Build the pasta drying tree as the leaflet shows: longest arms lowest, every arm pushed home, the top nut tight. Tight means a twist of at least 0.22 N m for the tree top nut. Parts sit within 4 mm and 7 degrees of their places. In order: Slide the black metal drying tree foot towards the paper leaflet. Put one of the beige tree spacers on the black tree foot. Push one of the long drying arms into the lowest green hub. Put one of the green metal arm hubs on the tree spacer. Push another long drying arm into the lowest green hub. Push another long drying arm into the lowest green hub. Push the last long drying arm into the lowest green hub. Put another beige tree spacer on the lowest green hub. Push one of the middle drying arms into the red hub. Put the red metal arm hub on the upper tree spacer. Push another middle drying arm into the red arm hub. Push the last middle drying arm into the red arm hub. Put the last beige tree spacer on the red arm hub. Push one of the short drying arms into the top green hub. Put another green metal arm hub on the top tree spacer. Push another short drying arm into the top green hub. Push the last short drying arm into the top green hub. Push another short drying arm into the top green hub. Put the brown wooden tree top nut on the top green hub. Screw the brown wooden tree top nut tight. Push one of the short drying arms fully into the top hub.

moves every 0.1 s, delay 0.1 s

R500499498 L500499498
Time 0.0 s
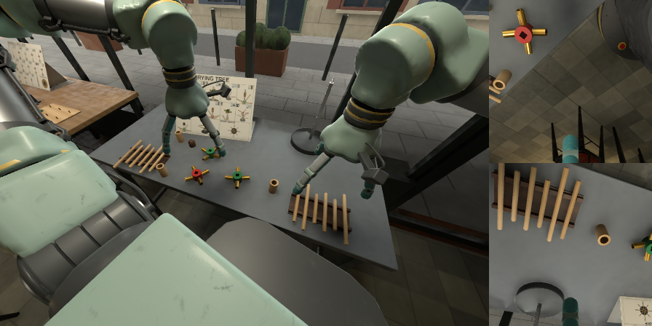C548 R546575307500600500417500556142t500418647i571541647m429541647e605532271 L468572335500600500583500444142t500582647i571459647m429459647e401503317 E534548

B504500503
B513500511
R501499500 L501499500 B522500519
B524500520
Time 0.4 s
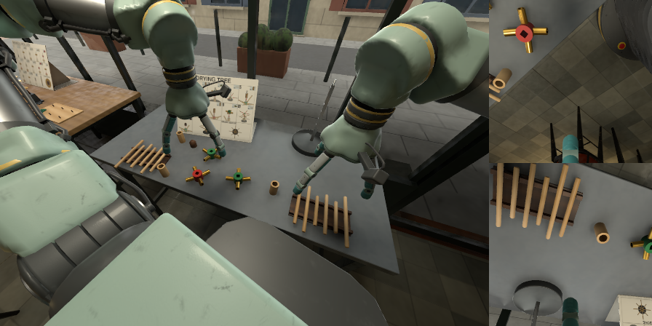C548 R547575307500600500417500556142t500418647i571541647m429541647e605532271 L468572335500600500583500444142t500582647i571459647m429459647e402504318 E534548

B516500513
hold
hold
hold
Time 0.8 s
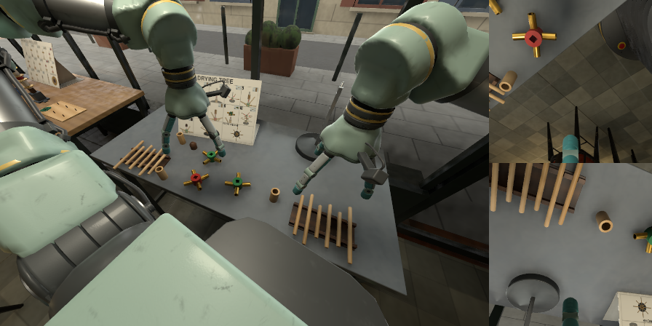C549 R546575306500600499417500556142t500418647i571541647m429541647e603532269 L467573334500600499583500444142t500582647i571459647m429459647e399503315 E534548

hold
hold
hold
hold
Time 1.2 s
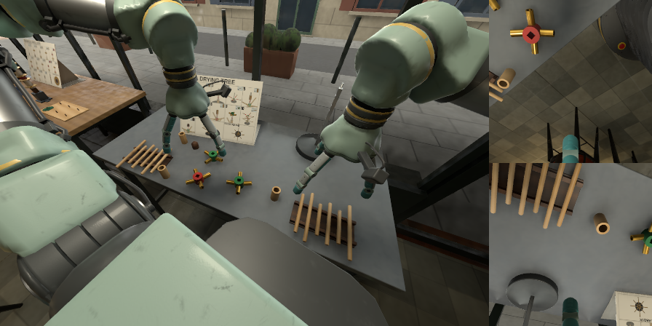C548 R547575307500600499417500556142t500418647i571541647m429541647e605532271 L468572335500600500583500444142t500582647i571459647m429459647e401503317 E534548

hold
hold
hold
hold
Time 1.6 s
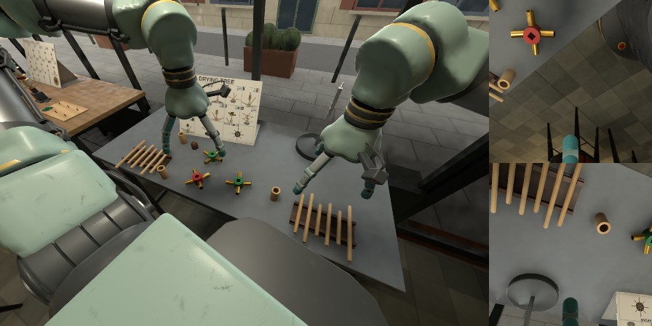C548 R546575307500600500417500556142t500418647i571541647m429541647e605532271 L468572335500600500583500444142t500582647i571459647m429459647e401504317 E534548

hold
B501500503
B505500514
B512501532
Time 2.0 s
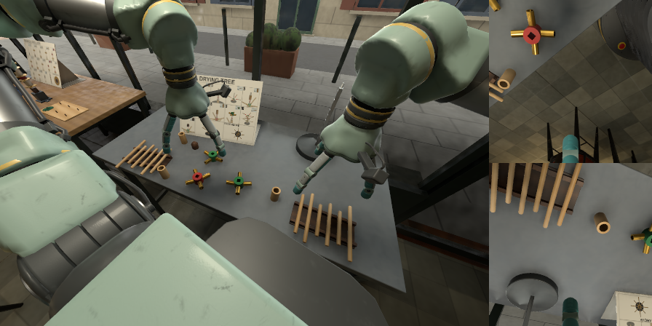C548 R546575307500600500417500556142t500418647i571541647m429541647e605532271 L468572335500600500583500444142t500582647i571459647m429459647e401503317 E534548

B518502548
B520502553
B518501547
B512501531
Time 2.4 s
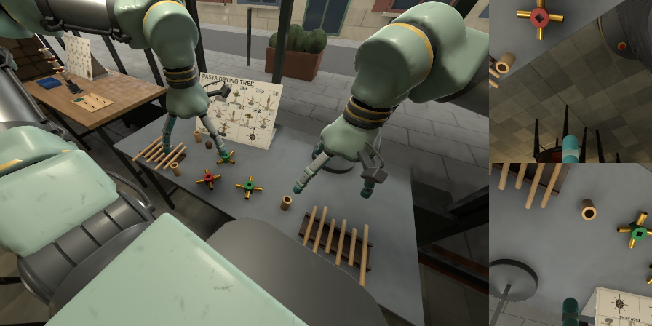C548 R546575307500600499417500556142t500418647i571541647m429541647e605532268 L468572335500600499583500444142t500582647i571459647m429459647e402503317 E534548

hold
hold
hold
hold
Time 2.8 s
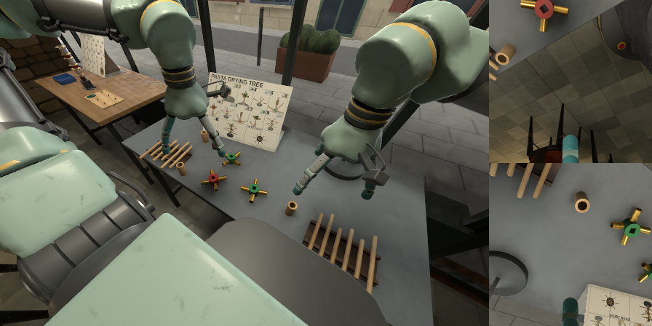C548 R546575306500600500417500556142t500418647i571541647m429541647e605532271 L468572334500600500583500444142t500582647i571459647m429459647e400504316 E534548

hold
hold
L500499499
hold
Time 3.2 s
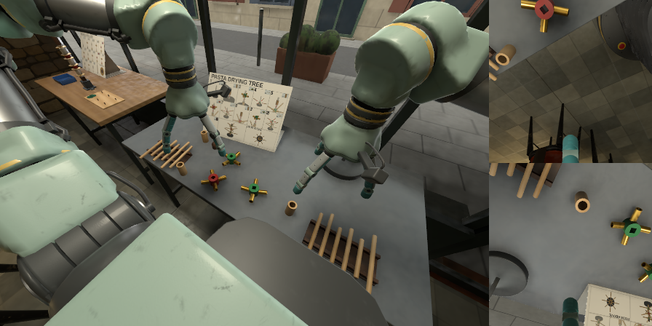C548 R546575307500600499417500556142t500418647i571541647m429541647e604532271 L468572335500600500583500444142t500582647i571459647m429459647e401503317 E534548

hold
hold
hold
hold
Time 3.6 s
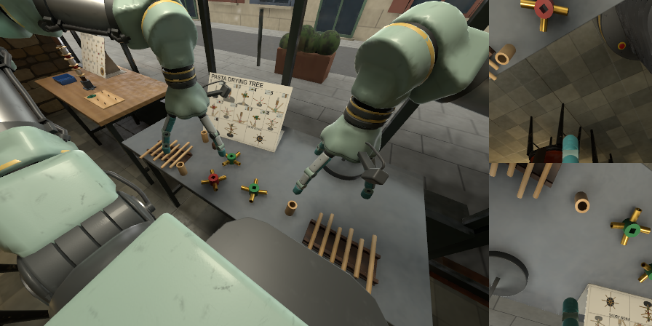C548 R546575307500600500417500556142t500418647i571541647m429541647e605532271 L468572335500600500583500444142t500582647i571459647m429459647e401504317 E534548

B500496500
B501485501
B502469501
B502457502
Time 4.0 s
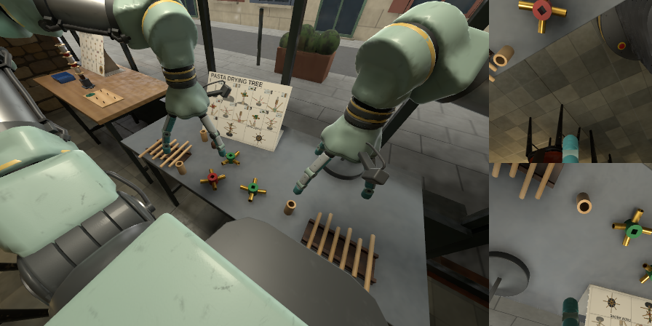C548 R547575306501600499417501556142t500418647i571541647m429541647e606532270 L469573334501600499583499444142t500582647i571459647m429459647e402503316 E534548

B502455501
B501464501
B501481501
hold
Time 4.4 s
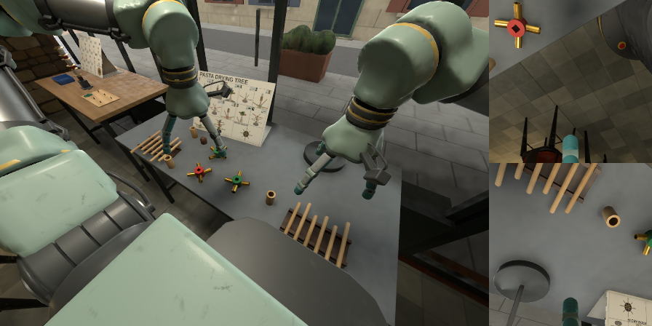C548 R546575307499600500417499556142t500418647i571541647m429541647e601532273 L467571335499600500583501444142t500582647i571459647m429459647e397503319 E534548

hold
hold
hold
hold
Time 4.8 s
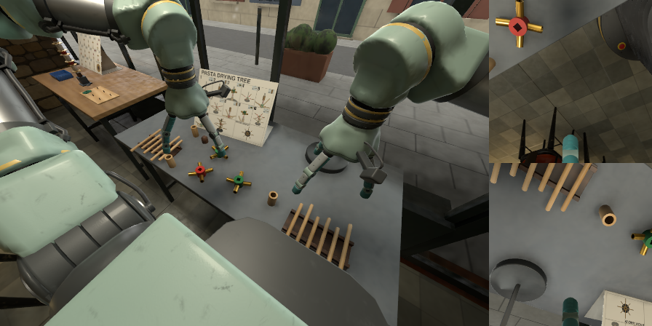C548 R547575307501600499417501556142t500418647i571541647m429541647e606532270 L468573335501600499583499444142t500582647i571459647m429459647e402504316 E534548

hold
hold
hold
hold
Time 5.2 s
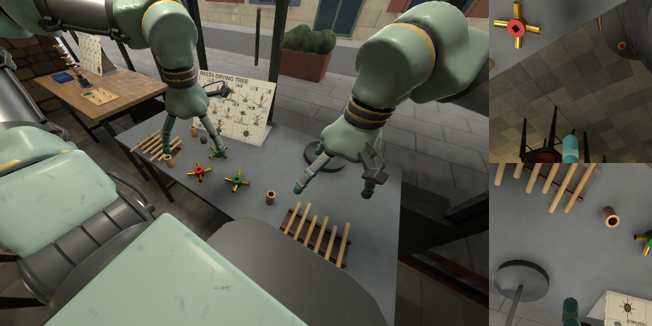C548 R546575307500600500417500556142t500418647i571541647m429541647e604532271 L468572335500600500583500444142t500582647i571459647m429459647e400503317 E534548

hold
hold
hold
hold
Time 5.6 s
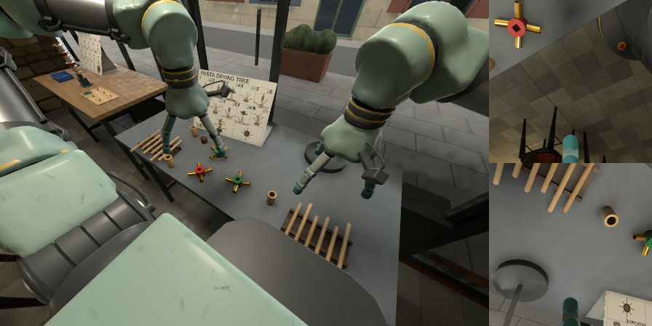C548 R546575307500600500417500556142t500418647i571541647m429541647e605532271 L468572335500600500583500444142t500582647i571459647m429459647e401503317 E534548

L500501500500501499500t500497500i498501500m502501500
L500504501501502497500t500489500i490506500m510506500
L500509504502505493500t500488500i490506500m510506500
L501515507503508489500t500490500i491505500m509505500
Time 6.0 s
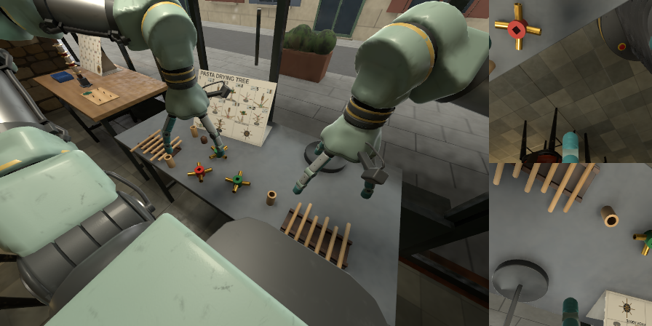C548 R546575307500600500417500556142t500418647i571541647m429541647e605532271 L468573335502600500582498442128t500572647i562464647m438464647e399506317 E534548

L501521510505511485500t500493500i491505500m509505500
L501525512506513483500t500495500i490505500m510505500
L500528513507514481500t500495500i491505500m509505500
L501528513508514481500t500494500i491506500m509506500e471598505
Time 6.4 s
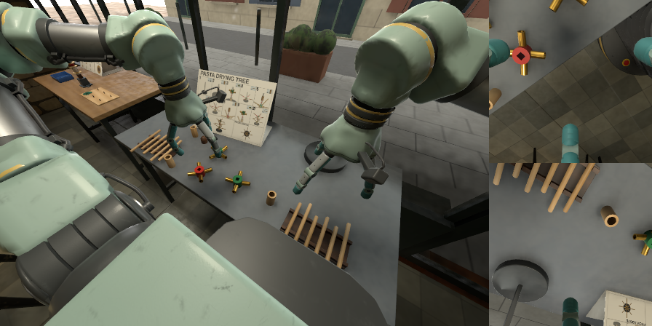C548 R546575307500600500417500556142t500418647i571541647m429541647e605532271 L469581339520598504573488432106t500564647i552470647m448470647e389523318 E534548

L505526512509514483500t500493500i490506500m510506500e485621514
L506524511508512485500t500492500i490506500m510506500e499628513
L507523510508510487500t500492500i490506500m510506500e508615507
L507523511508509487500t500492500i491505500m509505500e508593495
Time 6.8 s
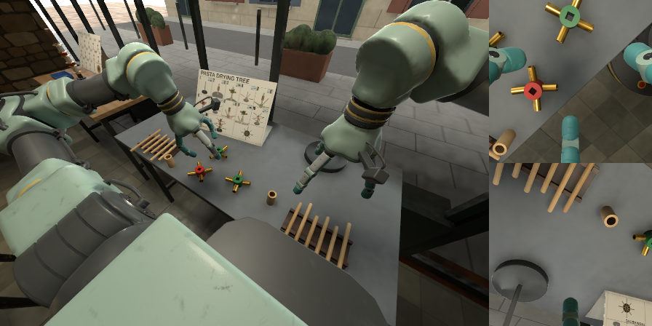C548 R547575307500600500417500556142t500418647i571541647m429541647e605532271 L471588344538592508560482422082t500555647i540477647m460477647e386560321 E534548

L511523512509509486500t500492500i496502500m504502500
L520523514509509486500t500491500i496502500m504502500
L528522516509509486500t500500499i498501499m502501499
L537520518509508488500t500497499i492504498m508505498
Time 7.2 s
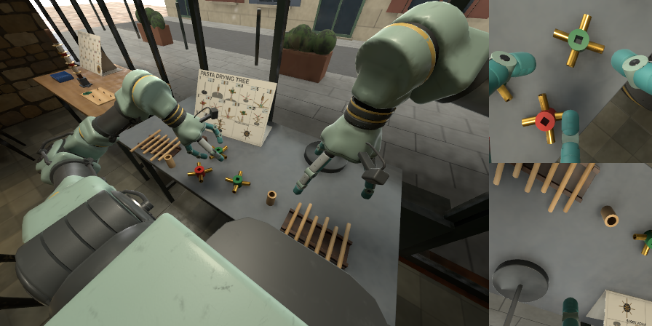C548 R547575307500600500417500556142t500418647i571541647m429541647e605532271 L476596348552585512549481415068t500546647i535480647m465480647e389580319 E534548

L544517518509507489500t500496500i499500500m501500500e524531511
L552514519508506490500e535530520
L559512519507506491500t500495500i503499501e543532525
L565510519507505491500t500498500i498501500m502501500e552531528
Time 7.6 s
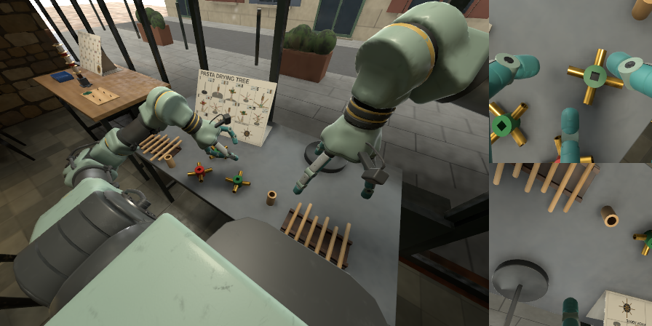C548 R547575307500600500417500556142t500418647i571541647m429541647e605532271 L491601355562577514541484410063t500541647i533481647m467480647e398589323 E534548

L569509519506505492500t500498500i501500500m499500500e558530528
L571508520506504492500e562529526
L573507520506504493500t500499500e565527524
L573507520506504493500e566525520
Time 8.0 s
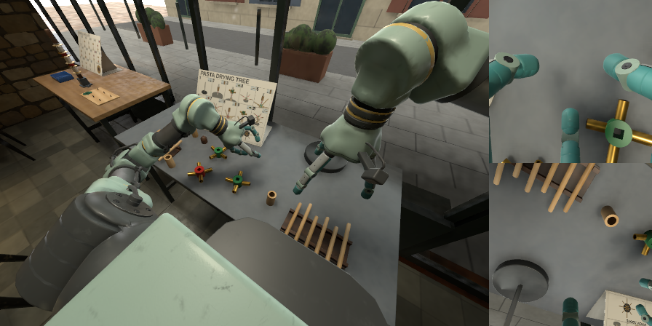C548 R546575307500600500417500556142t500418647i571541647m429541647e605532271 L509604360568572515535486408062t500540647i533481647m467481647e410596329 E534548

L573507520507504493500e566523516
L573508520507503493500e566521512
L572508519507503493500e565518508
L572508519506503493500e566516505
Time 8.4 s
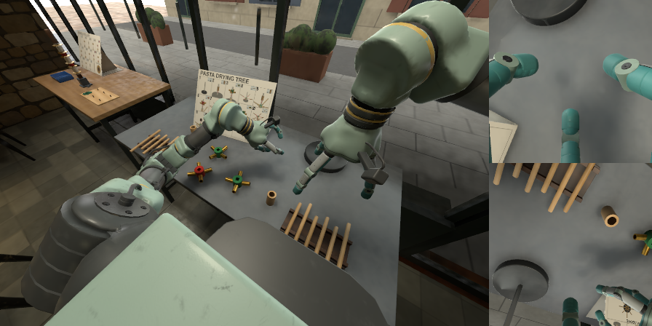C548 R546575307500600500417500556142t500418647i571541647m429541647e604532271 L532607367574566517530490405062t500539647i534481647m466481647e430603335 E534548

L572508519506503493500
L572508520506503493500
L572509520506503493500
L571508520507502494500
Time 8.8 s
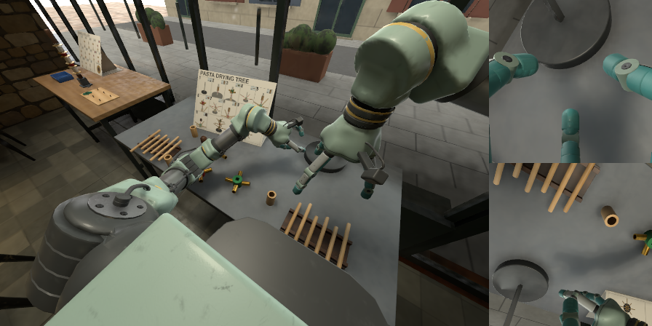C548 R546575307500600500417500556142t500418647i571541647m429541647e604532271 L554609373579559517526493404062t500539647i534481647m466481647e449607337 E534548

L568508519506502494500e564501494
L560507517506502494500
L550506513505502495500
L537504510
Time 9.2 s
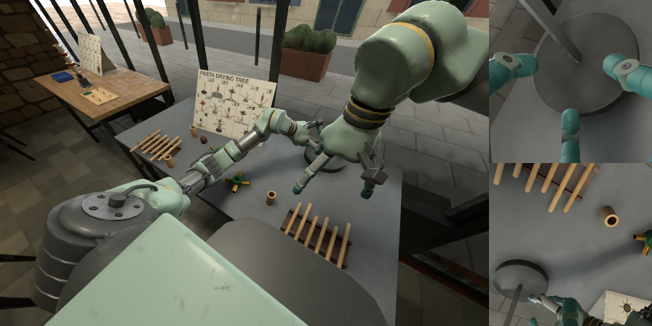C548 R546575307500600500417500556142t500418647i571541647m429541647e604532271 L576612380583552518522499403062t500539647i534481647m466481647e472608335 E534548

L525502506502500497500
L514500503
L506500501501500499500
L502498500
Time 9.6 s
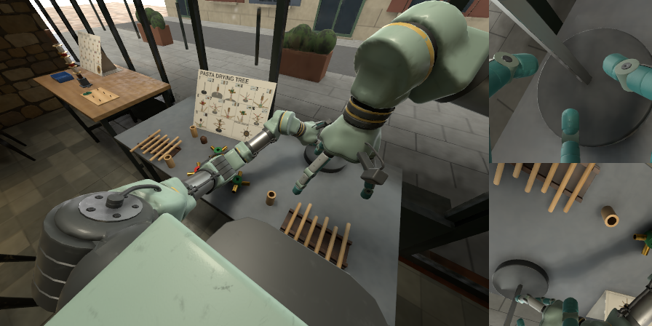C548 R546575307500600500417500556142t500418647i571541647m429541647e604532271 L583613382584550519522500402062t500539647i534481647m466481647e477607334 E534548

hold
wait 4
L499497498
hold
hold
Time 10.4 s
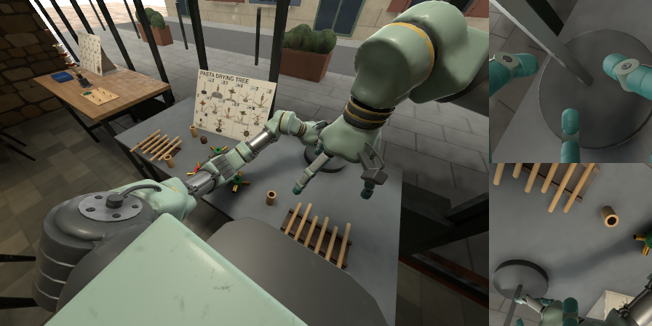C548 R546575307500600500417500556142t500418647i571541647m429541647e604532271 L583613382584550519522500402062t500539647i534481647m466481647e477607334 E534548

hold
L503500500
L507504501
L514509503
L519514504
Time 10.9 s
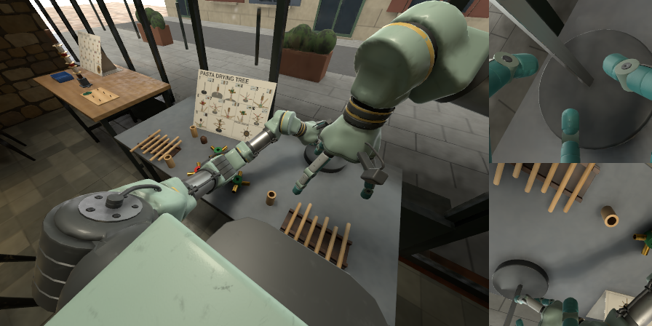C548 R546575307500600500417500556142t500418647i571541647m429541647e604532271 L584614382584550519522500402062t500539647i534481647m466481647e479606334 E534548

L523516506500499500500
L525516505
L525515505
L524513504
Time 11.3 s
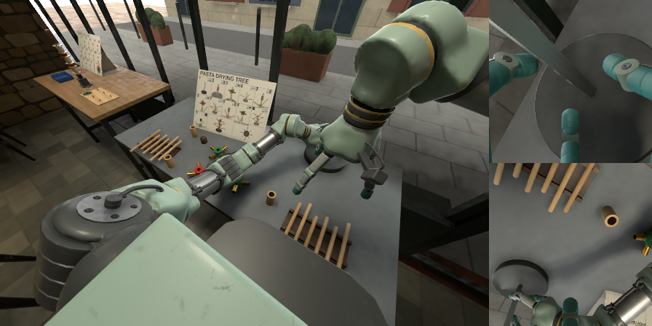C548 R546575307500600500417500556142t500418647i571541647m429541647e604532271 L590618384584550519522500403062t500539647i534481647m466481647e484605333 E534548

L519511503
L514508502
L509503501
hold
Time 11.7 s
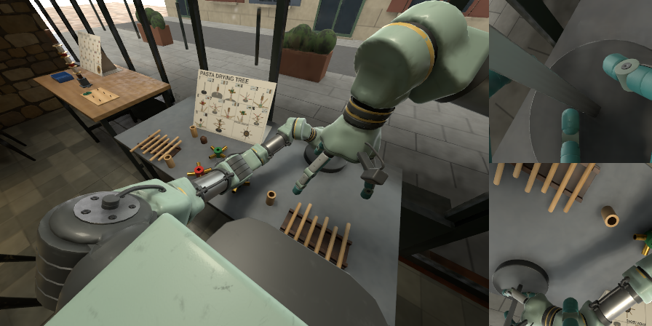C548 R546575306500600500417500556142t500418647i571541647m429541647e604532271 L597623386584550519523500403062t500539647i534481647m466481647e492602331 E534548

L501499499
Lt500496500i496502500m504502500
Lt500495500
Lt500495500i496502500m504503500
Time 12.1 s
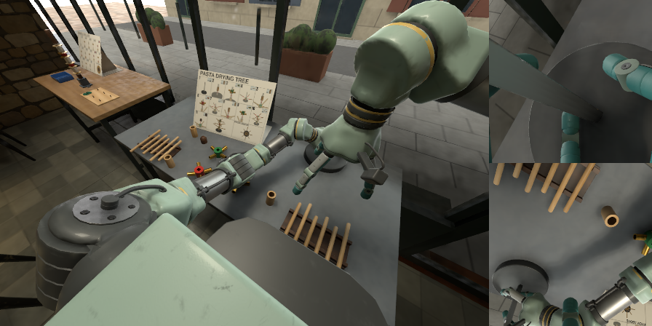C548 R546575306500600500417500556142t500418647i571541647m429541647e604532271 L598623386584550520523500403061t500538647i533481647m467481647e493602331 E534548

Lt500495500i496503500m504503500
Lt500495500i496503500m504503500
Lt500495500i496502500m504503500
Lt500495500i496502500m505503500
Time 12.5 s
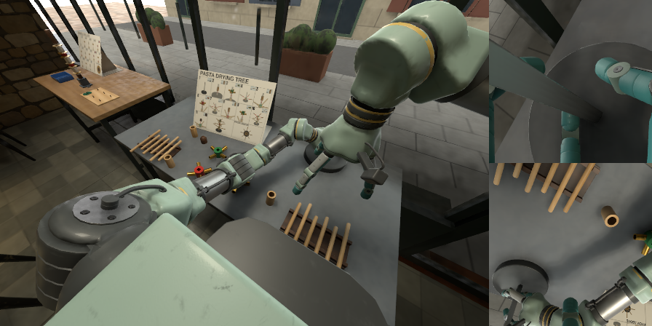C548 R546575306500600500417500556142t500418647i571541647m429541647e604532271 L598623386584550520523500403047t500531647i527485647m472484647e493602331 E534548

Lt500495500i496502500m505503500
Lt500495500i496502500m505503500
Lt500495500i496502500m505504499
Lt500495500i496502500m505504499
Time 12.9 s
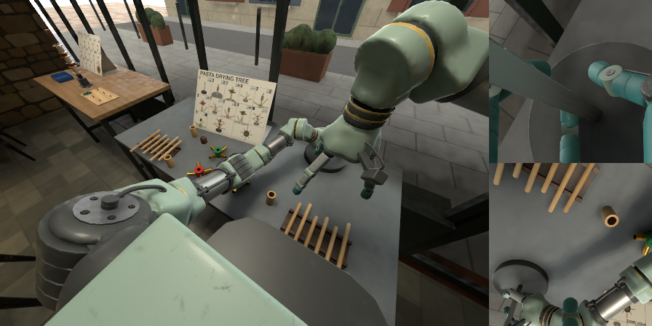C548 R546575306500600500417500556142t500418647i571541647m429541647e604532271 L598623386584550520523500403036t500525647i523487647m477485647e493602331 E534548

Lt500495500i496503500m505504499
Lt500495500i496503500m505504499
Lt500495500i496503500m505504500
Lt500495500i495502500m504504500
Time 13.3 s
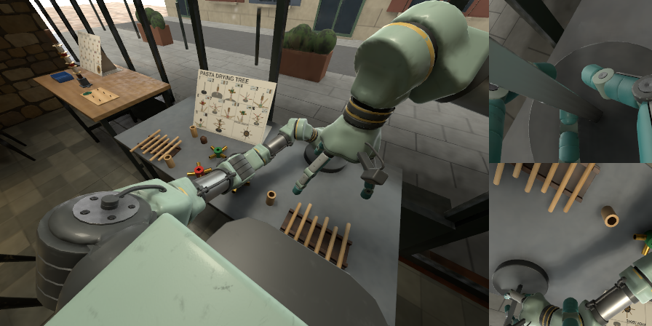C548 R546575306500600500417500556142t500418647i571541647m429541647e604532271 L598623386584550520523500403026t500518647i518490647m481487647e493602331 E534548

Lt500495500i495502500m505505499
Lt500495500i495502500m506506499
Lt500495500i495503500
Lt500495500i495503500m506506499
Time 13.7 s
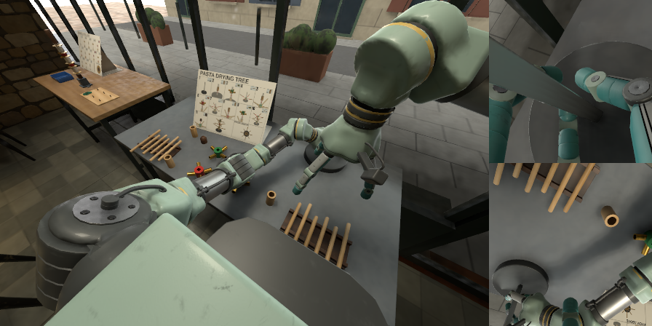C548 R546575306500600500417500556142t500418647i571541647m429541647e604532271 L598623386584550520523500403015t500512647i513492647m484488648e493602331 E534548

Lt500495500i495503500m506506499
Lt500495500i495503500m506507499
Lt500496500i495503500m506507499
Lt500499500i495503499m507508498
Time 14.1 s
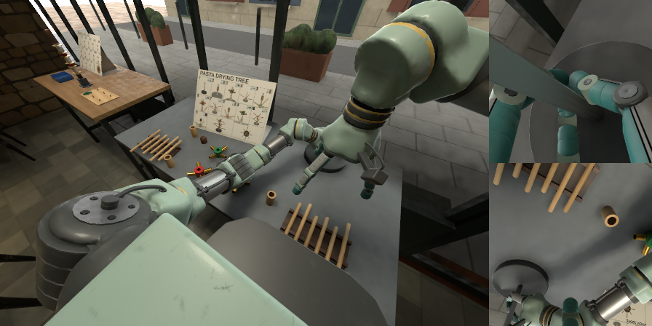C548 R546575306500600500417500556142t500418647i571541647m429541647e604532271 L598623386584550520523500403006t500507647i508495647m488489649e493602331 E534548

Lm508508498
Lt500492496i491506494m510510493
Lt500482489i479513484m521517483
Lt500474482i469518472m530522471
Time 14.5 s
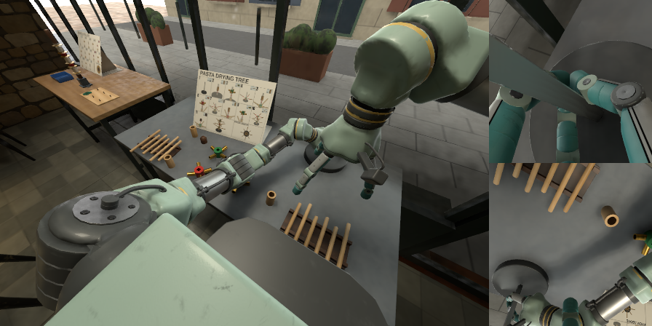C548 R546575306500600500417500556142t500418647i571541647m429541647e604532271 L598623386584550520523500403000t500506647i506496647m493491648e493602331 E534548

Lt500473480i468519469m530523470
Lt500474481m529522472
Li468519470
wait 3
Le498493506
Le493488512
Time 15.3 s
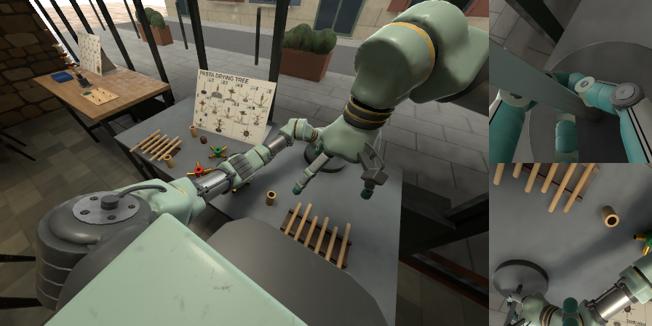C548 R546575306500600500417500556142t500418647i571541647m429541647e604532271 L598623386584550520523500403000t500504646i505496647m496492646e492602331 E534548

Le489484516
Le489481518
Le490480517
Le492478517
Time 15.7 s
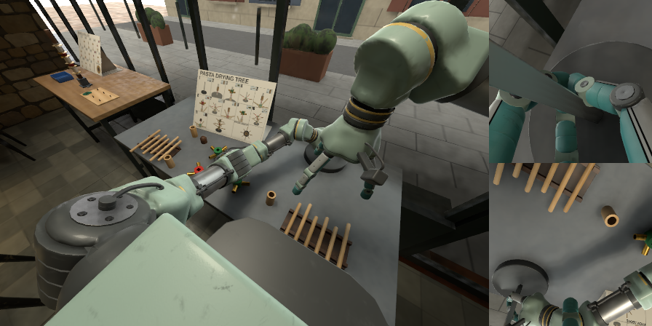C548 R546575306500600500417500556142t500418647i571541647m429541647e604532271 L598623386584550520523501403000t500504646i505496647m496492646e489599335 E534548

Le493477516
Le495477515
Le496476514
Le498476513
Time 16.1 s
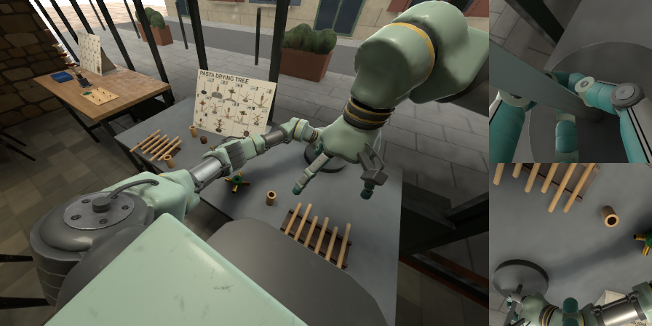C548 R546575306500600500417500556142t500418647i571541647m429541647e604532271 L598624386584550520523501403000t500504646i505496647m496492646e486593340 E534548

Le499475512
Le500476510
Le502475509
hold
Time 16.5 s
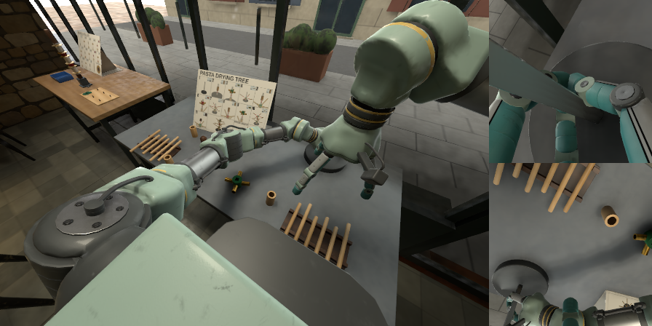C548 R546575306500600500417500556142t500418647i571541647m429541647e604532271 L598623386584550520523500403000t500504646i505496647m496492646e484583345 E534548

hold
hold
hold
hold
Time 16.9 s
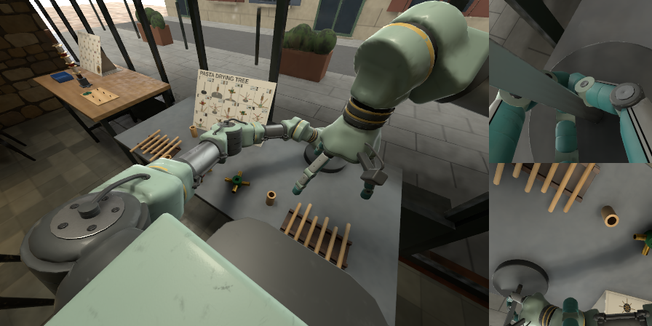C548 R546575306500600500417500556142t500418647i571541647m429541647e604532271 L598624386584550520523500403000t500504646i505496647m496492646e485581346 E534548

L497496496
L494496495
L489496493
L483497491
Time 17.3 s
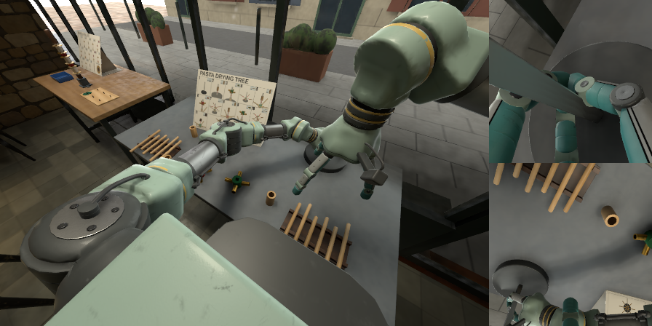C548 R546575306500600500417500556142t500418647i571541647m429541647e603532271 L597624386584550520523500403000t500504646i505496647m496492646e484581346 E534548

L475497488
L467497485
L460497482m526524473
L457497481
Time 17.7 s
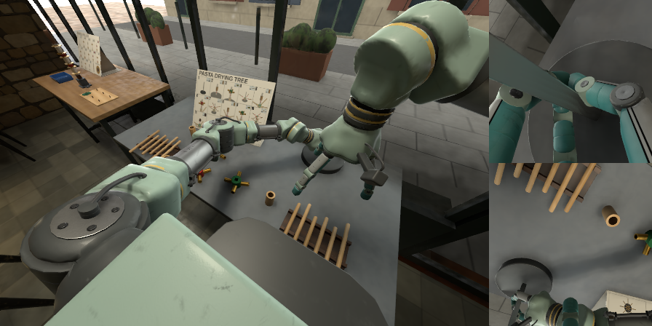C548 R545575306500600500417500556142t500418647i571541647m429541647e603532270 L592623383584550520522500403000t500504646i506497647m499490645e477580347 E534548

L453499481
L454497481
L452499482
L450499482
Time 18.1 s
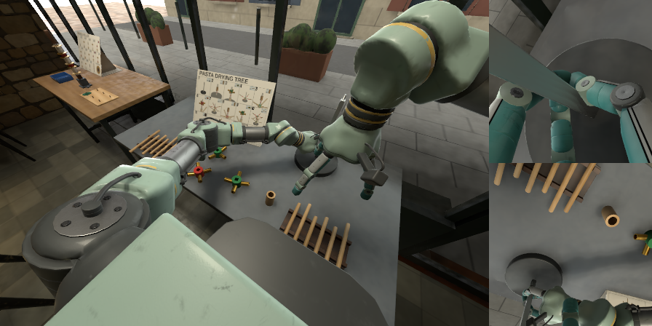C548 R545575306500600500417500556142t500418647i571541647m429541647e603532271 L581623379584550520523500403000t500505646i506498647m502489644e465582349 E534548

L450499481
L449500481m521525475
L451500481
L454498480
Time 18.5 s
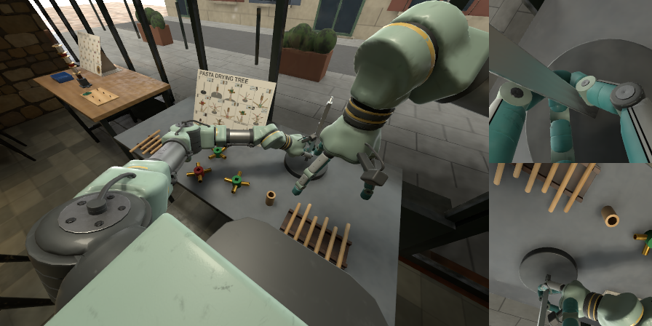C548 R546575306500600500417500556142t500418647i571541647m429541647e603532270 L569623374584550520523500403000t500506647i506498647m502489643e451584349 E534548

L452500480
L452500480
L452499479
L451500480
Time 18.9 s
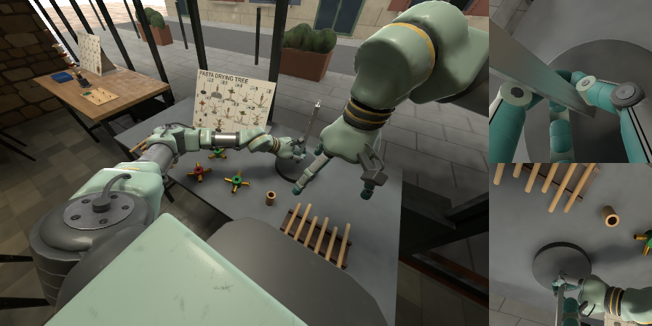C548 R546575306500600500417500556142t500418647i571541647m429541647e603532270 L556623369584550520523499403000t500506647i506498647m503489643e436585346 E534548

L452499479
L452499479e458492489
L454499480
L457499481
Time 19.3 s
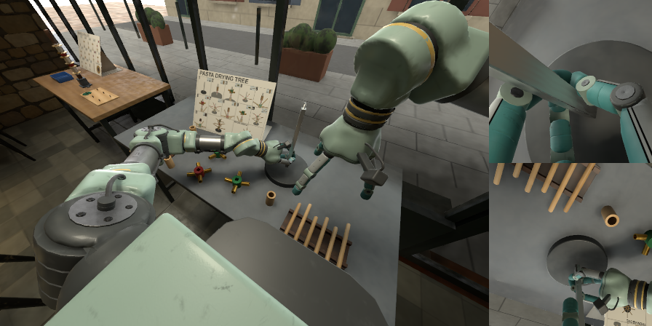C548 R546575306500600500417500556142t500418647i571541647m429541647e603532270 L546623365584550520523499403000t500506647i506498647m503489643e427584344 E534548

L462499482
L468499483m520525476
L475499486
L481498488t500479486i474514479m518516483
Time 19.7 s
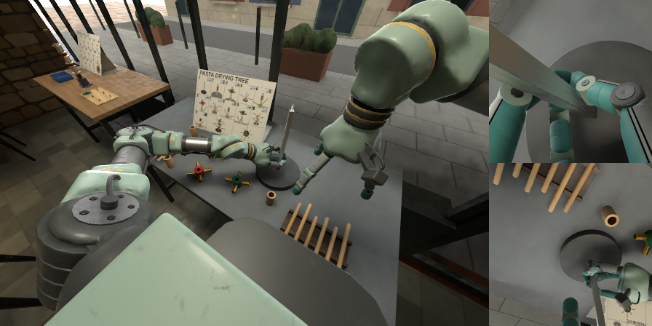C548 R546575306500600500417500556142t500418647i571541647m429541647e603532270 L536623361584550520523499403000t500506647i506498647m503489643e418582341 E534548

Lt500492496i490505494m506507495
Lt500501500i501500500m499500500
Lt500502500i501500500m498500500
Lt500503499i501500499m497501500
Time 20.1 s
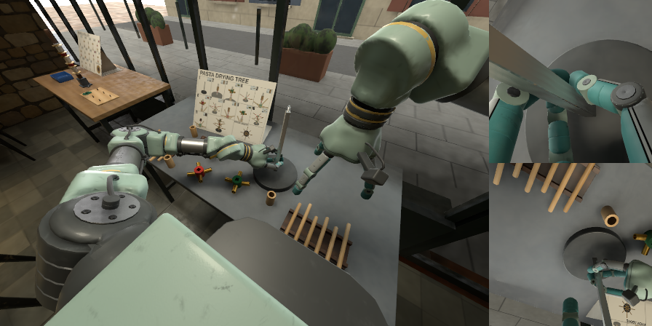C548 R546575306500600500417500556142t500418647i571541647m429541647e604532271 L534623360584550519523499403008t500509648i510494649m501485644e415581340 E534548

Lt500503499i501501498m497501499
Lt500511499i507498497m487497501
Lt500519498i515494496m474497501
Lt500525499i523489496m464492501
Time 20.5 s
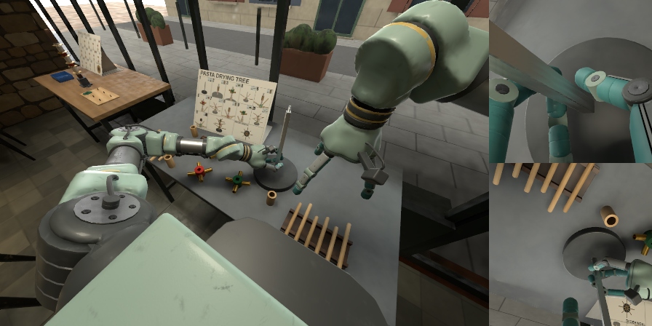C548 R546575306500600500417500556142t500418647i571541647m429541647e604532271 L533623360584550519523500403026t500520646i518490646m489482645e415581340 E534548

Lt500519500i524487496m464491498
Li512493500m471494497
Li502498502m494502501
Li497501503m507505503
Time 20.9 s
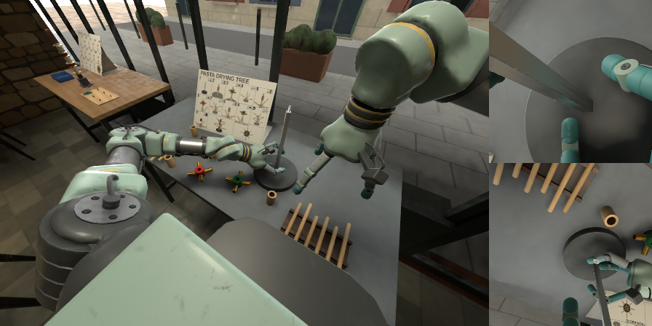C548 R546575307500600500417500556142t500418647i571541647m429541647e604532271 L533623360584550520523500403073t500539646i537479645m454475644e415581340 E534548

Lm512505503
Li498501501
hold
hold
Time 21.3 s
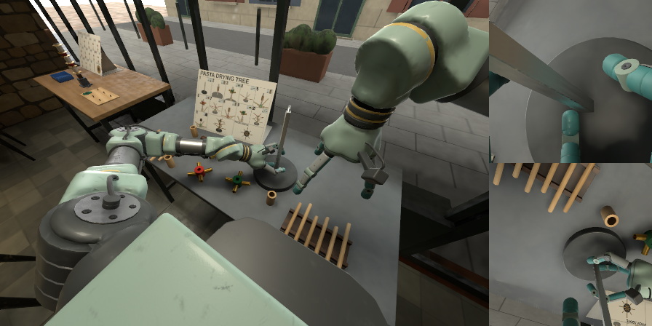C548 R546575307500600500417500556142t500418647i571541647m429541647e604532271 L533623360584550520523500403063t500539646i535480647m465480647e415581340 E534548

hold
L499498498
L496496498
L490493496
L480487494
L471481491
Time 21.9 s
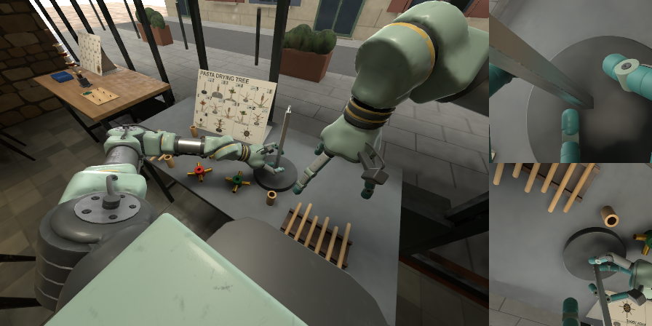C548 R546575307500600500417500556142t500418647i571541647m429541647e604532271 L531622360584550520523500403063t500539646i534480647m466480647e414580339 E534548

L464477490
L463476489
L468480491
L477485493
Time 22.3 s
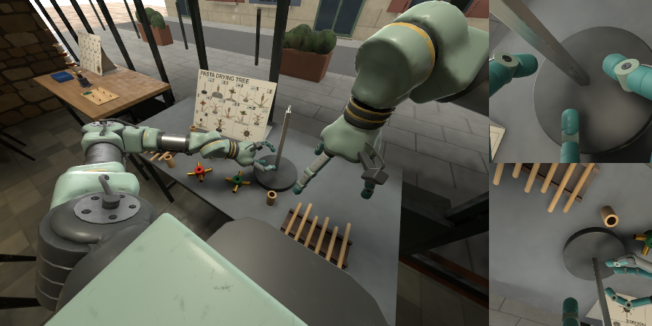C548 R546575307500600500417500556142t500418647i571541647m429541647e605532271 L520615357584550520523500403063t500539646i534480647m466480647e402572334 E534548

L487491495
L494495497
hold
hold
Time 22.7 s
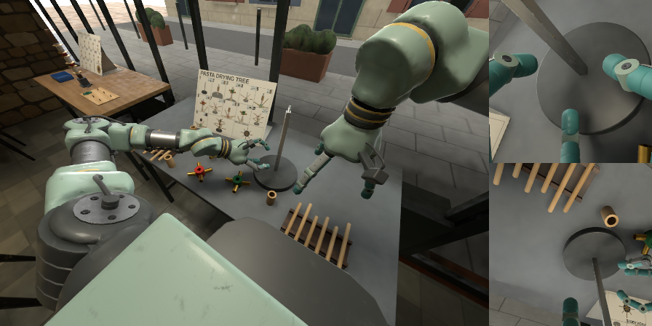C548 R546575307500600500417500556142t500418647i571541647m429541647e605532271 L516613356584550520523500403063t500539646i534480647m466480647e399569333 E534548

L500498498
hold
R501499498 Lt500496500i496502500m504502500
R505499496 L501498497499500501500t500495500i495503500m504503500
R512499493 L502498495498499503500i495503500m504503500
R525498488 L504498491495498507500i496502499m503502499
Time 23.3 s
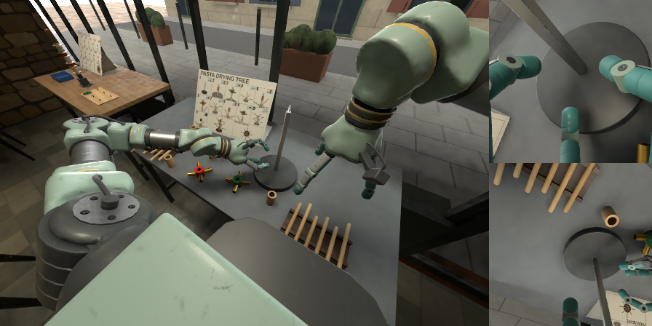C548 R547575306500600500417500556142t500418647i571541647m429541647e605532271 L516613356584550520523500403055t500535646i531482647m469482647e399569333 E534548

R538498482 L506498487493497510500t500494499i492504498m508504498
R551497477 L508498483490495514500t500499500i498501500m502501500
R561497472 L510498479488494517500i502499501m499499501
R566497470 L511497477487493519500
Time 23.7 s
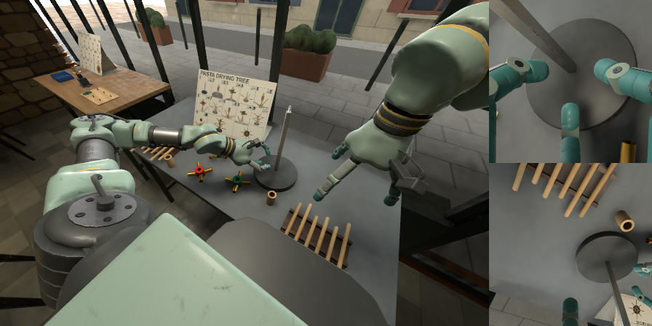C548 R561575301500600500417500556142t500418647i571541647m429541647e616532260 L518613352576563518528494404047t500532646i527485646m473484646e404569336 E534548

R569497468 L510497476487493521500i502499500
R568497469 L510497477488492521500
R565497469 L510497477488491521500
R558498473 L510497477489491521500
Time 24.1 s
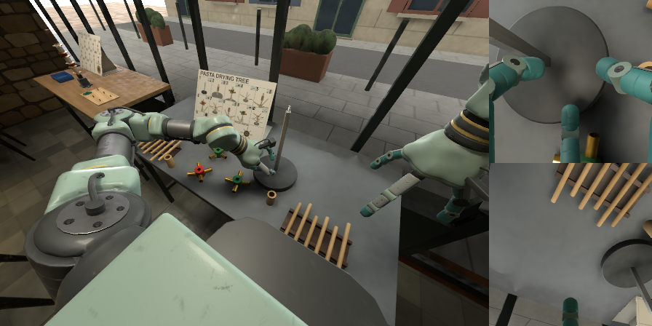C548 R579574293499600500417500556142t500418647i571541647m429541647e625532246 L520613346562577514536488407050t500533646i528484647m471483647e412569342 E534548

R549498477 L510497477489490522500
R536498483 L510498477490490522500
R524498488 L510498477491490522500
R513498493 L510498477491490522500
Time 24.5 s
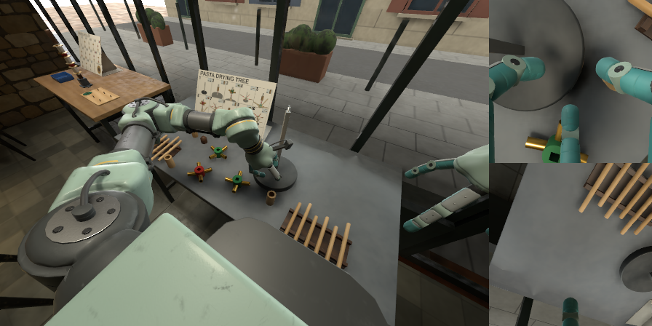C548 R594574286499600500417500556142t500418647i571541647m429541647e631532230 L523613339542590509548487413050t500533646i528484646m471483647e428566350 E534548

R506499496 L510498477492489522500
L510498477493489521500
L510498478494490520500
L509498481495491518500
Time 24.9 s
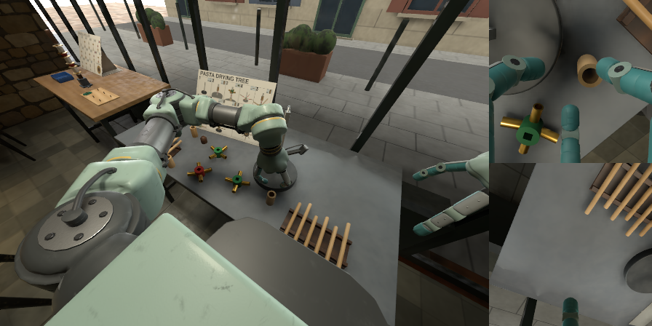C548 R596574285500600500417500556142t500418647i571541647m429541647e632531227 L526613331516599504561493421050t500533646i528484646m471483647e451561355 E534548

L507498484496492515500
L505499488497494512500
L503499492498496508500
L501499495
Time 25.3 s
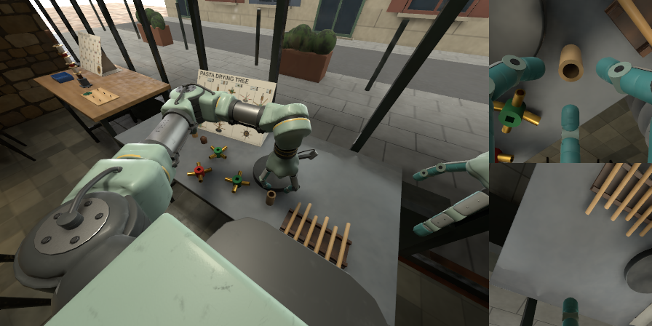C548 R596574285500600500417500556142t500418647i571541647m429541647e632531227 L527613327503600501567499426050t500533646i528484646m471483647e461558355 E534548

hold
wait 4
R499498499
R498497499
hold
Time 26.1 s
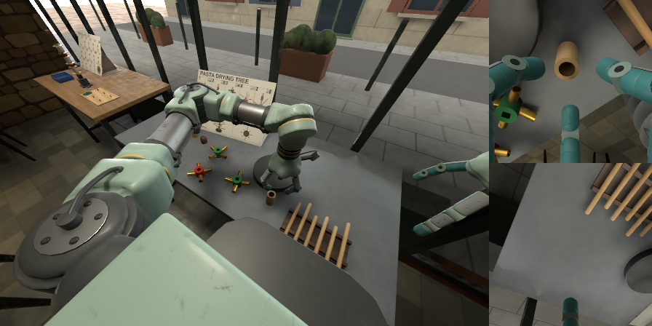C548 R596574285500600500417500556142t500418647i571541647m429541647e632531227 L528613327500600500568500426050t500533646i528484646m471483647e464558355 E534548

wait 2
R499499499
hold
L499500499t500496500i497502500m504502500
L498503499i496502500m505503500
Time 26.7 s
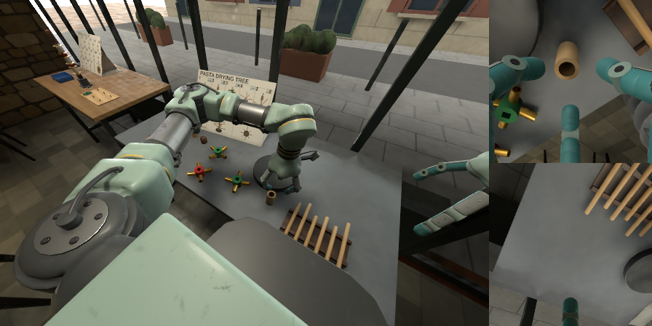C548 R596573285500600500417500556142t500418647i571541647m429541647e632531227 L528613327500600500568500426050t500533646i528484646m471483647e464558355 E534548

L496508499t500496500i496502500
L492517500i497502499m504502499
L489525500t500494498i493504497m507504497
L488531500499499500500t500499500i498501500m502501500
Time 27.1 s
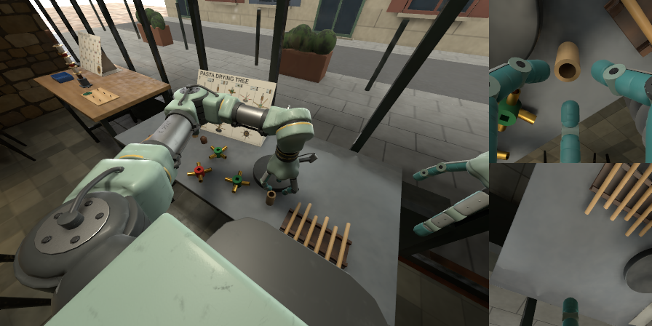C548 R596574285500600500417500556142t500418647i571541647m429541647e632531227 L526617327500600500568500426039t500528646i524486646m477486646e463559355 E534548

L489532500t500497499i496503499m504503499
L492530500t500502501i503498501m496498501
L495526499500500500500i503498501
L498520499
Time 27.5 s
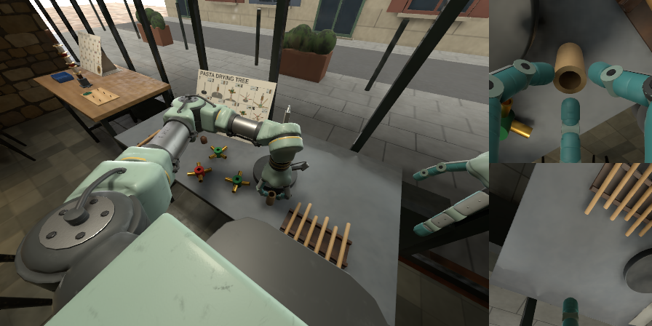C548 R596574285500600500417500556142t500418647i571541647m429541647e632531227 L524626327500600499568499427035t500526646i522488645m479488646e459565354 E534548

L499514499
hold
L499503499
hold
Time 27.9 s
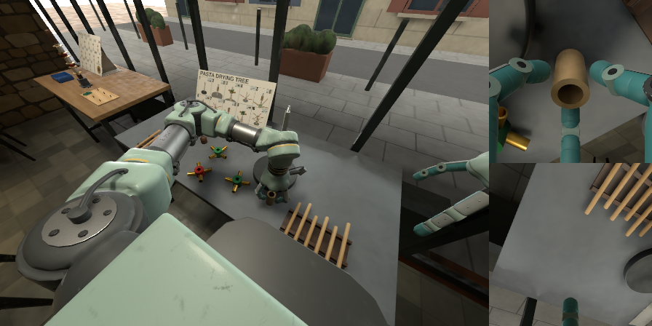C548 R596574285500600500417500556142t500418647i571541647m429541647e632531227 L523631327500600500568500427039t500527646i524486646m476486646e459569354 E534548

Lt500497500i497502500m503501500
Lt500496500m503502500
Lt500496500i496502500m503502500
Lt500496500i496502500m503502500
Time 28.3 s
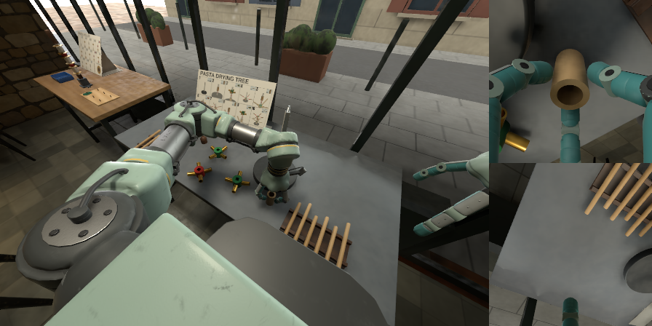C548 R596574285500600500417500556142t500418647i571541647m429541647e632531227 L523631327500600500568500427034t500524646i522487646m478487646e459569354 E534548

Li497502500m503502500
Lt500499500m501501500
Lt500496498i495503497m505503498
hold
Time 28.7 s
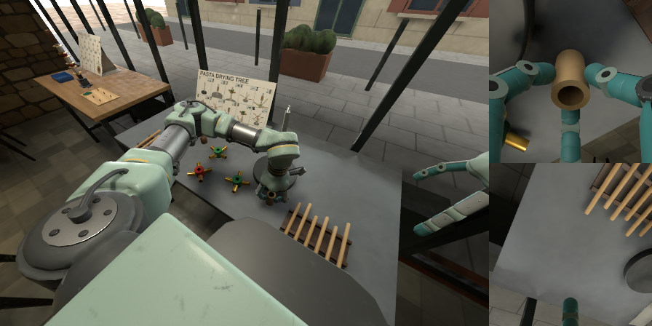C548 R596574285500600500417500556142t500418647i571541647m429541647e632531227 L523631327500600500568500427028t500522646i519489646m480489646e459569354 E534548

Lt500495499i494503498m506503498
Lt500496499
hold
Li494504498
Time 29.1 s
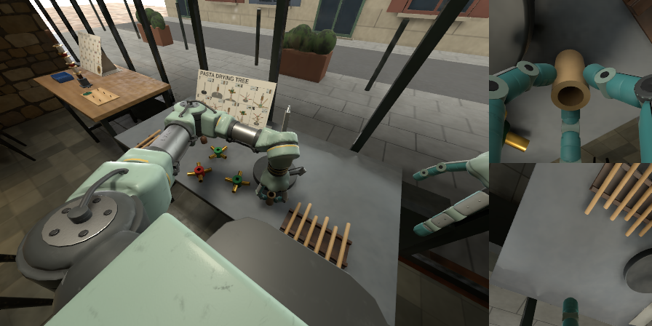C548 R596574285500600500417500556142t500418647i571541647m429541647e632531227 L523631327500600500568500427027t500521646i519489646m481489646e459569354 E534548

Lt500496498
L499496500
L499492500t500495498i494504497m506503497
L500484500
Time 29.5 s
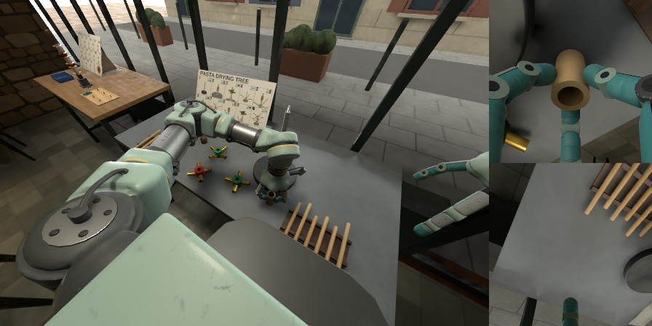C548 R596574285500600500417500556142t500418647i571541647m429541647e632531227 L523631327500600500568500427027t500521646i519489646m481489646e458568354 E534548

L500477499m507503497
L500472499i493504497
L500470499
L499474499
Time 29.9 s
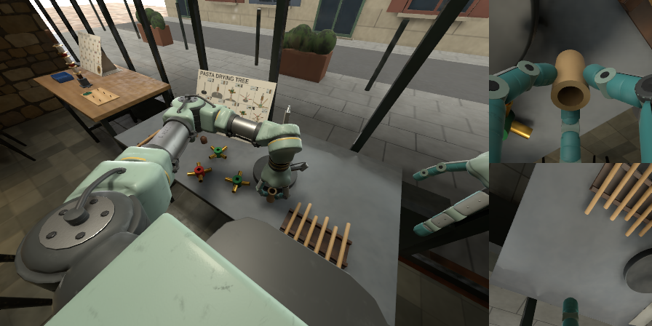C548 R596574285500600500417500556142t500418647i571541647m429541647e632531227 L523625327500600500568500427027t500521646i519489646m481489646e459565354 E534548

L499480500m507504497
hold
Lt500494498i492504497
hold
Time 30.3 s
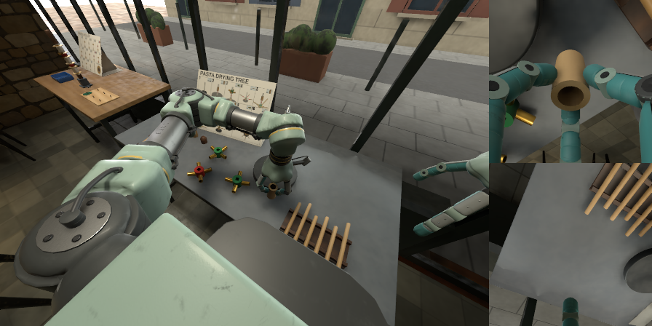C548 R596574285500600500417500556142t500418647i571541647m429541647e632531227 L523619327500600500568500427027t500521646i519489646m481489646e459561355 E534548

hold
L499498499
R499496499e500499501 L499495499e501497500
R499491499e500494501 L499490499e501492500
R499483499e500486501 L500484499e501485500
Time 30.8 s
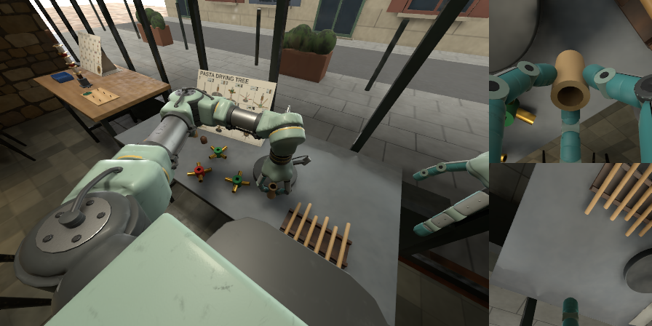C548 R596573285500600500417500556142t500418647i571541647m429541647e632531227 L523619327500600500568500427027t500521646i518489646m481489646e459560355 E534548

R499476499e500479502 L500477499e501478500
R499469499e500472502 L500470499e501472500
R499464499e499468502 L499464499e501467500
R499465499e499468501 L499464499e501468500
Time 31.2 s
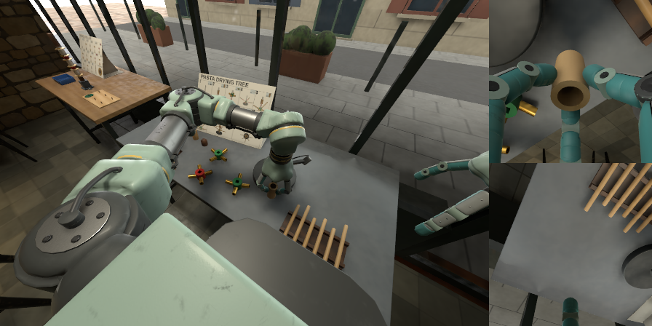C548 R596573285500600500417500556142t500418647i571541647m429541647e632531227 L523618327500600500568500427027t500521646i518489646m481489646e459560355 E534548

R499468499e499471501 L499468499e501470500
R499472499e500474501 L499472499e501474500
R499472499e500474501 L499472500e501474500
R499472499e500474501 L499472500e501474500
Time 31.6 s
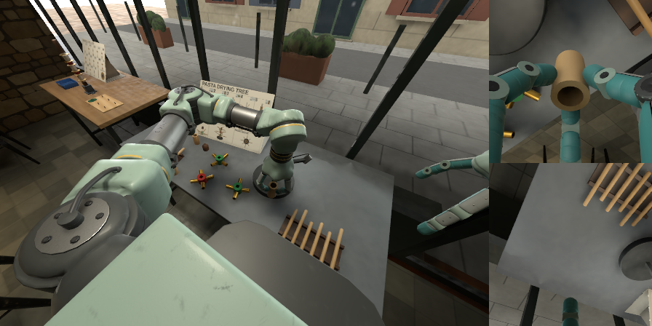C548 R596572285500600500417500556142t500418647i571541647m429541647e632530227 L523617327500600500568500427027t500521646i518489646m481489646e459559355 E534548

R499474499e500475501 L499474500e501475500
R499474499e500476502 L499475499e501476500
R499473499e500475502 L499473499e501475500
R499472499e500474502 L500472499e501474500
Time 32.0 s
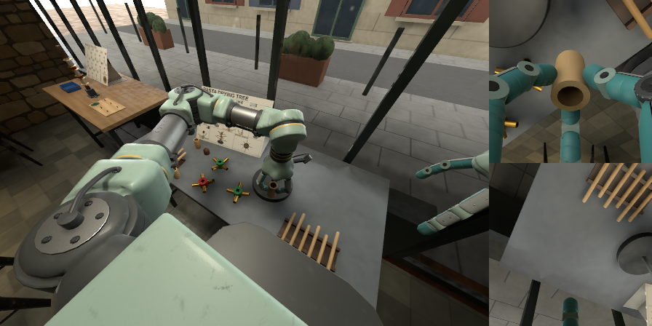C548 R596571285500600500417500556142t500418647i571541647m429541647e632530227 L523617327500600500568500427027t500521646i518489646m481489646e459559355 E534548

R499471499e500473502 L500471499e501473500
R499470499e500471501 L500470499e501471500
R499470499e500471501 L499470499e501471500
R499470499e500471501 L499470499e501471500
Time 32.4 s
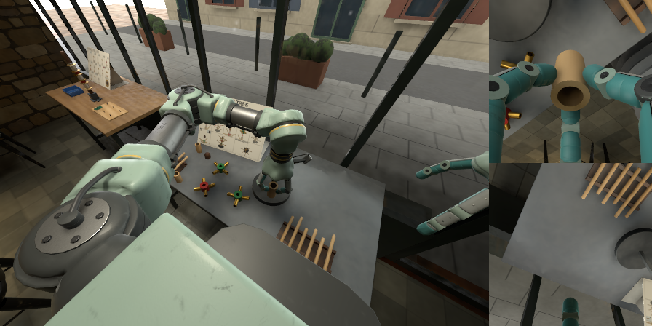C548 R596572285500600500417500556142t500418647i571541647m429541647e632529227 L523617327500600500568500427027t500521646i518489646m481489646e459558355 E534548

R499471499e500472502 L499471499e501472500
R499470499e500472502 L499470499e501472500
R499472499e500473502 L499472499e501473500
R499476499e501476502 L499476499e501476500
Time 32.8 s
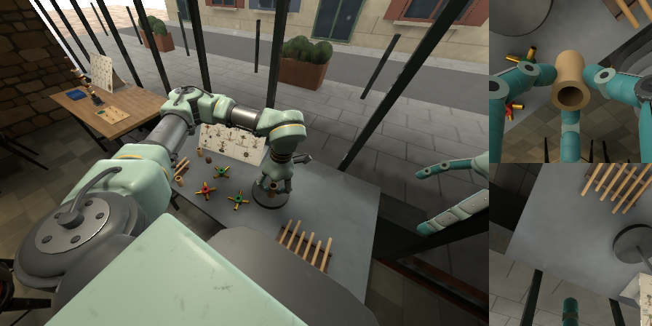C548 R596572285500600500417500556142t500418647i571541647m429541647e632530227 L523617327500600500568500427027t500521646i518489646m481489646e459559355 E534548

R499483499e501483502 L499483499e501483500
hold
hold
hold
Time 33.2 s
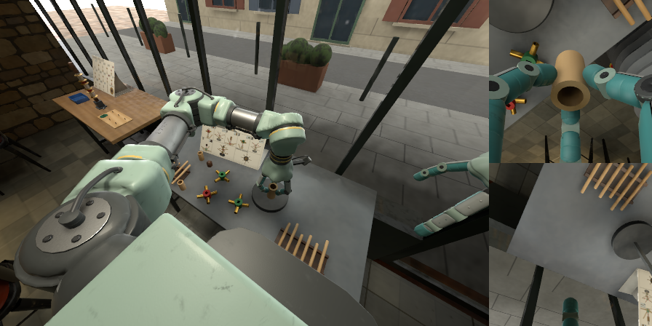C548 R596574285500600500417500556142t500418647i571541647m429541647e632532227 L523619327500600500568500427027t500521646i518489646m481489646e459561355 E534548

hold
hold
hold
B500502500
Lt500495498i492505496m508503497 B500508500
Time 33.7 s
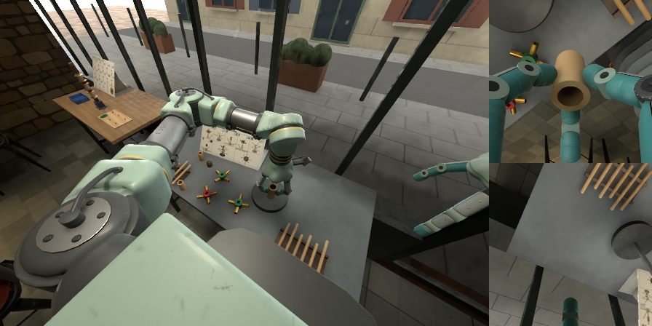C548 R596574285500600500417500556142t500418647i571541647m429541647e632532227 L523619327500600500568500427027t500521646i518489646m481489646e459561355 E534548

B501517500
B502528500
R494498503500500499500 B503539500
B503548500
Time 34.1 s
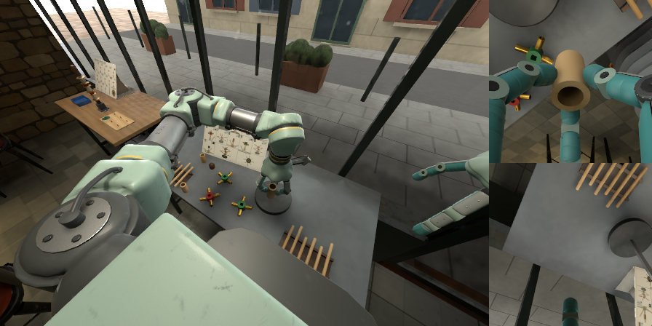C548 R595574286499600500417499556142t500418647i571541647m429541647e630532229 L522619328500600500568500427027t500521646i518489646m481489646e456561356 E534548

B503555501
B504561501
B504565500
B504566500
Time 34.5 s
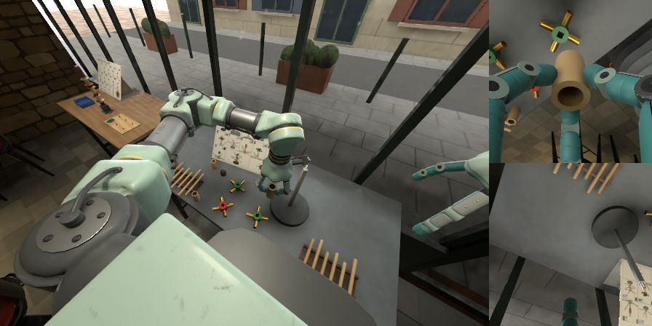C548 R596574285500600500417500556142t500418647i571541647m429541647e634532226 L523619327500600500568500427027t500521646i518489646m481489646e461561353 E534548

B504566500
R499498499 B504565501
B504562500
B503556501
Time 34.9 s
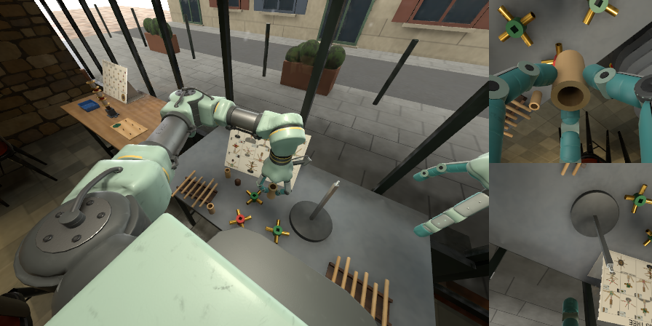C548 R596574285500600500417500556142t500418647i571541647m429541647e635532225 L523619327500600500568500427027t500521646i518489646m481489646e462561353 E534548

B503549500
B502540500
B502530500
B501519500
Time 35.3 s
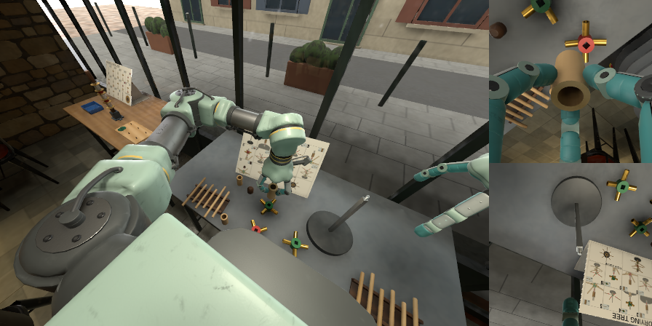C548 R597573284501600500417501556142t500418647i571541647m429541647e635532224 L524619326500600499568499427027t500521646i518489646m481489646e462561353 E534548

B501509500
hold
hold
hold
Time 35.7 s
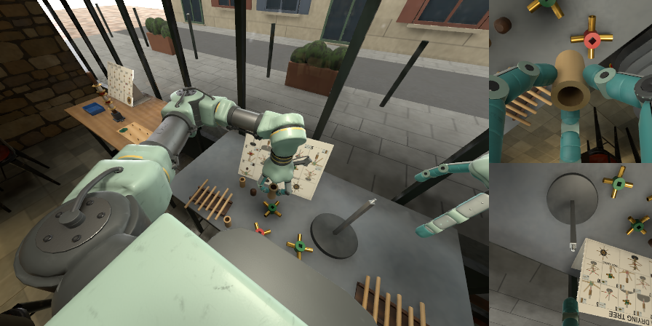C548 R596574284500600500417500556142t500418647i571541647m429541647e632532226 L523619326500600500568500427027t500521646i518489646m481489646e459561355 E534548

hold
hold
E493499
E471497
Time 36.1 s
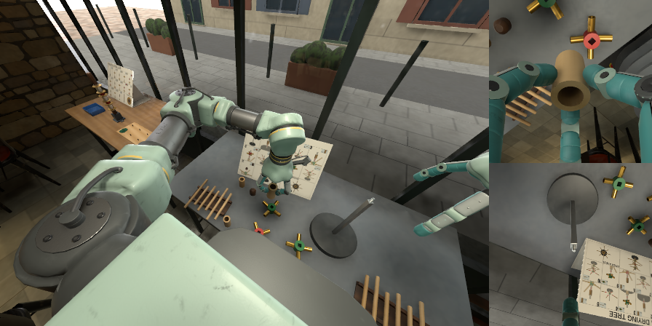C548 R596573285500600500417500556142t500418647i571541647m429541647e632532227 L523619327500600500568500427027t500521646i518489646m481489646e459561355 E534548

E439494
E409491
E395490
E402490
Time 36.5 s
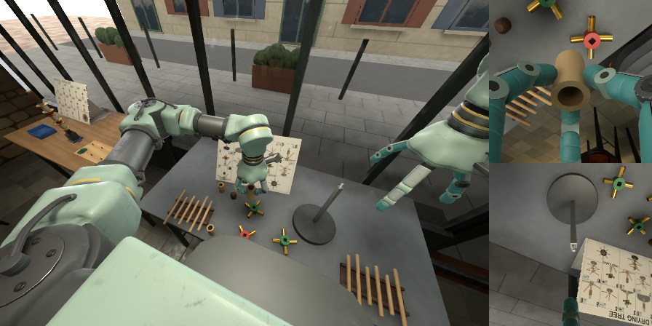C547 R580574306500600500406500534142t500418647i571541647m429541647e629532259 L499619329500600500584500446027t500521646i518489646m481489646e430561341 E520547

E430493
hold
hold
hold
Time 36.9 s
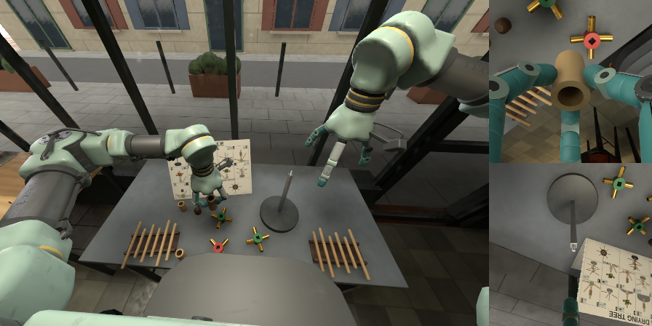C545 R554575326500600500400500506142t500418647i571541647m429541647e615533295 L470620325500600500596500472027t500521646i518489646m481489646e401562316 E503545

hold
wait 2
R500500497500498500500t500502500i499499500m501499500 L504497500500498500500i492504497m507504498
R499500494500496500500t500510500i492495500m509495500 L509495502500496500500
R499502490500492500500t500512500i490494500m510494500 L519490505500491500500
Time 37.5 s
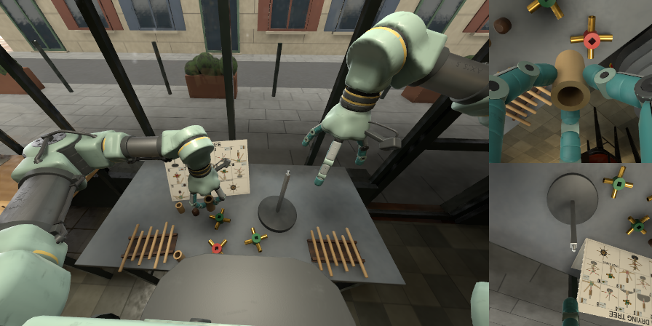C545 R553575327500600500400500505142t500419647i570541647m430541647e614533296 L470620324500600500596500473027t500521646i518489646m481489646e400562315 E503545

R499503486500488500500t500510500i491495500m509495500 L529485508500486500500
R499504481500483500500t500507499i491495499m509495499 L540480511500481500500
R499505477500479500500t500506500i491495500m509495500 L548477514500477500500
R499506474500476500500t500505500i490495500m509495500 L552475515501475500500
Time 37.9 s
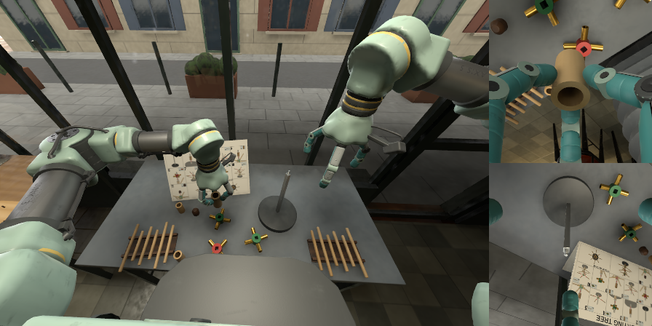C545 R553576323500600500400500494119t500432647i558533647m442533647e615533295 L477617327500600499599500486027t500521646i518489646m481489646e407561319 E503545

R499507473500475500500t500506500i490494500m510494500 L554474516501474499500
R498507473500475500500t500507500i490494500m510494500 L554474516501474499500
R497506473500475500500t500508500i490494500m510494500 L554473516501474499500
R497506473500476500500t500508500i490494500m510494500 L554474515500474500500e558489510
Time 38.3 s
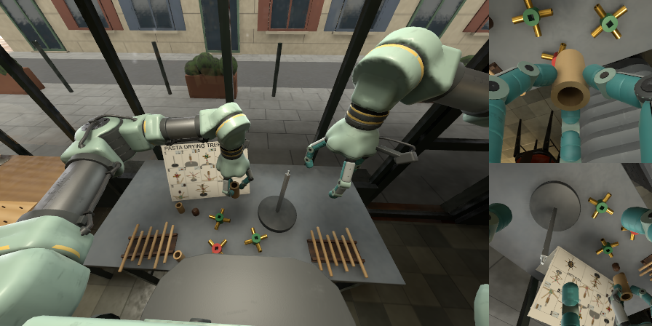C545 R553578316500600500405500468095t500440647i546526647m454526647e617534293 L493609332501600500599499512027t500521646i518489646m481489646e423557324 E503545

R497506473500476500500t500508500i490494500m510494500 L554474516500474499500e558489508
R498507474500476500500t500508500i491495500m509495500 L554474516500474499500e559490504
R498506475499477500500t500509500i495498500m505498500 L553474516500473499500
R498505478499480500500t500512500i497498500m503498500 L553474516501474499500
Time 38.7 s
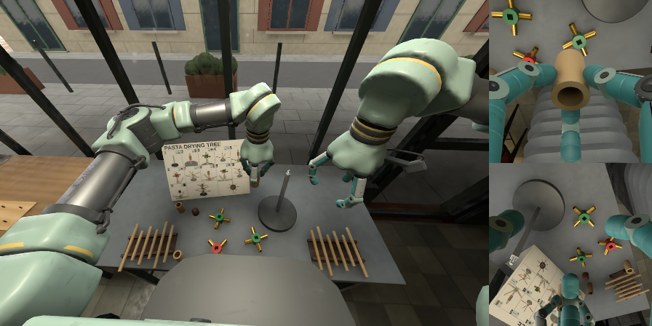C545 R552580308500600501416500445070t500450647i535520647m465520647e619535292 L510601338501600500592499539027t500521646i518489646m481489646e441553327 E503545

R497505481500483500500t500504500 L551476515501475500500
R497503486500487500500t500503499i493496498m507496498 L548480514501479500500
R498501490500491500500t500504500i499500500m501500500 L544484512500483499500m508503496
R498500494t500503499i498499499m502499499 L537490511500489499500
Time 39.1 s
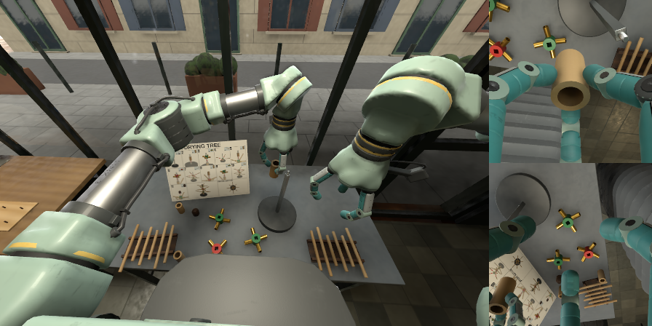C545 R552583302500600500429500430058t500459647i531517647m469517647e619536291 L526595343501600500578499562027t500521646i518489646m481489646e458549326 E503545

Rt500506499i495497499m505497499 L531495509
Rt500501500i501500500m499500500 L523498507
Rt500501501i503502501m497502501 L516500504
hold
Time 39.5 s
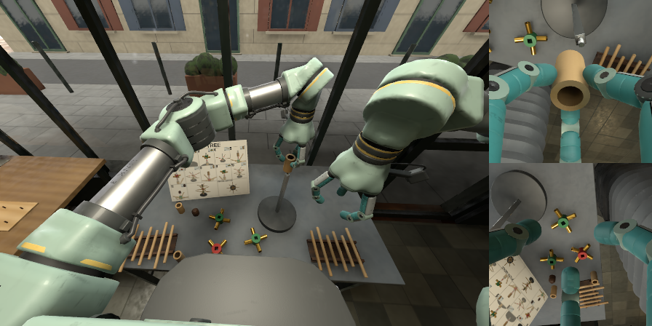C545 R552583301500600500432500427049t500464646i527515646m473515646e619536291 L537593346501600500572499570027t500521646i518489646m481489646e471546323 E503545

hold
hold
hold
hold
hold
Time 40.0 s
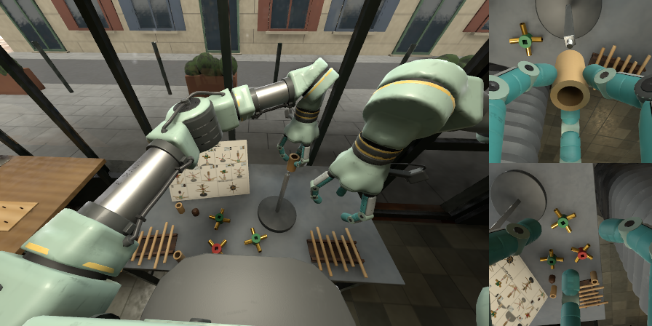C545 R552583301500600500432500427056t500464647i531518647m469518647e619536291 L540593347501600500572499570027t500521646i518489646m481489646e474546322 E503545

hold
L498499498
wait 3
L498498499
hold
hold
L498503501
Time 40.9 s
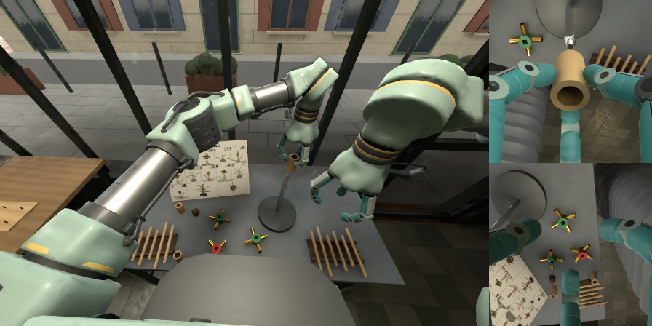C545 R552583301500600500432500427056t500464647i531518647m469518647e619536291 L539593347501600500572499570027t500521646i518489646m481489646e473546322 E503545

L497507503501500501500
L497514505
L498518506
L498520504
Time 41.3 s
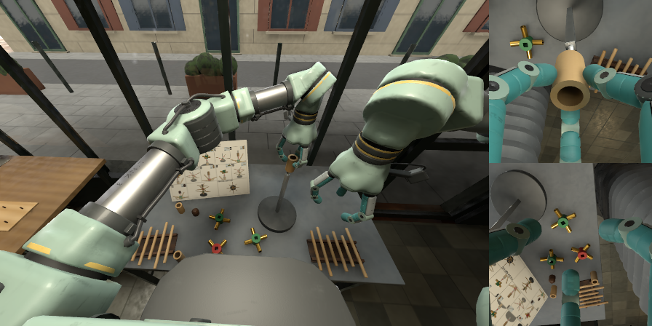C545 R552583301500600500432500427056t500464647i531518647m469518647e619536291 L539597349500600501572499570027t500521646i518489646m481489646e474548322 E503545

L498521502
L498521500
Re501501499 L498521499e502519499
L499521498e502519499
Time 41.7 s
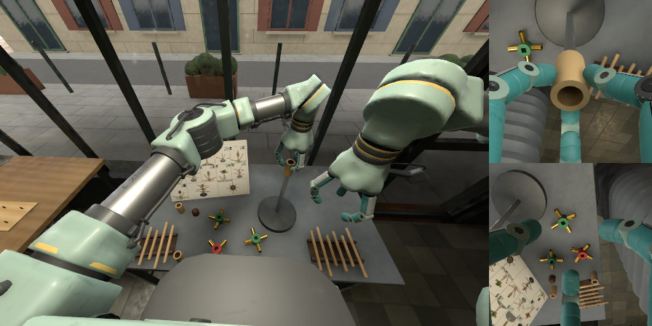C545 R552583301500600500432500427056t500464647i531518647m469518647e619536291 L539604350500600501572499570027t500521646i518489646m481489646e473553323 E503545

L498521498499500498500e500523500
L498521499498500492500e489526503
L497522499496500486500e477536504
L496522500494500480500
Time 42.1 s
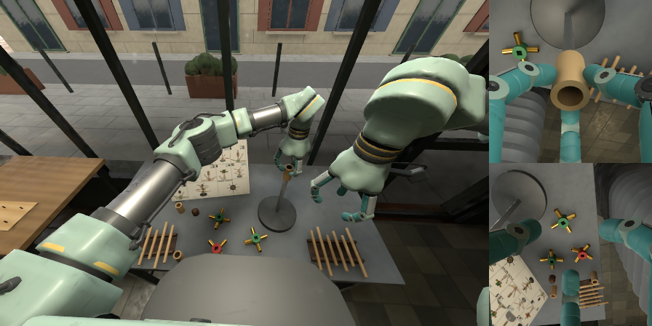C545 R552583301500600500432500427056t500464647i531518647m469518647e619535291 L539610350506600499572496570027t500521646i519489646m481489646e470560323 E503545

L495522499493500477500
L495521500493500475500
L496522499493500474500
L497523499493500475500t500496499i492503497m506503498
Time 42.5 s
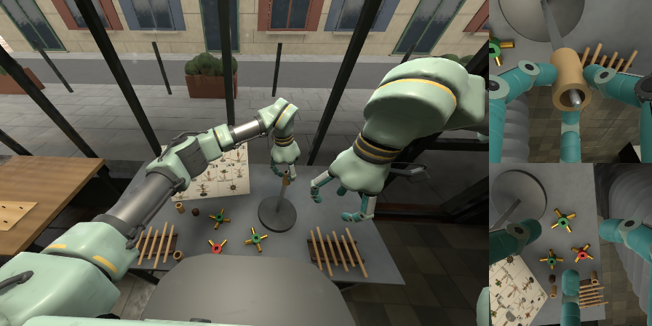C545 R552583301500600500432500427056t500464647i531518647m469518647e620536291 L539616350527596493570486570027t500521646i519490646m481489646e462571324 E503545

L497526499493500477500t500495498m508504497
L497533499495500482500t500497499i493501498m506503498
L498541498497500488500t500496498i492502497m508503497
L500548498i491503497m509504496
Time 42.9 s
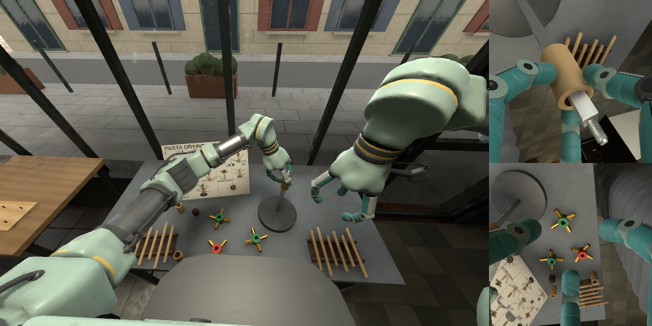C545 R552583301500600500432500427056t500464647i531518647m469518647e620536291 L539625350548587487565475571029t500521646i520489646m479488647e453586321 E503545

L500552498t500495498i490503497m510505496
L501554498
L501557497e511529483
L501558497
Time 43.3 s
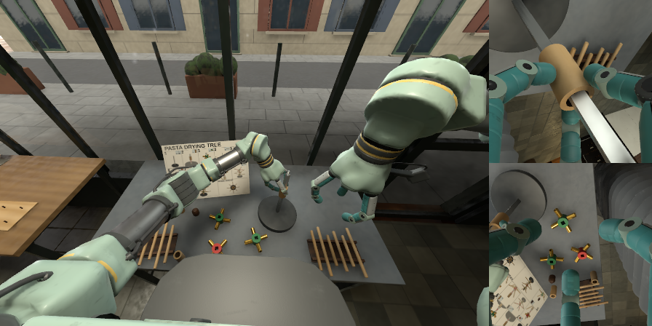C545 R552583301500600500432500427056t500464647i531518647m469518647e620536291 L538640350551585486564473572029t500521646i520489646m479488647e452596317 E503545

L501558497
L501557497
L501557497
L501553497
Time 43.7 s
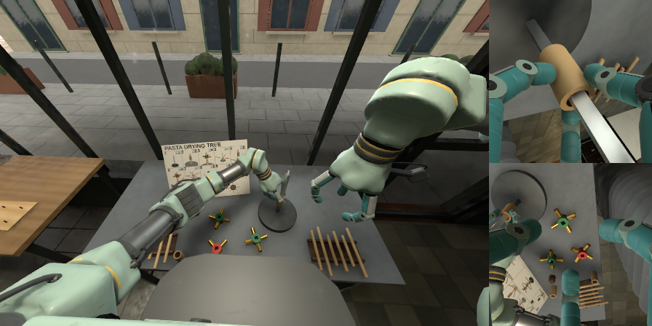C545 R552583301500600500432500427056t500464647i531518647m469518647e620536291 L539658350551585486565473572029t500521646i520489646m479488647e455603312 E503545

L501549497
L501537497
L501526497t500496499i492502498m508503497
R497504500500498500500 L501515497t500499499i497501499m503501499
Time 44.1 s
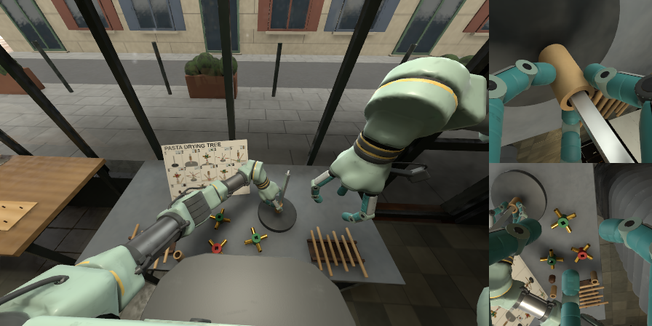C545 R552583301500600500432500427056t500464647i531518647m469518647e620536291 L538672350551585486565474572030t500521646i520488646m479488647e461607308 E503545

R493510501500497500500 Lt500501500i501500500m499500500
R488524504500493500500 Lt500502500i502499500m499499500
R482536508500490500500 L499500498t500503500i503498500m498498500
R477550511500486500500 L496496499t500504500i503498500m496497500
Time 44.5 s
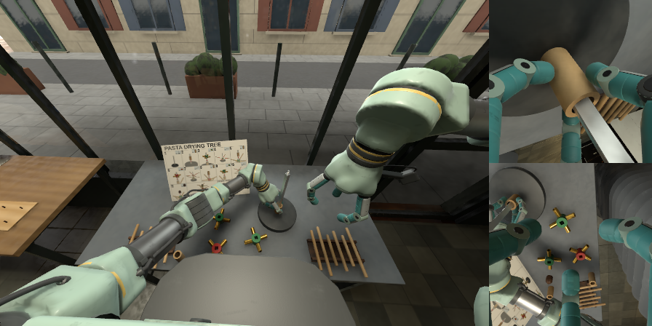C545 R549589302500600500436500423056t500464647i531518647m469518647e618539294 L539675350551585486564473572035t500524647i523487646m477488647e462608307 E503545

R472559513500484500500 L492492500t500512500i511493500m491494500
R469565514500482500500 L485485503t500512500i511493501m491495500
R468567514501481500500 L478479505i507496501
R468568514501481500500 L470472506i502499500
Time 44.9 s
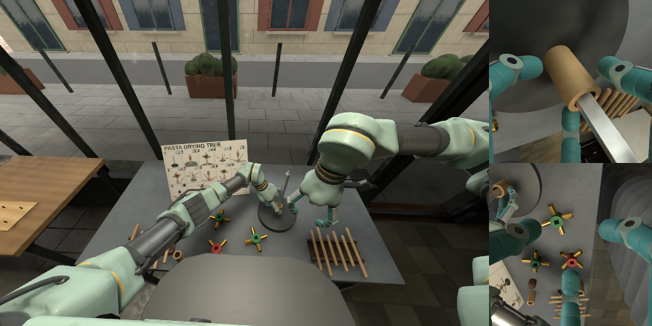C545 R542605306500600499449499414056t500464647i531518647m469518647e612547300 L536673351551585486564473572056t500536647i532482647m469483647e460608307 E503545

R469568514501481500500 L462469505t500495500i496502500m505503500e462496508
R469568514501481500500 L455471502501502502500t500488500i489506500m512506500
R469569514501481500500 L449476498503504503500t500488500i489506500m512506500
R469569514501480500500 L443485492505506505500t500488500i489506500m511506499
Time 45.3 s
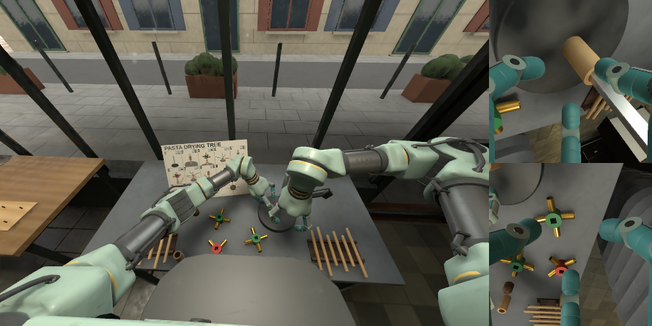C545 R532629312501600499470500405056t500464647i531518647m469518647e601563309 L523664352550586486566473571039t500527647i525486647m477486647e445607310 E503545

R469569514501480500500 L437492487506508506500t500495500i495503500m506504499
R469567514501481500500 L433499482507510507500t500495500i495503500m504503500
R471565514501482500500 L430502478507511508500t500497499i496502499m503502499
R474557512501484501500 L430504477507512508500t500494498i492505497m507504497e442497485
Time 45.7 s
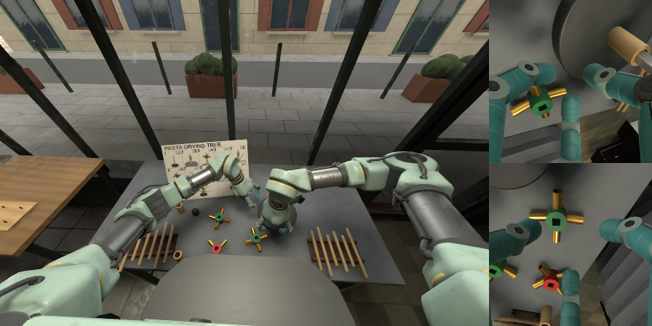C545 R522650316501600500490500401056t500464647i531518647m469518647e590576312 L504663348543590489574473562024t500520647i518490647m483491647e426606308 E503545

R479548510500486501500 L429505476507512508500t500498499i498502499m503501499
R484535507500490501500 L429506476507512508500t500500501i500500501m499499501
R489524505500493500500 L429506476507512509500t500502501
R494513502 L430506477506512509500
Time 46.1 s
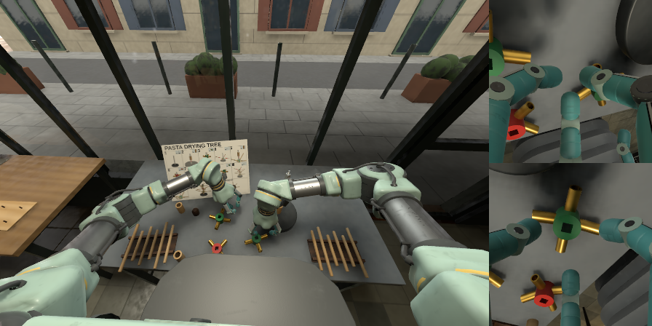C545 R517663319500600499502499400056t500464647i531518647m469518647e584582312 L485665342535593491582475552019t500518646i515491646m486492646e412605303 E503545

L430505477506512509500
L430505477505512509500
L430505477505512509500
L430506476505513510500
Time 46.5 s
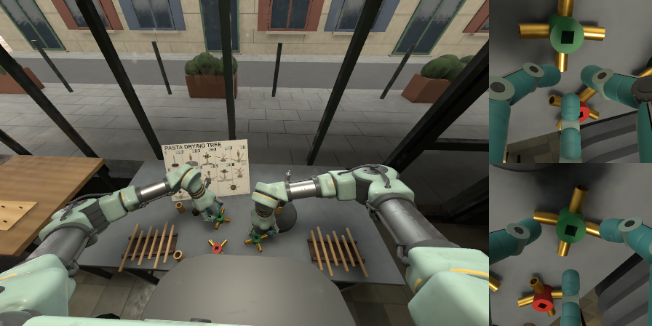C545 R516665320501600500504499400056t500464647i531518647m469518647e582584312 L463667336525597494590480539021t500519646i516491647m484491647e396600296 E503545

L430506476505513510500
L430506476505513510500
L430505477504512510500
L431505477504512510500
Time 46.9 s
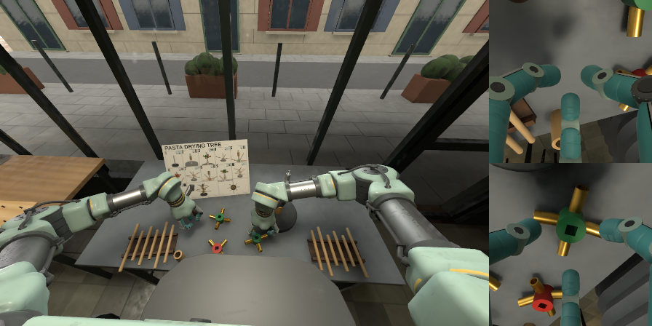C545 R516665320501600500504500400056t500464647i531518647m469518647e582584312 L441669329514599497596487526021t500519646i516491647m484491647e382594288 E503545

L434505479504512509500
L442504480503511508500
L452503484502509507500
L465502487501507505500
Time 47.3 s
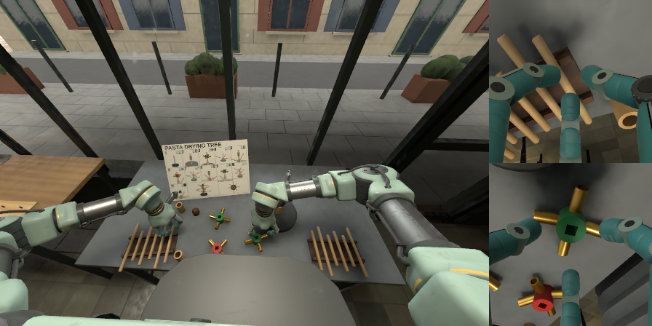C545 R516665320501600500504500400056t500464647i531518647m469518647e582584313 L420671323504600499599496513021t500519646i516491647m484491647e372587278 E503545

L476501491501504504500
hold
L494499497
hold
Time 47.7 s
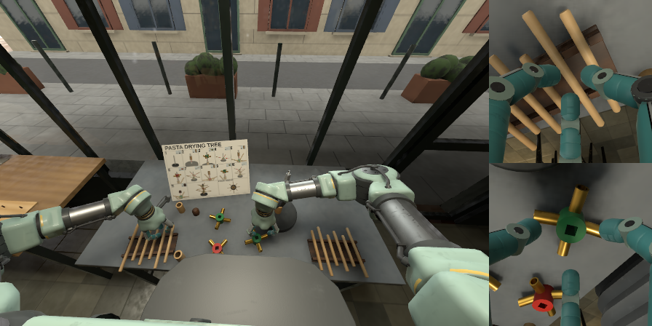C545 R516665320501600500504500400056t500464647i531518647m469518647e583584313 L412672320501600500600499509021t500519646i516491647m484491647e368584273 E503545

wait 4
R501499499 L502498499
L503498500
R502499499
hold
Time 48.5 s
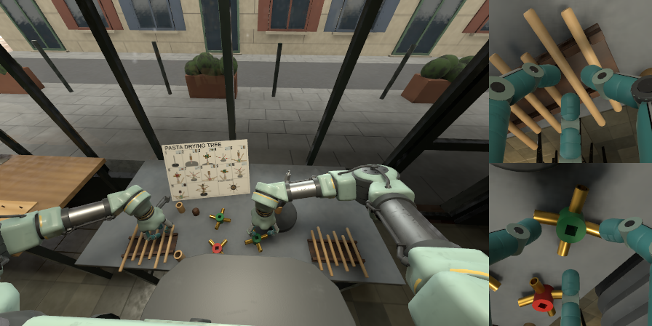C545 R516665320501600500504500400056t500464647i531518647m469518647e583584313 L412672320500600500600500509021t500519646i516491647m484491647e368584273 E503545

hold
hold
R499502498t500504500i497498500m503498500 L500501496
R498507497t500503499i497498499m503498499 L498504493500501500500
R494517495501500501500t500506499i492495498m508495498 L494510486
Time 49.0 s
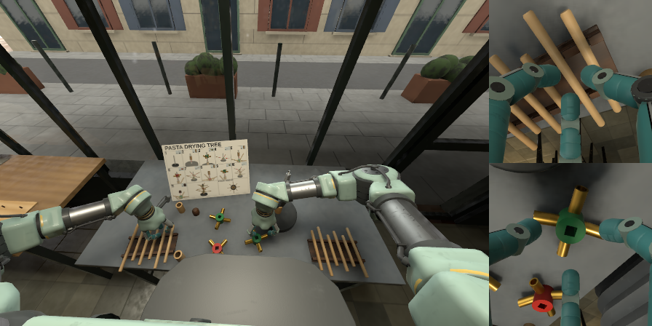C545 R517666320501600500504500400052t500466647i530517647m470517647e582585312 L412672320500600500600500509021t500519646i516491647m484491647e368584273 E503545

R492525492t500501500i499499500m501499500 L491516481
R491530491t500504499i496498499m504498499 L491521479
R492530492t500499501i502501501m498501501 L492522482
R494528495t500503499i497498499m503498499 L494522487
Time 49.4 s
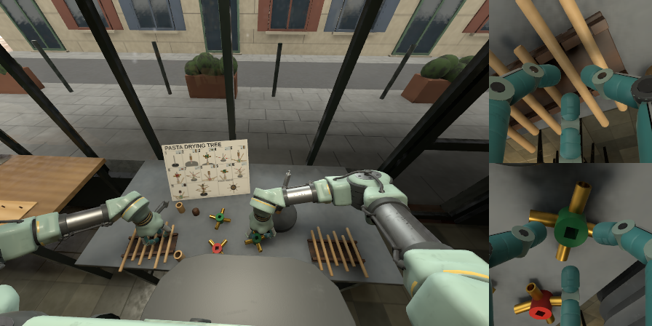C545 R514672318500600500504500400044t500469646i526515646m474515646e580589311 L410676316500600500600500508021t500519646i516491647m484491647e367585270 E503545

R497525497t500499501i501501501m499501501 L497521492t500496500i496503500m504502500
R499519499m499501501 L500517496t500495500i495503500
R501513499i502501501 L501512498t500495500i495503500m505503500
R501507499 L501506499t500495500i494503499m505503500
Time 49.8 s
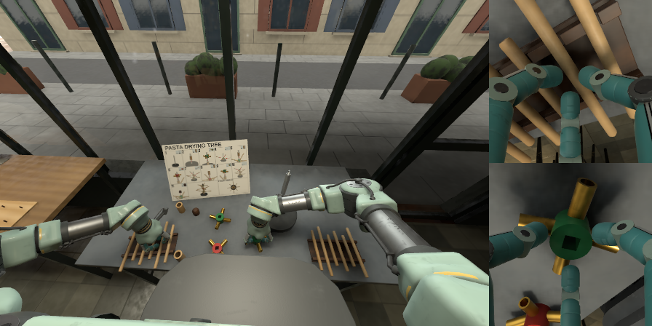C545 R513680317500600500504500400044t500469647i526515646m474515646e578595309 L409683313500600500600500508015t500516646i513493647m487492647e368588269 E503545

Lt500501500m505503500
Lt500500499i495505499m505504499
Rt500505500i496498500m504498500 Li495505499m505505499
Rm505497500 Lm505505499
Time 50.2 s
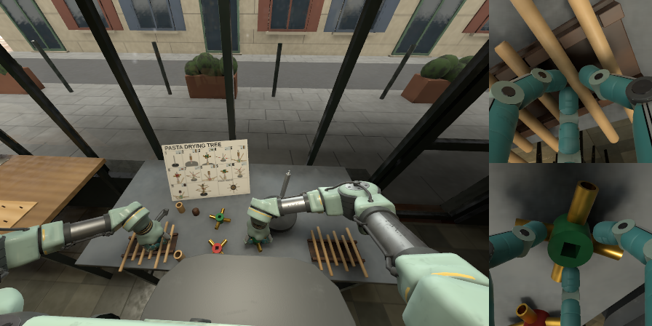C545 R513683318500600500504500400045t500469647i526515647m474515647e577596309 L409685313500600500600500508010t500518648i508493647m491493647e368589269 E503545

Rt500505500i496497500 L501500499t500495498i498503498m503503498
Rt500503499i496498499m504498499 Lt500491496i494505495m506505495
Rt500506498i493496497m507496497 Lt500490496i492506494m508506494
Rt500506497i492495496m508495496 Lm507506495
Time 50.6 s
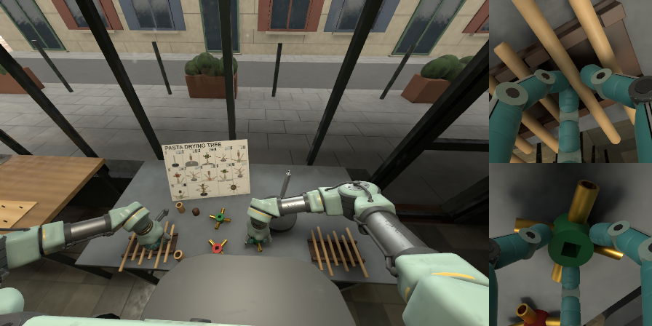C545 R513683317500600500504500400037t500474647i523513647m477513647e577596309 L409685313500600500600500508008t500518647i507494647m493494647e368589269 E503545

hold
Lm507506495
Ri493497497
R501496499
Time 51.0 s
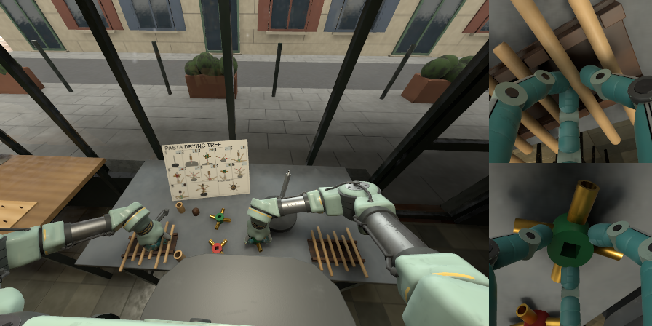C545 R513683317500600500504500400035t500474646i523513646m478512646e577596309 L409685313500600500600500508007t500518647i506495646m494494646e368589269 E503545

R501492499
R501484499e501488506
R501477499 L501498499
R501471499 L501496499
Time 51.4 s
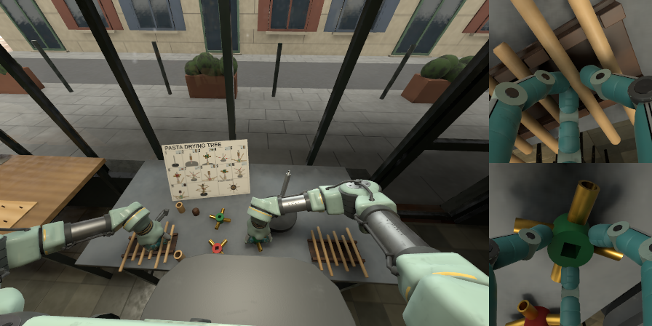C545 R513680317500600500504500400035t500474646i523513646m478512646e578595309 L409685313500600500600500508007t500518647i506495646m494494646e368589269 E503545

R501470499 L501492499
R501474499 L501484499
R501480498 L501477499
L501471499
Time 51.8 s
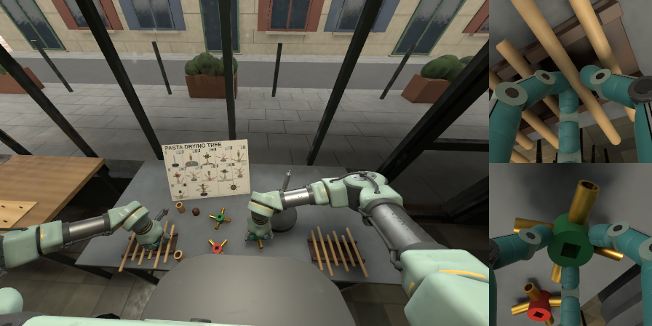C545 R513672317500600501504501400035t500474646i522513646m478512646e579590311 L409683313500600500600500508007t500518647i506495646m494495646e368588269 E503545

R500493499 L501470499
L501474499
L501480499
hold
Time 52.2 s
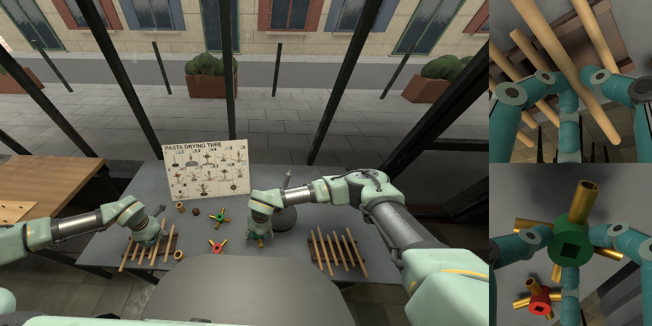C545 R513670317500600500504500400035t500474646i522513646m478512646e579588312 L409675313500600500600500508007t500518647i506495646m494495646e365584268 E503545

hold
hold
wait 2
R502494500
R503487501500499500500
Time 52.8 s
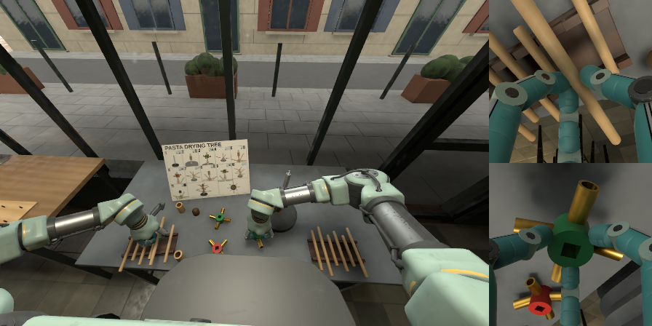C545 R513670317500600500504500400035t500474646i522513646m478512646e579588312 L409673313500600500600500508007t500518647i506495646m494495646e365582268 E503545

R505475503
R506463504500498500500
R508449506500498500500i493496498m508497497
R510439508500497500500
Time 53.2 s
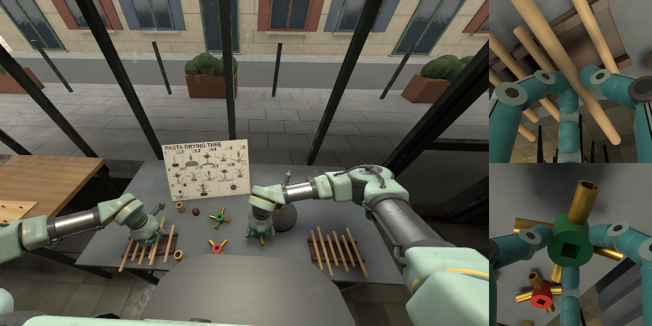C545 R514663318500600500505500400035t500474646i522513646m478513646e582581314 L409673313500600500600500508007t500518647i506495646m494495646e365582267 E503545

R512433510500497500500
R514431512500496500500
R516431514500495500500
R518431515500495500500
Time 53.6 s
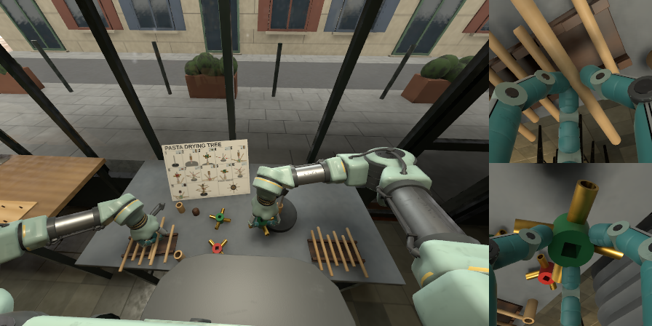C545 R517646322500600501508501400035t500475646i523513646m478513646e585571315 L409673313500600500600500508007t500518647i506495646m494495646e365582267 E503545

R520432518500494500500
R522433519500494500500
R523434521500493500500
R524435522500493500500
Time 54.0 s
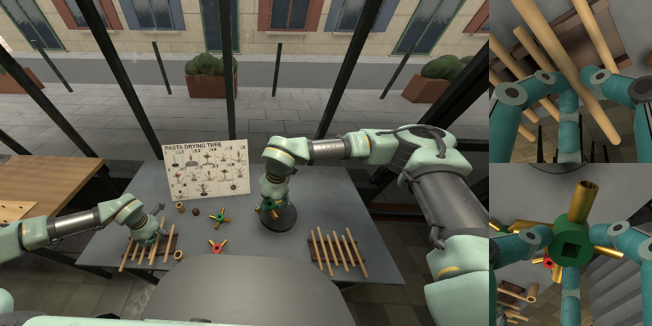C545 R522625327500600501514501401035t500475646i523513646m478513646e591555315 L409673313500600500600500508007t500518647i506495646m494495646e365582267 E503545

R524437522500493500500
R524441522500494500500
R524452521500495500500
R523464521500496501500
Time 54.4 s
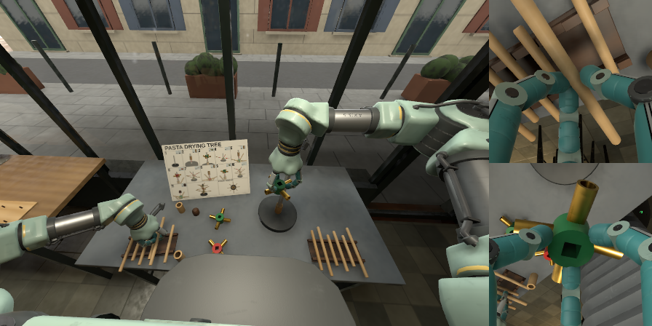C545 R530604335499600501522501402035t500475646i523513646m478513646e597539310 L409673313500600500600500508007t500518647i506495646m494495646e365582267 E503545

R522478520
R520489518
R517496514
R512499510t500505499i491496497m507495498
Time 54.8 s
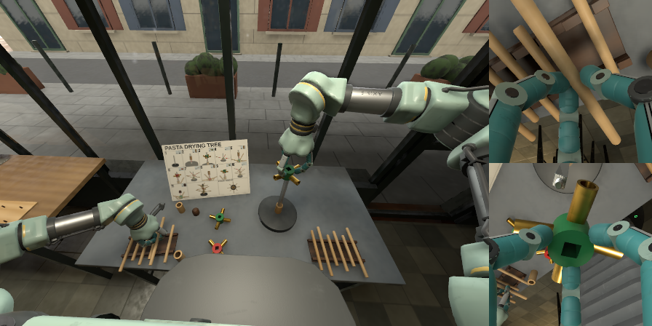C545 R536597342499600501525501403035t500475646i523513646m478513646e600535308 L409673313500600500600500508007t500518647i506495646m494495646e365582267 E503545

hold
R504499502
hold
hold
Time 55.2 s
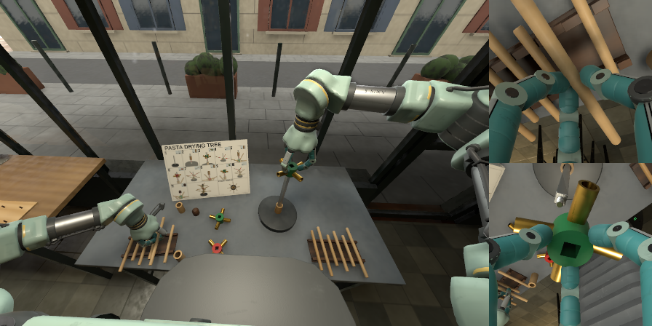C545 R539597344499600501525501403035t500474646i522513646m478512647e600535308 L409673313500600500600500508007t500518647i506495646m494495646e365582267 E503545

hold
R502500502
R503501506
R504504511
R505506514
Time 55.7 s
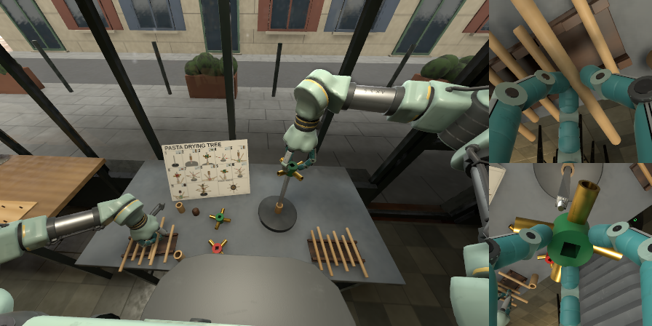C545 R539598345499600501525501403035t500474646i522513646m478512647e600536308 L409673313500600500600500508007t500518647i506495646m494495646e365582267 E503545

R505510513
R504513510
R503515505i493496497m508497496
R502517502
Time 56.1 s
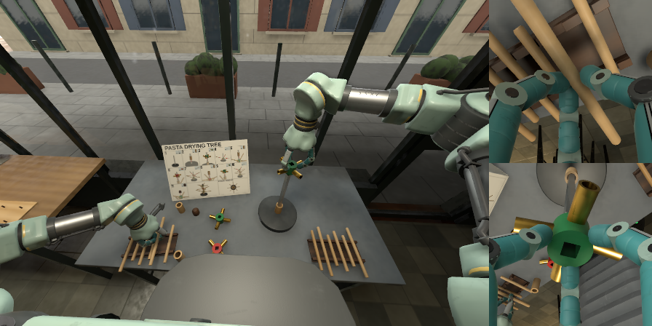C545 R540601349499600500525501403035t500474646i522513646m478512647e599537309 L409673313500600500600500508007t500518647i506495646m494495646e365582267 E503545

R502517500501501500500
R502517499
R501515498
R501511498
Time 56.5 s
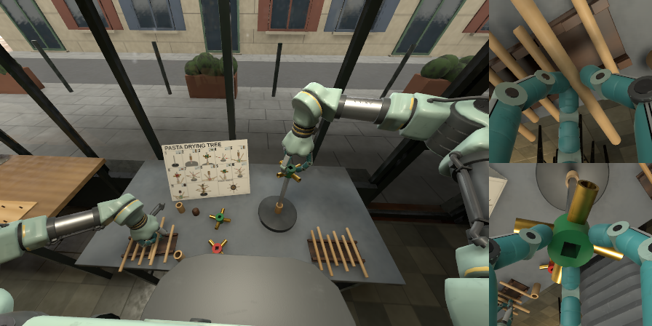C545 R540607350499600501524501403035t500474646i523513646m478513646e599542309 L409673313500600500600500508007t500518647i506495646m494495646e365582267 E503545

hold
hold
hold
hold
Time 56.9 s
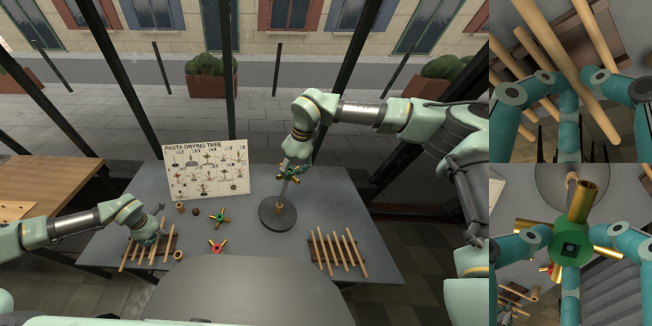C545 R540609350499600501524501403035t500474646i523513646m478513646e600543310 L409673313500600500600500508007t500518647i506495646m494495646e365582267 E503545

R501504499t500507497i491495496m508495497 L503493500t500489495i491507494m509507494
R502509499501500502500t500511496i486492494m513493495 L506486502t500486494i487509491m513509491
R502516499502500508500 L513474507i487510491m514510491
R504519498504500516500m514492494 L519462511
R505522498506499521500i486492494 L527449515i487510491m513510491
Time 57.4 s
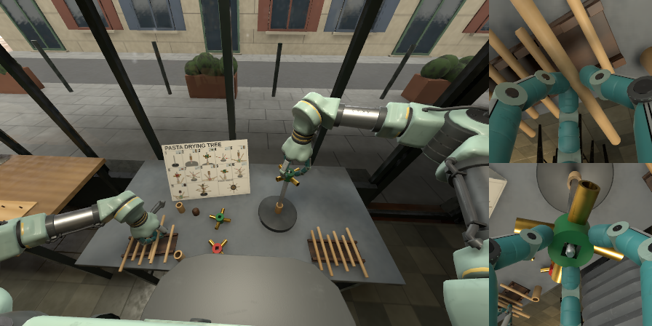C545 R541613350493600503524504403034t500475646i522513646m478513646e603547308 L412667315500600500600500508006t500517647i506495646m494495646e365581269 E503545

R505522498507499525500 L531440517
R504524498507500526500 L533435519
R504525498507500526500 L534433519
R502527498507500524500 L534432520
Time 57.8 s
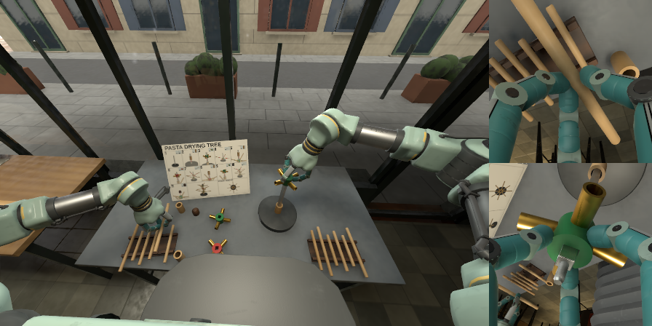C545 R541620350468594509522517404034t500475646i522512645m477512646e614560300 L420649321500600501600500508006t500517647i506495646m494495646e367577277 E503545

R502531498507500522500m516493493 L534432520
R501540498505500516500 L534433520
R500548499 L535435521
R500555499t500511495i485493495m517495493 L538440522
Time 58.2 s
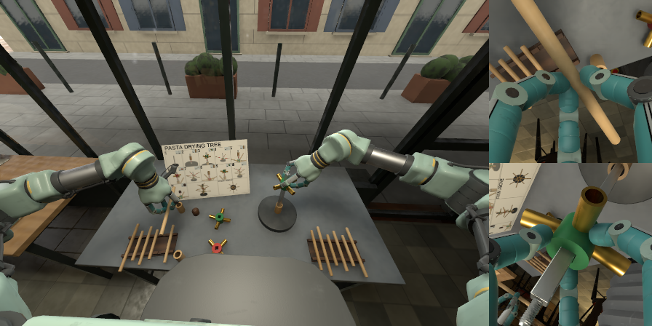C545 R541628350452587514518525405037t500474647i524513645m476512647e619569293 L430631326500600501600500508006t500517647i506495646m494495646e370572285 E503545

R499558499 L541445524
R499559499 L544452526
R499557499t500510496m518493492 L548459528
R500553498i483492493 L551467530
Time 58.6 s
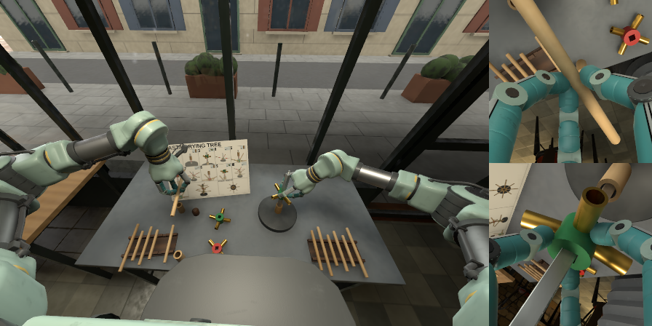C545 R541646350450585514518526405037t500476646i524513646m477514647e618579291 L442614334500600500600500508006t500518647i506495646m494495646e380565298 E503545

R500547498 L555474532e555489544
R501537498 L558481534
R501525498t500507497i487494495m513495495 L562488536t500486493
R501514498t500503499i496498499m505498499 L564493538
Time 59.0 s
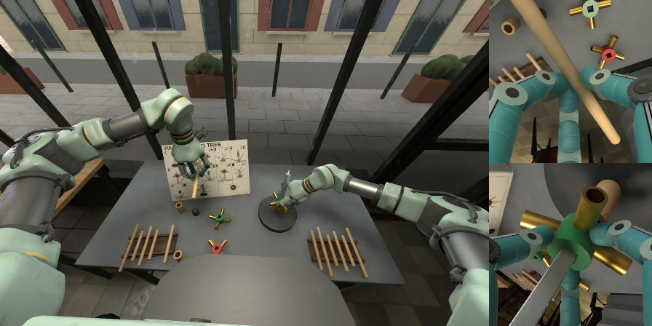C545 R541661350450585514517526405036t500475646i524513646m477513646e614588290 L459607344500600500600500508006t500518647i506495646m494495646e395561312 E503545

Rt500499500i501501500m500501500 L565497539
R500503498t500498500i503501500m499501500 L566498539
R500501498t500497500i504502501m498502500 L566499540
R502496498t500497499i504502500m498502499 L566499540
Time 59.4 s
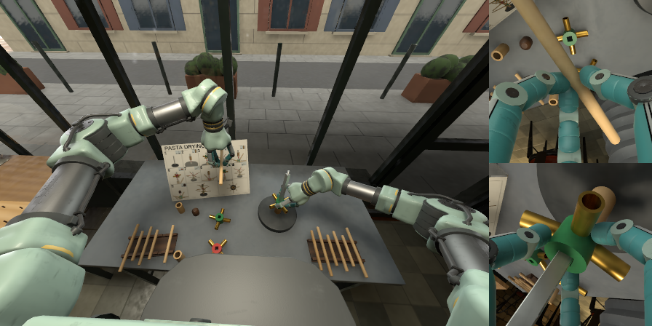C545 R541664349450585515517527405042t500472646i526514646m474515647e613590290 L479606357500600499600500508006t500517647i506495646m494495646e415558322 E503545

R506491497t500490500i508505500m493505499 L565499539e583494513
R514484495t500492500i505504500 L563502537e586498507
R522477492m496502500 L559506535502499499500
R530471489499501500500 L553513531504498498500
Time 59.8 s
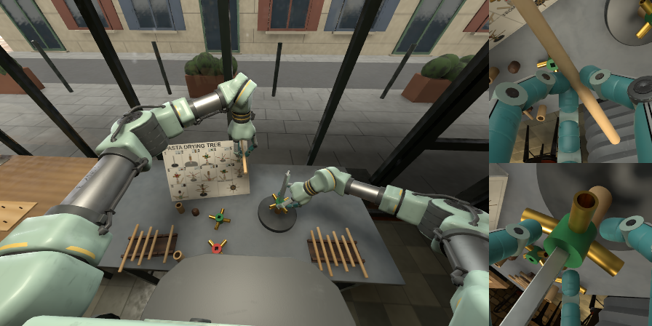C545 R544661348450585515517527405058t500463646i532518646m468519646e616587288 L501607370500600499600500508006t500517647i506495646m494495646e446556327 E503545

R534469487499502500500t500503500i497498500m503498500 L546521527505496496500
R535473485496505499500t500511500i490494500m510494500 L538530522507494495500
R534480483494509499500m510494500 L530538519508492493500
R533489480491513498500t500511500i490494500m510494500 L522547514509491492500
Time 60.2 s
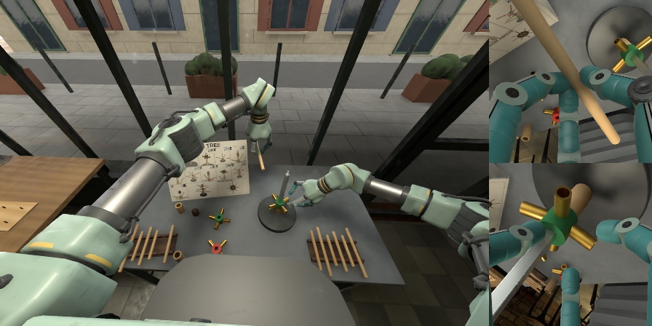C545 R553653345450585515514525404045t500470646i527515646m473516646e622583283 L514613378503600504599497512006t500517647i506495646m494495646e460558326 E503545

R532497478489517497500t500505500i496498500m504498500 L516555510510489490500
R531503477488520496500t500503499i495497498m505497498 L509563505511488488500e485550495
R530507476487522496500t500502500i498499500m502499500e512492485 L504569502512487487500e475554493
R529508476487523496500t500503501i497498501m503498501 L500572499512486486500
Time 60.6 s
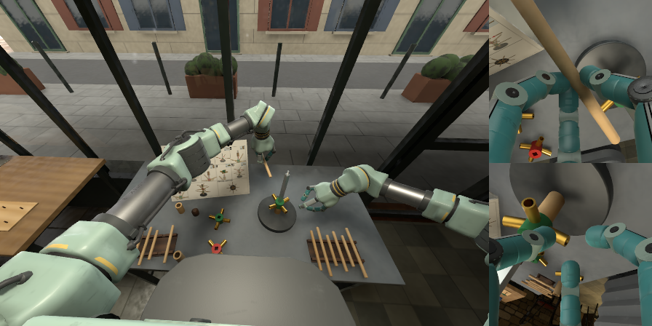C545 R564653339455588513497514401029t500478646i519511645m481511646e628579276 L519631382512598514596485522006t500517647i506495646m494495646e463570324 E503545

R529509476487523495500m502499501 L498572497511486485500
R529509477488523495500t500500501i499500500m501499500 L498564496510488486500e479551485
R530509476488524495500t500506498i492496497m508495497 L497554497508490487500e485542485
R530509476488524495500t500501500i499500500m501500500 L498540497506493491500
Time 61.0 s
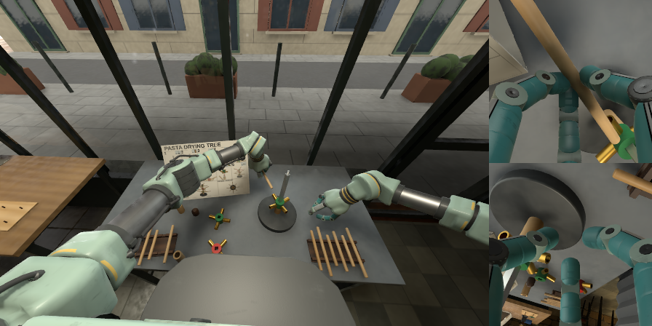C545 R573656332463592511473501404024t500480647i517510646m483510646e632576271 L520652383522593528589469533006t500517647i506495646m494495646e454587320 E503545

R530509476489524495500t500505498i495497498m505497498 L498527497504495493500
R530509476490524495500t500499501i502501501m498501501 L499515498
R530509476490525495500m498501501
R530509476491525494500
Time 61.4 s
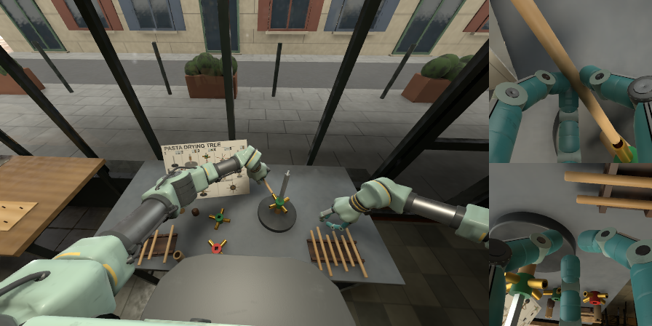C545 R583659325470595509449492414017t500483646i514508645m486508646e635575265 L520661383527590533585461536006t500517647i506495646m494495646e451595317 E503545

R529509476491525494500t500499500
R529509476492525494500
R529509477492525494500
R530509476492525494500
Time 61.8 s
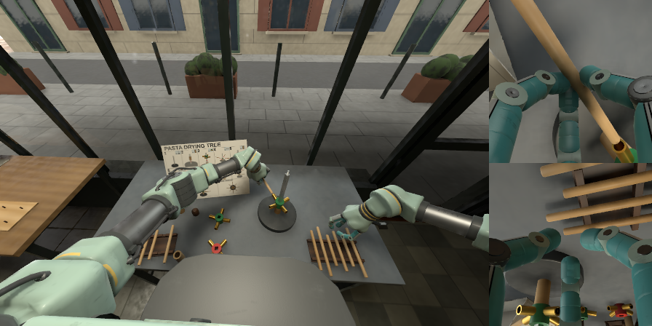C545 R593662318478597507428489432021t500482646i516509646m484509646e637574260 L520662383528590533584461536006t500517647i506495646m494495646e451596317 E503545

R530509476493525494500
R530509476494525494500
R529509476494526493500
R529509477495526493500
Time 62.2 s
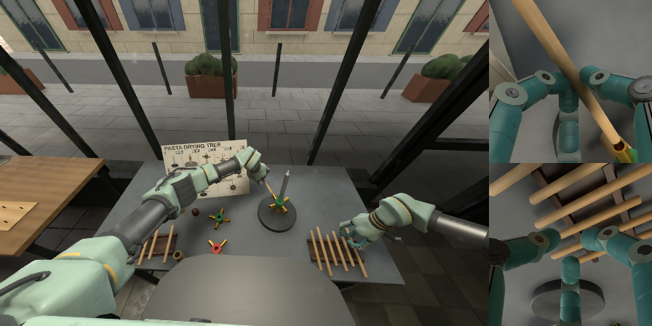C545 R604666310486599504410490457021t500482646i516509646m484509646e640572253 L520662383528590533584461536006t500517647i506495646m494495646e451596317 E503545

R529509477495526493500
R530509477496525493500
R528509477496524493500
R525508479497522494500 L499498498
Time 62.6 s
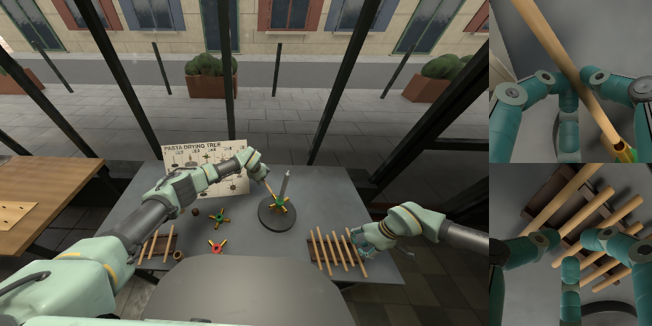C545 R612669304494600502402494481021t500482646i516509646m484509646e641571250 L520662383528590533584461536006t500517647i506495646m494495646e451596317 E503545

R521506482498519495500
R515504487499514496500
R511502491499510497500
hold
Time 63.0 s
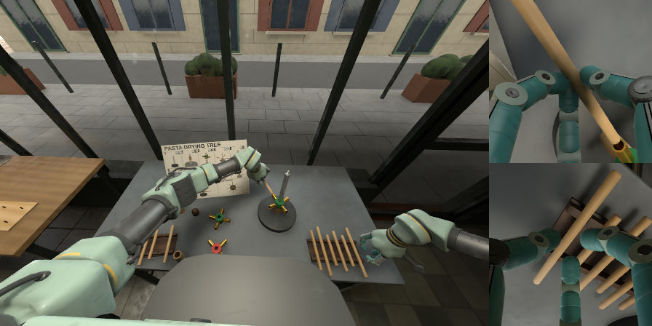C545 R619672299499600501400499502021t500482646i516509646m484509646e641570246 L520661383528590533584461536006t500517647i506495646m494495646e451596317 E503545

hold
R500499498
hold
hold
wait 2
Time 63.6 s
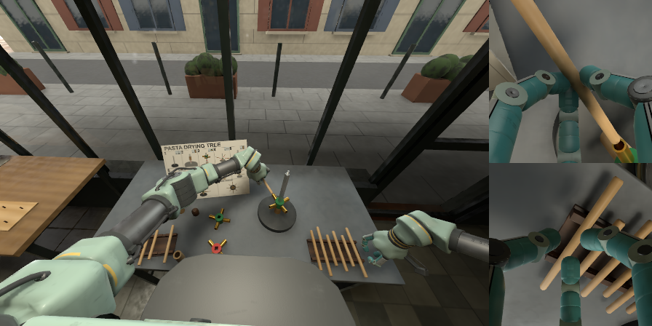C545 R620672298500600500400500504021t500482646i516509646m484509646e642570246 L520662383528590533584461536006t500517647i506495646m494495646e451596317 E503545

hold
R498498499 L498498499
R497498499 L497498499
hold
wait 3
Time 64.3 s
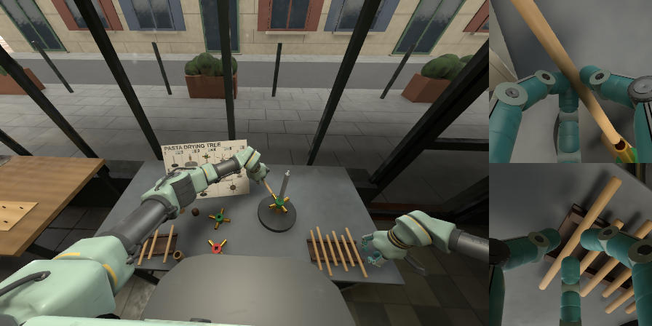C545 R620672298500600500400500504021t500482646i516509646m484509646e642570246 L519661383528590533584461536006t500517647i506495646m494495646e450596317 E503545

R497501502 L500498496500499499500t500488495i488509492m512509492
R495504505 L501498494t500489495i489508493m510508493
R490510511 L502498493i491507494m509507494
R487516516 L502499493t500490495
R485521518 L502499493t500490496i492507495m508507495
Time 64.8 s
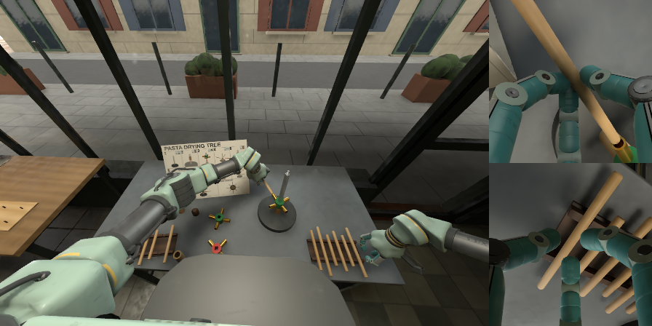C545 R618674300500600500400500504021t500482646i516509646m484509646e640573249 L520661382528590534584460537006t500518647i506495646m494495646e450596317 E503545

R487523517e489520525 L502500493t500491496i492506495
R490522511 Lm507506495e502498501
R494521506t500504500i497498500m503498500
R497517502m504498500 Li493506495
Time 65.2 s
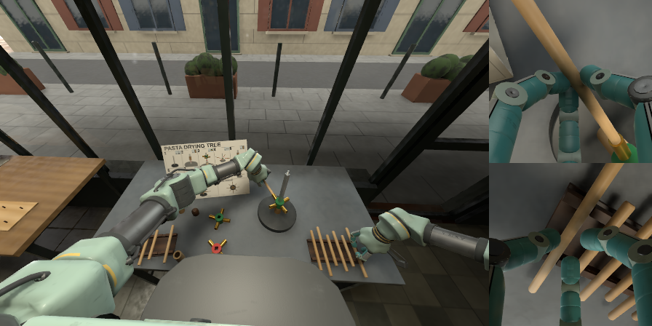C545 R615680305500600500400500504021t500482646i516509646m484509646e638578254 L521662380528590533584460537007t500518647i506495646m494495646e449597316 E503545

R499512500t500505500i496498500m504498500
R499507499t500505500i496498500m504498500 L499498498
Rt500499500i496497500m504497500
Rt500500499i496497500m504496500
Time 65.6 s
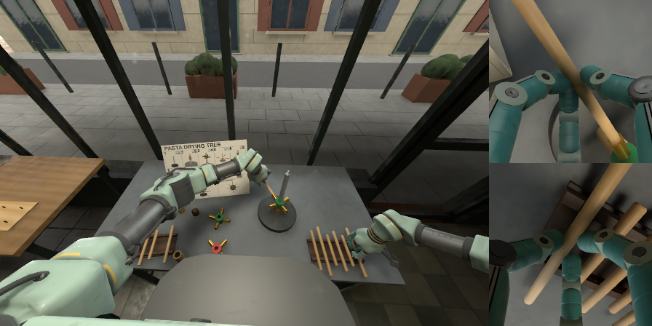C545 R614685306500600500400500504013t500485647i512508647m488508647e637580256 L521662380528590534584460537007t500518647i506495646m494495646e449596317 E503545

Ri496496500m505495500
Ri496496499m501498499
Ri495495499
Rt500503499i498497498m503496498
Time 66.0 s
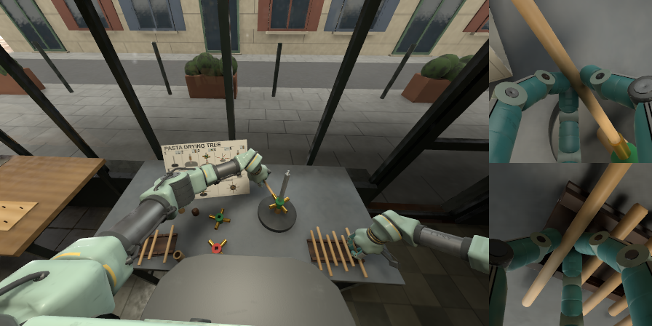C545 R614686305500600500400500504010t500482647i508507647m491507648e637581256 L521662380528590533584460537007t500518647i506495646m494495646e449596317 E503545

Rt500507497i495495496m508493496
Rt500509496i493493494m511492494
R499498499m509493495
R499495499i494494496m506493496
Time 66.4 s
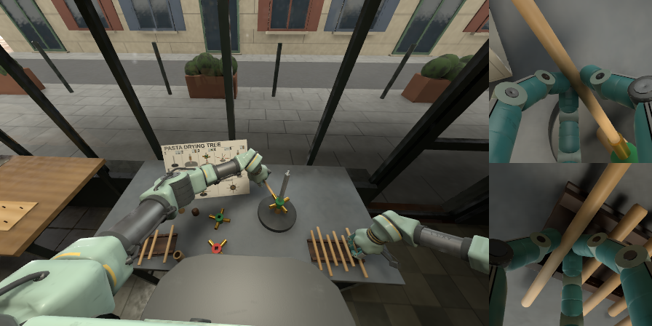C545 R614686305500600500400500504007t500482647i507506646m494506646e637581256 L521662380528590533584460537007t500518647i506495646m494495646e449596317 E503545

R499491499i493494495m508493495
R499484500
R499477500
R498471500
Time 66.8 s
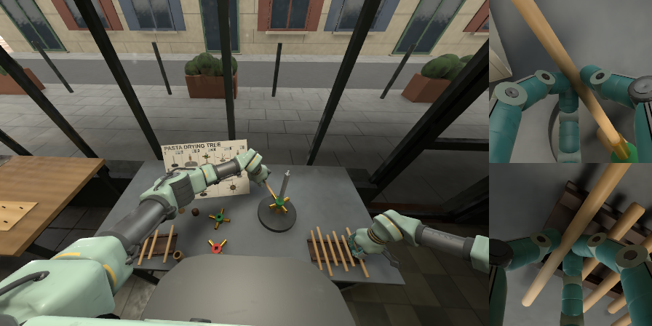C545 R614683305500600500400500504007t500483647i507506646m494506646e637579255 L521662380528590533584460537007t500518647i506495646m494495646e449596317 E503545

R498469499
R499473499
R499480499
hold
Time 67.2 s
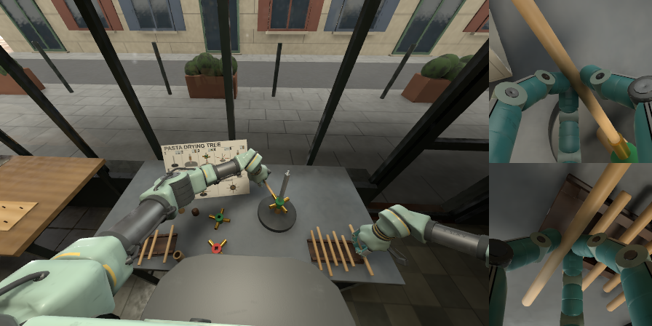C545 R614676305500600500400500504007t500483647i507506646m494506646e639575253 L521662380528590533584460537007t500518647i506495646m494495646e449596317 E503545

hold
hold
hold
R494497499500498500500 L501499495
R488495500499497499500 L503499492
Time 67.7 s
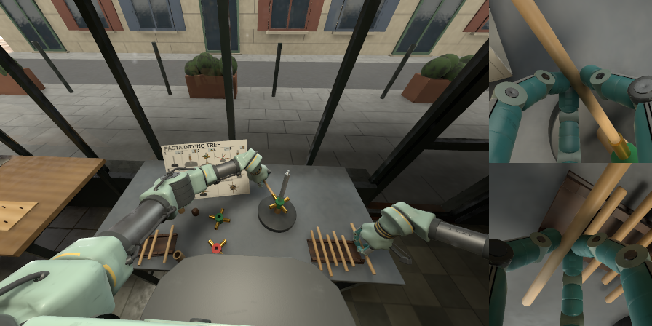C545 R614673306500600500400500504007t500483647i507506646m494506646e639574253 L521662380528590533584460537007t500518647i506495646m494495646e449596317 E503545

R476491501498494499500 L505500488
R464488503497491499500 L505501486e501500500
R450484505497487499500 L505501486e501498501
R440482507496484498500 L504501488e501496502
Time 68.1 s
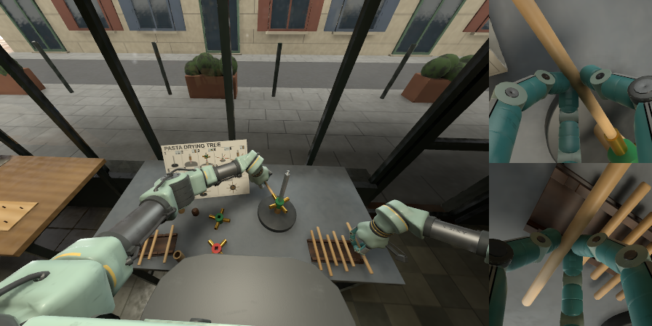C545 R607671306501600498400501497007t500483647i507506646m494506646e638575257 L522662377528590533584460537007t500518647i506495646m494495646e449596317 E503545

R434480508496483498500 L504500490
R431479507495482498500e476509550 L503500492
R430478507495482499500
R430478507494482499500 Li493506496m506506496
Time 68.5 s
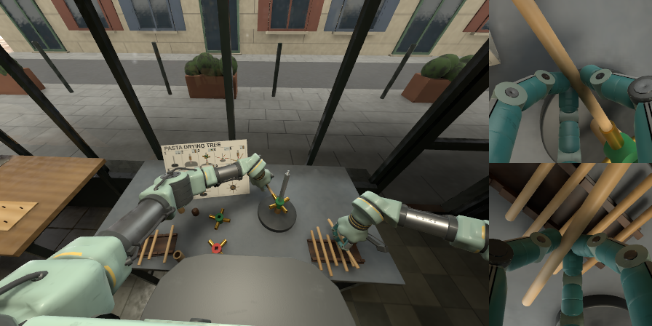C545 R590666308503600495402502482007t500483647i507506646m494506646e634578266 L524663374528590534584460537007t500518647i506495646m494495646e449596317 E503545

R430478507494482499500 L499498498t500495497i498503497m501503497
R433480507494482499500 L499498499t500496498i503500499m496500499
R441486508495485499500 Lt500506500i514493501m485493501
R452493509496488500500 L498497499t500508499i516492501m483493501
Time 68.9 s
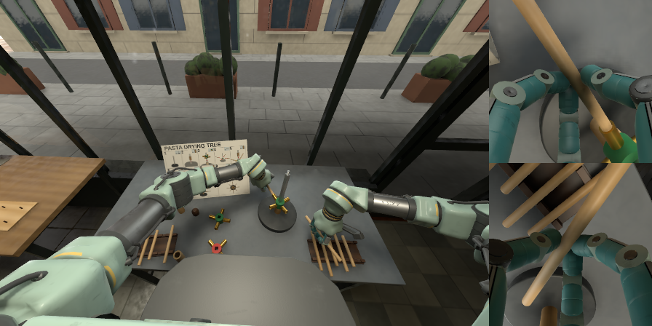C545 R569660310506599489407501463007t500482647i507506646m494506646e624580283 L524663374528590534584460537008t500518647i507494645m493494645e449596317 E503545

R468500509 L497492497t500509499i516493501m484493501
R481505508 L494486495t500497500i501501501m500500501
R491505506 L488479490t500493500i496503500m505503500
Ri494494496 L480474486499501501500i494503500
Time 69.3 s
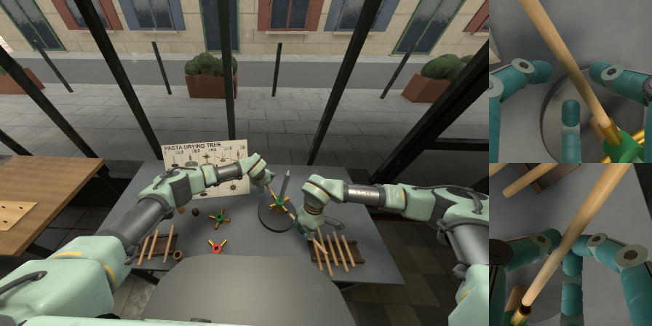C545 R557660314507599486412500453007t500482647i507506646m494506646e614582293 L523661373528590533584460537032t500523647i521488647m479488647e446594318 E503545

L465479480498502502500
L450488477497503503500
L438498474497504504500m501500500
L431503473496505505500
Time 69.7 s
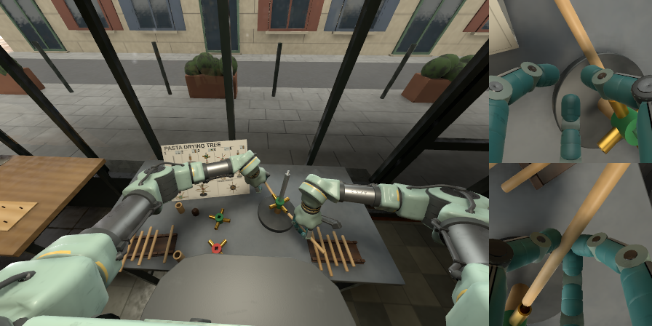C545 R556660315507599486412500453007t500482647i507506646m494506646e613583293 L515655369527591532585462536022t500519646i517490647m483491646e436591318 E503545

L429506472496505506500
L428507472496505506500
L428508472496505506500
L428508472496505506500
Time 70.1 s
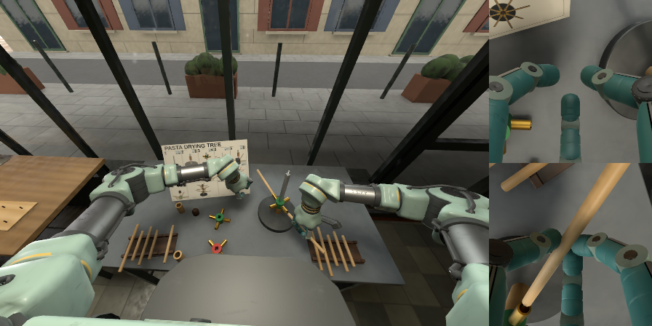C545 R557660315507599486411500453007t500482647i507506646m494506646e614583293 L492657360523593527589469533022t500519646i517490647m484491646e413589313 E503545

L428508472496505506500
L428508472496505506500
L428508472495506505500
L428508472495506505500
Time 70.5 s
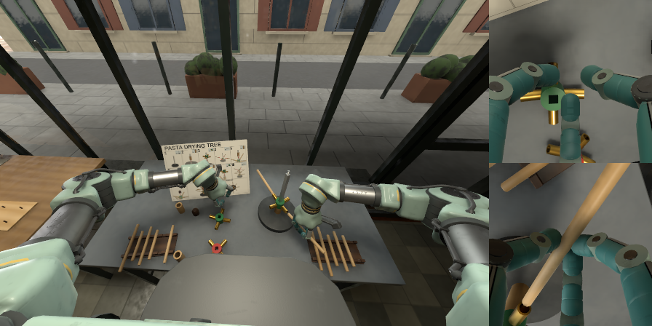C545 R557660315507599486411500453007t500482647i507506646m494506646e614583293 L472660352519595523592475530022t500519646i517490647m484491646e400587308 E503545

L428508472495505505500
L428508472496505506500
L428508472496505506500
L428508471496505506500
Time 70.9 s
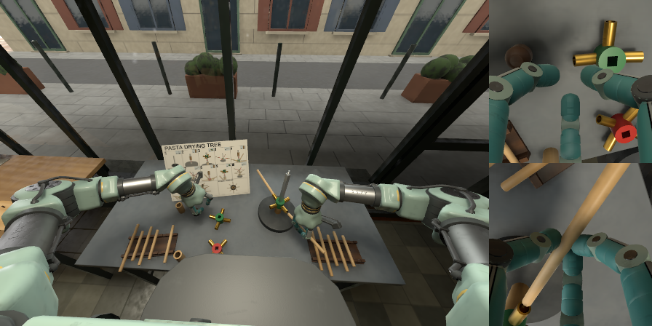C545 R557660315507599486411500453007t500482647i507506646m494506646e614583293 L447663343514598517595482525022t500519646i517490647m484491646e382582295 E503545

L428508472495505505500
L428508472495505505500
L428508472495506505500
L429507472495506505500
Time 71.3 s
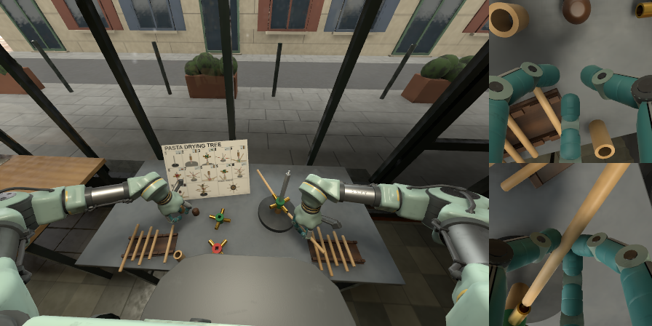C545 R557660315507599486411500453007t500482647i507506646m494506646e614583294 L428666336510599512597488521022t500519646i517490647m484491646e373579286 E503545

L429507472496506505500
L429507472495505505500
L430508473495505505500
L433507474495505504500
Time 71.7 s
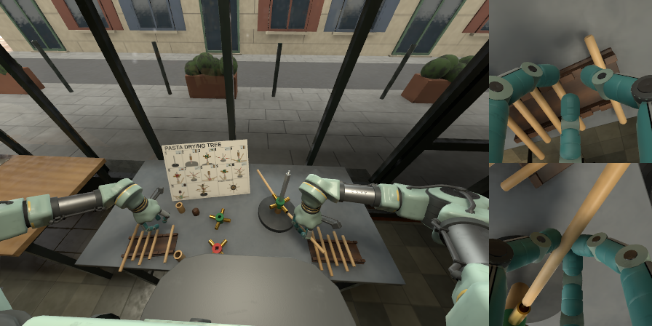C545 R557660315507599486411500453007t500482647i507506646m494506646e614583294 L403669326505600506599494514022t500519646i517490647m484491646e364573272 E503545

L440506477496504504500
L449505480497504503500
L463503484498503503500
L475502489
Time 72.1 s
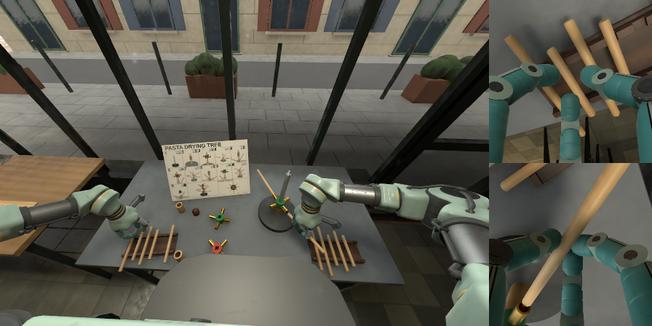C545 R557660315507599486411500453007t500482647i507506646m494506646e614583294 L386671320502600502599498510022t500519646i517490647m484491646e361571267 E503545

L486500493
hold
hold
hold
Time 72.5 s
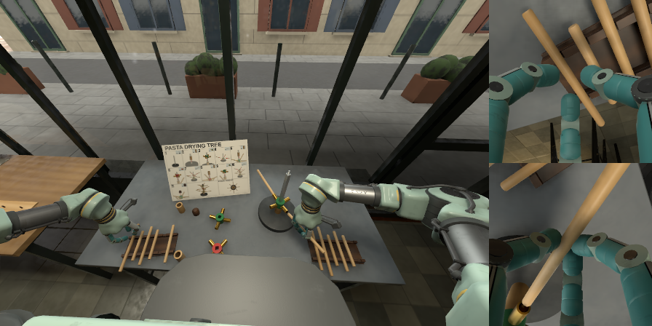C545 R557660315507599486412500453007t500482647i507506646m494506646e614583294 L379672318500600501600500509022t500519646i517490647m484491646e360570264 E503545

Ri494495497m507492495
hold
hold
hold
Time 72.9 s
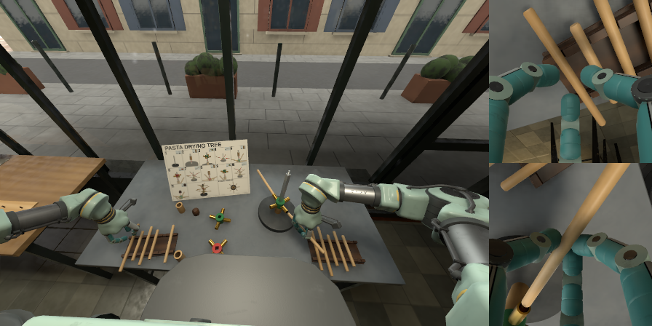C545 R557660315507599486411500453007t500482647i507506646m494506646e614583294 L379672317500600501600500509022t500519646i517490647m484491646e360570264 E503545

L502498500
R502499499 L503498500
hold
hold
hold
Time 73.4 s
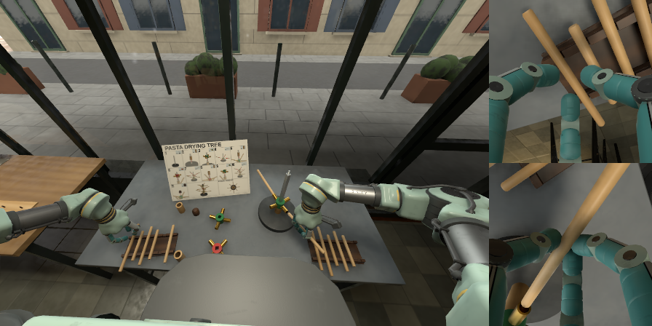C545 R557660315507599486412500453007t500482647i507506646m494506646e614583294 L380672318500600501600500509022t500519646i517490647m484491646e360570264 E503545

hold
R499500502499500499500 L500501496
R497500504498501498500 L498504493
R496501506 L494511486499500500500
R497500505 L491516481499501500500
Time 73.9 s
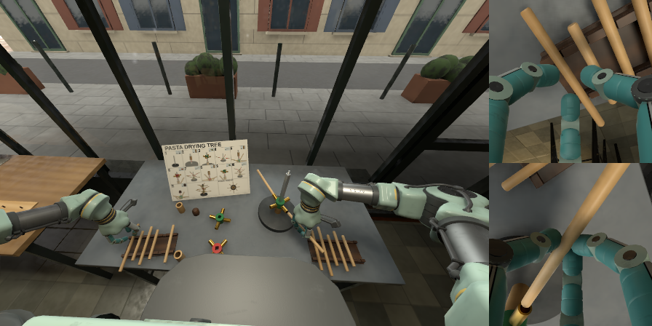C545 R556661316508599485411500454007t500482647i507506646m494506646e613583295 L379673317500600501600500509022t500519646i517490647m484491646e360570264 E503545

R498500505 L490521479
R498500504 L492522481
L495522487
R499499502i493494495m507493495 L497521492t500497500i496502500m503502500
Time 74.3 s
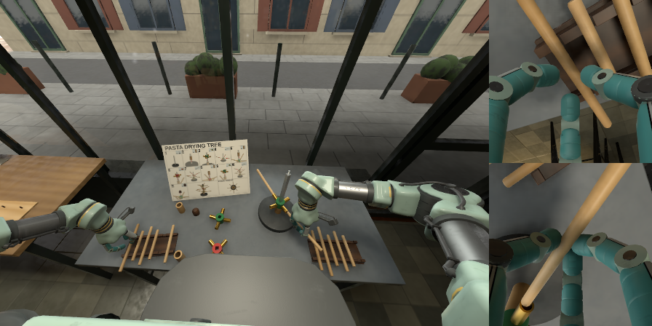C545 R556661317509598484411501454007t500482647i507506646m495506646e611583296 L376679311500600500600500508022t500519646i517490647m484491646e360571263 E503545

L499517497t500496500i495503500m504502500
L500512499t500496500m504502500
L501506500t500496500i495503500m504503500
L501503499t500501500i495503500m504503500
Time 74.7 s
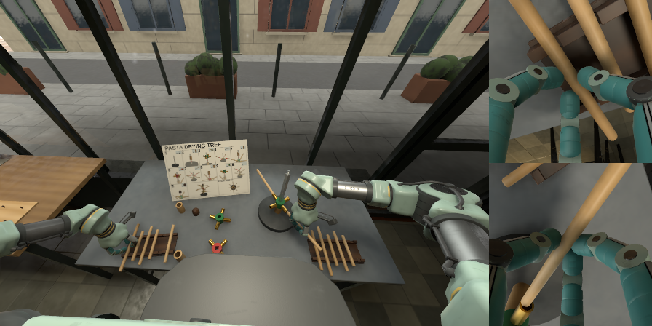C545 R556661318509598484411500454007t500482647i507506646m495506646e611583297 L376685310500600500600500508014t500516647i512492647m487492647e361574264 E503545

Li495504500m504503500
Li495505499m505504499
Li494505499m503503499
Lt500495498i496504497m503503498
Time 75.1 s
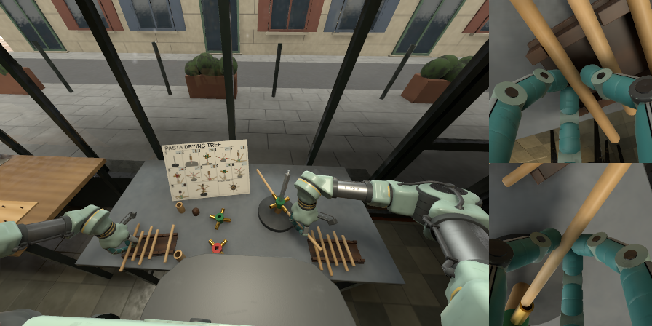C545 R556661318509598484411501454007t500482647i507506646m495506646e611583297 L376686310500600500600500508010t500519647i508494648m491494647e361575264 E503545

Lt500491497i493506495m506505496
Lt500490496i494506494m507506495
hold
Lt500492496m505506496
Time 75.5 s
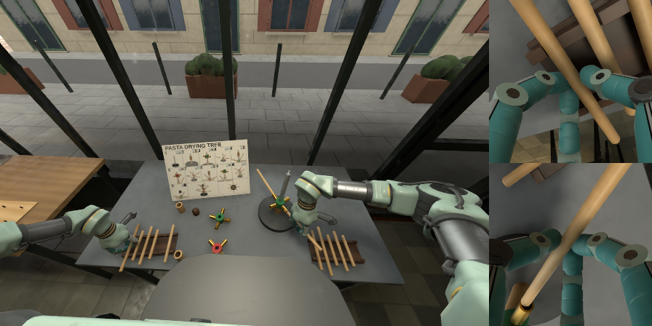C545 R556661318509598484411501454007t500482647i507506646m495506646e611583297 L376686310500600500600500508007t500518647i506494646m493494646e361575264 E503545

L501495499i495507496
L501491500
L500484500t500492497i493506496m506505496
L500477500
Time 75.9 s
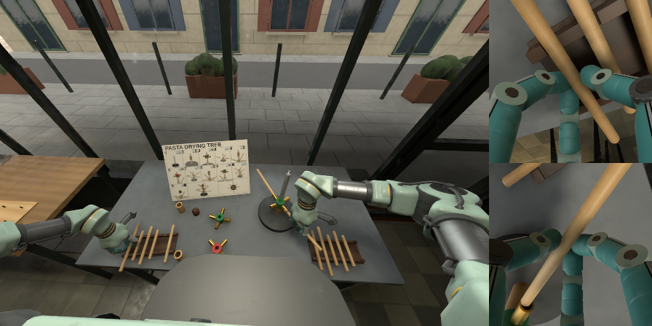C545 R556661318509598484411501454007t500482647i507506646m495506646e611583297 L376684310500600500600500508007t500518647i506495646m493495646e361574264 E503545

L500472499
L500470499
L500474499
L500480499
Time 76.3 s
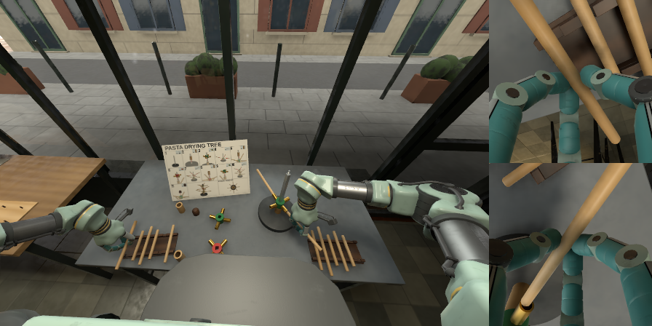C545 R556661318509598484411501454007t500482647i507506646m495506646e611583297 L376677310500600500600500508007t500518647i506495646m493495646e359571261 E503545

hold
L501493499
hold
hold
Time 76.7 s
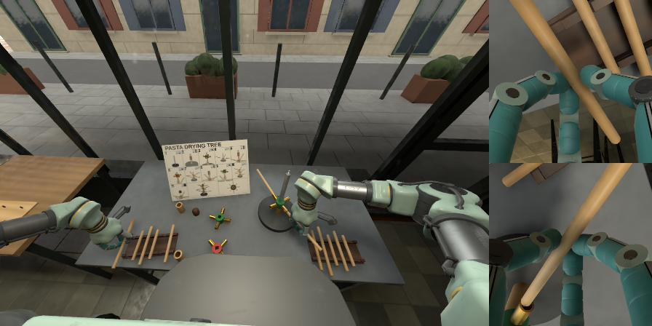C545 R556661318509598484411501454007t500482647i507506646m495506646e611583297 L376673310500600500600500508007t500518647i506495646m493495646e358568260 E503545

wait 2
R501498499
R503498496
R504497494
R505498492
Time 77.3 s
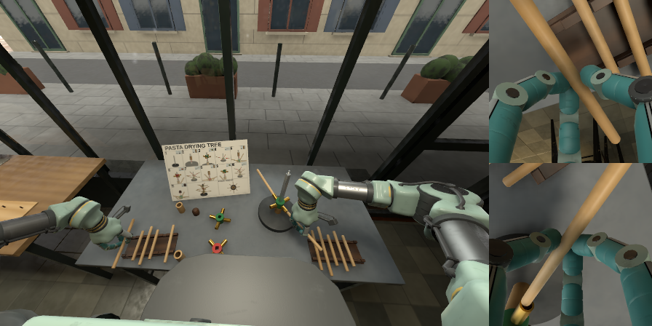C545 R556661317509598485411501454007t500482647i507506646m495506646e612583296 L376673310500600500600500508007t500518647i506495646m493495646e358568259 E503545

hold
R503499495
hold
hold
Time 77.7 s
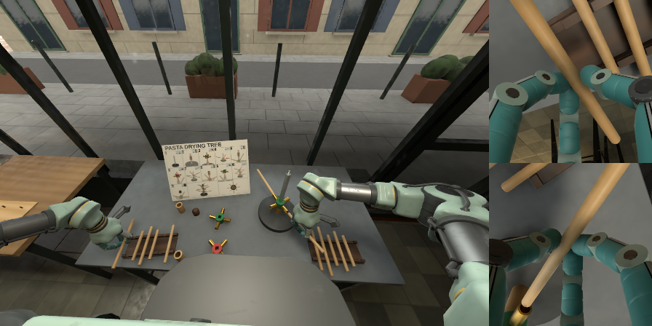C545 R557661316509598485411501454007t500482647i507506646m495506646e613583295 L376673310500600500600500508007t500518647i506495646m493495646e358568259 E503545

hold
R498498498501502501500
R495497497501504501500
R494498498501504501500
R495499500
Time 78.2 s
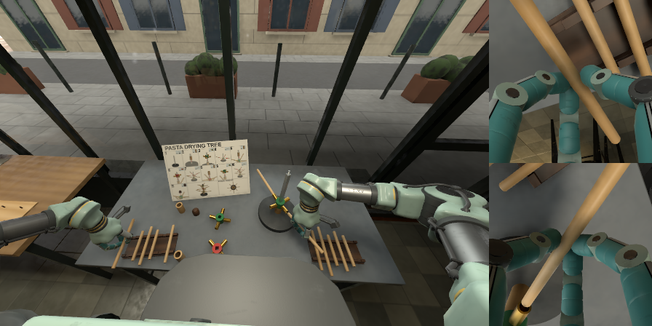C545 R556660315508599485410500456007t500482647i507506646m495506646e613583295 L376673310500600500600500508007t500518647i506495646m493495646e358568259 E503545

R497500503
R498500504500501500500
R498500505
R498499505
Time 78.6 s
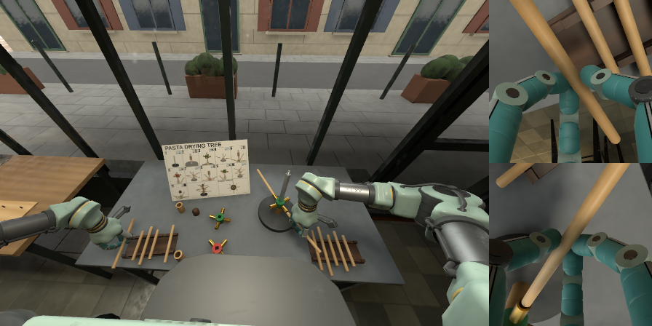C545 R555661316507599485409500458007t500482647i507506646m495506646e612584296 L376673310500600500600500508007t500518647i506495646m493495646e358568259 E503545

R499499503
hold
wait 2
R499500503 L505497500500498501500
R497500506 L511496501500495501500
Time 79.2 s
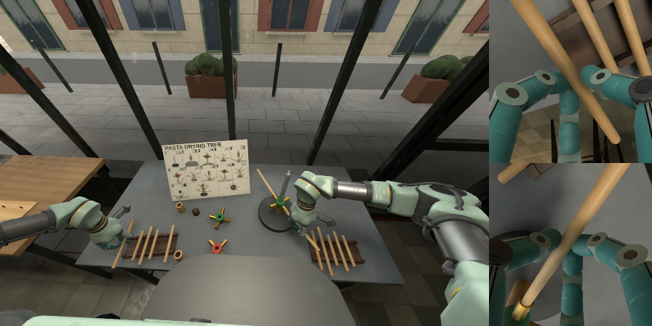C545 R554661317507599485409500458007t500482647i507506646m495506646e611584296 L376673310500600500600500508007t500518647i506495646m493495646e358568259 E503545

R495501510 L523493503500490501500
R495501512 L535490505500486501500
R495502512 L547487507500481502500e507505520
R496501511 L555485508500477502500
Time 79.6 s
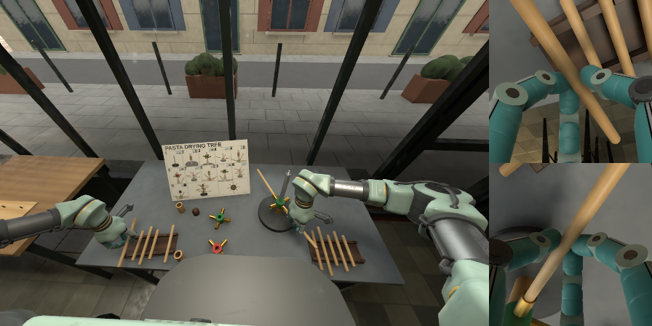C545 R553661320507599485409500458007t500482647i507506646m495506646e609584298 L381672311499600499599501516007t500518647i506495646m493495646e359569261 E503545

R497501508 L560485508499475502500
R498500506 L561484508499474502500
L562484509500473503500
Rt500507498i494496497m505495497 L562483509500473503500
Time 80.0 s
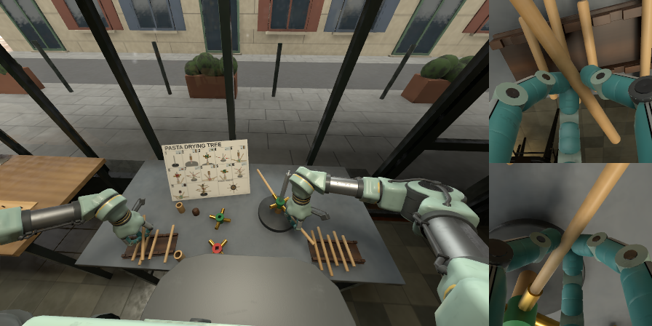C545 R551662323507599485409500458007t500482647i507506646m495506646e607584299 L398668314498600498592503540007t500518647i506495646m493495646e362571268 E503545

R501499499t500502499i498498499m502498499 L563483509500473503500
R501498498t500499500i501500500m499500500 L563484509500473503500
Rt500498500i502501500m498501500 L562485509501473503500
Rt500497500i503502500m497502500 L562486509501473503500
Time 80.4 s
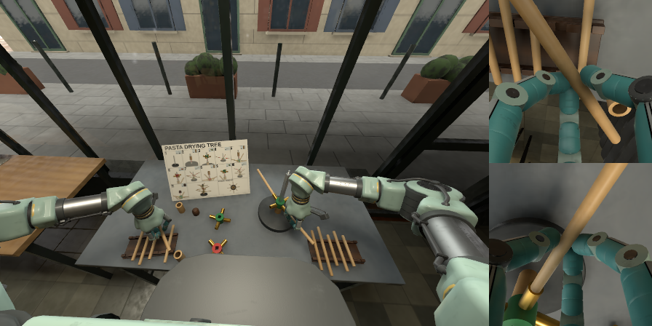C545 R551662323507599485409500458010t500480648i508506647m494506647e606584300 L419663317495600497574506567007t500518647i506495646m493495646e370577282 E503545

R501493498t500497499i504502499m496502499 L562487509501473503500
R501486499i505503500m492503500 L563488509501473503500
R503476499501501500500t500501499i505502500 L563490509501474503500
R507468497501503500500t500504500i504501501m494502501 L563492509501474503500
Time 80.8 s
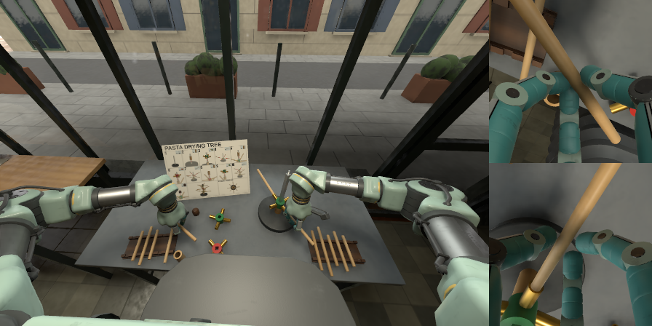C545 R551660323507599485409500458019t500477647i513509646m488509646e607583299 L438659320492600496552507585007t500518647i506495646m493495646e382583295 E503545

R520467487503508500500 L562494509502474503500
R535472476505513501500t500502500m498500500 L562495508502473503500
R547483466506517501500i501500500e549487455 L562496508502473503500e558513534
R552495462507519501500 L563497508502473503500e560507533
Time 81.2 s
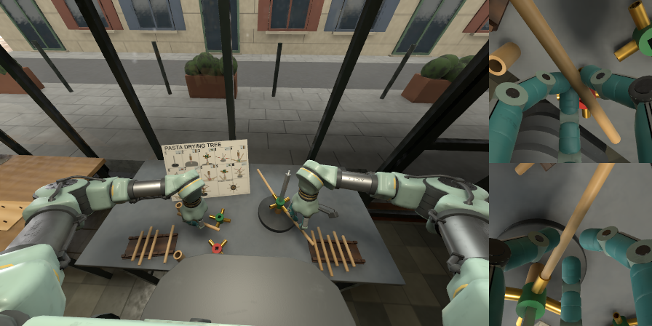C545 R556651321506599487407501464021t500481647i515509647m484510647e613578296 L454658323491599495530507595007t500518647i506495646m493495645e394587303 E503545

R551511461507519501500 L563497508502474503500e562501532
R548526464506518501500 L562498509502474504500e563498529
R544538467506517502500 L561498509503474504500e564496526
R540545470505515502500 L561498509503473503500e565496522
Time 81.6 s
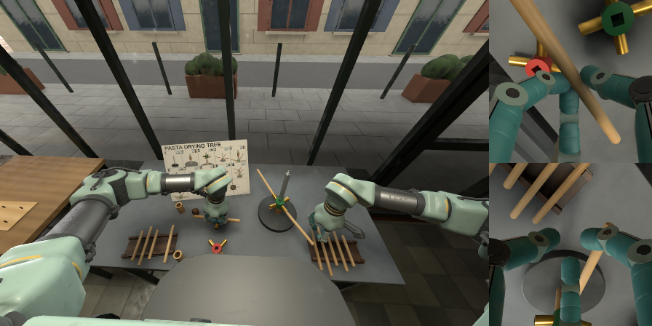C545 R572654309503600494401502485021t500481647i516509647m484510646e630578275 L475657326488599494498506600007t500518647i506495646m493495645e417589316 E503545

R535543473505513501500 L560498509503473503500e565498517
R529538477504511501500 L560499509503474503500e565496513
R521527483503508501500 L555501509503477503500e562498508
R514518488502506501500 L548505509503482502500
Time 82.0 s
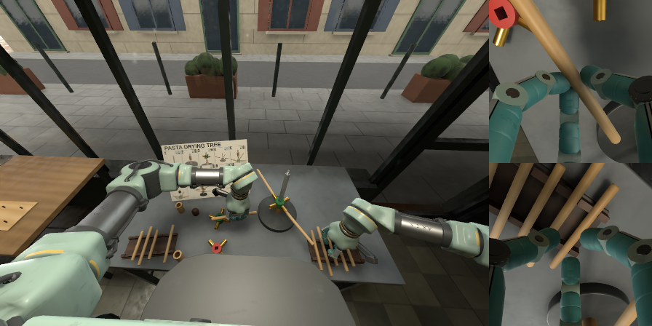C545 R583668301500600499400500500021t500481647i516509647m484510646e635581262 L494657329486599493470502595007t500518647i506495646m493495645e437587321 E503545

R508510493 L534508507502488501500
L522510505
hold
L504503501
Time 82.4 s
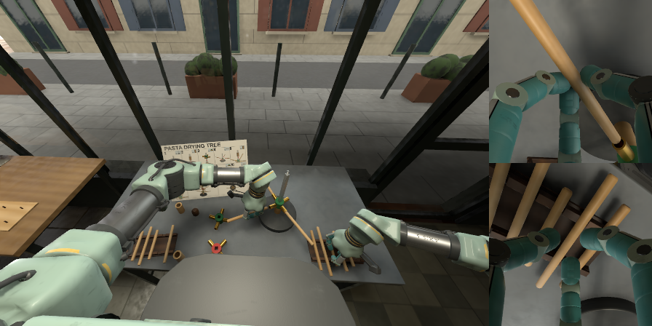C545 R586672299499600500400499503021t500481647i516509647m484510646e635581260 L504660332485599493458500591007t500518647i506495646m493495645e445589320 E503545

hold
hold
hold
hold
hold
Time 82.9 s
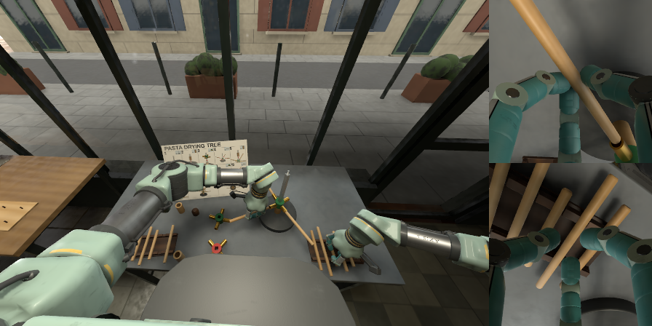C545 R586672299500600500400500504021t500481647i516509647m484510646e635581260 L506661332485599493457500590007t500518647i506495646m493495645e447589320 E503545

R497498499 L498499499
L497499499
hold
hold
hold
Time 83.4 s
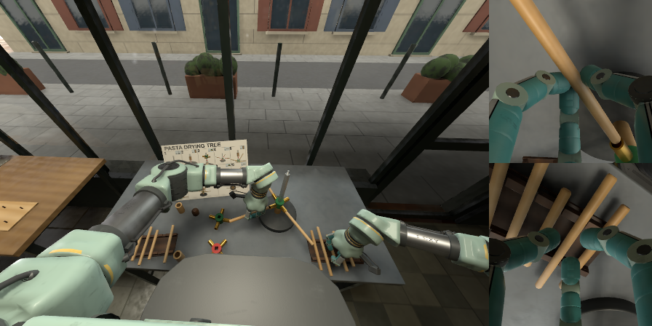C545 R586672299500600500400500504021t500481647i516509647m484510646e635581260 L506661332485599493457500590007t500518647i506495646m493495645e447589320 E503545

hold
R498501502 L502499498499499501500
R496505506 L505500498
R492511512 L507500499
R490517517 L506500500
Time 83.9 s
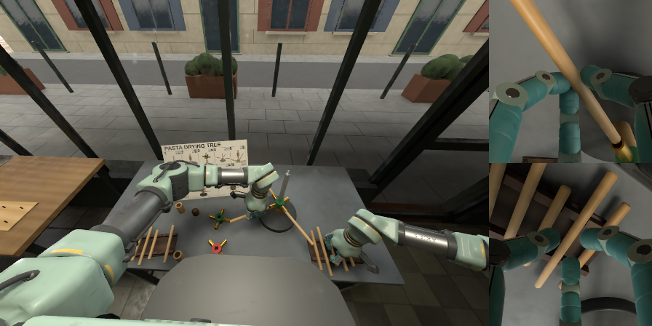C545 R585673300500600500400500504021t500481647i516509647m484510646e635582261 L507661332485598492457500590007t500518647i506495646m493495645e448589320 E503545

R489521518 L505500501
R490523517500500499500 L504500501
R492522511
R496521506t500505500i496498500m503498500
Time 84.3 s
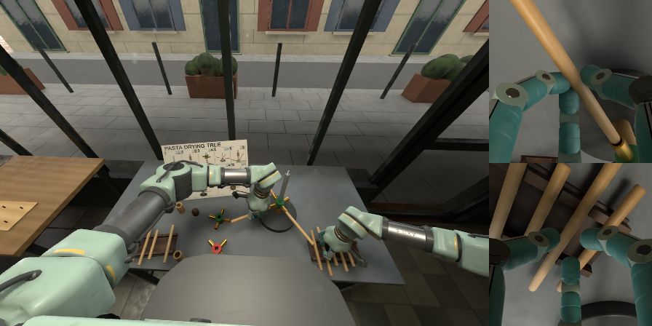C545 R582679305500600500400500504021t500481647i516509647m484510646e631587265 L508661332484598492456500590007t500518647i506495646m494495645e450589320 E503545

R498517502m504498500 L501499500
R499513500500500500500t500506500i496498500m504498500
Rt500505500i496497500m504497500
Rt500501499i496497500m504497500
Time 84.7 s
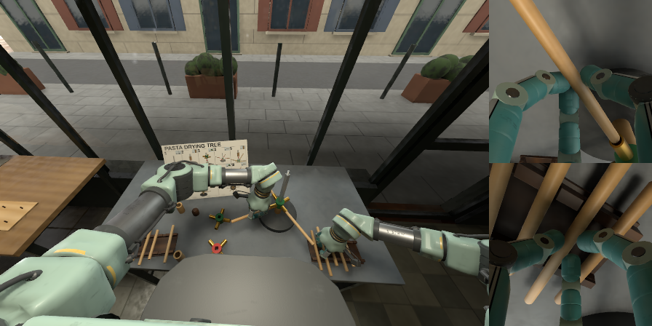C545 R582685307500600500400500503014t500485648i512508647m488509647e628591267 L509661333484598492456500590007t500518647i506495646m494495645e451590320 E503545

Ri496496500m504496500
Ri495495499m505496499
Ri495495499m505495499
Rt500502499i499498499m505495499
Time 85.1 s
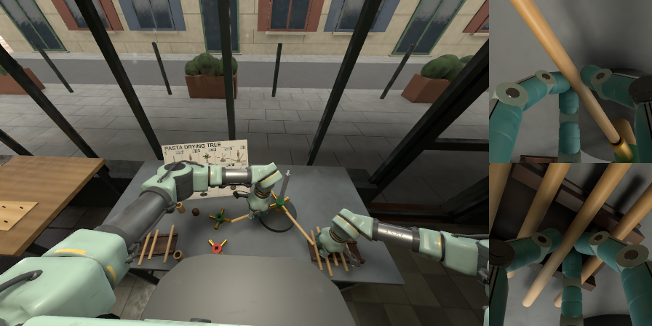C545 R582686307500600500400500503010t500483648i508507648m491507647e628591267 L509662333484598492456500590007t500518647i506495646m494495645e451590320 E503545

Ri500498499m505495499
Rt500506498i495495497m504496497
Rt500509496i490492494m507494494
Rt500510496i490492494m507493494
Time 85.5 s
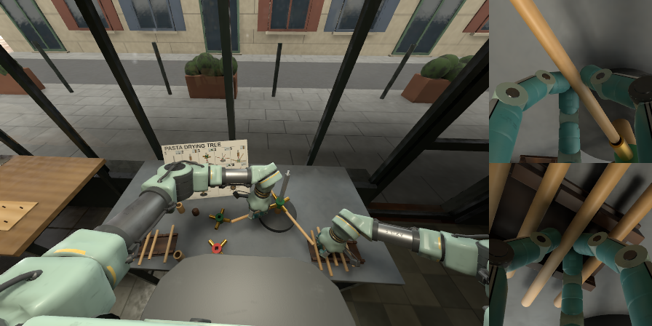C545 R582686307500600500400500503008t500482648i507506647m493506647e628591267 L509662333484598492456500590007t500518647i506495646m494495645e451590320 E503545

R500496499
R499492500m507493495
R499484500
R499477500
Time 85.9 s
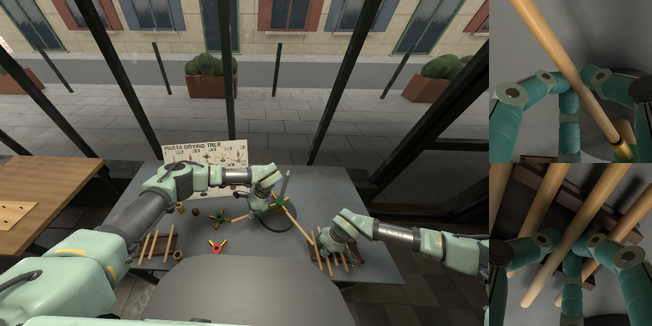C545 R582685307500600500400500503007t500483648i506506647m493506647e628591267 L509662333484598492456500590007t500518647i506495646m494495645e451590320 E503545

R500472499
R499470499
R499474499
R499480499
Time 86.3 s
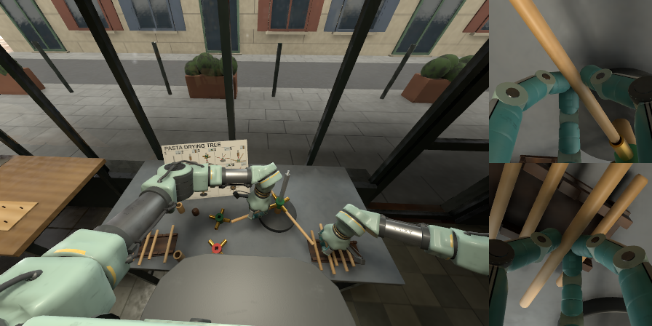C545 R582676307500600500400500504007t500483648i506506647m493506647e631587267 L509662333484598492456500590007t500518647i506495646m494495645e451590320 E503545

R499488499
hold
hold
hold
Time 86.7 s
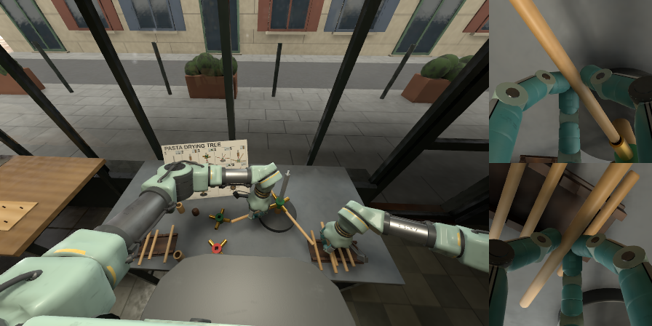C545 R582673307500600500400500503007t500483648i506506647m493506647e631585266 L509662333484598492456500590007t500518647i506495646m494495645e451590320 E503545

hold
L497498498
L495497497
L492497496
L491497495
hold
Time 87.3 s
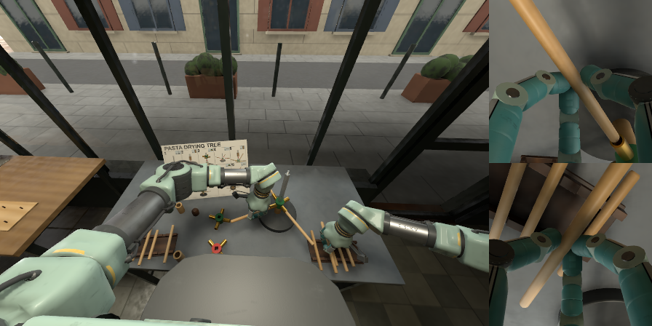C545 R581673307500600500400500503007t500483648i506506647m493506647e631585266 L508661332484598492457500590007t500518647i506495646m494495645e449589320 E503545

hold
hold
hold
hold
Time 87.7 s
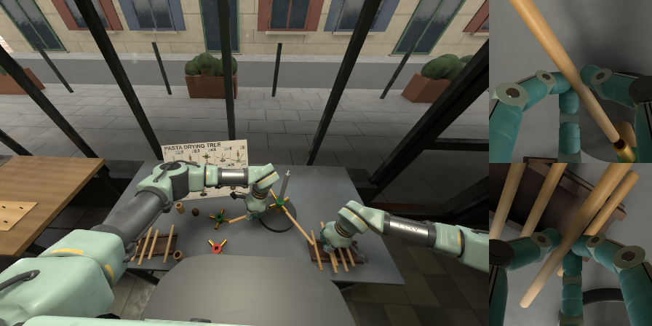C545 R581673307500600500400500503007t500483648i506506647m493506647e631585266 L506661331484598492457500590007t500518647i506495646m494495645e448589320 E503545

L501499500
L503500501500500501500
L504500502
L504500502
L504500502
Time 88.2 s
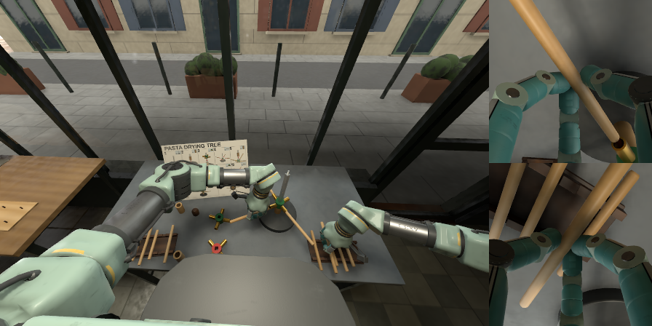C545 R581673307500600500400500503007t500483648i506506647m493506647e631585266 L507661332484598492457500590007t500518647i506495646m494495645e449589320 E503545

L504500501
L503500501
hold
hold
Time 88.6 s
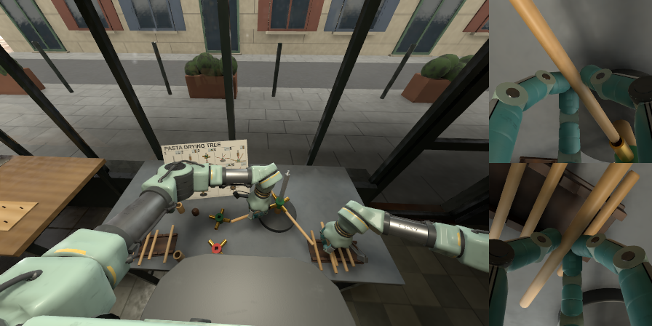C545 R581673307500600500400500503007t500483648i506506647m493506647e631585266 L508662333483598492456500590007t500518647i506495646m494495645e451589320 E503545

hold
hold
L498498498
L495497497
L492497496
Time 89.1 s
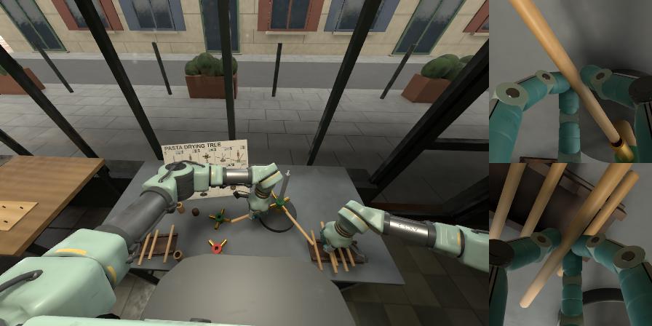C545 R582673307500600500400500503007t500483648i506506647m493506647e631585266 L508662332483598492456500590007t500518647i506495646m494495645e452589320 E503545

L491497495
hold
hold
hold
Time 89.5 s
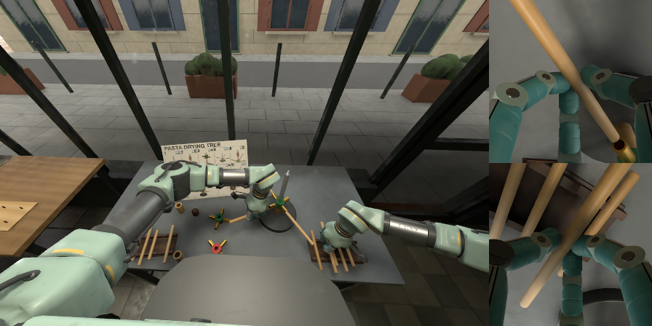C545 R581673307500600500400500503007t500483648i506506647m493506647e631585266 L506661331483598492457500590007t500518647i506495646m494495645e449589320 E503545

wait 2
L500498501500500499500
L501498502
L503499503
L504499502500500499500
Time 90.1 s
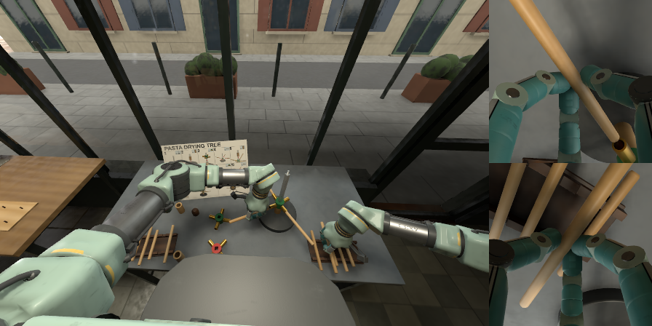C545 R581673307500600500400500503007t500483648i506506647m493506647e631585266 L506661332484598492457500590007t500518647i506495646m494495645e449589320 E503545

L505500502
L505500501
hold
Ri493492495m508494495 L501499500
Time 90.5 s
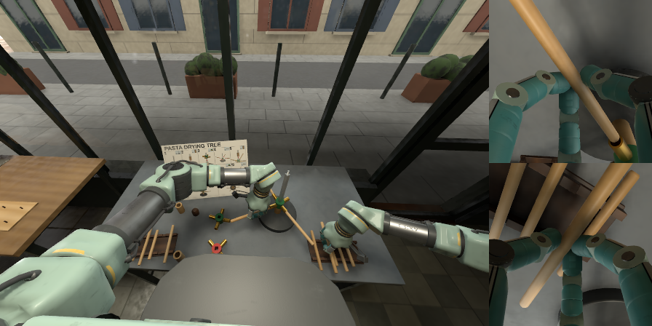C545 R581673307500600500400500503007t500483648i506506647m493506647e631585266 L508662333485598492456501590007t500518647i506495646m494495645e450589320 E503545

hold
hold
L498498499
L496498498
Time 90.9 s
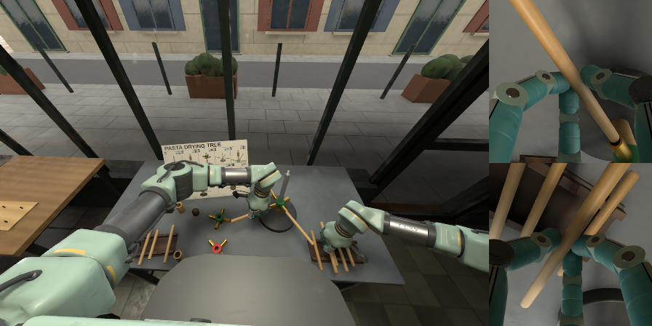C545 R582673307500600500400500503007t500483648i506506647m494506647e631585266 L508662333485598492456501590007t500518647i506495646m494495645e451589320 E503545

L496497498500500499500
L497497498500499498500
L499497499
L501499499
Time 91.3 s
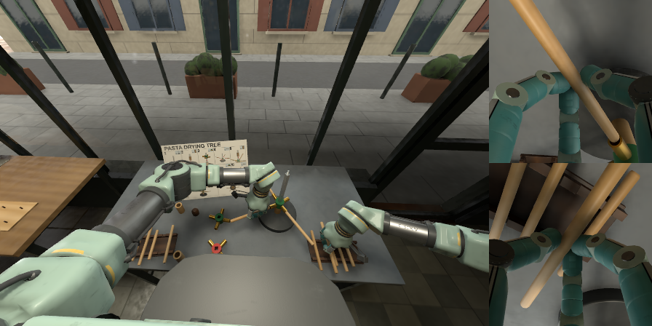C545 R581673307500600500400500503007t500483648i506506647m494506647e631585266 L508661333486599492456501590007t500518647i506495646m494495645e449589320 E503545

L503499500
L504500501
hold
hold
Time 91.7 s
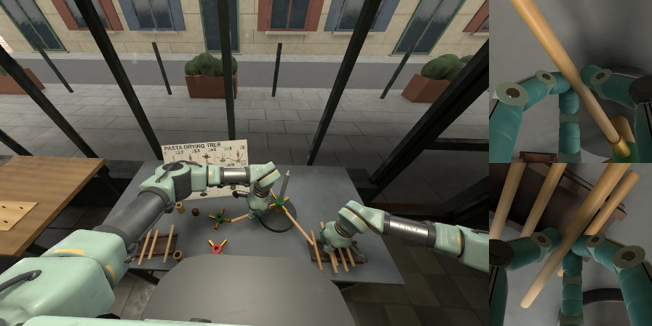C545 R581673307500600500400500503007t500483648i506506647m494506647e631585266 L509661333486599492456501590007t500518647i506495646m494495645e450590320 E503545

hold
hold
R499497501500498500500 L503499501
R499496504500495499500 L506500502
R499493509500490499500 L511501504
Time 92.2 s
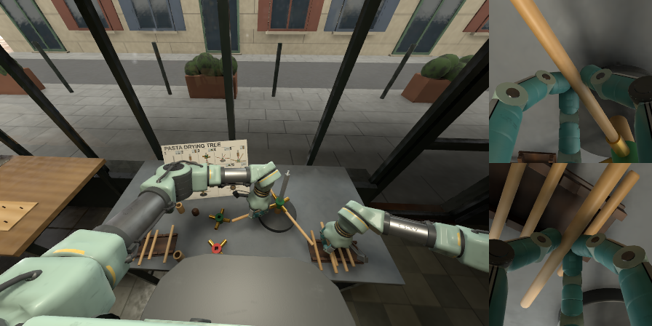C545 R581673307500600500400500503007t500483648i506506647m494506647e631585266 L509661333486599492456501590007t500518647i506495646m494495645e450590320 E503545

R498491513501485499500e496492515 L512501505
R497488519501481498500e495491518 L512501505
R497486522501477498500 L510501505
R497485525501475497500 L507500504
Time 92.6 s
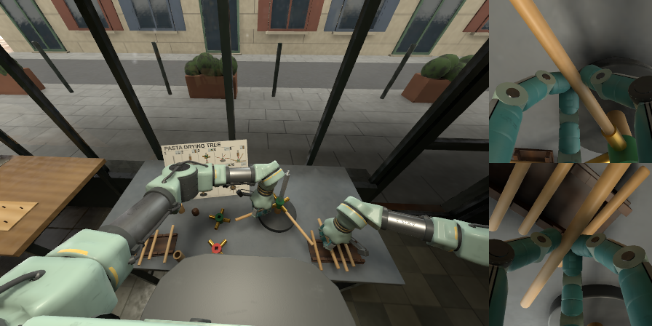C545 R581671311501600501401501487007t500483648i506506647m494506647e630583271 L513662335486599491456502590007t500518647i506495646m494495645e456590319 E503545

R497484525500474497500 L506500503
R496484526500473497500
R497484526500473497500
R497485526500473497500 L500498499t500495497i498503497m500502498
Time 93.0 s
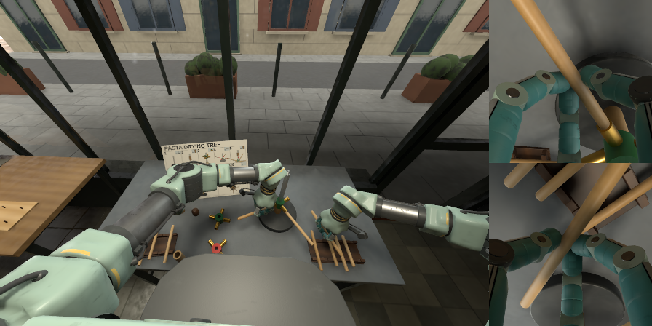C545 R581667318504600501407504464007t500483648i506506647m494506647e628581276 L515663336486599491456502590007t500518647i506495646m494495645e458590319 E503545

R498485526500474498500 L498498498t500497498i504499499m496499500
R498485526500474497500 Lt500507499i515493500m485493501
R497485526500474497500 L498497499t500508500i517492501m484493502
R496486526500473497500 L499492499t500508500i515493501m486494501
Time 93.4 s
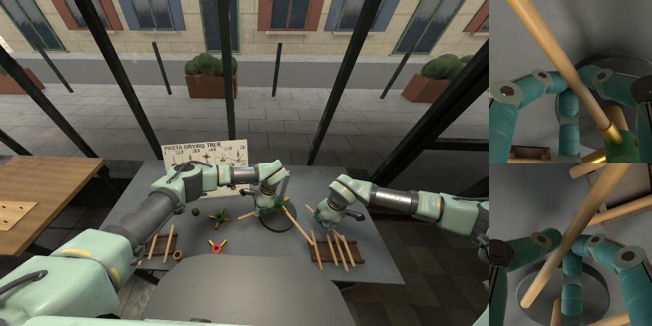C545 R580663327506600502421506439007t500483648i506506647m494506647e625577281 L515663336486599492456502590014t500519646i510493645m489492645e457589319 E503545

R496487526499473497500 L499485500501501500500t500502501i506497501m495498501
R497489525499473497500 L496475501501502499500t500508500i507496500m492496500
R497490525499474497500 L491468503500504499500t500507500m494496500
R497492525499474496500 L475468506499510498500
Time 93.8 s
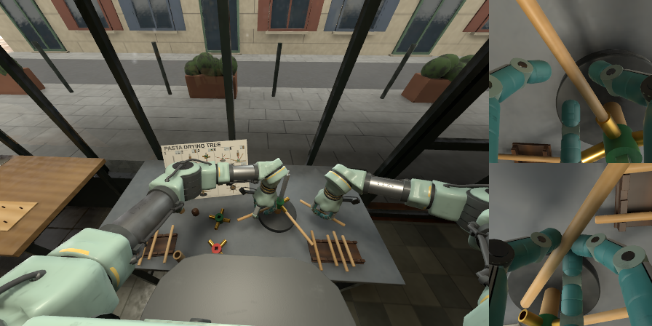C545 R579659335508600504442507419007t500483648i506506647m494506647e622574287 L515659336486599492457501590039t500528647i524486647m476487647e457587320 E503545

R497493526499474496500 L458472509499516497500
R497495526499473496500 L441480511499521496500
R496496526499473496500e482490521 L432486512499524496500
R496497526499473496500e481493520 L428493512498525496500
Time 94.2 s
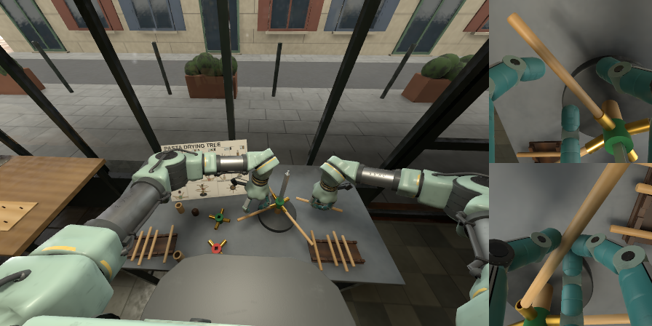C545 R579658343510599505467508406007t500483648i506506647m494506647e617572293 L505651339488599494469502595050t500533647i528484646m471483646e445581323 E503545

R497497526498474496500i492493495e480493520 L427498513498526496500
R498497525498474496500 L427504512498526496500
R498497526498474496500 L427508512499526496500
R497498525498473496500 L427511512500526496500
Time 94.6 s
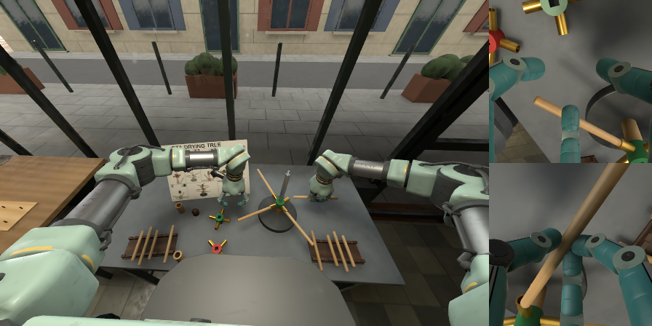C545 R579657351513599506495507400007t500483648i506506647m494506647e613569298 L484650343491599495496505600050t500533647i528484646m471483646e424577322 E503545

R497498525498474496500 L426513513500526496500
R497497526498474496500 L427513513500527496500
R496498525498474496500 L427514513500527496500
R495501521498477496500 L427514512501527496500
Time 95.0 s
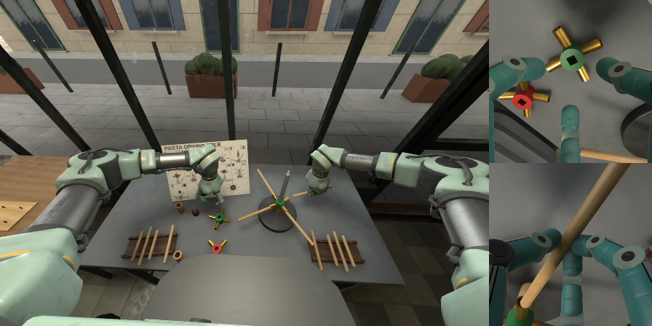C545 R578657360515599507526503404007t500483648i506506647m494506647e606568305 L459654348495600496528505596050t500533647i528484646m471483646e402575314 E503545

R493504515498481497500 L427514512501526496500
R491507507499488498500 L428513512501526497500
R491509500 L431512512501525497500
R493507497 L438511510501522498500
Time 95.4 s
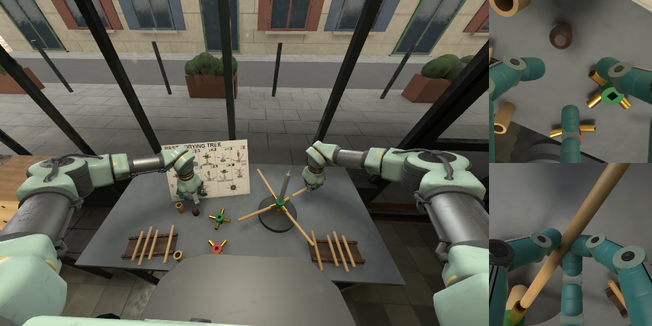C545 R577658365517598508544500410007t500483648i506506647m494506647e602568307 L440659352498600498550503586050t500533647i528484646m471483646e393574307 E503545

R497504497500499500500 L448509509502519498500
L462506506501514498500
L474504504501510499500
L486501502
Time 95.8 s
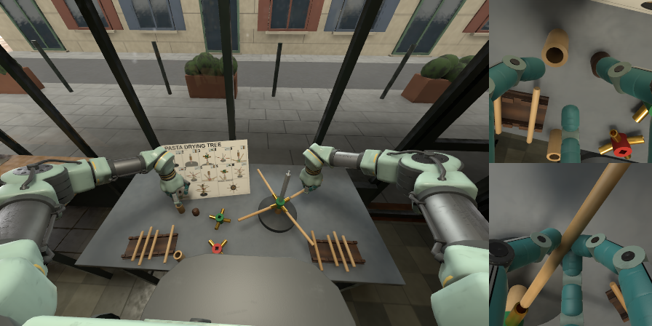C545 R575660365517598508546500411007t500483648i506506647m494506647e601570308 L421662355500600499569500572050t500533647i528484646m471483646e385574301 E503545

hold
hold
hold
L500498499
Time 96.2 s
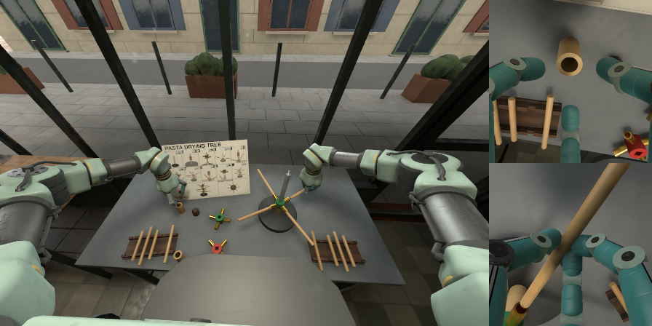C545 R575660365517598508546500411007t500483648i506506647m494506647e601570308 L419663356500600499571500570050t500533647i528484646m471483646e385574301 E503545

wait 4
R501498499 L502498499
hold
hold
hold
R501499498
hold
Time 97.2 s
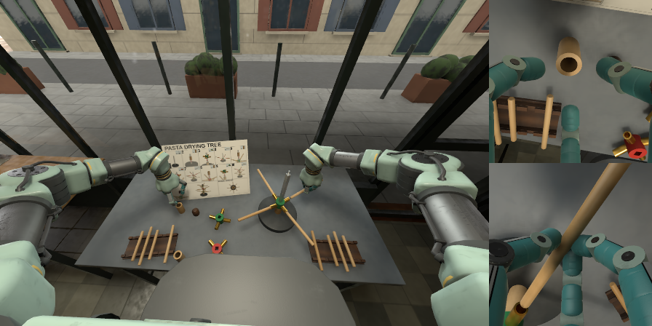C545 R575660365517598508546500411007t500483648i506506647m494506647e601570308 L419663356500600499571500570050t500533647i528484646m471483646e385574301 E503545

hold
R498499497500501500500 L500503497t500495500i496502500m504502500
R495499496 L500508496
R493499495 L500517494i496502500m504502500
R493499495500501500500 L501525493501501500500t500498499i497502499m503502499
R494499495 L501530493t500494498i493504498m507504498
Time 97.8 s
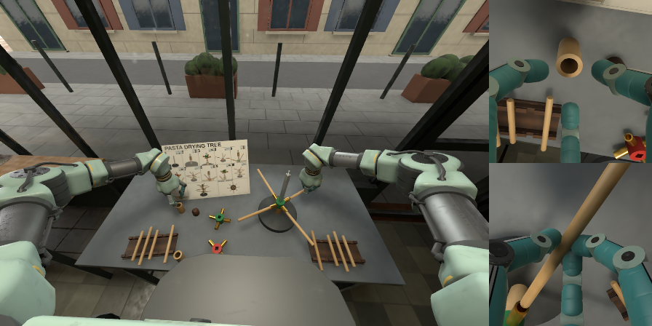C545 R574660364517598508545500411007t500483648i506506647m494506647e600570308 L419666355500600499571500570041t500528647i525486646m475485646e385576301 E503545

R495500496 L501530494t500499500i499501500m501501500
L500528495t500497499i496502499m504502499
R498499498 L500524496t500503501i503498501m497499501
L500518498t500502501
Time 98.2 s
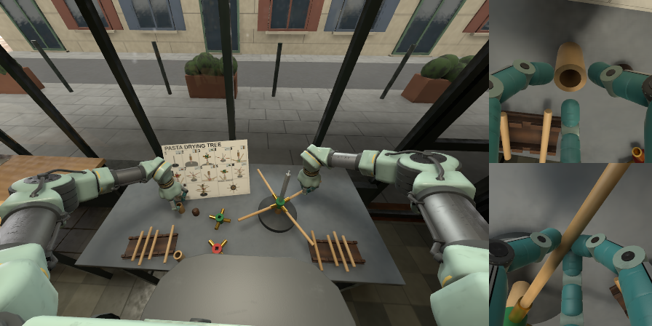C545 R572661364517598508545500410007t500483648i506506647m494506647e600570308 L419674354500600500572500570034t500525646i521488645m478487645e387580300 E503545

L501513498
Lm499499501
hold
hold
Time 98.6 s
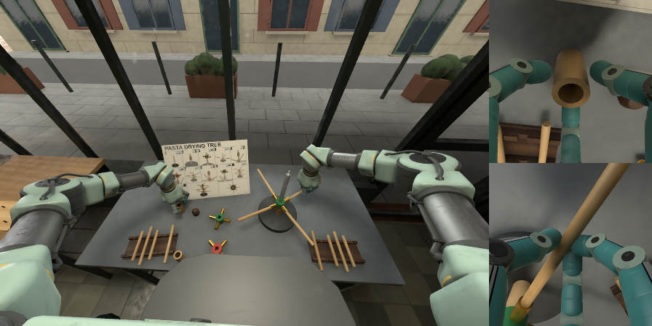C545 R572661363517598508545500410007t500483648i506506647m494506647e600570308 L419680353501600500572499570039t500527647i524486646m476486647e389584301 E503545

L500499499t500496500i497502500m504502500
Lt500495500m505503500
Lt500495500i497502500
Lt500496500i497502500m504502500
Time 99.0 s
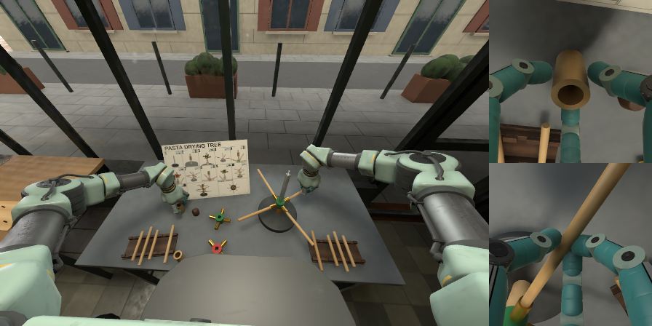C545 R572661363517598508545500410007t500483648i506506647m494506647e600570308 L419680354500600500572499570032t500523647i521487646m479488647e389584301 E503545

Lt500499500i499501500m502501499
Lt500496498i496503498m506504497
Lt500497498i497502498m504503497
Lm504503498
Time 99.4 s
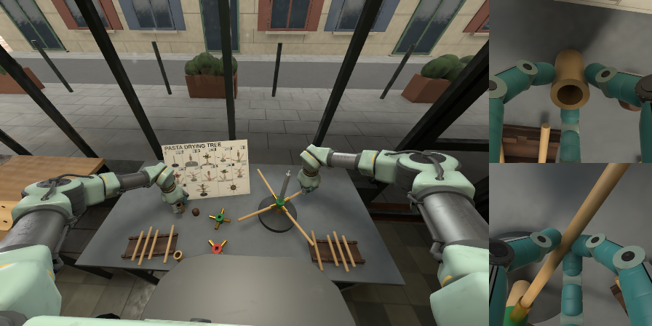C545 R572661364517598508545500410007t500483648i506506647m494506647e600570308 L419680354500600500572499570029t500522647i520489646m481489647e389584301 E503545

Lt500496499i497501499m504503498
hold
Lm504504498
L501495499
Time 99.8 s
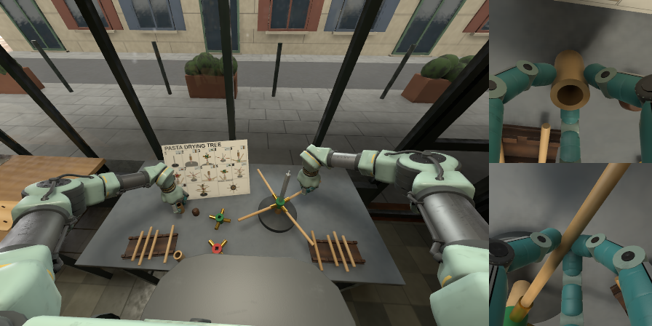C545 R572661363517598508545500410007t500483648i506506647m494506647e600570308 L419680354500600500572499570028t500522646i519489646m481489646e389584301 E503545

L500492499
L500484499
L500477498
L501471498
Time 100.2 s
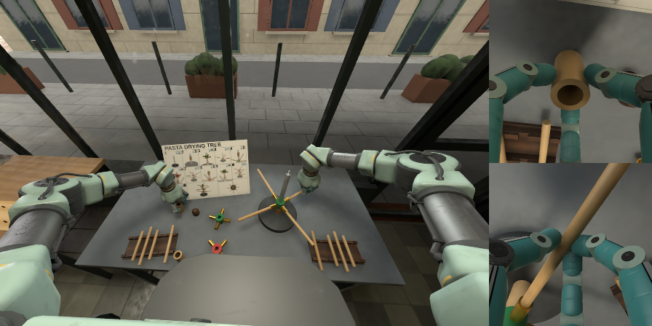C545 R572661363517598508545500410007t500483648i506506647m494506647e600570308 L419678354500600500572499569028t500522646i519489646m481489646e388583300 E503545

L500469499
L501474498
L500480499
L500488498
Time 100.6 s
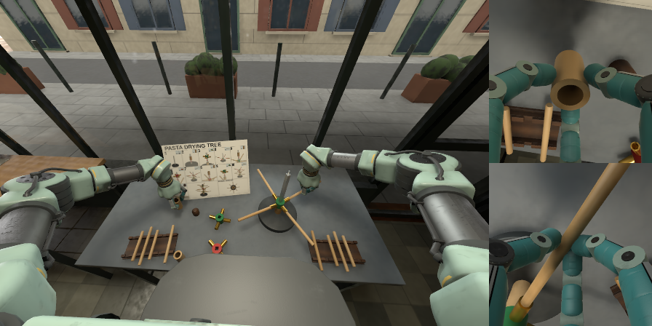C545 R572661364517598508545500410007t500483648i506506647m494506647e600570308 L419670353500600501572499570028t500522646i519489646m481489646e385578300 E503545

hold
hold
L501498499
R500499498
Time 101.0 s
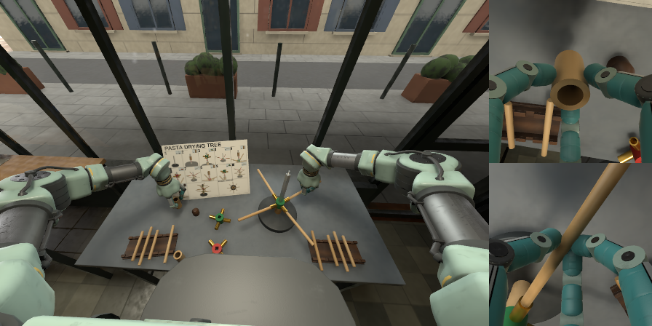C545 R572661364517598508545500410007t500483648i506506647m494506647e600570308 L419668353500600500572499570028t500522646i519489646m481489646e384576300 E503545

hold
hold
R497499497
R494500495
R489501493
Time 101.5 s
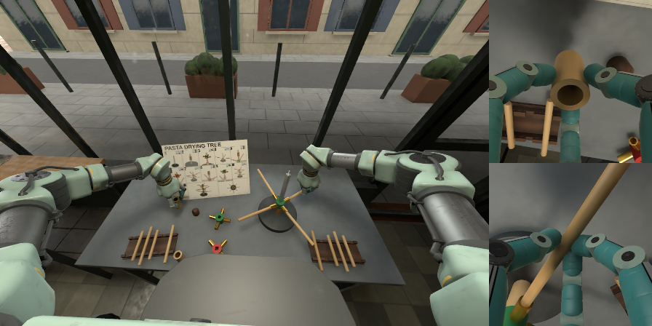C545 R571661363517598508545500410007t500483648i506506647m494506647e600570308 L419668354500600500572499570028t500522646i519489646m481489646e384577300 E503545

R487501492 L501498499
R487501492 L505495498
R489501493 L511491498
R492501494 L523483497
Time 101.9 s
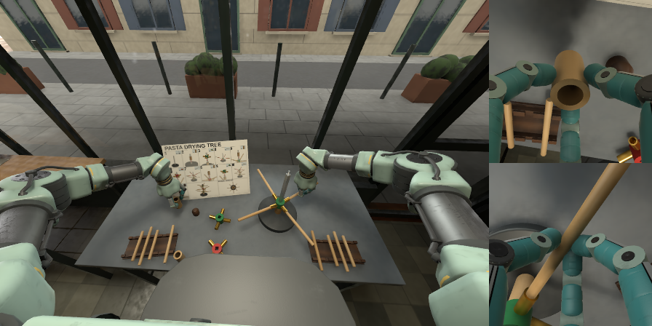C545 R568662361517598508545500410007t500483648i506506647m494506647e599570309 L420667353500600500572499570028t500522646i519489646m481489646e385576300 E503545

R494500495i493492495 L535475497
L548467497
R498499498 L557461496
R499499500500498500500 L562458496
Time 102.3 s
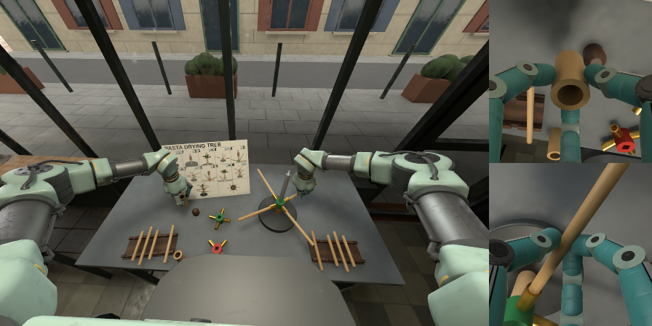C545 R566662360517598508544500410007t500482648i506505647m494506646e598571309 L432659353500600500572499570028t500522646i519489646m481489646e388573304 E503545

R499498502500496500500 L564456495
R499498503500495500500 L564456495501500500500
R498498504500495500500 L564455495
R499498503500496500500i492493495m507494495 L564456495
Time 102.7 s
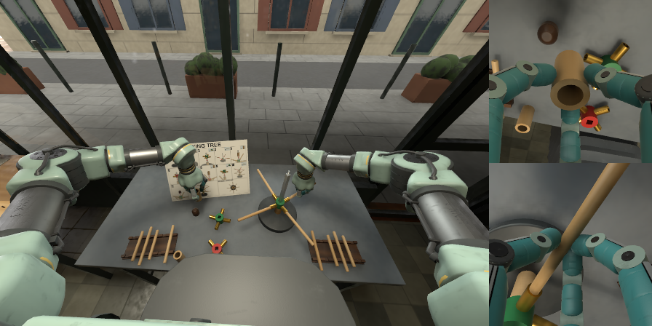C545 R566662361517598509548500412007t500482648i506506647m494506646e598571309 L452646352500600501572499570028t500522646i519489645m481489646e396567311 E503545

L564456495
Rt500506497i497496497m502497497 L565456495
Rt500504498i502499499m497499499 L565455495t500496498m503504499
Rt500494499i514506500m486506500 L565455495500500499500
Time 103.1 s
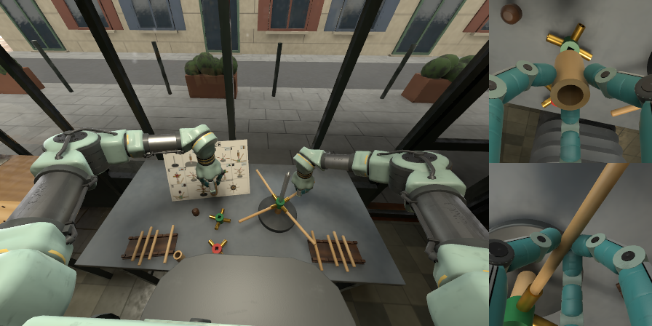C545 R566662362516598509550500413008t500482648i506506646m493506646e597571309 L469634351500600502572499570028t500522646i519489645m481489646e405563317 E503545

Rt500491499i517507500m484507500 L564456495
R499494498t500491499i517507500m484507500 L564456495
R498489497t500496500i508504500m493503501 L564456495
R497479496i502501500m498501501 L564456495501500500500e559479511
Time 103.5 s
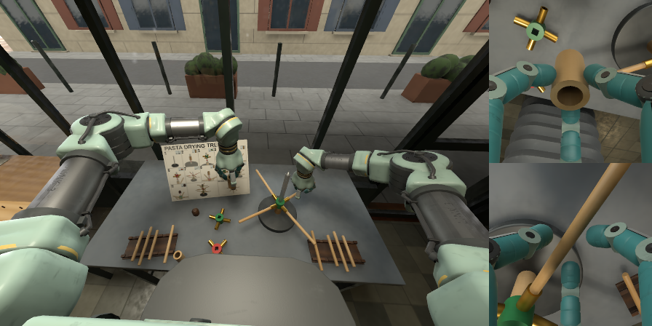C545 R566661362516598509550500413036t500473646i523513646m477513646e597570309 L489621350501600501572498570028t500521646i519488645m481489646e421555324 E503545

R498471493499500501500t500495500i504503500m496503500 L564455494
R505465487498499504500t500491500i508505500m492505500 L564455494
R514463479496499507500 L564456494501500499500
R523465473494498510500t500495500 L563457495
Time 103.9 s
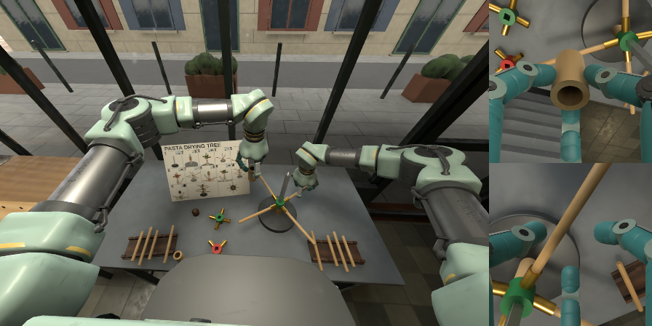C545 R566654360515599508550500414050t500467647i529516646m472516647e600566309 L509608349501600502572498570028t500521646i519488645m481489646e439548326 E503545

R527468470493498512500 L562459495
R524476473494498511500 L557465495
R518482479495499508500 L551472495
R509489487497499505500 L542483496
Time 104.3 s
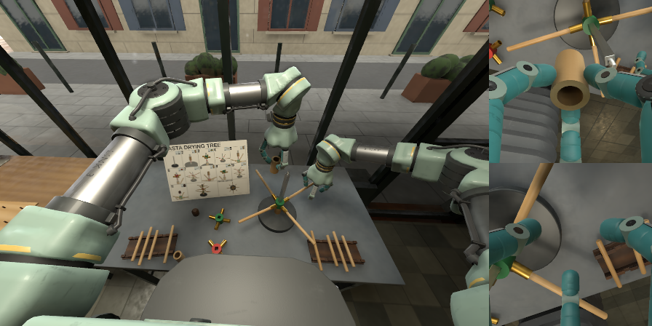C545 R573645352503600502552500415057t500464647i532518646m469518647e612560301 L528596348501600503572497570028t500521646i519488645m481489646e457540325 E503545

L533492497
L524497498
L516499498i498503499m505503498
L509499498
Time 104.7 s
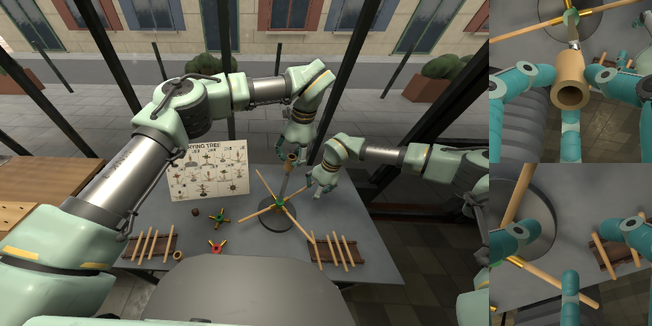C545 R574643350500600500553500415057t500464647i532518646m469518647e615559297 L539593347501600502572497570028t500521646i519489645m481489646e472537321 E503545

L504499498
hold
hold
hold
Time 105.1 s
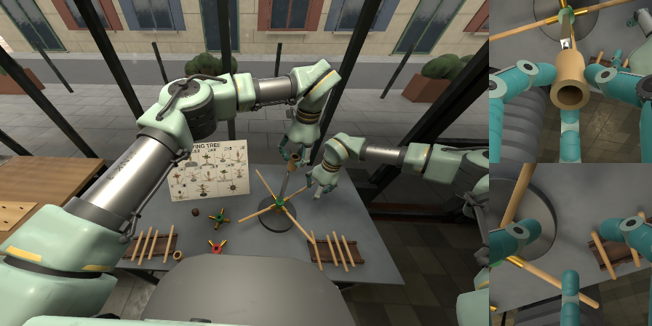C545 R574643350500600500552500415057t500464647i532518646m468518647e615559297 L540594347502600503572497570028t500522646i519489646m481489646e473537321 E503545

hold
hold
L498499498
R498499499 L497499498
hold
L497499498i498501499m503505498
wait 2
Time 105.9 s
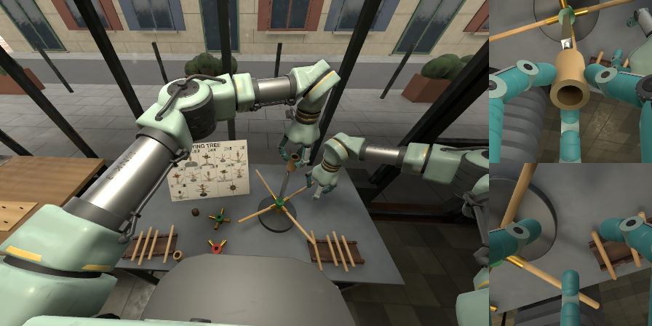C545 R574643350500600500553500415057t500464647i532518646m469518647e615559297 L540594347502600503572497570028t500522646i519489645m481489646e472537321 E503545

hold
L497503501499500500500
L496508503
L495514504498500500500
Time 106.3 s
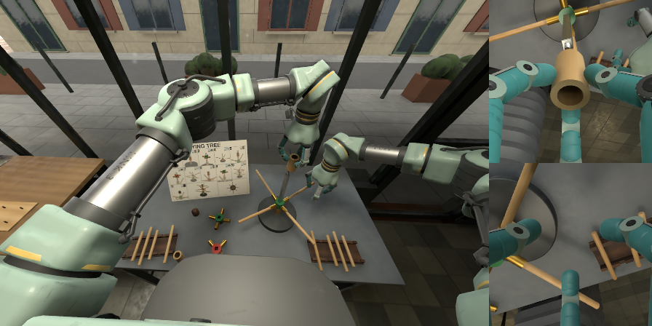C545 R574643350500600500553500415057t500464647i532518646m468518647e615559298 L540594348501600502572497570028t500522646i519489645m481490646e472538321 E503545

L496518504498500500500
L496520502
L497521501
L498521499i498502500m504503498
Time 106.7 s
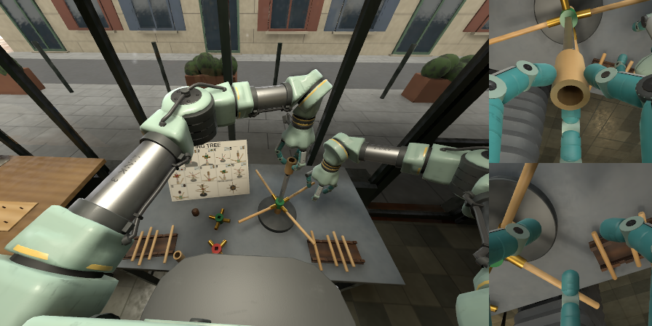C545 R574643350500600500552500415057t500464647i532518646m469518647e615559297 L539601349501600500572499570028t500522646i519489645m481490646e472542322 E503545

L498521498
L498521498500499499500
L498522499499500496500
L497523499497500490500
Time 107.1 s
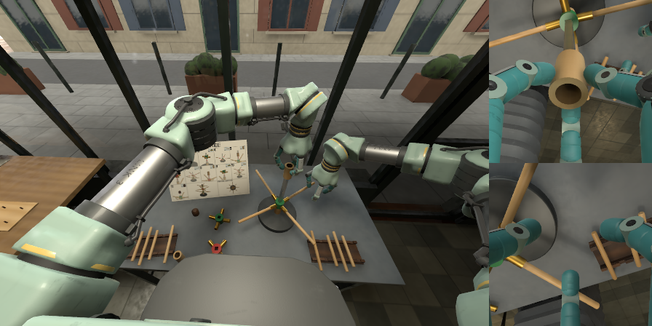C545 R574643350500600500553500415057t500464647i532518646m469518647e615559298 L539608349502600500572498570028t500521646i520488646m481490646e472547323 E503545

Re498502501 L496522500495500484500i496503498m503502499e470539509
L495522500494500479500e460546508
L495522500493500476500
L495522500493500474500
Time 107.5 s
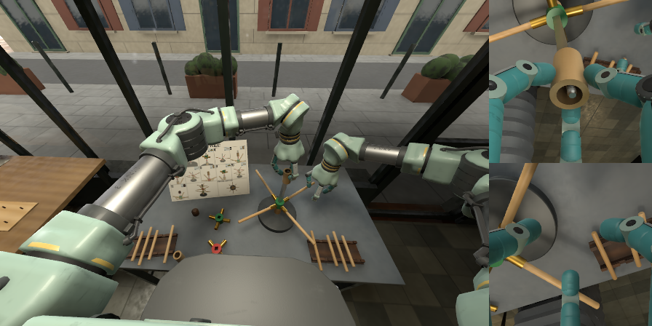C545 R574643350500600500552500415057t500464647i532518646m468518647e615559297 L539614349517598495571491570028t500521646i520489646m481490646e464555325 E503545

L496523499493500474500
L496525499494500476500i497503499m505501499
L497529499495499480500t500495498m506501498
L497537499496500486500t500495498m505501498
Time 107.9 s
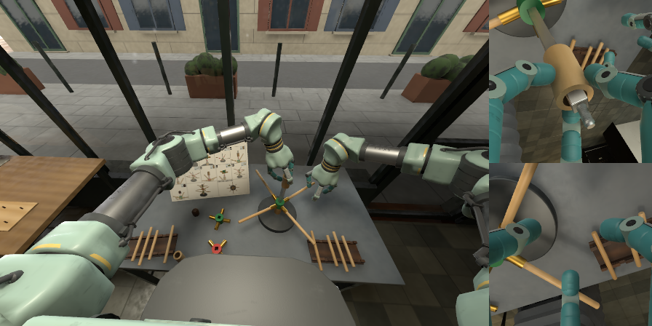C545 R574643350500600500553500415057t500464647i532518646m468518647e616559297 L539623349544589488566477571029t500522646i520488646m481489647e449575324 E503545

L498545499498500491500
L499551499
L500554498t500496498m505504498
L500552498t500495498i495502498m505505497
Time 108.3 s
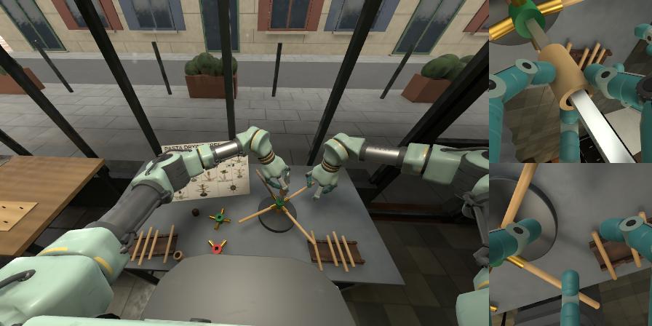C545 R575643350500600500552500415057t500464647i532518646m468518647e616559297 L539638350551585486564473572029t500522646i521489646m481487647e448586321 E503545

L500547498i494503498m506506497
L500536498t500494498i493503498m507506497
L500524498500500500500t500495498i495502498m505504497
L500513498t500498499i498501499m502501499
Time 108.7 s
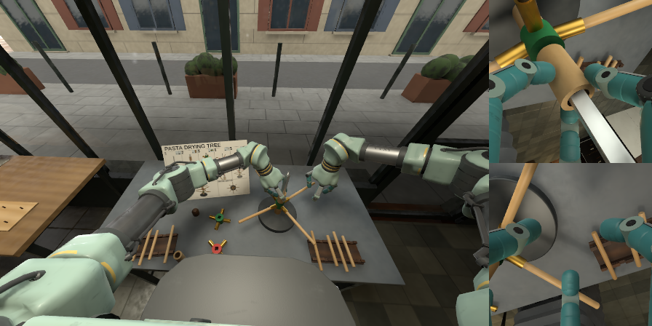C545 R575643350500600500552500415057t500464647i532518646m469518647e616559297 L539651349551585486564473572029t500522646i521489646m481488647e450593318 E503545

Lt500501500i501500500m500499500
Lt500503500i503499501m499499500
Lt500504500i504498501m497499500
Lt500505500i504498500m496498500
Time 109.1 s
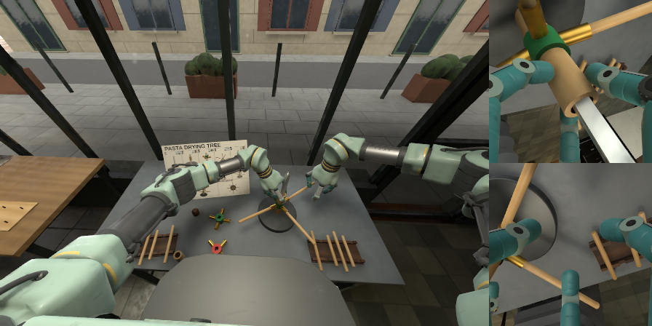C545 R575643350500600500552500415057t500464647i532518646m469518647e616559297 L539652350551585486564473572033t500524646i523488646m479487647e451593318 E503545

Lt500512500i511493500m489494500
Li511493501m490495500
Lt500508501i506496501
hold
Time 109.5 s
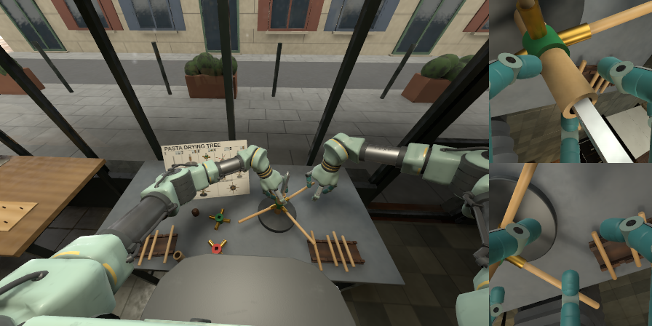C545 R574643350500600500553500415057t500464647i532518646m468518647e615559297 L539652349551585486564473572056t500535646i533482646m470482647e451593318 E503545

R499498498 Li499500500
R501498492
R505498484 L498498499
R510498469 L496495499
R513498455 L492491500
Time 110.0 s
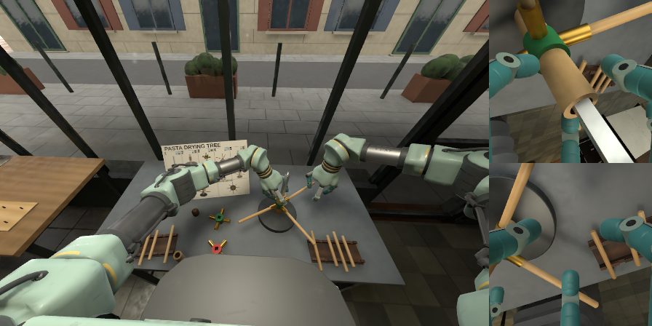C545 R575643348500600500553500415057t500464647i532518646m468518647e617559296 L539652349551585486564473572059t500538647i533481647m468481647e451593318 E503545

R505498447 L484484502
R492498447 L476477504
R470498454 L467472506
R451499461 L459471506501501501500t500495500i496502500m504503500
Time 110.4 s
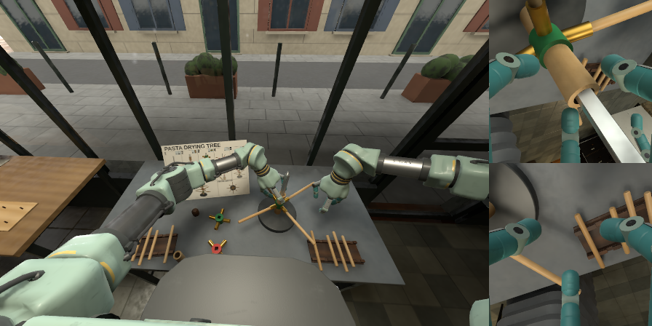C545 R577643334500600500553501415057t500464647i532518646m469518647e624559288 L535649350551585486564473572059t500538647i533481647m468481647e447592319 E503545

R436499467 L451477502502503502500t500487500i489506500m511506500
R430499470e467508535 L445485497504505503500t500487500i489506500m511506500
R428499471 L439497490505507505500t500487500i489506500m511506500
R428498471 L435507484507509507500t500494500i495503500m505503500
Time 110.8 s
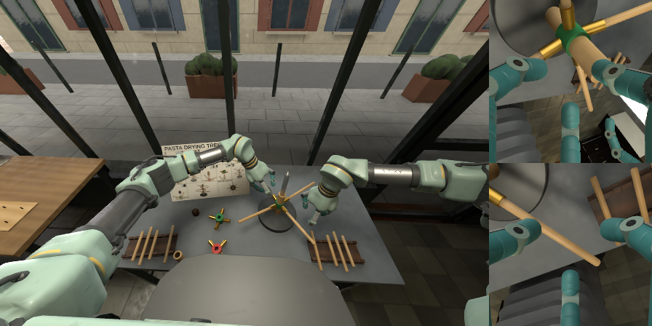C545 R561643324500600500552500415057t500464647i532518646m468518647e620561293 L522642352549586487566473570040t500527647i525486647m476486647e434587320 E503545

R427498471 L432514479508511508500t500495500i495503500m505503500
R427498471 L430518477508512509500t500497499i497502499m503502499
R427500472 L429521476508513509500t500493498i493504497m507505497
R427502475 L428522475508513510500t500500499i498501500m501501500
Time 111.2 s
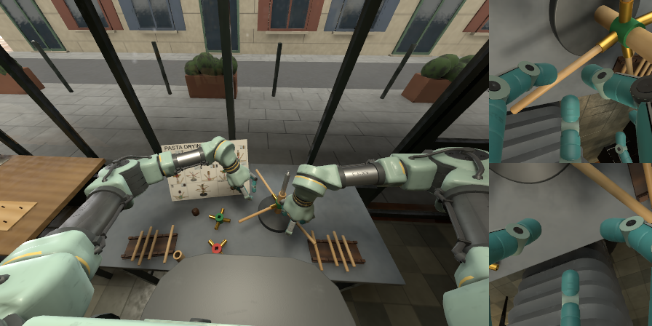C545 R539642315500600500553500415057t500464647i532518646m468518647e606564305 L502644347541590489575473560024t500519647i518489647m482490647e417585317 E503545

R428505479 L428523475507513510500e452498477
R429510482 L428523475507513510500t500503501
R430515488 L429523476506513510500
R432520492 L429522475506513510500
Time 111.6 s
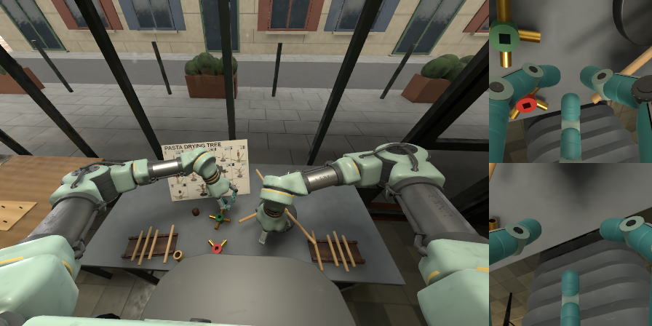C545 R515645308500600500552500415057t500464647i532518646m468518647e579571317 L477653339529595493586477546021t500519646i516490647m484491647e398584308 E503545

R433525498 L430522476506513510500
R434530502 L430522475506514510500
R436533506 L430522476505514511500
R439534509 L430522476505514511500
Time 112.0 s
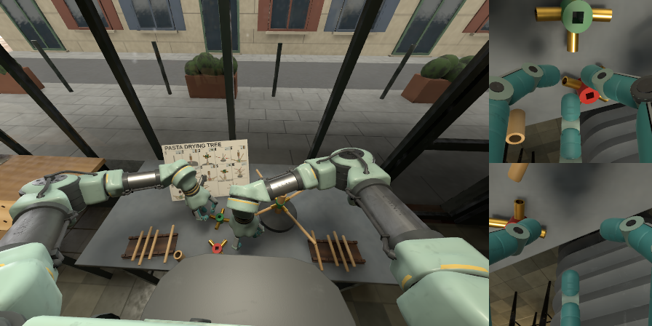C545 R494653308500600500552499415057t500464647i532518646m468518647e559579319 L455660332518598496594484531022t500519647i516490647m484491647e385581298 E503545

R446531508 L431522476504513511500
R455526507 L434521476504513510500
R467519505 L441519479503511509500
R478512503 L450515482503510508500
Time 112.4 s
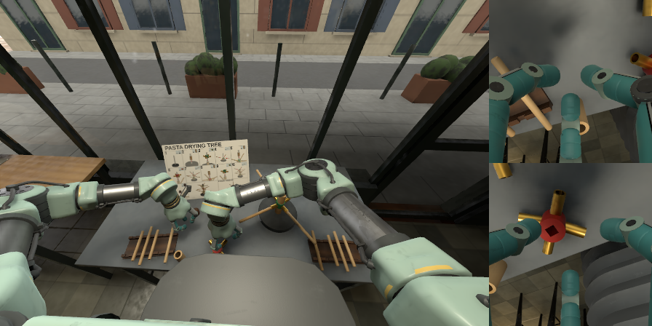C545 R479662310500600499553499415057t500464647i532518646m468518647e546585317 L436667326508600498598492519022t500519647i516490647m484491647e378579291 E503545

R488506502 L463511487502508506500
L475507490
R499500500 L486503494501503503500
hold
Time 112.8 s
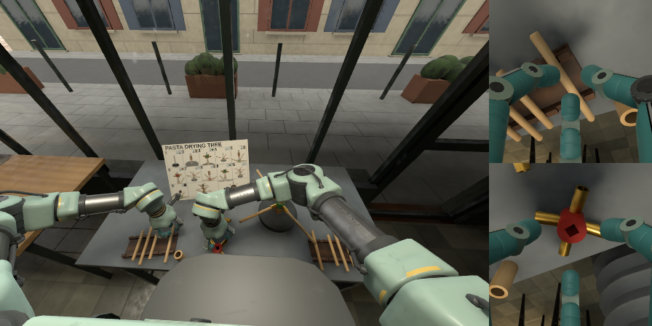C545 R473665312500600500553500415057t500464647i532518646m468518647e541587315 L422671322501600500600499509022t500519647i516490647m484491647e372578284 E503545

L498499498
hold
hold
hold
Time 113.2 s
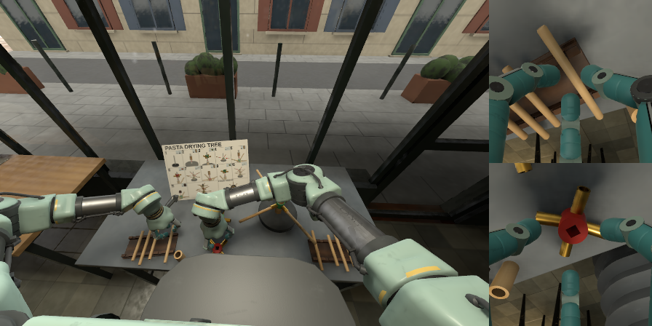C545 R473665312500600500553500415057t500464647i532518646m468518647e541587315 L420672321500600501600500508022t500519647i516490647m484491647e372578284 E503545

hold
R502499499 L502498499
R503499499 L504498500
hold
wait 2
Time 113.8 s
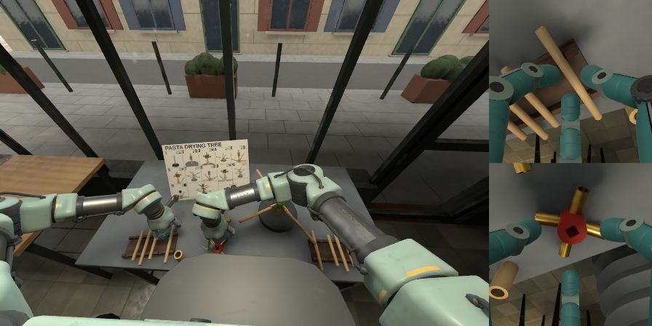C545 R473665312500600500553500415057t500464647i532518646m468518647e541587315 L421672321500600501600500508022t500519647i516490647m484491647e372578284 E503545

hold
R500502497t500505500i496498500m504497500 L500501496
R500507495 L498505492
R498516491m504498500 L495511485499500500500
R496524488500499500500t500502499i497498499m503498499 L492516479
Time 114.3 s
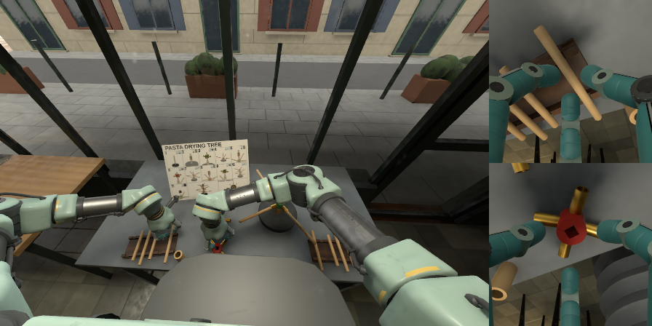C545 R473667311500600500552500415048t500468646i528516646m472516647e541588314 L420673320500600500600500508022t500519647i516490647m484491647e372578283 E503545

R495529486t500506498i493496498m508496497 L491520478
R496531488t500501500i499499500m502499500 L492522480
R498529490t500503499i496498499m504498499 L495522486
R499525495t500497501i502501501m496502501 L497521492t500495500i496502500m504502500
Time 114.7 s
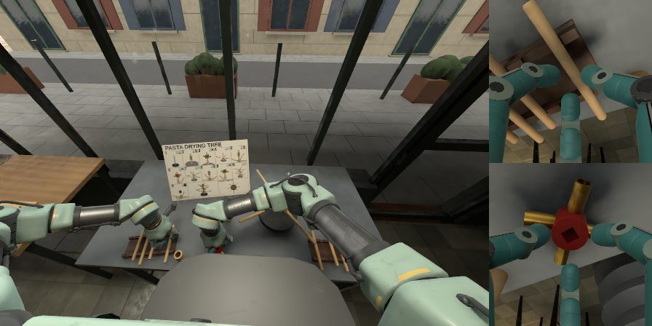C545 R472676308500600500553500415040t500471646i525514645m476514645e539593312 L418679314500600500600500508022t500519647i516490647m484491647e371580281 E503545

R500519497i502501501m497502501 L500517496i496503500m505503500
R501514499 L501513498t500495500i495503500
Lt500497500i495503500m505503500
R501503499 Lt500499500i495503500m505503500
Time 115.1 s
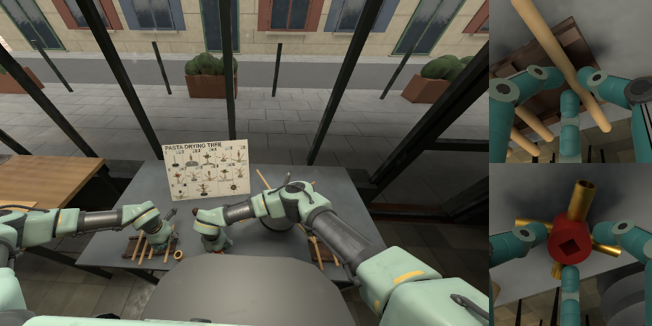C545 R471682307500600500553500415045t500469646i526515646m474515646e537598309 L417685313500600500600500508013t500516648i511492647m489492647e372584280 E503545

Lt500499499i495505499m505504499
Rt500503500i497498500m503498500 Li499503499m505505499
Rt500504500i496498500m504498500 Lm505505499
Rt500504500m504498500 L501499499t500493497i496504497m503504497
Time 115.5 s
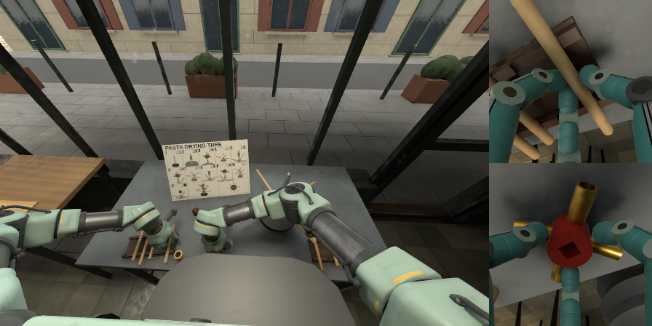C545 R471683307500600500553500415042t500471646i525514646m475514646e537599309 L417685313500600500600500508010t500518648i509493647m492493648e372584280 E503545

Rt500501500i499500500m501500500 Lt500489496i491507495m506506495
Rt500502499i496498498m504498498 Lt500489495i491507495m506507494
Rt500504499i495497498m506497498 Li493507496
Rt500503499m504497498
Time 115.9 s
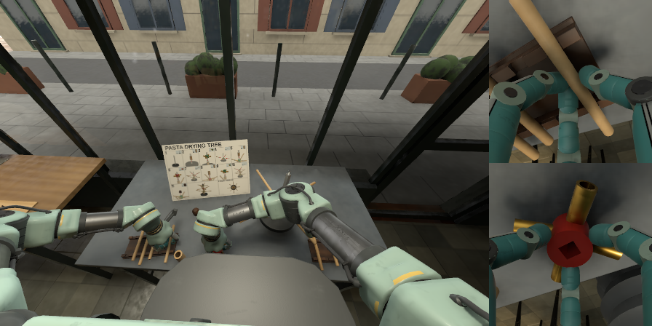C545 R471683307500600500553500415037t500473646i522513646m477513646e537599309 L417686313500600500600500508007t500517648i506494646m493494646e372584280 E503545

Rt500503499m505497499 Lt500490496i493507496m507507496
hold
hold
Rt500503499m505497498
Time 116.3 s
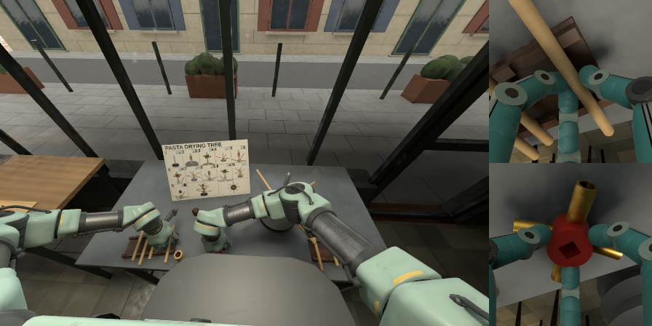C545 R471683307500600500553500415036t500473646i522513646m478513646e537599309 L417685313500600500600500508007t500517648i506494646m493494647e372584280 E503545

R501496499i495497499
R501492499t500504499
R501484499
R501477499m505497498
R501471499i494497498 L501495499
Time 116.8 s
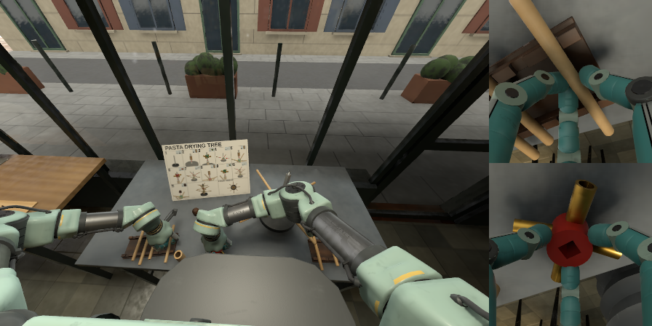C545 R471680307500600500553500415036t500473646i522513646m478513646e538597310 L417685313500600500600500508007t500517648i506494646m493494647e372584280 E503545

R501470499m506497497 L501491499
R501474499t500505498i493497497m507496497 L501484499
R501480499 L501477499
R501487499 L501472499
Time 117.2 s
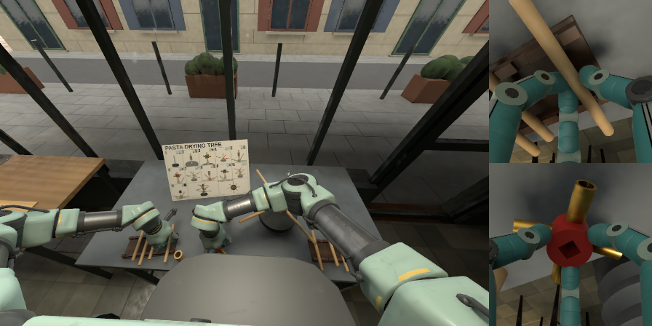C545 R471673307500600500553500415035t500473646i522512646m478513646e538593312 L417684313500600500600500508007t500517648i506494646m493494647e371583280 E503545

L501470499
L501474499
L501480499
hold
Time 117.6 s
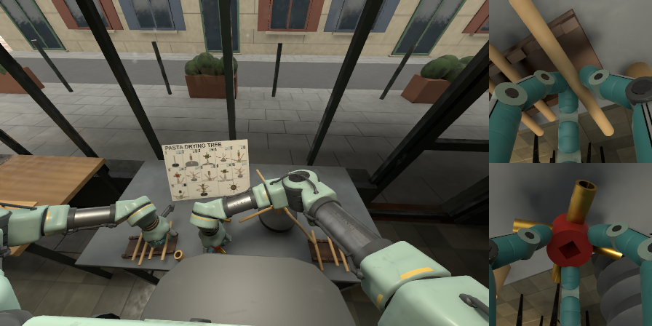C545 R472670307500600500553500415035t500474646i522513646m478513646e539591313 L417676313500600500600500508007t500517648i506494646m493494647e369579279 E503545

hold
hold
hold
R503494499500499500500 L501498499
R507487500
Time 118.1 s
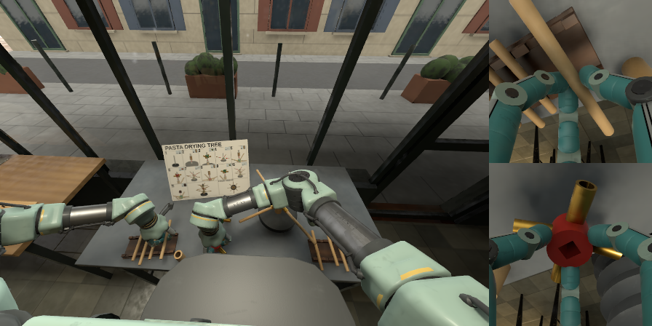C545 R472670307500600500553500415035t500474646i522513646m478513646e539591313 L417673313500600500600500508007t500517648i506494646m493494647e369577278 E503545

R515475501500497500500
R523463503500496500500
R531450503500495500500
R537441505500494500500
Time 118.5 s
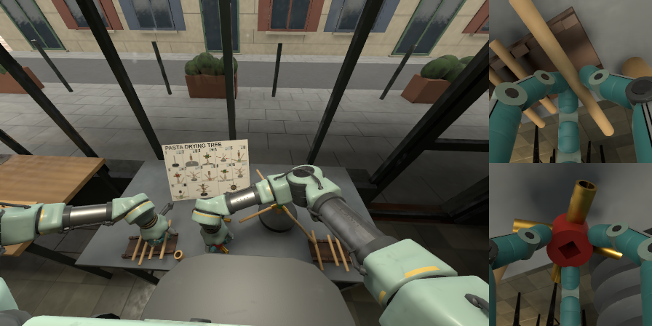C545 R475665307500600500555500417035t500474646i522513646m478513646e542587316 L417673313500600500600500508007t500517648i506494646m493494647e369577278 E503545

R540435505500493500500
R542434505500493500500
R541433504500493500500
R542433504500493499500
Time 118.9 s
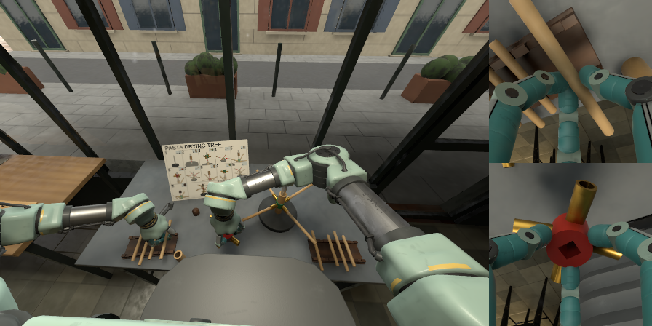C545 R487644309500600500561500421035t500474646i522513646m478513646e557569321 L417673313500600500600500508007t500517648i506494646m493494647e368577278 E503545

R542433505500493499500
R542434507500493499500
R543438511500492499500
R544442515500491500500
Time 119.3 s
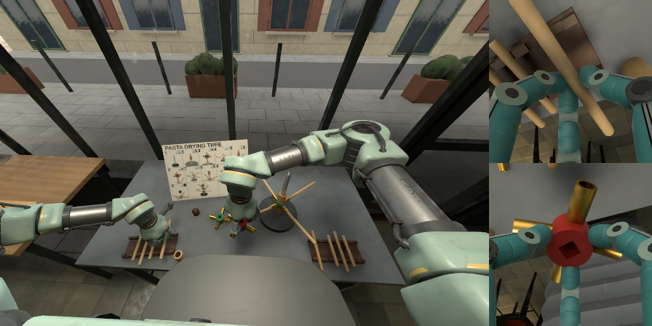C545 R498626311500600501566500425035t500474646i522513646m478513646e567557322 L417673313500600500600500508007t500517648i506494646m493494647e368577278 E503545

R545448522500490500500
R547454528500490500500
R549461536500489499500i494495497m506497498
R550467542500489499500
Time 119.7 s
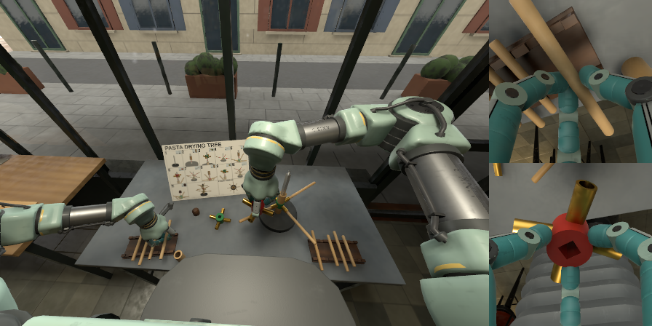C545 R512610317500600501574501432035t500474646i522513646m478513646e582543318 L417673313500600500600500508007t500517648i506494646m493494647e368577278 E503545

R551472547500488499500
R550475548500488500500
R548480544501490500500
R544484538501492500500
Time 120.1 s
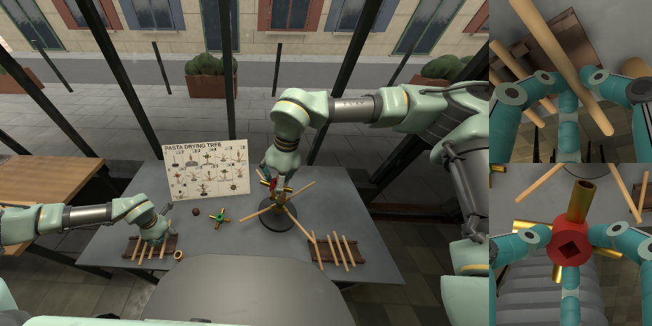C545 R527601331501600500581500442035t500473646i522512646m478513646e594535311 L417673313500600500600500508007t500517648i506494646m493494647e368577278 E503545

R538491529501494500500
R532495521
R524499513
R517500508
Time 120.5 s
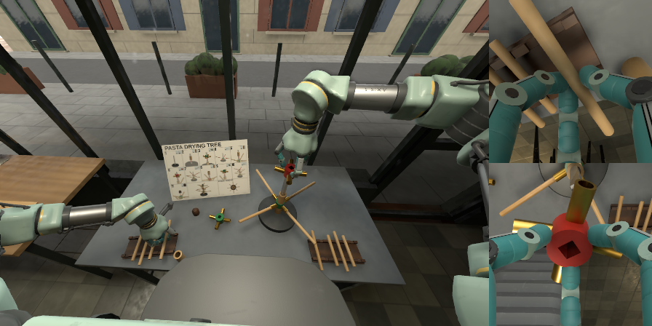C545 R539597342500600501585500448035t500473646i522512646m478513646e600532307 L417673313500600500600500508007t500517648i506494646m493494647e368577278 E503545

R510500504
R506499502
hold
hold
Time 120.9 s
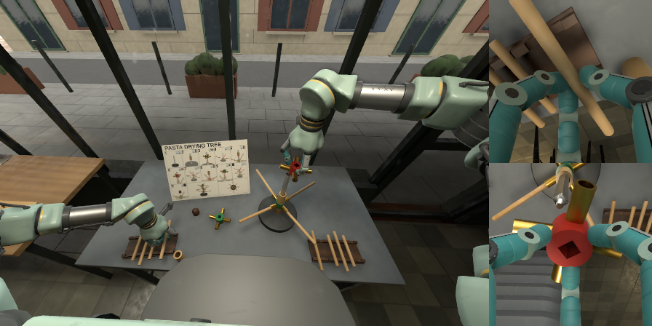C545 R543598344500600501586500448035t500473646i522512646m478513646e602532306 L417673313500600500600500508007t500517648i506494646m493494647e368577278 E503545

hold
R499500501
R497501504500501500500i494496497m505496498
R494504509
R492506512500502501500
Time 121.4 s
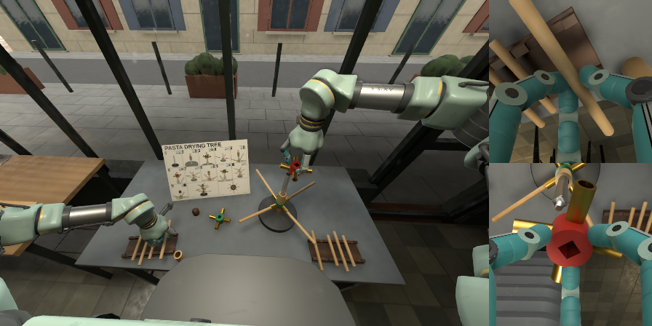C545 R543598345500600501586500448035t500473646i522512646m478513646e602532306 L417673313500600500600500508007t500517648i506494646m493494647e368577278 E503545

R493510511
R495513507
R498515503
R500517501
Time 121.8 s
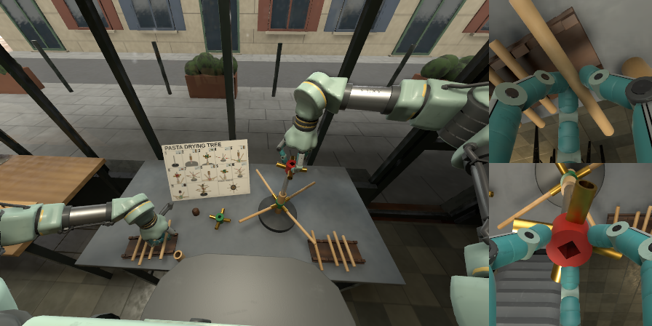C545 R541601349500600501585501447035t500473646i522512645m478512646e599534308 L417673313500600500600500508007t500517648i506494646m493494647e368577278 E503545

R501517500
R501517499
R501514499
R501511498
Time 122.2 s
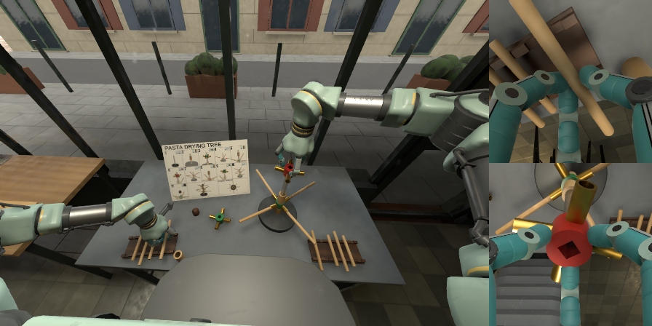C545 R540607349500600501585501447035t500473646i522512645m478512646e599539309 L417673313500600500600500508007t500517648i506494646m493494647e368577278 E503545

hold
hold
hold
hold
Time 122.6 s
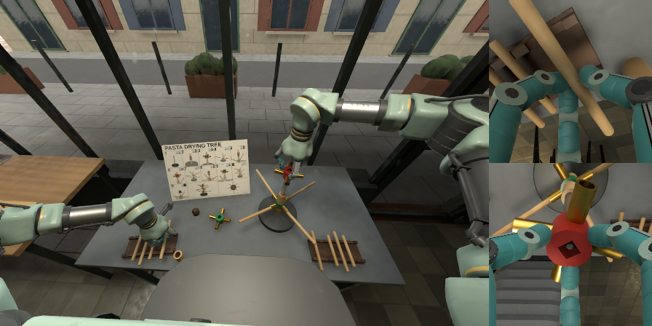C545 R540609349500600501585501447035t500473646i522512645m478512646e599540309 L417673313500600500600500508007t500517648i506494646m493494647e368577278 E503545

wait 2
R501504499500500501500t500509496i490494496m510494496 Lt500486494i489509492m511509492
R501508499499500502500t500511496i488493495m512493495 L501498499t500485492i487510490m514510490
R502514499496500507500t500511496m512493495 L504495501500498500500t500484492
R503517500493500512500i487492495 L509491504500497500500i487510491
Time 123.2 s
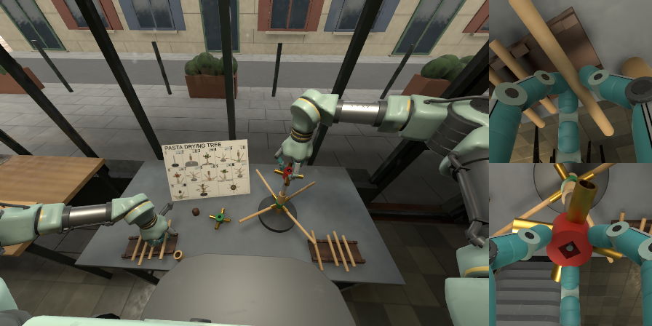C545 R540610349499600501585501447034t500474645i522512645m478512646e599541309 L417673313500600500600500508006t500517648i506494646m494494646e368577278 E503545

R504520500491500517500 L519484509500493501500t500485493
R504521500489500520500 L529477514501489501500
R503521499489500522500 L540469519501485502500e520497533
R503522499488500522500 L548463523501482502500
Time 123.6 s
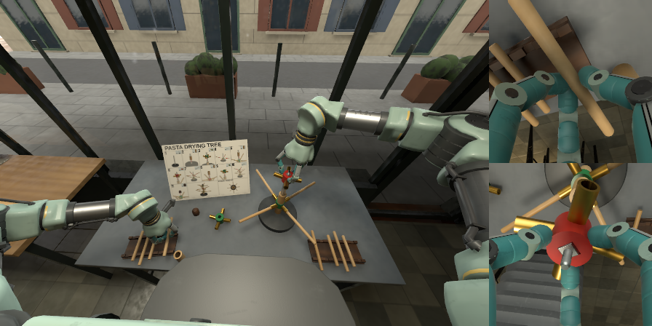C545 R541617349482598491584510446034t500474646i521513645m478512646e604551307 L422668316499600500599501516006t500516647i506494646m494494646e371577283 E503545

R503522499488500522500i489491495m513493494 L553461527501480503500
R502524499489500521500 L557463528501478503500
R501530499491500518500 L559467529502478503500
R500537498493500513500i489489496m513495495 L560470530502477503500
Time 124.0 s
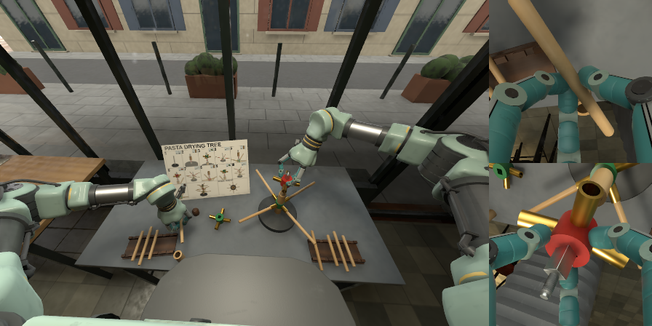C545 R541623350464591481581520444036t500473646i522514645m478511646e606558306 L436659323497600501594503534006t500516647i506494646m494494646e378576293 E503545

R499541498 L561473531503476503500
R499541497 L562475532503476503500
R498534497 L563477532503476503500
R498525497t500510497i490491497m511497496 L564477532503476502500
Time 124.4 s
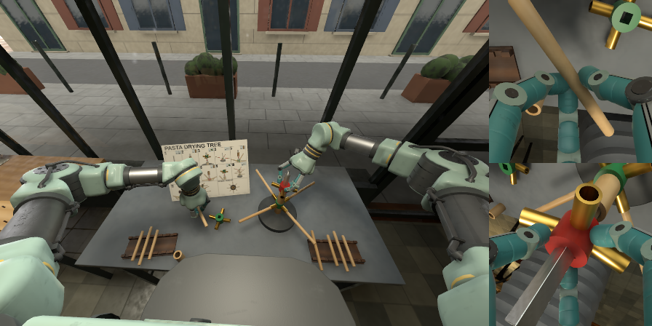C545 R541633350455586476578525443038t500472646i523514645m477511647e605567305 L454650333493600502583504556006t500516647i506494646m494494646e394577308 E503545

R498515497t500503499i497497499m504499499 L564477532503475502500
Rt500499500i500501500m499500500 L564477532504475502500
Rt500498500i502501500m498501500 L563477531504476502500
R499501498t500497500i503502500m497502500 L563477531504476502500
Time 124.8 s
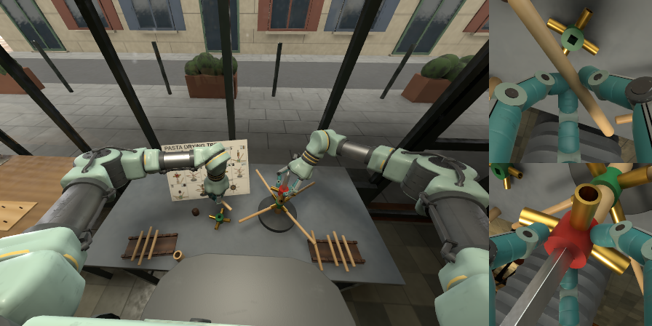C545 R541639349454586476578526443039t500471647i524514645m476511647e604571305 L474644343490599503565505576006t500516647i506494646m494494646e414575319 E503545

R501497499t500497500i504502500m496502500 L563477531505476502500
R505492501500500501500t500493500i508504501m492506500 L562479531505476502500
R511485505 L556485525505480502500
R518479508i504502501m496504500 L547492518503484501500
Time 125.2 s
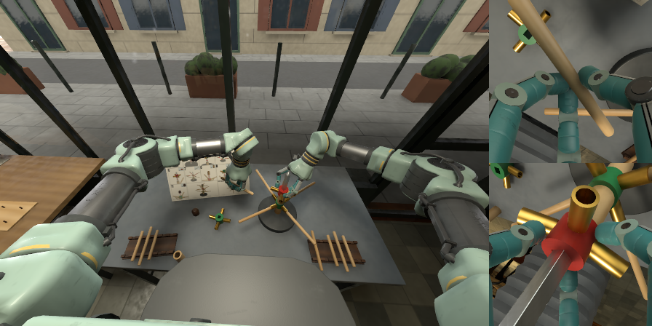C545 R541640349454585475578526443050t500466647i528517646m472514647e604571305 L493637354487599504543502590006t500516647i506494646m494494646e436572325 E503545

R525475511501499500500 L533499509503490501500e544496500
R530473511t500505500i497498500m505498500 L521504503
R534479507503497498500t500513500i490494500m511494500 L510505499501498500500
R536489500505496497500t500513500i490494500m511494500
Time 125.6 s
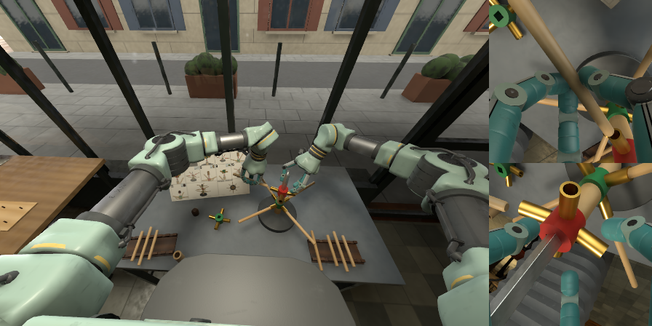C545 R547633352453585476578527443057t500463647i532519647m468518647e605567304 L505636358484599505530500595006t500516647i506494646m494494646e451570325 E503545

R539506489508493496500t500513500i490494500m511494500
R541520480510491495500t500506500i491495500m505497500
R541532471512488493500t500505500i496497500m505497500
R539540465513487492500t500501500m502499500
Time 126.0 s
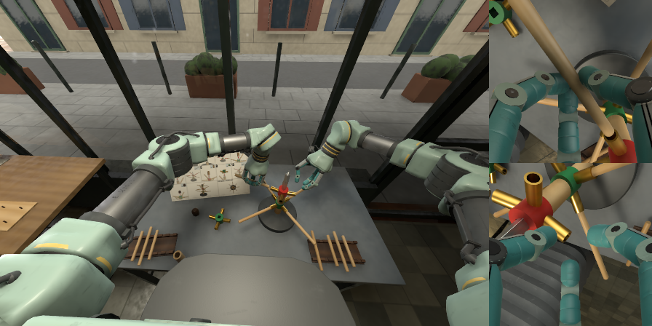C545 R560633351457588479582528450028t500479647i520512647m481511647e612565300 L507637358485599504530500596006t500516647i506494646m494494646e453570325 E503545

R533544460514486492500t500505498i496497498m506497497
R526546456513486491500t500501500i498499500m501500500 L498498499
R518546453513485491500
R511546450513485491500m499501501
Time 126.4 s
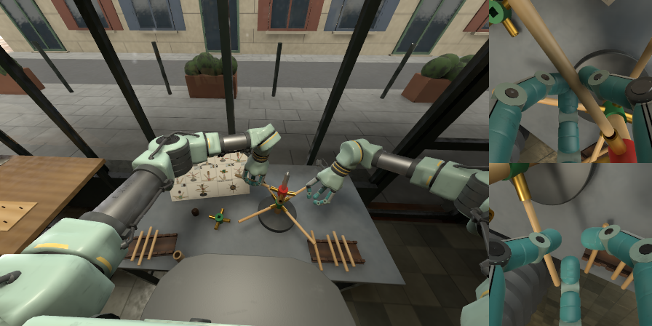C545 R572649339469594487591526468020t500482646i516509646m485509646e623569287 L507637358485599505530500595006t500516647i506494646m494494646e452570325 E503545

R505545448512485491500
R500543447511486491500
R497537452509487492500
R496531459508489493500
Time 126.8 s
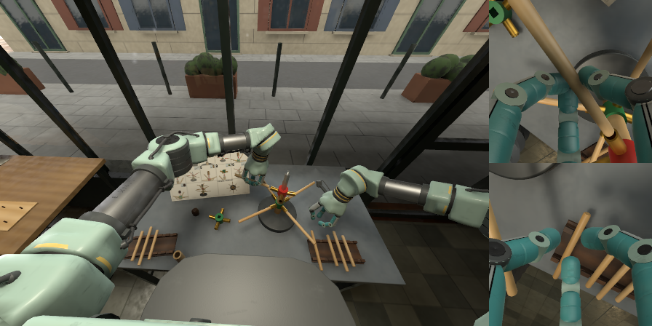C545 R575661326479598494597520484022t500481647i517509647m484510647e628572280 L507637359485599505530500596006t500516647i506494646m494494646e452570325 E503545

R496522469506492495500
R497515479504495496500
R498508487
hold
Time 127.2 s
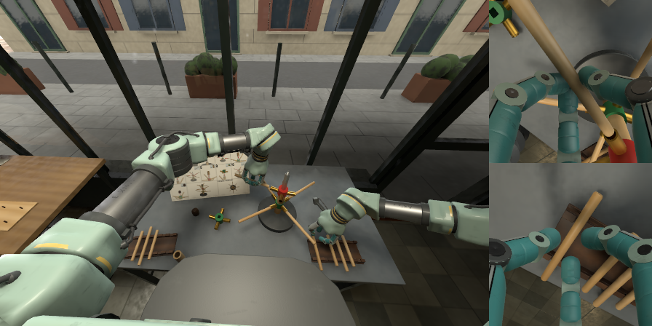C545 R574671315486599500599514495022t500481647i517509647m484510647e629577276 L507637359485599505530500596006t500516647i506494646m494494646e452570325 E503545

hold
hold
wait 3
R498498499 L497499498
hold
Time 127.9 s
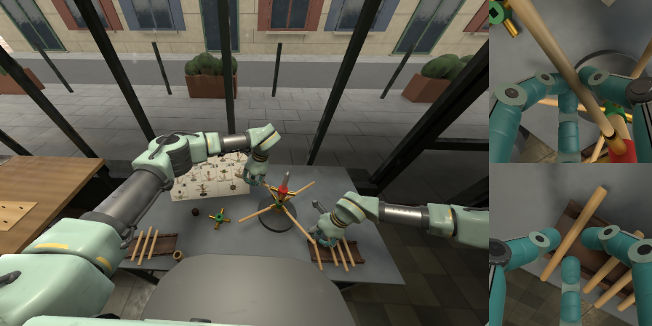C545 R574671314486599500599514496022t500481647i517509647m484510647e629577276 L507637359485599505530500595006t500516647i506494646m494494646e452570325 E503545

hold
R498499499
L498499499
hold
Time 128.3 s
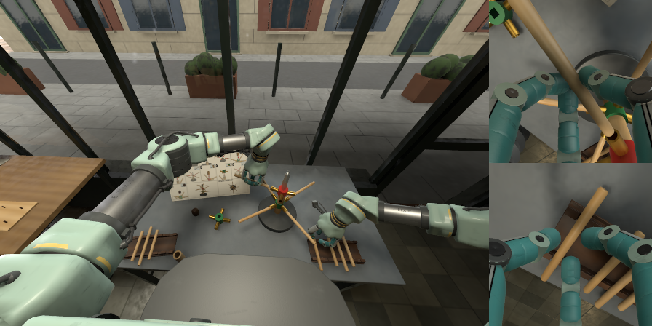C545 R574671314486599500599514496022t500481647i517509647m484510647e629577276 L506637358485599505530500595006t500516647i506494646m494494646e452570325 E503545

hold
R500501497 L502500499500501500500
R501505493 L505501498501502501500t500486494i489509492m511509492
R504511487 L506501497t500488494i490509493m510508493
R507517482501499500500 L506500497t500488495i491508494m509508494
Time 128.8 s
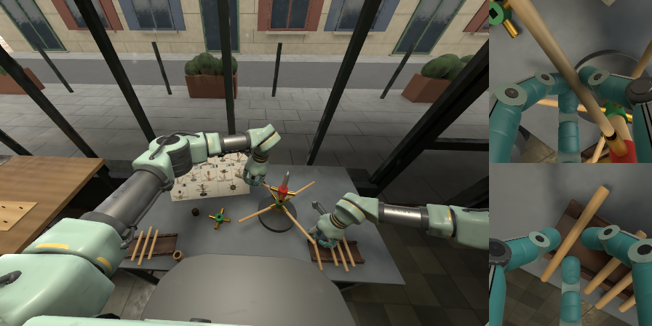C545 R574673313486599500599514496022t500481647i517509647m484510647e629578275 L507638358484599505531500595006t500516648i506494646m494494646e453571325 E503545

R507522481 L505500497500501500500t500489495i492507495
R505524483 L505499497m508507495
R502523488 Li493507495
R499521493500500500500t500505500i496498500m504498500 L501499498m507507495
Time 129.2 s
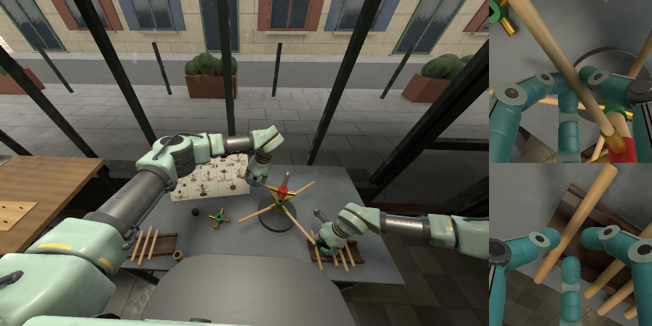C545 R576680308486599501599514497022t500481647i517509647m484510647e630581272 L509638358484599505532500595006t500517648i506494646m494494646e455571325 E503545

R498517496t500506500m504497500 Lt500490495
R497512498t500506500i495497500m505497500
R498507499i495497500m505497500
Rt500501499i495497500m505497500 Li493506496
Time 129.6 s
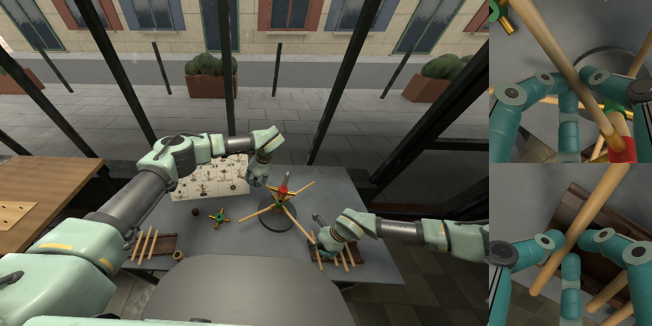C545 R576685307486599501599514497013t500485648i512508647m488508647e629583272 L509638358484599505532500595006t500517648i506494646m494494646e455571325 E503545

Ri495496499m505495499
Ri495495499m505495499
Ri495495499m501497499
Ri495495499
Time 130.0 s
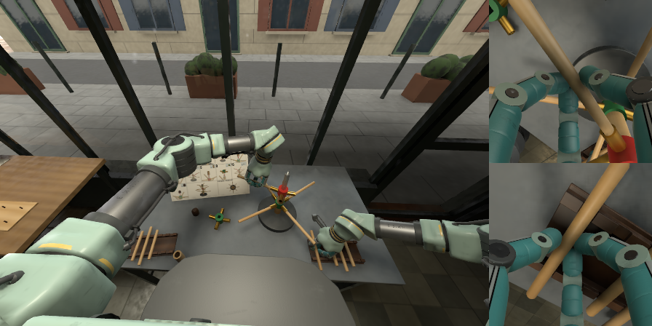C545 R576685307486599501599514497009t500482648i508507648m492507648e628584273 L509638358484599505532500595007t500517647i506494646m494494646e455571325 E503545

Rt500507497i496495497m505495497
Rt500511495i493493494m509492494
Rm509492494
R499498499m508493495
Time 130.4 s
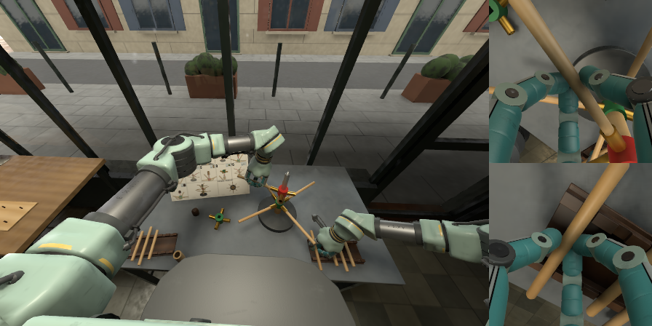C545 R576686307486599501599514497007t500483648i506506647m493506647e628584273 L509638358484599505532500595007t500517647i506494646m494494646e455571325 E503545

R500495499
R500491499i493493495m508493495
R501484499
R502477499
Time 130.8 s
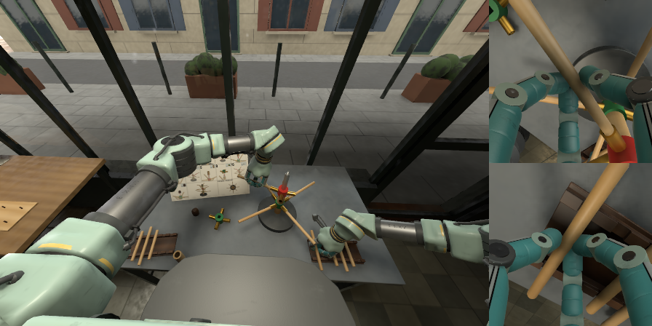C545 R576684307486599501599514497007t500483648i506506647m494506647e629583272 L509638358484599505532500595007t500517647i506494646m494494646e455571325 E503545

R503472499
R503470499
R502474498
R501480499
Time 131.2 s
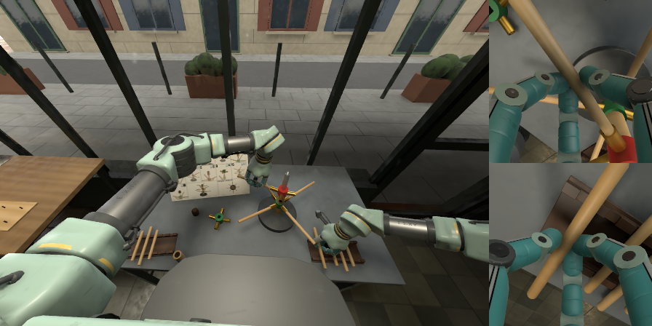C545 R577677307486599501599514497007t500483648i506506647m494506647e631580271 L509638358484599505532500595007t500517647i506494646m494494646e455571325 E503545

hold
hold
hold
hold
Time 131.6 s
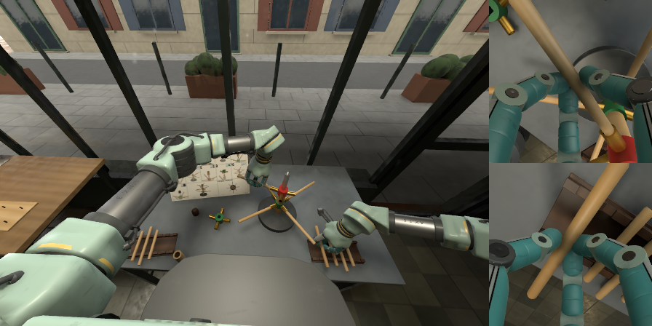C545 R578673307486599501599514497007t500483648i506506647m494506647e632577270 L509638358484599505532500595007t500517647i506494646m494494646e455571325 E503545

L503499498
R499498499 L506500496
R499496503 L511501495
R499492509500501500500 L513501494
R499485520501502499500 L513501494
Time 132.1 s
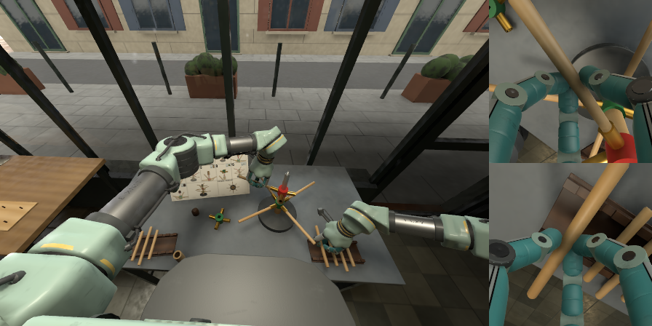C545 R578673307486599501599514497007t500483648i506506647m494506647e632577270 L512639357484599505532500595007t500517647i506494646m494494646e457571325 E503545

R498478531501504498500 L511501495
R498470543502505497500 L508500495
R497465551502506496500 L506500496
R497461557503506496500e484482533
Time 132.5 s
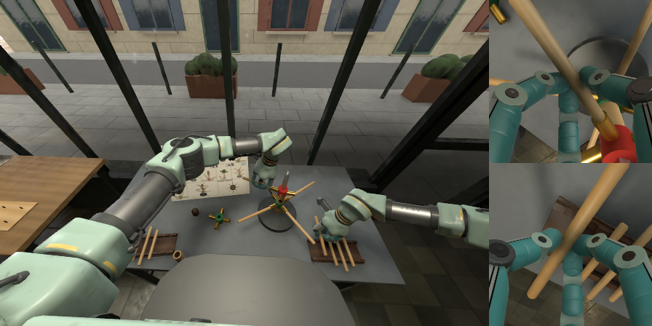C545 R577665319488599503599512493007t500483648i506506647m494506647e630574276 L515640356484599505532500595007t500517647i506494646m494494646e461572324 E503545

R496459559503506496500 L501499498t500492497i495505496m505505497
R494460560503506496500 L499498499t500498499i498502499m502502499
R491462560503506496500 L498498499t500501500i501500500m499500500
R487464559503507496500 L497498499t500502500i502499500m498499500
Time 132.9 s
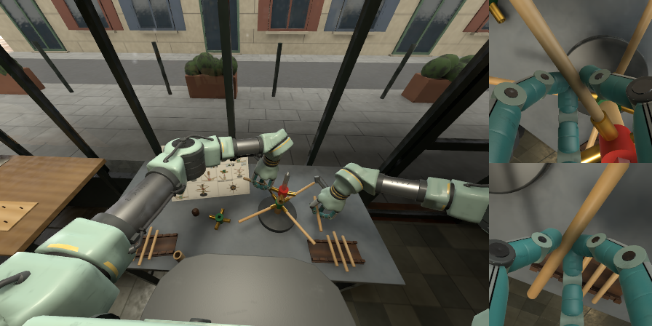C545 R577655336492600506599508487007t500483648i506506647m494506646e626570283 L516640356484599505532500595008t500518648i507494646m494494647e461572324 E503545

R482466559503507496500 L497497499t500503500i503498500m497499500
R476468558503507496500 L498492499t500504500i503498500m496498500
R471470558504507496500 L499485498t500502499i506497500m494497500
R466473557504507496500 L498475496500498500500t500500499i507498500m493498500
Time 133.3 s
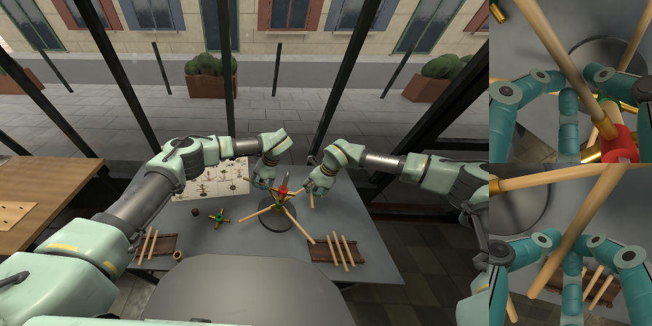C545 R571645357497600509598505479007t500483648i506506647m494506646e614564298 L515638356484599505532500595017t500522648i510491646m489491647e460571324 E503545

R463475557504507496500 L494469493501496499500t500497499
R460477556504507496500 L480470488502490498500i503500500
R459478554504507496500 L465476483502484498500
R463484543504506496500 L451483478502479497500t500499500
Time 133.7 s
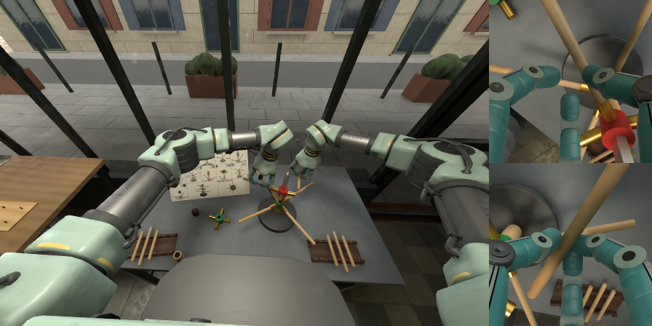C545 R559638375502599513596502472007t500483648i506506647m494506646e597562310 L511630353485599506524498597021t500519647i516490646m484490647e454566326 E503545

R469491529503505497500 L443488476502476497500e437507500
R479499513 L440492475503474497500
R488504501 L440496474503473497500e436507493
L440501474502473497500e436508489
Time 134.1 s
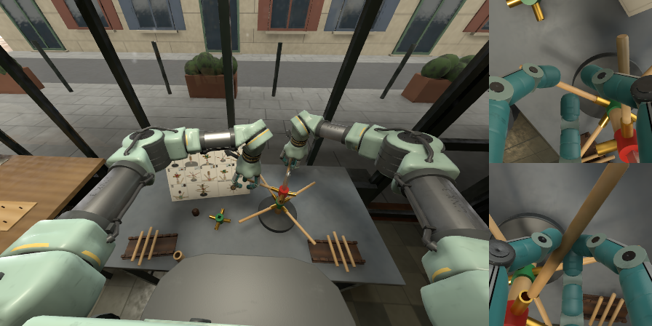C545 R553636382505599515595500468007t500483648i506506647m494506646e588561315 L497627347487599505502495600021t500519647i516491646m484490647e440567325 E503545

R498503496501500500500 L440506474502473497500
L440513474501474497500
L439517474502474497500
L439522474502474497500
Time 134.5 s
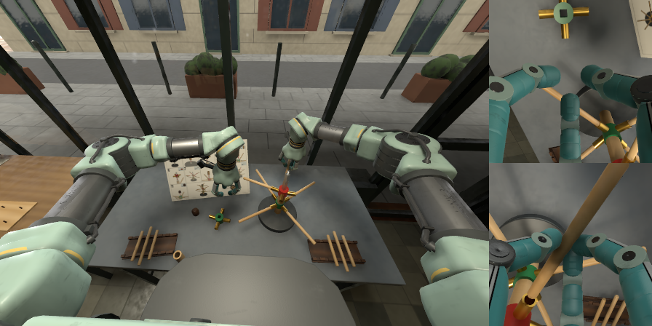C545 R552637381505599516595500468007t500483648i506506647m494506646e587562315 L479629339489599504473493596021t500519647i516491646m484490647e419570322 E503545

L439525474501473497500
R500498498 L440527474501473497500
L440528474501473497500
L440528475501474498500
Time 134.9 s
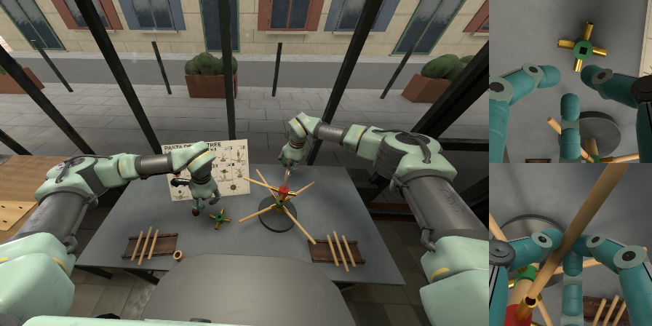C545 R552637381505599516595500468007t500483648i506506647m494506646e588562315 L460637332492600503447493584021t500519647i516491646m484490647e400577311 E503545

L440528475501474498500
L440528475501474498500
L440527474501473498500
L440527474501473498500
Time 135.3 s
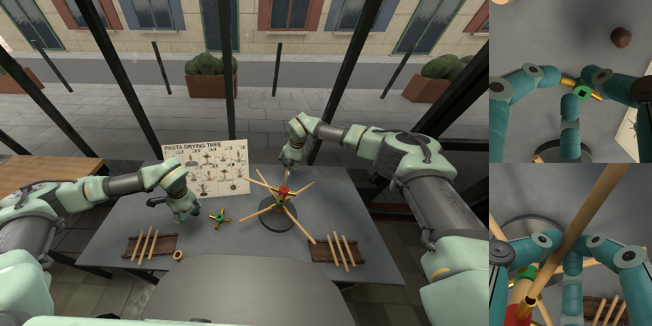C545 R552637381505599516595500468007t500483648i506506647m494506646e588562315 L440647324494600502423494563021t500519647i516491646m484490647e380584292 E503545

L440527474501473498500
L441528474501474498500
L441528475501474498500
L441528475501474498500
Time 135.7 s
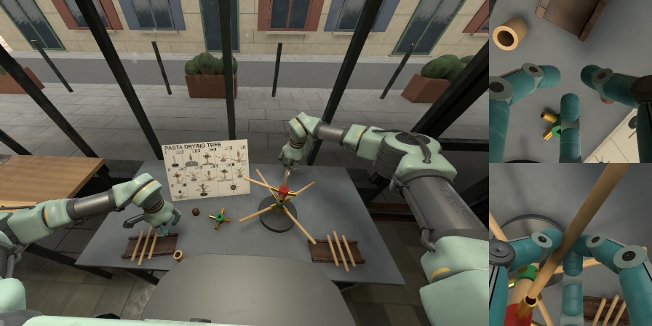C545 R552637382505599516595500468007t500483648i506506647m494506646e588562315 L421657316496600501408496539021t500519647i516491646m484490647e368584274 E503545

L440527475500473498500
L441526475500474498500
L443525476500475498500
L450522478500477498500
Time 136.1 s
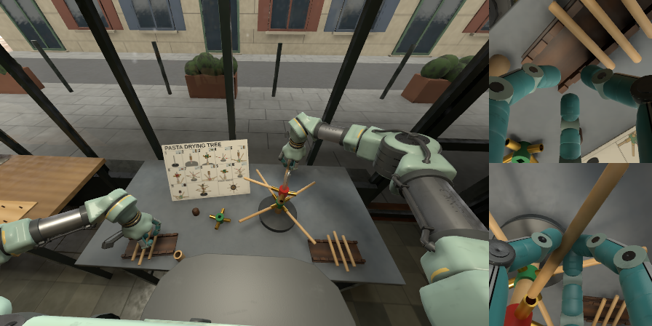C545 R552637382505599516595500468007t500483648i506506647m494506646e588562316 L405664310498600500401498515021t500519647i516491646m484490647e363581263 E503545

L457519481500481498500
L469514486500485499500
L478509490500490499500
hold
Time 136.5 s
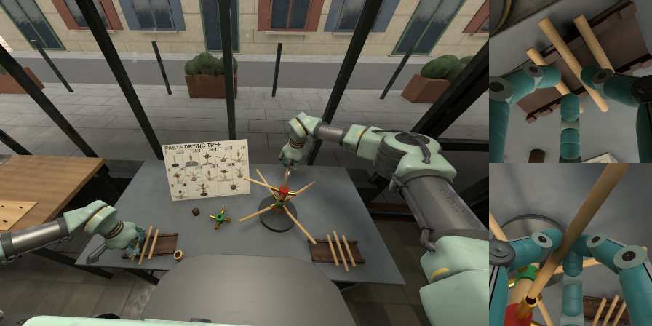C545 R552637382505599516595500468007t500483648i506506647m494506646e588562316 L393671304500600500400500495021t500519647i516491646m484490647e359576254 E503545

hold
hold
L500499498
hold
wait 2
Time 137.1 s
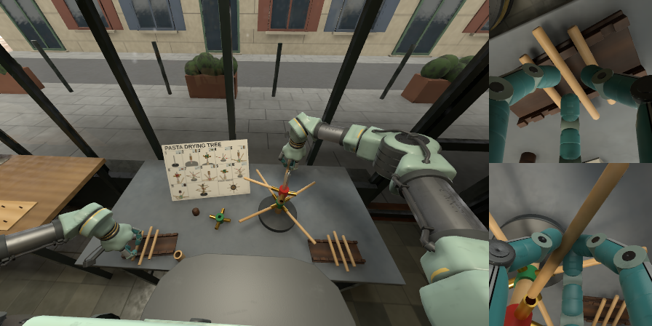C545 R552637382505599516595500468007t500483648i506506647m494506646e588562316 L390672303501600500400501492021t500519647i516491646m484490647e358575253 E503545

hold
R502499499 L502498499
hold
R503499498 L503498500
R502499498
L502499499
hold
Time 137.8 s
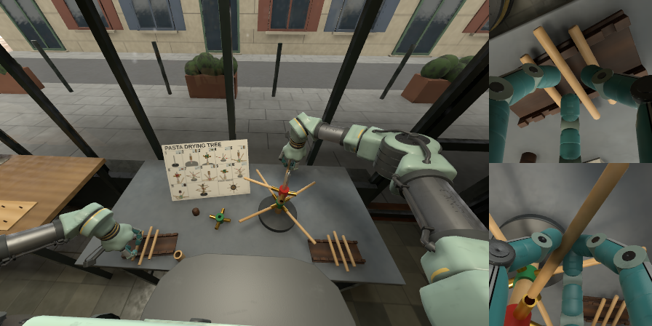C545 R552637382505599516595500468007t500483648i506506647m494506646e588562315 L391672304501600500400501492021t500519647i516491646m484490647e358575253 E503545

hold
R500498495 L502501502
R500499493 L504504505
R500499491 L507510512
R500499492 L510516517500500501500
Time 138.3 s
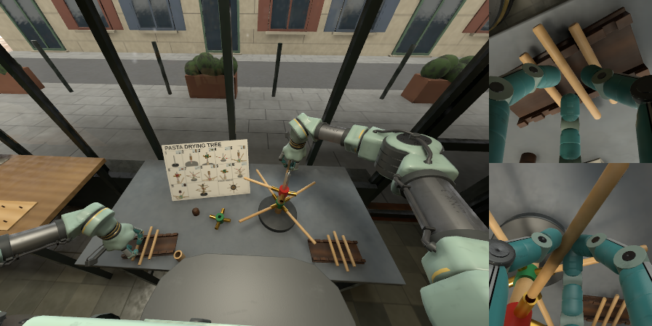C545 R552637381505599516595500468007t500483648i506506647m494506646e589562315 L391673305501600500400501492021t500519647i516491646m484490647e359576253 E503545

R499500492 L511521519
R499500493 L510522517
L507522512
L504521506t500495500i497502500m504502500
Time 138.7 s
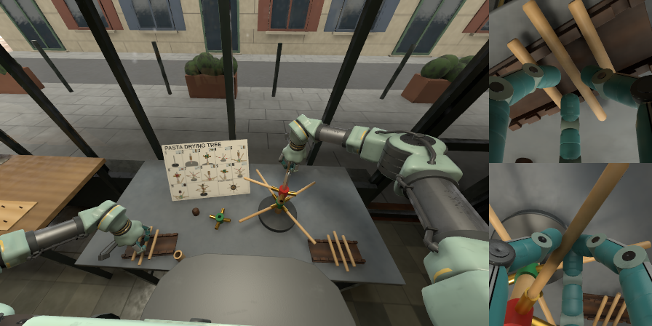C545 R552638379505599516595500468007t500483648i506506647m494506646e590562315 L394679310500600500400500492021t500519647i516491646m484490647e362583258 E503545

L502517502m504503500
L501513500t500495500i496503500m504503500
Lt500495500i496503500m505503500
Lt500499500i496503500m504503500
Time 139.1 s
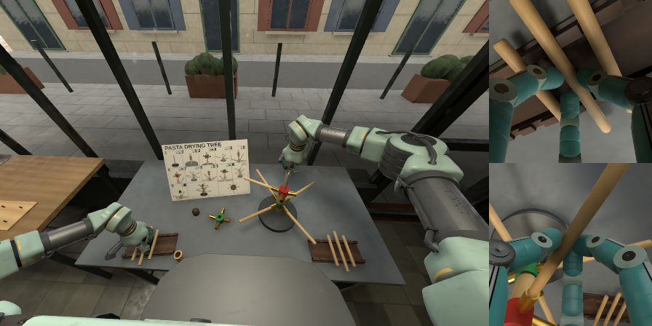C545 R552638378505599516595500468007t500483648i506506647m494506646e591562315 L394685312500600500400500492014t500515648i512492647m488492647e364588260 E503545

Lt500499499i496504500m505504500
Li495504499m503504499
Li495505499m500502499
Li497504499
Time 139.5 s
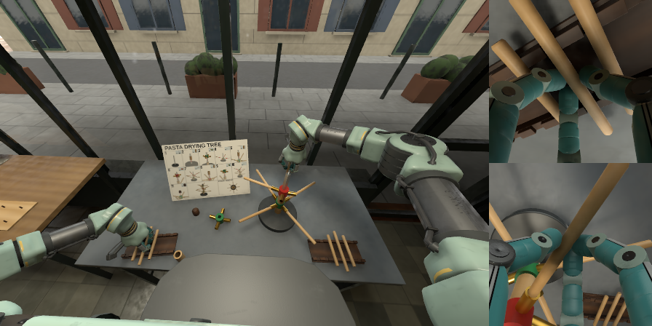C545 R552638378505599516595500468007t500483648i506506647m494506646e590562315 L395685312500600500400500492011t500517648i509493648m491493648e365589260 E503545

Lt500493497i496505497m506506497
Lt500490495i493507494m510508494
hold
Lt500490496m507507496
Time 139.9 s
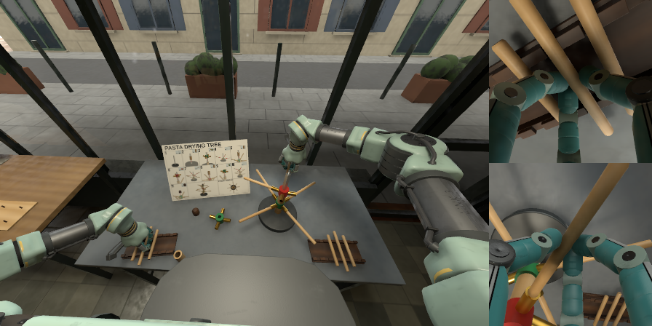C545 R552638378505599516595500468007t500483648i506506647m494506646e590562315 L394685311500600500400500492007t500517647i507494646m494494646e365589259 E503545

L501495499m506507496
L501491499i494507496
L501484499
L501477499
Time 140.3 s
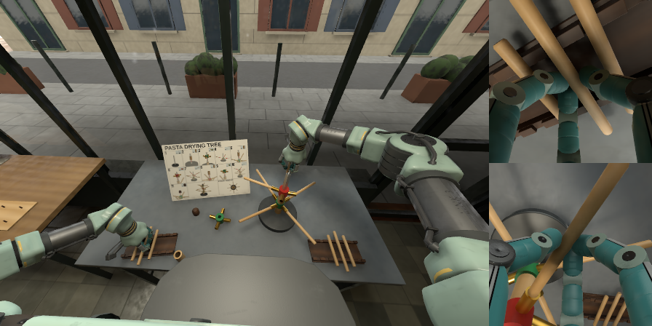C545 R552638378505599516595500468007t500483648i506506647m494506646e591562314 L394684311500600500400500492007t500517648i507494646m494494646e364588259 E503545

L501472499m505507496
L501470499
L501474499
L501480499
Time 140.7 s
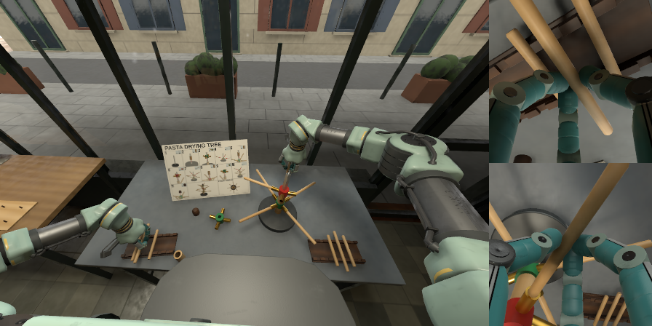C545 R552638378505599516595500468007t500483648i506506647m494506646e591562314 L395677311500600500400500492007t500517648i507494646m494494646e362584259 E503545

Li495507496m504508496
hold
hold
hold
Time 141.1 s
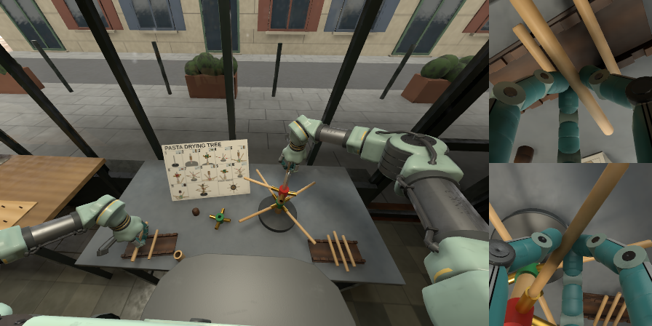C545 R552638378505599516595500468007t500483648i506506647m494506646e591562314 L394673312500600500400500492007t500517648i507494646m494494646e361582258 E503545

R499499495 L506496499i493506496m507506496
R498500491 L514494499
R497500486 L529490499500502500500
R497501484 L543486500499504501500e510511519
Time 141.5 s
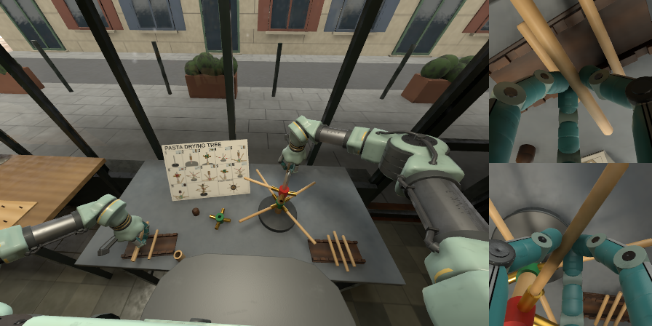C545 R551638377505599516595500468007t500483648i506506647m494506646e591562314 L396672311500600500400500492007t500517648i507494646m494494646e362582258 E503545

R497501485 L558482500498505501500e515516527
R497501487 L568479501498506501500e521520535
R498501490 L574478501498506501500e526524540
R498501491 L576477501498506501500e531524545
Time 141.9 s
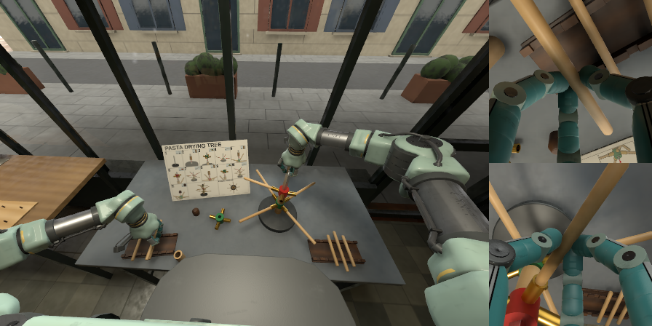C545 R550639373505599516595500468007t500483648i506506646m494506646e593562313 L413668312499600498400499497007t500517648i507494646m494494646e365586265 E503545

L576477500498506501500
Rt500508497i495495497m505495497 L577476500497506500500
R501499498t500503499i498498499m501498499 L577476500497507500500
R501498499t500499500i500501500m499500500 L577476500497507500500e552507561
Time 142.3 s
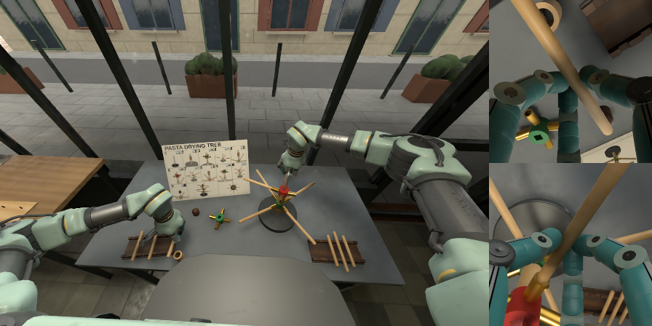C545 R549639372505599516595500468007t500482648i507506647m495506646e593562313 L436661312498600496400498504007t500517648i507494646m494494646e375593278 E503545

Rt500498500i501501500m498501500 L577476500498507500500e557498564
R501497500t500497500i502502500m497502500 L577476500498507501500e561492563
R501493499t500496499i504502499m496502499 L576476501498506501500e566489560
R501487497t500498499i506502500m494502500 L576476500497506501500e570487554
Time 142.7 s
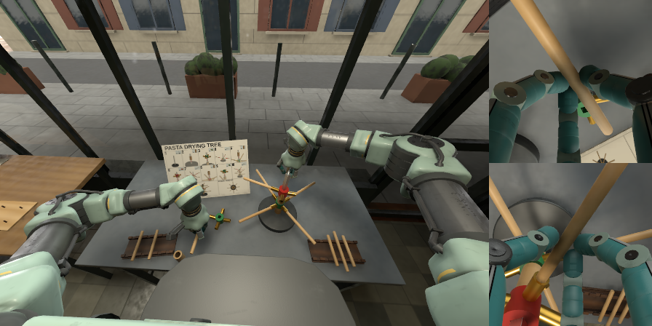C545 R549639372505599516595500468014t500479648i509508647m491508646e593562313 L463653313497600493401498512007t500517648i507494646m494494646e396594302 E503545

R502478492t500500499i507502500m493502500 L576477501497506500500e573488547
R506472486500499500500t500503499 L576476500497507500500
R516477475499497500500 L576476500498507500500
R527487463497495500500 L577476499498507500500m507508495
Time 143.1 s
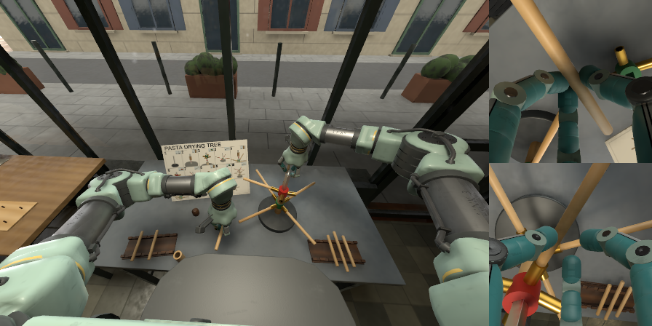C545 R550633370505599516595500468021t500479647i515510647m485510646e595559312 L483647313496599491402498518007t500517648i507494646m494494646e413591312 E503545

R538499452496494501500t500501500i501500500 L577476499498506499500
R543507447495493501500t500501500m499500500 L577477499497506499500
R545513445495492501500 L576477500497506499500
R544519445495492500500 L574478501498506499500
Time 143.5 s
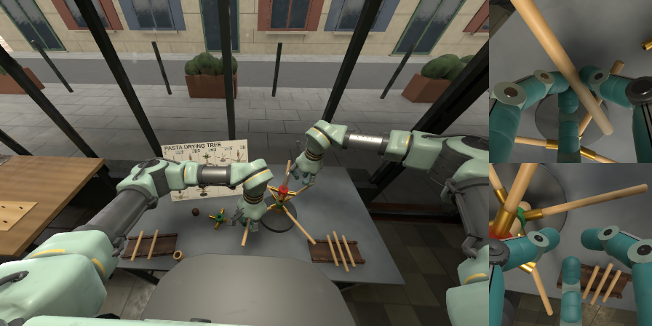C545 R561632356504599513597500475022t500481647i516510647m484510646e608556304 L507641313496599488403499524007t500517648i507494646m494494646e436587320 E503545

R543524447495492500500 L566482503498506499500
R541530449495493501500 L555489505
R539536452495493501500 L536498507499503500500
R537541454496493501500 L520504508
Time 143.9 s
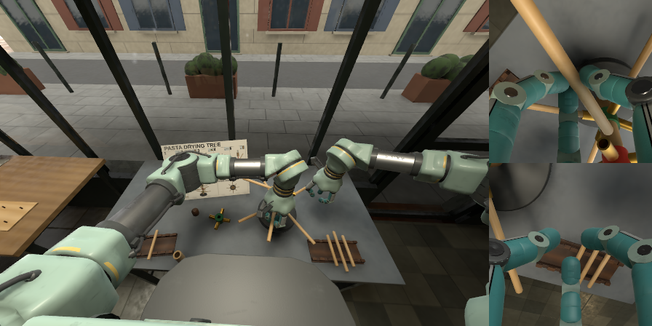C545 R574640341502600508598499483022t500481647i516510647m484510646e621559292 L527636315495599486405500530007t500517648i507494646m494494646e457582322 E503545

R535546456496493500500 L508505507
R534549457496494500500
R533549458497494501500 L499501501501500499500
R532548460497494501500
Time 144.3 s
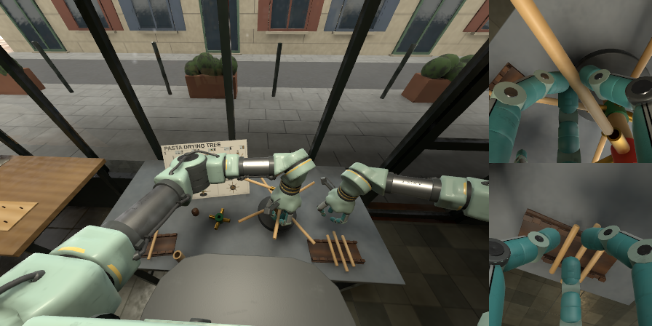C545 R585655327501600504599499490022t500481647i516510647m484510646e629565281 L530637317495599485405499531007t500517648i507494646m494494646e463582321 E503545

R529542464498495501500
R524535470498496500500 L499498499
R517525477498497500500
R511517484
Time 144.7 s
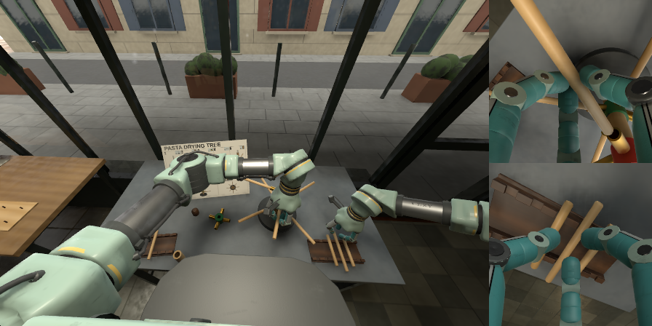C545 R594668317500600501600500495022t500481647i516510647m484510646e633570272 L530638317495599486405500531007t500517648i507494646m494494646e463582321 E503545

R506509491
R503503495500499500500
hold
hold
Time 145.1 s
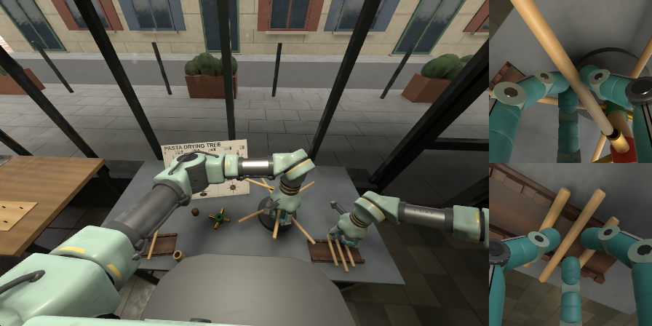C545 R597672314500600500600500497022t500481647i516510647m484510646e634571270 L530637317495599486405500531007t500517648i507494646m494494646e463582321 E503545

hold
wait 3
R497499500 L498499499
R496498500
L497499499
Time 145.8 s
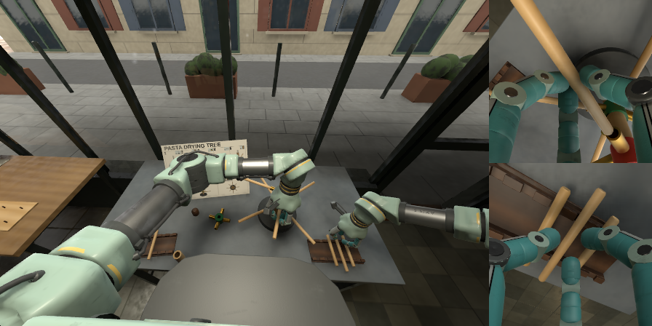C545 R596672314500600500600500497022t500481647i516510647m484510646e633571270 L530637317495599486405500531007t500517648i507494646m494494646e463582321 E503545

hold
hold
hold
R501501496 L499499501499500500500i493507495m506508495
R503505492 L500499503498500501500
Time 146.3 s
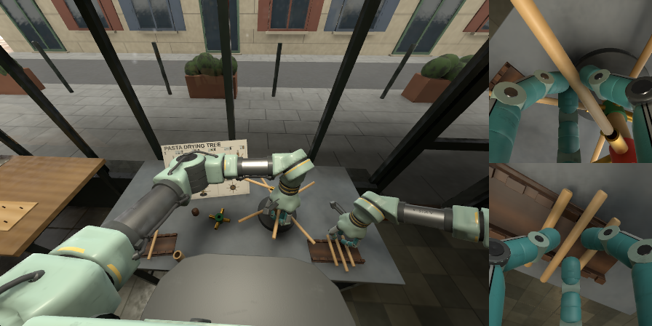C545 R596672314500600500600500497022t500481647i516510647m484510646e633572270 L530638317495599486405500531007t500517648i507494646m494494646e462582321 E503545

R506511486 L500499505
R509516481 L501499505
R510520479 L501499505
R509522481 L501499504
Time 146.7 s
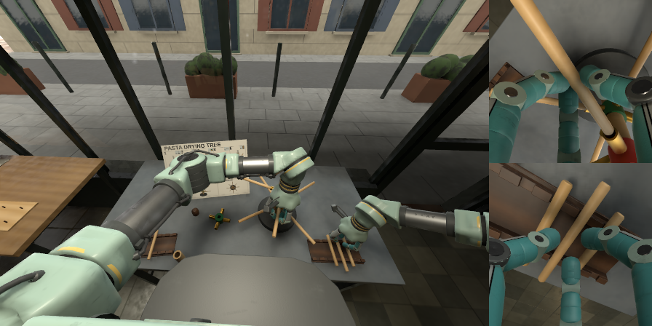C545 R598675311500600500600500497022t500481647i516510647m484510646e634573268 L530638319494599484405499531007t500517648i507494646m494494646e463581321 E503545

R506523486 L500499503
R503521492t500504500i496498500m503498500
R500517496t500505500i496497500
R499512498t500505500i495497500m503498500
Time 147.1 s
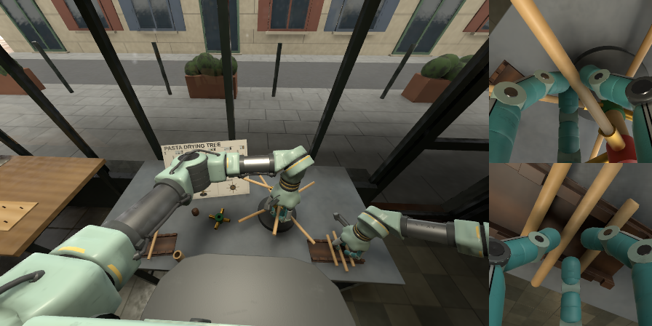C545 R600682306500600500600500497020t500482647i516509647m484510646e634576266 L530638320494599484405499531007t500517648i507494646m494494646e464581321 E503545

R499507499t500505500i495497500m504497500
Rt500500499i495497500
Ri495496499m504497500
Rt500501499i495495499m504496500
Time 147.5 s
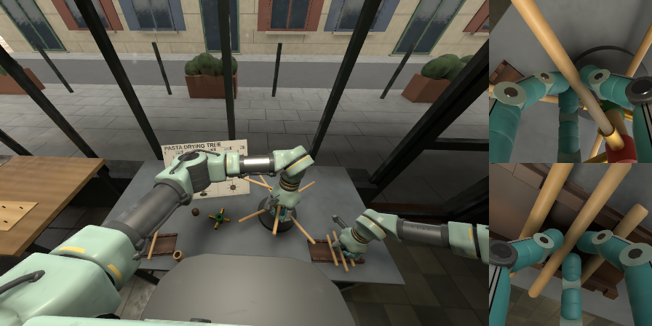C545 R601685306500600500600500497013t500483648i510508648m488508647e634578267 L531638320494599484405499531007t500517648i507494646m494494646e464581321 E503545

Ri495495499m499499500
Rt500503499i498497499m501498499
Rt500507497i495495496m505496497 Li493506496m507506496
Rt500510495i493493494m509494495
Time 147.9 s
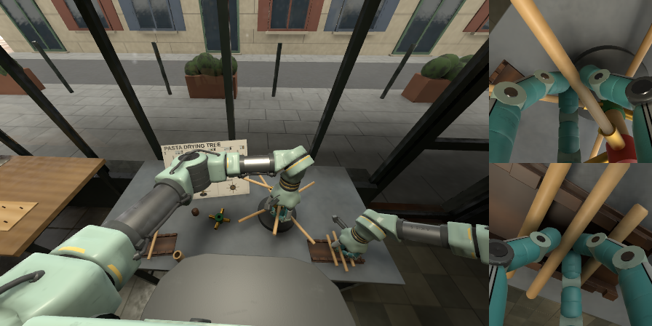C545 R600686306500600500600500497011t500482648i507506648m490507647e633578267 L530638320494599484405499531007t500517648i507494646m494494646e464581321 E503545

hold
R499498499t500508496i495493496m505495496
R499495499
R499491499
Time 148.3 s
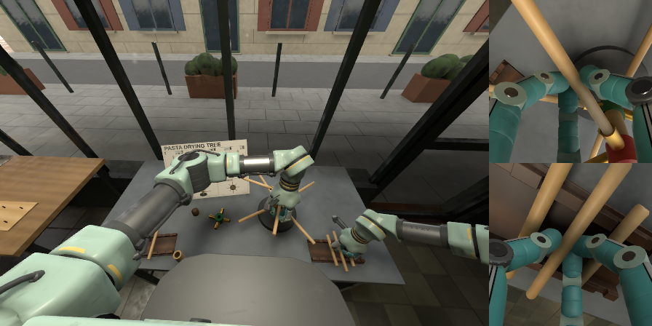C545 R600686306500600500600500497007t500483647i506506646m493506646e633578267 L530638320494599484405499531007t500517648i507494646m494494646e464581321 E503545

R499484499m504494497
R499477499
R499472499e506484496
R499470499e506483496
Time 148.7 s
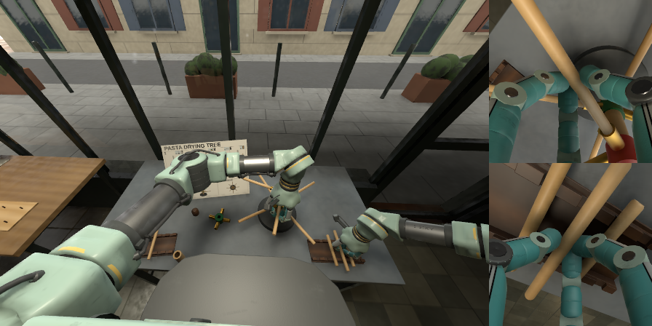C545 R600681306500600500600500497007t500482647i506506646m492506645e635575265 L530638320494599484405499531007t500517648i507494646m494494646e464581321 E503545

R499474499i496493497m504494498
R498480499
R499488499
R499493499
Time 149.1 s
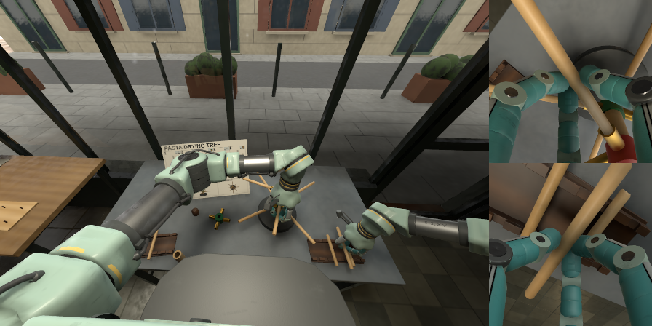C545 R600674306500600500600500497007t500482647i506505646m492505646e636571264 L530638320494599484405499531007t500517648i507494646m494494646e464581321 E503545

hold
hold
Rt500510496i497493496m503494497
hold
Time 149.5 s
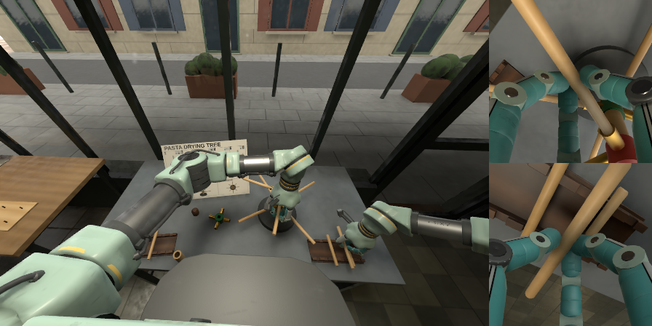C545 R600673306500600500600500497007t500482647i506505646m492505646e636570264 L530638320494599484405499531007t500517648i507494646m494494646e464581321 E503545

R499498499500501500500 L499499499
R498497500500502500500 L500499502
R497496501500505499500t500509496i493495496m506496496 L501500506
R494492504500509499500 L503501510
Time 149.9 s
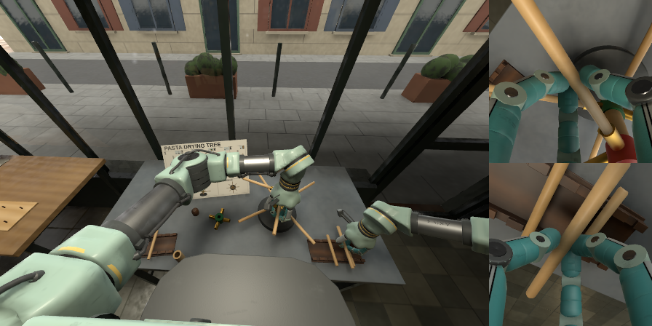C545 R600673306500600500600500496007t500482647i506505646m493505646e636570264 L531638320494599484405499531007t500517648i507494646m494494646e464581321 E503545

R492489507500513499500 L504501513i493506495m507508495
R489485510500518499500 L504501513
R488482511500522498500 L503501511
R487480513500525498500 L501501508
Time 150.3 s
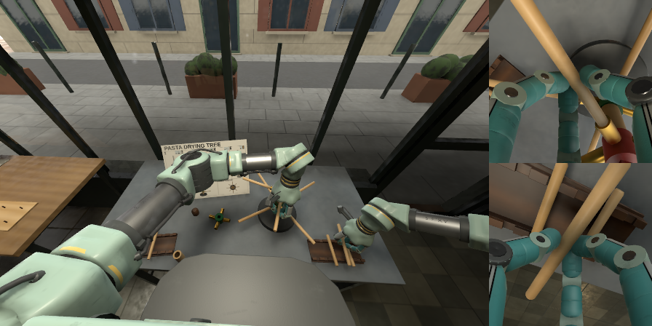C545 R598670309501600500598499482007t500482647i506506646m493506645e636570266 L532638325494599484405499531007t500517648i507494646m494494646e466580321 E503545

R486480513500526497500 L501500506
R486480514500526498500
R485480514500525497500 Lt500492497i495505497m505506497
R486479514500525498500 L499499499t500497499i498502499m502502499
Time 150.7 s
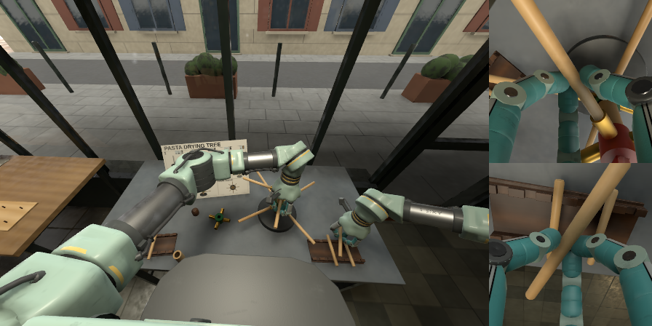C545 R595665312503600499591497459007t500482647i506506646m493506645e635570269 L533639326494599484405499531007t500517648i507494646m494494646e467580321 E503545

R486480514500525497500 L498498498t500501500i500499500m499500500
R486480514501526498500 Lt500502500i501499500m498499500
R486480514501526497500 L498497498t500503500i503498500m497498500
R486479513501526497500 L499493498t500504499i504498499m496498499
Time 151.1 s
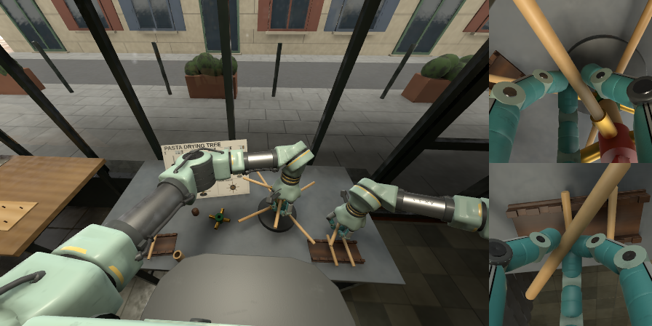C545 R591659317505600498577495436007t500482647i506506646m493506645e633569273 L533639326494599484405499531010t500520649i508493647m493493647e467580321 E503545

R486479513501526497500 L499487499t500509499i512494500m486493500
R486479513501526497500 L497477500500501499500t500506498i512495500m486494500
R486480513501525498500 L491470500500503499500t500497499i506498501m494498501
R486480514502525497500 L476469497501507498500t500503499i508496500m492497500
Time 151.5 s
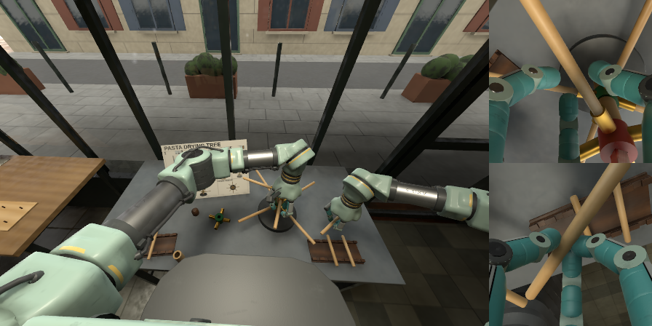C545 R587653321507600498556494417007t500482647i506506646m493506645e630569277 L533636326494599485405500531030t500527647i517489646m483488646e467578321 E503545

R486480514502525497500e489495518 L460475491501511498500t500507500i509495500m491496500
R485479514502526497500e488494519 L445485486502515497500
R485479513502526497500 L436495482502517497500e437504505
R485479513502526497500 L432505481502518497500
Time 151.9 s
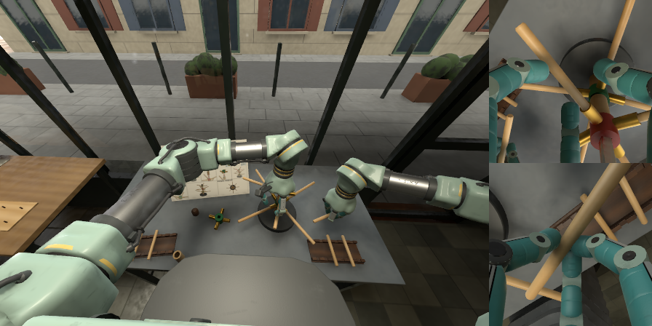C545 R583648326509600497531494405007t500482647i506506646m493506645e627567282 L523628325495599486408501540046t500532647i526484646m474484646e456573324 E503545

R486480513502525497500 L431513480501519497500i501500500
R487480514502525497500 L431518480501519498500
R487480514502525497500 L431520480501519498500
R486480514503526497500 L431520480502519498500
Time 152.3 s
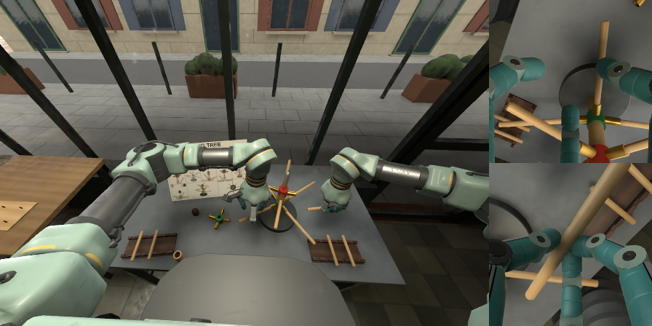C545 R579642330512599496504496400007t500482647i506506646m493506645e624566287 L503631319497599489418503557050t500533647i528483646m472483646e435576324 E503545

R486481513503525497500 L430520479502519498500
R485486512503522497500 L430520479502519498500
R484492511502517498500 L430520480502519498500
R485500508501511498500 L431520480502519498500
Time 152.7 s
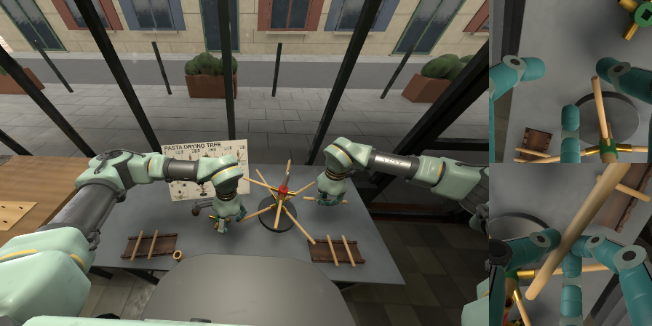C545 R576636335513599496478499403007t500482647i506506646m493506645e620565292 L482638314497600492431503573050t500533647i528484646m472483646e414578318 E503545

R487505505 L431521480502519498500
R491505502 L432521480503519498500
L432522480503519498500
L434526480503518498500
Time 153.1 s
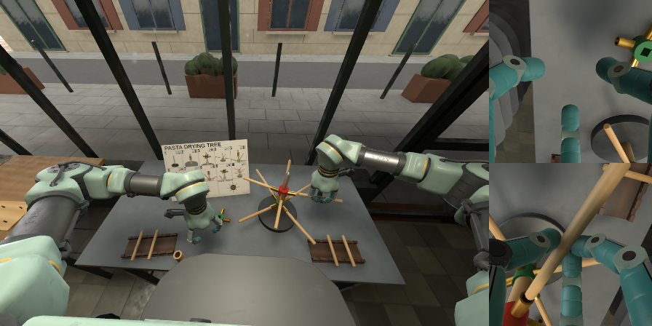C545 R572637337515599495468500405007t500482647i506506646m493506645e617566296 L459645308498600496450503586050t500533647i528484646m472483646e388578303 E503545

L437530481502518499500
L442533482502516499500
L448533485502514500500
L459528488502511500500
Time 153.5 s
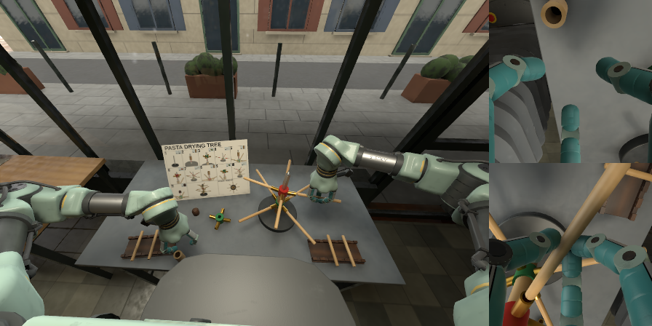C545 R571637337515599495468500405007t500482647i506506646m493506645e617567296 L442653303500600498465502594050t500533647i528484646m472483646e376577290 E503545

L471520491501508500500
L484511494501505500500
hold
hold
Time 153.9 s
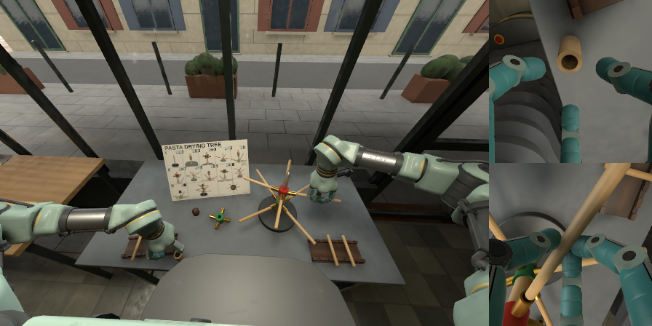C545 R572637337515599495468500405007t500482647i506506646m493506645e617567296 L431661300500600499475501597050t500533647i528483646m472483646e369577280 E503545

hold
L500499499
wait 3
R501499499 L501499499
R502499499
hold
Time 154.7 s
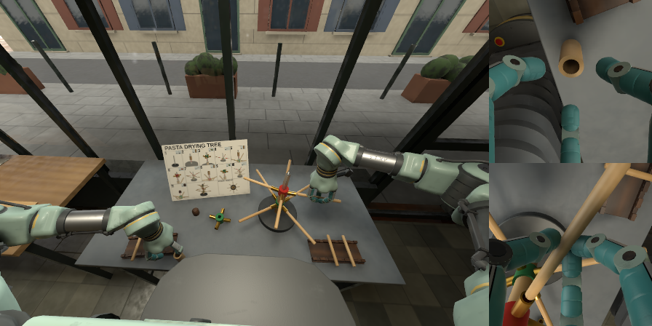C545 R571637337515599495468500405007t500482647i506506646m493506645e617567296 L430662300500600500476500597050t500533647i528484646m472483646e368577280 E503545

L501499499
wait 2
R497500499 L502503499t500495500i496503500m504502500
R495501500499500499500 L503508498
R493501501 L506518498m504502500
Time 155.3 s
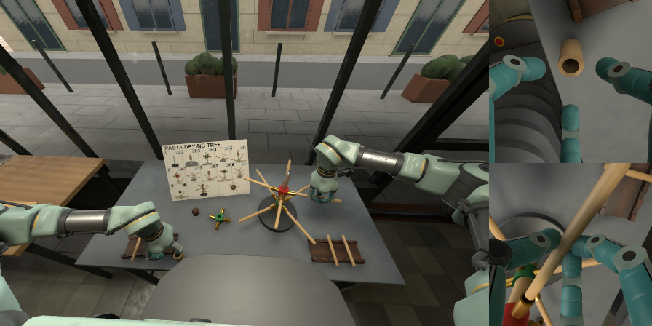C545 R572637337515599495468500405007t500482647i506506646m493506645e617567296 L431662300500600500476500597048t500532647i528484647m472484646e369577280 E503545

R493501501 L507526497t500496499i496502499m504503499
R494500501 L508531498t500499500i499500500m501501500
R495500501 L507532497e512519507
R496499500 L505530498e510516506
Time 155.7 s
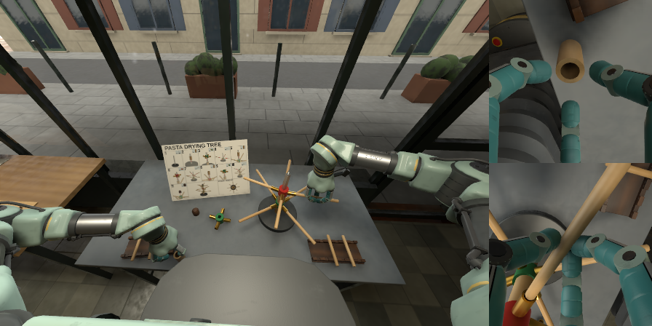C545 R570638338516599494469500405007t500482647i506506646m493506645e615567298 L432669299500600499475500597038t500527646i523487646m477487646e371582281 E503545

L503526498
R499499499 L502520499
L501514499
hold
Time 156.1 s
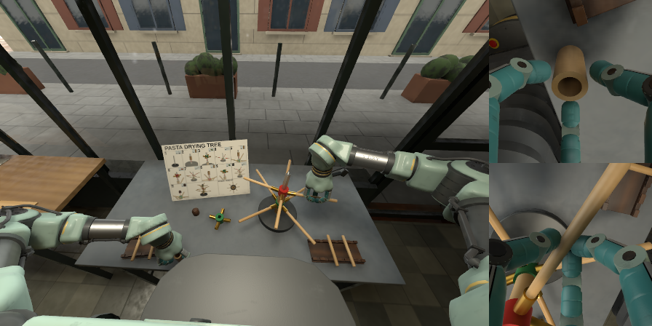C545 R569638338516599494468499405007t500482647i506506646m493506645e614567299 L434678299500600500476500597039t500527647i524486646m476486646e374586283 E503545

hold
hold
Lt500496500i497502500m503502500
Ri494493496 Lt500495500i496502500m504502500
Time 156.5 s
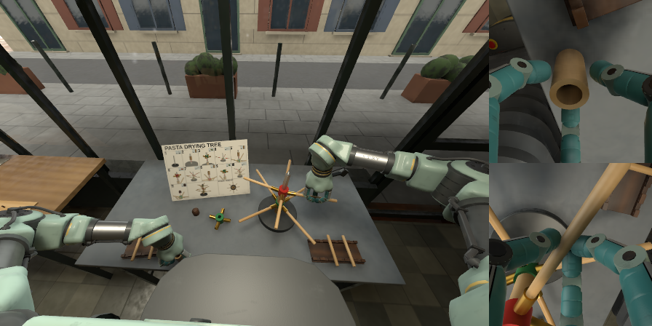C545 R569638338516599494468500405007t500482647i506506646m493506645e614567299 L434680299500600500476500597038t500527647i524486646m476486646e374588283 E503545

Lt500495500i496502500m504502500
Lt500496500i496502500m504502500
Lt500496499i496503499m504502499
Lt500496498i495504498m505503498
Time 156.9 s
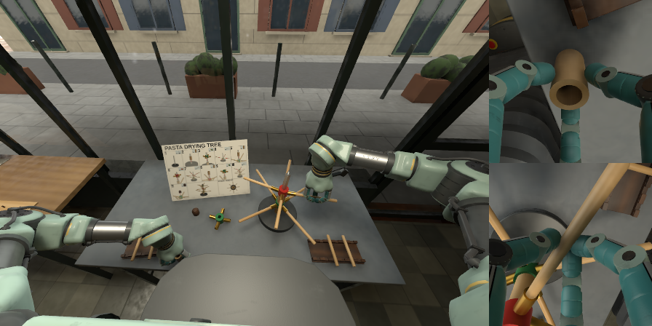C545 R569638338516599494468500405007t500482647i506505646m493506645e614567299 L434680299500600500476500597030t500522647i520488647m480489646e374588283 E503545

Lt500496498
Lt500495498i493504497m505503498
hold
hold
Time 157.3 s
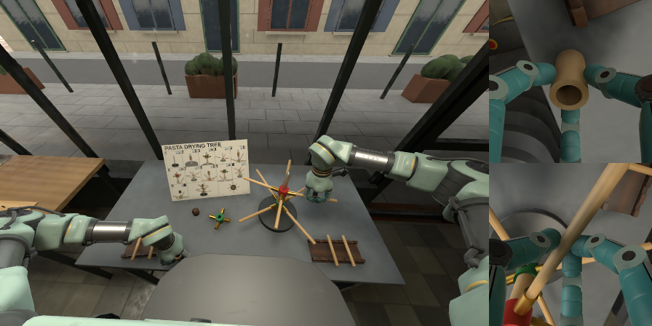C545 R569638338516599494468500405007t500482647i506505646m493506645e614567299 L434680299500600500476500597027t500521646i519489646m481489646e374588283 E503545

Lm505503498
L500496499
L500492499
L500484499
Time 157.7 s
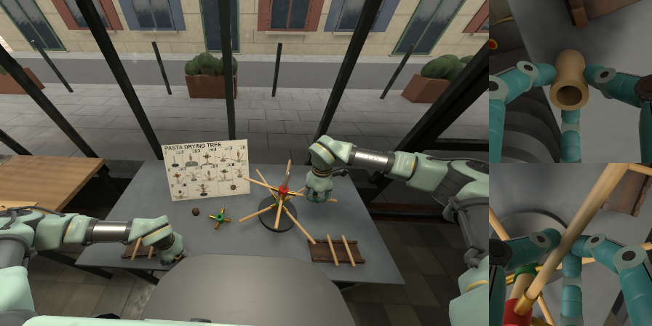C545 R569638338516599494468500405007t500482647i506505646m493506645e614567299 L434679299500600500476500597027t500521646i519488646m481489646e374587282 E503545

L500477499
L500472499
L500470499
L500475499
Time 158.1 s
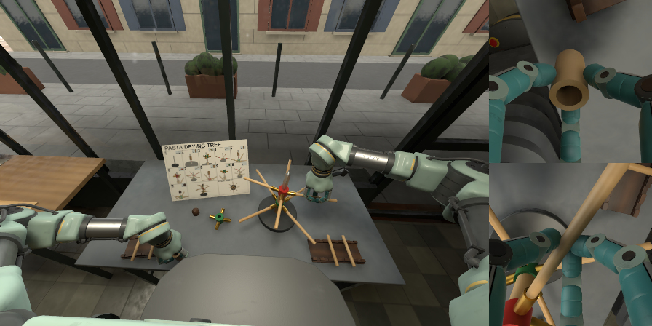C545 R569638338516599494468500405007t500482647i506505646m493506645e614567299 L434673299500600500475500597027t500521646i519488646m481489646e373585282 E503545

L501481499i495505497
L501488499
hold
hold
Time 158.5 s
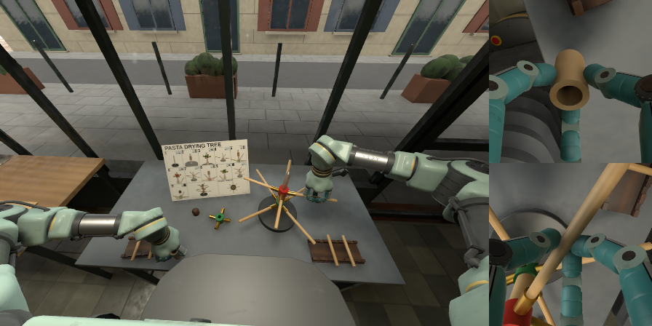C545 R569638338516599494468500405007t500482647i506505646m493506645e614567299 L434668299500600500476500597027t500521646i519489646m481489646e372582282 E503545

L500498499
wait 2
R497499500 L504496501500502500500
R493500501 L509492503500504500500
R488501503 L520484508500509500500
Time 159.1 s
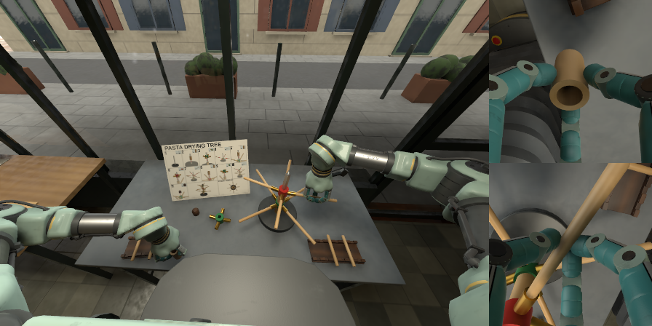C545 R568638338516599494468500405007t500482647i506505646m493506645e614567299 L434667299500600500476500597027t500521646i519489646m481489646e371581282 E503545

R486501504 L530476512500513499500
R486501504 L541467517500519500500e529489543
R489501503 L548461521500522500500
R491501502 L553457523500525500500
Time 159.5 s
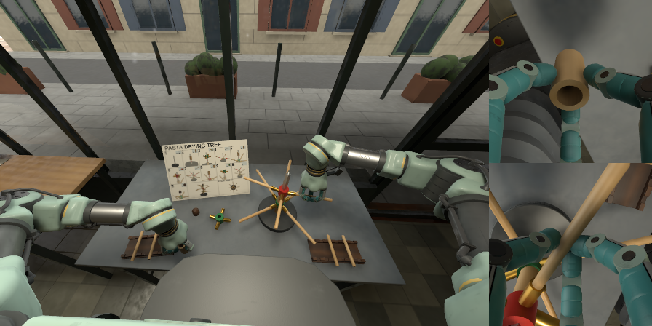C545 R564639340516599494469499405007t500482647i506505646m493506645e611568301 L443660304500600500490500600027t500521646i519489646m481489646e376580289 E503545

R494500501 L556455524500525500500
L556455524500526500500
Ri494494496 L556454524500526500500
R499498499t500505497i499497497m500498498 L555455523500526500500
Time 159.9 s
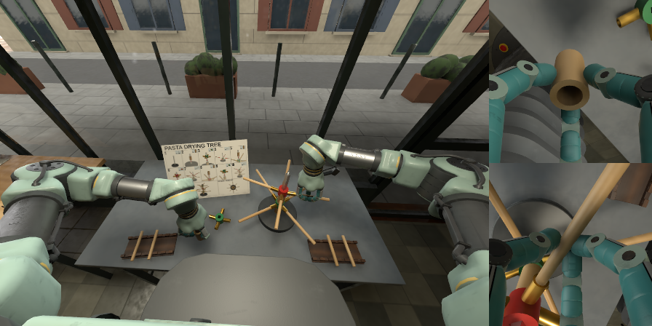C545 R562640340516599494468499405007t500482647i506505646m493506645e608568302 L462645312500600500521500598027t500521646i519489646m481489646e393572309 E503545

R500498498t500503498i504501499m496501500 L555455524500526499500
R501498498t500493500i515507501m485507502 L556455524500526499500
R501497498t500492500i517507502m484507502 L556455524500526499500
R500493499t500492500i515506501m487506501 L556454524501526500500
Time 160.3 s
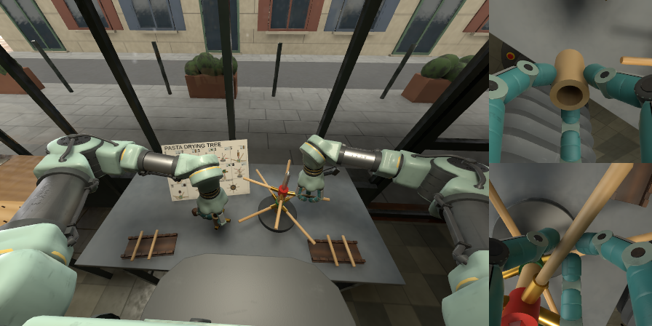C545 R562639340516599494468500405021t500479646i514509646m485509646e609568302 L477634319500600500544500590027t500521646i519489646m481489646e405565317 E503545

R499487499t500497500i506503500m495503500 L556454523501526500500
R499477497501501500500i501501500m499501500 L556454523501526499500
R501469493501502501500t500496500i503502500m496502500 L555455523500525499500
R510465483503506504500t500490500i508505500m492505500 L555455524500525499500
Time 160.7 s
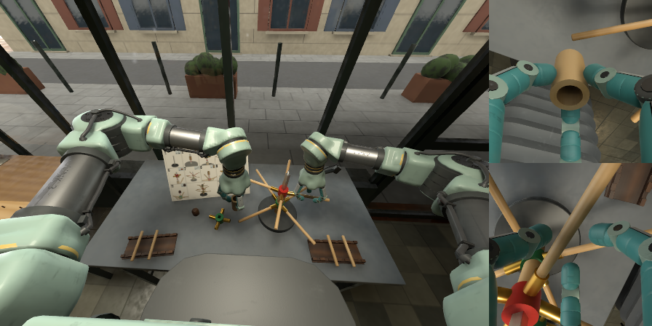C545 R562636340516599495468500405037t500474647i523513646m477513646e609567302 L494620327500600500567500574027t500521646i519489646m481489646e422553324 E503545

R519467472504510508500 L555455524500525499500
R528472463505513510500m495503500 L555454524501526499500
R531477460505514511500 L556455523501526500500
R526483466504511509500 L555456523501526500500
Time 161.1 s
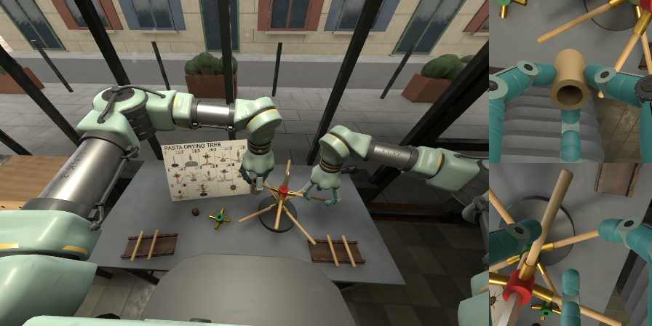C545 R568626332508600498459501409055t500464647i531518647m470518647e619563294 L511606334501600500584500554027t500521646i519489646m481489646e439542326 E503545

R519488475502508507500 L553458522501524500500
R510492486501505504500 L548465521501521499500
R503495493 L542473520501516499500
L535484517500510499500
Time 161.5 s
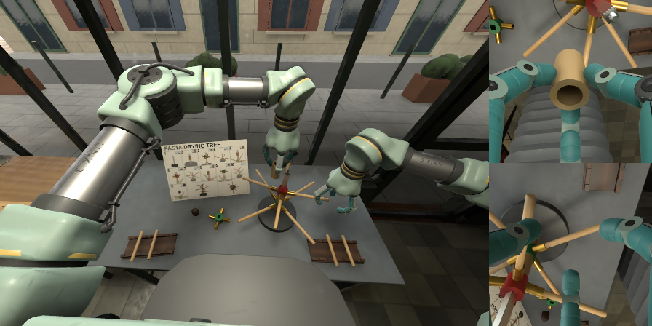C545 R573623325500600500451500413056t500464647i531518647m469518647e628563282 L527595342500600500595500531027t500521646i519489646m482489646e456533324 E503545

L529492513
L521497508
L515499505501501499500
hold
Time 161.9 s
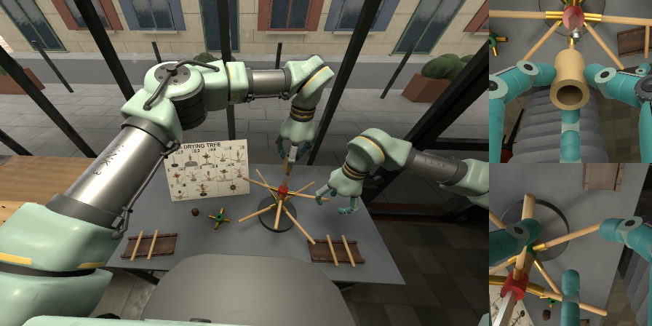C545 R573623325500600500450500413056t500464647i531518647m469518647e629563281 L537592346501600499597499525027t500521646i519489646m482489646e470531320 E503545

L503499501
hold
hold
hold
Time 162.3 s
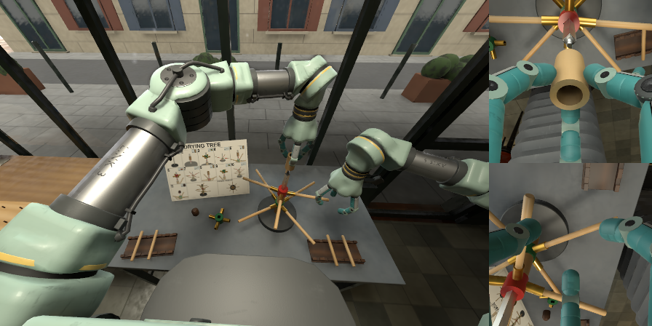C545 R573622325500600500450500413056t500464647i531518647m469518647e629563281 L538592347501600500597499525027t500521646i519489646m482489646e471532320 E503545

L499499498
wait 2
L497499497
R498499499
hold
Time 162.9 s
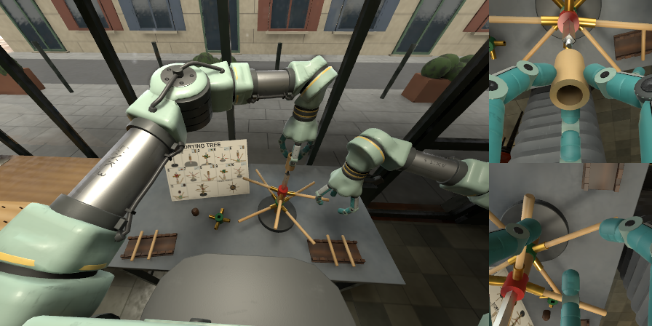C545 R573623325500600500450500413056t500464647i531518647m469518647e629563281 L538592347501600500597499525027t500521646i519489646m482489646e471532320 E503545

L497498498500500501500
hold
hold
hold
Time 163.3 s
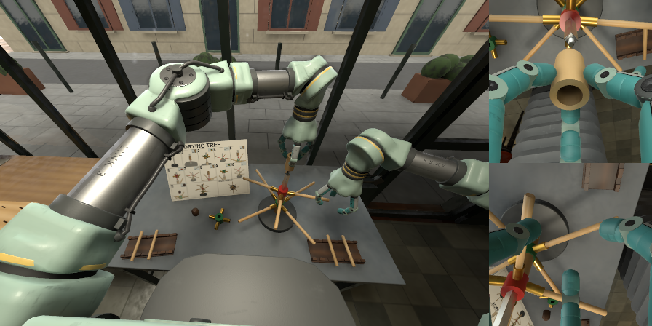C545 R573623325500600500450500413056t500464647i531518647m469518647e629563281 L538592347501600500597499525027t500521646i519489646m482489646e471531320 E503545

L500503501
L501507503500500499500
L502514505
L502518506
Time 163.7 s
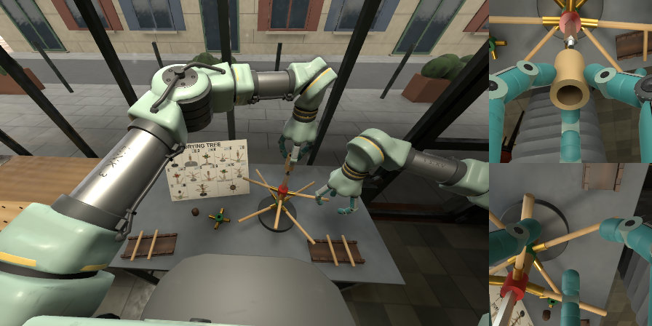C545 R573623325500600500450500413056t500464647i531518647m469518647e629563281 L538593348501600500597499525027t500521646i519489646m482489646e472532320 E503545

L501521504
L500521502
L499521499
L499521499
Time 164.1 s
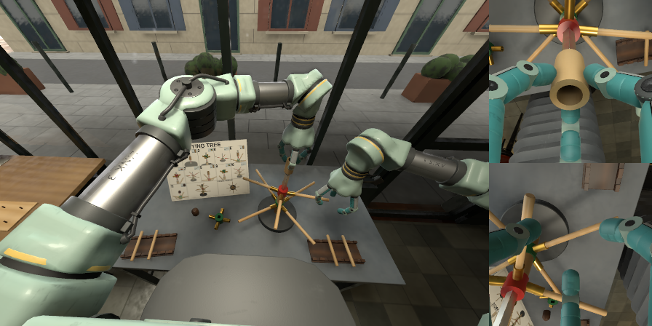C545 R573623325500600500450500413056t500464647i531518647m469518647e629563281 L539601349501600500597499525027t500521646i519489646m482489646e473537321 E503545

L498521498
L499521499
L499520498
L499520498
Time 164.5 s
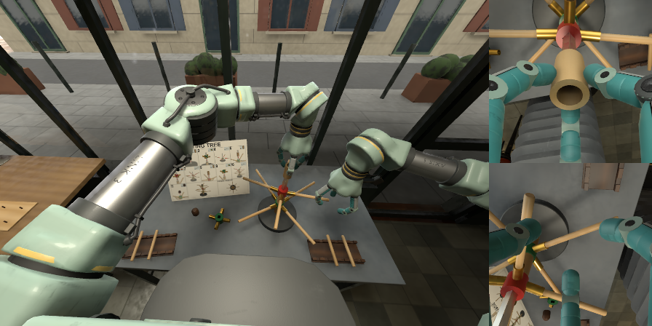C545 R573623325500600500450500413056t500464647i531518647m469518647e629563281 L539607349501600500597499525027t500521646i519489646m482489646e473541322 E503545

L499520498
L498521498
L498521498
L498521499
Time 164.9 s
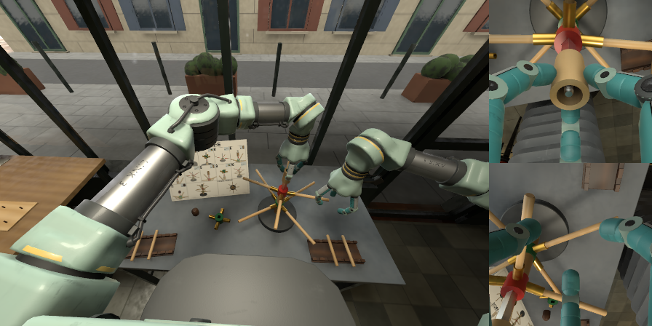C545 R573623325500600500450500413056t500464647i531518647m469518647e629563281 L539614349501600500597499525027t500521646i519489646m482489646e473545322 E503545

L498521499
L499520499
L499520499
L499519498
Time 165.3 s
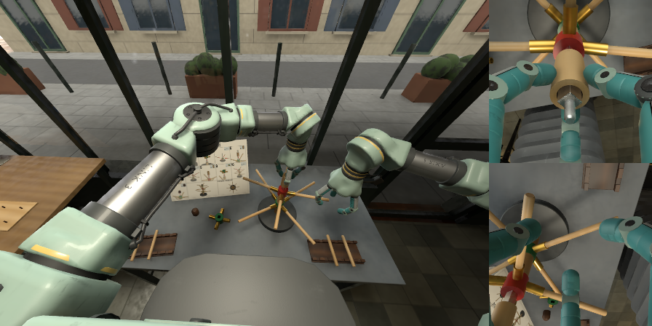C545 R573623325500600500450500413056t500464647i531518647m469518647e629563281 L539621349501600500597499525027t500521646i519489646m482489646e474550322 E503545

L498516498
L498512498t500496499i496504499m504502499
Lt500499500i499501500m501501500
L498502499500500500500t500501500i501500500m499500500
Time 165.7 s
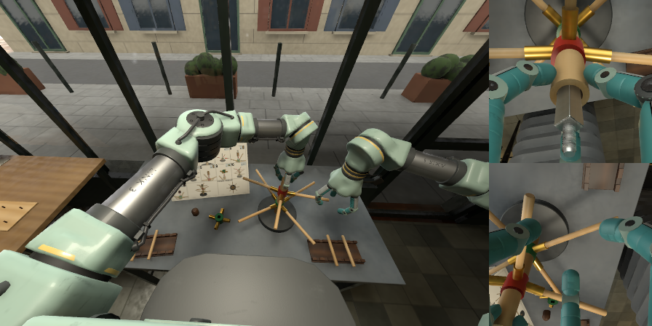C545 R573623325500600500450500413056t500464647i531518647m469518647e629563281 L539626349501600500597499525027t500522647i520489646m482489646e474553322 E503545

L499500499t500502500i502499500m498499500
Lt500503500i503498500m497498500
Lt500504500i504498500m496497500
Lt500509500i507496500m492495500
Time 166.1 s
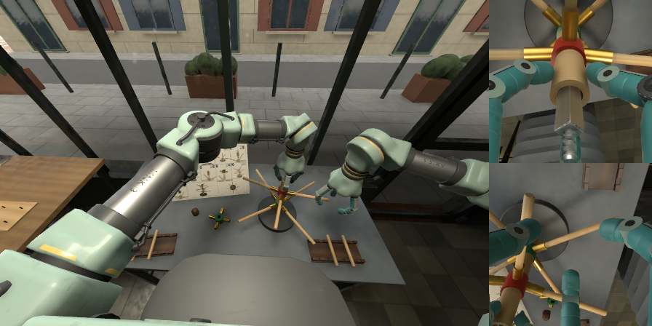C545 R573623325500600500450500413056t500464647i531518647m469518647e629563281 L539626349501600500597499525033t500525647i522487647m479488646e474554322 E503545

hold
hold
hold
hold
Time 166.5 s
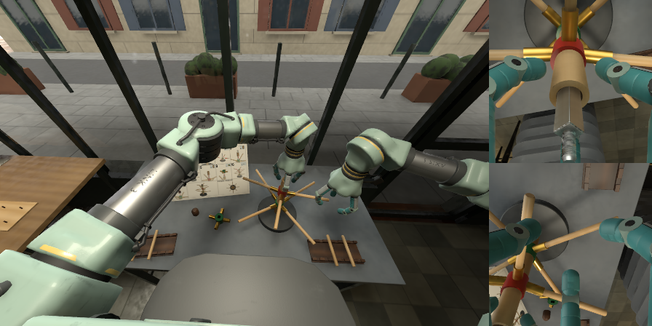C545 R573623325500600500450500413056t500464647i531518647m469518647e629563281 L539626349501600500597499525049t500533647i528484647m472484646e474554322 E503545

hold
L498498499
L498494499
L498489499
L498478498
L498468498
L498457498
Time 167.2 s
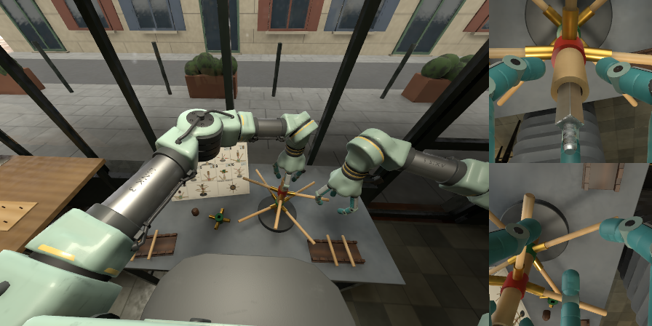C545 R573623325500600500450500413056t500464647i531518647m469518647e629563281 L539624349501600500597499525049t500533647i528484647m472484646e474552322 E503545

L498450498t500495500i496502500m503502500
L493446497t500487500i490506500m510506500
L486445495500501500500t500487500i490506500m510506500
L474447493t500494500i495503500m509505500e474468502
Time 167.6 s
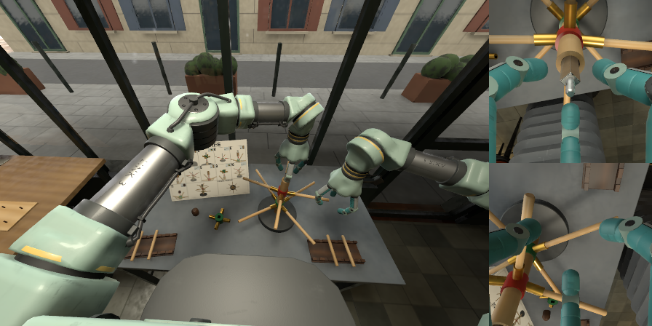C545 R573623325500600500450500413056t500464647i531518647m469518647e629563281 L539610349501600500597499525040t500527647i525486647m475486647e473543322 E503545

R497498499 L462451490t500497500i495503500e462470504
R493498499 L451458488500502500500t500496499i497502499m502501499e450474505
R486497499 L442467487t500493497i492504497m506503497
R474497499 L437481485499502500500t500500499i499500500m501500500
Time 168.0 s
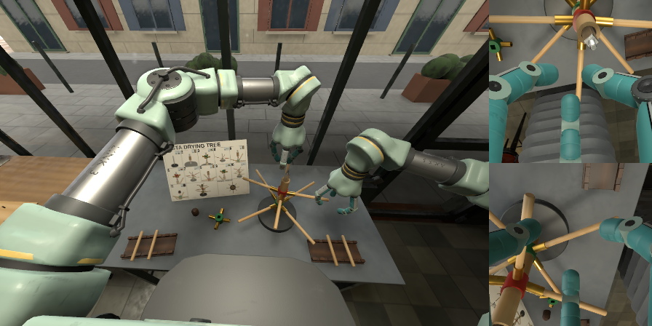C545 R572623325500600500450500413056t500464647i531518647m469518647e628563282 L527594347501600500597499523021t500518646i517491646m484491646e457531324 E503545

R461496499 L434496485499502500500t500502501
R447495499 L433511484499503500500
R436494499 L432522484
R429493499 L432530484500503501500
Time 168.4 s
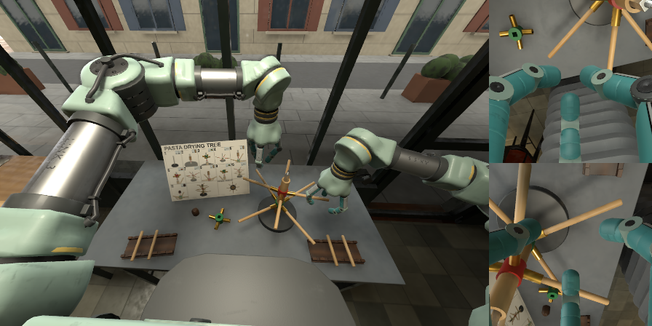C545 R561622325500600500450500413056t500464647i531518647m469518647e620564292 L508593343502600500598498521021t500518647i516491646m485491646e436531324 E503545

R426493499 L431533484
R425493498 L432534483500502501500
R425493498 L432534484500502500500
R426493498 L432534483499502500500
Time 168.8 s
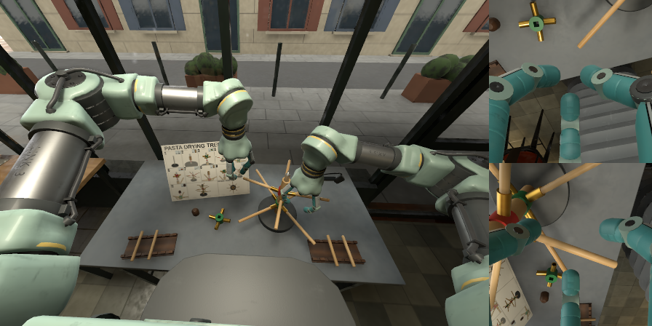C545 R542620325500600500450500413056t500464647i531518647m469518647e608565303 L490602339501600500598499519021t500518647i516490647m485491646e421535322 E503545

R427495499 L432534484500503500500
R430499501 L432534483
R433505502 L433534484500503501500
R438512504 L433534484
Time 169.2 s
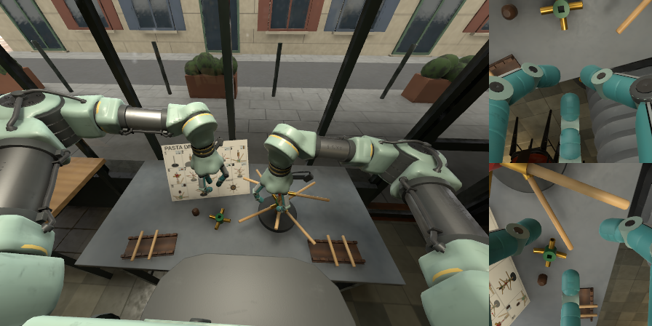C545 R520619325500600500450500413056t500464647i531518647m469518647e589566314 L469613334501600500599499516021t500518647i516490647m485491646e402541315 E503545

R442518506 L434534484500502501500
R447526509 L434534483500502500500
R451532511 L435535484500502500500
R456541513 L437537484500503500500
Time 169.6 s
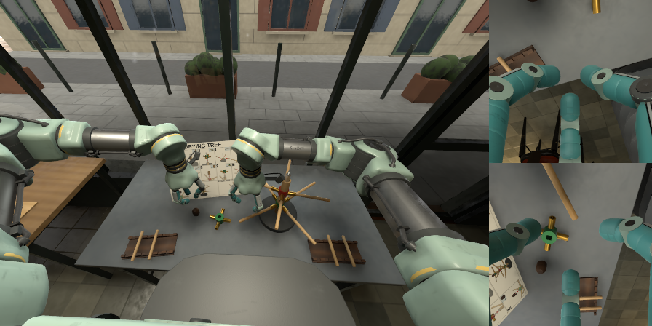C545 R501624327500600500450500413056t500464647i531518647m469518647e571570319 L449624330501600500599499514021t500518647i516490647m484491646e385547304 E503545

R461546516 L440540485
R465553517 L443544486500502501500
R469557519 L447548487500502501500
R471559520 L451553488
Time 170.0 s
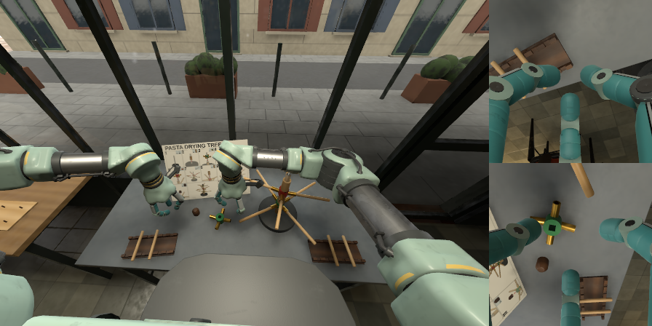C545 R487640333500600500450500413056t500464647i531518647m469518647e554580318 L428638325501600500599499511021t500518647i516490647m484491646e371555288 E503545

R473558519e461529487 L455557488500502501500
R477551517e462523488 L459559489
R481543514 L463559490
R486531510 L468553492501501500500
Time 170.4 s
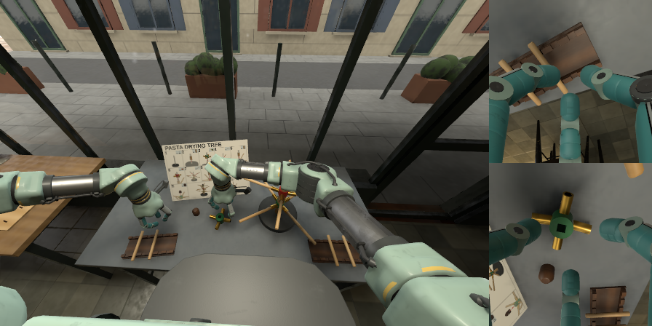C545 R479656338500600500450500413056t500464647i531518647m469518647e545587316 L415653322501600499600500509021t500518647i516490647m484491646e368561283 E503545

R491521506 L473545493501501500500
R495511503 L481533494
L487522495
hold
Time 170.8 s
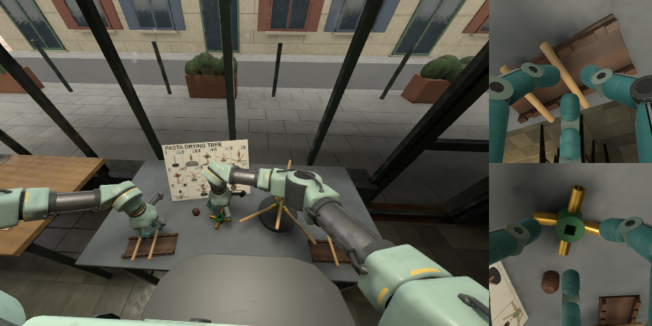C545 R476665341500600500450500413056t500464647i531518647m469518647e539591313 L406669320501600500600499508021t500518647i516490647m484491646e367567280 E503545

R501499499 L497505498
hold
hold
hold
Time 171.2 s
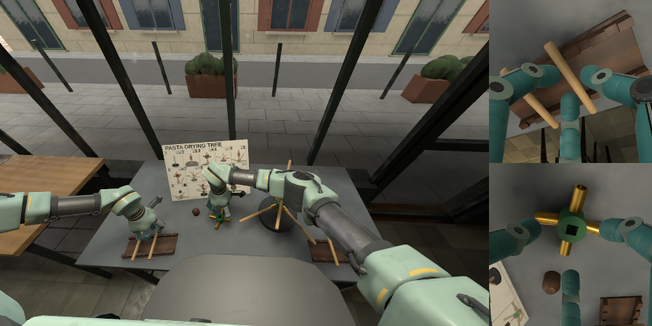C545 R475665342500600500450500413056t500464647i531518647m469518647e538591313 L404672320501600500600499508021t500518647i516490647m484491646e367568279 E503545

hold
hold
L502498499
R502498499 L503498499
R503498499 L504498500
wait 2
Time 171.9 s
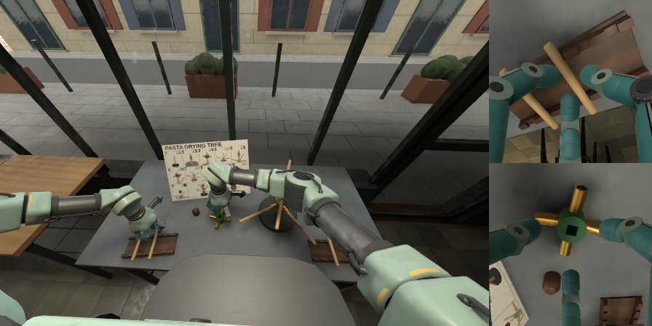C545 R475665342500600500450500413056t500464647i531518647m469518647e539591313 L405672320501600500600499508021t500518647i516490647m484491646e367568280 E503545

L501498499
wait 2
R499502498t500505500i496498500m504497500 L499500496
R497507498500499500500 L497503492
R492517497500498500500t500501500i499499500m501499500 L494509485
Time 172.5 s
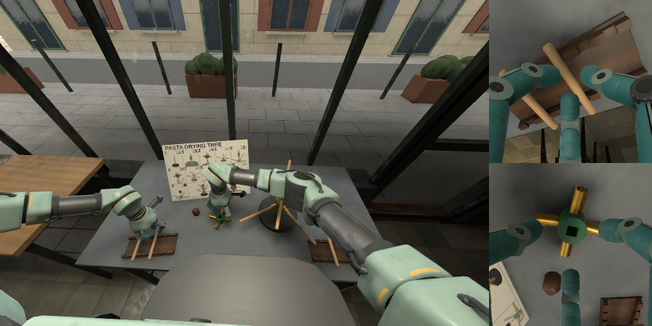C545 R475666342500600500450500413049t500467647i529517646m472516647e538591313 L404673320501600500600499508021t500518647i516490647m484491646e367569279 E503545

R489525497500497500500t500504499i494497499m506497499 L491514479
R487530497500497500500t500501500i499499500m501500500 L490519477500500501500
R488531497t500503499i496498499m504498499 L491521479
R492529498t500500501i501500500m499501500 L494521485
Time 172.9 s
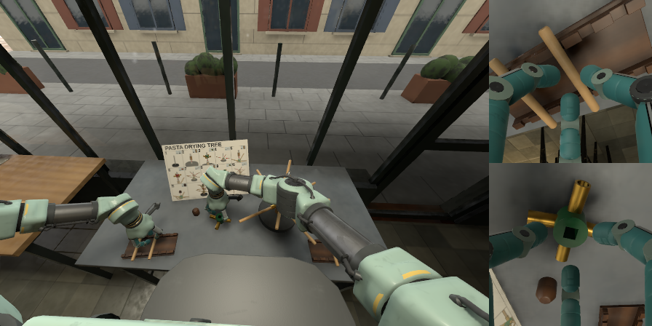C545 R472673341500600500453500412044t500469646i526515646m474515646e534594310 L402677314500600500600500508021t500518647i516490647m484491646e366570277 E503545

R497525498500499500500 L497520491t500495500i497502500m503502500
R499519499 L500517496i496503500
R501514499i501501501 L501512498t500494500i496503500m504503500
L501507499i496503500m504503500
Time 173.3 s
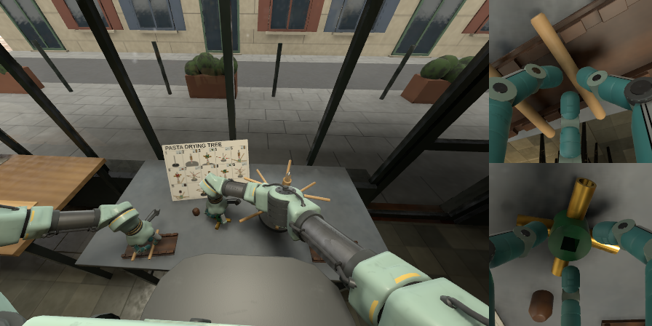C545 R470681341500600499454500411045t500469647i526515646m474515646e528598306 L401684312500600500600500508014t500514647i513492647m487492646e367573277 E503545

Lt500500499i496503500m504503500
Lt500499499i495504500m504504500
Rt500505500i496498500m503498501 Lm504504500
Rt500506500i495497500 Li494505499m505504499
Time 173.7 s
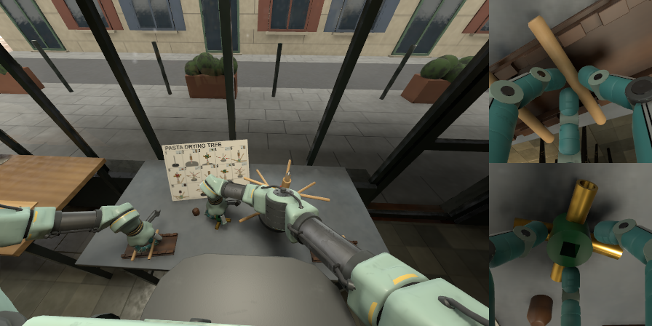C545 R470683341500600500454500411045t500470647i527516647m474515646e526599305 L400685312500600500600500508011t500517648i510493648m490493647e367574277 E503545

Rm504497500 Li499502499m505505499
Rt500503499i497498499m502498499 Lt500495498i496504498m503504498
Rt500505497i494496497m506497497 Lt500491496i493506495m506506495
Rm506497497 Lt500489495i491507494m508507494
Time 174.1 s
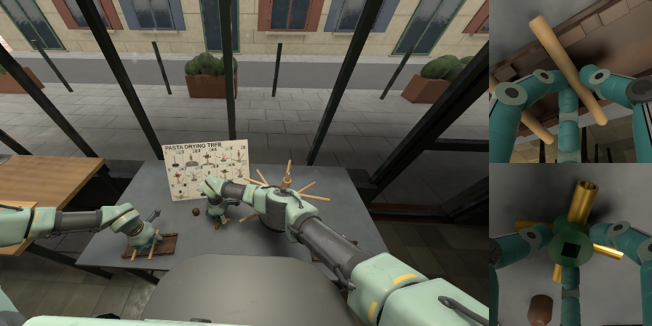C545 R470683341500600500454500411037t500474647i523514647m477513647e526599305 L400685312500600500600500508008t500518648i507494647m493494647e367574277 E503545

Rt500504498i495497498m504498498
Li493507495m507506495
Li492507495
hold
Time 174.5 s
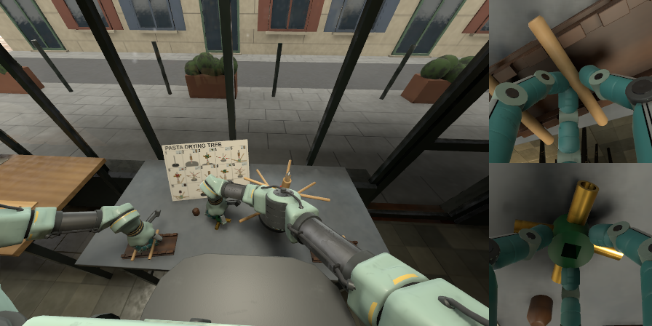C545 R470683341500600500454500411036t500475646i523513646m477513646e526599305 L400685312500600500600500508007t500517648i506494647m494494646e367574277 E503545

hold
R501495498
R501491498
R501484499
R502477499 L501498499
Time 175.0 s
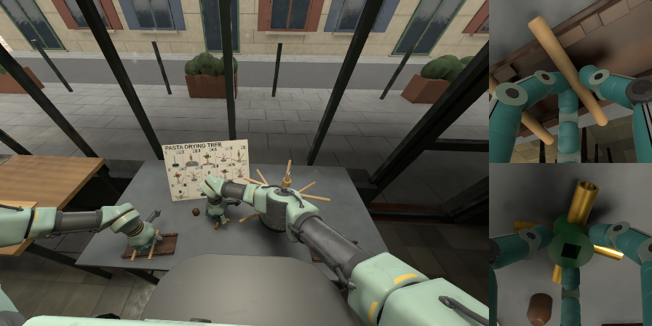C545 R470682341500600500454500411036t500475646i523513646m477513646e527599305 L400685312500600500600500508007t500517648i506494647m494494646e367574277 E503545

R501471499 L501496499
R501469498 L501492499
R501473498t500505499i494496498m505497499 L501484499
R502480499i493496497m506497498 L501477499e495486497
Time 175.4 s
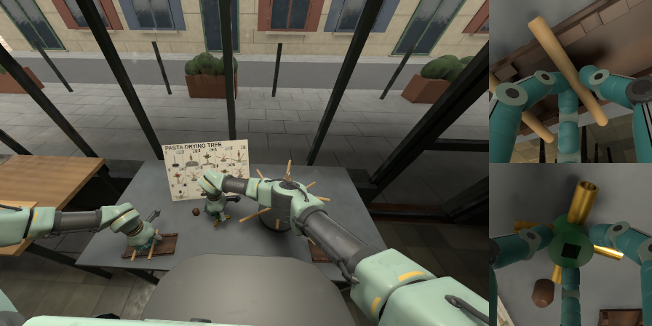C545 R470673341500600500454500411036t500475646i523513646m477513646e531595309 L400684312500600500600500508007t500517648i506494647m493494646e367574276 E503545

R501487498t500506498i493495497m507496498 L501471499
R501493499 L501470498
L501474499
Rt500505498 L501480499
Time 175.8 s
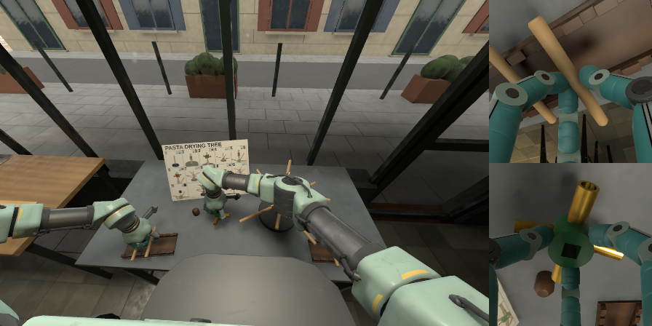C545 R470670341500600500454500411035t500475646i522513646m477513646e531593310 L400675312500600500600500508007t500517648i506494647m493494646e364568274 E503545

hold
L501493499
hold
hold
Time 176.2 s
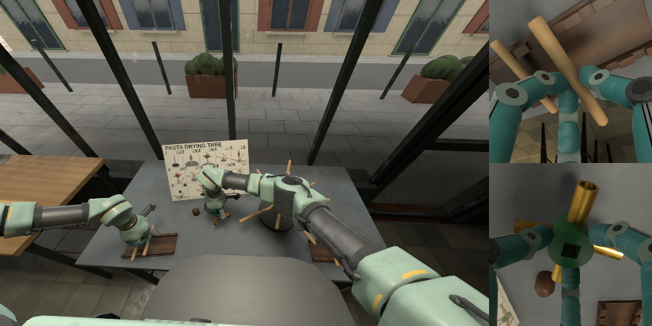C545 R470670341500600500454500411035t500475646i523513646m478513646e531593310 L400673312500600500600500508007t500517648i506494647m493494646e364567273 E503545

hold
R503492498500501500500
R506485499500502500500
R510471500500504500500
R515458501500506501500
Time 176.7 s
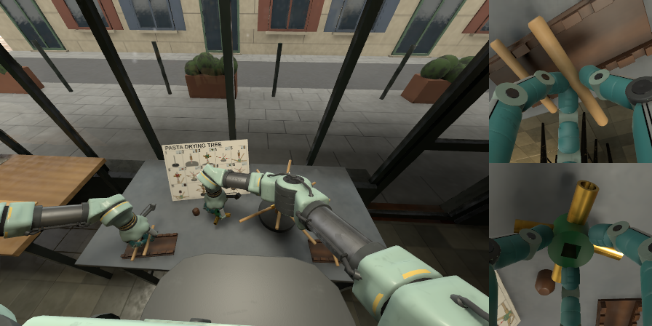C545 R471668341500600500453500412035t500475646i523513646m478513646e532592311 L401673312500600500600500508007t500517648i506494647m493494646e364567273 E503545

R519444502500508501500
R523435502500509500500
R525430502500510500500
R528429502500512500500
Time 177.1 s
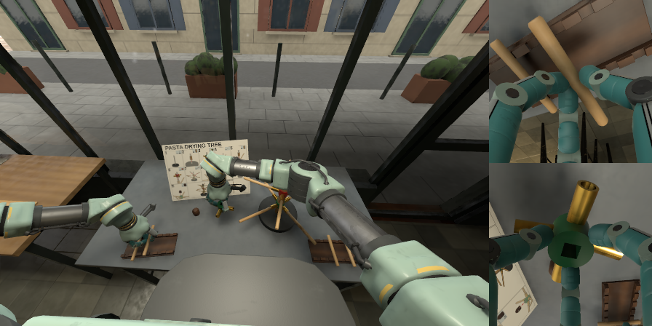C545 R476652342500600500446500416035t500475646i523513646m478513646e541585316 L400673312500600500600500508007t500517648i506494647m493494646e364567273 E503545

R532431503500514500500e534463512
R536434503499515500500e535466509
R541438504499517500500
R545442505499519500500
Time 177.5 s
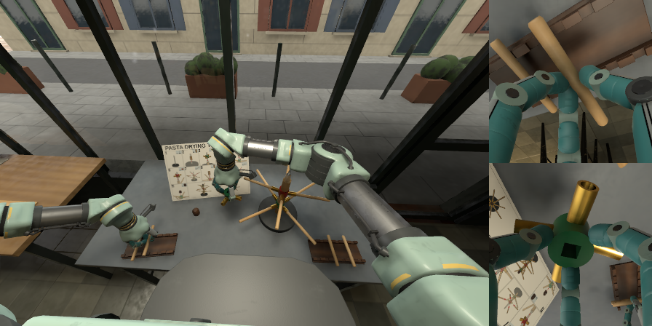C545 R487629344499600500432500426035t500475646i523513646m478513646e555571321 L400673312500600500600500508007t500517648i506494647m493494646e364567273 E503545

R550446506500522500500
R554450507500524500500
R557453507499525500500
R559455508499526500500
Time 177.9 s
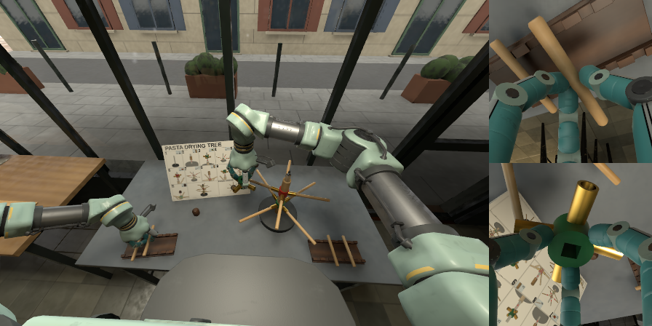C545 R501616346499600500419499442035t500475646i523513646m478513646e565564321 L400673312500600500600500508007t500517648i506494647m493494646e364567273 E503545

R559456508499526500500
R558458507500525499500
R555464507500521500500
R550472506500516500500
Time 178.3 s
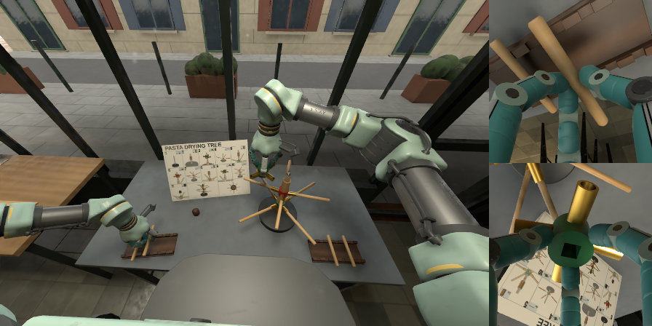C545 R518603349499600500406499466035t500475646i523513646m478513646e580556319 L400673312500600500600500508007t500517648i506494647m493494646e363567273 E503545

R543483505499511500500
R536491504
R527497503
R519499501
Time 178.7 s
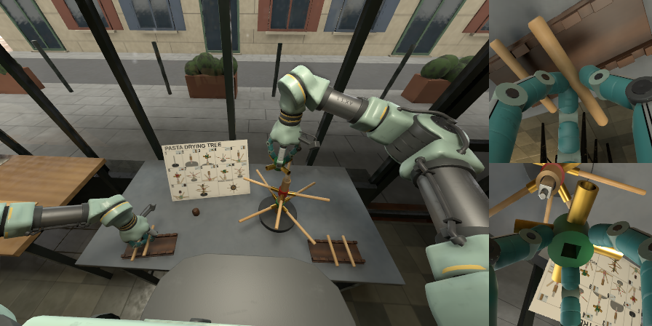C545 R532597351499600499402499478035t500475646i523513646m478513646e591551314 L400673312500600500600500508007t500517648i506494647m493494646e363567273 E503545

R511500500
R506499499
hold
hold
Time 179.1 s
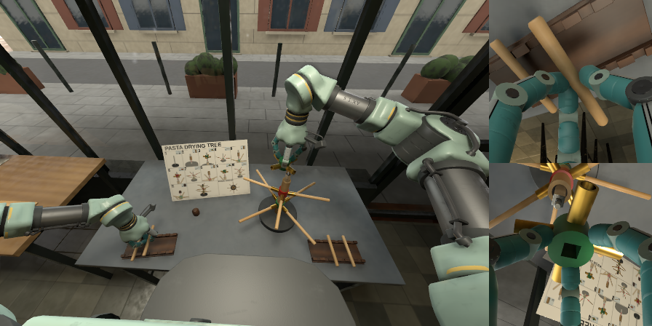C545 R534598351499600499402499478035t500475646i523513646m478513646e593551314 L400673312500600500600500508007t500517648i506494647m493494646e363567273 E503545

hold
R504500498501500500500
R508502497
R513504495502500499500
R517507494
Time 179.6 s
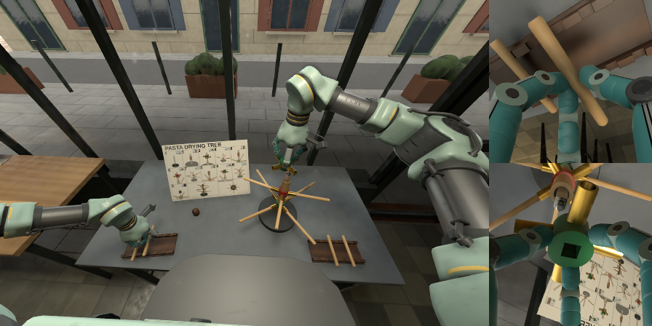C545 R536598351499600500402499478035t500475646i523513646m478513646e595552313 L400673312500600500600500508007t500517648i506494647m493494646e363567273 E503545

R516510494
R512513496501501500500
R507515497
R504517498
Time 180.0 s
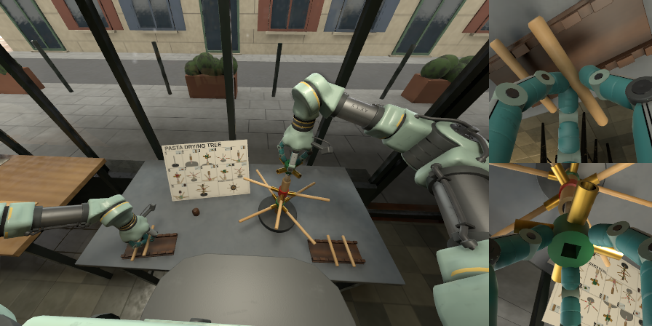C545 R540602350500600501402500478035t500475646i523513646m478513646e598554311 L400673312500600500600500508007t500517648i506494647m493494646e363567273 E503545

R502518498
R502517499
R501514499
R501511499
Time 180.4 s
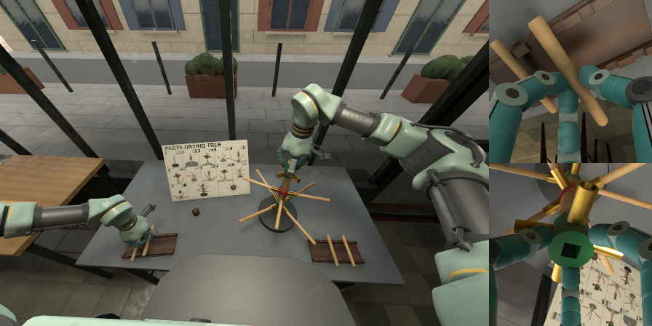C545 R540608350500600501402500479035t500475646i523513646m478513646e599558310 L400673312500600500600500508007t500517648i506494647m493494646e363567273 E503545

R501506499
hold
hold
hold
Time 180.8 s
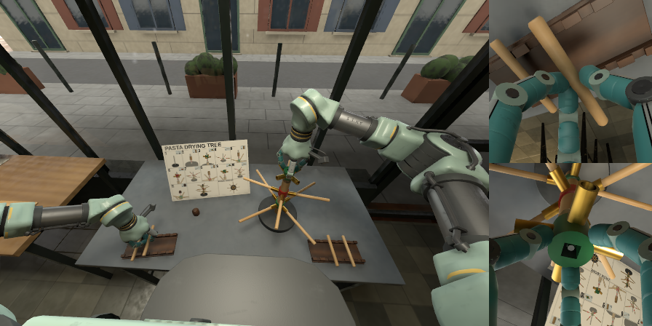C545 R540610350500600501402500479035t500475646i523513646m478513646e599560311 L400673312500600500600500508007t500517648i506494647m493494646e363567273 E503545

hold
R501502499t500508497i489494495m511494495 L505496500500498500500t500487494i489509492m512509492
R501504499t500510496i486492494m513492494 L510493501500496500500t500485492i486511490m514510490
R501509499t500511496 L521487503500491501500
R501512499 L531482505500486501500t500485493
R501512499m513493494 L541477507500480502500
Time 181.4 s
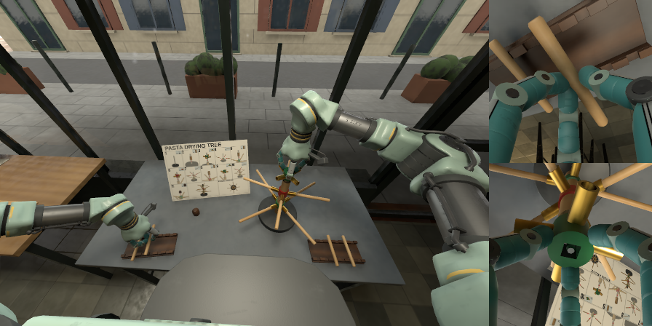C545 R540612350500600501402500479034t500475646i522512646m478512646e599561310 L403671312500600500599500514006t500517647i506494646m494494646e364567275 E503545

R501510499t500508497i490494496m510495496 L548473508499476502500
Rt500503499i496498499m503498499 L552470508499474503500
Rt500499500i501500500m499500500 L554469509499473503500
Rt500498500i502501500m498501500 L554469509500473503500
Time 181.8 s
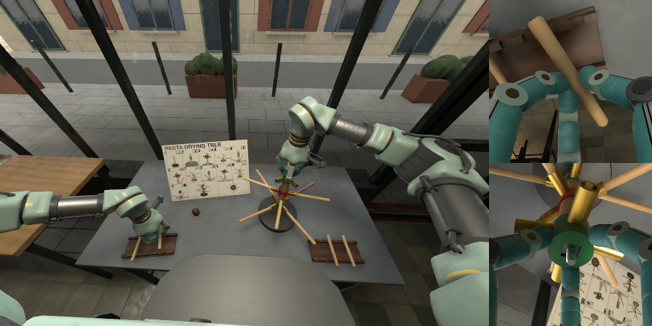C545 R540615350500600501402500479035t500475646i523513646m477513646e599563310 L417663315497600499593503538006t500517647i506494646m494494646e369568284 E503545

R501499499t500497500i503502500m497502500 L554469509500473502500e529499540
R501494499t500496500i503502500m496502500 L555469509500473502500
R501487499t500490500i506504500m493504500 L555468509500473503500
R501474498t500491500 L555469509500473503500
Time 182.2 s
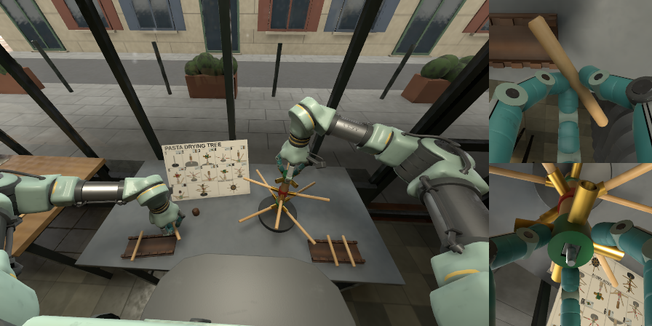C545 R540614350500600502402500479042t500472646i525514646m475514646e599563310 L432655318496600498580505559006t500517647i506494646m494494646e375568293 E503545

R503463496t500504500i496498500m504498500 L555468508501473503500
R512457488500501500500t500511501i490495501m509495501 L554469508501473503500
R522461478500502500500t500511500i490494500m510495500 L554469508501474503500
R532478468500504500500t500508500m507496500 L554469509501473503500
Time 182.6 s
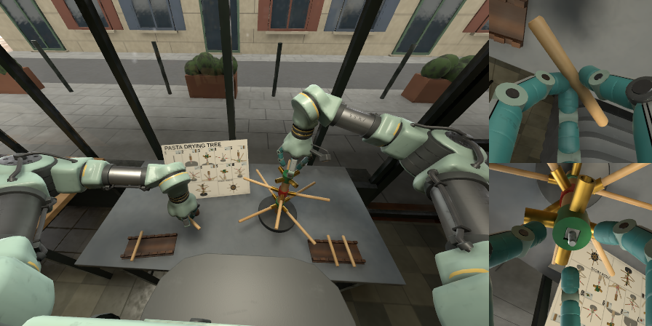C545 R541605349500600502402500479042t500471647i525515647m474515646e600557310 L448646321493600497560507580006t500517647i506494646m494494646e387567305 E503545

R539498463500505500500t500504499i495497498m505497498 L555469509501473503500
R542521460500506500500t500502500i497498500m502499500 L555469509501473503500
R543536460499506500500t500502499i497498499m503499499e540531464 L555469508501473503500
R542546460499505500500t500506498i493496497m507496497 L554469509502474503500
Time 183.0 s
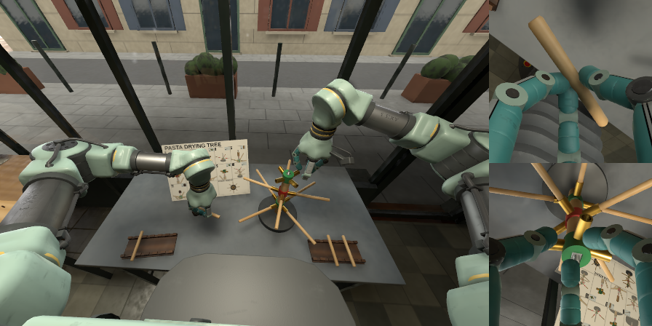C545 R551602339500600502401500484026t500479646i518510646m482511646e611555302 L464637324491600496534507594006t500517647i506494646m494494646e402566315 E503545

R541550461499505500500t500501500i499500500m500499500 L554469509502474503500
R540551461500505500500t500503499i496497498m504497498 L553469509502474504500
R540551461500505500500t500499501i503501502m498501502 L553469508502473504500
R540551460500506500500t500501500i499499500m502499500 L553469508502473504500
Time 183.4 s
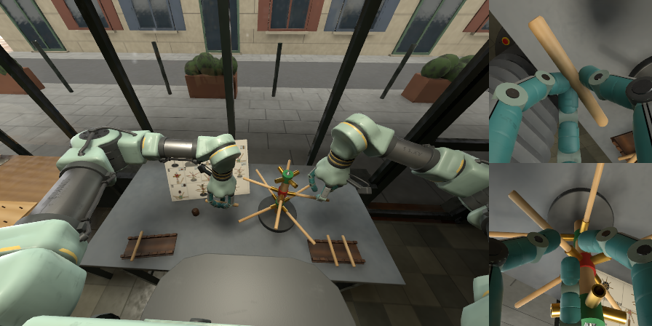C545 R564617328500600501401500489018t500482645i514508645m485508645e623566289 L481628327489599494507506600006t500517647i506494646m494494646e418563322 E503545

R540551461500506500500t500505498i493496497m507497497 L553469508503473503500
R540551461499506500500t500500501i499500500m501500500 L553469508503473503500
R538552462500505500500t500503499i496498498m504498498 L552470509503474503500
R536554464500505500500t500497502i506504503m495503503 L548476509503477503500
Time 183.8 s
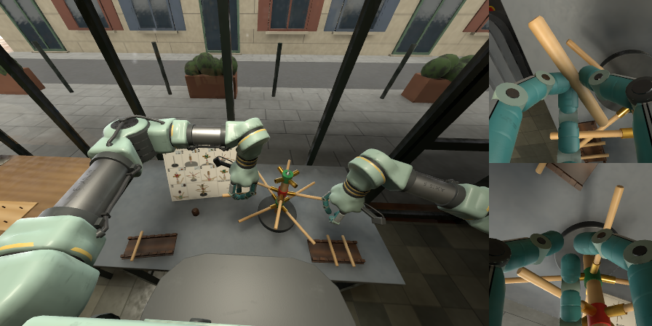C545 R576634316500600501400500495011t500485645i510506644m489507643e632573272 L497618330486599493478504597006t500517647i506494646m494494646e435559327 E503545

R533557467500504499500 L542484509502481503500
R529560471500504499500 L531494507
R525562474 L520502506
R521558479500503500500 L510505503
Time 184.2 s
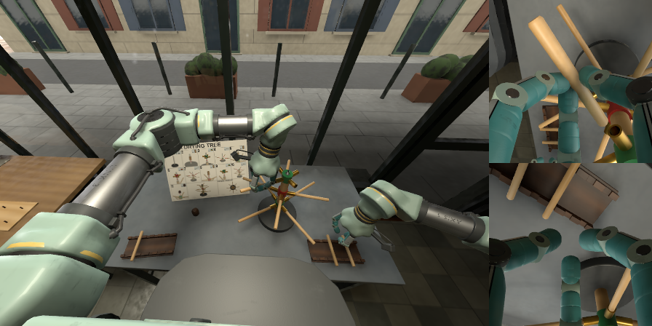C545 R587651306500600501400500500020t500482646i515509646m485509646e637577259 L511613333485598492457500590006t500517647i506494646m494494646e450555327 E503545

R517550482
R512537487500502500500
R508525490
R504514494
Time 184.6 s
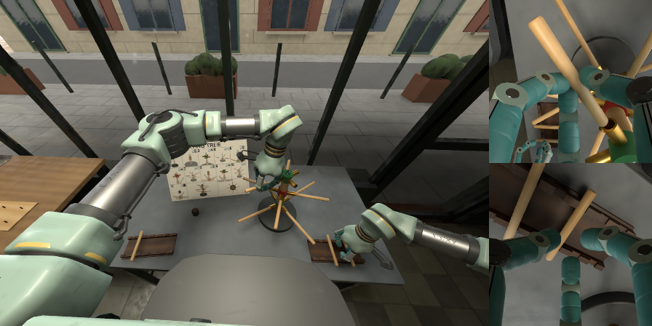C545 R593668300500600500400500503021t500482647i516509646m484509646e637581253 L514614334484598492455500589006t500517647i506494646m494494646e453556327 E503545

hold
hold
hold
hold
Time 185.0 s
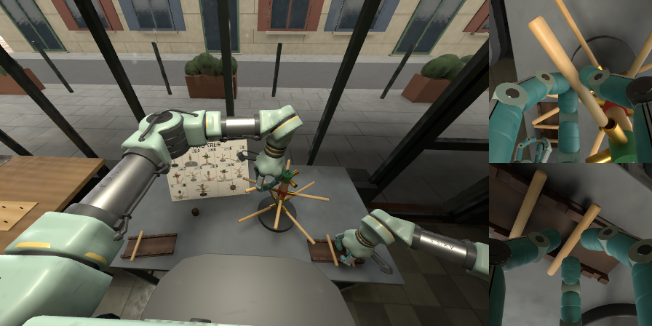C545 R595672299500600500400500503021t500482647i516509646m484509646e637582252 L514614334485598492455500589006t500517647i506494646m494494646e453556327 E503545

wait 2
R498498499 L498498499500499500500
R497498500 L497499499
hold
L497499499
hold
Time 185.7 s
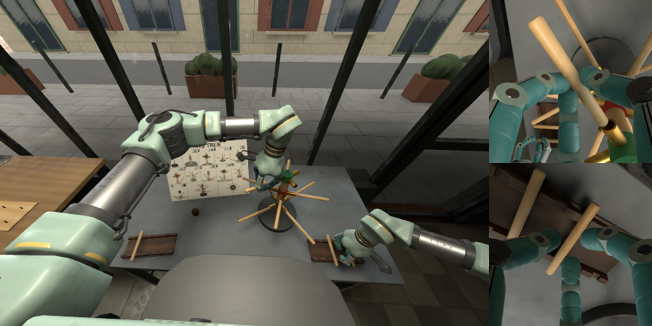C545 R594672299500600500400500503021t500482647i516509646m484509646e637582252 L514614335485598492455500589006t500517647i506494646m494494646e453556327 E503545

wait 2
R498501501e498501506 L501499501500501500500i487510491m512510491
R495504505 L503499503500501501500t500487494i489509492m511509493
R492510511 L504500504t500488495i490508493m510508494
R489516516 L504500503i491508494m509508494
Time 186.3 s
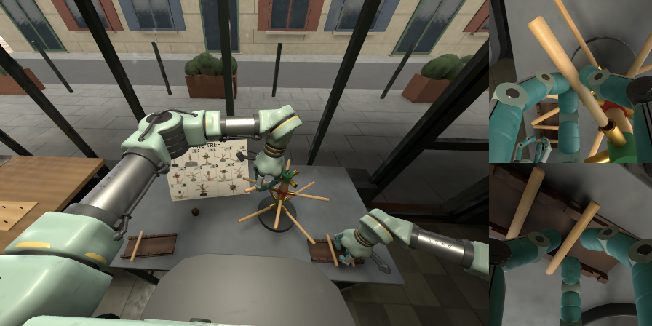C545 R594673300500600500400500503021t500482647i516509646m484509646e637583253 L514614335484598492455500589006t500517647i506494646m494494646e454556327 E503545

R488520517 L504500503t500489495m508507494
R489522515 L504500502i492507495m508507495
R492522510
R495521505t500504500i497498500m503498500
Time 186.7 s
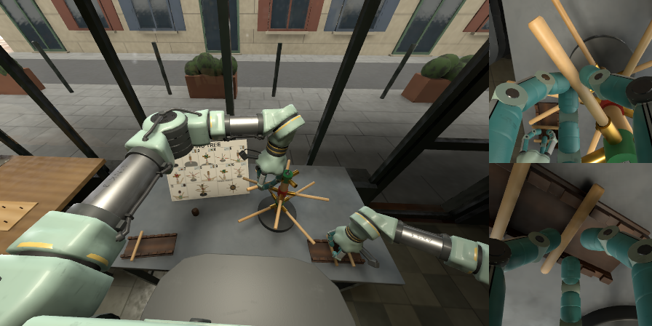C545 R591678305500600500400500503021t500482647i516509646m484509646e633588258 L515615336483598492455500589006t500517648i506494646m494494646e456555327 E503545

R498516501t500505500i496498500m504498500
R499512500t500505500i496498500m504497500 Lt500490496m507507495
Rt500505500i496498500m504497500 Li493507495
Rt500500499i496497500m504497500
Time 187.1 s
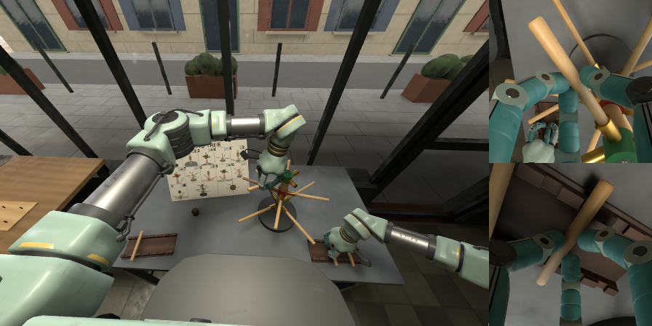C545 R590684306500600500400500503014t500486647i513508647m487508646e631592260 L516615336483598492455500589007t500517648i506494646m494494646e456555327 E503545

Rt500500499i496496500m504496500
Ri495495499m504495499
Ri495495499m505495499
Ri495495499m505495499
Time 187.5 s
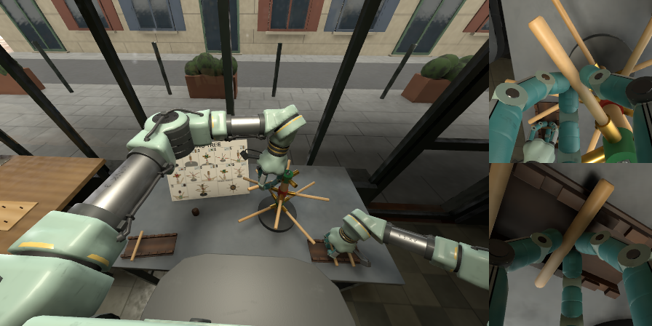C545 R590685307500600501400500503010t500483647i509507647m491507647e631592260 L516615337484598492455500589007t500517648i506494646m494494646e457555327 E503545

Rt500502499i495495499m505495499
Rt500506498i496495497m504495497
Rt500510496i492493494m507493494
Ri492493493m508493493
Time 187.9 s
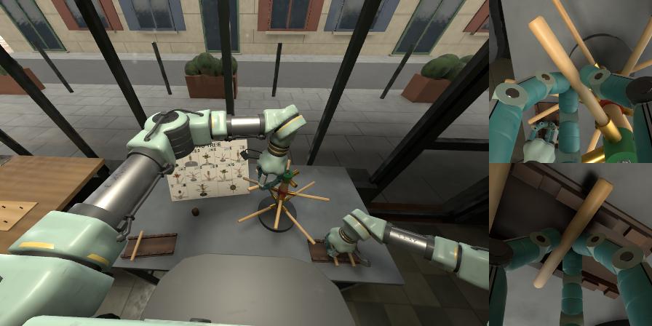C545 R590685307500600501400500503008t500482648i507506648m493506648e631593260 L516615336483598492455500590007t500517648i506494646m494494646e457555327 E503545

R499496499t500509496
R499492499i493494495m507494495
R499484499
R499477499
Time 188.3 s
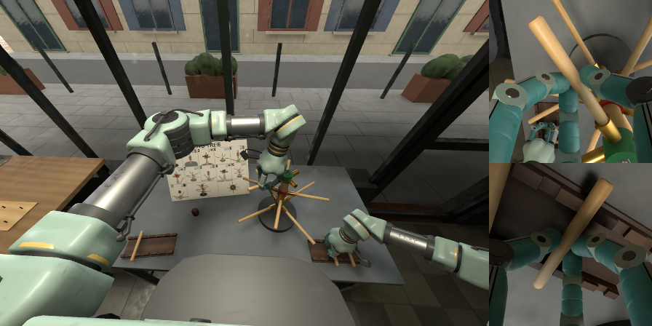C545 R590685306500600500400500503007t500482647i506506646m494506646e631592259 L516615336483598492455500589007t500517648i506494646m494494646e457555327 E503545

R499471499
R499469499
R499473499
R499480499
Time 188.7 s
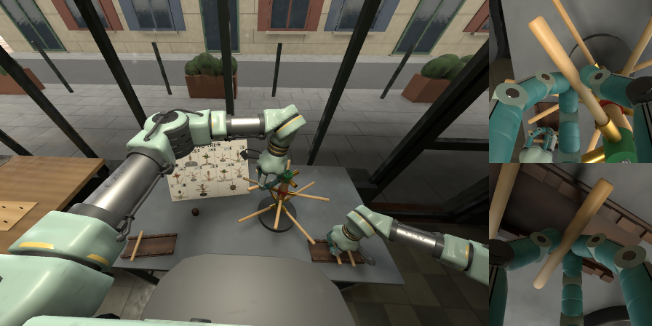C545 R590676306500600501400500503007t500482647i506506646m494506646e633587259 L516615336483598492455500589007t500517648i506494646m494494646e456555327 E503545

hold
hold
hold
hold
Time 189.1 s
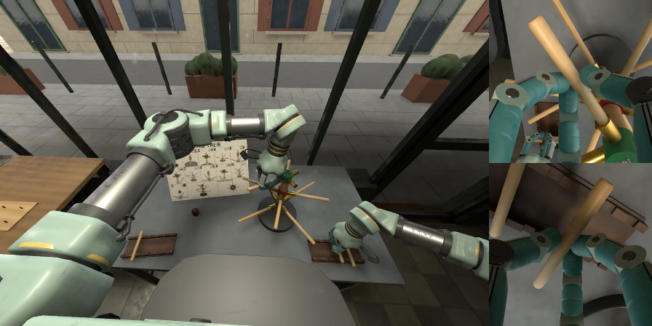C545 R590673306500600501400500503007t500482647i506506646m494506646e634586259 L516615336483598492455500589007t500517648i506494646m494494646e456555327 E503545

R499498499 L502499500
L506500502
L510501504
L512501506
L512501506
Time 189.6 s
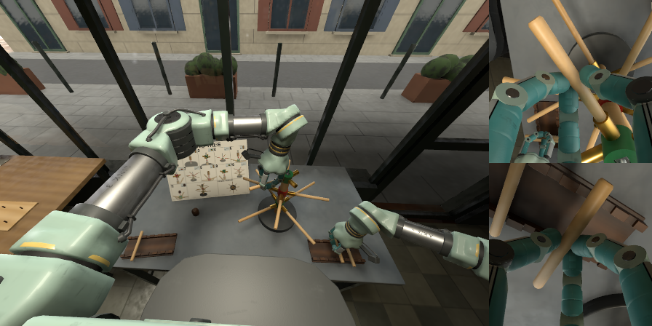C545 R590673306500600500400500503007t500482647i506506646m494506646e634586259 L518615338483598492455500589007t500517648i506494646m494494646e460555326 E503545

L510501505
L508500503
R498498499 L505500501
R496494500500499500500 L503499500
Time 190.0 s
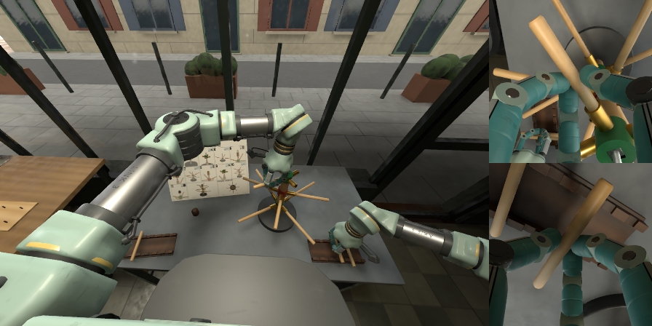C545 R590673306500600500400500503007t500482647i506506646m494506646e634586259 L522616339483598492455500590007t500517648i506494646m494494646e463555325 E503545

R493488501499498500500 Lt500492497i494505497m505505497
R486477504498495499500 L499499499t500497499i498502499m502502499
R480466506497493499500 L498498498t500501500i500499500m499500500
R472454510497490498500e493488529 Lt500502500i501499500m498499500
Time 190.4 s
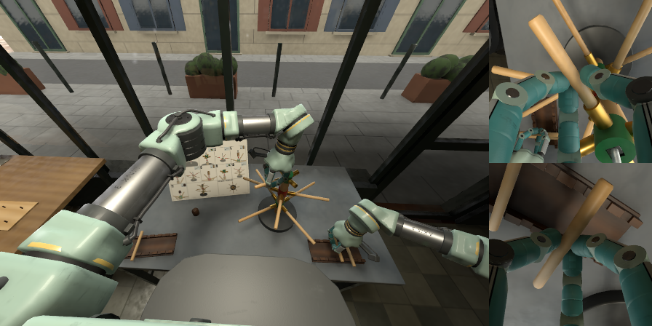C545 R589670307500600500400500502007t500482647i506506646m494506646e634586260 L522616340483598492455500589007t500518648i507494647m494494646e464555326 E503545

R467445511496487498500e490484536 Lt500503499i503498499m497498499
R463439512496486498500e487481542 L498492499t500504499i504498499m496498499
R461436512495485498500 L499485499t500502499i506498500m495498500
R461436512495485499500 L497475500500502499500t500499500i507498501m493498501
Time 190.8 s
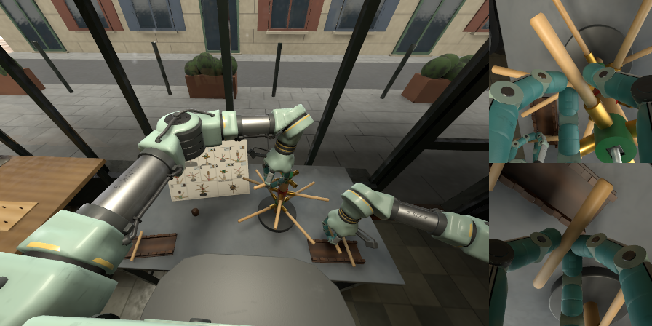C545 R579656310502600496401502490007t500482647i506506646m494506646e631582269 L522616339483598492455500590014t500522648i509492646m491492646e463555325 E503545

R461435513495485499500 L493467499499504499500t500497499
R461435513495486499500 L478467497499510498500t500497499i503499500
R461435513495486499500 L461471494498516497500
R461436512494486499500 L446477490498522497500e444486505
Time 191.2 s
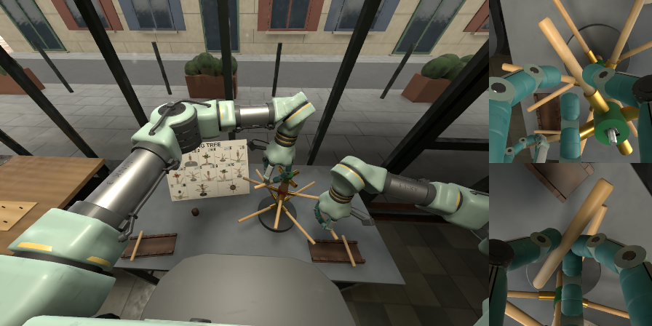C545 R568636314504600492403502474007t500482647i506506646m494506646e625574283 L520607339484598492459501591021t500520647i515490647m485491647e461549326 E503545

R461438513494486499500 L437482489497525496500t500499500e436490503
R465449513495488499500 L434488488497526496500e432493499
R470464513496490500500 L434494488497526496500e433497496
R480482512 L435502488498526497500
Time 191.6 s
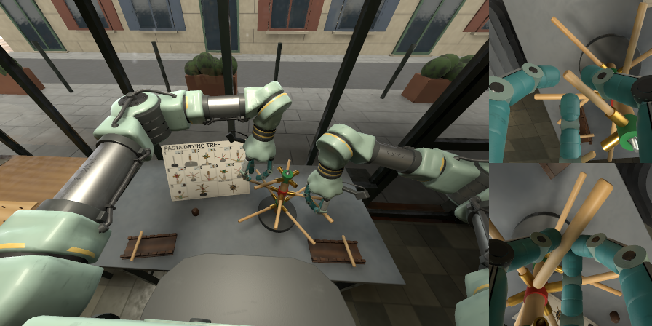C545 R557617319507599487408501460007t500482647i506506646m494506646e616564297 L503601337486599493482504598021t500519646i516490647m484490647e442545327 E503545

R488495510 L435510488498526497500
R494502506500499500500 L435520488498526497500
L435529488497526497500
L435536488498526497500
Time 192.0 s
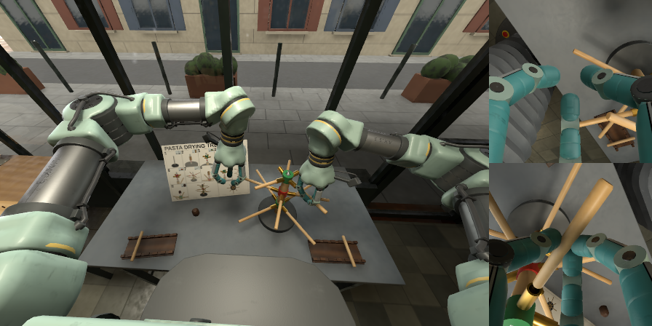C545 R552614322507599485410500455007t500482647i506506646m494506646e611561301 L484604334489599495510506599021t500519646i516490647m484490647e422546324 E503545

L435540488498526497500
L435543488498526497500
L436544488499526497500
L436545488499526497500
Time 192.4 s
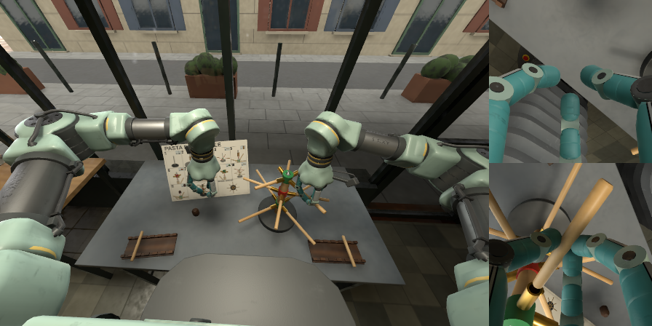C545 R552615322507599485411500455007t500482647i506506646m494506646e611561302 L464616331491599496537507593021t500519646i516490647m484490647e402552316 E503545

L436545488499526497500
L436545488499526497500
L436545488499526497500
L436545488500526497500
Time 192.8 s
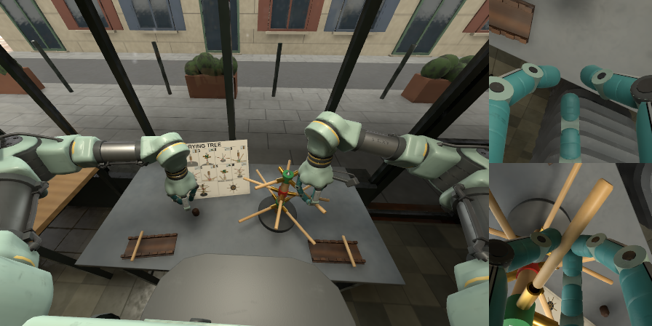C545 R552615323507599485411500455007t500482647i506506646m494506646e611561302 L445630328493600497561507579021t500519646i516490647m484490647e385558304 E503545

L436545488500526497500
L436544489501526497500
L436544489501526497500
L436544488501526498500
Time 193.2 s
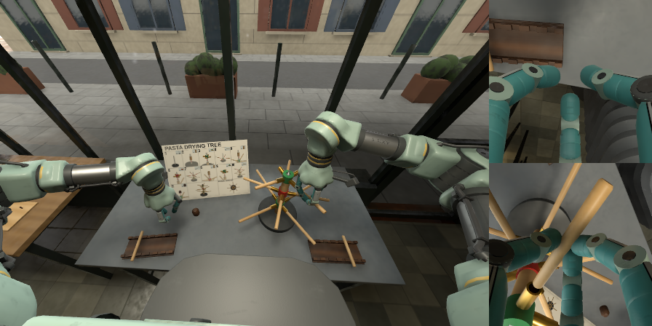C545 R552615323507599485411500455007t500482647i506506646m494506646e611561302 L425645325496600498581505559021t500519646i516490647m484490647e372562290 E503545

L436545488501526498500
L437544488501526498500
L439542489501525498500
L446537490501523498500
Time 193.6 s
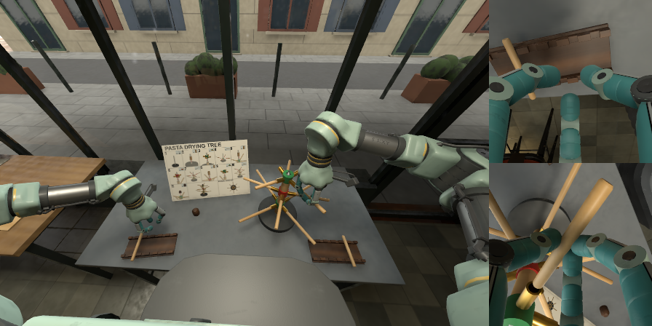C545 R552615323507599485411500455007t500482647i506506646m494506646e611561302 L403661321499600499595502531021t500519646i516490647m484490647e364566275 E503545

L454531492501519499500
L466523494501514499500
L477515495501510500500
L487508497
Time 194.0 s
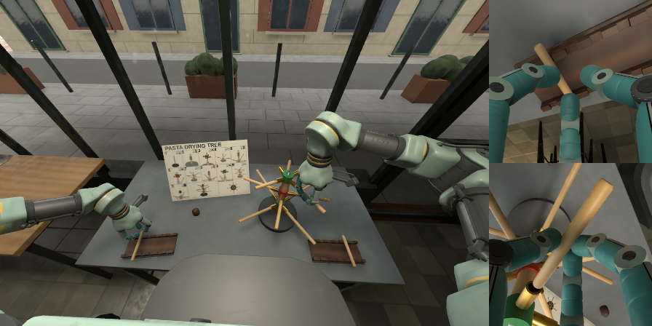C545 R552615323507599485411500455007t500482647i506506646m494506646e611561302 L389671319500600500599500512021t500519646i516490647m484490647e362567271 E503545

hold
hold
hold
hold
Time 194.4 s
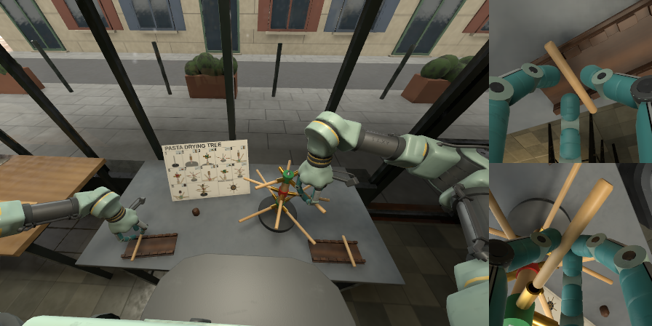C545 R552615323507599485411500455007t500482647i506506646m494506646e611561302 L387672319500600500600500508021t500519646i516490647m484490647e362568270 E503545

hold
hold
R502499498 L503498499
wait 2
R502499499
hold
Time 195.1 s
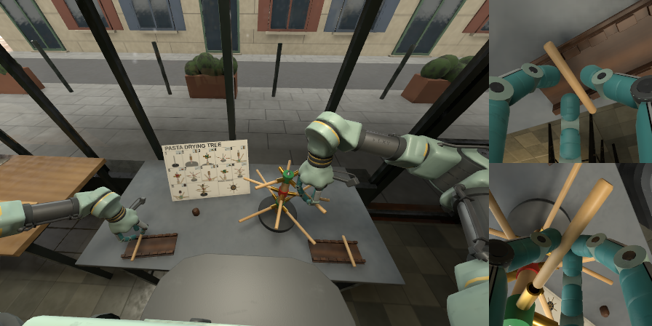C545 R552615323507599485411500455007t500482647i506506646m494506646e611561302 L387672319500600500600500508021t500519646i516490647m484490647e362568270 E503545

hold
R500500501 L500501496
R499501503 L498504492
R498501505 L495510485
R498501505 L492515480
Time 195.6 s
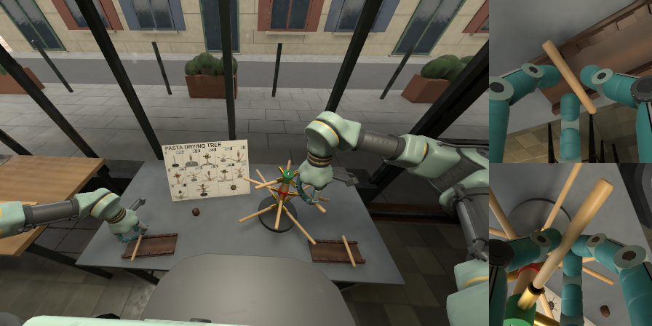C545 R552615323507599485411500455007t500482647i506506646m494506646e611561302 L387673318500600500600500508021t500519646i516490647m484490647e362568270 E503545

R498500504 L491520478
R498500504 L491522480
L494522486
L497520492t500496500i497503500m504502500
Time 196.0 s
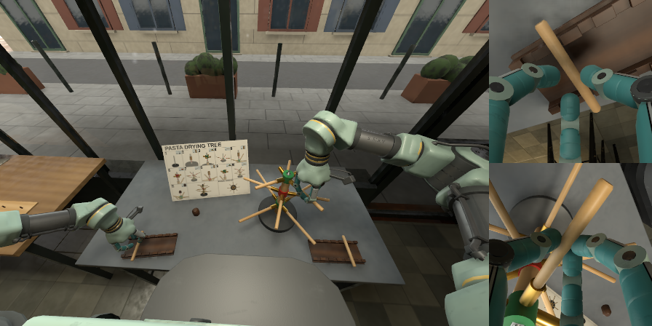C545 R551615325507599485411500455007t500482647i506506646m494506646e610561303 L384679312500600500600500508021t500519646i516490647m484490647e361570268 E503545

L500516497t500495500i496503500m504503500
L501512498t500495500i496503500m504503500
Lt500495500i495503500m505503500
Lt500500499i496503500
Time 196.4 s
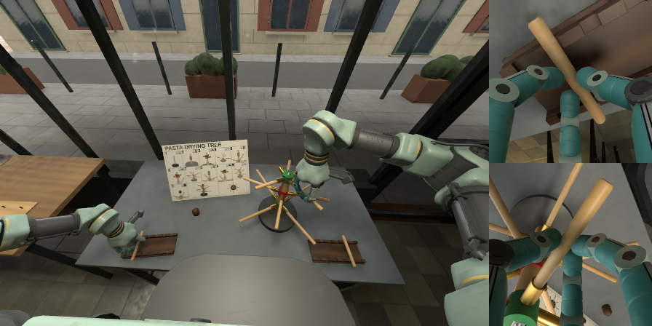C545 R551615326507599485411500455007t500482647i506506646m494506646e610561303 L384685311500600500600500508013t500515647i512492647m488492647e362572269 E503545

Lt500500499i495504499m505504499
Li495505499m505505499
L501501499i495505499m505505499
Li495505499m505505499
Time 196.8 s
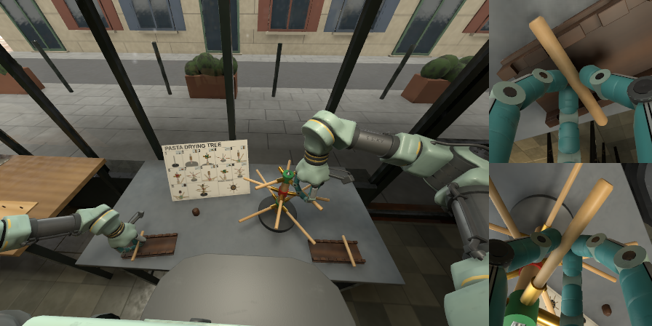C545 R551615326507599485411500455007t500482647i506506646m494506646e610562303 L384685311500600500600500508009t500518647i508494647m492493647e363573269 E503545

Lt500495498i497504497m503504497
Lt500491496i493506494m507506494
Lt500490496i492507494m508507494
L501498499i493506495m507506495
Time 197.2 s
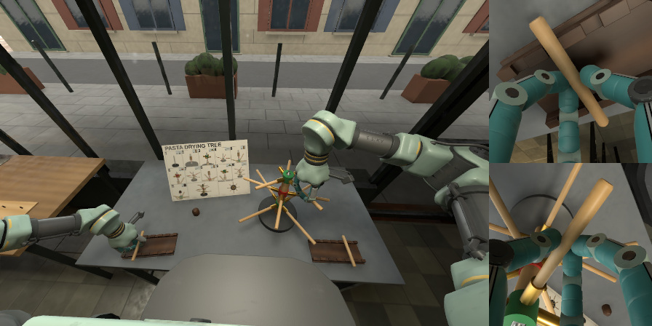C545 R551615326507599485411500455007t500482647i506506646m494506646e610561303 L384686311500600500600500508007t500518647i506494646m494494646e363573269 E503545

L501495499
L501491499
L501484499
L501477499
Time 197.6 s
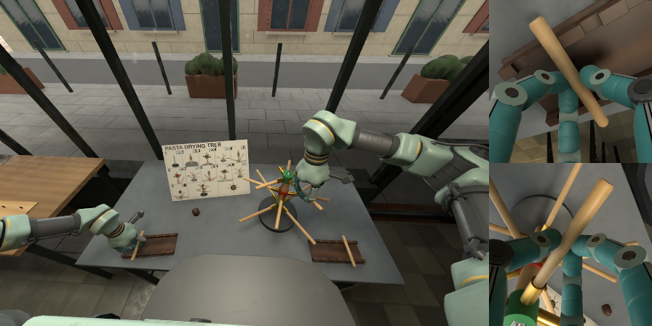C545 R551615326507599485411500455007t500482647i506506646m494506646e610561303 L384685311500600500600500508007t500518647i506494646m494494646e362573269 E503545

L501472499
L500470499
L500474499
L500480499
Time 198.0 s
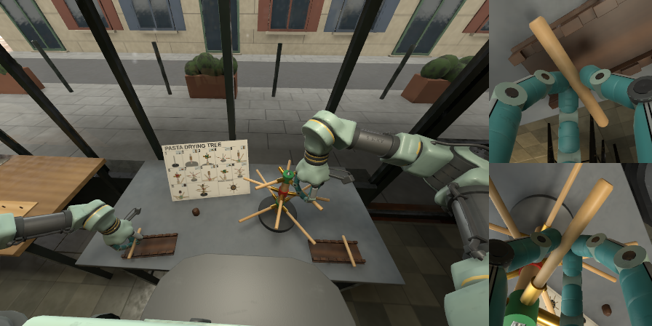C545 R551615326507599485411500455007t500482647i506506646m494506646e610561303 L383676311500600500600500508007t500518647i506494646m494494646e360568265 E503545

L501488499
L501493499
hold
hold
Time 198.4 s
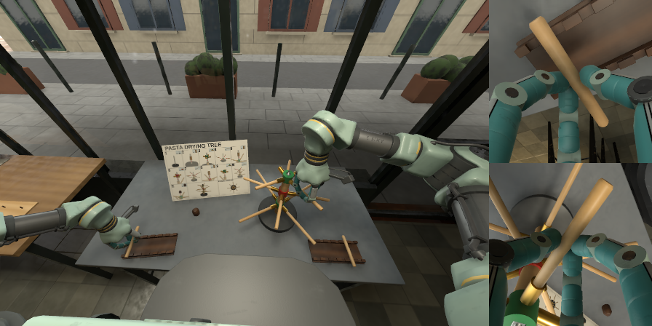C545 R551615326507599485411500455007t500482647i506506646m494506646e610561303 L384673311500600500600500508007t500518647i506494646m494494646e359567264 E503545

hold
R499499502 L506496501
R497500506 L511494504500499500500
R495501510 L523489510501498499500
R494502512 L534484515502497499500e506498518
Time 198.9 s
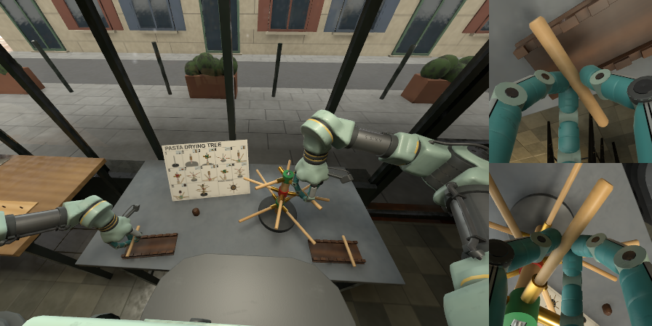C545 R550616327507599485411500455007t500482647i506506646m494506646e608561304 L386672312500600500600500509007t500518647i506494646m494494646e360567265 E503545

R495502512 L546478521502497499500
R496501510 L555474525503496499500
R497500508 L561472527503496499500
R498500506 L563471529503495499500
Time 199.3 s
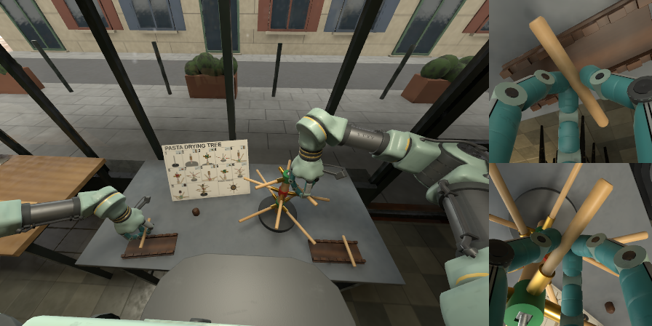C545 R548616330507599485411500455007t500482647i506506646m494506646e606561306 L399666318501600503599498512007t500518647i506494646m494494646e362566270 E503545

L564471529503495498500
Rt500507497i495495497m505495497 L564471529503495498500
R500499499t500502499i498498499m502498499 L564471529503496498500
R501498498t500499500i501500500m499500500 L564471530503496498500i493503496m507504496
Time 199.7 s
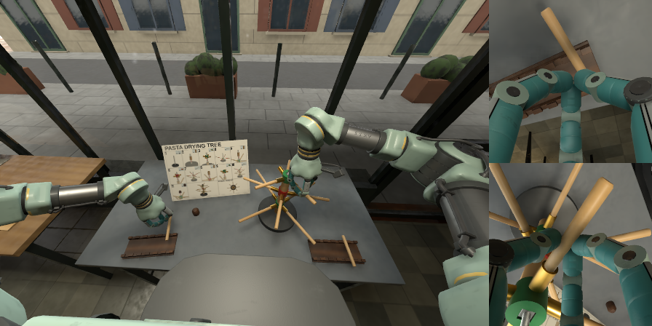C545 R548616332507599485410500455008t500482648i507506647m494506646e605561307 L420657329503600506598496518000t500511645i506498645m494498645e369567285 E503545

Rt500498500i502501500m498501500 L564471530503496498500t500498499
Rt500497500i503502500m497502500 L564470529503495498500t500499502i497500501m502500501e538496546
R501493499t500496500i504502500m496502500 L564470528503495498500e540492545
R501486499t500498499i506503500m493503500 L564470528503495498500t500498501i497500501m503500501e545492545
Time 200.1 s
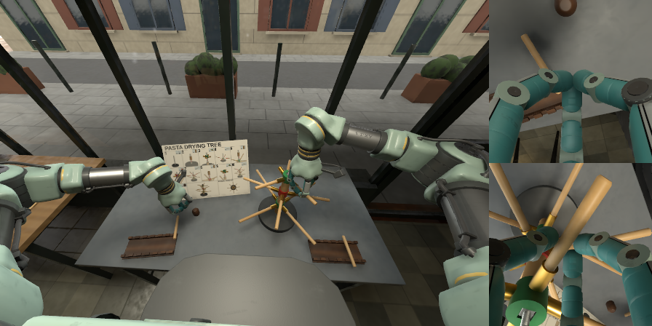C545 R548616331507599485411500455015t500478648i510508647m491508646e605561306 L440648338505599510597493522001t500511647i506497647m493497647e380566298 E503545

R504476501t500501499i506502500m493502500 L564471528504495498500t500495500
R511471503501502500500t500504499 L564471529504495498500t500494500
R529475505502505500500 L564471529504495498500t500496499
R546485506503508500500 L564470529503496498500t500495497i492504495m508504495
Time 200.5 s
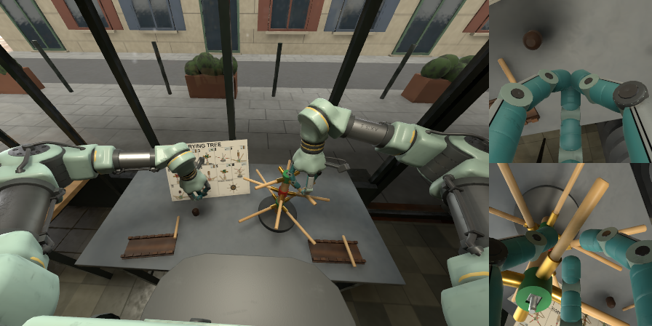C545 R550609332507599486410501457021t500481647i515510647m484510646e607556305 L459640347506599514596490527000t500508648i507496648m493496648e394563311 E503545

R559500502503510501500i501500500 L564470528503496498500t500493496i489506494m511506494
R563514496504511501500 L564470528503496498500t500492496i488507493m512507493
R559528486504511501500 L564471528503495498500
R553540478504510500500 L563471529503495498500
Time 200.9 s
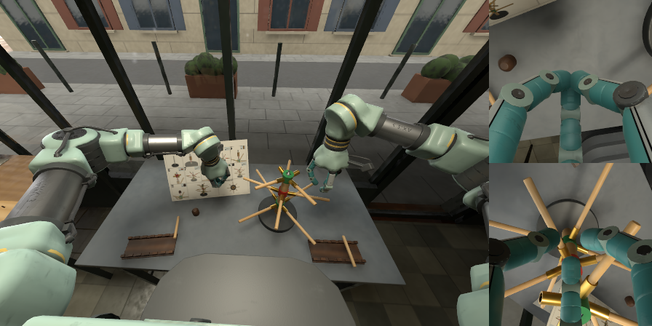C545 R566610333505599489406501466021t500481647i516510647m484510646e616556297 L476632355507598516594488531000t500508647i506497648m494497648e406561318 E503545

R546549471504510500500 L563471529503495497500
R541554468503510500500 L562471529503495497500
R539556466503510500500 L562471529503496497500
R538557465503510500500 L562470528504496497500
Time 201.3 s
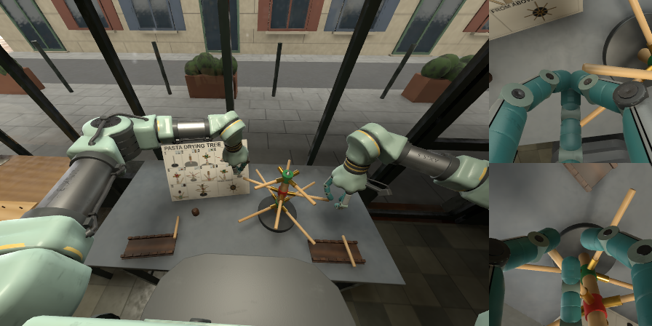C545 R580625325504600492403501476021t500481647i516510647m484510646e628564283 L495624365508598519592485535000t500508647i506497648m494497648e424557325 E503545

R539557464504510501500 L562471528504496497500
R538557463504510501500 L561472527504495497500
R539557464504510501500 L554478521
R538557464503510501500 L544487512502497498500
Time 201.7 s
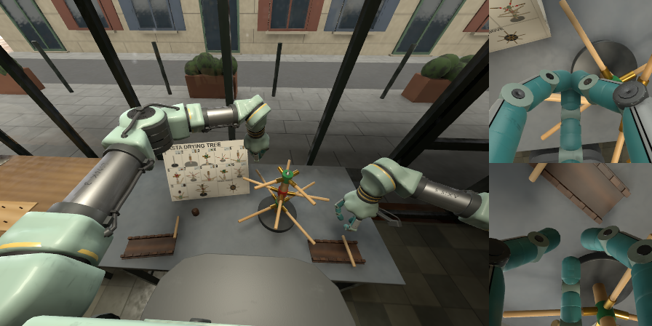C545 R592643315502600495401501486021t500481647i516510647m484510646e635571267 L515615374510597523590481539000t500508647i506497648m494497648e444553327 E503545

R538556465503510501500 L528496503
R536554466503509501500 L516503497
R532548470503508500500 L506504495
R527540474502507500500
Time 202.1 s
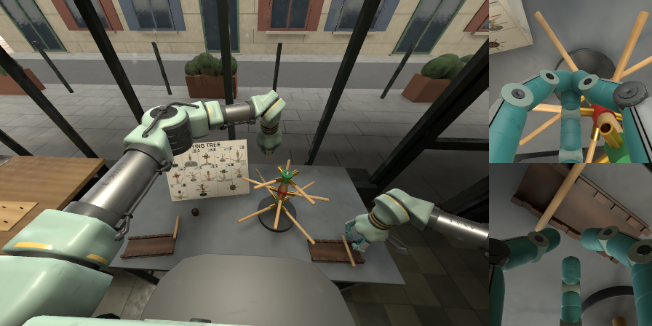C545 R605663304500600498400500498021t500481647i516510647m484510646e639574251 L524614376511596524589480540000t500508647i506497648m494497648e456553327 E503545

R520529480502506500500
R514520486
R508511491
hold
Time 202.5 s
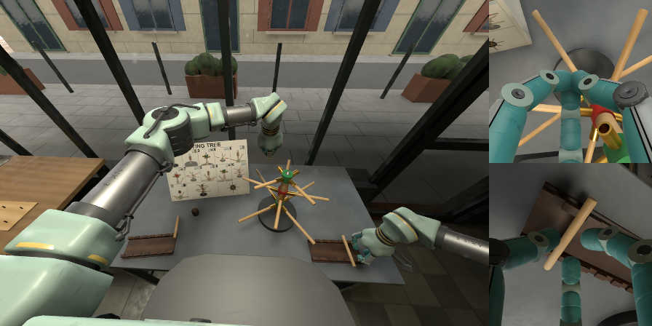C545 R610671299500600500400500502021t500481647i516510647m484510646e640574248 L525615376511596524589480540000t500508647i506497648m494497648e457553327 E503545

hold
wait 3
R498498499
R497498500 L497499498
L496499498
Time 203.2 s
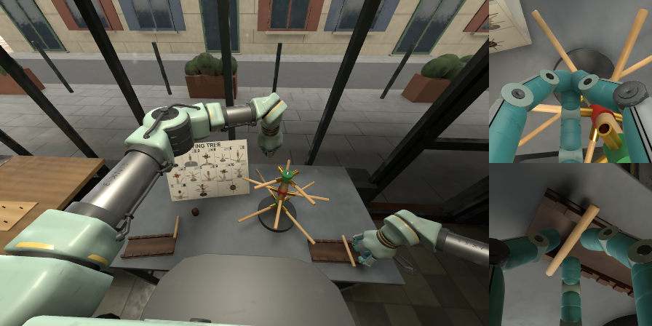C545 R611672298500600500400500503021t500481647i516510647m484510646e640574247 L525615376511596524589480540000t500508647i506497648m494497648e456553327 E503545

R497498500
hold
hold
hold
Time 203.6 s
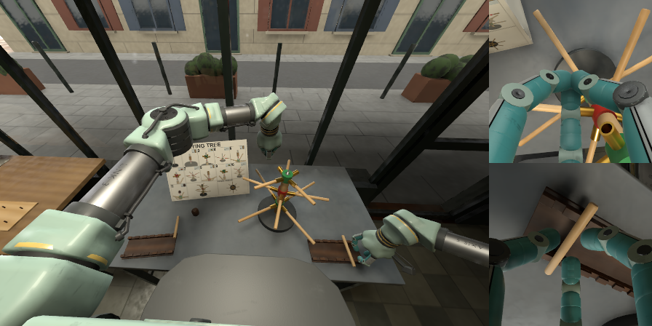C545 R611672298500600500400500503021t500481647i516510647m484510646e640575247 L524615376511596524589480540000t500508647i506497648m494497648e456553327 E503545

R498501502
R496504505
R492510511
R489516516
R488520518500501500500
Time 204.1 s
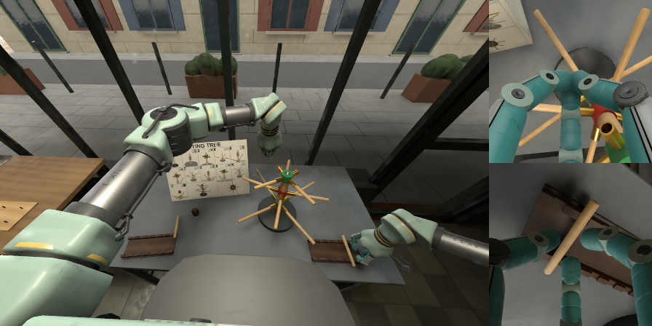C545 R610673300500600500400500503021t500481647i516510647m484510646e640576249 L524615376511596524589480540000t500508647i506497648m494497648e456553327 E503545

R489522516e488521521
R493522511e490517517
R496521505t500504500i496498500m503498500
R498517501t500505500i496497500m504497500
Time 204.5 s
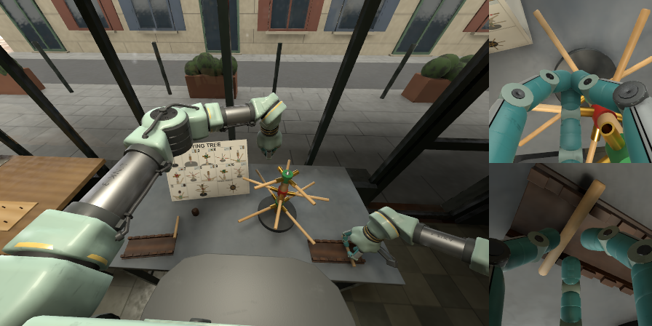C545 R607680305500600500400500504021t500481647i516510647m484510646e637582254 L524615376511596524589480540000t500508647i506497648m494497648e456553327 E503545

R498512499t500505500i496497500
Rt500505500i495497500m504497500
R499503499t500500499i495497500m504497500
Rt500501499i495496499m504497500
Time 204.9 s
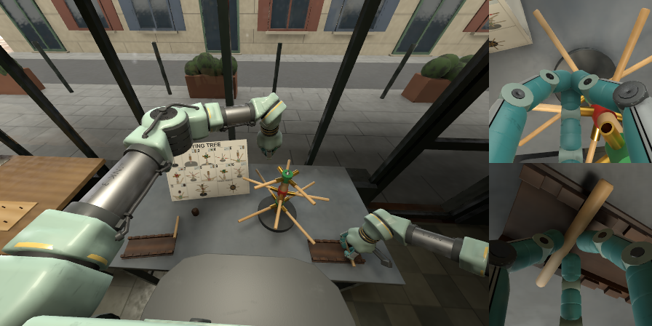C545 R607684306500600500400500504013t500485648i511508647m488508647e635585256 L524615376511596524589480540000t500508647i506497648m494497648e456553327 E503545

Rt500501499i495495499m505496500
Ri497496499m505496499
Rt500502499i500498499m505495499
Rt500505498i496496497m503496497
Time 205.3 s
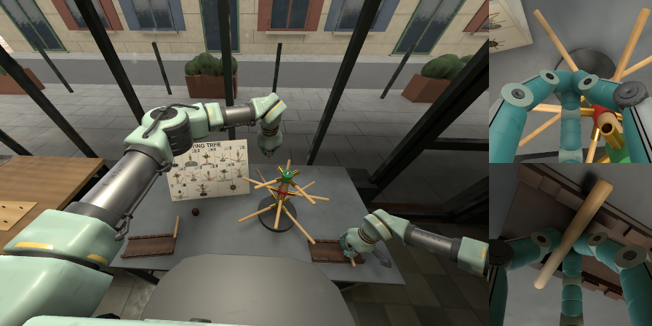C545 R607685306500600500400500504009t500482648i508507648m492507648e635585256 L524615376511596524589480540000t500508647i506497648m494497648e456553327 E503545

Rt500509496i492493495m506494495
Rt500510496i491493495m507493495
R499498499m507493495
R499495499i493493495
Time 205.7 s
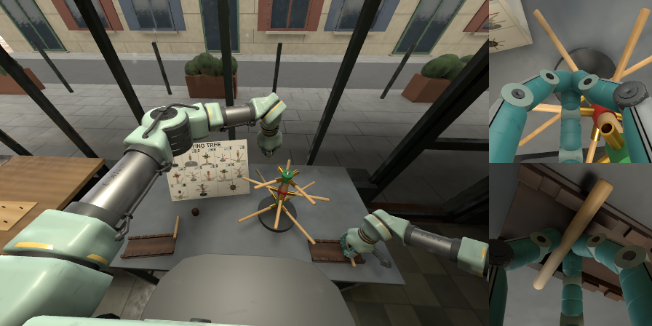C545 R607685306500600500400500504007t500483647i506506646m493506647e635585256 L524615376511596524589480540000t500508647i506497648m494497648e456553327 E503545

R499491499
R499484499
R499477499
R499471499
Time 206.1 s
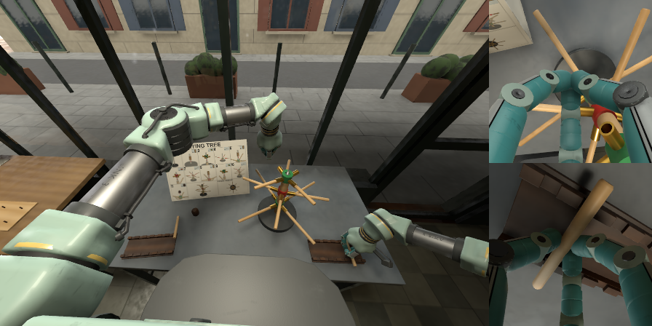C545 R607682306500600500400500504007t500483647i506506646m493506647e636583255 L524615376511596524589480540000t500508647i506497648m494497648e456553327 E503545

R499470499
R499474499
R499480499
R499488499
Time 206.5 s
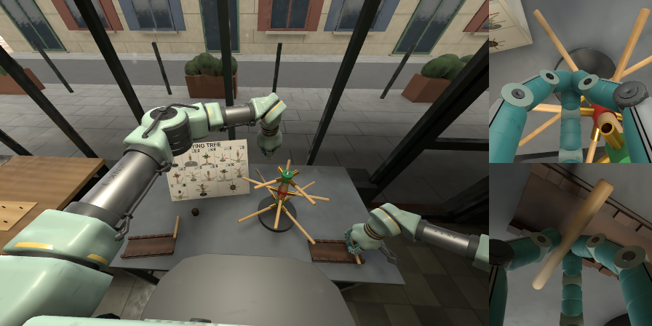C545 R607675306500600500400500504007t500483647i506506646m493506647e637580254 L524615376511596524589480540000t500508647i506497648m494497648e456553327 E503545

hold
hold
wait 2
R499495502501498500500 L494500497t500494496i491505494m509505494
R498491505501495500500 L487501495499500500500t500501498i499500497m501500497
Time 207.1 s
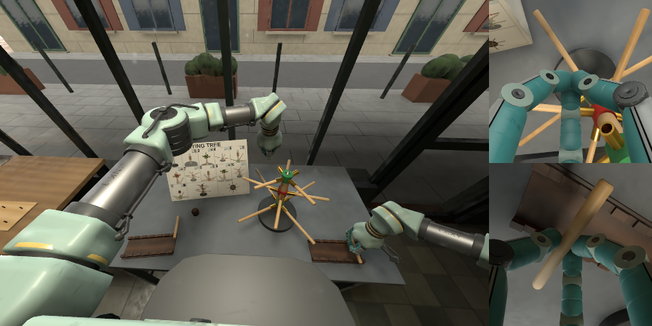C545 R607673306500600500400500504007t500483647i506506646m493506647e638578253 L524615376511596524589480540000t500508647i506497648m494497648e456553327 E503545

R496483510501490499500 L474505491498501501500t500508499i507495498m493495498
R494476516501486499500 L462508488496503501500t500510500i510494499m490494499
R493468522500481498500 L449513484495504502500
R492462527500477498500 L439516481493505502500
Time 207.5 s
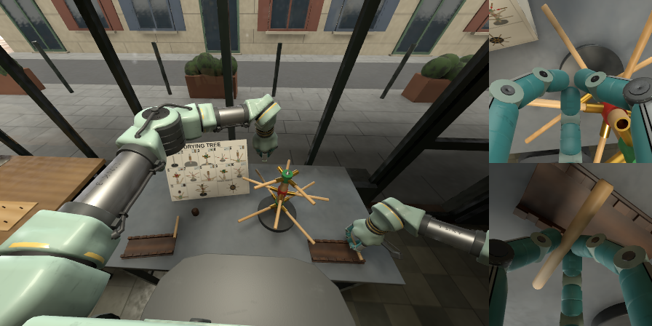C545 R606668309500600501400500493007t500483647i506506646m493506647e638577255 L517617373510597522590481539014t500516646i512493646m487493646e446554327 E503545

R491459529500474497500 L434521478493505503500
R491457530501473497500 L433525478492505502500
R491457530501473498500 L435529478493505502500e447519491
R492457530501473498500 L436532479493505502500
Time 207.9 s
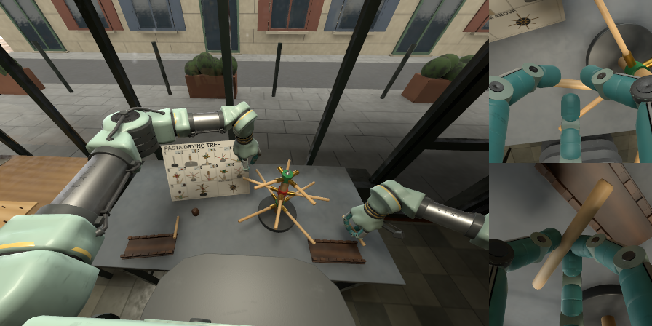C545 R604658317502600501404503471007t500483647i506506646m493506647e637574260 L500622368509598515592486536021t500518646i516491646m484491646e432556326 E503545

R492458530500474497500 L437536478493505502500
R492458530500474497500 L438537479493505502500
R491458530499474497500 L438539479493505502500
R490459530499473497500 L438539480493505502500
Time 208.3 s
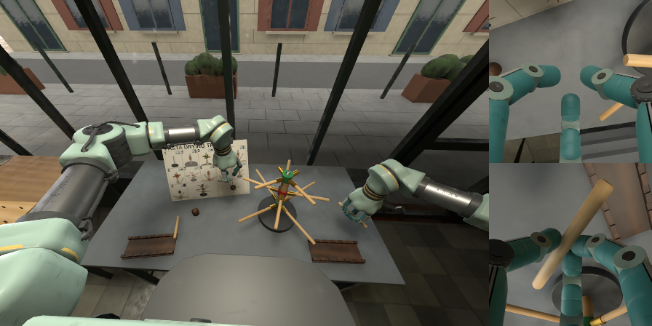C545 R602644328505600503419505442007t500483647i506506646m493506647e635569269 L479635361508599507594491531021t500518646i516491646m484491646e412563321 E503545

R488461529499473497500 L438539479493505502500
R487463527500473497500 L438538479493505502500
R485466526500473497500e486480529 L438538479493505501500
R483469524499473497500 L438538479493505501500
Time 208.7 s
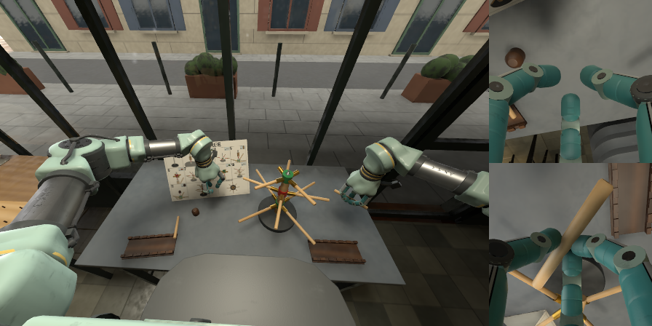C545 R599632337507600504439507421007t500483647i506506646m493506647e632564276 L460647355506600499596495527021t500518646i516491646m484491646e400568314 E503545

R481473523499474496500 L438539480493505501500
R479475522499474496500 L438539480493505501500
R477478521499474496500 L440538480494505501500
R475481520499473497500 L442536481494505501500
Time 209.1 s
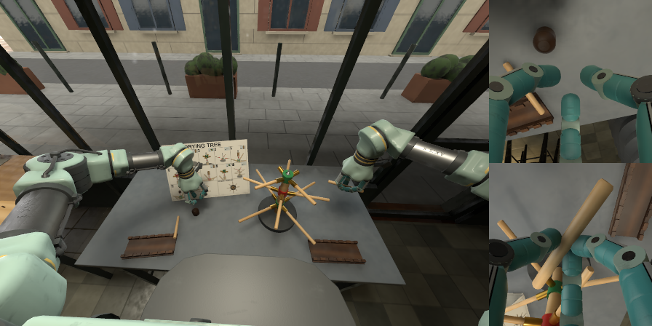C545 R594625344509600504460508409007t500483647i506506646m493506647e629559283 L444658349505600492597497522021t500518646i516491646m484491646e393572309 E503545

R474483519498473497500 L449532482495504501500
R474484518498473497500 L457526486495503501500
R474484518498474496500 L469519489
R474484518498474496500 L478513492498502501500
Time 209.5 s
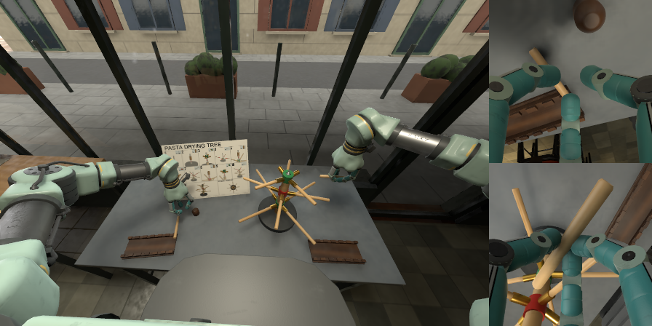C545 R587620350511599505488507401007t500483647i506506646m493506647e623555291 L427669344503599486598499518021t500518646i516491646m484491646e387576303 E503545

R473484518498474496500 L488507494499501500500
R473484518498474497500 L494502497
R474484518498474497500
R474485518498474497500
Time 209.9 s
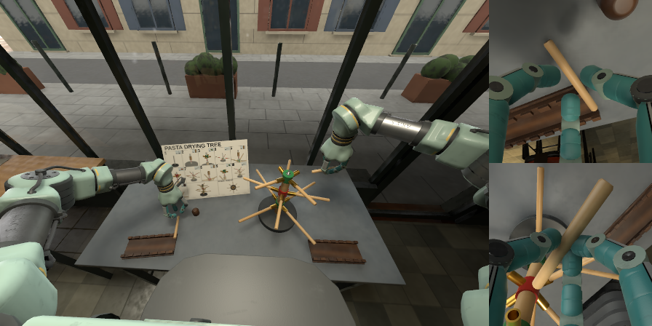C545 R578615356513599506516504401007t500482647i506506646m493506647e616551298 L422672342503599484599500517021t500518646i516491646m484491646e386577301 E503545

R475489514498477497500
R476495510499481497500
R481501504499488498500
R485506499500493499500
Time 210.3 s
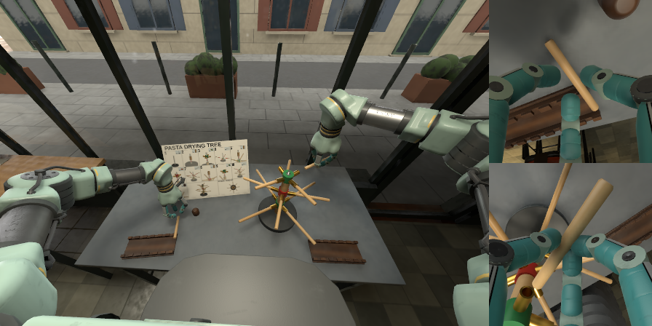C545 R571612361514599507540501408007t500482647i506506646m493506647e609547304 L422672342503599484599500517021t500518646i516491646m484491646e386577301 E503545

R492506497
hold
hold
hold
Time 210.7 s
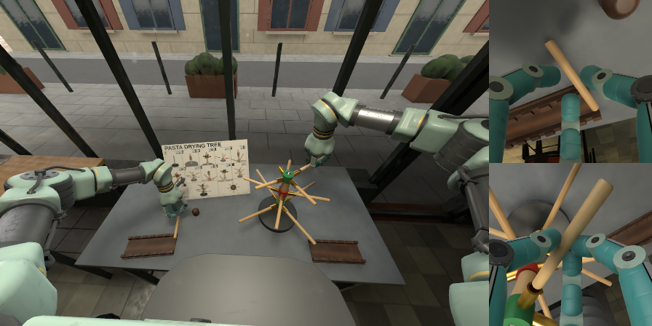C545 R567614361515599508546500411007t500482647i506506646m493506647e607548305 L422672342503599484599500517021t500518646i516491646m484491646e386577301 E503545

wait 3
R501499498 L502499499
R502499498
hold
hold
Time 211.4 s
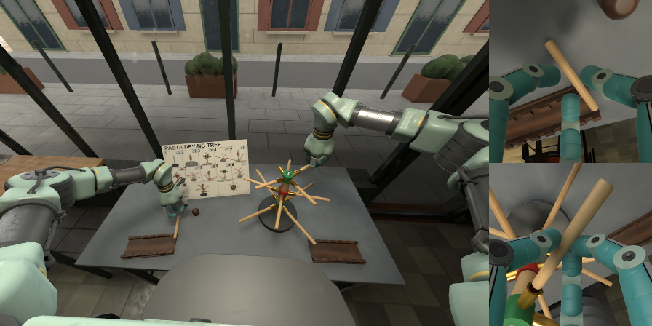C545 R567614361515599508546500411007t500482647i506506646m493506647e607548305 L422672342503599484599500517021t500518646i516491646m484491646e386577301 E503545

hold
hold
R497500498 L500501496499500500500
R494502497499499500500 L498504491498499500500
R493502497 L495511484497498500500
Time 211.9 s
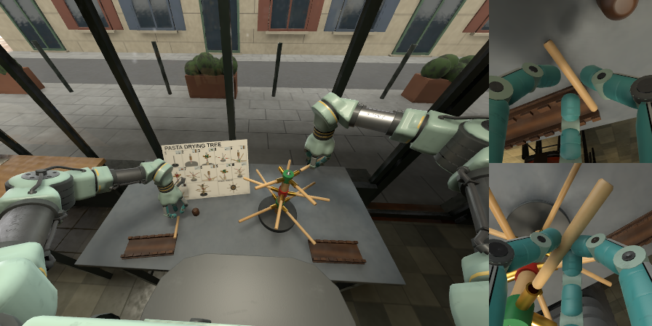C545 R567614361515599508546500411007t500482647i506506646m493506647e607548305 L422673342503599483599500517021t500518646i516491646m484491646e386577301 E503545

R493501496 L493516477496497499500
R495500496 L492520475495497499500
R495500496 L493522476496497499500
L496522481497498500500
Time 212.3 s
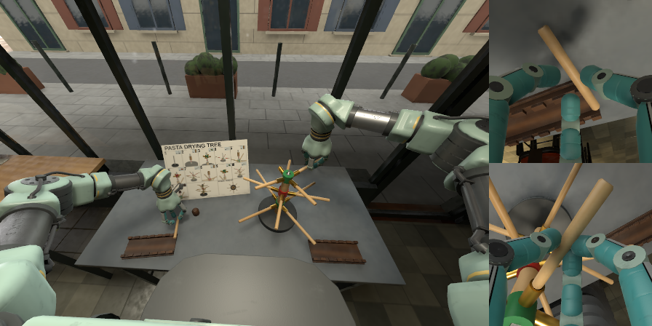C545 R565615360515599507547500411007t500482647i506506646m493506647e606549306 L420678336504598479598500519021t500518646i516491646m484491646e385580299 E503545

L499521486t500496500i497502500m503502500
R499499498 L500517491t500495500m504502500
R500499498 L501513495i496502500
L500507497t500495500i496502500m504502500
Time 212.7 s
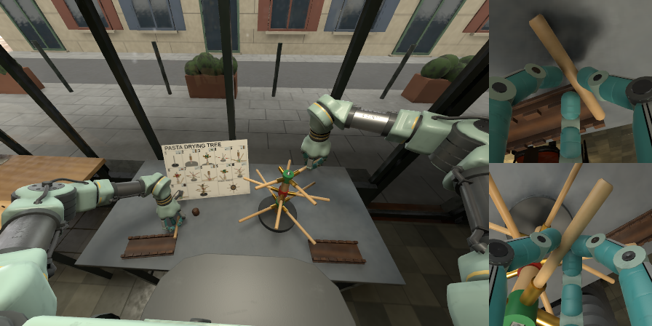C545 R564615360515599507547500411007t500482647i506506646m493506647e605549306 L419684331505597477598500521015t500515646i514492646m487492646e385584298 E503545

Lt500501500i496502500m504502500
Ri494493496m508494495 Lt500500499i497503500m504503500
Li496504500m504504500
Li496504500m500502500
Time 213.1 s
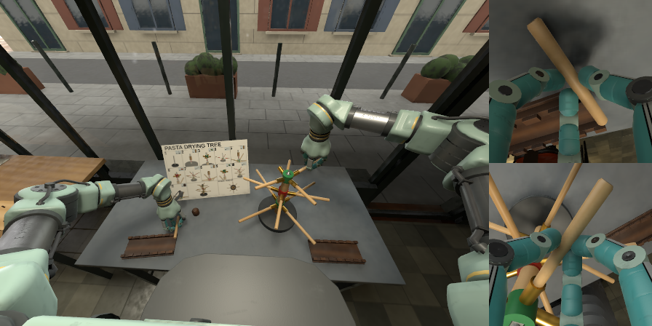C545 R564615360515599507547500412007t500482647i506506646m493506647e605549306 L419686331505597477598500521011t500517647i510492647m491493647e386585298 E503545

Ri492493495 Lt500499499i496505499
L501500498i495505499
Lt500496498i497504497m505504497
Lt500492497i494506495m509506495
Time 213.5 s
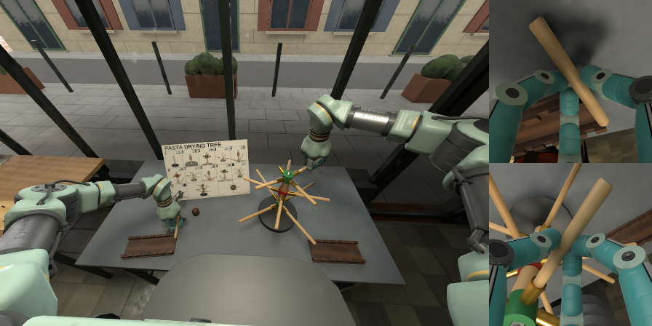C545 R564615360515599507547500411007t500482647i506506646m493506647e605549306 L419686331505597477598500521010t500518647i507494648m490493647e386585297 E503545

Lt500490496i494506495m509506495
Lm506506496
Lt500491497m505506497
hold
hold
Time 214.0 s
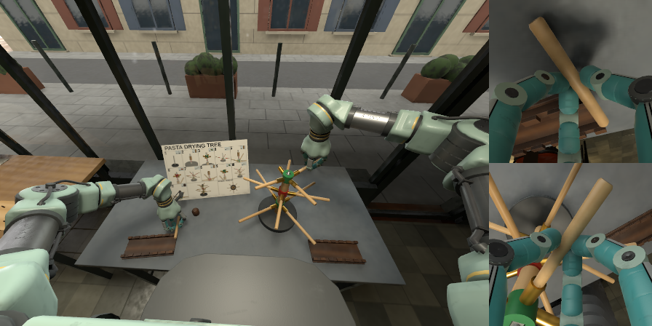C545 R564615360515599507547500411007t500482647i506506646m493506647e605549306 L419686331504597477598500521007t500518647i506494646m493494646e386585297 E503545

hold
L500498499
L500496499t500491496i495507496
L500492500
L500484502
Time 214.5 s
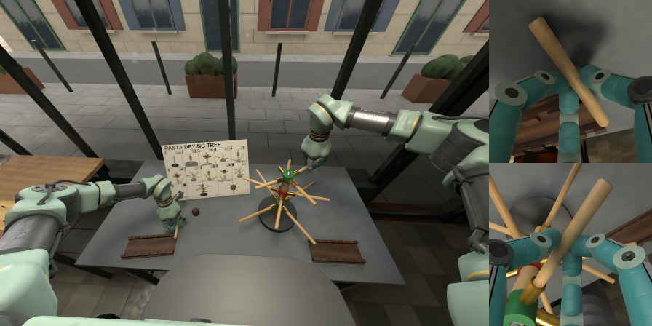C545 R564615360515599507547500411007t500482647i506506646m493506647e605549306 L419686331504597477598500521007t500518647i506494646m493494646e386585297 E503545

L499477504i493506495m507506495
L499472506
L499471506
L500475505
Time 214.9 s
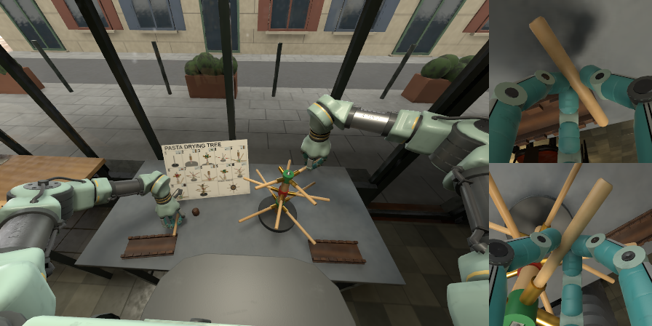C545 R564615360515599507547500411007t500482647i506506646m493506647e605549306 L419681332504597477598500521007t500518647i506494646m493494646e384582298 E503545

L500481503
L500488501
hold
hold
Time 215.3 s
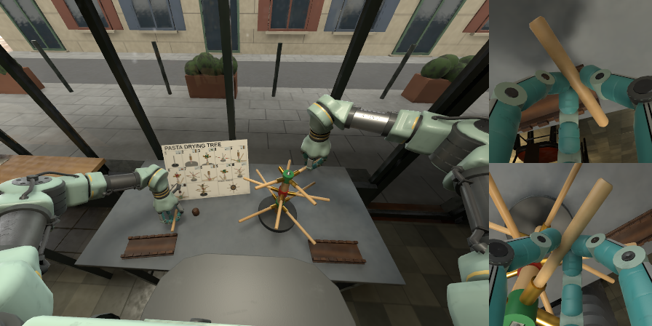C545 R564615360515599507547500411007t500482647i506506646m493506647e605549306 L419674334504597477598500521007t500518647i506494646m494494646e383578298 E503545

hold
hold
R497499497 L504495501
R494500495 L509491503501499500500
R489501493 L520484507502499500500
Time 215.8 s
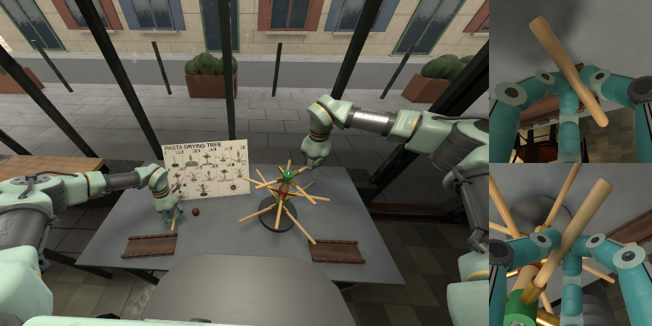C545 R563615360515599507547500412007t500482647i506506646m493506647e605549306 L419673334505597477598500521007t500518647i506494646m494494646e383578298 E503545

R487502492 L530477511504498500500
R487501492 L541469515505497500500
R489501493 L549463518506496500500
R492500494 L554458521507496499500
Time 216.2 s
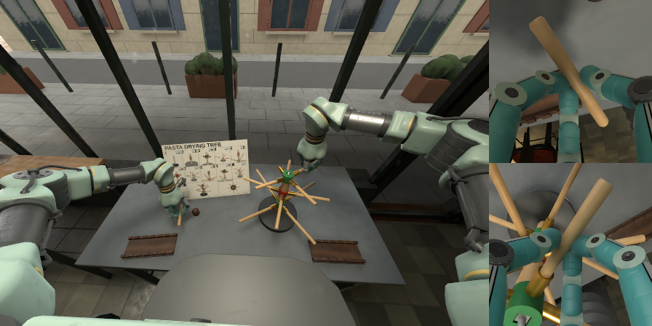C545 R560616358515599507547500411007t500482647i506506646m493506647e604549307 L428667338505598481597499523007t500518647i506494646m494494646e385576300 E503545

R494500495 L556456521507496499500
L557456522507496499500
Rt500507497i494495496m506495496 L557456521507496500500
R500499498t500502499i498498499m502498499 L557457521507496499500
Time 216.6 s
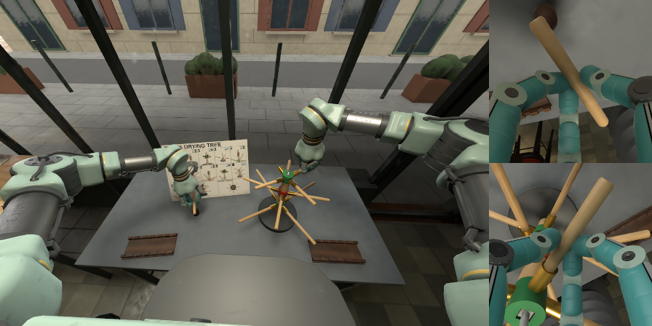C545 R558616357515599508546500411007t500482647i506506646m494506646e603549307 L447653346506599489596497528007t500518647i506494646m494494646e393570309 E503545

R501499499t500499500i501500500m499500500 L557458522508496499500
Rt500498500i502501500m498501500 L557459522508496499500
R501498499t500497500i503502500m497502500 L558460522508496499500
R500494499t500496500i504502500m496502500 L559462523508495499500
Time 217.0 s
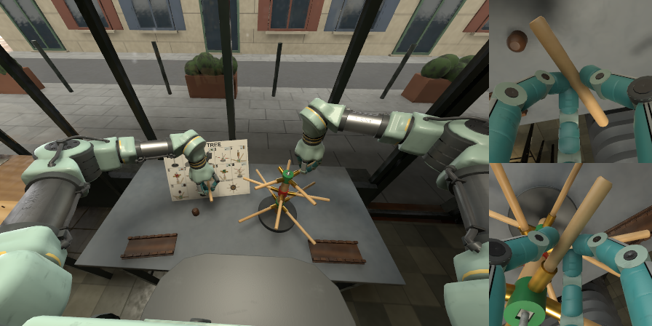C545 R558616357515599507547500412012t500479648i508507647m492507647e603550307 L465640354507600498595494531007t500518647i506494646m494494646e403565316 E503545

R500488498t500490499i514507500m486507500 L560463523508495499500
R499477497t500494499i513506500m487506500 L561465523508495499500
R501469495t500499499i510504500m490504500 L561466523508496498500
R516469493499500502500 L561468523508496498500
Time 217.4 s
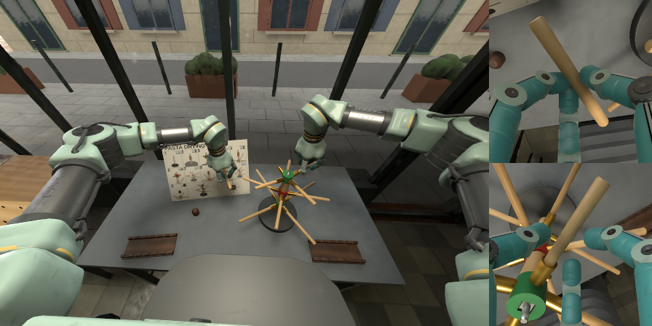C545 R558613357515599507547500411033t500472647i519512647m480512647e603548307 L481631360508600505593490535007t500518647i506494646m494494646e414561321 E503545

R533475490498500504500 L562468524508496498500
R551483487497500506500 L563469524508495498500
R562488486496500507500 L564469524509495498500
R566490486496500507500 L563470524509495498500
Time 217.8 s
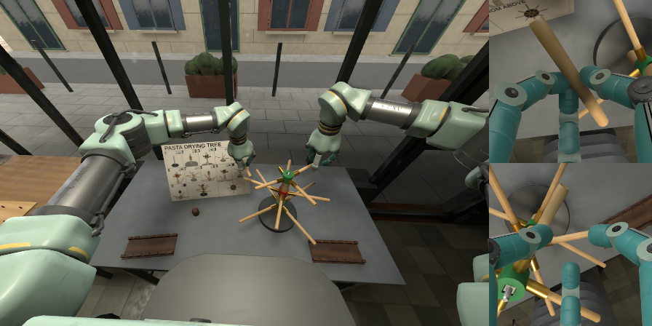C545 R570605354510599505547500412035t500474647i522513647m478513647e613543299 L502620370510598515591485539007t500518647i506494646m494494646e435555326 E503545

R565491486496500507500 L561471523509496498500
R557492487497500506500 L553478517507496498500
R547493489497500505500 L542487509506497498500
R533494492498500504500 L528496501
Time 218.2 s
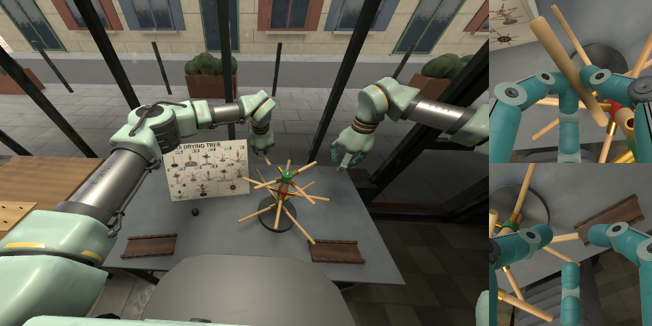C545 R588603350502600501547500412035t500474647i522513647m478513647e623543288 L519614376510597523589481542007t500518647i506494646m494494646e452552327 E503545

R522496494 L515502496
R512497496 L506504494
hold
L500500497
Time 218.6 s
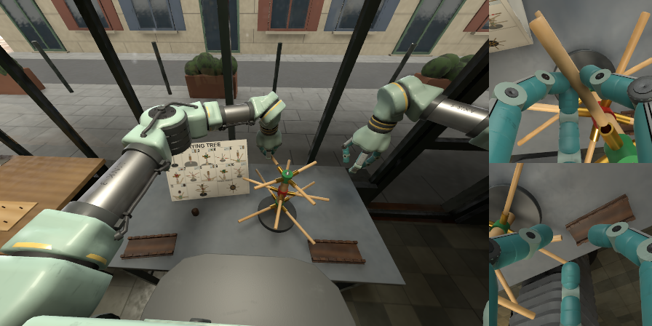C545 R594602349500600500547500412035t500474647i522513647m478513647e625543286 L524614376511596525588479542007t500518647i506494646m494494646e455552326 E503545

hold
hold
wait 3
R497498499 L497499498
R496498499
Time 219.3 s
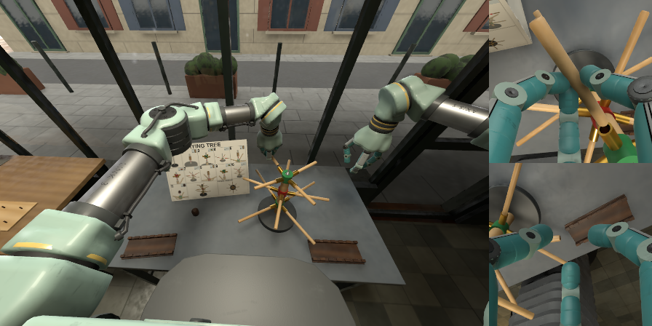C545 R595602349500600500547500412035t500474647i522513647m478513647e626543285 L524615375511596525588479542007t500518647i506494646m494494646e455553326 E503545

hold
hold
L498498498
hold
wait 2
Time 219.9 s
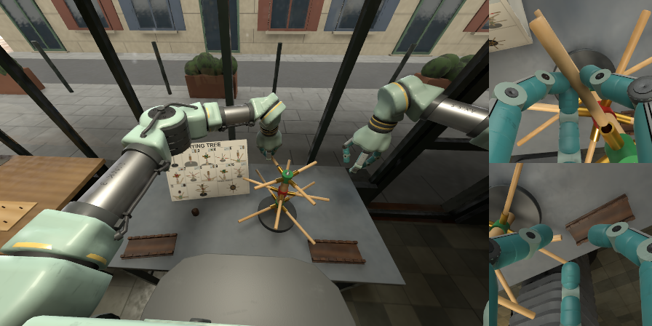C545 R594602349500600500547500412035t500474647i522513647m478513647e625543285 L524615375511596525588479542007t500518647i506494646m494494646e455552326 E503545

L500499495501500501500
L502500492501501502500
L503501490
R499498498 L503501491
L502500492
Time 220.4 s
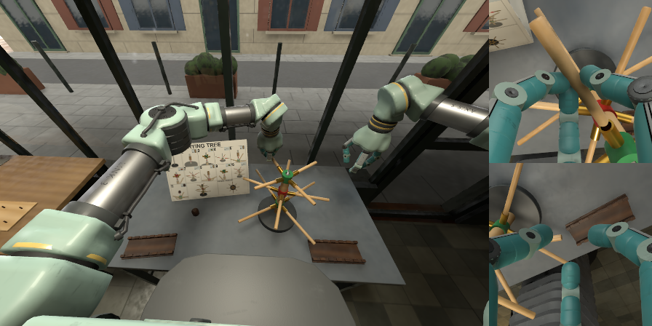C545 R594602349500600500547500412035t500474647i522513647m478513647e626543285 L524615374510596526589480541007t500518647i506494646m494494646e455552326 E503545

L501500493
hold
hold
hold
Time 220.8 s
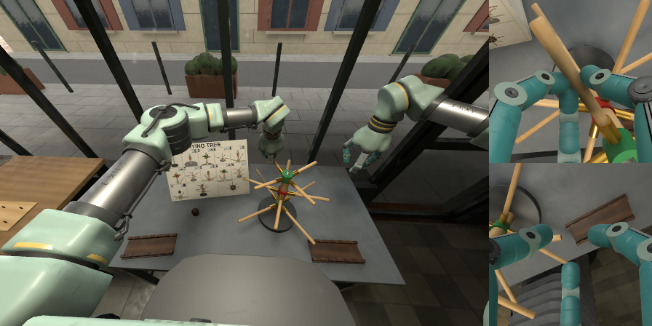C545 R594602349500600500547500412035t500474647i522513647m478513647e625543285 L525615372509596526589480541007t500518647i506494646m494494646e456552326 E503545

hold
L501499495
L502500491
L505501487
L505501485
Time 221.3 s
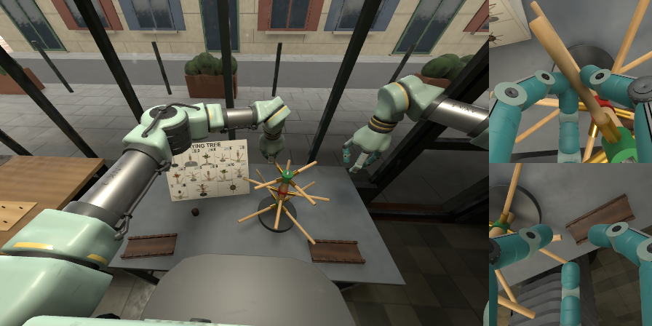C545 R594602349500600500547500412035t500474647i522513647m478513647e626543285 L526615371510596525589480541007t500518647i506494646m494494646e456552326 E503545

L506501485
L505501487
L504500490
L502500492
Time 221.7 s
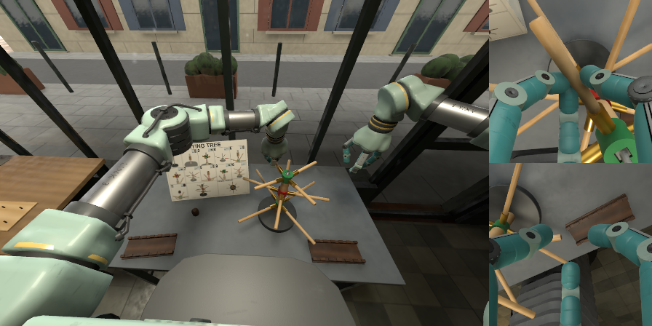C545 R594602349500600500547500412035t500474647i522513647m478513647e626543285 L528616367509596526589480541007t500518647i506494646m494494646e456552326 E503545

hold
hold
L498499496500497500500
L496498497500495500500
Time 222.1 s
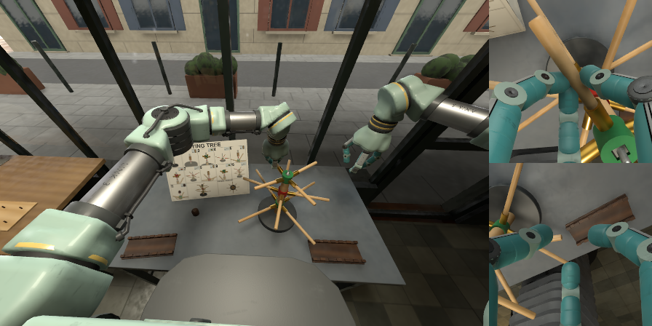C545 R594602349500600500547500412035t500474647i522513647m478513647e626543285 L528617366509596526589480541007t500518647i506494646m494494645e457552326 E503545

L494498496500493500500
L494498496500493500500
L495498496500494500500
Lt500492497i493506496m506505497
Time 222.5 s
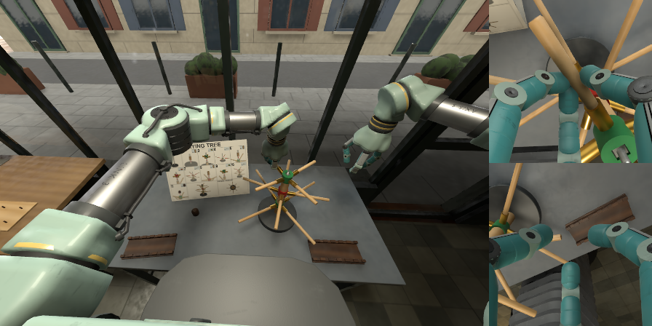C545 R594602349500600500547500412035t500474647i522513647m478513647e626543285 L527616366508596526586480546007t500518647i506494646m494494645e456552326 E503545

Lt500495497i498503498m501502498
Lt500501498i508497500m492497500
Lt500505499i514494501m486494501
Lt500505500i515493501m486493502
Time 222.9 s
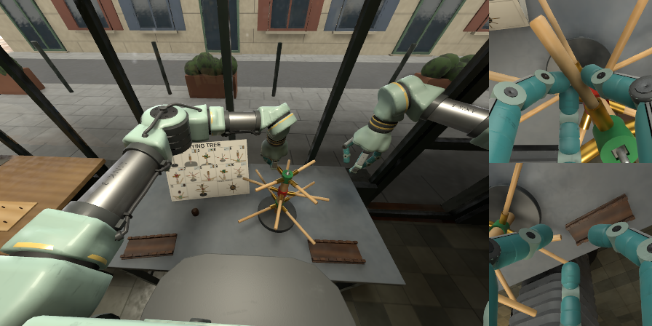C545 R594602349500600500547500412035t500474647i522513647m478513647e625543285 L527616365507596526585481549013t500520647i509494645m490493645e456552326 E503545

Lt500505500i510495501m491495501
Lt500502500i504498500
hold
L499499499t500501500i501499500m499499500
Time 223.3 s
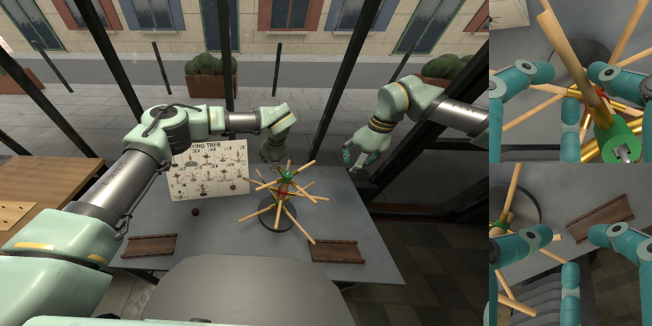C545 R594602349500600500547500412035t500474647i522513647m478513647e626543285 L527616365507596526585481549033t500525647i521488647m479488646e456552326 E503545

hold
L499498498
L498493497m499500500
L497487495t500504500i504498500m496498500
L493478493500499499500t500507500i507496500m493496500
L488473490499497499500e489489501
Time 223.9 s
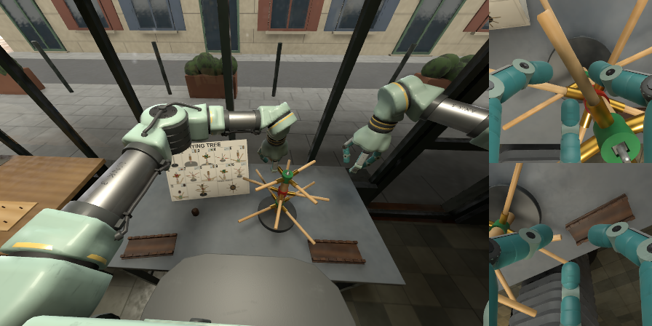C545 R594602349500600500547500412035t500474647i522513647m478513647e625543285 L526615365507596526585481549039t500528647i524486647m476486646e455550326 E503545

L475477490498491498500
L461486490496486497500
L449501490495481496500
L442515491494478496500
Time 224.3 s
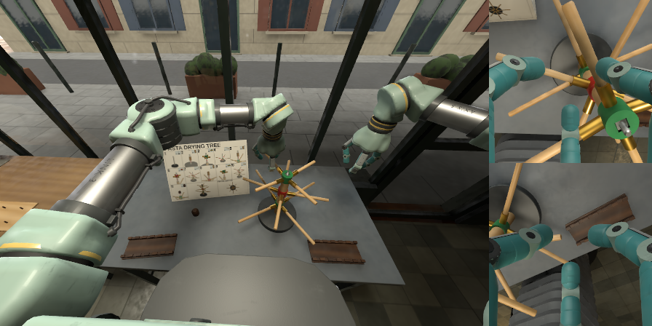C545 R594603349500600500547500412035t500474647i522513647m478513647e625543285 L521609362507596525581480555050t500533647i529483647m471483647e449549327 E503545

L439526491493477496500
L438533491493476497500
L438538491493476497500
L438540491493476497500
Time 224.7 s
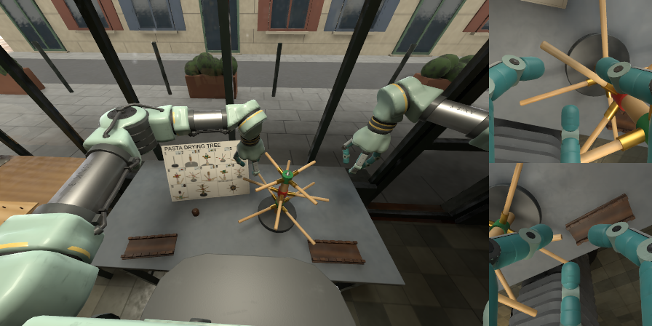C545 R594603349500600500547500412035t500474647i522513647m478513647e626543285 L501617360505598520562481576050t500533647i529483647m471483647e429556326 E503545

L437541491493476498500
L437541491494476498500
L437541491494475498500
L437541491494475499500
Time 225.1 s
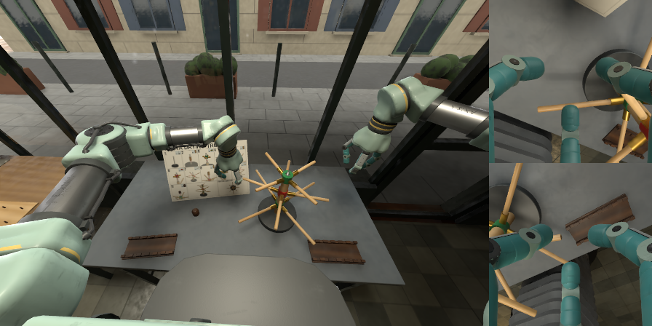C545 R594603349500600500547500412035t500474647i522513647m478513647e626543285 L482630357504599514540486590050t500533647i529483647m471483647e413565321 E503545

L437541491494475499500
L438541491494475499500
L438542491494476499500
L439543491495476500500
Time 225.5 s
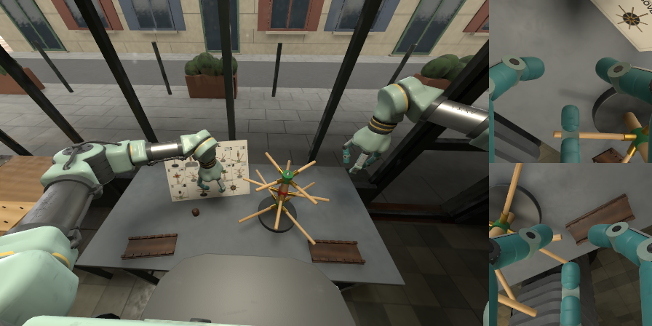C545 R594603349500600500547500412035t500474647i522513647m478513647e626543285 L463643355502600508514492599050t500533647i529483647m471483647e400574313 E503545

L442545491495477500500
L445547492495478501500
L450548493496481501500
L456546494497483501500
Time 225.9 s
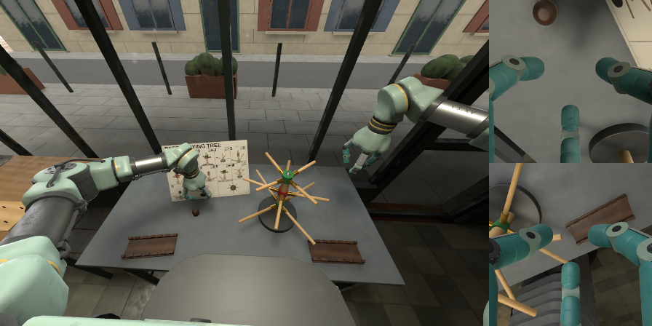C545 R595603349500600500547500412035t500474647i522513647m478513647e626543285 L446657352501600503490497599050t500533647i529483647m471483647e393581305 E503545

L467537494498487501500
L477526495498491501500
L487514497
hold
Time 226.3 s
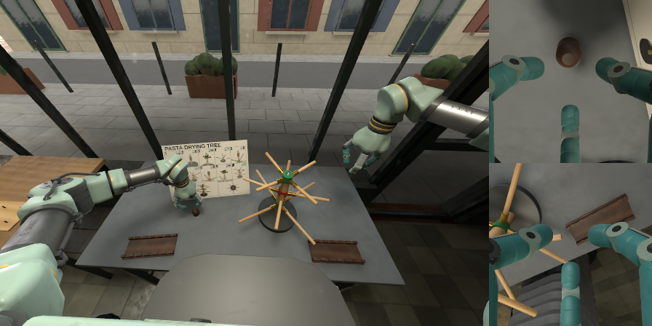C545 R595603349500600500547500412035t500474647i522513647m478513647e626543285 L436668351500600500477500597050t500533647i529483647m471483647e391585302 E503545

L497501499500499500500
hold
hold
L500499499
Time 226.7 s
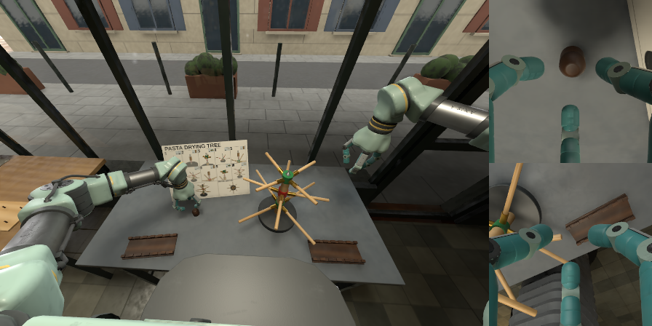C545 R594603349500600500547500412035t500474647i522513647m478513647e626543285 L434670351500600499475501597050t500533647i529483647m471483647e390586301 E503545

hold
hold
L501499499
L502499499
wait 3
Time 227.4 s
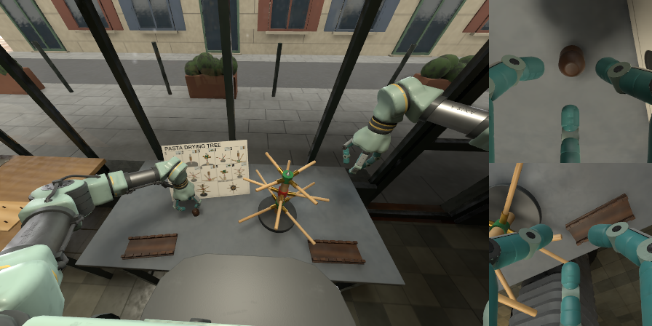C545 R594603349500600500547500412035t500474647i522513647m478513647e626543285 L435670351500600499475500597050t500533647i529483647m471483647e391586302 E503545

hold
L501503499t500499500i499501500m501501500
L502508499t500496499i495503499m505503499
L505517498501500500500t500497500i497502500m503502500
L507525498t500498499i497502499m502501499
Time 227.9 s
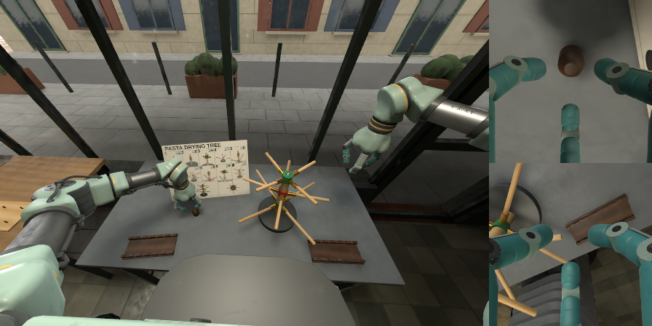C545 R594603349500600500547500412035t500474647i522513647m478513647e626543285 L435672351500600499475500597045t500531646i527485646m474485646e391587302 E503545

L507531498t500495499i494504498m506504498
L506532498t500499500i498501500m501501500
L504529498t500497499i496502499m504503499
L502525499t500502501i502498501m498499501
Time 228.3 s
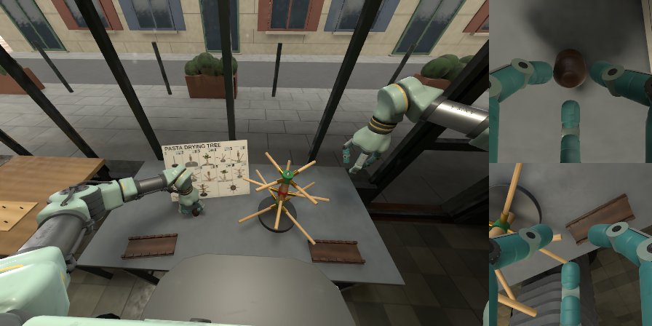C545 R594603349500600500547500412035t500474647i522513647m478513647e626543285 L437681351500600500475500597037t500527646i523487646m477487645e395592302 E503545

L501519499
L500513499
Lm499499501
L500503499
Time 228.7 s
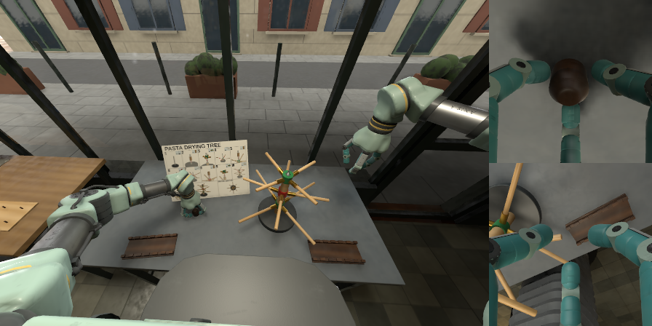C545 R594603349500600500547500412035t500474647i522513647m478513647e626543285 L438687351500600500475500597040t500529647i524486646m476486646e398596301 E503545

hold
Lt500496500i497502500m503502500
Lt500495500m504502500
Lt500495500i497502500m504502500
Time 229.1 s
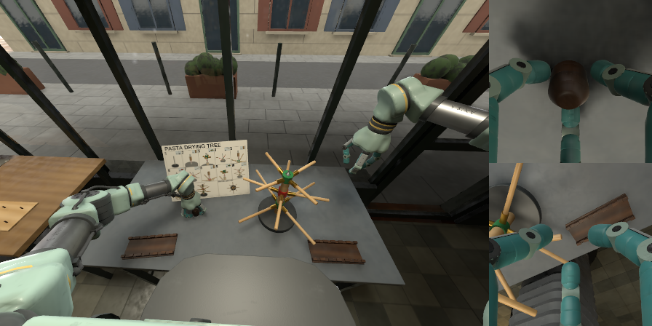C545 R594603349500600500547500412035t500474647i522513647m478513647e626543285 L438688351500600500475500597038t500527647i523486646m477487647e398597301 E503545

Lt500499500i500501500m501501500
Lt500496499i495503499m506503498
Lt500499500i498501500m502501500
Lt500497499i497501499m503502499
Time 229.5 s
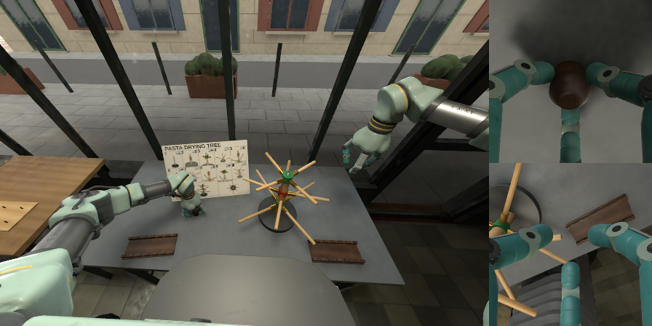C545 R594603349500600500547500412035t500474647i522513647m478513647e626543285 L438688351500600500475500597030t500523646i520488646m480489646e398597301 E503545

Lt500495498i494504497m507504497
Lt500494498i493504497
Lt500494498i493504497m508504497
hold
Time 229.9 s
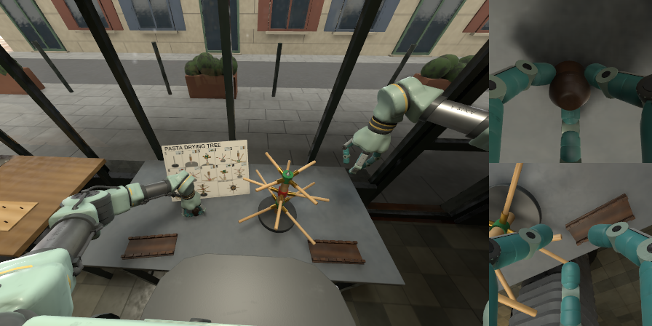C545 R594603349500600500547500412035t500474647i522513647m478513647e626543285 L438688351500600500475500597028t500522646i520489646m481489646e398597301 E503545

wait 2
L500495499
L500491499
L499484499
L499478499
L499472498
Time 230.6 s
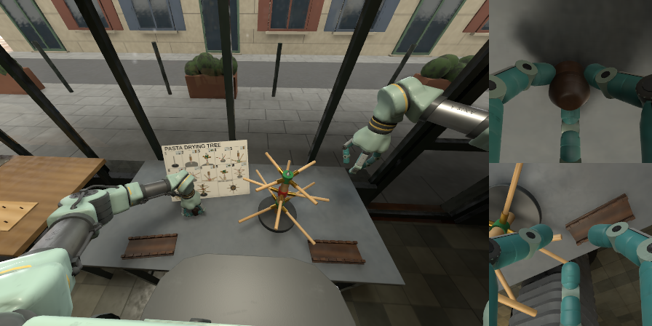C545 R594603349500600500547500412035t500474647i522513647m478513647e626543285 L438686351500600500475500597028t500522646i520489646m481489646e398596301 E503545

L500470498
L500474499
L500481498
L499488499
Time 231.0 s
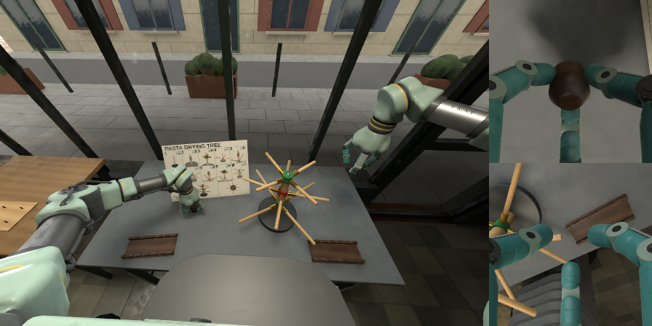C545 R594603349500600500547500412035t500474647i522513647m478513647e626543285 L438677351500600500475499597028t500522646i520489646m481489646e394591302 E503545

hold
hold
L500498499
hold
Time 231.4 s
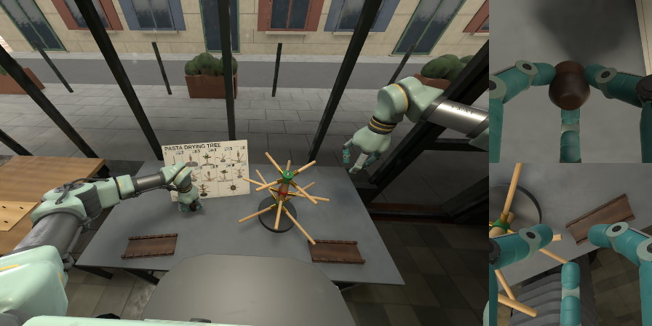C545 R594603349500600500547500412035t500474647i522513647m478513647e626543285 L438675351500600500475500597028t500522646i520489646m481489646e394590302 E503545

hold
L504495500500499499500
L509490501500496500500
L519480504500491500500
L528471507501486500500
L538461510501481500500
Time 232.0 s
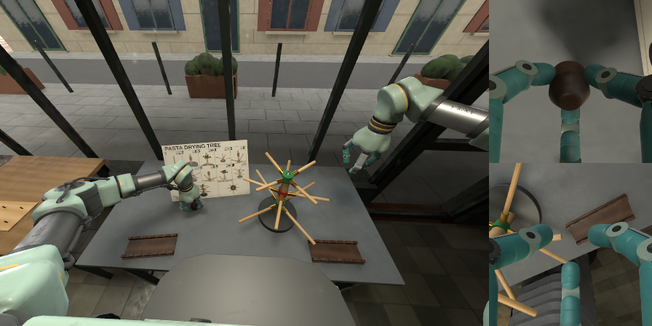C545 R595603349500600500547500412035t500474647i522513647m478513647e626543285 L440673351500600500472500596028t500522646i520489646m481489646e395589303 E503545

L546454512500478500500
L551449513500476500500
L553447513500475500500
L553447513500474500500
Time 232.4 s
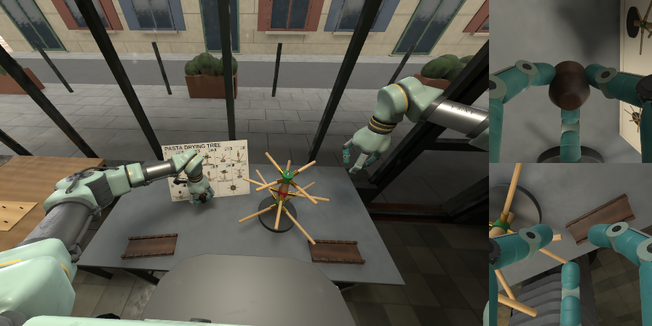C545 R594603349500600500547500412035t500474647i522513647m478513647e626543285 L453661355500600501452499588028t500522646i520489646m481489646e401585309 E503545

L553447512501474500500
L552448511501474501500
L553449508501474501500
L553451505500474500500
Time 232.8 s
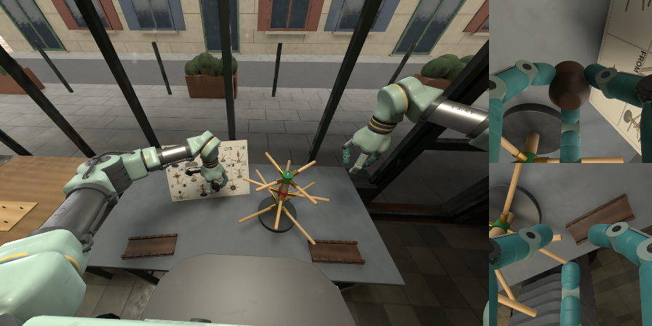C545 R594603349500600500547500412035t500474647i522513647m478513647e626543285 L471643359499600501427498569028t500522646i520489646m481489646e416577319 E503545

L553452502500474500500
L552455499500475500500
L553456497501475500500
L553458494501475500500
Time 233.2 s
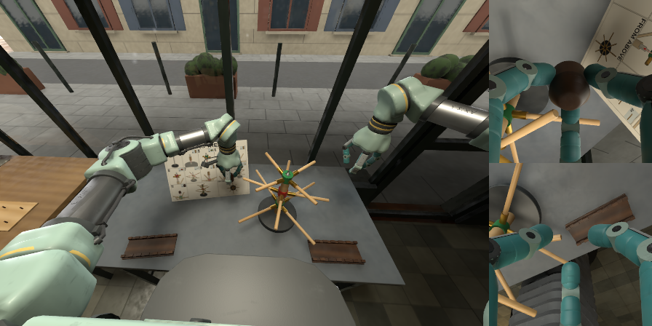C545 R594603349500600500547500412035t500474647i522513647m478513647e626543285 L485631361498600501413498549028t500522646i520489646m481489646e426572323 E503545

L553460491501474500500
L552461488501474500500
L552463486501474499500
L552464485501474499500
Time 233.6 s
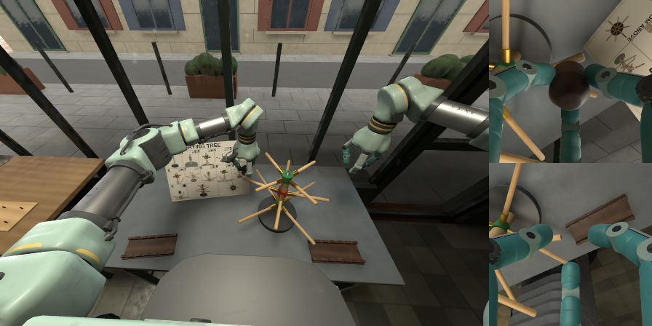C545 R594603349500600500547500412035t500474647i522513647m478513647e626543285 L502618359498600501403497524028t500522646i520489646m481489646e440566326 E503545

L552464484501474499500e552473500
L552465484501475500500e553468497
L551466485501476500500e552470493
L548471487501480500500e551476490
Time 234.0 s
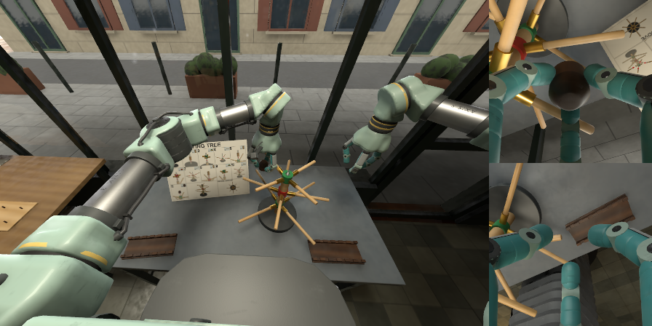C545 R594602349500600500547500412035t500474647i522513647m478513647e626543285 L518607355498600502400498496028t500522646i520489646m481489646e455557326 E503545

L543477490501484499500e548484489
L537487493501490499500
L531494496
L523498497
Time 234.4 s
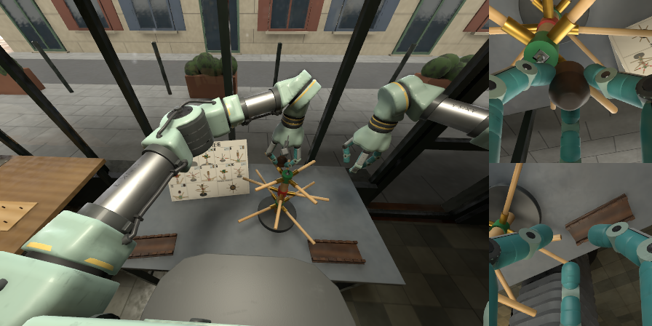C545 R594602349500600500547500412035t500474647i522513647m478513647e625543285 L533600352497600502403498477028t500522646i520489646m481489646e469551324 E503545

L516499498e523494492
hold
L503499499
hold
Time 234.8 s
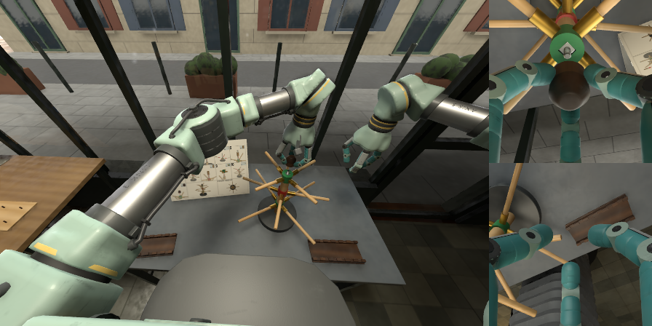C545 R594602349500600500547500412035t500474647i522513647m478513647e625543285 L539599351497600502403498476028t500522646i520489646m481489646e476549321 E503545

hold
hold
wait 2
L498499497
L497499497
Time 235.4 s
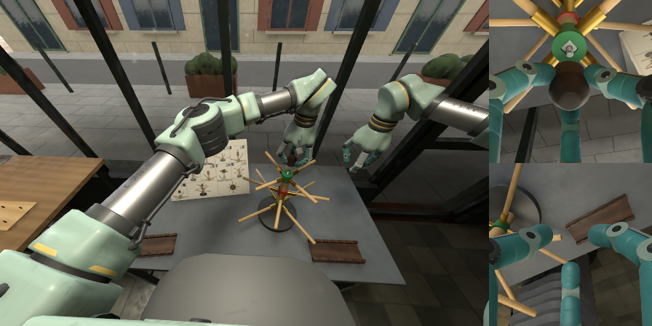C545 R594602349500600500547500412035t500474647i522513647m478513647e625543285 L540599352498600502403498476028t500522646i520489646m481489646e477549321 E503545

hold
hold
hold
L498498498
hold
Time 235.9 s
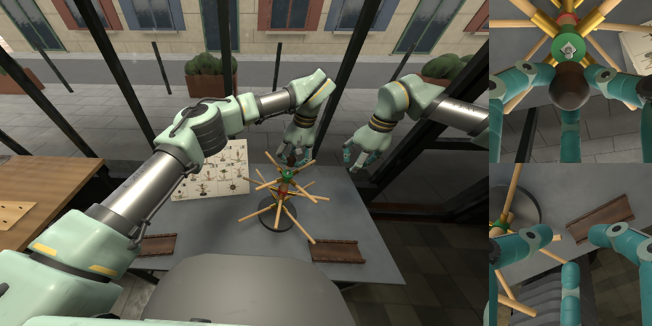C545 R594602349500600500547500412035t500474647i522513647m478513647e625543285 L539599351498600502403498476028t500522646i520489646m481489646e476549321 E503545

hold
R497501498499502500500t500499500i502501500m499500500
R495503497498505500500
R490509496496510499500i501500500
R486513495494515499500t500499500
R482518494493519498500
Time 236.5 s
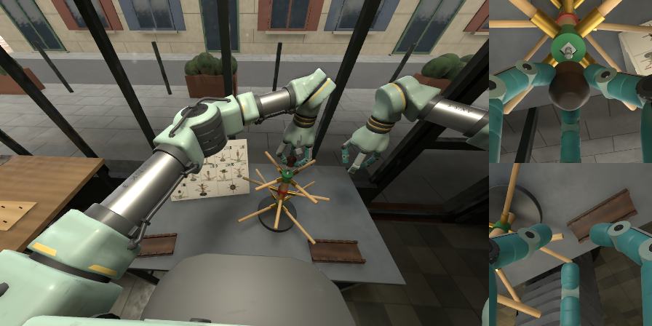C545 R592604348501600496539496408038t500473647i524514647m477513647e624544287 L539599351498600502403498476028t500522646i520489646m481489646e476549321 E503545

R480520493492521497500
R479521492491522496500
R479522492491523496500
R479522492491523495500
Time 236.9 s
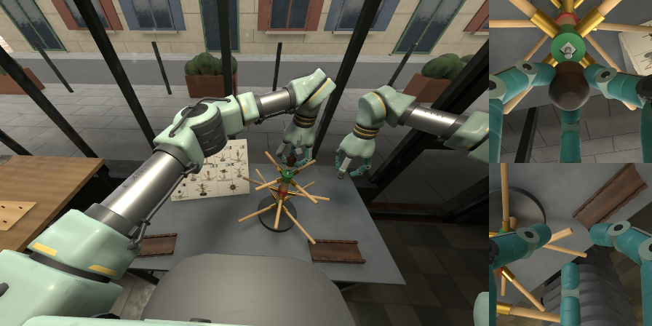C545 R587610346502599488520488403038t500473647i524514647m477513647e621546291 L539599351498600502403498476028t500522646i520489646m481489646e476549321 E503545

R479522492491523495500
R479521493491523494500
R479521493492523494500
R479522492492522493500
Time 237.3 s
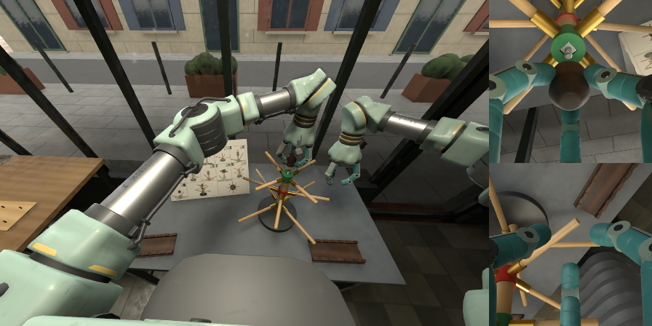C545 R580618344503597477492477403038t500473647i524513647m477513647e615551298 L539599351498600502403498476028t500522646i520489646m481489646e476549321 E503545

R481523492492521493500
R484525491493517494500
R489526490495512495500
R494526489
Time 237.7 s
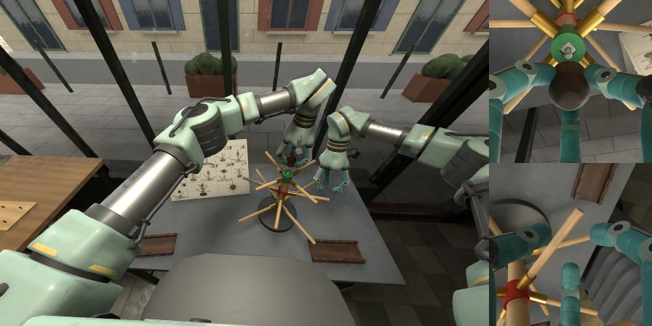C545 R576626341504595469471471409038t500473647i524513647m477513647e611557301 L539599351498600502403498476028t500522646i520489646m481489646e476549321 E503545

R497525490
R499522490500501500500
R499519491
R499515493
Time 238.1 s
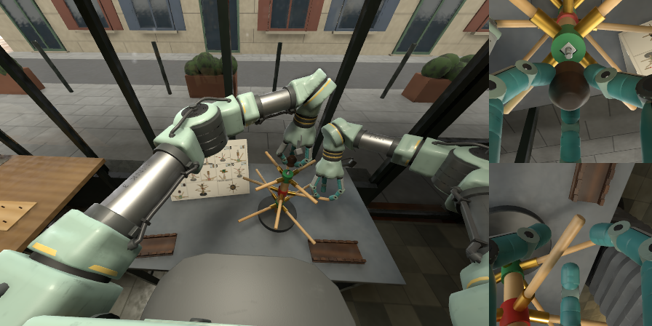C545 R575633339504594468469470410038t500473647i524513647m477513647e611562301 L539599351498600502403498476028t500522646i520489646m481489646e476549321 E503545

R499511495
hold
hold
hold
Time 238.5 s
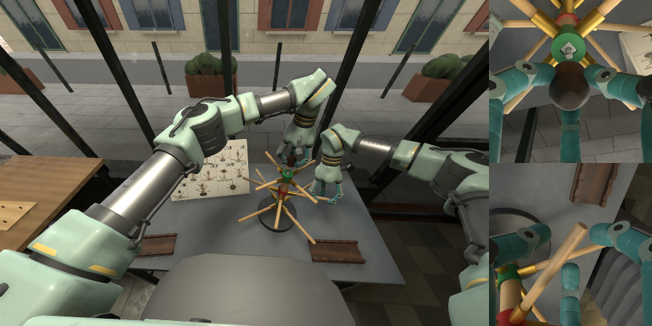C545 R575636338504595468468470410038t500473647i524513647m477513647e612563300 L539599351498600502403498476028t500522646i520489646m481489646e476549321 E503545

Rt500504500i496498500m504498500
Rt500505500m505497500
Rt500505500i495497500
Rt500505500i495497500m505497500
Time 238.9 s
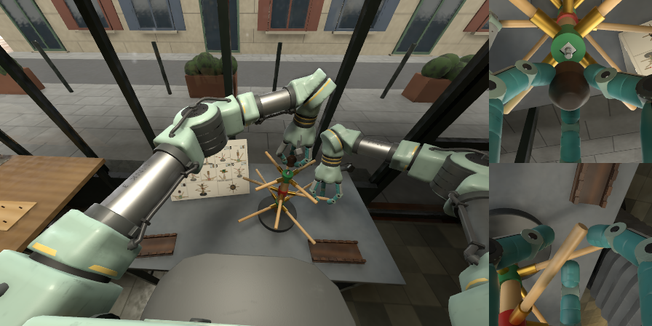C545 R575637338504595468468471410029t500477647i520512647m481511647e612563300 L539599351498600502403498476028t500522646i520489646m481489646e476549321 E503545

Rt500505500i495497500m505497500
Rt500505500i495497500m505497500
Rt500505500i495497500m505497500
Rt500505500i495497500m505497500
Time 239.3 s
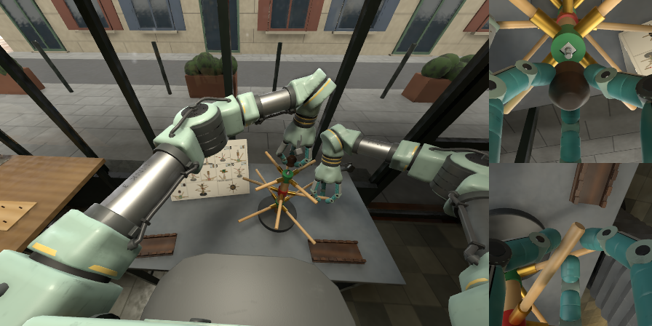C545 R575637338504595468468470410018t500483647i514509647m486508647e612563300 L539599351498600502403498476028t500522646i520489646m481489646e476549321 E503545

Rt500500499i499499499m506497499
Rt500502499i498498499m503498499
Rt500506498i494496497m505496497
Rt500510497i491494496m507494495
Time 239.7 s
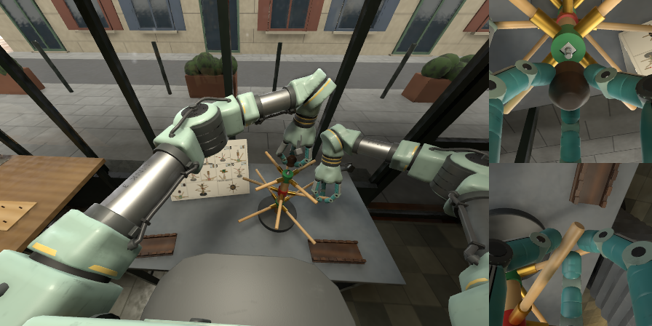C545 R575637338504595468468471410014t500483647i512508647m489508647e612563300 L539599351498600502403498476028t500522646i520489646m481489646e476549321 E503545

Rt500509496m507494495
Ri496494497m505494496
Ri499495498m502494498
Ri499494498
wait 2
R500498500500499500500 L498501498
R500498501500498500500t500509496i500494498m501494498 L498504497500499501500
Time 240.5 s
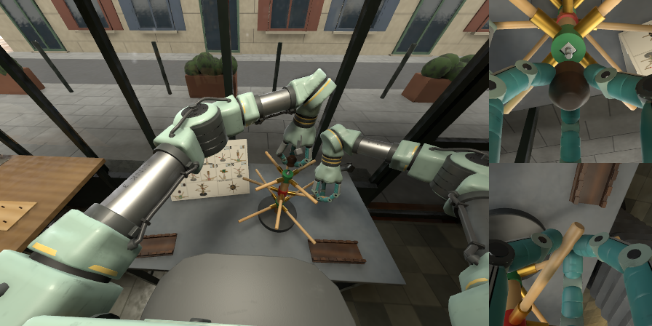C545 R575637338504595468468471410008t500483647i508507645m493507645e612563300 L539599351498600502403498476028t500522646i520489646m481489646e476549321 E503545

L497509495
Rt500507497i500496499m501496499 L497513493499499501500
Rt500502499i500499500m500498500 L497515493499500500500
Rt500499500i500501500m499500500 L497515494
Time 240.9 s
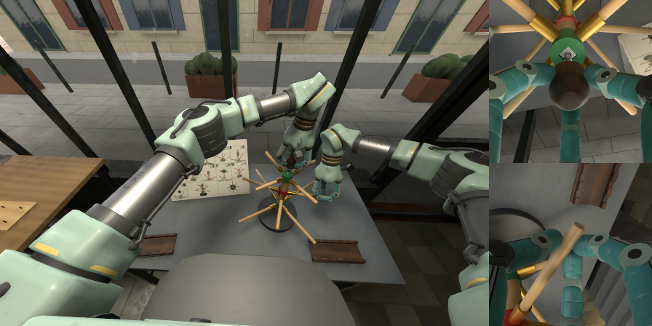C545 R575637338505594468470470409008t500483647i508507645m493507645e611563300 L539601351497600502403497475028t500522646i520489646m481489646e476550321 E503545

Rt500498500i502501500m498501500 L498514496
Rt500497500i503501500m497502500 L498514497
R499494500t500496499i505502500m496502500 L498511498
R498489502t500490499i512506501m487506501 L498507499
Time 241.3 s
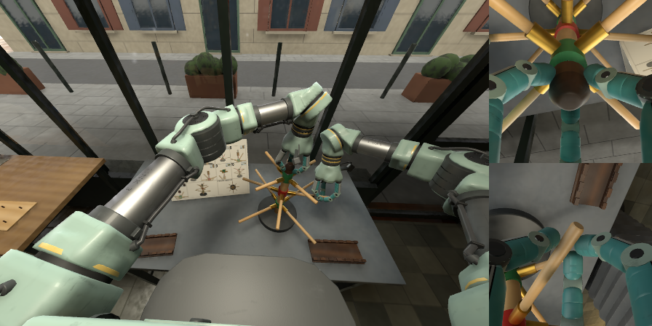C545 R575636338505594468470470409013t500481647i509508645m491508645e611563300 L539606349497600501403497475028t500522646i520489646m481489646e475554322 E503545

R498478505t500493499i512505501m487505501
R498471505500502500500t500496500i510504501
R500468499501506500500 L498500499
R503472489500511501500
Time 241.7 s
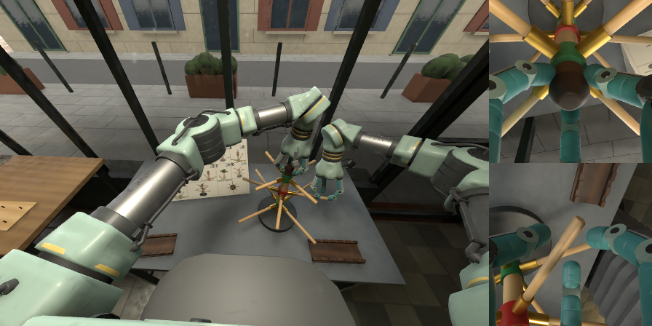C545 R575632340505595468470471409035t500472646i521513646m479513646e611560301 L539608350497600501403497475028t500521646i520489646m482489646e475555322 E503545

R507478477500517502500
R510485468500521503500
R510492463499524503500m499500500
R507498462498525504500
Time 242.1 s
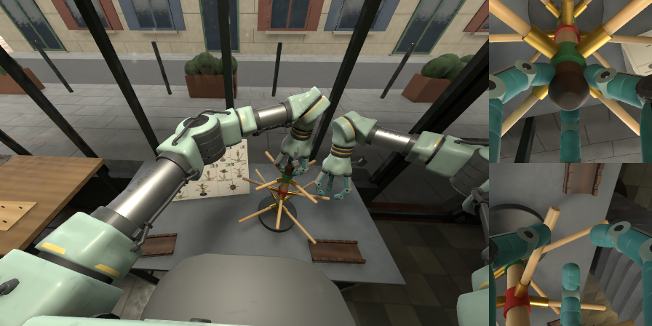C545 R577625335498595468457470415038t500472647i523514646m477514646e617558296 L539608350497600501403498475028t500521646i520489646m482489646e475555322 E503545

R500506464497525504500
R494513466497525504500
R486524469496524503500
R480532471495524503500
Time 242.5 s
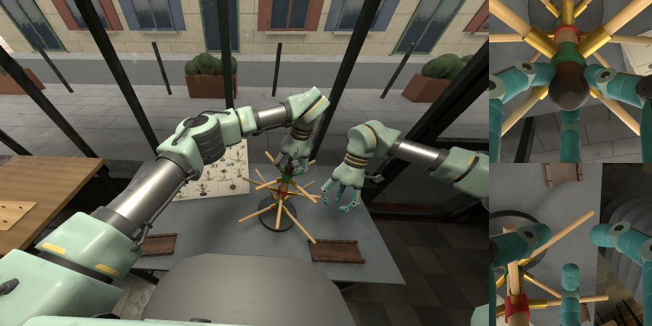C545 R578626324486594468438467429039t500472647i523514646m476514646e626562285 L539608350497600501403497475028t500521646i520489646m482489646e475555322 E503545

R474539474495524504500
R471542476494523504500
R472540479495520503500
R475534482495517503500
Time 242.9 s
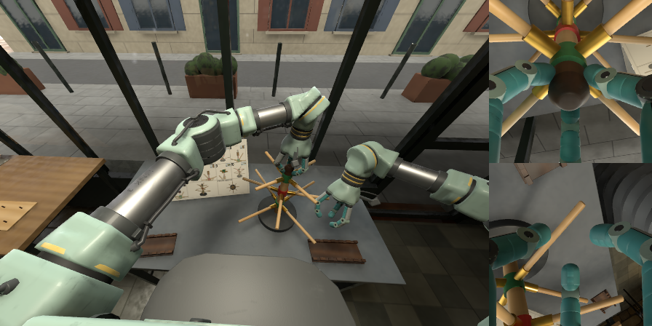C545 R571637316475591468423461449039t500472647i523514646m476514646e628572280 L539608350497600501403498475028t500521646i520489646m482489646e475555322 E503545

R481525487496513502500
R487518491497509502500
R490514493
R492514494
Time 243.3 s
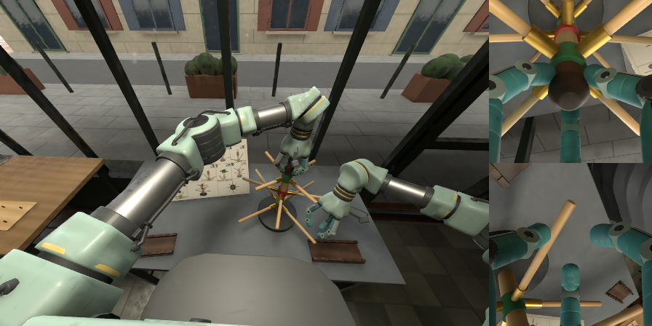C545 R564646312467589468417457464039t500472647i523514646m476514646e627579277 L539608350497600501403498475028t500521646i520489646m482489646e475555322 E503545

R491518492
R491521491
R490522491
R491520491
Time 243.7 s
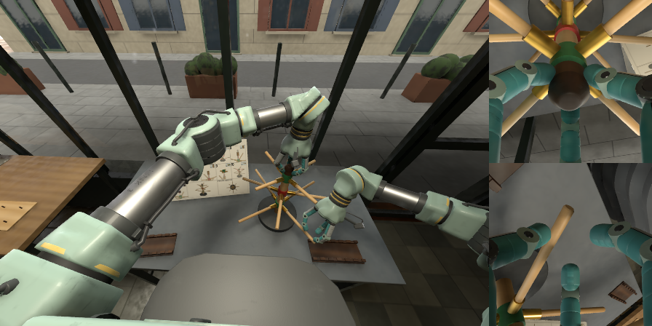C545 R562652310466589468417456465039t500472647i523514646m476514646e627582277 L539608350497600501403498475028t500521646i520489646m482489646e475555322 E503545

R492516493
R494512495
hold
hold
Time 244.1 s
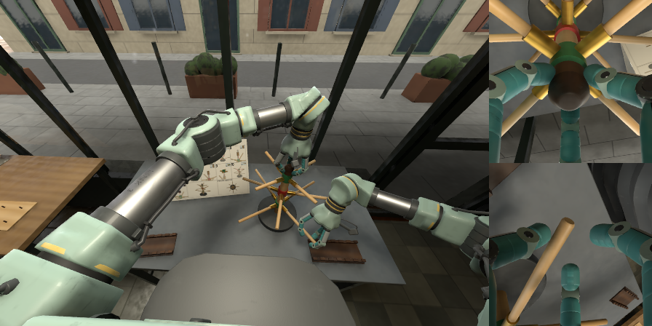C545 R560658308466589468417456465039t500472647i523514646m476514646e625586277 L539608350497600501403498475028t500521646i520489646m482489646e475555322 E503545

Li492503498
R499499498t500504500i498498500m503498500
Rt500505500i497498500m504498500
Rt500505500
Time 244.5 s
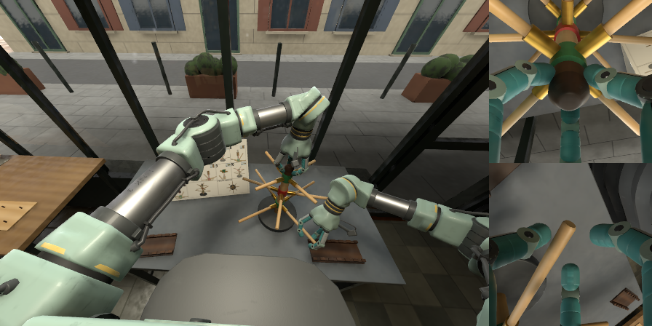C545 R559659307466589468417456465037t500473647i523514646m477513646e625586276 L539608350497600501403498475028t500521646i520488646m482489646e475555322 E503545

Rt500505500i497498500m504498500
Rt500505500i497498500m504498500
Rt500505500i497498500m504498500
Rt500505500i497498500m504498500
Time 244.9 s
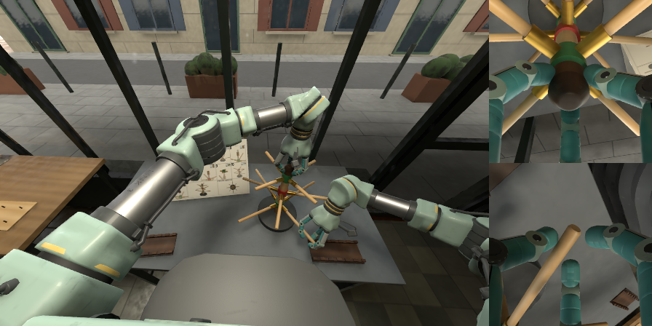C545 R559659307466589468417456465026t500480647i519511646m481511646e625586276 L539608350497600501403498475028t500521646i520488646m482489646e475555322 E503545

Rt500505500i497498500m504498500
Rt500505500i497498500m504497500
Rt500506499i496498500m504497500
Rt500506499m504497500
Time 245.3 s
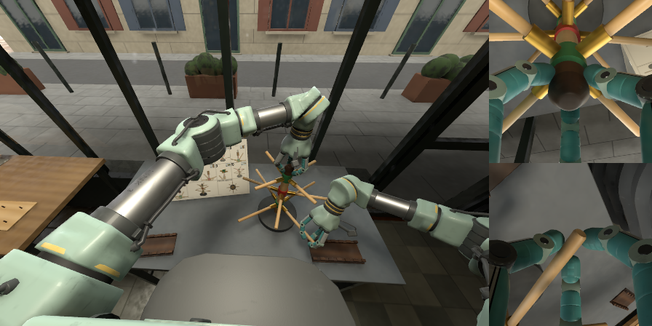C545 R559659307466589468417456465015t500487647i515509646m486508647e625586276 L539608350497600501403498475028t500521646i520488646m482489646e475555322 E503545

Rt500505500i496498500m504498500
Rt500499500i496498500m505497500
Rm505497500
Ri496497500m505496499
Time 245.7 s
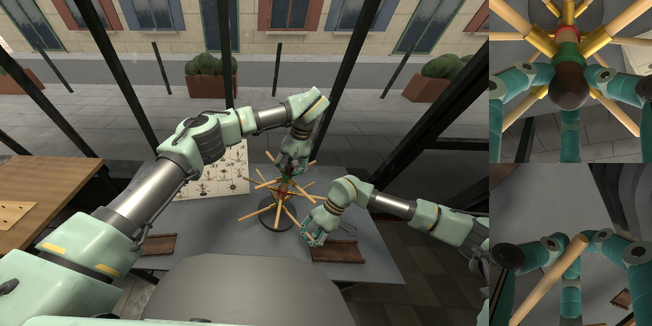C545 R559659307466589468417456465008t500490647i512507646m490506647e625586276 L539608350497600501403498475028t500521646i520488646m482489646e475555322 E503545

Ri496498500m505497499
Ri496497500
Ri496497500
Ri498499499
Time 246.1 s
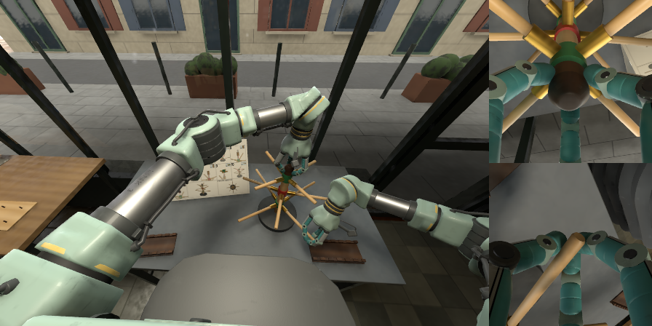C545 R559659307466589468417456465003t500488647i508505647m494504647e625586276 L539608350497600501403498475028t500521646i520488646m482489646e475555322 E503545

Rt500505498i495498496m506496496 Lt501496499m507503497
Rt500508497i491496494m510494494
Rt500507497
Li493503497m506503497
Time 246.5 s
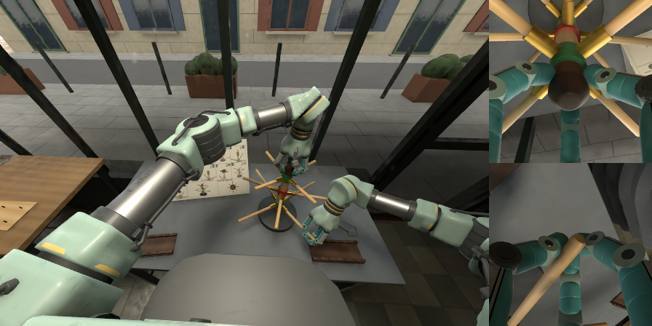C545 R559659307466589468417456465000t500490646i507503646m495502647e625586276 L539608350497600501403498475028t500521646i520488646m482489646e475555322 E503545

Lt501497499i494503498m505502498
Li495502498
Ri492497496
Rt500500499i498500498m502499497 L499499498499500499500i494503498
Rt500490500i509506500m490506499 L499498498499504498500i492504497m506503498
Rt500484501i516510501m482511500 L499498498498522497500
R499498500t500484500i515510501 L499498498499544498500i492504497
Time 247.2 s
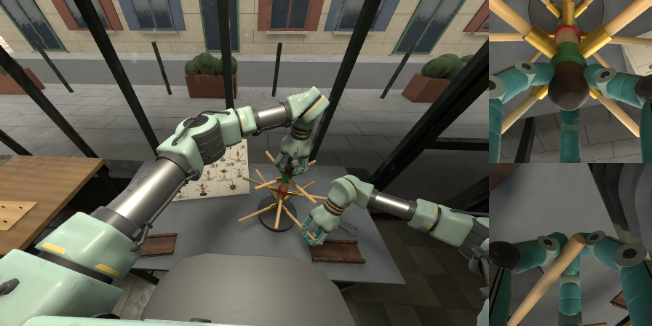C545 R559659307466589468417456465003t500487646i508504645m493503645e625586276 L539608350498600501403498476028t500521646i520488646m482489646e475555322 E503545

R501494501t500491500m489507501 L498498498499563499500i494504498
R503489502t500497500 L498498498500572500500
R507479505501500499500 L498498498500575500500i495504498m506500498
R510471507 L498498498500576500500t500498499i496504498
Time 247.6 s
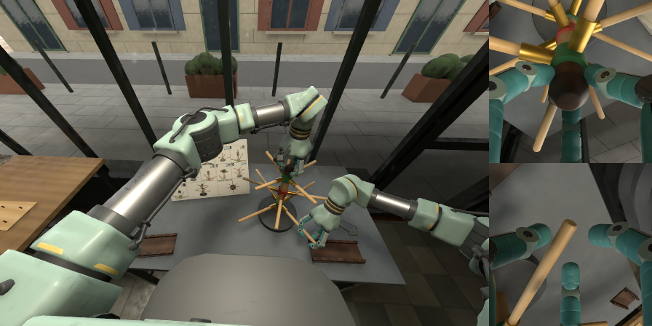C545 R560658307466589468417456465037t500472646i523513646m477513646e625586276 L539608350499600500404499529028t500521646i519487646m481490646e474553322 E503545

R512467504504500496500 L498498498499576500500i497503498m505500498
R512469498507500492500 L498498498499577500500
R513474490511500488500 L498498498499577500500i495505497m506500498
R512479483514500484500 L498498498500577500500t500496498i493506496m509501497e505495499
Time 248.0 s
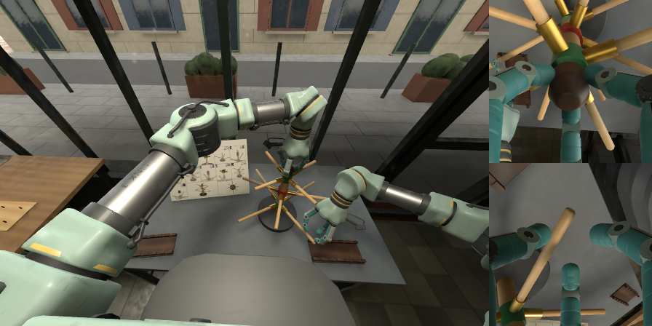C545 R563649309469591471416460464038t500472647i523514646m477514646e628580275 L539608350499600500454500589029t500521646i519487646m480489646e473549322 E503545

R512484478516500482500e511487485 L498498498500576500500t500494498i491507496m512502496
R511486477516500482500 L497498498500576500500t500493497i490507495m513503495
R509489478515500484500 L497498499500576500500t500492497i489508495m514503495
R508490482513500486500 L497498499500577500500i490507495m513503495
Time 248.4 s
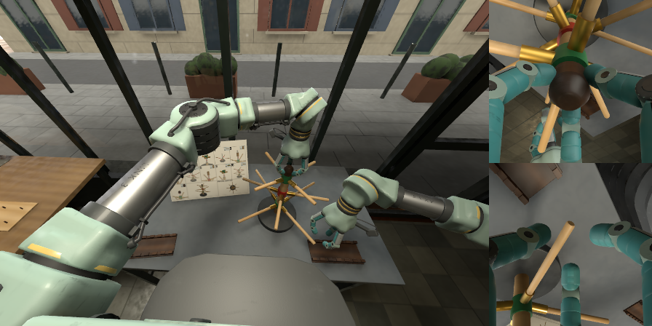C545 R568645304486598486411481459038t500472647i523514646m477514646e631576271 L539610349499600500533500594027t500521646i519489646m481490646e473548322 E503545

R505491487510500490500 L497498499500577500500t500493497m512502495
R503494491507500493500 L497498500500577500500i491505496m511502496
R501496494 L497498500500577500500t500494497i492505496m510501496
L497498500500576500500t500494498
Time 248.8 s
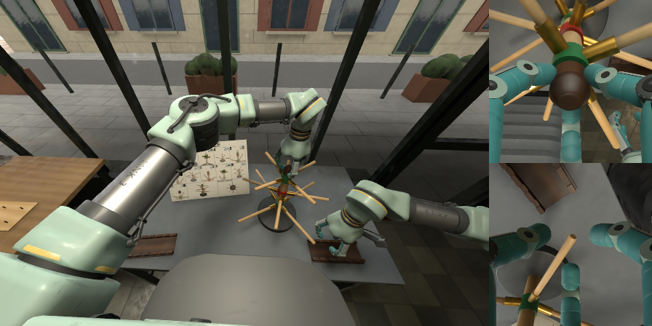C545 R571643301498600498409497458038t500472647i523514646m477514646e633575269 L539610350500600500591500541027t500521646i519489646m481490646e473545322 E503545

L497498500500576500500i491506496m511501496
R499498499500500499500 L497498500500576500500t500492497i489507495m513502495
L498498500500577500500
L498498500500577500500i490506496m512502496
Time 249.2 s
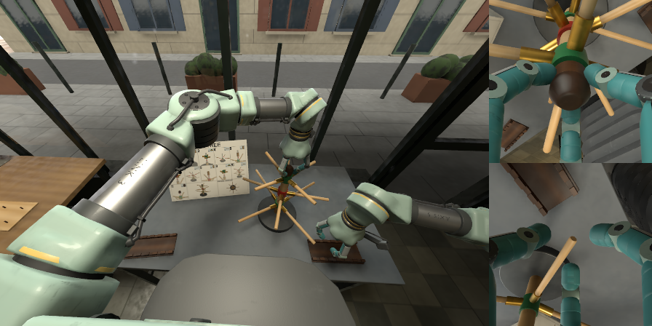C545 R571643300500600500409499458038t500472647i523514646m477514646e633575269 L539610350499600500592500462027t500522646i520489646m482490646e474542322 E503545

L498498500500577500500i490505496m511502496
L498498500500577500500t500493497i491505496e504499498
L498498500500577500500m510501496
L499498500500573500500t500494498
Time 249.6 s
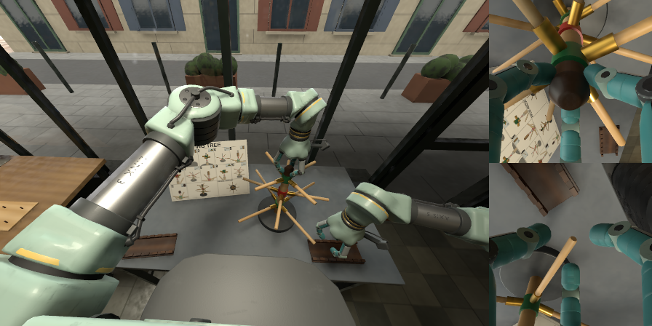C545 R571642300500600500409500458038t500472647i523514646m477514646e633575269 L539610350499600500526500403027t500521646i520489646m482490646e474540321 E503545

L499498500500554500500i492505497m509501497
L499498499500532500500
L499498499i492504497
Lt500494498m508501497
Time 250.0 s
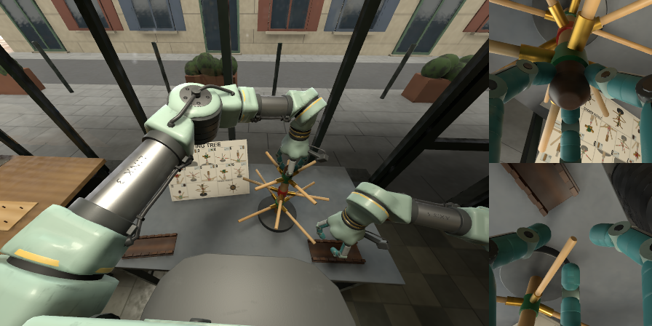C545 R571642300500600500409500458038t500472647i523514646m477514646e633575269 L539609350499600500473500404028t500522646i520489646m482489646e475540321 E503545

Lt500495498i493503497m507501497
Lt500496498m507501498
Lm506500498
hold
R500499499 Lt500494498i491504496m508501497
Lt500493497i489505495m510502496
Lt500492497
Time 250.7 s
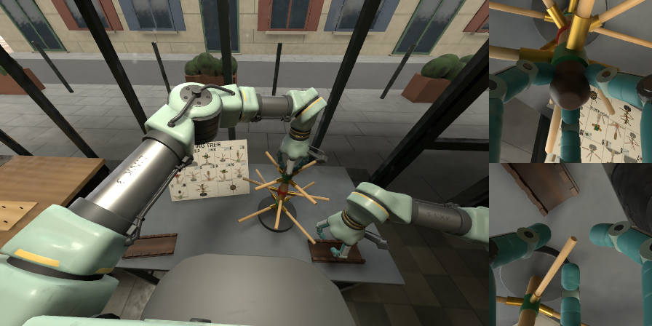C545 R572642300500600500409500458038t500472647i523514646m477514646e633574269 L539609350499600500469500405028t500522646i520489646m482489646e475540321 E503545

hold
R499499499 Lm511503496
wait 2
Lt500496499i494503498m505501498
Lt500499500i499500500m500499500
Lt500501500i501499500m499499500
Lt500503500i502498500m498498500
Lt500504500i503498500m497498500
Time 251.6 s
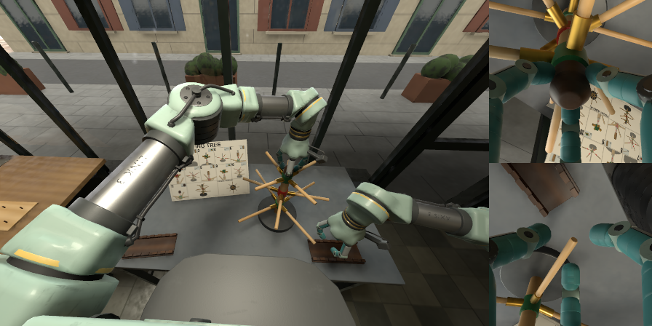C545 R572642300500600500409500458038t500472647i523514646m477514646e633575269 L539609350499600500469500405031t500523647i521488646m480489646e475539321 E503545

Lt500506500i505497500m494497500
Lt500505500m495497500
Lm496498500
Lt500502500
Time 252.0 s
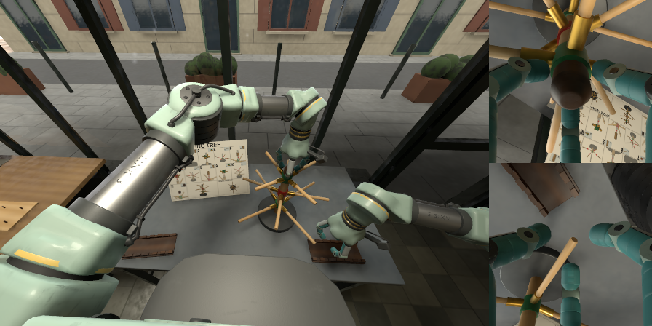C545 R572642300500600500409500458038t500472647i523514646m477514646e633575269 L539609350499600500469500405042t500530647i525486646m475486646e475539321 E503545

hold
L498499499500488500500i501499500
L498499499500467500500
L498499498500447500500
L499498498501434500500
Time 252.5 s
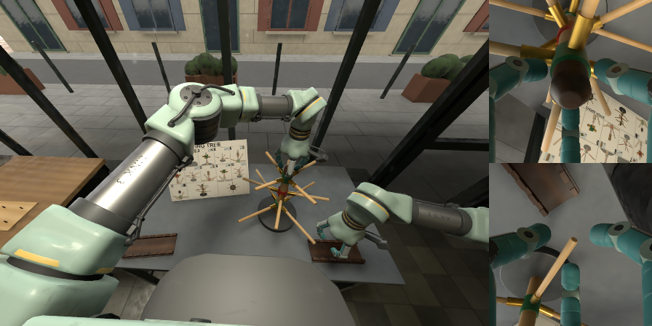C545 R572642300500600500409500458038t500472647i523514646m477514646e633575269 L539609350499600500479500402045t500531647i527485646m474485646e475540321 E503545

L499498498501428500500
L499499498501426500500e501508500
L498499498501425499500
L498499499501425499500
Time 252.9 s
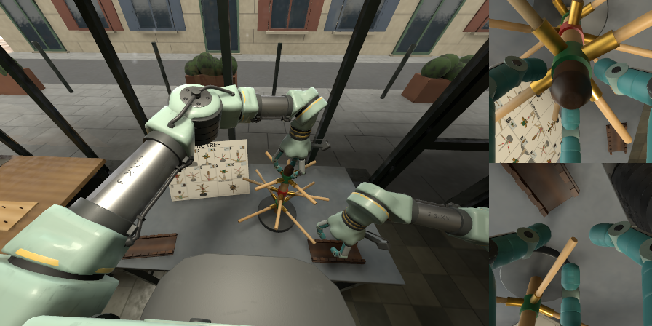C545 R572642300500600500409500458038t500472647i523514646m477514646e633575269 L539609350499600500557501418045t500531647i527484646m474485646e475541321 E503545

L498499499500425500500
L498499499500425500500
L499498498500425500500e502510500
L499498498501425500500
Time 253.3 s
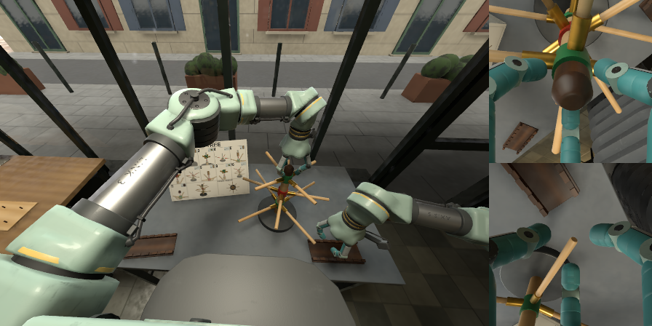C545 R572642300500600500409500458038t500472647i523514646m477514646e633574269 L539609350499600500596501473045t500531647i527484646m474485646e474542322 E503545

R499499499 L498499498501425500500
L498499499501425500500
L498499499500425500500
L499498499500425500500
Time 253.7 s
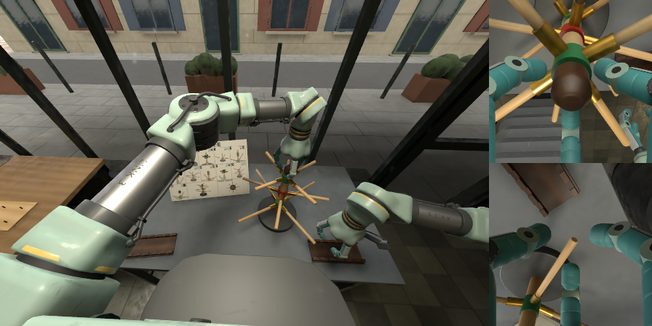C545 R572642300500600500409500458038t500472647i523514646m477514646e633574269 L539609350499600500587501550045t500531647i527484646m474485646e474545322 E503545

L499499498500425500500
L499499498501425500500e503512500
L499499498501425500500
L498499498501425500500
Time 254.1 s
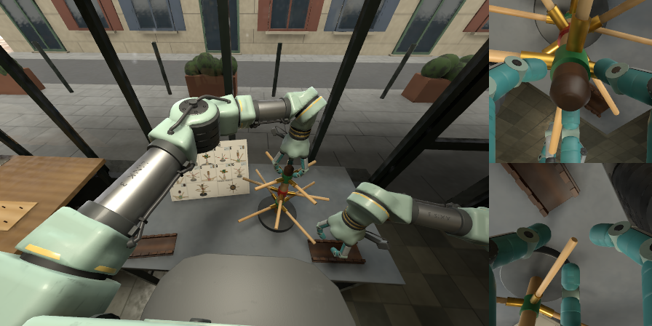C545 R572642300500600500409500458038t500472647i523514646m477514646e633574269 L539609350499600500515500599046t500531647i527484646m474485646e474548322 E503545

L498499498500425500500
L498498498500425500500
L498498499500425500500
L499499499501425500500
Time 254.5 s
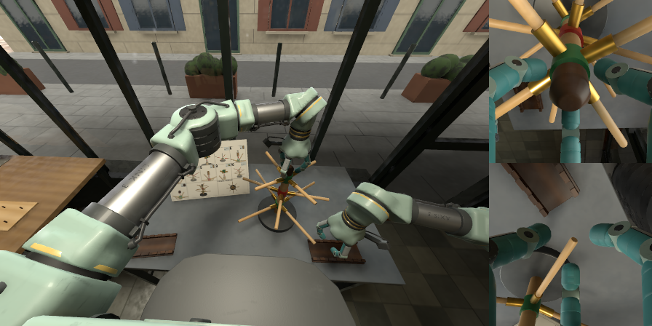C545 R572642300500600500409500458038t500472647i523514646m477514646e633575269 L539609350499600500440500580046t500531647i527484646m474485646e473551323 E503545

L499499499501425500500
Re500500500 L499499498501425500500e504515499
L498499498500425500500t500495500i496502500m504502500
L498499498500426500500
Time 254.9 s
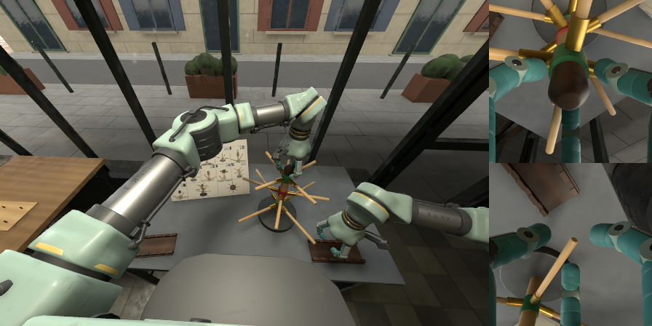C545 R572642300500600500409500458038t500472647i523514646m477514646e633575269 L539609350499600500401499513045t500531647i527484646m474485646e474555323 E503545

Lt500495500
L499499499500491500500t500495500i497502500m504502500
L499498499500532500500i497502500
L499498499500559500500i497502500
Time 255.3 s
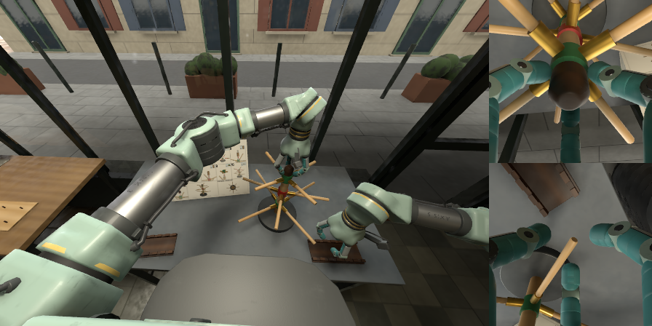C545 R572643300500600500409500458038t500472647i523514646m477514646e633575269 L539609350499600499405499468034t500524647i522487646m479488646e474556322 E503545

L498498498500570500500t500497499i497502499m503502499
L498499499500573499500t500491497i490506496m510506496
L498499499500574499500t500486494i484509492m516509492
L499498498500575500500i486509493
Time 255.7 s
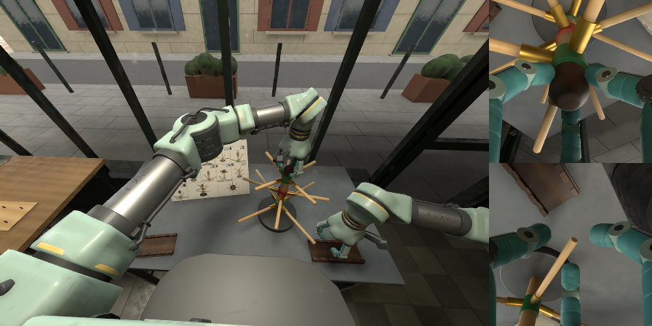C545 R572643300500600500409500458038t500472647i523514646m477514646e633575269 L539609350499600500404499529029t500521646i520488646m480490646e474553323 E503545

L499498498500575500500t500492497i489508495m512505495e504493499
L499498498500575500500t500494497i492507496m511503496
L498498498499575500500t500495498i493506497m510502497
L498498498499575500500t500495498i494505497m509501497
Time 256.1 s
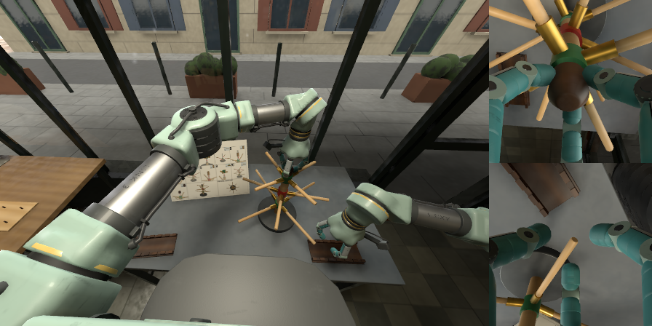C545 R572643300500600499409500458038t500472647i523514646m477514646e633575268 L539610350499600500453500588027t500520646i519488646m481491646e473551322 E503545

L498498498500575500500t500495498m508501497
L497498498500575500500i495504498m508500497
L497498498500575500500t500496498
L497498498500575500500
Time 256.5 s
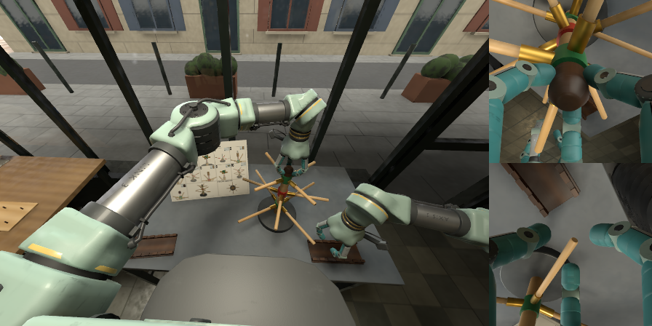C545 R572643300500600500409500458038t500472647i523514646m477514646e633575269 L539610350500600500530500595028t500521646i519488646m480490646e473548322 E503545

L497498498500575500500
L497498499500575500500t500493497i493506496m511501496
L497498499500575500500t500492497i491506496m512502495e504497498
L497498499500575500500t500491497m513502495
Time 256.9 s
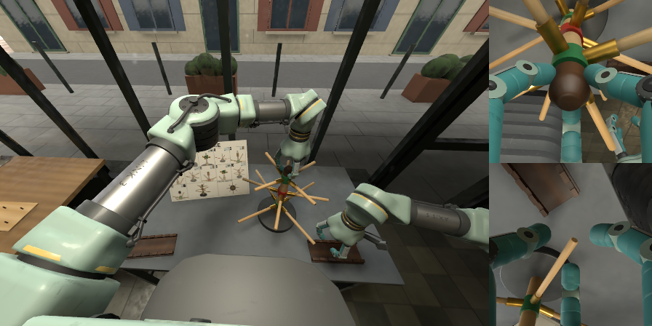C545 R571643300500600500409500458038t500472647i523514646m477514646e633575269 L539610349500600500589500545028t500521646i520489646m481490646e473545322 E503545

L497498500500575500500i490506495m513503495
L497498500500575500500
L497498500500575500500t500492497i491506496m511503496
L497498500500575500500t500493497i492505496m510502496
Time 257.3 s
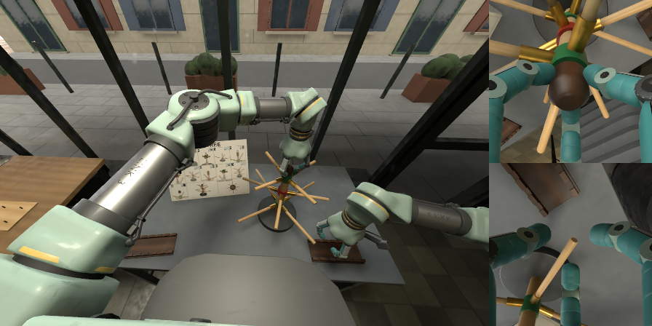C545 R572642300500600500409500458038t500472647i523514646m477514646e633575269 L539609349500600500591500458027t500521646i520489646m481490646e474542322 E503545

L497498500500575500500t500494498i493505497
L498498501500575500500i493504497m509501497
L498498500500575500500t500495498m508501497
L498498500500575500500i494503498
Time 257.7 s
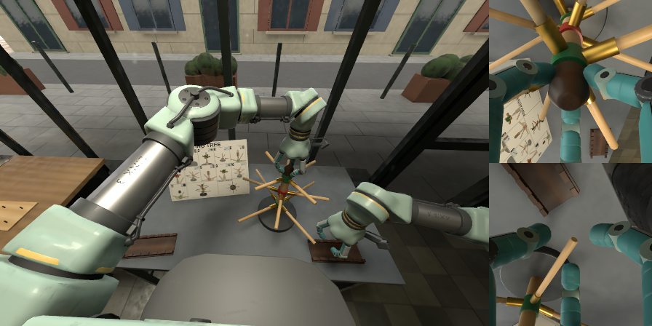C545 R572642300500600500409500458038t500472647i523514646m477514646e633575269 L539609349500600500543500410027t500521646i520489646m481490646e474540322 E503545

L498498500500563500500m507500498
L499498500501542500500
Lt500495498i494503498
Lt500496498i495503498
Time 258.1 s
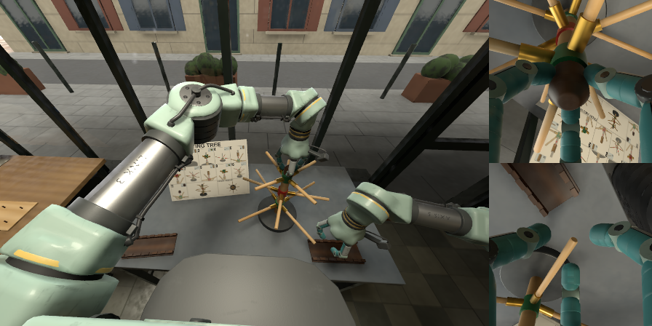C545 R572642300500600500409500458038t500472647i523514646m477514646e633575269 L539609350499600500475499403028t500521646i520489646m481489646e475539321 E503545

Lm506500498
hold
Lt500494498i493503497m508501497
Lt500497499i497502499m504500499
Lt500499500i500500501m500500501
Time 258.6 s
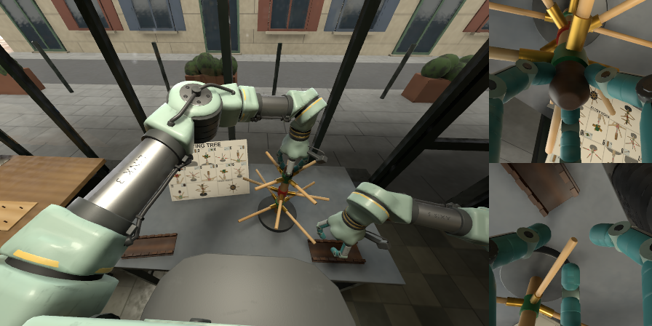C545 R572642300500600500409500458038t500472647i523514646m477514646e633575269 L539609350499600500468500405030t500523647i521489647m481489647e475539321 E503545

Lt500502500i502499500m499499500
Lt500503500i502498500m498499500
Lt500504499i503498499m497498499
Lt500506500i505497500m494497500
Lm495497500
Lm496498501
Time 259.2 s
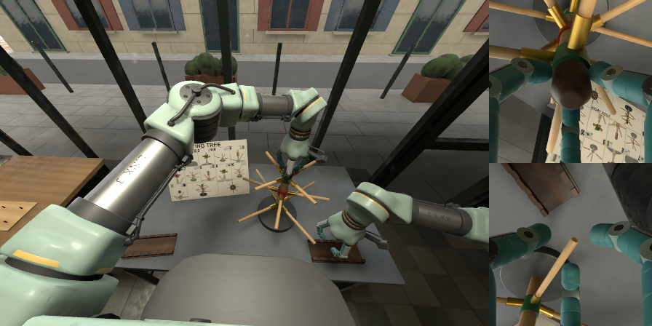C545 R572642300500600499409500458038t500472647i523514646m477514646e633575269 L539609350499600500469500405040t500528646i525486646m476487646e475539321 E503545

hold
Lt500501500m499499500
L498499499500488500500i500499500
L498499499500467500500e503509501
L498499498500447500500
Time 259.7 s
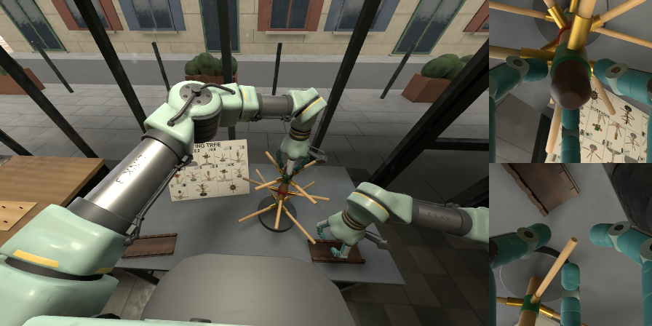C545 R572642300500600500409500458038t500472647i523514646m477514646e633575269 L539609350499600500470500405045t500531647i526485646m474485646e475539321 E503545

L498499498500433500500
L498498498500428500500
L498499499501426500500
L499498499501425499500
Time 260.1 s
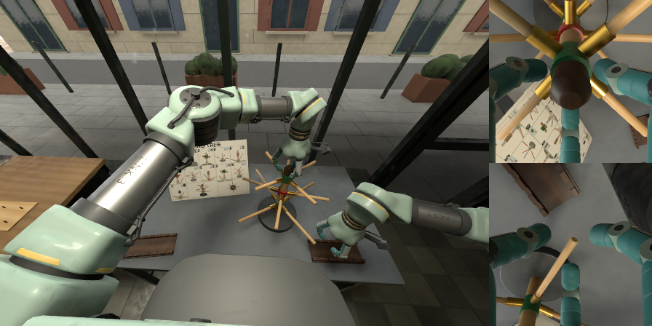C545 R572643300500600500409500458038t500472647i523514646m477514646e633575269 L539609350499600500530500405045t500531646i526484646m474485646e475541321 E503545

L499499499501425500500
L499498498501425500500
L498498498500425500500
L499498498501425500500
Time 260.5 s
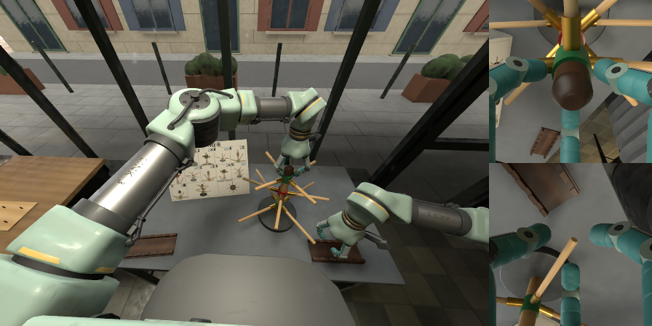C545 R572643300500600500409500458038t500472647i523514646m477514646e633575269 L539609350499600500589501455045t500531646i526484646m474485646e474542322 E503545

L498499498501425499500
L498499498501425500500
L498499499500425500500e500512500
L499499499500425500500
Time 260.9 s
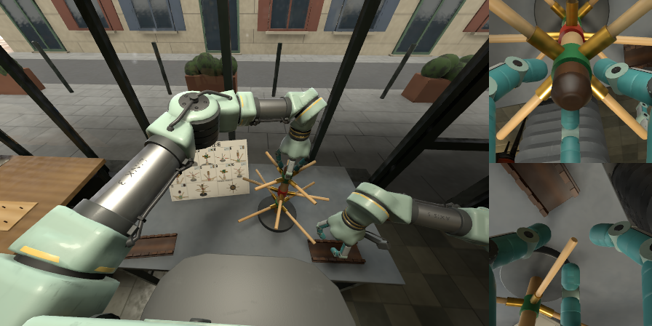C545 R572643300500600500409500458038t500472647i523514646m477514646e633575269 L539609350499600500591501541045t500531646i526484646m474485646e474544322 E503545

L499499499500425500500
L499499499501425500500
L499499498501425500500
L498498498501425500500
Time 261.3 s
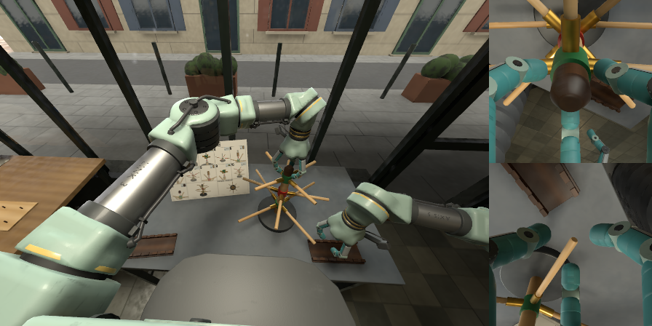C545 R572643300500600500409500458038t500472647i523514646m477514646e633575269 L539610350499600500534500594045t500531646i526484646m474485646e474547322 E503545

L498498498500425500500
L498499498500425500500
L498499499500425500500e502513499
L499499498501425500500
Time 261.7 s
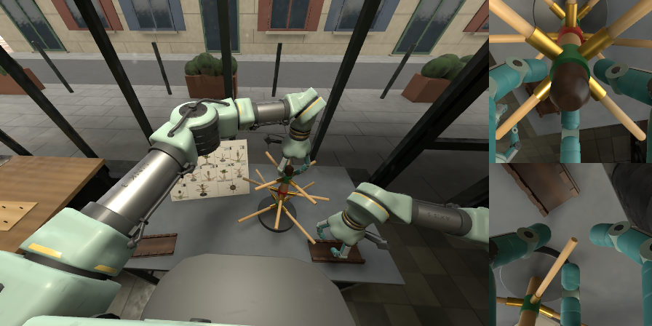C545 R572643300500600500409500458038t500472647i523514646m477514646e633575269 L539609350499600500466500594045t500531646i526484646m474485646e473549323 E503545

L499499498501425500500
L499499498501426500500
L499498498500426500500
L498498499500425500500t500495500i497502500m504502500
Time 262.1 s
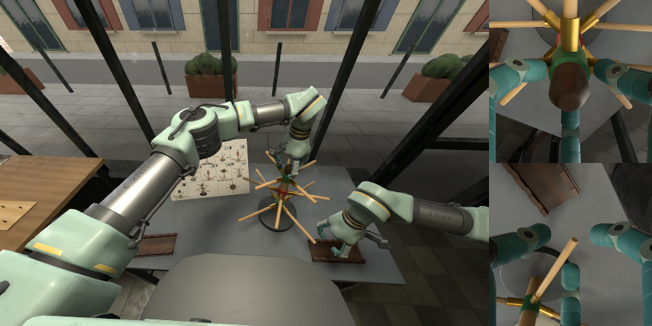C545 R572642300500600500409500458038t500472647i523514646m477514646e633574269 L539609350499600500409499542045t500531646i526484646m474485646e473552323 E503545

Re500500499 L498499499500425500500e505515498
Lt500495500i497502500m504502500
L499499498500491500500t500495500i497502500m504502500
L499499498500532500500i497502500m503502500
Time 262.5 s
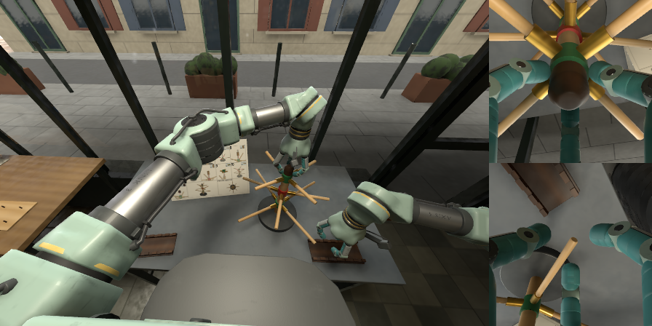C545 R572642300500600500409500458038t500472647i523514646m477514646e633575269 L539609350499600500405499468037t500526646i524486646m477486646e474556322 E503545

L499499498500559500500t500498500i497502500
L498498499500570500500t500495498i493504497m507504497
L498498499500574500500t500489496i487508494m514508494
L498498499500575499500t500486494i485509492m516509492
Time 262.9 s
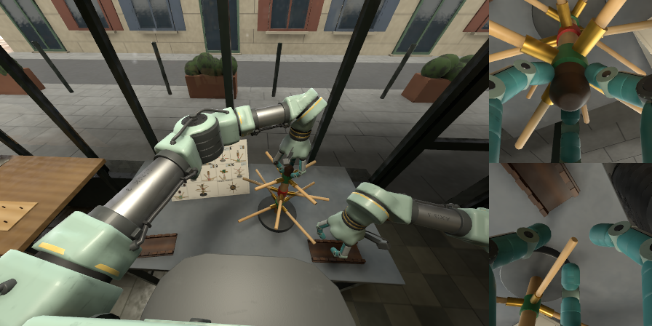C545 R572642300500600500409500458038t500472647i523514646m477514646e633575269 L539610350499600500402499519029t500522646i520488646m481489646e474553323 E503545

L499498499500575499500t500488495i487508494
L499498499499575500500t500490496i489507495m513507494
L499498498500575500500t500492496i491505496m510506495
L499498498500575500500t500494497i494504497m508505496e503493498
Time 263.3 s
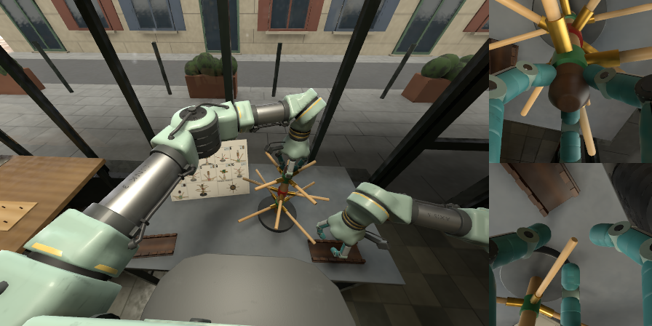C545 R572642300500600500409500458038t500472647i523514646m477514646e633575268 L539610350500600500437500578027t500521646i519489645m481489646e473550323 E503545

Re500498501 L498498498500575500500i493505497m509505496
L498498498499575500500t500491497i491506496m511506495
L498498498499575500500t500493497i494504497m509504496
L498498498500575500500t500491496i492505496m511505495
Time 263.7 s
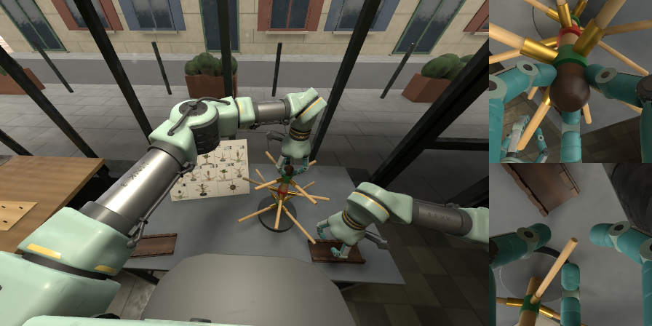C545 R572642300500600499409500458038t500472647i523514646m477514646e633574269 L539610350499600500521500598028t500521646i519489645m481490646e474547322 E503545

L498498498500575500500i491506496m512506495
L498498498500575500500t500490496i490507495m513507494
L498498498500575500500t500489496m514507494
L497498499499575500500e503498498
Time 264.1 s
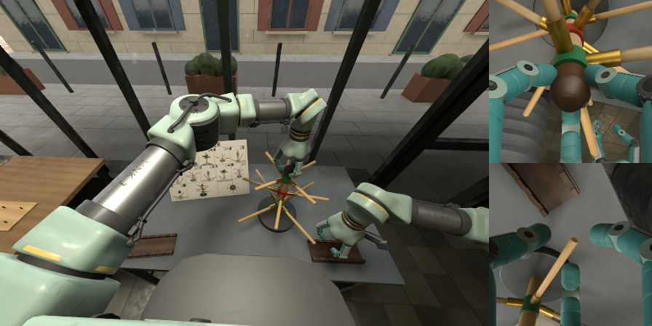C545 R572643300500600499409500458038t500472647i523514646m477514646e633575269 L539610350499600500585501553027t500521646i519489645m481490646e474544322 E503545

L497498499500575500500i490506495m513506494
L497498499499574500500t500490496i491505496m512506494
L497498499500574500500t500491496i492504496m511505495
L497498499500575500500t500492497i492504497m510505496
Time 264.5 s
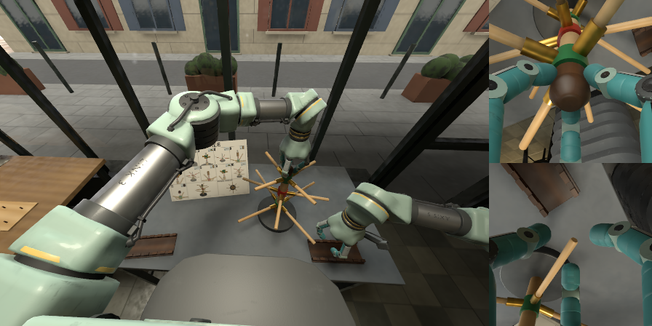C545 R572643300500600500409500458038t500472647i523514646m477514646e633575269 L539610350500600500599500487027t500521646i519490645m481490646e474543322 E503545

L497498499500575500500i493504497
L497498499500575500500m509505496
L497498500500575500500t500493497i493503497
L497498500500575500500i494503497m508504496
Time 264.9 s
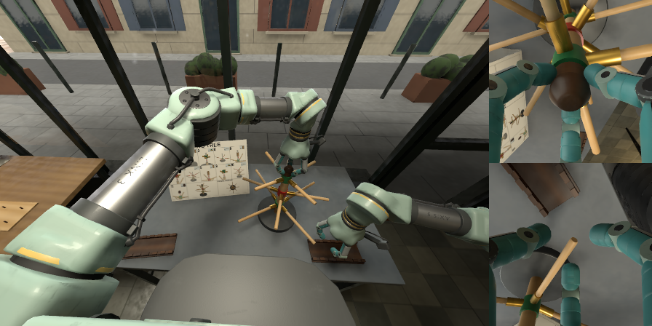C545 R572643300500600500409500458038t500472647i523514646m477514646e633575269 L539610350500600500560500420028t500522646i519490646m481490646e474541322 E503545

L498498500500575500500
L498498500500563500500i494503498
L498498500500542500500t500492497i492504497m509505496
Lt500491496i491504496m510506495
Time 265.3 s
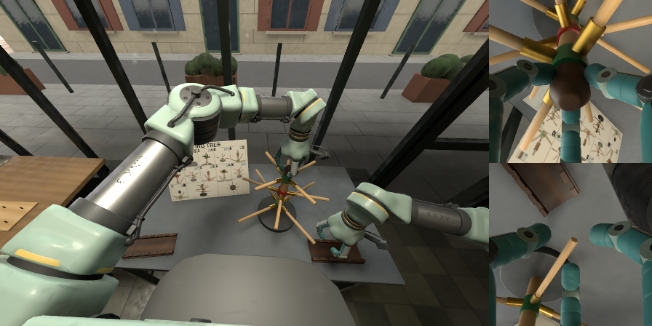C545 R572643300500600500409500458038t500472647i523514646m477514646e633575269 L539610350500600500487500401028t500522646i520489645m481490646e475540321 E503545

hold
hold
Lt500491496
Lt500490496i491505496m511506495
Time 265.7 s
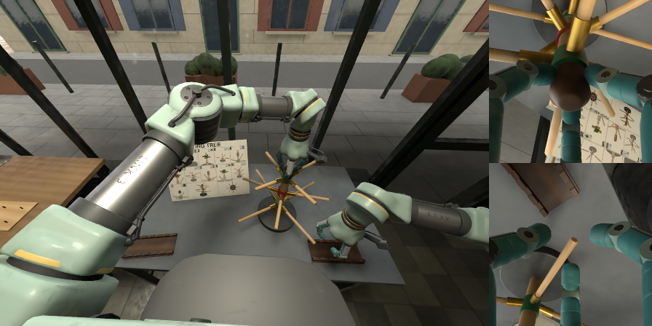C545 R572643300500600500409500458038t500472647i523514646m477514646e633575269 L539610350500600499469499405028t500522646i519489645m481490646e475539321 E503545

Lt500495498i495503498m506503497
Lt500501500i499500500m500501500
Lt500502500i501499500m499499500
Lt500502500i502498500m498498500
Lt500503500i503498500m497498500
Lt500505500i505497500m494497500
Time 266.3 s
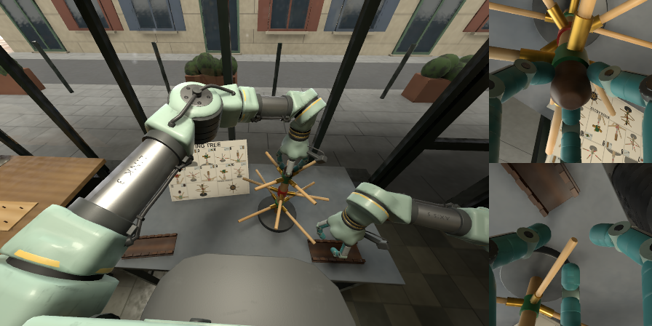C545 R572643300500600500409500458038t500472647i523514646m477514646e633575269 L539610350500600500469499405033t500525646i521488646m479489646e475539321 E503545

Lt500506500m495497501
Lt500504500i503498501
Lm498498500
Lm499499500
L498499498500489500500
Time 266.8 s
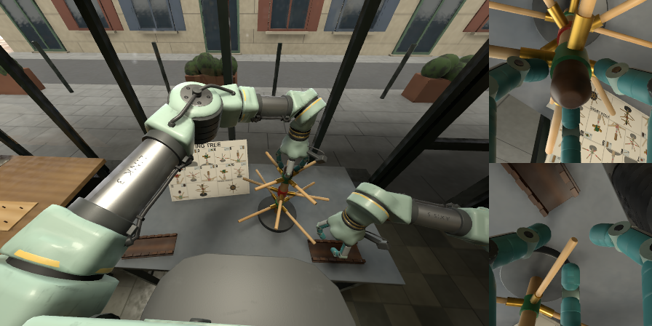C545 R572643300500600500409500458038t500472647i523514646m477514646e633575269 L539610350499600500469500405044t500531646i526485646m474485647e475539321 E503545

L498499498500468500500i500499500
L498499498501447500500e501508501
L499498498501433500500
L499498498501428500500
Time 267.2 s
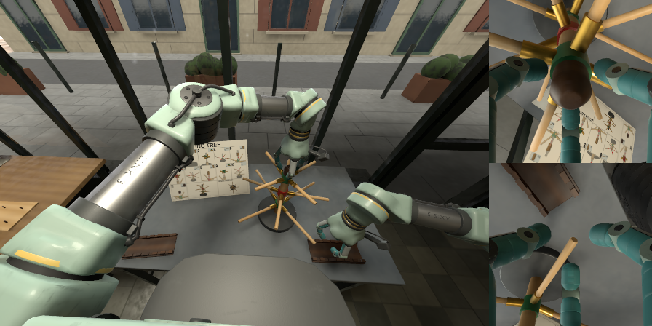C545 R572643300500600500409500458038t500472647i523514646m477514646e633575269 L539610350499600500493500400045t500531646i526485647m474485647e475540321 E503545

L499498499501426500500
L498499499500425500500
L498499498500425499500
L498499498501425499500
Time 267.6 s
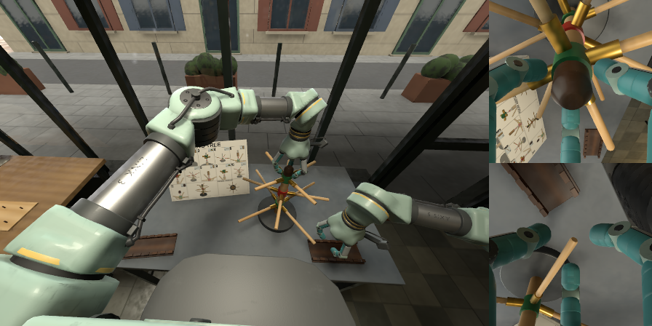C545 R572643300500600500409500458038t500472647i523514646m477514646e633575269 L539610350499600500564501424045t500531646i526484647m474485647e475541321 E503545

L498499498501425500500
L498498499501425500500
L499498499500425500500e503511500
L499498498500425500500
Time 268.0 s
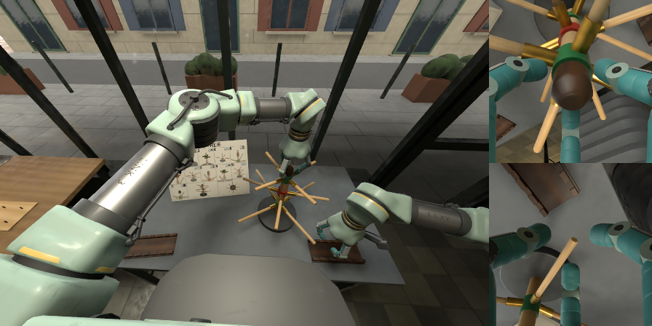C545 R572643300500600500409500458038t500472647i523514646m477514646e633575269 L539610350499600500600501502045t500531646i526484647m474485647e474543322 E503545

L499499498500425500500
L498499499501425500500
L498499499501425500500
L498499499501425500500
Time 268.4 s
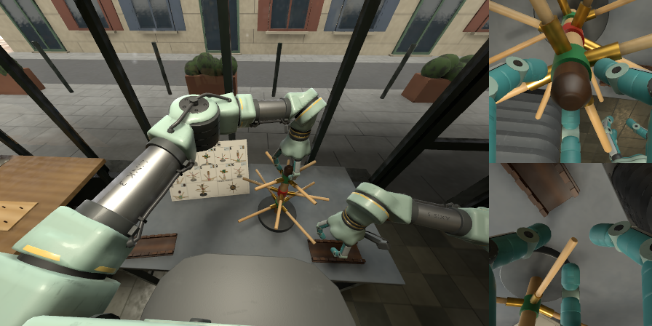C545 R572643300500600500409500458038t500472647i523514646m477514646e633575269 L539610350499600500575501566045t500531646i526484647m474485647e474545322 E503545

L499499498500425500500
L499498498500425500500
L499499498500425500500
L499499498501425500500e504514500
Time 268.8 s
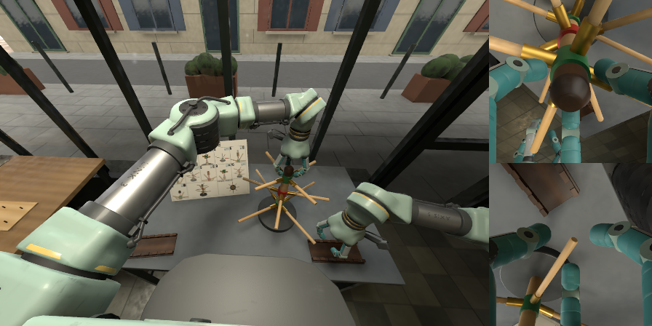C545 R572642300500600500409500458038t500472647i523514646m477514646e633575269 L539610350499600500505500600045t500531646i526484647m474485647e474547322 E503545

L498499498501425500500
L498498499501425500500
L498499499500425500500
L499499499500425500500
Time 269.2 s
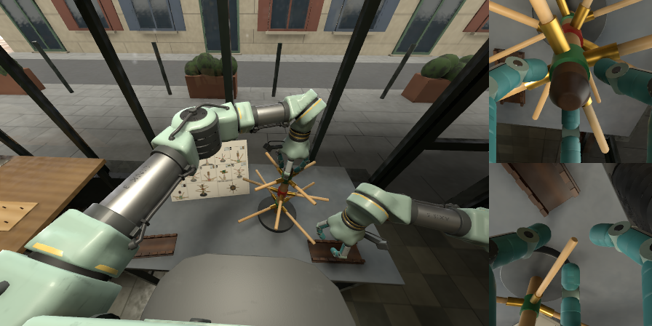C545 R572643300500600500409500458038t500472647i523514646m477514646e633575269 L539610350499600500432499574045t500531646i526484647m474485647e473552323 E503545

L499499498500425500500
L499499498501425500500t500495500i496503500m504502500
L498499498501425500500
L498499498501449500500t500495500i496503500m504502500
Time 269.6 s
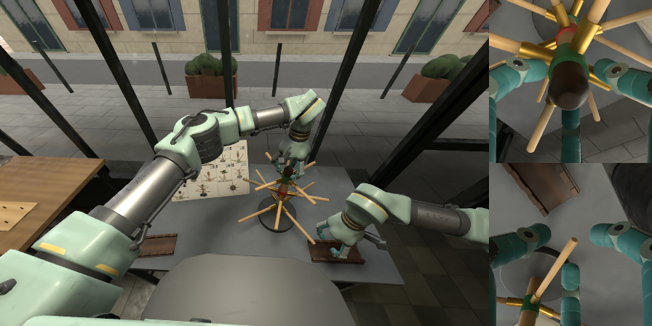C545 R572643300500600500409500458038t500472647i523514646m477514646e633575269 L539610350499600500400499493041t500528646i525486647m475486647e474556322 E503545

L498498499500491500500t500495500i496503500m504502500
L498498499500532500500t500497499i495503498m505503498
L499498499500559500500t500488496i484509493m516509493
L499499499500570500500t500497499i495502498m504502499
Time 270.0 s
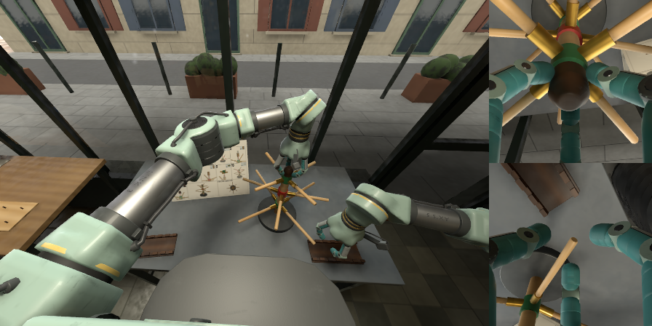C545 R572643300500600500409500458038t500472647i523514646m477514646e633575269 L539611350499600500403499474031t500523646i521488647m479488646e474556323 E503545

L498498499500574500500t500492497i488508494m512506495e501491499
L498498498499574500500t500490496i486509493m514506494
L498498498499575500500
L498498498499575500500t500491496
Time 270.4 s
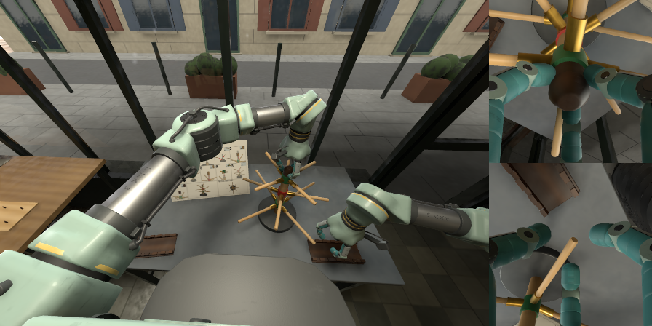C545 R572643300500600499409500458038t500472647i523514646m477514646e633575269 L539610350499600500417499555027t500521645i519488646m480490646e473551323 E503545

L498498498500575500500
L498498498500575500500m515506493
L498498498500575500500t500492497m514505494
L498498498499575500500i488509494
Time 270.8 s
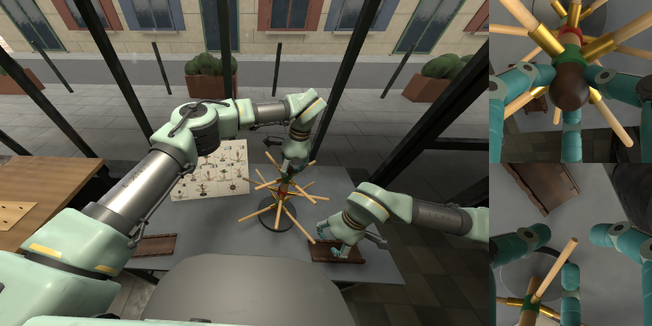C545 R572642300500600500409500458038t500472647i523514646m477514646e633574269 L539610350499600500481500598027t500521645i518488646m480490646e473548322 E503545

L497498498499575500500m513504494
L497498499500575500500t500493497i489508495m513503495
L497498499500575500500e504498499
L497498499500575500500i490507495m512503495
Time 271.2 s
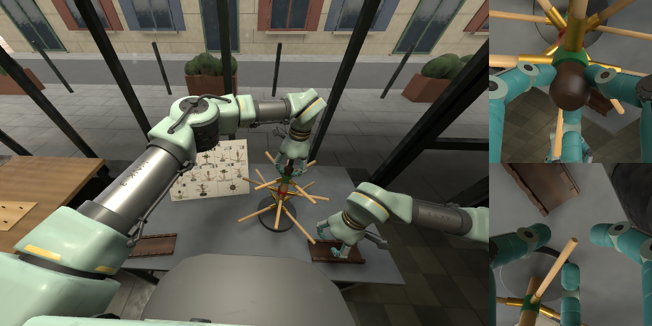C545 R571642300500600500409500458038t500472647i523514646m477514646e633574269 L539610350499600500549500587027t500521646i519489646m480490646e473545322 E503545

L497498499500575500500m512502495
L497498499500575500500t500494497
L497498499500575500500
L497498500500575500500
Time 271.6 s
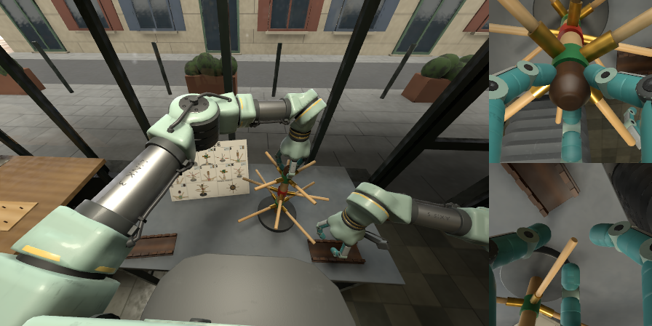C545 R571643300500600500409500458038t500472647i523514646m477514646e633575269 L539610350500600500596500526027t500521646i519489646m481490646e473544322 E503545

L498498500500575500500t500491497i488508494m514503495
L498498500500575500500t500489496i485508493m516504493
L498498500500575500500i485509492
L498498500500575500500i485508493
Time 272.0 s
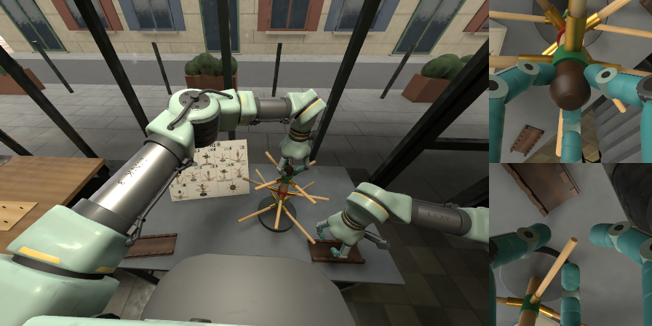C545 R572643300500600500409500458038t500472647i523514646m477514646e633575269 L539610350500600500586500449027t500521646i519489646m481490645e474542322 E503545

L498498500500575500500t500491496i486508493m514504494
L498498500500575500500i487507494
L498498500500575500500t500492497i488507494m513503495
L499498500500563500500
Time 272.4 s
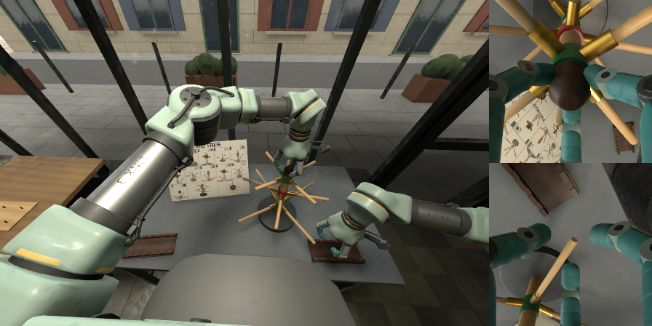C545 R572643300500600500409500458038t500472647i523514646m477514646e633575269 L539610350499600500524500403027t500521646i519489646m481490645e474540321 E503545

L499498499500542500500m512502495
L499498499t500493497i488506495
hold
Li489506495m511502496
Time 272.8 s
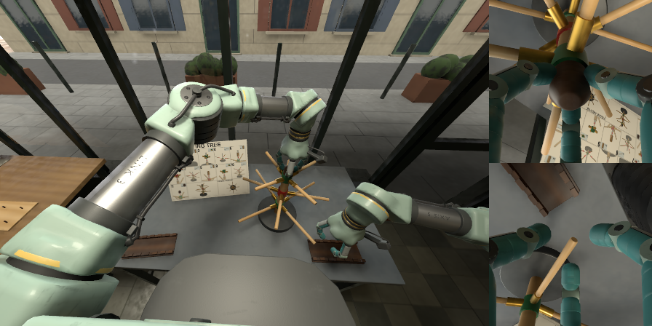C545 R572643300500600500409500458038t500472647i523514646m477514646e633575269 L539610350499600500471500404027t500521646i520489646m481490646e475539321 E503545

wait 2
Lt500496499i494503498m506501498
Lt500500499i499500500m501500500
Lt500502500i501499500m499499500
Lt500503500i502499500m498498500
Lt500503500i503498500m497498500
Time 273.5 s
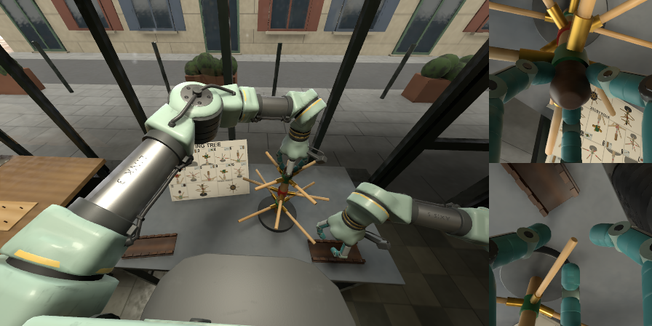C545 R572643300500600500409500458038t500472647i523514646m477514646e633575269 L539610350499600500469500405032t500524646i521488647m480489646e475539321 E503545

Lt500506500i505497500m495497500
Li505497500m495497500
Lm496497500
hold
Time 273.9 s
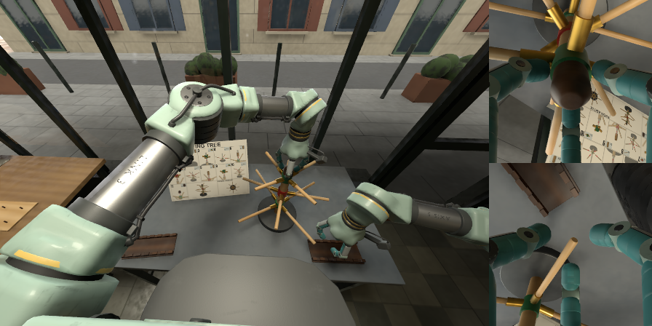C545 R572643300500600500409500458038t500472647i523514646m477514646e633575269 L539610350499600500469500405044t500530646i526485647m474485646e475539321 E503545

hold
L498499499500488500500t500501501
L498499499500467500500
L498499498500447500500e502508501
L499499498501434500500
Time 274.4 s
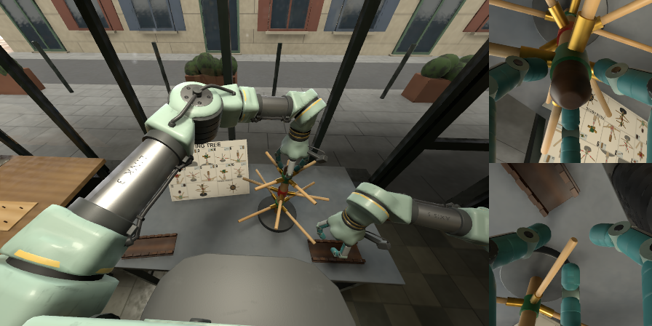C545 R572643300500600500409500458038t500472647i523514646m477514646e633575269 L539610350499600500479500402045t500531647i527485647m474485646e475539321 E503545

L498499498501428500500
L499498499501426500500
L498499498501425500500
L498498498500425500500
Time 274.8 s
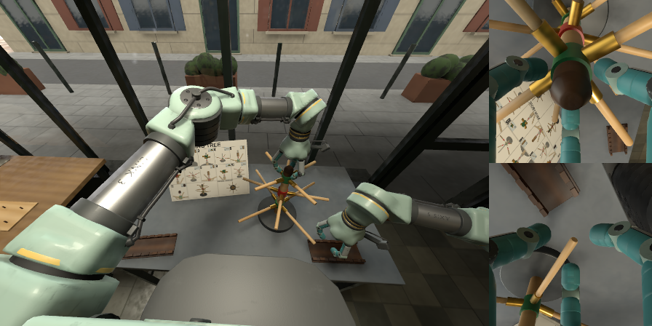C545 R572643300500600500409500458038t500472647i523514646m477514646e633575269 L539610350499600500548500412045t500531647i527485647m474485646e475541321 E503545

L498499498500425499500
L499498499501425499500e500510501
L499499499501425500500
L499499498501425500500
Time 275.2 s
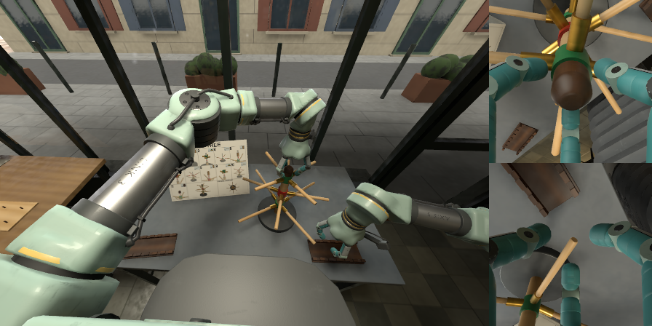C545 R572643300500600500409500458038t500472647i523514646m477514646e633575269 L539610350500600500596500473045t500531647i527485647m474485646e474542322 E503545

L498499498500425500500
L498498498500425500500
L498498499500425500500
L498498499501425500500
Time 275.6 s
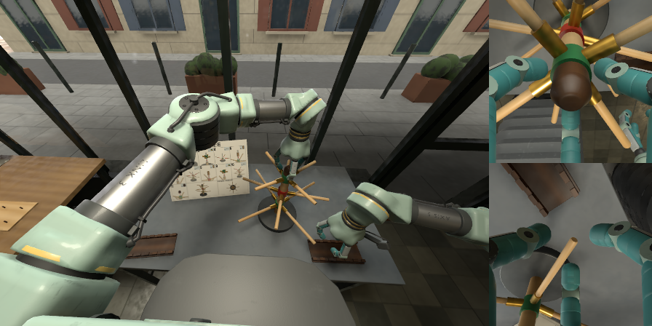C545 R572643300500600500409500458038t500472647i523514646m477514646e633575269 L539610350500600500587500550045t500531647i527485647m474485646e474545322 E503545

L499499499501425500500
L499499498501425500500
L499499498500425500500e504514500
L499499498500425500500
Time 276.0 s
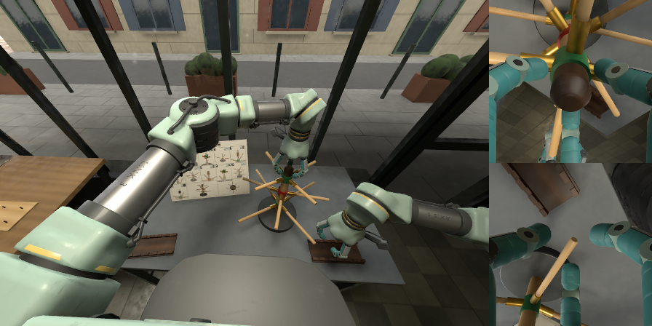C545 R572643300500600500409500458038t500472647i523514646m477514646e633575269 L539610350499600500525500597045t500531647i527485647m474485646e474546322 E503545

L498499499500425500500
L498499499501425500500
L498498499501425500500
L498499498501425500500
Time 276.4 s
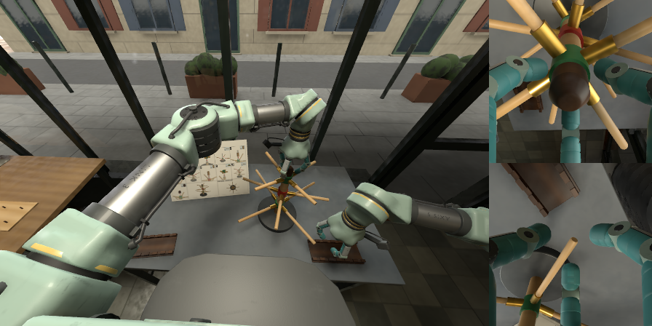C545 R572643300500600500409500458038t500472647i523514646m477514646e633575269 L539610350499600500448500586045t500531647i527485647m474485646e473550323 E503545

L498499498500425500500
L499499498500425500500
L499499498500425500500t500494500i495502500m503502501
L499498498501425500500
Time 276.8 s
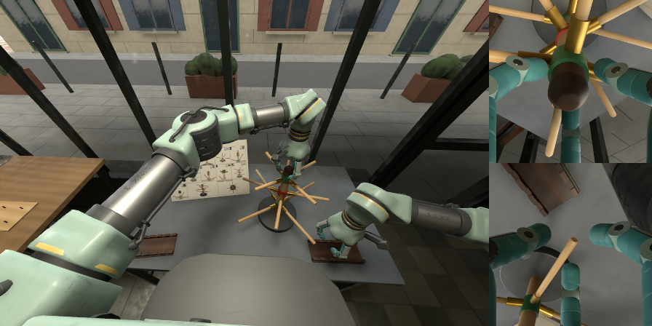C545 R572643300500600500409500458038t500472647i523514646m477514646e633575269 L539610350499600500403499523045t500531647i527485647m474485646e473553323 E503545

L499498499501449500500t500494500m504502500
L498499499500491500500t500496500i496503500m505503500
L498499499500532500500t500495498i495503498m506503498
L498499499500558500500t500488495i486508494m514508494
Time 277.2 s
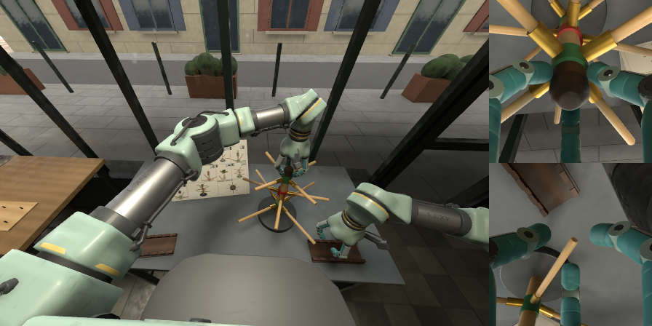C545 R572643300500600500409500458038t500472647i523514646m477514646e633575269 L539610350499600500407499464034t500524647i522487647m478487647e474556322 E503545

L498498499500569499500t500499500i499501500m501501500e501493500
L498498499500573500500t500498500i498503499m502501500
L498498499500574500500t500494498i492507496m508504497
L498499499500575500500t500490496i488510494m513507494
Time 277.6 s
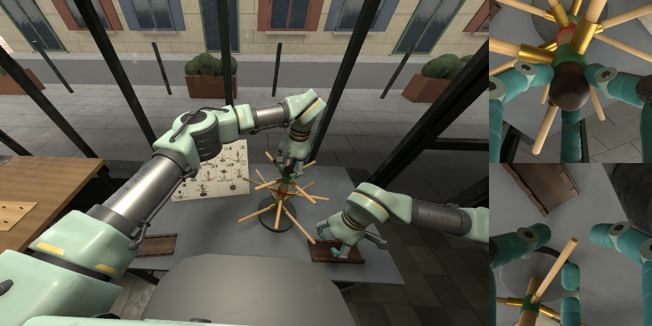C545 R572642300500600500409500458038t500472647i523514646m477514646e633575269 L539610350499600500407499537030t500522646i520487647m480489646e473552323 E503545

L499499498499575500500t500493497i490507496m510505496
L499498498499575500500t500495498i493505497m508503497
L499498498499575500500t500496498i494504497m507502497
L499498498500575500500t500497499i496503498m506501498
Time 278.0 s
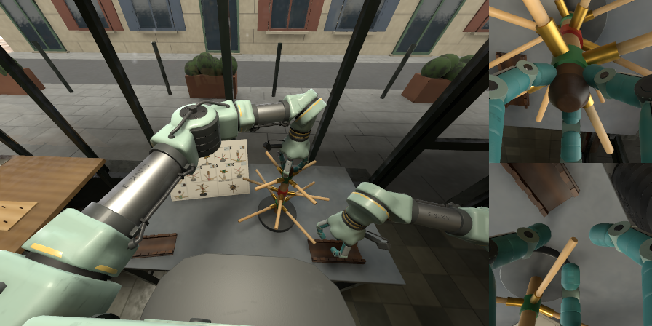C545 R572642300500600500409500458038t500472647i523514646m477514646e633575269 L539610350499600500453500588028t500521646i519489646m480490646e473549322 E503545

L498498498500575500500t500497499i496502499
L498498498500575500500i495503498
L498498498500574500500t500496498m507502497
L498499498499574500500e503498498
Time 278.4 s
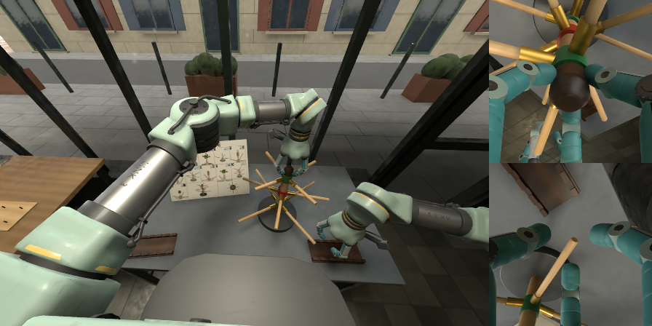C545 R572642300500600500409500458038t500472647i523514646m477514646e633575269 L539610350499600500530500596028t500522646i519489646m480489646e474546322 E503545

L498499498499574500500i496502499m506501498
L498498498499575500500t500495498i494503498m508502497
L498498498500575500500t500493497i492504496m510504496
L497498499500575500500t500492497i491504496m511504496
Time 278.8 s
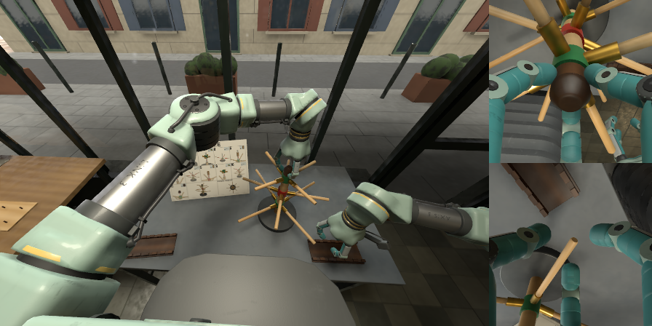C545 R572642300500600500409500458038t500472647i523514646m477514646e633575269 L539610350499600500589501547028t500522646i519489646m480489646e474544322 E503545

L497498498500575500500i492504496
L497498499500575500500
L497498499499574500500
L497498499499574500500
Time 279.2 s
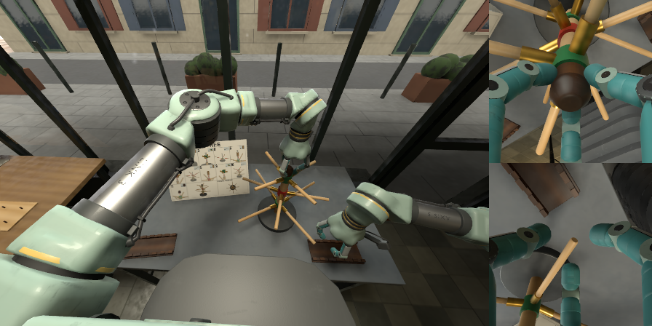C545 R572642300500600500409500458038t500472647i523514646m477514646e633575269 L539610350499600500595501469028t500522646i519490646m481490646e474542322 E503545

L497498499500574500500
L497498499500575500500
L497498499500563500500i491502497m509504496
L498498500500542500500
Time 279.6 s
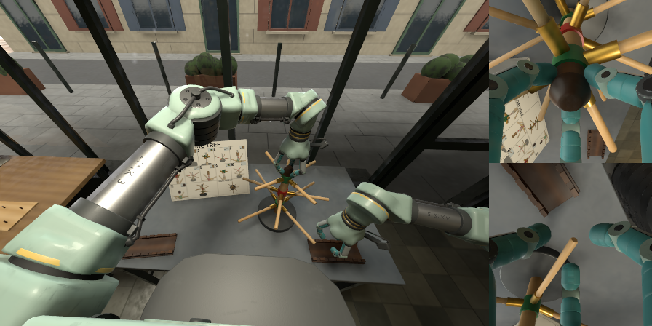C545 R571642300500600500409500458038t500472647i523514646m477514646e633575269 L539610350499600500545500411028t500522646i519490646m481489646e474540321 E503545

hold
hold
L497498500t500494498i492503497m509504496
hold
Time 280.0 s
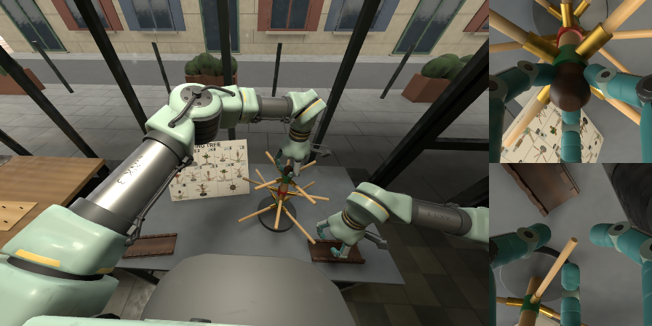C545 R572642300500600500409500458038t500472647i523514646m477514646e633575269 L539610350499600500511500401028t500522646i519489646m481490646e475540321 E503545

hold
Lt500497499i496501499m504502499
Lt500499500i499500500m500499500
Lt500501500i501499500m499499500
Lt500503500i502498500m498498500
Lt500504500i503498500m497498500
Lt500506500i506497500m494497500
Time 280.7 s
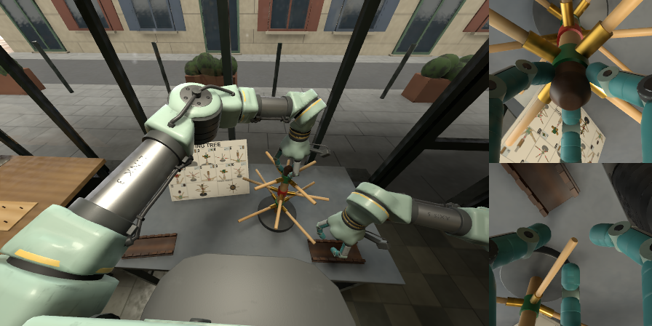C545 R572642300500600500409500458038t500472647i523514646m477514646e633575269 L539610350499600500510500401033t500525647i521488646m479488646e475540321 E503545

Lt500505500i505497500m495497500
hold
hold
hold
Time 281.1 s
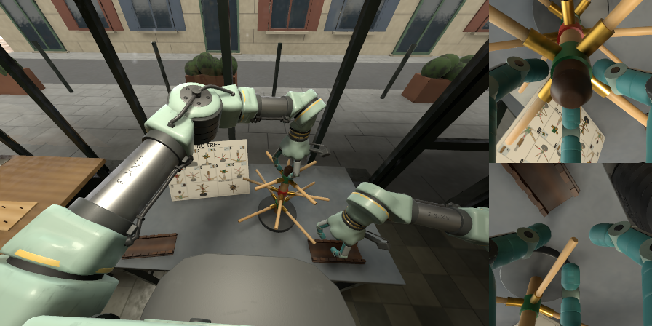C545 R572642300500600500409500458038t500472647i523514646m477514646e633575269 L539610350499600500510500401045t500530647i526485646m474485646e475540321 E503545

L499499498500489500500
L499499498500469500500
L499499498500449500500e502508500
L499499498500435500500
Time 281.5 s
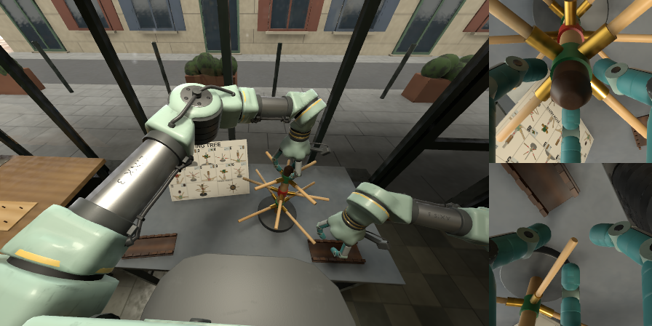C545 R572642300500600500409500458038t500472647i523514646m477514646e633575269 L539610350499600500534500406045t500531647i527485646m473485646e475540321 E503545

L498498499501430500500t500491500i493504500m507504500
L498499499501428500500t500496499i497502499m503501499
L498499499501439500500t500488496i486508495m514508495
L498499498500459499500t500499500i496502500m504502500
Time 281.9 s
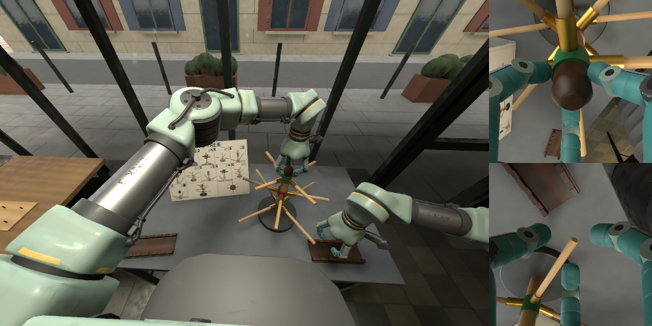C545 R572643300500600500409500458038t500472647i523514646m477514646e633575269 L539610350499600500584501445035t500525646i522487646m478487646e475542321 E503545

L498498499500491499500t500502501
L499498498500526500500t500493498i493504497m508506497
L499498498500541500500t500482491i479512487m521513487
L499498498500535500500t500478489i475515483m526515483
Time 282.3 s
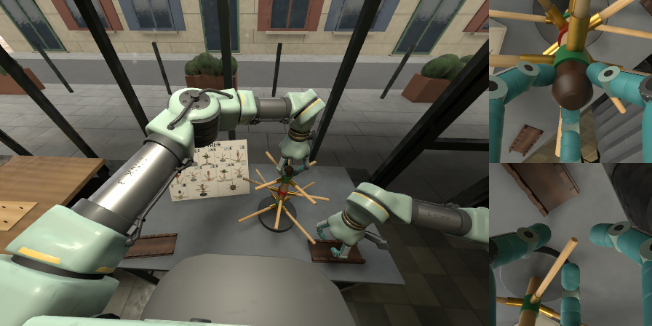C545 R572643300500600500409500458038t500472647i523514646m477514646e634575269 L539610350500600500588500453028t500523646i518489645m482490646e474542322 E503545

Lt500479489i476516484m525514483
Lt500479489m525514483
Lt500478488i476518482m527515481
Lt500477487i475518481m528515480
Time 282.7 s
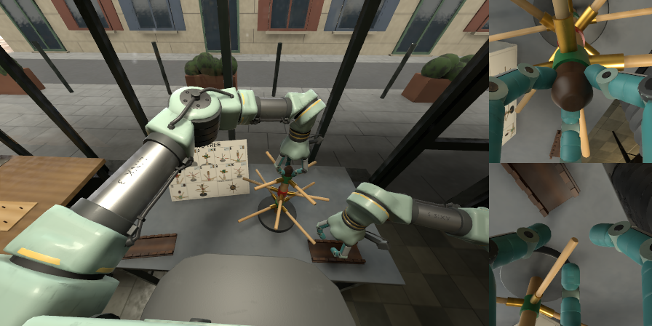C545 R572643300500600499409500458038t500472647i523514646m477514646e633575268 L539611350499600500575500434025t500522645i516488644m482490645e474541321 E503545

hold
L499497498500512500500t500477488
L499497498500534500500
L499497498500543500500
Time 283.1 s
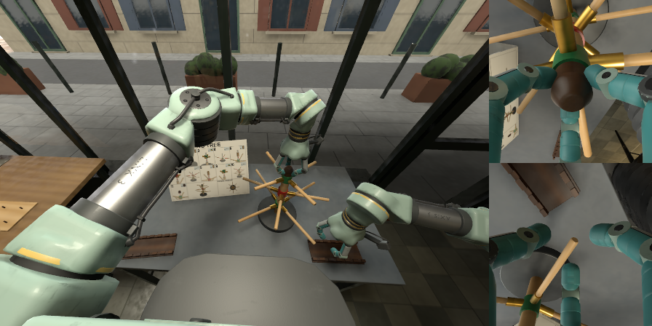C545 R572643300500600500409500458038t500472647i523514646m477514646e633575268 L539611350499600500572500430025t500522645i516488644m483490645e474541321 E503545

L498497498500535500500
hold
L498497498500508500500i475519481
hold
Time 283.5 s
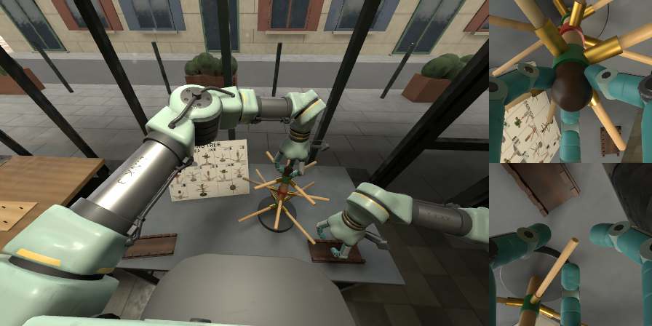C545 R572643300500600500409500458038t500472647i523514646m477514646e633575268 L539611350499600500543500410025t500522645i516488644m483490645e475541321 E503545

hold
hold
hold
L498497498500523500500
L498497498500542500500
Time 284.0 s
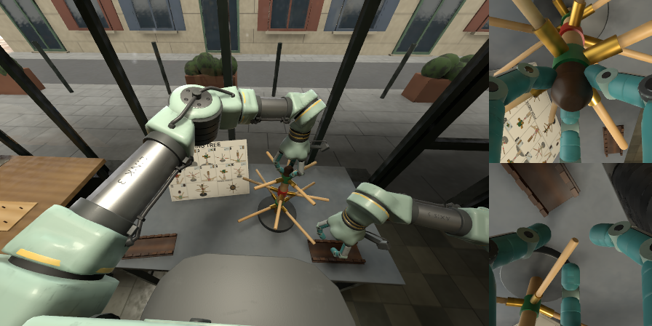C545 R572643300500600500409500458038t500472647i523514646m477514646e633575269 L539611350499600500542500409025t500522645i516488644m483490645e475540321 E503545

L498497498500543500500
Li476520481
L498497498500513500500
hold
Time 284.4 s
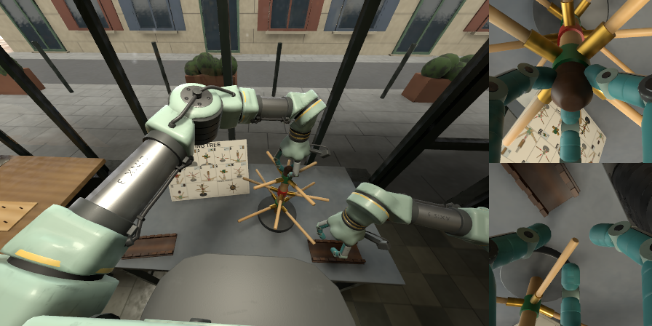C545 R572643300500600500409500458038t500472647i523514646m477514646e633575269 L539611350499600500506500400025t500522645i516488644m483490645e475540321 E503545

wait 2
Lt500482491i480515487m522511486
Lt500494498i493506497m508504497
Lt500501500i501500500m499500500
Lt500502500i502499500m498499500
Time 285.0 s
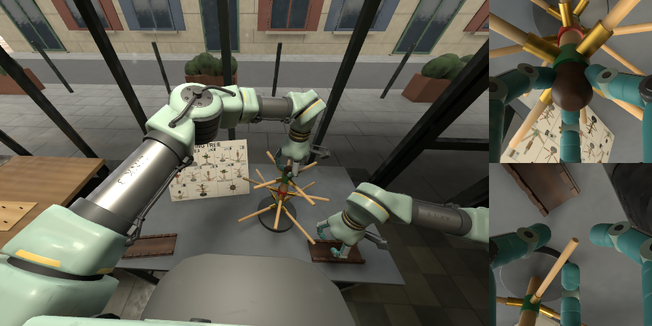C545 R572643300500600500409500458038t500472647i523514646m477514646e633575269 L539610350499600500503500400027t500523645i517488645m482490645e475540321 E503545

Lt500503500i502499500m498499500
Lt500503500i503499500m497498500
Lt500503500
Lt500501500
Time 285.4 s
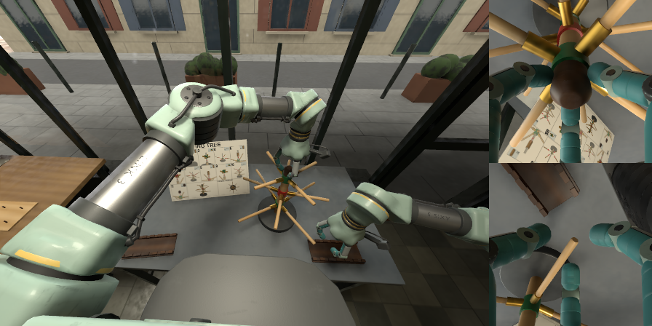C545 R572643300500600500409500458038t500472647i523514646m477514646e633575269 L539610350499600500502500400033t500526645i520486645m480488645e475539321 E503545

Lt500501500i503499500m497498500
Lt500502501i504499501m496498501
L498499498500496500500t500503501i504499501
L498499498500477500500i503499501e500507500
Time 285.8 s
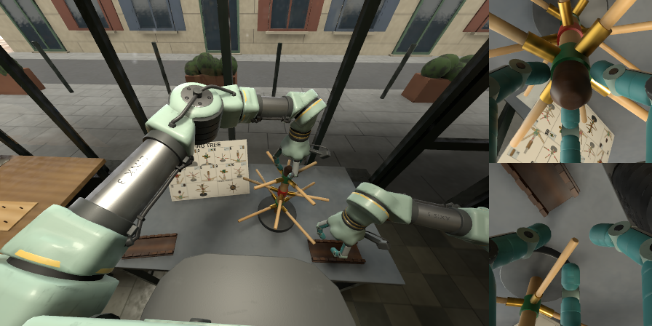C545 R572643300500600500409500458038t500472647i523514646m477514646e633575269 L539610350499600500502500400040t500528646i524485646m475486646e475540321 E503545

L498499498500455500500m498499500
L498498499501437499500t500501500i502500500
L499498499501428500500t500496500i497502500m503502500
L499498499501424500500t500489500i491506500m510506500
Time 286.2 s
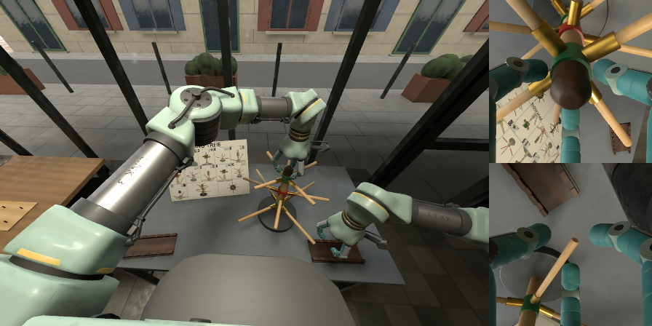C545 R572643300500600500409500458038t500472647i523514646m477514646e633575269 L539610350499600500545500411045t500530646i526485646m474485646e475541321 E503545

L499499498500427500500t500494498i492505497m508505497
L499499498500445500500t500498500i499501500m501501500
L498499499501471500500t500498500i499501500m501501500
L498498499501509500500t500487496i486508494m515509494
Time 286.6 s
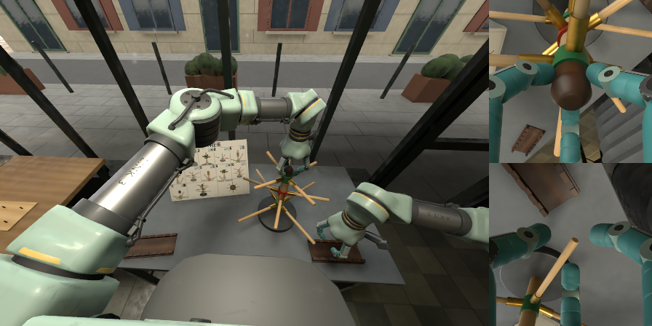C545 R572643300500600500409500458038t500472647i523514646m477514646e633575269 L539610350499600499593500462032t500524646i520488646m479488646e475542322 E503545

L498498499500537500500t500477489i473515484m527516484
L498498499500539500500t500477487i473516482m527515482
L498498499500527499500t500477488m528513482
Lt500476487i474521480m533511480
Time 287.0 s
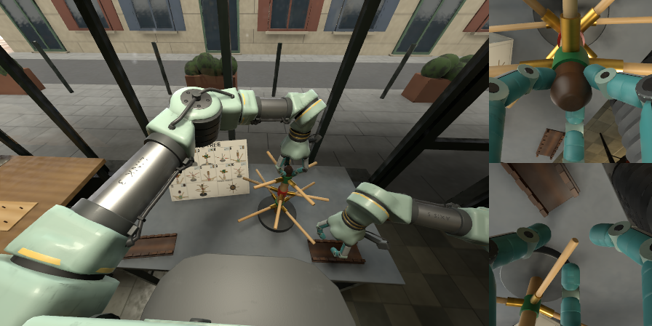C545 R572643300500600500409500458038t500472647i523514646m477514646e633575269 L539610350499600500579501439026t500521646i515487645m479494645e475541321 E503545

Lt500475486i474522479m535510478
Li475523479
Lm535509478
L498497499500504500500
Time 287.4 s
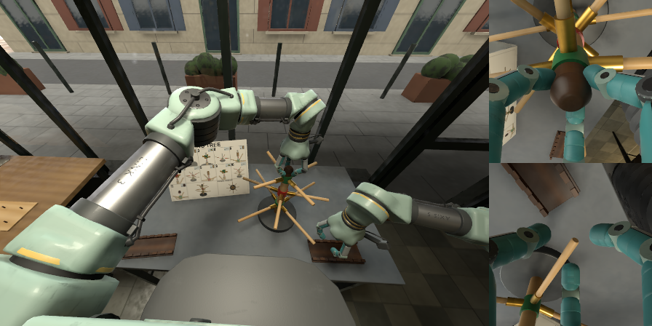C545 R572643300500600500409500458038t500472647i523514646m477514646e633575269 L539611350500600500575500434025t500521645i515487645m480494645e474541321 E503545

L498497499500523500500i475524479
L498497499500542500500m535508478
L498497499500542500500
hold
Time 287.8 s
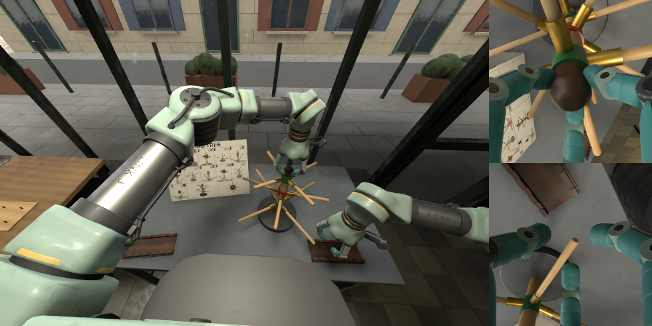C545 R572643300500600500409500458038t500472647i523514646m477514646e633575269 L539611350499600500552500415025t500521646i516487645m480494645e474541321 E503545

Li476525478m536507478
hold
Li476526478m536506478
hold
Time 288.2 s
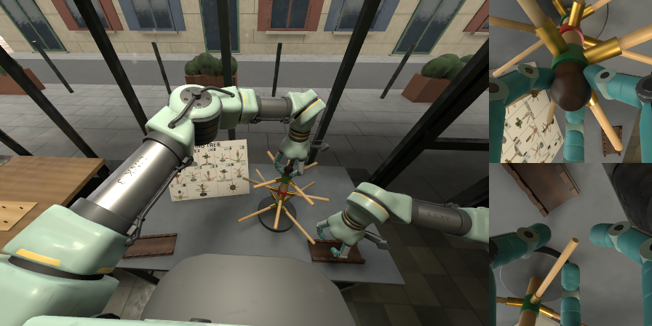C545 R572643300500600500409500458038t500472647i523514646m477514646e633575269 L539611350499600500543500410025t500521646i516487645m480494645e474540321 E503545

L498497499501503500500i476527478m537505478
L498497499500512500500
L498497499500521500500
L499497499500521500500t499475486i475526478m535505478
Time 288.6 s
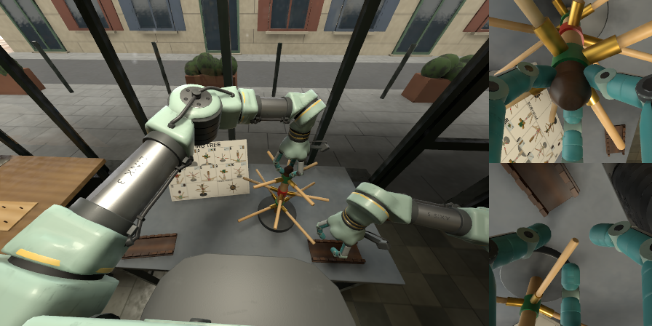C545 R572642300500600500409500458038t500472647i523514646m477514646e633575269 L538611350499600500536500407025t500521646i518489645m482492645e475540321 E503545

hold
hold
hold
hold
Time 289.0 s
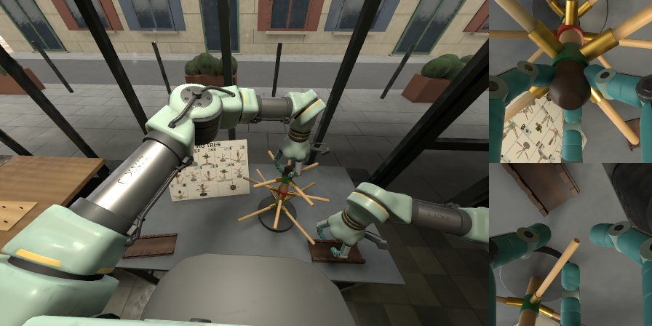C545 R572642300500600500409500458038t500472647i523514646m477514646e633575269 L539611350499600500525500403025t500521646i518489645m482492645e475540321 E503545

Lt499475486i475527477m535504479
Lt499481491i477519484m528507485
Lt500493497i493508496m510502496
Lt500501500i501500500m499500500
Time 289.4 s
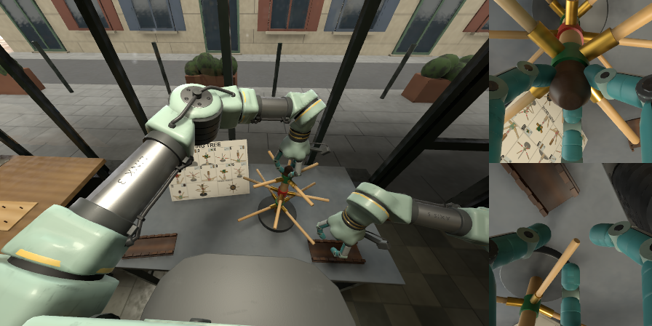C545 R572643300500600500409500458038t500472647i523514646m477514646e633575269 L539610350499600500524500403026t500522646i518489645m481492645e475540321 E503545

Lt500502500i502499500m499498500
Lt500502500i503499500m498497500
Lt500503500i503498500m498497500
Lt500506500i505497501m495495500
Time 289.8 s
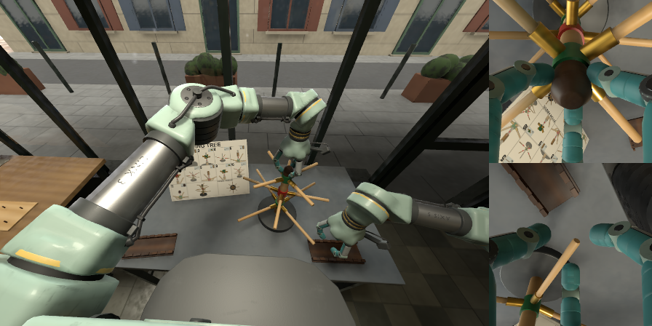C545 R572643300500600500409500458038t500472647i523514646m477514646e633575269 L539610350499600500524500403033t500525646i521487646m478490646e475540321 E503545

Li505498501m495495501
hold
L498499498
L498499498500499499500t500496500i497502500m504501500
L498499498500492499500t500489500i491505500m510505500
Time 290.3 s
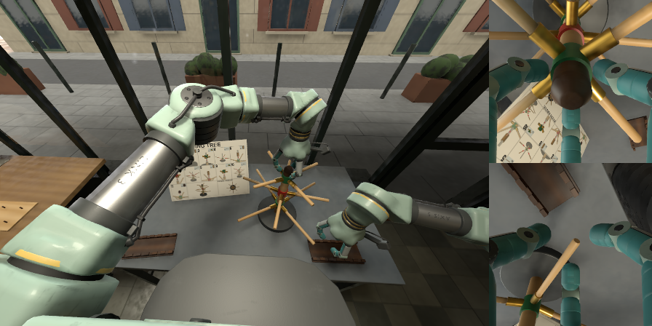C545 R572643300500600500409500458038t500472647i523514646m477514646e633575269 L539610350499600500523500403044t500530646i526485647m474485647e475540321 E503545

L498499499500486500500t500494498i491505497m509505497
L499499499500486500500t500499500i498501500m502501500
L499498499500495500500t500496499i495503498m505503498
L499498498500519500500t500484495i483510492m517510492
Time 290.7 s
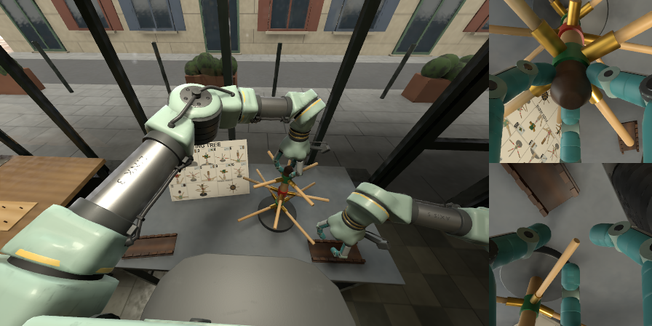C545 R572642300500600500409500458038t500472647i523514646m477514646e633575269 L539610350499600500533500406030t500524646i520489646m480489646e475540321 E503545

L499498498500540500500t500475488i472516482m528517482e503503499
L498498498500540500500t500473485i469518478m531518478
L498498498500527500500i472520478m532516478
Li475523480m533514478
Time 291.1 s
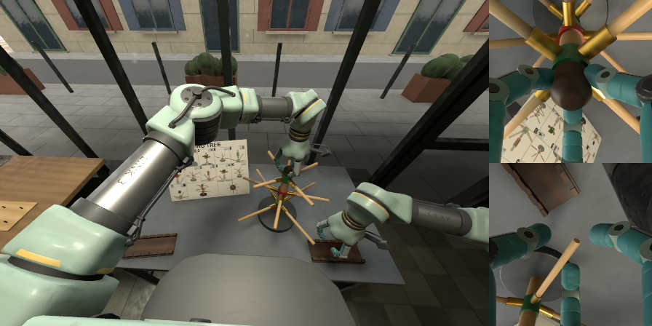C545 R572643300500600500409500458038t500472647i523514646m477514646e633575269 L539610350499600500507500400026t500521646i514486645m480492646e475540321 E503545

Li477525480m534513478
Li478526480m535512478
hold
L497497499500503499500i478527480m535511478
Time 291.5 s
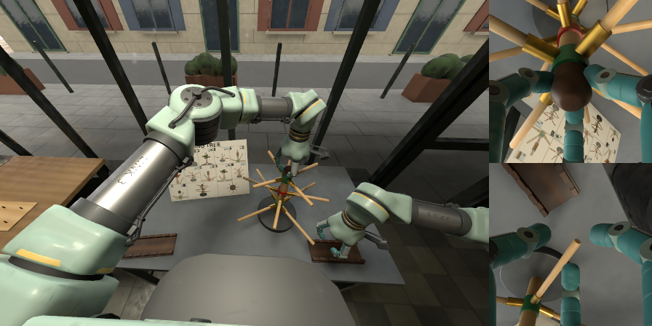C545 R571643300500600500409500458038t500472647i523514646m477514646e633575269 L539611350499600500497500400025t500521646i513485645m480493645e475540321 E503545

L498497499500516499500
L498497499500529500500i479528479
L497497499500528500500i480529479m535510478
L497497498501520500500
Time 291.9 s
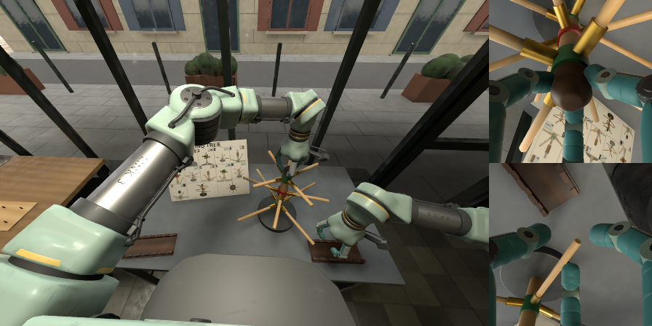C545 R571643300500600500409500458038t500472647i523514646m477514646e633575269 L539611350499600499481499402025t500521646i513485645m481493645e475540321 E503545

Li480531479m535509478
hold
Lt499474486i481532479m535508479
hold
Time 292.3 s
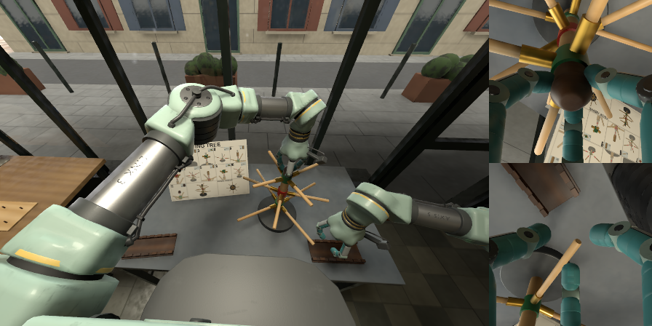C545 R571643300500600499409500458038t500472647i523514646m477514646e633575269 L539611350499600500470500405025t500521646i513485645m481492645e474540321 E503545

Lt499480490i483526484m526510485
Lt500493497i493508496m509503496
Lt500501500i501500500m499501500
Lt500502500i502499500m498499500
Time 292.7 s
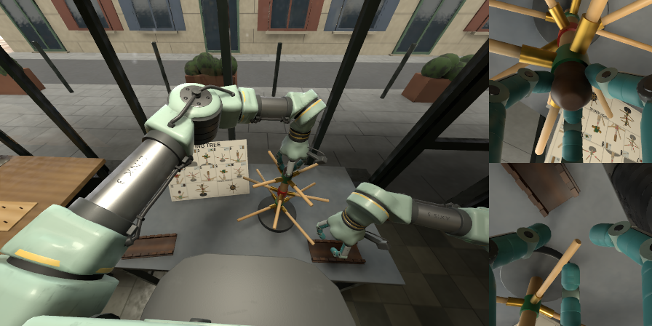C545 R571643300500600500409500458038t500472647i523514646m477514646e633575269 L539610350499600500470500405027t500522646i513484645m481492646e474540321 E503545

L498498499t500503500i503500500m498499500
Lt500503500i503500500m497498500
Lt500512500i514497500m490493500
L499499498i517495500m489492500
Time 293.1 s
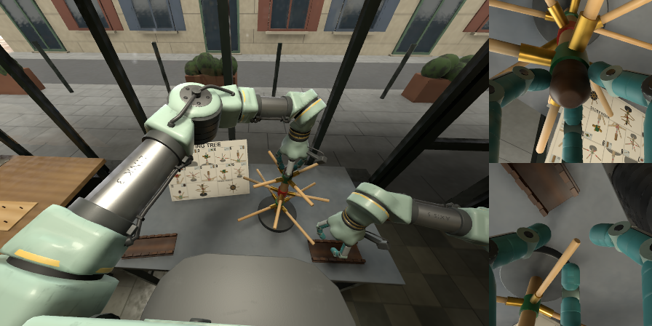C545 R572642300500600500409500458038t500472647i523514646m477514646e633575269 L539610350500600500469500405035t500527646i518483646m478490646e475540321 E503545

Li513498500m491493500
Li506500501m496496501
Lt500502501
L498494499
L498489499t500501500i500501500m500499500
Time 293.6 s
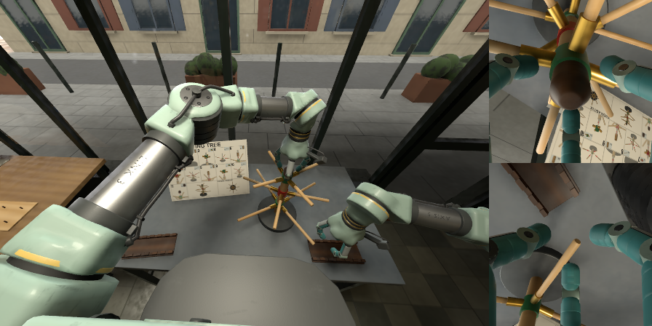C545 R572643300500600500409500458038t500472647i523514646m477514646e633575269 L539610350499600500469500405059t500537646i533480647m468482647e475540321 E503545

L499478498
L498469498500499500500t500495500i496503500m504502500
L494463496499496501500t500489500i491506500
L489463495499493501500t500495500i495503500m504503500
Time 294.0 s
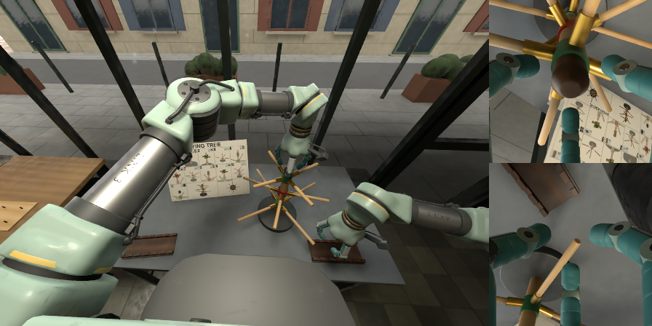C545 R572643300500600500409500458038t500472647i523514646m477514646e633575269 L539604350499600500469500405055t500535647i531482647m469482647e475535320 E503545

L482469492499487502500t500495500i495503500m505503500
L475477490499482503500t500497500i497502500
L470485488499478504500t500497499i496502499m503502499
L467492487499476505500t500490497i487507495m512507496
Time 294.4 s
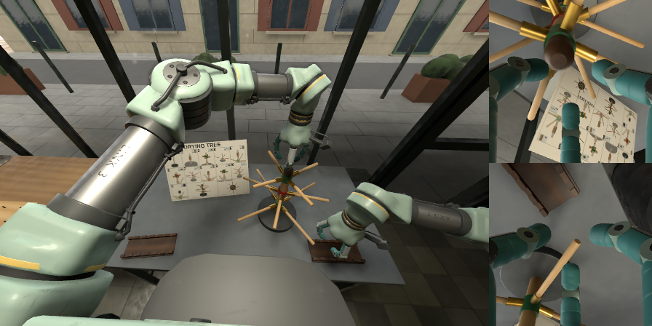C545 R572643300500600500409500458038t500472647i523514646m477514646e633575269 L535596348498600499480499402042t500528647i525486647m474485647e471529320 E503545

L466499487499474506500t500499500i499500500m502501500
L466506487500474506500t500502501m499499501
L466513487500474506500
L467517487500476505500
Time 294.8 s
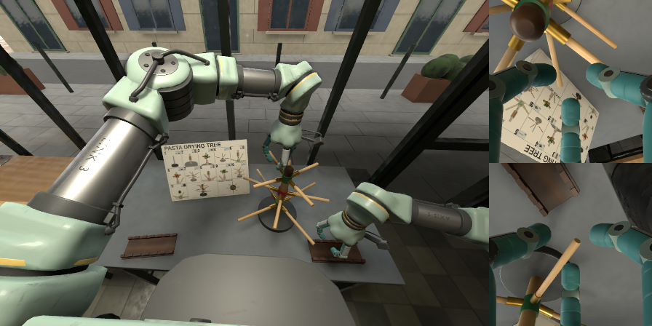C545 R572643300500600500409500458038t500472647i523514646m477514646e634575269 L524595344492600497510498400035t500526646i522487646m478487646e461527322 E503545

L470519488500478505500
L474517490501482504500i501500500
L481513492501486503500
L487509494501490502500
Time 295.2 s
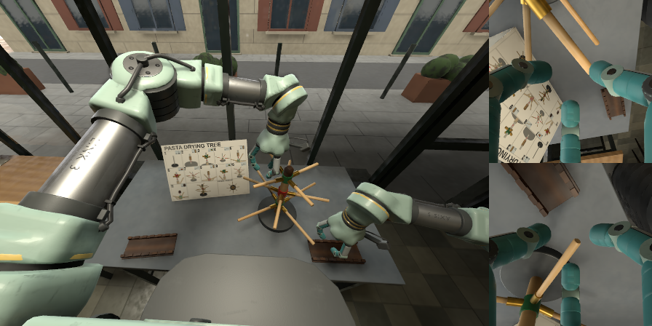C545 R572643300500600500409500458038t500472647i523514646m477514646e634575269 L515601341488599495532499405038t500527646i523487647m477486646e455529323 E503545

hold
L496502497
hold
hold
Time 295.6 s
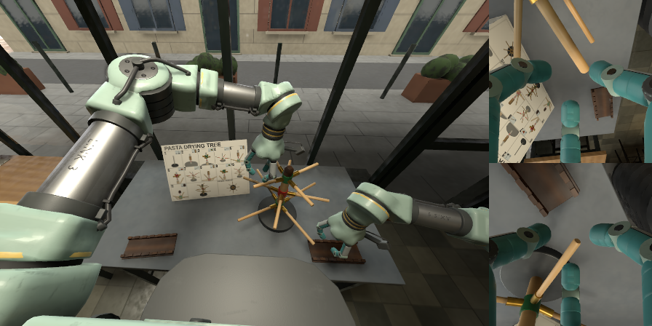C545 R572643300500600500409500458038t500472647i523514646m477514646e634575269 L513603340487599495538500408038t500527646i523487647m477486646e454529324 E503545

hold
L498502498
L497507497500499500500
L497514496500498500500e499515504
L496519496
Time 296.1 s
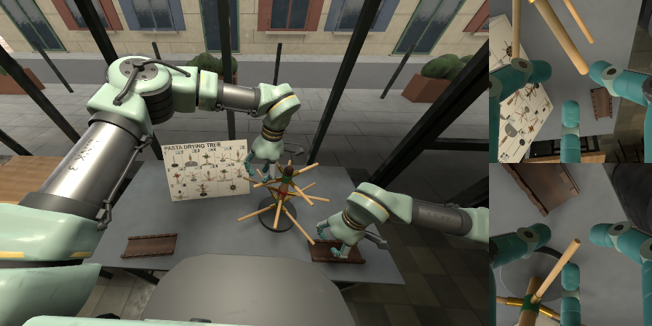C545 R572643300500600500409500458038t500472647i523514646m477514646e634575269 L512605340487599495539500408038t500527646i523487647m477486646e453531324 E503545

L497521496500498500500
L496521496
L497519497
L497517497
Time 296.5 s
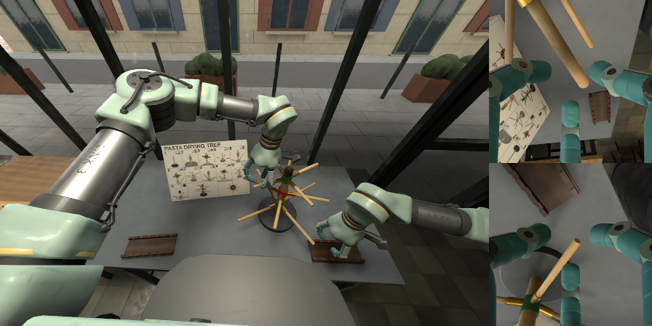C545 R572643300500600500409500458038t500472647i523514646m477514646e634575269 L511612339487599494541500409038t500527646i523487647m477486646e453536325 E503545

L497512498
L497508498
L498504499
L498502499
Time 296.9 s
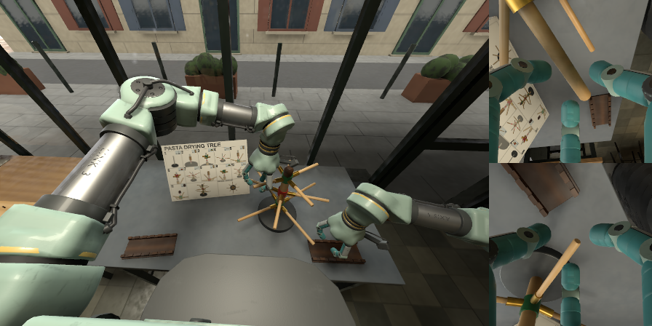C545 R572643300500600500409500458038t500472647i523514646m477514646e634575269 L511615339487599494541500409038t500527646i523487647m477486646e452538326 E503545

hold
Lt500496500i496502500m503502500
Lt500495500m504502500
Lt500495500i496502500m504502500
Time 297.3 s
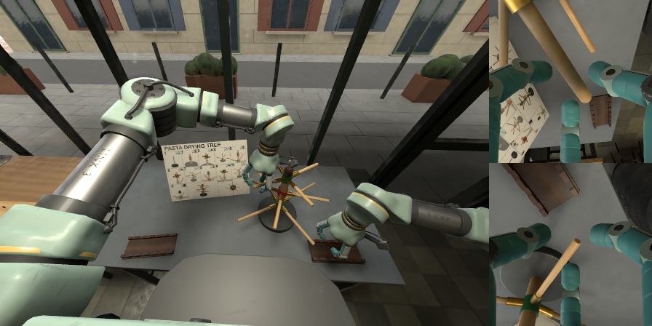C545 R572643300500600500409500458038t500472647i523514646m477514646e634575269 L511616339487599494541500409034t500525646i522487647m478487646e452539326 E503545

Lt500495500i496502500m504502500
Lt500495500i496502500m504502500
Lt500495500i496503500m504503500
Lt500495500i496503500m504503500
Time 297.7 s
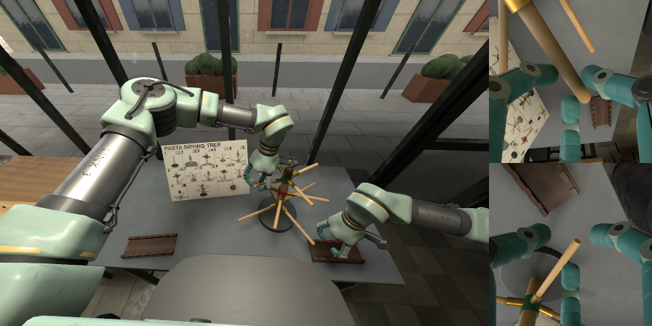C545 R572643300500600500409500458038t500472647i523514646m477514646e634575269 L511616339487599494541500409023t500518646i517490647m483490647e452539326 E503545

Lt500495500i496503500m504503500
Lt500501500i495503500m505503500
Li500500499m505503500
Li501500499m505504499
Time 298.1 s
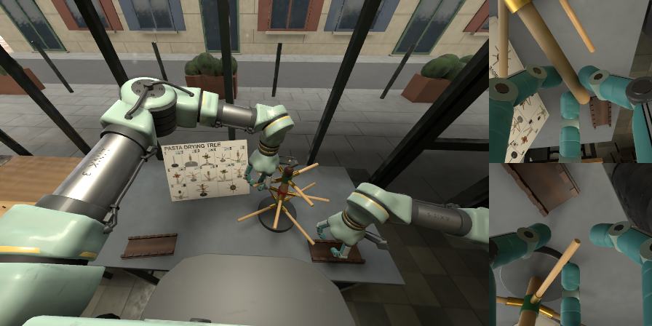C545 R572643300500600500409500458038t500472647i523514646m477514646e634575269 L511616339487599494541500409016t500517647i513492647m487492647e452539326 E503545

Lt500499499m505504499
Lm505504499
Lm505503499
L499499498m505503500
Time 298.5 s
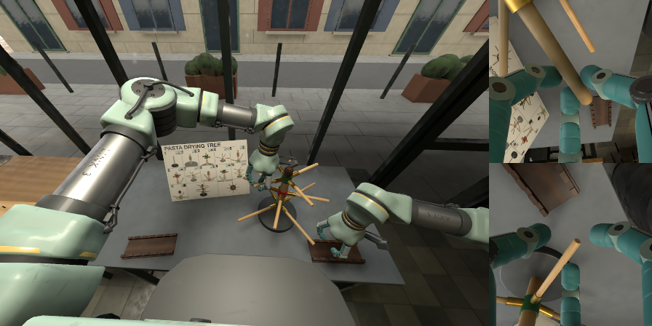C545 R572643300500600500409500458038t500472647i523514646m477514646e634575269 L511616339487599494541500409014t500518647i515492646m491494647e452539326 E503545

L500499497500498500500t500498499i498501499m502502498
L500499496500497500500t500494498i493504497m506504496
L501498494500496500500t500490496i488507494m511507492
L501498494500495499500t500490496i488506494m512508492
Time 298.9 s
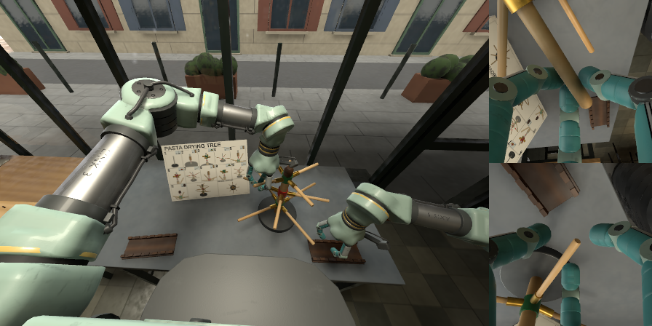C545 R572643300500600500409500458038t500472647i523514646m477514646e634575269 L511616338487599494542500409007t500516646i511494645m495495646e452539326 E503545

L502498493500495499500t500491496i491506495
L502497493500495499500t500491496i491506495m511509492
L502497494500496500500
L502496494
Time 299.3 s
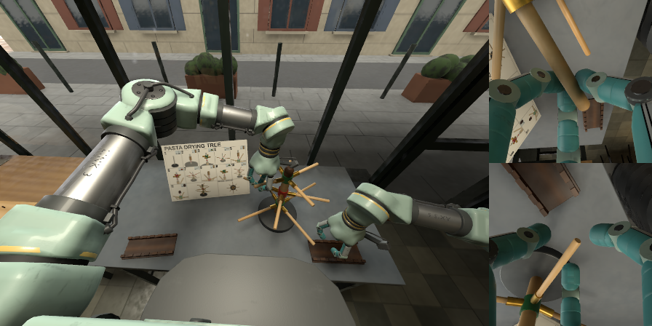C545 R572643300500600499409500458038t500472647i523514646m477514646e634575268 L512616337488599493548500412003t500512645i509494644m497495645e452539326 E503545

hold
hold
hold
hold
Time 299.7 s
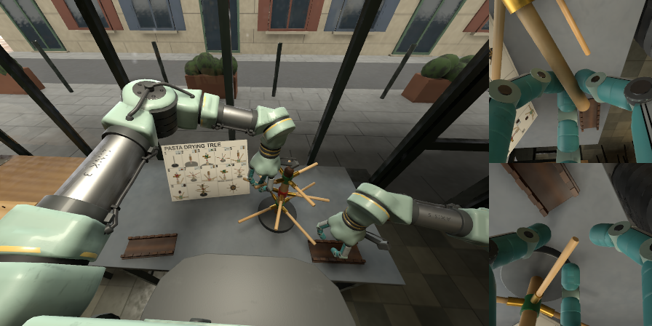C545 R572643300500600500409500458038t500472647i523514646m477514646e634575268 L512616336487599493549500413003t500512645i508494644m497495645e453540326 E503545

R498500501499500501500
R496501504497499503500
R493504509493499507500
R491506514489498510500
R489509519486498513500
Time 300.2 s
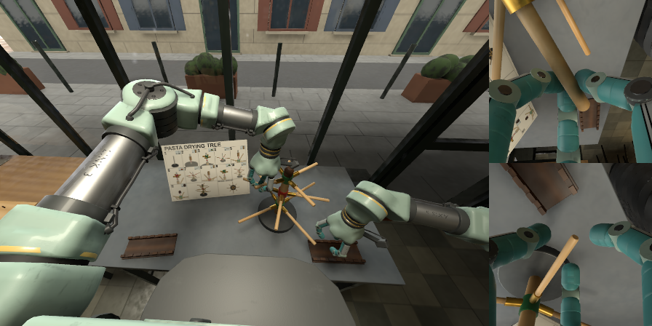C545 R571643301498600497409496458038t500472647i523514646m477514646e634575269 L512616336487599493549500413003t500512645i508494644m497495645e453540326 E503545

R487510522485498515500
R485511523485498516500
R485512521486499516500
R486516514490499512500
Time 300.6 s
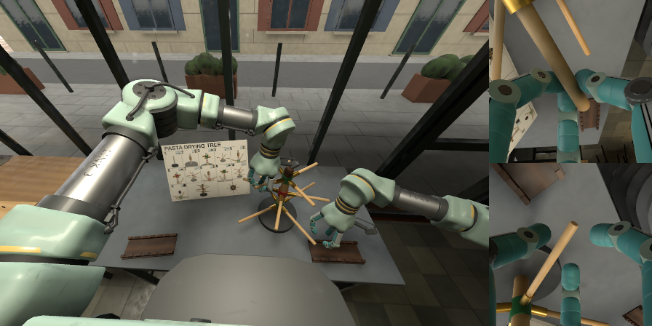C545 R567647307482596479413474458038t500472647i523514646m477514646e629579275 L512616336487599493549500413003t500512645i508494644m497495645e453540326 E503545

R488520505493499508500
R490522497
R491522494499500502500
R493520493
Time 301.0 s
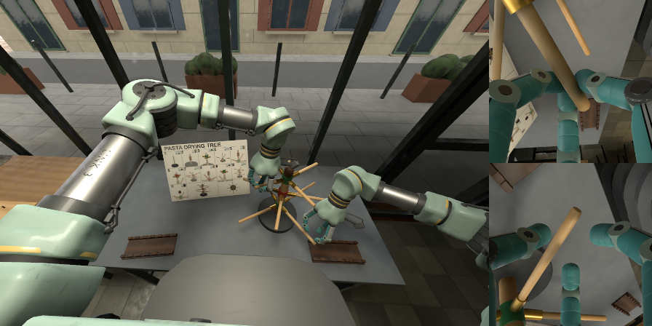C545 R563652310473592471416463460038t500472647i523514646m477514646e627583277 L512616336487599493549500413003t500512645i508494644m497495645e453539325 E503545

R493518493
R495513494
R496509495
R498505497
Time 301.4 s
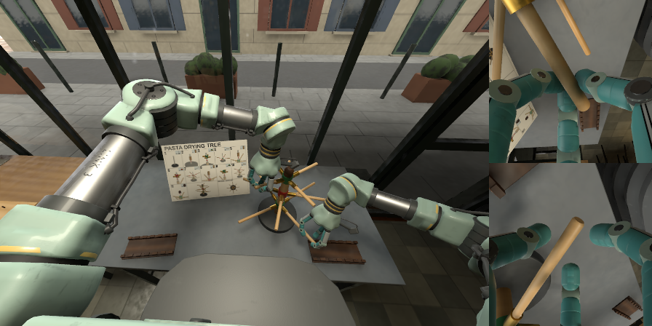C545 R561659308473592471416463460038t500472647i523514646m477514646e625587276 L512616336487599493549500413003t500512645i508494644m497495645e453540326 E503545

hold
hold
Rt500504500i497498500m503498500
Rt500505500m504498500
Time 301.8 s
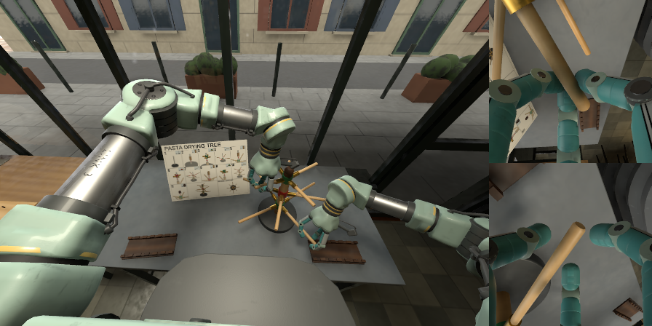C545 R561660308473592471416463460038t500473647i523514646m477514646e625587276 L512616336487599493549500413003t500512645i508494644m497495645e453540326 E503545

Rt500505500i497498500m504498500
Rt500505500i496498500m504497500
Rt500505500i496498500m504497500
Rt500505500i496498500m504497500
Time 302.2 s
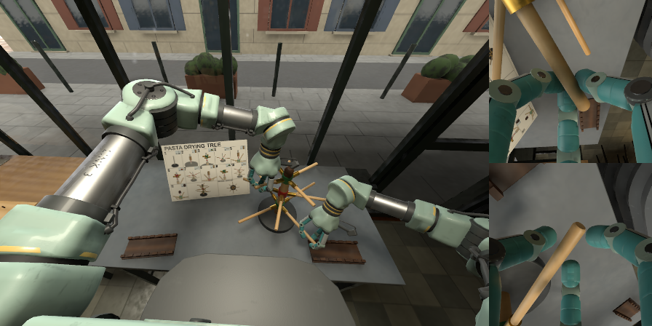C545 R561660308473592471416463460028t500479647i520512646m481511646e625587276 L512616336487599493549500413003t500512645i508494644m497495645e453540326 E503545

Rt500505500i496498500m504498500
Rt500505500i496498500m504498500
Rt500500499i496498500m504497500
Rt500499500i496497500m505497500
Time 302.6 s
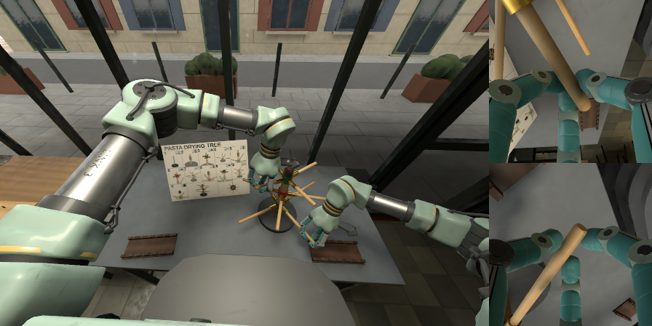C545 R561660308473592472416463460018t500484647i515510647m485509647e625587276 L512616336487599493549500413003t500513645i508494644m497496645e453540326 E503545

Ri496497500m505496500
Ri496497500m505496499
Ri495497500m506496499
Ri495497500m506496499
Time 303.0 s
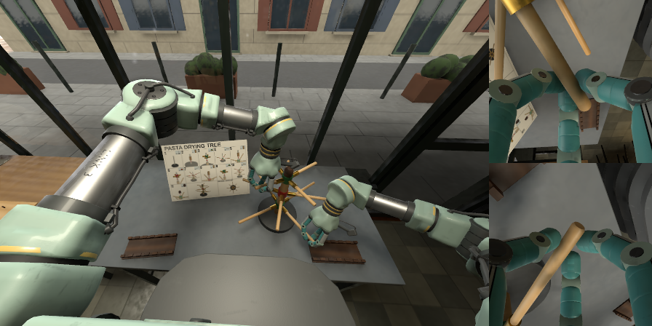C545 R561660308473592472416463460013t500482647i511507647m490507648e625587276 L512616336487599493549500413003t500513645i508494644m496496645e453540326 E503545

Ri495496499m505496499
Ri495496499m504497499
Rt500506497i495496496m506496496
Rt500511495i490494493m510493493
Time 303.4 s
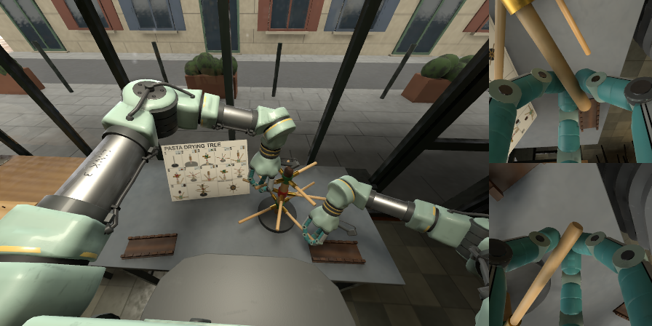C545 R561660308473592472416463460006t500482647i507504647m494504647e625587276 L512616336487599493549500413003t500513645i508494644m496496645e453540326 E503545

Rt500513494i486493490m515492490
Ri486494492
R499498499t500508497
Rt500507497
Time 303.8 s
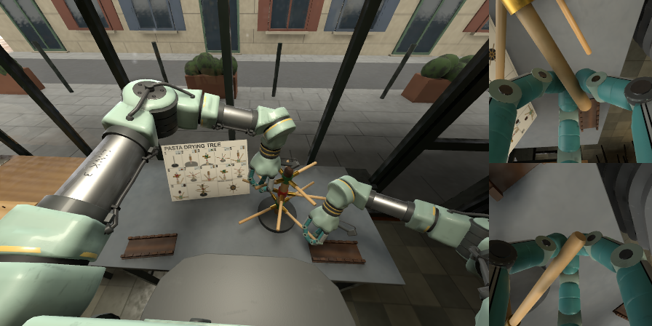C545 R561660308473592471416463460000t500489645i506501646m495501646e625587276 L512616336487599493549500413003t500513645i508495644m496496645e453540326 E503545

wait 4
R499497500
hold
hold
Rt500505497i489496493m511495493 Lt500494497i494504496m508507494
Rt500496500i501503498m499502498 Lt500502499i503499499m497500498
Rt500486502i514511501m485510501 Lt500512501i513493502m484492501
Rt500484502i518513501m481513501 Lt500514501i516491503m479490502
Rt500487501i516510502 Lt500513501i514493503m479490502
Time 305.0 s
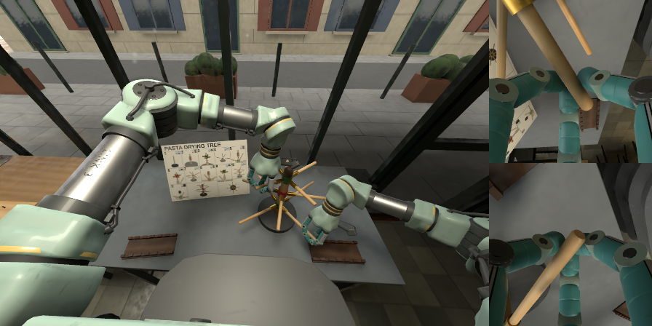C545 R561660308473592472416463460008t500483645i509504645m492504645e625587276 L512616336487599493549500413011t500518646i512493644m492494645e453539326 E503545

Rt500494500 L498499499t500506500m490495501
Li503499500m497498500
Lt500499500
hold
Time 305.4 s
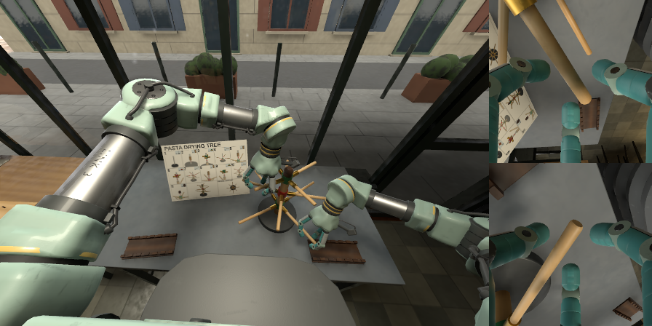C545 R561660308473592472416463460041t500471646i524514647m476514647e625587277 L512616336487599493549500413042t500529646i525486647m474485647e453539326 E503545

hold
R500497499 L499496499
R501493500 L500492499
R504485503 L500483500
R506476506 L501472500
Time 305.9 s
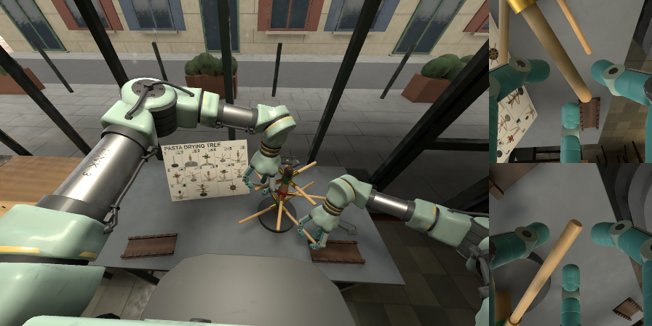C545 R561659308473592471416463460041t500471646i525514647m476515647e625586277 L512614336487599493548500413042t500528647i525486646m475485647e453538326 E503545

R512467507502500498500t500492500i508504500m492504500 L494466499500500499500t500509500i507495500m493496500
R520461506504500496500t500484500i514508500m486508500 L482464497501500498500t500517500i514492500m486492500
R530458503507500493500m487507500 L464469495501500497500
R541458499511500489500 L446475492502500496500t500508500
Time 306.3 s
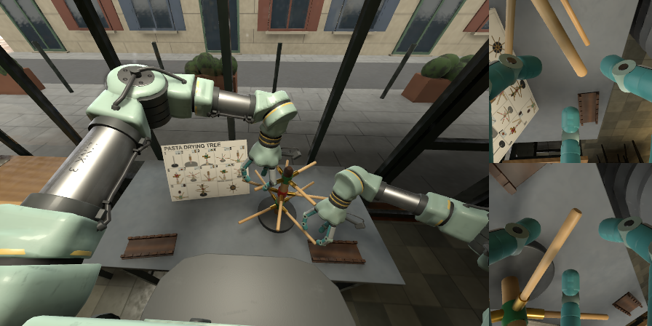C545 R565650310475593474415465459062t500460647i534519647m467520647e627582276 L510605336488599494548500413063t500540647i534481647m466480647e450533325 E503545

R547459496514500486500 L432481489502500496500m497498500
R551460494516500485500 L425484488503500495500
R549464493515500485500i501501500 L424486487503500495500
R543469494513500487500 L425486487503500495500
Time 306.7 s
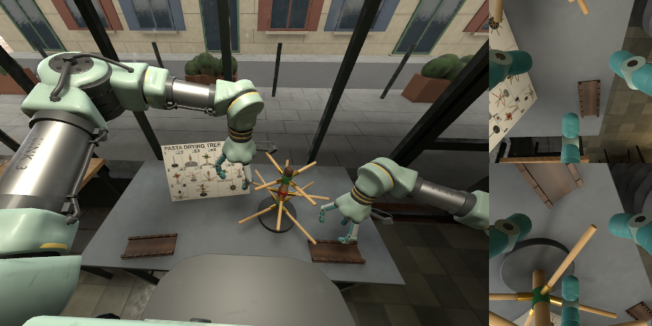C545 R580638310488598488412483456073t500455646i538522647m461522647e635572268 L491600334493600496548500412073t500545647i539478647m461478647e430528322 E503545

R534476495510500490500 L431488488502500496500
R524482496507500493500 L439489490502500496500
R515488497505500495500 L451492492
L465494494501500498500
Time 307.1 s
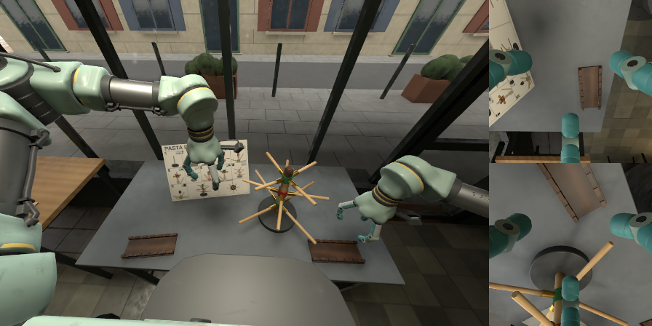C545 R592630310499600499411498455073t500455646i539522647m461522647e640564258 L469596331499600500548500412073t500545647i539478647m461477647e402526312 E503545

L478496496
hold
L495498498
hold
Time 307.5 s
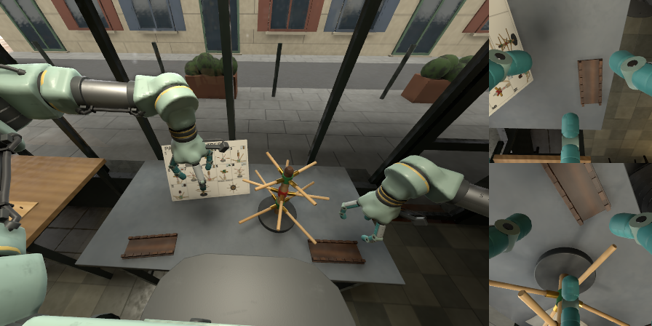C545 R593630309500600500411500455073t500455646i539522647m461522647e640564258 L464595330500600500548500412073t500545647i539478647m461477647e397526309 E503545

R499499499
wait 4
R499499499 L499499500
hold
hold
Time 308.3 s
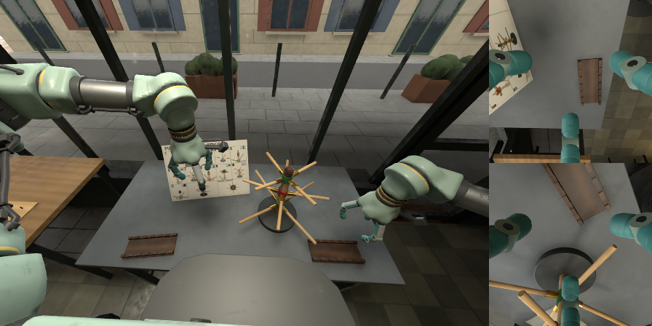C545 R593630309500600500411500455073t500455646i539522647m461522647e640564258 L463595330500600500548500412073t500545647i539478647m461477647e397526309 E503545

R499499499
hold
hold
hold
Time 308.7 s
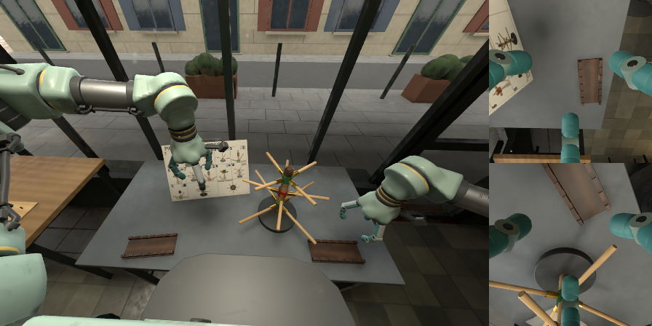C545 R593630309500600500411500455073t500455646i539522647m461522647e640564258 L463595330500600500548500412073t500545647i539478647m461477647e397526309 E503545

hold
hold
hold
hold
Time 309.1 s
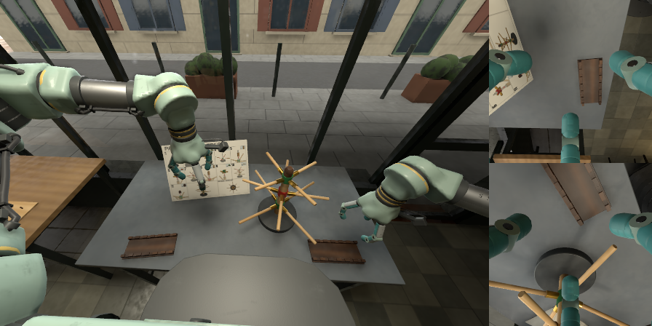C545 R593630309500600500411500455073t500455646i539522647m461522647e640564258 L463595330500600500548500412073t500545647i539478647m461477647e397526309 E503545

done
